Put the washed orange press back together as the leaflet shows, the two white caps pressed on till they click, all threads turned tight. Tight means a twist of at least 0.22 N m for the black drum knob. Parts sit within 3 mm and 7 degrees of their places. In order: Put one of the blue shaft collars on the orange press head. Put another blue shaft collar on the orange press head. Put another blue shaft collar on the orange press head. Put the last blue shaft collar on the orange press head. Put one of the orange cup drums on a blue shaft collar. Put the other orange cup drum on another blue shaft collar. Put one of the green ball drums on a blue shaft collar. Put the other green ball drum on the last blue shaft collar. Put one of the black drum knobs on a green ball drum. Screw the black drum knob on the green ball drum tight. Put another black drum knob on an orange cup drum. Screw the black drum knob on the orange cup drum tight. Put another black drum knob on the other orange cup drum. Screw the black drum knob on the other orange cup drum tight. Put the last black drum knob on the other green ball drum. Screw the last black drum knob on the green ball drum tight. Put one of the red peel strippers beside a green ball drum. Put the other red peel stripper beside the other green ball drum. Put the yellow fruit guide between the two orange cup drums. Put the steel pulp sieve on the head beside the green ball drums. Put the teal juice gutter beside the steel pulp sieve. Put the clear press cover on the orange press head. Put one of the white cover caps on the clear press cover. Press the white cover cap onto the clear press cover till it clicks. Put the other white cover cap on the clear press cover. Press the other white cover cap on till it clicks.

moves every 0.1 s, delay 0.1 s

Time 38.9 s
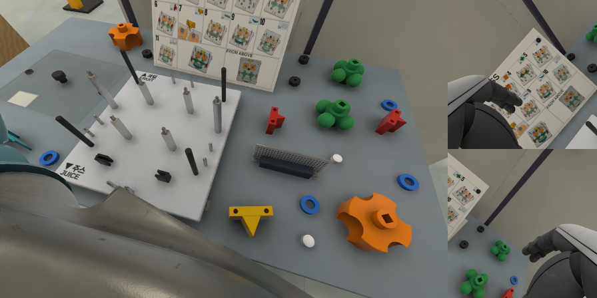C560 R558504300500600500545500589096t515488623i521606624m504606625e598482232 L483526339500600500455500411096t515512623i521394624m504394625e408512314 E527560

hold
R500498500 L500498500
R500494499e501500504 L500494499e502499502
R499489498e501498506 L499489499e503496502
R499484499e500493506 L499484499e503492501
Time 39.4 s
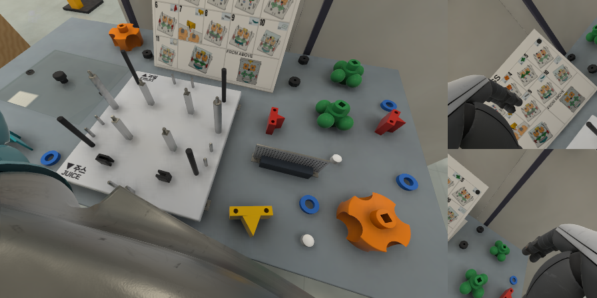C560 R558503300500600500545500589096t515488623i521606624m504606625e598483233 L483525339500600500455500411096t515512623i521394624m504394625e408513315 E527560

R499480499e499489504 L499480499e503487500
R499476499e497486503 L500476499501500500500e504483499
R500473499501500500500e495485503 L500473499e506482499
R500476500e496485502 L500475500e505483499
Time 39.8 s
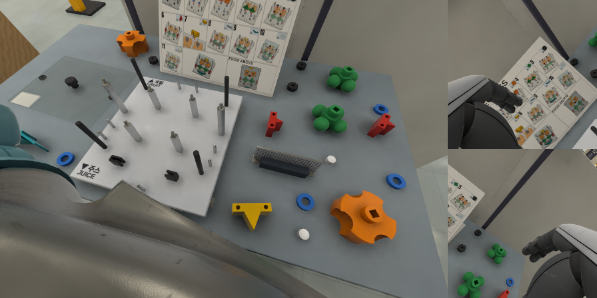C560 R560503303500600500545500589096t515488623i521606624m504606625e599487239 L485525342500600501455501411096t515512623i521394624m504394625e412517319 E527560

R500479500e496484501 L500479500e503483498
R500480500e496484500 L500480500e502483497
R500482500e497485500 L500482500e501484497
R500482501e497484500 L501482500e501484498
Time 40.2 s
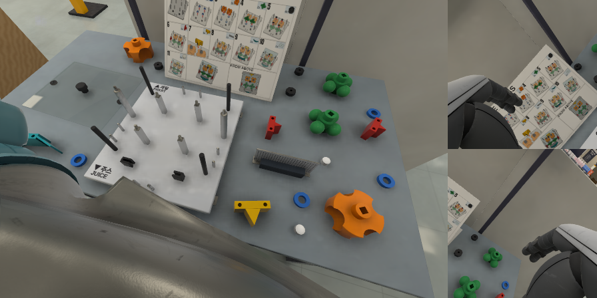C560 R561502307500600501545499589096t515488623i521606624m504606625e599489242 L486523345500600501455501411096t515512623i521394624m504394625e415518321 E527560

R500479500e496483500 L501479500e502482497
R500481500e497484500 L500481500e501483497
R500481500e497484500 L500481500e501483498
R500480501e496483500 L500481501e501483498
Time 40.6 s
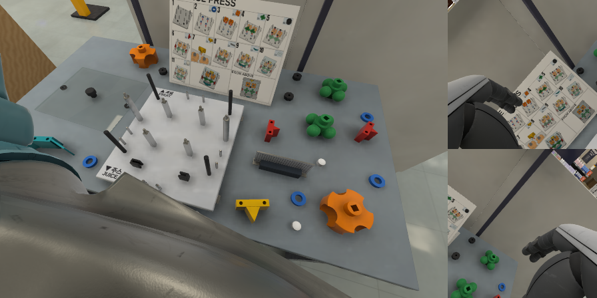C560 R563502310500600501545499589096t515488623i521606624m504606625e599491245 L488524348500600501455501411096t515512623i521394624m504394625e417519324 E527560

R500481500e496484501 L500480501e502483498
R500482500e497485501 L500481500e502483498
R501480500e496484501 L500480500e502483498
R501481500e497484500 L500482500e501484498
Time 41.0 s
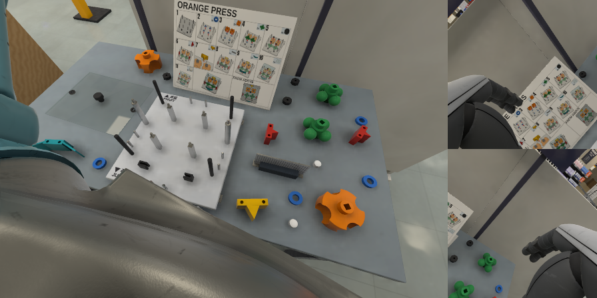C560 R564502312500600501545499589096t515488623i521606624m504606625e599493248 L489524351500600501455501411096t515512623i521394624m504394625e419520325 E527560

R500482501e497484501 L500482500e502484498
R500481501e497483501 L500481501e502483498
R500479500e496482501 L500478501e503481498
R500480500e496483501 L501480500e503482499
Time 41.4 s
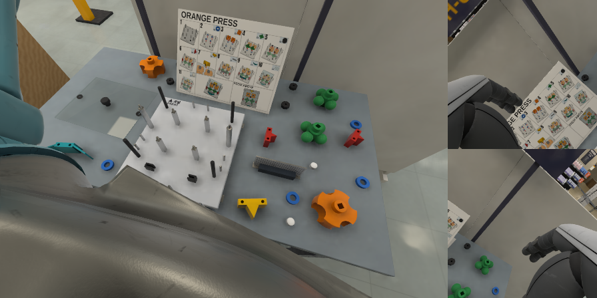C560 R566503315500600501545499589096t515488623i521606624m504606625e599495250 L491525354500600501455501411096t515512623i521394624m504394625e422522327 E527560

R500482501e497485502 L501482500e502484499
R501482501499500500500e497485502 L500482501e502484499
R501480501e496485503 L500480501e503483499
R500481500e497486503 L500481500499500500500e504484500
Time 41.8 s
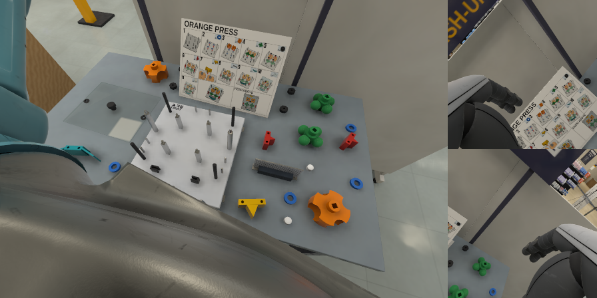C560 R567503317500600500545500589096t515488623i521606624m504606625e599497253 L492525356500600501455501411096t515512623i521394624m504394625e424523328 E527560

R500484500e499488503 L500484500e503486500
R500489501e500491504 L500489501e502490500
R500493501e499497504 L501493501e503496501
R500498501e499502504 Le503501501
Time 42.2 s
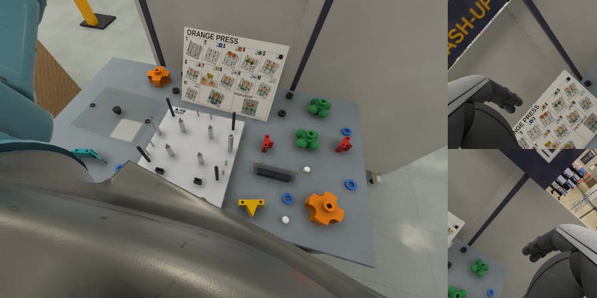C560 R568505319500600500545500589096t515488623i521606624m504606625e599500256 L493527358500600500455500411096t515512623i521394624m504394625e426526330 E527560

L500500500
hold
hold
E499500
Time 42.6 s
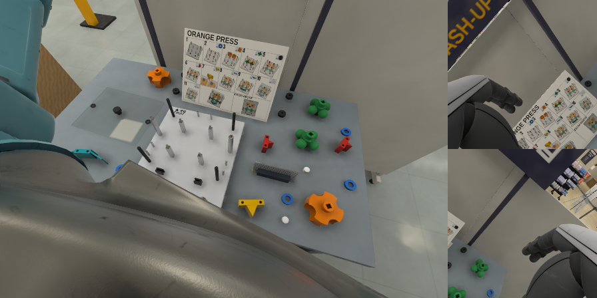C560 R568506319500600500545500589096t515488623i521606624m504606625e599501257 L493527358500600500455500411096t515512623i521394624m504394625e426526330 E527560

E486499
E459496
E429492
E410490
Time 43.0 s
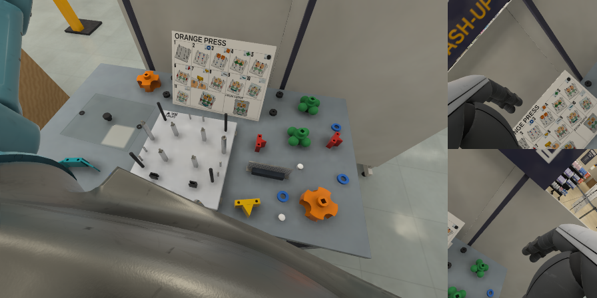C560 R559506325500600500536500593096t515488623i521606624m504606625e596501266 L480528356500600500464500407096t515512623i521394624m504394625e417526322 E522560

E412491
E435493
hold
hold
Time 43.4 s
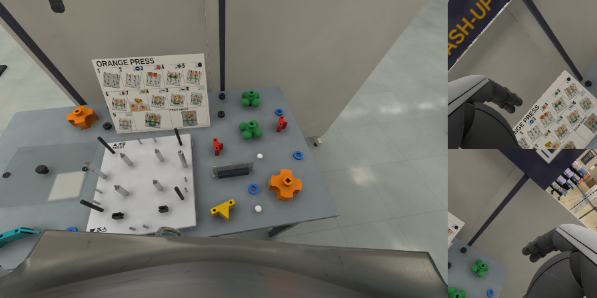C558 R523506338500600500503500600096t515488623i521606624m504606625e578502295 L439528340500600500498500400096t515512623i521394624m504394625e391527287 E502557

hold
hold
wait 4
L501502500500501500500
L501505501
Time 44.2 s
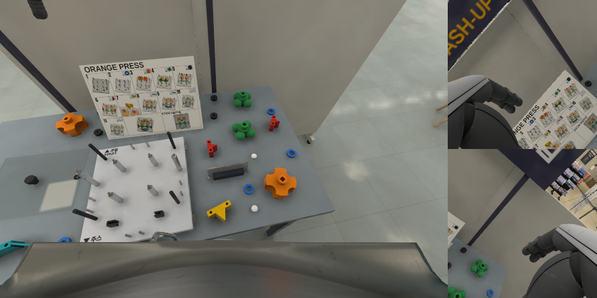C557 R520507338500600500499500600096t515488623i521606624m504606625e576502297 L436528338500600500501500400096t515512623i521394624m504394625e389527283 E500557

L501508502499503499500e499508501
L502511502499504498500e500512501
L503514502499504497500e499517501
L503517501499505497500e499517500
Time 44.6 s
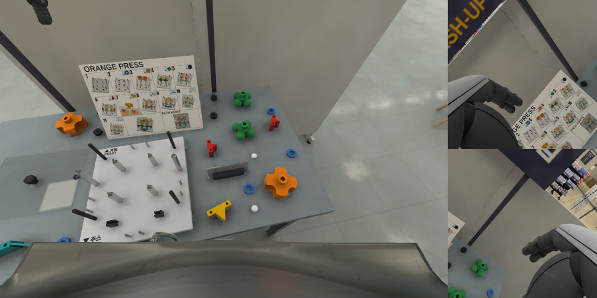C557 R520506338500600500499500600096t515488623i521606624m504606625e576502297 L436531339502600499497499400096t515512623i521394624m504394625e389530283 E500557

L502521501498506497500e498521499
L502522501498507496500e498523498
R500500500 L501525501498507496500e498526497
L500527500499506496500e498528495
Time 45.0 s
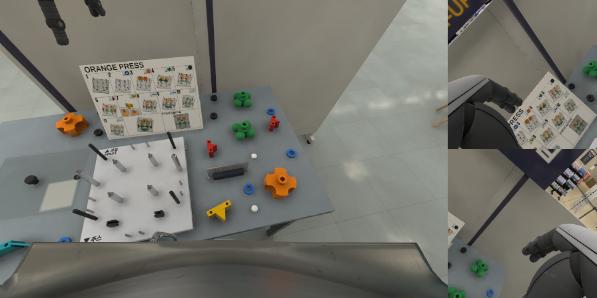C557 R520506338500600500499500600096t515488623i521606624m504606625e576502297 L437540339506600496488497401096t515512623i521394624m504394625e388539283 E500557

L500529499499506495500e497530492
L499531498499507495500e497531490
L497532497499506495500e497532487
L495532495500505495500e497532484
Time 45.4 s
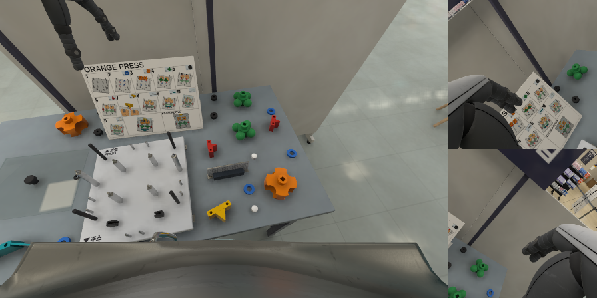C557 R520506338500600500499500600096t515488623i521606624m504606625e576502297 L438552339513599494478497402096t515512623i521394624m504394625e387551280 E500557

L493532493500505495500e496531480
L491533492500504496500e496531477
L489534491501503496500e496529474
L488534489501502497500e496528472
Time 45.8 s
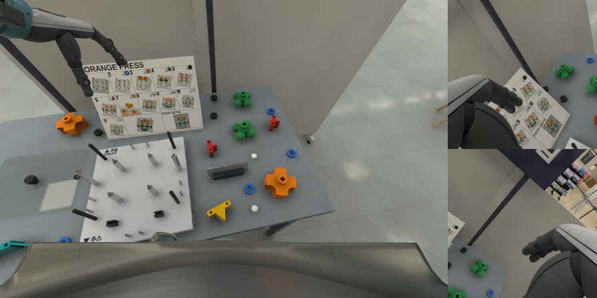C557 R520506338500600500499500600096t515488623i521606624m504606625e576502297 L435566336519598493471499404096t515512623i521394624m504394625e386564272 E500557

L486532487501502498500e496525470
L484531486501501499500e496522468
L482530485501501500500e496519466
L482529483501500501500e496516465
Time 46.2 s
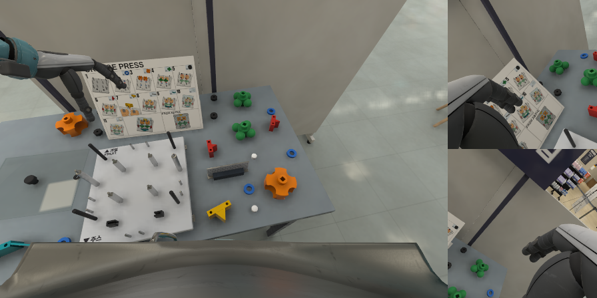C557 R520506338500600500499500600096t515488623i521606624m504606625e576502297 L429579331523597495469502405096t515512623i521394624m504394625e384575259 E500557

L481527482501500502500e496512464
L480525481502500503500
L480522480502500503500
L480520480501500504500
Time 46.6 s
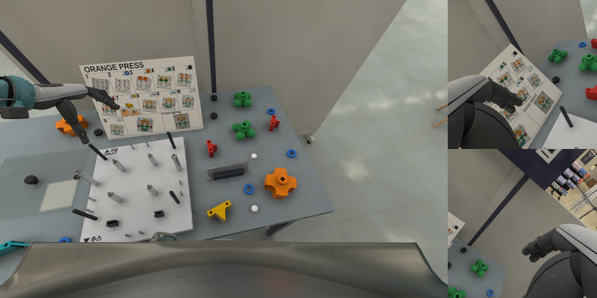C557 R520506338500600500499500600096t515488623i521606624m504606625e576502297 L421591324521598497468504405096t515512623i521394624m504394625e382581244 E500557

L481518481500500505500e496499470
L482515482501500506500e495495471
L483513482501500506500e495494473
L484511483501500506500e497495475
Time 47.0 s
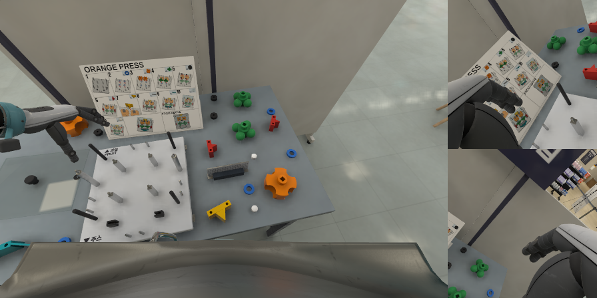C557 R520506338500600500499500600096t515488623i521606624m504606625e576502297 L413599315514599499468504405096t515512623i521394624m504394625e381581230 E500557

L485509484500501505500e498494479
L487507486500501505500e498493481
L489506488500501505500e498493484
L491505490500501504500e498493487
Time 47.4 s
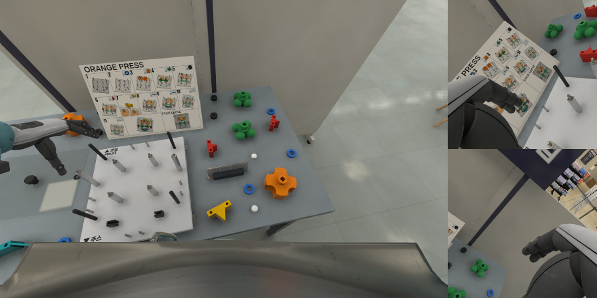C557 R520506338500600500499500600096t515488623i521606624m504606625e576502297 L406602309506600500467502406096t515512623i521394624m504394625e380579220 E500557

L493504492500501503500e498494490
L495502494500501503500e499496492
L496501496e499497495
L498501497
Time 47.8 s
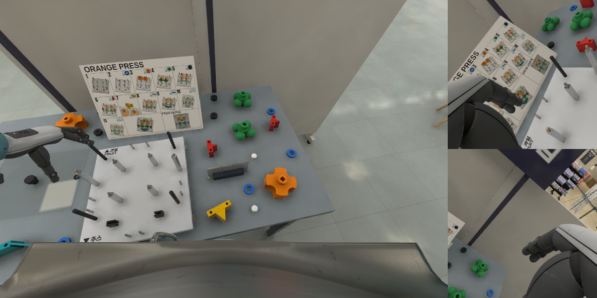C557 R520506338500600500499500600096t515488623i521606624m504606625e576502297 L403604305501600500466501406096t515512623i521394624m504394625e380577216 E500557

hold
hold
R506499501500499500500
R512500501500498500500e513498496
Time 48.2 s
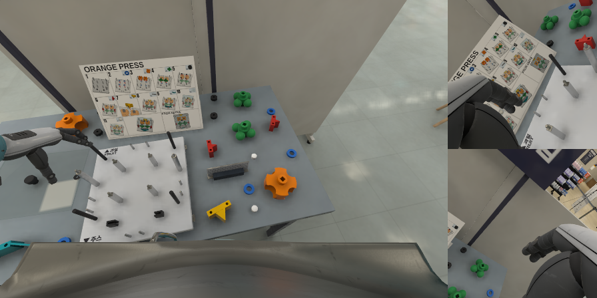C557 R520506338500600500499500600096t515488623i521606624m504606625e576502297 L402604304500600500466500406096t515512623i521394624m504394625e380576215 E500557

R518512502500497500500e526502494
R522525501500496500500e535507493
R526537501500496500500e543512490
R528543500500495500500e543520490
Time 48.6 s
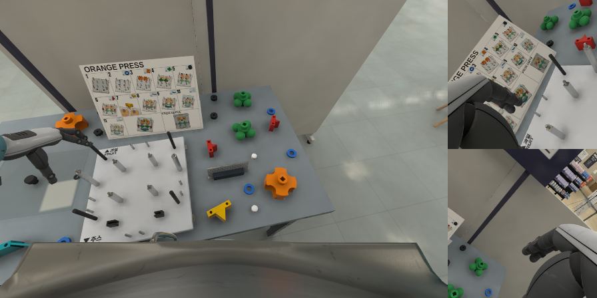C557 R526511339500600500495500600096t515488623i521606624m504606625e586503295 L402604304500600500466500406096t515512623i521394624m504394625e380576215 E500557

R528546498499495500500e541528491
R527547497499494500500e538532490
R526548495500494500500e536532487
R525549493500494500500e534532484
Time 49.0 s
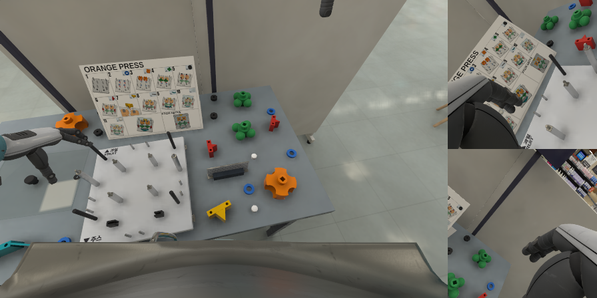C557 R538530338500600500488500599096t515488623i521606624m504606625e603513291 L402604304501600500466500406096t515512623i521394624m504394625e380576215 E500557

R523548491500495500500e530532483
R522548490499495500500e528532481
R520549488499494500500
R518549486500494500500
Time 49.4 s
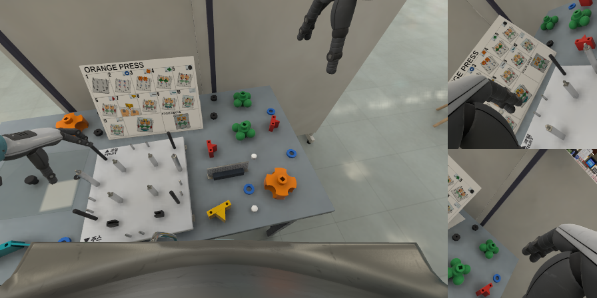C557 R548551335500600500480500598096t515488623i521606624m504606625e617527283 L402604304500600500466500406096t515512623i521394624m504394625e380576215 E500557

R516549484500494500500
R515549482500494500500
R513549481500495500500
R512549479500495500500
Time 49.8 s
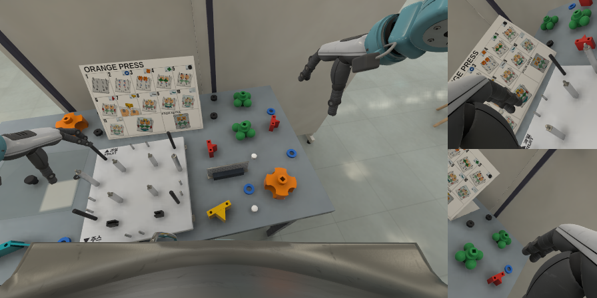C557 R555572328500600500471500596096t515488623i521606624m504606625e626538272 L402604304501600500466500406096t515512623i521394624m504394625e380576215 E500557

R510548477499494500500
R508548476499494500500
R506547475500494500500
R505547474500495500500
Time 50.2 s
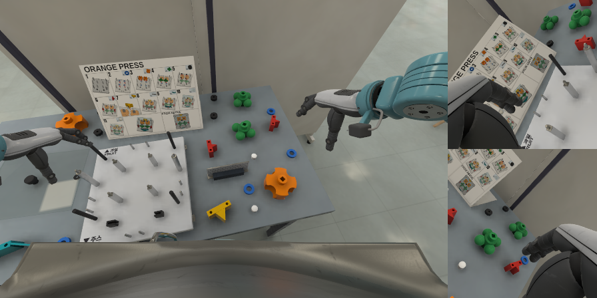C557 R560592319500600500463500593096t515488623i521606624m504606625e632544260 L402604304501600500466500406096t515512623i521394624m504394625e380576215 E500557

R504545473500495500500
R502542473500495500500
R500536475500496500500
R500531479500496500500
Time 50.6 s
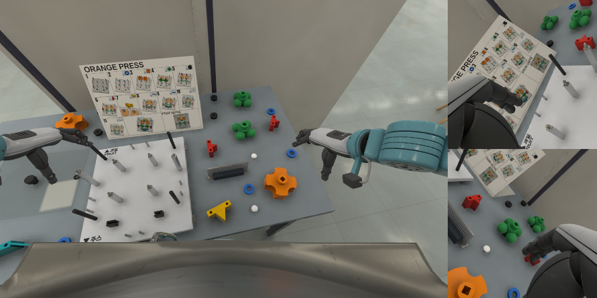C557 R561612308500600500456500590096t515488623i521606624m504606625e635548251 L402604304500600500466500406096t515512623i521394624m504394625e380576215 E500557

R500524484
R500517488500498500500
R499508494
R500503498
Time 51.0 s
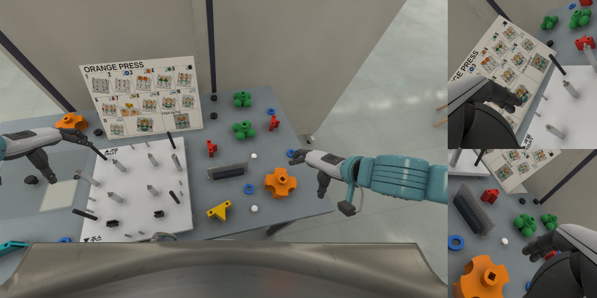C557 R561622300500600501452500588096t515488623i521606624m504606625e635550248 L402604304500600500466500406096t515512623i521394624m504394625e380576215 E500557

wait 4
Li501500500
Li502500500m501500500
Li502500500m502500500
hold
hold
hold
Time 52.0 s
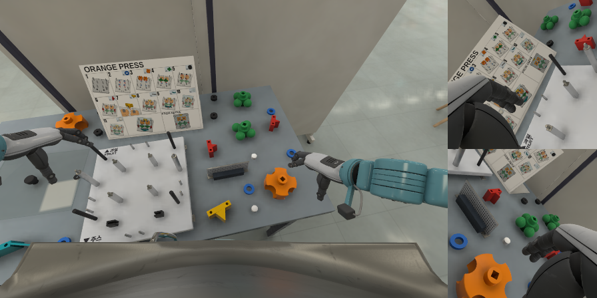C557 R561623300500600500452500588096t515488623i521606624m504606625e635550248 L402604304500600500466500406096t515512623i523394624m506394625e380576215 E500557

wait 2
L508503500500503500500t500495501i501509501m500506500
L517506501500507500500t500490501i501514501m500511500
L527509501500511501500t500488501i500514500m500512500
L534511501500515500500t500487500i500511500m500512500
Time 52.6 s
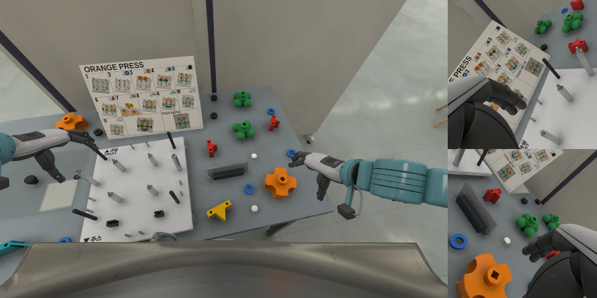C557 R561623300500600500452500588096t515488623i521606624m504606625e635550248 L407606305500600500460500409086t515505624i524406626m506402625e379576216 E500557

L541513501500517500500t500488500i500505500m500512500
L544514501500518500500t500490500i500506500m500511500
L545515501500519500500i500505500m500505500
L546516501500519499500i500502500e505510527
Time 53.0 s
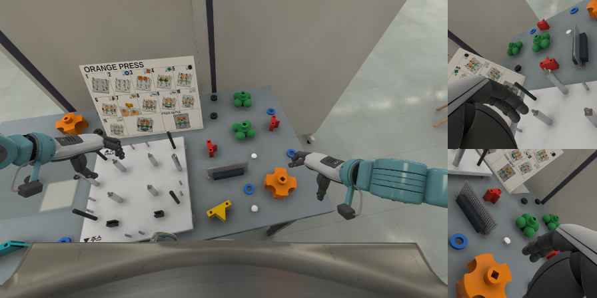C557 R561623300500600500452500588096t515488623i521606624m504606625e635550248 L424612305499600500438499422061t515491624i524415625m506416625e378575223 E500557

L546516501500519499500t500490499i500505500m500504499e511518528
L546515501500520499500t500499500i500501500m500501500e516523528
L545515501500520499500t500493500i500505500m500505500
L546515501500519499500t500504500i500499500m501499500
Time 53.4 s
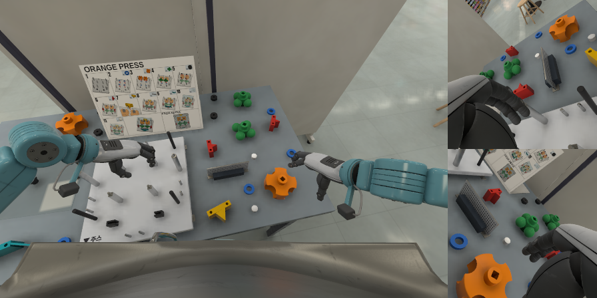C557 R561623300500600500452500588096t515488623i521606624m504606625e635550248 L444618305500600499418499442052t515485624i524419625m506418625e381581235 E500557

L546515501500519500500
L546515501500519500500m500498500
L545515501500519500500
L545515501500519499500
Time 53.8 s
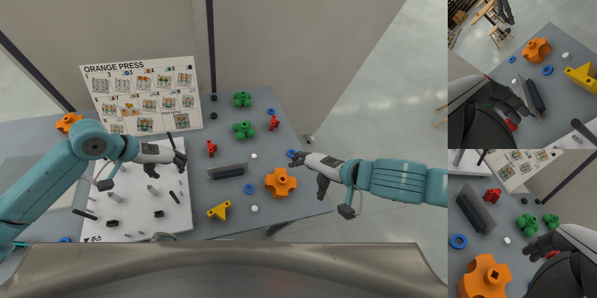C557 R561623300500600500452500588096t515488623i521606624m504606625e635550248 L463625306499600499405499467055t515488624i524418625m506418625e392591247 E500557

L545515501500519499500
L546515500500519499500
L546515500501519500500
L545515501501518500500e540508523
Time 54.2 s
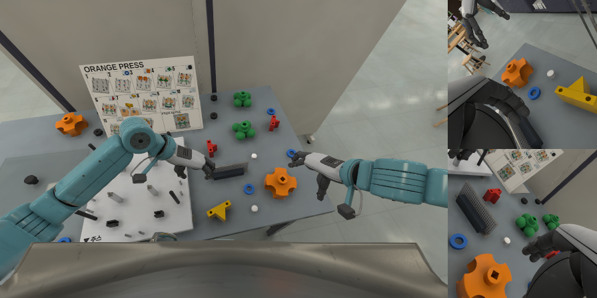C557 R561623300500600500452500588096t515488623i521606624m504606625e635550248 L482632306500600499400500495056t515489624i524418625m506418625e406597259 E500557

L545515501500518500500e542506522
L545515501500519500500
L546515501500519499500
L545515501500519499500
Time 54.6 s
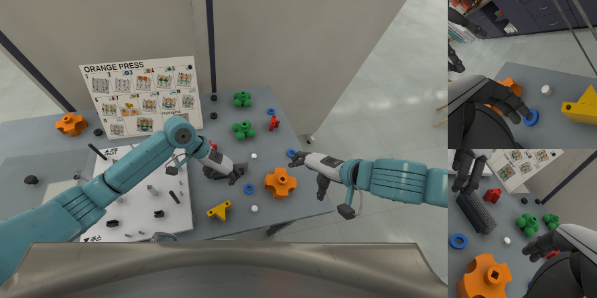C557 R561623300500600500452500588096t515488623i521606624m504606625e635550248 L502638307499600500403499523056t515489624i524418625m506418625e424599269 E500557

L544517501500518500500
L542520501500517500500
L534523500501514500500
L525525500501510500500
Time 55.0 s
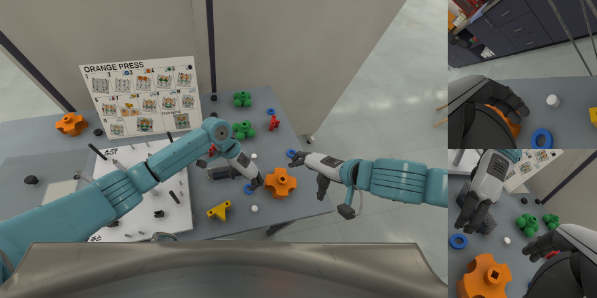C557 R561623300500600500452500588096t515488623i521606624m504606625e635550248 L520646307499600499412500548056t515489624i524418625m506418625e443596277 E500557

L514523500500506499500e520491507
L507519500500503499500e510492508
L502511501
hold
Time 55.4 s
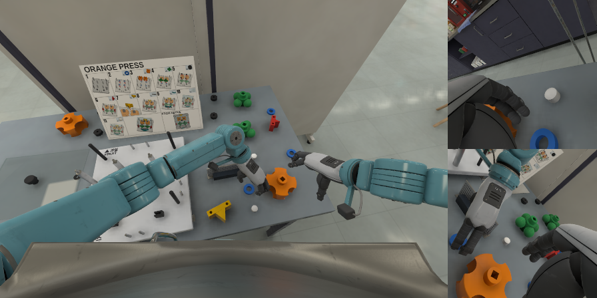C557 R561623300500600500452500588096t515488623i521606624m504606625e635550248 L526655307500600500416500555056t515489624i524418625m506418625e453592281 E500557

hold
hold
hold
L499504501
L499508501e502497503
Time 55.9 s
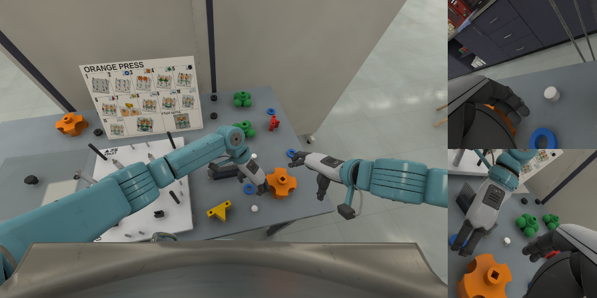C557 R561623300500600500452500588096t515488623i521606624m504606625e635550248 L526655307500600500416500555056t515489624i524418625m506418625e454592281 E500557

L500516500e504496503
L500521500e508496503
L500518500e507497502
L500510500e505498502
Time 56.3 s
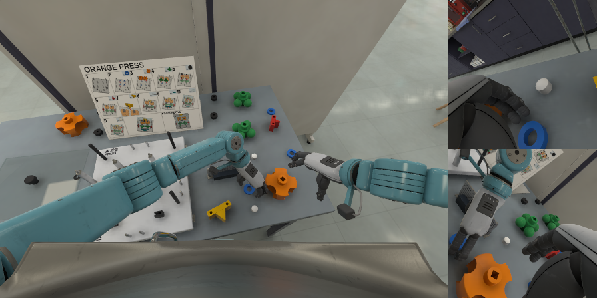C557 R561623300500600500452500588096t515488623i521606624m504606625e635550248 L525662308500600500416500555055t515489624i524418625m506418625e456591281 E500557

Li500499500
hold
Lt499499501m500499501
Lm500498501
Lt498498501i499498501
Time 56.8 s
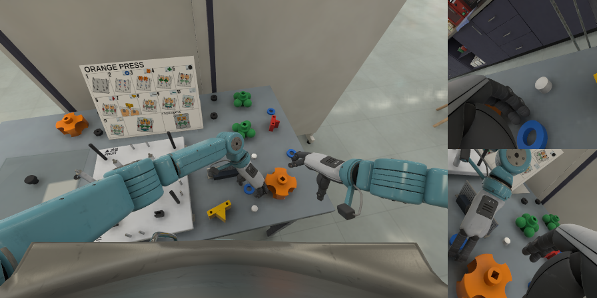C557 R561623300500600500452500588096t515488623i521606624m504606625e635550248 L526662308500600500416500555056t516490624i524419625m506419625e457590282 E500557

L498506500
L498504500t498498500
L499503500t499495500i500505500m500505501
Lt499490499i500511499m500512500
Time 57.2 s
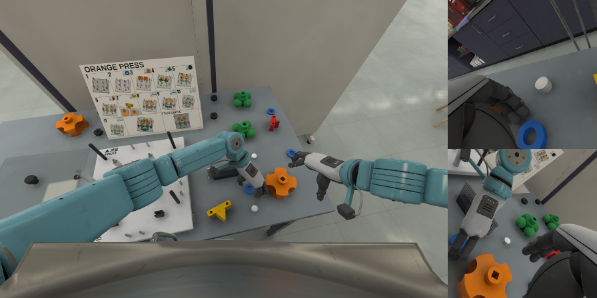C557 R561623300500600500452500588096t515488623i521606624m504606625e635550248 L526662308500600500416500555055t516488625i524418626m506418625e456590283 E500557

Lt499489500i500511500m500512500
Lt500488500i500512500m500513500
Lt500489500i500512500m500512500
Lt500488499i500507499m500506499
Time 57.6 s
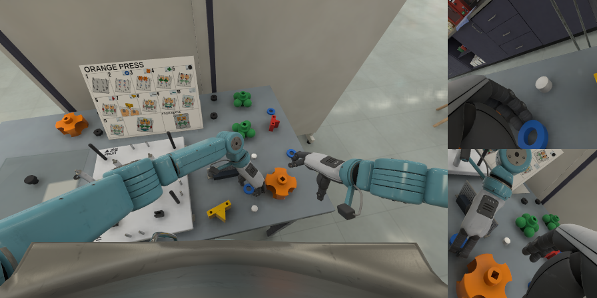C557 R561623300500600500452500588096t515488623i521606624m504606625e635550248 L526662308500600500416500554037t515481625i524429626m506430626e456590283 E500557

L499504499t500496499i500502499m500501499
Lt500491498i499502499m500501499
Lm500502499
Lm500503499
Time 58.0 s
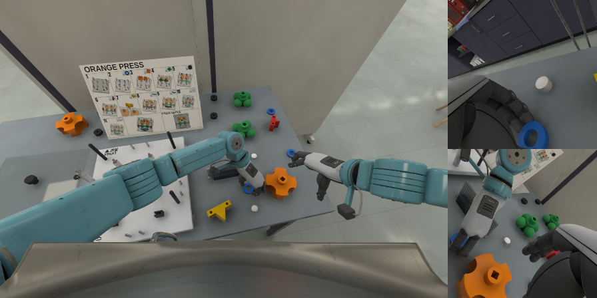C557 R561623300500600500452500588096t515488623i521606624m504606625e635550248 L526662308500600500416500555033t515480625i524432626m506433626e456590283 E500557

hold
hold
L499496500e493496506
L497487500e486493511
L493475501500499500500t501493499e476493511
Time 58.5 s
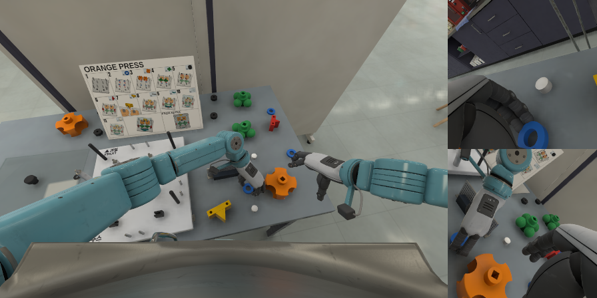C557 R561623300500600500452500588096t515488623i521606624m504606625e635550248 L525661308500600500416500555033t515480625i524432626m506433626e455589283 E500557

L486468501500497500500t501494499m500502499e468495508
L473468503500493500500e456496506
L461470505499490500500t501493499m500503499e448497500
L453473507499488499500t501492499e445498494
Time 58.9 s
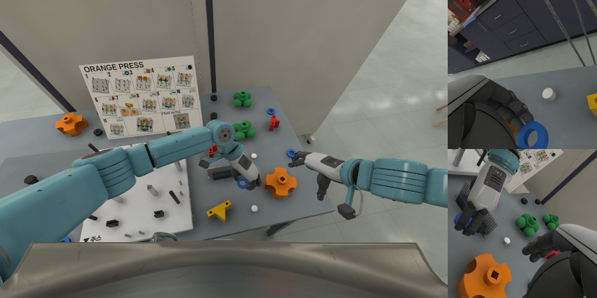C557 R561623300500600500452500588096t515488623i521606624m504606625e635550248 L517648309499600501412499548033t515480625i524432626m506432625e441587287 E500557

L451475507500488500500
L450476507500488500500
L451475507499487500500i499504499
L451476507499487500500
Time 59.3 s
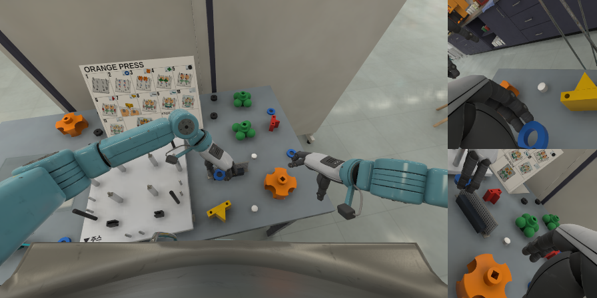C557 R561623300500600500452500588096t515488623i521606624m504606625e635550248 L496637312500600501405500532033t515480625i524432626m506432625e418585284 E500557

L451476507500488500500
L451476507500488500500
L451476508499488500500
L450479508499487500500
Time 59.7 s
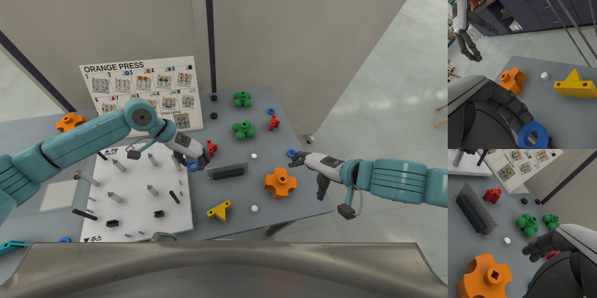C557 R561623300500600500452500588096t515488623i521606624m504606625e635550248 L476627314500600501401500514033t515480625i524432626m506432625e400579276 E500557

L449483507499487501500
L447491507500487501500t500493499i500504499
L446498508500486500500t500495499i500503499
L445503508500486500500
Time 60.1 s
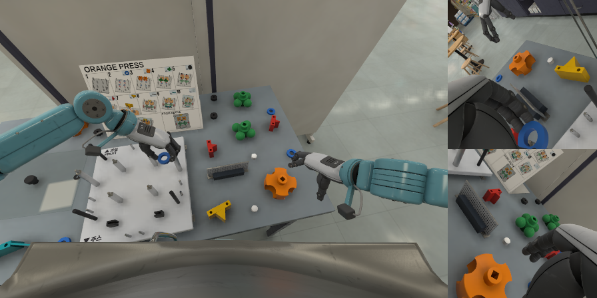C557 R561623300500600500452500588096t515488623i521606624m504606625e635550248 L453621317500600500400500494033t515480625i524432626m506432625e385571266 E500557

L445505508500486500500t500494499m500502499
L446506508500486500500
L446506508500486501500
L447506508500487501500e488484484
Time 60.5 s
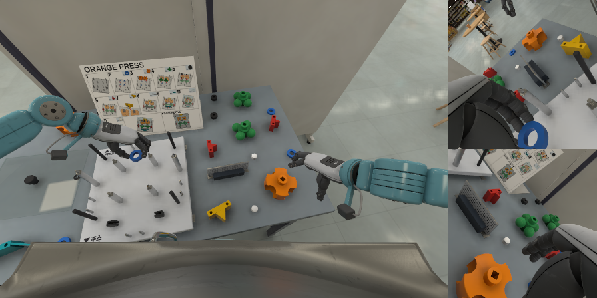C557 R561623300500600500452500588096t515488623i521606624m504606625e635550248 L430623321500600500404500474033t515480625i524432625m506432625e376564255 E500557

Re500497503 L451506507500488500500e491486488
L460510506500490500500
L469514504500492501500
L481517502500495501500
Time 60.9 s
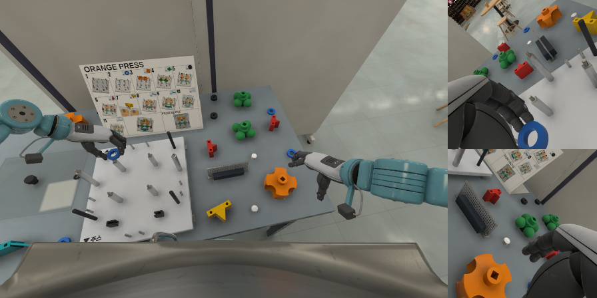C557 R561623300500600501452500588096t515488623i521606624m504606625e635549249 L411626323500600500409500458033t515480625i524432625m506432625e373559250 E500557

L491515501500497500500
L497510501
hold
hold
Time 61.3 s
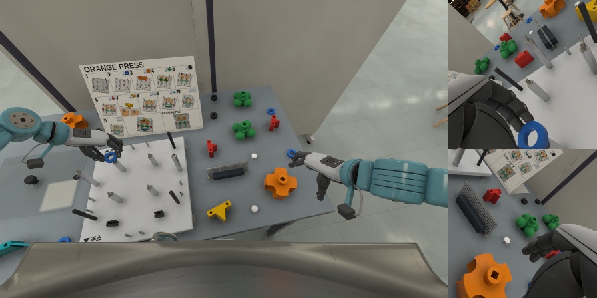C557 R561623300500600500452500588096t515488623i521606624m504606625e635549249 L407631324500600500411500455033t515480625i524432625m506432625e373561250 E500557

hold
L500502499
L500506498
L500511499
L500514500
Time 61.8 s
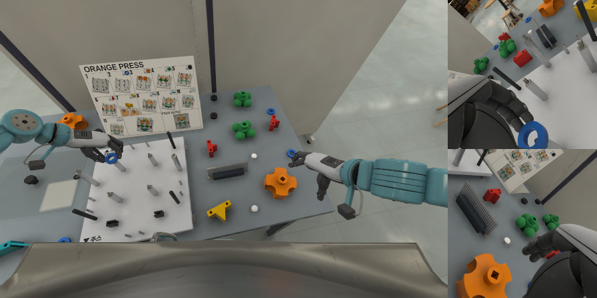C557 R561623300500600500452500588096t515488623i521606624m504606625e635549249 L407633323500600500411500455033t515480625i524432625m506432625e373561249 E500557

L500513500
L501510500
L500509500
L500512500
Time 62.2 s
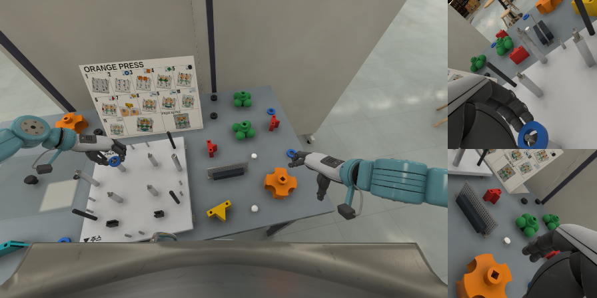C557 R561623300500600500452500588096t515488623i521606624m504606625e635549249 L408638323500600500411500455033t515480625i524432625m506432625e375564250 E500557

L500523500
L500532500
L500531500
L500525500
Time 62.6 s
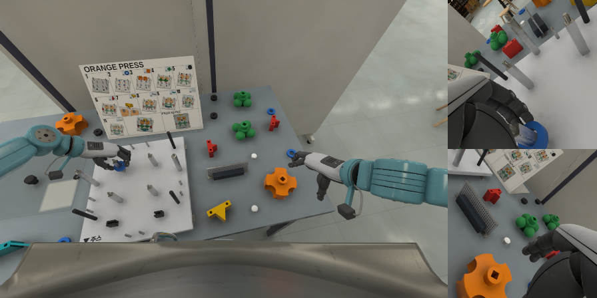C557 R561623300500600500452500588096t515488623i521606624m504606625e635549249 L407648323500600500411500455033t515480625i524432625m506432625e377569252 E500557

L500516500
L500508500
L500503500
hold
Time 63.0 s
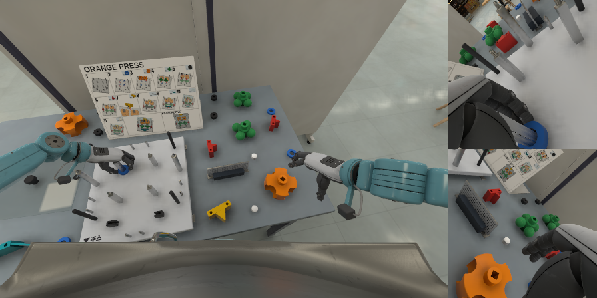C557 R561623300500600500452500588096t515488623i521606624m504606625e635549249 L407654323500600500411500455033t515480625i524432625m506432625e380574253 E500557

hold
Lt501496500i500502500
Lt500499500i500501500m500501500
Lt500501500i500499500m500499500
Lt500501500i500499500m500498500
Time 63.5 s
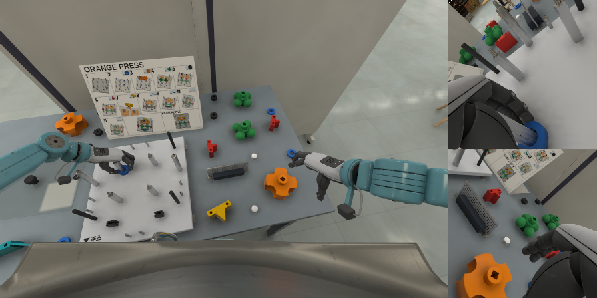C557 R561623300500600500452500588096t515488623i521606624m504606625e635549249 L407655323500600500411500455034t515481625i524431626m506432625e380574253 E500557

Lt500502500i500498500m500498500
Lt500503500i500497500m500497500
Lt500506500i500493500m500493500
Lt500504500i500493500m500492500
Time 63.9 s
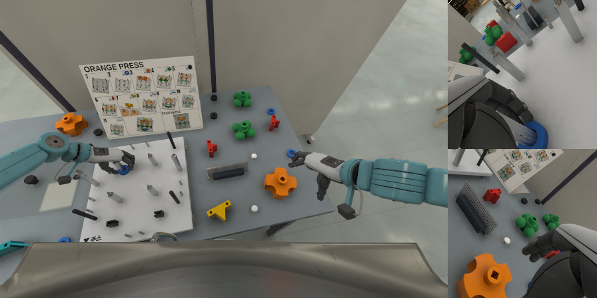C557 R561623300500600500452500588096t515488623i521606624m504606625e635549249 L407655323500600500411500455038t515483625i524429626m506430625e380574253 E500557

Lt500500499
Lt500498500
hold
hold
hold
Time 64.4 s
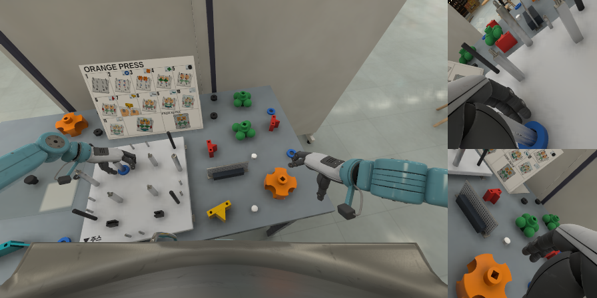C557 R561623300500600500452500588096t515488623i521606624m504606625e635549249 L407655323500600500411500455047t515484625i524422626m507422625e380574253 E500557

Re500506495
Re499510493
Re499510493
Re499509493
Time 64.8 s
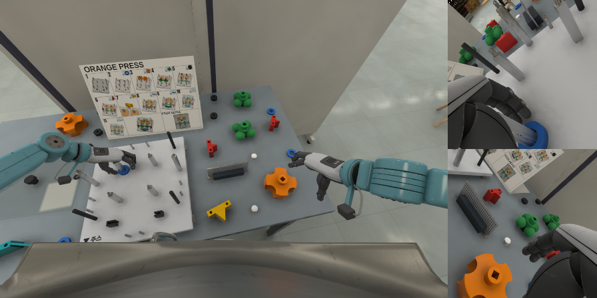C557 R561623300500600500452500588096t515488623i521606624m504606625e635551247 L407655323500600500411500455047t515484625i524422626m507422625e380574253 E500557

Re499509493
Re499510492
Re498511492
Re498512491
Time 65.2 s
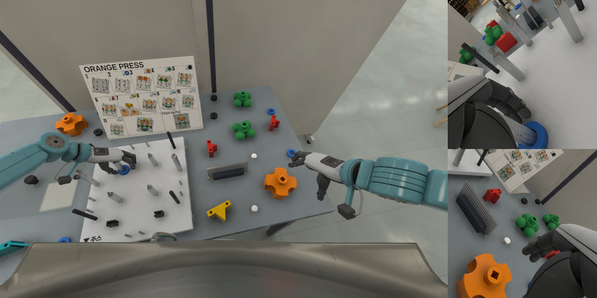C557 R561623300500600500452500588096t515488623i521606624m504606625e635555244 L407655323500600500411500455047t515484625i524422626m507422625e380574253 E500557

Re497514491
Re497514490
Re495517488
R500500500500500500500e493520486
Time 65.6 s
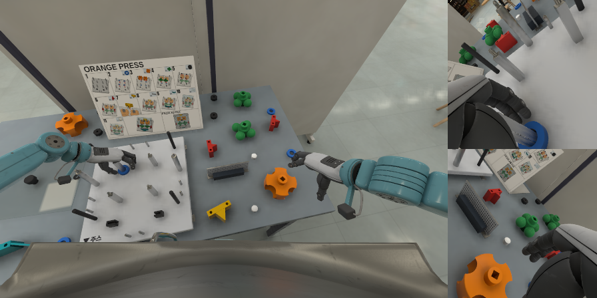C557 R561623300500600500452500588096t515488623i521606624m504606625e634561240 L407655323500600500411500455047t515484625i524422626m507422625e380574253 E500557

Re491523485
Re489526484
Re486529482
Re481532481
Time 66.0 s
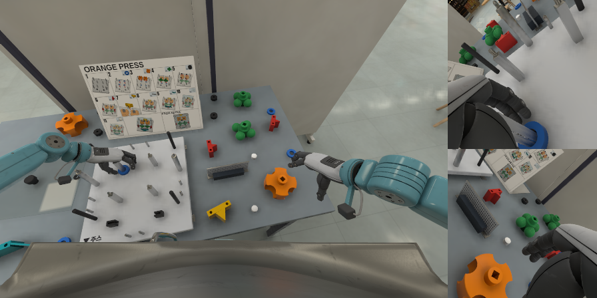C557 R561623300500600500452500588096t515488623i521606624m504606625e630570234 L407655323500600500411500455047t515484625i524422626m507422625e380574253 E500557

Re477534481
Re473535481
Re469535483
Re475525488
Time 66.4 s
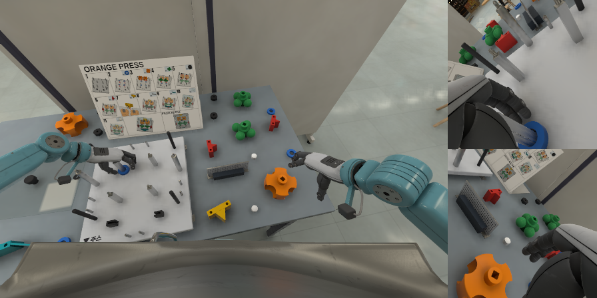C557 R561623300500600500452500588096t515488623i521606624m504606625e621584225 L407654323500600500411500455047t515484625i524422626m507422625e380574253 E500557

hold
hold
hold
hold
hold
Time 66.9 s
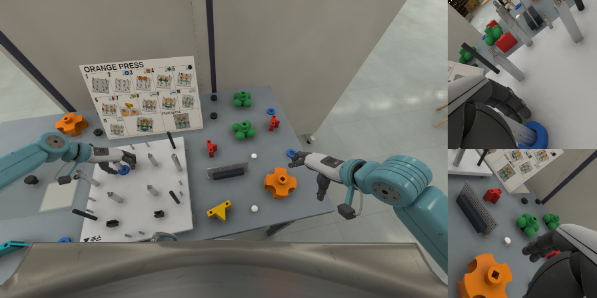C557 R561623300500600500452500588096t515488623i521606624m504606625e615590222 L407655323500600500411500455047t515484625i524422626m507422625e380574253 E500557

hold
Ri501500500
Ri502500500m501500500
Rm502500500
Ri502500500m502500500
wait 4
R502504508500499500500t500504501i500492501m500495500 L500493500
R504509516500498500500t500510501i500487501m500489500 L500484500
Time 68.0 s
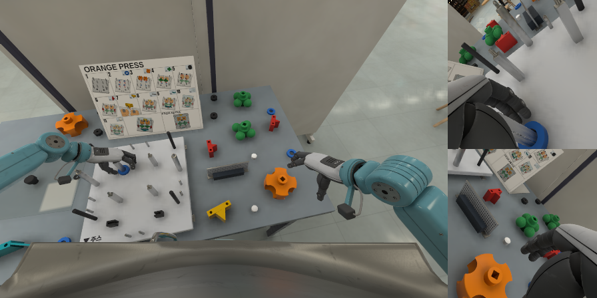C557 R561623300500600500452500588096t515488623i524605624m506606625e615590222 L407655323500600500411500455047t515484625i524422626m507422625e380574253 E500557

R507514525500497500500t500511501i500486500m500488500 L500475500
R509517532500496500500t500513500i500489500m500488500 L500468500
R511521539500494500500t500512500i500490500m500488500 L501460500
R512524544500494500500t500511500i500494500m500489500e492506532 L503456498500499500500e486472493
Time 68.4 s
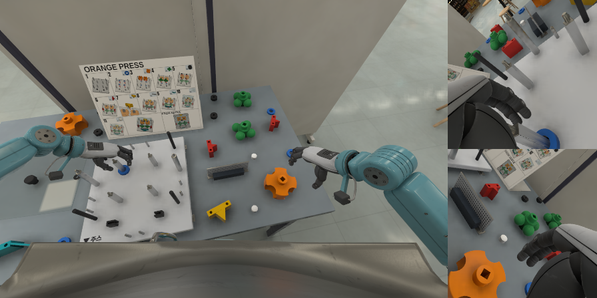C557 R564628309500600500448500585076t515500624i524589625m506593625e615591230 L407645323500600500411500455047t515484625i524422626m507422625e377568251 E500557

R512526546500494500500t500505500i500496500m500495500e488507534 L509461494500495500500
R512526546501494500500t500501500i500499500m501500500e487505536 L517471489500491499500
R512526545501494500500t500506500i500496500m500498500e486503536 L526482482500488500500
R512527542501494500500t500501500i500499500m500498500e483503536 L532490477499484500500
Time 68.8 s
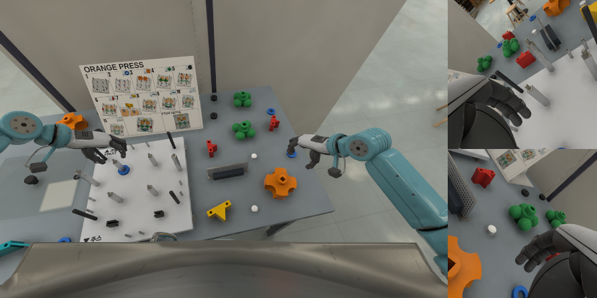C557 R569639328500600499440501580059t515509624i524583625m506584625e611594244 L411629321499600500414500449047t515484625i524422626m506422625e371557247 E500557

R510527534500495500500t500504500i500498500m500497500 L536494475499482499500
R507525526500496500500t500499500i500501500m500499500 L537495475500482499500
R505521518 L537496476500483499500
R504517512501499500500 L536496477500483499500
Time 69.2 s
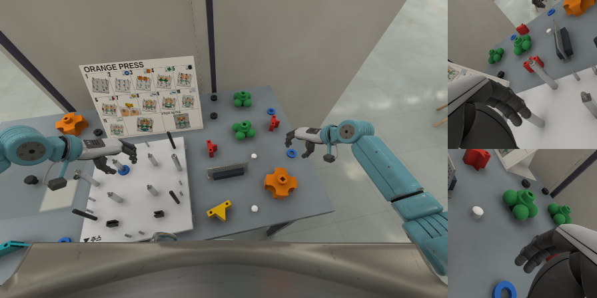C557 R572650343500600499434500575054t515513624i524581625m506582625e604594258 L425626311499600500429499430047t515484625i524422626m506422625e369551241 E500557

R502510505 L532496479500484499500
L527496483500486499500
R500500500 L521497487500489500500
L515498491500492500500
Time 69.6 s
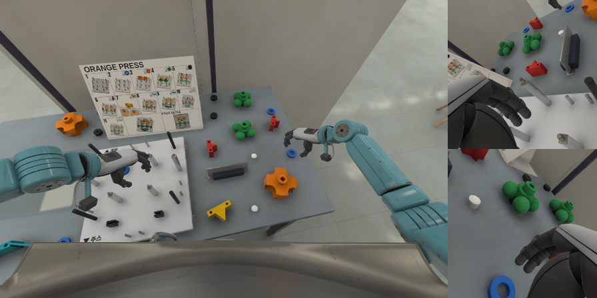C557 R573655347499600500433500575055t515512624i524582625m506582625e601595261 L439624302500600500446500416047t515484625i524422626m506422625e370555241 E500557

L508499495
hold
L500500500500500500500
hold
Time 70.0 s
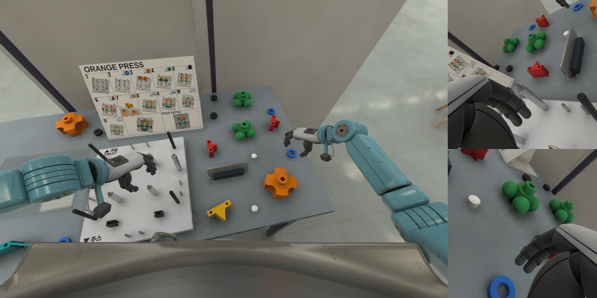C557 R573655347500600500434500575055t515512624i524582625m506582625e601595261 L443623299500600500452500412047t515484625i524422626m506422625e371558241 E500557

hold
R499504500
R499508501500500499500
R499514501
R499519501
R500517500
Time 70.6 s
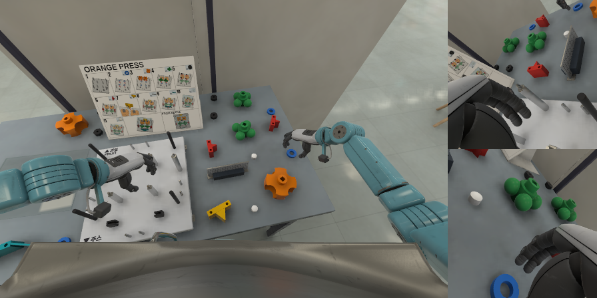C557 R573658347500600500433500575055t515512624i524582625m506582625e599595262 L443623300500600500452500412047t515484625i524422626m506422625e371558241 E500557

R500510500
R500504500
hold
Ri500501500m500501500
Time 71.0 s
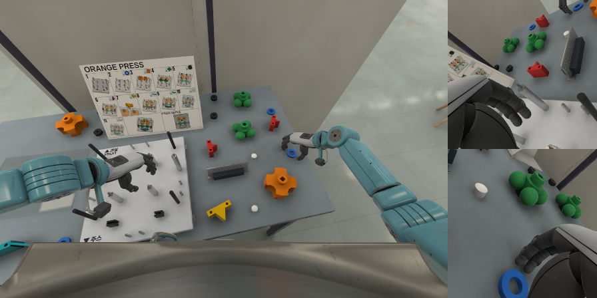C557 R573662347500600500434500575055t515511624i524582625m506581625e598596263 L443623300500600500452500412047t515484625i524422626m506422625e371558241 E500557

Rt500503500i500497500m500498500
Rt500509500i500492500m500492500
Rt500512500i500488500m500488500
Rt500512500i500488500m500488500
Rt500511500i500488500m500488500
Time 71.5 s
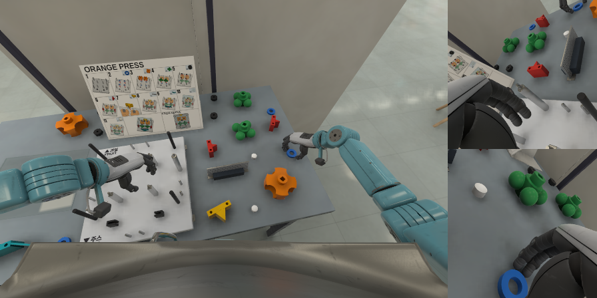C557 R573662347500600500434500575040t515517625i524573625m506572625e598596263 L443623300500600500452500412047t515484625i524422626m506422625e371558241 E500557

Rt500511500i500495500m500495500
Rt500502499i500499499m500500499
Rt500506498i499499499m500499499
Rt500507498i499498499m500498499
R500503499t500508498i499496499m500496499
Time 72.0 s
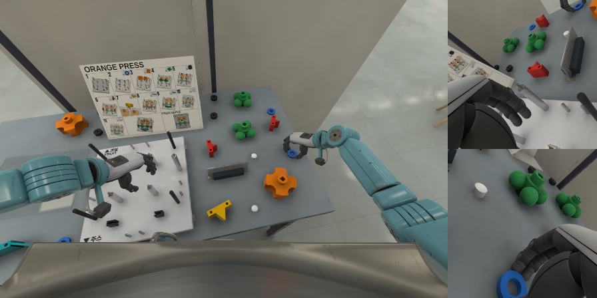C557 R573662347501600500434501575034t515519625i524568625m506568625e598596263 L443623300500600500452500412047t515484625i524422626m506422625e371558241 E500557

hold
Rt501508499
hold
hold
R499494499
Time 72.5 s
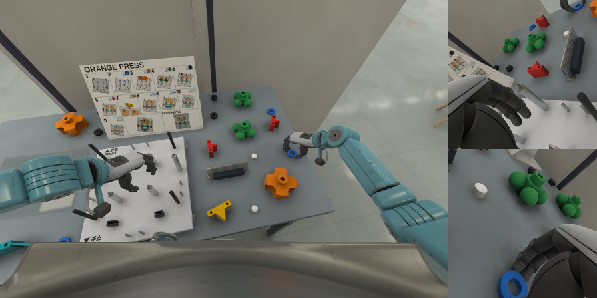C557 R573662347500600500434500575032t515520624i524568625m507568625e597596263 L443623300500600500452500412047t515484625i524422626m506422625e371558241 E500557

R497485499
R490474500500499500500t500506499i500497500
R481468500t500505499m500497499
R469467500
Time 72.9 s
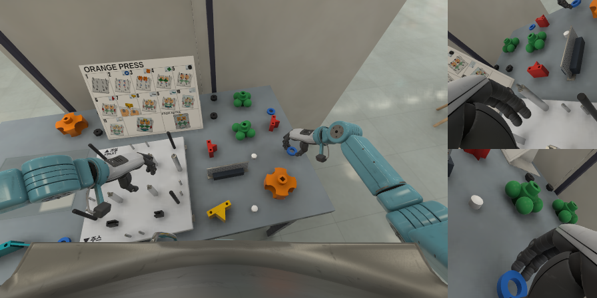C557 R570655347501600500433500574033t515520624i524568625m507568625e599595262 L443623300500600500452500412047t515484625i524422626m506422625e371558241 E500557

R458469500500499500500
R451472500
R450475500500499501500t500507499
R449478500500499501500t500506499
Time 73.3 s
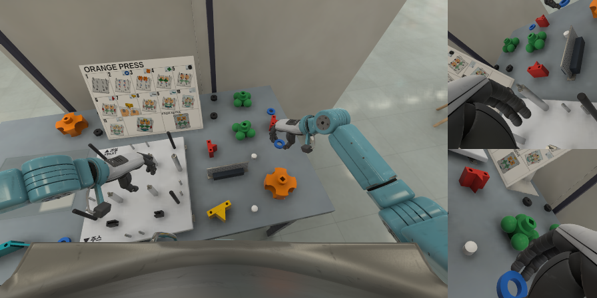C557 R552642347501600500432500574033t515520624i524568625m507568625e597596264 L443623300500600500452500412047t515484625i524422626m506422625e371558241 E500557

R448479501500498500500
R448479500
R449478500500499500500
R450479500500499501500
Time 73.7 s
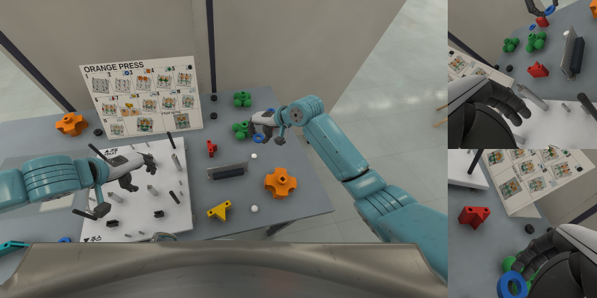C557 R530633347501600500431500572033t515520624i524568625m507568625e587597270 L443623300500600500452500412047t515484625i524422626m506422625e371558241 E500557

R452480500500498501500
R457483500
R464485500500499500500e483490518
R473488500e494487518
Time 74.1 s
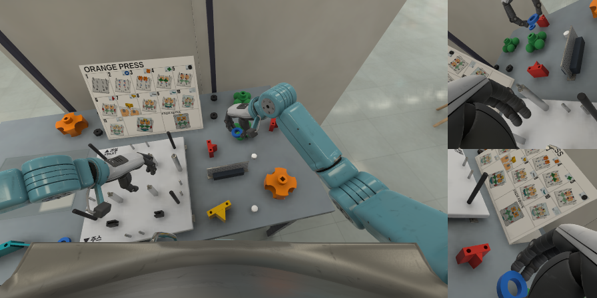C557 R511625347500600500429500571033t515520624i524568625m507568625e574596277 L443623300500600500452500412047t515484625i524422626m506422625e371558241 E500557

R481492501e498487515
R490496500
hold
hold
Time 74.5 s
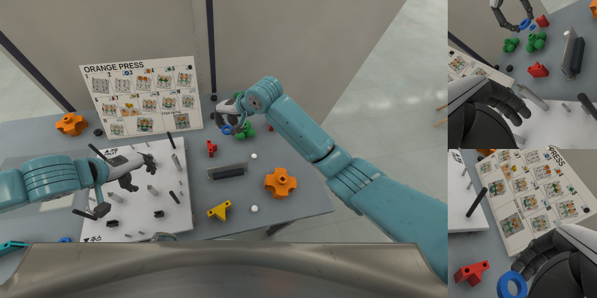C557 R504622347500600500429500571033t515520624i524568625m507568625e572591282 L443623300500600500452500412047t515484625i524422626m506422625e371558241 E500557

R500500500
hold
B500500503
B501498511
B502496522
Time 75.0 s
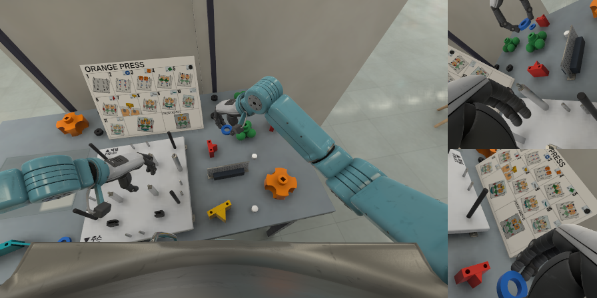C557 R504622347500600500429500571033t515520624i524568625m507568625e572591282 L443623300500600500452500412047t515484625i524422626m506422625e371558242 E500557

B502494534
B503492545
B504490554
B505489561
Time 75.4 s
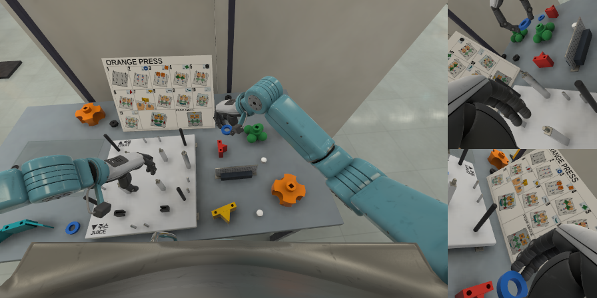C557 R504622347500600500429500571033t515520624i524568625m507568625e573591281 L443623300500600500452500412047t515484625i524422626m506422625e371558244 E500557

B505489567
B505488572
B506487575
B506487576
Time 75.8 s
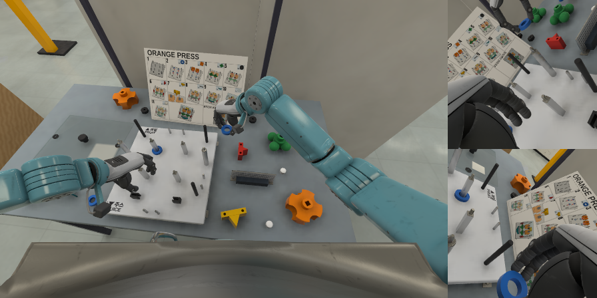C557 R504622347500600500429500571033t515520624i524568625m507568625e573591280 L443623300500600500452500412047t515484625i524422626m506422625e371558245 E500557

B506487575
B506488572
B505489567
B504490560
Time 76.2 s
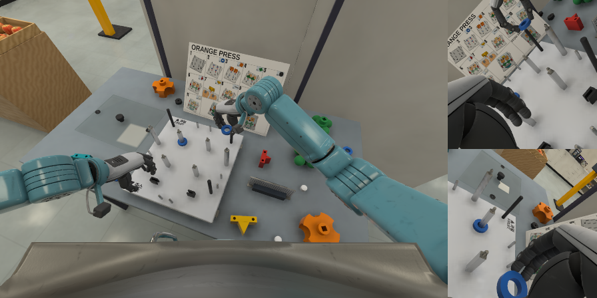C557 R504622347500600500429500571033t515520624i524568625m507568625e573591280 L443623300500600500452500412047t515484625i524422626m506422625e371558244 E500557

B504491552
B503492542
B502494532
B501497521
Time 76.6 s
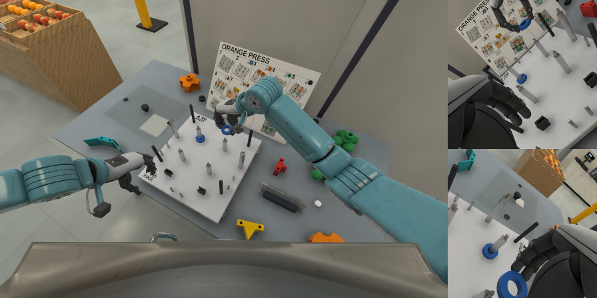C557 R504622347500600500429500571033t515520624i524568625m507568625e572591281 L443623300500600500452500412047t515484625i524422626m506422625e371558243 E500557

B501499510
hold
hold
hold
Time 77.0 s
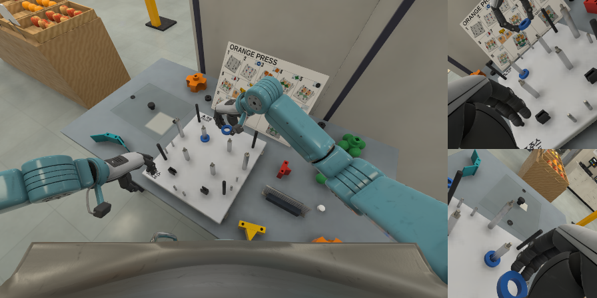C557 R504622347500600500429500571033t515520624i524568625m507568625e572591282 L443623300500600500452500412047t515484625i524422626m506422625e371558241 E500557

hold
hold
hold
R502505500500494500500
R505511499500488500500
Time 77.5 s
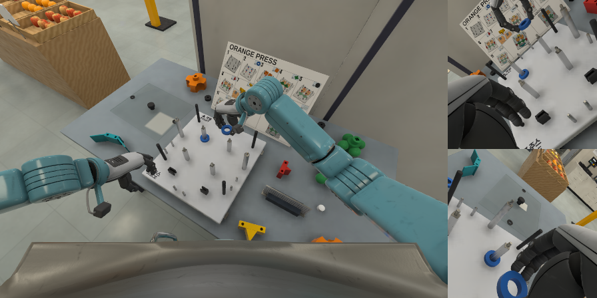C557 R504622347500600500429500571033t515520624i524568625m507568625e572591282 L443623300500600500452500412047t515484625i524422626m506422625e371558241 E500557

R507516499500485500500
R506517499500485500500
R504516500500489500500
R503514500500495500500
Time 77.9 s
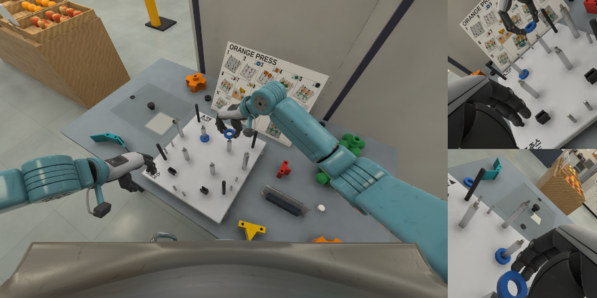C557 R506628346500600500417500556033t515520624i524568625m507568625e575591282 L443623300500600500452500412047t515484625i524422626m506422625e371558241 E500557

R501509500
hold
hold
hold
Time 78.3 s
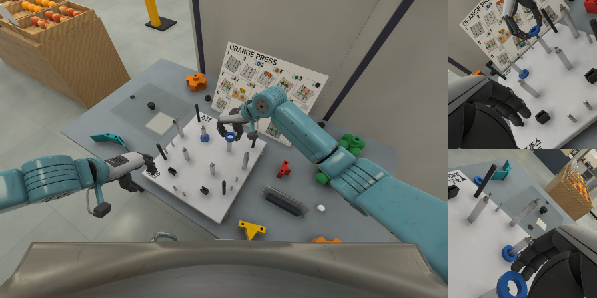C557 R507632346500600500414500552033t515520624i524568625m507568625e575591282 L443623300500600500452500412047t515484625i524422626m506422625e371558241 E500557

R499502500
R499506500500499500500
R499510500
R499513500
R500513500
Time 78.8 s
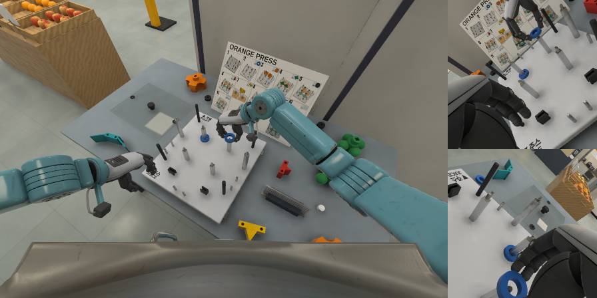C557 R507634346500600500414500551033t515520624i524568625m507568625e574591282 L443623300500600500452500412047t515484625i524422626m506422625e371558241 E500557

R500510500
R500509500
R500512500
R500523500
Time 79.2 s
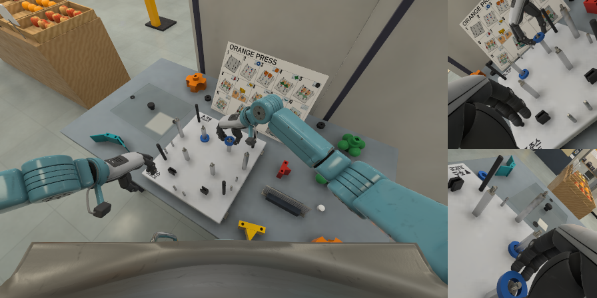C557 R507639346500600500414500551033t515520624i524568625m507568625e574593281 L443623300500600500452500412047t515484625i524422626m506422625e371558241 E500557

R500532500
R500532500
R500525500
R500515500
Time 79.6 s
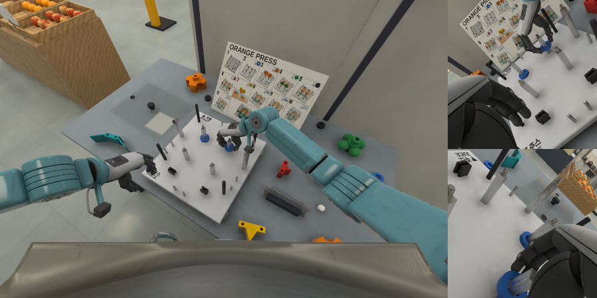C557 R507650346500600500414500551033t515520624i524568625m507568625e571594279 L443623300500600500452500412047t515484625i524422626m506422625e371558241 E500557

R500508500
R500504500
hold
hold
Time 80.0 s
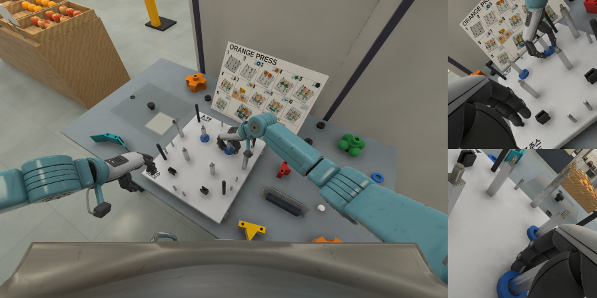C557 R507655346500600500414500551033t515520624i524568625m507568625e569595279 L443623300500600500452500412047t515484625i524422626m506422625e371558241 E500557

Rt500503500i500499500m500498500
Rt500501500i500500501m500499500
Rt500499500i500501500m500501500
Rt500499500i500502500m500502500
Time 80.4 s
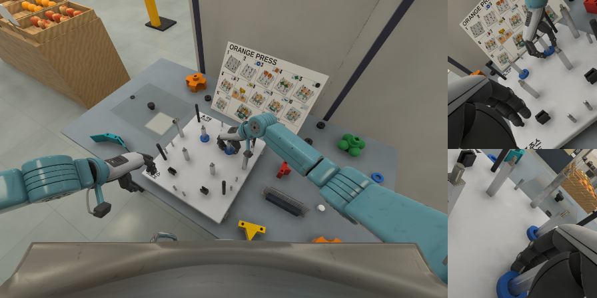C557 R507655346500600500414500551034t515519624i524568626m507568625e569595279 L443623300500600500452500412047t515484625i524422626m506422625e371558241 E500557

Rt500498500i500503500m500503500
Rt500497500i500504500m500503500
Rt500495500i500511500m500508500
Rt500497500i500512500
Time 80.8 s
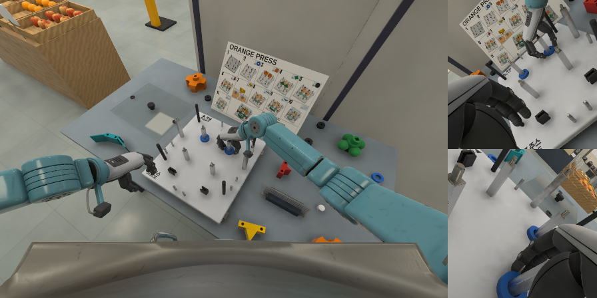C557 R507655346500600500414500551039t515516624i524570625m507571625e569595279 L443623300500600500452500412047t515484625i524422626m506422625e371558241 E500557

Rt501500500i499511499m500506500
Rt500502500m500504500
Ri500501500
Ri500497500m500503500
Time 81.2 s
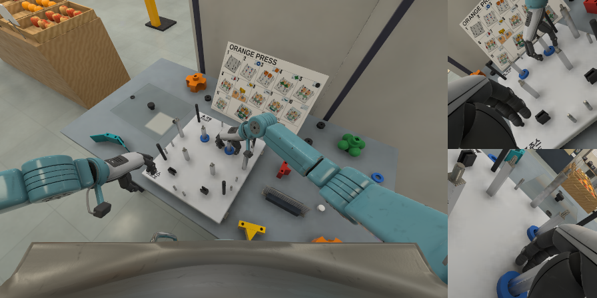C557 R507655346500600500414500551050t515515624i523582625m507578625e569595279 L443623300500600500452500412047t515484625i524422626m506422625e371558241 E500557

Rt500502500i500500501m500501500
Rt500506500i500499501m500498500
Rt500508499i500498500m500496500
R500499500
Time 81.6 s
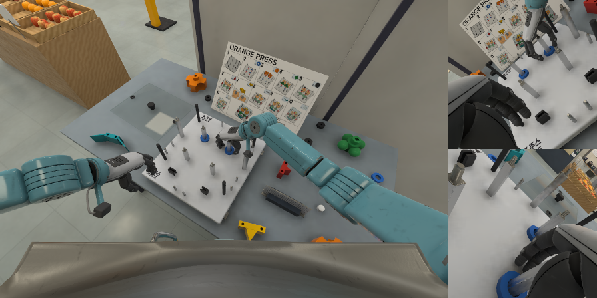C557 R507655346500600500414500551046t515518624i524581626m507578625e569595279 L443623300500600500452500412047t515484625i524422626m506422625e371558241 E500557

R500492500t500501500i500499500m499500500
R500482500t500494500i500502500m500504500
R502471500500501500500t500491500i500503500m500506500
R505462500500502500500t500491500m500505500
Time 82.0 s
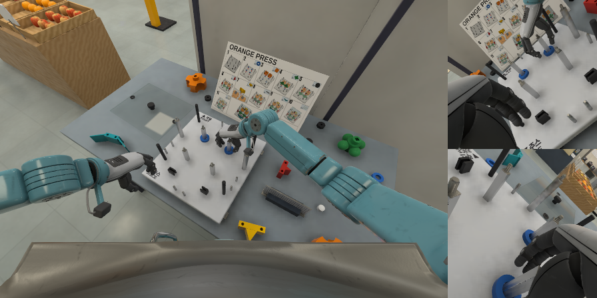C557 R507650346500600500414500551046t515518624i524580625m506578625e571595279 L443623300500600500452500412047t515484625i524422626m506422625e371558241 E500557

R510455499500503500500
R517454497500504500500
R527462495500507500500t500499500
R537473492499509500500
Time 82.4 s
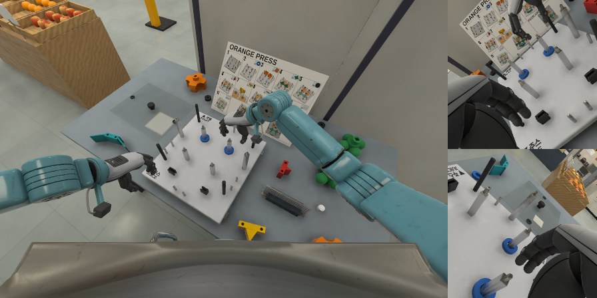C557 R512631345500600501417500556055t515511624i524582625m506582625e578593280 L443623300500600500452500412047t515484625i524422626m506422625e371558241 E500557

R546484491499512500500
R551491490500513500500
R554497489500514500500
R554501490499514500500
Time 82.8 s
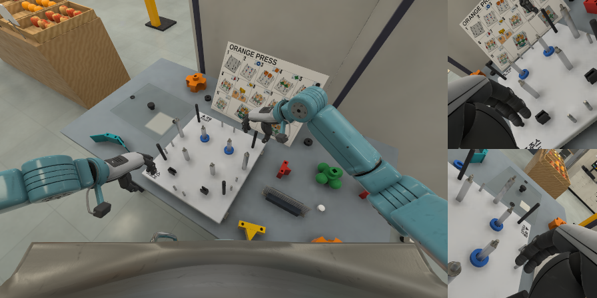C557 R532625342500600501428500569056t515511624i524582625m506582625e592592273 L443623300500600500452500412047t515484625i524422626m506422625e371558241 E500557

R554505490499514500500
R554509490500514500500
R554511489500514500500
R553511489500514500500
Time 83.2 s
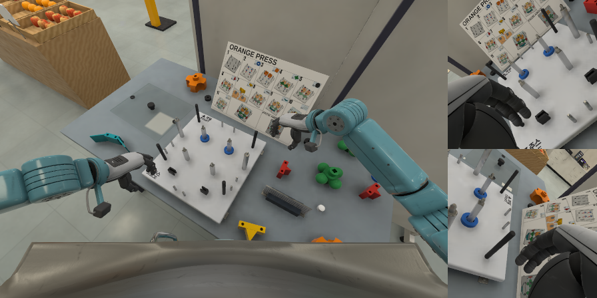C557 R555627337500600500444500583056t515511624i524582625m506582625e607591260 L443623300500600500452500412047t515484625i524422626m506422625e371558241 E500557

R553510490500514500500
R553510490499514499500
R554510490499514499500
R554511490500514500500
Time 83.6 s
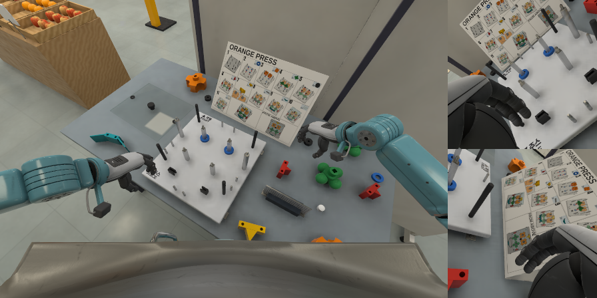C557 R578632333500600500462500593056t515511624i524582625m506582625e617586247 L443623300500600500452500412047t515484625i524422626m506422625e371558241 E500557

R553511489500514500500
R553510489500514500500
R553510490500514499500
R554510490500514499500
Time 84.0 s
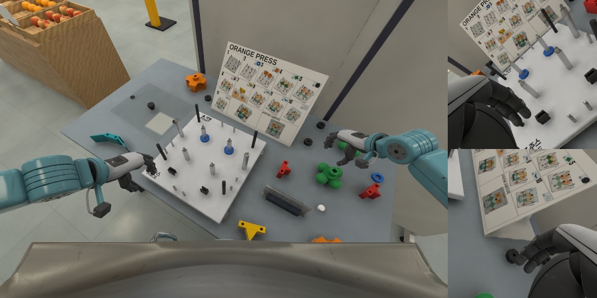C557 R600636329499600500482500598056t515511624i524582625m506582625e624580237 L443623300500600500452500412047t515484625i524422626m506422625e371558241 E500557

R554510490500514500500
R553511490500514500500
R553511490500514500500
R553511489500514499500
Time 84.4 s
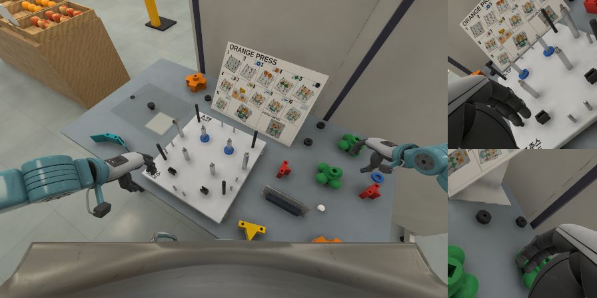C557 R623640325499600500503500600056t515511624i524582625m506582625e628575231 L443623300500600500452500412047t515484625i524422626m506422625e371558241 E500557

R551513490500513499500
R547517491500512499500
R538521493500510500500
R528524494500507500500
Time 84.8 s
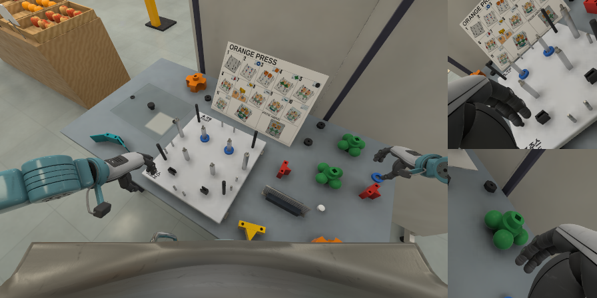C557 R644647321499600500521500598056t515511624i524582625m506582625e628574229 L443623300500600500452500412047t515484625i524422626m506422625e371558241 E500557

R518522496500505499500
R510518498500503499500
R505510500
R501504500
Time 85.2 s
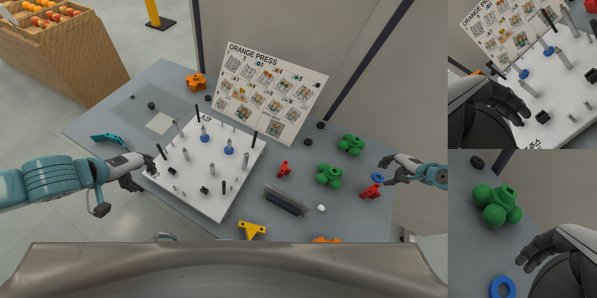C557 R651655319499600500527500596056t515511624i524582625m506582625e626579232 L443623300500600500452500412047t515484625i524422626m506422625e371558241 E500557

hold
hold
hold
R500503502
R501507503499500500500
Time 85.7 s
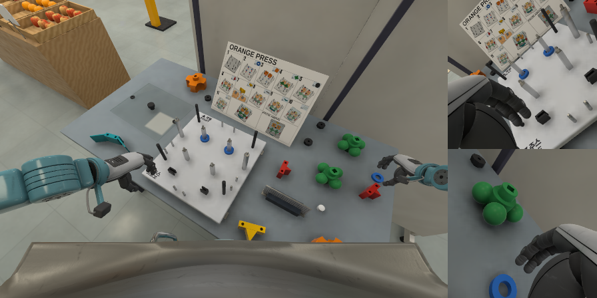C557 R651655319500600501527500596056t515511624i524582625m506582625e625579233 L443623300500600500452500412047t515484625i524422626m506422625e371558241 E500557

R500513502
R500518501
R500515500
R500510500
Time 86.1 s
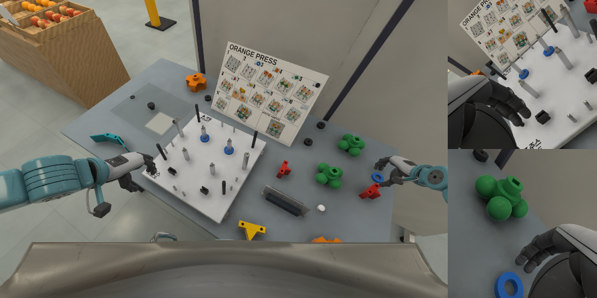C557 R651660320500600500527500596056t515511624i524582625m506582625e623582236 L443623300500600500452500412047t515484625i524422626m506422625e371558241 E500557

hold
hold
hold
Rt500506500i500495500m500495500
Rt500512500i500489500m500490500
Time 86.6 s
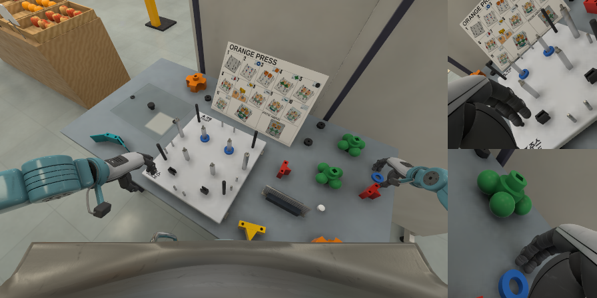C557 R651662320500600500527500596055t515511624i524581625m506581625e622583237 L443623300500600500452500412047t515484625i524422626m506422625e371558241 E500557

Rt500512500i500488500m500489500
Rt500511500i500488500m500489500
R500503499t500510500i500488500m500489500
Rt500499500i500501500m500501500
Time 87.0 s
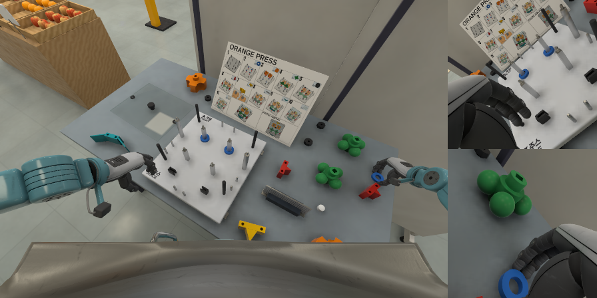C557 R651662320500600500527500596035t515520624i524570625m506570625e622583237 L443623300500600500452500412047t515484625i524422626m506422625e371558241 E500557

Rt500504499i500501499m500501499
Rt500506499i499501499
Rt500508499i499497499m500496499
Ri499496500
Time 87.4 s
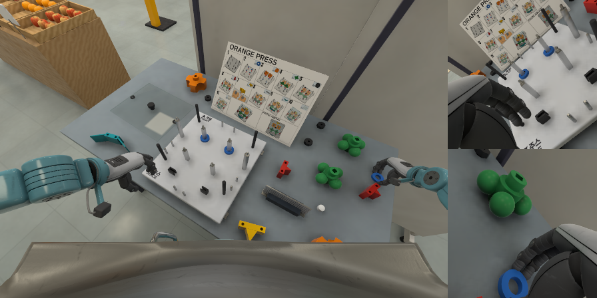C557 R651662320500600500527500596034t515520624i524570625m506570625e622583237 L443623300500600500452500412047t515484625i524422626m506422625e371558241 E500557

hold
hold
hold
R499495499
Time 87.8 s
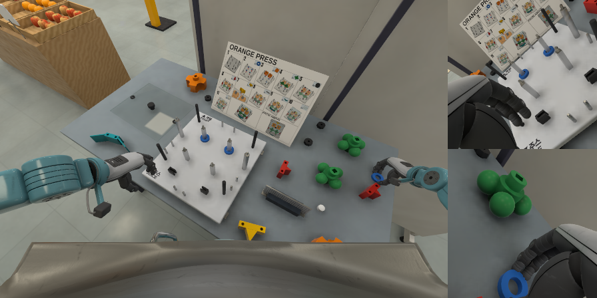C557 R651662320500600500527500596033t515521624i523568625m506569625e622583237 L443623300500600500452500412047t515484625i524422626m506422625e371558241 E500557

R498486499
R493474500t501506499i500497499m500498499
R484468500500498500500t501505499i500498499
R471467501500496500500
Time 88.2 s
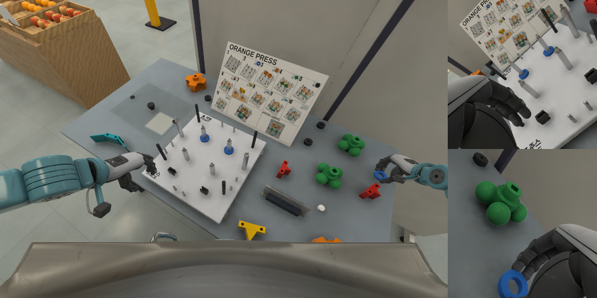C557 R649655320500600500527500596033t515521624i524569626m506569625e624580233 L443623300500600500452500412047t515484625i524422626m506422625e371558241 E500557

R459471501500494500500t500506499i500497500m500498500
R451477500500493500500
R447481500500492500500t500507499i500496499m500497499
R445485501500492501500m500496499
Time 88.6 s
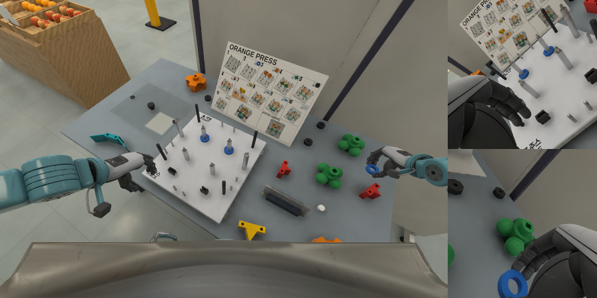C557 R631643320501600500518500598033t515521624i524569626m506570625e627576227 L443623300500600500452500412047t515484625i524422626m506422625e371558241 E500557

R445488501500492501500i499496499
R445489501500492501500t500508499
R445488501500492500500
R445488501500492500500
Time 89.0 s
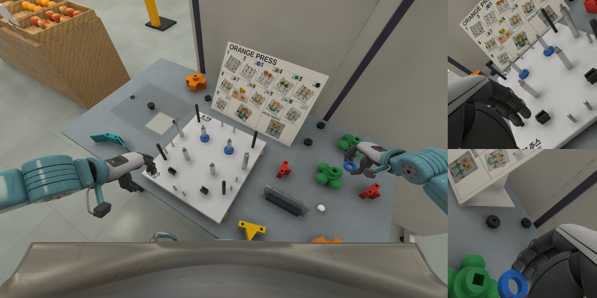C557 R608638320500600500507500600032t515521624i524569625m506569625e625579226 L443623300500600500452500412047t515484625i524422626m506422625e371558241 E500557

R445488501500492501500
R445488501499492501500
R445488501500492500500
R445488501500492500500
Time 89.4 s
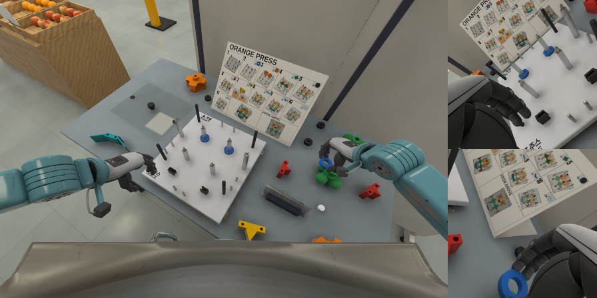C557 R585633320500600500495500600032t515521624i524569625m506569625e620586231 L443623300500600500452500412047t515484625i524422626m506422625e371558241 E500557

R445488500500492501500
R446488500500492501500
R446489501500492500500
R445488501500492500500
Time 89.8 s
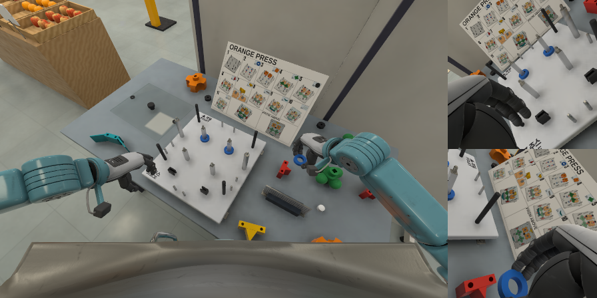C557 R561628320500600500484500599032t515521624i524569625m506569625e612594239 L443623300500600500452500412047t515484625i524422626m506422625e371558241 E500557

R445488501500492501500
R445488501500492501500
R445489501499492500500
R445491500500492500500t501505499i500497499m500497499
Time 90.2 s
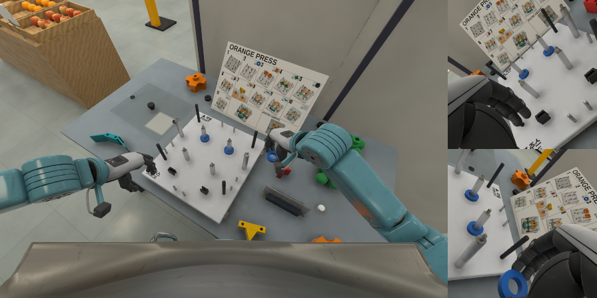C557 R538623321500600500472500596032t515521624i524569625m506569625e598601251 L443623300500600500452500412047t515484625i524422626m506422625e371558241 E500557

R444494500500492501500t501506499
R444499500500492501500t501505499
R445504501500492500500t500506499
R446508501500493500500e467498519
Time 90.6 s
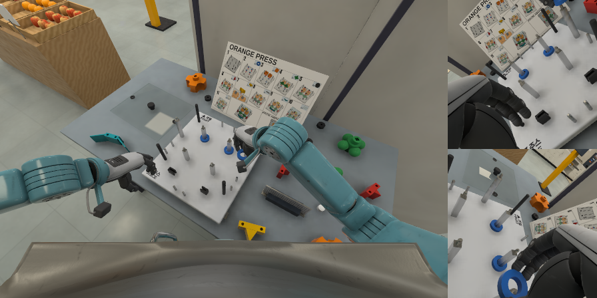C557 R514621321500600500461500592033t515521624i524569625m506569625e581604261 L443623300500600500452500412047t515484625i524422626m506422625e371558241 E500557

R450510501500493501500e474494519
R460514500500494501500t500507499i499496500e480496512
R470518500500496500500t500508499m500496499
R482519500500498500500
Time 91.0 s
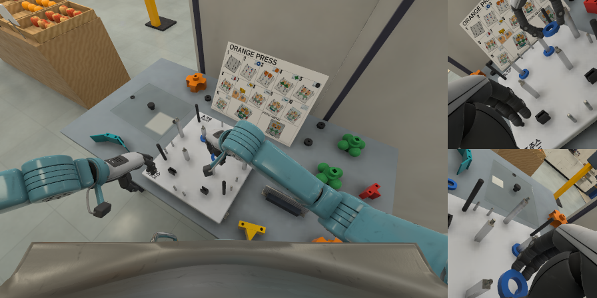C557 R495626321500600499453501588033t515521624i524569626m506569625e569602268 L443623300500600500452500412047t515484625i524422626m506422625e371558241 E500557

R491516500
R497510499500499501500t500506499m500497499
Rt500505499i500497499
hold
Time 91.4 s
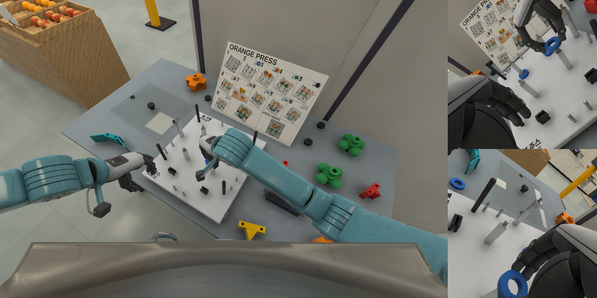C557 R491632321500600499451501587033t515521624i524569626m506569625e565603267 L443623300500600500452500412047t515484625i524422626m506422625e371558241 E500557

Rt500506499
hold
R501501500
R501503500
R501507500
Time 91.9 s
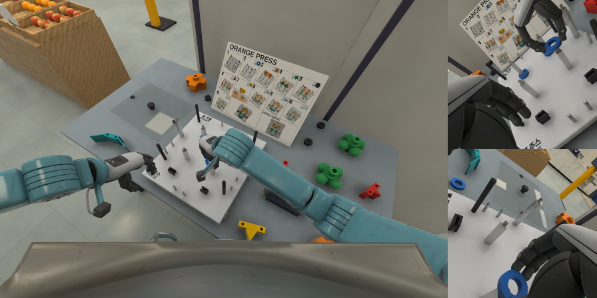C557 R491632321500600499451500587033t515521624i524568625m506569625e566603267 L443623300500600500452500412047t515484625i524422626m506422625e371558241 E500557

R500512500
R500513500
R500511500
R500510500
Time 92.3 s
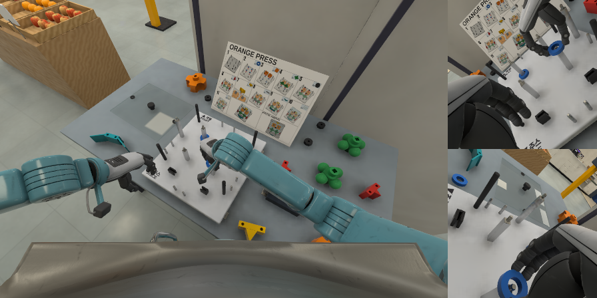C557 R492636321500600499451501587033t515521624i524568625m506569625e566604266 L443623300500600500452500412047t515484625i524422626m506422625e371558241 E500557

R500511500
R500517500
R500528500
R500533500
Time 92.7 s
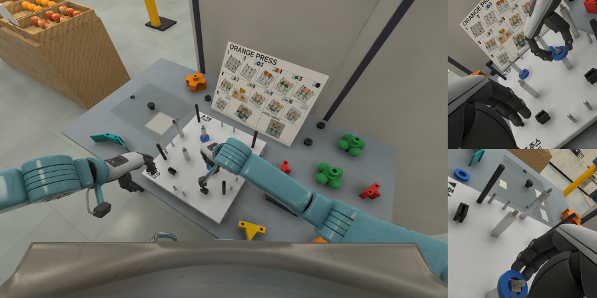C557 R492641321500600499451501587033t515521624i524568625m506569625e566605264 L443623300500600500452500412047t515484625i524422626m506422625e371558241 E500557

R500528500
R500519500
R500512499
R500506499
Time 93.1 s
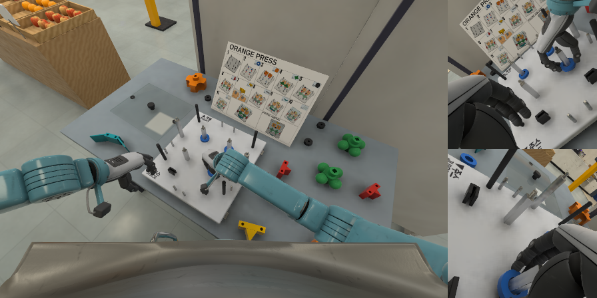C557 R492653321500600499451501587033t515521624i524568625m506569625e566606261 L443623300500600500452500412047t515484625i524422626m506422625e371558241 E500557

R500502500
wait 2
R500500500
Rt501505500i500498500m500498500
Rt500502500i500499500m500499500
Rt500499500i500501500m500501500
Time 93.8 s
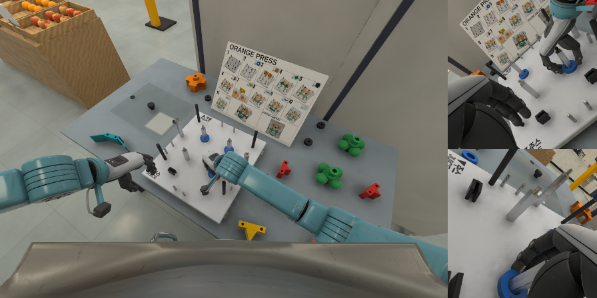C557 R492655321500600499451500587033t515521624i524568626m506569625e566606261 L443623300500600500452500412047t515484625i524422626m506422625e371558241 E500557

Rt500499500i500501500m500501500
Rt500498500i500502500m500502500
Rt500498500i500503500m500503500
Rt500495500i500508500m500507500
Rt500497500
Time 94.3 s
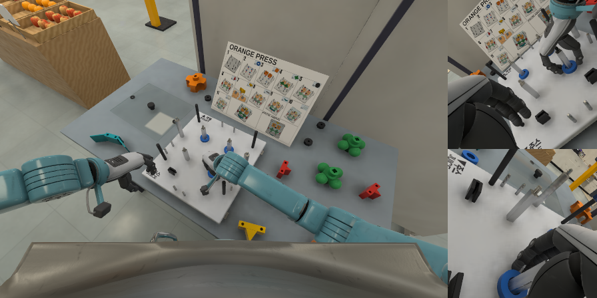C557 R492655321500600499451500587038t515518625i524571626m506571625e566606261 L443623300500600500452500412047t515484625i524422626m506422625e371558241 E500557

hold
Rm500502500
hold
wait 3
R500492500 L496504506500498500500t500504500i500495500m500496500
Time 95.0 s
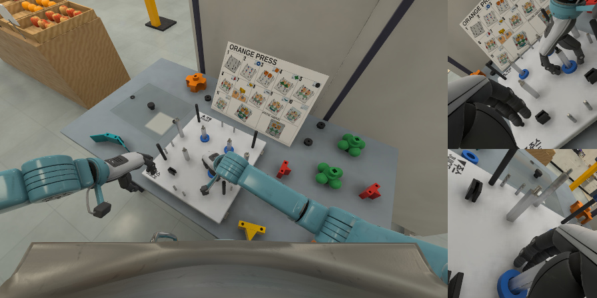C557 R492655321500600499451500587047t515515625i524578626m506578625e566606261 L443623300500600500452500412047t515484625i524422626m506422625e371558241 E500557

R500482500 L491509513500495500500
R500471501e503496508 L485513520500493500500
R501463500e503495510 L481517526500491500500
R503457499e503495511 L477521532500488500500
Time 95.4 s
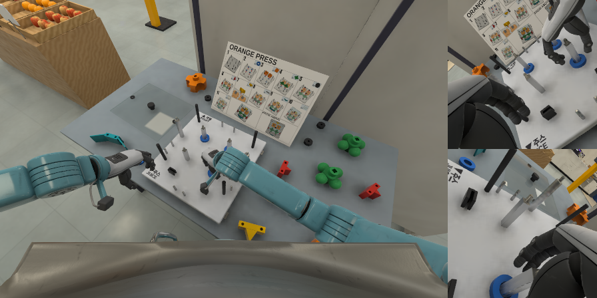C557 R492648321500600500451500587047t515515625i524578626m506578625e566605262 L440627304500600500458500409055t515488625i524418626m507418625e371560242 E500557

R508455499e505494511 L474524536500487500500
R520461497500501500500 L472526538501486500500
R533469496500502500500 L472526538501486500500
R544478494 L473526536501486501500
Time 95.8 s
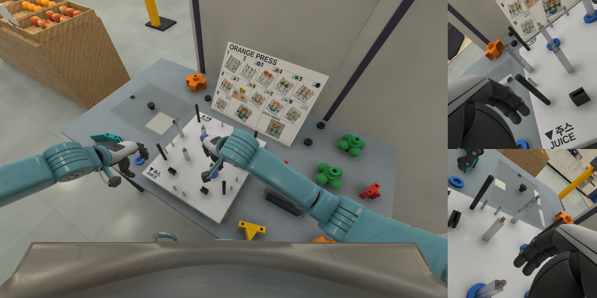C557 R496630320500600500452500588047t515515625i524578626m506578625e570603266 L429637319500600499475499403055t515488625i524418626m507418625e375567245 E500557

R550483493500502500500 L475526533501487501500
R552487492500502499500 L480526528500490500500
R552490492499502499500 L484524522500492500500
R553495492499502500500 L489521515501494501500
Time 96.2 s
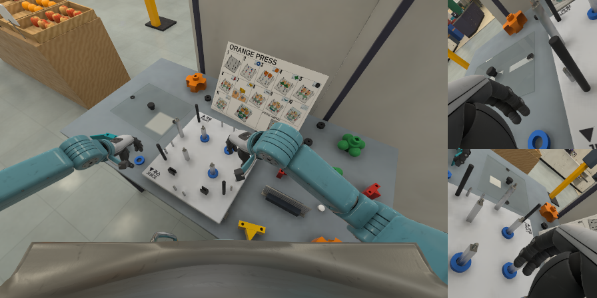C557 R516622317500600501454499589047t515515625i524578626m506578625e586602262 L419648333501600499493499400055t515488625i524418626m507418625e380575250 E500557

R554500492500502500500 L493516510501497501500
R554502492500502500500 L497509504
R554502492500502500500 L499503501500499500500
R554502492500503499500
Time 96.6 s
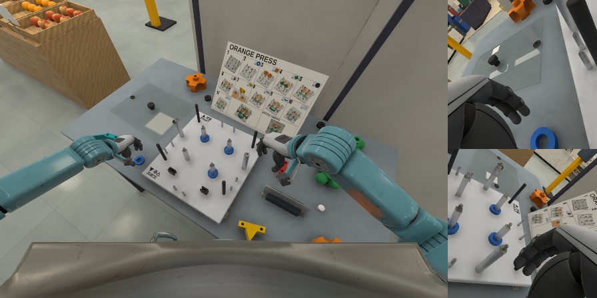C557 R538621314499600500457500590047t515515625i524578626m506578625e605596251 L415655338500600500498500400055t515488625i524418626m507418625e384580253 E500557

R554503492500503499500
R554503493
R554503493500502500500e539447473
R554503492499503500500e535441477
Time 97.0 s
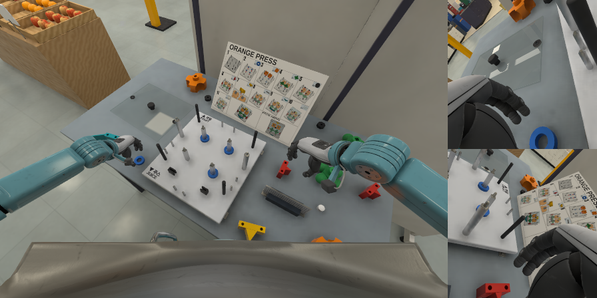C557 R562622311500600500460500592047t515515625i524578626m506578625e624581238 L415655337500600500499500400055t515488625i524418626m507418625e384580253 E500557

R553503492499503500500e530434483
R543501494e521437494
R530501496e512456496
R524501497500501500500e503484490
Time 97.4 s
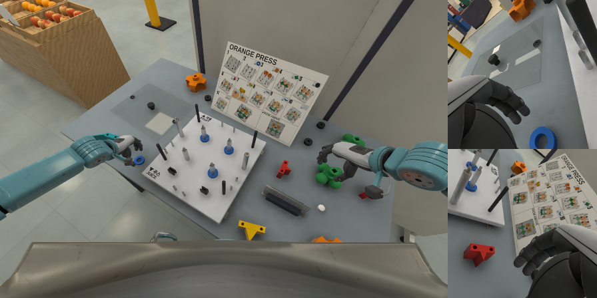C557 R583623308500600500463500593047t515515625i524578626m506578625e636554231 L415655337500600500499500400055t515488625i524418626m507418625e384580253 E500557

R525502496e499504477
R530502495500501499500
R533501494500502499500e494513472
R529501495e493515476
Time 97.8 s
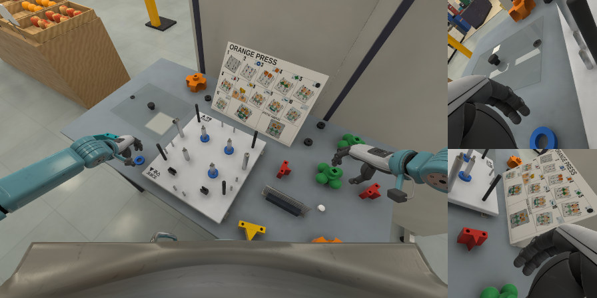C557 R594623307499600500464500593047t515515625i524578626m506578625e636552224 L415655337500600500499500400055t515488625i524418626m507418625e384580253 E500557

R521501497e496508484
R511501499
hold
R500500500
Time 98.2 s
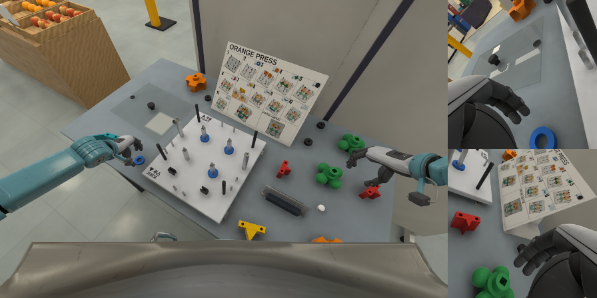C557 R603623305500600500465500594047t515515625i524578626m506578625e635556217 L415655337500600500499500400055t515488625i524418626m507418625e384580252 E500557

hold
hold
L500503501
R500500500 L500508502
L500515501501501500500
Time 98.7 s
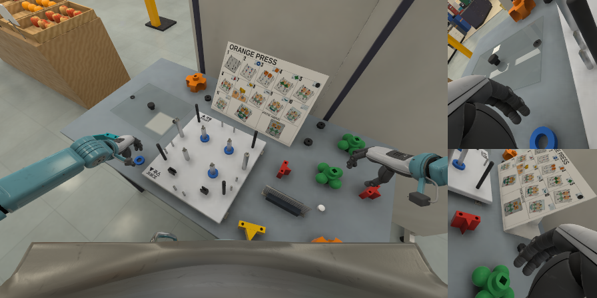C557 R603623305500600500465500594047t515515625i524578626m506578625e635556217 L415655338500600500499500400055t515488625i524418626m507418625e384580253 E500557

L500519500
L499517499500500501500
L500511500
hold
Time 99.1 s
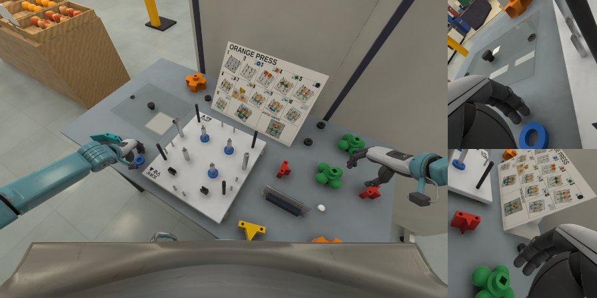C557 R603623305500600500465500594047t515515625i524578626m506578625e635556217 L415662338500600500498500400055t515488625i524418626m507418625e387583253 E500557

hold
hold
Lt500493500i500505500m500506500
Lt500488500i500511500m500511500
Lt500487500i500512500m500512500
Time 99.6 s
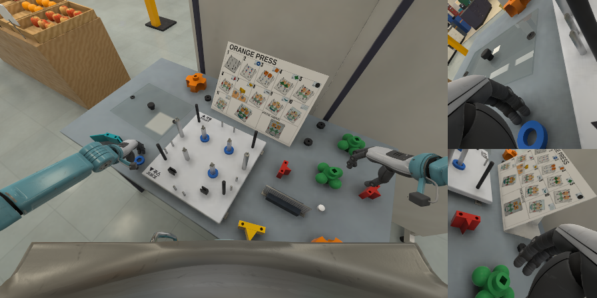C557 R603623305500600500465500594047t515515625i524578626m506578625e635556217 L415662338499600500498500400052t515488625i524419626m506421625e388584254 E500557

Lt501488500i499513500m500512500
Lt501488500i499512500m500511500
Lt501494500i500507500m500500499
Lt501495499i500502499m500501499
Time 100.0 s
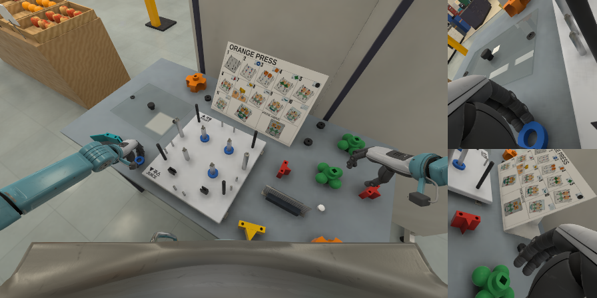C557 R603623305500600500465500594047t515515625i524578626m506578625e635556217 L415662338499600500498500400033t515481626i524433626m507433626e387583254 E500557

Lt501491497i499502498m500503498
hold
Lt501489498i499505499m500505499
hold
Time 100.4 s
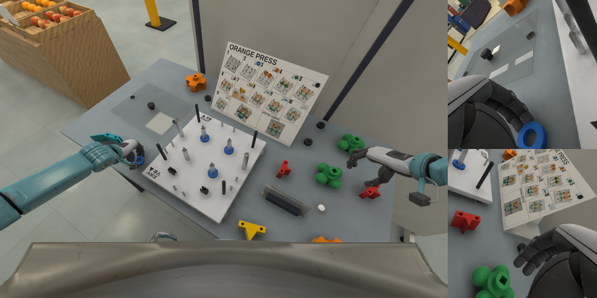C557 R603623305500600500465500594047t515515625i524578626m506578625e635556217 L415662338499600500498500400033t515480624i524433625m507432625e388584254 E500557

hold
hold
L500495499
L502486499
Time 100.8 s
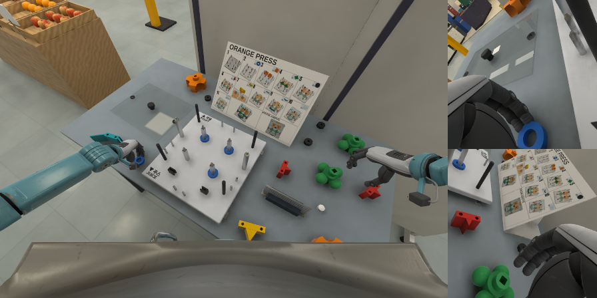C557 R603623305500600500465500594047t515515625i524578626m506578625e635556217 L415662338499600500498500400032t515480624i524433626m507433625e388584253 E500557

L506474500t500491499
L511466500t500492499i500504499
L518460499e491486503
L524456499t501492499
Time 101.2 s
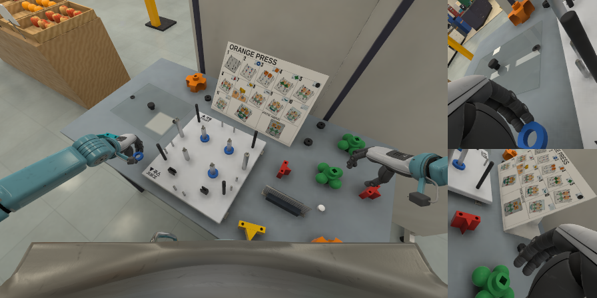C557 R603623305500600500465500594047t515515625i524578626m506578625e635556217 L418651338499600500499500400033t514480625i524433626m507433626e385580253 E500557

L528454499
L530454499t501491499
L533458499t501490499
L536465499i499504499
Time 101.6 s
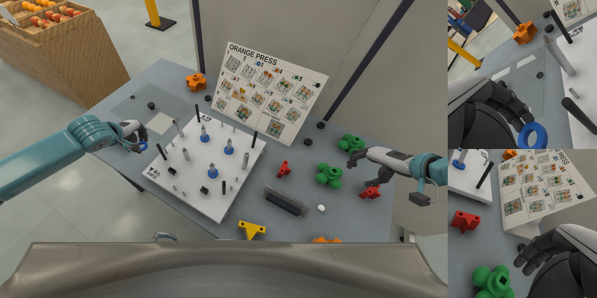C557 R603623305500600500465500594047t515515625i524578626m506578625e635556217 L430631337499600500499500400032t515480625i524433626m507433626e383576256 E500557

L542477499t501491499
L548490498t501492499
L551500498e531518522
L549505499e532517520
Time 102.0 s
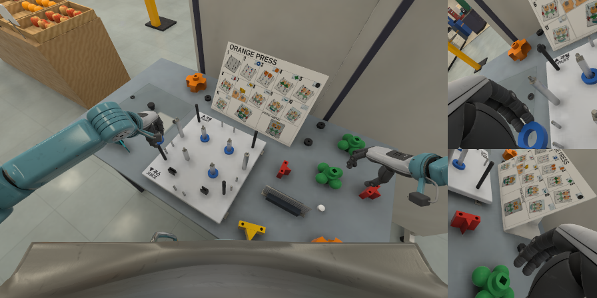C557 R603623305500600500465500594047t515515625i524578626m506578625e635556217 L449623337499600500498500400032t515480625i524433626m507433626e391581264 E500557

L540511499t501491499
L530516499t501492499
L518518499
L509516499
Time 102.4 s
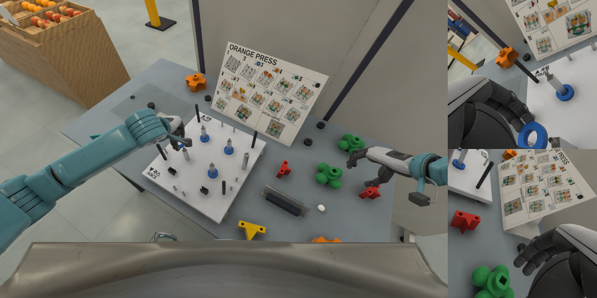C557 R603624305500600500465500594047t515515625i524578626m506578625e635556217 L464628336499600500499500400033t515480625i524433626m507433626e403588270 E500557

L503510499
hold
hold
hold
L501502501
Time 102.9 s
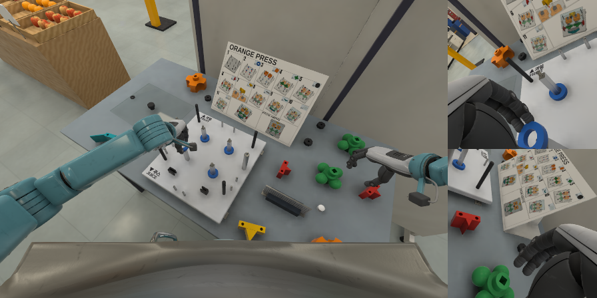C557 R603624305500600500465500594047t515515625i524578626m506578625e635556217 L466632336499600500498500400033t515480625i524433626m507433626e405590270 E500557

L501506501
L501510501
L500513500
L500512500
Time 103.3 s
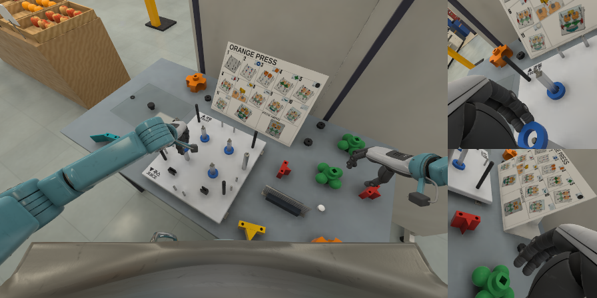C557 R603624305500600500465500594047t515515625i524578626m506578625e635556217 L466635337499600500498500400033t515480625i524433626m507433626e406590269 E500557

L500510500
L500510500
L500513500
L500523500
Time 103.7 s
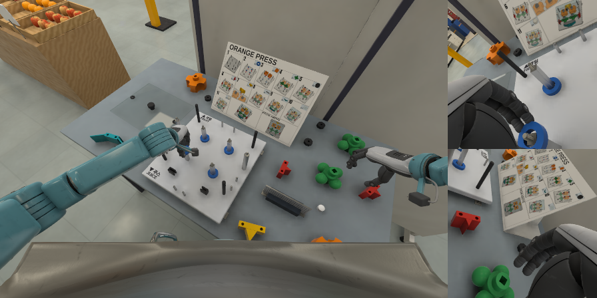C557 R603624305500600500465500594047t515515625i524578626m506578625e635556217 L466640337499600500498500400033t515481625i524433626m507433626e407592268 E500557

L500532500
L500531500e504506496
L500524500
L500516500
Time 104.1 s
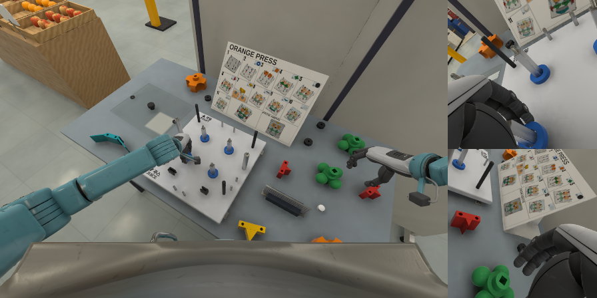C557 R603623305500600500465500594047t515515625i524578626m506578625e635556217 L466651336499600500498500400033t515481625i524433626m507433626e409594266 E500557

L500509500
L500504500
hold
hold
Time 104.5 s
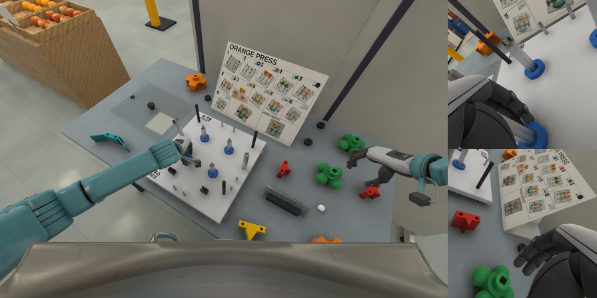C557 R603623305500600500465500594047t515515625i524578626m506578625e635556217 L466655337499600500498500400033t515481625i524433626m507433626e410595266 E500557

Lt500496500i500502500m500502500
Lt501500500i500500501m500501500
Lt500501500i500499500m500499500
Lt500502500i500498500m500498500
Lt500502500i500497500m500497500
Lt500503500i500497500m500497500
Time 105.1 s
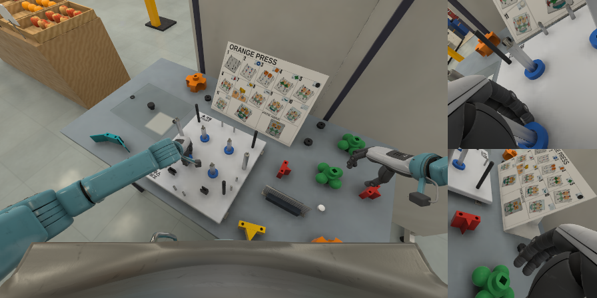C557 R603623305500600500465500594047t515515625i524578626m506578625e635556217 L466655337499600500498500400036t515483625i524432626m507431626e410595266 E500557

Lt500507499i500489499m500491499
Li499488499
Li499489499
Lt500501499
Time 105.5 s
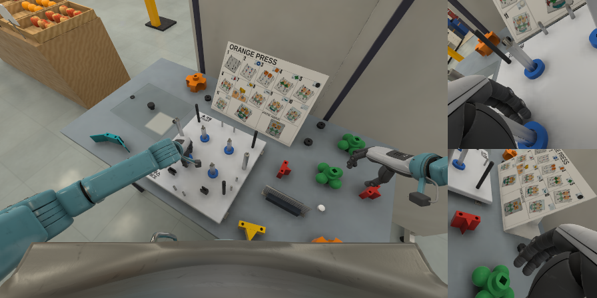C557 R603623305500600500465500594047t515515625i524578626m506578625e635556217 L466655336499600500498500400051t515488624i524421625m507423625e410595266 E500557

Lt500496500i500499500
Lt500493500i500502500m499501500
Lt500491500i500505500m499503500
hold
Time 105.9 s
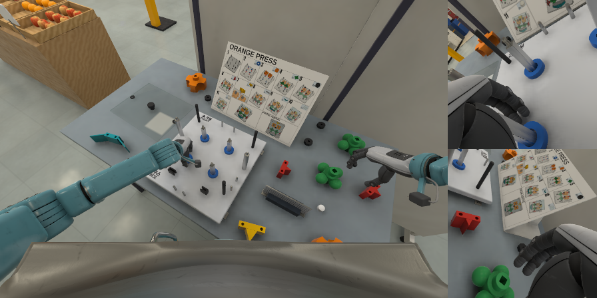C557 R603623305500600500465500594047t515515625i524578626m506578625e635556217 L466655336499600500498500400049t515485624i523419625m506423625e410595266 E500557

Lt501494500i500504500
R500500499t500499500i500502500m500502500 L500499500t500503500i500500501m500498500
R497502493500498500500e496508490 L500492500
R493505484500495500500e491515482 L500483501t500504500
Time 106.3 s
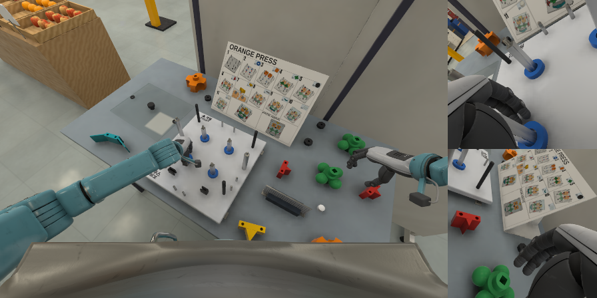C557 R603623304500600500465500594049t515515625i524579626m506579625e635556217 L466654336499600500498500400044t515482624i523422625m506424625e410595265 E500557

R489508474500491500500e486520473 L499472500t500501500
R486511466500488500500e481522466 L499464499
R483513458500486500500e474523460 L498458498500501500500
R481515453500484500500e468523457 L495456496500502500500
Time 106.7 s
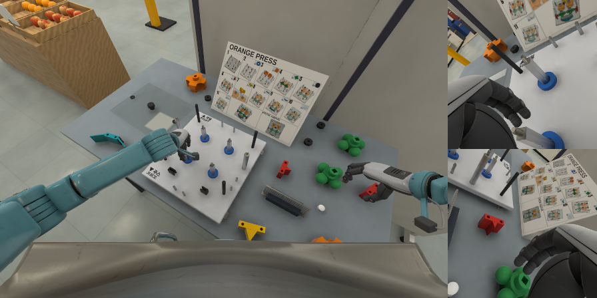C557 R598627293500600500452500588050t515515625i524580626m506580625e629564206 L466642336499600500498500400047t515484624i523422626m506423625e407593267 E500557

R480516451500483500500e464520458 L486462489500504500500
R479515451500483500500e461516460 L477474480499507500500
R479514452500483500500e458514464 L467484473499510500500
R480515454499483500500e457513468 L461492468500512500500
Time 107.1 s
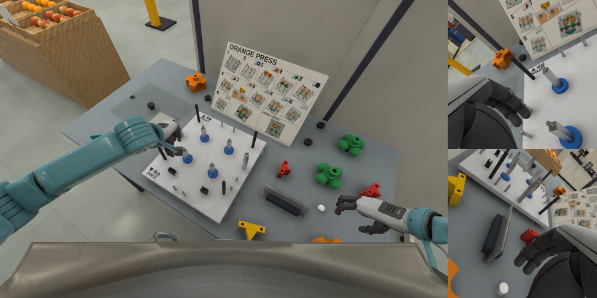C557 R589634272500600501432499574050t515514625i524580626m506580625e614572188 L459627330500600500490500400047t515484624i523422626m506423625e397586266 E500557

R484515460499486500500e460511475 L459495466500512499500
R487514467499488500500e464509481 L460496466499512499500
R490513477500491500500e470509488 L461496467499512500500
R493511485500494500500e477508494 L462496468500512500500
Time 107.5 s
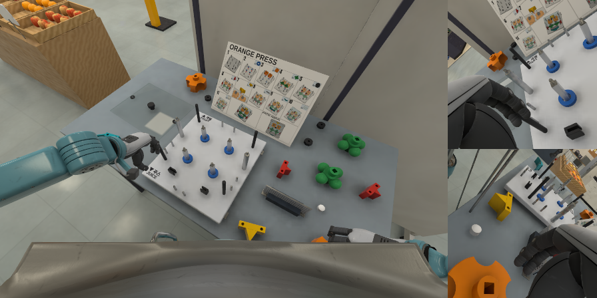C557 R583640256500600501419499559050t515514625i524580626m506580625e597577176 L442625316500600500473501404047t515484624i523422626m506423625e378571251 E500557

R497507492e488505498 L466497472500510500500
Re496502500 L472497477499508500500
L479498483499506500500
L484499487499505500500
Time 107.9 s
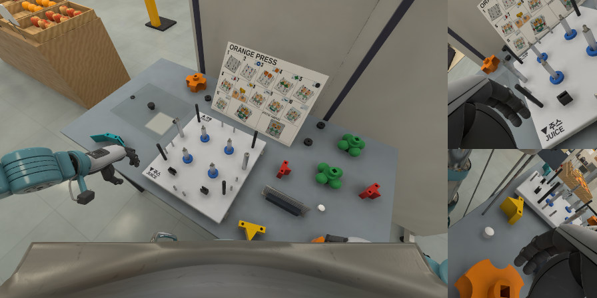C557 R582642253500600501417499556050t515514625i524580626m506580625e590579175 L429624305500600500460500408047t515484624i523422626m506423625e368550239 E500557

L491500493
hold
L500500500
L500500500
hold
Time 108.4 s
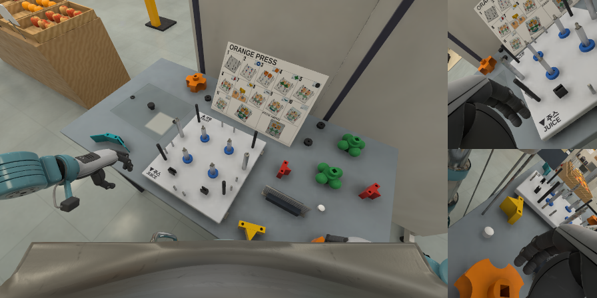C557 R582642253500600500417500556050t515514625i524580626m506580625e590579175 L426624302500600500457500410047t515484624i523422626m506423625e367542236 E500557

R500502500
R500505500499499499500
R500511500
R500518500
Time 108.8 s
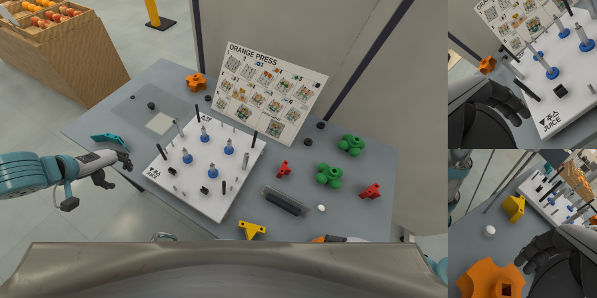C557 R582644253501600500417501556050t515514625i524580626m506580625e590579175 L426624302500600500457500410047t515484624i523422626m506423625e367542236 E500557

R500519500
R500514500
R500507500
hold
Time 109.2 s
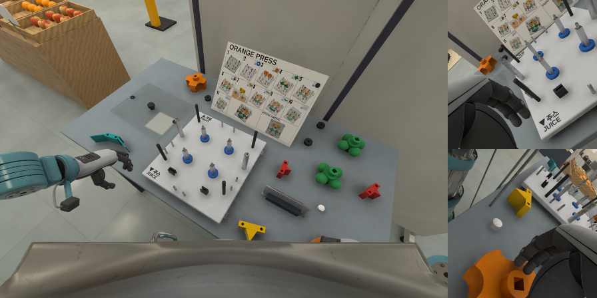C557 R582650253501600499417501556050t515514625i524580626m506580625e590582177 L426624302500600500457500410047t515484624i523422626m506423625e367542236 E500557

hold
R500500501t500504500i500497500m500497500
Rt500509500i500491500m500491500
Rt500513500i500487500m500488500
Rt500503499i499498499m500499499
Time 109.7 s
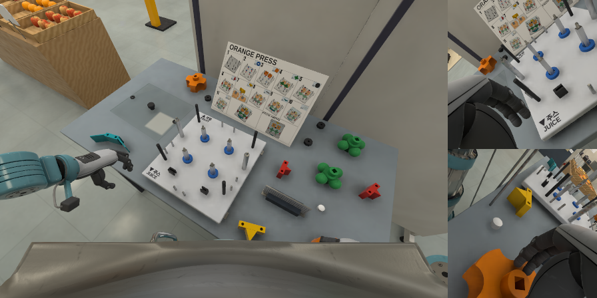C557 R582651253501600500417501556043t515518625i524576626m506576625e590582177 L426624302500600500457500410047t515484624i523422626m506423625e367542236 E500557

Rt501510498i499495499m500495499
Rt502518495i499491498m500492497
Rt502524493i499487497m500487496
hold
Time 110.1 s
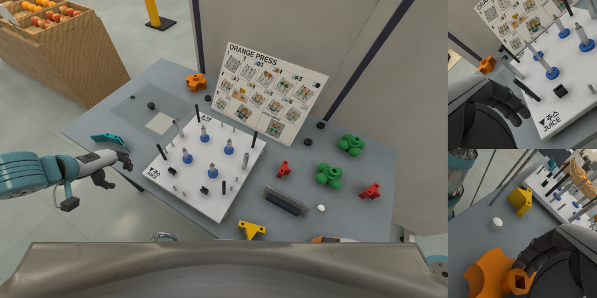C557 R582651253501600500417501556027t515527624i524569625m506569625e590582177 L426624302500600500457500410047t515484624i523422626m506423625e367542236 E500557

Ri498489497
Rm499490497
hold
hold
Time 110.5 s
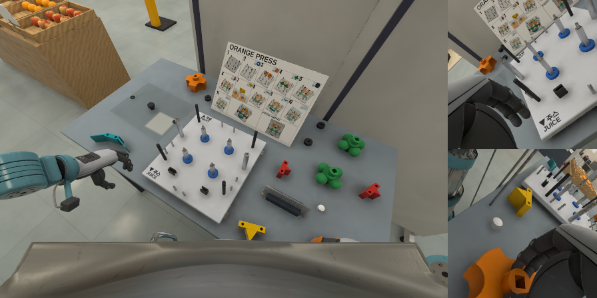C557 R582651253501600500417501556025t515528624i524568625m506569624e590582177 L426624302500600500457500410047t515484624i523422626m506423625e367542236 E500557

R500493500
R500485502
R499476508500501500500t502519494i499490498m500491497
R497470515500502500500
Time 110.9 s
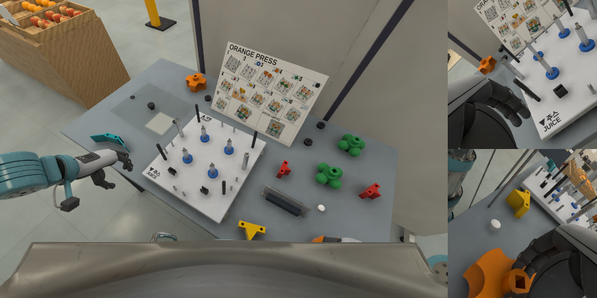C557 R582648254501600500417501556025t515528624i524568625m506568625e590581176 L426624302500600500457500410047t515484624i523422626m506423625e367542236 E500557

R495467526500503500500e511509514
R493468536500503501500t502518495e516518525
R490471542500504500500t502517495
R488476545500505500500i499491497m500492497
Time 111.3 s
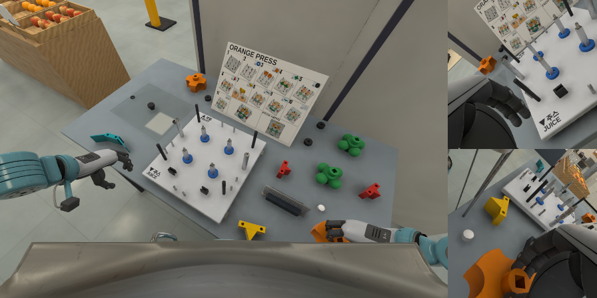C557 R580635264500600500419500559025t515528624i524568625m506568625e595584182 L426624302500600500457500410047t515484624i523422626m506423625e367542236 E500557

R485480547501505500500t502516495
R483483548501506500500e510524552
R480485547500506501500i498491498e505523555
R478485547500506501500t501518495e501520556
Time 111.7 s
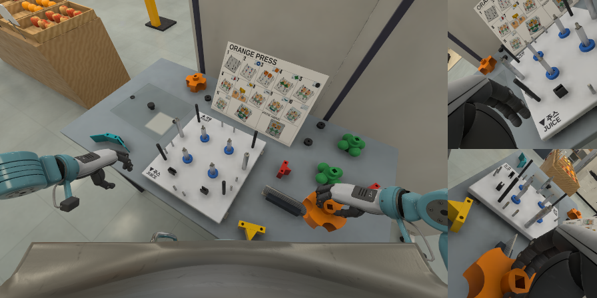C557 R574626283501600500424501565026t515527624i524568625m506568625e602594202 L425623302500600500457500410047t515484624i523422626m506423625e367542236 E500557

R476485545501506500500t501519494i498490497m500491497e497517557
R474484544501506500500i499490497e491515556
R471485543501506501500e485512555
R469484542501506501500e481508554
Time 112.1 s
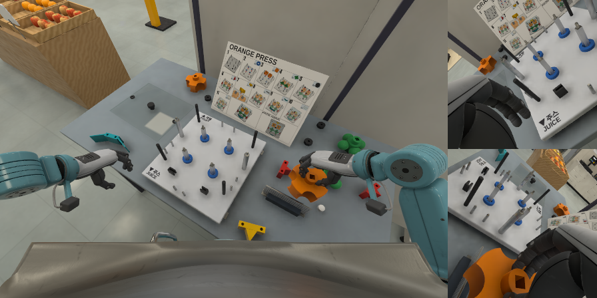C557 R564620302501600499430501571025t515527624i524568625m506568625e601602226 L426623302500600500457500410047t515484624i523422626m506423625e367542236 E500557

R467484539500506500500e477506552
R465484537500505500500
R462485535501505500500
R461486534501506500500
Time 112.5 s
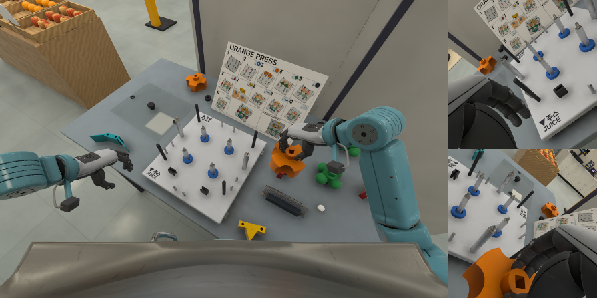C557 R550614319501600499436501577025t515527624i524568625m506568625e592604249 L426624302500600500457500410047t515484624i523422626m506423625e367542236 E500557

R459488531501506501500
R457490530501506501500
R455494528501506500500e475489532
R454498526501505500500e487484532
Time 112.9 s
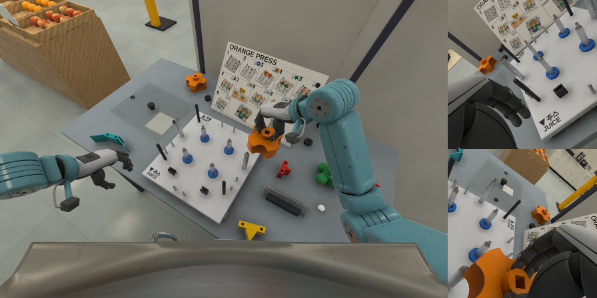C557 R532609333500600499443501582025t515527624i524568625m506568625e578602265 L426624302500600500457500410047t515484624i523422626m506423625e367542236 E500557

R456506522501505500500e494482529
R461513518500504501500e496483524
R470519513500503501500e500487517
R479522509501502501500e503490511
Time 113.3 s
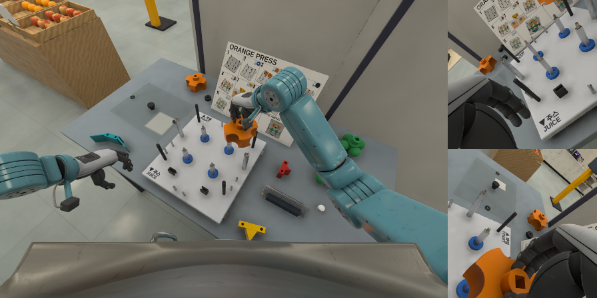C557 R514611342501600500449501586025t515527624i524568625m506568625e573595278 L426624302500600500457500410047t515484624i523422626m506423625e367542236 E500557

R488521505501502501500e505494506
R494517502500501501500e503498501
R498510500e501501499
hold
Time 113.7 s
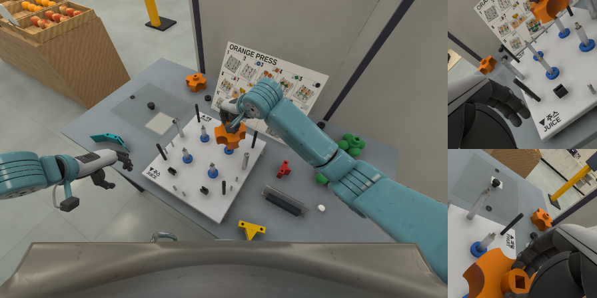C557 R507620345501600500451500587025t515527624i524568625m506568625e574592281 L426623302500600500457500410047t515484624i523422626m506423625e367542236 E500557

R500500500
hold
R500499500
R500501500
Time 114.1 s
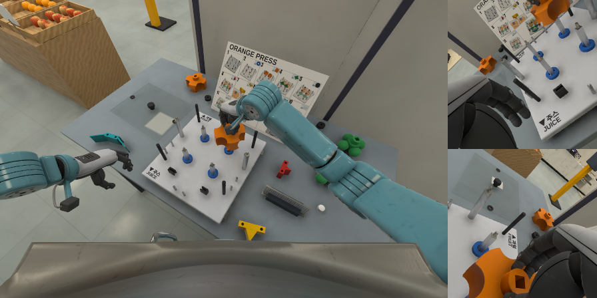C557 R507621345500600500451500587025t515527624i524568625m506568625e574592281 L426623302500600500457500410047t515484624i523422626m506423625e367542236 E500557

R501504501
R501507502
R500510501
R500511500
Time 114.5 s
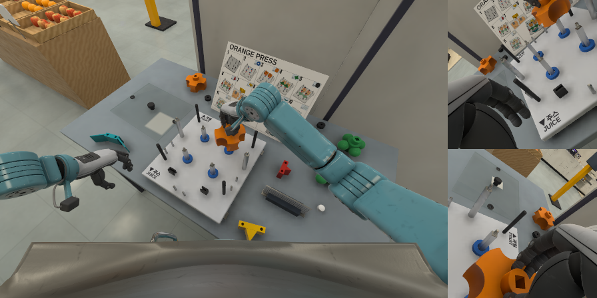C557 R507623346500600500451500587025t515527624i524568625m506568625e574593281 L426623302500600500457500410047t515484624i523422626m506423625e367542236 E500557

R500511499
R500510500
R500509500
R500506500t503519495
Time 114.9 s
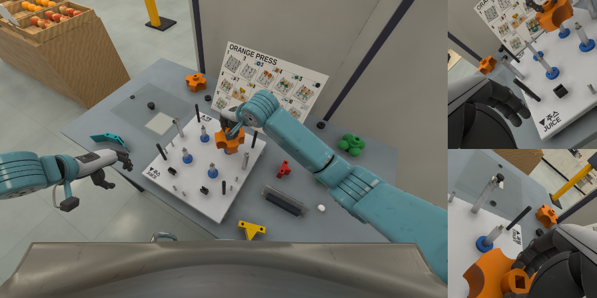C557 R507628346500600500451500587025t515527624i524568625m506568625e574594279 L426623302500600500457500410047t515484624i523422626m506423625e367542236 E500557

hold
hold
R500499500500501500500
Rt502517495m500492498
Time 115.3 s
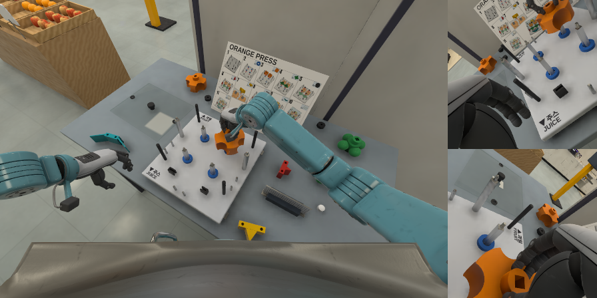C557 R507629346500600500451500587025t516527624i524568625m506568625e574594279 L426623302500600500457500410047t515484624i523422626m506423625e367542236 E500557

R499499500500500500500t501517495i498491498
R499501500t501516495
R500511500m500493497
R500521499t501515496i499491498
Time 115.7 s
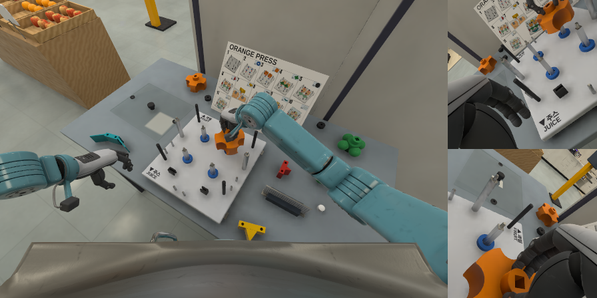C557 R507629346501600500452500588026t516527624i523568625m506568625e573594279 L426623302500600500457500410047t515484624i523422626m506423625e367542236 E500557

R500525499
R500522500
R500515500
R500508500
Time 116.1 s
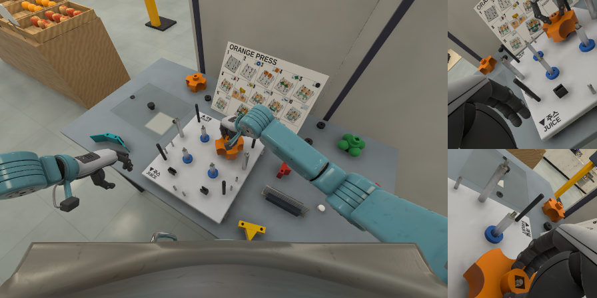C557 R507639346501600500452501587026t515527624i524568625m506568625e573597276 L426623302500600500457500410047t515484624i523422626m506423625e367542236 E500557

R500503500
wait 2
R500500500t501512497i499494498m500495498
Rt500504499i500498499m500498499
Rt500499500i500501500m500501500
Rt500499500i500501500m500501500
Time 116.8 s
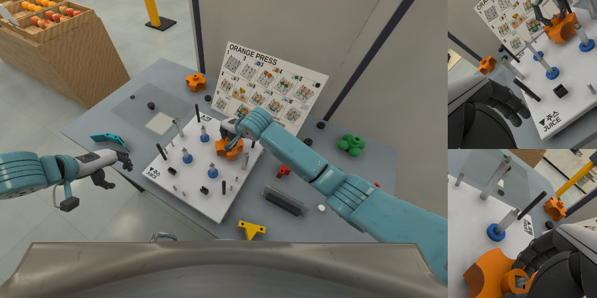C557 R507641346500600500452500588027t515526624i524569625m506569625e572597276 L426623302500600500457500410047t515484624i523422626m506423625e367542236 E500557

Rt500498500i500502500m500502500
Rt500498500i500502500m500502500
Rt500493500i500505500m500506500
Rt500494500m500505500
Rm500503500
hold
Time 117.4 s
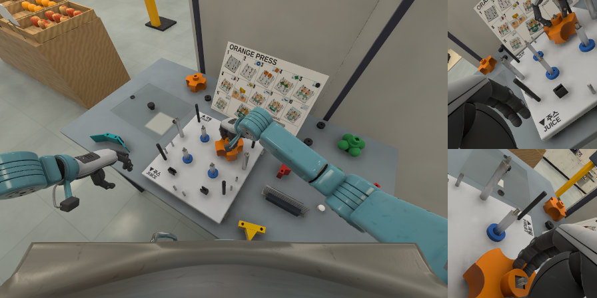C557 R507641346500600500452500588039t515520624i524574625m506575625e572597276 L426623302500600500457500410047t515484624i523422626m506423625e367542236 E500557

hold
hold
R500493500
R501484500
R503475499
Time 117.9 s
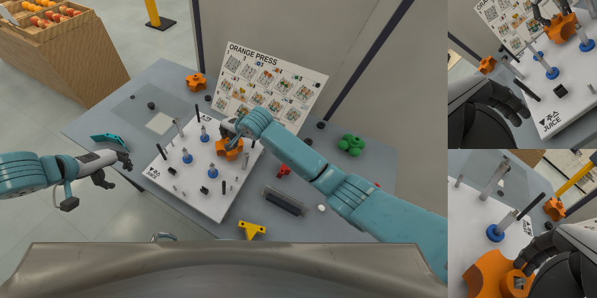C557 R507639346500600500452500588041t515519624i524575625m506576625e572597276 L426623302500600500457500410047t515484624i523422626m506423625e367542236 E500557

R507471497500501500500
R516472493500502500500
R527477488500503500500
R537485484499504500500
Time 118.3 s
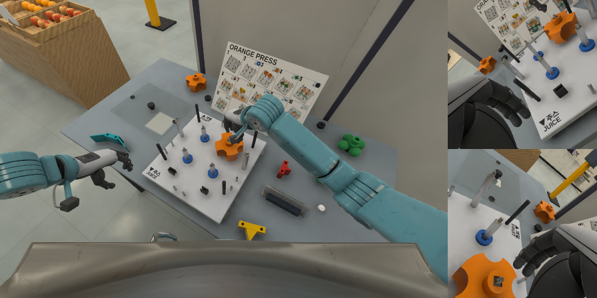C557 R512627344500600500453500588041t515519624i524575625m506576625e576595277 L426623302500600500457500410047t515484624i523422626m506423625e367542236 E500557

R544490481499504500500e539498483
R547493481500504500500
R547493481500505500500
R546494480499505500500
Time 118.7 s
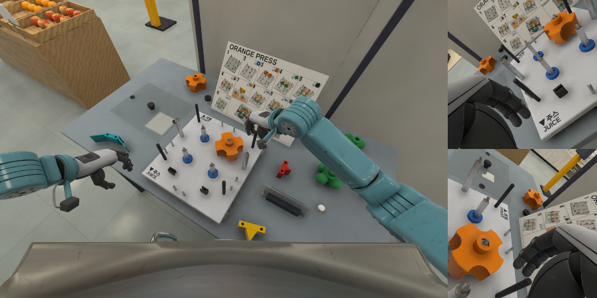C557 R531623336500600500459500591041t515519624i524575625m506576625e592595269 L426623302500600500457500410047t515484624i523422626m506423625e367542236 E500557

R545494480499505499500
R544494481500504499500
R541494483500504500500
R536495486500504500500
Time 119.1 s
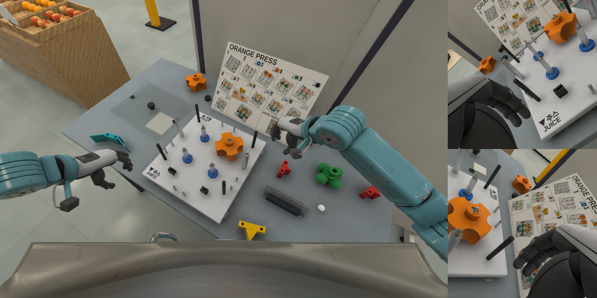C557 R550620328500600501465500594041t515519624i524575625m506576625e608591258 L426623302500600500457500410047t515484624i523422626m506423625e367542236 E500557

R530496488499503500500
R523497490499502500500
R517497493500502500500
R510499496
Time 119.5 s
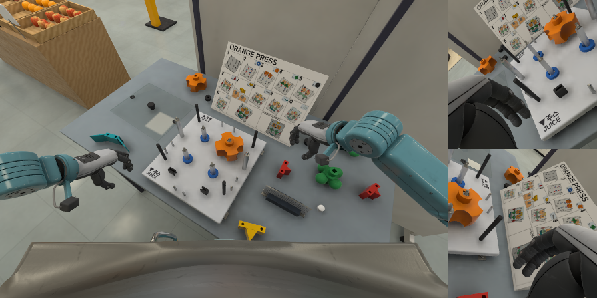C557 R562618323500600500469500595041t515519624i524575625m506576625e618585249 L426623302500600500457500410047t515484624i523422626m506423625e367542236 E500557

hold
hold
hold
B502502504
B507509516
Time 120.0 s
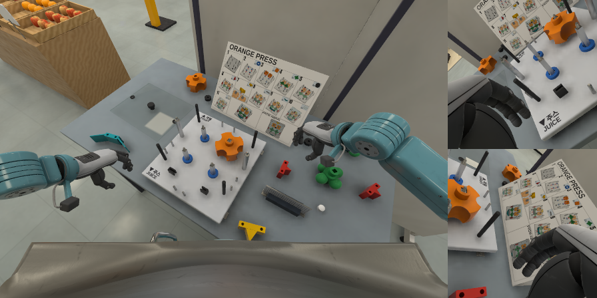C557 R563618322500600500470500595041t515519624i524575625m506576625e620583247 L426623302500600500457500410047t515484624i523422626m506423625e367542236 E500557

B514518532
B521526547
B526533558
B529537564
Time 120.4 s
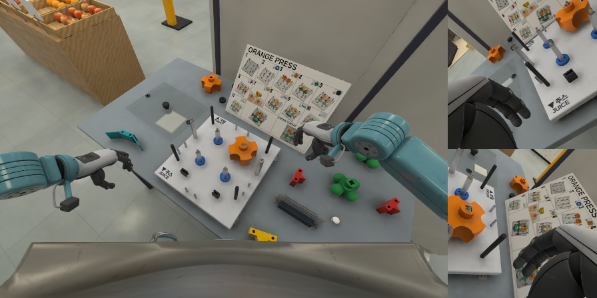C557 R563618323500600500470500595041t515519624i524575625m506576625e620583248 L425623302500600500457500410047t515484624i523422626m506423625e367542236 E500557

B529537565
B527535562
B523530554
B518523541
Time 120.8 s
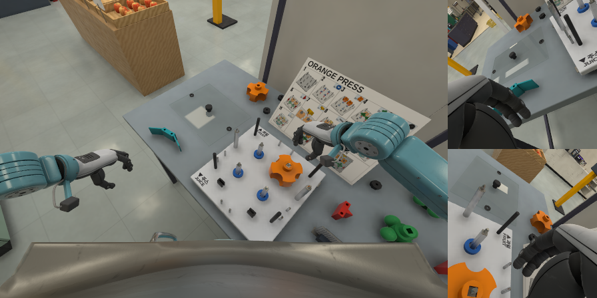C557 R563618322500600500470500595041t515519624i524575625m506576625e620583247 L426623302500600500457500410047t515484624i523422626m506423625e367542236 E500557

B511514526
B505505511
B506503510
B514507524
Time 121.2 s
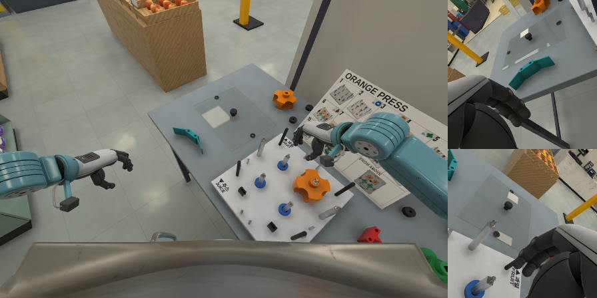C557 R563618322500600500470500595041t515519624i524575625m506576625e621583247 L426624302501600500457500410047t515484624i523422626m506423625e368542236 E500557

B524513541
B533517554
B538521563
B540523567
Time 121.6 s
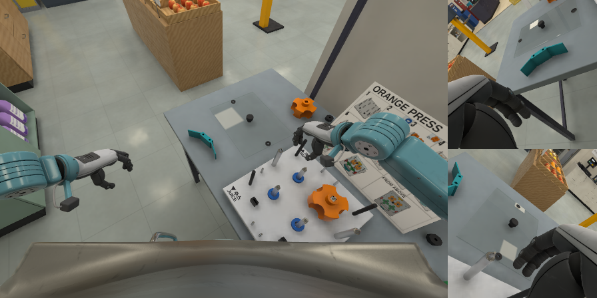C557 R563618322500600500470500595041t515519624i524575625m506576625e620583247 L426623302500600500457500410047t515484624i523422626m506423625e367542236 E500557

B539522566
B535520560
B529516550
B521511537
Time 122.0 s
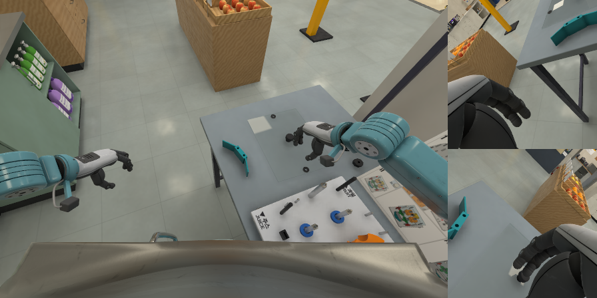C558 R563618322500600500470500595041t515519624i524575625m506576625e620583247 L426624302500600500457500410047t515484624i523422626m506423625e367542235 E500557

B512506521
hold
hold
hold
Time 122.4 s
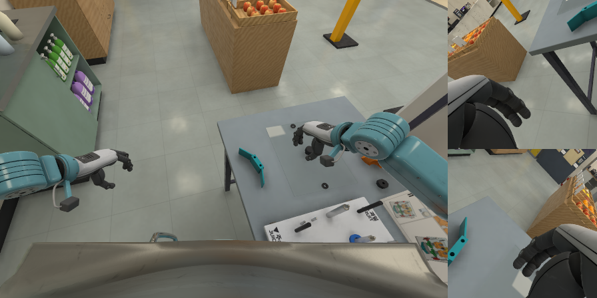C557 R563618322500600500470500595041t515519624i524575625m506576625e620583247 L426624302500600500457500410047t515484624i523422626m506423625e367542236 E500557

hold
hold
hold
hold
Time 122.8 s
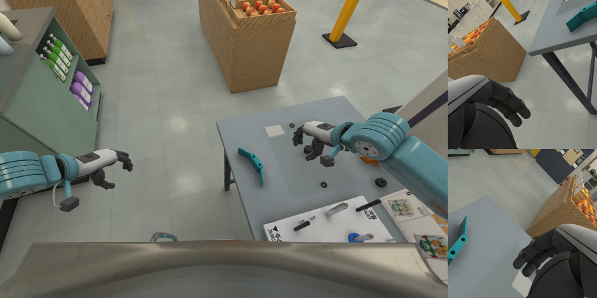C557 R563618322500600500470500595041t515519624i524575625m506576625e620583247 L426623302500600500457500410047t515484624i523422626m506423625e367542236 E500557

hold
R500505500e500505500 L500505500e500504500
R500513500e500513500 L500513500e500512501
R500521500e500521500 L500521500e500519502
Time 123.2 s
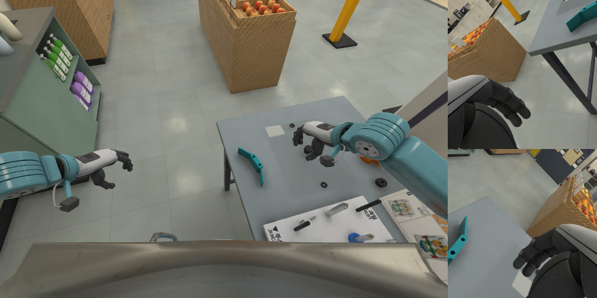C557 R563618322500600500470500595041t515519624i524575625m506576625e620583247 L426624302500600500457500410047t515484624i523422626m506423625e367542236 E500557

R500526501e500524500 L500526500e500522503
R500527501e500524500 L500527500e500522504
R500523500e500523501 L500523501e500519504
R500516499e502521502 L500516500e499514503
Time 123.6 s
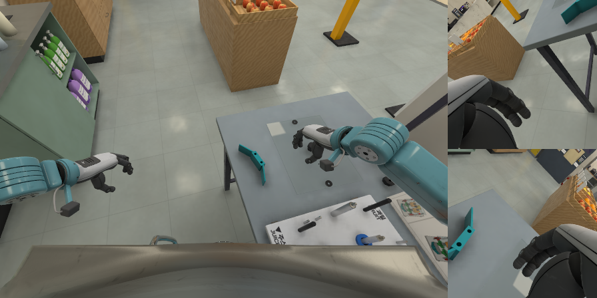C557 R563620320500600500470500595041t515519624i524575625m506576625e620584245 L426625300500600499457500410047t515484624i523422626m506423625e367542235 E500557

R500508500e502513502 L500508500e499506502
hold
hold
R500501499
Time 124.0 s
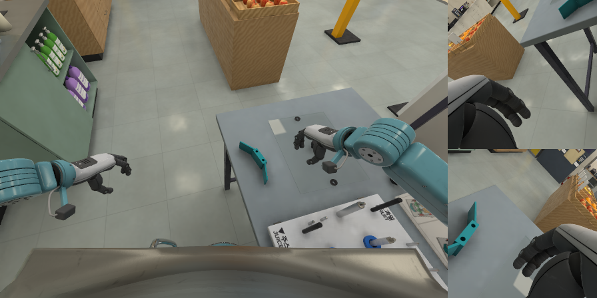C557 R563618319500600500470500595041t515519624i524575625m506576625e621583244 L426623298500600500457500410047t515484624i523422626m506423625e367539234 E500557

hold
hold
R508501502500501500500t500496500i500504500m500504500
R516501504500503500500
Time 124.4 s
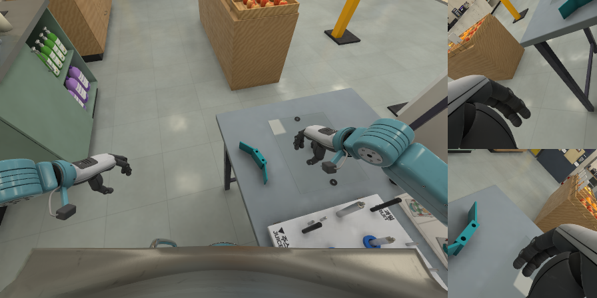C557 R563618319500600500470500595041t515519624i524575625m506576625e621583244 L426623298500600500457500410047t515484624i523422626m506423625e367540234 E500557

R526501506500505500500t500496500
R533502507500506500500
R541503509500507500500
R547503511500508500500
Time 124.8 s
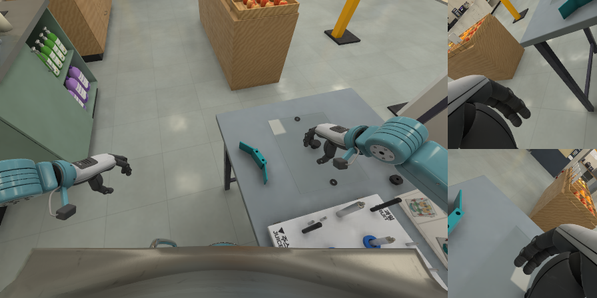C557 R573619321500600500476500597049t515515624i524579625m506580625e625579241 L426623298500600500457500410047t515484624i523422626m506423625e367540235 E500557

R550503512500508500500
R550503512500509500500
R550503511500509499500
R550503511500509499500
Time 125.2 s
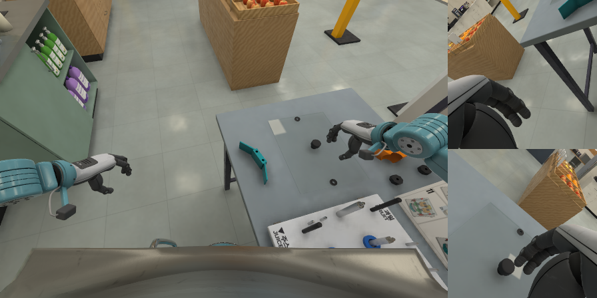C557 R593620326499600500488500599050t515514624i524579625m506580625e630571237 L426623298500600500457500410047t515484624i523422626m506423625e367540235 E500557

R550503512500509500500
R551503512500509500500
R551503512500509499500
R550503511501509499500
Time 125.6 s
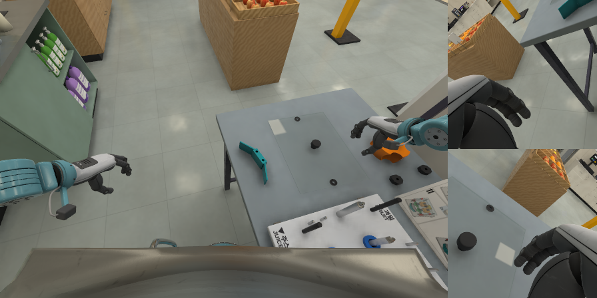C557 R615621331499600500501501600050t515514624i524579625m506580625e632566237 L426623298500600500457500410047t515484624i523422626m506423625e367540235 E500557

R550504511500508500500
R550504512500508500500
R548503511500509499500
R545503510500508499500
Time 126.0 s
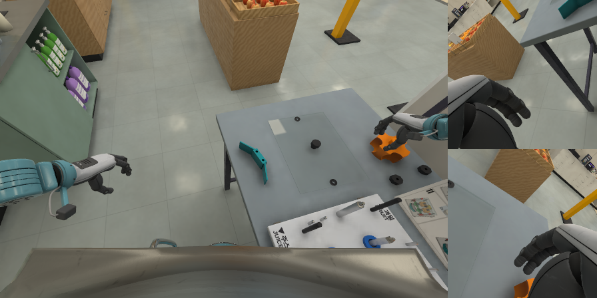C557 R636623336499600500513501599050t515514624i524579625m506580625e631567241 L426623298500600500457500410047t515484624i523422626m506423625e367540235 E500557

R539504509500507499500
R532506508500506499500
R524507506500504499500
R516508504500503500500
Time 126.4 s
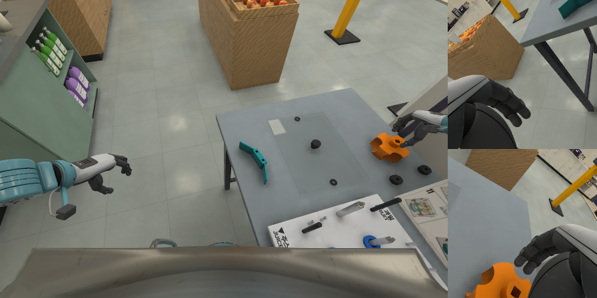C557 R653624340500600499524501597050t515514624i524579625m506580625e629569248 L426623298500600500457500410047t515484624i523422626m506423625e367540235 E500557

R509505502
hold
hold
hold
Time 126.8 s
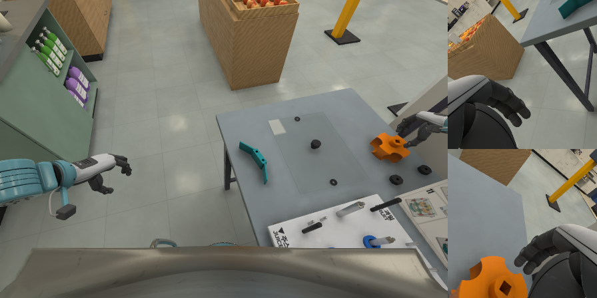C557 R657627341499600499526501597050t515514624i524579625m506580625e627570251 L426623298500600500457500410047t515484624i523422626m506423625e367540235 E500557

R500503501501500499500
R500507502501501499500
R500515502
R500520501
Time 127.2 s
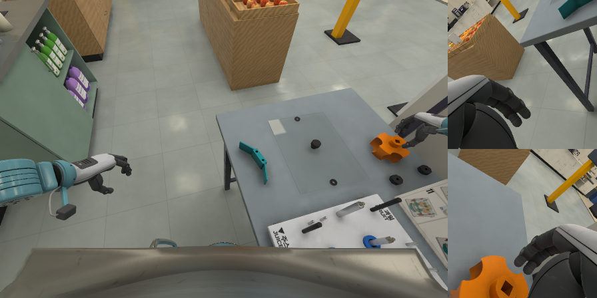C557 R658629342500600500527500596050t515514624i524579625m506580625e627571251 L426623298500600500457500410047t515484624i523422626m506423625e367540235 E500557

R499517500
R500510500
hold
hold
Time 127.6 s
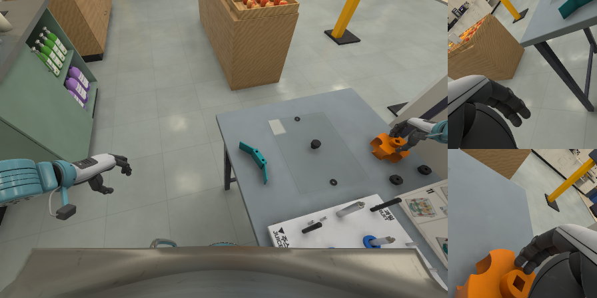C557 R657635342500600500527500596050t515514624i524579625m506580625e625574253 L426623298500600500457500410047t515484624i523422626m506423625e367540235 E500557

R500500501
Rt500507500i500495500m500495500
R500500500t500512500i500489500m500489500
Rt500512500i500488500m500488500
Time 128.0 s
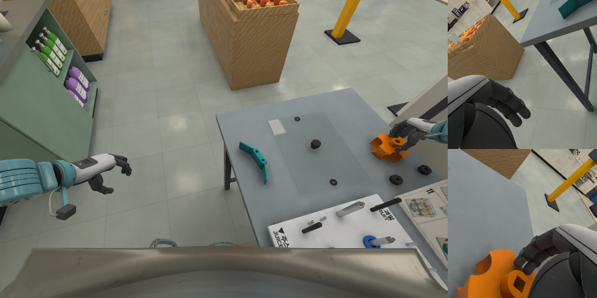C557 R657635342500600500527500596044t515517624i524576625m506577625e624574253 L426623298500600500457500410047t515484624i523422626m506423625e367540235 E500557

Rt500501500i499500500m500499500
Rt501507498i499498499m500498499
Rt502516496i499494498m500494498
Rt502523493i499488497m500489496
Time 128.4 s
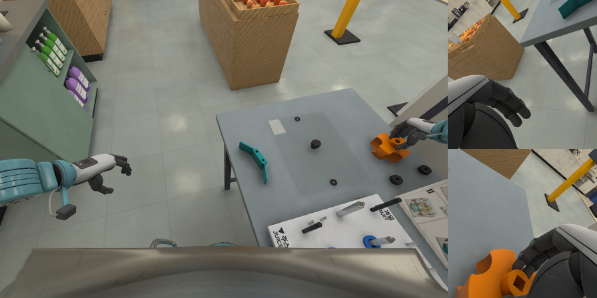C557 R657635342500600500527500596029t515526624i523570625m506570625e624574253 L426623298500600500457500410047t515484624i523422626m506423625e367540235 E500557

R500500500t502520494
Ri499489498m499490497
hold
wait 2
R499492500
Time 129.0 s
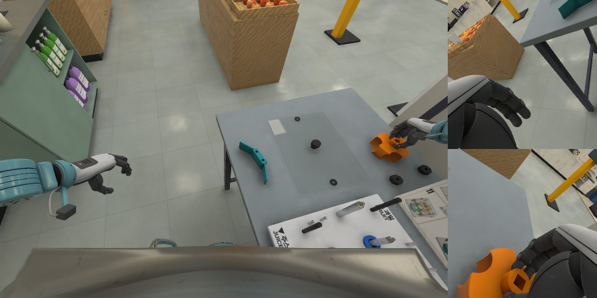C557 R657635342500600500527499596025t515528623i524568625m506568625e624574253 L426623298500600500457500410047t515484624i523422626m506423625e367540235 E500557

R497483500500499500500
R491473499500498500500
R483468498500496500500
R472467497500494500500
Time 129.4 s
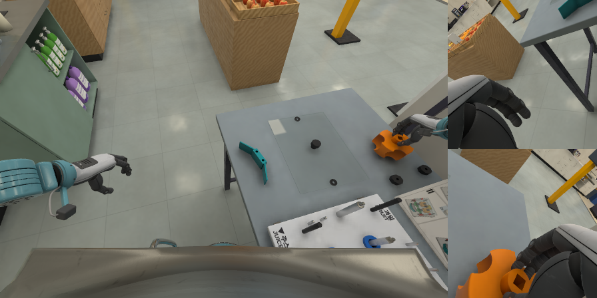C557 R656629342500600500526499597025t516528623i524568625m506568625e627572251 L426623298500600500457500410047t515484624i523422626m506423625e367540234 E500557

R461470496500492500500
R454474495500490500500t501518495m500491497
R452475495500490500500
R451477494500490501500
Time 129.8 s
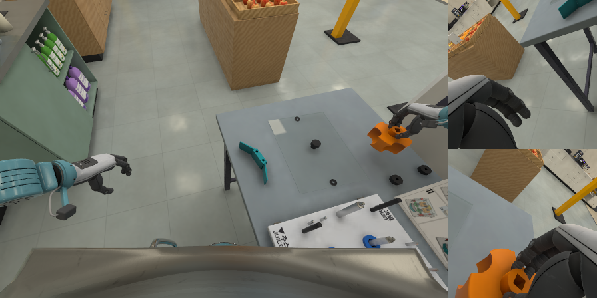C557 R641616340501600501515499599025t515528624i524568625m506568625e631566244 L426623298500600500457500410047t515484624i523422626m506423625e367540235 E500557

R451477495500490501500
R451478495500489501500t501518495i498491498m500492498
R452477495499489500500t501517495
R452478495499490500500
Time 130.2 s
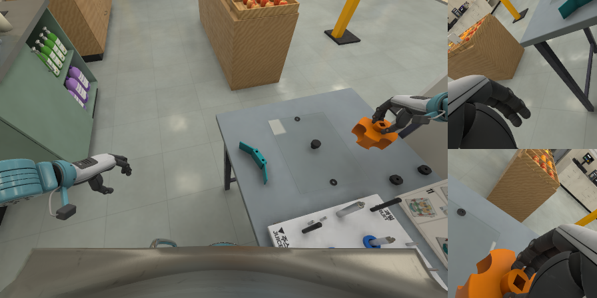C557 R620607338501600501500499600025t515527624i524568625m506568625e633562242 L426623298500600500457500410047t515484624i523422626m506423625e367540235 E500557

R452478495500490501500t501516495m500492497
R453479495500490501500t501515496i499492498m501493497
R455479496500490501500
R460482496500491500500
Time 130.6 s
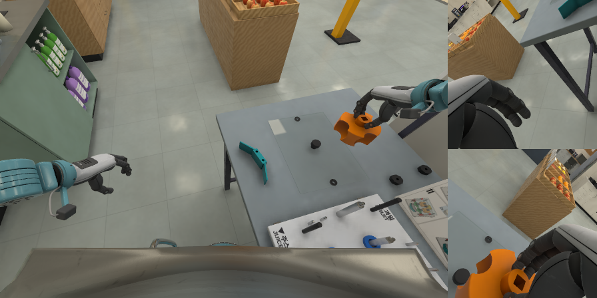C557 R600598335501600501485500599026t515527624i523568625m506569625e632563246 L426623298500600500457500410047t515484624i523422626m506423625e367540235 E500557

R467485497500493500500t501515496
R475488497500495500500
R482491498500496501500
R490495499
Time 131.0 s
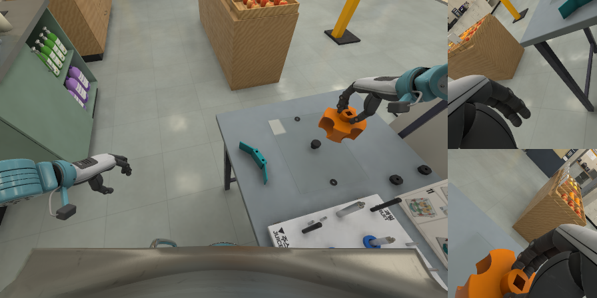C557 R586591334501600501475500597026t515527624i524568625m507569625e629566252 L426623298500600500457500410047t515484624i523422626m506423625e367540234 E500557

hold
hold
hold
B497499500
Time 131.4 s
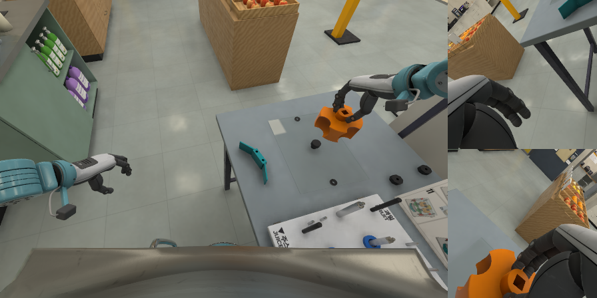C557 R583590333500600501473499596026t515527624i524568625m507569625e628566254 L426623298500600500457500410047t515484624i523422626m506423625e367540234 E500557

B489497500
B479494500
B468491500
B458488500
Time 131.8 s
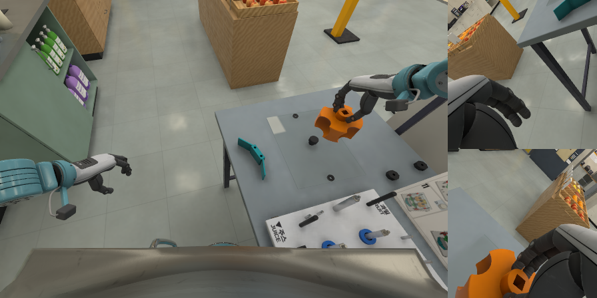C558 R583590333500600500473500596026t515527624i524568625m507569625e628566255 L426624298500600499457500410047t515484624i523422626m506423625e367540236 E500557

B450486501
B444484501
B440483500
B439483500
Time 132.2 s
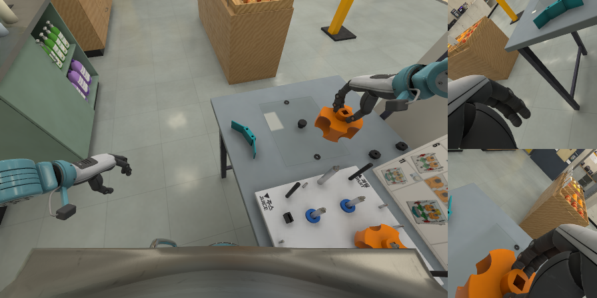C557 R583590333500600501473499596026t515527624i524568625m507569625e627566257 L426624298500600500457500410047t515484624i523422626m506423625e366540238 E500557

B440483501
B442483501
B446484500
B453487500
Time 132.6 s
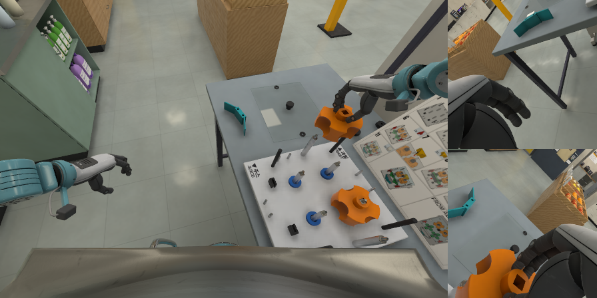C557 R583590333500600501473499596026t515527624i524568625m507569625e627566257 L426623298500600500457500410047t515484624i523422626m506423625e366540238 E500557

B461489500
B471492500
B482495500
B492498500
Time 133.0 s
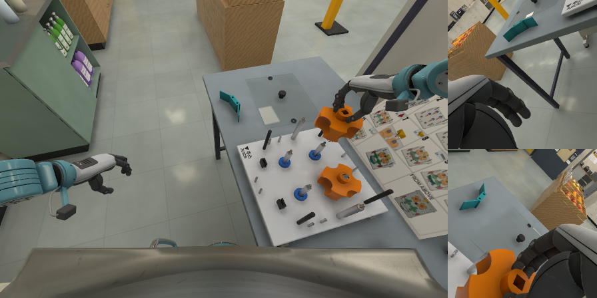C557 R583590334500600501473499596026t515527624i524568625m507569625e628566255 L426623299500600500457500410047t515484624i523422626m506423625e366540236 E500557

hold
Rt502515496
hold
hold
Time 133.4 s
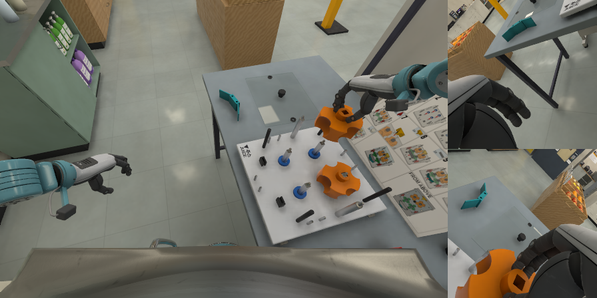C557 R583590333500600501473499596026t515527624i524568625m507569625e628566253 L426624298500600500457500410047t515484624i523422626m506423625e367540234 E500557

hold
hold
R500507500
R501515499
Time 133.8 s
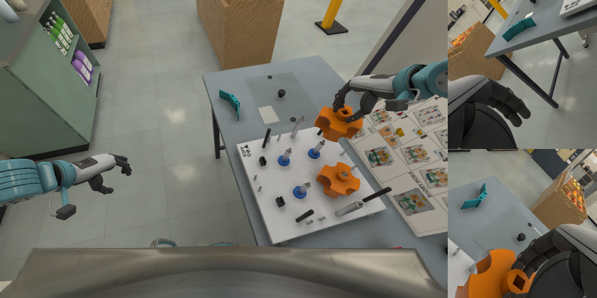C557 R583590333500600501473499596026t515527624i524568625m507569625e628566253 L426623298500600500457500410047t515484624i523422626m506423625e367540234 E500557

R501524497
R502527498
R501525498
R500518499
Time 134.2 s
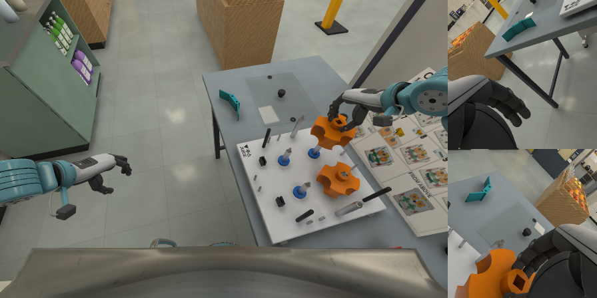C557 R584600333500600501473499596026t515527624i524568625m507569625e628568250 L426623298500600500457500410047t515484624i523422626m506423625e367540235 E500557

R500510499
R500503500
hold
hold
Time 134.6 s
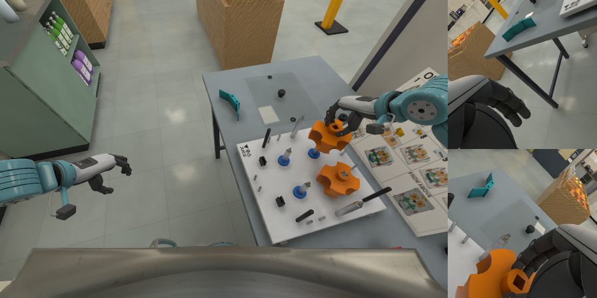C557 R584604333500600501473499596026t515527624i524568625m507569625e628570249 L426623298500600500457500410047t515484624i523422626m506423625e367540235 E500557

hold
R500502501500500501500
R501506501499501502500
R501510501499501502500
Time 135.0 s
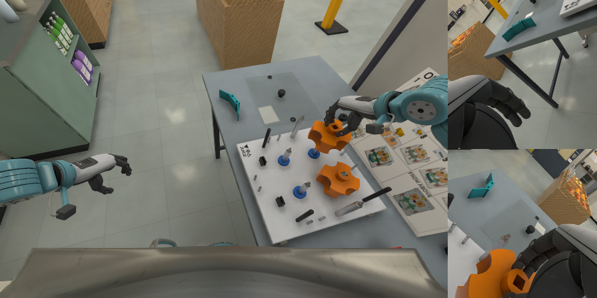C557 R584605333499600501473499596026t515527624i524568625m507569625e628570249 L426623298500600500457500410047t515484624i523422626m506423625e367540235 E500557

R500511500
R500512499
R500511500
R500510500
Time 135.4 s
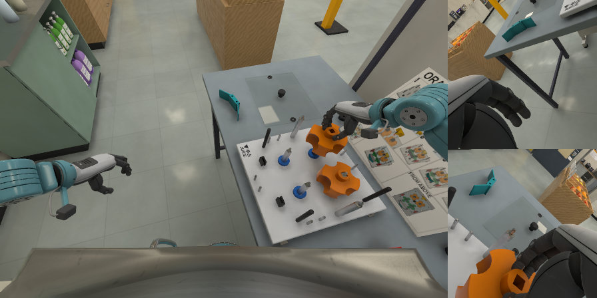C557 R584610333498600500474500596026t515527624i524568625m507569625e627572248 L426623298500600500457500410047t515484624i523422626m506423625e367540235 E500557

R500508500
R500505500
hold
hold
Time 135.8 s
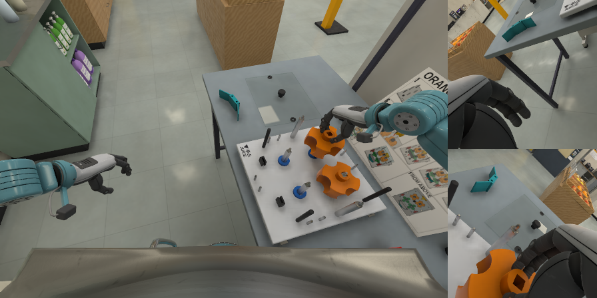C557 R584613333498600500474500596026t515527624i524568625m507569625e627573247 L426623298500600500457500410047t515484624i523422626m506423625e367540234 E500557

hold
R500510500
R500521500
R500525499
R500522499
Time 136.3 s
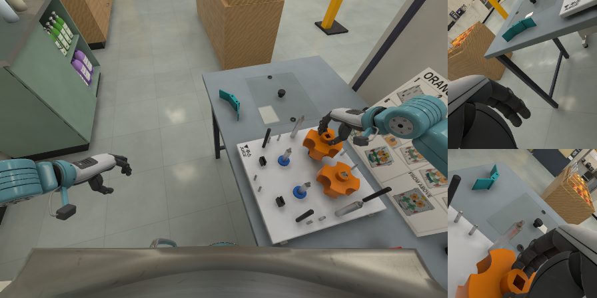C557 R584617333498600500474500596026t515527624i524568625m507569625e626575246 L426623298500600500457500410047t515484624i523422626m506423625e367540235 E500557

R500516500
R500509500
R500503500
hold
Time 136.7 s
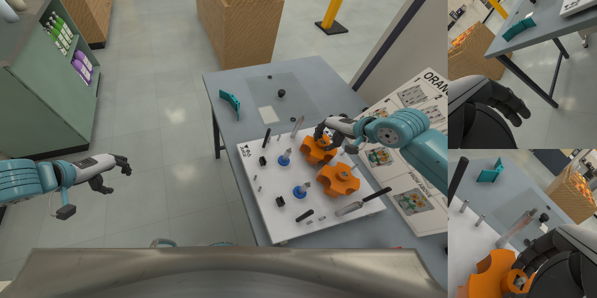C557 R584625333498600500474500596026t515527624i524568625m507569625e625578245 L426623298500600500457500410047t515484624i523422626m506423625e367540234 E500557

hold
R500500500t501512497i499493498m499495498
Rt500504499i500498499m500498499
Rt500499500i500501500m500501500
Rt500499500i500501500
Rt500498500i500502500m500502500
Rt500498500i500503500m500503500
Rt500494500i500506500m500506500
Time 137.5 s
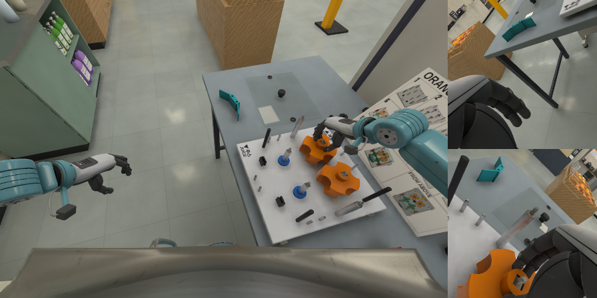C557 R584625333498600500474500596031t515525624i524570625m507571625e624578245 L426623298500600500457500410047t515484624i523422626m506423625e367540235 E500557

Rm500504500
Ri500503500
Rt500498500
hold
hold
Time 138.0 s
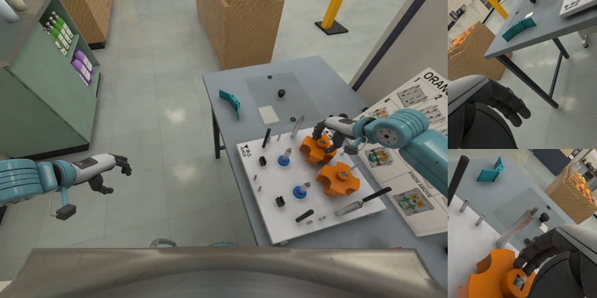C557 R584625333498600500474500596041t515519624i524576625m507575625e625578245 L426623298500600500457500410047t515484624i523422626m506423625e367540235 E500557

R500494500
R500488500
R500485500
R499486499
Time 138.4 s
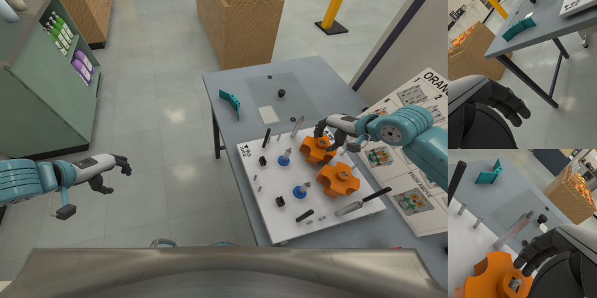C557 R584622333498600500474500596041t515519624i524576625m507575625e625577246 L426623298500600500457500410047t515484624i523422626m506423625e367540235 E500557

R500491500
hold
R500500500
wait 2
Re496507499
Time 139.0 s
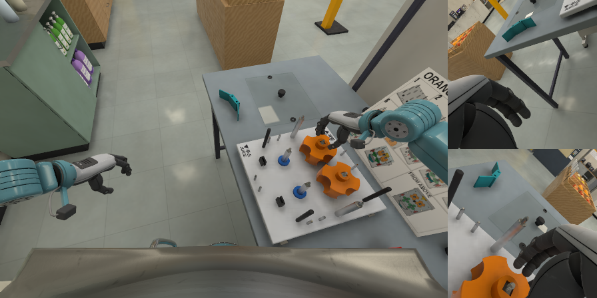C557 R584619333498600500474500596041t515519624i524576625m507575625e626575246 L426623298500600500457500410047t515484624i523422626m506423625e367540235 E500557

Re488519497
R500500500e481527496
Re477530497
Re474530498
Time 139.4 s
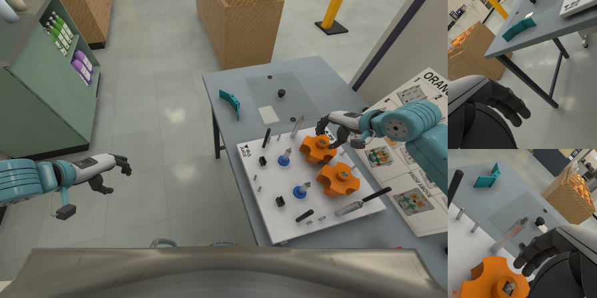C557 R584619333498600500474499596041t515519624i524576625m507575625e622582245 L426623298500600500457500410047t515484624i523422626m506423625e367540235 E500557

Re472529499
Re470527501
Re469525503
hold
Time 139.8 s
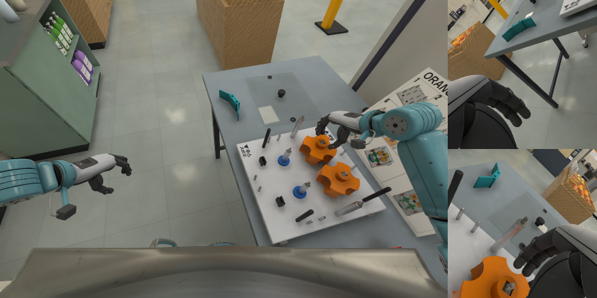C557 R584619333498600500474499596041t515519624i524576625m507575625e610594245 L426624298500600500457500410047t515484624i523422626m506423625e367540235 E500557

hold
R501499500t500499500m500501500
R504494496t500495500i500504500m500504500e501500497
R509489491500501500500
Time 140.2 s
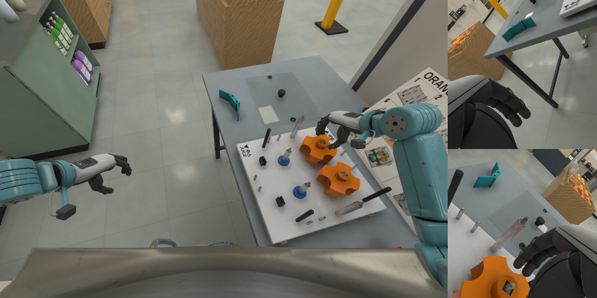C557 R584619333498600500474500596042t515519624i524576625m507576625e605597245 L426623298500600500457500410047t515484624i523422626m506423625e367540235 E500557

R515486483500502500500
R523486476500503500500
R530489469500504500500
R534493464500505500500
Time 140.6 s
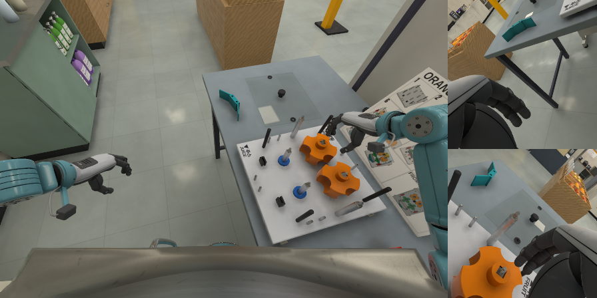C557 R590613326498600500476499597050t515514624i524579625m507579625e609596239 L426624298500600500457500410047t515484624i523422626m506423625e367540235 E500557

R536495461500505499500
R537495461499505499500e502496461
R537495461499504500500e498497464
R537495461499504500500e495497466
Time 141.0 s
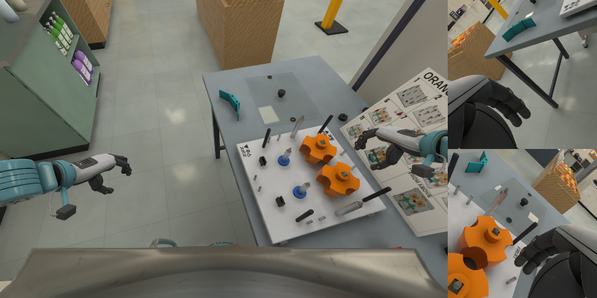C557 R605610311499600501483499599050t515514624i524579625m507579625e612594223 L426624298500600500457500410047t515484624i523422626m506423625e367540235 E500557

R537496460499505499500
R537497461500505499500
R537498461500505500500
R538498461499505500500
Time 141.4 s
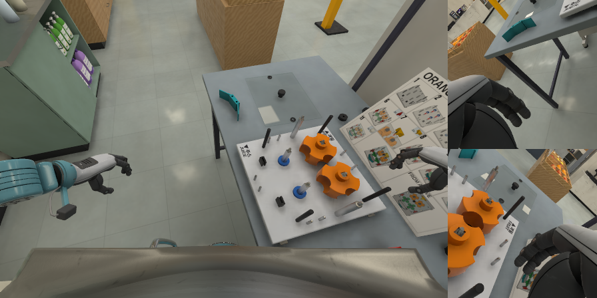C557 R621609294499600501490499599050t515514624i524579625m507579625e609592209 L426624298500600500457500410047t515484624i523422626m506423625e367540235 E500557

R538497461499505500500
R537497461499505499500
R537498461499505499500
R537498461499505500500
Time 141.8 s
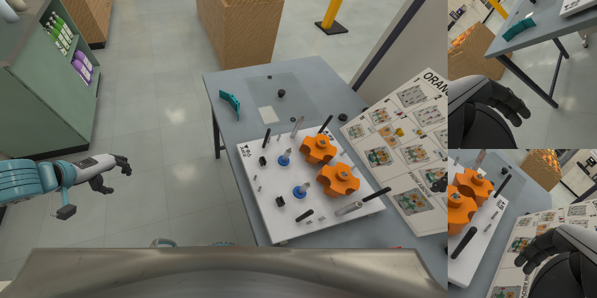C557 R637607277499600501497499600050t515514624i524579625m507579625e607590199 L426624298500600500457500410047t515484624i523422626m506423625e367540235 E500557

R537498461500504500500
R537498461500504499500
R537502461499505499500
R536507462499505499500
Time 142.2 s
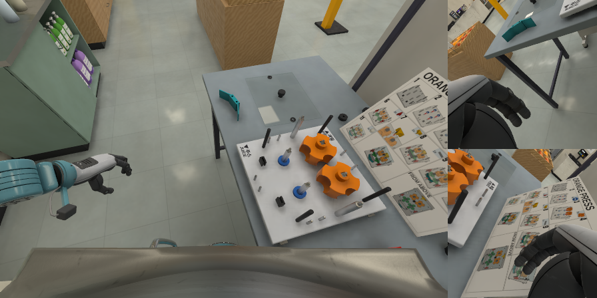C557 R653607261499600501503499600050t515514624i524579625m507579625e606587194 L426624298500600500457500410047t515484624i523422626m506423625e367540235 E500557

R536513462499505500500
R535517463500505500500
R535519464500505499500
R535520464499504499500
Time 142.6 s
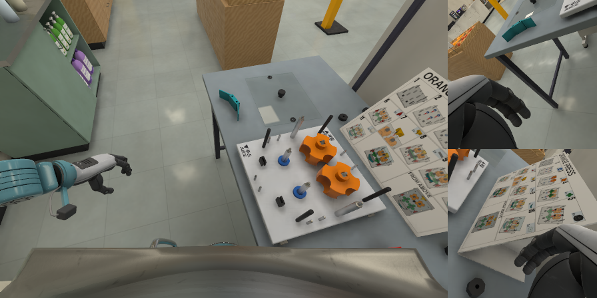C557 R668611245499600501511499599050t515514624i524579625m507579625e608583192 L426624298500600500457500410047t515484624i523422626m506423625e367540235 E500557

R534519465499504499500
R532518466499504499500
R528517471499504499500
R523517477499503499500
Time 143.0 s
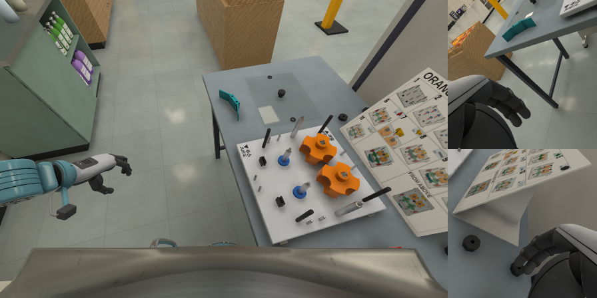C557 R683619230500600501516499599050t515514624i524579625m507579625e613579193 L426624298500600500457500410047t515484624i523422626m506423625e367540235 E500557

R517515483499502499500
R511512488499502499500
R505507494
hold
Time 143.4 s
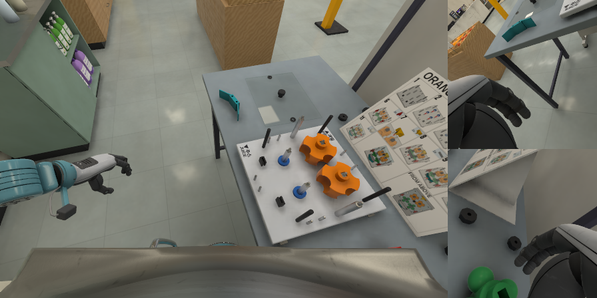C557 R690626222500600501520499598050t515514624i524579625m507579625e619575196 L426624298500600500457500410047t515484624i523422626m506423625e367540235 E500557

hold
hold
hold
R501504500500500501500
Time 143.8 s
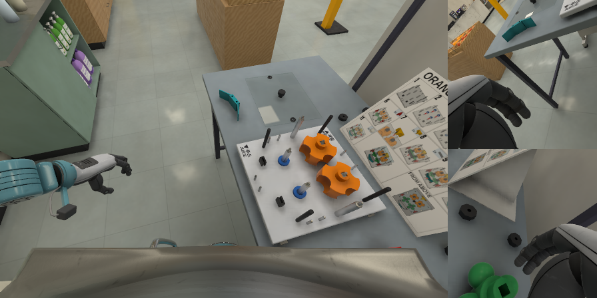C557 R691626221501600500520500598050t515514624i524579625m507579625e619575196 L426624298500600500457500410047t515484624i523422626m506423625e367540235 E500557

R501508501
R500515501
R500521500
R500518500
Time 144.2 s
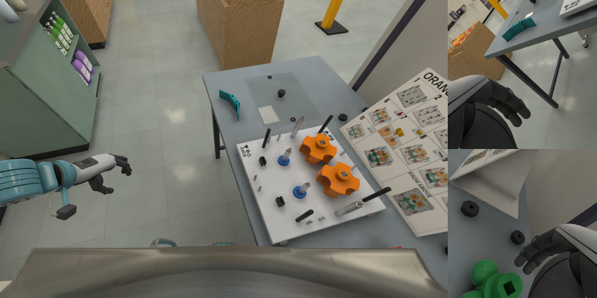C557 R691631222500600500520500598050t515514624i524579625m507579625e620575198 L426624298500600500457500410047t515484624i523422626m506423625e367540235 E500557

R500511501
hold
hold
hold
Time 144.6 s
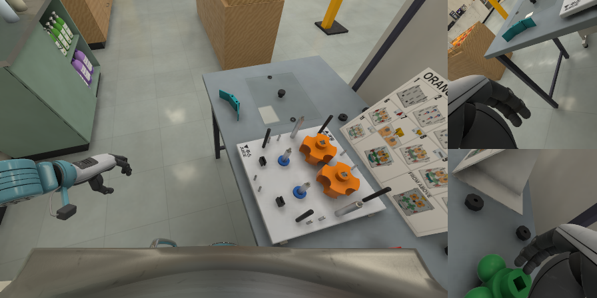C557 R691635222500600500520500598050t515514624i524579625m507579625e620576200 L426624298500600500457500410047t515484624i523422626m506423625e367540235 E500557

Rt500507500i500494500m500495500
Rt500512500i500489500m500489500
Rt500512500i500488500m500488500
Rt500501500i500499500m500499500
Rt501507499i499497499m500498499
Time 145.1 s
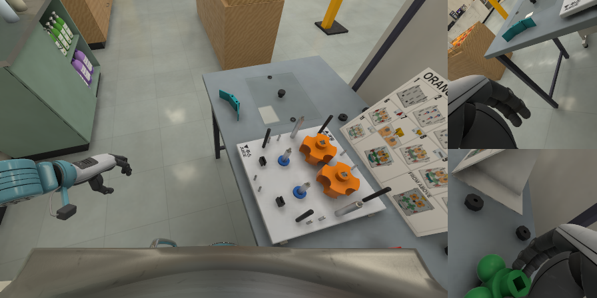C557 R691635222500600500520500598031t515524624i524570625m507570625e620576200 L426624298500600500457500410047t515484624i523422626m506423625e367540235 E500557

Rt501516496i499494498m499495498
Rt502523493i499488497m499489496
Rt501517495i499490498m500491497
R500500500t501512497i499492498m500493498
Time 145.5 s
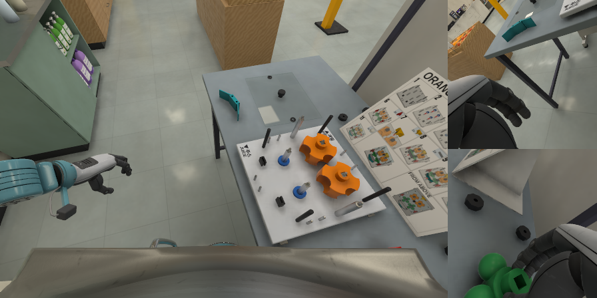C557 R691635222500600500520500598026t515528623i524569625m506569624e620576200 L426624298500600500457500410047t515484624i523422626m506423625e367540235 E500557

hold
Rt501513497
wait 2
R500492500
R498484501500499500500
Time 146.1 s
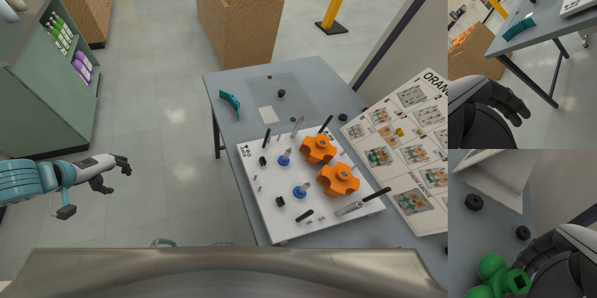C557 R691635222500600500520500598026t515527624i524568625m506569624e620576200 L426624298500600500457500410047t515484624i523422626m506423625e367540235 E500557

R492475506500498500500
R485469511500497500500
R476467518500495500500t501516495i499492498m500493498
R468469525500493501500t502518495i499491498m500491498
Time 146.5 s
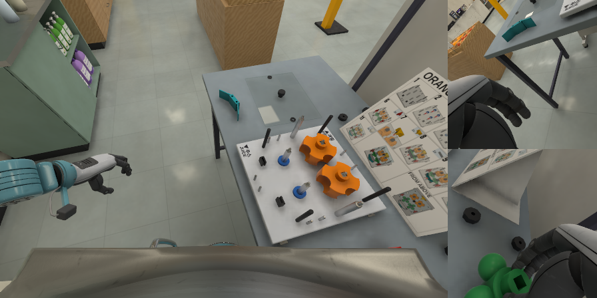C557 R688626224500600500518500598026t515527624i524568625m506569624e617577195 L426624298500600500457500410047t515484624i523422626m506423625e367540235 E500557

R463474529500492501500t502521494i499489498m500490497
R460478532501491500500
R458481533501491500500i498488497m500489496
R457482533501491501500t502519494i498489497m500490497
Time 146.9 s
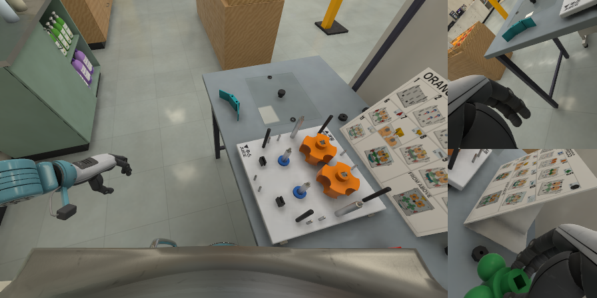C557 R673614235500600499507501600025t515528624i524568625m506569625e609581190 L426624298500600500457500410047t515484624i523422626m506423625e367540235 E500557

R458483533501491501500t502517495i498490497m499491497
R458484533501490501500t501516495i498491497
R457485534501490501500t501515496i498491498m500492498
R457486534500491501500i499492498
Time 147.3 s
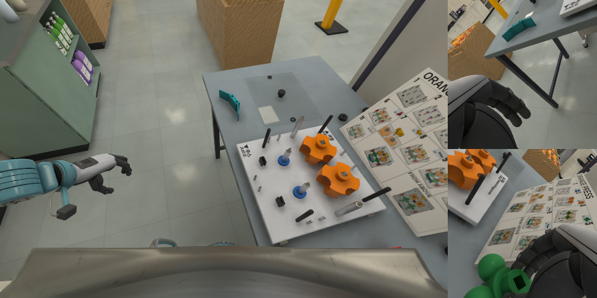C557 R655607249500600500494500600025t515527624i524568625m506568625e605585189 L426624298500600500457500410047t515484624i523422626m506423625e367540235 E500557

R457487534500491501500
R457487534501490501500t501515496e504507511
R457487534501490500500t501514496e506506514
R457488534501491500500m499493497
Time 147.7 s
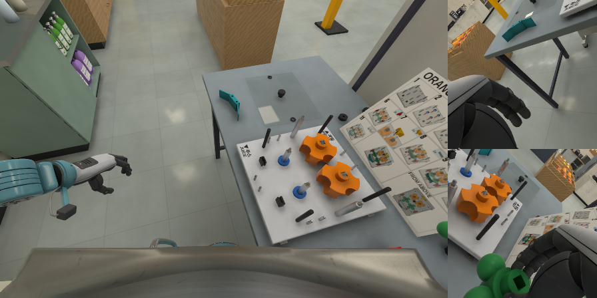C557 R636602263500600500480500598026t515527624i524568625m507568625e605587192 L426623298500600500457500410047t515484624i523422626m506423625e367540235 E500557

R457488534501491501500
R457489533500491501500
R457489534500490501500
R457490534501490501500
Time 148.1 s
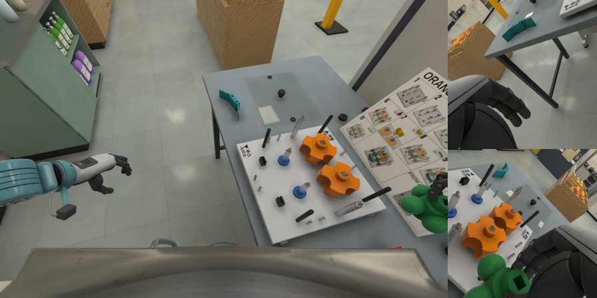C557 R618597277500600500468500595026t515527624i524567625m506568625e610587199 L426623298500600500457500410047t515484624i523422626m506423625e367540235 E500557

R457492534501491500500t501515496
R457494534501491500500
R456497535501491501500
R456501535501490501500
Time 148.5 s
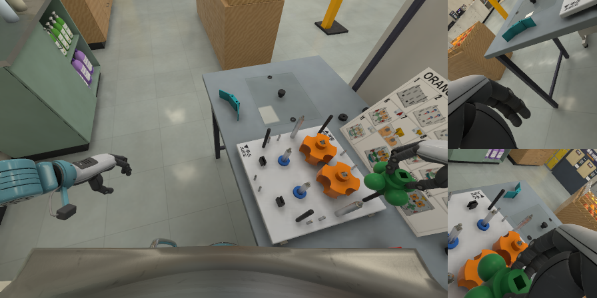C557 R599594291500600500455501589026t515527624i524568625m506568625e619584212 L426624298500600500457500410047t515484624i523422626m506423625e367540235 E500557

R456503535501490501500
R456504535501491501500e513485549
R457504535500491501500e505491553
R458504535501491500500e494501555
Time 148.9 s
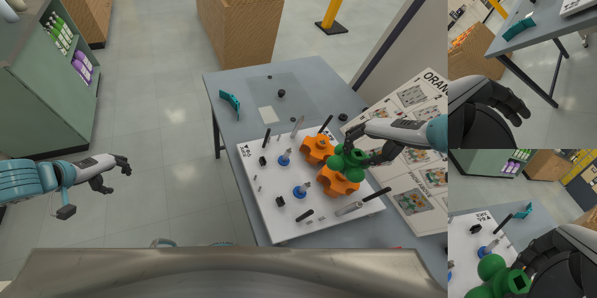C557 R580595305500600500443500582026t515527624i524567625m506568625e627577230 L426623298500600500457500410047t515484624i523422626m506423625e367540235 E500557

R459504535501491500500e483510553
R460505532501492501500e475516548
R466509527501493501500
R474514520501494500500
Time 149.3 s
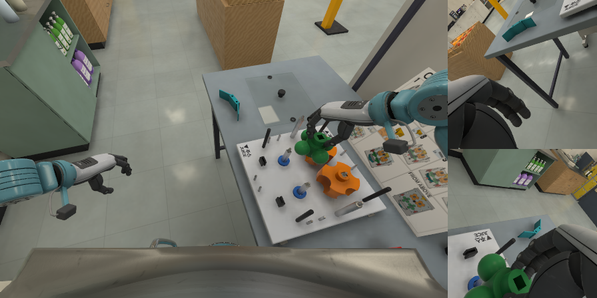C557 R563597319500600499433500574026t515527624i524567625m506568625e621580252 L426623298500600500457500410047t515484624i523422626m506423625e367540234 E500557

R485516513
R493514506
R498509502
hold
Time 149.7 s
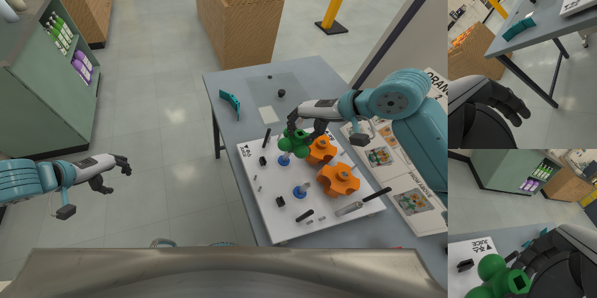C557 R555603325500600500429500570026t515527624i524567625m506568625e615584258 L426623298500600500457500410047t515484624i523422626m506423625e367540234 E500557

hold
hold
R499503500500499501500
R499507501499499501500
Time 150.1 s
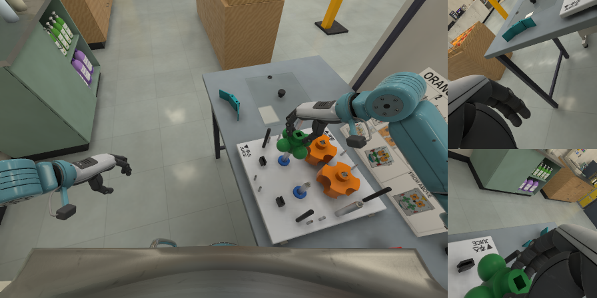C557 R555604325500600500429500570026t515527624i524567625m506568625e614584258 L426623298500600500457500410047t515484624i523422626m506423625e367540234 E500557

R499511501
R499512500
R500513499
R500512500
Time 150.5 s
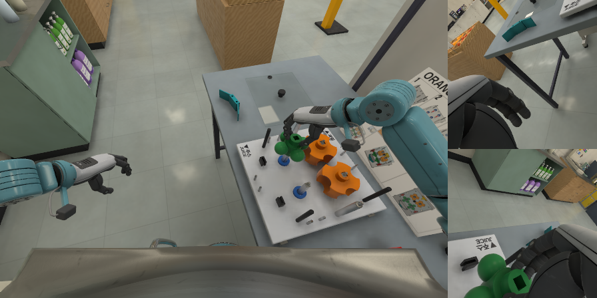C557 R555609325499600499428500570026t515527624i524567625m506568625e614586257 L426623298500600500457500410047t515484624i523422626m506423625e367540234 E500557

R500511500
R500508500
R500505500
hold
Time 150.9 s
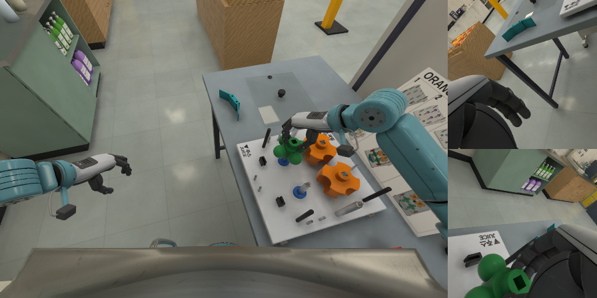C557 R555613325499600499428500570026t515527624i524567625m506568625e613587255 L426623298500600500457500410047t515484624i523422626m506423625e367540234 E500557

hold
hold
R500510500
R500521500
R500526499i498491497m501492497
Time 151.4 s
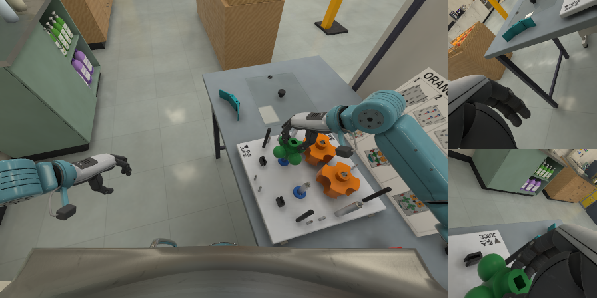C557 R555615325499600499428500570026t515527624i524567625m506568625e613588254 L426623298500600500457500410047t515484624i523422626m506423625e367540235 E500557

R500522500
R500515500
R500509500t501517496i499491498
Rt501518495
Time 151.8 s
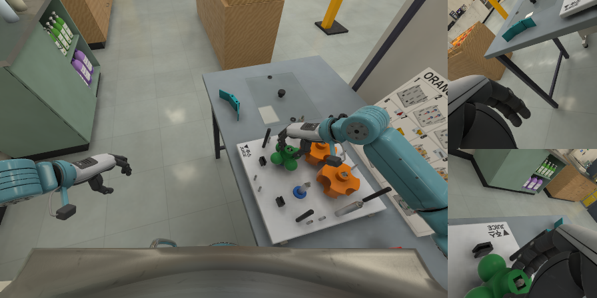C557 R555624325499600499428500570026t515526624i523567625m507568625e612590252 L426623298500600500457500410047t515484624i523422626m506423625e367540234 E500557

hold
Rt502517495
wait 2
R500500500t501508498i499496499m500496499
Rt499500500i500499500m500499500
Rt500499500i500501500m500501500
Rt500499500i500502500m500502500
Rt500498500i500502500m500502500
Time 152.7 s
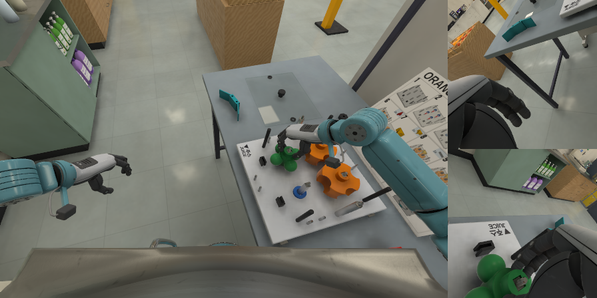C557 R555625325499600499428500570030t515525624i524569625m507570625e612590251 L426623298500600500457500410047t515484624i523422626m506423625e367540235 E500557

Rt500498500i500503500m500503500
Rt500494500i500506500m500506500
Ri500505500m500504500
hold
hold
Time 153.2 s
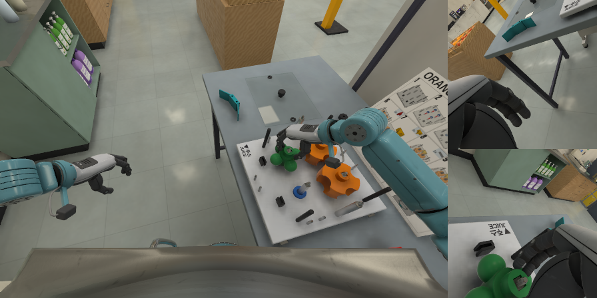C557 R555625325499600499428500570040t515519624i524575625m507575625e612590251 L426623298500600500457500410047t515484624i523422626m506423625e367540235 E500557

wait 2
R501492500t500496500i500504500m499504500
R503482500500502500500
R511475499500505500500
R521474497500509500500
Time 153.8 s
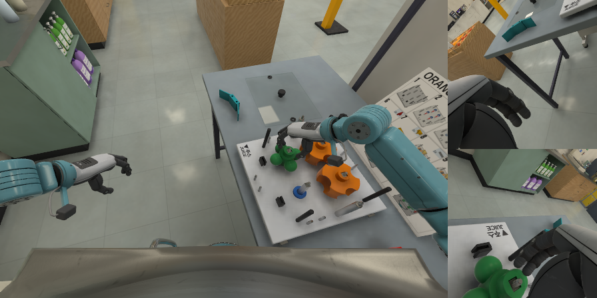C557 R555622325499600499429500571047t515516624i524578625m506578625e613589252 L426623298500600500457500410047t515484624i523422626m506423625e367540235 E500557

R531480495500514500500
R537488494500518500500e516490478
R539495493500519500500
R539498493499520500500
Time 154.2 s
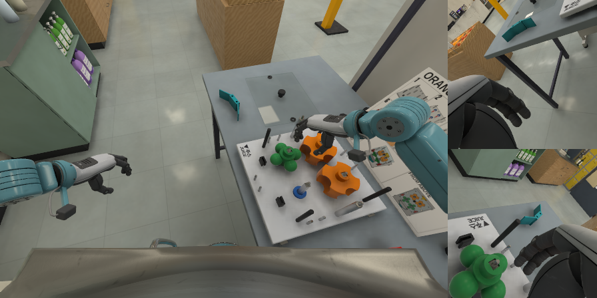C557 R567613324499600500444499583049t514515624i524579625m506579625e619584246 L426623298500600500457500410047t515484624i523422626m506423625e367540235 E500557

R539499492499520500500
R537500490500520500500
R536500489500520499500
R535500488500519499500
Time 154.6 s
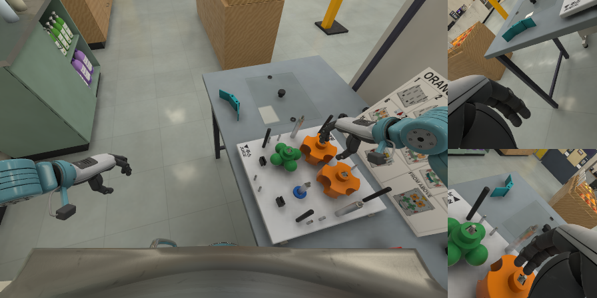C557 R583612320498600500470500595049t514515624i524579625m506579625e625580235 L426623298500600500457500410047t515484624i523422626m506423625e367540234 E500557

R533500487500519499500e498502476
R532500486500520500500
R531500486500520500500
R530500485499520499500
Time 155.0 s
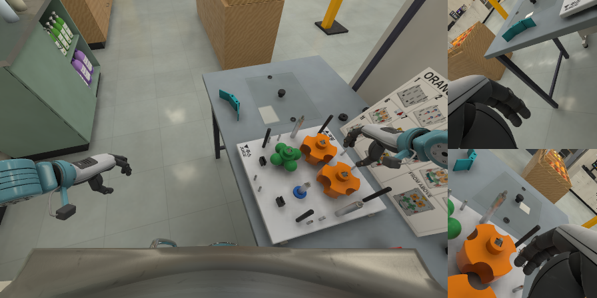C557 R598612315498600501499499600049t514515624i524579625m506579625e624580224 L426623298500600500457500410047t515484624i523422626m506423625e367540234 E500557

R529500484499520499500
R527499483500519499500
R526500481500519500500
R525500480499520500500
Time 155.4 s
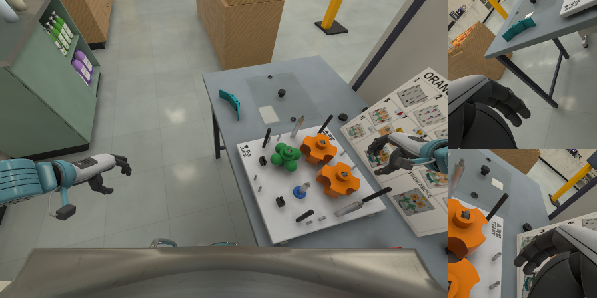C557 R610612308499600501527500596049t514515624i524579625m506579625e621582216 L426623298500600500457500410047t515484624i523422626m506423625e367540234 E500557

R524501480499520499500
R523502479500520499500
R521503478500520499500
R520503477500519500500
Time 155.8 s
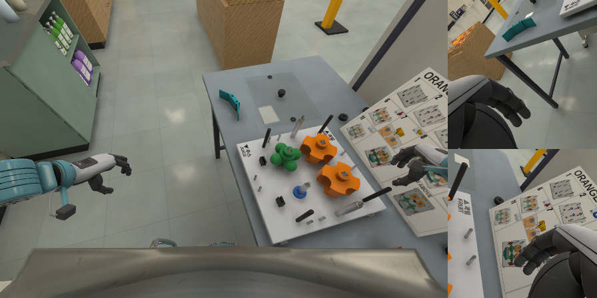C557 R621612299499600501554500584049t514515624i524579625m506579625e617585209 L426623298500600500457500410047t515484624i523422626m506423625e367540234 E500557

R519504476499519500500
R518505475499520500500
R517505474499520499500
R516505473500520499500
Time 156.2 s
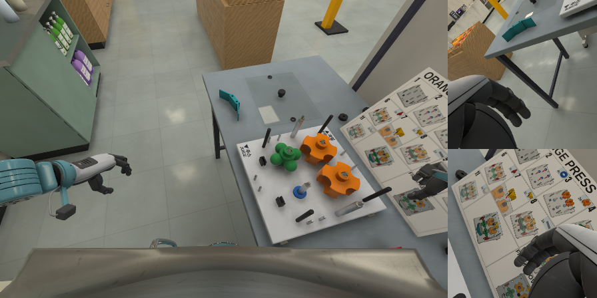C557 R629614289499600501576501565049t514515624i524579625m506579625e611588203 L426623298500600500457500410047t515484624i523422626m506423625e367540234 E500557

R514505473500519500500
R513505472499519500500e487503488
R512505470499520500500e487502488
R511505469500520499500
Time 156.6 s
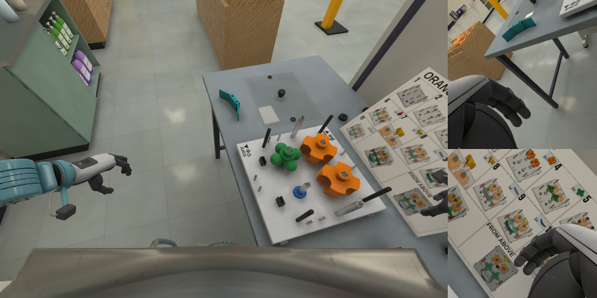C557 R635616278499600501591501541049t514515624i524579625m506579625e605591198 L426623298500600500457500410047t515484624i523422626m506423625e367540235 E500557

R510506468500520499500
R509505468499520500500
R508505467499520500500
R506505466499519500500
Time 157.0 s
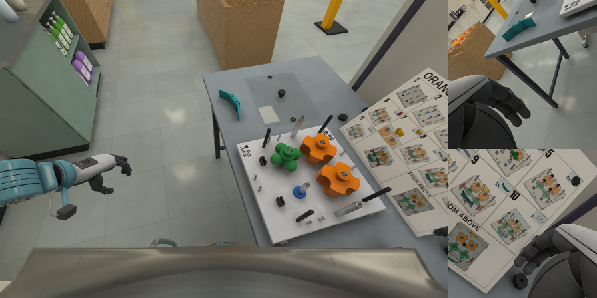C557 R640618264500600501599500512049t514515624i524579625m506579625e597593193 L426624298500600500457500410047t515484624i523422626m506423625e367540235 E500557

R505505464500519500500e484500489
R504505463500520500500
R503505463499520500500
R501505462499519500500e482499489
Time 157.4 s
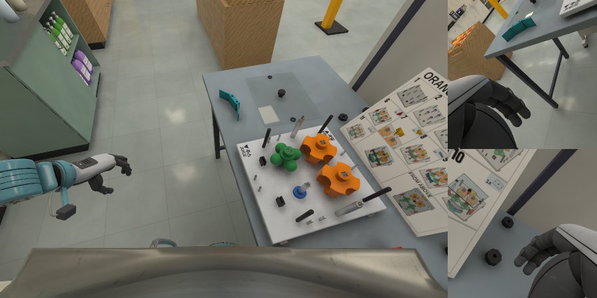C557 R642620249500600501599501484049t514515624i524579625m506579625e590594188 L426623298500600500457500410047t515484624i523422626m506423625e367540235 E500557

R500505461499519500500e487491483
R499505460500520500500e492484478
R499506462500519500500e493484479
R498508465499516500500e488491485
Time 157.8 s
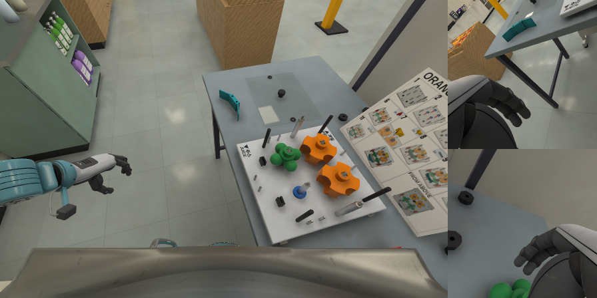C557 R642623233499600500590501456049t514515624i524579625m506579625e584591181 L426624298500600500457500410047t515484624i523422626m506423625e367540235 E500557

R498509472499513500500e485498492
R498509480500509500500e487500496
R499505490500505500500
hold
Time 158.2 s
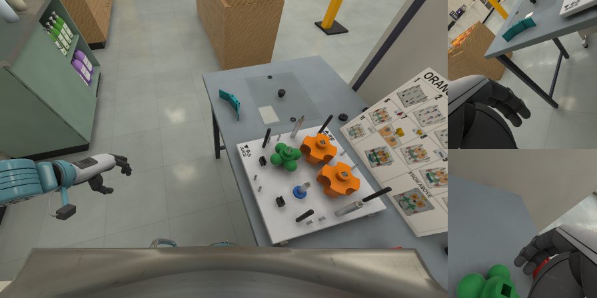C557 R642626220500600500580501439049t514515624i524579625m506579625e579588177 L426623298500600500457500410047t515484624i523422626m506423625e367540235 E500557

hold
hold
hold
R500504501
R500508501
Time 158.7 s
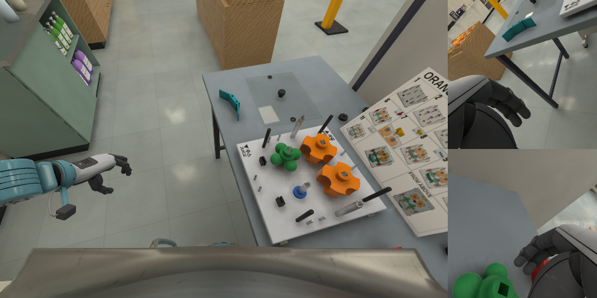C557 R641626220500600500579500438049t514515624i524579625m506579625e578588177 L426623298500600500457500410047t515484624i523422626m506423625e367540235 E500557

R500515501
R500520501
R500517500500500499500
R500510500
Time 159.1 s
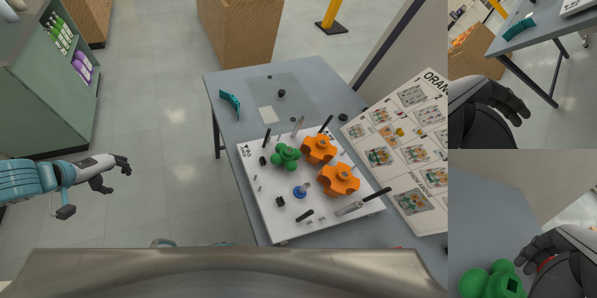C557 R642632220499600500579500438049t514515624i524579625m506579625e577590178 L426623298500600500457500410047t515484624i523422626m506423625e367540235 E500557

hold
R500501500
hold
Rt501507500i500494500m500495500
Rt501512500i500489500m500489500
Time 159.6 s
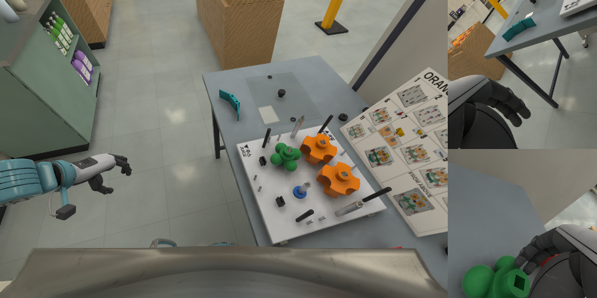C557 R642635220500600500579500438049t514515624i524579625m506579625e575590178 L426623298500600500457500410047t515484624i523422626m506423625e367540234 E500557

Rt500512500i500488500m500488500
Rt500503500i499499500m500499500
Rt501509498i499497499m500497499
Rt502517495i499493498m500494497
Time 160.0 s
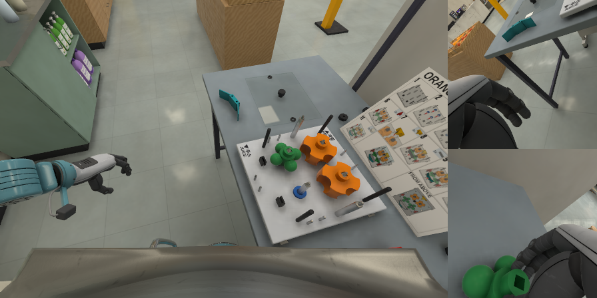C557 R642635220500600500579500438030t515524625i524569626m506569626e575590178 L426623298500600500457500410047t515484624i523422626m506423625e367540234 E500557

Rt502521493i499489497m500490496
Rt501519494
Rt501520494i498488497m500489497
hold
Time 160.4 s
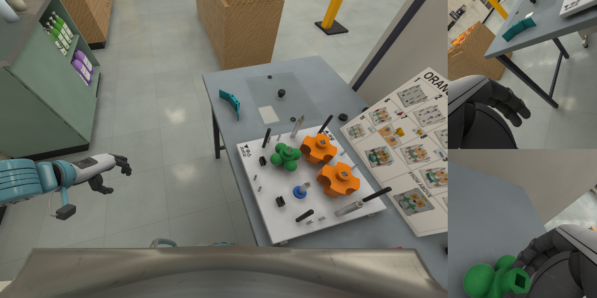C557 R642635220500600500579500438026t516528623i524569625m506569625e575590178 L426623298500600500457500410047t515484624i523422626m506423625e367540235 E500557

hold
hold
R500492504500499500500
R501484509500497500500
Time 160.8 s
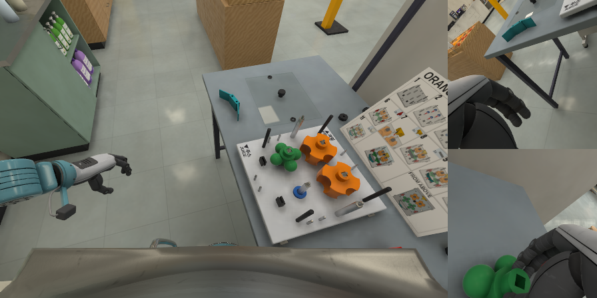C557 R642635220500600500579500438026t515527624i523568625m506569625e575590178 L426623298500600500457500410047t515484624i523422626m506423625e367540234 E500557

R503477518500494500500e518497502
R504472526500491500500e526497506
R505470536500487500500e533498512
R505471544500484500500e537500518
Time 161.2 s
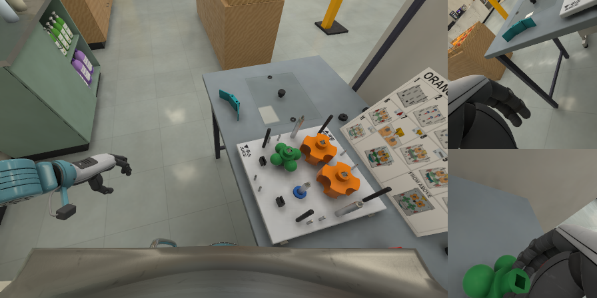C557 R642626227500600500583500445026t515527624i523568625m506569625e582590180 L426623298500600500457500410047t515484624i523422626m506423625e367540235 E500557

R503472548500482500500t502519494i499490497m499490496e539499523
R501472549500482501500e539498525
R499474549500481501500e537496528
R498477548500481500500e534495528
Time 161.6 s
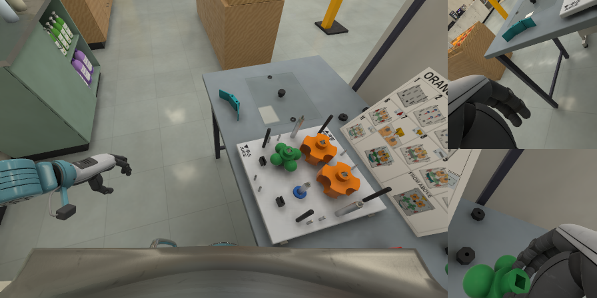C557 R644614246500600500594500467026t515527624i524568625m506569625e598589188 L426623298500600500457500410047t515484624i523422626m506423625e367540234 E500557

R496482547500480500500t502520494i499489498e529495527
R493486545501480500500e525494526
R490489543501481500500
R488491542500481500500
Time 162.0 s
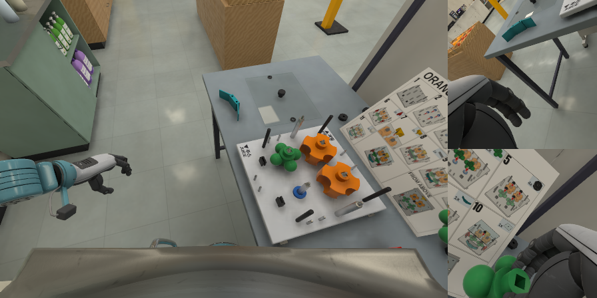C557 R642606266500600499600500495026t515527624i524568625m506569625e611587200 L426624298500600500457500410047t515484624i523422626m506423625e367540234 E500557

R487492541500480500500
R484492539501480501500t501518495i499490497m500491497
R482492536501480501500m500492497e514491521
R480491535501481500500t501517495i499491497e515489521
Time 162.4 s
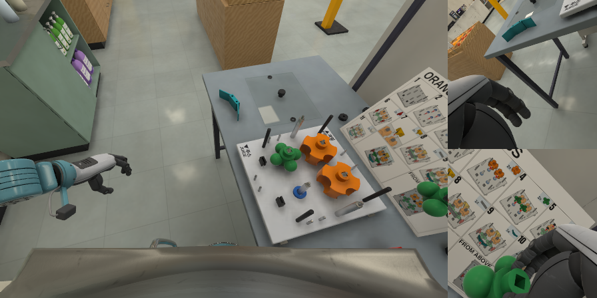C557 R636603283500600499597500524026t515527624i524568625m506569625e619584211 L426623298500600500457500410047t515484624i523422626m506423625e367540234 E500557

R477492533500481500500
R475493532500480500500
R473495531501480501500
R471497529501481501500t502519494i498491498m500491497
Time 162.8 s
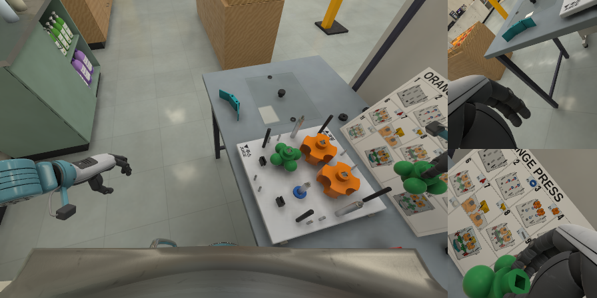C557 R626600298501600499586500551026t515527624i524568625m506569625e624579221 L426623298500600500457500410047t515484624i523422626m506423625e367540234 E500557

R468498527500481500500
R466498526500480500500
R464498524501480501500
R462498522501480501500
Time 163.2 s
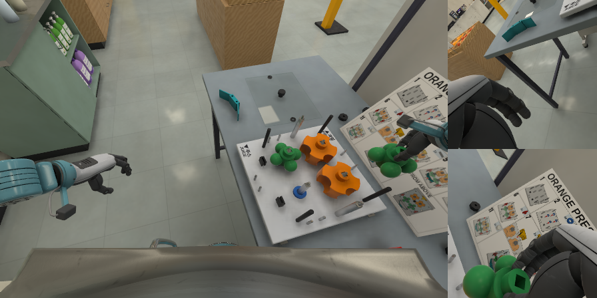C557 R613599309501600499568500573026t515527624i524568625m506569625e627576230 L426623298500600500457500410047t515484624i523422626m506423625e367540234 E500557

R459498520500480501500
R457498519500480501500
R455499518500481501500
R453499516501481501500
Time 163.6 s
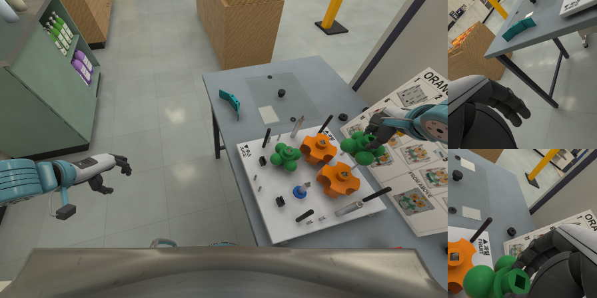C557 R596598318501600499544500590026t515527624i524568625m506569625e626576241 L426623298500600500457500410047t515484624i523422626m506423625e367540234 E500557

R451498514501481501500
R451498512500481501500
R456498509500483500500
R462499507500486500500
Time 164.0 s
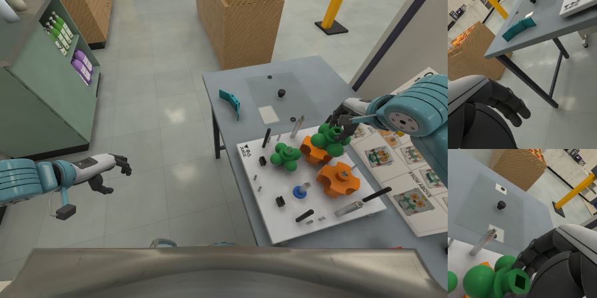C557 R576598324500600500518500598026t515527624i524568625m506569625e619581254 L426623298500600500457500410047t515484624i523422626m506423625e367540235 E500557

R471499505500490501500
R479499503500493501500
R489499501
R496499500
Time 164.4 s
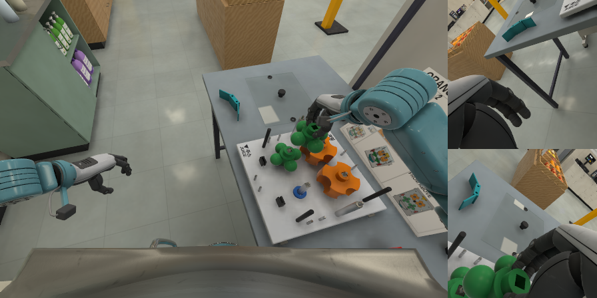C557 R563598326500600499502501600026t515527624i524568625m506569625e613584262 L426623298500600500457500410047t515484624i523422626m506423625e367540234 E500557

hold
hold
hold
B491500500
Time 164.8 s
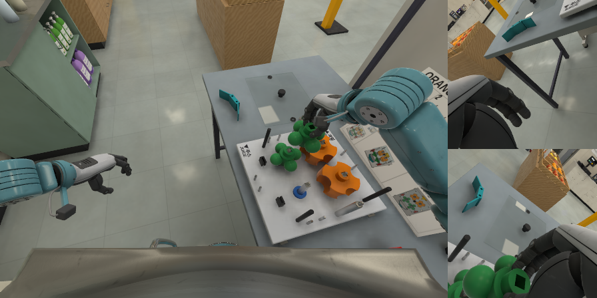C557 R562598326500600500501500600026t515527624i524568625m506569625e612584262 L426623298500600500457500410047t515484624i523422626m506423625e367540234 E500557

B476500501
R500498497501499500500 B461499501
B452499501
B449499501
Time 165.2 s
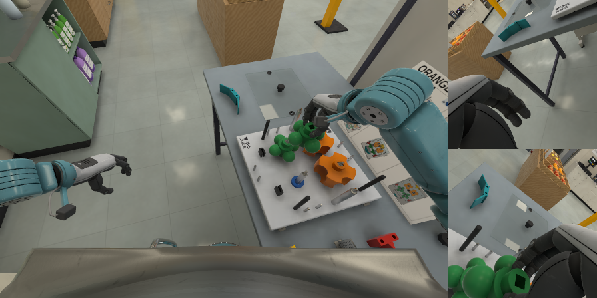C557 R562597326500600500500500600026t515527624i524568625m506569625e612584265 L426623298500600500457500410047t515484624i523422626m506423625e367540237 E500557

B454499501
B465499501
B481499501
hold
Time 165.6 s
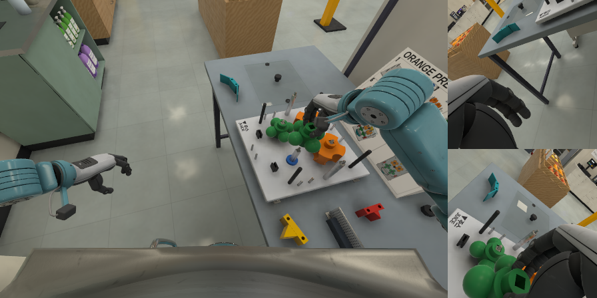C557 R562597327500600501500499600026t515527624i524568625m506569625e612584264 L426623299500600500457500410047t515484624i523422626m506423625e367540237 E500557

hold
hold
hold
hold
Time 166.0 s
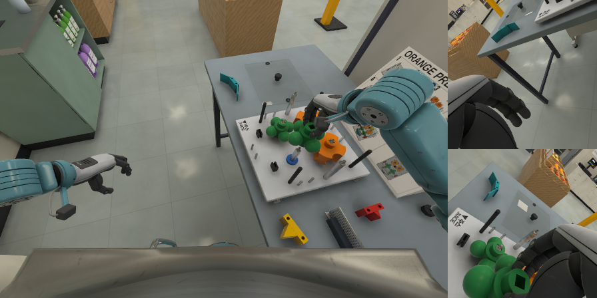C557 R562598326500600500500500600026t515527624i524568625m506569625e613584262 L426623298500600500457500410047t515484624i523422626m506423625e367540234 E500557

hold
hold
R500506500
R501513499500501500500
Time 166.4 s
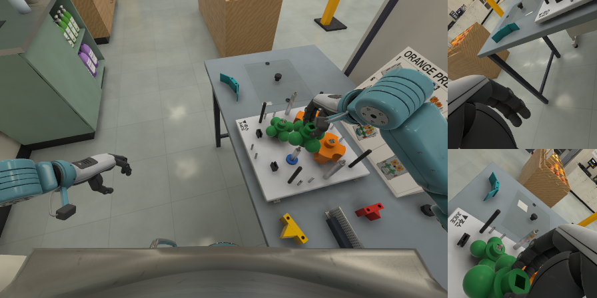C557 R562598326500600500500500600026t515527624i524568625m506569625e612584262 L426623298500600500457500410047t515484624i523422626m506423625e367540234 E500557

R501517499
R501515500
R500509500
hold
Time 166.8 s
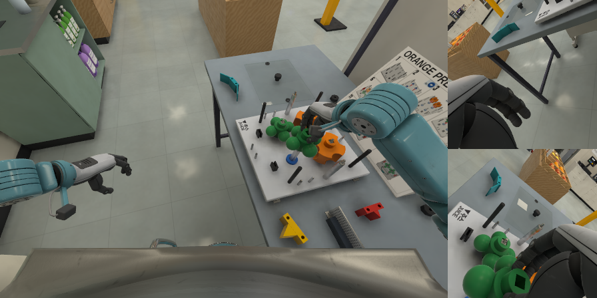C557 R562604326500600500501500600026t515527624i524568625m506569625e613586259 L426623298500600500457500410047t515484624i523422626m506423625e367540234 E500557

hold
hold
R500503500500500501500
R501506499
R501510499501500501500
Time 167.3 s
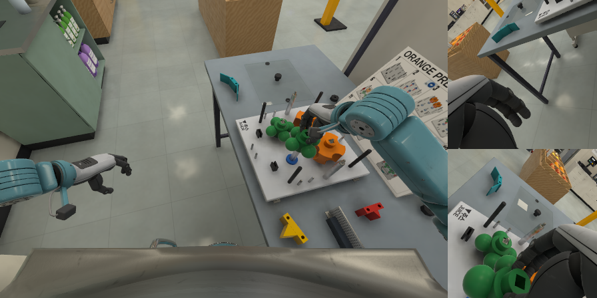C557 R562605326499600500501500600026t515527624i524568625m506569625e613586258 L426623298500600500457500410047t515484624i523422626m506423625e367540234 E500557

R500511500
R500512500
R500512500
R500511500
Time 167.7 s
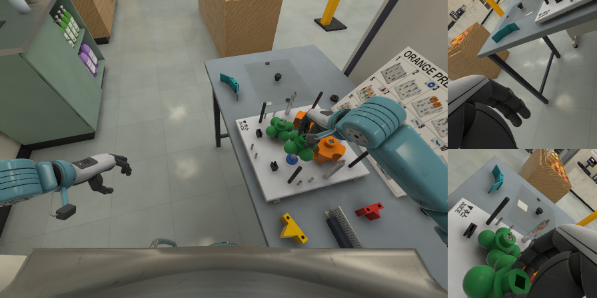C557 R562610326499600501501499600026t515527624i524568625m506569625e613587255 L426623298500600500457500410047t515484624i523422626m506423625e367540234 E500557

R499508500
hold
R500501500
hold
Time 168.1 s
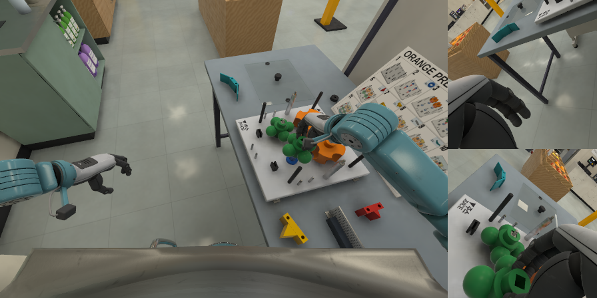C557 R562613326499600501501499600026t515527624i524568625m506569625e613588253 L426623298500600500457500410047t515484624i523422626m506423625e367540234 E500557

hold
hold
R500511500
R500522500
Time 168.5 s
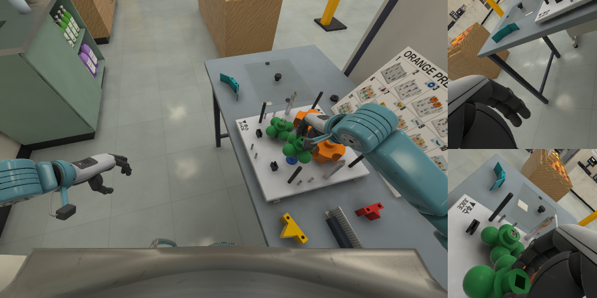C557 R562614326499600501501499600026t515527624i524568625m506569625e613588253 L426623298500600500457500410047t515484624i523422626m506423625e367540234 E500557

R500525500
R500522500
R500515500
R500508499
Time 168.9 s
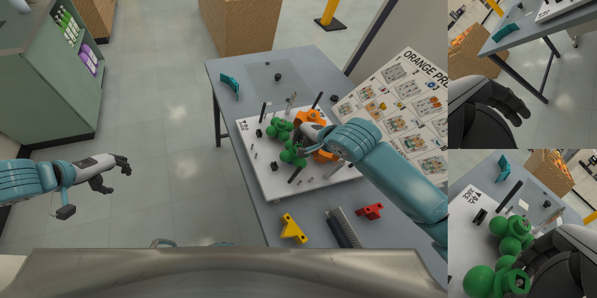C557 R562624326499600501501499600026t515527624i524568625m506569625e612590250 L426623298500600500457500410047t515484624i523422626m506423625e367540234 E500557

R500503500
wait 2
R500500500t502514497i499492498m500493498
Rt501505499i500497499m500498499
Rt500499500i500501500m500501500
Rt500499500i500502500
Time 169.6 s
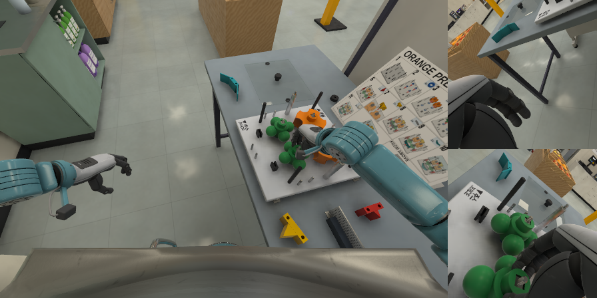C557 R562625326499600501501499600028t515526624i524569625m506570625e612591249 L426623298500600500457500410047t515484624i523422626m506423625e367540235 E500557

Rt500499500i500502500m500502500
Rt500498500i500502500m500502500
Rt500494500i500505500m500505500
Rt500494500i500504500
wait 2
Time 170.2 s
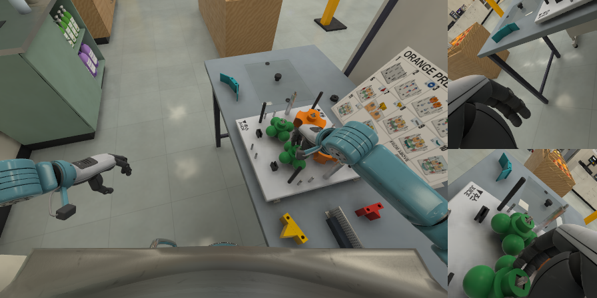C557 R562625326499600501501499600039t515521624i524574625m506575625e612591249 L426623298500600500457500410047t515484624i523422626m506423625e367540234 E500557

hold
hold
R501491499t500495500i500504500m500504500
R503482499
R511475497500502500500
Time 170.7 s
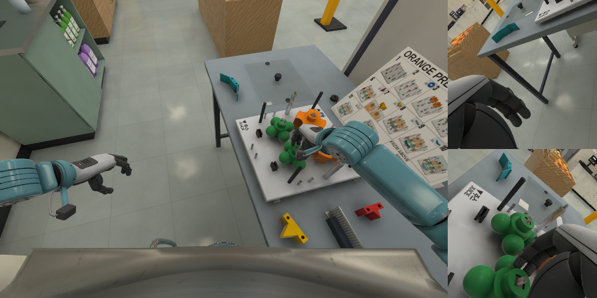C557 R562624326499600501501499600043t515518624i524576625m506576625e612591249 L426623298500600500457500410047t515484624i523422626m506423625e367540234 E500557

R520472494499504500500
R533473490499506500500
R544478487500507500500
R550481485500507500500
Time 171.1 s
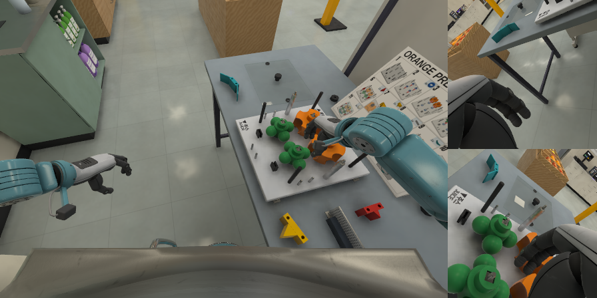C557 R571613324499600500506500600050t515514624i524579625m506579625e619585248 L426623298500600500457500410047t515484624i523422626m506423625e367540234 E500557

R551482484500508500500e532456469
R550482485499508499500e528455468
R549482486499508499500e518466467
R550481486500508500500e504489466
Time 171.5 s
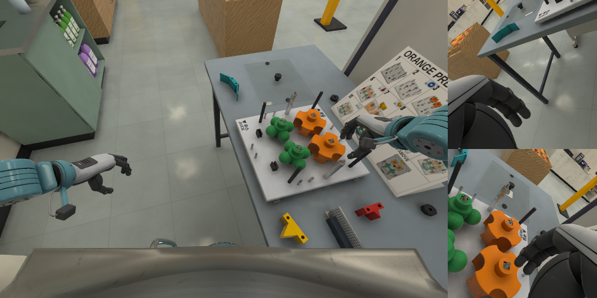C557 R592605317499600501517500598050t515514624i524579625m506579625e632567235 L426623298500600500457500410047t515484624i523422626m506423625e367540234 E500557

R551482485500509500500e496506467
R552482484500509499500
R552482485500509499500
R551482485499508499500
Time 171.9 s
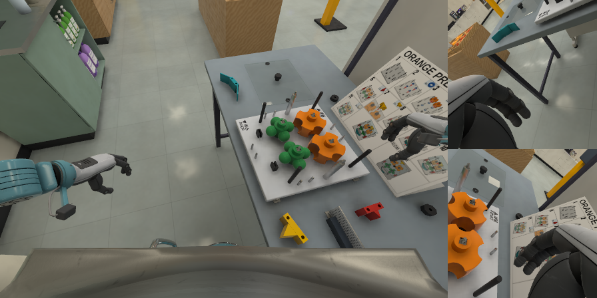C557 R613597311499600501529500596050t515514624i524579625m506579625e631567221 L426623298500600500457500410047t515484624i523422626m506423625e367540235 E500557

R551482485499508499500
R551482485500509499500
R551482484500509499500
R551483484499508499500
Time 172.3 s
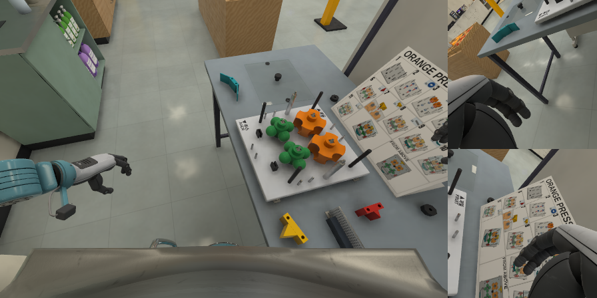C557 R635589305499600501540500591050t515514624i524579625m506579625e629570216 L426623298500600500457500410047t515484624i523422626m506423625e367540235 E500557

R550483485499508499500
R550482486500509499500e505489501
R550482486500509500500
R550485485499508500500
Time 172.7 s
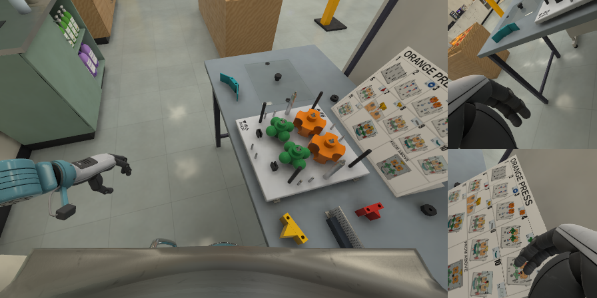C557 R656582299499600500551500586050t515514624i524579625m506579625e630568215 L426623298500600500457500410047t515484624i523422626m506423625e367540234 E500557

R548490485499508499500
R541502487500507499500
R533517490500505499500
R525534493500504499500
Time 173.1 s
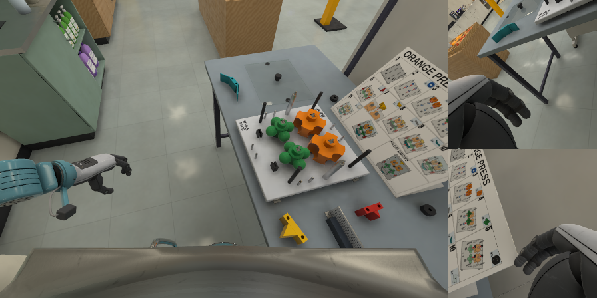C557 R676579293499600500561501580050t515514624i524579625m506579625e632564218 L426624298500600500457500410047t515484624i523422626m506423625e367540234 E500557

R518547495500503499500
R515553495500503499500e492515493
R514554495e493513495
R513554496500502500500
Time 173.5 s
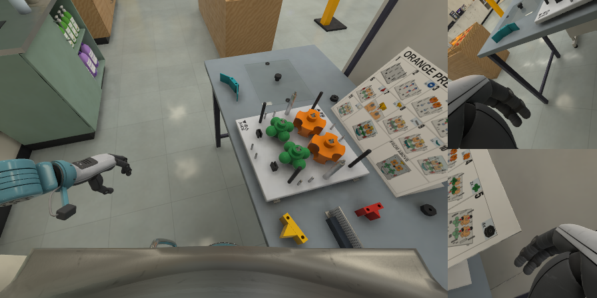C557 R685596290499600500564501577050t515514624i524579625m506579625e630569216 L426623298500600500457500410047t515484624i523422626m506423625e367540234 E500557

R512553497500502500500
R512552496500503499500
R511550496
R509544497
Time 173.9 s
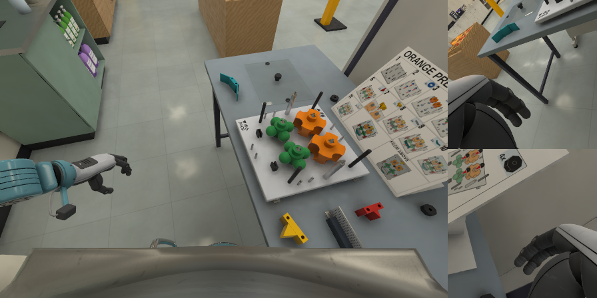C557 R690619288499600499567501574050t515514624i524579625m506579625e627574217 L426623298500600500457500410047t515484624i523422626m506423625e367540234 E500557

R508537498500501500500
R506528498500502500500
R503521499
R501511499
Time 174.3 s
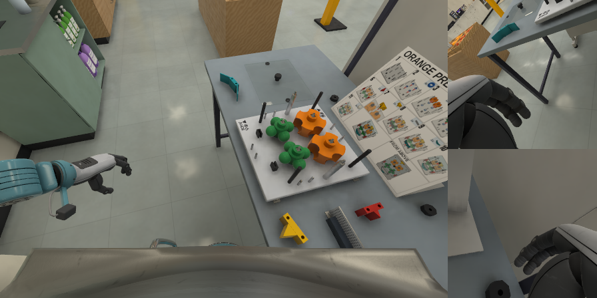C557 R694635287499600499568501573050t515514624i524579625m506579625e625578222 L426623298500600500457500410047t515484624i523422626m506423625e367540234 E500557

hold
R500500500
hold
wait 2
R501503501501500500500
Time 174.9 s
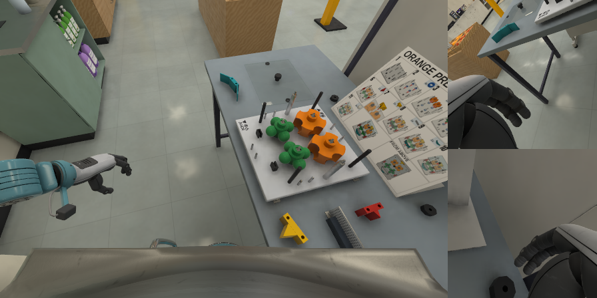C557 R694638287500600499569501573050t515514624i524579625m506579625e625579223 L426623298500600500457500410047t515484624i523422626m506423625e367540234 E500557

R502507502
R501514501
R500519500
R500516500
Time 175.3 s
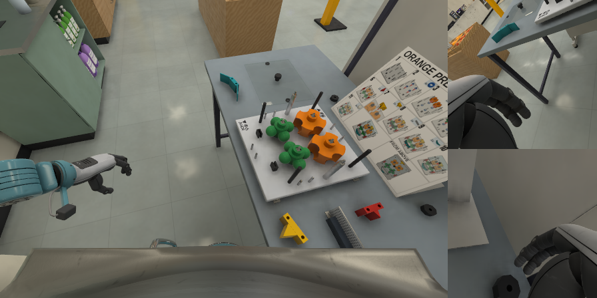C557 R694642288500600500568500573050t515514624i524579625m506579625e625580224 L426623298500600500457500410047t515484624i523422626m506423625e367540234 E500557

R500510501
hold
hold
hold
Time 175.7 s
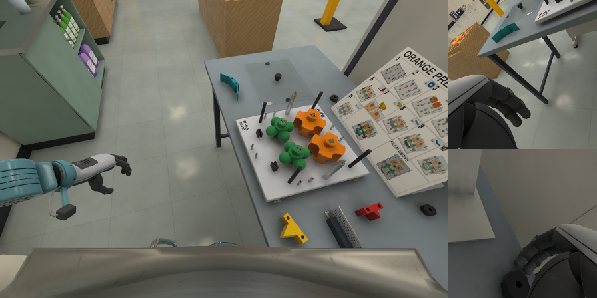C557 R694646288500600500569500573050t515514624i524579625m506579625e624581227 L426623298500600500457500410047t515484624i523422626m506423625e367540235 E500557

Rt500507500i500495500m500495500
Rt500512500i500489500m500489500
Rt500512500i500488500m500488500
Rt500501500i500499500m500499500
Rt501506499i499498499m500498499
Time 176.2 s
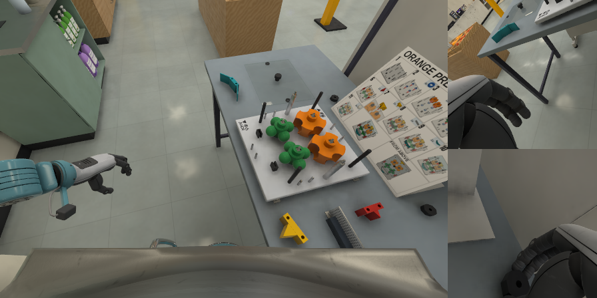C557 R694646288500600500568500573030t515524624i524569625m506570625e624581227 L426623298500600500457500410047t515484624i523422626m506423625e367540235 E500557

Rt501514497i499495499m500495498
Rt502519495i499490498m500491497
Rm500491497
Rt501517495i499490497m500490497
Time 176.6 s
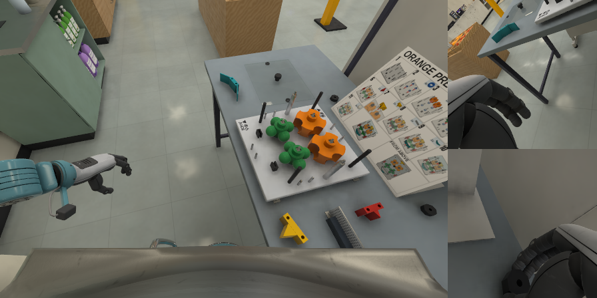C557 R694646288500600500568500573027t516527624i524569625m506570625e624581227 L426623298500600500457500410047t515484624i523422626m506423625e367540235 E500557

Ri499490498
hold
hold
R499493499
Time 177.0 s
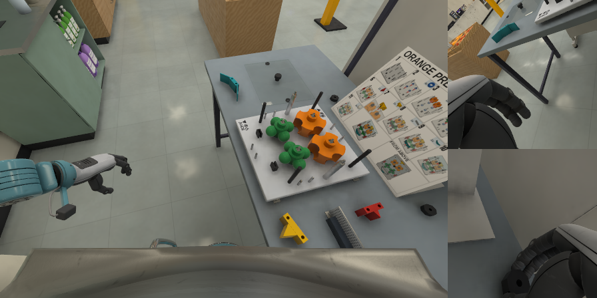C557 R694646288500600500569500573027t516527624i524568625m506569625e624581227 L426623298500600500457500410047t515484624i523422626m506423625e367540235 E500557

R497484498500499500500
R489477496500497500500
R479473495500494500500
R467472492500491500500
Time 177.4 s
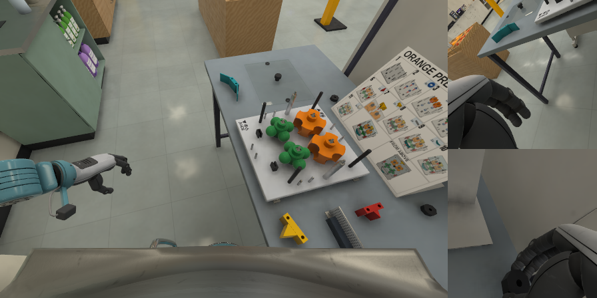C557 R691639287500600500566500575027t516527624i524568625m506569625e624580222 L426623298500600500457500410047t515484624i523422626m506423625e367540234 E500557

R458474490500488500500
R451478490500486500500
R448481491500485501500
R447485493500484501500
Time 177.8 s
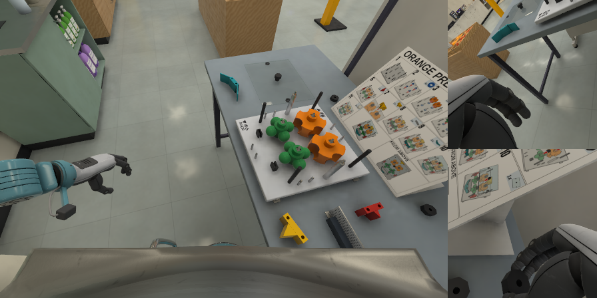C557 R673628283501600500552499585027t516527624i524568625m506569625e619581206 L426623298500600500457500410047t515484624i523422626m506423625e367540235 E500557

R446488495500483501500
R445489498500482501500
R445488500500482501500
R446488503500481501500e495493486
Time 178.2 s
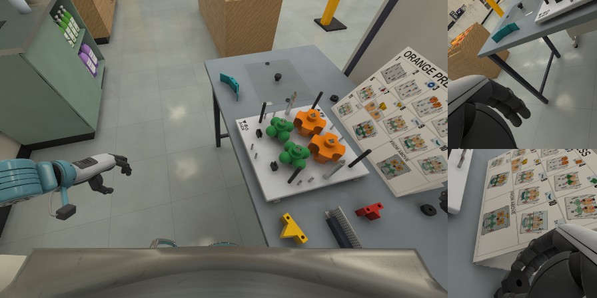C557 R651622281501600500530499595027t516527624i524568625m506569625e613581195 L426623298500600500457500410047t515484624i523422626m506423625e367540235 E500557

R446488506500481501500
R446488509500481501500
R446488512500481501500
R448487516500480501500
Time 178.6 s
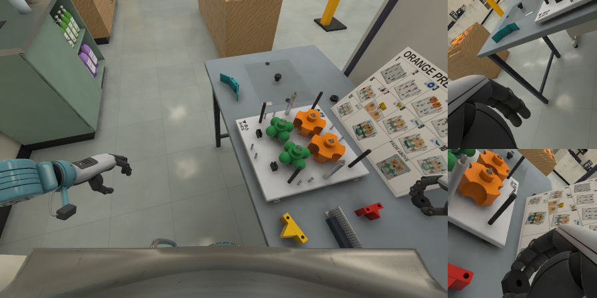C557 R628617284501600500503500600027t516527624i524568625m506569625e612578190 L426624298500600500457500410047t515484624i523422626m506423625e367540235 E500557

R449487518500480501500
R451487522500480501500
R452487525500481501500
R454486528500481500500
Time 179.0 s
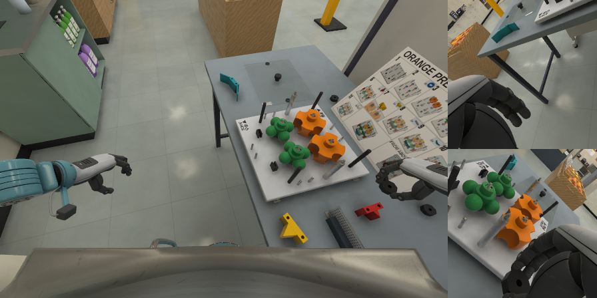C557 R606612292500600500474500597027t516527624i524568625m506569625e618577197 L426624298500600500457500410047t515484624i523422626m506423625e367540235 E500557

R455487531500481500500
R457490534500480501500
R460493536501481501500
R467497533501484501500
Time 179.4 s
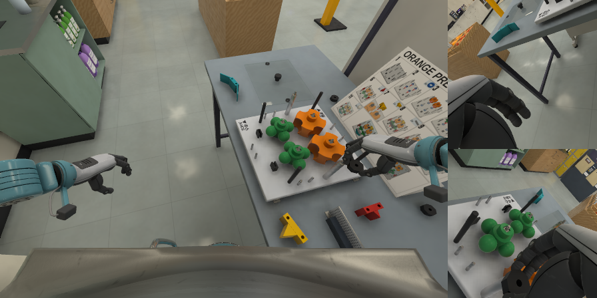C557 R587607305501600500448501585027t516527624i524568625m506569625e629570217 L426624298500600500457500410047t515484624i523422626m506423625e367540235 E500557

R475501529501488501500e505489545
R479503528500489501500e491518538
R476505534500487501500e478537543
R470506541501484501500e469538552
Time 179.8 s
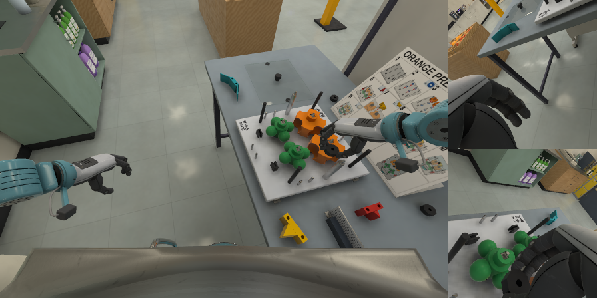C557 R576608317500600500433500574027t516527624i524568625m506569625e632566238 L426623298500600500457500410047t515484624i523422626m506423625e367540235 E500557

R468506546501483500500
R470505548501483500500
R473504547501484500500
R476505545501485500500
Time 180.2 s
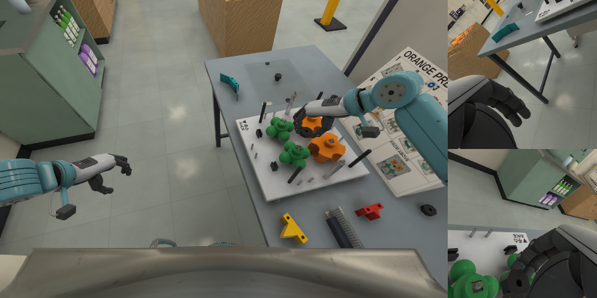C557 R564610336500600500417500555027t516527624i524568625m506569625e618579260 L426623298500600500457500410047t515484624i523422626m506423625e367540234 E500557

R481506540501488500500
R485508533501490500500
R490509524501493500500
R493509517500495500500
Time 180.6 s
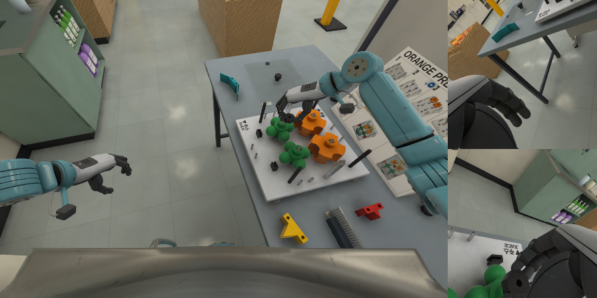C557 R556613352500600500408500539027t516527624i524568625m506569625e603579278 L426623298500600500457500410047t515484624i523422626m506423625e367540234 E500557

R497506509
R499503503
hold
hold
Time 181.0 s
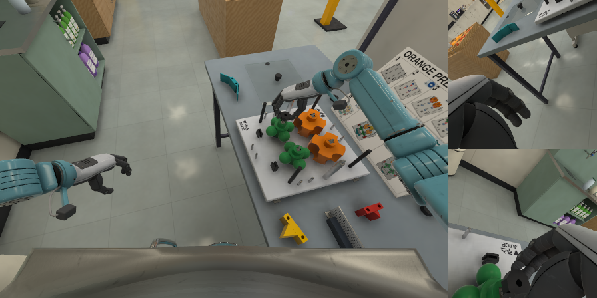C557 R554616355500600500407500537027t516527624i524568625m506569625e599578283 L426623298500600500457500410047t515484624i523422626m506423625e367540235 E500557

hold
hold
R501501501
R502503502
R501504502t500517495
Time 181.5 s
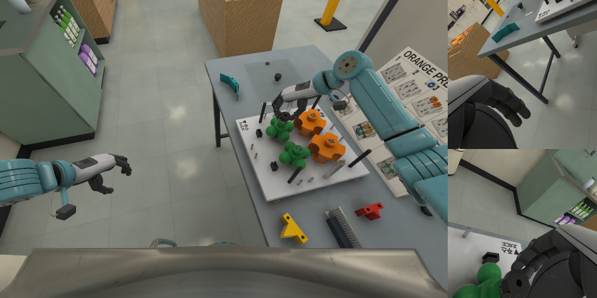C557 R555616355500600500407500537027t516527624i524568625m506569625e599578282 L426623298500600500457500410047t515484624i523422626m506423625e367540235 E500557

R500506501
R500507500
R500507499
R501507499
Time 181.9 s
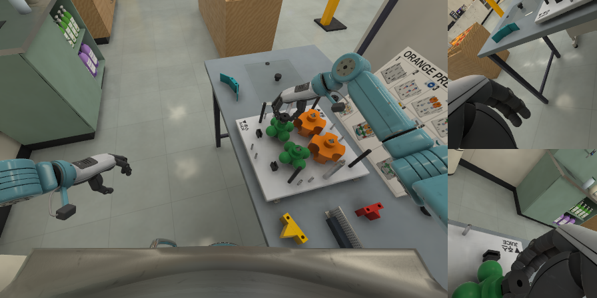C557 R555618356500600500407500537027t515527624i524568625m506569625e598578283 L426623298500600500457500410047t515484624i523422626m506423625e367540235 E500557

hold
hold
R500501500500521499500
R500501500500541499500
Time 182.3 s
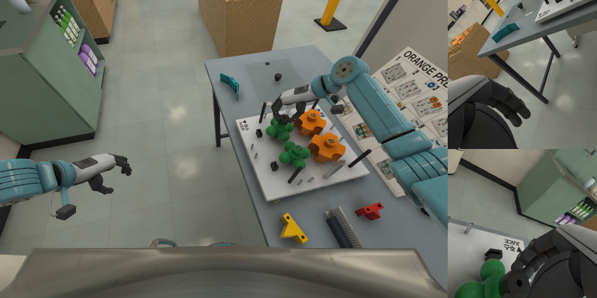C557 R555619355500600500408500540027t515527624i524568625m507569625e598579282 L426623298500600500457500410047t515484624i523422626m506423625e367540235 E500557

R500501500501550500500
R500501500500551500500e498519482
R500501500500552500500
R500501501500552500500
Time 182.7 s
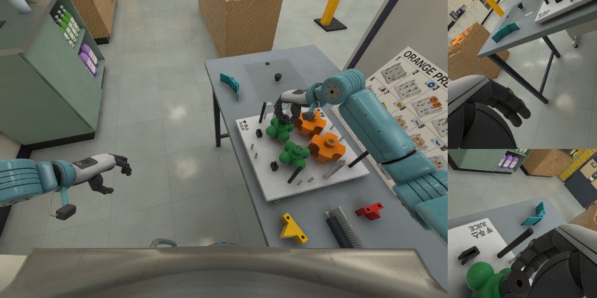C557 R554619355501600500456500590027t515527624i524568625m507569625e601585274 L426623298500600500457500410047t515484624i523422626m506423625e367540235 E500557

R500501501501552500500
R500501501501552500500
R500500501500551500500
R500500501500551500500
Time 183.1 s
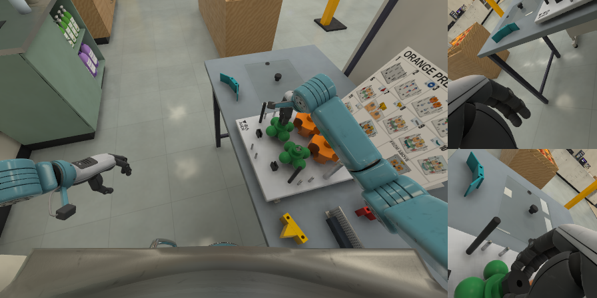C557 R554619356500600500529500596027t515526624i524568625m507569625e589593274 L426623298500600500457500410047t515484624i523422626m506423625e367540235 E500557

R500500501500551500500
R500500500500548500500
R500500500500530499500
R500500500500511499500
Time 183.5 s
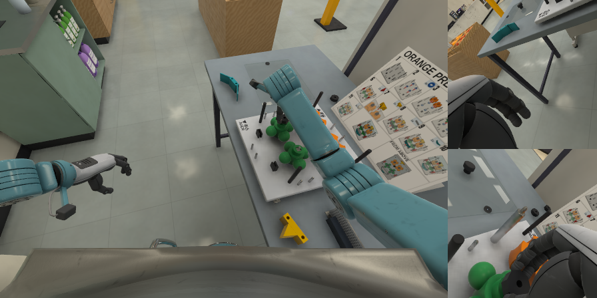C557 R554619356500600501584500555027t514526624i524567625m507569625e570593280 L426623298500600500457500410047t515484624i523422626m506423625e367540234 E500557

Rt503517495m500492497
hold
hold
R500500500500499500500t501509498i499496499m500496499
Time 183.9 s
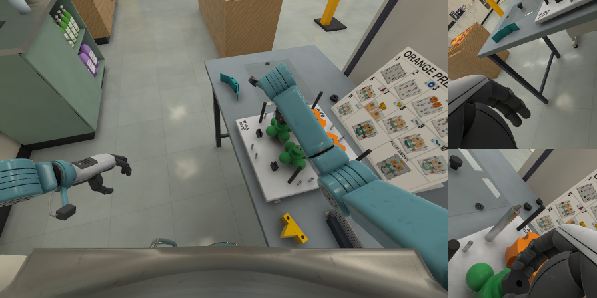C557 R554619356500600501586499552027t515526624i524567625m507569625e567592282 L426623298500600500457500410047t515484624i523422626m506423625e367540234 E500557

R500500500500498500500t499500500i500499500m499500500
R500500500500498500500t500499500i500501500m500501500
Rt500499500i500502500m500502500
Rt500498500i500502500m500502500
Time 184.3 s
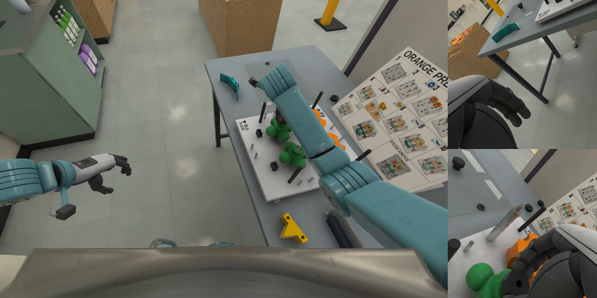C557 R554619356500600501585499553030t515524624i524569625m507570625e568592281 L426623298500600500457500410047t515484624i523422626m506423625e367540234 E500557

R500500500500496500500t500498500i500503500m500503500
R500501500500477500500t500495500i500505500m500504500e523504491
R500500499500457500500
R501500498499446500500
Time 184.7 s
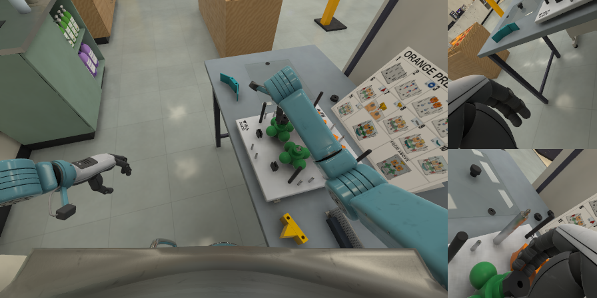C557 R554619356501600500571499571038t515521624i524573625m507574625e572593280 L426623298500600500457500410047t515484624i523422626m506423625e367540234 E500557

R501500499500443500500
R501500500500443501500i499501500
R500500499500444501500
R501499500500444501500
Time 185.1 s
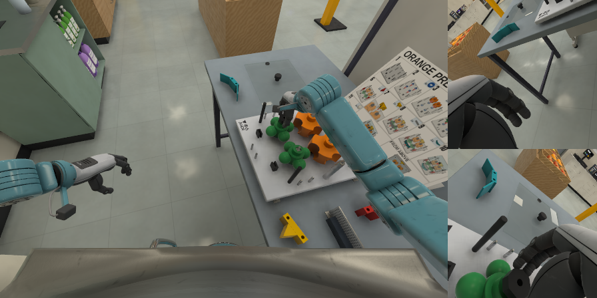C557 R554620355501600500497500600041t515519624i524575625m507575625e591592273 L426623298500600500457500410047t515484624i523422626m506423625e367540235 E500557

R501499500500444501500
R501499501500444501500
R501499501500444501500t500502500i500497500m500497500
R501499502500444501500t500508500i500491500m500492500
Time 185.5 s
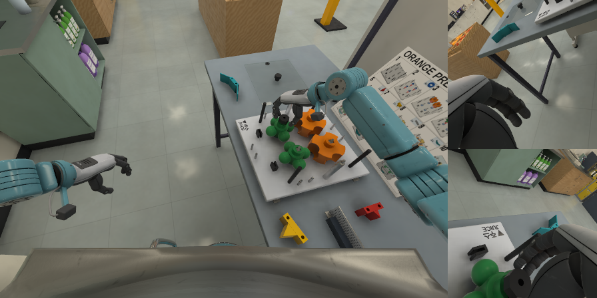C557 R555620355501600500426501567041t515519624i523575625m507575625e601584275 L426623298500600500457500410047t515484624i523422626m506423625e367540235 E500557

R500499501500447501500t500501500i500499500m500499500
R500498501501466501500t501507499i500497499m500498499
R500498499501487500500t501512497i499495498m500496498
Rt502519495i499490498m499490497
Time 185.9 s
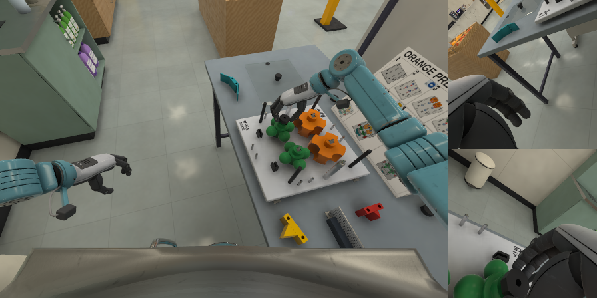C557 R555619356500600501401499513031t515524624i523571625m507571625e595575287 L426623298500600500457500410047t515484624i523422626m506423625e367540234 E500557

R500500500500504500500t501514497i499492499m499493499
R500501500499523500500m500493498
R500501500500544499500t502514497m500493498
R500501500500555500500t502516496i499492498
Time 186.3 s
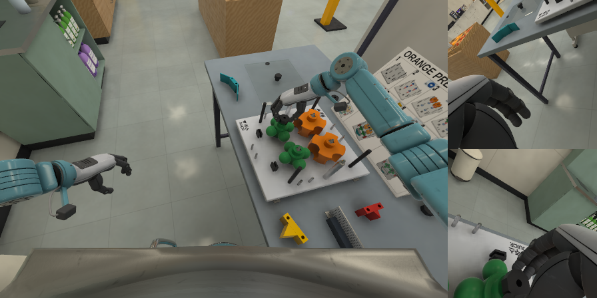C557 R555619356500600500406500533027t515526624i523569625m506569624e597577285 L426623298500600500457500410047t515484624i523422626m506423625e367540235 E500557

R500501500500557500500m500493498
R500501500500557500500
R499501500501557500500e485523488
R499501500501557500500
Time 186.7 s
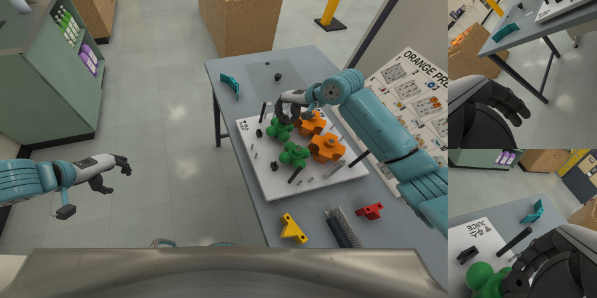C557 R555619355501600499460501592027t515527624i523569625m507569624e602584274 L426623298500600500457500410047t515484624i523422626m506423625e367540235 E500557

R500500501501557500500
R500500501501557500500
R500500501500558500500
R500500501500558500500
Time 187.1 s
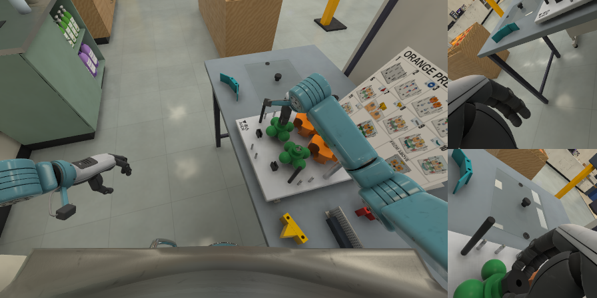C557 R554619356499600500540500592027t515526624i523569625m507569625e588592275 L426623298500600500457500410047t515484624i523422626m506423625e367540235 E500557

R500500501500553499500
R500500501500534499500
R500500500
R500500500
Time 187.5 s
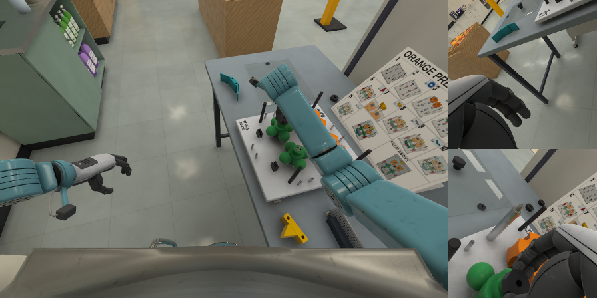C557 R554619356500600501585500552027t515526624i523568625m507569625e569592282 L426623298500600500457500410047t515484624i523422626m506423625e367540234 E500557

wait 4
R500500501
hold
R500500501500501500500
hold
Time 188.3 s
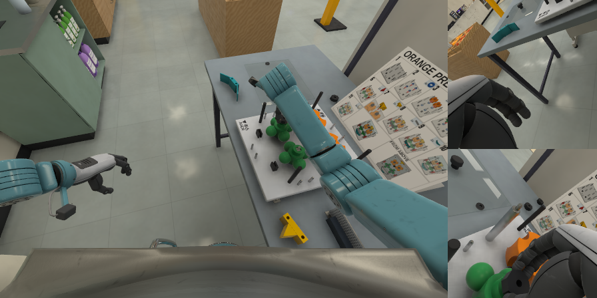C557 R554619356500600500586500552027t515526624i523568625m507569625e569592282 L426623298500600500457500410047t515484624i523422626m506423625e367540235 E500557

hold
R500500501500498500500t502513497i500494499m500494498
R500500501500497500500t501504499i500498499m500498499
Rt500499500i500501500m500501500
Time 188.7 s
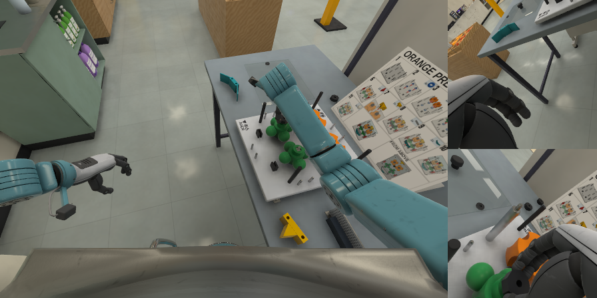C557 R554619356500600500585500553027t515526624i524568625m507569625e569591282 L426623298500600500457500410047t515484624i523422626m506423625e367540235 E500557

Rt500499500i500502500m500502500
Rt500499500i500502500m500502500
R500500500500496500500t500498500i500503500m500503500e507500499
R501501500500478500500t500496500i500504500m500504500e524503492
R501501499500458500500m500502500
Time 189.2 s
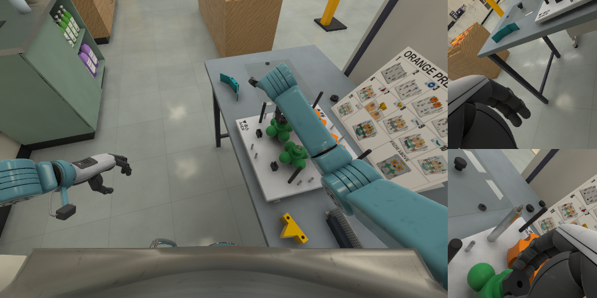C557 R554619356500600500583500555032t515524624i524571625m507572625e570591282 L426623298500600500457500410047t515484624i523422626m506423625e367540235 E500557

R501500498500448500500m500501500
R500500499500445500500
R500500500500445500500t500499500i500501500m500501500
R500500499500445500500t500498500
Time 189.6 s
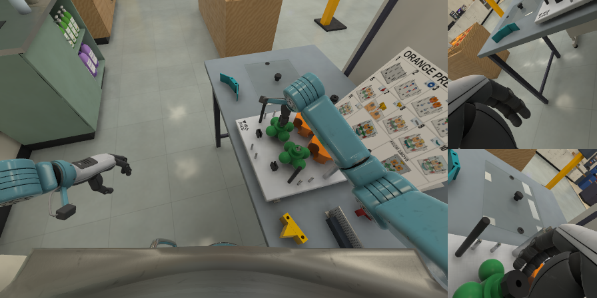C557 R554620356501600500530500595038t515520624i524574625m507574625e587593275 L426623298500600500457500410047t515484624i523422626m506423625e367540235 E500557

R501499499500445501500
R502499500500445501500
R501499501500446501500
R501499501500446501500t501502500i500498500m500498500
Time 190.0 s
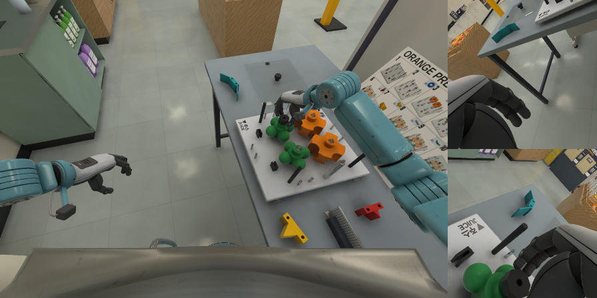C557 R555620356501600500453500588041t514519624i524575625m507575625e601585274 L426623298500600500457500410047t515484624i523422626m506423625e367540235 E500557

R501499501500445501500t501508500i500493500m500493500
R500499501500449501500t501502500i500498500m500498500
R499498501500467501500t500505500i500499500m500499500
R499499499500487500500t501510498i499496499m500497499
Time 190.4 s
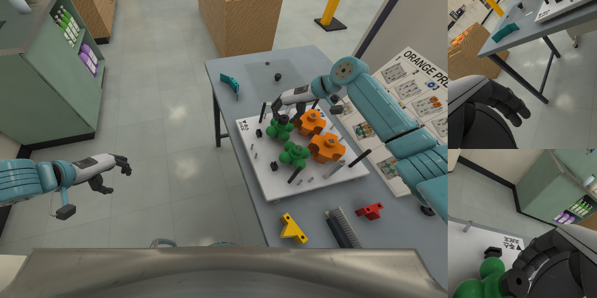C557 R555620356500600500405500530033t515523624i524571625m507571625e598577284 L426623298500600500457500410047t515484624i523422626m506423625e367540234 E500557

Rt501519496i499491499m499492498
R500500500500504500500t501514497i499493499
R500500501500523500500t502514496i499492498m500493498
R500501500500543499500t502515496i499492498m500492498
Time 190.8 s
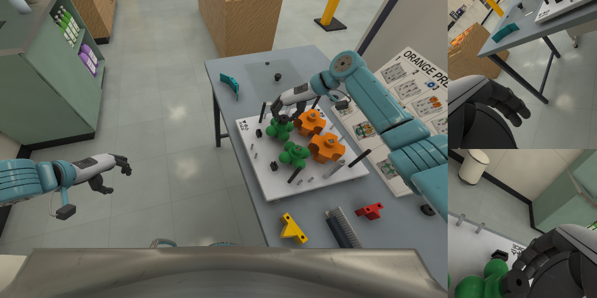C557 R555619356500600500402500521028t515527624i523570625m506570624e596575286 L426623298500600500457500410047t515484624i523422626m506423625e367540235 E500557

R500500500500553500500t501517495i499491498
R500500500501555500500t501517495
R499500500501555501500m500492498
R499500501500555501500e483522492
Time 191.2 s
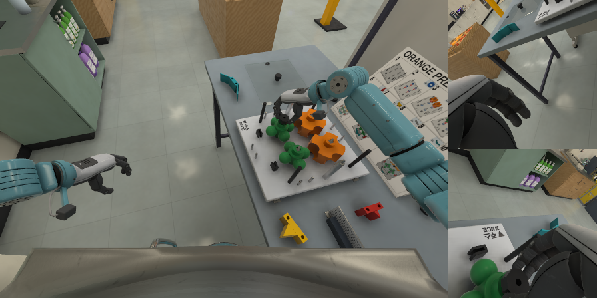C557 R555619356501600500438501578027t516527624i524569625m506569625e603582275 L426623298500600500457500410047t515484624i523422626m506423625e367540235 E500557

R499500501500555501500
R499500502500556500500
R500500502500556500500
R500500502500556500500
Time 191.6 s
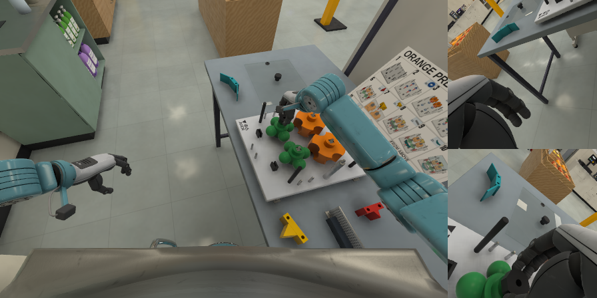C557 R554619356500600500513500599027t515526624i524569625m507569625e593590274 L426623298500600500457500410047t515484624i523422626m506423625e367540235 E500557

R500500502500556500500
R500500501499552499500
R499500501499533499500
R499500501500513499500
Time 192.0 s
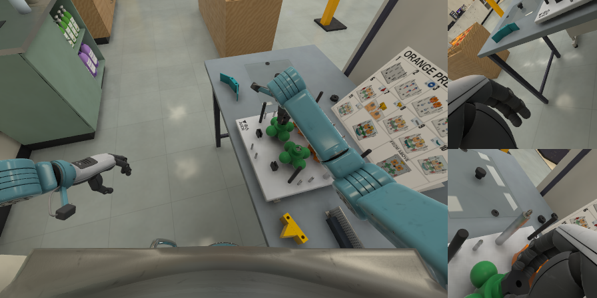C557 R554619356499600501579500561027t514526624i523568625m507568625e573592281 L426623298500600500457500410047t515484624i523422626m506423625e367540235 E500557

Rt504519495i499493498
hold
hold
R500500501499498500500t502509498i500496499m500496499
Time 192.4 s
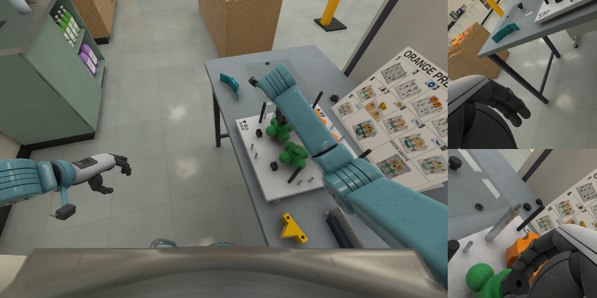C557 R554619356500600501586499551027t514526624i523568625m507569625e570591282 L426623298500600500457500410047t515484624i523422626m506423625e367540235 E500557

R500500501499497500500t500499500i500499500m500499500e505497501
Ri500501500m500501500
Rt500499500i500502500m500502500
Rt500499500i500503500m500503500
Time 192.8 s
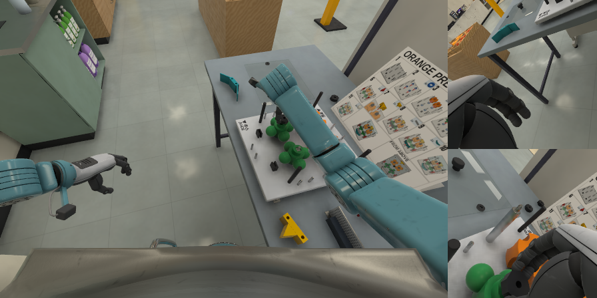C557 R554619356500600501585499553030t513524624i524568625m507569625e571591283 L426623298500600500457500410047t515484624i523422626m506423625e367540235 E500557

R500500500499496500500t500498500i500503500m500503500
R500500500499477500500t501495500i500504500m500504500
R501501499500457500500i500504500
R501501498500447500500t501497500
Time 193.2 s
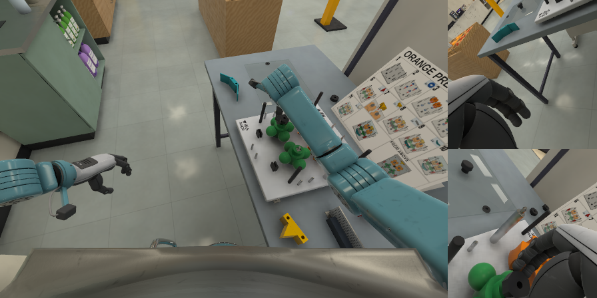C557 R554619356500600500577500564036t514521624i524572625m507573625e574591281 L426623298500600500457500410047t515484624i523422626m506423625e367540234 E500557

R501500498500445500500m500501500e550495482
R500500499500445500500
R500500499499444500500
R500500500499444501500
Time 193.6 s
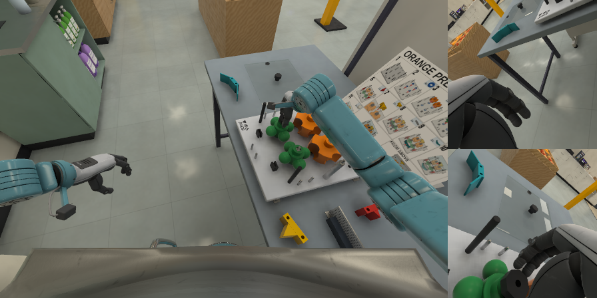C557 R554620356501600500510500600041t514519624i524575625m507575625e594590274 L426623298500600500457500410047t515484624i523422626m506423625e367540235 E500557

R501499500500445501500
R501499501500445501500
R502499501500445501500t501503500i500498500m500497500
R501499501500445501500t501508500i500493500m500492500
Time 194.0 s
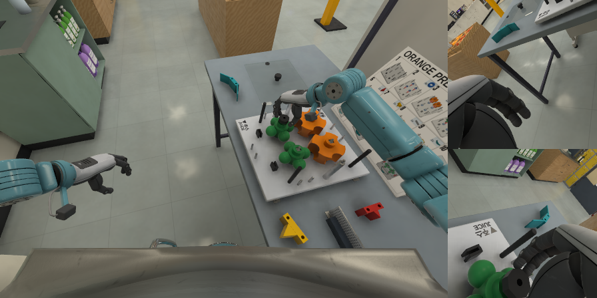C557 R555620355501600500435501576041t514519624i524575625m507575625e603581276 L426623298500600500457500410047t515484624i523422626m506423625e367540235 E500557

R500499501500448501500t501501500i500498500m500498500
R499499501500467501500t501505499i500499500m500499499
R499499499500487500500t501510498i499496499m500497498
R501500499t501519495i499491498m499491497
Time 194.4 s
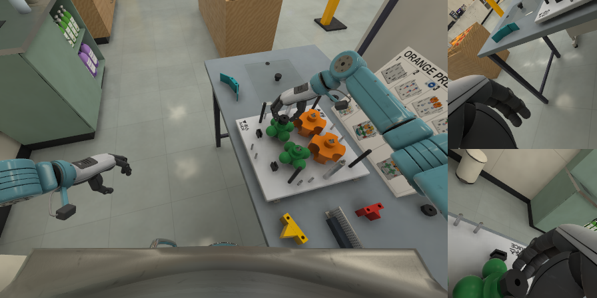C557 R555619356500600500402500518033t515523624i524572625m507571625e597574286 L426623298500600500457500410047t515484624i523422626m506423625e367540234 E500557

R500500500500504500500t501517496
R500500500500523500500i499491498m499491498
R500500500500543500500
R500500500500552500500t501516496m500492498
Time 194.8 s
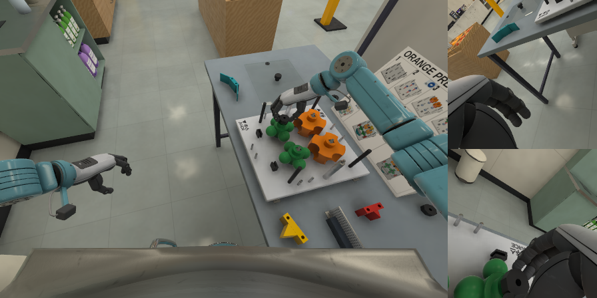C557 R555619356500600500404500529028t515527623i524570625m506569624e599575284 L426623298500600500457500410047t515484624i523422626m506423625e367540234 E500557

R500500500500554500500
R499501500500555500500e499518483
R499501501501555501500
R499500501501556501500
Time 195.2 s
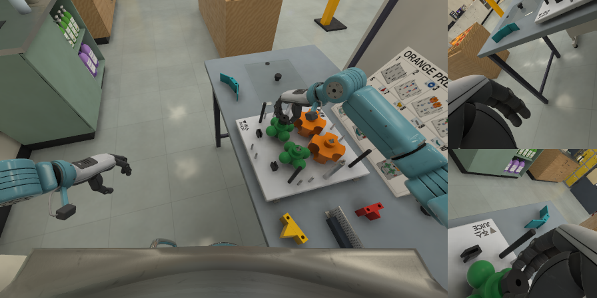C557 R555619356501600500451501587027t515527624i524569625m506569625e604582274 L426623298500600500457500410047t515484624i523422626m506423625e367540235 E500557

R500500501500556500500
R500500502500557500500
R500500502500557500500
R500500502500556500500
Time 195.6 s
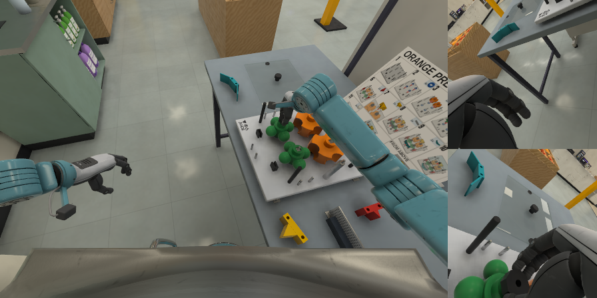C557 R554619356500600500530500595028t515526624i523569625m506569625e591590276 L426623298500600500457500410047t515484624i523422626m506423625e367540235 E500557

R500500502500554499500
R500500501500536499500t503518495i499494499
R500500500499515499500
R500500500
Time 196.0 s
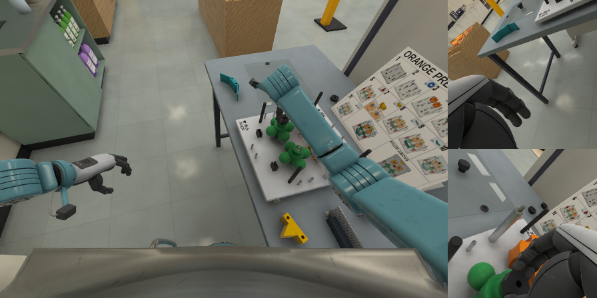C557 R554619356500600501584500554027t514526624i523568625m506569625e572590283 L426623298500600500457500410047t515484624i523422626m506423625e367540235 E500557

hold
hold
R500500501500498500500t502510498i500496499m500496499
R500500501500497500500t500501500i500499500m500499500
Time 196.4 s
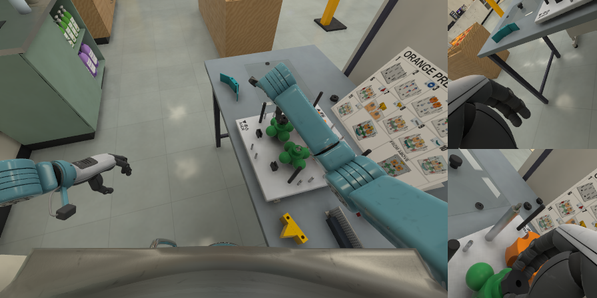C557 R554619356500600500586500551027t514526624i523569625m506569625e571590283 L426623298500600500457500410047t515484624i523422626m506423625e367540235 E500557

Rt500499500i500501500m500501500
Rt500499500i500502500m500502500
Rt500499500i500503500m500502500
R500500500500496500500t500498500i500503500m500503500
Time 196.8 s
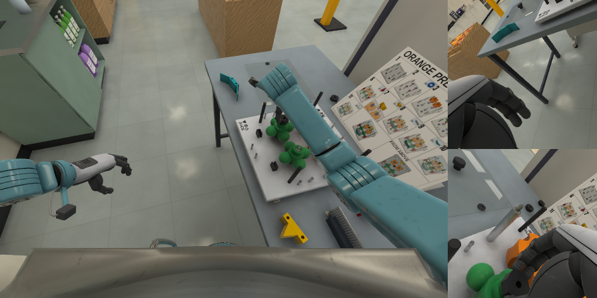C557 R554619356500600500585500553031t514524624i524570625m506570625e572590283 L426623298500600500457500410047t515484624i523422626m506423625e367540235 E500557

R500500500500477500500t500496500i500503500m500503500e524503492
R501501499500457500500
R501501498500447500500m500502500
R500500498500445500500t501498500i500501500
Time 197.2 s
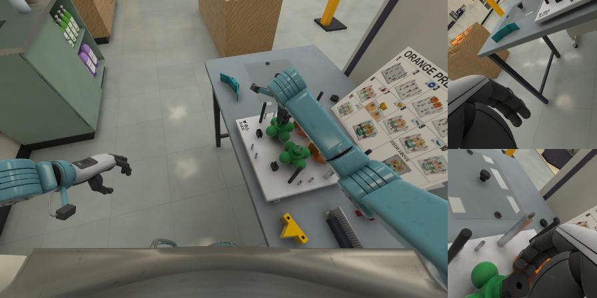C557 R554619356500600500564499577038t514521624i524573625m506574625e581591280 L426623298500600500457500410047t515484624i523422626m506423625e367540234 E500557

R500500499500444500500i500501500
R501500500500444500500e541481491
R501500500499444501500i500501500
R501499500499445501500
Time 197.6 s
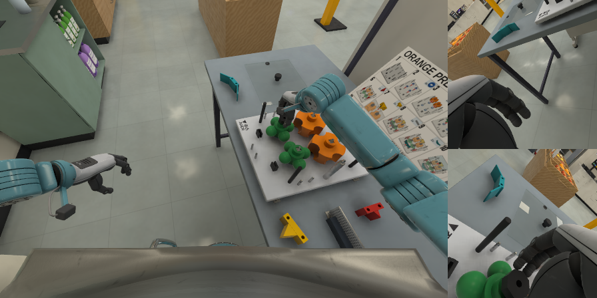C557 R554620356501600500489500599040t515519624i524574625m506575625e599587274 L426623298500600500457500410047t515484624i523422626m506423625e367540234 E500557

R501499500500446501500
R501499501500447501500t500502500i500499500m500498500
R501499501500446501500t500508500i500493500m500493500
R500499501500447501500t500504500i500495500m500495500
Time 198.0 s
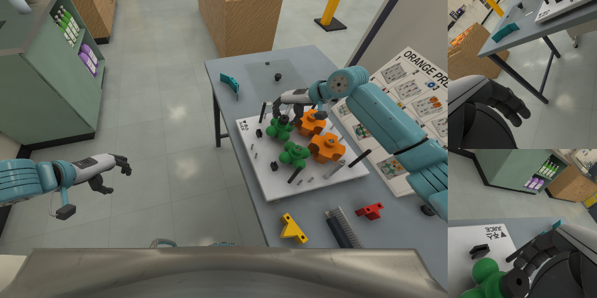C557 R555620356501600500422501562040t515519624i524575625m506574625e604578278 L426623298500600500457500410047t515484624i523422626m506423625e367540235 E500557

R499499500501464501500t500505500i500498500m500498500
Rt501509498i500496499m500497498
Rt501515497i499494499m500495498
R501500500500502500500m500494498
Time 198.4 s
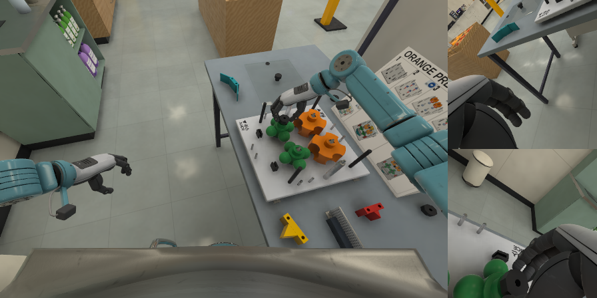C557 R555619356500600501401500516030t515525624i524571625m506570625e597573287 L426623298500600500457500410047t515484624i523422626m506423625e367540234 E500557

R500500500499520499500t501514496i499492498m500491497
R500500500499542499500t501514496i499491498m500491498
R500500500500553500500t501515496i499491498m500491498
R500500500501554501500t502517495i499490498m500490497
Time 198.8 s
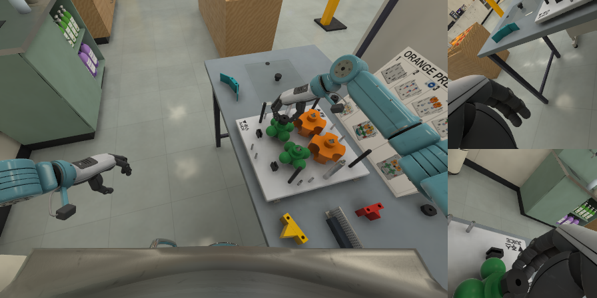C557 R555619356501600500410501544028t515527624i524570625m506569624e602576282 L426623298500600500457500410047t515484624i523422626m506423625e367540234 E500557

R499500500501554501500
R499500500500555501500e489521490
R499500500500556500500t502518495
R499500501500557500500
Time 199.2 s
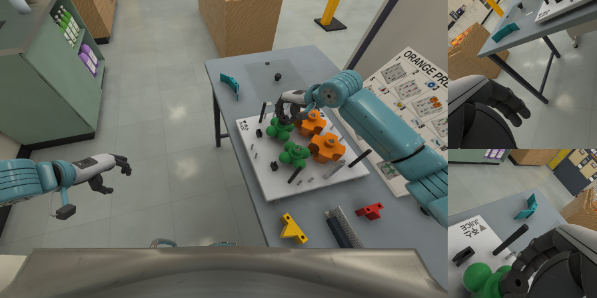C557 R555619356500600500467500594027t515526624i524569625m507569625e604583274 L426623298500600500457500410047t515484624i523422626m506423625e367540235 E500557

R499500501500557500500
R499500501500557500500
R499500502500556500500
R499500502500555499500
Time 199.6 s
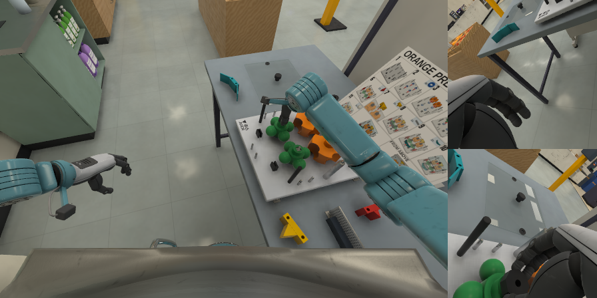C557 R554619356499600500547500588027t514526624i524568625m507569625e587590278 L426623298500600500457500410047t515484624i523422626m506423625e367540235 E500557

R499499501500538499500
R499499501500516499500t505519494i499493498
hold
hold
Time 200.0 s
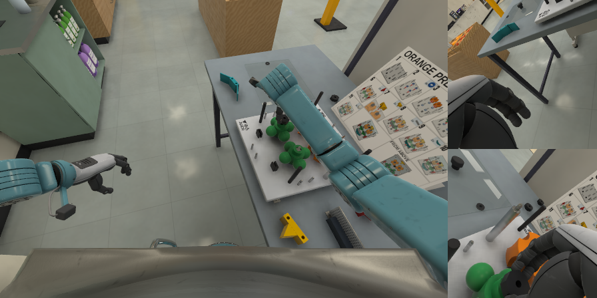C557 R554619356500600501586499552027t513526624i524568625m507569625e573590283 L426623298500600500457500410047t515484624i523422626m506423625e367540234 E500557

R499499501499500500500
hold
hold
R499499501500498500500t503512498i499495499m500495499
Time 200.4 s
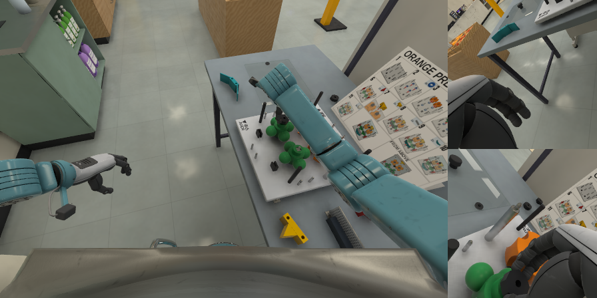C557 R554619356500600501586499551027t514526624i524568625m507569625e572589284 L426623298500600500457500410047t515484624i523422626m506423625e367540234 E500557

R499499501500497500500t500502500i500499500m500499500
Rt500499500i500501500m500501500
R499500501t500499500i500502500m500501500
Rt500499500i500502500m500502500
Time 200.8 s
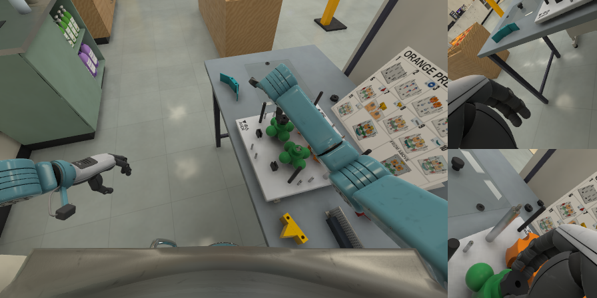C557 R554619356500600501585499553030t514524624i524569625m506570625e573590283 L426623298500600500457500410047t515484624i523422626m506423625e367540235 E500557

R500500500499496500500t500498500i500503500m500503500e506498500
R500500500499476500500t501495500i500504500m500505500e524501492
R501501500499456500500
R501501498500445500500i500503500m500502500
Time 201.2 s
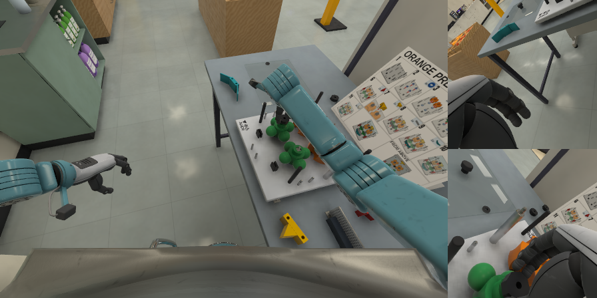C557 R554619356500600500577500564036t514522624i524572625m507573625e577590282 L426623298500600500457500410047t515484624i523422626m506423625e367540234 E500557

R500500498500443500500e551492481
R500500499500442500500
R501500499499442500500
R501500499500444501500
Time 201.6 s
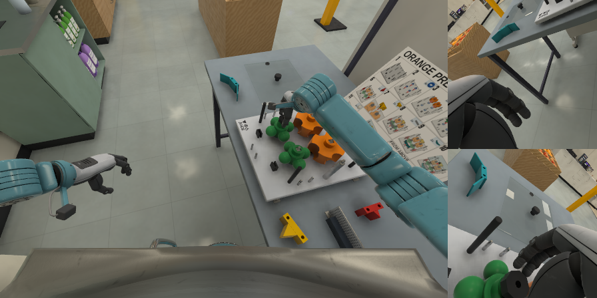C557 R554620356501600500506500600041t515519624i524575625m507575625e597587275 L426623298500600500457500410047t515484624i523422626m506423625e367540235 E500557

R501500500500445501500
R501499501500446501500
R501499502500447501500t500502500i499499500m500499500
R501499501500447501500t500507500i499494500m500493500
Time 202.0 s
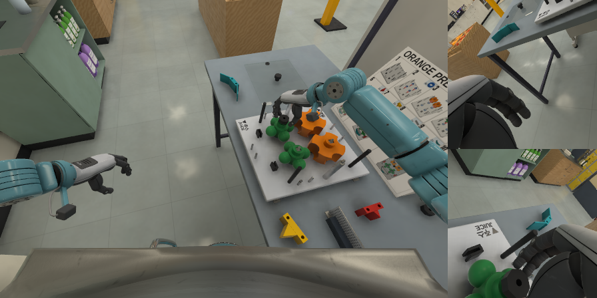C557 R555620356501600500433501574042t515519624i524575625m507575625e605579277 L426623298500600500457500410047t515484624i523422626m506423625e367540235 E500557

R500499501500445501500t500510500i500489500m500489500
R500499501500459501500t501504500i500499500m500498500
R500499500500481500500t501508498i500497499m500497498
Rt501515496i499495498m500496497
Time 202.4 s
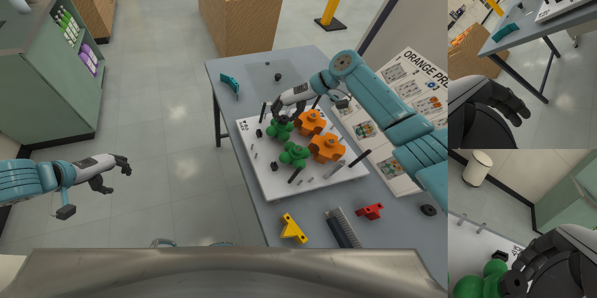C557 R555619356499600500401499512030t515524625i524570626m507569626e596572288 L426623298500600500457500410047t515484624i523422626m506423625e367540234 E500557

Rt501517495i499492498m500493497
R500500499500515500500t501517495i499490498m499491497
R500500499500534499500
R500500499500546500500
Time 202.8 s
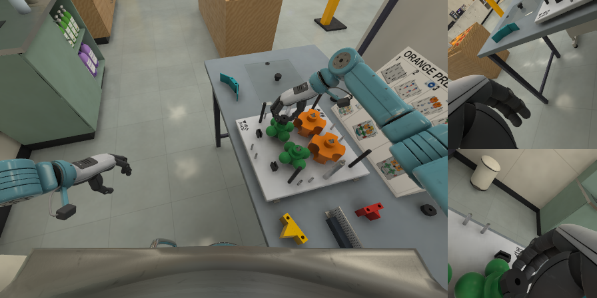C557 R555620356500600500401500515027t514527624i524570625m506569624e597572287 L426623298500600500457500410047t515484624i523422626m506423625e367540234 E500557

R500500500501549500500t503516496
R499500500501550500500
R499500500500550501500
R499500500500550501500
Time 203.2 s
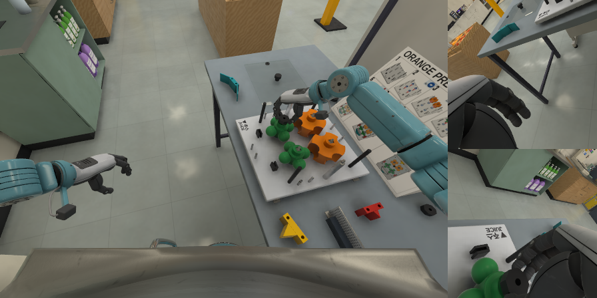C557 R555620356501600500433501575026t514527624i524569625m506568624e606578277 L426623298500600500457500410047t515484624i523422626m506423625e367540235 E500557

R498500501500549501500
R498500501501550500500t504517495
R499499501501550500500
R499499502500550500500e464511515
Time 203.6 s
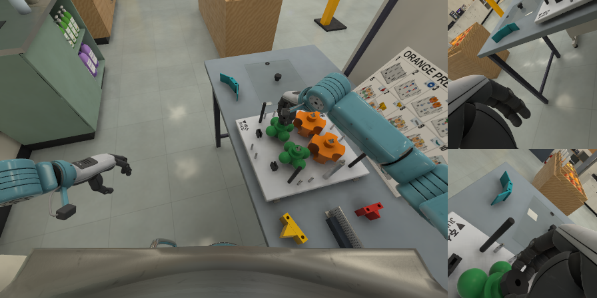C557 R555620356500600500499500600026t513527624i524569625m506568624e600584275 L426623298500600500457500410047t515484624i523422626m506423625e367540235 E500557

R499499502500550500500
R499499502500550500500
R499499502500549500500
R499499502500535499500t505519495m501494498
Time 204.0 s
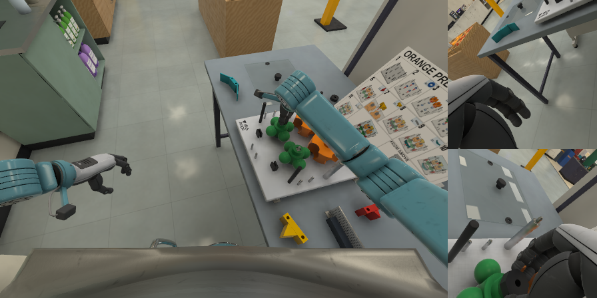C557 R554619356499600500565500576026t513526624i524568625m505568624e584588281 L426623298500600500457500410047t515484624i523422626m506423625e367540235 E500557

R499499502500516499500
hold
hold
hold
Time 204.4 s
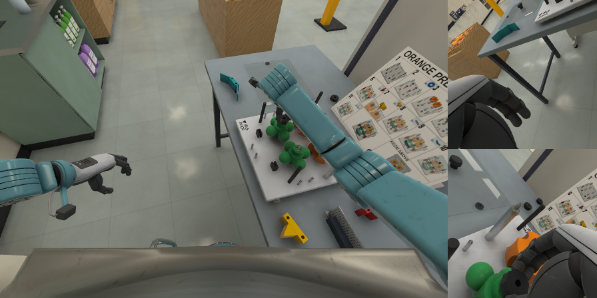C557 R554619356500600501586500551026t513526624i524568625m506568625e575588285 L426623298500600500457500410047t515484624i523422626m506423625e367540235 E500557

R500499502499499500500t504512497i499495499m500496499
R500499502499497500500t501503500i500499500m500499500
Rt500499500i500501500m500501500
Rt500499500i500501500m500501500
Rt500499500i500502500m500502500
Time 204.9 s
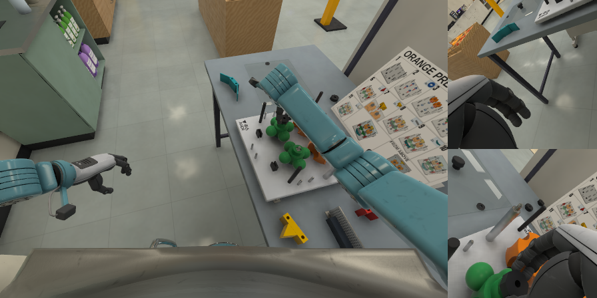C557 R554619356500600501585500553029t512525624i524569625m506569625e575588285 L426623298500600500457500410047t515484624i523422626m506423625e367540235 E500557

R499500501500496500500t501499500i500503500m500503500
R499501500500479500500t502495500i500505500m500506500e522500493
R500501499499460500500t503494500
R501501498499450500500t502496500m500503500
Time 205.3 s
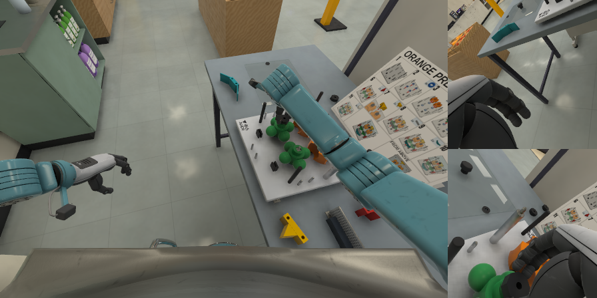C557 R554619356500600501577499563035t513522624i524572625m506573625e579588284 L426623298500600500457500410047t515484624i523422626m506423625e367540234 E500557

R501500498500448500500
R501500499500448500500
R501500499499448500500
R501500499499448500500t501500500
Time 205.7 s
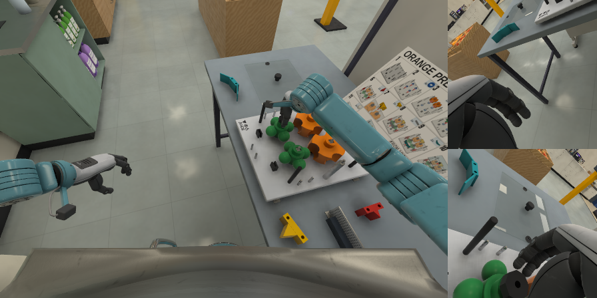C557 R554619356501600501515499599042t514518624i524575625m506576625e597586276 L426623298500600500457500410047t515484624i523422626m506423625e367540235 E500557

R501500500500448501500
R501500501500448501500
R501499501500448501500
R501499501500448501500
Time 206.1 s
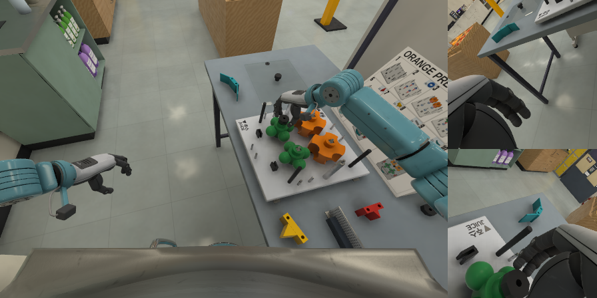C557 R555620356501600500444501583042t515518624i524575625m506576625e607578276 L426623298500600500457500410047t515484624i523422626m506423625e367540235 E500557

R501500501500448501500t500503500i500498500m500498500
R500499501500448500500t500508500i500492500m500492500
R499499501500452500500t500502500i500498500m500498500
R499499500500469500500t500506499i499498499m500498499
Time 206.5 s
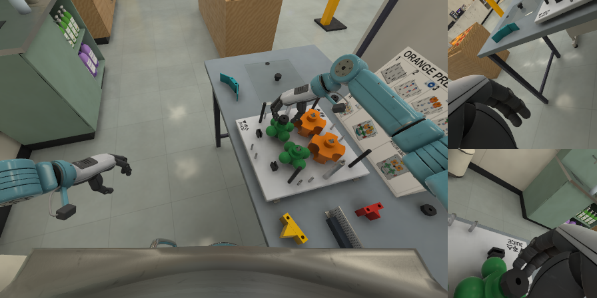C557 R555620356500600500402500522036t515521624i524572625m506573625e599572286 L426623298500600500457500410047t515484624i523422626m506423625e367540235 E500557

R501500499500488500500t501511498i499496499m500497499
Rt501519495i499491498m500491497
R501500500500503500500t501514497i499492499m500493499
R500500501500521499500t501513497i499492499m500493498
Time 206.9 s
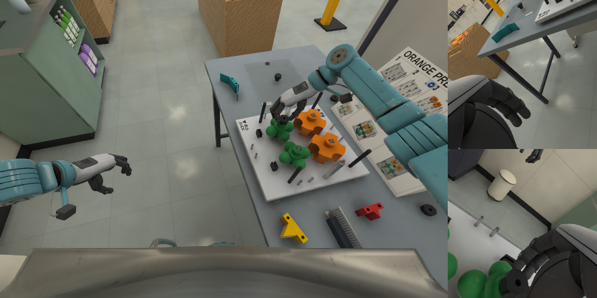C557 R555619356500600500400500494028t515527624i524570625m506570624e592568292 L426623298500600500457500410047t515484624i523422626m506423625e367540235 E500557

R500500500500541499500
R500501500501551500500t501515496i499492498m499493498
R500501500501552501500t501517496i499491498m499492498
R500500500500551501500t502518495i499490498m500491498
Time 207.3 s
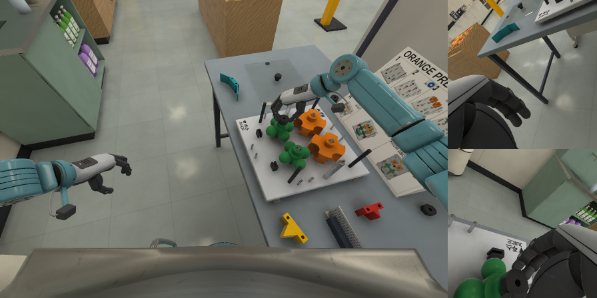C557 R555619356501600500409501541027t515527624i524569625m506569624e603574283 L426623298500600500457500410047t515484624i523422626m506423625e367540235 E500557

R500501500500551500500
R499501501500551500500
R499501501501552501500
R499501501501553501500
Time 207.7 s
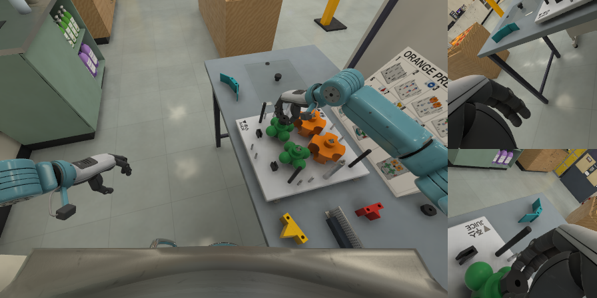C557 R555619356501600500460500592027t515527624i524568625m507569625e607578276 L426623298500600500457500410047t515484624i523422626m506423625e367540235 E500557

R500500501500553500500
R499500502499553500500
R499500502500553500500e456508519
R500500502500552500500
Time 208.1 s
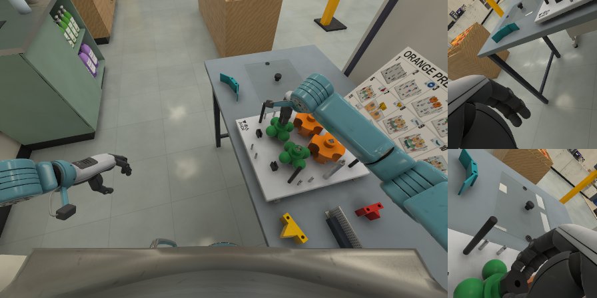C557 R554619356500600500534500594027t515526624i524568625m507568625e594586278 L426623298500600500457500410047t515484624i523422626m506423625e367540235 E500557

R500500501500550499500
R499500501499534499500
hold
hold
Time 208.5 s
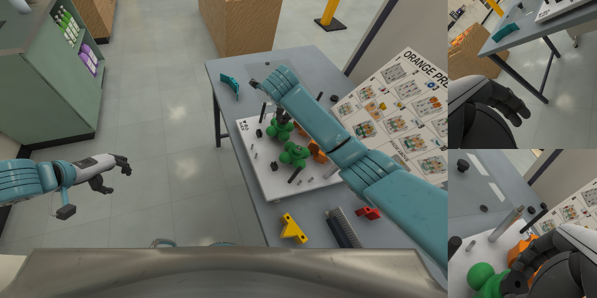C557 R554619356500600501585499553027t514526624i524567625m507568625e577587285 L426623298500600500457500410047t515484624i523422626m506423625e367540235 E500557

Rt505519495m499492497
hold
Rt502511498i499496499m500495499
R500500501500498500500t500501500i500499500m501500500
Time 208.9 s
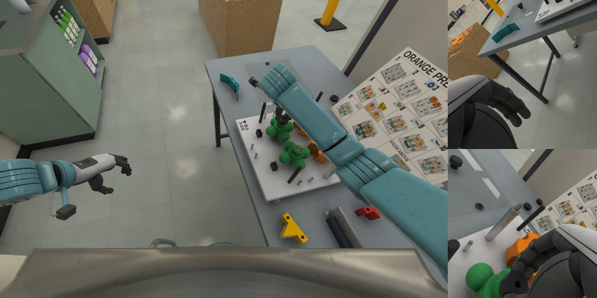C557 R554619356500600501586499552027t515526624i524567625m506568625e576586286 L426623298500600500457500410047t515484624i523422626m506423625e367540235 E500557

Rt499499500i500501500m501501500
Rt500499500i500502500m500502500
R500501500499499500500t500499500i500503500m500502500
Rt500498500i500503500m500503500
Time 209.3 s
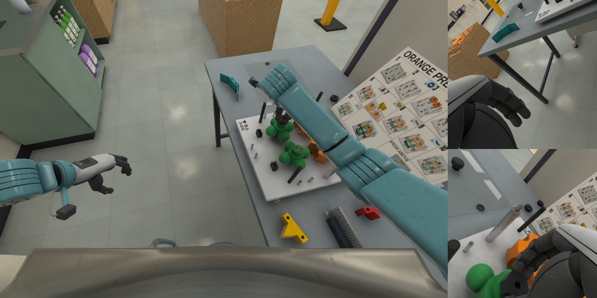C557 R554619356500600501585499553031t514523624i524568625m507570625e576587285 L426623298500600500457500410047t515484624i523422626m506423625e367540235 E500557

R500500500500490500500t500495500i500505500m500505500
R500500500500469500500t501495500i500505500
R501500499500452500500t501497500e547499483
R501500498499446500500
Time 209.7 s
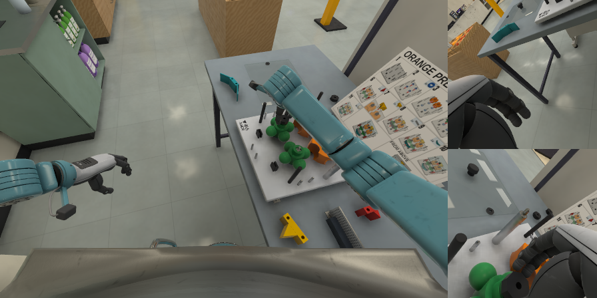C557 R554619356500600501573499569039t514519624i524574625m507574625e582587283 L426624298500600500457500410047t515484624i523422626m506423625e367540234 E500557

R500500498499445500500
R500500499500445501500
R501500499500446501500
R501500500500447501500
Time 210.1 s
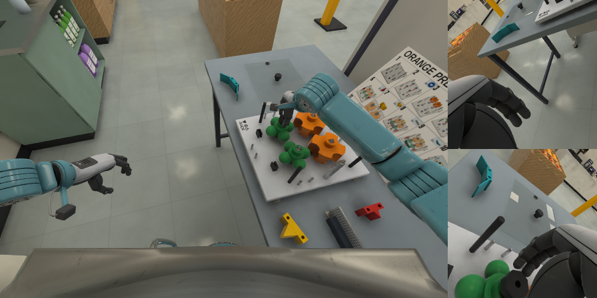C557 R554619356501600500502500600042t515518624i524575625m507575625e601583276 L426623298500600500457500410047t515484624i523422626m506423625e367540234 E500557

R501500501500448501500e517477505
R501499501500449501500
R502499501500450501500t500505500i500497500m500497500
R501499501500449501500t500506500i500491500m500491500
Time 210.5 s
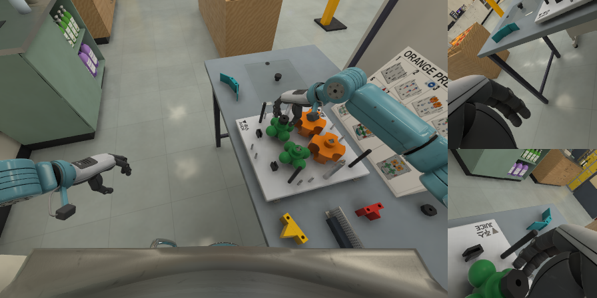C557 R555620355501600500433501574042t515518624i524575625m507575625e608575277 L426623298500600500457500410047t515484624i523422626m506423625e367540234 E500557

R500499501500452500500t500506500i500489500m500490500
R499498501500469501500t500505500i499500500m499500500
R500499499500487500500t500504500i500502500
Rt500504499i500496499m500496499
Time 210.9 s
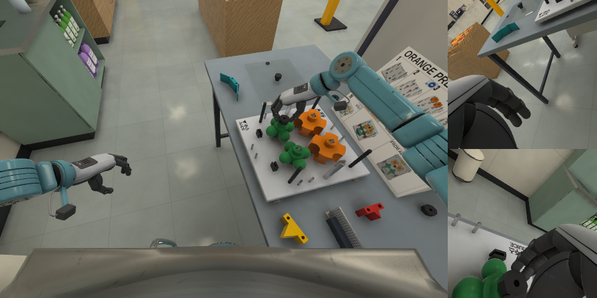C557 R555619356500600500402500521030t515524625i524569626m507569626e600571286 L426623298500600500457500410047t515484624i523422626m506423625e367540234 E500557

R500500500501503500500t501510497i499490498m500491498
R500501500500522500500t502517495i499486497m500487496
R501500500500541499500t502519494
R500500499500550500500e519515473
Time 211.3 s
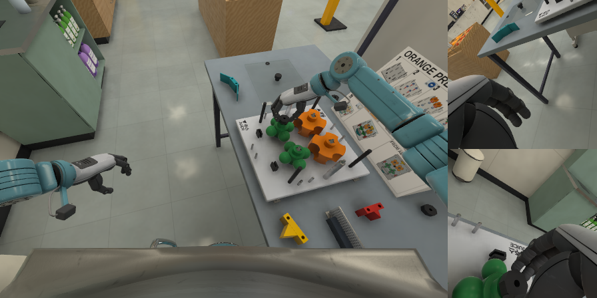C557 R555619356500600500405500530027t515525624i524568625m506568625e602571284 L426623298500600500457500410047t515484624i523422626m506423625e367540234 E500557

R500500499500551501500t503519495e509519477
R500500499500551500500
R499500500500552500500t504519495
R499500500501554500500
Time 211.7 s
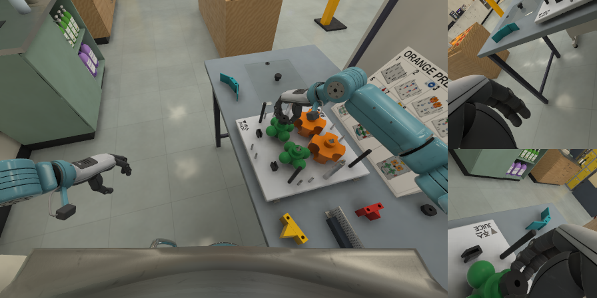C557 R555619356500600499449501586026t513526624i525568625m506568625e607578276 L426623298500600500457500410047t515484624i523422626m506423625e367540234 E500557

R499500500501555500500
R499500501501556500500
R499500501500556500500t505519495
R499499501500556500500
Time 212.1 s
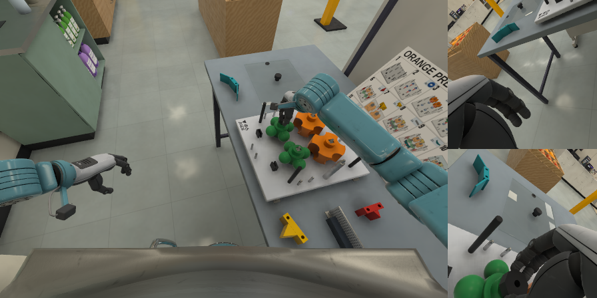C557 R555619356500600500524500597026t513526624i525567625m506567625e596586277 L426623298500600500457500410047t515484624i523422626m506423625e367540235 E500557

R499499502500556499500
R498499501500542499500
R498499501500520499500
Rt507520494
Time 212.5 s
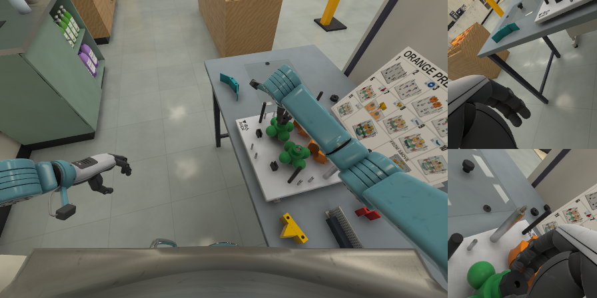C557 R555619356500600500583500555026t513525624i525567625m506567625e577588284 L426623298500600500457500410047t515484624i523422626m506423625e367540235 E500557

hold
hold
R499499501500498500500t504514496i498493498m500493498
R499499501500497500500t501504499i499498499m500498499
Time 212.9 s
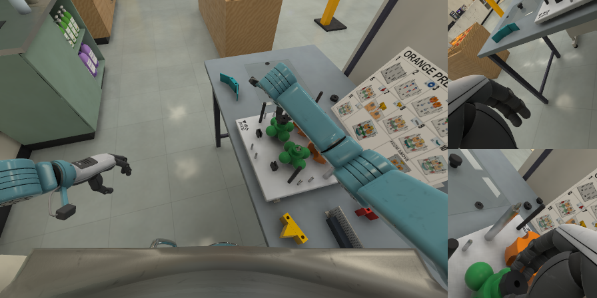C557 R555619356500600500586500551026t514525624i525567625m506567625e575587285 L426623298500600500457500410047t515484624i523422626m506423625e367540235 E500557

Rt500499500i500501500m500501500
Rt500499500m500501500
Rt500498500i500502500m500502500
R499500501500496500500t500498500i500502500m500502500
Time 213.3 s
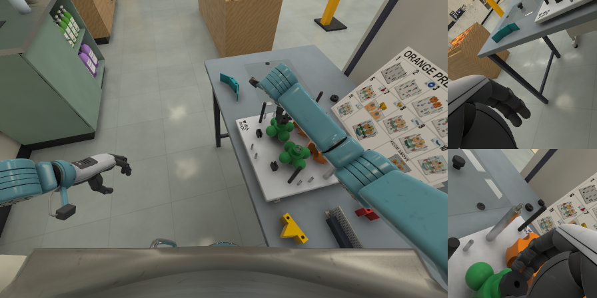C557 R555619356500600500585500553031t514523624i525569626m506569625e576587285 L426623298500600500457500410047t515484624i523422626m506423625e367540235 E500557

R499500501500479500500t500494500i500506500m500506500e521500493
R500500500500461500500t501495500m500507500
R501500498500451500500t501497500m500505500
R501501498500449500500i499501500m500501500
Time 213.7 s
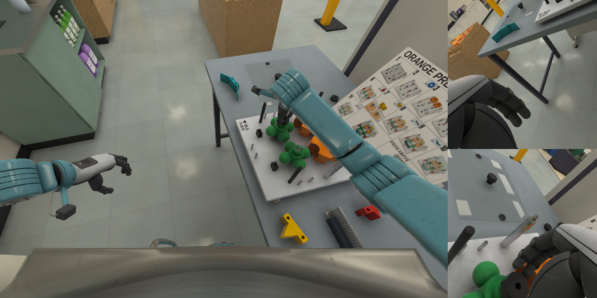C557 R554619356500600500559500581042t514518624i525575626m506576625e584588282 L426623298500600500457500410047t515484624i523422626m506423625e367540235 E500557

R500501499500449500500e544488484
R500500500500449501500
R501499499500448501500
R502499500500448500500
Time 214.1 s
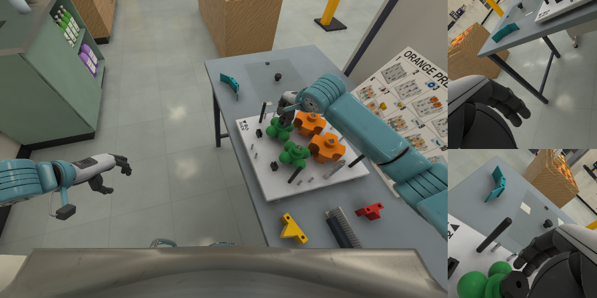C557 R554620356501600500488500599042t515518624i524575626m506576625e601583276 L426623298500600500457500410047t515484624i523422626m506423625e367540234 E500557

R502499500500449500500
R502500501500449501500
R501499501500449501500
R501499501500449500500t500503500i500497500m500497500
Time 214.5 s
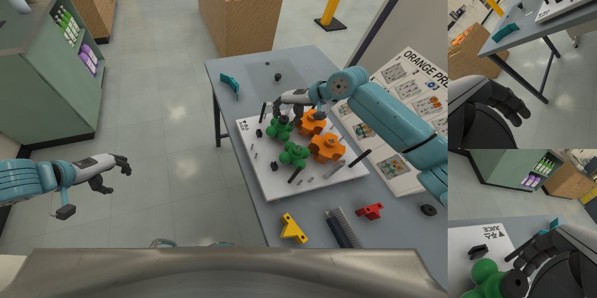C557 R555620356501600500424500565042t515518624i524575626m506575625e607576277 L426623298500600500457500410047t515484624i523422626m506423625e367540235 E500557

R500499501500449500500t500509500i500491500m500491500
R499499501500452500500t500512500i500488500m500488500
R499499500500469500500t500511500i500494500m500489500
R501500499500488500500t501503499i500497499m500499499
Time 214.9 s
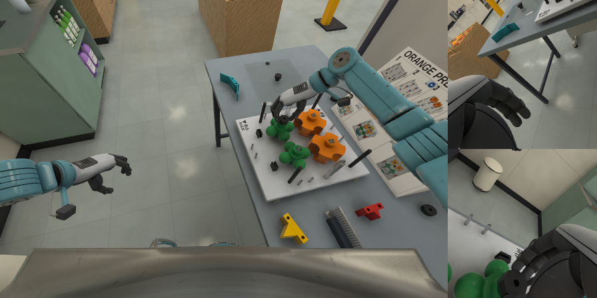C557 R555619356500600500400500502028t515525625i524569626m506568626e597570289 L426623298500600500457500410047t515484624i523422626m506423625e367540234 E500557

Rt502516495i499493497m500495496
R501501499500504500500t503526490i498486495m500489493
R501501500500522499500t504527490i498484495m500486494
R501500499500541499500t504528490i498482495m499484494
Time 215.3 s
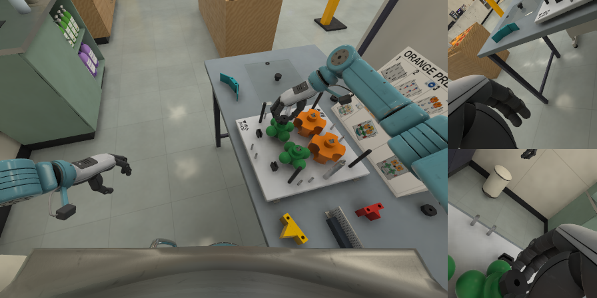C557 R555619356500600500400500502026t514527624i524569625m506568625e594569291 L426623298500600500457500410047t515484624i523422626m506423625e367540234 E500557

R501500499500550500500m499485495
R500500499500552501500t505528490
R500500499501552501500t506528490
R499500499501551500500
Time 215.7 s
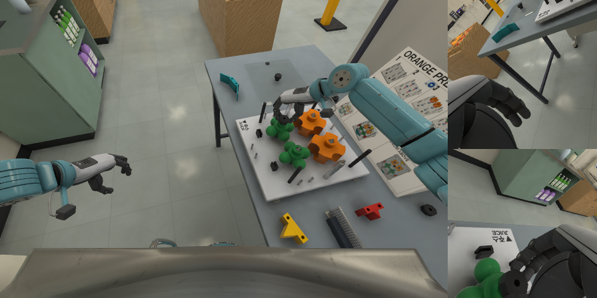C557 R555619356501600500426501567025t512527624i525568625m506567625e606574280 L426623298500600500457500410047t515484624i523422626m506423625e367540234 E500557

R499500500501551500500
R499500500501552501500t508529489
R499500500501553501500
R499499501501553500500
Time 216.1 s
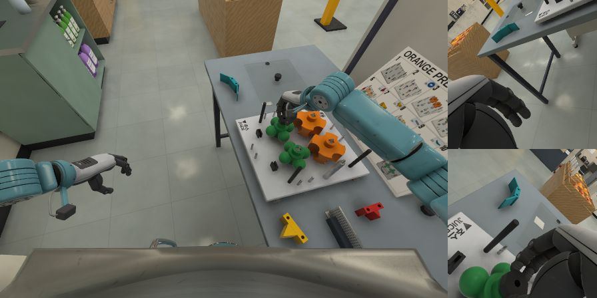C557 R555620356500600500490500599025t511527623i525567625m506567625e605580276 L426623298500600500457500410047t515484624i523422626m506423625e367540235 E500557

R499499501500553500500t511529489
R500499501500551500500
R500499501501535500500t515529489
R500499500501515499500
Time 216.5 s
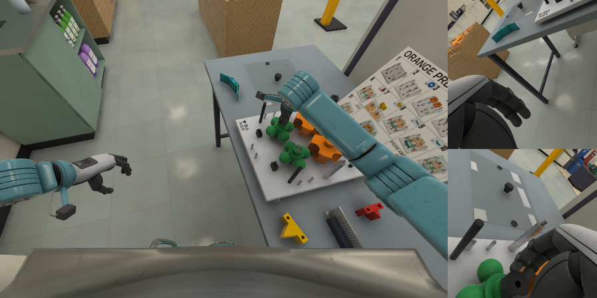C557 R554620356499600500557501582023t506528623i526565625m506567625e590586281 L426623298500600500457500410047t515484624i523422626m506423625e367540234 E500557

Rt518529490i496487496m499485494
Rt519528490
hold
Rt520528490
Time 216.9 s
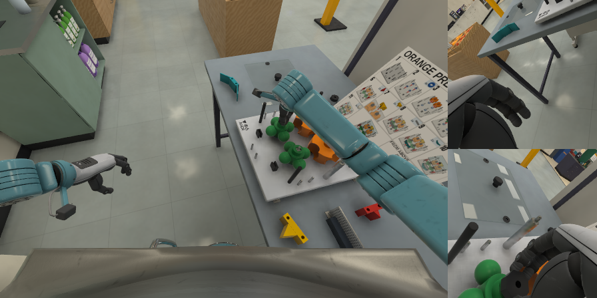C557 R554620356500600500561500579023t506528623i525565625m506567625e586587282 L426623298500600500457500410047t515484624i523422626m506423625e367540234 E500557

hold
Rt521528489m499486494
R500498500
hold
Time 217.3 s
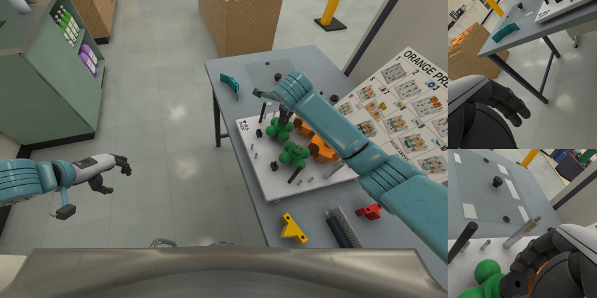C557 R554619356500600500561500579024t508527623i525566625m506567625e586587282 L426623298500600500457500410047t515484624i523422626m506423625e367540235 E500557

hold
Rt513522493i497488496m500489496
Rt507509499i498495499m500496499
Rt500499500i500501500m500501500
Rm500501500
Rt501499500i500502500m500502500
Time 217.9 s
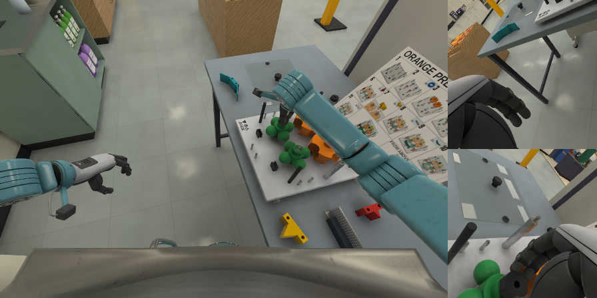C557 R554619356500600501562499579027t507525624i525567626m506568625e586587282 L426623298500600500457500410047t515484624i523422626m506423625e367540234 E500557

R500500500t502499500i500502500m500502500
Rt502495500i500505500m500505500
Rt505491500i499507500m500507500
Rt507493501m500504500
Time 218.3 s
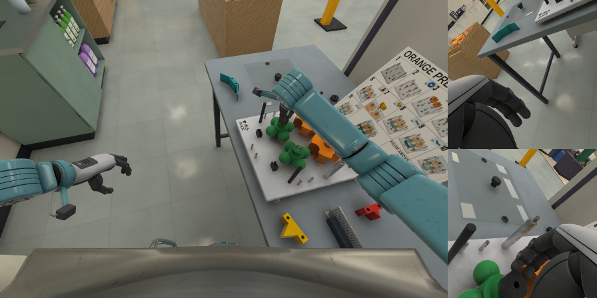C557 R554619356500600501562499578034t509522624i525571626m506572626e586587282 L426623298500600500457500410047t515484624i523422626m506423625e367540235 E500557

Rt505497501m501502500
Rt503501501
R500500500
hold
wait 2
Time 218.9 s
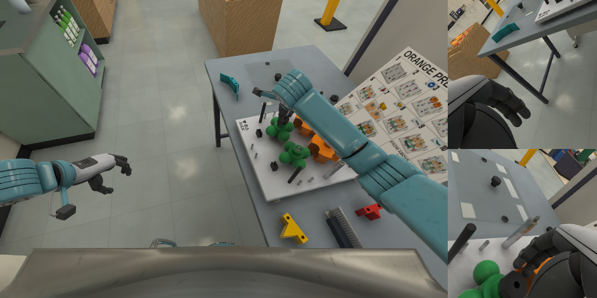C557 R554619356500600500562500578042t515518625i524575626m507575626e586587282 L426623298500600500457500410047t515484624i523422626m506423625e367540235 E500557

hold
R499501500
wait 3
R500492500
R500484500
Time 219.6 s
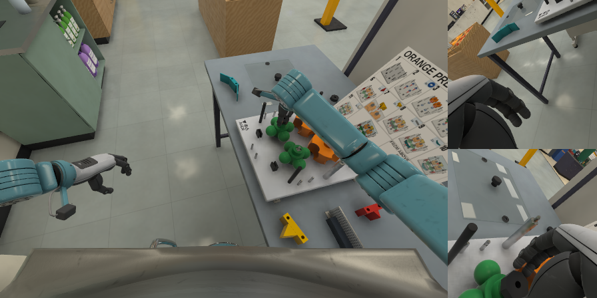C557 R554619356500600500562500578042t515518625i524575626m507575626e586587282 L426623298500600500457500410047t515484624i523422626m506423625e367540235 E500557

R500476500
R501473500
R501475500e502489508
R500481500e502491507
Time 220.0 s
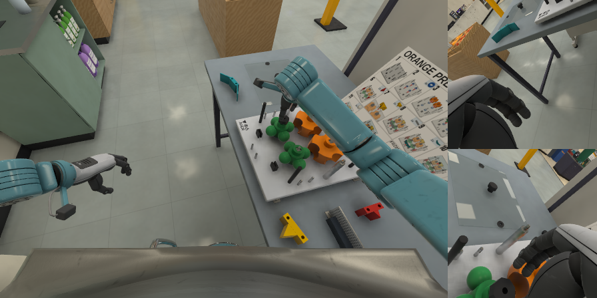C557 R554610356500600501562499578042t515518625i524575626m507575626e586584284 L426623298500600500457500410047t515484624i523422626m506423625e367540235 E500557

R500490500
R500497500
hold
hold
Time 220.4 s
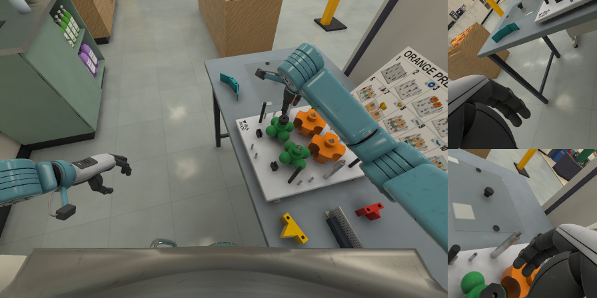C557 R554605356500600500562500578042t515518625i524575626m507575626e587582286 L426623298500600500457500410047t515484624i523422626m506423625e367540234 E500557

hold
B502501499
B505503498
B511505495
B517508492
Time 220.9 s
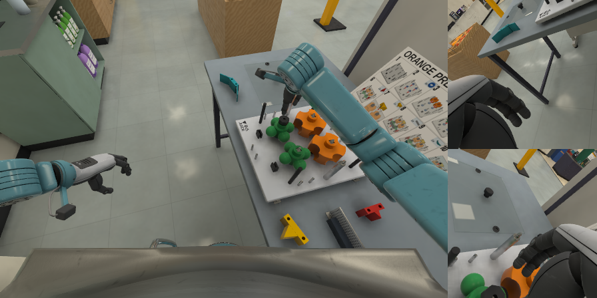C557 R554605356500600501562499578042t515518625i524575626m507575626e587582286 L426623298500600500457500410047t515484624i523422626m506423625e367540234 E500557

B522511490
B527514487
B532516485
B537519483
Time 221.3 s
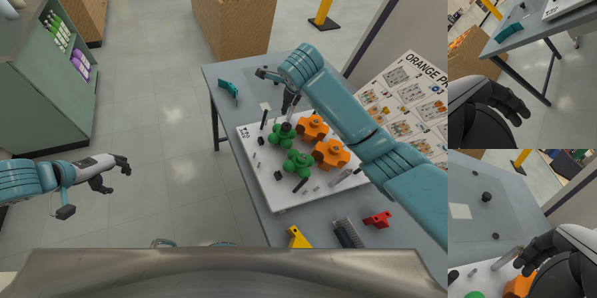C557 R554605356500600501562499578042t515518625i524575626m507575626e587582285 L426623298500600500457500410047t515484624i523422626m506423625e368540232 E500557

B541521480
B545522478
B549524477
B553526475
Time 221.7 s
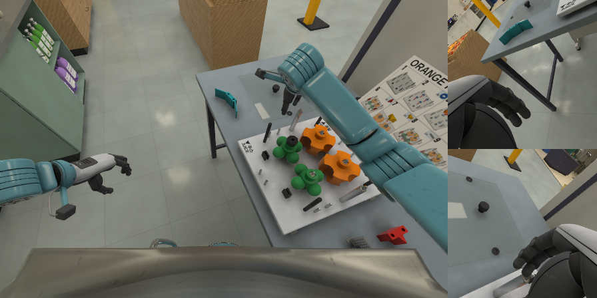C557 R554605356500600501562499578042t515518625i524575626m507575626e587582284 L426623298500600500457500410047t515484624i523422626m506423625e368540231 E500557

B556527473
B559529472
B561530472
B562530471
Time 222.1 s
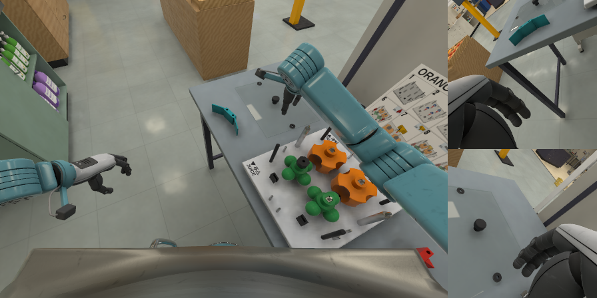C557 R554605356500600501562500578042t515518625i524575626m507575626e588582284 L426623298500600500457500410047t515484624i523422626m506423625e368540230 E500557

B563530470
B564531470
B564532470
B564531470
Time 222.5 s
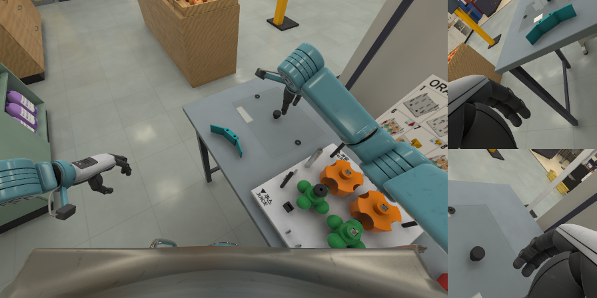C557 R554605356500600500562500578042t515518625i524575626m507575626e588582284 L426623298500600500457500410047t515484624i523422626m506423625e369540229 E500557

B563530470
B562530471
B560530472
B558528473
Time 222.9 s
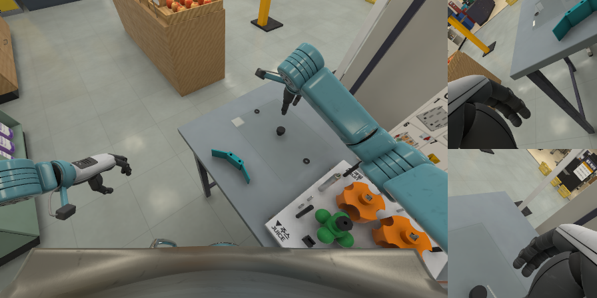C557 R554605356500600500562500578042t515518625i524575626m507575626e587582284 L426623298500600500457500410047t515484624i523422626m506423625e368540230 E500557

B555527474
B552525475
B548524477
B544522479
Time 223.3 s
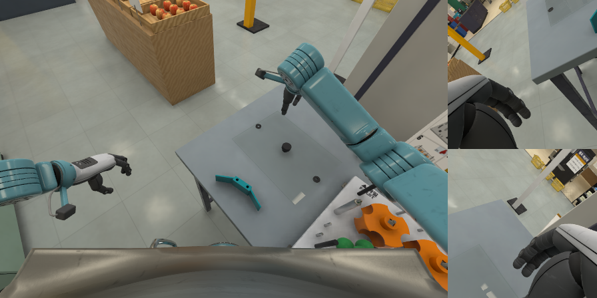C557 R554605356500600500562500578042t515518625i524575626m507575626e587582284 L426623298500600500457500410047t515484624i523422626m506423625e368540230 E500557

B540520481
B535518483
B530515485
B525513488
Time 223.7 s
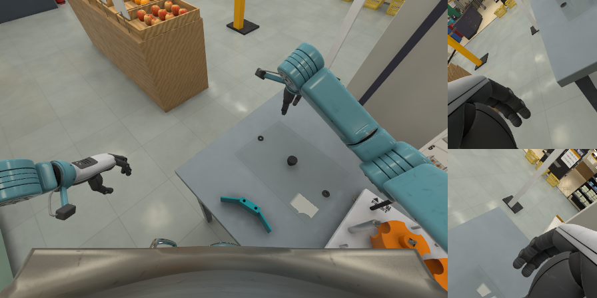C557 R554605356500600500562500578042t515518625i524575626m507575626e587582285 L426623298500600499457500410047t515484624i523422626m506423625e368540232 E500557

B520510491
B515508493
B510505495
hold
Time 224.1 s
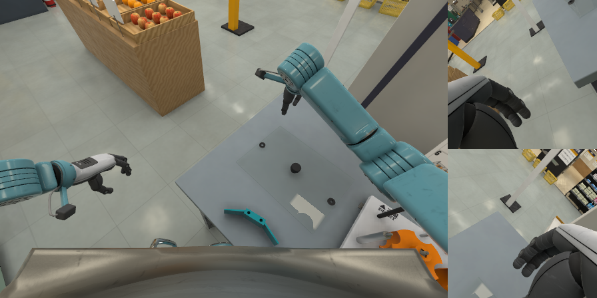C557 R554605356500600500562500578042t515518625i524575626m507575626e587582285 L426623298500600499457500410047t515484624i523422626m506423625e367540233 E500557

hold
hold
hold
hold
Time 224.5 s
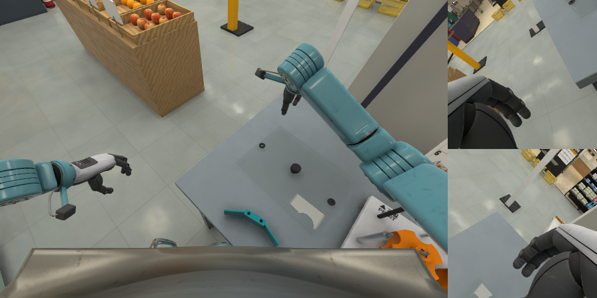C557 R554605356500600500562499578042t515518625i524575626m507575626e586582286 L426623298500600500457500410047t515484624i523422626m506423625e367540235 E500557

hold
hold
R508502499500501500500t500499500i500501500m500501500
R516504498500503500500t500496500i500504500m500504500
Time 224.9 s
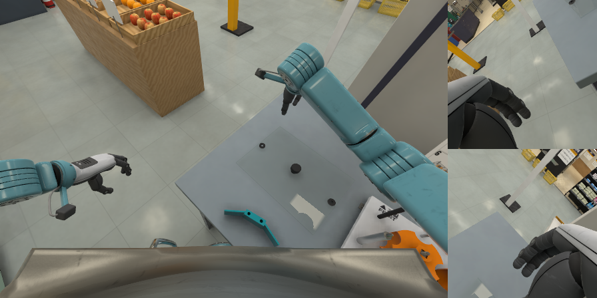C557 R554605356500600500562499578042t515518625i524575626m507575626e587582286 L426623298500600500457500410047t515484624i523422626m506423625e367540235 E500557

R526506496500505500500
R533508495500506500500
R542510495500508500500
R547512494500509500500
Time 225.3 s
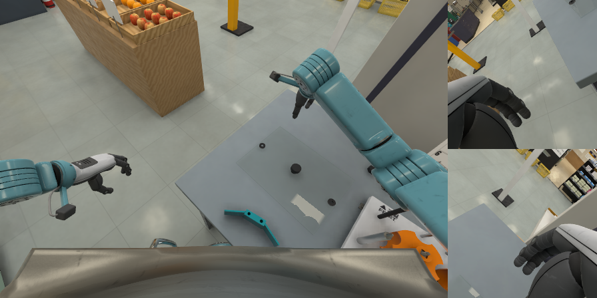C557 R566608354500600500568500573049t515515625i524579626m507579626e592583282 L426623298500600500457500410047t515484624i523422626m506423625e367540235 E500557

R550512494500510500500
R551512493500510500500e525497482
R551512493500509500500e525495482
R551512493500509500500
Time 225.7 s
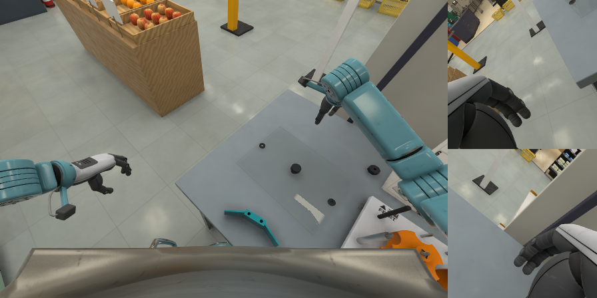C557 R588613352500600500578500563049t515515625i524579626m507579626e602583275 L426623298500600500457500410047t515484624i523422626m506423625e367540235 E500557

R551512494500510500500
R551512494500510500500
R550512493500510499500
R550511493500509499500
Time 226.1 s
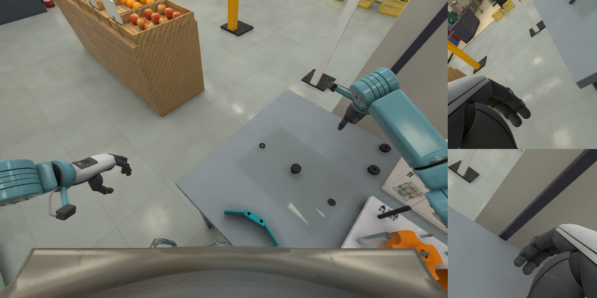C557 R609618349499600500586500551049t515515625i524579626m507579626e611582268 L426623298500600500457500410047t515484624i523422626m506423625e367540234 E500557

R550511493500509500500
R551512493500510500500e512492492
R551512494500510500500
R550512494500509500500
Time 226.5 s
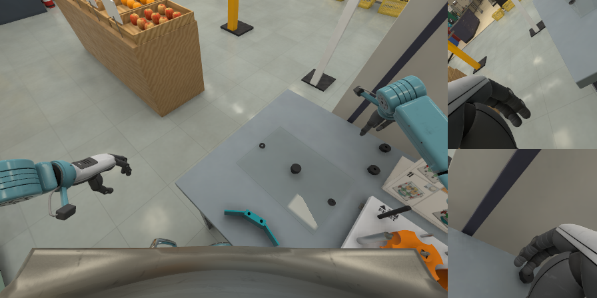C557 R631624346500600500592501539049t515515625i524579626m507579626e616579264 L426623298500600500457500410047t515484624i523422626m506423625e367540235 E500557

R547514494500509499500
R543516494500508499500
R535519495501507499500
R526521497501505500500
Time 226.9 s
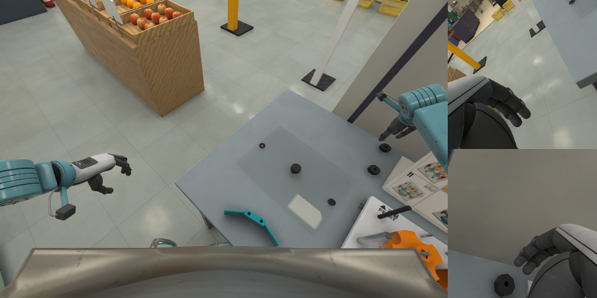C557 R650630344500600499596501527049t515515625i524579626m507579626e617577264 L426623298500600500457500410047t515484624i523422626m506423625e367540234 E500557

R516520498500503500500
R510516499500502499500
R504509500
R501503500
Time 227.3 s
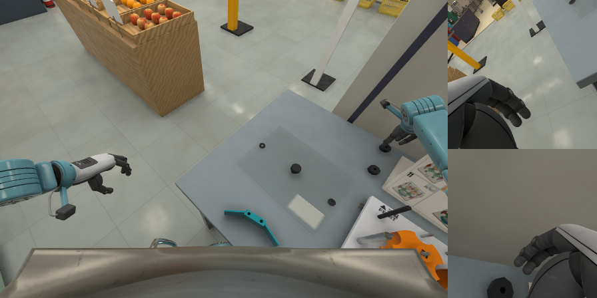C557 R657637343500600500597500522049t515515625i524579626m507579626e615578267 L426623298500600500457500410047t515484624i523422626m506423625e367540234 E500557

hold
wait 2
R500503500500498500500
R500507500500496501500
R500514500500496501500
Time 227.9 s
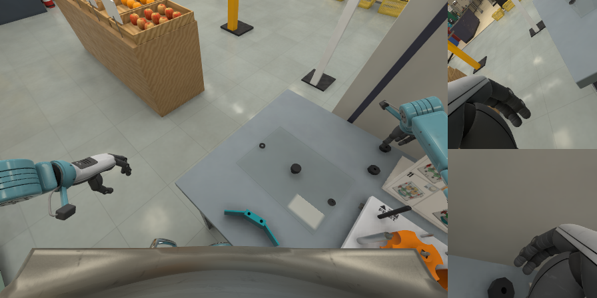C557 R657638343500600500597500524049t515515625i524579626m507579626e615578267 L426623298500600500457500410047t515484624i523422626m506423625e367540234 E500557

R500518500
R499516500
R499510501
hold
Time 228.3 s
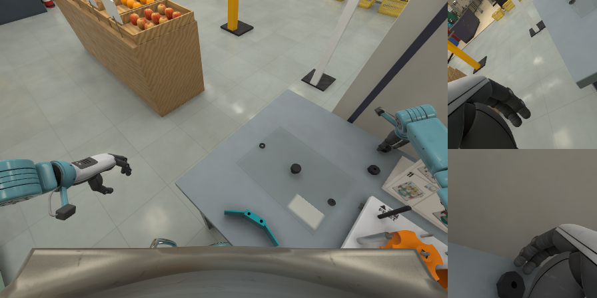C557 R657644343499600500596501527049t515515625i524579626m507579626e613580267 L426623298500600500457500410047t515484624i523422626m506423625e367540234 E500557

R500501500
hold
Rt500507500i500494500m500494500
Rt500513500i500488500m500488500
Ri500487500m500487500
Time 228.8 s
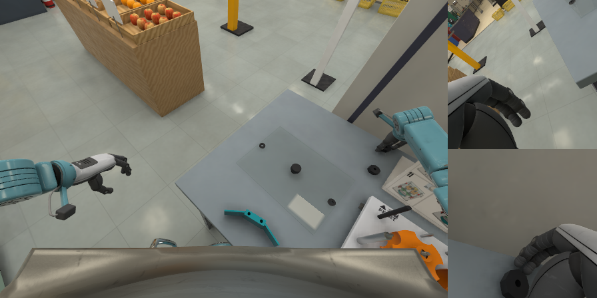C557 R657646343499600500596501527047t515516625i524578626m507578626e612580268 L426623298500600500457500410047t515484624i523422626m506423625e367540234 E500557

Rt501506499i499497499m500497499
Rt501512497i499496499m500496498
Rt502520495i499493498m499493497
Rt501519495i499490498m499491497
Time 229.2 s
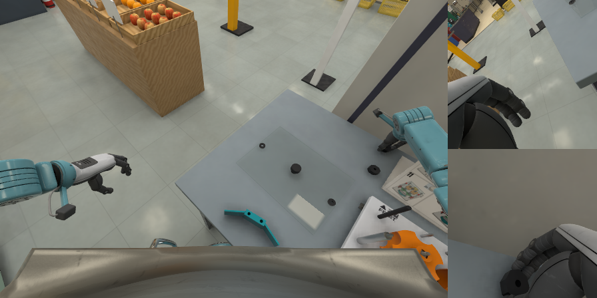C557 R657645343499600500596501527029t515525624i524570625m507570625e612580268 L426623298500600500457500410047t515484624i523422626m506423625e367540234 E500557

Rt501519495i499489498m499490497
Ri498489497m500489496
hold
Rm500490497
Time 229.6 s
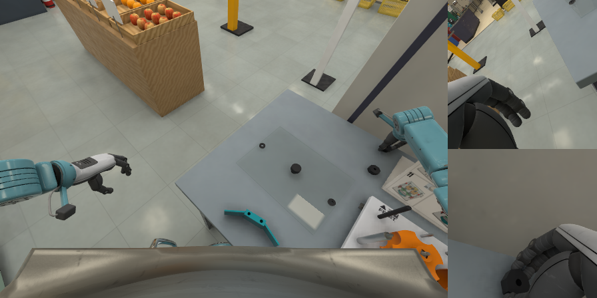C557 R657646343499600500596501527027t515527624i524569626m506569625e612580268 L426623298500600500457500410047t515484624i523422626m506423625e367540234 E500557

hold
R500496500t502518495i499491498m500491498e498497501 L500496500e500497499
R500489500e496492501 L500489500e500491498
R500482500e494485501 L500482500e500485497
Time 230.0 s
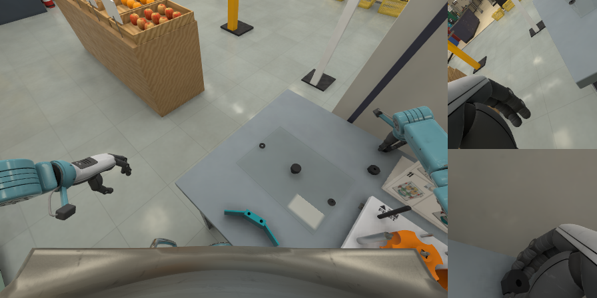C557 R657645343499600500596501527027t515526625i524569625m506569625e612580268 L426623298500600500457500410047t515484624i523422626m506423625e367540234 E500557

R500477500t501516495m500492497e494482501 L500478499e500481497
R501473500i499492498e495481500 L500474500e500478496
R500477500t501515496e495481500 L500476500e500480497
R500479500t501516496e495481501 L500479501e500482497
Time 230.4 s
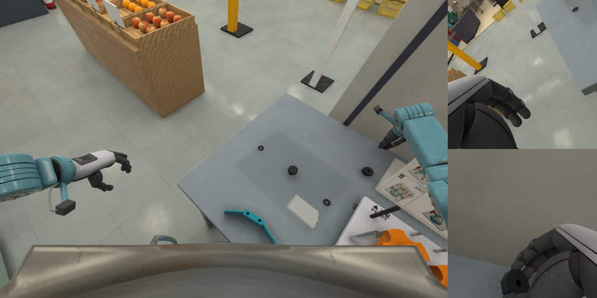C557 R657644345499600500596501527027t515526624i524569625m506569625e610581270 L426622300500600500457500410047t515484624i523422626m506423625e367540235 E500557

R500481500t501517495i498491498e495481502 L500482500e500485497
R500481500t501518495m500491497e495480501 L500481500e500484497
R500481500e496479501 L500480500e500483497
R500480500e496479501 L500480500e500483498
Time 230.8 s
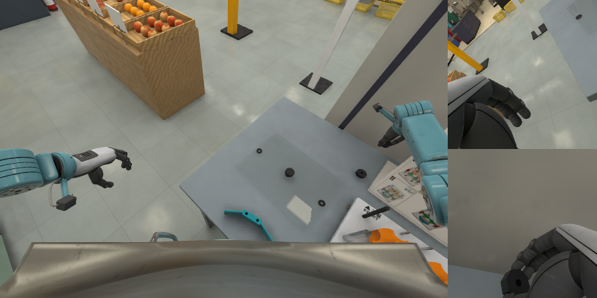C557 R657644347499600500596501527027t515526624i524569625m506569625e608581273 L426621302500600500457500410047t515484624i523422626m506423625e367541236 E500557

R500481500e495480502 L500481500e500483498
R500481500e495480502 L500481500e500483498
R500480500e496480502 L500481500e500483498
R500481500e496480502 L500481500e500483498
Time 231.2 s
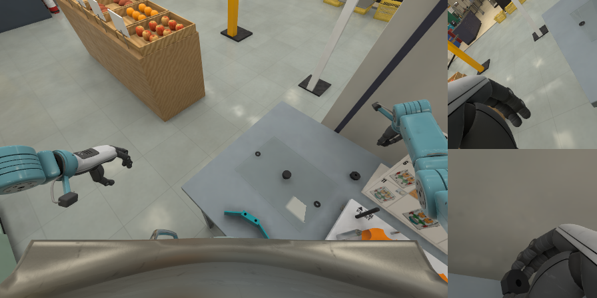C557 R657644349499600500596501527027t515526624i524569625m506569625e606581275 L426621304500600500457500410047t515484624i523422626m506423625e367542236 E500557

R499484500e495480503 L500483500e501485498
R499490500e493480505 L500489500e501490498
Re495489504
R500499500
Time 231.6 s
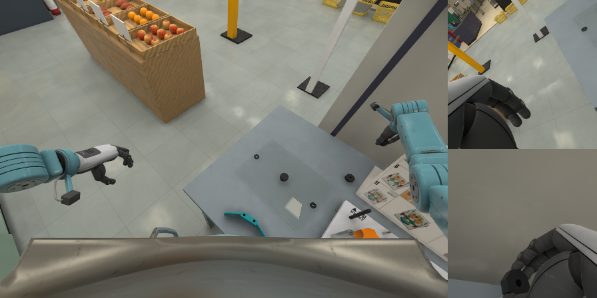C557 R657645350499600500596501527027t515526624i524569625m506569625e604580277 L426623305500600500457500410047t515484624i523422626m506423625e367545237 E500557

hold
hold
hold
R500498500
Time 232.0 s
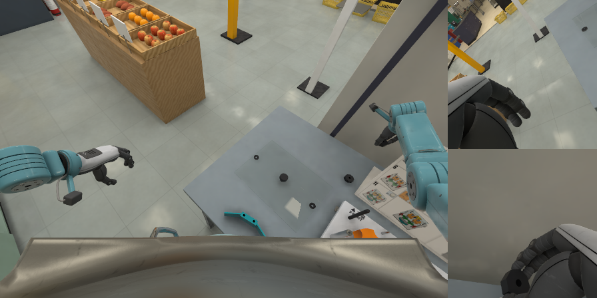C557 R657646350499600500596501527027t515526624i524569625m506569625e604581278 L426624305500600500457500410047t515484624i523422626m506423625e367545237 E500557

R500492499
R501485498
R501475495500499500500
R501467493500497500500
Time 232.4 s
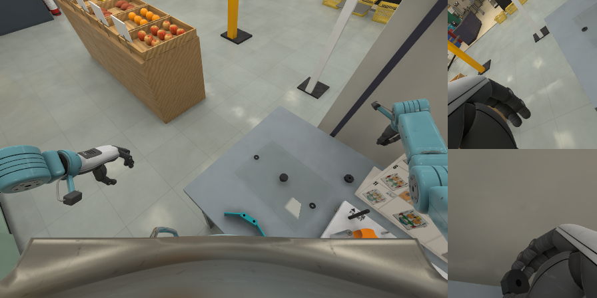C557 R657643349499600500596501527027t515526624i524569625m506569625e605581276 L426623305500600500457500410047t515484624i523422626m506423625e367545237 E500557

R502458491500496500500
R502452489499496500500
R502449488499496500500
R502450487500495500500
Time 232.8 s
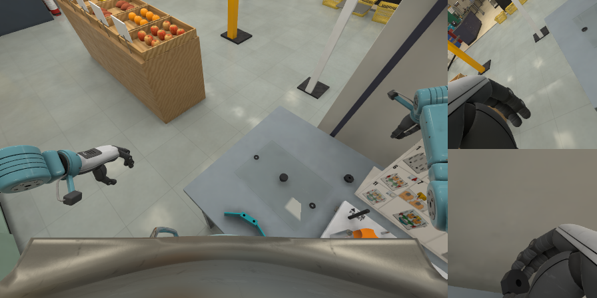C557 R657626346500600500595500532027t515526624i524569625m506569625e611582268 L426623305500600500457500410047t515484624i523422626m506423625e367545237 E500557

R503459482500493500500
R504471474500491501500
R504487465499487501500
R504499459499484501500
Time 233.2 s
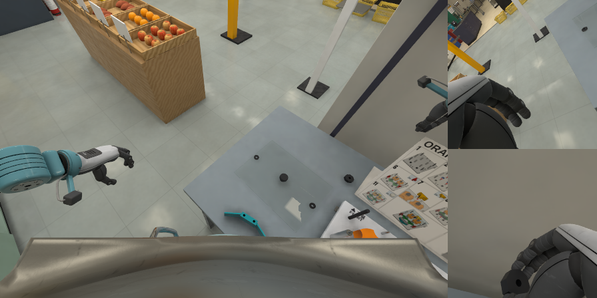C557 R659609338500600500591500541027t515526624i524569625m506569625e618580259 L426624305500600500457500410047t515484624i523422626m506423625e367545237 E500557

R501508455500482500500
R499514454500481500500t500518495
R496518455499481500500
R493520456499482501500
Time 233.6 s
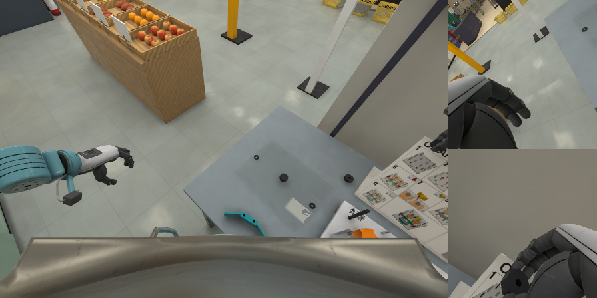C557 R659611320500600500578500563027t515526624i524569625m506569625e622583236 L426623305500600500457500410047t515484624i523422626m506423625e367545237 E500557

R490521457500482501500
R488521457500482500500
R486520458499481500500
R483520460499481500500
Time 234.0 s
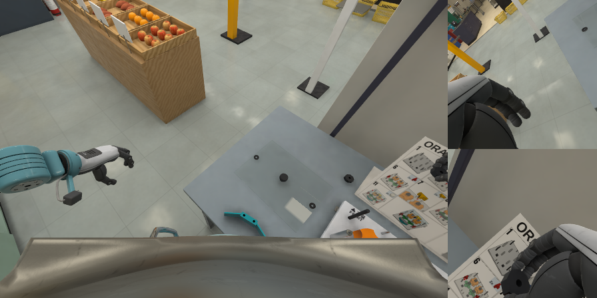C557 R655619301500600500558500582027t514526624i524569625m506569625e617587215 L426623305500600500457500410047t515484624i523422626m506423625e367545237 E500557

R479520462500482500500
R476521463500482500500
R474521464499481501500
R472521465499481501500
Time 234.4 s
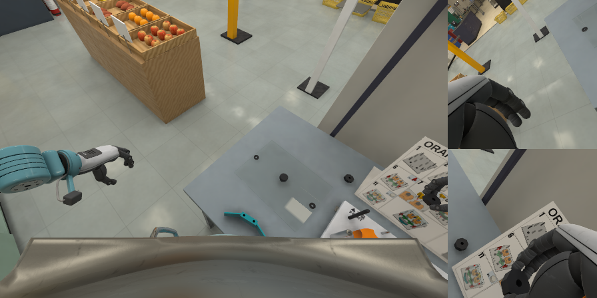C557 R647628285500600500534500594027t514526624i524569625m506569625e608587198 L426623305500600500457500410047t515484624i523422626m506423625e367545237 E500557

R469520467500481500500
R466520468500481500500
R465520470499482500500
R466520473499484501500e477497482
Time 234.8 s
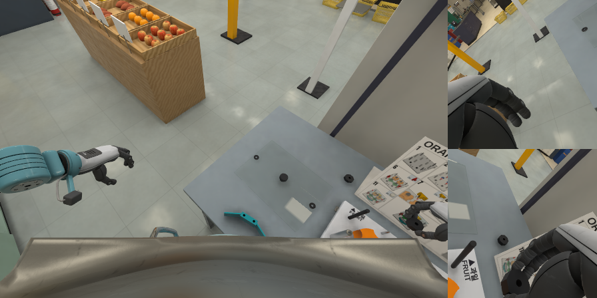C557 R634636270501600500506500600027t514526624i524569625m506569625e599583185 L426623305500600500457500410047t515484624i523422626m506423625e367545237 E500557

R472521480500487501500e475507491
R479521486500490500500e481508496
R487519492500494500500
R494516496
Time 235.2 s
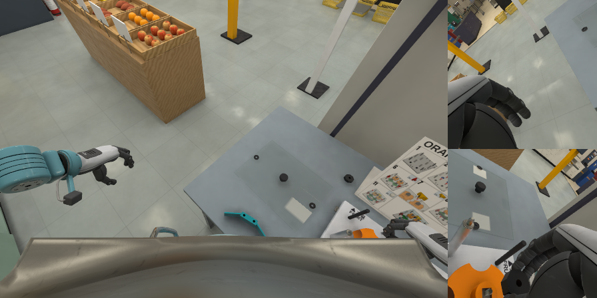C557 R622645261500600500487500599027t514526624i524569625m506569625e590584179 L426623305500600500457500410047t515484624i523422626m506423625e367545237 E500557

R497509499500499501500
R499503499
R500500499499500500500
hold
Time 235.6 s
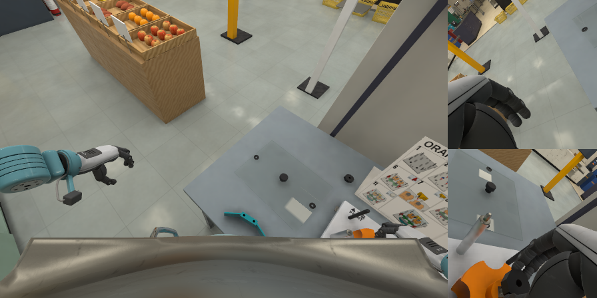C557 R620649260500600500484500599027t514526624i524569625m506569625e589585179 L426623305500600500457500410047t515484624i523422626m506423625e367545237 E500557

hold
R500502500
R500503500
R500505500
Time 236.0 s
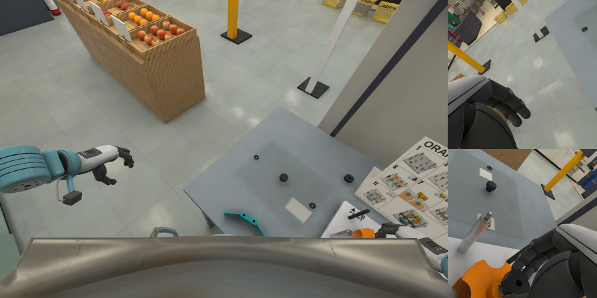C557 R620650260500600499484501599027t514526624i524569625m506569625e589585179 L426623305500600500457500410047t515484624i523422626m506423625e367545237 E500557

R500506500t502517496i499491498
R500507500
R500507500
R500505500
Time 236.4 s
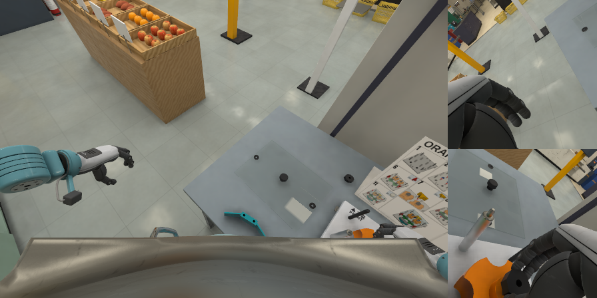C557 R620652260500600499484501599027t514526624i524568625m506569625e589586180 L426623305500600500457500410047t515484624i523422626m506423625e367545237 E500557

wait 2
Rt502515496i499492498m499492497
hold
R500500499500510500500t502518495i499491498m500491497
R500500499500527500500t502519494
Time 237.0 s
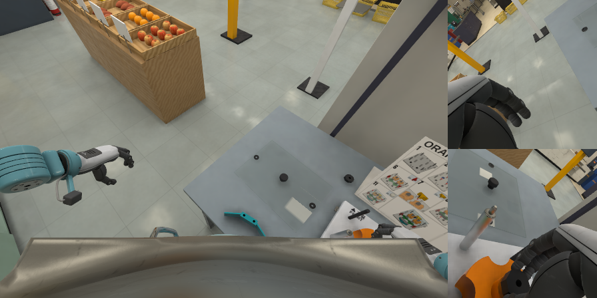C557 R620653260500600499484501599027t514526624i524568625m506569625e589586180 L426623305500600500457500410047t515484624i523422626m506423625e367545237 E500557

R500500500500539499500i498490497m500490496e447521505
R499501499500544499500e443522510
R500500500500536499500e460514508
R500500500500518500500
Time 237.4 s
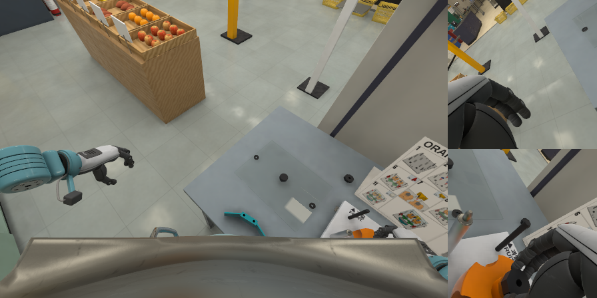C557 R620654260500600499533501594027t514527624i524568625m506569625e571593182 L426624305500600500457500410047t515484624i523422626m506423625e368545237 E500557

R500500499500505500500
hold
hold
R500500500500498500500t502514497i499492499m500492498e506496496
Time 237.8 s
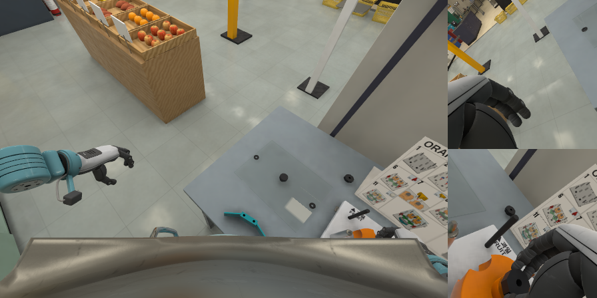C557 R620653260500600499548501588027t514527624i524569625m506569625e566594183 L426623305500600500457500410047t515484624i523422626m506423625e367545237 E500557

R500500500500497500500t501505499i500497499m500497499e511494494
Rt500499500i500501500m500501500
R500500499500499500500i500502500m500501500
Rt499498500i500502500m500502500
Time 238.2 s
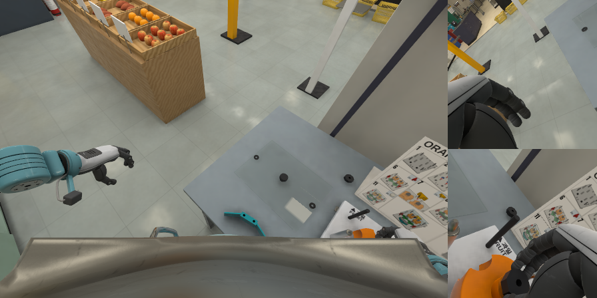C557 R620653260500600499546501589029t514525624i525569625m506570625e569593181 L426623305500600500457500410047t515484624i523422626m506423625e367545237 E500557

R500500500500496500500t500498500i500502500m500502500
R501500500500477500500t500494500i499505500m500505500
R501500500500456500500m500505500e575459485
R501501499499446501500t501496500i499502500m500502500e584455497
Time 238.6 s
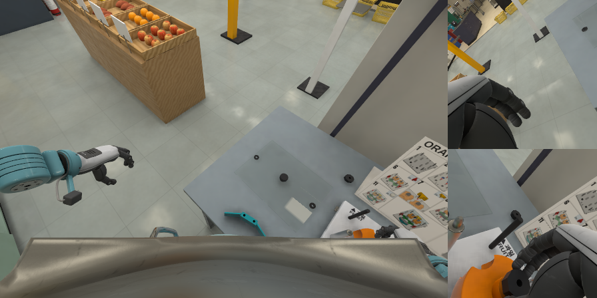C557 R620653260500600499533500594035t514523624i525573625m506573625e576589178 L426623305500600500457500410047t515484624i523422626m506423625e368545237 E500557

R501501500499445501500e562477515
R501499501500444501500e543496526
R500498502501443501500
R500499501501443501500
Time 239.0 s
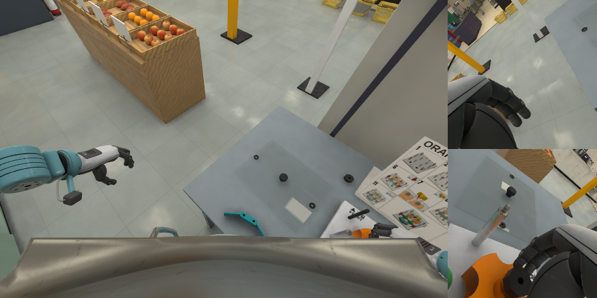C557 R620654260501600498456502590041t515519624i524575625m506576625e602578182 L426623305500600500457500410047t515484624i523422626m506423625e367545237 E500557

R501500501500444501500
R501500501499444501500
R501499501499444501500
R500499501500444500500
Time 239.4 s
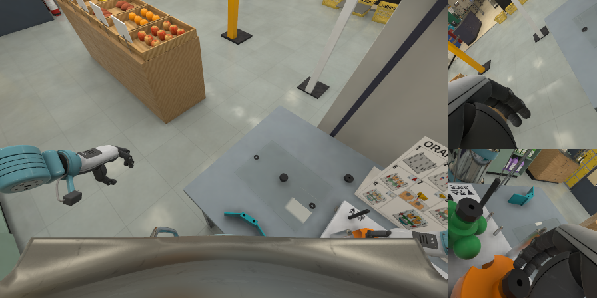C557 R620654260500600499404500529041t515519624i524575625m506575625e619576199 L425623305500600500457500410047t515484624i523422626m506423625e367545237 E500557

R500500501500444500500
R500500501500444500500e519488541
R501500501500445501500t500503500i500497500m500497500
R500500500500445501500t500505500i500491500m500492500
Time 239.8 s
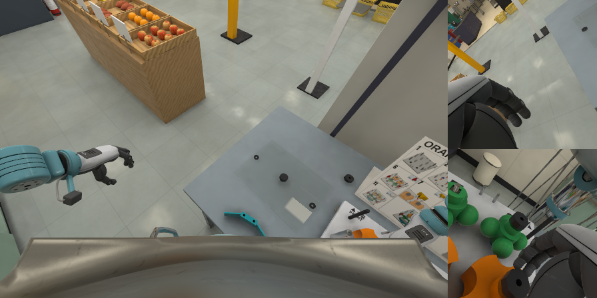C557 R620653260500600499414500449041t515519624i524575625m506575625e628571217 L426623305500600500457500410047t515484624i523422626m506423625e367545237 E500557

R499500500500448500500t500505500i500492500m500490500
R499500500500467500500t500504500m500495500
R501500501500488500500t500504500i500500499m500502499
R501500501t500502500i500496499m500497499
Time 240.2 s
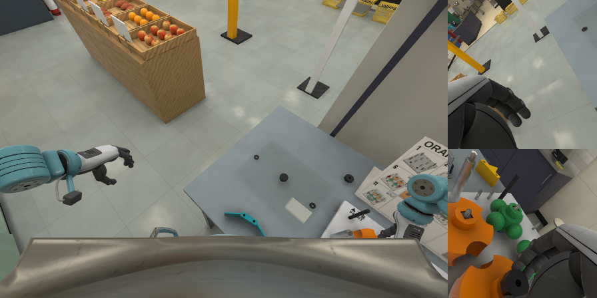C557 R620653260500600499466499406030t515523624i524569626m506569626e631569226 L426623305500600500457500410047t515484624i523422626m506423625e368545237 E500557

R501500501500505500500t501509498i499492498m500492498
R500500500500524500500t501512497i499490498m500490497
R500500500500544499500t502514496m500490497
R500500501500555499500t502515496i499490498m500489497
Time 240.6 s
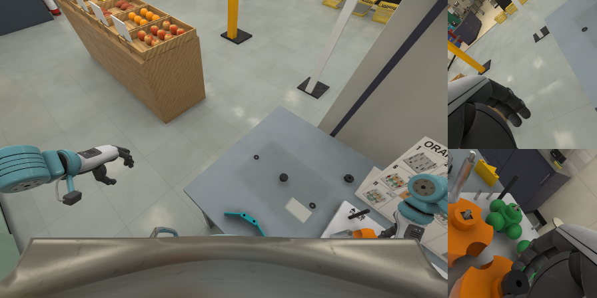C557 R621653260500600499456499410028t515525624i524568625m506569626e631569225 L426623305500600500457500410047t515484624i523422626m506423625e367545237 E500557

R501500501500558500500t503517495m500489496
R501500500501558500500i498490497
R501500500501557499500
R501500500500557499500
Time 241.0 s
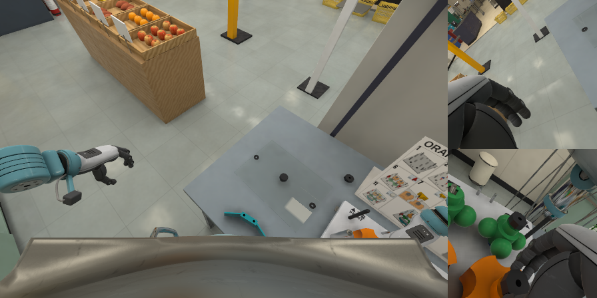C557 R620653260500600499404499470027t515525624i525568625m507568625e628570213 L426623305500600500457500410047t515484624i523422626m506423625e367545237 E500557

R501500499500557499500
R501500499500557499500
R501500499500557499500e460510456
R500500499500557499500e449517459
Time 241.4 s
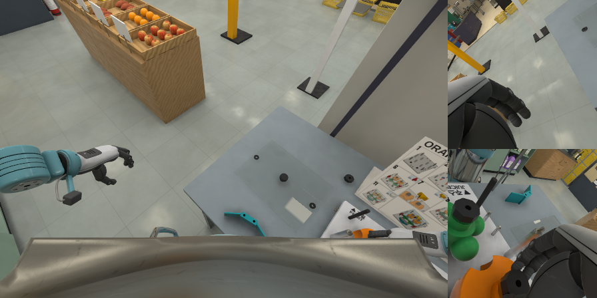C557 R620653260500600499414501550027t516525624i524568625m507568625e617574194 L426623305500600500457500410047t515484624i523422626m506423625e367545237 E500557

R500500498500556499500
R500500498500556499500e445515471
R500500499500557499500
R499500499500557499500
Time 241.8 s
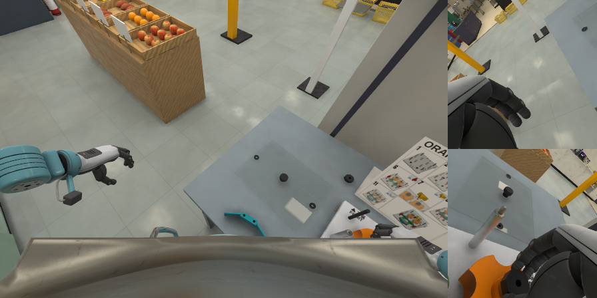C557 R620653260500600498478501598027t516526624i524568625m507568625e596580180 L426623305500600500457500410047t515484624i523422626m506423625e367545237 E500557

R499499499501553499500
R499499499500534499500
hold
R499499499499502500500
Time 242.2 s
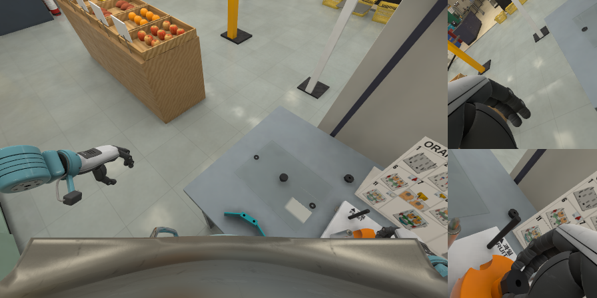C557 R620653260500600500546500589027t516526624i524568625m507568625e570592181 L426623305500600500457500410047t515484624i523422626m506423625e368545237 E500557

hold
hold
R499499499500498499500t500509498i499495499m500495498
R499499499500497500500t499500500i500499500m500499500
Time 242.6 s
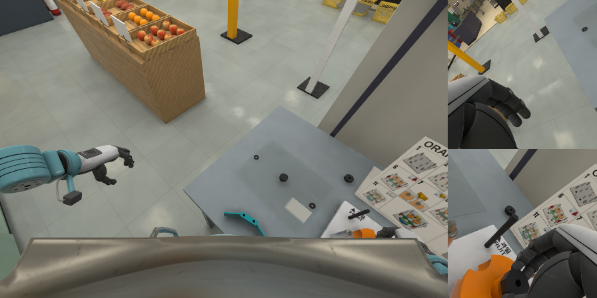C557 R620653260500600499548501588027t516526624i524568625m507568625e568593181 L426623305500600500457500410047t515484624i523422626m506423625e367545237 E500557

Rt500499500i500501500m500501500
Rt500498500i500501500m500501500
R499500500t500498500i500502500m500502500
R499500500499495500500t500497500i500502500m500502500
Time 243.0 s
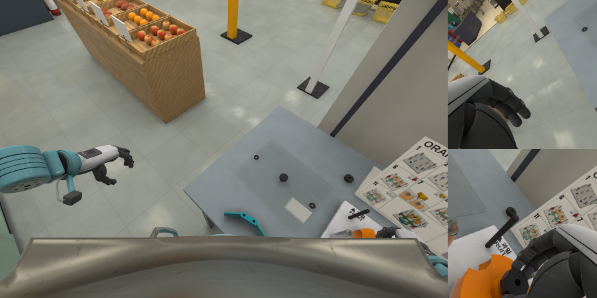C557 R620653260500600500546501589031t516524624i525571626m507571626e569592181 L426623305500600500457500410047t515484624i523422626m506423625e367545237 E500557

R500500500500476500500t500496500i499505499m500505499
R500501500500456500500t499496500e573460485
R501501499500447500500i499502500e581456498
R501501500500445501500m500501500e562475515
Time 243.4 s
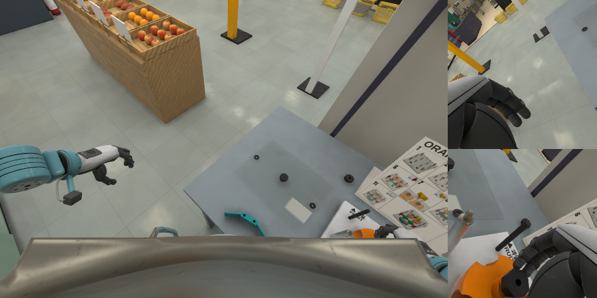C557 R620653260500600499515501599039t516520624i524575625m507575625e585584177 L426623305500600500457500410047t515484624i523422626m506423625e368545237 E500557

R500500501500444501500e547491527
R500498502500443501500
R501499501500444501500
R501500501500444501500
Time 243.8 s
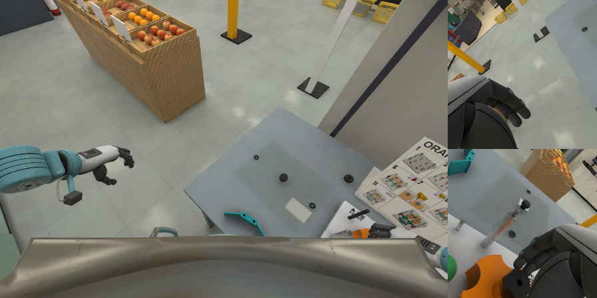C557 R620654260501600499439501579041t515519624i523575625m507576625e608577186 L426624305500600500457500410047t515484624i523422626m506423625e368545237 E500557

R500500501500444501500
R500500501500444501500
R500500501500444500500
R501500501500445500500
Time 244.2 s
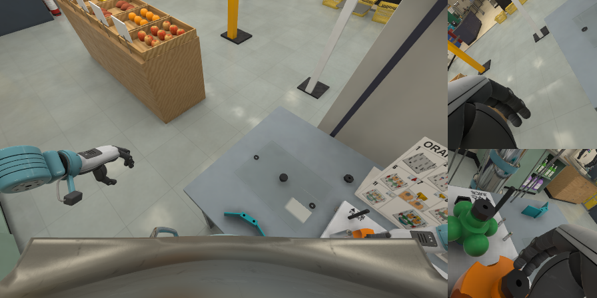C557 R620654260500600500400500509041t515519624i523575625m507576625e622574204 L426624305500600500457500410047t515484624i523422626m506423625e367545237 E500557

R500500501499445500500e519488541
R500499500499445500500t500502500i500497500m500498500
R500499500500444500500t500508500i500492500m500492500
R499500500500448501500t500504500i500495500m500494500
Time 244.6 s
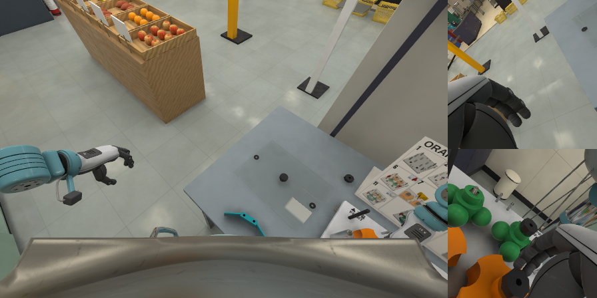C557 R621653260501600499425500434041t515519624i523574625m507576625e630569221 L426623305500600500457500410047t515484624i523422626m506423625e367545237 E500557

R499500500500468501500t500505499m500498499
R500500501500488500500t501510498i500496499m500497499
Rt501515497i499493498m499495498
R500500500500504500500t501510498i499495499m499496499
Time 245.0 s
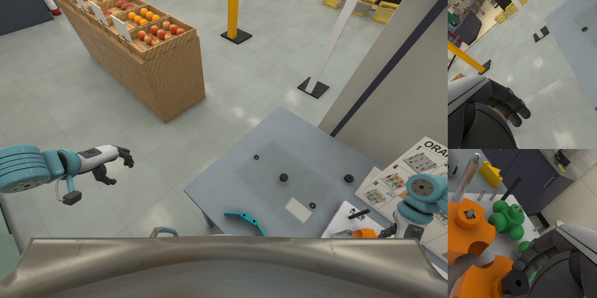C557 R621653260500600499466499406030t516525624i524570625m507570625e631569227 L426623305500600500457500410047t515484624i523422626m506423625e367545237 E500557

R500500499500524500500t500511498i499493499m500494499
R499500499500544500500m500493498
R499500499500554500500t501512497i499492498
R500500500500556500500t501515496i499492498m500493498
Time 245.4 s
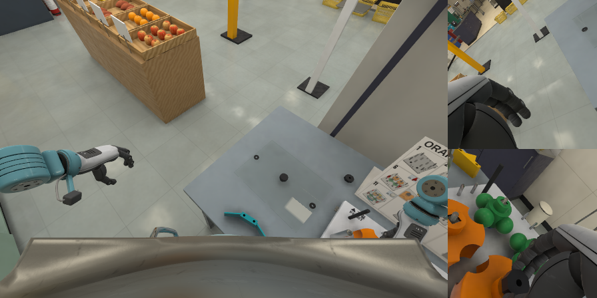C557 R621653260500600499438499421027t515526624i524569625m506569625e631568224 L426623305500600500457500410047t515484624i523422626m506423625e367545237 E500557

R500500500500557500500t502517495i499491498m500492498
R500500500500556499500t502518495
R499500500500556499500
R499500500500556499500
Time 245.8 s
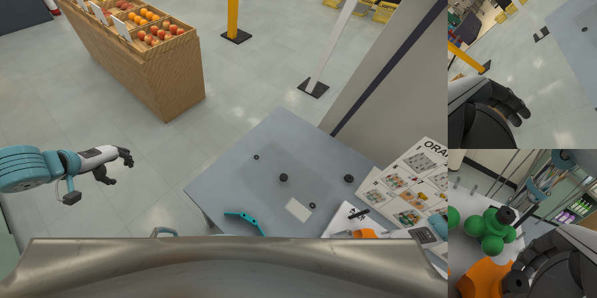C557 R621653260500600499400500492027t515527624i524568625m507569625e627570209 L426623305500600500457500410047t515484624i523422626m506423625e367545237 E500557

R500500500500556499500m499492497
R500500500500555499500e456516456
R500500500501556499500e454513459
R500501500501556499500
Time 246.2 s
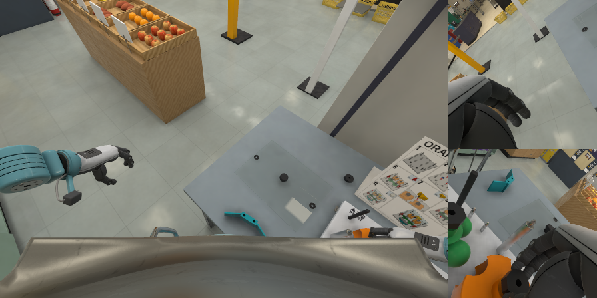C557 R620653260500600498426501568027t515527624i524568625m506569625e613575190 L426623305500600500457500410047t515484624i523422626m506423625e367545237 E500557

R500500500500556500500
R500500500500556500500e444520480
R500500501500556499500e423538493
R500500500500553499500
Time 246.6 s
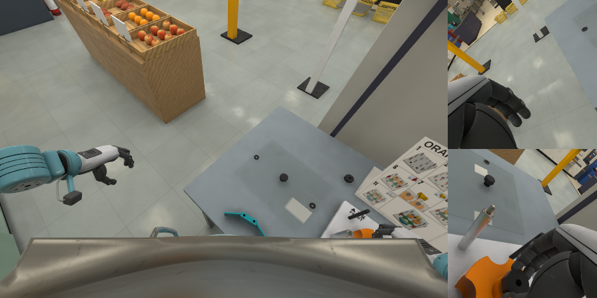C557 R620653260500600499499501600027t516527624i524568625m506569625e593579177 L426623305500600500457500410047t515484624i523422626m506423625e367545237 E500557

R500500500500534499500
R500500500500513500500
hold
hold
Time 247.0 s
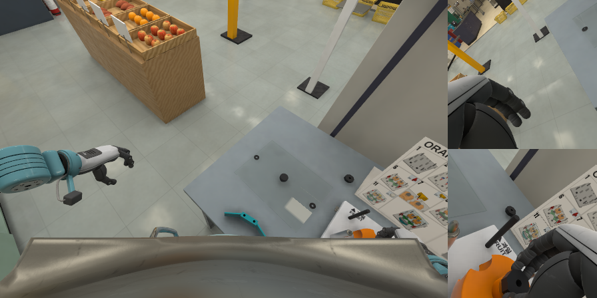C557 R620653260500600499548501588027t516527624i524568625m506569625e570592180 L426624305500600500457500410047t515484624i523422626m506423625e368545237 E500557

hold
R501500500499498499500t500509498i499495499m500496499
R501500500500497500500t500499500i500500501m500499500
R501500500500498500500i500501500m500501500
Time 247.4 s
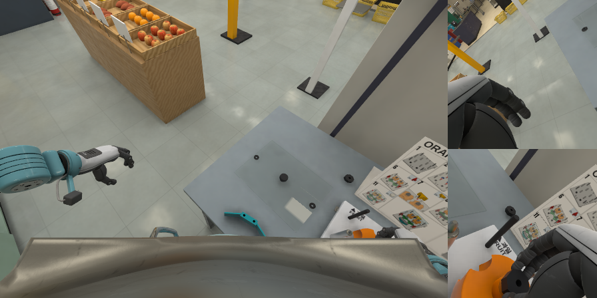C557 R620653260500600499547501588027t516526624i524568626m506569625e570592180 L426624305500600500457500410047t515484624i523422626m506423625e368545237 E500557

Rt500499500i500502500m500502500
Rt499499500i500502500m500503500
R500500499500496500500t499498500i500503500m500503500
R500500500500478500500t499494500i500505500m500504500
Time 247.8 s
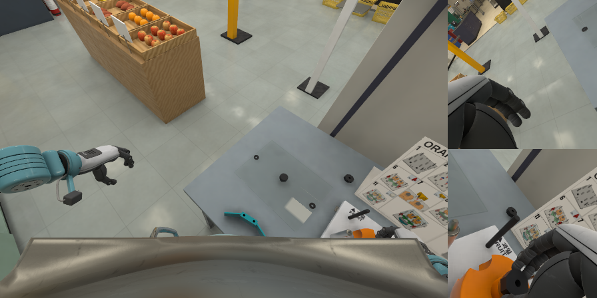C557 R620653260500600499546501589032t516524624i524570626m506571625e571591180 L426624305500600500457500410047t515484624i523422626m506423625e367545237 E500557

R500500500500459501500e572459487
R501501499499449501500e582454499
R501501499499447501500e560475514
R500500500500447501500e536499524
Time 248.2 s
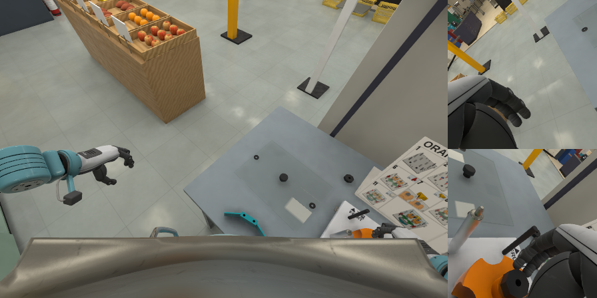C557 R620654260501600499498501600041t515519624i524575626m506575625e594578177 L425624305500600500457500410047t515484624i523422626m506423625e367545237 E500557

R499499502501447501500
R500499501501447501500
R502500500500447501500
R501500501499447501500
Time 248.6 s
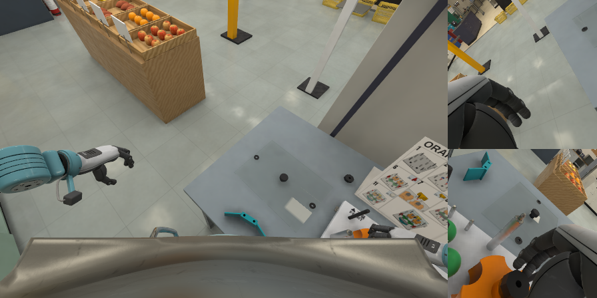C557 R620653260500600499429501570042t515518624i524575626m506575625e610577189 L426624305500600500457500410047t515484624i523422626m506423625e368545237 E500557

R500500501499447500500
R500500500500448500500
R500500500500448501500
R501500501500448501500
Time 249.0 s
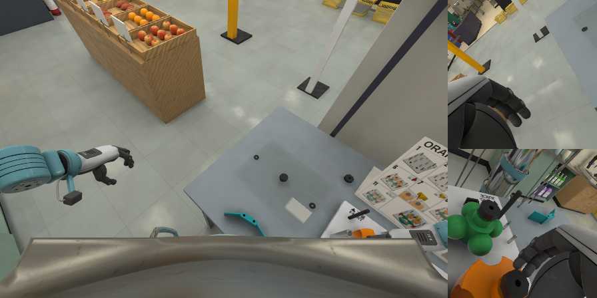C557 R620654260500600499400500501042t515518624i524575626m506575625e623574206 L426624305500600500457500410047t515484624i523422626m506423625e367545237 E500557

R501500501500448500500t500504500i500495499m500498500e516489538
R500500501500448500500t500506500i500493499m500492500
R499499500500451500500t500506500m500490500
R499500500500469500500t500505500i500495500m500496500
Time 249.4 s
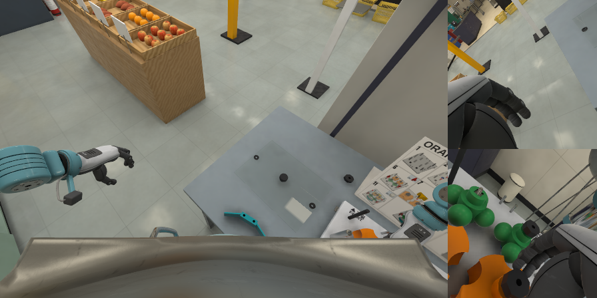C557 R621654260500600499428500431036t515521624i524571625m506572625e630570221 L426624305500600500457500410047t515484624i523422626m506423625e367545237 E500557

R501500500500489500500t500504500i500501500m500503500
Rt500502499i499499500m500498499
R500501500500504500500t500508498i499496499m500492498
R499501500500522500500t501508498i499494499
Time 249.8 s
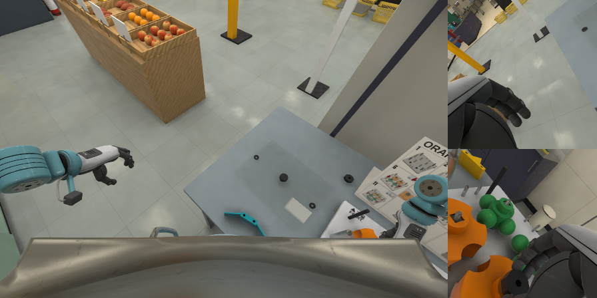C557 R621653261500600499450499414030t515525624i524570625m506571625e630570225 L426624305500600500457500410047t515484624i523422626m506423625e367545237 E500557

R499500500500541500500t501510498m500492498
R500500500500551500500t501512497i499494498m500491497
R500500500500553500500i499495499
R500500500500553499500t501515496i499494498
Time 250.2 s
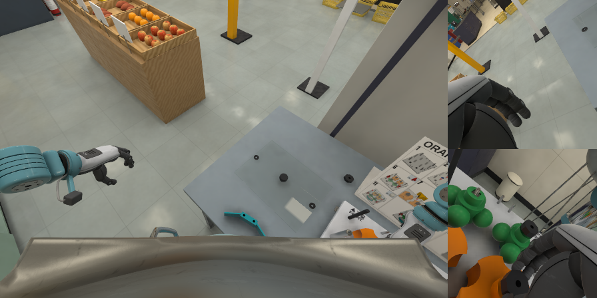C557 R620654260500600499415499448027t516526624i524568625m506568625e629570218 L426624305500600500457500410047t515484624i523422626m506423625e367545237 E500557

R500500500500553499500t501516496i499493499m499490497
R500500500500553499500t500514497i499494499m499491497
R500500500500553499500t500511497i500496499m500493497
R500500500501553499500m500493498
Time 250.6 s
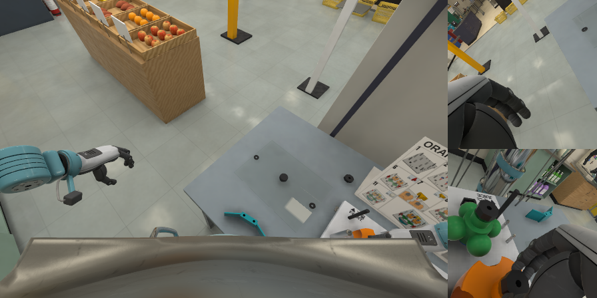C557 R620654260500600499403500523027t516526624i524568625m506568625e622573201 L426624305500600500457500410047t515484624i523422626m506423625e367545237 E500557

R500500500501553499500e458514459
R500500500500553500500e450518464
R500500500500553500500e442523471
R500500500500553499500e440523479
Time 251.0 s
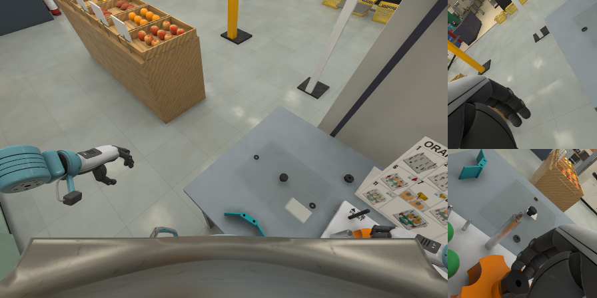C557 R620653260500600499447501585027t516526624i524568625m506569625e605578184 L426623305500600500457500410047t515484624i523422626m506423625e367545237 E500557

R500500500500553499500m500492497
R500500500500553500500
R500500500500549500500
R500499499500532499500e456519512
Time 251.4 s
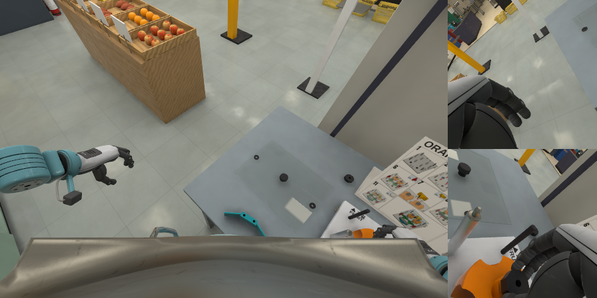C557 R620653260500600499521501598027t516526624i524568625m507569625e579588179 L426623305500600500457500410047t515484624i523422626m506423625e367545237 E500557

hold
Rt501512497i499495499m499491497
Rt501514497i499494499
Rt501516496i499493499m499490497
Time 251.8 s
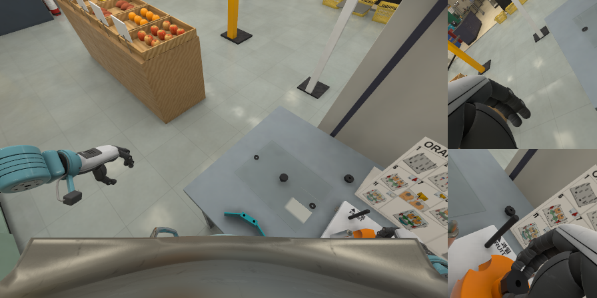C557 R620653260500600500548500588027t516526624i524568625m507569625e567593182 L426623305500600500457500410047t515484624i523422626m506423625e367545237 E500557

Rt500508498i499496499m500495498
R500500500500498500500t500499500i500500499m501500500
R500500499500497500500i500501500m500501500
Rt500498500i500502500m500502500
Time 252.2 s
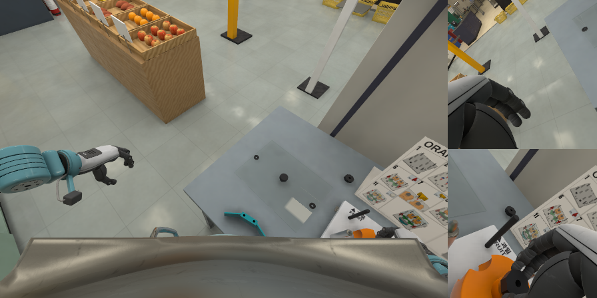C557 R620653260500600500547500588028t516525624i524568625m507569625e568593181 L426623305500600500457500410047t515484624i523422626m506423625e367545237 E500557

R500500500t499498500i500502500m500502500
Rt499497500i500503500m500503500
R500500500500488501500t499495500i500505500m500504500
R500500500500468501500i500504500e556470484
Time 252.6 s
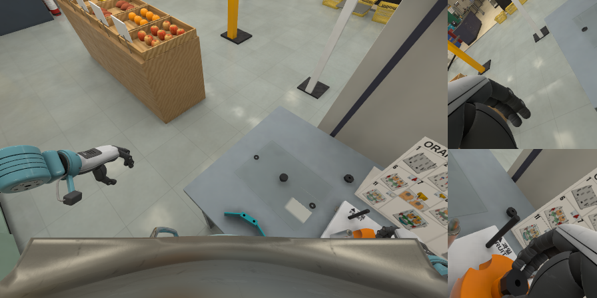C557 R620653260501600499545500589033t516523624i524571625m507572626e569593181 L426623305500600500457500410047t515484624i523422626m506423625e367545237 E500557

R501500499499452501500e578458489
R502501499499447501500e569468504
R501500500500447501500i499500500e553484518
R499499502501447501500
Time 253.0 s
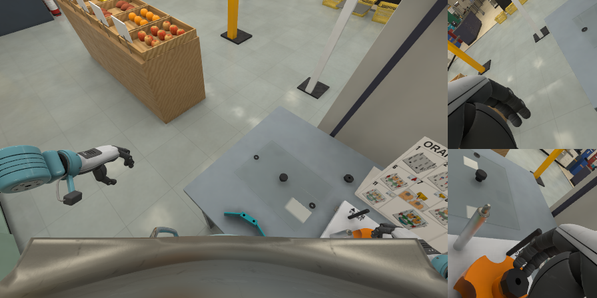C557 R620654260500600498488502599041t515519624i524575625m507575626e594580178 L425623305500600500457500410047t515484624i523422626m506423625e367545237 E500557

R500499502501446501500
R501500501500446501500
R501500501500446500500
R500500501500447500500
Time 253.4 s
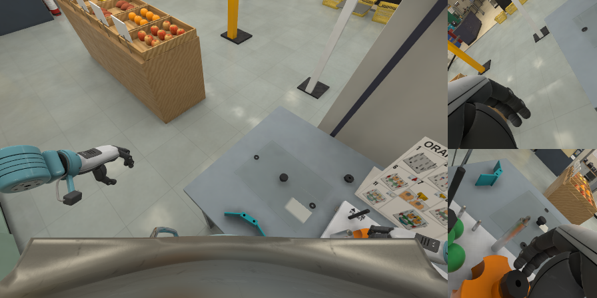C557 R620653260500600499421500562041t515519624i524575625m507575626e613576191 L426623305500600500457500410047t515484624i523422626m506423625e367545237 E500557

R500499500500447501500
R501500500500447501500
R501500501500447500500
R500500501500447500500e517489539
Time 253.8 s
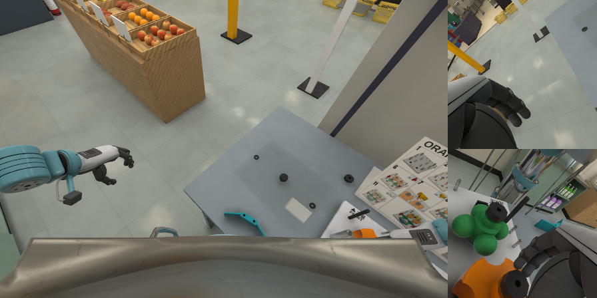C557 R620653260500600500401500488041t515519624i524575625m507575626e625573208 L426623305500600500457500410047t515484624i523422626m506423625e367545237 E500557

R499499501500447500500t500505500i500496500m500494499
R500500500500447500500t500511500i500490500m500489499
R500500500499459500500t500502500i500500501m500498499
R500500500499480500500t500506499i500499500m500498499
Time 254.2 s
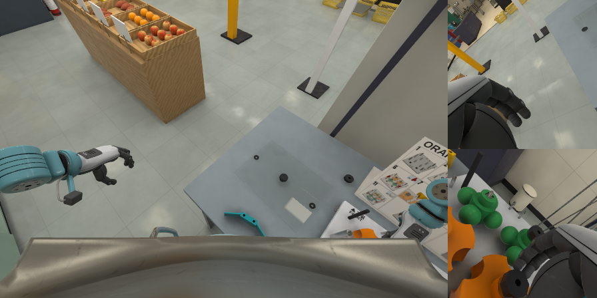C557 R621654260500600500438500422032t515523624i524571625m507570625e630570223 L426624305500600500457500410047t515484624i523422626m506423625e367545237 E500557

R501500500500495500500t501512497i499496499m500495498
Rt501516496i499493498m499492498
R500500500500512500500t501511497i500495498m500494498
R499500500500533500500t502515496i500492498m500490497
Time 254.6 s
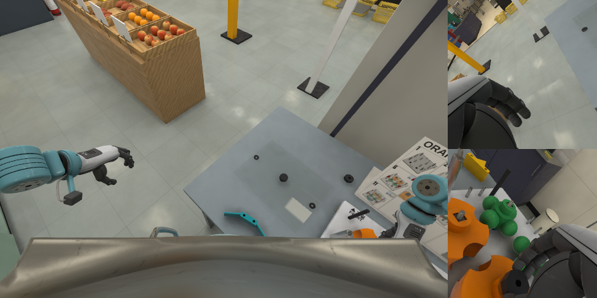C557 R621653260500600499453499412028t515527624i523570625m506570625e630570225 L426624305500600500457500410047t515484624i523422626m506423625e367545237 E500557

R499500499500549500500t501510498i500495499m500492498
R500500499500554500500
R500500499500554499500t501513497i499494499
R500500500500553499500t501515496m500491498
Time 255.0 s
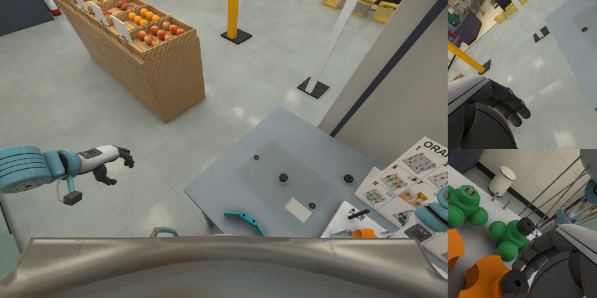C557 R620654260500600499411499454028t515526624i524569625m506570625e629570217 L426624305500600500457500410047t515484624i523422626m506423625e367545237 E500557

R500500500500553499500t501513497i499495499m500492498
R500500499501554500500t501511497i499496499m500493498
R500500499501554499500
R500500500500553499500
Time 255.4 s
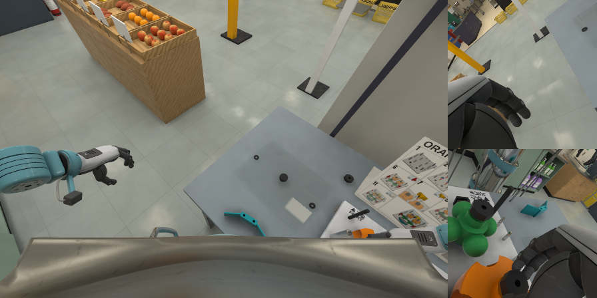C557 R620654260500600499405500531028t515526624i524569625m507569625e620573199 L426624305500600500457500410047t515484624i523422626m506423625e367545237 E500557

R500500500500553499500t502513497i499494499m499492497e457513462
R499500500500553500500t502515496i499493499m499491497e444522466
R499500500500553500500t501513497i499494499m499492498e439525474
R499500500500554500500t500511498i499495499m500493498
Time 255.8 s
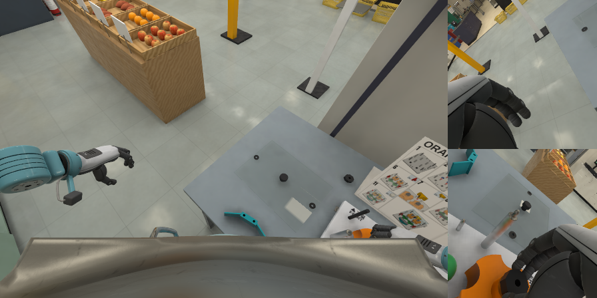C557 R620653260500600499454501589028t516527624i524570625m506569625e602579183 L426624305500600500457500410047t515484624i523422626m506423625e367545237 E500557

R499500500500554499500
R500500500500554499500t501512497
R500500500500542500500t501514496i499494499m500491497e441528514
R500500500500521500500t501512497i499495499m500493498
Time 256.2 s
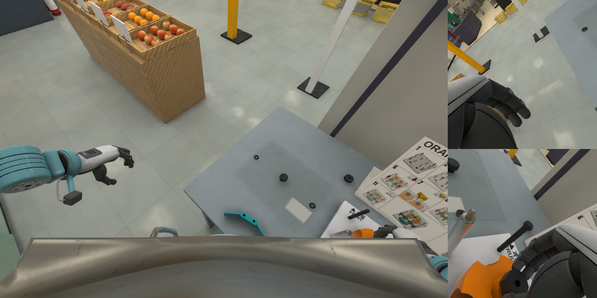C557 R620653260500600499530501595028t516526624i524570625m506569625e575590179 L426623305500600500457500410047t515484624i523422626m506423625e367545237 E500557

R500500500500506500500
Rt501511497
hold
Rt501509498i499497499m500495498
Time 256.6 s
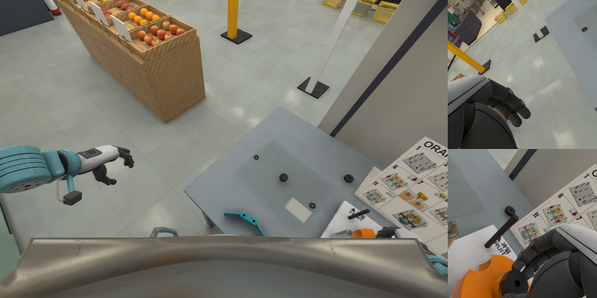C557 R620653260500600500548501588028t515526624i524569625m506570625e567594182 L426623305500600500457500410047t515484624i523422626m506423625e367545237 E500557

R500500500499498500500t500503500i500499500m500498500
R500500499500497500500t500499500i500501500m500501500
R500500499500498500500t500499500i500501500m500501500
Rt500498500i500502500m500502500
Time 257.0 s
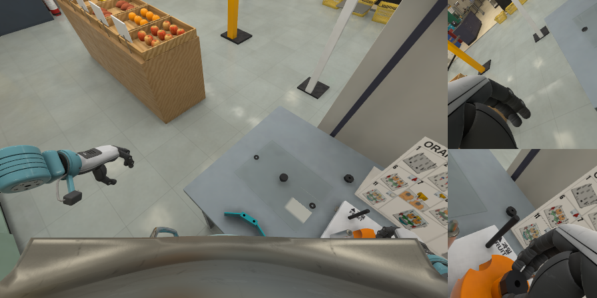C557 R620653260500600499546501589030t516525624i524570625m507570625e568593182 L426623305500600500457500410047t515484624i523422626m506423625e367545237 E500557

Rt500498500i500502500m500502500
R500500500500496500500t500495500i500505500m500505500
R500500500500477500500t500495500i500504500m500504500
R501500500500457500500i500502500m500502500
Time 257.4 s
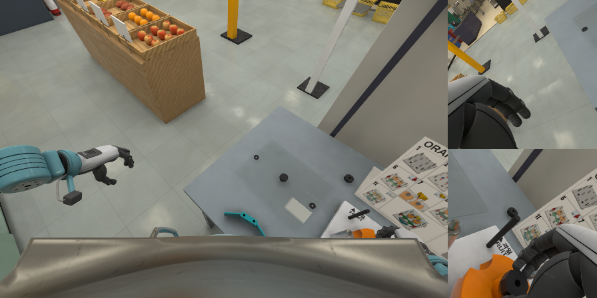C557 R620653260500600499544501590036t516522624i524573625m507573625e570593181 L426623305500600500457500410047t515484624i523422626m506423625e367545237 E500557

R501501499500446501500e585455496
R501501499500444501500e563475514
R501500501500444501500e547491526
R500498502500444501500
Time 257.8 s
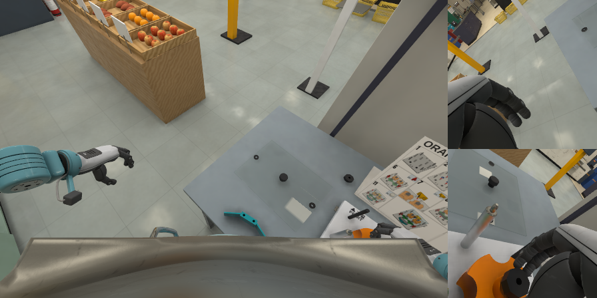C557 R620654260500600498475502597041t515519624i524576625m507576625e598578180 L425623305500600500457500410047t515484624i523422626m506423625e367545237 E500557

R500499501500444501500
R501500501500444501500
R501500501500444501500
R500500501500444501500
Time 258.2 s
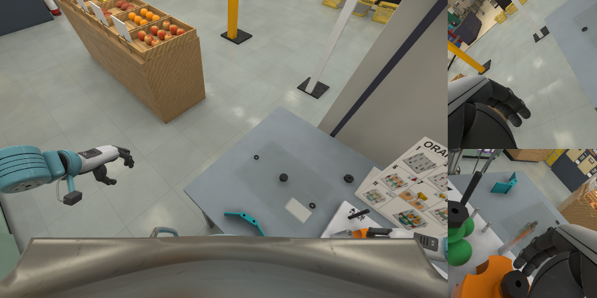C557 R620654260500600499412501548042t515519624i524576625m507576625e616576195 L425624305500600500457500410047t515484624i523422626m506423625e367545237 E500557

R500500501500444500500
R501500501500445500500
R501500501500445500500e519488541
R500499500500445500500t500503500i500497500m500497500
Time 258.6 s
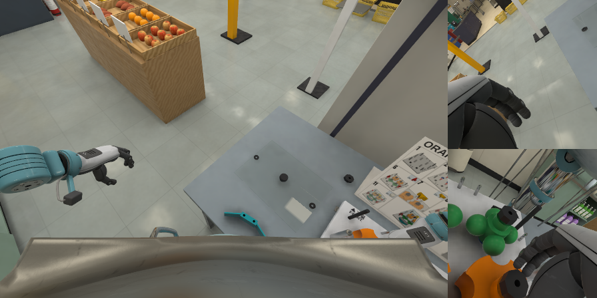C557 R620654260500600500405500469042t515519624i524576625m507576625e627573213 L426624305500600500457500410047t515484624i523422626m506423625e367545237 E500557

R499499500499444500500t500506500i500492500m500491500
R499500500499448501500i500489500m500489500
R500500500500468501500t500505500i500495500m500494500
R501500501500488500500t500504500i500501500m500501499
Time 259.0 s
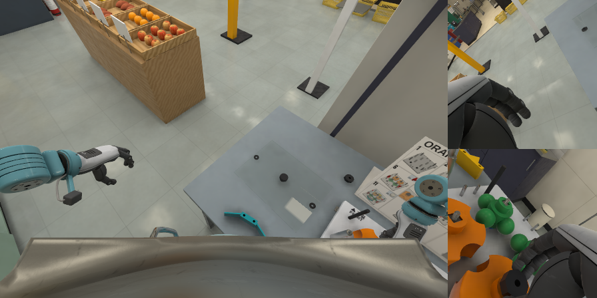C557 R620653260500600499456499410031t516523624i524570626m507569626e631569226 L426623305500600500457500410047t515484624i523422626m506423625e367545237 E500557

Rt500506499i499496499m500496498
R500501501500505500500t500513497i499492498m500491497
R500500499501524500500t501517495i498487497m499487496
R500500500501544500500i499489497
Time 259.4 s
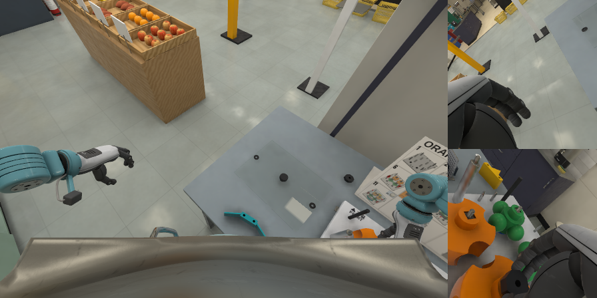C557 R621653260500600498464499407028t515526624i524569626m507569626e631569227 L426623305500600500457500410047t515484624i523422626m506423625e367545237 E500557

R500500500500554500500t502518495i498489497m499487496
R500500500500556499500e492504468
R500500500500556499500m500488496
R500500500500556499500
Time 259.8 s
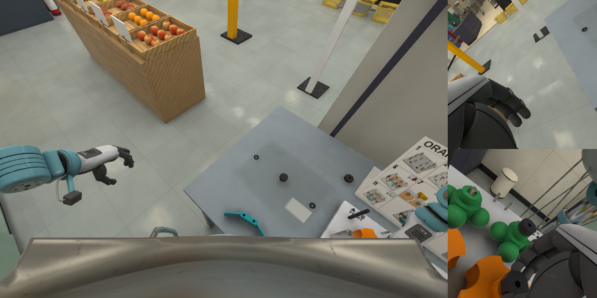C557 R620653260500600499412500452026t516526624i524567625m506568626e629569217 L426623305500600500457500410047t515484624i523422626m506423625e367545237 E500557

R501500500500556499500
R501500500500556499500
R501500500500556499500
R501500500501556499500
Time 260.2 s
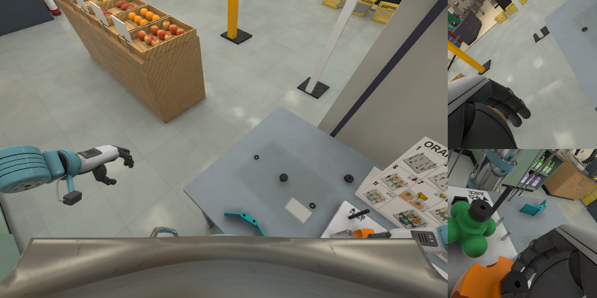C557 R620653260500600499405501532026t516526624i524567625m506568626e621573199 L426623305500600500457500410047t515484624i523422626m506423625e367545237 E500557

R501500499501556499500e455511459
R500500499500556499500
R500500499500556499500t500519494
R500500499500556499500e443519480
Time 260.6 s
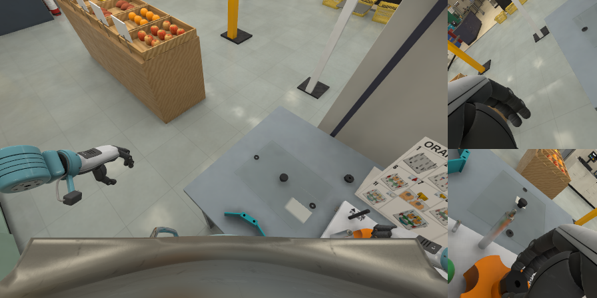C557 R620653260500600499460501592026t516526624i524567625m506568626e603577182 L426623305500600500457500410047t515484624i523422626m506423625e368545237 E500557

R500500500500556499500
R500500500500552499500e417545512
R500500499500533499500
R500500499499513499500
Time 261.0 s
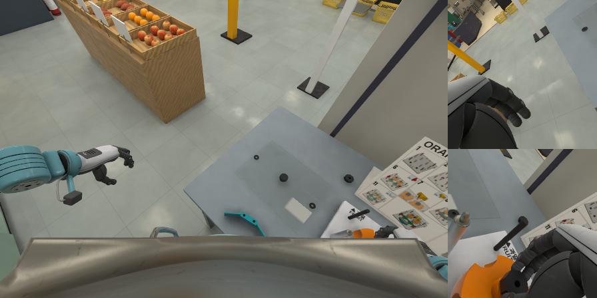C557 R620653260500600500537500593026t516526624i524568625m506568626e575589179 L426624305500600500457500410047t515484624i523422626m506423625e367545237 E500557

hold
hold
Rt498518495
R500500500499498500500t499509498i499494499m500494498
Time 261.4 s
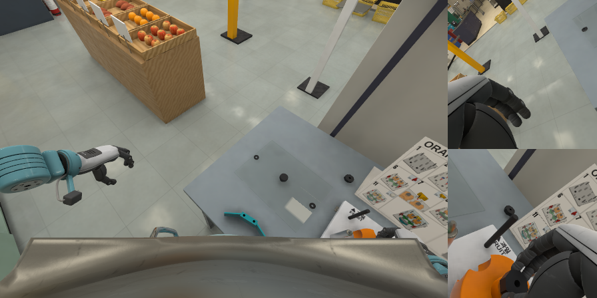C557 R620653260500600500549500587026t517526624i524568625m506568626e568593181 L426623305500600500457500410047t515484624i523422626m506423625e367545237 E500557

R500500499499497500500t500499500i500499500m500499500
R500500499500496500500i500501500m500501500
Rt500499500i500501500m500502500
Rt499498500i499502500m500502500
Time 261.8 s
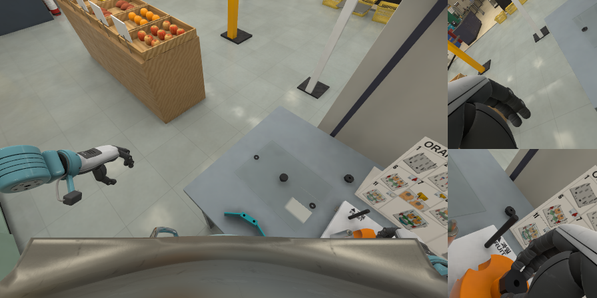C557 R620653260500600500547500588030t517524624i524569626m506569626e570592180 L426623305500600500457500410047t515484624i523422626m506423625e367545237 E500557

R499500501499499500500t499497500i499502500m500502500
R499500501499488500500t499494500i499506499m500506499
R499501501500467500500t499495500m500505499
R500501500500452501500t499497500i500503499m500503499e583453490
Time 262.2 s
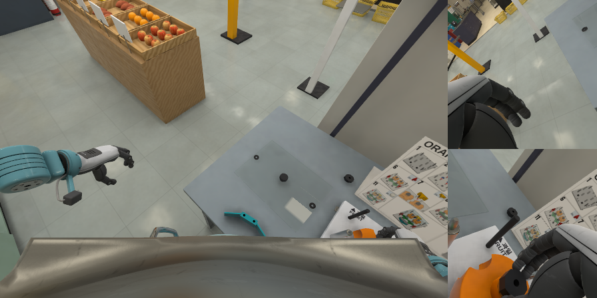C557 R620653260500600499541501591036t517522624i524573626m507573626e573590179 L426623305500600500457500410047t515484624i523422626m506423625e368545237 E500557

R501501500499447501500e575462506
R501500501499446501500i500499500e546490521
R499500502500446501500e532504528
R499499502501447501500
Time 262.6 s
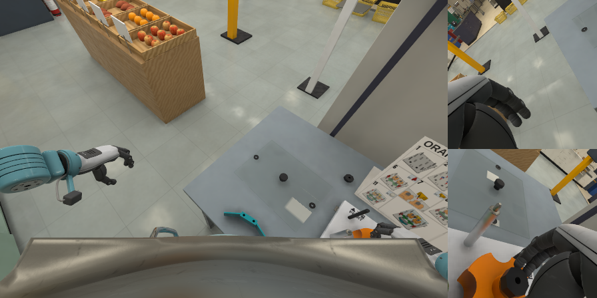C557 R620654260501600498469502595042t516519624i523576625m507576625e600577180 L425623305500600500457500410047t515484624i523422626m506423625e367545237 E500557

R500500500500447501500
R501500500500446501500
R501500501500446501500
R500499501500447500500
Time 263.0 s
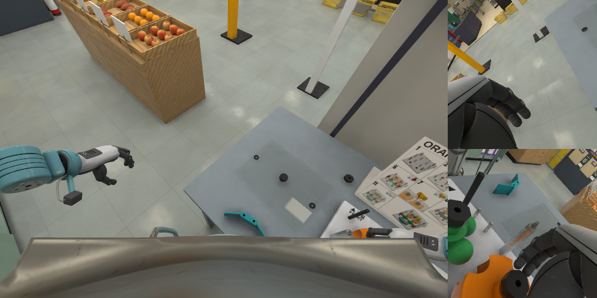C557 R620654260500600499411500546042t516518624i523575625m507576625e615576195 L426624305500600500457500410047t515484624i523422626m506423625e367545237 E500557

R500499501500447500500
R500500501500447500500
R500500501499448500500e519488540
R500500500499448500500t499506500i500496500m500495500
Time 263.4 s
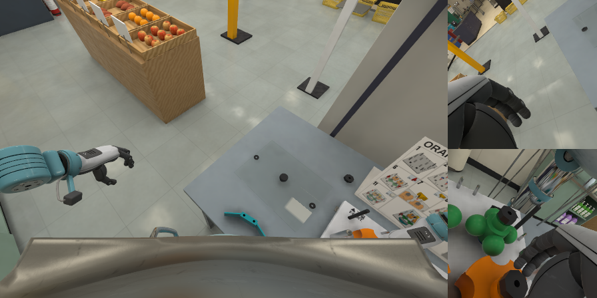C557 R620654260500600500405500470042t516518624i523575625m507576625e626573212 L426624305500600500457500410047t515484624i523422626m506423625e367545237 E500557

R500500500500448501500t499511500i500490500m500489500
R499500500500459501500t500503500i501500500m500499500
R500500500500479500500t501507498i500498500m500498499
Rt501514496i499495499m500495498
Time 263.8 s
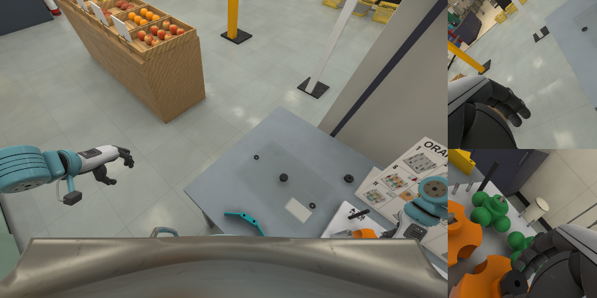C557 R620653260500600499447499415030t515525625i524570625m506570626e630570224 L426624305500600500457500410047t515484624i523422626m506423625e367545237 E500557

Rt501517495i499492498m499492497
R499500500500512500500
R499500500500532500500t501511497i500495499m500494498
R499500499500546500500t501511498m500494499
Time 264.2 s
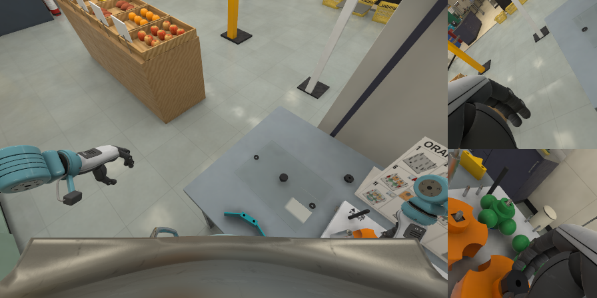C557 R621653260501600499447500415027t516527623i524569625m506570624e630570224 L426623305500600500457500410047t515484624i523422626m506423625e367545237 E500557

R499500499500551500500t500513497i499494499m500493498
R499500500500552500500t501515496i499493499m500492498
R499500500500551499500t501518495
R499500500501551499500
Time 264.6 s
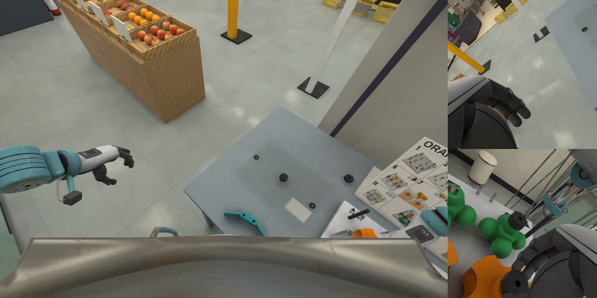C557 R621654260500600499404500470027t516527624i524568625m506569625e628571213 L426623305500600500457500410047t515484624i523422626m506423625e367545237 E500557

R500500500501551499500t501519495i499492498m499491497
R500500500500551500500
R500500500500551500500t501515496i499494499m500492498
R500500500500551499500t500512497i499495499m500493498e462509462
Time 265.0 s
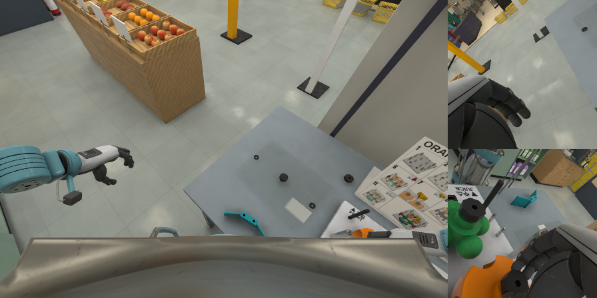C557 R621653260500600499410500543026t516527624i524568625m506569625e618574196 L426623305500600500457500410047t515484624i523422626m506423625e367545237 E500557

R499500500500551499500e454514465
R499500500500551499500
R500500500500551499500e451514476
R500500500500551500500
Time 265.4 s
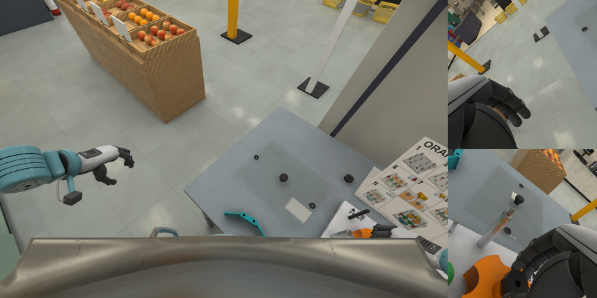C557 R620653260500600499464501593027t515527624i524569625m506570625e601579181 L426624305500600500457500410047t515484624i523422626m506423625e367545237 E500557

R500500501501551500500t501513497
R501500500501540499500t501512497
R501500500500521499500
R501500500t502514497
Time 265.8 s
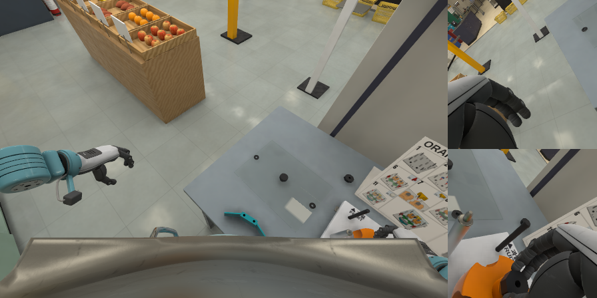C557 R620653260500600500531500595027t515527624i524568625m507570625e577589178 L426623305500600500457500410047t515484624i523422626m506423625e368545237 E500557

Rt503516496i499494499m499491498
Rt503518495i498493498m499491497
Rt502514496i499494498m500493497
R501500500500498500500t500505499i500498499m500498499
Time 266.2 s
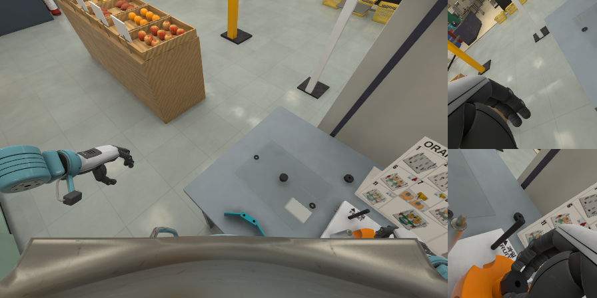C557 R620653260500600500536500593027t515527624i524568625m506570625e574590179 L426623305500600500457500410047t515484624i523422626m506423625e367545237 E500557

R501500500500497500500t500499500i500501500m500501500
Rt500498500i500502500m500502500
Rt499498500i500502500m500502500
Rt499498500i500502500m500503500
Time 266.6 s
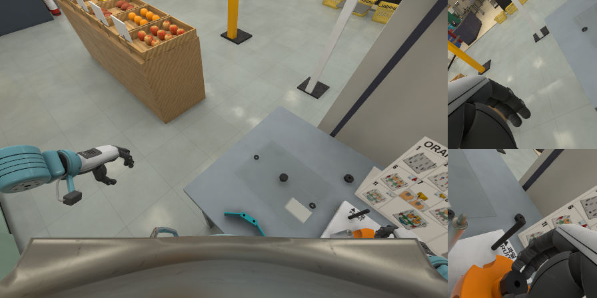C557 R620653260500600500534500594030t515525624i524570625m506571625e575589179 L426623305500600500457500410047t515484624i523422626m506423625e367545237 E500557

R500500499499496500500t499494500i500505500m500505500
R500500499499477500500t500495500m500503500
R500501500500457501500e571461495
R502502499500447501500e568469509
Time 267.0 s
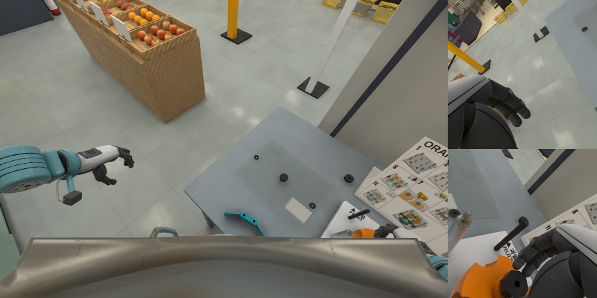C557 R620653260501600499521501598040t514520624i524574625m507575625e582586177 L426623305500600500457500410047t515484624i523422626m506423625e368545237 E500557

R502501500500444501500e551486522
R500499502500444501500i499500500
R500498502500444501500
R501499500500445501500
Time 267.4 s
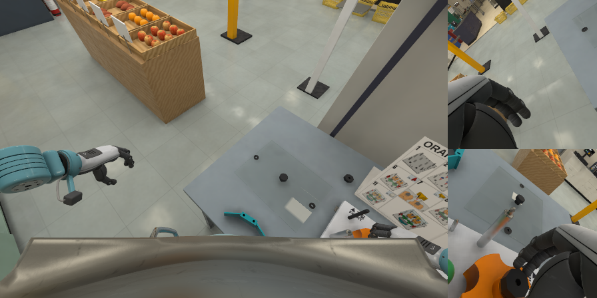C557 R620654260500600499446501584041t515519624i524575625m507575625e606577185 L426624305500600500457500410047t515484624i523422626m506423625e367545237 E500557

R501500500500445501500
R500500501500445501500
R500500501500445500500t500503500i500498500m500497500
R500500501500445500500t500509500i500493500m500492500
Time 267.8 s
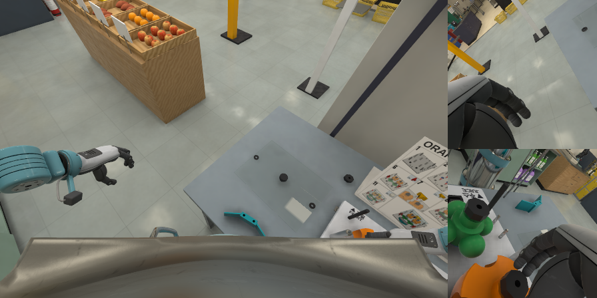C557 R620654260500600499402500518042t515519624i523575625m507575625e621575202 L426624305500600500457500410047t515484624i523422626m506423625e367545237 E500557

R501500500500449500500t500512500i500489500m500488500
R501499500499467500500t500511500i500489500m500489500
Rt501504499i500499500m500498499
Rt500516495i499495498m500494496
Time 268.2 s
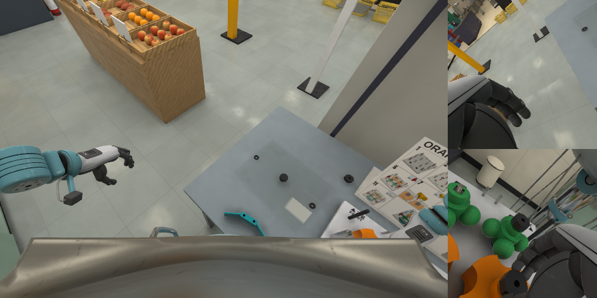C557 R621653260500600499412500452028t516525625i524569626m506569627e628572216 L426624305500600500457500410047t515484624i523422626m506423625e367545237 E500557

R501501500501504500500t501527490i498490496m499489494
R500501500501520500500t501528489i498487496m499486494
R499500500500538500500t501526490i498486496m499484494
R499500500500548500500t502521493i499488497m500486495
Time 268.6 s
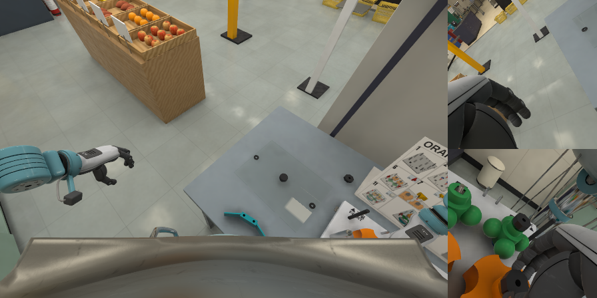C557 R621654260500600499408500461026t515528624i524569625m506570625e627572214 L426624305500600500457500410047t515484624i523422626m506423625e367545237 E500557

R499499501500550499500t504525492i498488497m500484495
R499499501500550499500t506529490i498488497m500483494
R500500501501550499500t508530489i497488497m499482494e473505460
R501500502501551499500m499482493
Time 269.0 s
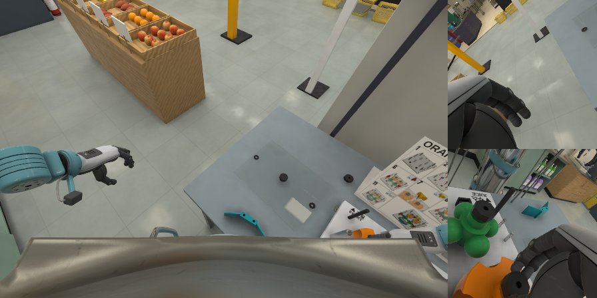C557 R620654260500600498404500528026t510527624i524566625m507570625e619575200 L426624305500600500457500410047t515484624i523422626m506423625e367545237 E500557

R501499502501548499500t512531489
R502499502501531499500t514530489m498481493
R501499501500513500500t516530489i498487496m498483493
hold
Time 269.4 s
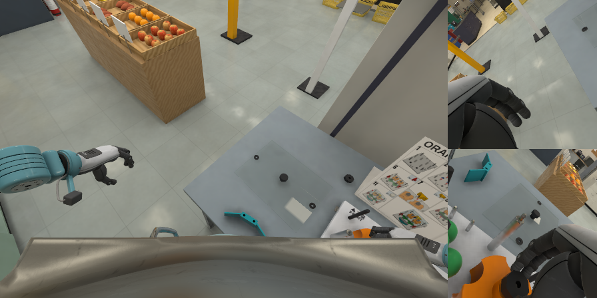C557 R620654260500600499437501578024t505529623i524566625m508569625e608577186 L426624305500600500457500410047t515484624i523422626m506423625e367545237 E500557

Rt519530489
hold
Rt511515496i498494498m499491497
Rt499500500i499500500m500500501
Rt499499500i500501500m500501500
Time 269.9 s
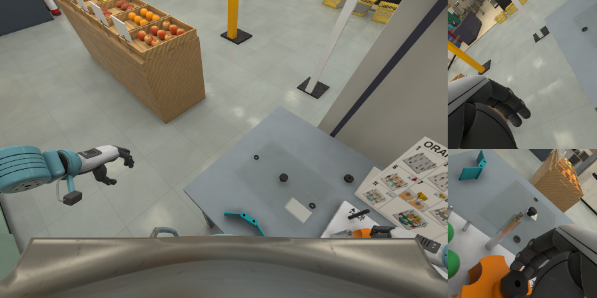C557 R620654260499600499439500579024t506528623i526566625m507568625e608577186 L426624305500600500457500410047t515484624i523422626m506423625e367545237 E500557

Rt500499500i500501500m500502500
Rt501499500i500502500m500502500
Rt501498500i500502500m500503500
Rt505490501i499508500m500507500
Rt507492501m499505500
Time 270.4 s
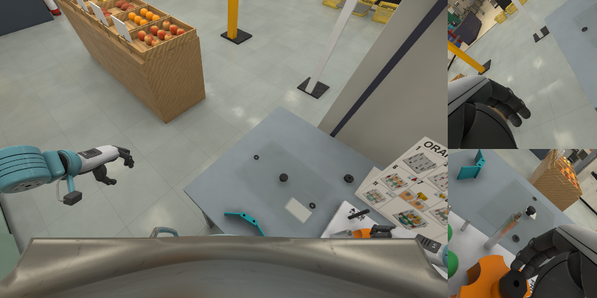C557 R620653260500600499440501580029t505526623i526569625m507571626e608577186 L426624305500600500457500410047t515484624i523422626m506423625e367545237 E500557

Rt507494501i498504500m499502500
Rt505499500
Rt503500500
Rt502500500
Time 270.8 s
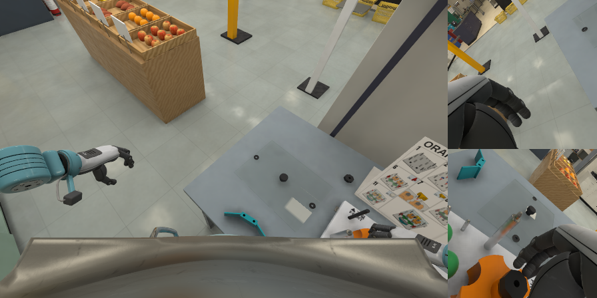C557 R620653260500600499440501580042t513518624i524575625m506576626e608577186 L426624305500600500457500410047t515484624i523422626m506423625e367545237 E500557

hold
hold
R500492500t501496500i500504500m500504499e496502497
R500484502e493503496
R502477507500502500500m500503500e495503498
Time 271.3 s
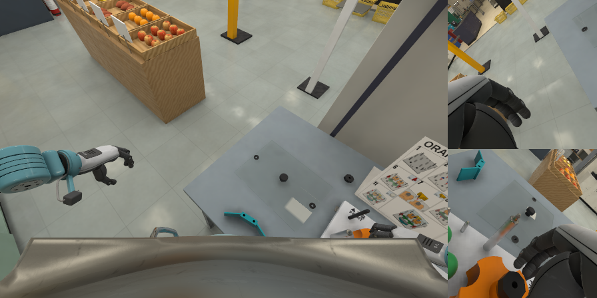C557 R620651260500600499440501580045t515517624i524577625m506577625e607577185 L426623305500600500457500410047t515484624i523422626m506423625e367545237 E500557

R504475515500505500500e496507503
R507481528500509500500e502511512
R510490540500513500500
R511500548500515500500
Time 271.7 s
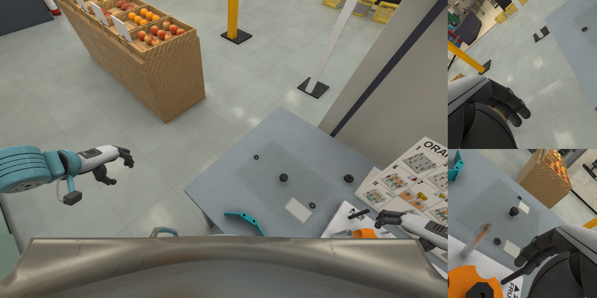C557 R622643269500600499448501585049t515515624i524579625m506579625e606580187 L426624305500600500457500410047t515484624i523422626m506423625e367545237 E500557

R512507550501515500500
R512512550501515499500
R511516549501515499500
R511519548501515500500
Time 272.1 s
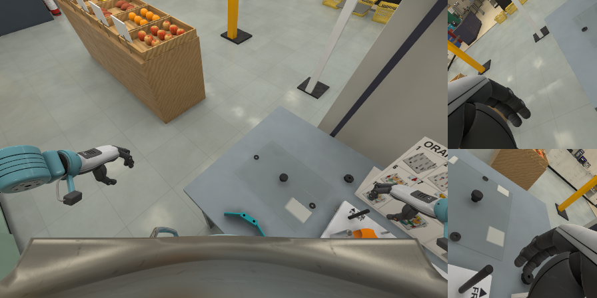C557 R627646290500600499468501595049t515515624i524579625m506579626e611586201 L426623305500600500457500410047t515484624i523422626m506423625e367545237 E500557

R511520548501515500500
R511520548500515499500
R511520547500515499500
R510522544501514499500
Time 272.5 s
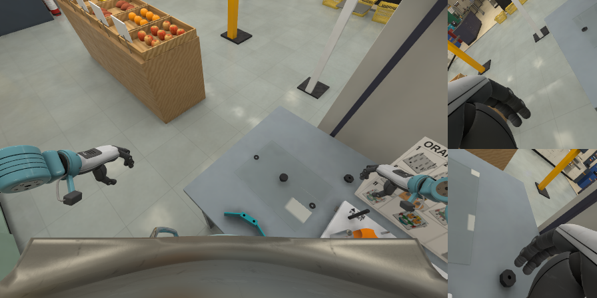C557 R632654310500600499489501599049t515515624i524579625m506579626e612593219 L426623305500600500457500410047t515484624i523422626m506423625e367545237 E500557

R508525539501512499500
R505528528500509500500
R503530517500505500500
R501527507
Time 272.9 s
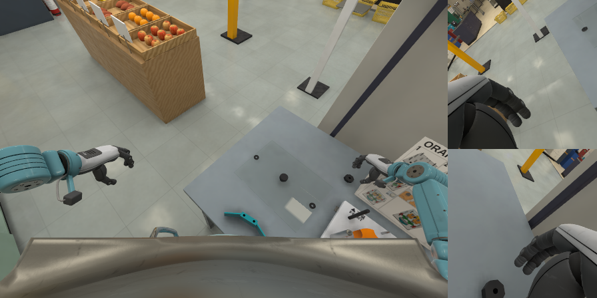C557 R635665325499600500505500600049t515515624i524579625m506579626e608597237 L426623305500600500457500410047t515484624i523422626m506423625e367545237 E500557

R500520502501501499500
R500511500
hold
hold
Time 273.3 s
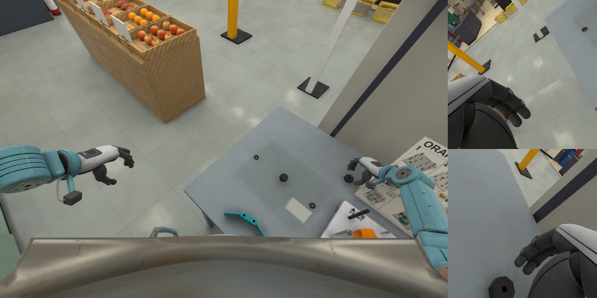C557 R636672326500600500507500600049t515515624i524579625m506579626e605598242 L426623305500600500457500410047t515484624i523422626m506423625e367545237 E500557

hold
R499503501
R499508502499500500500
R499514502
R500519501
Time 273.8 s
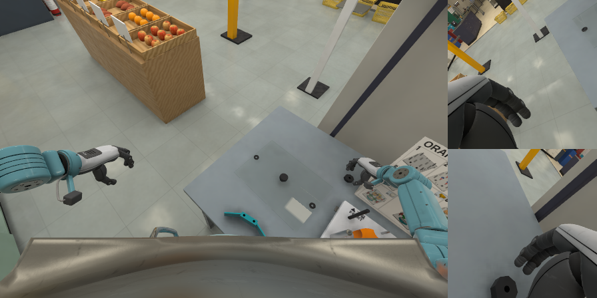C557 R635674326500600500506500600049t515515624i524579625m506579626e605598244 L426623305500600500457500410047t515484624i523422626m506423625e367545237 E500557

R500516500
R500510500
R500505500
hold
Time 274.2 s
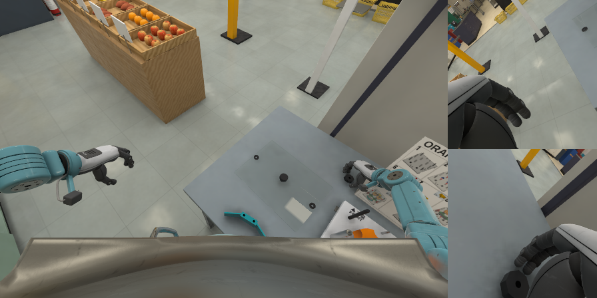C557 R635680326500600500506500600049t515515624i524579625m506579626e603598248 L426623305500600500457500410047t515484624i523422626m506423625e367545237 E500557

hold
Rt500504500i500497500m500497500
Rt500509500i500492500m500491500
Rt500513500i500488500m500488500
Rt500501500i500498500m500498500
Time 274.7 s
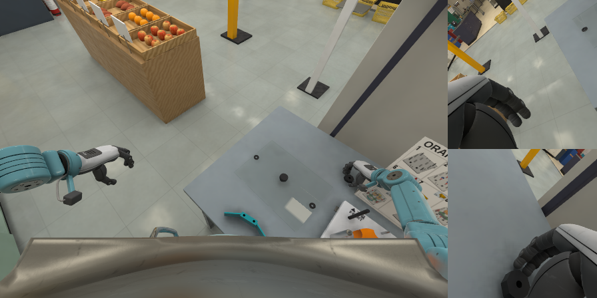C557 R635680326500600500506500600038t515520624i524574625m506574626e603598249 L426623305500600500457500410047t515484624i523422626m506423625e367545237 E500557

Rt500506499i500498500m500497499
Rt501512497i499495499m500495498
Rt501521495i499489498m500490497
Rt501517496i499491498m500490497
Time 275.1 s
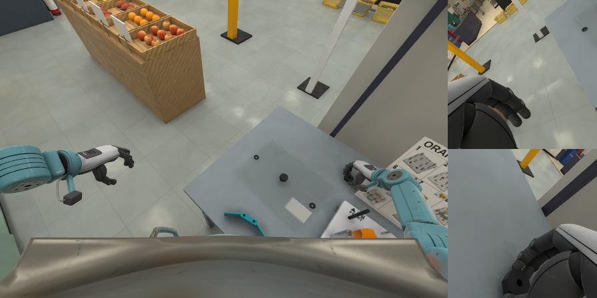C557 R635680326500600500506500600028t516526624i524569625m506570625e603598249 L426623305500600500457500410047t515484624i523422626m506423625e367545237 E500557

Rt501517496i499491498m499490497
Rt501517495m499489497
hold
Rm500490497
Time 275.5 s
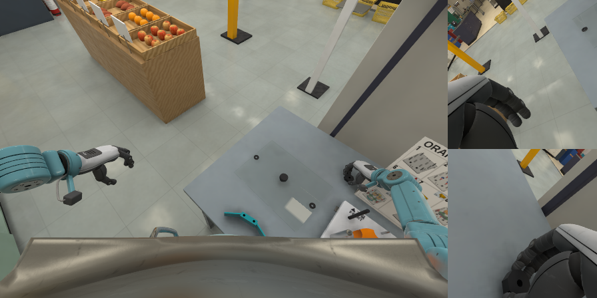C557 R635680326500600500506500600027t516527624i524568625m506569625e603598249 L426623305500600500457500410047t515484624i523422626m506423625e367545237 E500557

hold
hold
R500492500
R500483499
R501473497500499500500
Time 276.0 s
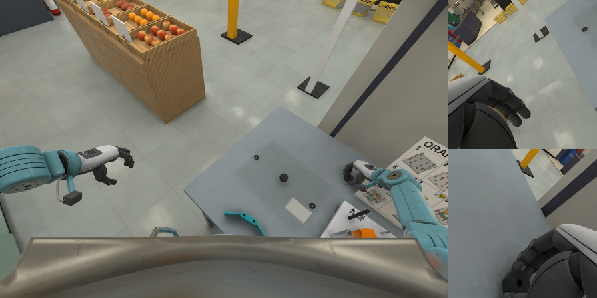C557 R635679327500600500507500600027t516527624i524568625m506569625e603598248 L426623305500600500457500410047t515484624i523422626m506423625e367545237 E500557

R500464495500498501500
R501456491500496501500e512495473
R501452485500494500500
R502456478500491500500
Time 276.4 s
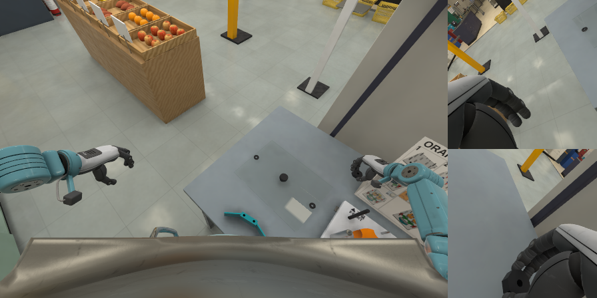C557 R635664324500600500504500600027t516527624i524568625m506569625e607597238 L426623305500600500457500410047t515484624i523422626m506423625e367545237 E500557

R502464472500488500500
R502477464500484501500
R503488457500481501500
R504494453500480501500t499517495
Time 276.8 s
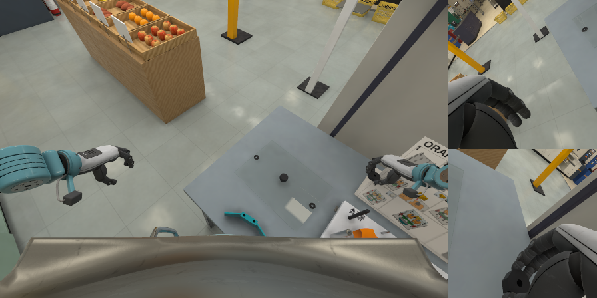C557 R636649313500600500487500599027t516527624i524568625m506569625e614591224 L426623305500600500457500410047t515484624i523422626m506423625e367545237 E500557

R504496453500481500500
R504497454500481500500
R503497453499480500500
R503497453499480501500
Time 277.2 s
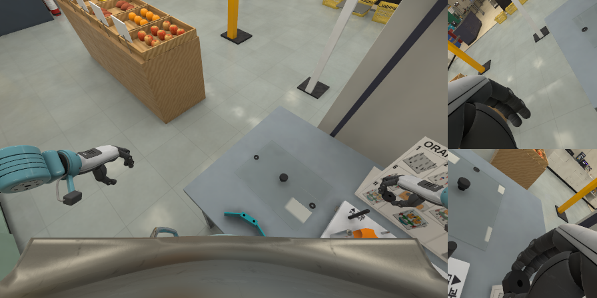C557 R638647293500600501459500591027t515527624i524568625m506569625e617586211 L426623305500600500457500410047t515484624i523422626m506423625e367545237 E500557

R503497453499481501500
R504497453499481500500
R504497454500480500500
R504497454500480500500
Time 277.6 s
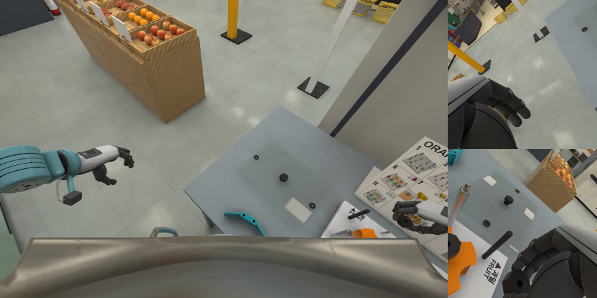C557 R639645273500600500435500576027t515527624i524568625m506569625e617581202 L426623305500600500457500410047t515484624i523422626m506423625e367545237 E500557

R503497453499481500500
R503497453499481500500
R503499455499481500500
R503504461500483500500
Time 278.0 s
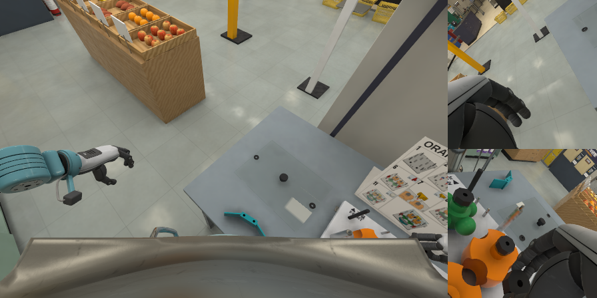C557 R641644253500600500416500554027t515527624i524568625m506569625e616576195 L426623305500600500457500410047t515484624i523422626m506423625e367545237 E500557

R503510469500487500500
R502514481499492500500
R501514491499496500500
R500509498
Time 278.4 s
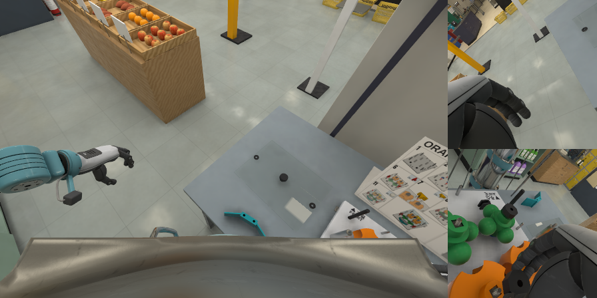C557 R642647240500600500407500537027t515527624i524568625m506569625e616574193 L426623305500600500457500410047t515484624i523422626m506423625e367545237 E500557

hold
R500501500
hold
hold
R500501500
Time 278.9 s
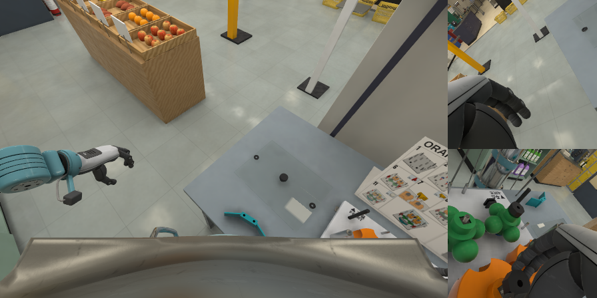C557 R642650239500600500407500536027t515527624i524568625m506569625e616575194 L426623305500600500457500410047t515484624i523422626m506423625e367545237 E500557

R500503499
R500505499
R499506499
R500507500
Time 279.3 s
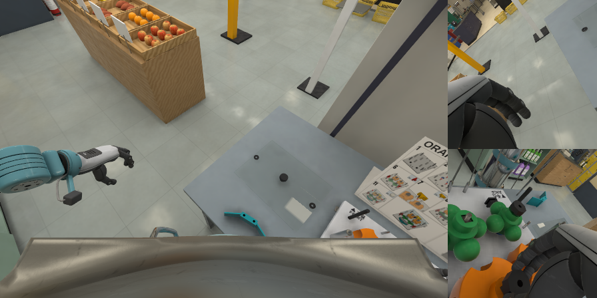C557 R642651239500600500407500536027t515527624i524568625m506569625e616576194 L426623305500600500457500410047t515484624i523422626m506423625e367545237 E500557

R500507500
R500505500
hold
hold
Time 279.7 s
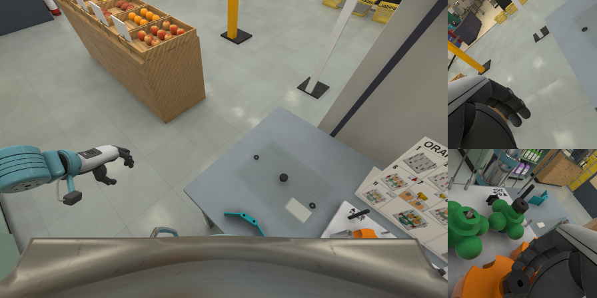C557 R642653239500600500407500536027t515527624i524568625m506569625e616577195 L426623305500600500457500410047t515484624i523422626m506423625e367545237 E500557

R500501500500520500500
R500501500500541500500t502517495m500489496
R499501499500550500500
R499501499500551500500
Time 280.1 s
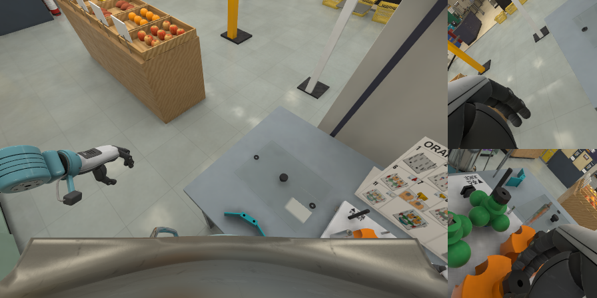C557 R642653239500600500426500567027t515527624i524568625m506569625e611579191 L426623305500600500457500410047t515484624i523422626m506423625e367545237 E500557

R500501499500552500500
R499501499500552500500e456506475
R499501499500552499500
R499501499500552500500
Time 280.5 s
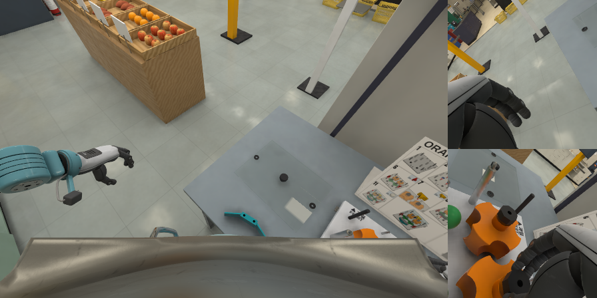C557 R641653239500600500491500600027t515527624i524568625m506569625e594582180 L426623305500600500457500410047t515484624i523422626m506423625e367545237 E500557

R499501500500552500500e452515496
R499501500500551500500e447526510
R499501500500551500500e448532522
R499501499500549500500e459526524
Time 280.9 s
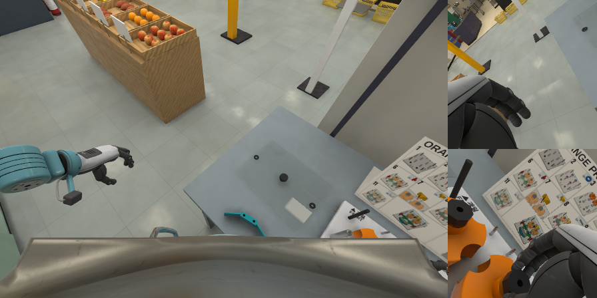C557 R641654239500600500560500580027t515527624i524568625m506569625e574589178 L426623305500600500457500410047t515484624i523422626m506423625e367545237 E500557

R500500499500532499500
Re491505506
hold
hold
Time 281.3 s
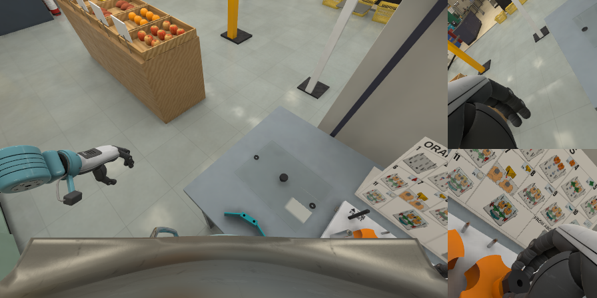C557 R641654239500600500585500553027t516527624i524568625m506569625e563596184 L426624305500600500457500410047t515484624i523422626m506423625e367545237 E500557

hold
R500500499500499500500t500509498i499496499m500495498e504496495
R500500499500498501500t499500500i500500501m500499500e507493492
Rt500499500i500501500m500501500e506495494
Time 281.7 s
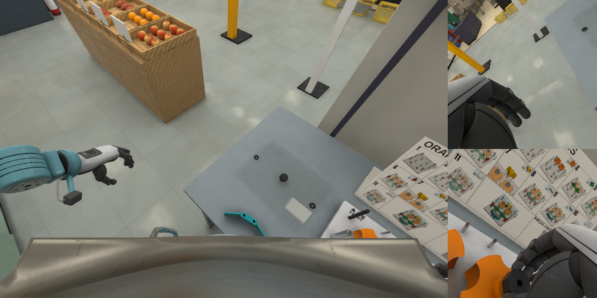C557 R641653239500600500584500554027t516526624i524569625m507570625e564595183 L426623305500600500457500410047t515484624i523422626m506423625e367545237 E500557

Rt500498500i500501500m500501500
Rt500498500i500502500m500502500
R499500500500496500500t500497500i500502500m500503500
R500501500500479500500t500495500i500505500m500505500
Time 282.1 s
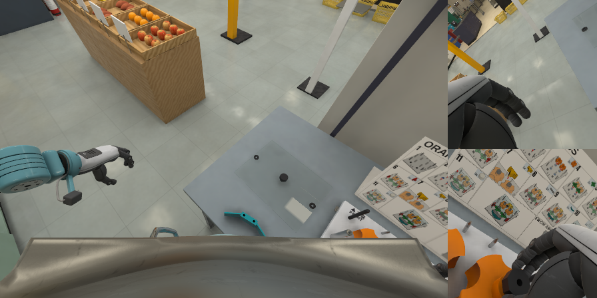C557 R641653239500600500584500555032t516524624i524571626m507572625e565594182 L426623305500600500457500410047t515484624i523422626m506423625e367545237 E500557

R500500500500462500500t499495500
R501500498500455500500m500501500e565444471
R501500498500456500500e560452487
R501500499500456500500e540481504
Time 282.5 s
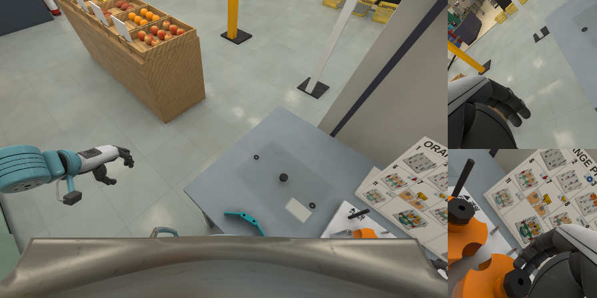C557 R641654239500600499545501589041t515519624i524575626m507576625e582579172 L426623305500600500457500410047t515484624i523422626m506423625e367545237 E500557

R501499500500453500500e521513518
R501499501501449501500e517526527
R501499501501447501500
R501500501500445501500
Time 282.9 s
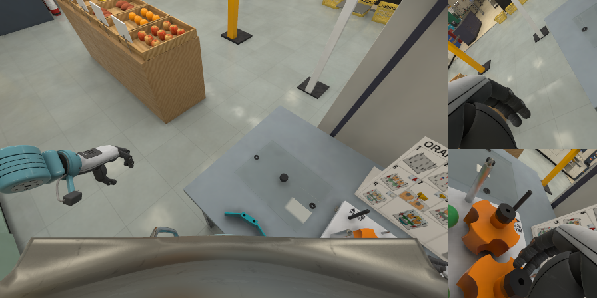C557 R642654238500600500477500597041t515519624i524576626m507575625e595578177 L426623305500600500457500410047t515484624i523422626m506423625e368545237 E500557

R501500501500445500500
R501499500500445500500
R501499500499445500500
R501500500499445500500
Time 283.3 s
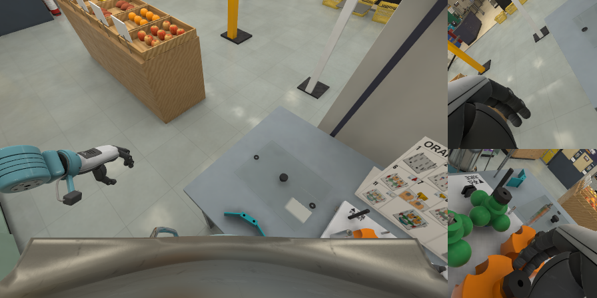C557 R642653239500600500414500551041t515519624i524576626m507575625e612577190 L426623305500600500457500410047t515484624i523422626m506423625e367545237 E500557

R501500501500445500500
R501500501500446500500t500504500i500496500m500496500
R501500501500446500500t500509500i500490500m500491500
R500500501500451500500t500503500i500498500m500499500
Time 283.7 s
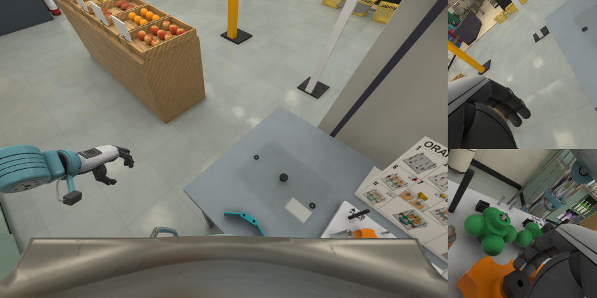C557 R642654239500600500403500474037t515521624i524573626m507573625e623573203 L426623305500600500457500410047t515484624i523422626m506423625e367545237 E500557

R500500501500470500500t501508499i499496499m500497499
Rt501513497i499495498m500494497
R500500500500499500500t501520495i499490498m499490497
R500500500500505500500t501518495i499491498
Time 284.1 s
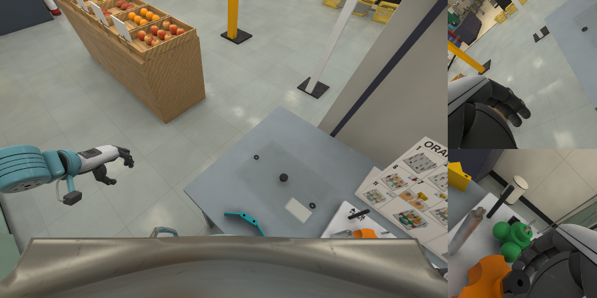C557 R642654239500600500419500441028t516527624i524569625m507570625e626570208 L426623305500600500457500410047t515484624i523422626m506423625e367545237 E500557

R499500499500525500500m500491497
R499500499500545500500i499492498m500490497
R499500499500554500500e485509479
R499500499500555500500
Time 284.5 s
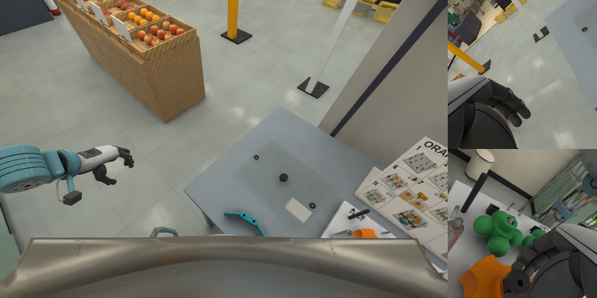C557 R642654239500600500402500480026t515527624i524568625m506569625e624572205 L426623305500600500457500410047t515484624i523422626m506423625e367545237 E500557

R499500499500555500500
R499500500500555500500
R499500500500555500500
R499500500500555500500
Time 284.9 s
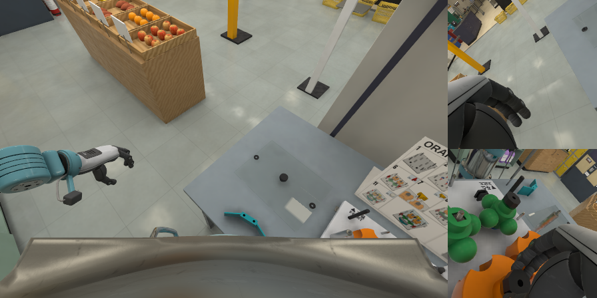C557 R642654239500600500418500557026t515527624i524568625m506569625e614577193 L426623305500600500457500410047t515484624i523422626m506423625e367545237 E500557

R499500500500555500500
R499500500500555500500
R499500500500555500500e448513480
R499500500500555500500
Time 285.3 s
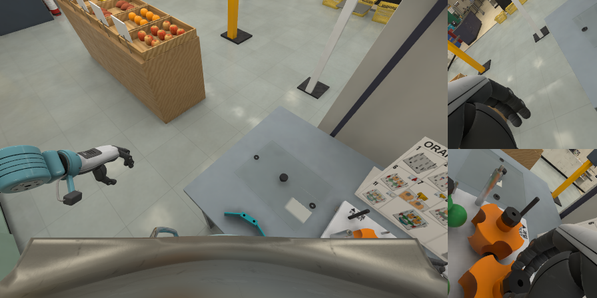C557 R641654239500600500485500599026t515527624i524568625m506569625e596581180 L426623305500600500457500410047t515484624i523422626m506423625e367545237 E500557

R499500500500555499500
R499500500500554499500e448523505
R500500500500553500500e448531520
R500500500500550500500e459528525
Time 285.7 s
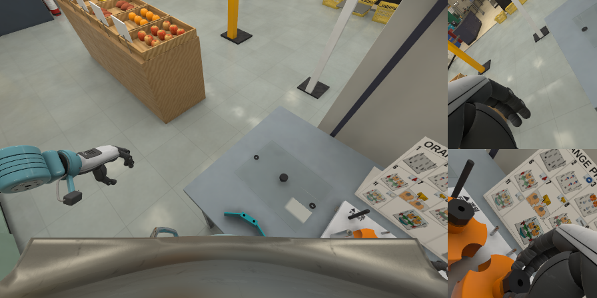C557 R641654239500600500560500580026t515527624i524568625m506570625e574588177 L426623305500600500457500410047t515484624i523422626m506423625e367545237 E500557

R500500500499532500500e478515516
R500500499499512500500
R500500499500502500500
hold
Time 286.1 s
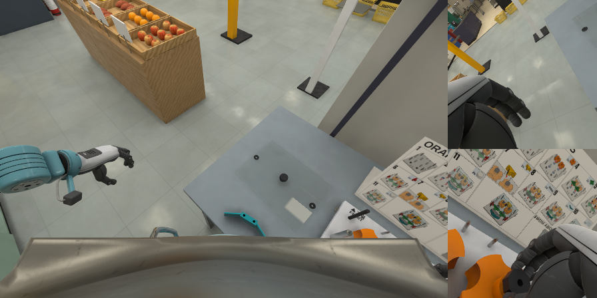C557 R641654239500600500585500552026t516527624i524568625m506569625e563595184 L426623305500600500457500410047t515484624i523422626m506423625e367545237 E500557

hold
R500499499499498500500t501509498i499496499m500495499e505496495
R500499499499497500500t501500500i500499500m500499500e508493492
Rt500499500i500501500m500501500
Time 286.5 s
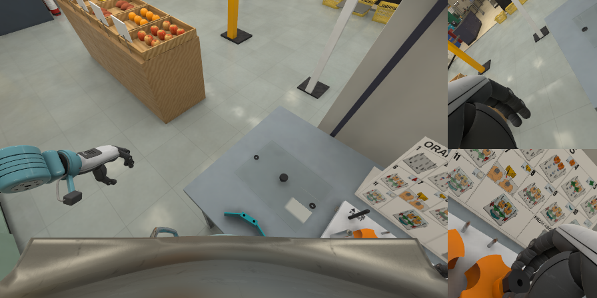C557 R641654239500600500585500553027t516527624i524569625m507570626e563595183 L426623305500600500457500410047t515484624i523422626m506423625e367545237 E500557

Rt499499500i500501500m500502500
R500500500500499501500t499498500i500502500m500502500
R500500500500496501500t499497500i500502500m500502500
R500501500500479500500t499494500i499505500m500504500
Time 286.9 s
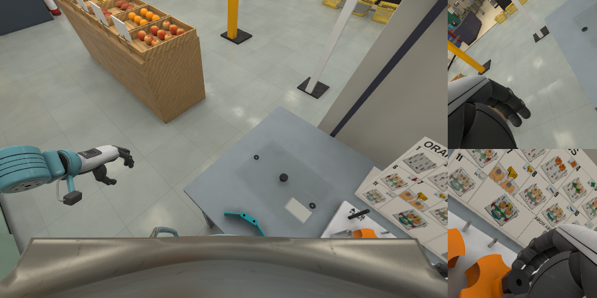C557 R641653239500600500584500555032t516525624i524571625m507572626e565594182 L426624305500600500457500410047t515484624i523422626m506423625e367545237 E500557

R500501500500460500500m500503500
R500500499500454501500e567442470
R500501498500457501500t500498500e560453488
R501501499500457501500e538483505
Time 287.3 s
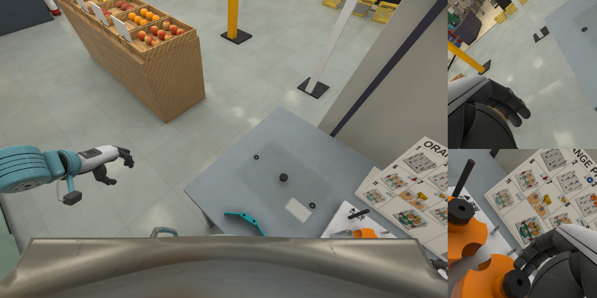C557 R641654239500600499545501589041t515519624i524575626m507575626e583578172 L426623305500600500457500410047t515484624i523422626m506423625e367545237 E500557

R501500499500453500500e518514518
R500499501501450500500e515525526
R500499501501448500500
R501499501500446501500
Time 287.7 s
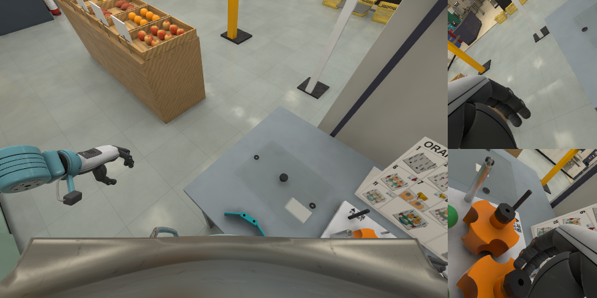C557 R641654239500600500478500598042t515519624i523576626m507576626e595578177 L426624305500600500457500410047t515484624i523422626m506423625e368545237 E500557

R501500500499446501500
R501500500499446500500
R501500500500446500500
R501500500500446500500
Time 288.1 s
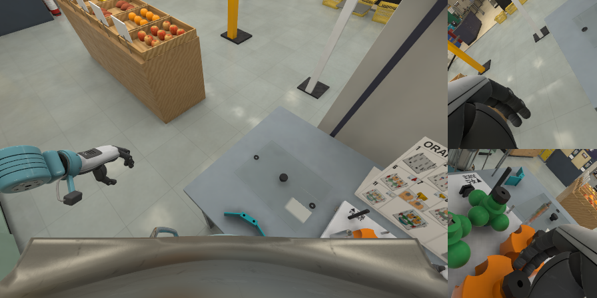C557 R642654239500600500415500553042t515519624i523576626m507576626e612576190 L426624305500600500457500410047t515484624i523422626m506423625e367545237 E500557

R502500501499447500500
R501500501499447500500t500504500i500496500m500495499
R501500501500447500500t500509500i500490500m500490499
R500500500500453500500t500503500i500498500m500498500
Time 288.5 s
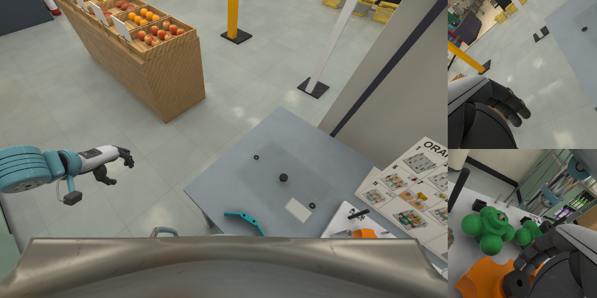C557 R642654239500600500402500478037t515521624i524573626m507573625e623573203 L426624305500600500457500410047t515484624i523422626m506423625e367545237 E500557

R500500500500473500500t500508499i500497499m500497499
R500500500500491500500t501513497i499495498m500495498
Rt501519495i499490498m499490497
R500500500500507500500
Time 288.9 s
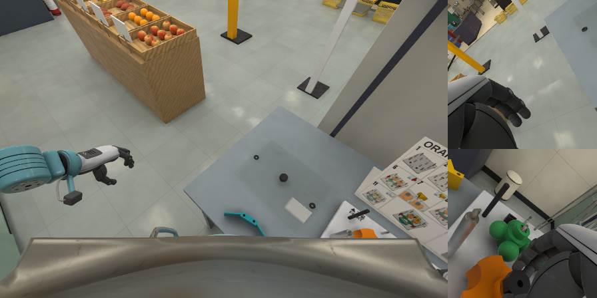C557 R642654239500600500416500446027t515526624i523568625m507570625e626570208 L426624305500600500457500410047t515484624i523422626m506423625e367545237 E500557

R499500500500527500500t501517495m500490497
R499500500500545500500m500490497
R499500500500553500500e483508476
R499500500500554500500t501518495
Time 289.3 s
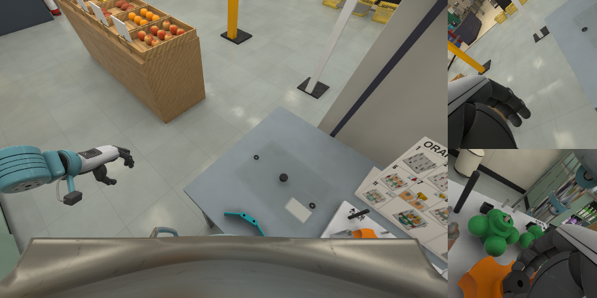C557 R642654239500600499401500488026t515527624i524567625m507569625e623573204 L426624305500600500457500410047t515484624i523422626m506423625e367545237 E500557

R499500500500554499500
R499500500500554499500
R499500500501553500500
R500500500501553500500
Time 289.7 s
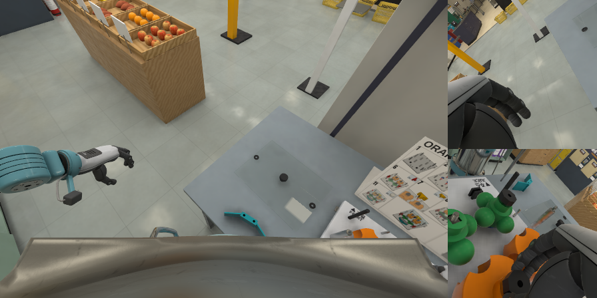C557 R642654239500600499422500562026t515527624i524567625m506569625e613576192 L426623305500600500457500410047t515484624i523422626m506423625e367545237 E500557

R500500500500554500500
R499500500500554500500e450514476
R499500500500554500500
R500500500499554500500
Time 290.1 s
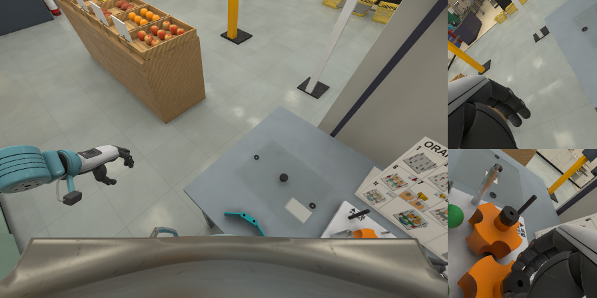C557 R641654239500600500489500599026t515527624i524567625m506569625e595581179 L426623305500600500457500410047t515484624i523422626m506423625e367545237 E500557

R500500500499554500500
R500500500500553499500e448524508
R500500500500552499500e447532521
R500500500500548500500e460527524
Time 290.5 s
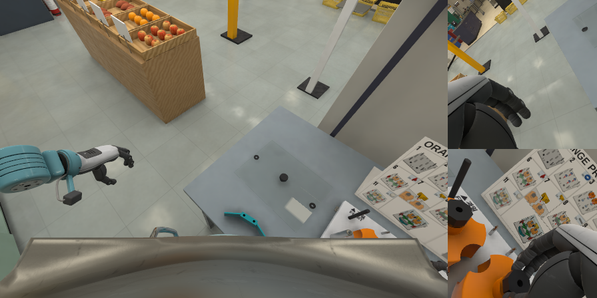C557 R641654239500600500562500579026t516527624i524568625m506569625e574588177 L426623305500600500457500410047t515484624i523422626m506423625e367545237 E500557

R500500499500530500500
hold
hold
Rt501516496e503497497
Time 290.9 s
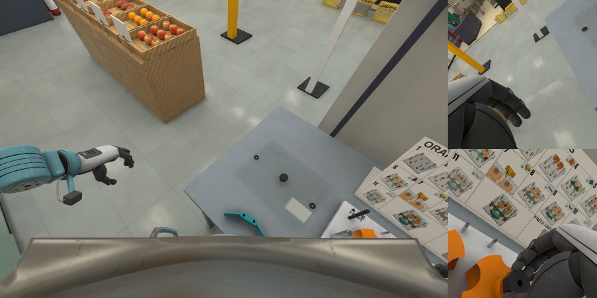C557 R641654239500600500586500552026t516527624i524568625m506569625e563596184 L426623305500600500457500410047t515484624i523422626m506423625e367545237 E500557

R500500499499498500500t500508498i499496499m500495498
R500500499499497500500t500499500i500501500m500500501e509492491
Rm500501500
R500500499t500499500i500502500m500502500
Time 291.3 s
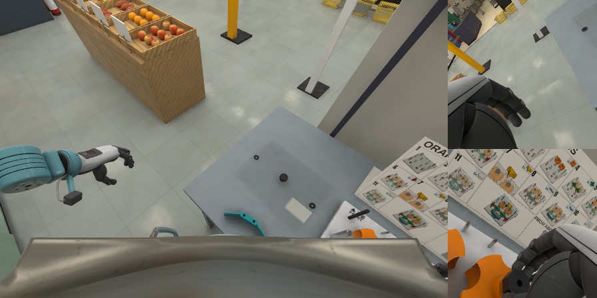C557 R641654239500600500585500553029t516526624i524569625m507570626e564594182 L426624305500600500457500410047t515484624i523422626m506423625e367545237 E500557

Rt499498500i500502500m500502499
R500500499500496500500t499497500i500503500m500503500
R500500500500478500500t499494500i500505500m500504500
R500500500500460501500m500503500
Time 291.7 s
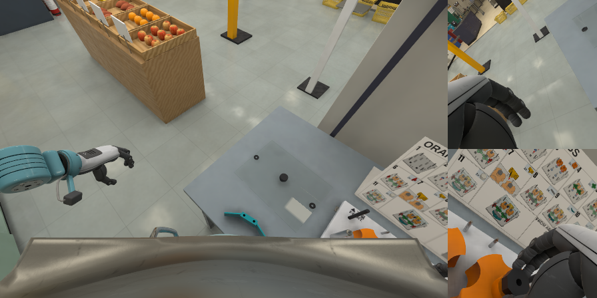C557 R641654239500600500581500558034t515523624i524572625m507573625e566593181 L426624305500600500457500410047t515484624i523422626m506423625e368545237 E500557

R500501498500456501500t500496500i500502500e565444472
R501501498500459501500e553460490
R501500499500460500500e534485504
R501499500500456500500e518512516
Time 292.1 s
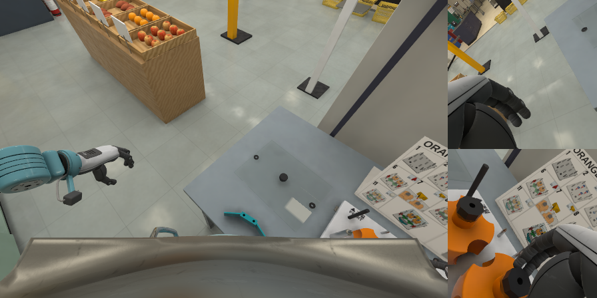C557 R641654239500600499533501594041t515519624i524575625m507576625e588574171 L426623305500600500457500410047t515484624i523422626m506423625e367545237 E500557

R500499501501452500500e512528526
R500500501501448501500e523521530
R501500500500447501500
R502500500499446500500
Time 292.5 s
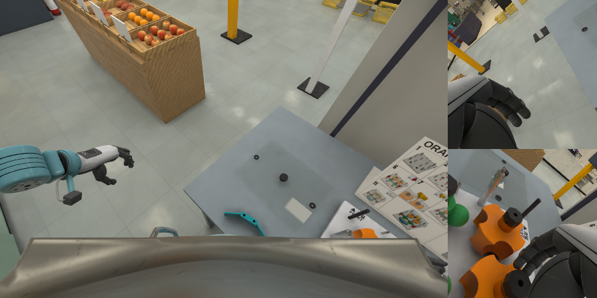C557 R641654239500600500464500593041t515519624i524575625m507576625e596580180 L426623305500600500457500410047t515484624i523422626m506423625e367545237 E500557

R501500501499446500500
R501500500500447500500
R501500500500447500500
R501500500499447500500
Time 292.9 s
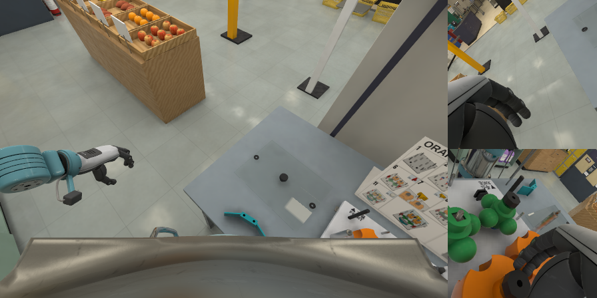C557 R642654239500600500409500540041t515519624i524575625m507576625e613577193 L426623305500600500457500410047t515484624i523422626m506423625e367545237 E500557

R501500501499447500500t500503500i500497500m500497500
R501500501500447500500t500509500i500492500m500491500
R500500501500451500500t500502500i500499500m500499500
R500499501500469500500t500507499i499497499m500497499
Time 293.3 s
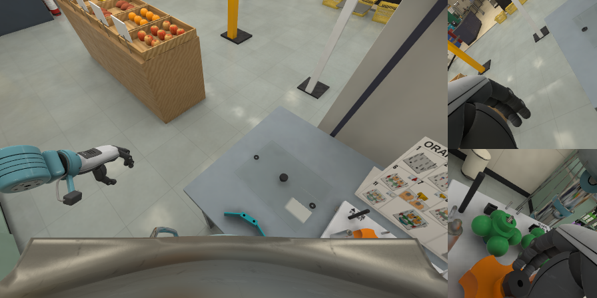C557 R642654239500600500406500465032t515524624i524571625m507571626e623573204 L426623305500600500457500410047t515484624i523422626m506423625e367545237 E500557

R500500500500488500500t501512497i499495499m500495498
Rt501520495i499490498m499490497
R500500500500504500500
R499500500500523500500
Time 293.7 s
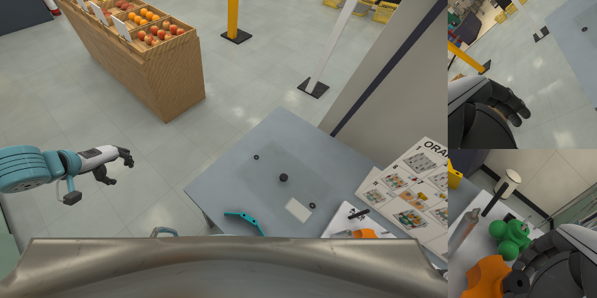C557 R642654239500600500415500448027t515527624i523568625m506570625e625571207 L426623305500600500457500410047t515484624i523422626m506423625e367545237 E500557

R499500499500542500500i499492498m500491497
R499500499500552500500t502517495e484509479
R499500499500554500500
R499500500500554500500
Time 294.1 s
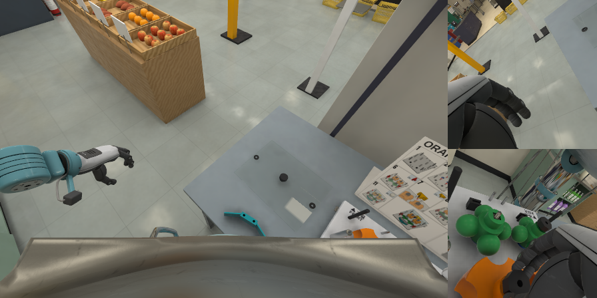C557 R642654239500600499400500505026t515527624i524568625m506570625e621574202 L426623305500600500457500410047t515484624i523422626m506423625e367545237 E500557

R499500500500553500500
R499500500500553500500
R499500500500554499500e460508467
R499500500500554499500
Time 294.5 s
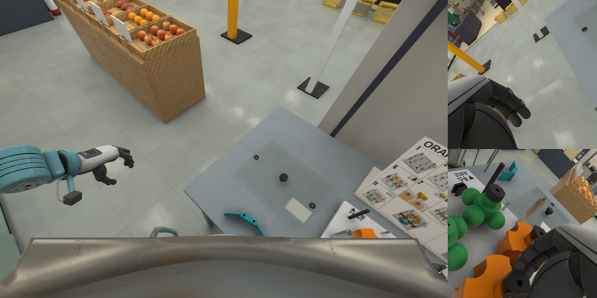C557 R642654239500600499433500574026t515527624i524568625m506570625e609579189 L426624305500600500457500410047t515484624i523422626m506423625e367545237 E500557

R499500500500553500500
R499500500501553500500
R499500500500554500500
R499500500500554500500e452513492
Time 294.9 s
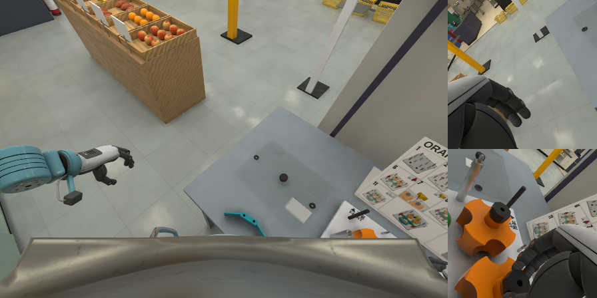C557 R641654239500600499505501600026t515528624i524568625m506570625e590582178 L426624305500600500457500410047t515484624i523422626m506423625e367545237 E500557

R500500501500553499500e448525506
R500500501500552499500e447532520
R500500500500550500500e457528524
R500500500500533500500e476515516
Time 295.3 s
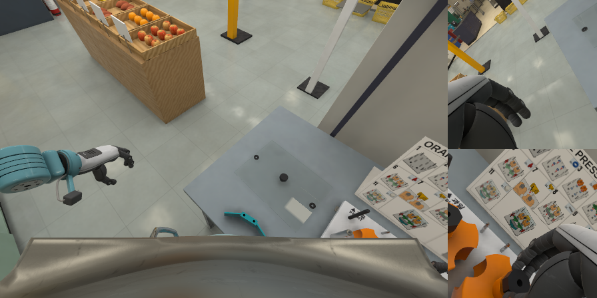C557 R641654239500600500573500568026t516528624i524568625m506570625e569591180 L426623305500600500457500410047t515484624i523422626m506423625e367545237 E500557

R500500499500513499500
R500500499500503500500
hold
hold
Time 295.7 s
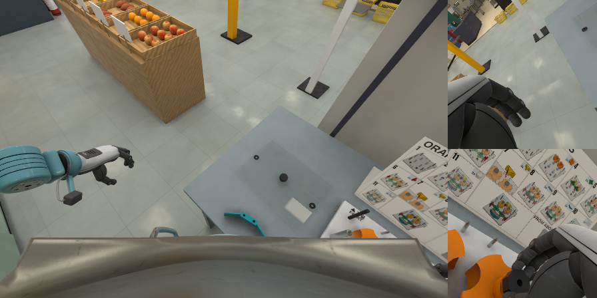C557 R641654239500600500586500552026t516528624i524568625m506570625e563595184 L426624305500600500457500410047t515484624i523422626m506423625e367545237 E500557

R500499499499498500500t500509498i499495499m500495499e505496494
R500499499499496500500t500501500i500499500m500499500e508493491
Rt500499500i500501500m500501500e506494493
Rt500499500i500501500m500502500
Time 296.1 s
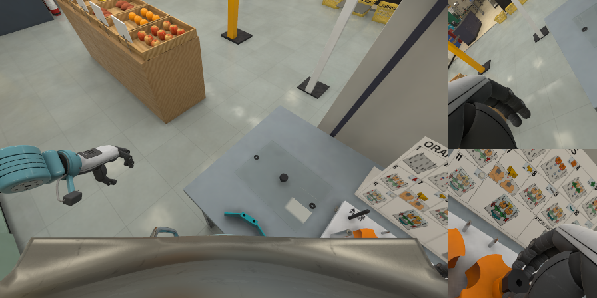C557 R641654239500600500584500554028t516526624i524569625m506571625e564594182 L426623305500600500457500410047t515484624i523422626m506423625e367545237 E500557

R500500500t499498500i500502500m500502500
R500500500500496500500t499498500i500502500m500502500
R500500500500479500500t499496500i500504500m500503500
R500501500500461500500t500495500i500503500m500502500
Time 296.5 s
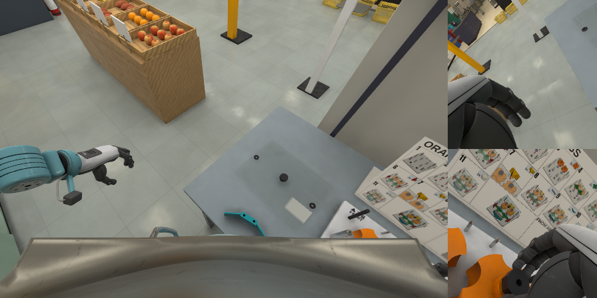C557 R641653239500600500581500559033t516524624i524572625m506573625e566593181 L426624305500600500457500410047t515484624i523422626m506423625e368545237 E500557

R501501498500455501500t500495500e567442471
R501501498500457501500i500501500e561452488
R501500499500458501500e538482504
R501499500500454500500e518513517
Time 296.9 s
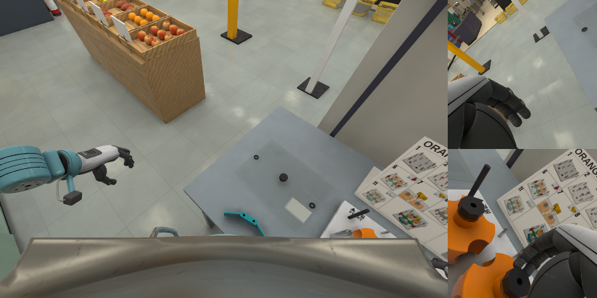C557 R641654239500600499531501595040t515519624i524575625m506575625e589573171 L425623305500600500457500410047t515484624i523422626m506423625e367545237 E500557

R500499501501450500500e515526526
R500499501501448501500
R501500500500447501500t500499500
R501500500500446500500
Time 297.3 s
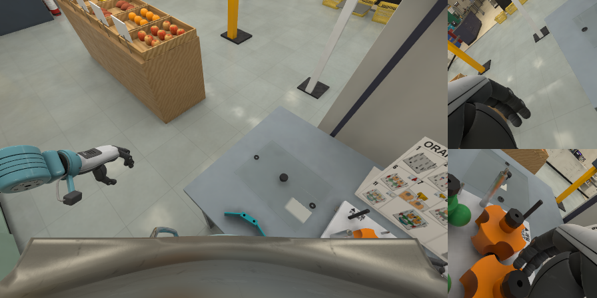C557 R642654239500600500461500592041t515519624i524575625m506575625e598579180 L426623305500600500457500410047t515484624i523422626m506423625e367545237 E500557

R501500500500446500500
R501500500499447500500
R501500500499447500500
R501500501499447500500
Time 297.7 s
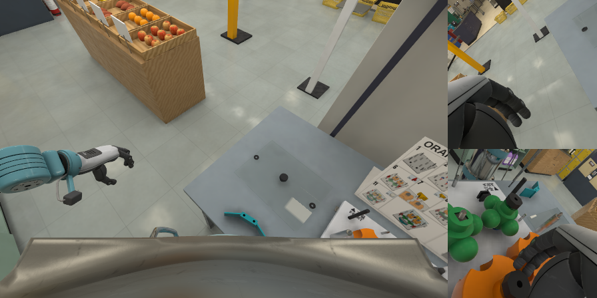C557 R642654239500600500407500537041t515518624i524575625m506575625e615576193 L426623305500600500457500410047t515484624i523422626m506423625e367545237 E500557

R501500501500447500500t500503500i500496500m500496500
R501500501500447500500t500509500i500491500m500490500
R500500501500454500500t500502500i500499500m500499500
R500500500500473500500t500506499i499498499m500498499
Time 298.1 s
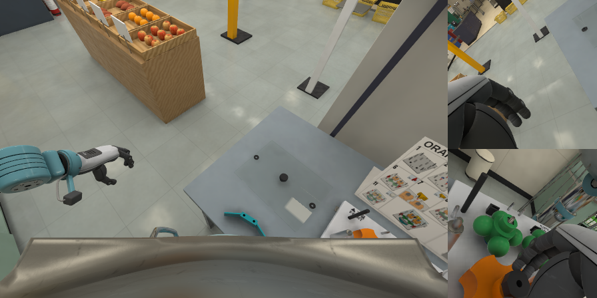C557 R642654239500600500407500462032t515523624i524570626m506570626e624572205 L426623305500600500457500410047t515484624i523422626m506423625e367545237 E500557

Rt501510498i499496499m500496498
Rt501519495i499490498m500490497
R500500500500507500500
R500500500500526500500m499491497
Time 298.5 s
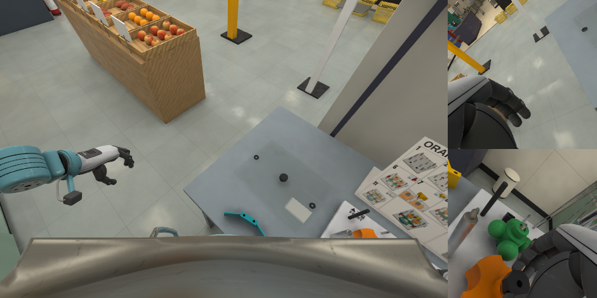C557 R642654239500600500414500449027t515527623i524568625m507569625e626570207 L426623305500600500457500410047t515484624i523422626m506423625e367545237 E500557

R499500500500545500500t502517496m499490497e489507484
R499500499500553500500i499493498
R499500499500554500500
R499500500500553500500
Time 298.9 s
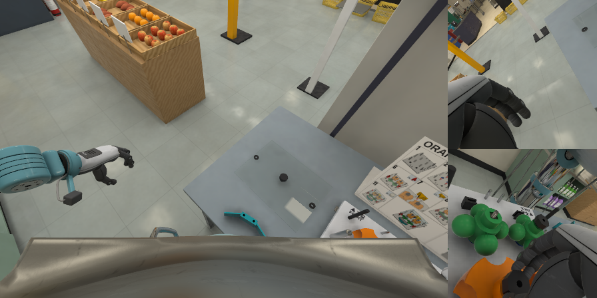C557 R642654239500600500401500510026t515527624i524567625m506569625e622573201 L426624305500600500457500410047t515484624i523422626m506423625e367545237 E500557

R499500500500553500500
R499500500500553500500
R499500500500553500500
R499500500500553500500
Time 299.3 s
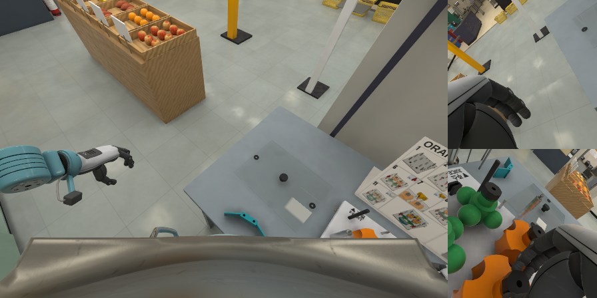C557 R642654239500600500436500577026t516527624i524567625m506569625e609578188 L426624305500600500457500410047t515484624i523422626m506423625e367545237 E500557

R499500500500553500500e450514476
R499500500500554500500
R500500500500554500500
R499500500500553500500
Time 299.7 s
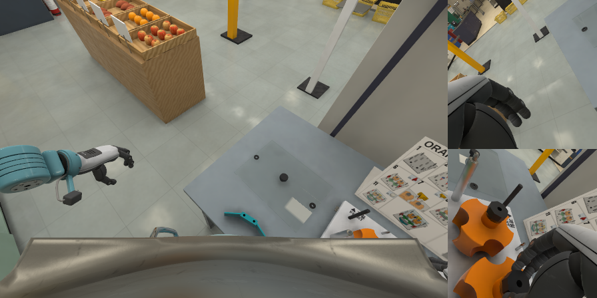C557 R641653239500600499510501600026t516527624i524568625m506569625e589582177 L426623305500600500457500410047t515484624i523422626m506423625e367545237 E500557

R499500500500553499500e448524508
R499500500500552500500e448532521
R500500500500547500500e460527524
R500500500500529500500e480514515
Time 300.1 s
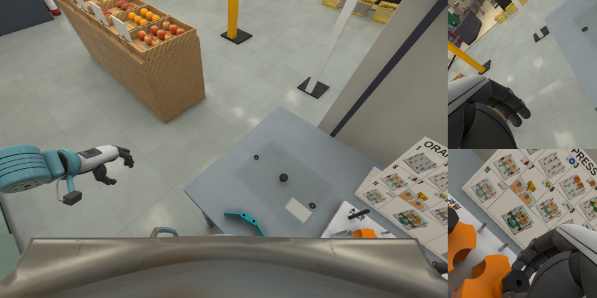C557 R641654239499600500575500566026t516528624i524568625m506569625e569591179 L426623305500600500457500410047t515484624i523422626m506423625e367545237 E500557

hold
R500500499499502500500
hold
hold
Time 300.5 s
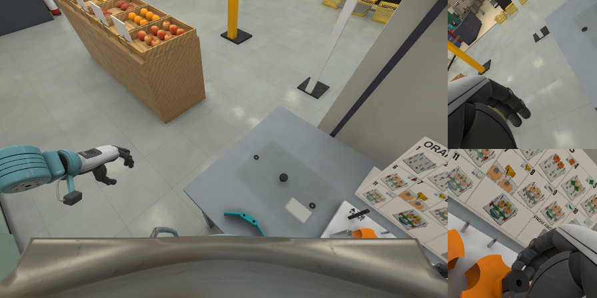C557 R641654239500600500586500552026t516527624i524568625m506569625e563595184 L426624305500600500457500410047t515484624i523422626m506423625e367545237 E500557

R500500499500499500500t500515496m500490497
R500500499500498500500t500507498i499496499m500495498e505495494
R500500499500497500500t500499500i500501500m499500500e508493491
Rm500501500e506495494
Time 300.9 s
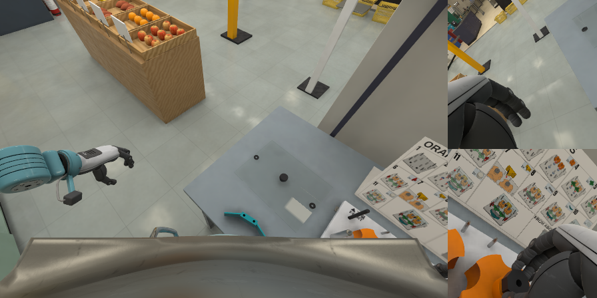C557 R641654239500600500585500553027t517527624i524569625m506570625e564594183 L426624305500600500457500410047t515484624i523422626m506423625e367545237 E500557

Rt500499500i500502500m500502500
Rt499498500i500502500m500502500
R500500500500496500500t499497500i500503500m500503500
R500500500500479500500t499494500i500505500m500504500
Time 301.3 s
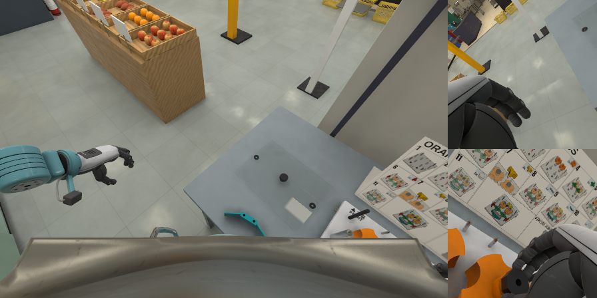C557 R641654239500600500584500554032t517525624i524571625m506572625e565593181 L426623305500600500457500410047t515484624i523422626m506423625e367545237 E500557

R500500500500461500500
R500500498500456501500t499496500i500502500e565444473
R500501498500459501500e555458490
R501501499500461500500e535484504
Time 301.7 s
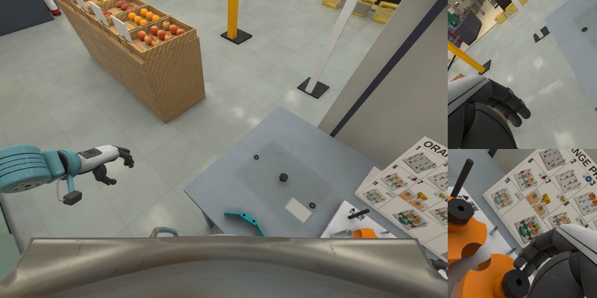C557 R641654239500600499546501589041t516519624i524576625m506576625e583577172 L425623305500600500457500410047t515484624i523422626m506423625e367545237 E500557

R501500500500457500500e518512516
R501498501500452500500e512528526
R500499501501448500500e523521529
R500500500500447501500
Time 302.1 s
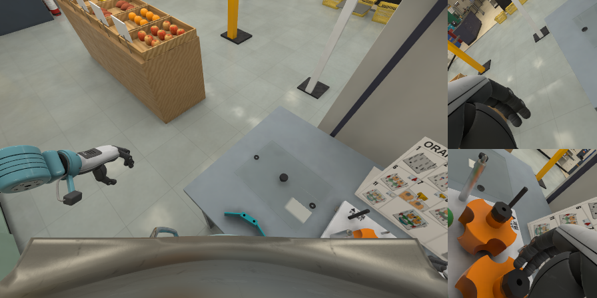C557 R642654239501600500483500599042t515519624i524575625m506576625e594579177 L426624305500600500457500410047t515484624i523422626m506423625e367545237 E500557

R501500500499447501500
R501500500499447500500
R501500501500447500500
R501500501500447500500
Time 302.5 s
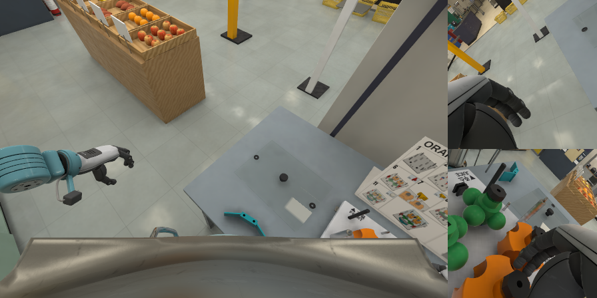C557 R642654239500600500419500559042t515519624i524575625m506576625e609578189 L426623305500600500457500410047t515484624i523422626m506423625e367545237 E500557

R502500500499447500500
R501500500499447500500t500503501i500498501m500497500
R501500501500448500500t500508501i500492501m500491500
R500500501500451500500t500504500i500495500m500495500
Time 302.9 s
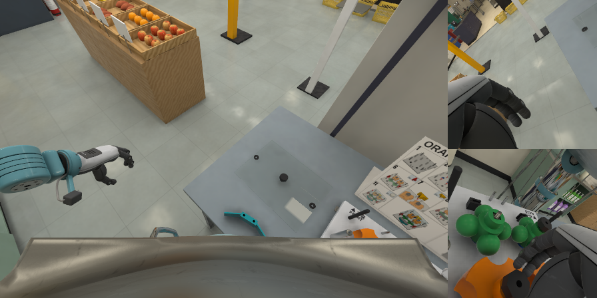C557 R642654239500600500401500485039t515520625i524575626m506574626e621574202 L426623305500600500457500410047t515484624i523422626m506423625e367545237 E500557

R500499501500469500500t500507499m500496499
Rt501512497i499496499m500495498
R500500499500499500500t501518495i499493498m500492497
R500500499500504500500t501517495i499493498m500492497
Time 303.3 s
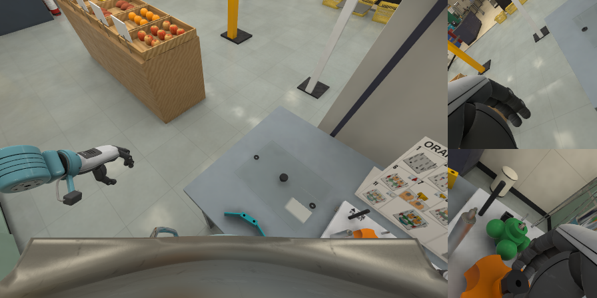C557 R642654239500600500413500450028t516526624i524569625m506570625e625571207 L426623305500600500457500410047t515484624i523422626m506423625e367545237 E500557

R500500499500522500500t501518495i499491498m500490497
R499500499500541500500i499492498
R499500499500551500500e483509478
R499500499500553500500
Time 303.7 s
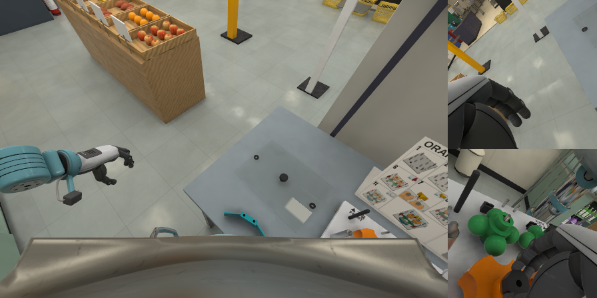C557 R642654239500600500401500488026t515527624i524568625m506569625e623573204 L426623305500600500457500410047t515484624i523422626m506423625e367545237 E500557

R499500499500553500500t502518495
R499500499500553500500
R499500499500553500500
R499500500500554499500e461508467
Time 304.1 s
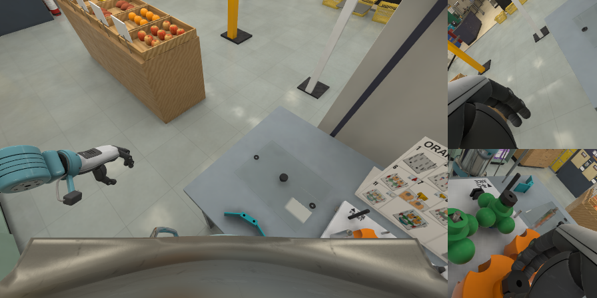C557 R642654239500600500421500561026t515527624i524568625m506569625e613578192 L426623305500600500457500410047t515484624i523422626m506423625e367545237 E500557

R499500500500554499500
R499500500500553499500
R499500500500553499500
R499500500500553499500
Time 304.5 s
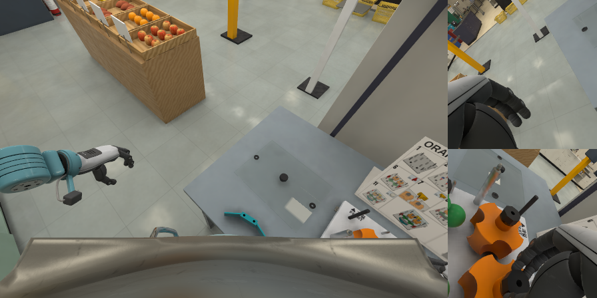C557 R641654239500600499487501599026t515527624i524568625m506570625e595581180 L426623305500600500457500410047t515484624i523422626m506423625e367545237 E500557

R499500500501553499500e452513493
R499500501501553499500e447525507
R499500501500552500500
R499500501500549500500e457529524
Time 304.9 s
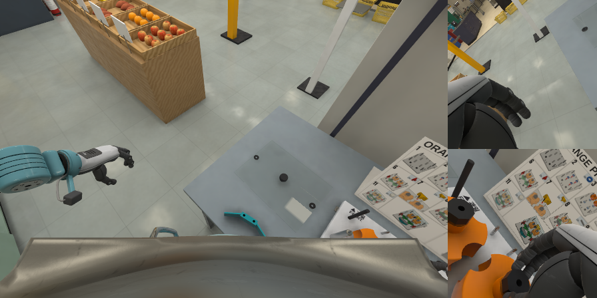C557 R641654239499600500560500580026t515528624i524568625m506570625e575587177 L426624305500600500457500410047t515484624i523422626m506423625e367545237 E500557

R500499500500533499500e477515515
hold
hold
R500499500499500500500
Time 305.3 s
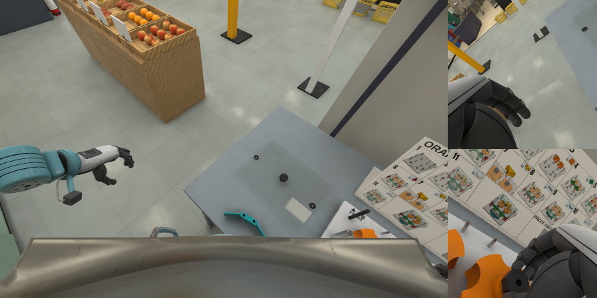C557 R641654239500600501585500552026t516528624i524569625m506570625e564595183 L426623305500600500457500410047t515484624i523422626m506423625e367545237 E500557

hold
hold
R500499500500498499500t501510498i499495499m500494498
R500499500500497499500t500501500i500499500m500499500e507493492
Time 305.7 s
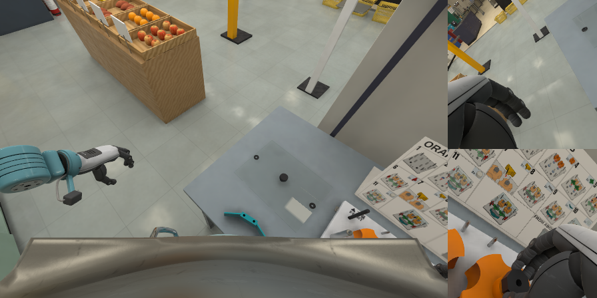C557 R641654239500600500585500552026t516528624i524568625m506570625e564595183 L426623305500600500457500410047t515484624i523422626m506423625e367545237 E500557

R500499500500497500500t500499500i500501500m500501500e507493492
Rt500499500i500502500m500502500e504497497
R500500500t500498500i500502500m500502500
R500500500500497500500t500498500i500502500m500503500
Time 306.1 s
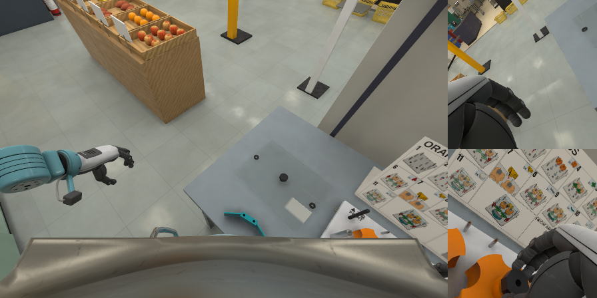C557 R641654239500600500584500555031t516525624i524571625m506572626e565593181 L426623305500600500457500410047t515484624i523422626m506423625e367545237 E500557

R500500500500479500500t499493500i500505500m500504500
R500500500500461500500t499494500i500504500m500503500
R500500498500456500500e566442472
R500501498500458501500i499500500e560451488
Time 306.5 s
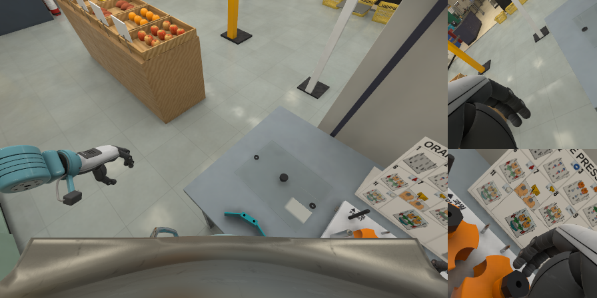C557 R641654239500600500559500581041t515520624i524575625m506575626e577583174 L426623305500600500457500410047t515484624i523422626m506423625e367545237 E500557

R501501499499459501500e539480504
R501500500500455500500e518512516
R500498501501451500500e513527525
R500499500501448501500
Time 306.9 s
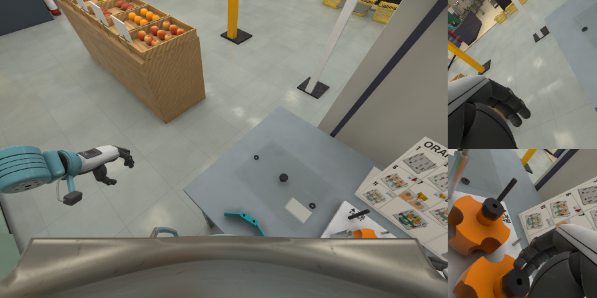C557 R641654239500600499499501600041t515519624i524575625m506576626e594574174 L426624305500600500457500410047t515484624i523422626m506423625e367545237 E500557

R501500500500447501500
R502500500500446500500
R501500501500446500500
R501500500499447500500
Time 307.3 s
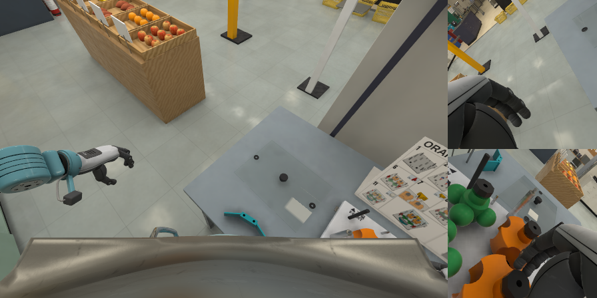C557 R642654239500600501430500571041t515519624i523575625m506576626e607577186 L426623305500600500457500410047t515484624i523422626m506423625e367545237 E500557

R501500500499447500500
R501500500499447500500
R501500501500447500500t500504500i500497500m500496500
R501500501500447500500t500509500i500492500m500490500
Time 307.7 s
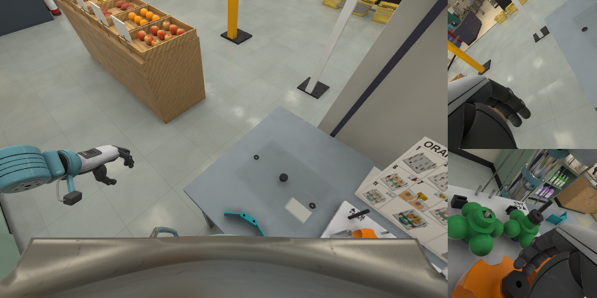C557 R642654239500600500400500501041t515519624i523575625m506576626e620574200 L426623305500600500457500410047t515484624i523422626m506423625e367545237 E500557

R500500501500452500500t500512500i500489500m500487500
R500500500500471500500t500505500i500494500m500495499
R501500500500490500500t500507498i500498499m500497497
Rt501519493i499494497m500492495
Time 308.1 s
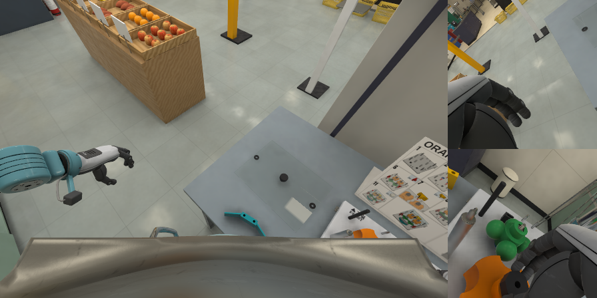C557 R642654239500600500414500448029t515524625i524568626m506569626e626570207 L426624305500600500457500410047t515484624i523422626m506423625e368545237 E500557

R501500500500506500500t503529489i498488496m499487494
R500500500500525500500
R499499499500543499500t503528490i498486496m500483494
R499499499500553499500i498485496m500483494e484508476
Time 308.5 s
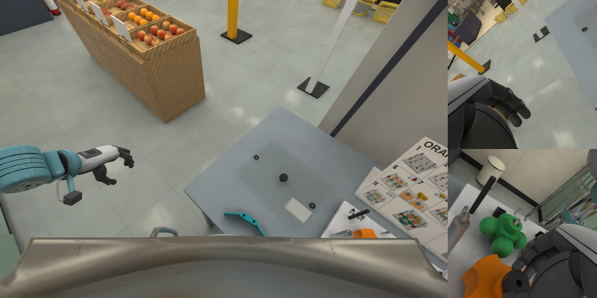C557 R642654239500600500405500470026t516528624i524569625m505570625e625571206 L426624305500600500457500410047t515484624i523422626m506423625e367545237 E500557

R499499499500554500500
R499499499500554500500t502525492i498488497m500486495
R499499499500554500500t502527491i498487497m500485495
R499499499500554500500t502524492i499489497m500486495
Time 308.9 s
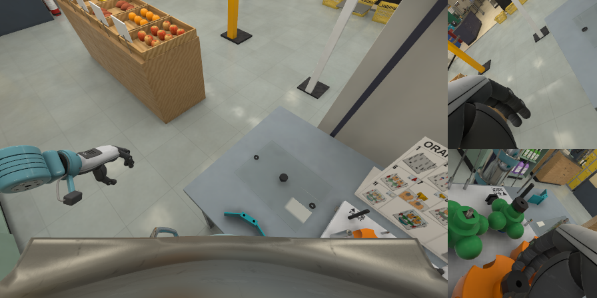C557 R642654239500600499411500546026t516527624i524568625m506569625e617575195 L426624305500600500457500410047t515484624i523422626m506423625e367545237 E500557

R499500499500554499500t502527490i498487496m499485494e461507466
R499500500500554499500t503528490i498486496m499483494e453512470
R499499500500554499500e447516476
R500500500500555499500
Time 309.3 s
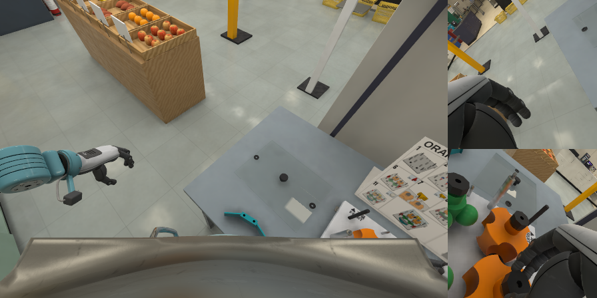C557 R641654239500600499470501595026t513527624i524568625m506570626e600579182 L426623305500600500457500410047t515484624i523422626m506423625e367545237 E500557

R500500500500555499500t507528489
R500500500500555499500
R501499500501549499500
R501499500501531499500t513527490
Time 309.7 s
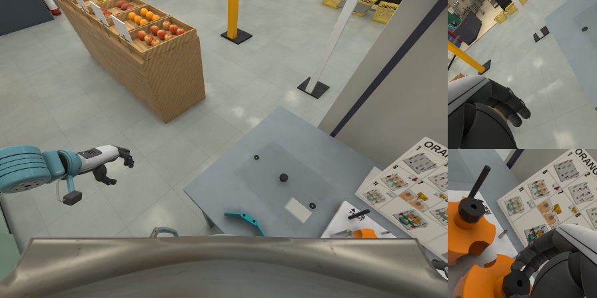C557 R641654239499600500546501589025t508529623i525567625m506570626e580585176 L426623305500600500457500410047t515484624i523422626m506423625e367545237 E500557

hold
Rt516527490m499482493
Rt517527490
Rt515526491m499483493
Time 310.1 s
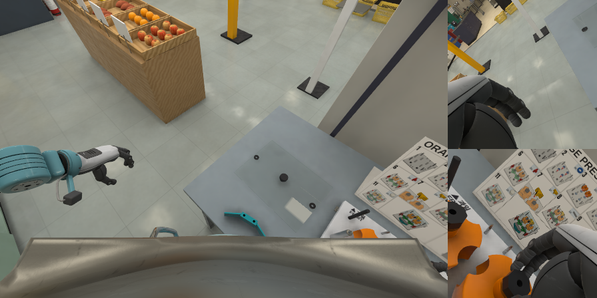C557 R641654239500600501561500579024t507529623i525567625m507570626e572589178 L426623305500600500457500410047t515484624i523422626m506423625e367545237 E500557

Rt508513497i498494498m499492497
Rt499500500i499500500m499500500
Rt500499500i500501500m500501500
Rt500499500i500501500m500502500
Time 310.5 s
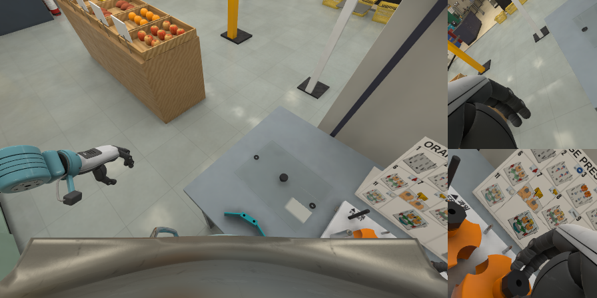C557 R641654239500600501561500579027t506527623i525568625m507570626e572589178 L426623305500600500457500410047t515484624i523422626m506423625e367545237 E500557

Rt500498500i500501500m500502500
Rt500497500i500502500m500503500
Rt504491501i499508500m500506500
Rt506493501i499509500m500503500
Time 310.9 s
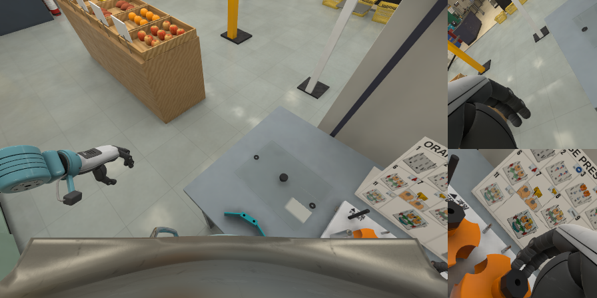C557 R641654239500600500562500579032t507525623i525571625m507574626e572589178 L426623305500600500457500410047t515484624i523422626m506423625e367545237 E500557

Rt506495501i499504500
Rt504498500i499499500m500499499
Rt503499500
hold
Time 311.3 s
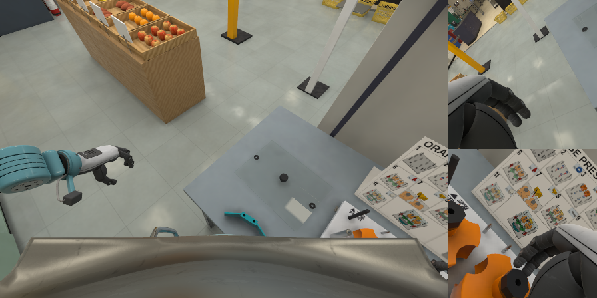C557 R641654239500600500562500579042t514518624i524576625m507575625e572589178 L426623305500600500457500410047t515484624i523422626m506423625e367545237 E500557

hold
R500494500
R500487500
R500479500
R500475500
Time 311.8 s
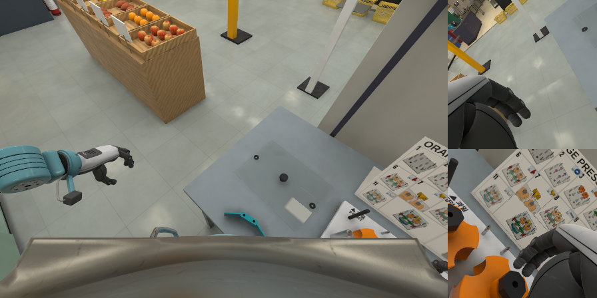C557 R641651239500600500562500579042t515518624i524575625m507575625e572588177 L426623305500600500457500410047t515484624i523422626m506423625e367545237 E500557

R500474500
R500476501
R500480500
R500485500
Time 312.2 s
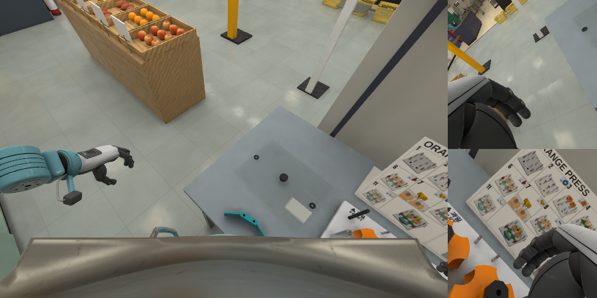C557 R641641239500600500562500579042t515518624i524575625m507575625e573585174 L426623305500600500457500410047t515484624i523422626m506423625e367545237 E500557

R500491500
hold
hold
hold
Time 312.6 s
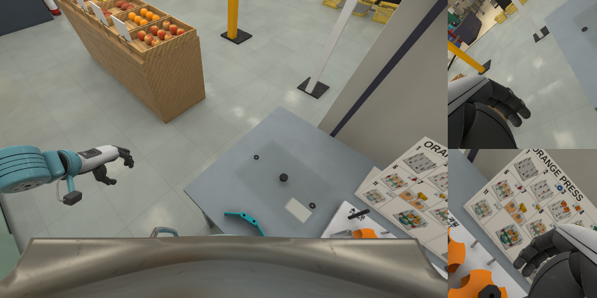C557 R641636239500600500562500579042t515518624i524575625m507575625e573583173 L426623305500600500457500410047t515484624i523422626m506423625e367545237 E500557

B498498500
B494494500
B489488500
B482482500
B476476500
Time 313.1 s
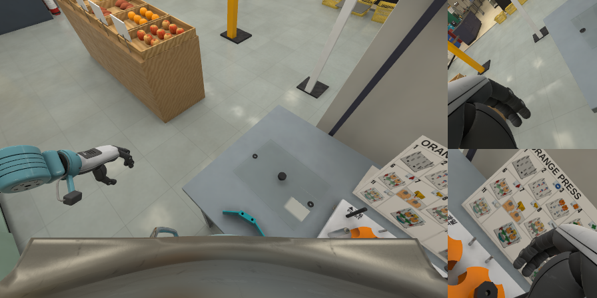C557 R641636239500600500562500579042t515518624i524575625m507575625e574583172 L426624305500600499457500410047t515484624i523422626m506423625e368545236 E500557

B471471500
B467466500
B462462500
B459458500
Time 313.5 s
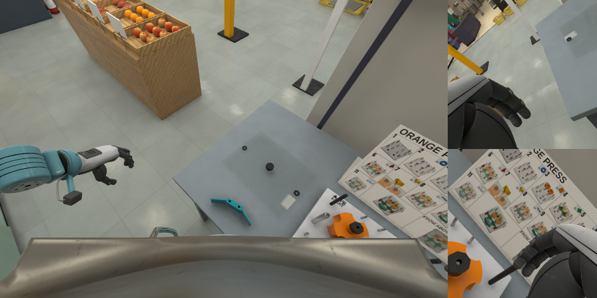C557 R641636239500600500562500579042t515518624i524575625m507575625e573583173 L426624305500600500457500410047t515484624i523422626m506423625e368545237 E500557

B456455500
B454453500
B453452500
B452451500
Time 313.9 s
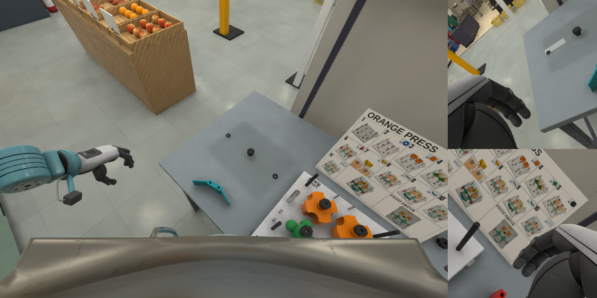C557 R641636239500600500562500579042t515518624i524575625m507575625e573583173 L426623305500600500457500410047t515484624i523422626m506423625e367545237 E500557

B452452500
B454453500
B456455500
B458457500
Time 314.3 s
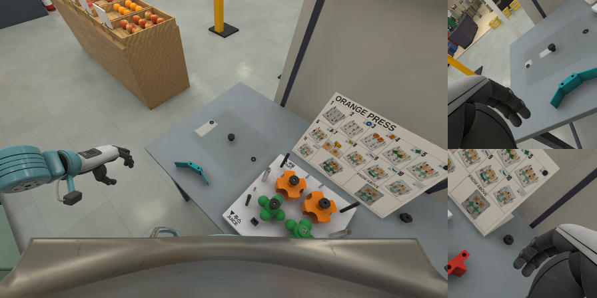C557 R641637239500600500562500579042t515518624i524575625m507575625e573583173 L425623305500600500457500410047t515484624i523422626m506423625e367545237 E500557

B461460500
B465465500
B470470500
B475474500
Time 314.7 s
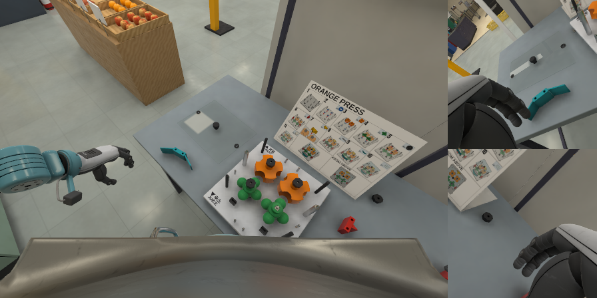C557 R641637239500600500562500579042t515518624i524575625m507575625e573583173 L425623305500600500457500410047t515484624i523422626m506423625e367545237 E500557

B481480500
B487486500
B492492500
hold
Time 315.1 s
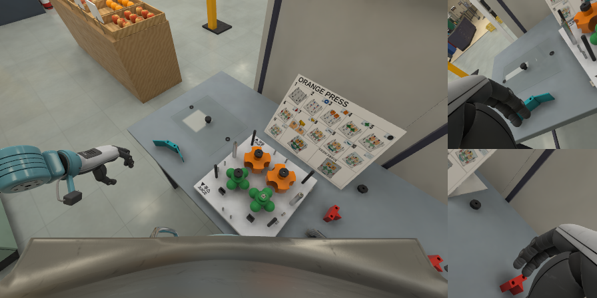C557 R641637239500600500562500579042t515518624i524575625m507575625e573583173 L425623305500600500457500410047t515484624i523422626m506423625e367545237 E500557

hold
hold
hold
hold
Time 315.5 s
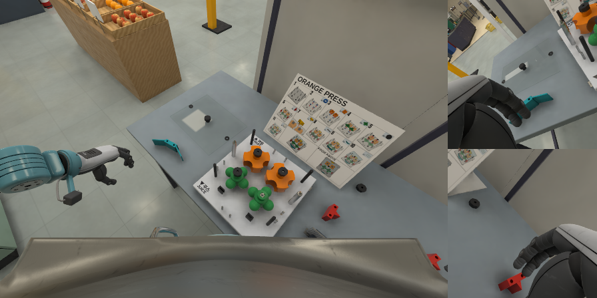C557 R641636239500600500562500579042t515518624i524575625m507575625e573583173 L426624305500600500457500410047t515484624i523422626m506423625e368545237 E500557

hold
hold
R500503507t500498500i500502500m500502500
R501506515t500496500i500504500m500504500
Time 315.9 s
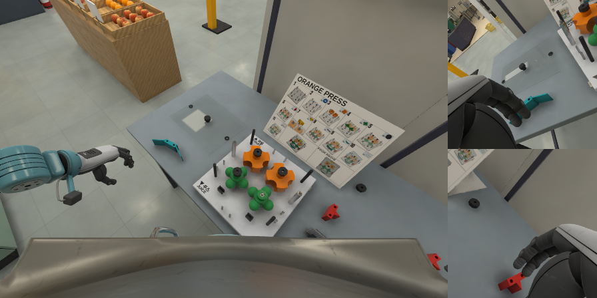C557 R641636239500600500562500579042t515518624i524575625m507575625e573583173 L426623305500600500457500410047t515484624i523422626m506423625e367545237 E500557

R502509525
R502511532
R501514539
R502517544e517520527
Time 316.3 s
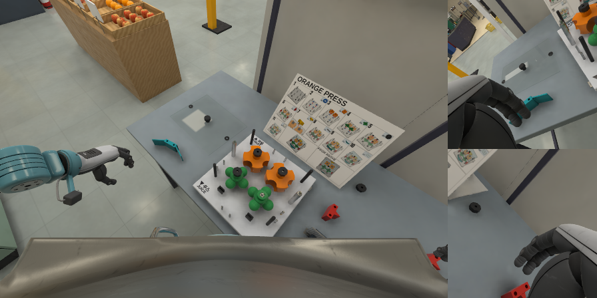C557 R642640249500600500562500579049t514515624i524579625m507579625e577589179 L426623305500600500457500410047t515484624i523422626m506423625e367545237 E500557

R502518547e522516528
R502518548
R502517548
R502517548
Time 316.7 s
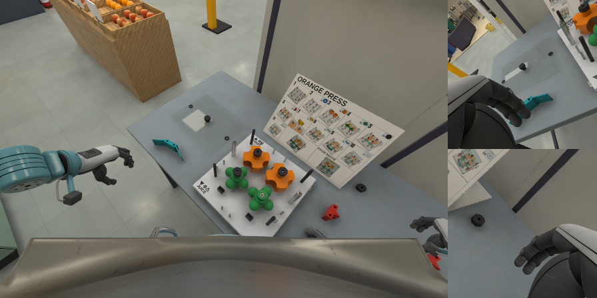C557 R642648268500600500562500579049t514515624i524579625m507579625e584597191 L426623305500600500457500410047t515484624i523422626m506423625e367545237 E500557

R502517548
R502518548
R503518548
R502518547
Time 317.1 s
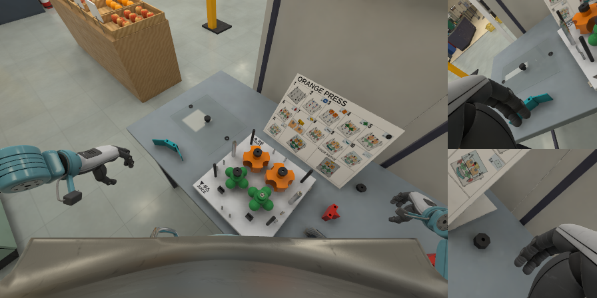C557 R643655288500600500562500579049t514515624i524579625m507579625e589604209 L426623305500600500457500410047t515484624i523422626m506423625e367545237 E500557

R502518545
R501520541500501500500
R501521533
R501521524
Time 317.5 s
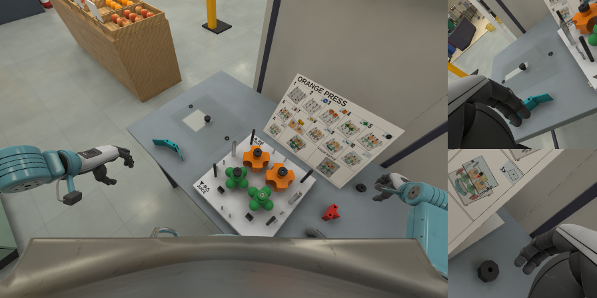C557 R644663307500600500562501578049t514515624i524579625m507579625e591607228 L426623305500600500457500410047t515484624i523422626m506423625e367545237 E500557

R501519516
R500515510
R500509504
hold
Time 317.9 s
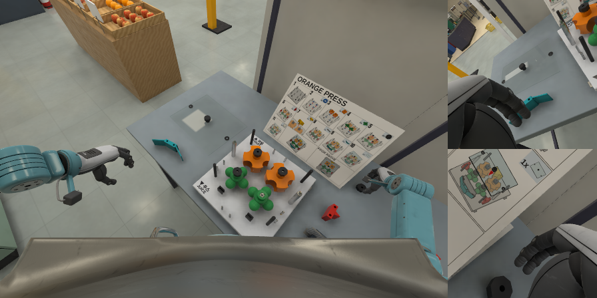C557 R644671315500600500562500578049t514515624i524579625m507579625e592606237 L426623305500600500457500410047t515484624i523422626m506423625e367545237 E500557

R500500500
hold
hold
R500503501500499500500
R500507501500498500500
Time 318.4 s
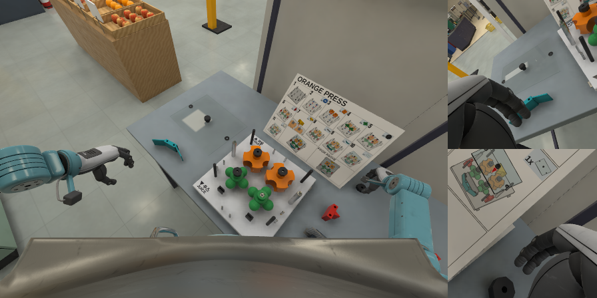C557 R644672316500600500562500578049t514515624i524579625m507579625e592606238 L426623305500600500457500410047t515484624i523422626m506423625e367545237 E500557

R500514501
R500519500
R500516500
R500509500
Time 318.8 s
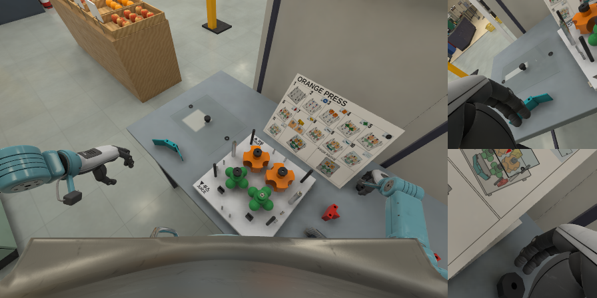C557 R644678316500600500561500579049t514515624i524579625m507579625e592606240 L426623305500600500457500410047t515484624i523422626m506423625e367545237 E500557

R500504500
hold
hold
Rt501504500i500497500m500498500
Rt501509500i500492500m500492500
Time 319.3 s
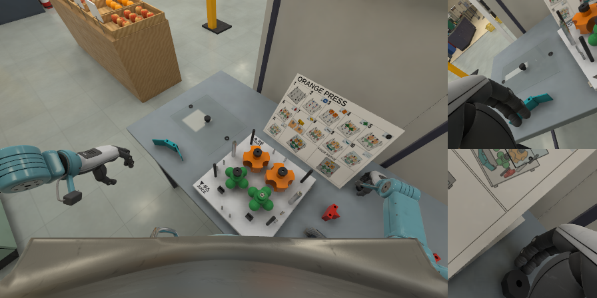C557 R644680316500600500561500579049t515515624i524579625m507579625e592606241 L426623305500600500457500410047t515484624i523422626m506423625e367545237 E500557

Rt500513500i500488500m500488500
Rt500510500i500489500m500489500
Rt500504500i500498500m500499500
Rt501510497i499497498m499497498
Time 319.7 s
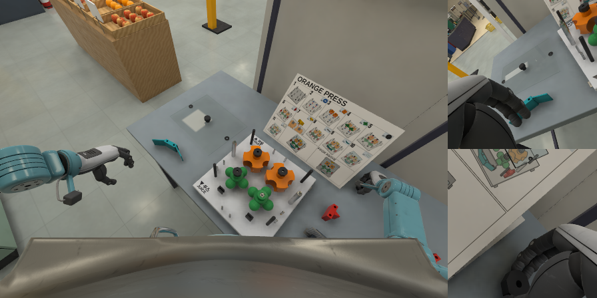C557 R644680316500600500561500579030t515524625i524568626m507569626e592606241 L426623305500600500457500410047t515484624i523422626m506423625e367545237 E500557

Rt502518495i499494498m499494497
Ri499492498m499492497
Rt501517495i499490498m500491497
hold
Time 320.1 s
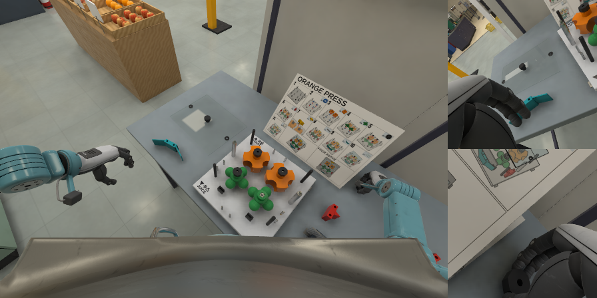C557 R644680316500600500561500579027t516527624i524569625m506570625e592606241 L426623305500600500457500410047t515484624i523422626m506423625e367545237 E500557

Rm500491497
hold
hold
R500492500
R500484500
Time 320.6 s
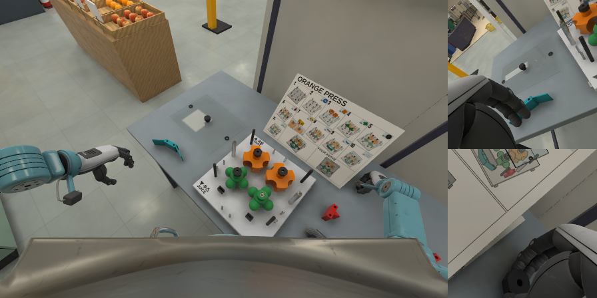C557 R644680316500600500561500579027t516527624i524568625m506569625e592606241 L426623305500600500457500410047t515484624i523422626m506423625e367545237 E500557

R499475500
R498467500500499500500
R496458499500498500500
R493452499500497500500
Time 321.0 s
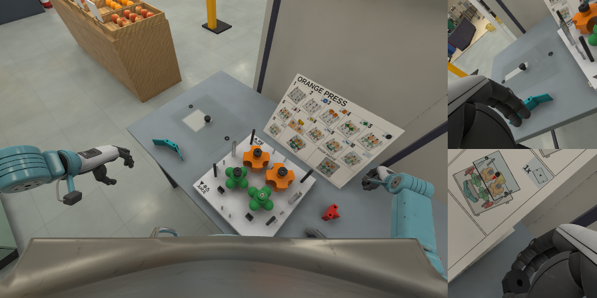C557 R644668316500600500560500580027t516527624i524568625m506569625e592606237 L426623305500600500457500410047t515484624i523422626m506423625e367545237 E500557

R491449499500496501500
R489449498500495501500
R484456497500493500500
R478465497500490500500
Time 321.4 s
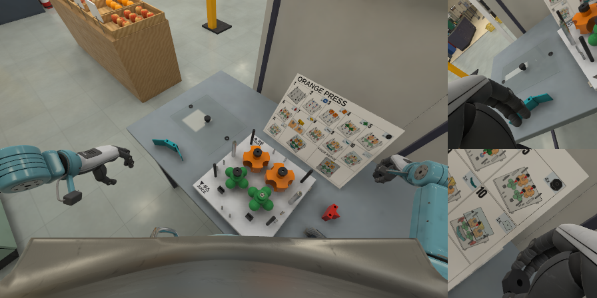C557 R639647315500600500555500584027t516527624i524568625m506569625e594605230 L426623305500600500457500410047t515484624i523422626m506423625e367545237 E500557

R469478496500486500500
R461490495500483501500t500517496
R456497494500482501500
R456499494500482500500
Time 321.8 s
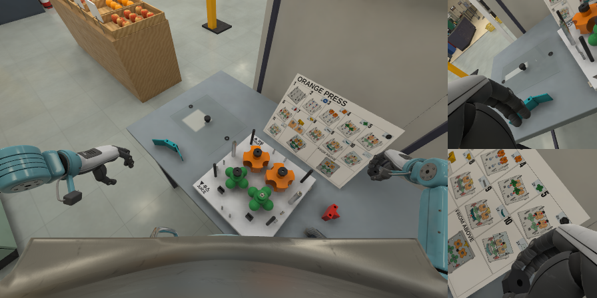C557 R625638313500600500536500593027t515527624i524568625m506569625e595605224 L426623305500600500457500410047t515484624i523422626m506423625e367545237 E500557

R456500494500481500500e494500486
R456500494500481501500
R456500493500481501500
R456500493500481501500
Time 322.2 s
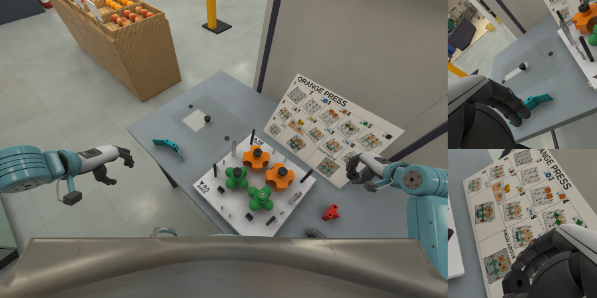C557 R606638310500600501509499600027t515527624i524568625m506569625e593605218 L426623305500600500457500410047t515484624i523422626m506423625e367545237 E500557

R456500494500481500500
R457500494499482500500
R457500494499482501500
R456500494500481501500
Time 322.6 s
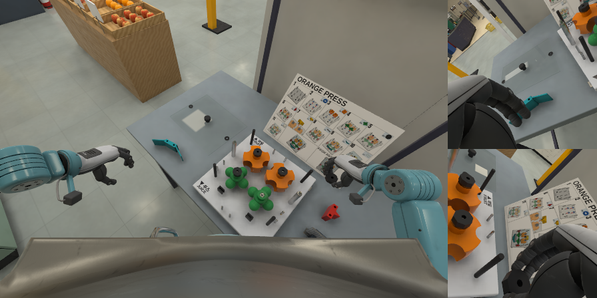C557 R588638307500600500482500598027t515527624i524568625m506569625e593604214 L426624305500600500457500410047t515484624i523422626m506423625e367545237 E500557

R456499494500481500500e498501501
R456500493500481500500e497502504
R456501494500481501500
R456502494500482501500
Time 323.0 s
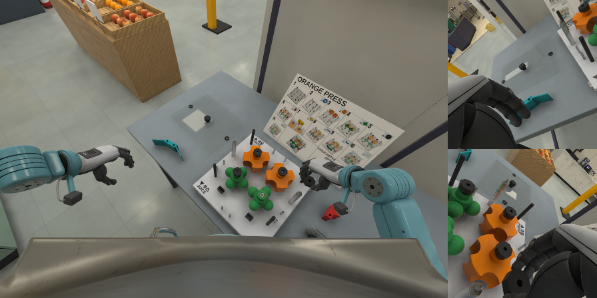C557 R569639304501600500456500590027t515527624i524568625m506569625e592604214 L426624305500600500457500410047t515484624i523422626m506423625e367545237 E500557

R457503494500482500500
R457506494500481500500
R457508494500481501500
R458509494500483501500e490507512
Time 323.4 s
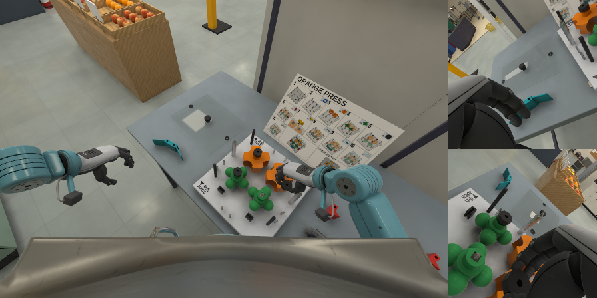C557 R551640302501600500433500574027t515527624i524568625m506569625e592605219 L426624305500600500457500410047t515484624i523422626m506423625e367545237 E500557

R466513495500486501500e488506509
R475518496500489500500
R485519498500493500500
R493516499
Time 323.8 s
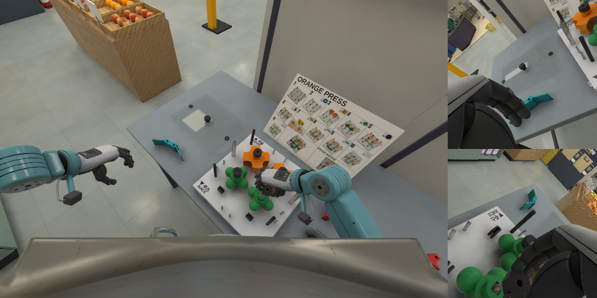C557 R537647300500600500420500560027t515527624i524568625m506569625e588608223 L426624305500600500457500410047t515484624i523422626m506423625e367545237 E500557

R498509500
hold
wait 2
R500501500
R500503500
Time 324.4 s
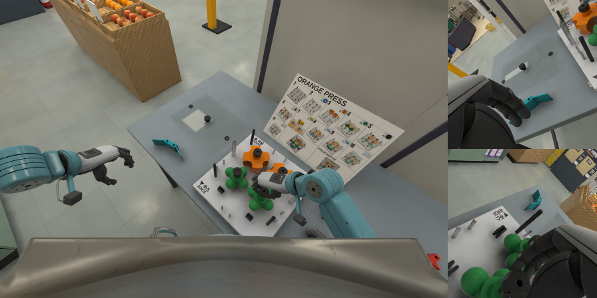C557 R536650300500600500419500559027t515527624i524568625m506569625e587608223 L426624305500600500457500410047t515484624i523422626m506423625e367545237 E500557

R500505500
R500505500
R499506500
R500507500
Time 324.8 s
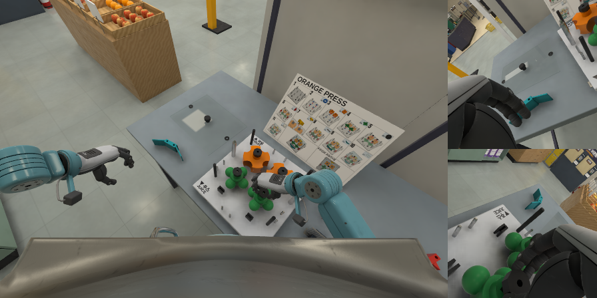C557 R536652300500600500419500559027t515527624i524568625m506569625e586608223 L426624305500600500457500410047t515484624i523422626m506423625e367545237 E500557

R500505500
R500502500
hold
hold
R500500500500518500500
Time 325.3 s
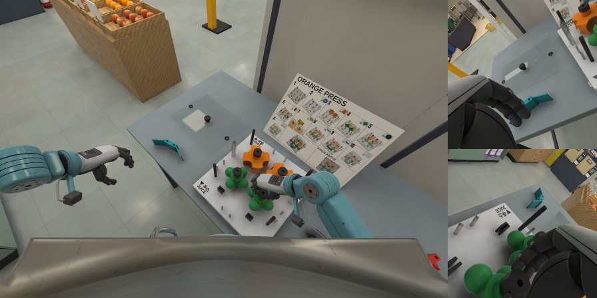C557 R536654300500600500419500559027t515527624i524568625m506570625e586608223 L426624305500600500457500410047t515484624i523422626m506423625e367545237 E500557

R500501500500536500500e463504468
R500501499500544500500e463502468
R500500500500542500500e471499478
R500500500500527500500
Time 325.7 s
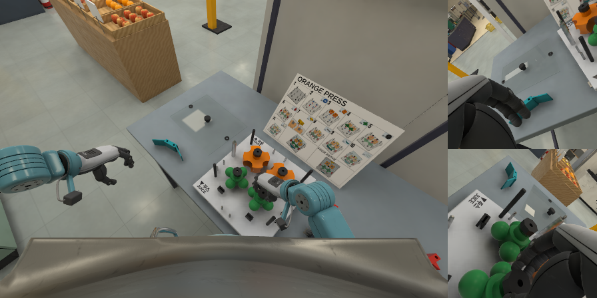C557 R536653300500600500450500586027t514527624i524568625m506570625e576609213 L426623305500600500457500410047t515484624i523422626m506423625e368545237 E500557

Re494499495
hold
hold
R500500500500499500500t501513496i499493498m500493498e507500502
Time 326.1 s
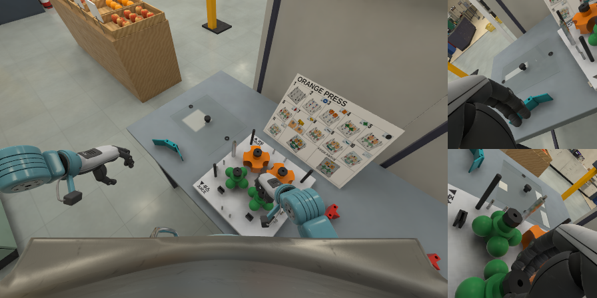C557 R536654300500600500472500596027t514527624i524568625m506570625e571609210 L426624305500600500457500410047t515484624i523422626m506423625e367545237 E500557

R500500500500497500500t500504499i499498500m500498500e512500504
Rt500499500i500501500m500501500e509500503
Rt500499500i500501500m500501500
Rt500498500i500502500m500502500
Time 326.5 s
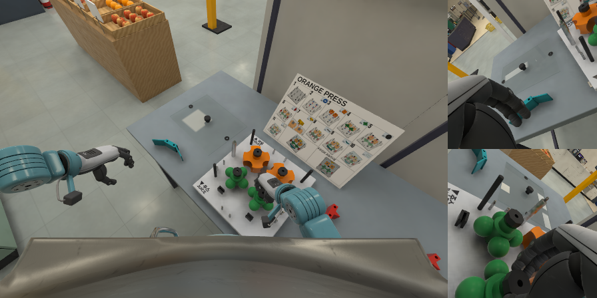C557 R536654300500600500469500595029t514526624i524569625m506571625e574609211 L426624305500600500457500410047t515484624i523422626m506423625e367545237 E500557

R500500500500496500500t500498500i500502500m500502500
R500501500500477500500t500493500i500505500m500505500
R500501500500456500500t500494500
R502500501500446500500t501496500m500502500
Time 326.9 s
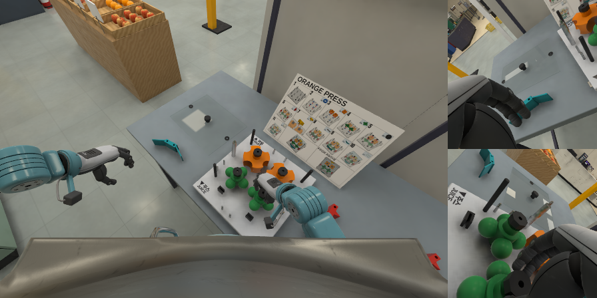C557 R536654300500600500457500590035t514523624i524572625m506574625e581608215 L426624305500600500457500410047t515484624i523422626m506423625e368545237 E500557

R503499501500444500500e555478560
R502499501500444501500m500499500
R501500500499443501500e516484557
R501499501499443500500
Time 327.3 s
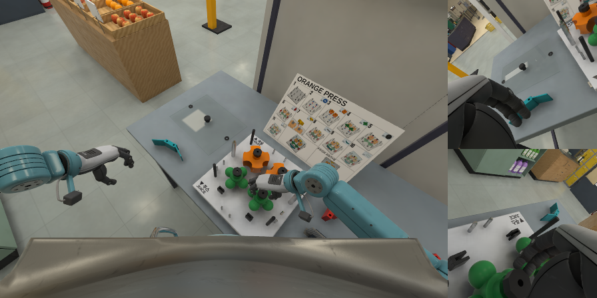C557 R536654300501600501405500532041t515519624i524575625m506576625e603600238 L426623305500600500457500410047t515484624i523422626m506423625e367545237 E500557

R500499502499443501500
R499499502499443501500
R499499501500443501500t500502500i500497500m500498500
R499499501500443500500t500508500i500492500m500492500
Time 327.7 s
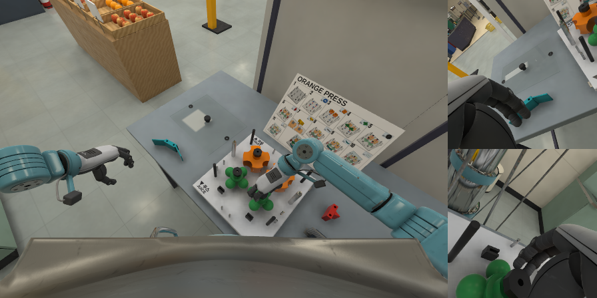C557 R536654300500600500412500453041t515519624i524575625m506575625e600596260 L426623305500600500457500410047t515484624i523422626m506423625e367545237 E500557

R499499501500447499500t500502500i500498500m500498500
R499499501500467499500t500506499i499498499m500498499
R500500500500488500500t501511498i499495499m500496499
R501500500500498500500t502519495i499490498m500491497
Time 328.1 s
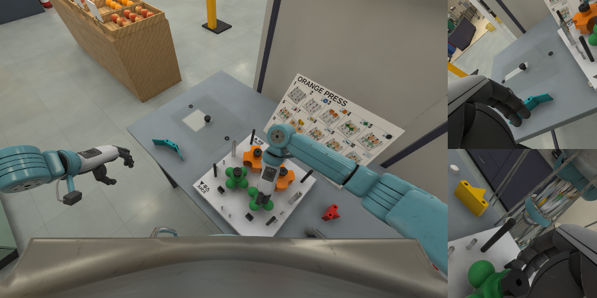C557 R536653300500600500463500407033t515523624i524571625m506571625e589593275 L426623305500600500457500410047t515484624i523422626m506423625e368545237 E500557

R500500500500504500500t501514497i499492499
R500500499500523500500t501514496i499492498m500493498
R500500499500544500500t501515496
R500500499500555500500
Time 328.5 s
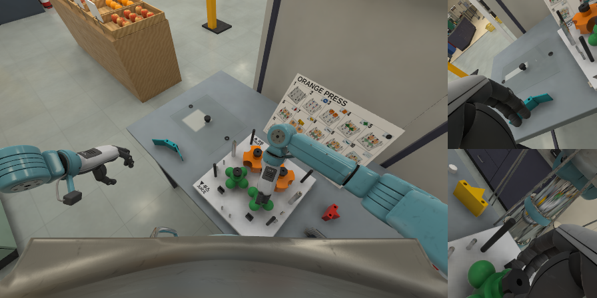C557 R537653300500600501453500412027t515526624i524569625m506569624e591593273 L426623305500600500457500410047t515484624i523422626m506423625e368545237 E500557

R500500499500557500500t502516496m500492498
R500500499500557501500t503517495i499492498
R500500499500557501500e517507448
R499500499500557500500
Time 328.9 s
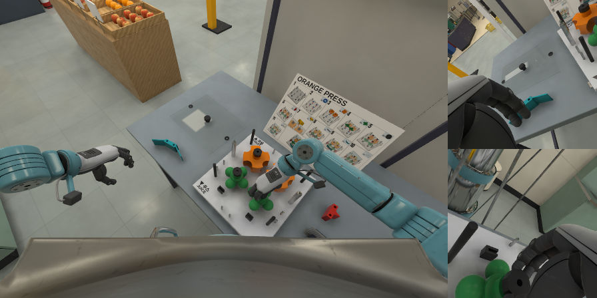C557 R536654300500600500403500474027t515526624i524568625m507569625e603596255 L426623305500600500457500410047t515484624i523422626m506423625e367545237 E500557

R499500499500557500500e495513445
R498500499500556501500
R498500499500556501500e458522439
R497500499501557500500
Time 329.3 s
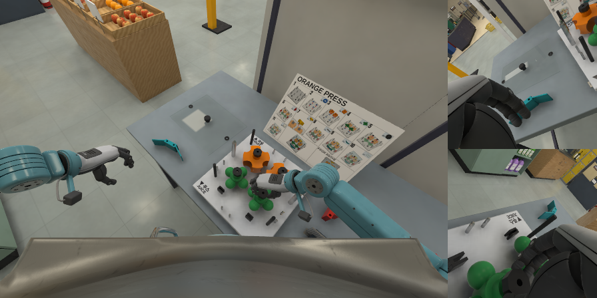C557 R536654300500600500415500553027t515527624i524568625m507569625e601602233 L426623305500600500457500410047t515484624i523422626m506423625e367545237 E500557

R498500499500554499500
R499499499500535499500
R500500499500514499500
hold
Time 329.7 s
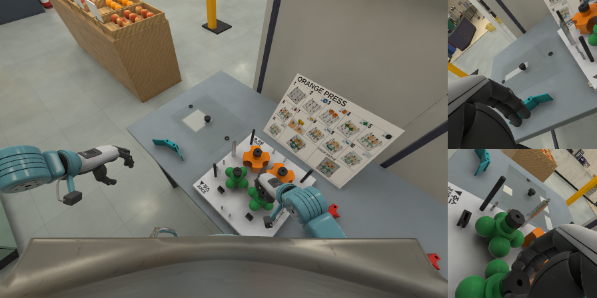C557 R536654300499600500470500595027t514527624i524568625m507569625e577608212 L426624305500600500457500410047t515484624i523422626m506423625e368545237 E500557

hold
hold
R499500500500498500500t501508498i499496499m499495498
R499500500500497500500t500499500i500499500m500499500
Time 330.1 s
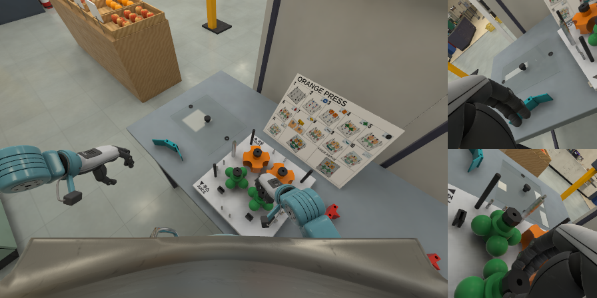C557 R536654300500600500472500596027t515527623i524569625m507569625e576608212 L426624305500600500457500410047t515484624i523422626m506423625e367545237 E500557

Ri500501500m500501500
Rt500499500i500502500m501502500
Rt500499500i500502500m500503500
R500500500500496500500t500498500i500503500m500503500
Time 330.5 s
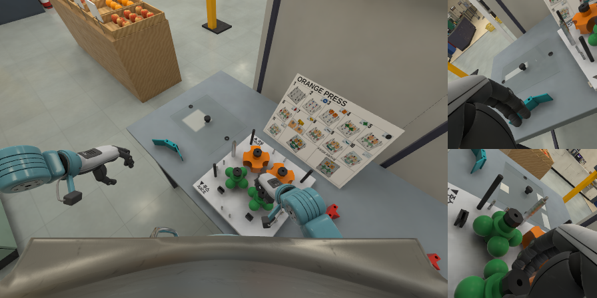C557 R536654300500600501470499595031t515525624i524570625m507571625e577608212 L426624305500600500457500410047t515484624i523422626m506423625e367545237 E500557

R500500500500478500500t500496500i500503500m500503500
R500500500500458500500t500496500
R502500500499448500500t500496500i500502500m500502500
R502500501499446500500e554477559
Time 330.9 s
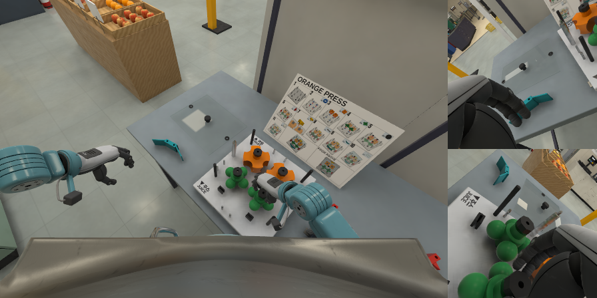C557 R536654300500600501442500582037t515522624i524573625m507574625e590606221 L426624305500600500457500410047t515484624i523422626m506423625e368545237 E500557

R502500501500446500500
R501499501500446501500t500499501e516483554
R501499501499446501500
R500499501499446500500
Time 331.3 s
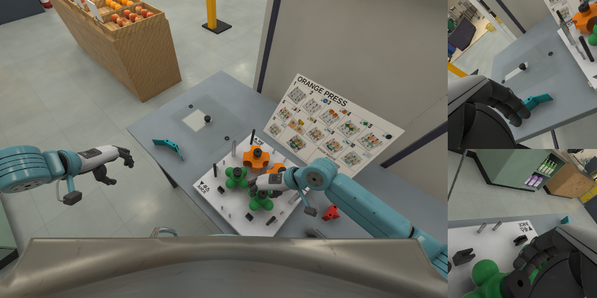C557 R536654300501600501402501517041t515519624i524575625m507576625e606598244 L426623305500600500457500410047t515484624i523422626m506423625e367545237 E500557

R500499501500445500500
R500499501500445500500
R499500501499446500500
R499500501499446500500
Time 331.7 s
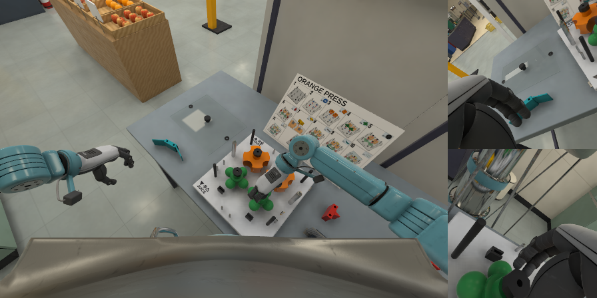C557 R536654300500600501418501442041t515519625i524575625m507576625e599594264 L426623305500600500457500410047t515484624i523422626m506423625e367545237 E500557

R499499501500446500500
R499499501500446500500t500504500i500498500m500497500
R499500500500447499500t500506500i500492500m500492500e474482533
R499500500500450499500i500490500m500489500e480473535
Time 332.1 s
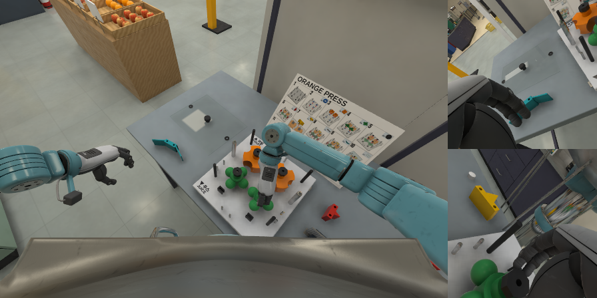C557 R536654300499600500484500401040t515519625i524574625m507575625e586591279 L426623305500600500457500410047t515484624i523422626m506423625e367545237 E500557

R501500501500468500500t500505500i500496500m500495500
Rt500501500i499499500m500499500
Rt501507498i499496499m500496498
R500501501501504500500t501515496i499492498m499492497
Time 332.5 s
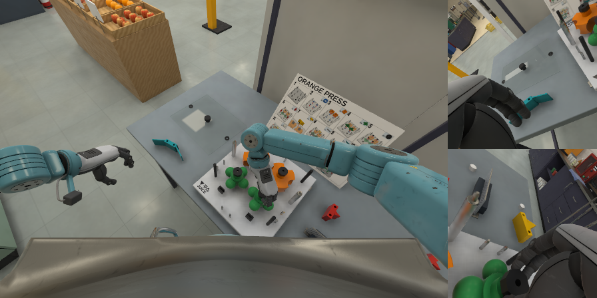C557 R536653300500600500532500405030t515524625i524570626m507569626e581584288 L426623305500600500457500410047t515484624i523422626m506423625e368545237 E500557

R500500501501523500500t502520494i499489497m499490496
R501500500500543500500t502518495e524503487
R501500500500554500500t502518495i498489497m500489496
R501500500500556500500t503518495
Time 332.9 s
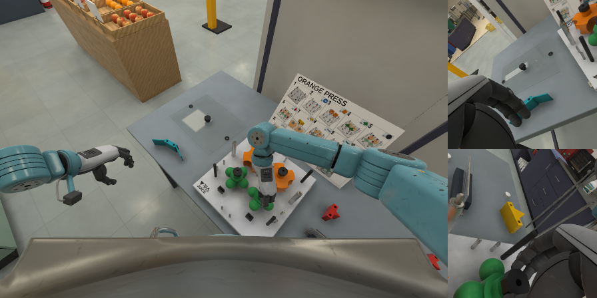C557 R536654300500600500502500400027t514526624i525569625m506569625e585585286 L426623305500600500457500410047t515484624i523422626m506423625e368545237 E500557

R501500499500556501500
R501500499500556501500
R501500499500556500500
R501500499500557500500
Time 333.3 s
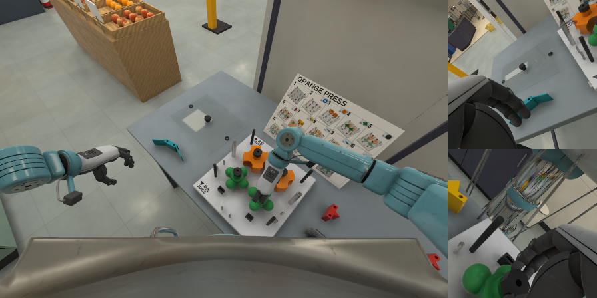C557 R536654300500600500431500428027t514526624i524568625m506568625e600587274 L426624305500600500457500410047t515484624i523422626m506423625e367545237 E500557

R501500499500557501500e529504456
R501500499500556501500
R501500498500556501500
R500500498500556501500e504513452
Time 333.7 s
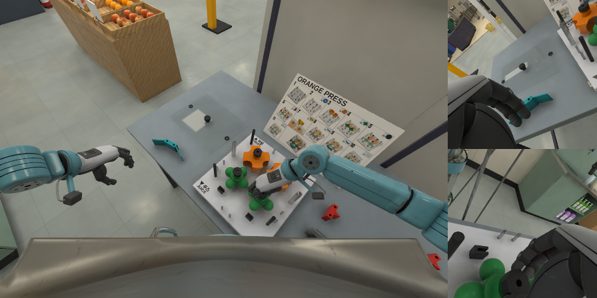C557 R536654300501600500400501499027t514526624i524568625m506568625e611589257 L426623305500600500457500410047t515484624i523422626m506423625e367545237 E500557

R499500498500555501500
R499499498500556501500
R499499499500556501500e454535440
R500499499501553501500
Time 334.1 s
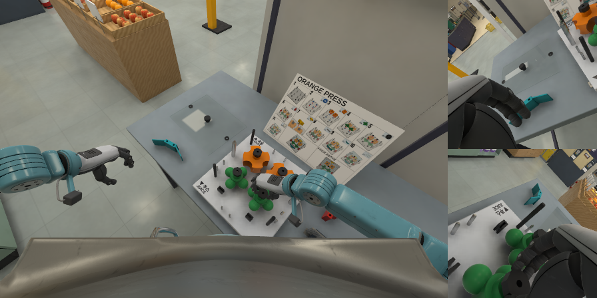C557 R536654300501600500428501570027t513526624i524568625m506568625e608597237 L425623305500600500457500410047t515484624i523422626m506423625e367545237 E500557

R500499498501535501500t506520495
R500499498500515500500
R501499498500504500500
hold
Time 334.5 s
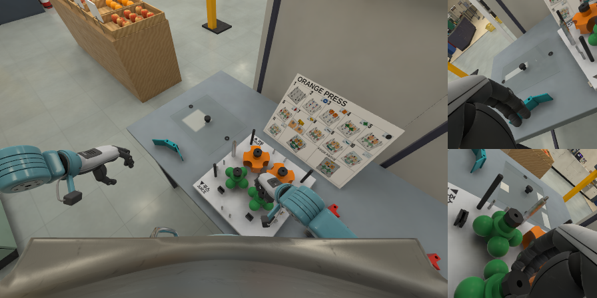C557 R536654300500600500471500596027t513526624i524568625m506569625e592606222 L426624305500600500457500410047t515484624i523422626m506423625e367545237 E500557

R500499498
R500499499500500501500t502509498i499495499m500494498
R499499499500499501500t499500500i500499500m500499500
R500499499500498501500t500499500i500501500m500501500
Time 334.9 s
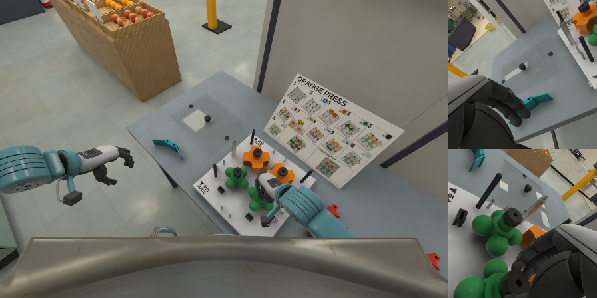C557 R536654300500600500471500596027t514526624i524568625m506569625e592606222 L426624305500600500457500410047t515484624i523422626m506423625e367545237 E500557

Rt500499500i500502500m500502500
Rt501498500i500502500m500502500
R501500499t501497500i500503500m500502500
R501500500500488500500t501494500i500504500m500505500
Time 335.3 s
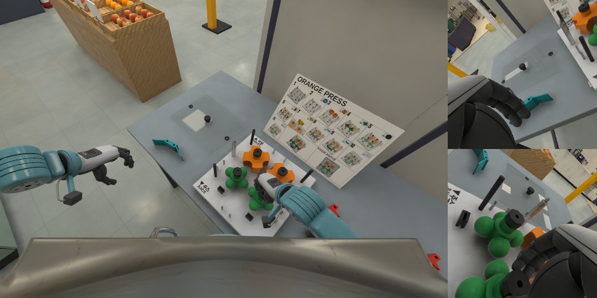C557 R536654300500600500468500595032t513524624i524570625m506572626e593605223 L426624305500600500457500410047t515484624i523422626m506423625e367545237 E500557

R500500500500466500500
R501500500500450500500t501497500i500502500m500502500
R503500501500445500500i500501500
R503500501500445500500
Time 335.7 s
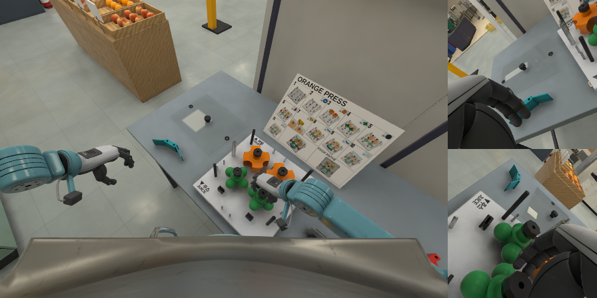C557 R535654299500600500433500574041t514519624i524574625m506576626e606599235 L426624305500600500457500410047t515484624i523422626m506423625e367545237 E500557

R502500501499445501500e512474554
R502499502499444501500
R501499502500443501500
R500499502500443501500
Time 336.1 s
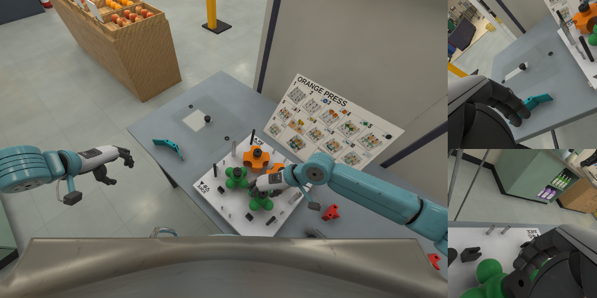C557 R537654300501600500400501503042t515518624i524575625m506576626e612588257 L426624305500600500457500410047t515484624i523422626m506423625e367545237 E500557

R499499501499444500500
R499499501499444500500
R499499501499443500500
R499499501500443500500
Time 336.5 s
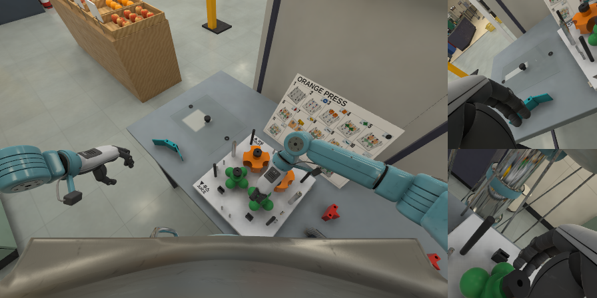C557 R537654300500600501430500429042t515518624i524575625m506575626e601587274 L426624305500600500457500410047t515484624i523422626m506423625e367545237 E500557

R499499501500444499500
R499500500500444499500t500506500i500494500m500494500
R498500500500444499500t500511500i500490500m500489500
R499499500500456499500t501505499i499498500m500497499e477490517
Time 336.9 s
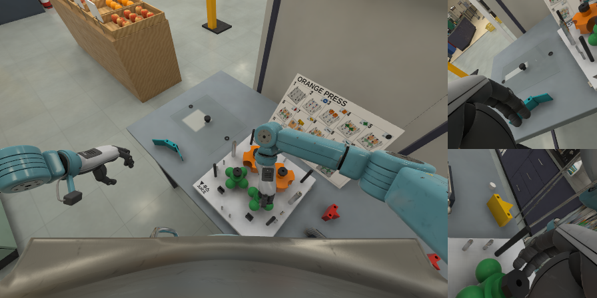C557 R536654300499600500504500400039t515519624i524574625m506574626e585585286 L426624305500600500457500410047t515484624i523422626m506423625e367545237 E500557

R500499501500478500500t500501500i499500500m500499499
R500500501t500505499i499495499m500496498
R500500500500500500500t501513497i499491498m500491498
R500500500501513500500t502519495i499488498m500488497e505498500
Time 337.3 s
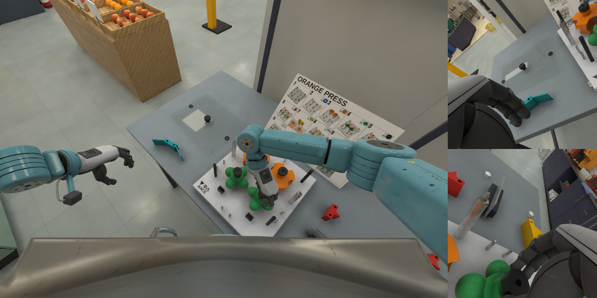C557 R536653300500600500543500410030t515525624i523570626m506570625e579582290 L426623305500600500457500410047t515484624i523422626m506423625e367545237 E500557

R500500500500534500500
R500500501500550500500
R500500500500556500500i499490497
R501500500500557500500
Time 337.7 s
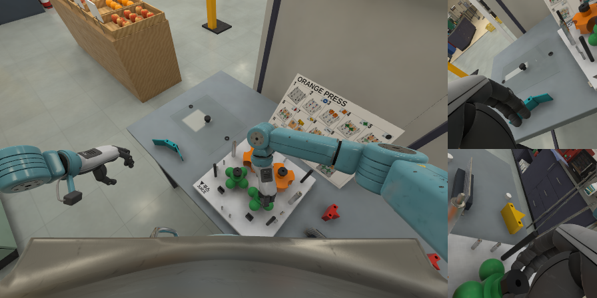C557 R536654300500600500503500400027t515526624i524568626m506568625e585583287 L426624305500600500457500410047t515484624i523422626m506423625e367545237 E500557

R501500500500557500500
R501500500500557500500
R501500499500557501500
R501500499500557501500
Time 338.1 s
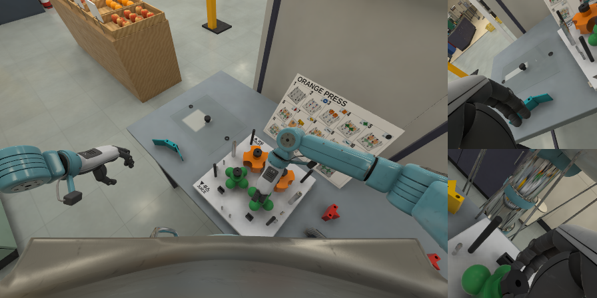C557 R536654300501600500428500430027t515526624i524568625m506568625e601586275 L426624305500600500457500410047t515484624i523422626m506423625e367545237 E500557

R501500499500557500500
R501500499500556500500
R500500498501555500500e514509457
R500500498501554500500
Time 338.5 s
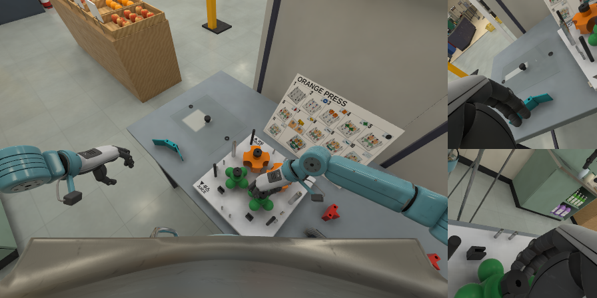C557 R536654300501600500400501505027t515526624i525568625m506568626e613586259 L426624305500600500457500410047t515484624i523422626m506423625e367545237 E500557

R499500498500555501500e486528446
R498500498500556501500
R498500498501557500500t504519495
R500499498501548499500
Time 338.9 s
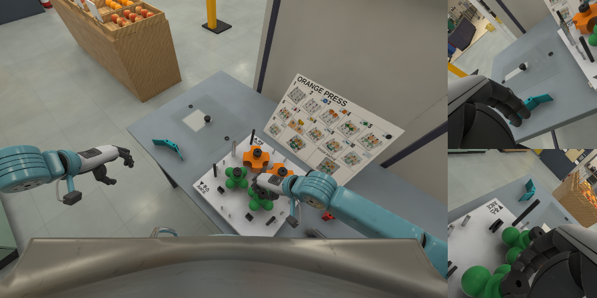C557 R536654300500600500434500575027t514526624i524567625m506568626e608597237 L425623305500600500457500410047t515484624i523422626m506423625e367545237 E500557

R500499498500526500500
R500500498500508500500
hold
hold
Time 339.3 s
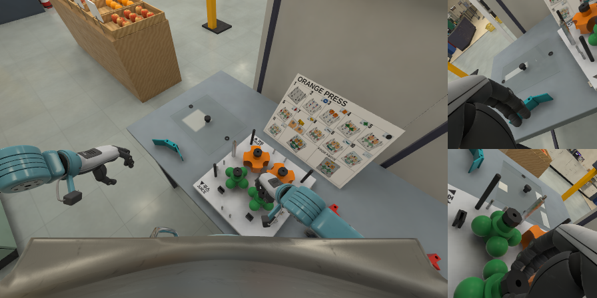C557 R536654300499600500472500596027t515526624i525568625m506569626e596604225 L426624305500600500457500410047t515484624i523422626m506423625e367545237 E500557

R499500499500498499500t502515496i498492498m500491497
R499500499500497499500t501506499i499497500m500497499
Rt500499500i500501500m500501500
Rt500499500m500501500
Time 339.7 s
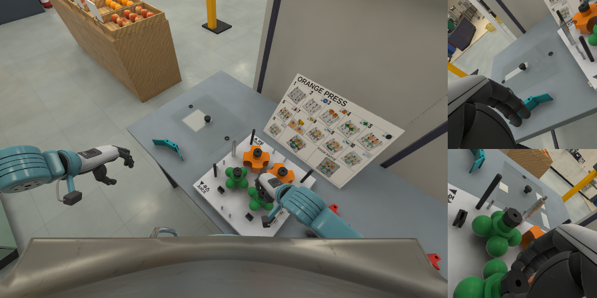C557 R536654300500600501470499595028t516526624i524569626m506569626e596604226 L426623305500600500457500410047t515484624i523422626m506423625e367545237 E500557

R499500499t500498500i500501500m500502500
R499500499499496500500t500498500i500502500m500502500
R499500499500477500500t500495500i500505500m500505500
R500500500500457500500t500495500m500505499
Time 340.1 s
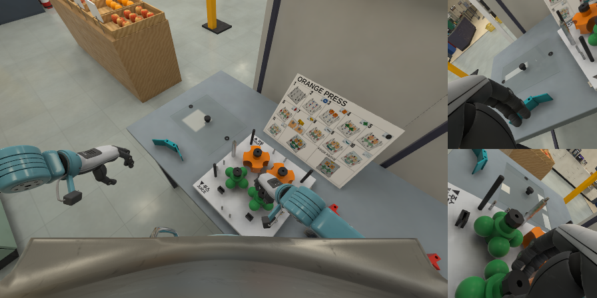C557 R536654300500600500467500595032t516524624i524571626m506572626e597604226 L426624305500600500457500410047t515484624i523422626m506423625e367545237 E500557

R502500501500447500500m500503499
R503500501499445500500
R503500501499446500500i499501500
R502499502500447501500e503479547
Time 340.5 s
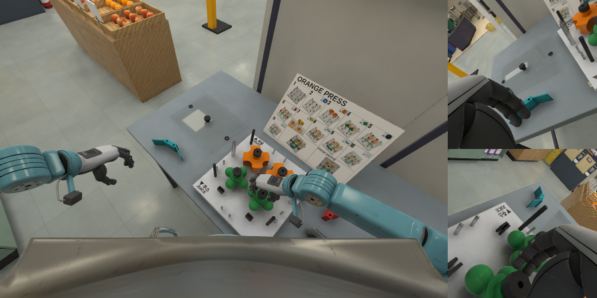C557 R536654299501600500414501552041t516519624i525575626m506576625e613591246 L425623305500600500457500410047t515484624i523422626m506423625e367545237 E500557

R501499502500447501500
R500499501499445501500
R499499502499444500500
R499499502500444500500
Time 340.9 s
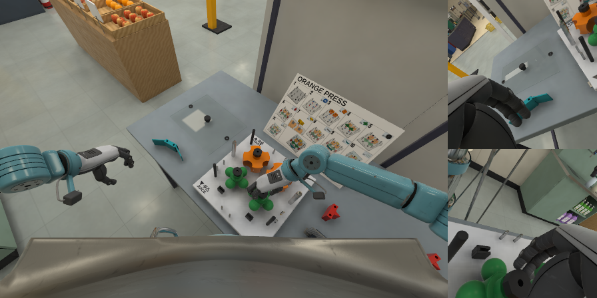C557 R537654300501600500403501477042t516519624i524576626m506576625e611585264 L426623305500600500457500410047t515484624i523422626m506423625e367545237 E500557

R499499501500444500500
R499499500499445500500
R499499501499445500500
R499500501500444499500
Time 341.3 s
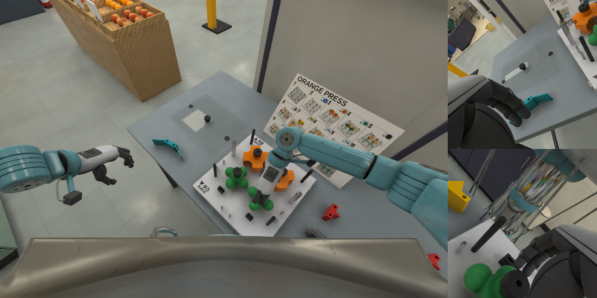C557 R536654300499600500449500414042t516519624i524576626m506576625e596585279 L426623305500600500457500410047t515484624i523422626m506423625e367545237 E500557

R499500501501444499500
R499500501501445499500
R498499500500445499500e472487519
R498499500500445500500t500502500i500497500m500498500e475478522
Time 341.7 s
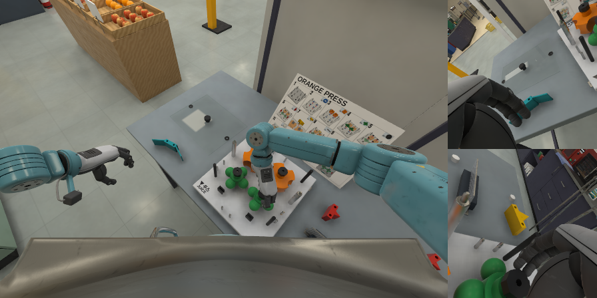C557 R536654300499600500527501404042t516519624i524576626m506576625e582583289 L426623305500600500457500410047t515484624i523422626m506423625e367545237 E500557

R499500500500445500500t500508500i500492500m500492500e478472523
R500500500500448499500t500505500i500495500m500495500
R501500500500466499500t500505499i500498499m500498499
R500500500500487500500t500509497i500496498m500497498
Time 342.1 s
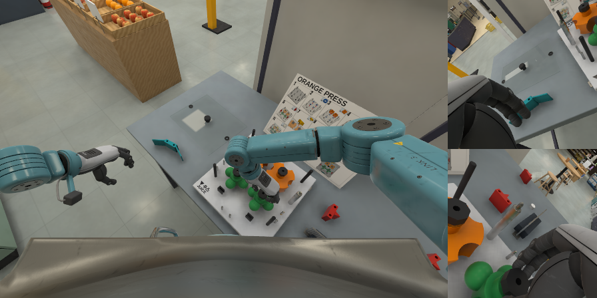C557 R536654300500600500588500452032t516524624i524571626m506571625e572573297 L426624305500600500457500410047t515484624i523422626m506423625e367545237 E500557

Rt501516496i499492498m500494498
R500500500500503500500t501513497i499493499
R500499500500521500500t501513497i499492499m500493499
R501500500500541500500t501514497i499491498m500492498
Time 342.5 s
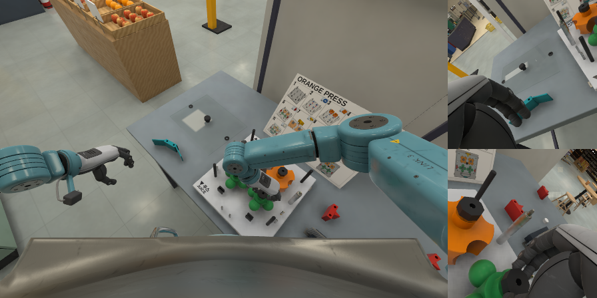C557 R536654300500600500592500462028t516527623i524571625m506571625e572573297 L426623305500600500457500410047t515484624i523422626m506423625e367545237 E500557

R501500500500553500500i499490498e516506493
R501500500500555500500t502516496m499491497
R501500500500555501500t503518495i499490498
R501500500500555501500t503512497i499493499m500494498
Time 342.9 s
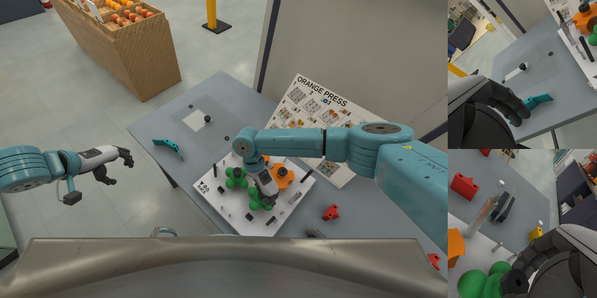C557 R536654300500600500547500412027t514527624i524569625m506569625e578576294 L426624305500600500457500410047t515484624i523422626m506423625e367545237 E500557

R501500500500555500500m500495499
R501500499500555500500t503514496m500494498
R501500499500555500500t503516496i499491498m500493498
R501500499500555501500t503518495i499490497m500492497
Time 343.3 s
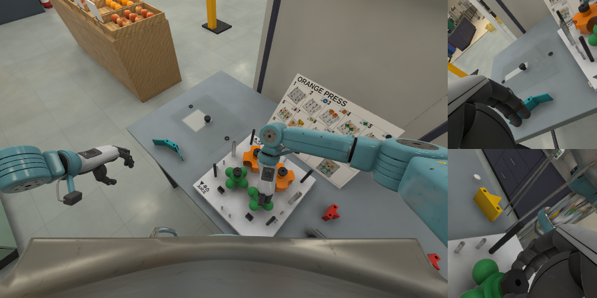C557 R536654300500600501468501405028t515526624i524569626m506569625e593579287 L426624305500600500457500410047t515484624i523422626m506423625e367545237 E500557

R501500499500555501500
R500500498500555500500t504518495
R500500498500555500500i498491498e533496467
R500500498500554501500e527502462
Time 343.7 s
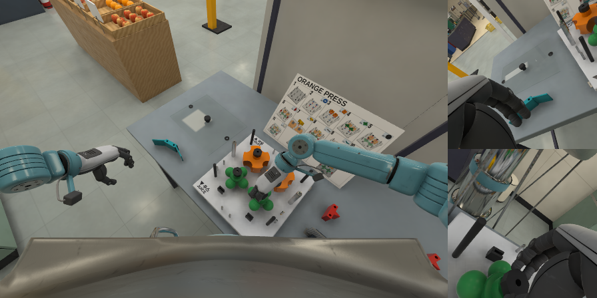C557 R536654300501600500410501457027t514527624i524569625m506569625e609580273 L426624305500600500457500410047t515484624i523422626m506423625e367545237 E500557

R499500497500552501500e516516453
R499500497501549500500e506523450
R498500497501550500500
R497500498500552500500
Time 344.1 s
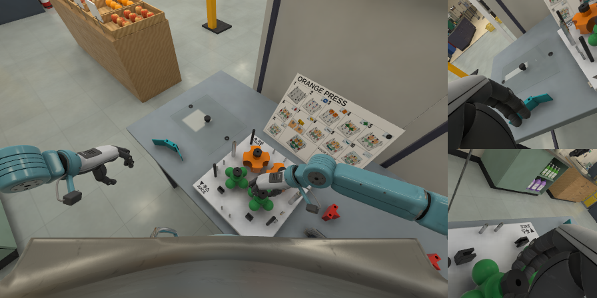C557 R536654300500600500405500532027t514527624i524569625m506569625e616585255 L426623305500600500457500410047t515484624i523422626m506423625e367545237 E500557

R497500498501555500500
R497499499501556500500
R498499499501543500500t506518495
R499499499501521500500
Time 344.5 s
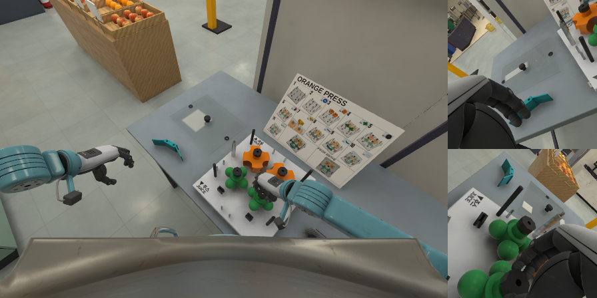C557 R536654300500600499455500589027t514527624i524569625m506569625e605599235 L425623305500600500457500410047t515484624i523422626m506423625e367545237 E500557

hold
hold
Rt504515496m500494498
R498499499500499499500t502508498i499495499m500497499
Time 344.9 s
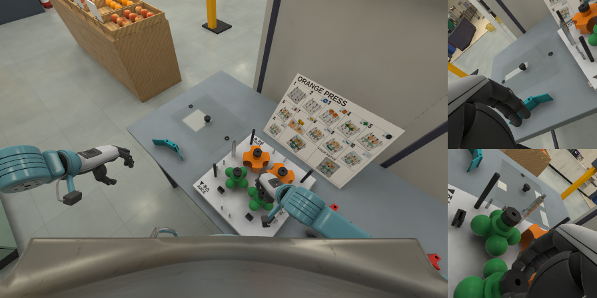C557 R536654300499600500472500596027t516527624i524569626m506569625e600602230 L425623305500600500457500410047t515484624i523422626m506423625e367545237 E500557

R498499499500498499500t501502500i500498500m500499500
R498499499500497500500t500499500i500501500m500501500
Rt500499500i500501500
Rt500498500i500502500m500502500
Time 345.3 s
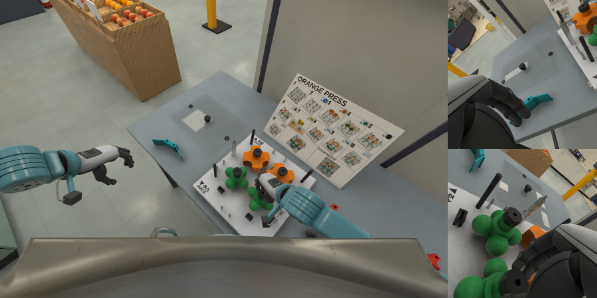C557 R536654300500600500470500596030t516526624i524571626m506570625e601602230 L426623305500600500457500410047t515484624i523422626m506423625e367545237 E500557

Rt500498500i500502500m500502500
R499500500500494500500t500495500i500504500m500505500
R499501500500474500500t500495500m500505500
R500501500500454500500m500503500
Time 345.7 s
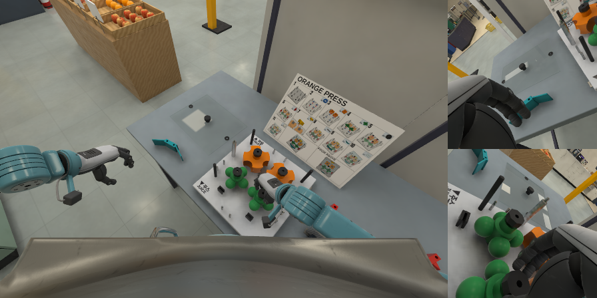C557 R536653300500600500467500594035t515523624i524574626m506573625e602602231 L426623305500600500457500410047t515484624i523422626m506423625e367545237 E500557

R502500501500446500500t500497500m501500500
R503500501500446500500m500499500
R503499501500448500500m500499500e513468549
R503499502500449500500
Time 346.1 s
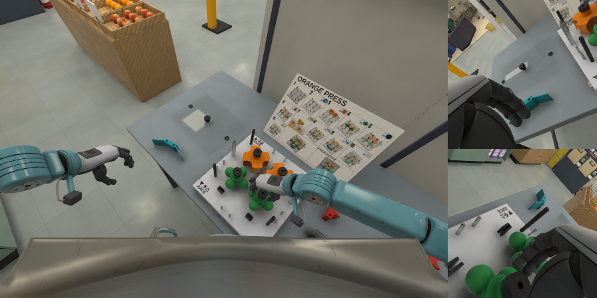C557 R535654299500600500413500549042t515519624i524576626m507576625e615588250 L425623305500600500457500410047t515484624i523422626m506423625e367545237 E500557

R501499502499448500500
R500500502499445500500
R499499501499443501500
R499499501499442501500
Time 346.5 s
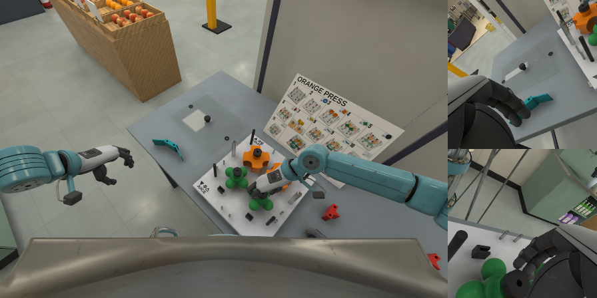C557 R537654300501600501403501476042t515518624i524576626m506576625e611582268 L426624305500600500457500410047t515484624i523422626m506423625e367545237 E500557

R499499501500442500500
R499499501500442500500e459496536
R500500500500443499500
R500500501500443499500t500501500i500497499m500499500e459491529
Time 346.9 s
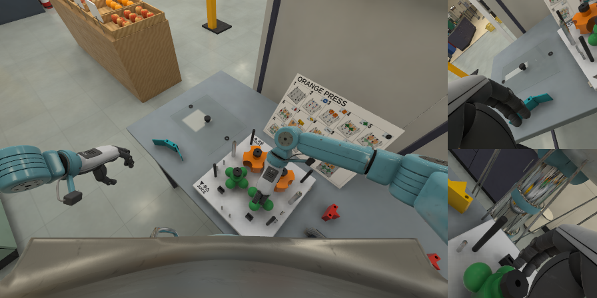C557 R536654300499600501452500412042t515518624i524576626m506576625e596582282 L426624305500600500457500410047t515484624i523422626m506423625e367545237 E500557

R499499500500442499500t500506500i500493499m500494500
R499499501500443499500t500511500i500493500m500489500
R499500500500460499500m500493500
R500500501500482499500t500503500i500501500m500501500
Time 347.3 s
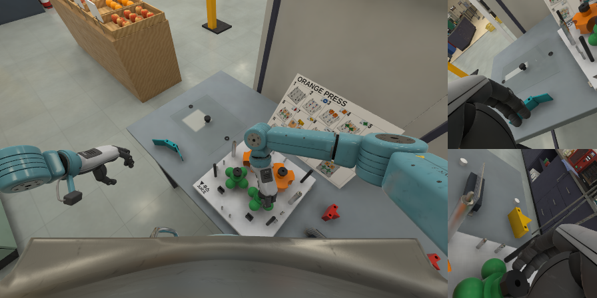C557 R536654300499600500533500406032t515523624i524571625m506570625e581579292 L426624305500600500457500410047t515484624i523422626m506423625e367545237 E500557

Rt500503499i499497499m500497499
Rt500510497i499493498m500493497
R500500500500515500500t501517495i499489497m500489496e508499499
R500500500500535500500t501517495m500489496
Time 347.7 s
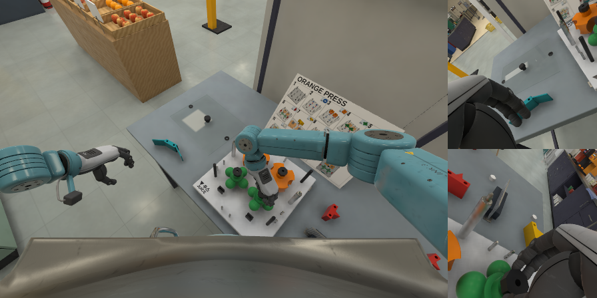C557 R536654301500600500548500412029t515526624i524570625m506570625e578578293 L426624305500600500457500410047t515484624i523422626m506423625e367545237 E500557

R501500500500548500500t502517495i499490498
R501500500500551500500
R501500499500551500500t502512497i498493499m500492498
R501500499500551500500t502514496i498492498m500491497e538502477
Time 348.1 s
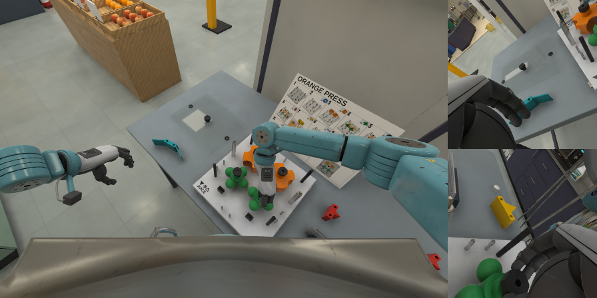C557 R536653300500600500489500401027t515526624i525569625m506569625e588580289 L426623305500600500457500410047t515484624i523422626m506423625e367545237 E500557

R501500499500551500500t503517496m499490497
R501500499500551501500t503518495i499491498
R501500499500551501500
R501500499500551500500m500490497
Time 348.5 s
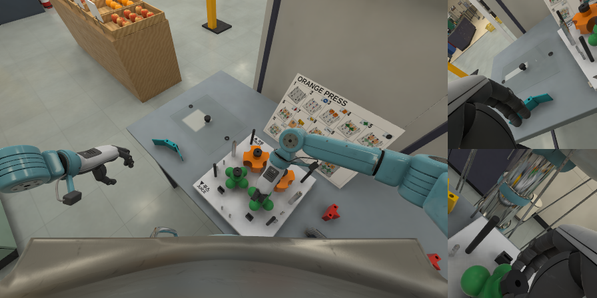C557 R536653300500600500425500434027t515526624i524569625m506569625e604581278 L426623305500600500457500410047t515484624i523422626m506423625e367545237 E500557

R500500499500551500500
R500500498500550500500
R499500498501548501500e514511460
R499500498501548501500e504523451
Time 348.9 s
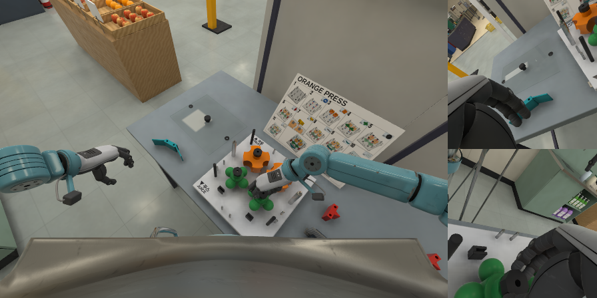C557 R536653300501600500400501502027t515526624i524569625m506569625e615580265 L426623305500600500457500410047t515484624i523422626m506423625e367545237 E500557

R499500498500549500500
R498500498500550500500
R498500498501551500500e470537447
R498499498501552500500
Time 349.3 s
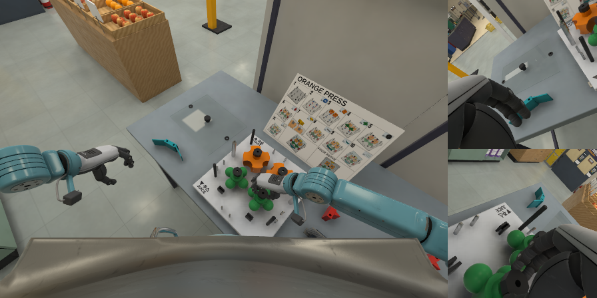C557 R536654300500600499425500566027t514526624i524568625m506569625e613591245 L426623305500600500457500410047t515484624i523422626m506423625e367545237 E500557

R499499499500541500500
R499499499500521500500
hold
hold
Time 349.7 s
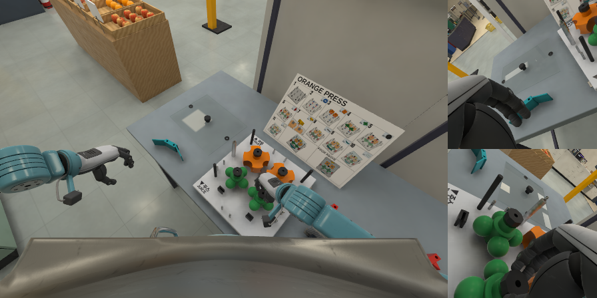C557 R536654300499600500471500596027t514526624i524568625m506569625e600602230 L426623305500600500457500410047t515484624i523422626m506423625e368545237 E500557

Rt504515496i498493498m500491497
Rt503509498i499495499m500494498
R499500499500499500500t501503500i500498500m500498500
R499500499500498500500t499500500i501500500m500501500
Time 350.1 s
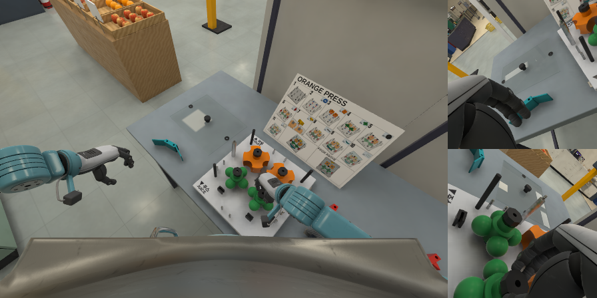C557 R536654300500600500471500596028t515526624i524569625m506569626e600603230 L426623305500600500457500410047t515484624i523422626m506423625e367545237 E500557

Rt500499500i500501500m500501500
Rt500499500i500502500m500502500
R500500499t500498500i500503500m500502500
R500500499500496500500t500495500i500505500m500505500
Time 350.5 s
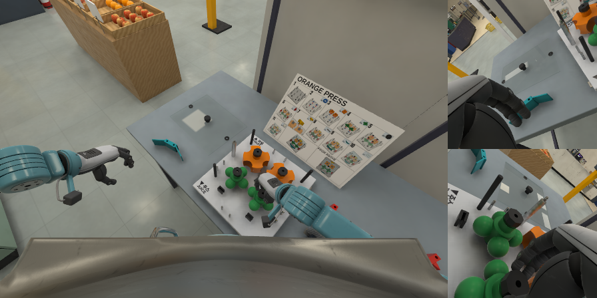C557 R536654300500600500470500595031t514524624i525570626m506571626e600602230 L426623305500600500457500410047t515484624i523422626m506423625e367545237 E500557

R500500500500477500500m500504499
R500500500500456500500t501496500i499503500
R502500501500447500500
R502500501500447500500
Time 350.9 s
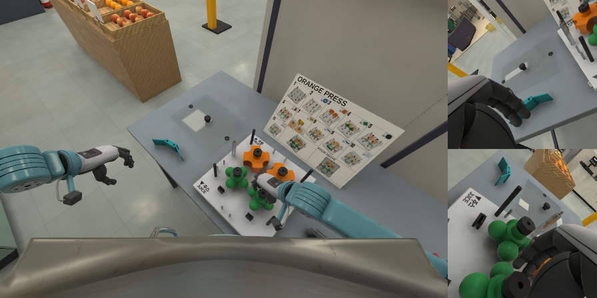C557 R536654299500600500441500581040t515520624i524575626m506575625e609596238 L426623305500600500457500410047t515484624i523422626m506423625e367545237 E500557

R502499501500449500500
R502499502500450500500m501500500
R502499502499449500500
R500499502499447501500
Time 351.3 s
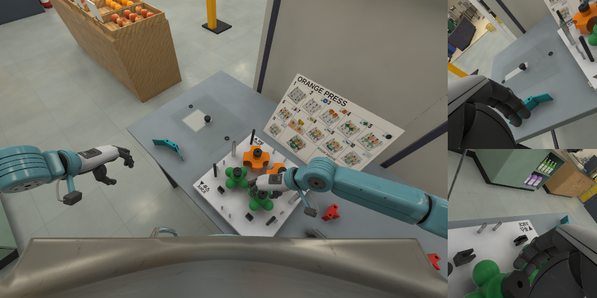C557 R536654300501600501402501519042t515519624i524575626m506576625e616583259 L426623305500600500457500410047t515484624i523422626m506423625e367545237 E500557

R499499502499445501500
R499499501500444500500
R499499501500443500500
R499499501499443500500
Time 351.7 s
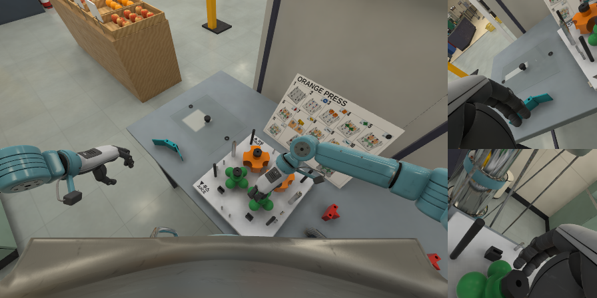C557 R536654300500600501417500444042t515519624i524575626m507576625e606582274 L426623305500600500457500410047t515484624i523422626m506423625e367545237 E500557

R499499501499444499500
R499500501500444499500i500499500e460493529
R499500500501444499500t500506500i500493500m500494500
R499500501501444499500t500511500i500489500m500489500
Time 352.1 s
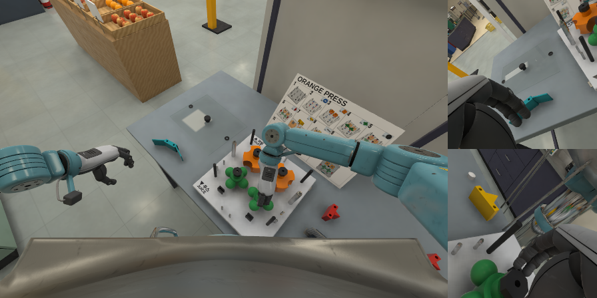C557 R536654300499600500484500401042t515519624i524575626m507576625e589580287 L426623305500600500457500410047t515484624i523422626m506423625e367545237 E500557

R500500501500458499500t500504500i500498500m500499500
R500499501500480499500t500509498i499496499m499497499
Rt501515496i499492497m499494497
Rt501517495i499490497m499492497
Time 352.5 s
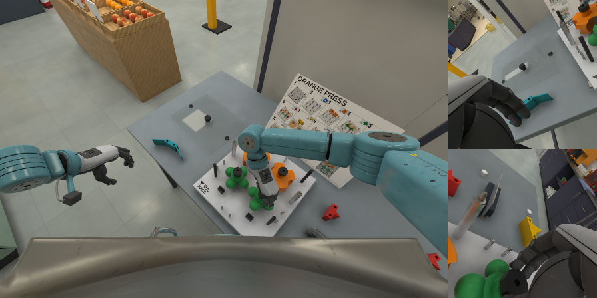C557 R536653301500600500541500409031t515525624i524571626m507571625e580579293 L426623305500600500457500410047t515484624i523422626m506423625e368545237 E500557

R500500500500514500500t501511497i499492498m500493498
R500500500500535500500
R501500499500550501500e530504486
R501500499500554501500
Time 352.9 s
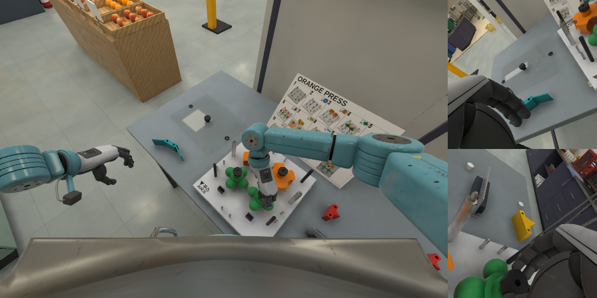C557 R536653300500600500520500402028t515526624i524570625m506570625e583580291 L426623305500600500457500410047t515484624i523422626m506423625e368545237 E500557

R500500500500554500500
R500500500500554500500t502514496i499492498
R501500499500554501500t502516496i499491498m500493498
R501500499500554501500e538499468
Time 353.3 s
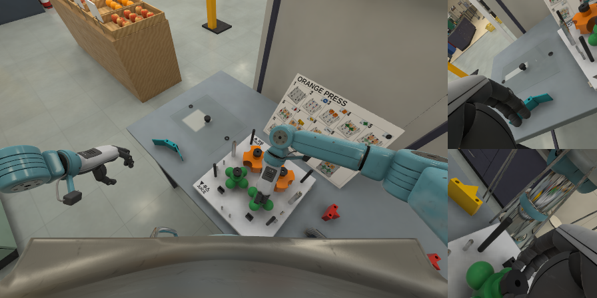C557 R536654300501600501444501417028t515526624i524569625m506569625e598582281 L426623305500600500457500410047t515484624i523422626m506423625e367545237 E500557

R500500499500553500500t502517496m500492498
R500500499500553500500t502518495i499490498
R500500498500553501500m500491497e523502462
R499500498500552501500e513515453
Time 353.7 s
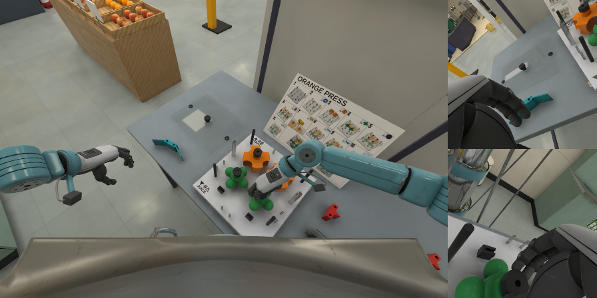C557 R536654300501600500402501480027t515526624i524569625m506569625e612581268 L426623305500600500457500410047t515484624i523422626m506423625e367545237 E500557

R499500498500551501500e503524449
R499500498500551500500
R498500499500552500500
R498500499500553500500t505518495
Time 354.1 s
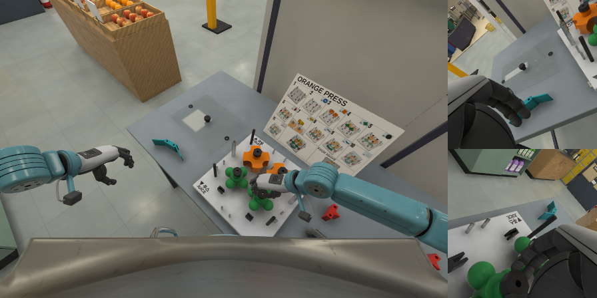C557 R536654300500600500415500552027t513527624i525568625m507570625e615589248 L426623305500600500457500410047t515484624i523422626m506423625e367545237 E500557

R499499499500545500500
R500499499500525499500
R500499499501508499500
hold
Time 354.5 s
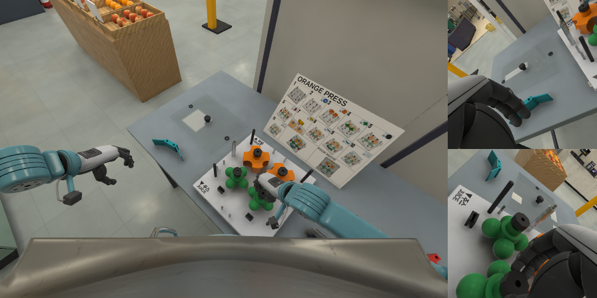C557 R536654300499600500458500591027t513527624i525568625m507570625e604600232 L426623305500600500457500410047t515484624i523422626m506423625e368545237 E500557

hold
R499499499500499499500t505514497i498492498m499492498
R499500499499497499500t502505499i499497499m500497499
Rt500499500i500501500m500501500
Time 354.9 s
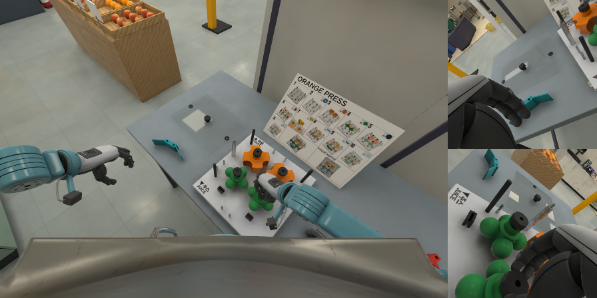C557 R536654300500600501459499591027t514526624i525568626m507570625e603600232 L426623305500600500457500410047t515484624i523422626m506423625e367545237 E500557

Rt500499500
R500500499500500500500t500498500i500502500m500502500
R500500500500497500500t500498500i500502500m500502500
R500500500500480500500t500495500i500505500m500505500
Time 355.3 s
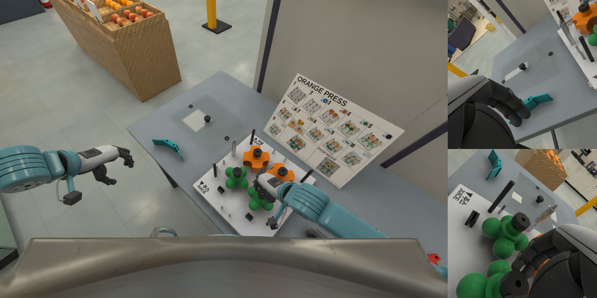C557 R536654300500600500457500590032t513524624i525571626m507572625e604600232 L426623305500600500457500410047t515484624i523422626m506423625e367545237 E500557

R500500500500462500500t501495500
R502500501500453500500i499503500m500502500
R502500501500451500500
R502500501500450501500m500499500e510472547
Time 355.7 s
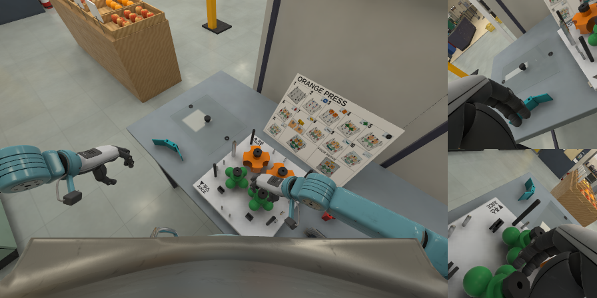C557 R536654299501600500422500562041t514520624i524575626m507576625e613591245 L426623305500600500457500410047t515484624i523422626m506423625e367545237 E500557

R502499502499450501500
R501499502499451500500t501499501
R500499502500450500500
R499499501500450501500
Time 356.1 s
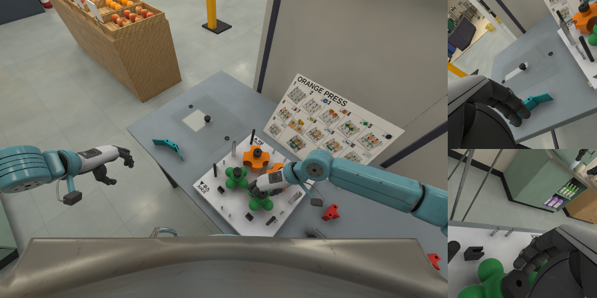C557 R537654300501600500400501495041t514519624i524575626m507575625e614583263 L426623305500600500457500410047t515484624i523422626m506423625e367545237 E500557

R499499501499450501500
R499500501500450500500
R499500501500450499500t500504500i500496500m500497500
R499500501500451499500t500510500i500491500m500491500
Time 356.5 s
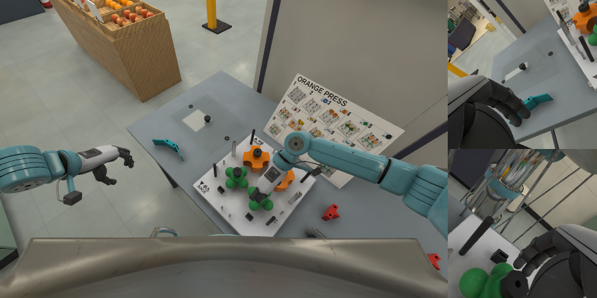C557 R536654300499600500429500430042t515518625i524575626m507575625e602583277 L426623305500600500457500410047t515484624i523422626m506423625e367545237 E500557

R500499501500454499500t500513500i500487500m500488500
R500500501500471499500t500503499i500497500m500497500
R500500501500489500500t500509497i499495498m500497498
Rt500521493i498490496m499492496
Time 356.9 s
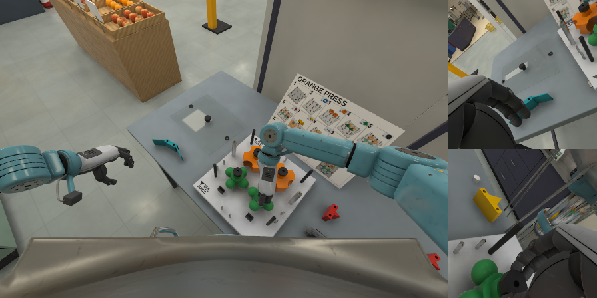C557 R536653300500600500481500402029t516525626i524569627m507569626e590582286 L426624305500600500457500410047t515484624i523422626m506423625e368545237 E500557

R501500500500504500500t501531489i498484495m499487494
R500500500500522499500
R500499499500541500500t501523493i498487497m500489496
R500499499501550500500t503522493
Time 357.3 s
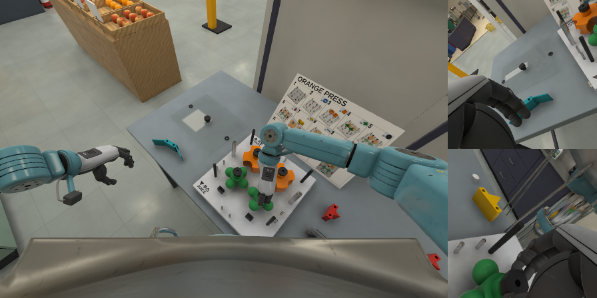C557 R536654300500600500471500404026t514527624i524568625m506569625e592583284 L426623305500600500457500410047t515484624i523422626m506423625e367545237 E500557

R500499499500552500500t505525491i498486496m500488495e537500470
R500500500500553501500t507529490i498485496m500486495
R500500500500553501500t509530489i498485495
R500499499500553500500m499486495
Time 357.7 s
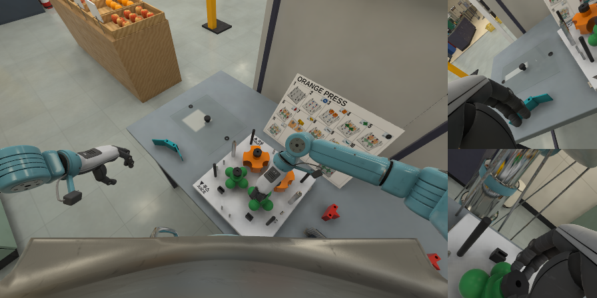C557 R536654300500600500414500450025t510527624i525567625m507569625e606583272 L426623305500600500457500410047t515484624i523422626m506423625e367545237 E500557

R499499500500550500500t513529489
R499499501500532501500
R499498500500513501500t517529489i496487496m499485494
hold
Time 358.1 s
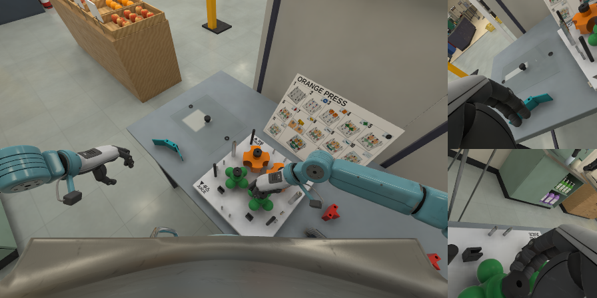C557 R536654300500600500401500511023t505529623i526565625m507569625e615583260 L426623305500600500457500410047t515484624i523422626m506423625e367545237 E500557

Rt519529489
Rt520529489i496486496
Rt511515496i498493498m499492497
Rt499500500i501500500m500499500
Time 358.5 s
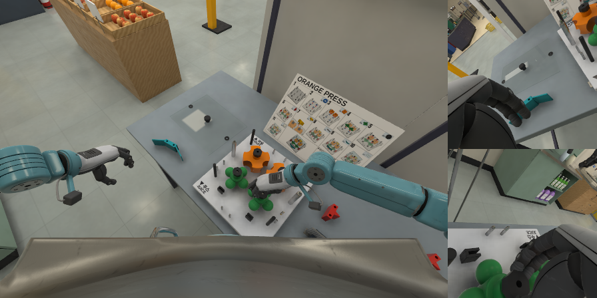C557 R536654300500600500401500513023t506528623i525566625m507569625e615583259 L426623305500600500457500410047t515484624i523422626m506423625e367545237 E500557

Rt500499500i500501500m500501500
R500499500t500499500i500502500m500502500
Rt501499500i500502500m500503500
Rt501499500i500503500m500503500
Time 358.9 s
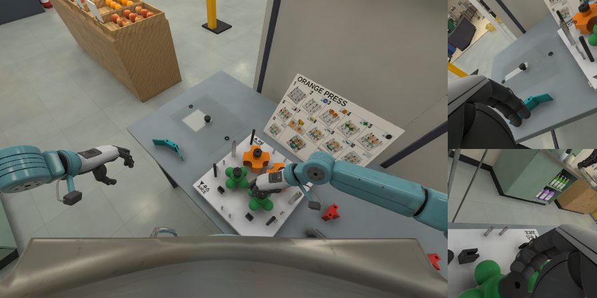C557 R536653300500600500401500514028t505525623i525567625m506570625e615583259 L426623305500600500457500410047t515484624i523422626m506423625e367545237 E500557

Rt505491500i500507500m500507500
Rt509491500i499506500m500505500
Rt508494501m500502500
Rt505499501i499502500
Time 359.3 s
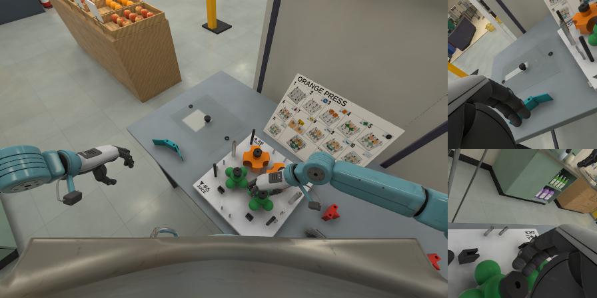C557 R536653300500600500401500514042t511518623i525574625m506576625e615583259 L426623305500600500457500410047t515484624i523422626m506423625e367545237 E500557

hold
Rt501501500
Rt501501500
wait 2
R500495500
R500490500
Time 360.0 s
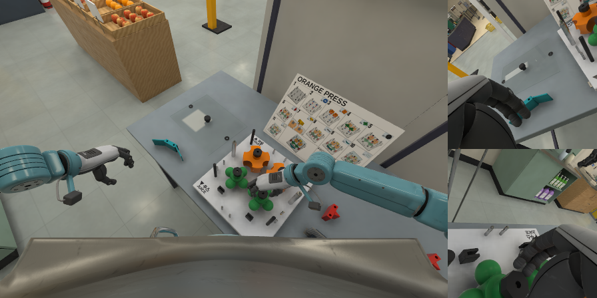C557 R536653300500600500401500514042t515518624i524575625m506575625e615583259 L426623305500600500457500410047t515484624i523422626m506423625e367545237 E500557

R501487500
R500488500
R500493500
hold
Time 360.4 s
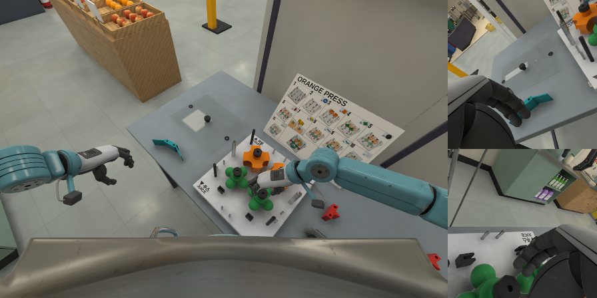C557 R536648300500600500401500514042t515518624i524575625m506575625e617582260 L426623305500600500457500410047t515484624i523422626m506423625e367545237 E500557

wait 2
Re499503497
R499500501e495511490
R499500500e492517484
Re490520482
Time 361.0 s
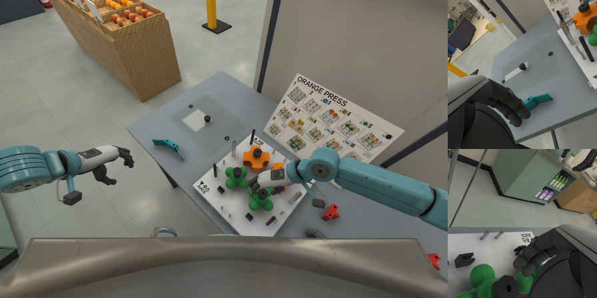C557 R536648300500600500401500514042t515518624i524575625m506575625e616583258 L426623305500600500457500410047t515484624i523422626m506423625e367545237 E500557

Re488521481
Re486521481
Re483520481
Re481520481
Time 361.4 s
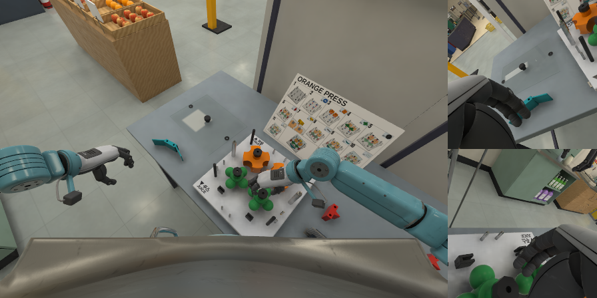C557 R536648300500600500401500514042t515518624i524575625m506575625e611592250 L426623305500600500457500410047t515484624i523422626m506423625e367545237 E500557

Re481518483
R500500500
hold
hold
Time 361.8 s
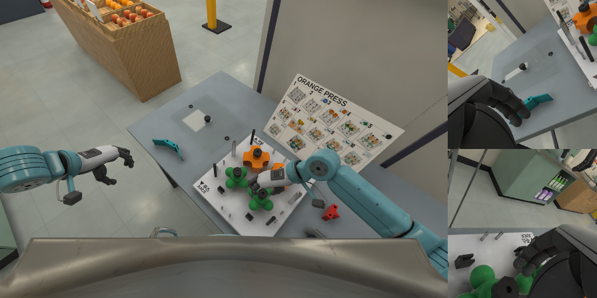C557 R536648300500600500401500514042t515518624i524575625m506575625e605599244 L426623305500600500457500410047t515484624i523422626m506423625e367545237 E500557

R505493499500501500500t500504500i500496500m500496500
R511486496500503499500t501507499i499497500m500497500
R523487491500506498500t500502500i500499500m500499500
R534493486500508498500t500504500i500498500m500498500
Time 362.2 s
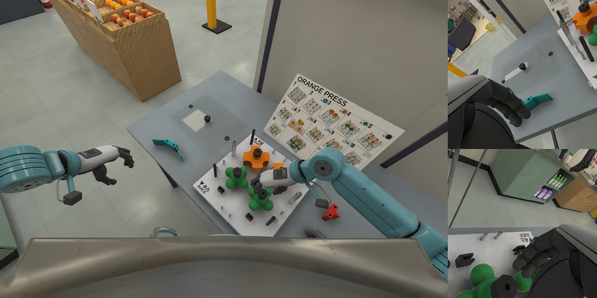C557 R538645299500600500401500516036t515522624i524573625m506573625e607597243 L426624305500600500457500410047t515484624i523422626m506423625e367545237 E500557

R543498483499510497500t501512498i499494499m500494499e528478469
R549502481499511497500t500501500i500499500m500499500
R551503480499512497500t500496500
R552504480499512496500t499493501
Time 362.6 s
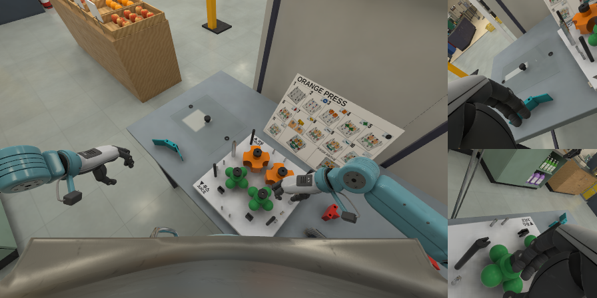C557 R556644292504600499405504530024t516529623i523569625m506569625e619588231 L426624305500600500457500410047t515484624i523422626m506423625e367545237 E500557

R552505480498512496500
R552507480498513497500e519461475
R552508480498513497500e513465475
R551509480498512496500e507472476
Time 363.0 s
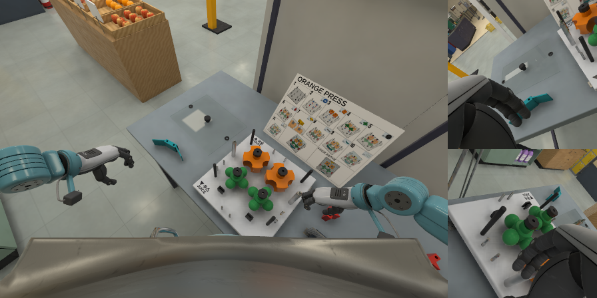C557 R578646284508600496412509546033t515523624i524571625m506571625e629570219 L426624305500600500457500410047t515484624i523422626m506423625e367545237 E500557

R552509480498512496500e502478475
R552510480498512497500e494492470
R552509480497512497500e484508465
R552509480497513497500e476520465
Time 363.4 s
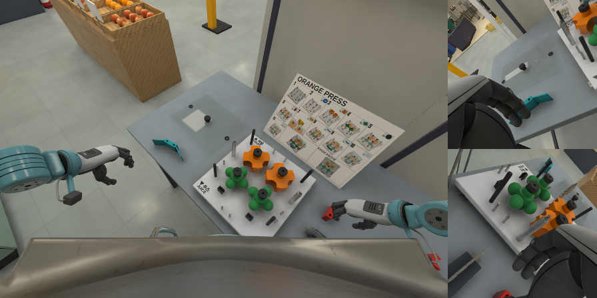C557 R600649276511599492422514561034t515523624i524571625m506571625e630561208 L426623305500600500457500410047t515484624i523422626m506423625e367545237 E500557

R552509480497513496500e473525471
R551510480497512497500e479520481
R551510480497512497500e489510491
R552509481497512497500
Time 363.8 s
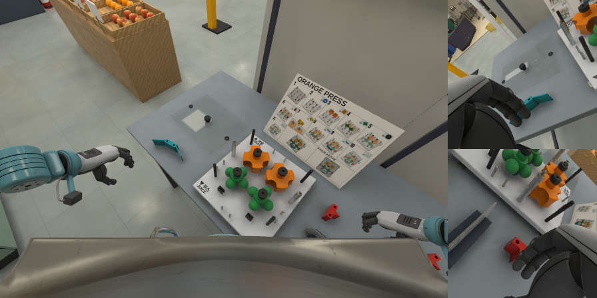C557 R622653267513598486435519574034t515523624i524571625m506571625e621570196 L426624305500600500457500410047t515484624i523422626m506423625e367545237 E500557

R552509481497512498500
R551509481497512498500
R550509481497512497500
R548509482497512497500
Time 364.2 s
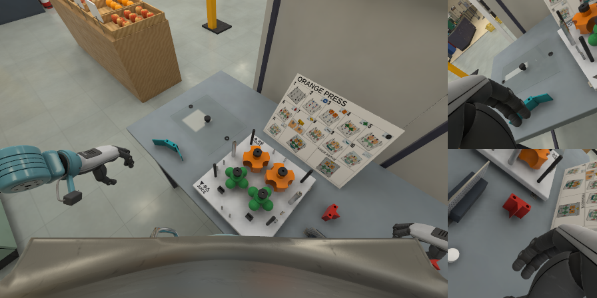C557 R644657259512597480450524583034t515523624i524571625m506571625e620571197 L426624305500600500457500410047t515484624i523422626m506423625e367545237 E500557

R542511485497510498500
R535512488497508499500
R524514492498506499500
R515514494
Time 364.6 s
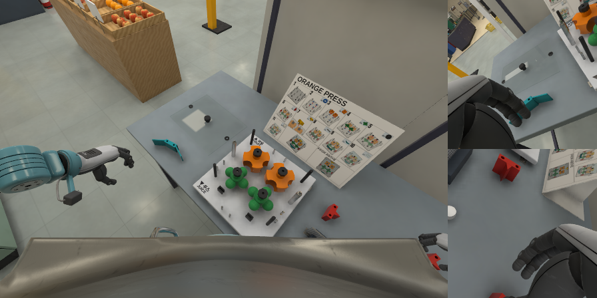C557 R662661252511596474463528589034t515523624i524571625m506571625e622574204 L426624305500600500457500410047t515484624i523422626m506423625e367545237 E500557

R507509497499501499500
hold
hold
hold
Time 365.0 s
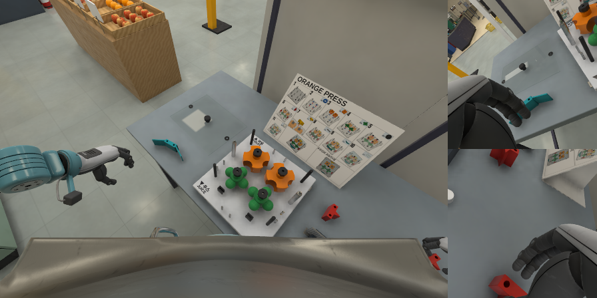C557 R666665251510596473466529589034t515523624i524571625m506571625e623577208 L426624305500600500457500410047t515484624i523422626m506423625e367545237 E500557

R501503501
R501508501
R501516501
R500522500
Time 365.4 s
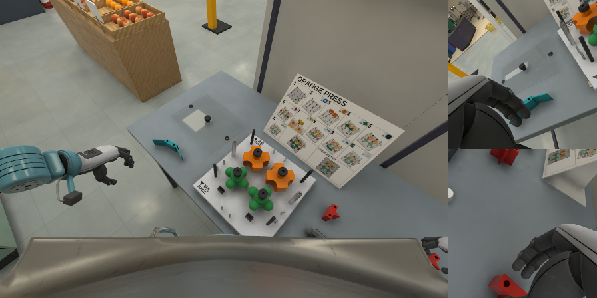C557 R667667251511596473466529589034t515523624i524571625m506571625e623578210 L426624305500600500457500410047t515484624i523422626m506423625e367545237 E500557

R499518500
R499511500
R500505500
hold
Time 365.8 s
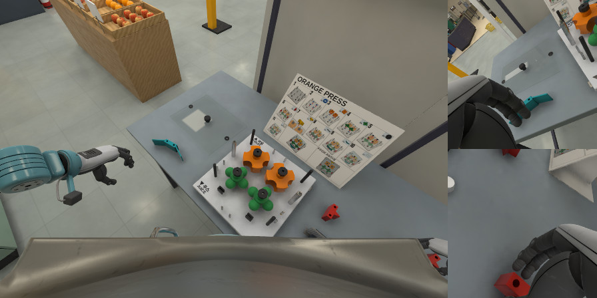C557 R666674251510596473466529589034t515523624i524571625m506571625e621582215 L426624305500600500457500410047t515484624i523422626m506423625e367545237 E500557

hold
Rt500503500i500498500m500498500
Rt500508500i500492500m500492500
Rt500512500i500489500m500489500
Rt500511500i500488500m500488500
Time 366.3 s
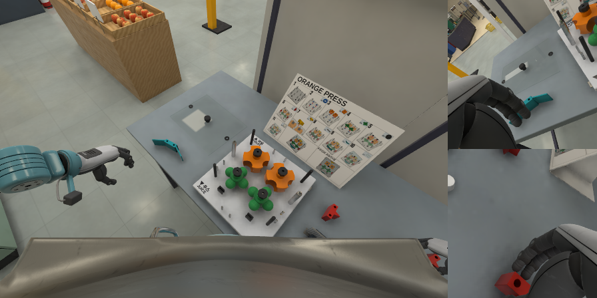C557 R666674251511596472466529589028t515525624i524569625m506569625e621582216 L426624305500600500457500410047t515484624i523422626m506423625e367545237 E500557

Rt500502500i500499500m500499500
Rt501508497i499498499m500498498
Rt502517493i498495497m499495496
Rt502518493i498492497m499493496
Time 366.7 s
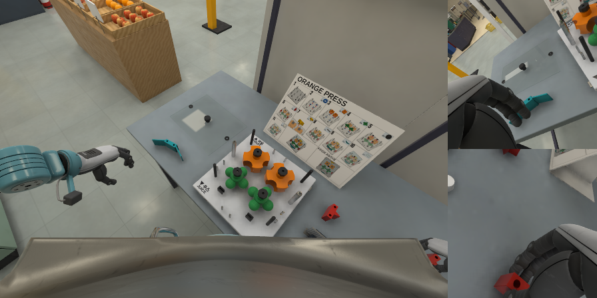C557 R667674251511596473466529589017t515531625i524563626m507563625e621582216 L426624305500600500457500410047t515484624i523422626m506423625e367545237 E500557

Ri499490497m499491497
Rt501515496
hold
Rt501515495m500491496
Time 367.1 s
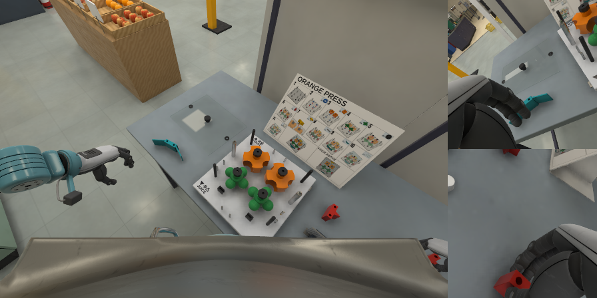C557 R666674251511596473466529589013t515534623i524563625m506562625e621582216 L426624305500600500457500410047t515484624i523422626m506423625e367545237 E500557

hold
hold
R499492500
R497484501500498500500
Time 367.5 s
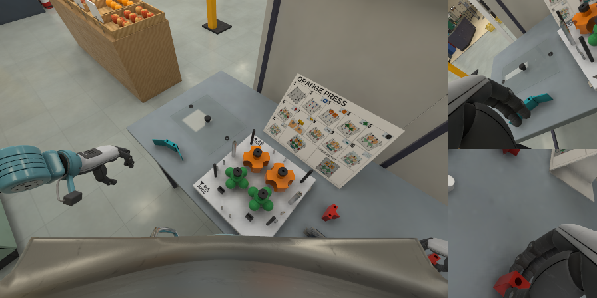C557 R667674251511596473466529589013t515533624i524562625m506562625e621582216 L426624305500600500457500410047t515484624i523422626m506423625e367545237 E500557

R493476502500493500500
R487473504501489500500
R482475506501485500500e505481480
R480480506500482501500
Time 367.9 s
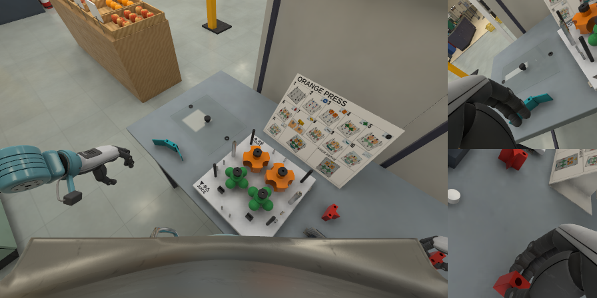C557 R663665252513596474458529586013t515533624i524562625m506562625e622577208 L426624305500600500457500410047t515484624i523422626m506423625e367545237 E500557

R479484507500480501500
R479486506501481501500
R479488506501481501500
R479490506500481501500
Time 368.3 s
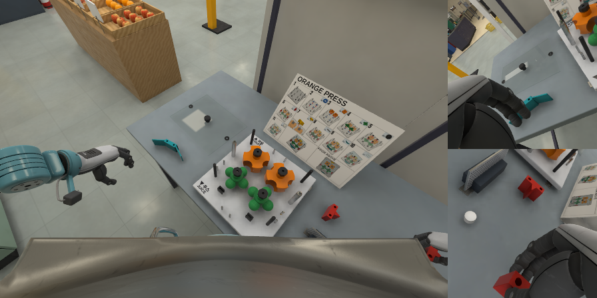C557 R655658255519596479436529572013t515533624i524562625m506562625e624571203 L426623305500600500457500410047t515484624i523422626m506423625e367545237 E500557

R479492507500481501500
R479494506501481501500
R479495506501481501500
R479495506500481501500
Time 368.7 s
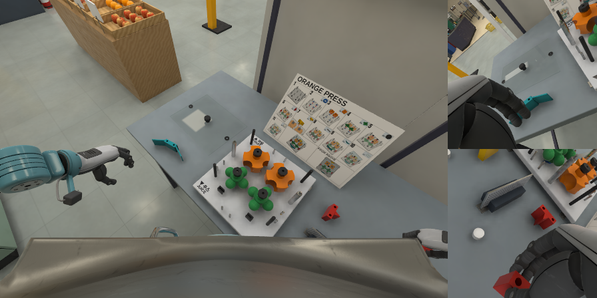C557 R646654258523596486419527551013t515533624i524562625m506562625e625568202 L426623305500600500457500410047t515484624i523422626m506423625e367545237 E500557

R479495507500481501500
R479496506500480501500
R479496506500480501500
R479496506500481501500e506493507
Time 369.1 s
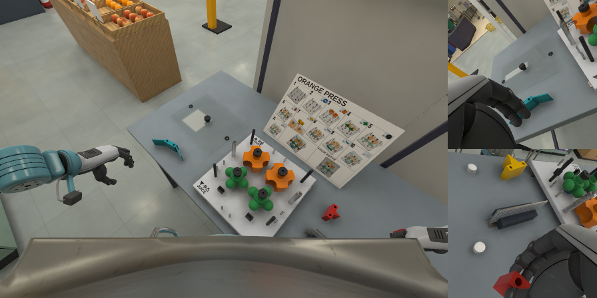C557 R637652260526596493407526526013t515533624i524562625m506562625e626567203 L426623305500600500457500410047t515484624i523422626m506423625e367545237 E500557

R479495507500481501500e506494508
R480496506500481501500e506494509
R480496507500481501500
R479496506500481501500
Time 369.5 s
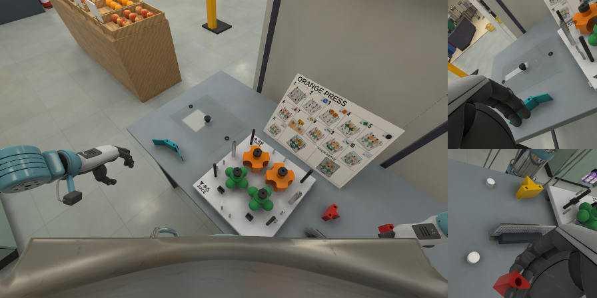C557 R628651263526597500403526499013t515533624i524562625m506562625e629564207 L426624305500600500457500410047t515484624i523422626m506423625e367545237 E500557

R479495506500481501500
R480495506500481501500
R480496507500481501500
R480496507500481501500
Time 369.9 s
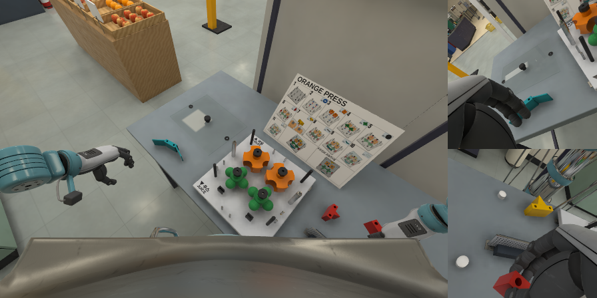C557 R620649266524597507407525472013t515533624i524562625m506562625e631562212 L426624305500600500457500410047t515484624i523422626m506423625e367545237 E500557

R480496507500481501500
R480496506500481501500
R480495506500481501500
R480495507499481501500
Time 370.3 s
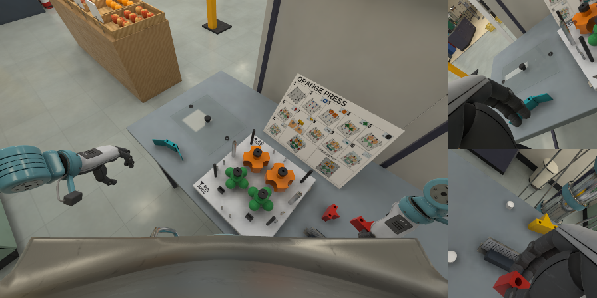C557 R611647269520597513419524447013t515533624i524562625m506562625e633561219 L426624305500600500457500410047t515484624i523422626m506423625e367545237 E500557

R480496507499481501500
R480496507500481501500
R480496506500481500500
R480496506499481500500
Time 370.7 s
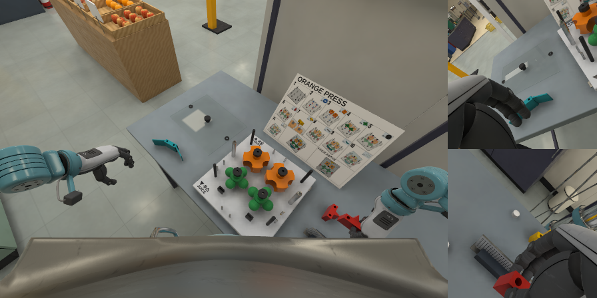C557 R602645272514597517437523426013t515533624i524562625m506562625e633563227 L426624305500600500457500410047t515484624i523422626m506423625e367545237 E500557

R479496507499481501500
R479495507500481501500
R480495507500481500500
R480496507499481500500
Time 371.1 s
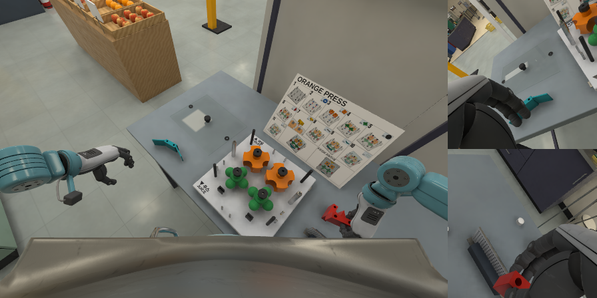C557 R593644275509598520460522411013t515533624i524562625m506562625e630571232 L426624305500600500457500410047t515484624i523422626m506423625e367545237 E500557

R480496507499481500500
R480496507499481500500
R480496507499481500500e492509523
R480496507499481500500e495502527
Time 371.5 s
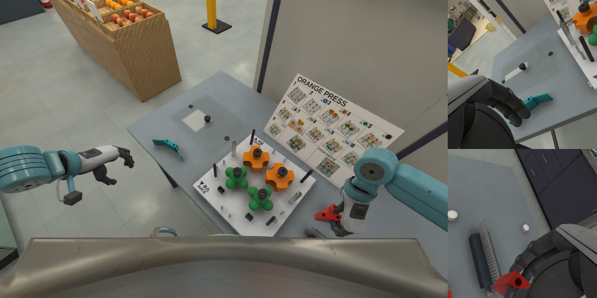C557 R585642278503598520487521403013t515533624i524562625m506562625e625579239 L426624305500600500457500410047t515484624i523422626m506423625e367545237 E500557

R480496508500481500500e494500528
R480496508500481501500e492501527
R480496507499481501500e491500528
R480495506499481500500e489500529
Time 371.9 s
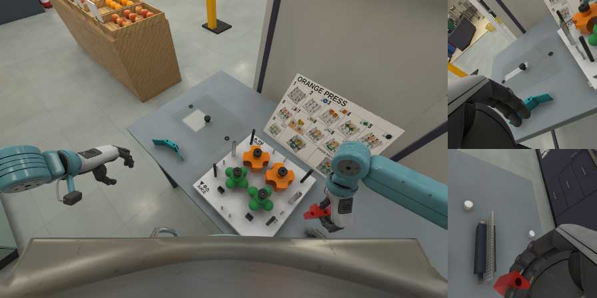C557 R576640281497598520514520403013t515533624i524562625m506562625e622580250 L426623305500600500457500410047t515484624i523422626m506423625e367545237 E500557

R479495507499481500500e488499529
R479496508499481500500e486498530
R480496508499481500500e486496530
R480497507499481500500e485494530
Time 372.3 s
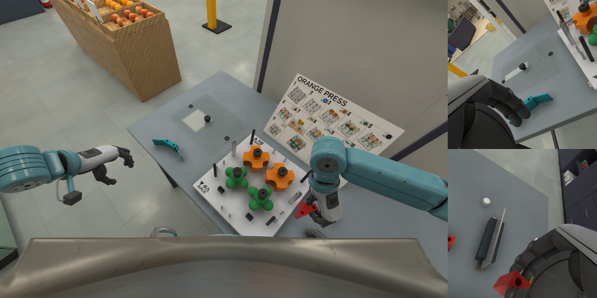C557 R567638284492598517541519411013t515533624i524562625m506562625e617579263 L426623305500600500457500410047t515484624i523422626m506423625e367545237 E500557

R480499507499481500500e483493529
R481504507500482500500e482493528
R484516506500485500500e483495523
R489528504500489500500e484499517
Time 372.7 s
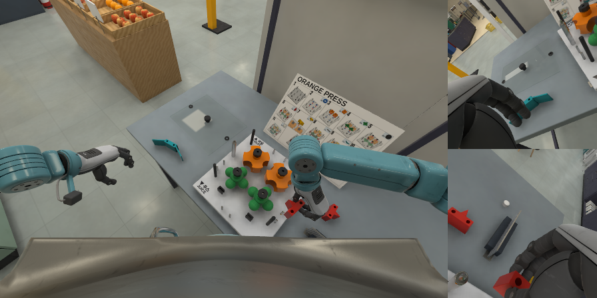C557 R558638287489598513564518425013t515533624i524562625m506562625e610577275 L426623305500600500457500410047t515484624i523422626m506423625e367545237 E500557

R495534502e488504508
R498533500
R500526500
R500519500
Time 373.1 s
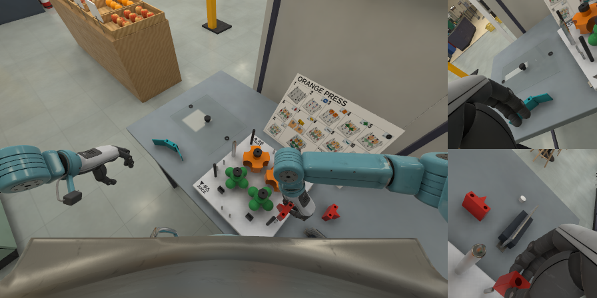C557 R555651288488599512571517432013t515533624i524562625m506562625e605578279 L426623305500600500457500410047t515484624i523422626m506423625e367545237 E500557

R501510500500500500500
hold
hold
hold
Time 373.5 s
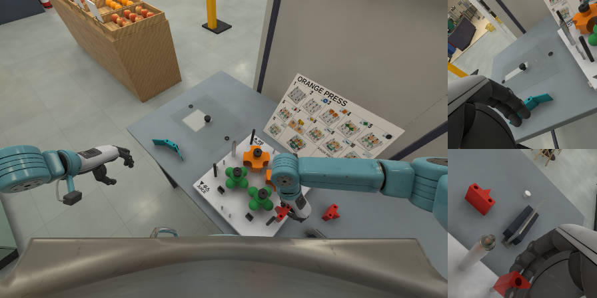C557 R555656288487598512571517432013t515533624i524562625m506562625e603580279 L426623305500600500457500410047t515484624i523422626m506423625e367545237 E500557

R499501499
R499503499499500501500
R500506499
R500507500
R500508500
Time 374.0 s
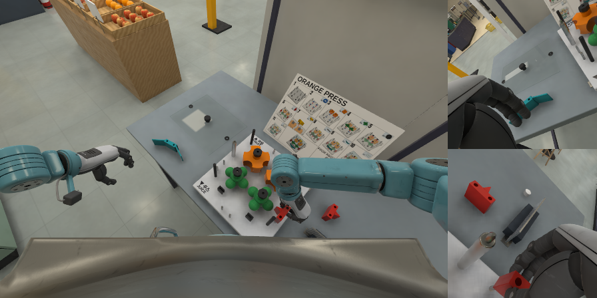C557 R555658288487598511571517432013t515533624i524562625m506562625e603580278 L426623305500600500457500410047t515484624i523422626m506423625e367545237 E500557

R500507500
R500504500
hold
hold
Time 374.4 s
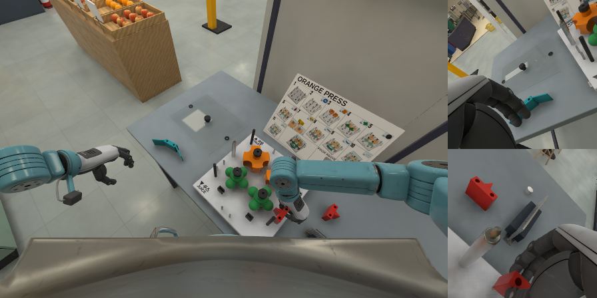C557 R555660287487598511571517432013t515533624i524562625m506562625e602581278 L426623305500600500457500410047t515484624i523422626m506423625e367545237 E500557

R500509500
R500517500
R500515500
R500508500
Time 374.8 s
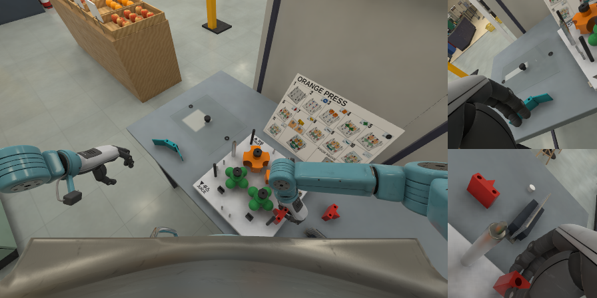C557 R555664288487598511571517432013t515533624i524562625m506562625e601583278 L426623305500600500457500410047t515484624i523422626m506423625e367545237 E500557

R500504500
hold
hold
Rt501515495i498490496
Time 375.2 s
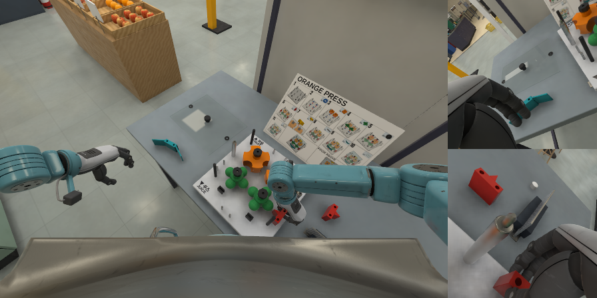C557 R555666288487598511571517432013t515533624i524562625m506562625e600584277 L426623305500600500457500410047t515484624i523422626m506423625e367545237 E500557

hold
Rt501508498i499495498m500496498
Rt501500500i501500500m500500501
Rt500499500i500501500m500501500
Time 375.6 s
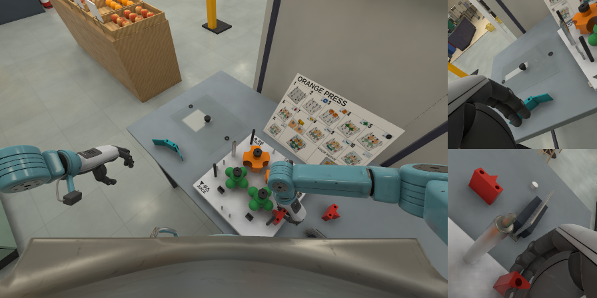C557 R555666288487598511571517432014t515533624i524562625m507562625e601584277 L426623305500600500457500410047t515484624i523422626m506423625e367545237 E500557

Rt500499500i500502501m500502500
Rt500499499i500502500m500502499
Rt500498500i500503500m500503500
Rt500497500i500503500
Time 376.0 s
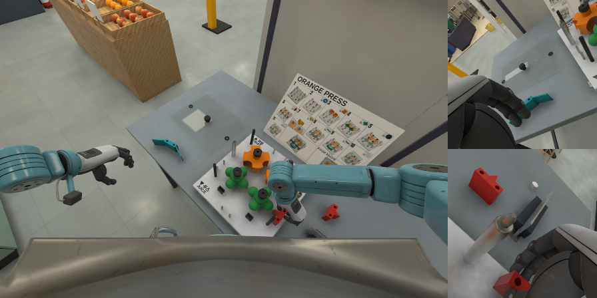C557 R555666288487598511571517432019t515531624i524564625m507565625e601584277 L426623305500600500457500410047t515484624i523422626m506423625e367545237 E500557

Rm500502500
Rt500497500
Rm500501500
Ri500501500
Rt500499501
hold
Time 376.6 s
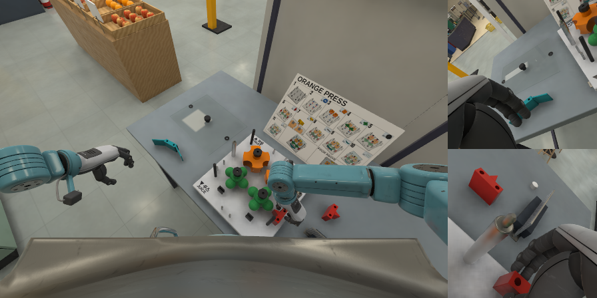C557 R555666288487598511571517432026t515526624i524568625m507567625e601584277 L426623305500600500457500410047t515484624i523422626m506423625e367545237 E500557

hold
R500492500
R500484500
R500481501
R500484500
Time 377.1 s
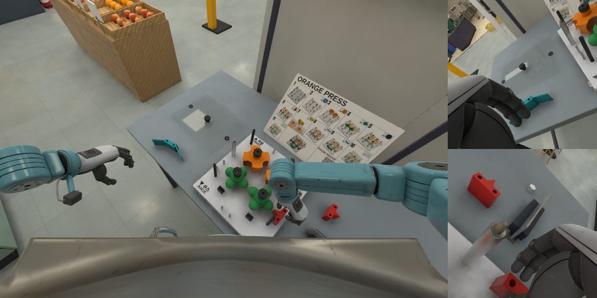C557 R555662288486598511571517432026t515526625i524568625m507567625e602582278 L426623305500600500457500410047t515484624i523422626m506423625e367545237 E500557

R500490500
hold
hold
hold
Re499504496
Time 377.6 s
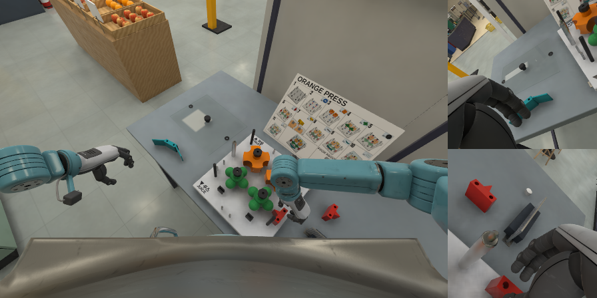C557 R555659288487598511571517432026t515526625i524568625m507567625e603581278 L426623305500600500457500410047t515484624i523422626m506423625e367545237 E500557

R499500500e499512488
Re499518482
Re498519480
Re497519479
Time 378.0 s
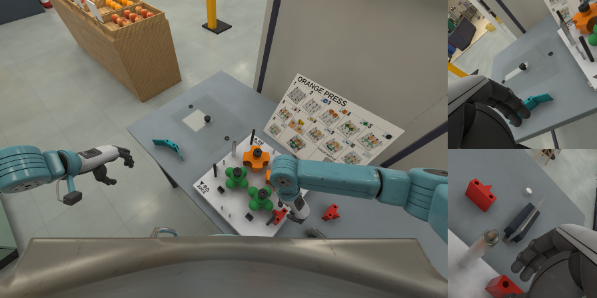C557 R555659288486598511571517432026t515526625i524568625m507567625e603585274 L426624305500600500457500410047t515484624i523422626m506423625e367545237 E500557

Re495518479
Re494518479
Re494513484
hold
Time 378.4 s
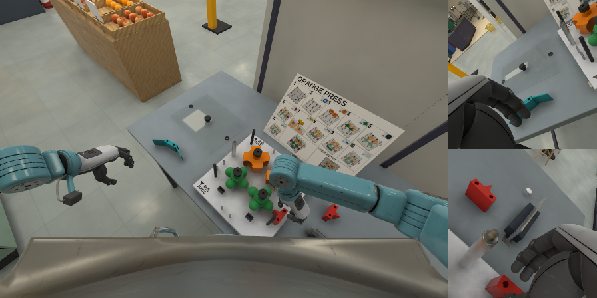C557 R555659288486598511571517432026t515526625i524568625m507567625e601593265 L426623305500600500457500410047t515484624i523422626m506423625e367545237 E500557

hold
hold
R504492500500506500500t500497500i500503500m500503500e505496503
R507484501499513499500t500496500m500504500e511490506
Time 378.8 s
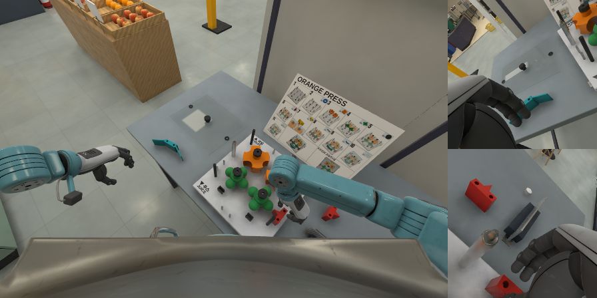C557 R555659288487598511571517432026t515526625i524568625m507567625e600594263 L426624305500600500457500410047t515484624i523422626m506423625e367545237 E500557

R510480502499517499500e514484509
R510479501499518499500e516481509
R510480501499519500500e518479509
R510480501499520500500e518478508
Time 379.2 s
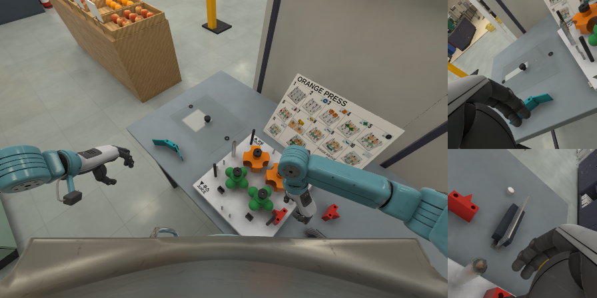C557 R559651288490599513555516418033t515523625i524571625m507571625e606588266 L426623305500600500457500410047t515484624i523422626m506423625e367545237 E500557

R511482501499520500500e517477507
R511484501498520500500e515481502
R511488501498520500500e513487497
R510491502499519500500
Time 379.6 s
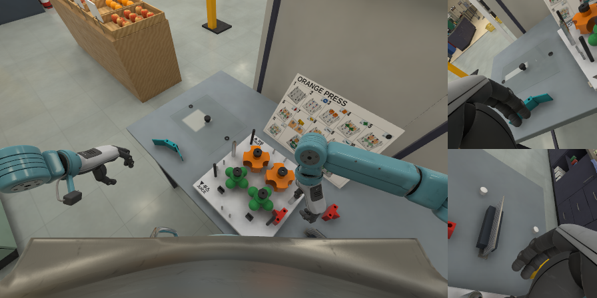C557 R564643288495599513528514405033t515522625i524571625m507571625e613579269 L426623305500600500457500410047t515484624i523422626m506423625e367545237 E500557

R510495501499519500500
R511498501498519499500
R511502501499520500500
R510504502499520500500
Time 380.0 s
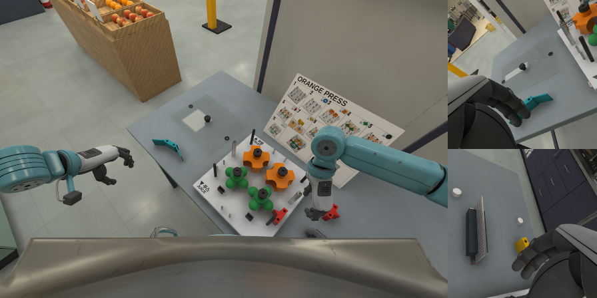C557 R568641289499599512500512401033t515522625i524571625m507571625e618576265 L426623305500600500457500410047t515484624i523422626m506423625e367545237 E500557

R511505501499519500500
R511506501499519500500
R511507501499519500500
R511507502499519500500e506499487
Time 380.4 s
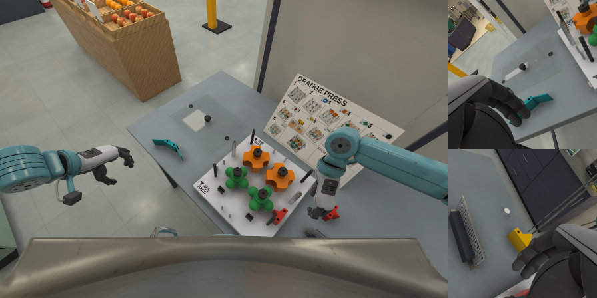C557 R573643289502599511472511405033t515522625i524571625m507571625e622574261 L426623305500600500457500410047t515484624i523422626m506423625e367545237 E500557

R511507501499520501500
R511506501499520501500
R511506502499519500500
R511507502499519500500
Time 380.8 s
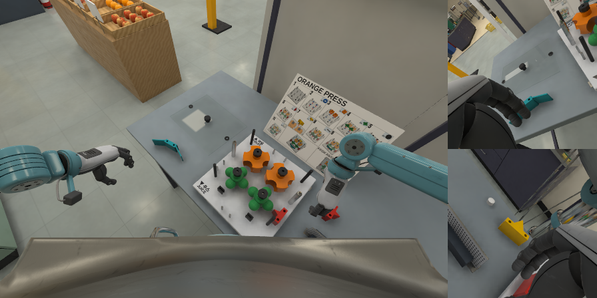C557 R577646290504600508445509417033t515522625i524571625m507571625e625573256 L426624305500600500457500410047t515484624i523422626m506423625e367545237 E500557

R511507501499519501500
R511507501500519501500
R511507501500520501500
R511506501500520501500
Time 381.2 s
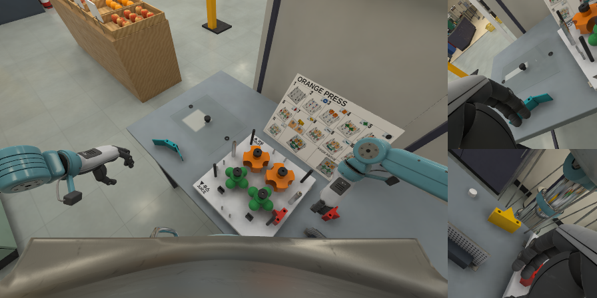C557 R582649291506600505424508435033t515522625i524571625m507571625e627571251 L426624305500600500457500410047t515484624i523422626m506423625e367545237 E500557

R511506501499519501500
R511507502499519501500
R511507502500519501500
R511506501500520501500
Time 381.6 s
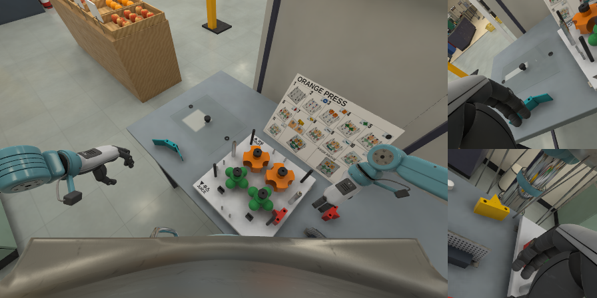C557 R587651291505600503409506459033t515522625i524571625m507571625e630568247 L426624305500600500457500410047t515484624i523422626m506423625e367545237 E500557

R511506501500520501500
R511507501500519501500
R511507502500519501500
R511507501500519501500
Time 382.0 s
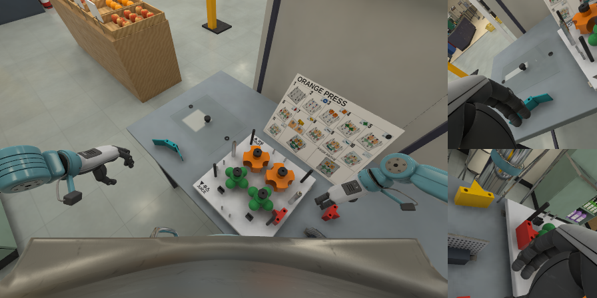C557 R591654292505600501401505487033t515522625i524571625m507571625e632566243 L426624305500600500457500410047t515484624i523422626m506423625e367545237 E500557

R512507501500520501500
R512507501500520501500
R511507501500519501500
R511506501500519501500
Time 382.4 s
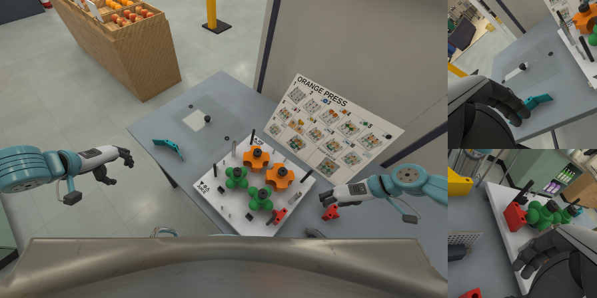C557 R596657292503600500401503516033t515522625i524571625m507571625e633564239 L426624305500600500457500410047t515484624i523422626m506423625e367545237 E500557

R511506501500519501500
R511507501501520501500
R511508501501520501500
R511509501501519501500
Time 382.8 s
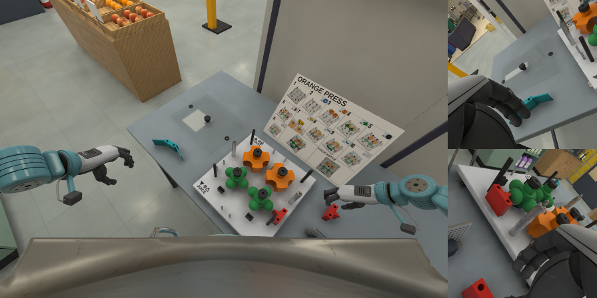C557 R601660293501600499410501544033t515522625i524571625m507571625e634562236 L426624305500600500457500410047t515484624i523422626m506423625e367545237 E500557

R510512501500517500500
R509513501500516500500
R505508500501510500500
R502503499
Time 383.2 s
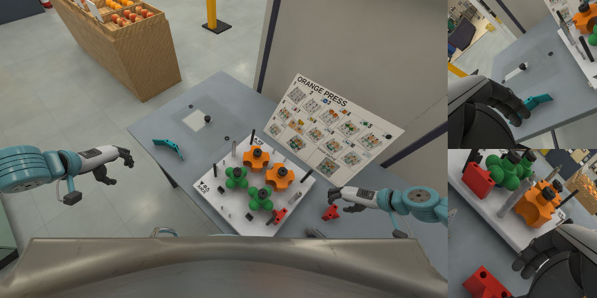C557 R605665293500600499424501566033t515522625i524571625m507571625e633563234 L426624305500600500457500410047t515484624i523422626m506423625e367545237 E500557

R500500500500500500500
hold
hold
R500503501e499503502
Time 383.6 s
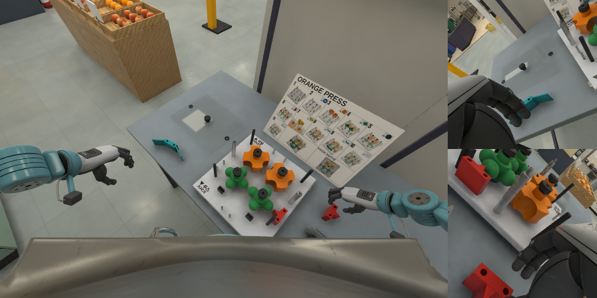C557 R606665293500600500427500568033t515522625i524571625m507571625e633564233 L426624305500600500457500410047t515484624i523422626m506423625e367545237 E500557

R499508501e498505503
R499516501
R499521500
R500518500
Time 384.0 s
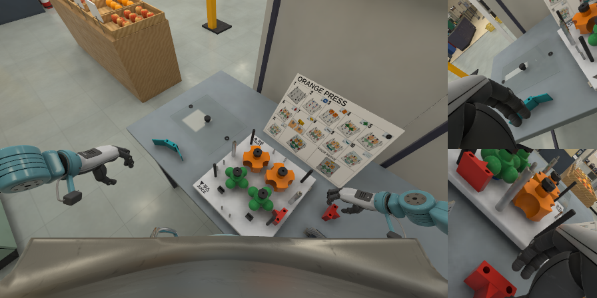C557 R605669294500600500426500568033t515522625i524571625m507571625e632567234 L426623305500600500457500410047t515484624i523422626m506423625e367545237 E500557

R500510500
R500504500
hold
hold
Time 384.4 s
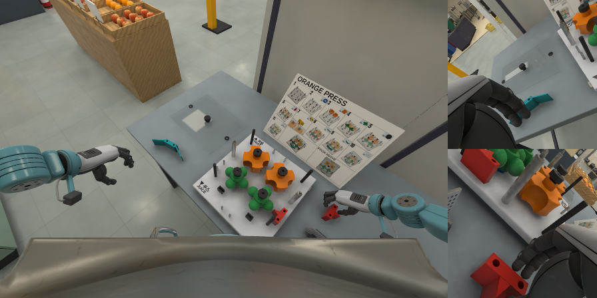C557 R605674294500600500426500568033t515522625i524571625m507571625e630572234 L426623305500600500457500410047t515484624i523422626m506423625e367545237 E500557

Rt501505500i500497500m500497500
Rt501511500i500491500m500492500
Rt500514500i500487500m500488500
Rt500508500i500489500m500488500
Rt500505498i499497499m500498499
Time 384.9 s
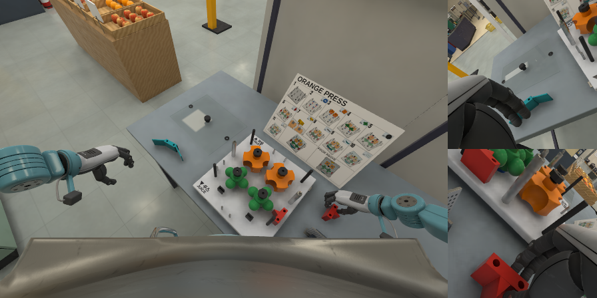C557 R605674294500600500426500568017t515531625i524563626m507564625e630572234 L426623305500600500457500410047t515484624i523422626m506423625e367545237 E500557

Rt501513495i498496497m499497497
Rt502521492i498494497m499495496
Ri498492497m499493497
Ri499490497m500492497
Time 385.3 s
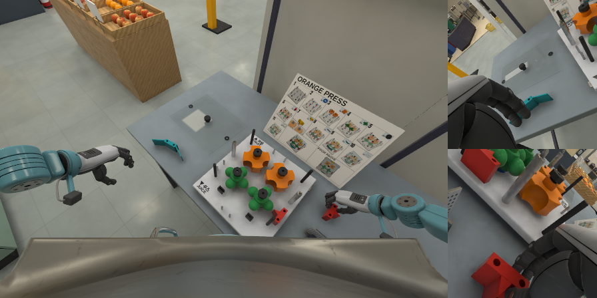C557 R605674294500600500426500568013t515534624i524562625m506562625e630572234 L426623305500600500457500410047t515484624i523422626m506423625e367545237 E500557

Rt502517494m500491497
hold
hold
R499493501
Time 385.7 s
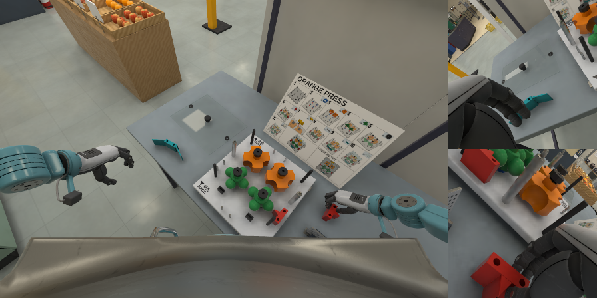C557 R605674294500600500426500568012t515534624i524562625m507562625e630572234 L426623305500600500457500410047t515484624i523422626m506423625e367545237 E500557

R498484501
R494474503
R488468505
R480462509500501501500
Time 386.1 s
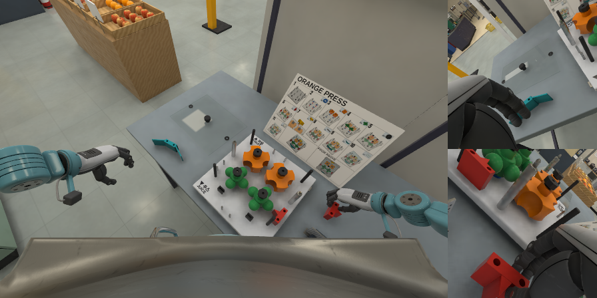C557 R604668294500600500426500568012t515534624i524561625m507562625e632566234 L426623305500600500457500410047t515484624i523422626m506423625e367545237 E500557

R473459512
R469458514
R468458515
R467458515500501501500
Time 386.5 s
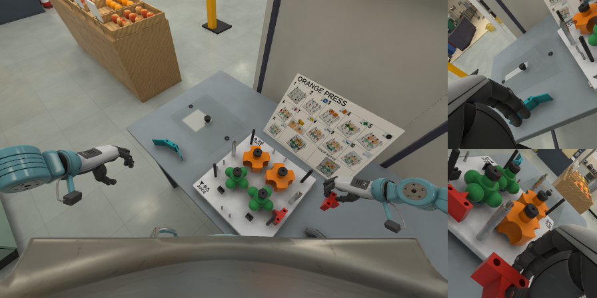C557 R594651299500600500427500568012t515534624i524561625m507562625e636553238 L426623305500600500457500410047t515484624i523422626m506423625e367545237 E500557

R467460514
R463467516
R459475518500501501500
R455486521
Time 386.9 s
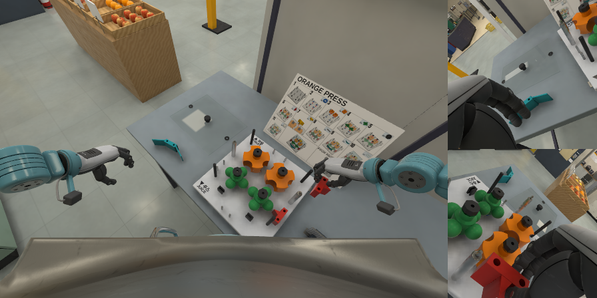C557 R579635305499600500427500569012t515534624i524561625m507562625e636551240 L426623305500600500457500410047t515484624i523422626m506423625e367545237 E500557

R452495522500501501500
R450500522
R450501523501501501500e472541530
R450501523
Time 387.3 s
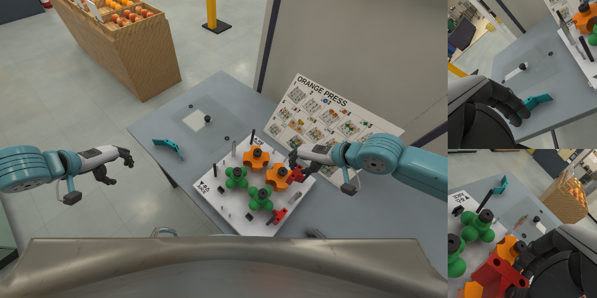C557 R559631314498600500428499569012t515534624i524561625m507562625e629568249 L426623305500600500457500410047t515484624i523422626m506423625e367545237 E500557

R450501522
R450501522500501501500
R450501522
R450500522
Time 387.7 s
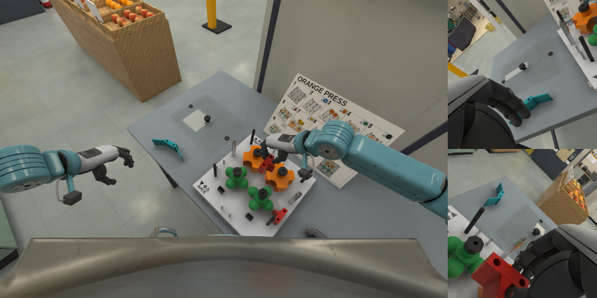C557 R538632323498600500429498570012t515534624i524561625m507562625e614583263 L426623305500600500457500410047t515484624i523422626m506423625e367545237 E500557

R450501522
R450501522501501501500
R451502521
R458507518
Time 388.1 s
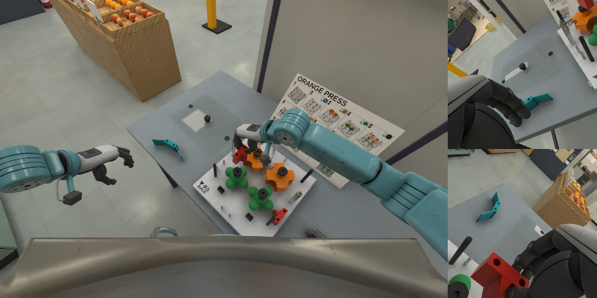C557 R517632333497600500429497571012t515534624i524561625m507562625e595590275 L426623305500600500457500410047t515484624i523422626m506423625e367545237 E500557

R467515515
R480528509
R491538504
R498540500
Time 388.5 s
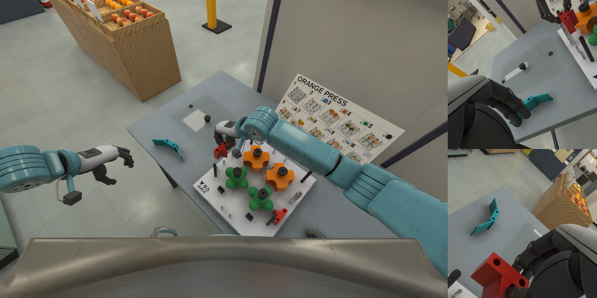C557 R502639339497600501430497571012t515534624i524561625m507562625e580592280 L426623305500600500457500410047t515484624i523422626m506423625e367545237 E500557

R500535500t503517495m499491496
R500526500
R500519500
R501510499
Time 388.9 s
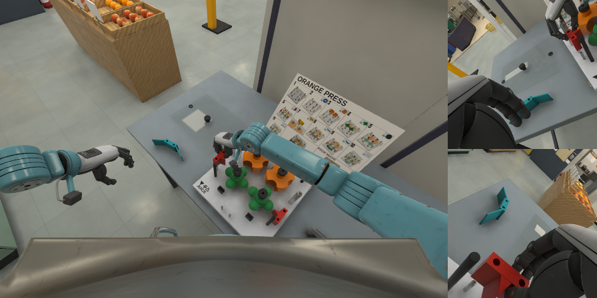C557 R501653339496600501430497571013t515534624i524561625m507562625e576596277 L426623305500600500457500410047t515484624i523422626m506423625e367545237 E500557

hold
hold
hold
R500502502498500499500
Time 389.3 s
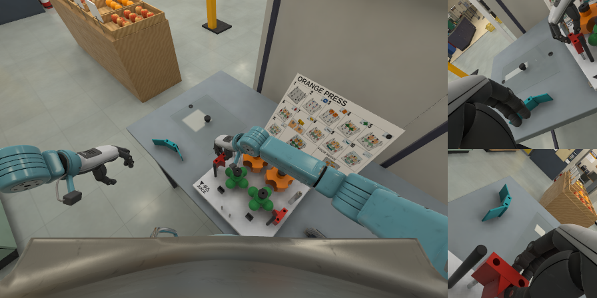C557 R502656339496600501430497571013t516534624i524561625m507562625e575596276 L426623305500600500457500410047t515484624i523422626m506423625e367545237 E500557

R501503503497499498500
R500505502
R500508501
R500509500
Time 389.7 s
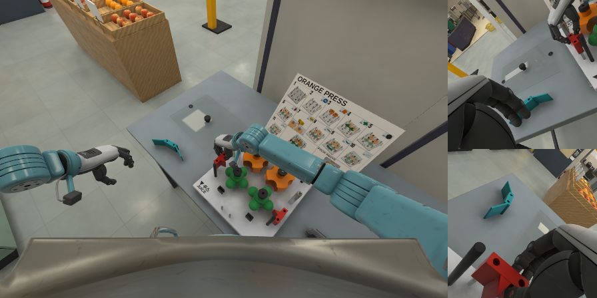C557 R502657340498600498429500571013t516534624i524561625m507562625e574595278 L426623305500600500457500410047t515484624i523422626m506423625e367545237 E500557

R500507500
R500504500
hold
hold
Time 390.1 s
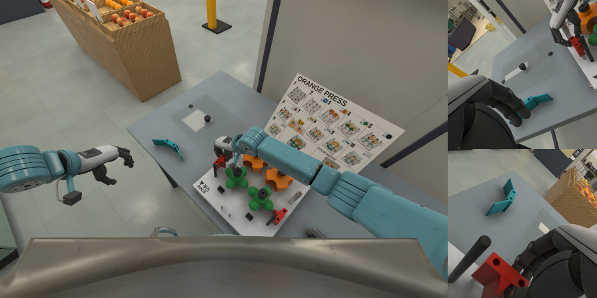C557 R502660340498600498429500571013t516534624i524561625m507562625e573596278 L426623305500600500457500410047t515484624i523422626m506423625e367545237 E500557

hold
R500509500499500500500
R500517500
R500516500
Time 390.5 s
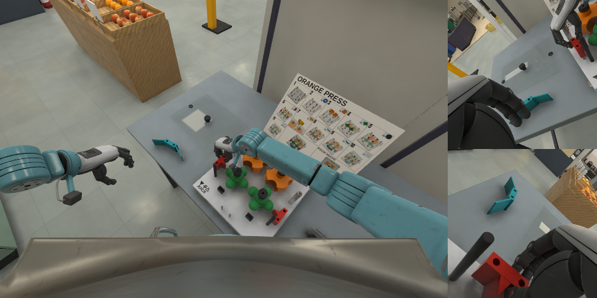C557 R502663340498600498429500571013t516534624i524561625m507562625e572596278 L426623305500600500457500410047t515484624i523422626m506423625e367545237 E500557

R500509500
hold
hold
R500500500
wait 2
Rt501509497i499495498m500496498
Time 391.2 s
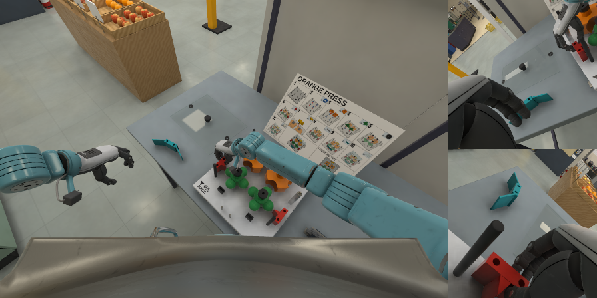C557 R502666340498600498429500571013t516534624i524561625m507562625e570596277 L426623305500600500457500410047t515484624i523422626m506423625e367545237 E500557

Rt500501500i500499500m500499500
Rt500499500i500501500m500501500
Rt500499500i500502500m500502500
Rt500498500i500502500m500502500
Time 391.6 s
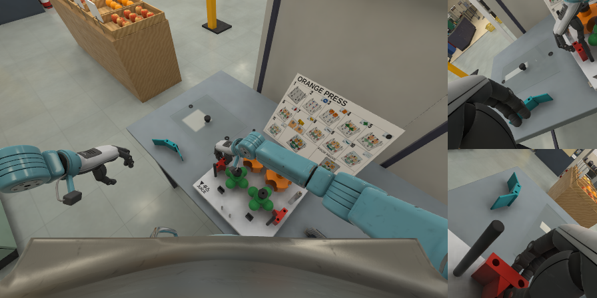C557 R502666340498600498429500571016t515532625i525563625m507563625e570596277 L426623305500600500457500410047t515484624i523422626m506423625e367545237 E500557

Rt500498500i500503500m500503500
Rt500494500i500505500m500505500
Ri500503500m500503500
hold
Ri499500500
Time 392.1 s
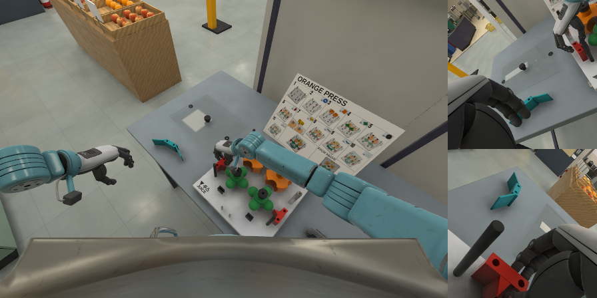C557 R502666340498600498429500571026t515527625i524567625m507568625e570596277 L426623305500600500457500410047t515484624i523422626m506423625e367545237 E500557

hold
hold
hold
R500492499t500498500i500502500m500502500
R501483499t500497500i500504500m500503500
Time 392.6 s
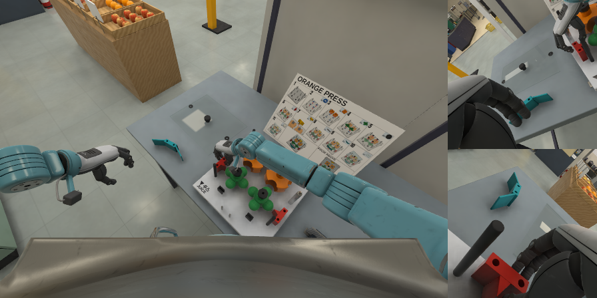C557 R502666340498600498429500571027t515525625i524568625m507568625e570596277 L426623305500600500457500410047t515484624i523422626m506423625e367545237 E500557

R504473498500502500500e516495502
R509466496500503500500
R519466490500506500500
R530471483500509500500
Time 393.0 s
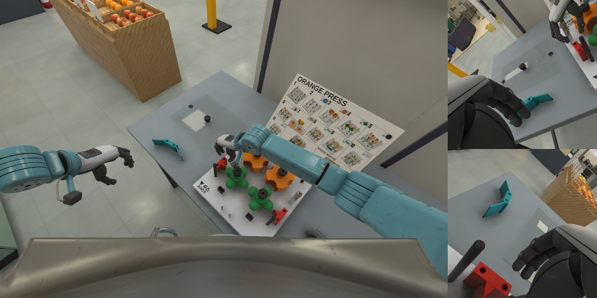C557 R504654338498600498431500573033t515523625i524571625m507571625e577595278 L426623305500600500457500410047t515484624i523422626m506423625e367545237 E500557

R538481476500512499500
R542489472500515499500
R543496469500516500500
R543500467500516500500
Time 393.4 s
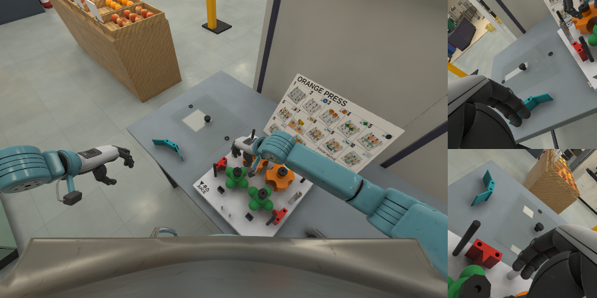C557 R521646328498600499447500585033t515523625i524571625m507571625e592596268 L426623305500600500457500410047t515484624i523422626m506423625e367545237 E500557

R541502464500516499500
R539503462500517499500
R536504460500517499500
R533506458500517499500
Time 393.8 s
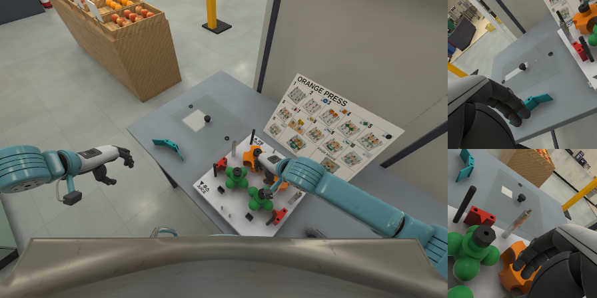C557 R538647313498600500469499595033t515523625i524571625m507571625e605596250 L426623305500600500457500410047t515484624i523422626m506423625e367545237 E500557

R531509456500517499500
R528512455499517500500e515489458
R525512454499517500500e512488460
R522512453500517499500e508488460
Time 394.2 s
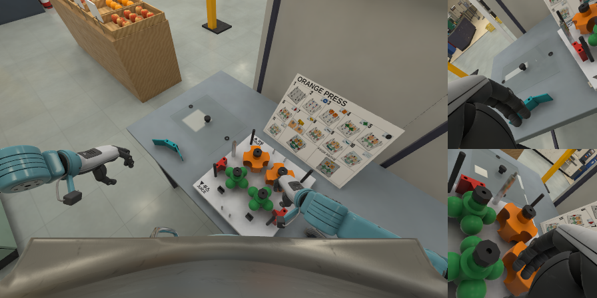C557 R551651294498600500493500600033t515523625i524571625m507571625e613593231 L426623305500600500457500410047t515484624i523422626m506423625e367545237 E500557

R519512451500516499500e504489459
R517512450500516499500e501488460
R515512449500516499500e498488461
R512511449500516499500e495489463
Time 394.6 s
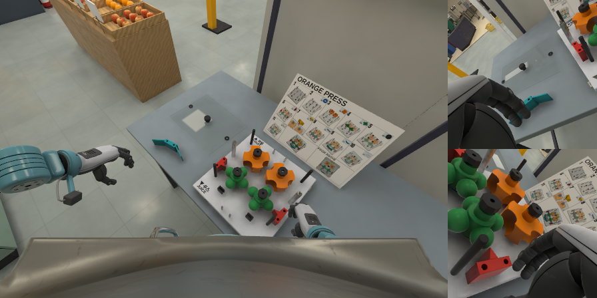C557 R559656274499600501517500599033t515523625i524571625m507571625e616588214 L426624305500600500457500410047t515484624i523422626m506423625e367545237 E500557

R508511449500515499500e492490465
R506511452499514499500e490491469
R504511458499512500500e490492474
R502512466500510500500e490495480
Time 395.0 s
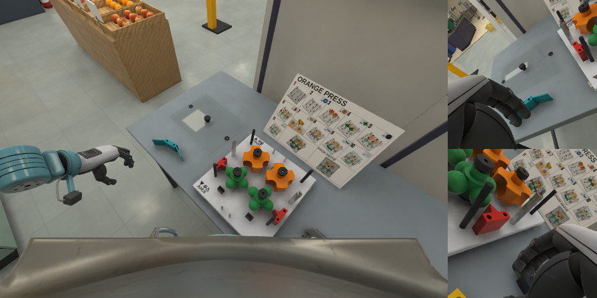C557 R563660253500600500538500593033t515523625i524571625m507571625e613583199 L426623305500600500457500410047t515484624i523422626m506423625e367545237 E500557

R501513475500507500500
R501512483500505500500
R500507492
R500503497
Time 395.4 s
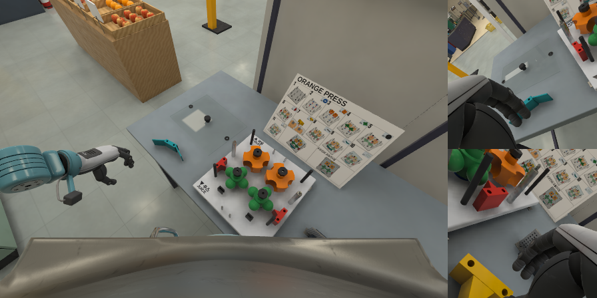C557 R563665243500600501547499589033t515522625i524571625m507571625e610581193 L426624305500600500457500410047t515484624i523422626m506423625e367545237 E500557

hold
hold
hold
R501503502499500499500
R501507502
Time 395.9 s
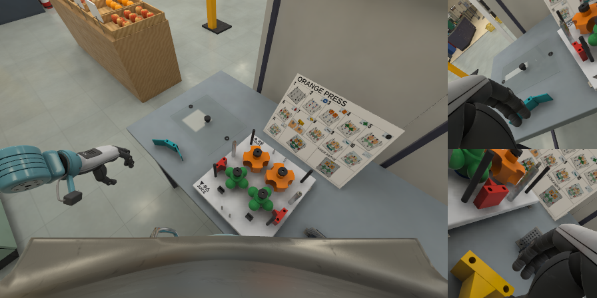C557 R563666243500600501546500589033t515522625i524571625m507571625e609582192 L426624305500600500457500410047t515484624i523422626m506423625e367545237 E500557

R501514501
R500519501
R500516501
R500510500
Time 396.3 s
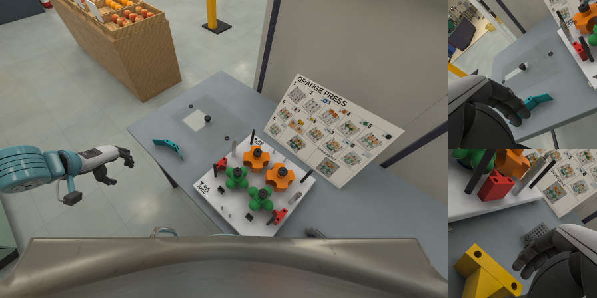C557 R564672243501600500547500589033t515522625i524571625m507571625e607584193 L426624305500600500457500410047t515484624i523422626m506423625e367545237 E500557

hold
R500501500
hold
Rt500508500i500494500m500495500
Rt500513500i500489500m500489500
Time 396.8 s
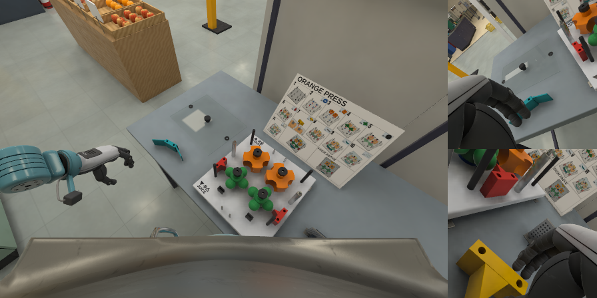C557 R563674243501600500547500589033t515523625i524571625m507571625e606585193 L426624305500600500457500410047t515484624i523422626m506423625e367545237 E500557

Rt500513500i500488500m500488500
Rt500506500i500494500m500493500
Rt500502499i500499500m500499500
Rt501510496i499497498m499497498
Rt502517494i499493498m499494497
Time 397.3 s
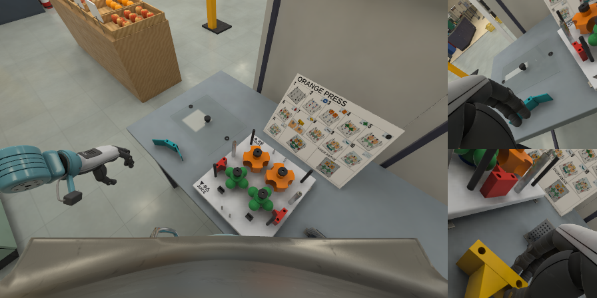C557 R563674243501600500547500589015t515531625i524562626m507562626e606585193 L426624305500600500457500410047t515484624i523422626m506423625e367545237 E500557

Rt502521492i499490496m499491495
R500500500
Rm499490496
Ri498490497
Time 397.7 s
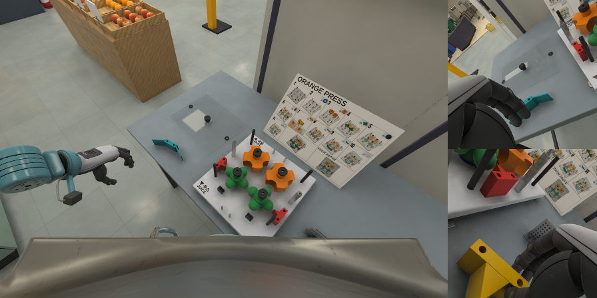C557 R563674243501600500547500589012t515534624i524561625m506561625e606585193 L426624305500600500457500410047t515484624i523422626m506423625e367545237 E500557

hold
hold
R500492501
R500484503
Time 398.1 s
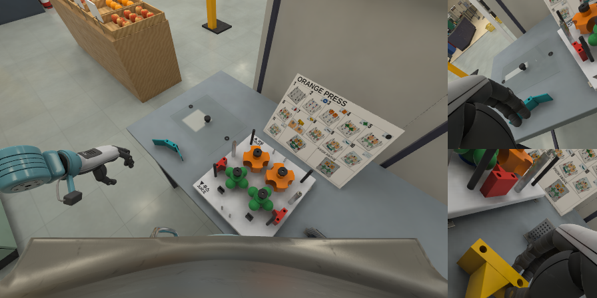C557 R564674243501600500547500589012t515534624i524561625m506561625e606585193 L426624305500600500457500410047t515484624i523422626m506423625e367545237 E500557

R501475509
R501470517500501500500e510496506
R501468530500503500500e508502512
R502468541500504500500
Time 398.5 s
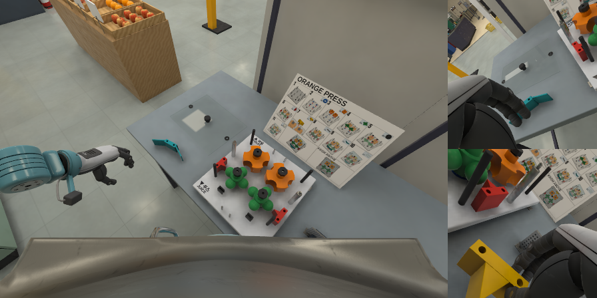C557 R564664247501600500547500588012t515534624i524562625m506561625e609583194 L426623305500600500457500410047t515484624i523422626m506423625e367545237 E500557

R502468545500504500500
R502468545500504500500
R502468546500503500500e495519525
R502468546500503500500e493521530
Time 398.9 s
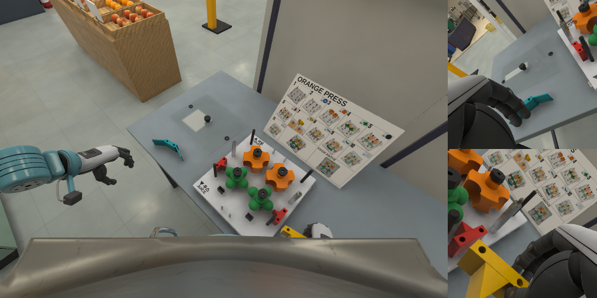C557 R564651265500600499552500585012t515534624i524562625m506561625e609588201 L426624305500600500457500410047t515484624i523422626m506423625e367545237 E500557

R503468547500504500500e490523533
R502470547501504500500t501519494e486524537
R502474548501504500500e484523542
R502480550500504500500e482519545
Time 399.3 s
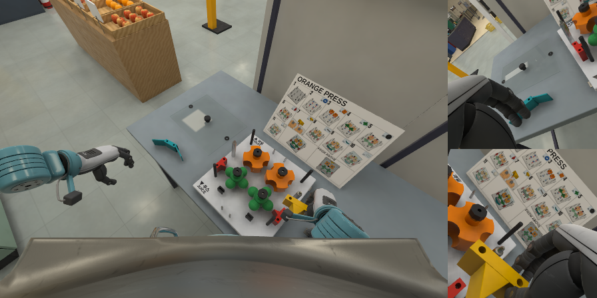C557 R565637285500600499557500582012t515534624i524561625m506561625e605597215 L426623305500600500457500410047t515484624i523422626m506423625e367545237 E500557

R503491553500505500500e481515546
R503502555501505500500e482511543
R503510554501504500500e483508540
R503513554501504500500e483505539
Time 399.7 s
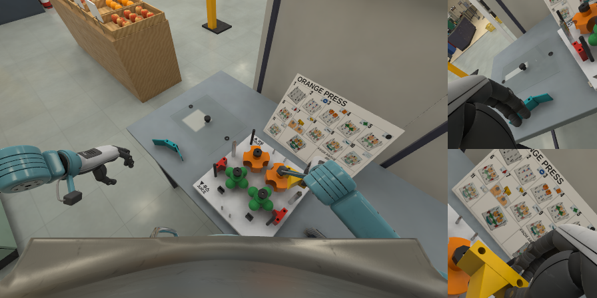C557 R566633307500600499562500578012t515534625i524561625m506561625e597604234 L426624305500600500457500410047t515484624i523422626m506423625e367545237 E500557

R503515553501505500500e482502538
R503517552501504500500
R503522548501504500500
R503527541501504500500
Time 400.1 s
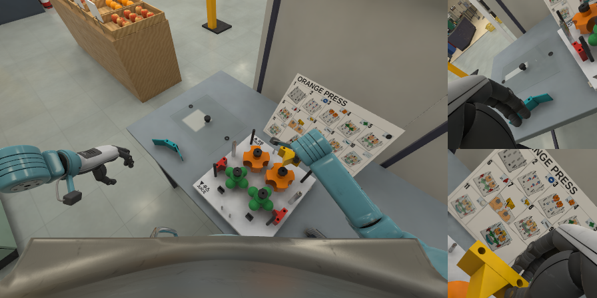C557 R567639329500600499567500574012t515534625i524561625m506561625e589605250 L426623305500600500457500410047t515484624i523422626m506423625e367545237 E500557

R502530529
R502530518501501500500
R501526509
R501520504
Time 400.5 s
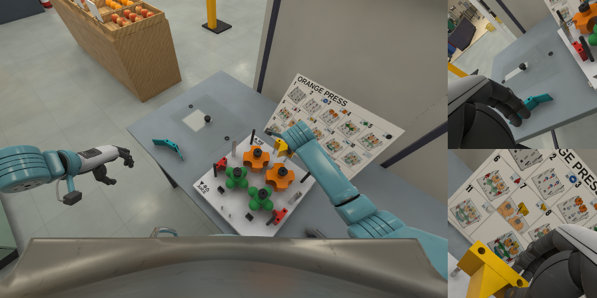C557 R568651343500600499570501572012t515534625i524561625m506561625e583604259 L426623305500600500457500410047t515484624i523422626m506423625e367545237 E500557

R501511501
hold
hold
hold
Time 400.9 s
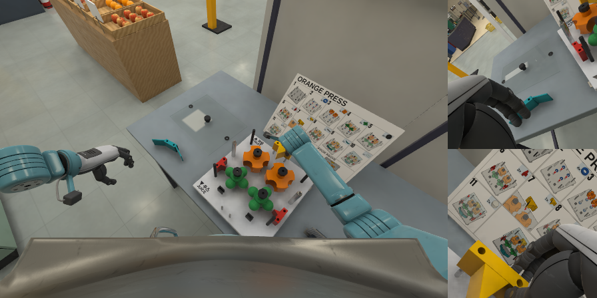C557 R568656344500600500570500572012t515534625i524561625m506561625e581605259 L426623305500600500457500410047t515484624i523422626m506423625e367545237 E500557

R500502499502500502500
R500503499503500503500
R500505499
R500506500
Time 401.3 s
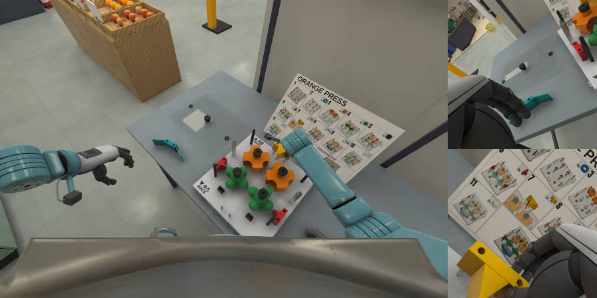C557 R568657344498600502570500572012t515534625i524561625m506561625e582605258 L426623305500600500457500410047t515484624i523422626m506423625e367545237 E500557

R499507500
R500507500
R500505500
hold
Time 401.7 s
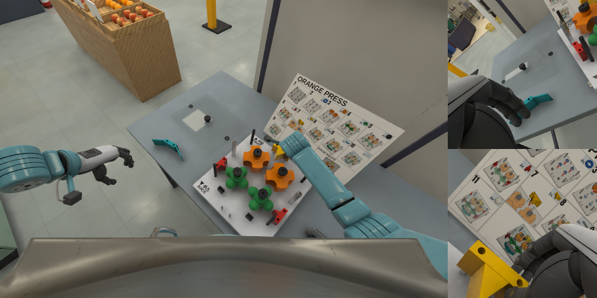C557 R568660344498600502570500572012t515534625i524561625m506561625e581605257 L426623305500600500457500410047t515484624i523422626m506423625e367545237 E500557

hold
hold
R500508500
R500516500
R500515500
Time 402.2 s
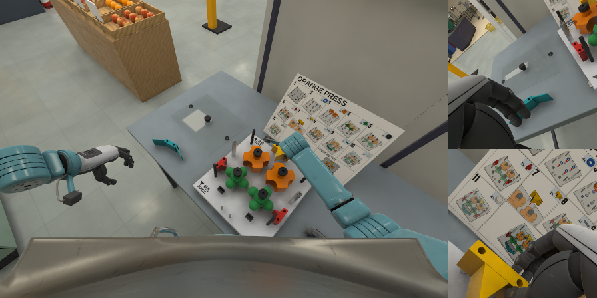C557 R568662344498600502570500572012t515534625i524561625m506561625e581605257 L426623305500600500457500410047t515484624i523422626m506423625e367545237 E500557

R500509500
hold
hold
hold
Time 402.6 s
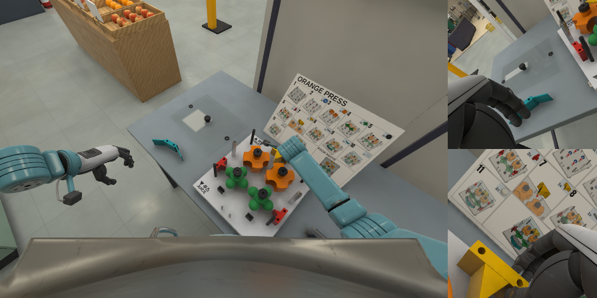C557 R568666344498600502570500572012t515533625i524561625m506561625e580606258 L426623305500600500457500410047t515484624i523422626m506423625e367545237 E500557

Rt500510497i499495498m500495498
Rt500501500i500499500m500499500
Rt500499500i500501500m500501500
Rt500499500i500502500m500502500
Rt500498500i500502500m500502500
Rt500498500i500503500m500503500
Rt500494499i500505500m500505500
Ri500504500m500504500
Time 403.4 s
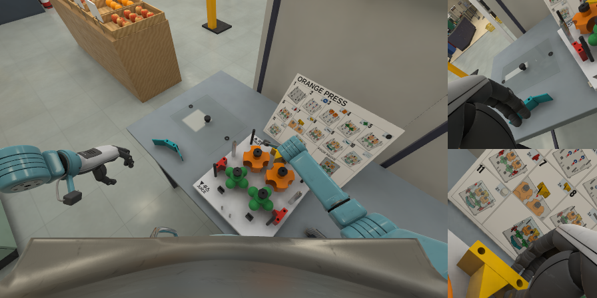C557 R568666344498600502570500572019t515530625i524564626m506564625e580606257 L426623305500600500457500410047t515484624i523422626m506423625e367545237 E500557

Rt500497500i500502500
hold
hold
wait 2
R500492500e505498501
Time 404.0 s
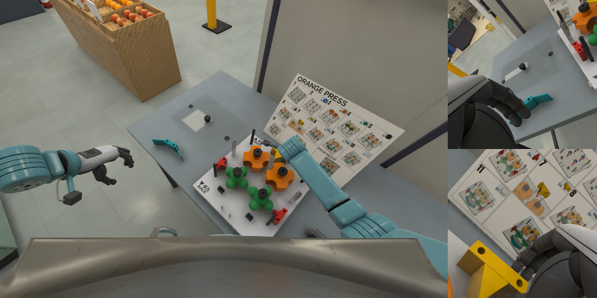C557 R568666344498600502570500572027t515526625i524568626m506568625e580606257 L426623305500600500457500410047t515484624i523422626m506423625e367545237 E500557

R500483499t501501500i500499500m500498500
R501473496
R503468489i500499500
R507468477t500501500
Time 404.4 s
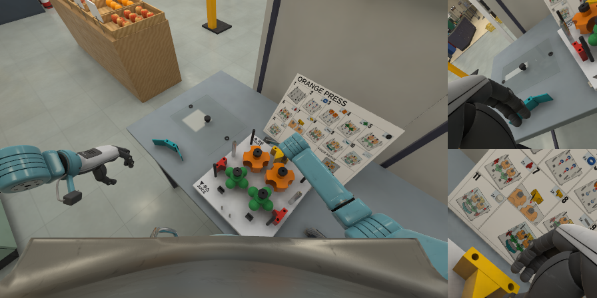C557 R568660343498600503570500572025t515526625i524567626m506567625e582605257 L426623305500600500457500410047t515484624i523422626m506423625e367545237 E500557

R511470466499500500500
R512474458
R513478453e526496465
R514487450e526493461
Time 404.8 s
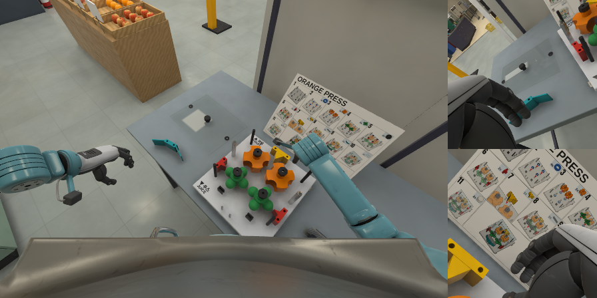C557 R572647330497600502570500572024t515527625i524567626m506566625e590605246 L426623305500600500457500410047t515484624i523422626m506423625e367545237 E500557

R515495449499501499500e524491457
R515504449e521488455
R514511450e520485454
R514514450
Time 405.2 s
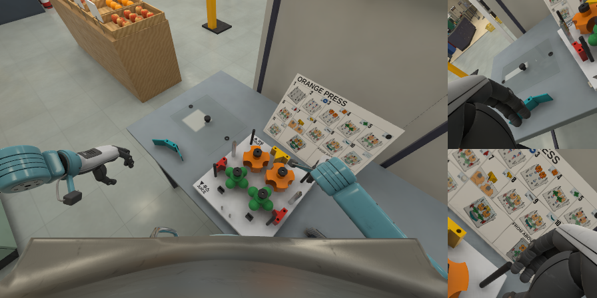C557 R578644309498600502570500571024t515527625i524567626m506566625e601602228 L426623305500600500457500410047t515484624i523422626m506423625e367545237 E500557

R514514450499500499500
R514515450
R514515450e515470461
R514514451499500500500e514468465
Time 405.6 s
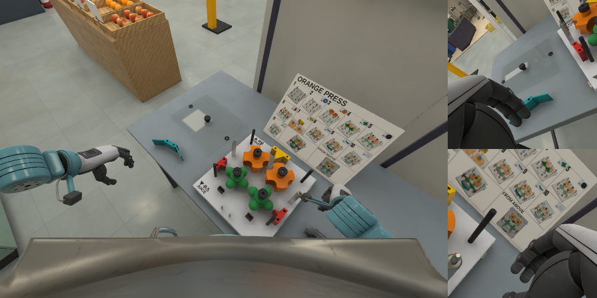C557 R584650288499600501570500571024t515527625i524567626m506566625e608592209 L426623305500600500457500410047t515484624i523422626m506423625e367545237 E500557

R513514454e510470469
R511514460e506475475
R509513467e503480481
R507512476e500487487
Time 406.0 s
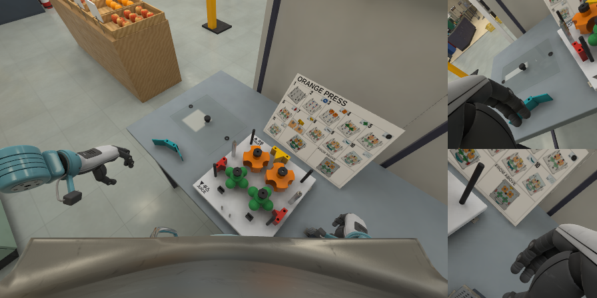C557 R590656269499600500570501572024t515527625i524567626m506566625e613580195 L426623305500600500457500410047t515484624i523422626m506423625e367545237 E500557

R505511484499501499500e498495492
R502507492
hold
hold
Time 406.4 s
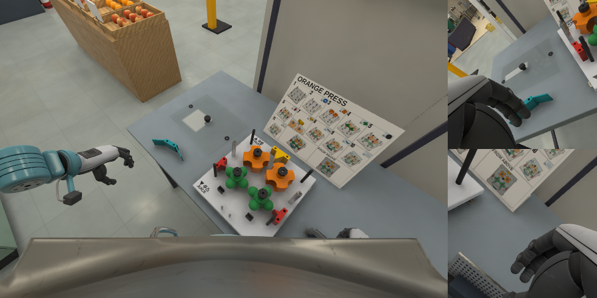C557 R592660261500600500570500571024t515527625i524567626m506566625e613576191 L426623305500600500457500410047t515484624i523422626m506423625e367545237 E500557

R500500500
hold
R500502500500499500500
R500506500
R500511501501499500500
R500516501
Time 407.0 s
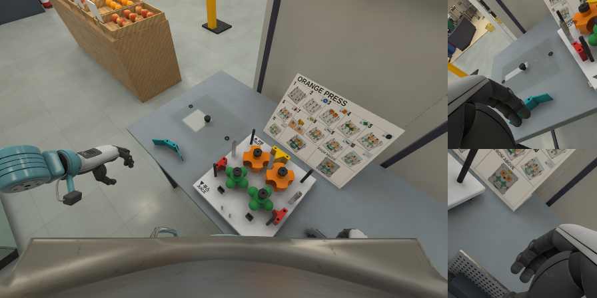C557 R592661261500600500570501572024t515527625i524567626m506566625e613577191 L426623305500600500457500410047t515484624i523422626m506423625e367545237 E500557

R500519500
R500520499
R500517500
R500512500
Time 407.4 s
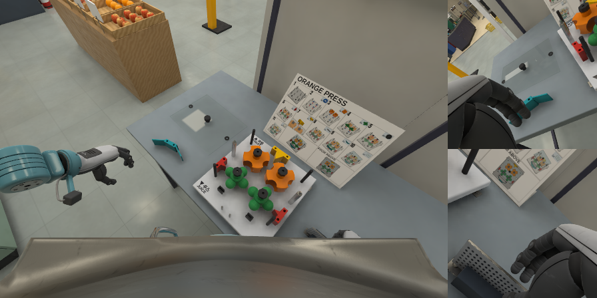C557 R592669261500600500570500572024t515527625i524567626m506566625e609581191 L426623305500600500457500410047t515484624i523422626m506423625e367545237 E500557

R500507500
hold
hold
Rt500504500i500497500m501497500
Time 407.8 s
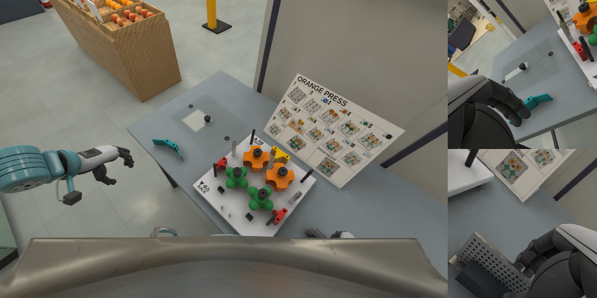C557 R592672261500600501570500572024t515527625i524567626m506566625e608583192 L426623305500600500457500410047t515484624i523422626m506423625e367545237 E500557

Rt500506500i500494500m501495500
Rm500495500
Rt500506500i500494500m500494500
Rt500505500i500494500m500494500
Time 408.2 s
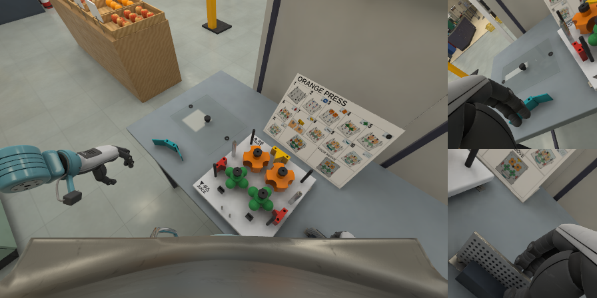C557 R592672261500600501570500572013t515533625i524561626m506561626e608583192 L426623305500600500457500410047t515484624i523422626m506423625e367545237 E500557

Rt500505500i500494500m500494500
Rt500505500i500494500m500494500
Rt500505500i500494500m500494500
Rt500503499i499498499m500498499
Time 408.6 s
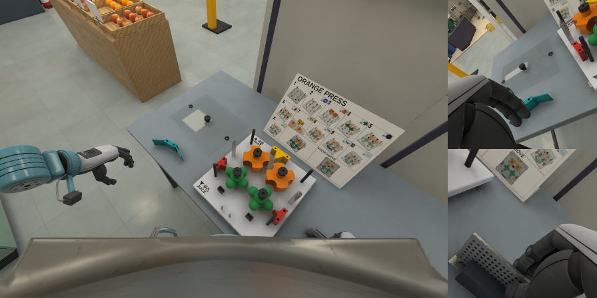C557 R592672261500600501570500572002t515538625i524555626m507555626e608583192 L426623305500600500457500410047t515484624i523422626m506423625e367545237 E500557

Rt500506498i499497498m499498498
Rt501509496i498496498m499496497
hold
hold
hold
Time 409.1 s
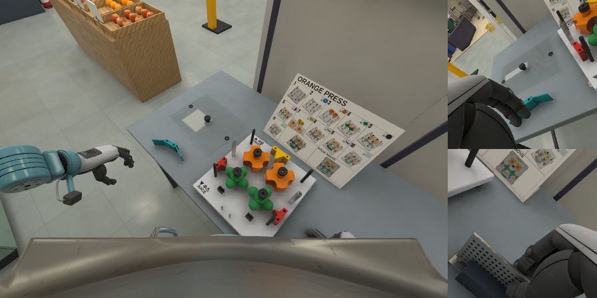C557 R592672261500600501570500572000t515539624i523554626m506554626e608583192 L426623305500600500457500410047t515484624i523422626m506423625e367545237 E500557

R500492500e506495502
R499483501500499500500
R498473503500496500500
R496467507500493500500
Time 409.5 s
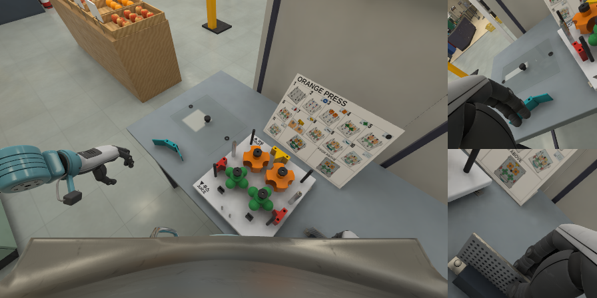C557 R592668261499600501569500573000t515539624i523554626m506554625e610581192 L426623305500600500457500410047t515484624i523422626m506423625e367545237 E500557

R493469513500488500500
R490475519500483500500
R489481520500481500500e522489523
R488484520500481500500e521490525
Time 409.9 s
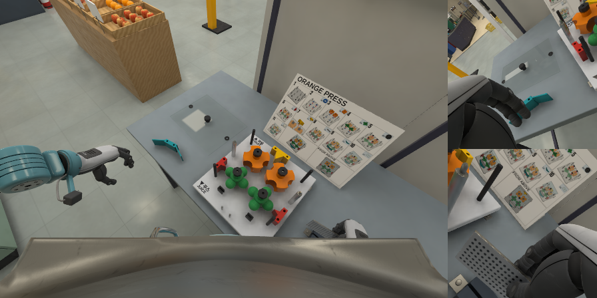C557 R589655267500600501553500585000t515539624i523554626m506554625e618574196 L426623305500600500457500410047t515484624i523422626m506423625e367545237 E500557

R488486519500480500500t500507498
R487486518500480500500
R487486517500480500500
R487486517500481500500
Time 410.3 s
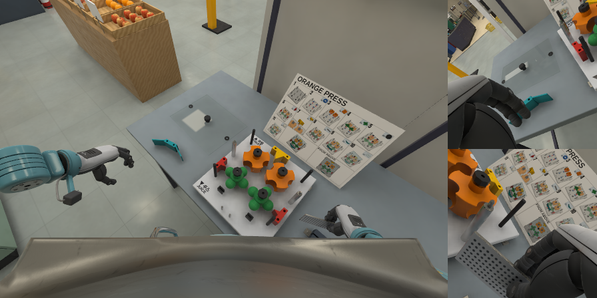C557 R583649275500600500527500596000t515539624i523554626m506554625e626570206 L426623305500600500457500410047t515484624i523422626m506423625e367545237 E500557

R487486517500481500500
R486486516500481500500
R486486515500480501500
R486486514500480501500
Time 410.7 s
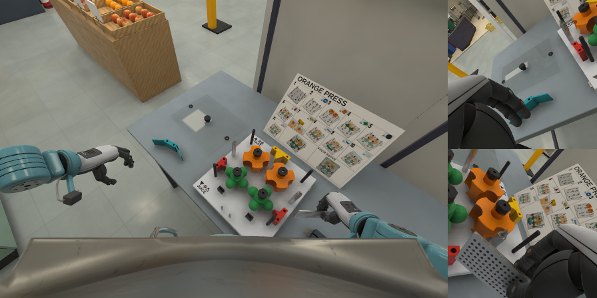C557 R577643282500600500498500600000t515539624i523554626m506554625e631565216 L426623305500600500457500410047t515484624i523422626m506423625e367545237 E500557

R485486514500481500500
R485486513500481500500
R485487512500480500500
R484487512500480500500
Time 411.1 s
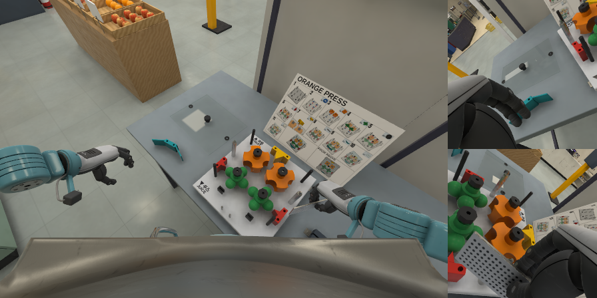C557 R571638288500600500470500595000t515539624i523554626m506554625e634561226 L426623305500600500457500410047t515484624i523422626m506423625e367545237 E500557

R484487512500481501500
R484489511500481501500
R484492509500480500500
R483494509500480500500
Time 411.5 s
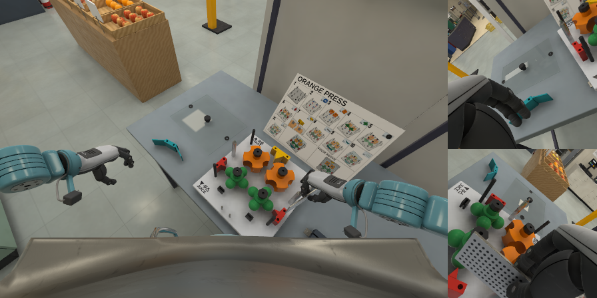C557 R564633292500600500444500583000t515539624i523554626m506554625e635560233 L426623305500600500457500410047t515484624i523422626m506423625e367545237 E500557

R483496509500481500500
R483499508500481500500
R482501507500480500500
R482502506500480500500
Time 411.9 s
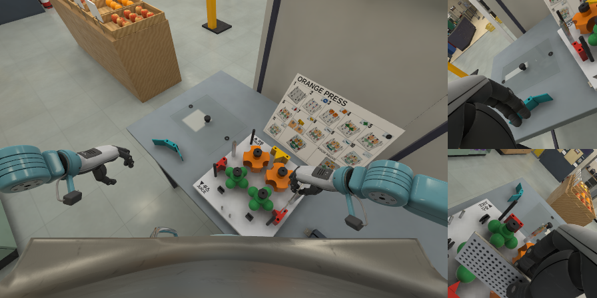C557 R557632296500600500423500564000t515539624i523554626m506554625e633564239 L426623305500600500457500410047t515484624i523422626m506423625e367545237 E500557

R482502506500480500500
R482503506500480501500
R481503505500480501500
R481503504501481500500
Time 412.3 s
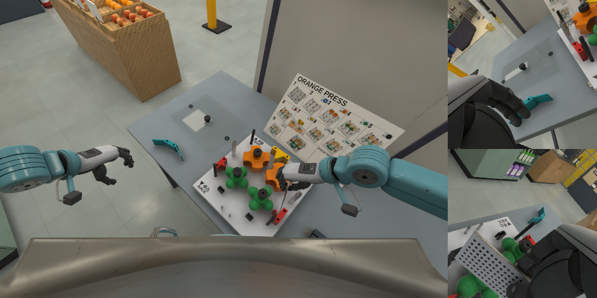C557 R549633298500600500408500539000t515539624i523554626m506554625e628571246 L426623305500600500457500410047t515484624i523422626m506423625e367545237 E500557

R481503503501481500500
R481503503500480500500
R480503502500480500500
R480503501500481500500
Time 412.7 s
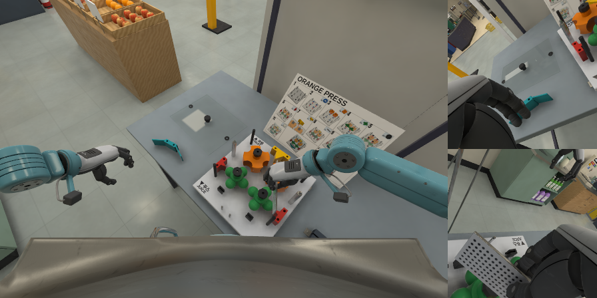C557 R541634300499600500401499511000t515539624i523554626m506554625e622578254 L426623305500600500457500410047t515484624i523422626m506423625e367545237 E500557

R480503501500481500500
R479503500500480500500
R479504500500480500500
R479504500500481500500
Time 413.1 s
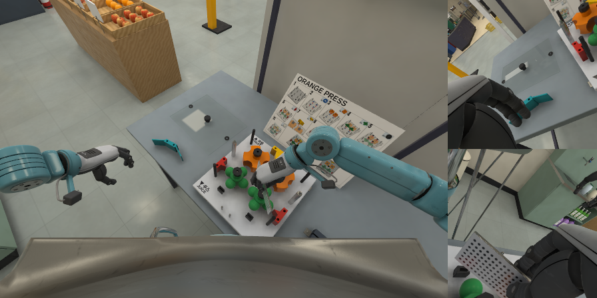C557 R532636300499600500402499482000t515539624i523554626m506554625e614583263 L426623305500600500457500410047t515484624i523422626m506423625e367545237 E500557

R479504498500481499500
R478505497500481500500
R478509497500481500500
R478514497500481500500
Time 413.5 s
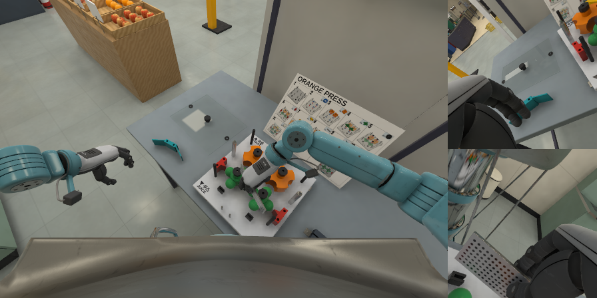C557 R523638299500600500411500455000t515539624i523554626m506554625e603586272 L426623305500600500457500410047t515484624i523422626m506423625e367545237 E500557

R478522496500481500500
R479530496501482500500
R484534496501487500500
R489532497500492500500
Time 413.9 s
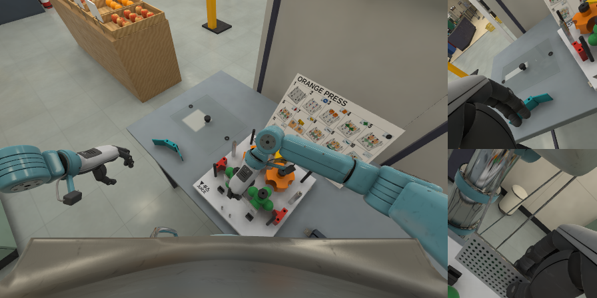C557 R514649297500600500426500433000t515539624i523554626m506554625e590590278 L426623305500600500457500410047t515484624i523422626m506423625e367545237 E500557

R495526499500495500500
R498519500
R499510500
hold
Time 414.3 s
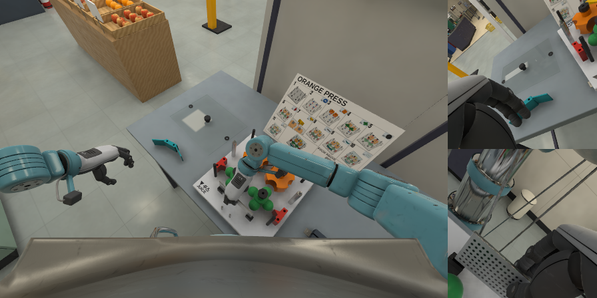C557 R512659297500600500430500428000t515539624i523554626m506554625e583593278 L426623305500600500457500410047t515484624i523422626m506423625e367545237 E500557

hold
R501501501497499500500
R502502501494498501500
R501503501
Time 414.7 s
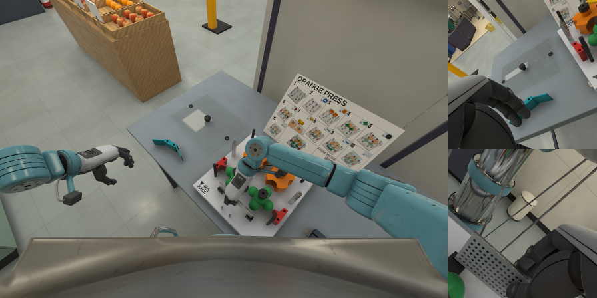C557 R512659297500600497431498428000t515539624i523554626m506554625e582593278 L426623305500600500457500410047t515484624i523422626m506423625e367545237 E500557

R500504501
R500504500
R500505499t499507498m500497499
hold
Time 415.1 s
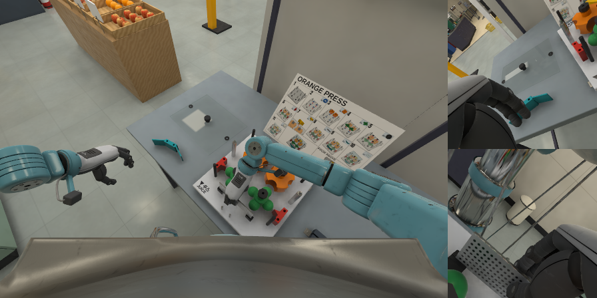C557 R513661297499600495431495427000t515539624i523554626m506554625e580594278 L426623305500600500457500410047t515484624i523422626m506423625e367545237 E500557

R500501500
hold
hold
R500506500
R500512500
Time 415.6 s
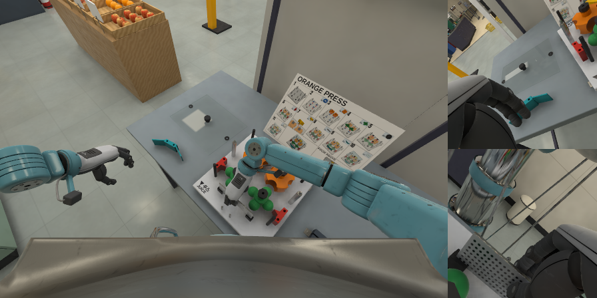C557 R513662297499600495431495427000t514539624i523554626m506554626e580594278 L426623305500600500457500410047t515484624i523422626m506423625e367545237 E500557

R500512500
R500508500
hold
R500501500
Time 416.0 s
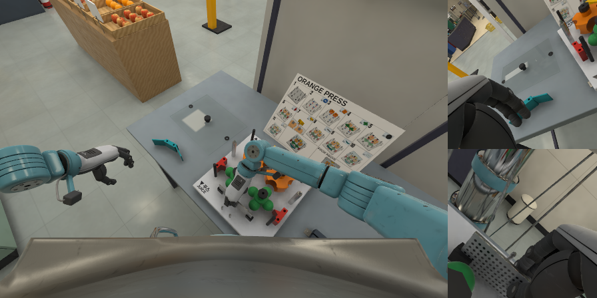C557 R513666297499600495432495427000t514539624i523554626m506554626e578595278 L426623305500600500457500410047t515484624i523422626m506423625e367545237 E500557

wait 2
Rt500503499i500498499m500498499
Rt499500500i500499500m500499500
Rt500499500i500501500m500501500
Rt500499500i500502500m500502500
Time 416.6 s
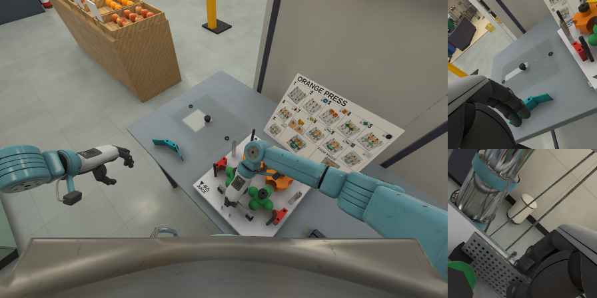C557 R512666297499600495431495427001t514538625i524554626m507554626e578595278 L426623305500600500457500410047t515484624i523422626m506423625e367545237 E500557

Rt500498500i500503500m500503500
Rt500497500i500503500m500503500
Rt500494500i500507500m500507500
hold
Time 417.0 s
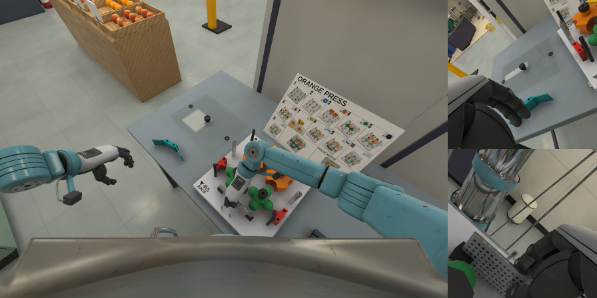C557 R513666297499600495431495427007t514535625i523557626m507557626e578595278 L426623305500600500457500410047t515484624i523422626m506423625e367545237 E500557

Rt501497500i500504500
Rm500501500
hold
hold
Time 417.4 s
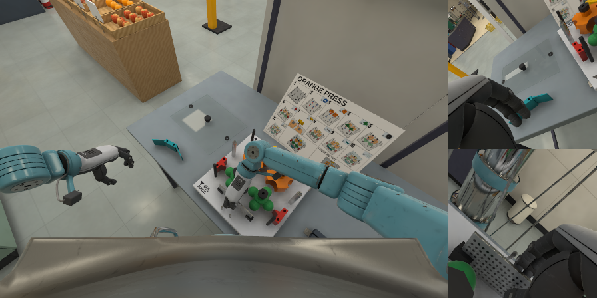C557 R512666297499600495431495427016t515531625i523562626m507563626e578595278 L426623305500600500457500410047t515484624i523422626m506423625e367545237 E500557

hold
hold
R500492500
R500482500
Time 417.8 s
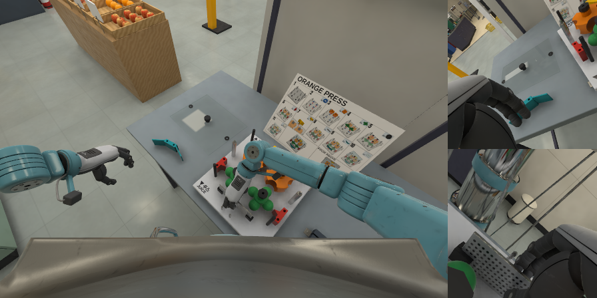C557 R512666297499600495432495427016t515531625i523562626m507562626e578595278 L426623305500600500457500410047t515484624i523422626m506423625e367545237 E500557

R502471500500502500500
R504465500499504500500
R510467501499510500500e527490499
R515473502500516500500
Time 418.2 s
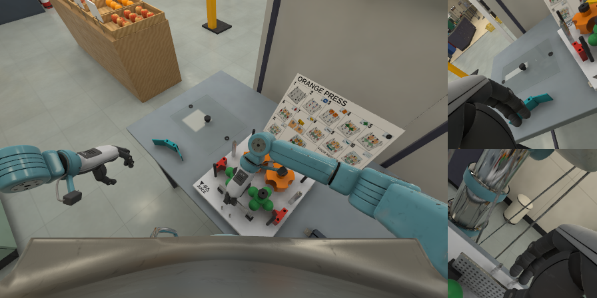C557 R514653297499600495428495430016t515531625i523562626m507562626e583593278 L426623305500600500457500410047t515484624i523422626m506423625e367545237 E500557

R518481502500519500500
R518487502500519500500
R517490502500519500500
R517490502500520500500
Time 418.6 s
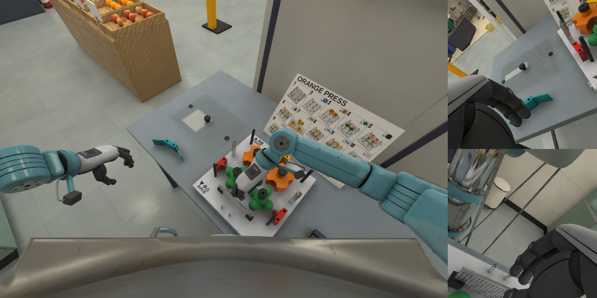C557 R521646298498600496412496452016t515531625i523562626m507562626e596590274 L426623305500600500457500410047t515484624i523422626m506423625e367545237 E500557

R518491502500520500500
R518491502501519500500
R517491502501519499500
R517491502500519499500
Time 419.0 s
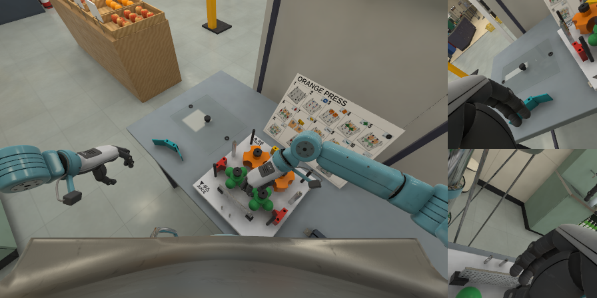C557 R528642299497600497402496479016t515531625i523562626m507562626e607587266 L426623305500600500457500410047t515484624i523422626m506423625e367545237 E500557

R518491502500520500500
R518490502500520500500
R518490502500519499500
R517491502500519499500
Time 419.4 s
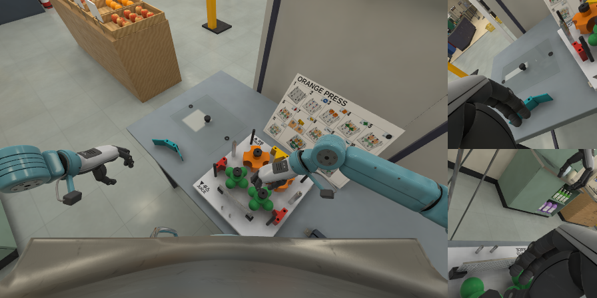C557 R536637300497600498400497508016t515531625i523562626m507562626e616583259 L426623305500600500457500410047t515484624i523422626m506423625e367545237 E500557

R517491502500519499500
R517491502500519500500
R518490502500520500500
R518490501500520499500
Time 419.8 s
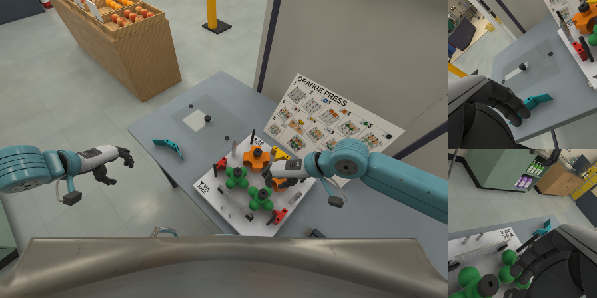C557 R543634301497600499407498536016t515531625i523562626m507562626e623578252 L426623305500600500457500410047t515484624i523422626m506423625e367545237 E500557

R517491501500519499500
R517491502500519499500
R517491502500520499500
R517491502500520499500
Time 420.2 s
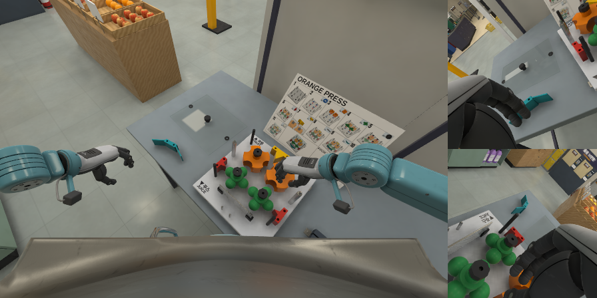C557 R551629301499600500421499561016t515531625i523562626m507562626e628573246 L426623305500600500457500410047t515484624i523422626m506423625e367545237 E500557

R518490502500519500500
R518490502499519500500
R517491502499519499500
R514493502500517499500
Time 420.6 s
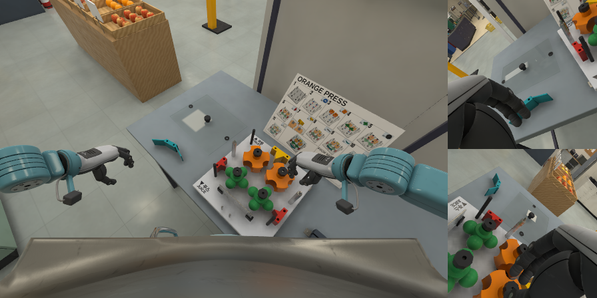C557 R558625302499600499441500581016t515531625i523562626m507562626e631568241 L426623305500600500457500410047t515484624i523422626m506423625e367545237 E500557

R508496501500510500500
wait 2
R500500500
hold
B501501497
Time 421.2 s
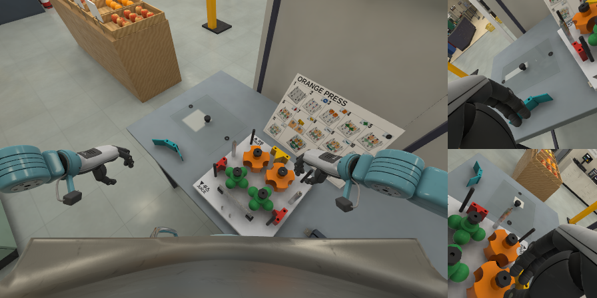C557 R561624303499600499452500588016t515531625i523562626m507562626e632566239 L426623305500600500457500410047t515484624i523422626m506423625e367545237 E500557

B502504490
B503508479
B505513467
B507516456
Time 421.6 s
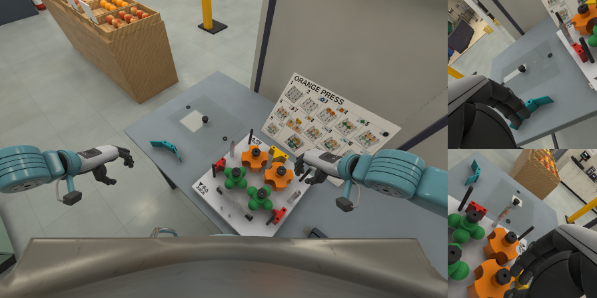C557 R561624303499600500451500587016t515531625i523562626m507562626e632566239 L425623305500600500457500410047t515484624i523422626m506423625e367545237 E500557

B508519447
B509522439
B511525433
B512526428
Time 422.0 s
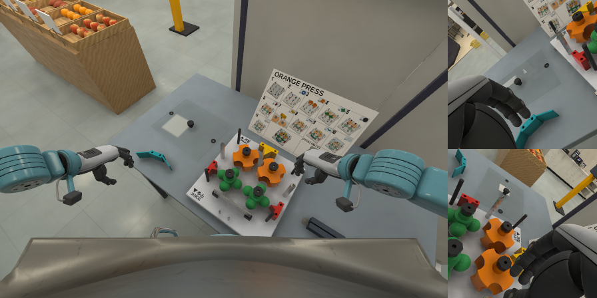C557 R561624303499600500451500587016t515531625i523562626m507562626e632566239 L425623305500600500457500410047t515484624i523422626m506423625e367545237 E500557

B513527425
B513528424
B512528425
B512526427
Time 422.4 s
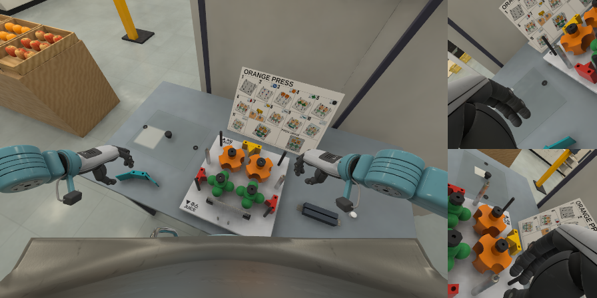C557 R561624303499600500451500587016t515531625i523562626m507562626e632566239 L426623305500600500457500410047t515484624i523422626m506423625e367545237 E500557

B512525430
B511523436
B509521443
B507518452
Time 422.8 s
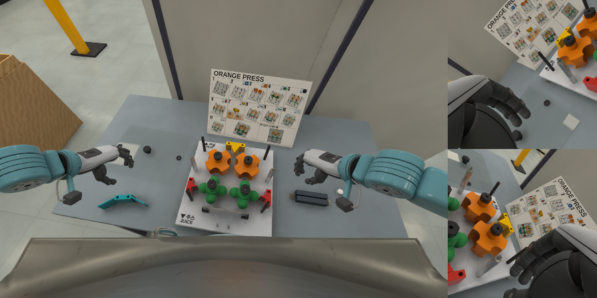C557 R561624303499600500451500587016t515531625i523562626m507562626e632566239 L426623305500600499457500410047t515484624i523422626m506423625e367545237 E500557

B506514461
B504510472
B502506483
hold
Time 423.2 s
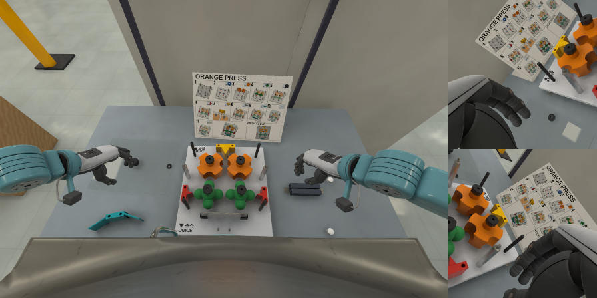C557 R561624303499600500451500587016t515531625i523562626m507562626e632566239 L426623305500600500457500410047t515484624i523422626m506423625e368545237 E500557

hold
hold
hold
hold
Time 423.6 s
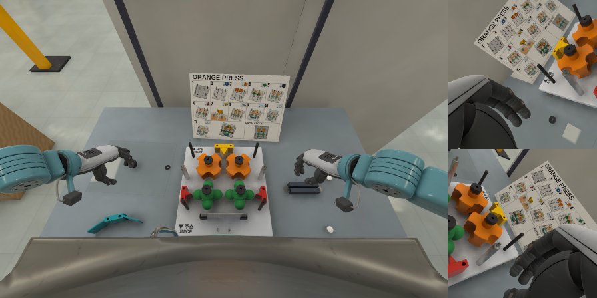C557 R561624303499600500451500587016t515531625i523562626m507562626e632566239 L426623305500600500457500410047t515484624i523422626m506423625e367545237 E500557

hold
hold
hold
L501500501
L504500502501501500500
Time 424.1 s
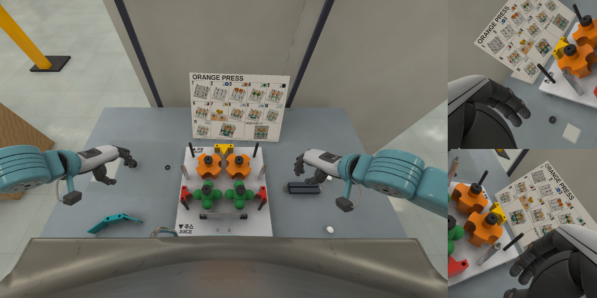C557 R561624303499600500451500587016t515531625i523562626m507562626e632566239 L426623305500600500457500410047t515484624i523422626m506423625e367545237 E500557

L509499505502502500500
L514498508502503500500e505525501
L517497510502504500500e507536497
L516497509503503500500e510541493
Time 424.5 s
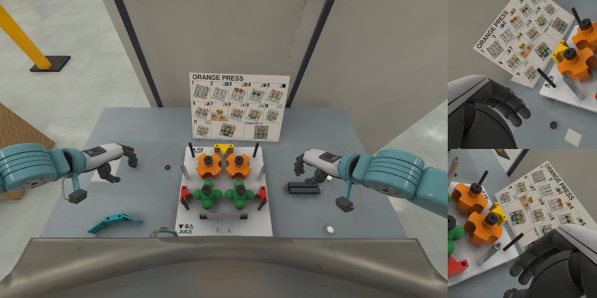C557 R561624303499600500451500587016t515531625i523562626m507562626e632566239 L429623307500600502454502411047t515484624i523422626m506423625e368551237 E500557

L511496508503502500500e513543489
L505497505e517545483
L497499501500499500500e520543478
L490501496499498500500e522538475
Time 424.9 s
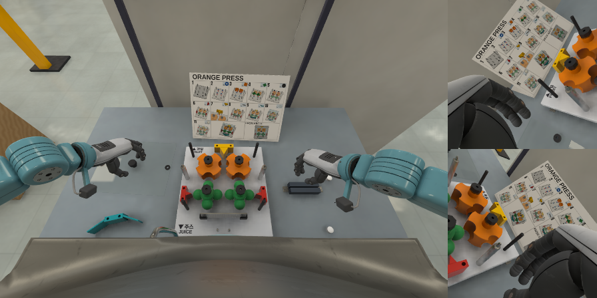C557 R561624303499600499451500587016t515531625i523562626m507562626e632566239 L434621310501600505451504413047t515484624i523422626m506423625e374568233 E500557

L486503492498497500500e522532474
L484504490497496500500e520526476
L485504489497497501500e517519480
L489503491498498501500e512512486
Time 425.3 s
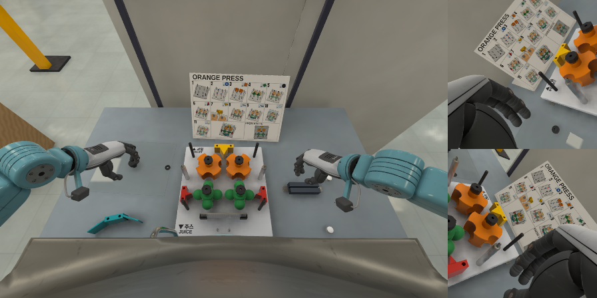C557 R561624303499600500451500587016t515531625i523562626m507562626e632566239 L429622307501600502455502411047t515484624i523422626m506423625e383582222 E500557

L494502495e506505493
Le502502499
L500500500499500500500
hold
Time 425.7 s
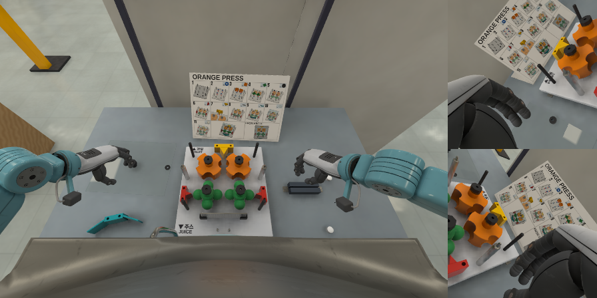C557 R561624303499600500451500587016t515531625i523562626m507562626e632566239 L425623305500600500457500410047t515484624i523422626m506423625e386585218 E500557

hold
L496506497500497500500t500498500i500503499m500501500
L492514493500493500500t500495500i500506499m500504500
L488522488500489500500
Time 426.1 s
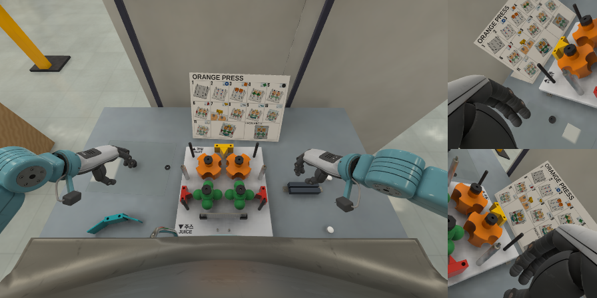C557 R561623303499600500451500587016t515531625i523562626m507562626e632566239 L425624304500600500458500409047t515484624i523422626m506423625e386586218 E500557

L484526485501486501500t500496500i500504500m500504500
L481531482500484501500t500499500i500500501m501500500
L479535481500483500500t500495499i500502500m500502500
L479537480500482500500t500501500i501500500m500499500
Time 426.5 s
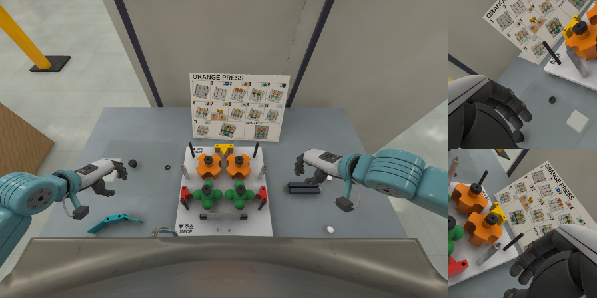C557 R561623303499600500451500587016t515531625i523562626m507562626e632566239 L419635298500600500476500403037t515479624i523428625m506427625e393588206 E500557

L479537480500481501500t500497500i500502500m500502500
L479536480500482501500t500500501
L480535481500483501500t500498500m500501500
L483532483500485500500t500501500m500501500
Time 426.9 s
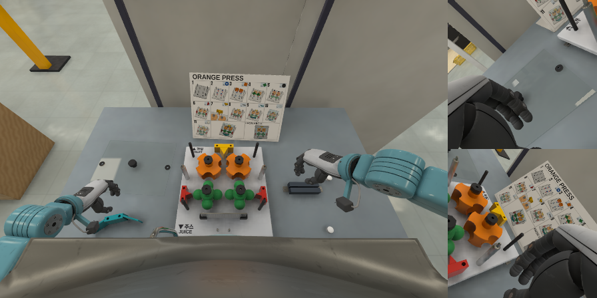C557 R561623303499600500451500587016t515531625i523562626m507562626e632566239 L410650290500600500503500400034t515477624i524429625m506428625e406592195 E500557

L486528486500487500500i500499500
L490523490500491501500t500501500
L494517494500494501500
L497509498
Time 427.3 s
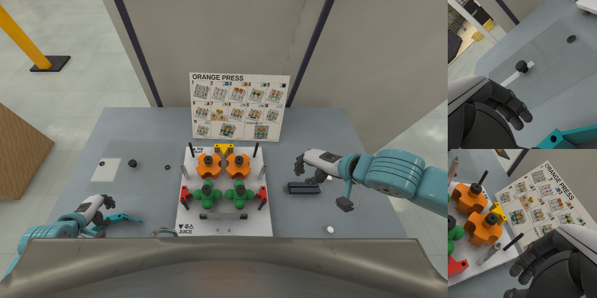C557 R561623303499600500451500587016t515531625i523562626m507562626e632566239 L404662284500600500521500402034t515478624i523429626m506429625e415595191 E500557

hold
L500500500
L500500500
hold
L500502500
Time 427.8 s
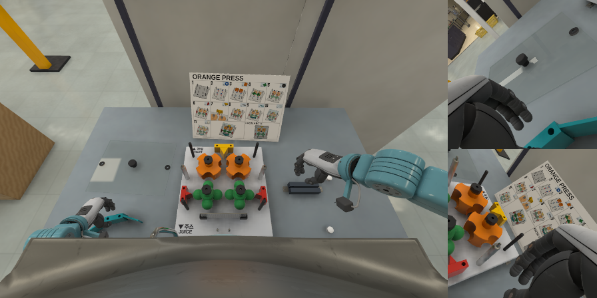C557 R561623303499600500451500587016t515531625i523562626m507562626e632566239 L403665283499600500524500403034t515478624i524428626m506429625e417596191 E500557

L499505501501501499500
L499510501
L500517500
L500519500
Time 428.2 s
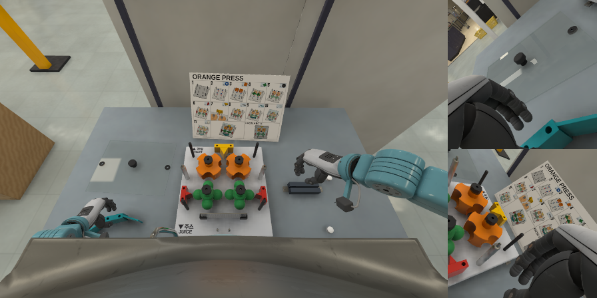C557 R561623303499600500451500587016t515531625i523562626m507562626e632566239 L402668283500600501523501403034t515478624i524428626m506429625e416596192 E500557

L500514500
L500507500
hold
hold
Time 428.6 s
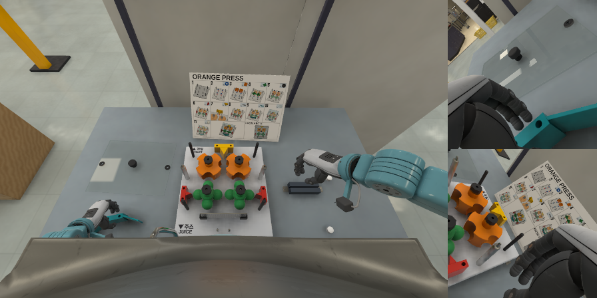C557 R561623303499600500451500587016t515531625i523562626m507562626e632566239 L402673283500600501523501403034t515478624i524428626m506429625e417597193 E500557

Lt500498500i500503500m500502500
Lt500492500i500509500m500507500
Lt500489500i500512500m500511500
Lt500489500i500512500m500511500
Lt500491500i500506499m500504500
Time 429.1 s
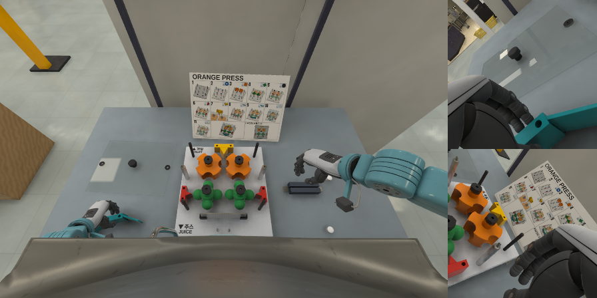C557 R561623303499600500451500587016t515531625i523562626m507562626e632566239 L402673283500600501523501403021t515472624i524436626m506435625e417597193 E500557

Lt500500499i500502499
Lt501493497i499504498m500503498
Lt502486495i498509497m500507497
Lt502481493i498510496m499509496
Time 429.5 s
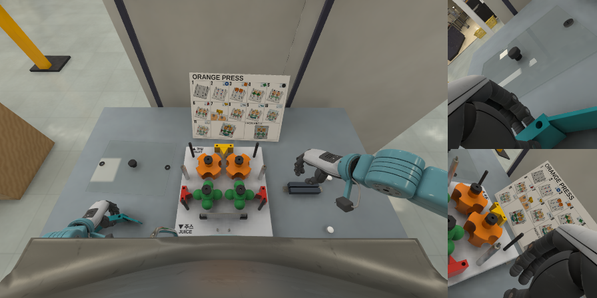C557 R561623303499600500451500587016t515531625i523562626m507562626e632566239 L402673283500600501523500403015t515469624i524440626m506439625e417597193 E500557

hold
Li499510497
Lt502482494
hold
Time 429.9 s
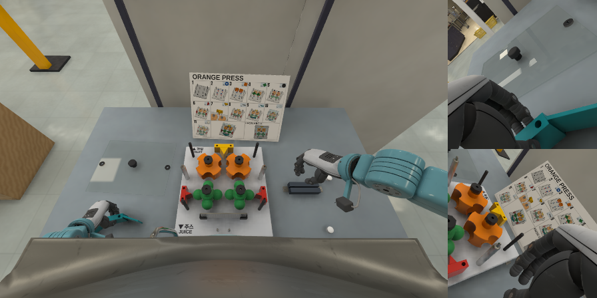C557 R561623303499600500451500587016t515531625i523562626m507562626e632566239 L402673283500600501523500403013t515468624i524440625m506440625e417597193 E500557

hold
L501492500500501500500
L502484500500502500500
L507477499500507500500
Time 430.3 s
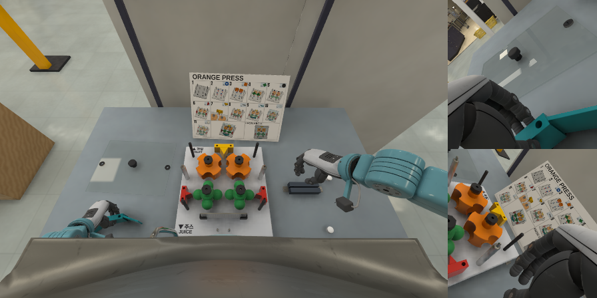C557 R561623303499600499451500587016t515531625i523562626m507562626e632566239 L403672283500600501522500403013t515468624i524441626m506440625e417597193 E500557

L513474498500513500500
L518476498500517500500
L519482498499519500500
L520485498500519500500
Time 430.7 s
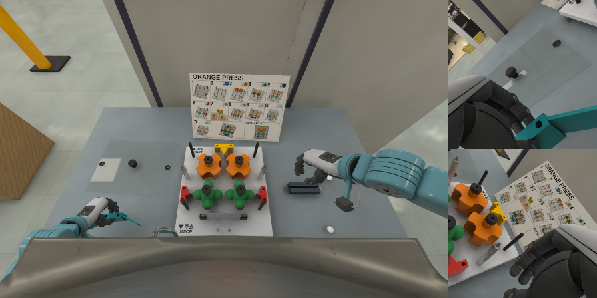C557 R561623303499600500451500587016t515531625i523562626m507562626e632566239 L408662283500600501506501400013t515468624i524441626m506440625e409591190 E500557

L520487498500519500500
L520488498500520500500
L520489498500520500500e474483512
L520490498500520499500e476484514
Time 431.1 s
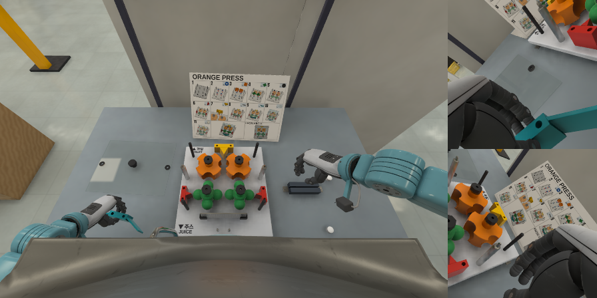C557 R561623303499600500451500587016t515531625i523562626m507562626e632566239 L416656282499600500478500403013t515468624i524441626m506440625e397583192 E500557

L520490497500519499500e476484517
L520490498500519500500
L520491498500520500500
L520491498500520500500
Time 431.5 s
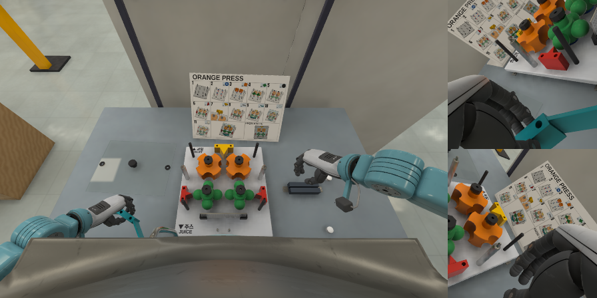C557 R561624303499600499451500587016t515531625i523562626m507562626e632566239 L425652281500600500451500413013t515468624i524441626m506440625e387577199 E500557

L520491498500519500500
L520491498500519499500
L520491497499520499500
L520490498499520500500i497511496
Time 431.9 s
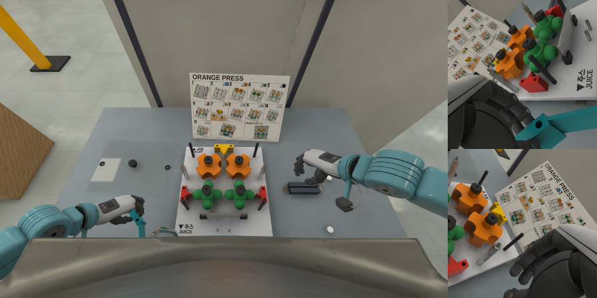C557 R561624303499600500451500587016t515531625i523562626m507562626e632566239 L433649280500600501428500430013t515468624i524441626m506440625e379572209 E500557

L520491498500519500500
L520491498500519500500
L520491497500520500500
L520490498500520500500e503511516
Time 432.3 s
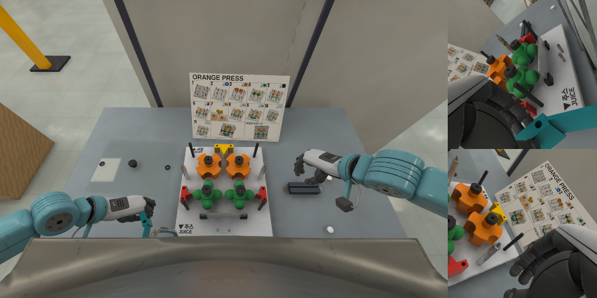C557 R561624303499600500451500587016t515531625i523562626m507562626e632566239 L442645279500600500411500454013t515468624i523440626m506440625e375570220 E500557

L520491498500519499500
L521491498500519499500
L521491498500520500500
L520491498500520500500
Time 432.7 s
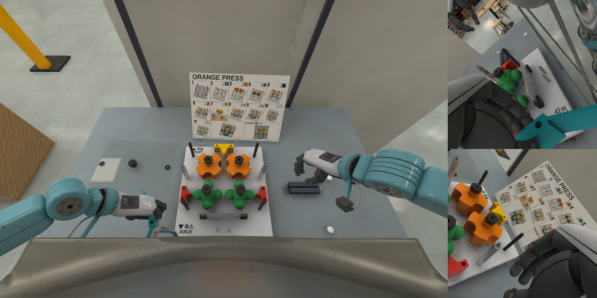C557 R561623303499600500452500587016t515531625i523562626m507562626e632566239 L450641278500600501402500481013t515468624i523440626m506440625e377575227 E500557

L520491498499519500500
L520491498499519500500
L520492498500519500500
L520494498500519500500
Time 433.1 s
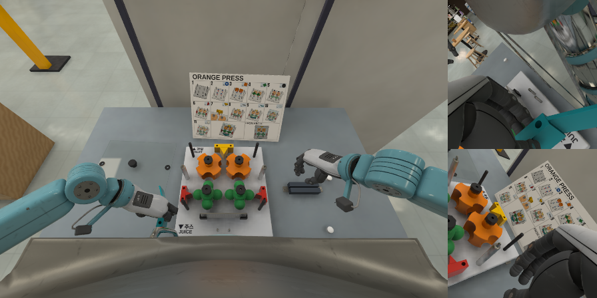C557 R561623303499600500451500587016t515531625i523562626m507562626e632566239 L459637277500600500401500510013t515468624i523440626m506440625e383583235 E500557

L520495497500519500500
L520497498500520500500
L520500498500520500500
L521502498500519500500
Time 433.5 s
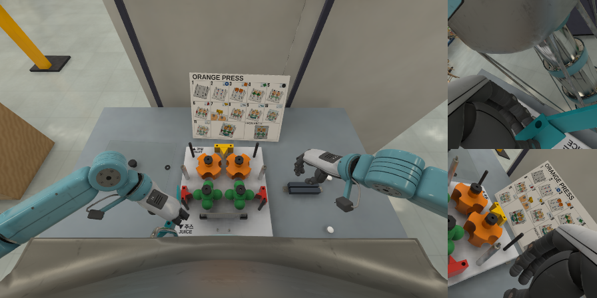C557 R561623303499600500451500587016t515531625i523562626m507562626e632566239 L467635276500600501407500538013t515468624i523440626m506440625e390590245 E500557

L521503497499519500500
L520503497499519500500
L520504498500519500500
L520504498500519500500
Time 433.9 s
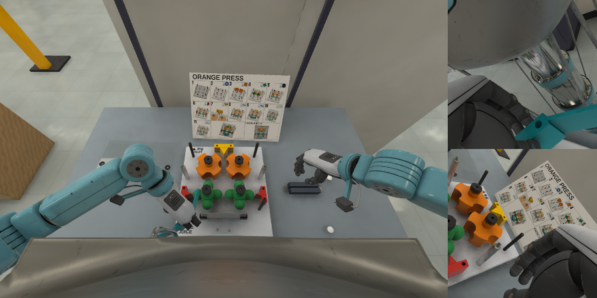C557 R561623303499600500451500587016t515531625i523562626m507562626e632566239 L476636275500600500422500563013t515468624i523440626m506440625e401595255 E500557

L520504498500520500500
L520504498500520500500
L520505498500519500500
L521505497500519500500
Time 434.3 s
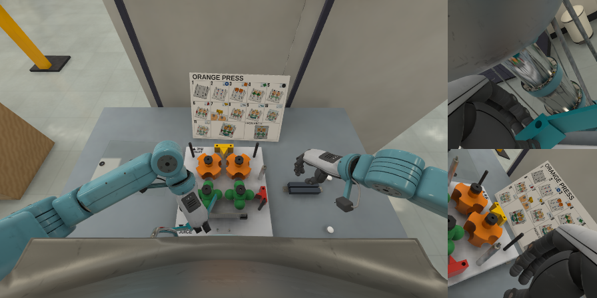C557 R561623303499600500451500587016t515531625i523562626m507562626e632566239 L484638274500600500443500583013t515468624i523440626m506440625e412598264 E500557

L521504497500519500500
L520504498500519500500
L520506498500519499500e527494519
L520510498500519499500e527491521
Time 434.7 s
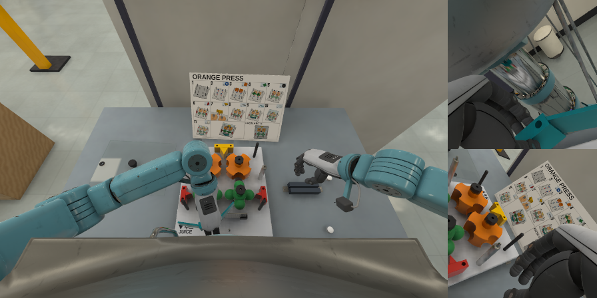C557 R561623303499600500451500587016t515531625i523562626m507562626e632566239 L493640273500600500469500595013t515468624i523440626m506440625e425598271 E500557

L519514498501519500500e528490520
L515522498501515500500e524495512
L510527499500509500500
L504525499500504500500
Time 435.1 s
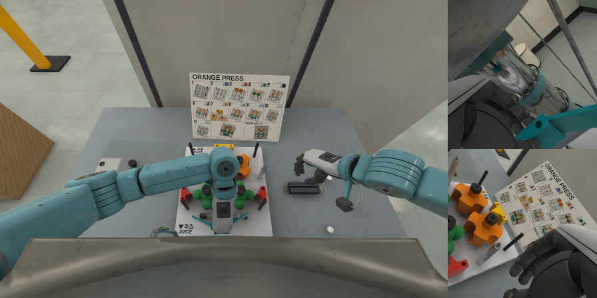C557 R561624303499600499451500587016t515531625i523562626m507562626e632566239 L501647272500600500495500600013t515468624i523440626m506440625e436595278 E500557

L501519499
L500510500
hold
L500500500
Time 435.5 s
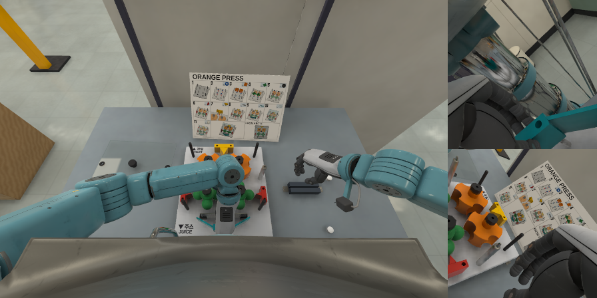C557 R561623303499600500451500587016t515531625i523562626m507562626e632566239 L502655272500600500498500600013t515468624i523440626m506440625e439596277 E500557

hold
Lt501483495
L500501500
L500502501499501501500
L501504501498501502500
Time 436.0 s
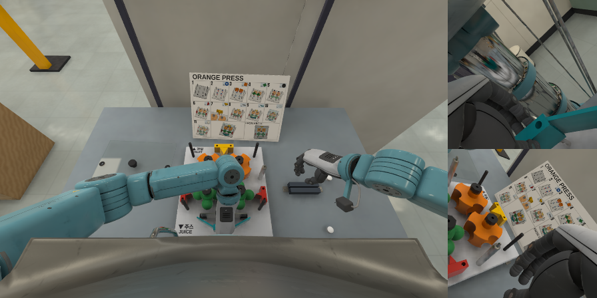C557 R561623303499600500451500587016t515531625i523562626m507562626e632566239 L502655272500600500498500600013t514468624i523441625m506440625e439596277 E500557

L501507500
L500508500
L499508500
L500506500
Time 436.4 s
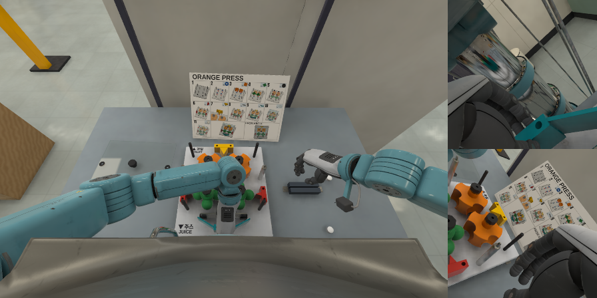C557 R561624303499600499451500587016t515531625i523562626m507562626e632566239 L502658273498600499499501600013t514468624i523441625m506440625e441597277 E500557

hold
hold
L500500500
hold
L500502500
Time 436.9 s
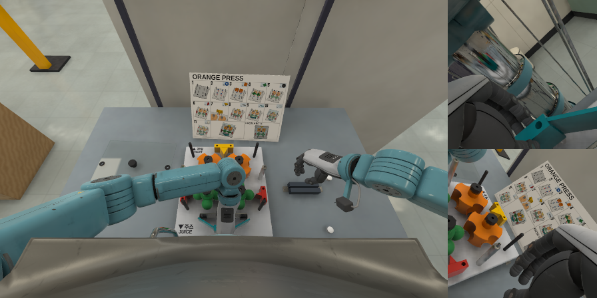C557 R561623303499600500451500587016t515531625i523562626m507562626e632566239 L502660273498600499499501600013t514468624i523441625m506440625e442597277 E500557

L500509500
L500516500
L500514500
L500508500
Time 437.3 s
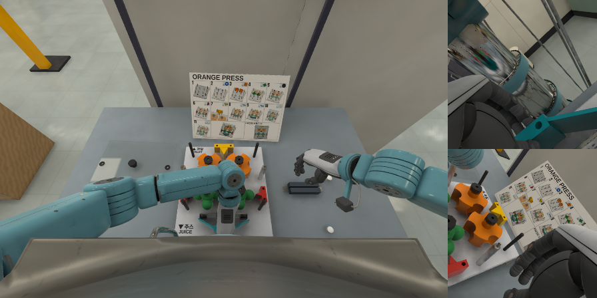C557 R561623303499600499451500587016t515531625i523562626m507562626e632566239 L502664273498600499499501600013t514468624i523441625m506440625e443598276 E500557

L500504500
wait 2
Lt502486496i499508498m500506498
Lt501495499i500503499m500502499
Lt500501500i500499500m500499500
Lt500501500i500499500m500499500
Lt500502500i500498500m500498500
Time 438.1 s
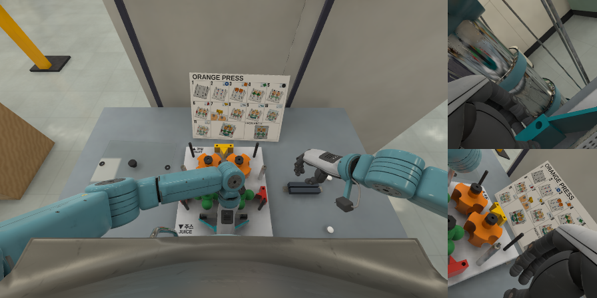C557 R561623303499600500451500587016t515531625i523562626m507562626e632566239 L502666273498600499499501600016t514470624i523440626m506439625e444598276 E500557

Lt500502500i500498500m500498500
Lt500505500i500493500m500495500
Lt501504500
Lt501502500m500496500
hold
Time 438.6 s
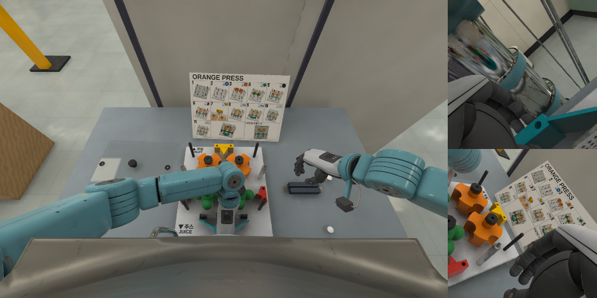C557 R561623303499600500451500587016t515531625i523562626m507562626e632566239 L502666273498600499499501600026t515474624i523433626m506434625e444598275 E500557

hold
hold
L500491500
L500482500t500502500i500498499m500498500
L499472501500499500500t500508500i500492499m500492500
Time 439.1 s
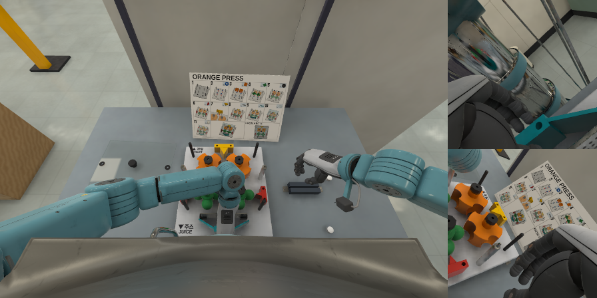C557 R561623303499600500451500587016t515531625i523562626m507562626e632566239 L502664273498600499499501600027t515474624i523432626m506432625e443598276 E500557

L496466502500498500500t500512500i500488500m500488500
L489468508500492500500
L482475512500487500500
L476483516500483500500
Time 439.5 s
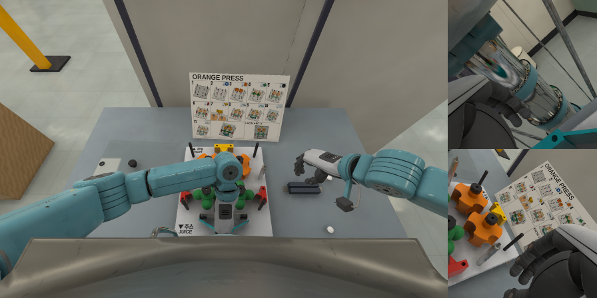C557 R561623303499600500451500587016t515531625i523562626m507562626e632566239 L500652274499600499494501600048t515484624i523421626m506422625e437596278 E500557

L474489517500481500500
L474493518500481500500
L475495518500481500500
L474496518500481500500
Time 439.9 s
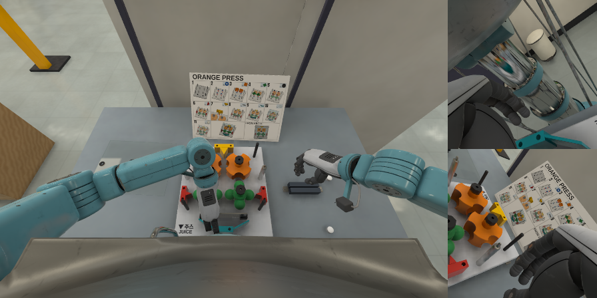C557 R561623303499600500451500587016t515531625i523562626m507562626e632566239 L489646281499600499468501595051t515486624i523420626m506420625e423594276 E500557

L474495518500481500500
L474495518500481500500
L474496517500481500500
L474496517500481500500
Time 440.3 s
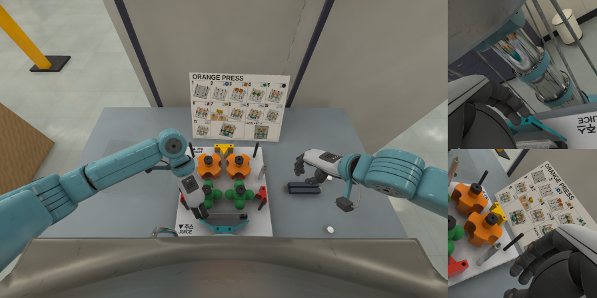C557 R561623303499600500451500587016t515531625i523562626m507562626e632566239 L478644289499600499443501582051t515486624i523420626m506420625e410591272 E500557

L474496518500481500500
L474498518500482500500
L474499518500481500500
L474502518500481500500
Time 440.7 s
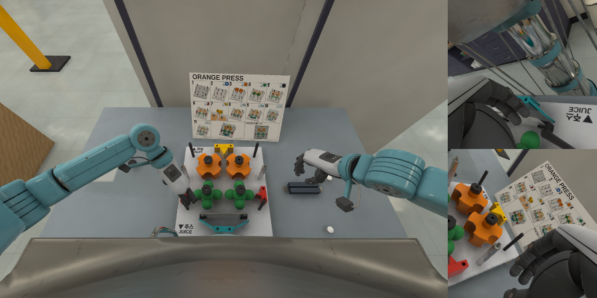C557 R561623303499600500451500587016t515531625i523562626m507562626e632566239 L467642296500600499422501563051t515486624i523420626m506420625e400588267 E500557

L475504518501481500500
L475506518501481500500
L474508517500481500500
L474509517500481500500
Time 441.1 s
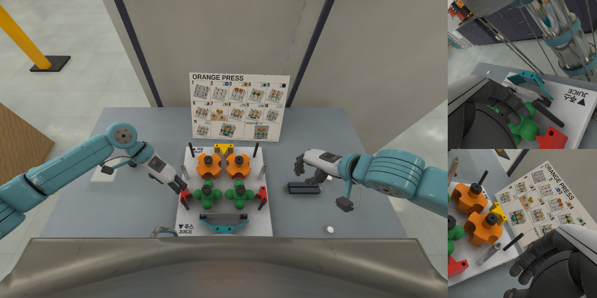C557 R561623303499600500451500587016t515531625i523562626m507562626e632566239 L456644304500600499408501539051t515486624i523420626m506420625e393585262 E500557

L474509518500481500500
L474509518501482500500
L474509518501481501500
L474509517500481501500
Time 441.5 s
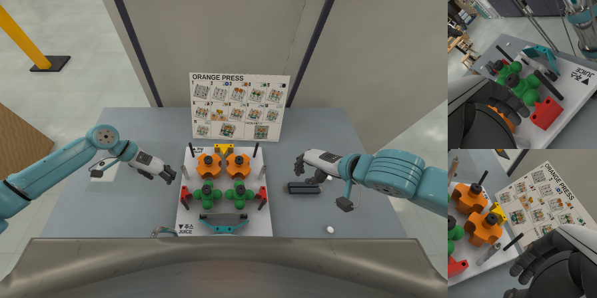C557 R561623303499600500451500587016t515531625i523562626m507562626e632566239 L445648311501600499401501512051t515486624i523420626m506420625e389583257 E500557

L474509518500481500500
L474509518501481500500
L474509518501481500500
L474509517500481500500
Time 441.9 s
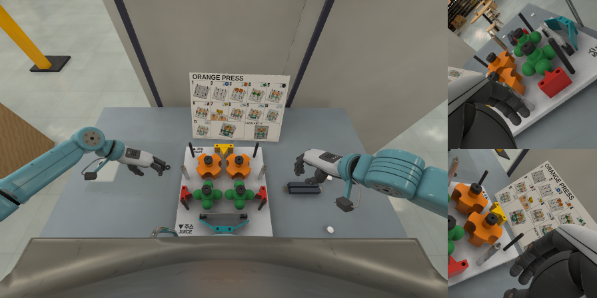C557 R561623303499600500451500587016t515531625i523562626m507562626e632566239 L434651319501600499401501484051t515486624i523420626m506420625e387583254 E500557

L475509517500481500500
L475509518501481501500
L475509518501481501500e499498501
L474509518500481501500
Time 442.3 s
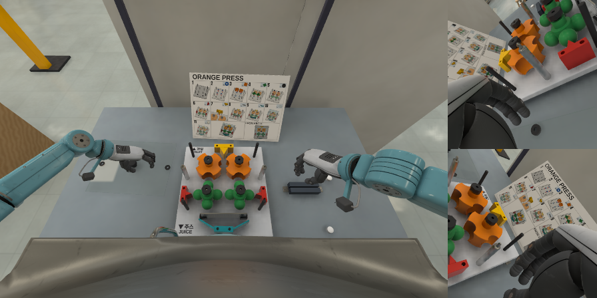C557 R561623303499600500451500587016t515531625i523562626m507562626e632566239 L423655326501600500410500457051t515486624i523420626m506420625e387583253 E500557

L474509518500481500500
L475509518500481500500
L474510517501481501500
L475513517501482501500
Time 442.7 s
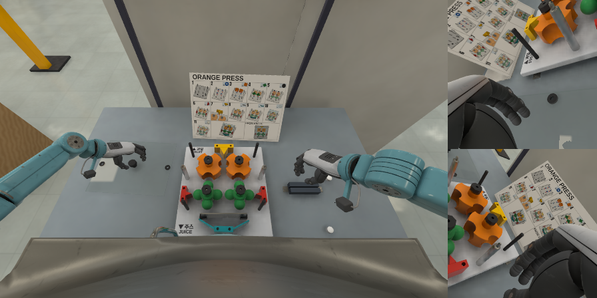C557 R561624303499600500451500587016t515531625i523562626m507562626e632566239 L412659333501600499425500434051t515486624i523420626m506420625e388584255 E500557

L478516515500484500500
L484516512500488500500
L490515508500492501500
L495509504
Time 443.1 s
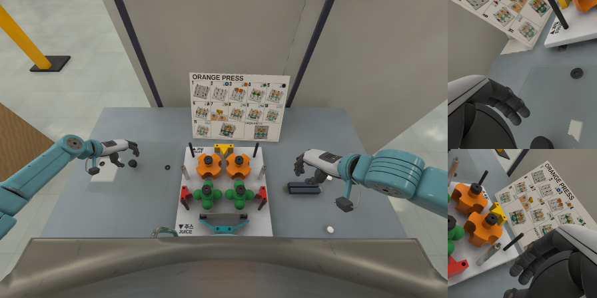C557 R561624303499600499451500587016t515531625i523562626m507562626e632566239 L403665340501600500442500418051t515486624i523420626m506420625e392586258 E500557

hold
hold
hold
L499504499500499500500
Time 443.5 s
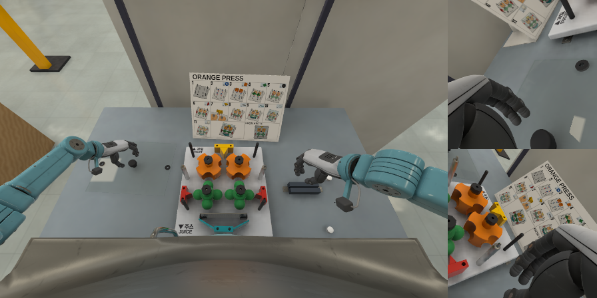C557 R561624303499600500451500587016t515531625i523562626m507562626e632566239 L402668341500600500445500417051t515486624i523420626m506420625e394587260 E500557

L498509499
L498513499
L499516500
L500518500
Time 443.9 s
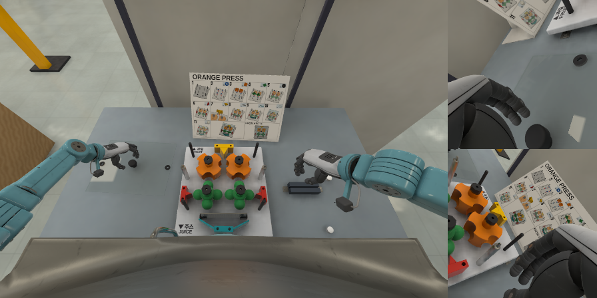C557 R561624303499600500451500587016t515531625i523562626m507562626e632566239 L401672340500600500446500416051t515486624i523420626m506420625e396588261 E500557

L500517501
L500513501
L500509500
L500505500
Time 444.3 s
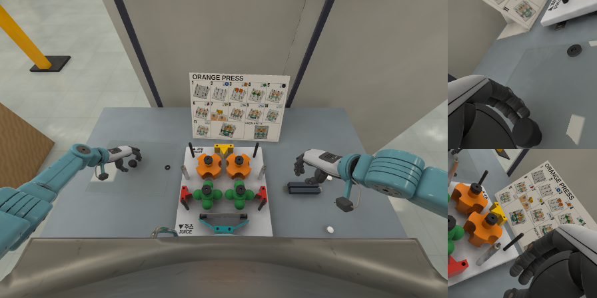C557 R561624303499600500451500587016t515531625i523562626m507562626e632566239 L401678340500600500446500416051t515486624i523420626m506420625e402591265 E500557

hold
hold
Lt500496500i500503500m500502500
Lt500490500i500508500m500508500
Lt500487500i500512500m500511500
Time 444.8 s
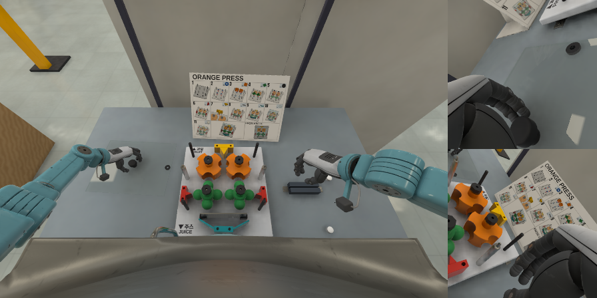C557 R561624303499600500451500587016t515531625i523562626m507562626e632566239 L401679341500600500446500416048t515484624i523421626m506421625e403591266 E500557

Lt500489500i500512500m500511500
Lt500490500i500513500m500512500
Lt500496500i500501499m500505500
Lt501495498i500503498m500500499
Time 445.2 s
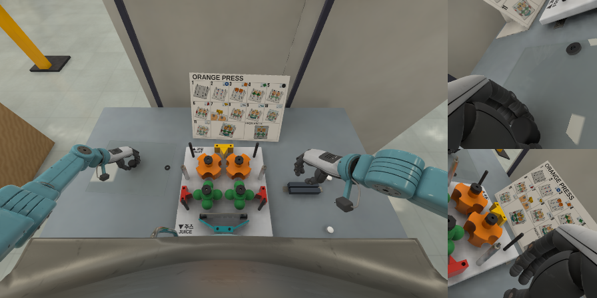C557 R561624303499600499451500587016t515531625i523562626m507562626e632566239 L401679341500600500446500416024t515473625i524434626m506434626e403591266 E500557

Lt502484494i499507497m500503497
Lt503475490i498513496m500509495
Lt502478492i498513496
Lt502478492i498516496m500509497
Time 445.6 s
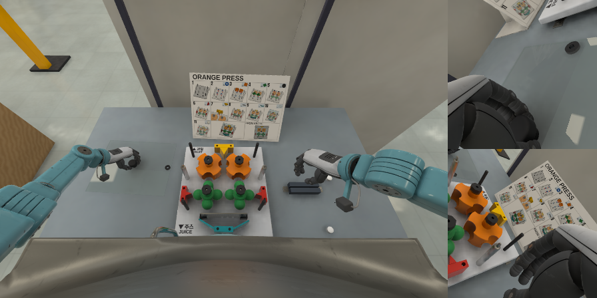C557 R561624303499600499451500587016t515531625i523562626m507562626e632566239 L401679340500600500446500416019t515468623i524434625m506436623e403591266 E500557

hold
Lt502477492m500509497
L500499500500500500500
hold
hold
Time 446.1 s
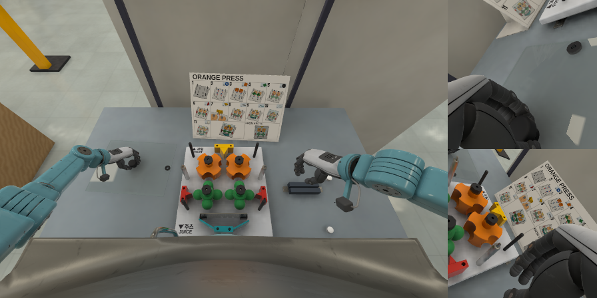C557 R561624303499600499451500587016t515531625i523562626m507562626e632566239 L401679340500600500446500416018t515469623i524435625m506437624e403591266 E500557

hold
hold
L500497500
hold
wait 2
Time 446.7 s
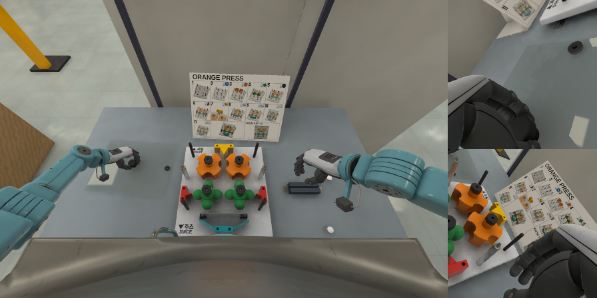C557 R561624303499600499451500587016t515531625i523562626m507562626e632566239 L401679340500600500446500416018t515469623i525435625m506437624e403591265 E500557

L500491501
L501483501t504476491i497515495
L503473500
L507464498
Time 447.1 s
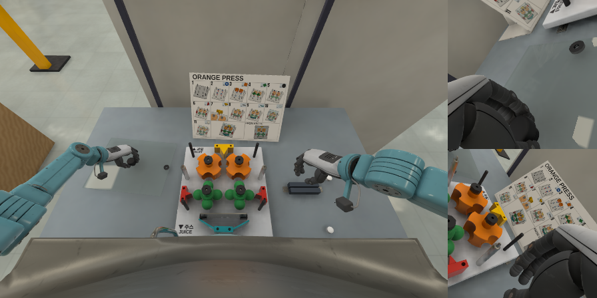C557 R561624303499600499451500587016t515531625i523562626m507562626e632566239 L401675340500600500446500416018t514468623i525435625m507436624e400590263 E500557

L513456497
L520453496e471478483
L524451496500499499500e475477487
L525450496e479478490
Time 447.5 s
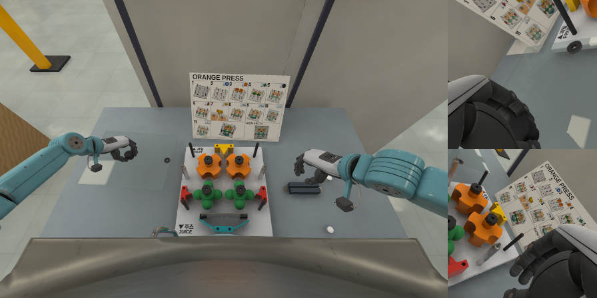C557 R561624303499600499451500587016t515531625i523562626m507562626e632566239 L408657339499600500446500416018t515468623i524435625m506437624e388583255 E500557

L526452495500499499500e484481493
L529456495
L536468494500499499500
L543480493
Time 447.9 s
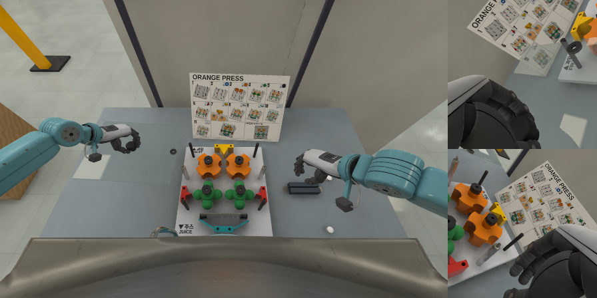C557 R561624303499600499451500587016t515531625i523562626m507562626e632566239 L419638337499600500447500415018t515469623i524435625m506437624e381576252 E500557

L549490491500499499500
L552495491
L554497490500498500500
L554497491
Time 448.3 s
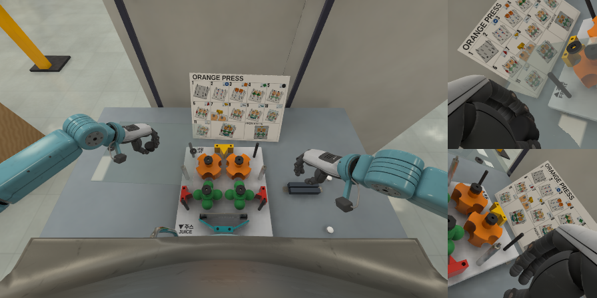C557 R561624303499600499451500587016t515531625i523562626m507562626e632566239 L439635334500600500448500414018t515469623i524435625m506437624e385580253 E500557

L553497490
L553497490500499499500
L553497490
L553497491500499499500
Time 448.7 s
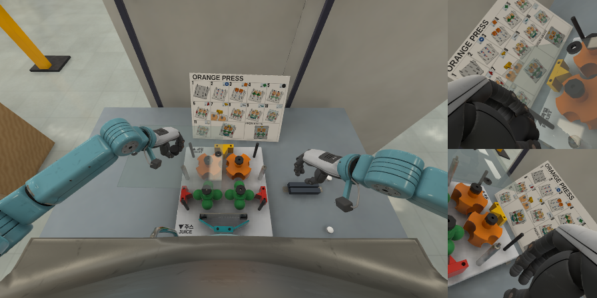C557 R561624303499600499451500587016t515531625i523562626m507562626e632566239 L462635330500600500450500413018t515469623i524435625m506437624e396590258 E500557

L553497490500499500500
L553497490500498500500
L551497490
L547499491
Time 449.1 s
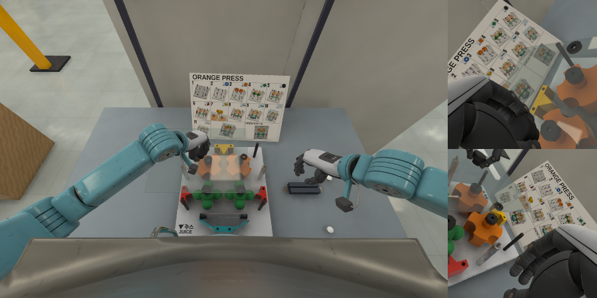C557 R561624303499600499451500587016t515531625i523562626m507562626e632566239 L484634326500600500452500412018t515469623i524435625m506437624e412598263 E500557

L539503493501499500500
L531507494
L520511496
L510512498
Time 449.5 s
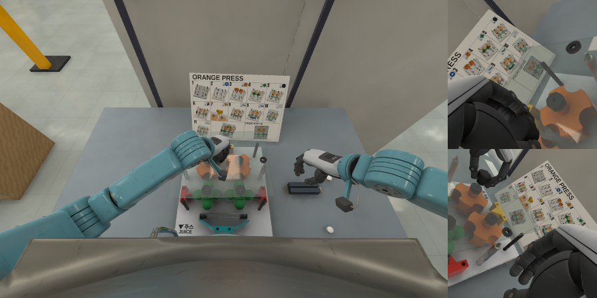C557 R561624303499600499451500587016t515531625i523562626m507562626e632566239 L500636323500600501453500411018t515469623i524435625m506437624e426602264 E500557

L503507499500500499500
hold
L500499500
hold
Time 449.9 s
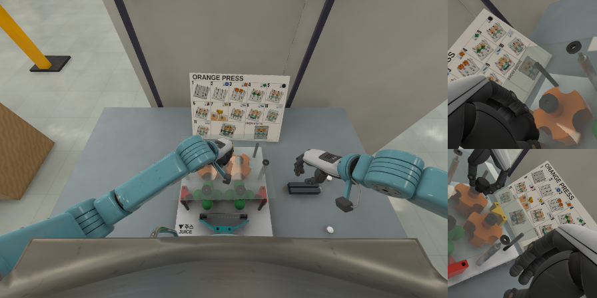C557 R561624303499600499451500587016t515531625i523562626m507562626e632566239 L501639323500600501453501411018t515469623i524435625m506437624e428603264 E500557

hold
hold
hold
L500499499
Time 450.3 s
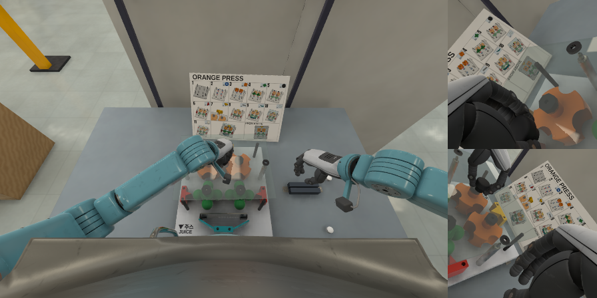C557 R561624303499600499451500587016t515531625i523562626m507562626e632566239 L501640323500600500453501412018t515469623i524435625m506437624e428603263 E500557

hold
L500499500
hold
hold
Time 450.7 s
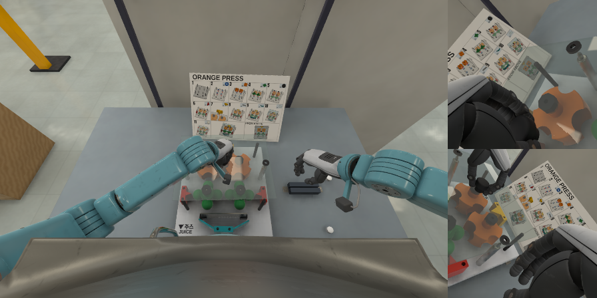C557 R561624303499600499451500587016t515531625i523562626m507562626e632566239 L501640323500600500453501412018t515469623i524435625m506437624e428603263 E500557

hold
L500501499501501501500
L500503498
L500505499501501501500
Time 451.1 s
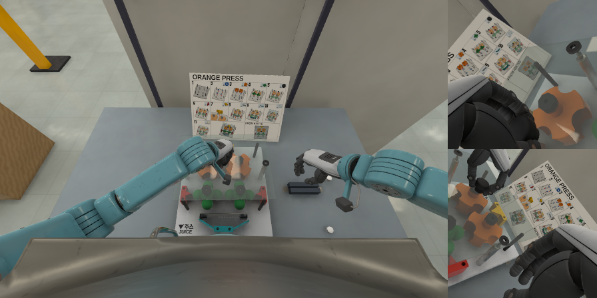C557 R561624303499600499451500587016t515531625i523562626m507562626e632566239 L501640323500600501453501412018t515469623i524435625m506437624e428603263 E500557

L500506499
L500507500
L500506500
L500505500
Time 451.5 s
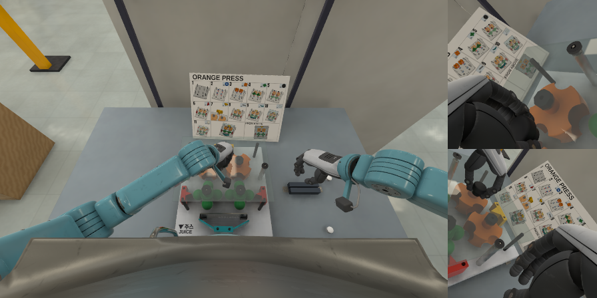C557 R561624303499600499451500587016t515531625i523562626m507562626e632566239 L501644323499600502452501412018t515469623i524435625m506437624e428604262 E500557

L500504499
L500502500
L500500500
hold
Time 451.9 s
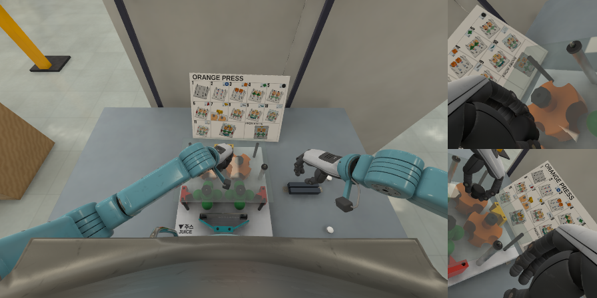C557 R561624303499600499451500587016t515531625i523562626m507562626e632566239 L501646322499600502452501412018t515469623i524435625m506437624e428604262 E500557

hold
L500500500t502488497i498508498m500504499
Lt500501500i500501500m500501500
Li500499500m500499500
Lt500501500i500499500m500498500
Lt500501500i500498500m500497500
Lt500502500i500497500m500497500
Lt500510500i500491500m500490500
Lt500515500i499487499m500485500
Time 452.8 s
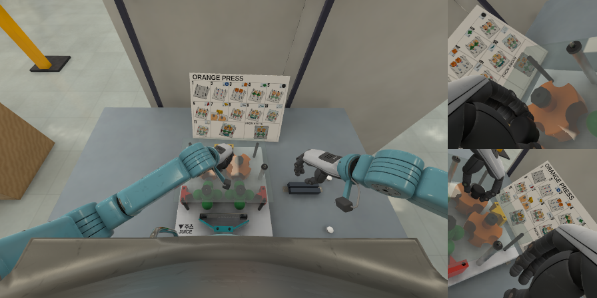C557 R561624303499600500451500587016t515531625i523562626m507562626e632566239 L501646322499600502452501412025t515472624i525431626m507433625e428604262 E500557

Lt500511501i499491500m500487500
Li500497500m500496500
Lt500501500i500501500
hold
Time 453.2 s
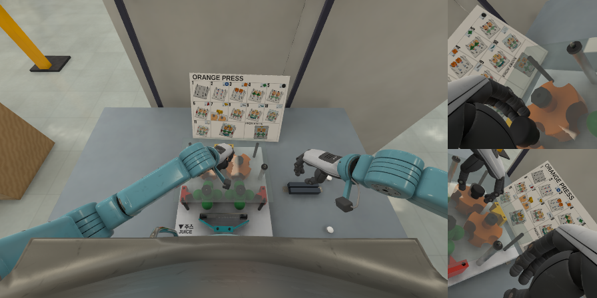C557 R561624303499600500451500587016t515531625i523562626m507562626e632566239 L501646323499600502452501412050t515485625i524421625m507420625e428604262 E500557

hold
Lm500501500
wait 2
R505506497500502500500t500495500i500505500m500505500 L500491500
R510512493500504500500t500490500i500510500m500510500 L500481500
R516520488500506500500t500490500i500510500m500510500 L498471499e496495510
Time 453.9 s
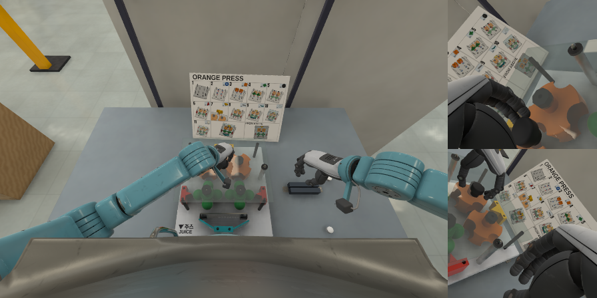C557 R563625302499600500453500588021t515529625i523565626m507565626e632566238 L501643322499600502452501412048t515485624i524422625m506421625e428604262 E500557

R521526484500508500500 L493467498
R526531481500510500500 L481471496
R529535479500511500500 L469479493
R531537478500511499500 L456488489499499500500
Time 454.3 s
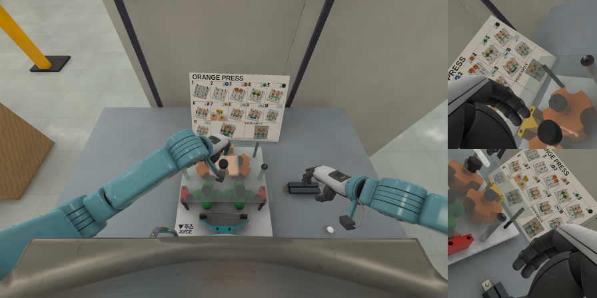C557 R572637295499600500465500594037t515521625i524573626m507573626e634561232 L496631321499600502452501412048t515485624i524422625m506421625e424602265 E500557

R531538477500511499500 L449492488
R531538477500512499500 L446495488499499500500
R531537478500512500500 L446496488499498500500
R530536478500512500500 L446496488
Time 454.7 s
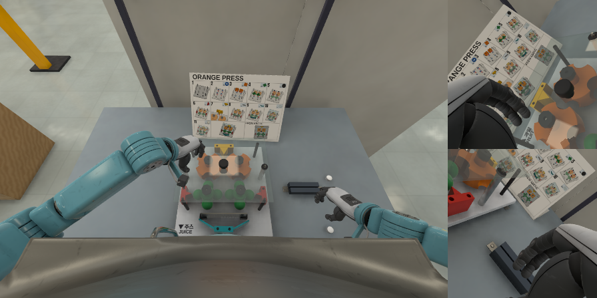C557 R585653286499600500481500598037t515521625i524573626m507573626e634560224 L474627316500600501454501411048t515485624i524422625m506421625e406598257 E500557

R528535479500511499500 L446495488
R524532482500509499500 L446495488500499500500
R519527486500507499500 L446496488499498500500e454452473
R513522490500505500500 L447496488
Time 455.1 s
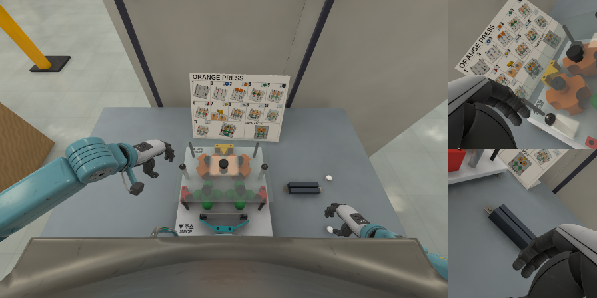C557 R597667278499600500495500600037t515521625i524573626m507573626e629567212 L452625311500600501455501411048t515485624i524422625m506421625e386585245 E500557

R509517494500504500500 L449496489
R505509498 L455497490500499500500
L462497492
L471497494
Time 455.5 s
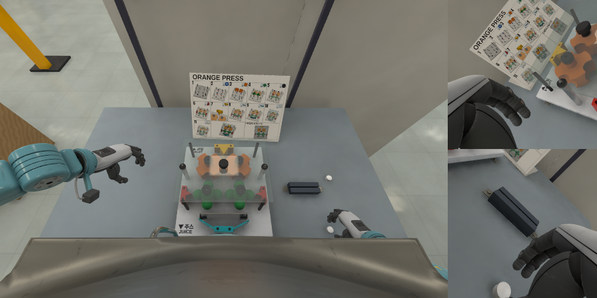C557 R600673275500600500500500600037t515521625i524573626m507573626e625572208 L431624306500600501457501410048t515485624i524422625m506421625e371560236 E500557

L479498496
R500500500 L489499497
L496500499
hold
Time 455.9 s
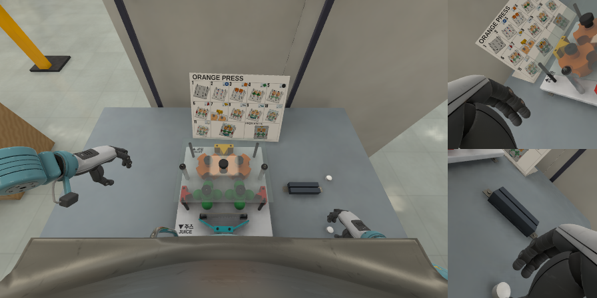C557 R600673275500600500500500600037t515521625i524573626m507573626e625572207 L424623304500600500457500410048t515485624i524422625m506421625e367543236 E500557

hold
hold
R500503500
R499507500
R499513500
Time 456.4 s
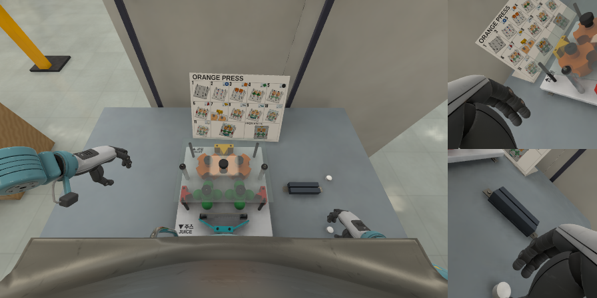C557 R600673275500600500500500600037t515521625i524573626m507573626e625573207 L424623304500600500457500410048t515485624i524422625m506421625e367543236 E500557

R500517500
R500515500
R500510500
hold
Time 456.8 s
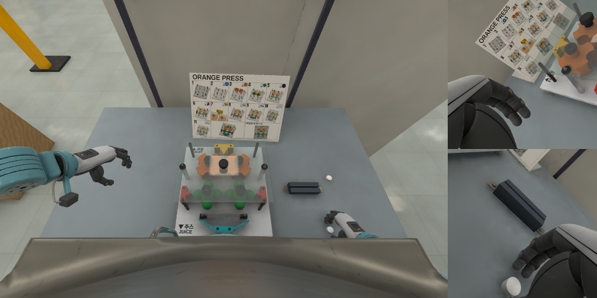C557 R600679275500600500500500600037t515521625i524573626m507573626e621578207 L424623304500600500457500410048t515485624i524422625m506421625e367543236 E500557

hold
hold
Rt500507500i500493500m500494500
Rt500512500i500487500m500488500
Rt500513500i500487500m500487500
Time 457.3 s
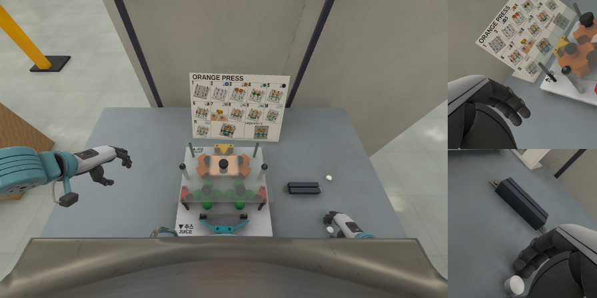C557 R600680275500600500500500600035t515522625i524572626m507572626e621579207 L424623304500600500457500410048t515485624i524422625m506421625e367543236 E500557

Rt500503499i500497499m500498499
Rt501507498i500496498m500497498
Rt501512496i499495498m499495497
Rt501513497
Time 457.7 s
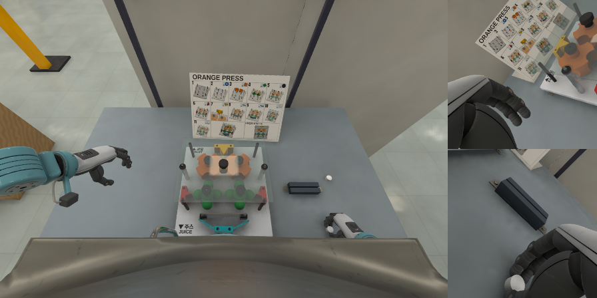C557 R600680275500600500500500600017t515531624i524562625m507564625e621579207 L424623304500600500457500410048t515485624i524422625m506421625e367543236 E500557

Rt501511497i499494499
Ri499494498m500494498
Rt501511497i499493498
Rt500509497i499495498m500495498
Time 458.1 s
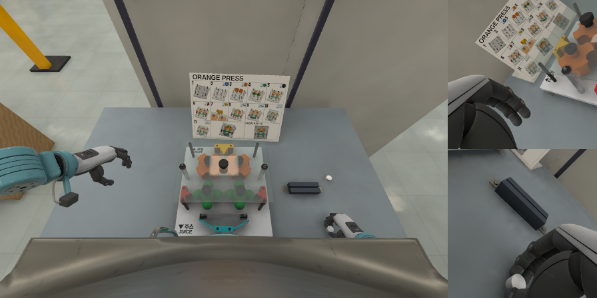C557 R600680275500600500500500600014t515533624i524561625m506563625e621579207 L424623304500600500457500410048t515485624i524422625m506421625e367543236 E500557

R500499500t500507498i499496499m500496499
R499493500
R497485501500499500500
R492476503500497500500
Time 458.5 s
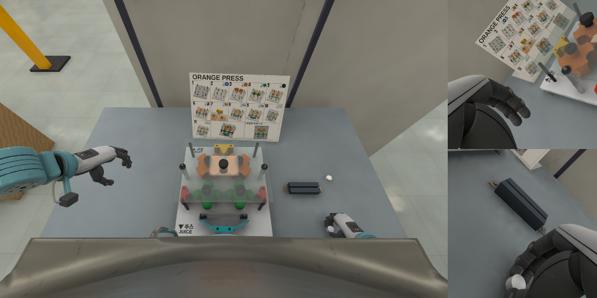C557 R599679275500600500500500600014t515532624i523561625m506563625e621578207 L424623304500600500457500410048t515485624i524422625m506421625e367543236 E500557

R484470506500495500500e517479511
R472469510500492500500e516483518
R462470513500490500500e512490522
R457471516500488500500
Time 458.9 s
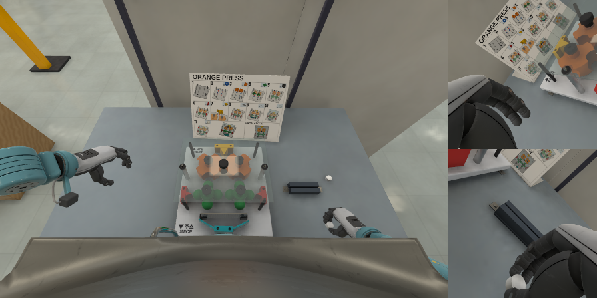C557 R593668278500600500492500600014t515532624i523561625m506563625e627570211 L424623304500600500457500410048t515485624i524422625m506421625e367543236 E500557

R455472516500487500500t500509497m500495498
R455472516500487500500t500510497i500495498
R454473516500487500500t501512497i499494498m500494498
R454473517500487501500t501509497i499495498m500495498
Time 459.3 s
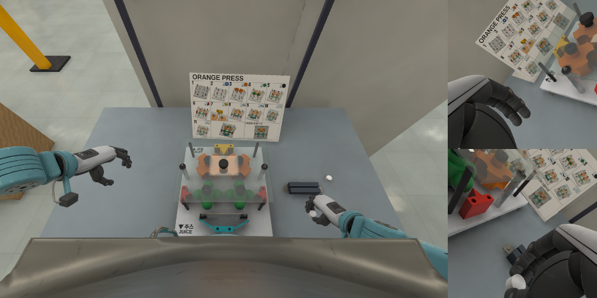C557 R574655284501600500475500597014t515533624i524561625m506563625e629571221 L424623304500600500457500410048t515485624i524422625m506421625e367543236 E500557

R454474517500487501500t501507498i499497499m500496498
R453476517500487501500
R452478517500487500500
R451484518500486500500t500508498m500496499
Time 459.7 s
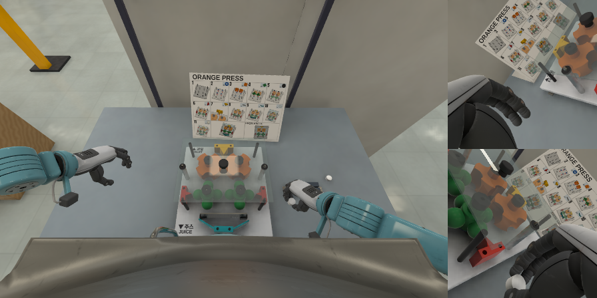C557 R554645291500600500457500590014t515532624i523561625m507562625e625580230 L424623304500600500457500410048t515485624i524422625m506421625e367543236 E500557

R449490518500486500500
R448494519500486501500
R448495519500485501500
R448495519500485500500
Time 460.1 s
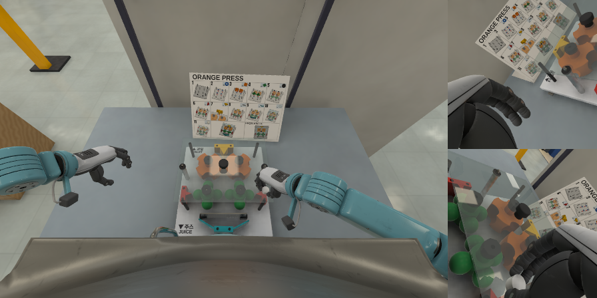C557 R533640299500600500439500580014t515532624i523561625m507563625e611594244 L424623304500600500457500410048t515485624i524422625m506421625e367543236 E500557

R448495519500486500500t501510497i500496499m499495498
R448495518500486501500t501511497i500495499m499494498
R449495518500486501500t501512497
R449495518500486500500
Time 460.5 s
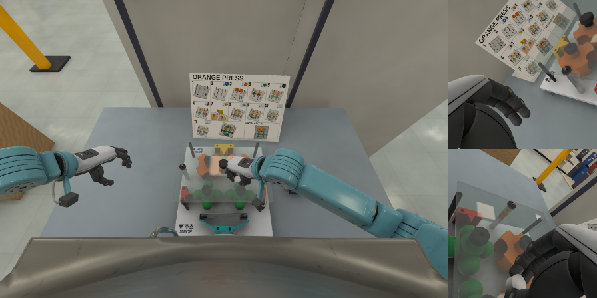C557 R511638307500600500424500565014t515533624i524561625m506563625e594600260 L424623304500600500457500410048t515485624i524422625m506421625e367543236 E500557

R448495519500486500500i499494498m500493497
R448495519500485501500
R449495519500485501500
R450496517500486501500
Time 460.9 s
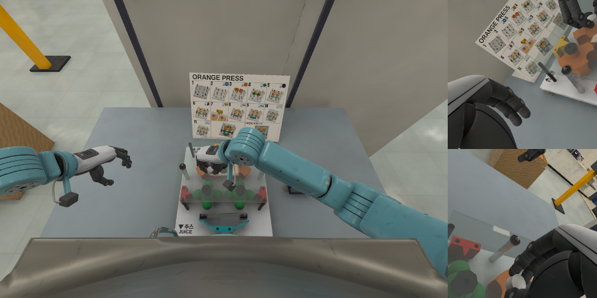C557 R488636314501600500412501547013t515533624i524560625m506563625e575598274 L424623304500600500457500410048t515485624i524422625m506421625e367543236 E500557

R453497516501488501500
R462505513501490500500
R473513510500492500500e473485513
R485517506e487487511
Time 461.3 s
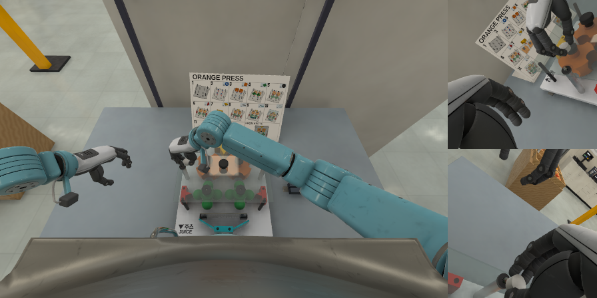C557 R469635321501600500405501530013t515533624i524560625m506562625e556592283 L424623304500600500457500410048t515485624i524422625m506421625e367543236 E500557

R494516504500498501500e496492507
R498510501t501510497i499496499m500495498e500497503
Rt501508497i499497499
hold
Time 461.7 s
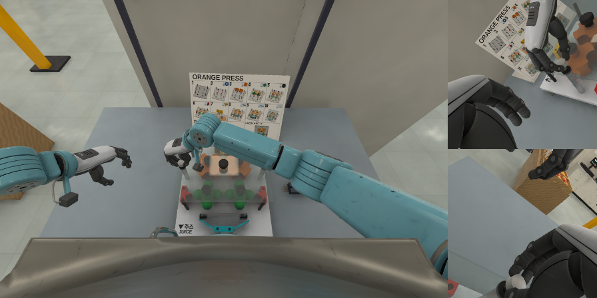C557 R464641323500600500403500525014t515533624i524560625m506562625e552588287 L424623304500600500457500410048t515485624i524422625m506421625e367543236 E500557

R501500500t501508498
Rm500496499
hold
hold
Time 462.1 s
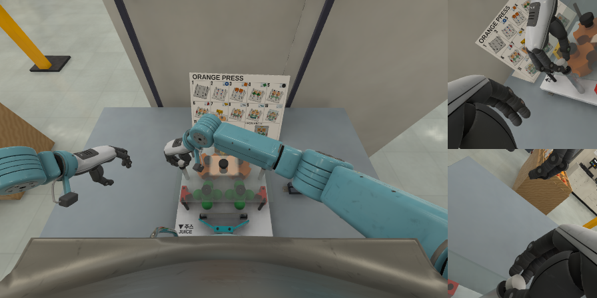C557 R465641323500600500403500525014t515532624i524561625m506562625e552588287 L424623304500600500457500410048t515485624i524422625m506421625e367543236 E500557

R500501500
R501503501e501497502
R500505501e501495504
R500506500e501496504
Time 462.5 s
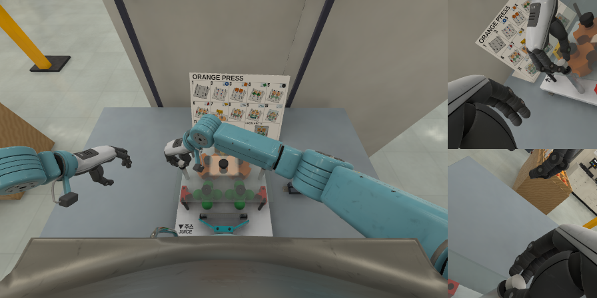C557 R465642323500600500403500525014t515532624i524561625m507563626e552587287 L424623304500600500457500410048t515485624i524422625m506421625e367543236 E500557

R500507500e500497502
R500507500e500498502
Re500499501
R501502500
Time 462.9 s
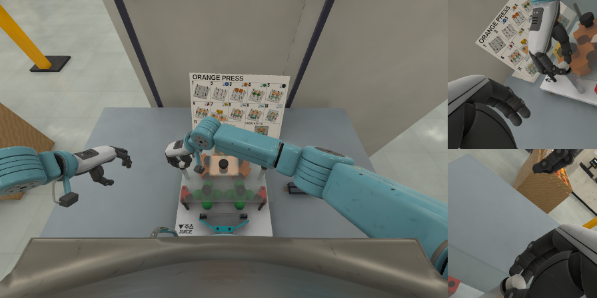C557 R465645323500600500403500525014t515533624i524561625m507563626e552586288 L424623304500600500457500410048t515485624i524422625m506421625e367543236 E500557

hold
hold
Rt501506498i499497499
Rt500502500i500499500m500499500
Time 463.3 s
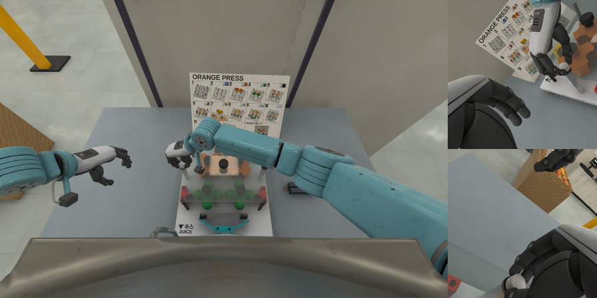C557 R465645323500600500403500525014t515533624i524561625m507563626e553586288 L424623304500600500457500410048t515485624i524422625m506421625e367543236 E500557

Rt500499500i500501500m500501500
Rt500499500i500501500m500501500
Rt500498500i500502500m500502500
Rt500497500i500502500m500502500
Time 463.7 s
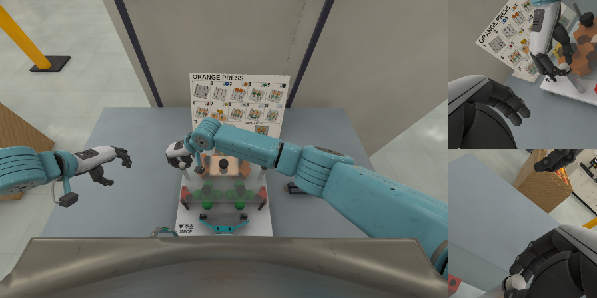C557 R465645323500600500403500525017t515531624i524563625m507565626e553586288 L424623304500600500457500410048t515485624i524422625m506421625e367543236 E500557

Rt500494500i500506500m500505500
Rm500505499
R499500500m500503499
Rt500498500
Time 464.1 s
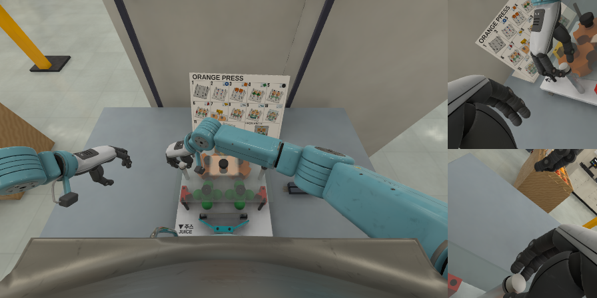C557 R465645323500600500403500525027t515526624i524568625m507569626e553586288 L424623304500600500457500410048t515485624i524422625m506421625e367543236 E500557

hold
hold
R500494500
R500489500
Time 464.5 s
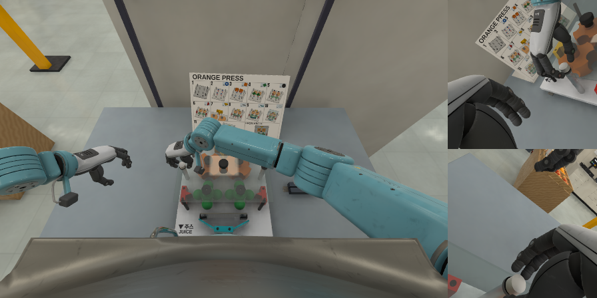C557 R465645323500600500403500525030t514525624i524569625m507570625e552586288 L424623304500600500457500410048t515485624i524422625m506421625e367543236 E500557

R500487501
R499489502
R498494502
R499498500
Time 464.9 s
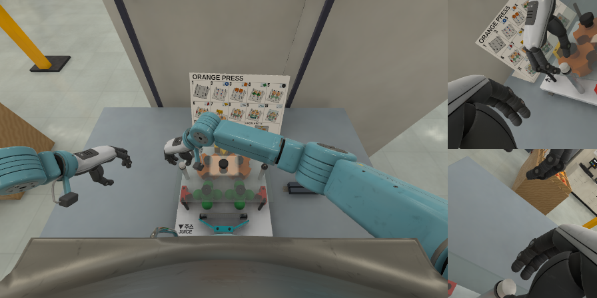C557 R465640323500600500403500525030t514525624i524569625m507570625e553585290 L424623304500600500457500410048t515485624i524422625m506421625e367543236 E500557

hold
Rt501503500i500497500m500498500
Rt501505500i500495500m500496500
Ri500495500m500496500
Rt500504500i500494500m500496500
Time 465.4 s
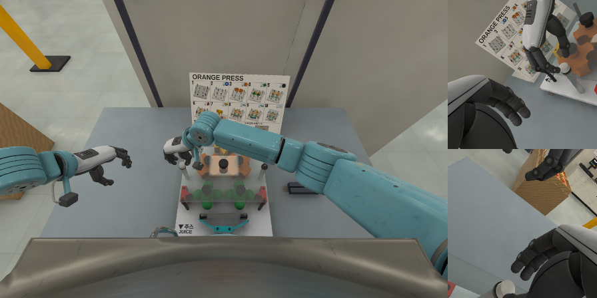C557 R464640323500600500403500525025t515527624i524567626m507568625e553584290 L424623304500600500457500410048t515485624i524422625m506421625e367543236 E500557

Rt500504500i500494500m500496500
Ri500494500m500496500
Rt500504500i500494500m500496500
Rt500504500i500494500m500496500
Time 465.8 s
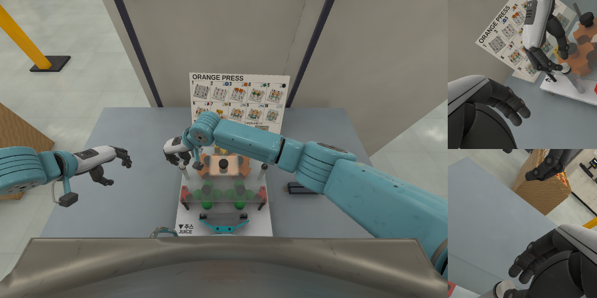C557 R464640323500600500403500525014t515532624i524560626m507563625e553584290 L424623304500600500457500410048t515485624i524422625m506421625e367543236 E500557

Rt500504500i500494500m500496500
Rt500504500i499494499m500495500
Rt500504500m500495500
Rt500504500i500498500m500495500
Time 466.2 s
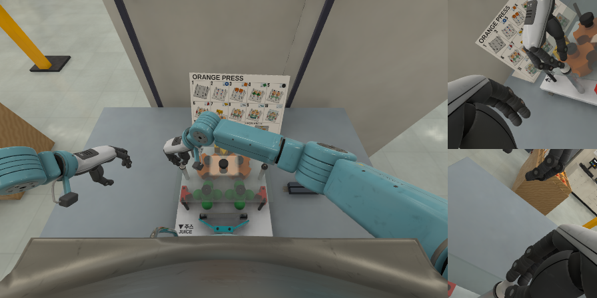C557 R464640323500600500403500525004t516536624i524552626m507558625e553584290 L424623304500600500457500410048t515485624i524422625m506421625e367543236 E500557

Rt500504500m500495500
R500502500t500504500m500496500e500498502
R500505500t500504499i499497499m500498499e500496503
R500506500t501514495i498493497m499494497e500496502
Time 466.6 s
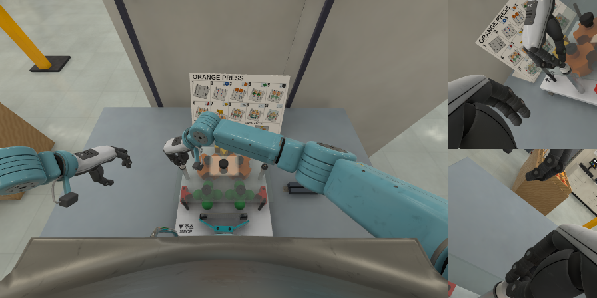C557 R464640323500600500403500525000t516540625i524551626m507552625e553584290 L424623304500600500457500410048t515485624i524422625m506421625e367543236 E500557

R500507500t502524489i496488494m499489494e499497502
R500508500t502521490i496488495m499491495e499498502
R500511500t502516494i497491497m499495498e499499501
R501514501t501510496i499493498m498498499e498499500
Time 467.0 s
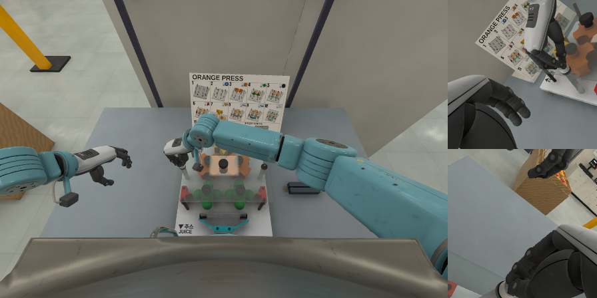C557 R464642323499600500403499525000t515543624i523549625m508549624e553582292 L424623304500600500457500410048t515485624i524422625m506421625e367544236 E500557

R501517501t501505498i500496499m499500500e498500500
Rt501506498 L498501502499499500500
hold
R502516501500500499500 L499500502500500500500
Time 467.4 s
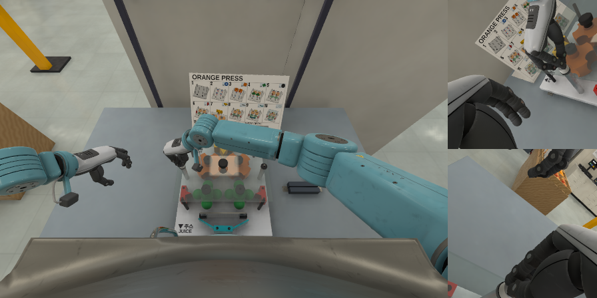C557 R463642324499600500403499525000t515541624i524548625m506549624e552581293 L424623305500600500457500410048t515485624i524422625m506421625e367544237 E500557

hold
hold
hold
R502509501
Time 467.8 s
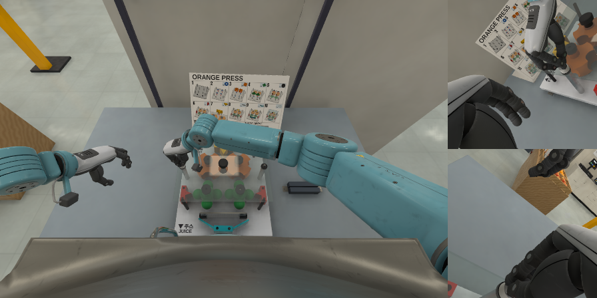C557 R463642324500600501403500525000t515541624i524548625m506549624e552581293 L424623304499600500457500410048t515485624i524422625m506421625e367543237 E500557

R502502501
R501498501
R501494501i499498499
Rt501501500i501505502m500504501
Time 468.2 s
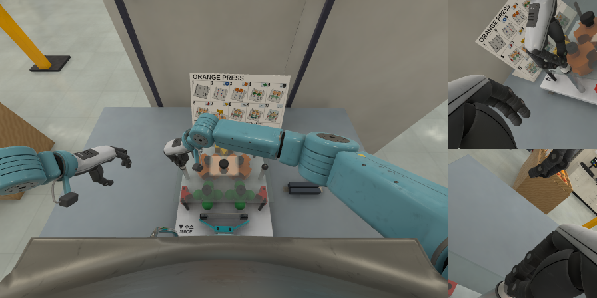C557 R464641323501600500403501525000t515541624i524548625m506550624e554580293 L424623304500600500457500410048t515485624i524422625m506421625e367543236 E500557

R500497500t500491500i501513501m500512501
Rt500484500i502518501m500514501
Rt500484500i500516500m500515500
Ri499512499m500510500
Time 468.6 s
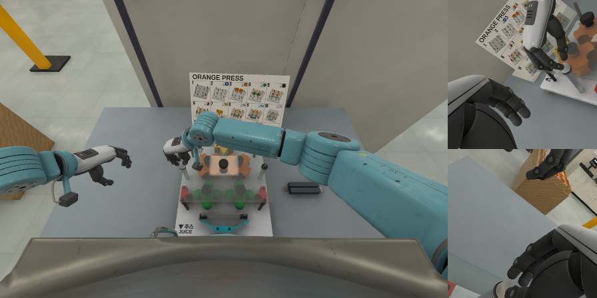C557 R464640323500600500403500525015t515531624i525561626m506562625e554580293 L424623304500600500457500410048t515485624i524422625m506421625e367543236 E500557

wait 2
Ri500501500
hold
R500501500
R500505500
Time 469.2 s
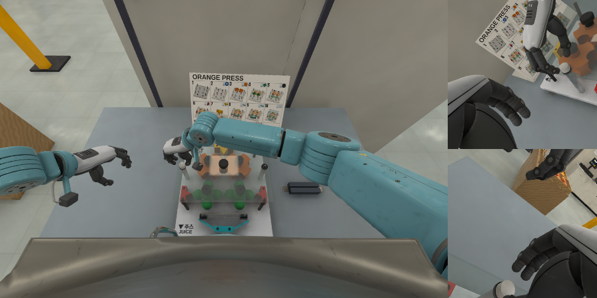C557 R464640323500600500403500525030t515524624i524570625m506570625e554580293 L424623304500600500457500410048t515485624i524422625m506421625e367543236 E500557

R500509500
R500511500
R500510500
R500507500
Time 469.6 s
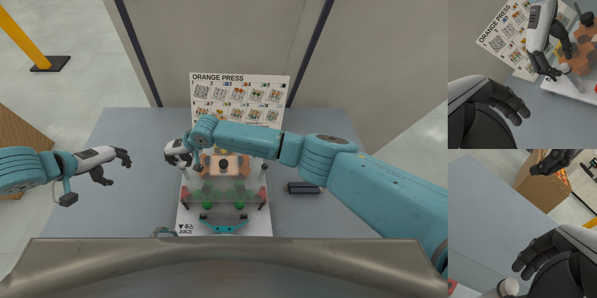C557 R464643323500600500403500525031t515524624i524570625m506570625e553581292 L424623304500600500457500410048t515485624i524422625m506421625e367543236 E500557

hold
hold
Rt500502500i500498500m500498500
Rt500508500i500492500m500492500
Rt500502500i500499500m501500500
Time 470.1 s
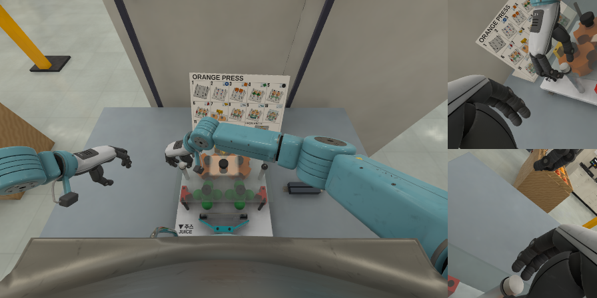C557 R464645323500600500403500525030t515524624i524569625m506569625e553582292 L424623304500600500457500410048t515485624i524422625m506421625e367543236 E500557

Rt500504500i500499500m500499500
Rt500502500i500497500m500497500
Rt500504500m500496500
Rt500504500i500495500m500496500
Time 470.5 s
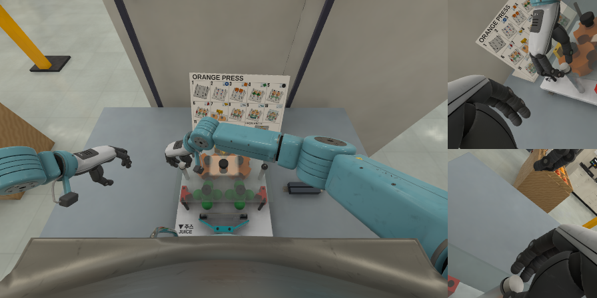C557 R464645323500600500403500525021t515529624i524565625m506566625e553582292 L424623304500600500457500410048t515485624i524422625m506421625e367543236 E500557

Rt500501500i500500499m500501500
Rt500503499i500499500m500500499
R500499500
R500498500t500505499i500498500m500498500
R499497500t500504499
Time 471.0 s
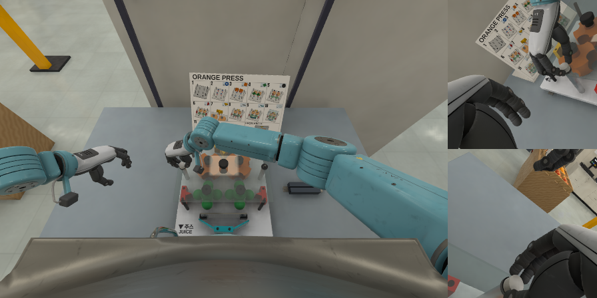C557 R465645323500600500403500525017t515531624i524563626m506563624e553582292 L424623304500600500457500410048t515485624i524422625m506421625e367543236 E500557

R499497500i499497499m500498500
hold
R500498500
hold
hold
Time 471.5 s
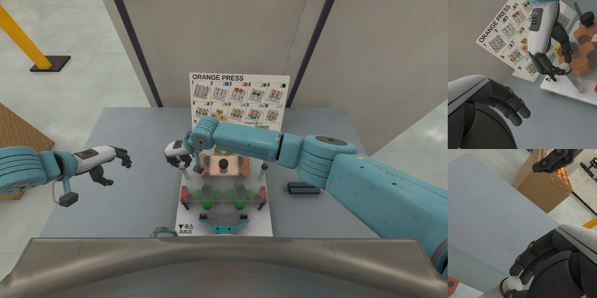C557 R464644323500600500403500525016t515531624i524562625m506563625e553581292 L424623304500600500457500410048t515485624i524422625m506421625e367543236 E500557

hold
Rt500502500i500499500
Rt500499500i500501500m500500501
Rm500501500
Rt500498500i500502500m500502500
Rt500498500i500503500m500503500
Rt500497500i500503500m500504500
Rt500496500i500505500m500505500
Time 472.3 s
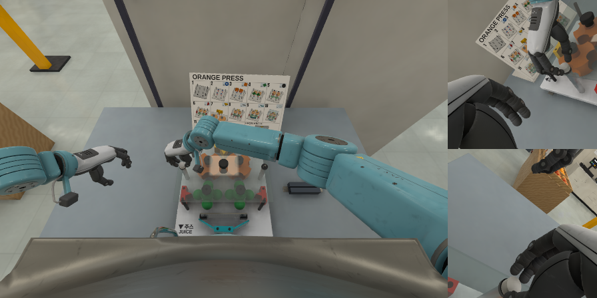C557 R464644323500600500403500525022t515528624i524565625m506565625e553581292 L424623304500600500457500410048t515485624i524422625m506421625e367543236 E500557

hold
hold
hold
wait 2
R500495500
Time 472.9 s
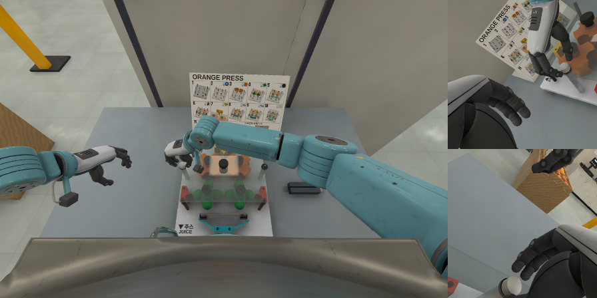C557 R464644323500600500403500525029t515525624i524569625m507569625e553581292 L424623304500600500457500410048t515485624i524422625m506421625e367543236 E500557

R500491500
R500489500
R500490500
R500493500
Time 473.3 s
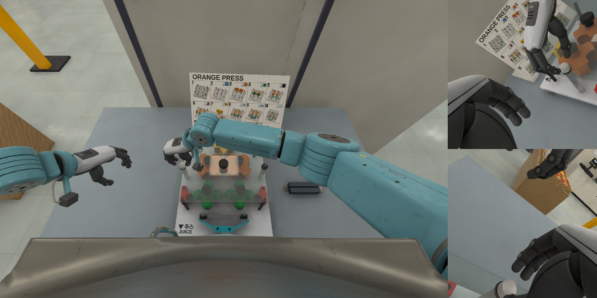C557 R464640323500600500403500525029t515525624i524569625m507569625e554580293 L424623304500600500457500410048t515485624i524422625m506421625e367543236 E500557

hold
hold
hold
Re499503497
Re497512490
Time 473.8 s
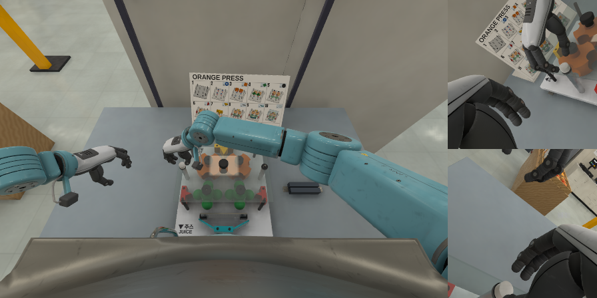C557 R464639323500600500403500525029t515525624i524569625m507569625e554580293 L424623304500600500457500410048t515485624i524422625m506421625e367543236 E500557

Re495519485
Re493521482
Re491519481
Re489517481
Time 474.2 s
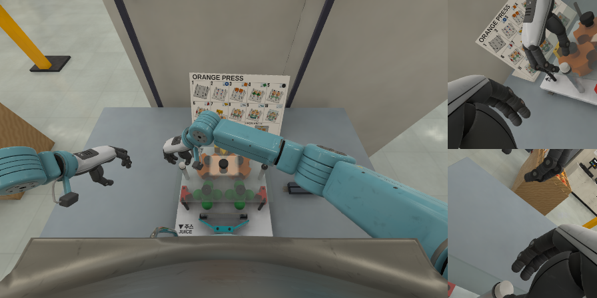C557 R464639323500600500403500525029t515525624i524569625m507569625e552586288 L424623304500600500457500410048t515485624i524422625m506421625e367543236 E500557

Re488516481
hold
Re495504494
R500500501
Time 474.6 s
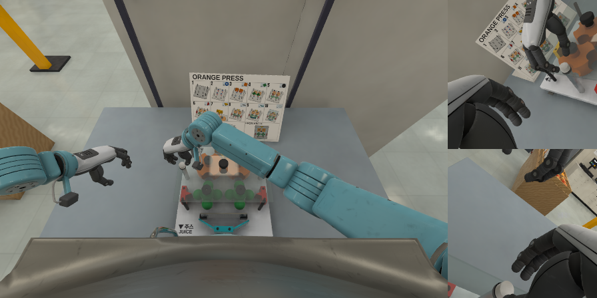C557 R464639323500600500403500525029t515525624i524569625m507569625e548592281 L424623304500600500457500410048t515485624i524422625m506421625e367543236 E500557

hold
hold
hold
R507496500500503500500t501495500i500504500m500504500e510500503
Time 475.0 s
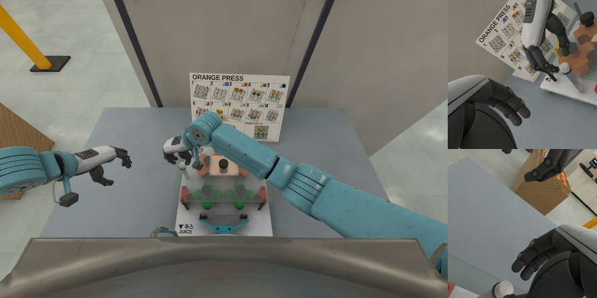C557 R464639323500600500403500525029t515525624i524569625m507569625e548593280 L424623304500600500457500410048t515485624i524422625m506421625e367543236 E500557

R516493500500505500500e521501505
R527492501500508500500t500496500e530504501
R535493500500510500500
R544494500499513500500
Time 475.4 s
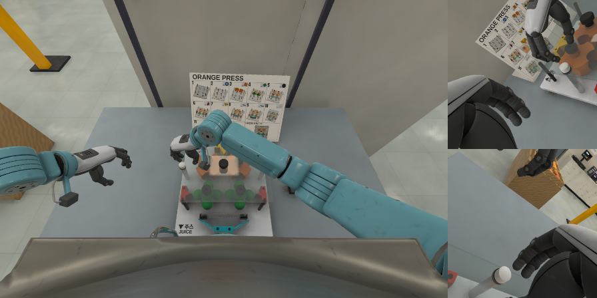C557 R473637324500600501406500534037t515520624i524573625m507573625e555593281 L424623304500600500457500410048t515485624i524422625m506421625e367543236 E500557

R550495501499515500500
R553496501500516500500e539512479
R554498501500516500500e537511476
R554500500500516500500
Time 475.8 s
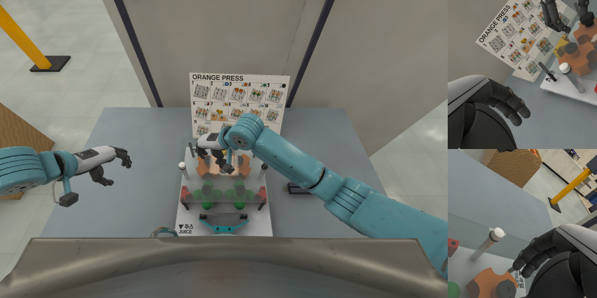C557 R494634324499600500416499553038t515520624i524573625m507573625e572598275 L424623304500600500457500410048t515485624i524422625m506421625e367543236 E500557

R554501501500516499500
R554504501500516499500
R553507501499516500500
R553509501499516500500
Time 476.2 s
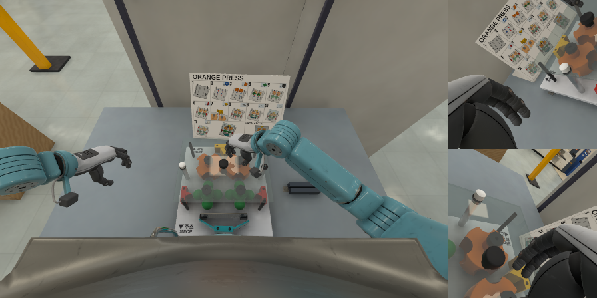C557 R517635324500600500430500572038t515520624i524573625m507573625e588600265 L424623304500600500457500410048t515485624i524422625m506421625e367543236 E500557

R552510501500516500500
R552511501500516499500
R553511501500516499500
R552512501500516500500
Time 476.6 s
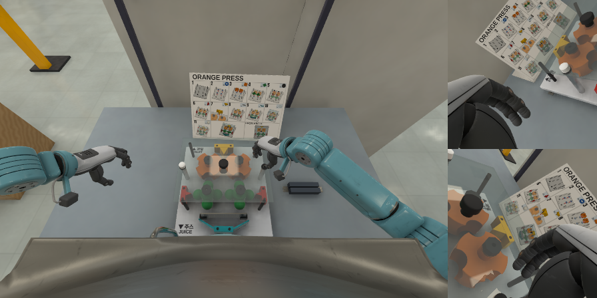C557 R539640325500600500449500586038t515520624i524573625m507573625e601598254 L424623304500600500457500410048t515485624i524422625m506421625e367543236 E500557

R552514501500516500500
R552517501500515499500
R551518501500515499500
R550519501500515500500
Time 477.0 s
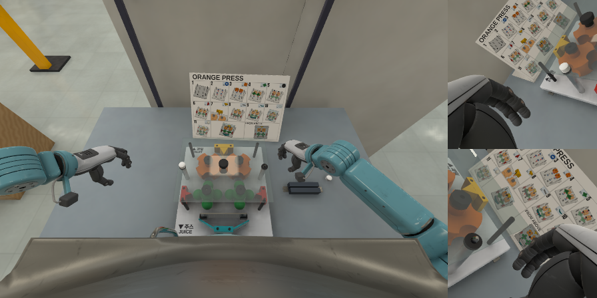C557 R561646325500600500470500595038t515520624i524573625m507573625e610595244 L424623304500600500457500410048t515485624i524422625m506421625e367543236 E500557

R550519500500515500500
R550519500500515500500
R551519501500516499500
R550519501500516499500
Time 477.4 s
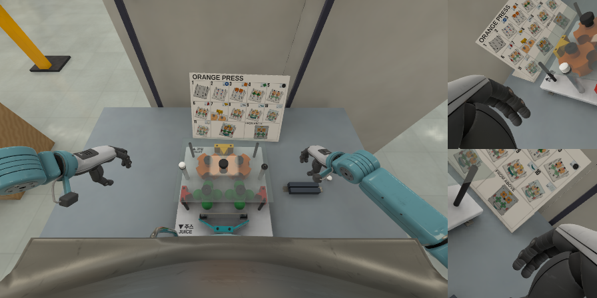C557 R583654326499600500492500600038t515520624i524573625m507573625e614592237 L424623304500600500457500410048t515485624i524422625m506421625e367543236 E500557

R550519501500515500500
R548520501500514500500
R544522500500513499500
R535524500500511499500
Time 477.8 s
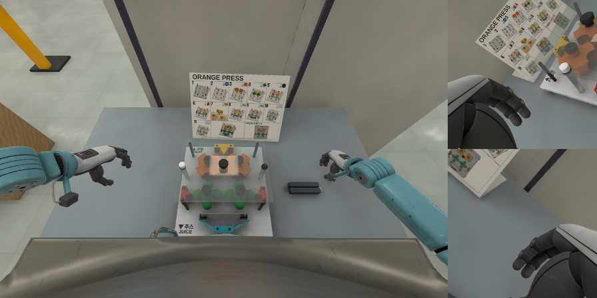C557 R603662326499600500514500599038t515520624i524573625m507573625e615591235 L424623304500600500457500410048t515485624i524422625m506421625e367543236 E500557

R527523501500509499500
R518520501500506500500
R511516500501503500500
R505510500
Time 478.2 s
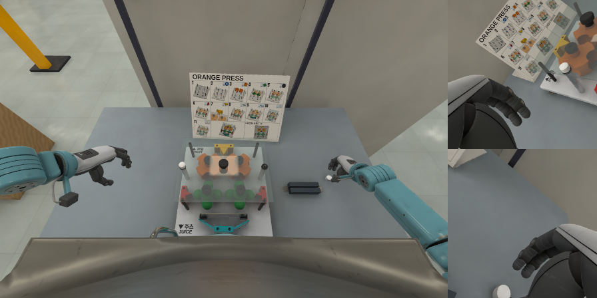C557 R614671327499600500525501597038t515520624i524573625m507573625e612594236 L424623304500600500457500410048t515485624i524422625m506421625e367543236 E500557

hold
hold
hold
R500503500499500500500
R500507501
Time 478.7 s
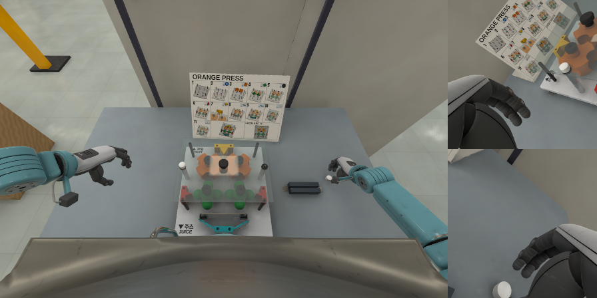C557 R615673327500600500525500597038t515520624i524573625m507573625e611594237 L424623304500600500457500410048t515485624i524422625m506421625e367543236 E500557

R499512501
R499516500
R500514499
R500510500
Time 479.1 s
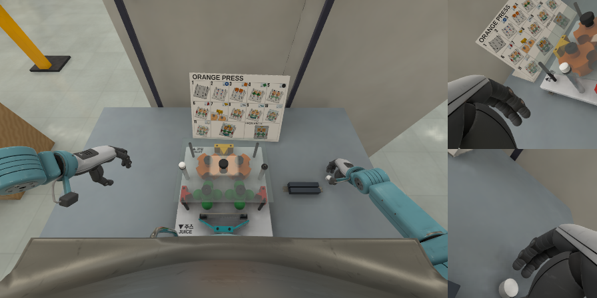C557 R614678327500600499525501597038t515520624i524573625m507573625e609596239 L424623304500600500457500410048t515485624i524422625m506421625e367543236 E500557

hold
hold
R501500500500501499500
Rt500507500i500494500m500494500
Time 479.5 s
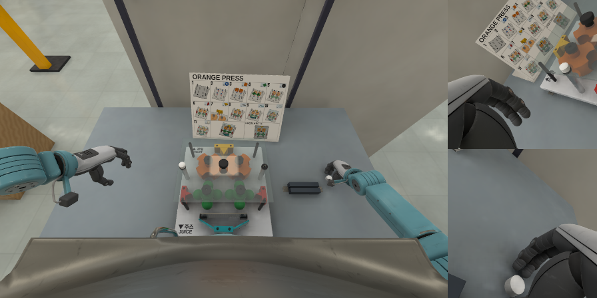C557 R614680327500600500525500597038t515520624i524573625m507573625e608597240 L424623304500600500457500410048t515485624i524422625m506421625e367543236 E500557

R500500500500500500500t500512500i500488500m500488500
Rt500513500i500487500m500488500
Rt500503499i500498499m500498499
Rt501506499i499498499m500498499
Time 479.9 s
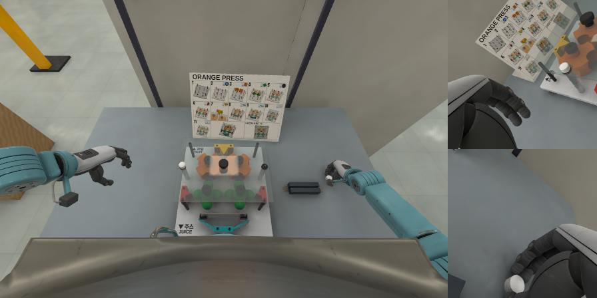C557 R614680327500600500526500597018t515530625i524563626m507563626e608597240 L424623304500600500457500410048t515485624i524422625m506421625e367543236 E500557

Rt501511497i499496499m500496498
Rt501512497i499494499m499494498
Rt501511497i499493498m499493498
Rt501511497i499493498
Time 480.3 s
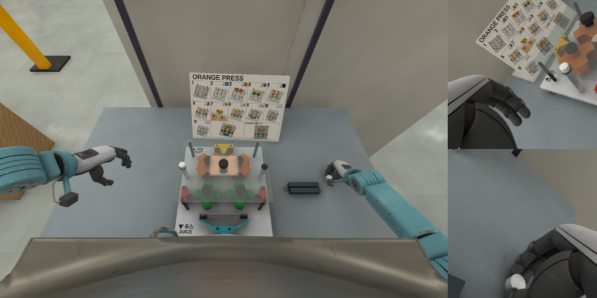C557 R615680327500600500526500597015t515533624i524562625m506563625e608597240 L424623304500600500457500410048t515485624i524422625m506421625e367543236 E500557

hold
hold
R499493500
R497484500500499500500
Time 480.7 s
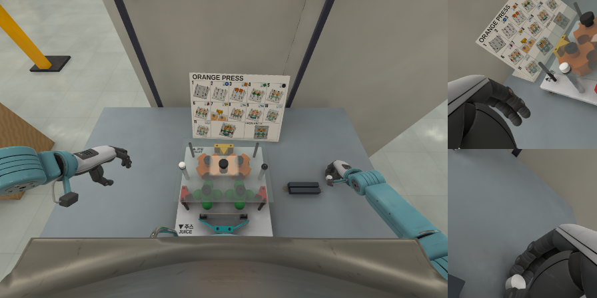C557 R615680327500600500526500597014t515533624i523561625m506562625e608597240 L424623304500600500457500410048t515485624i524422625m506421625e367543236 E500557

R491476499500495500500
R484472499500492500500
R474472499500487500500
R466473499500483500500
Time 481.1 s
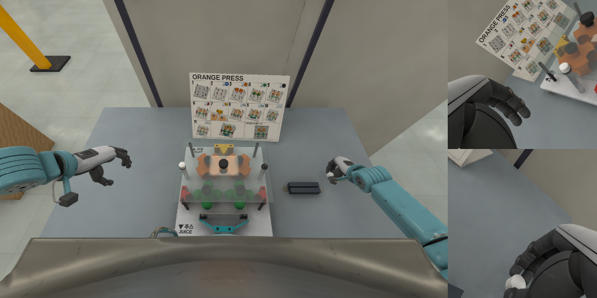C557 R611671327500600500520500598014t515533624i523561625m506562625e612594237 L424623304500600500457500410048t515485624i524422625m506421625e367543236 E500557

R463477498499481500500t500512496
R462479498499481501500
R462480499500481501500
R462480499500481501500
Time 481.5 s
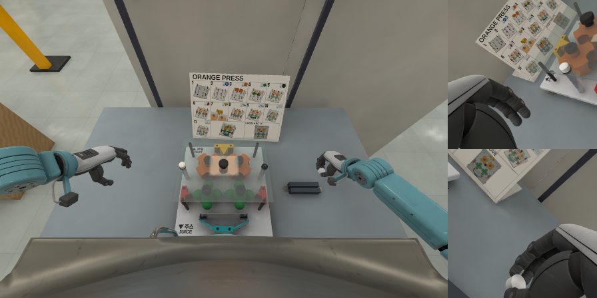C557 R596661326501600499494501600014t515533624i523561625m506562625e617589236 L424623304500600500457500410048t515485624i524422625m506421625e367543236 E500557

R463480499500481501500
R463481498500481500500
R462481498500481500500
R462481499500481501500
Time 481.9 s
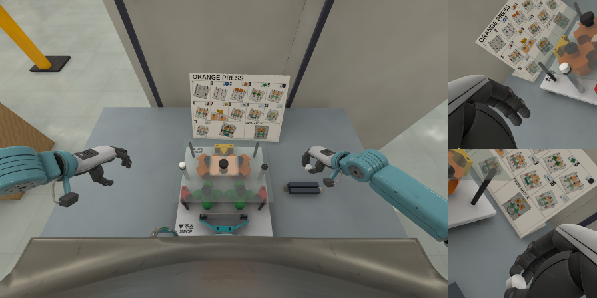C557 R580652325501600500466500594014t515533624i523561625m506562625e620586240 L424623304500600500457500410048t515485624i524422625m506421625e367543236 E500557

R462480499500481501500
R462480499499481501500
R462481499499481500500
R462481499500481500500
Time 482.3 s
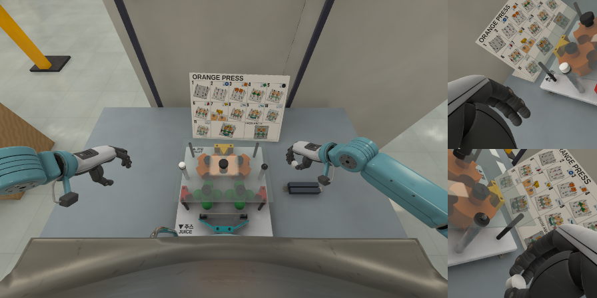C557 R564644324500600500442500581014t515533624i523561625m506562625e619585247 L424623304500600500457500410048t515485624i524422625m506421625e367543236 E500557

R462482498500482501500
R463485498500482501500
R467495499500483500500t499511496
R473505499500486500500
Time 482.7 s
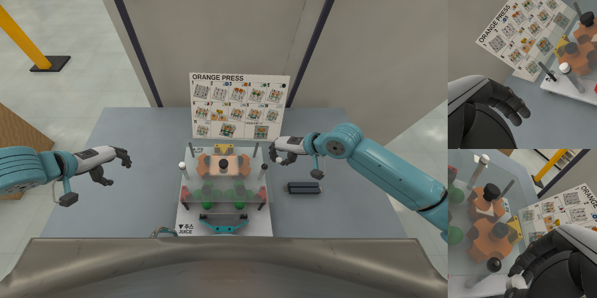C557 R548637324500600500422500562014t515533624i523561625m506562625e614586256 L424623304500600500457500410048t515485624i524422625m506421625e367543236 E500557

R482511500499491500500
R491513500500496500500
R497510500
hold
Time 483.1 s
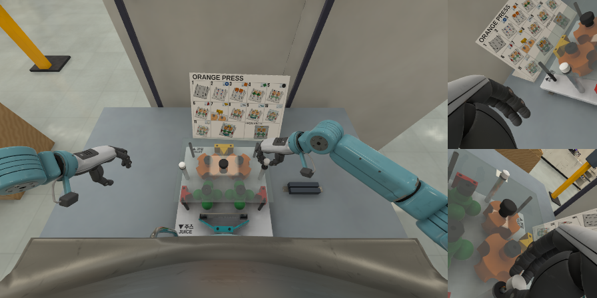C557 R539640323501600500414501550014t514533623i523561625m506562625e609589261 L424623304500600500457500410048t515485624i524422625m506421625e367543236 E500557

hold
hold
R501501499
R502503497t501511497
R501504498
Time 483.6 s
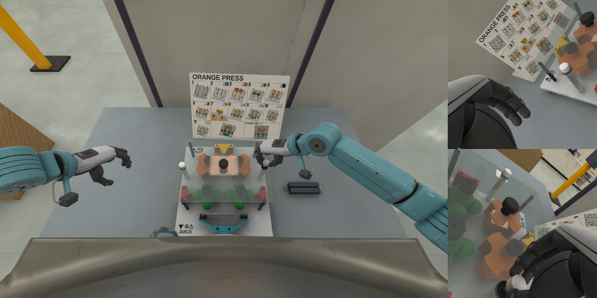C557 R539642323501600500414500550014t514533623i523561625m506562625e609589260 L424623304500600500457500410048t515485624i524422625m506421625e367543236 E500557

R500505499
R500507500
R500508500
hold
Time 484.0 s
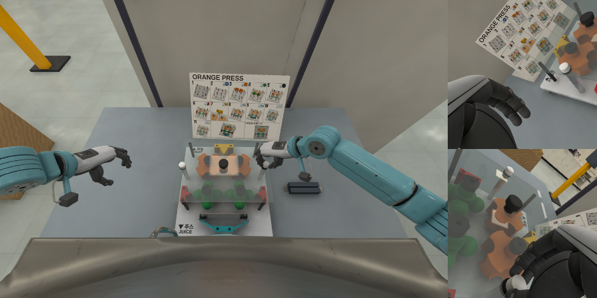C557 R540644323501600500414500551014t514533624i523561625m506562625e609590259 L424623304500600500457500410048t515485624i524422625m506421625e367543236 E500557

hold
hold
Rt501508498i499496499m500495498
Rt500503499i500499499m500498499
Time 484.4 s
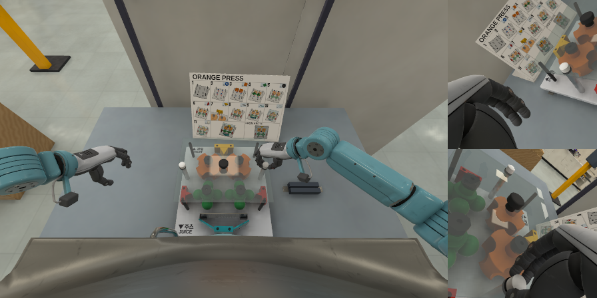C557 R540645323500600500414500550013t514533624i523561625m506562625e609590259 L424623304500600500457500410048t515485624i524422625m506421625e367543236 E500557

Rt500499500i500501500m500501500
Rt500499500i500501500m500501500
Rt500498500i500502500m500502500
Rt500498500i500502500m500502500
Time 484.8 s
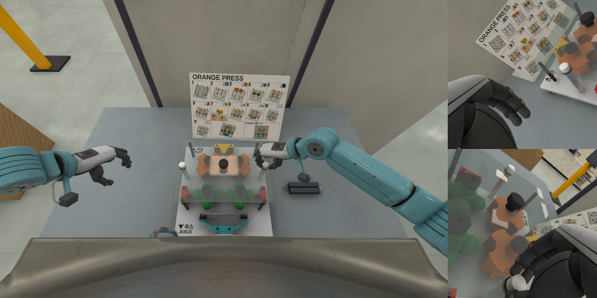C557 R540645323501600500414500550017t514531624i524563625m506564626e609590259 L424623304500600500457500410048t515485624i524422625m506421625e367543236 E500557

Rt500494500i500506500m500505500
Rt501495500
R500500500t501496501
hold
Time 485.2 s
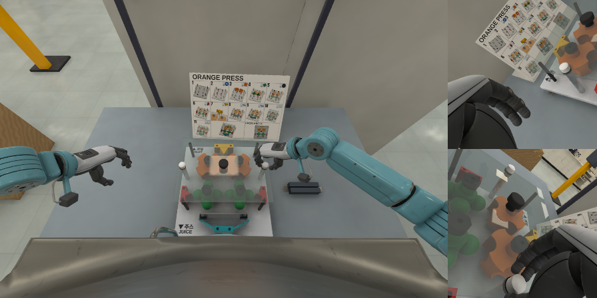C557 R540645323501600500414501550026t514527624i524568625m506569626e609590259 L424623304500600500457500410048t515485624i524422625m506421625e367543236 E500557

Rt501499500
Rt501499500m501500500
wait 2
R500495500
R500490500
R499487502
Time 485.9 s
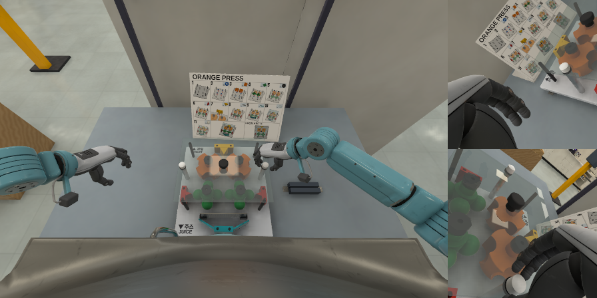C557 R540644323501600500414501550030t515524624i524569625m507570626e609590259 L424623304500600500457500410048t515485624i524422625m506421625e367543236 E500557

R499489503
R499493503
hold
hold
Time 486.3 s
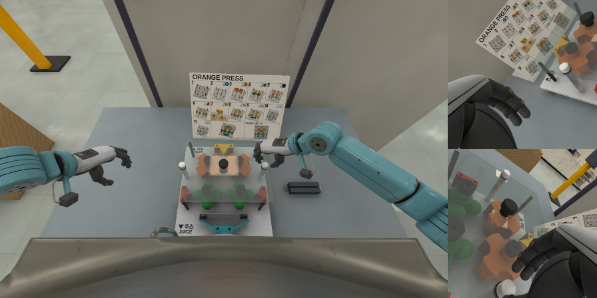C557 R539640324501600500414500551030t515524624i524569625m507570626e609589261 L424623304500600500457500410048t515485624i524422625m506421625e367543236 E500557

Rt500503500i500498500m500497500
Rt500505500i500495500m500494500
Rt500505500
Rt500505500i500495500m500494500
Rt500504500i500495500m500494500
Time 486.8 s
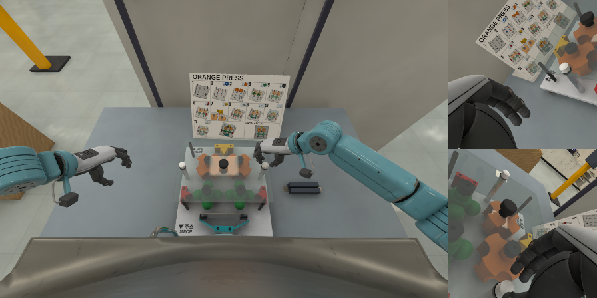C557 R539640324501600500414500550021t515528624i524565625m507565626e609589261 L424623304500600500457500410048t515485624i524422625m506421625e367543236 E500557

Rt500504500i500495500m500494500
Rt500504500i500495500m500494500
Rt500504500i500495500m500494500
Rt500504500i500495500m500494500
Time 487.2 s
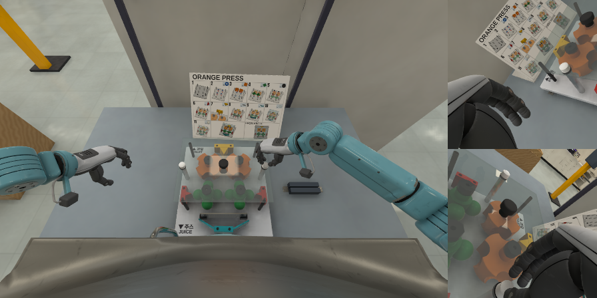C557 R539640324501600500414500550010t516533624i524559625m507558626e609589261 L424623304500600500457500410048t515485624i524422625m506421625e367543236 E500557

Rt500505500i500495500m500495499
Rt499505500i500494500
Rt499505500
R500501500i500498500
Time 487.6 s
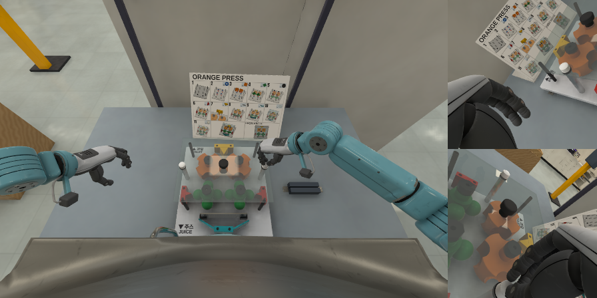C557 R539640324501600500414500550000t515538625i524553626m507551625e609589261 L424623304500600500457500410048t515485624i524422625m506421625e367543236 E500557

R500503500t501508497i499495498m499496498
R500505500t502518493i497491496m499491496
R500506500t502520491i497490496m499490495
R500507500t501511496i498494498m499494498
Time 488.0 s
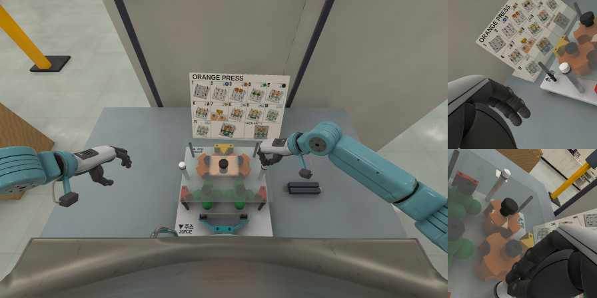C557 R539641324501600500414500550000t515543624i524550625m506550625e609589261 L424623304500600500457500410048t515485624i524422625m506421625e367543236 E500557

R500509499t501504498i500497499m499497499
R500512499499500500500
R501514499
R501516499i499498499
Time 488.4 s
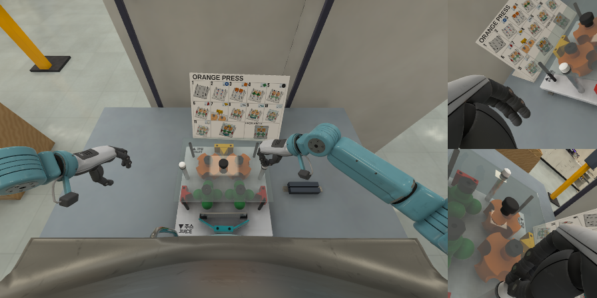C557 R539642324500600501414500551000t515541624i524549625m506548624e609590261 L424623304500600500457500410048t515485624i524422625m506421625e367543236 E500557

R501517499
hold
Rt501506499
hold
hold
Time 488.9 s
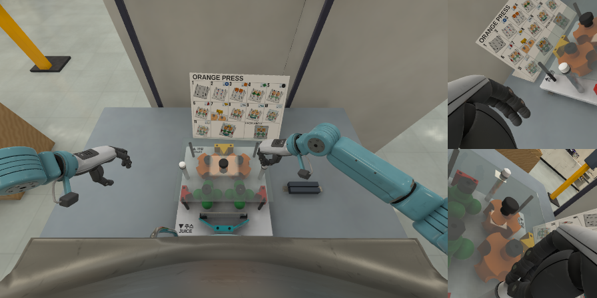C557 R539642325500600501414500551000t515541624i524549625m506548624e608590261 L424623304500600500457500410048t515485624i524422625m506421625e367543237 E500557

R501510499
R501503499
R501498499
R501495499
R500495500t500500499i500503500m500503500
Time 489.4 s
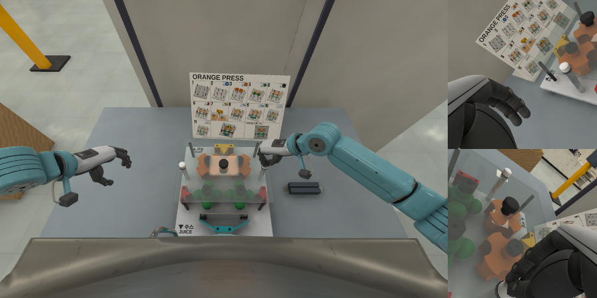C557 R539641323501600499414501550000t515542624i524550625m506549625e609589260 L424623304500600500457500410048t515485624i524422625m506421625e367543236 E500557

Rt500490500i501512501m500511501
Rt500483501i502517501m501515501
R500500500t500484501i500515500m500516500
Ri499510500m500511500
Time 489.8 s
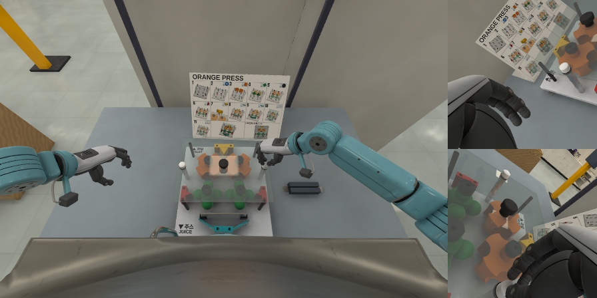C557 R539640324500600500414501550010t515534624i525560626m507558625e609589261 L424623304500600500457500410048t515485624i524422625m506421625e367543236 E500557

hold
hold
hold
hold
R500501500
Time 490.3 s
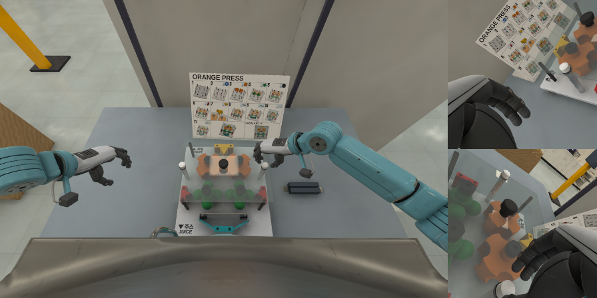C557 R539640323500600500414500550030t515524625i524569626m507569625e609589261 L424623304500600500457500410048t515485624i524422625m506421625e367543236 E500557

R500505500
R500509500
R500511500
R500510500
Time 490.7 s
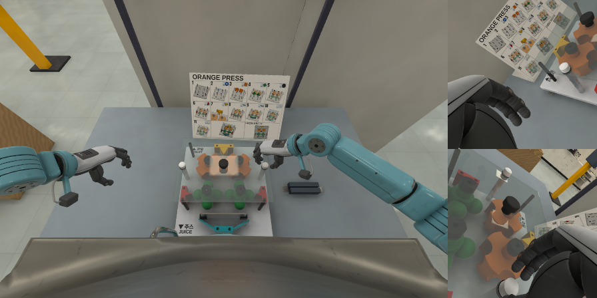C557 R539643324500600500414501550030t515524625i524569626m507569625e609589260 L424623304500600500457500410048t515485624i524422625m506421625e367543236 E500557

R500506500
R500503500
hold
hold
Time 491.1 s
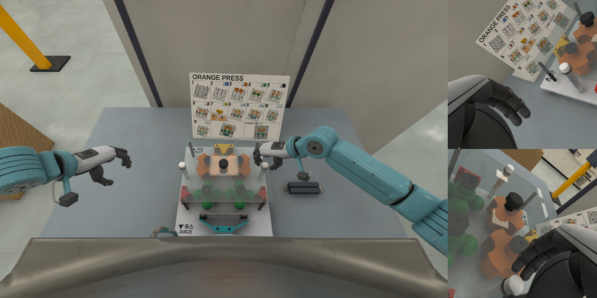C557 R539645323500600500414501550030t515524625i524569626m507569625e608590260 L424623304500600500457500410048t515485624i524422625m506421625e367543236 E500557

Rt500504500i500496500m500497500
Rt500506500i500494500m500495500
Rt500506500i500493500m500495500
Rt500505500i500493500m500495500
Rt500505500m500495500
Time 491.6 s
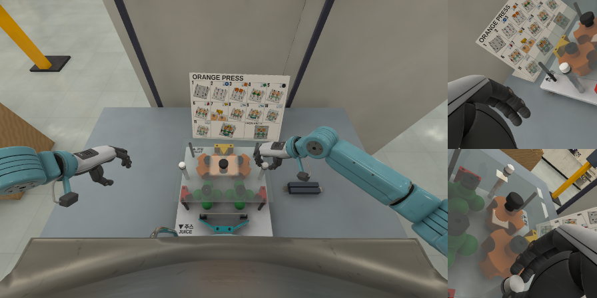C557 R539645323500600500414500550020t516529625i524564626m507565625e608590260 L424623304500600500457500410048t515485624i524422625m506421625e367543236 E500557

Rt500502499i500498499m500499499
Rt500503499
R500499500
R500498500t500506499i499496499m500497500
R500496500
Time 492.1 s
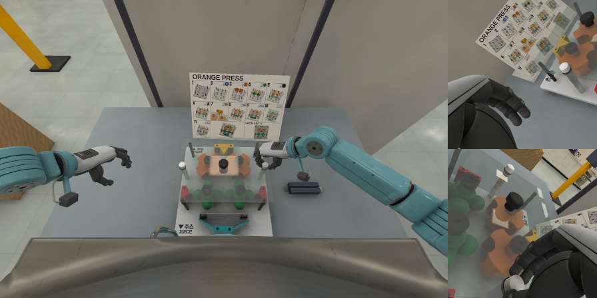C557 R539645323500600499414501550017t516530625i524562625m507563625e608590260 L424623304500600500457500410048t515485624i524422625m506421625e367543236 E500557

hold
R500497501
L500500500
hold
hold
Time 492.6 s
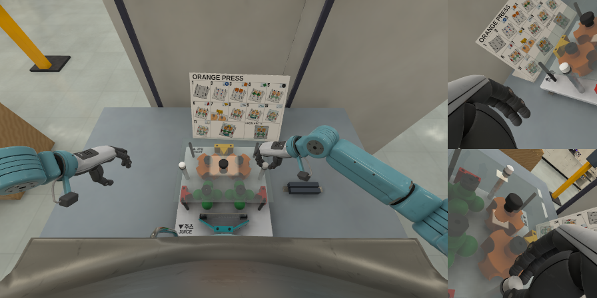C557 R539644323500600499414501550016t515531625i524561626m507562626e608590260 L424623304500600500457500410048t515485624i524422625m506421625e367543236 E500557

Rt500503499i500498499m500498499
Rt500501500i500501500m500501500
Rt500499500
R500499500t500498500i500502500m500502500
Rt500498500i500502500m500503500
Rt500497500i500503500m500503500
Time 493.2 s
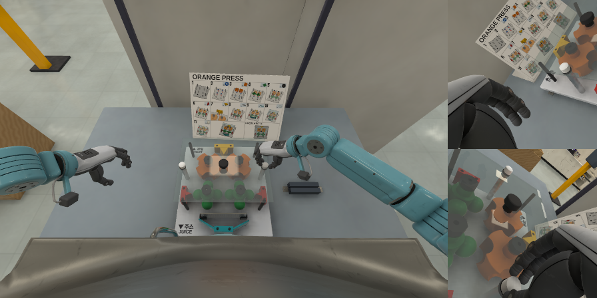C557 R539644324500600500414500550019t515529625i524563626m507563626e608590260 L424623304500600500457500410048t515485624i524422625m506421625e367543236 E500557

Rt500495500i500507500m500506500
Ri500505500
hold
Rt500500499m500500499
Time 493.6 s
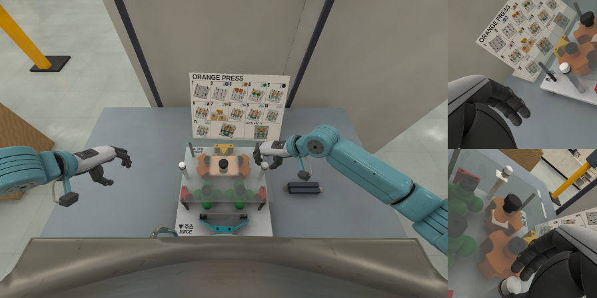C557 R539644324500600500414500550029t515524625i524569626m507569626e608590260 L424623304500600500457500410048t515485624i524422625m506421625e367543236 E500557

hold
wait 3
R500492500
R501483499
R507476497500503500500
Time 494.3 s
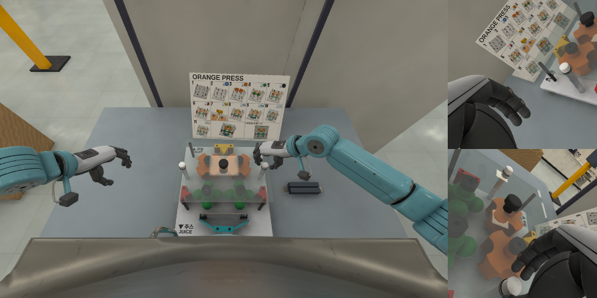C557 R539643323500600500414500550029t515524624i524569626m507569625e609590260 L424623304500600500457500410048t515485624i524422625m506421625e367543236 E500557

R514474494500506500500
R526477488500511500500
R536482483500515500500
R542487480500517500500
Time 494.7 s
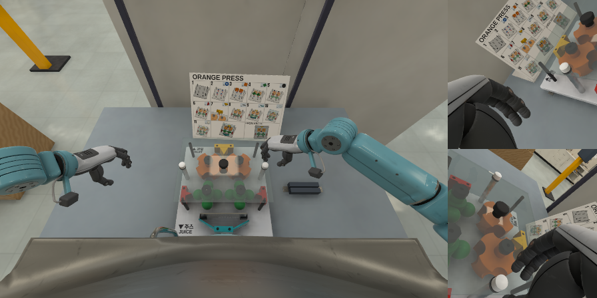C557 R545633321500600500419500558029t515524624i524569626m507569625e615585257 L424623304500600500457500410048t515485624i524422625m506421625e367543236 E500557

R543489480500518500500
R543490481500518500500
R541490482500517500500
R536491484500515500500
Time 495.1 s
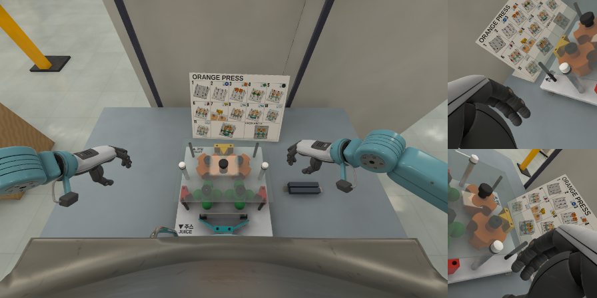C557 R563627313500600500436500577029t515524624i524569626m507569625e629572243 L424623304500600500457500410048t515485624i524422625m506421625e367543236 E500557

R530492486500513500500
R524494489499511500500
R517496492499508500500
R509498496
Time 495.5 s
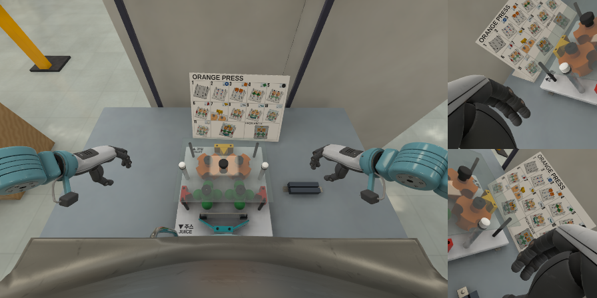C557 R577624307500600500452500588029t515524624i524569626m507569625e636553236 L424623304500600500457500410048t515485624i524422625m506421625e367543236 E500557

R503500499500501500500
R501500500
hold
hold
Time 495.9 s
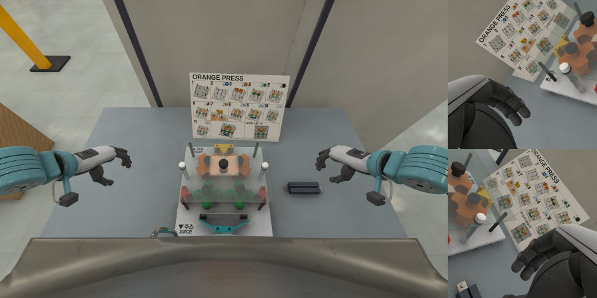C557 R579623306500600500456500590029t515524624i524569626m507569625e637548236 L424623304500600500457500410048t515485624i524422625m506421625e367543236 E500557

hold
hold
hold
hold
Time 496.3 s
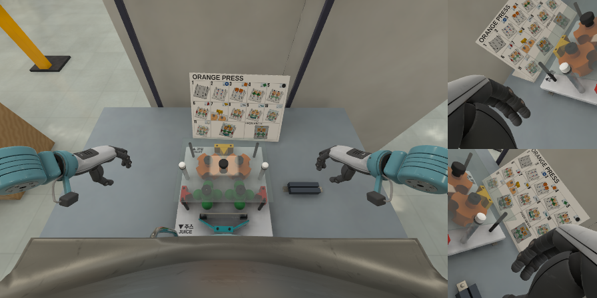C557 R579623306500600500455500590029t515524624i524569626m507569625e637548236 L424623304500600500457500410048t515485624i524422625m506421625e367543236 E500557

hold
hold
hold
hold
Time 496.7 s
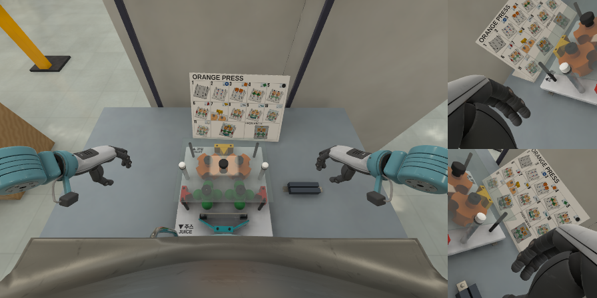C557 R579623306500600500455500590029t515524624i524569626m507569625e637548236 L424623304500600500457500410048t515485624i524422625m506421625e367543236 E500557

done
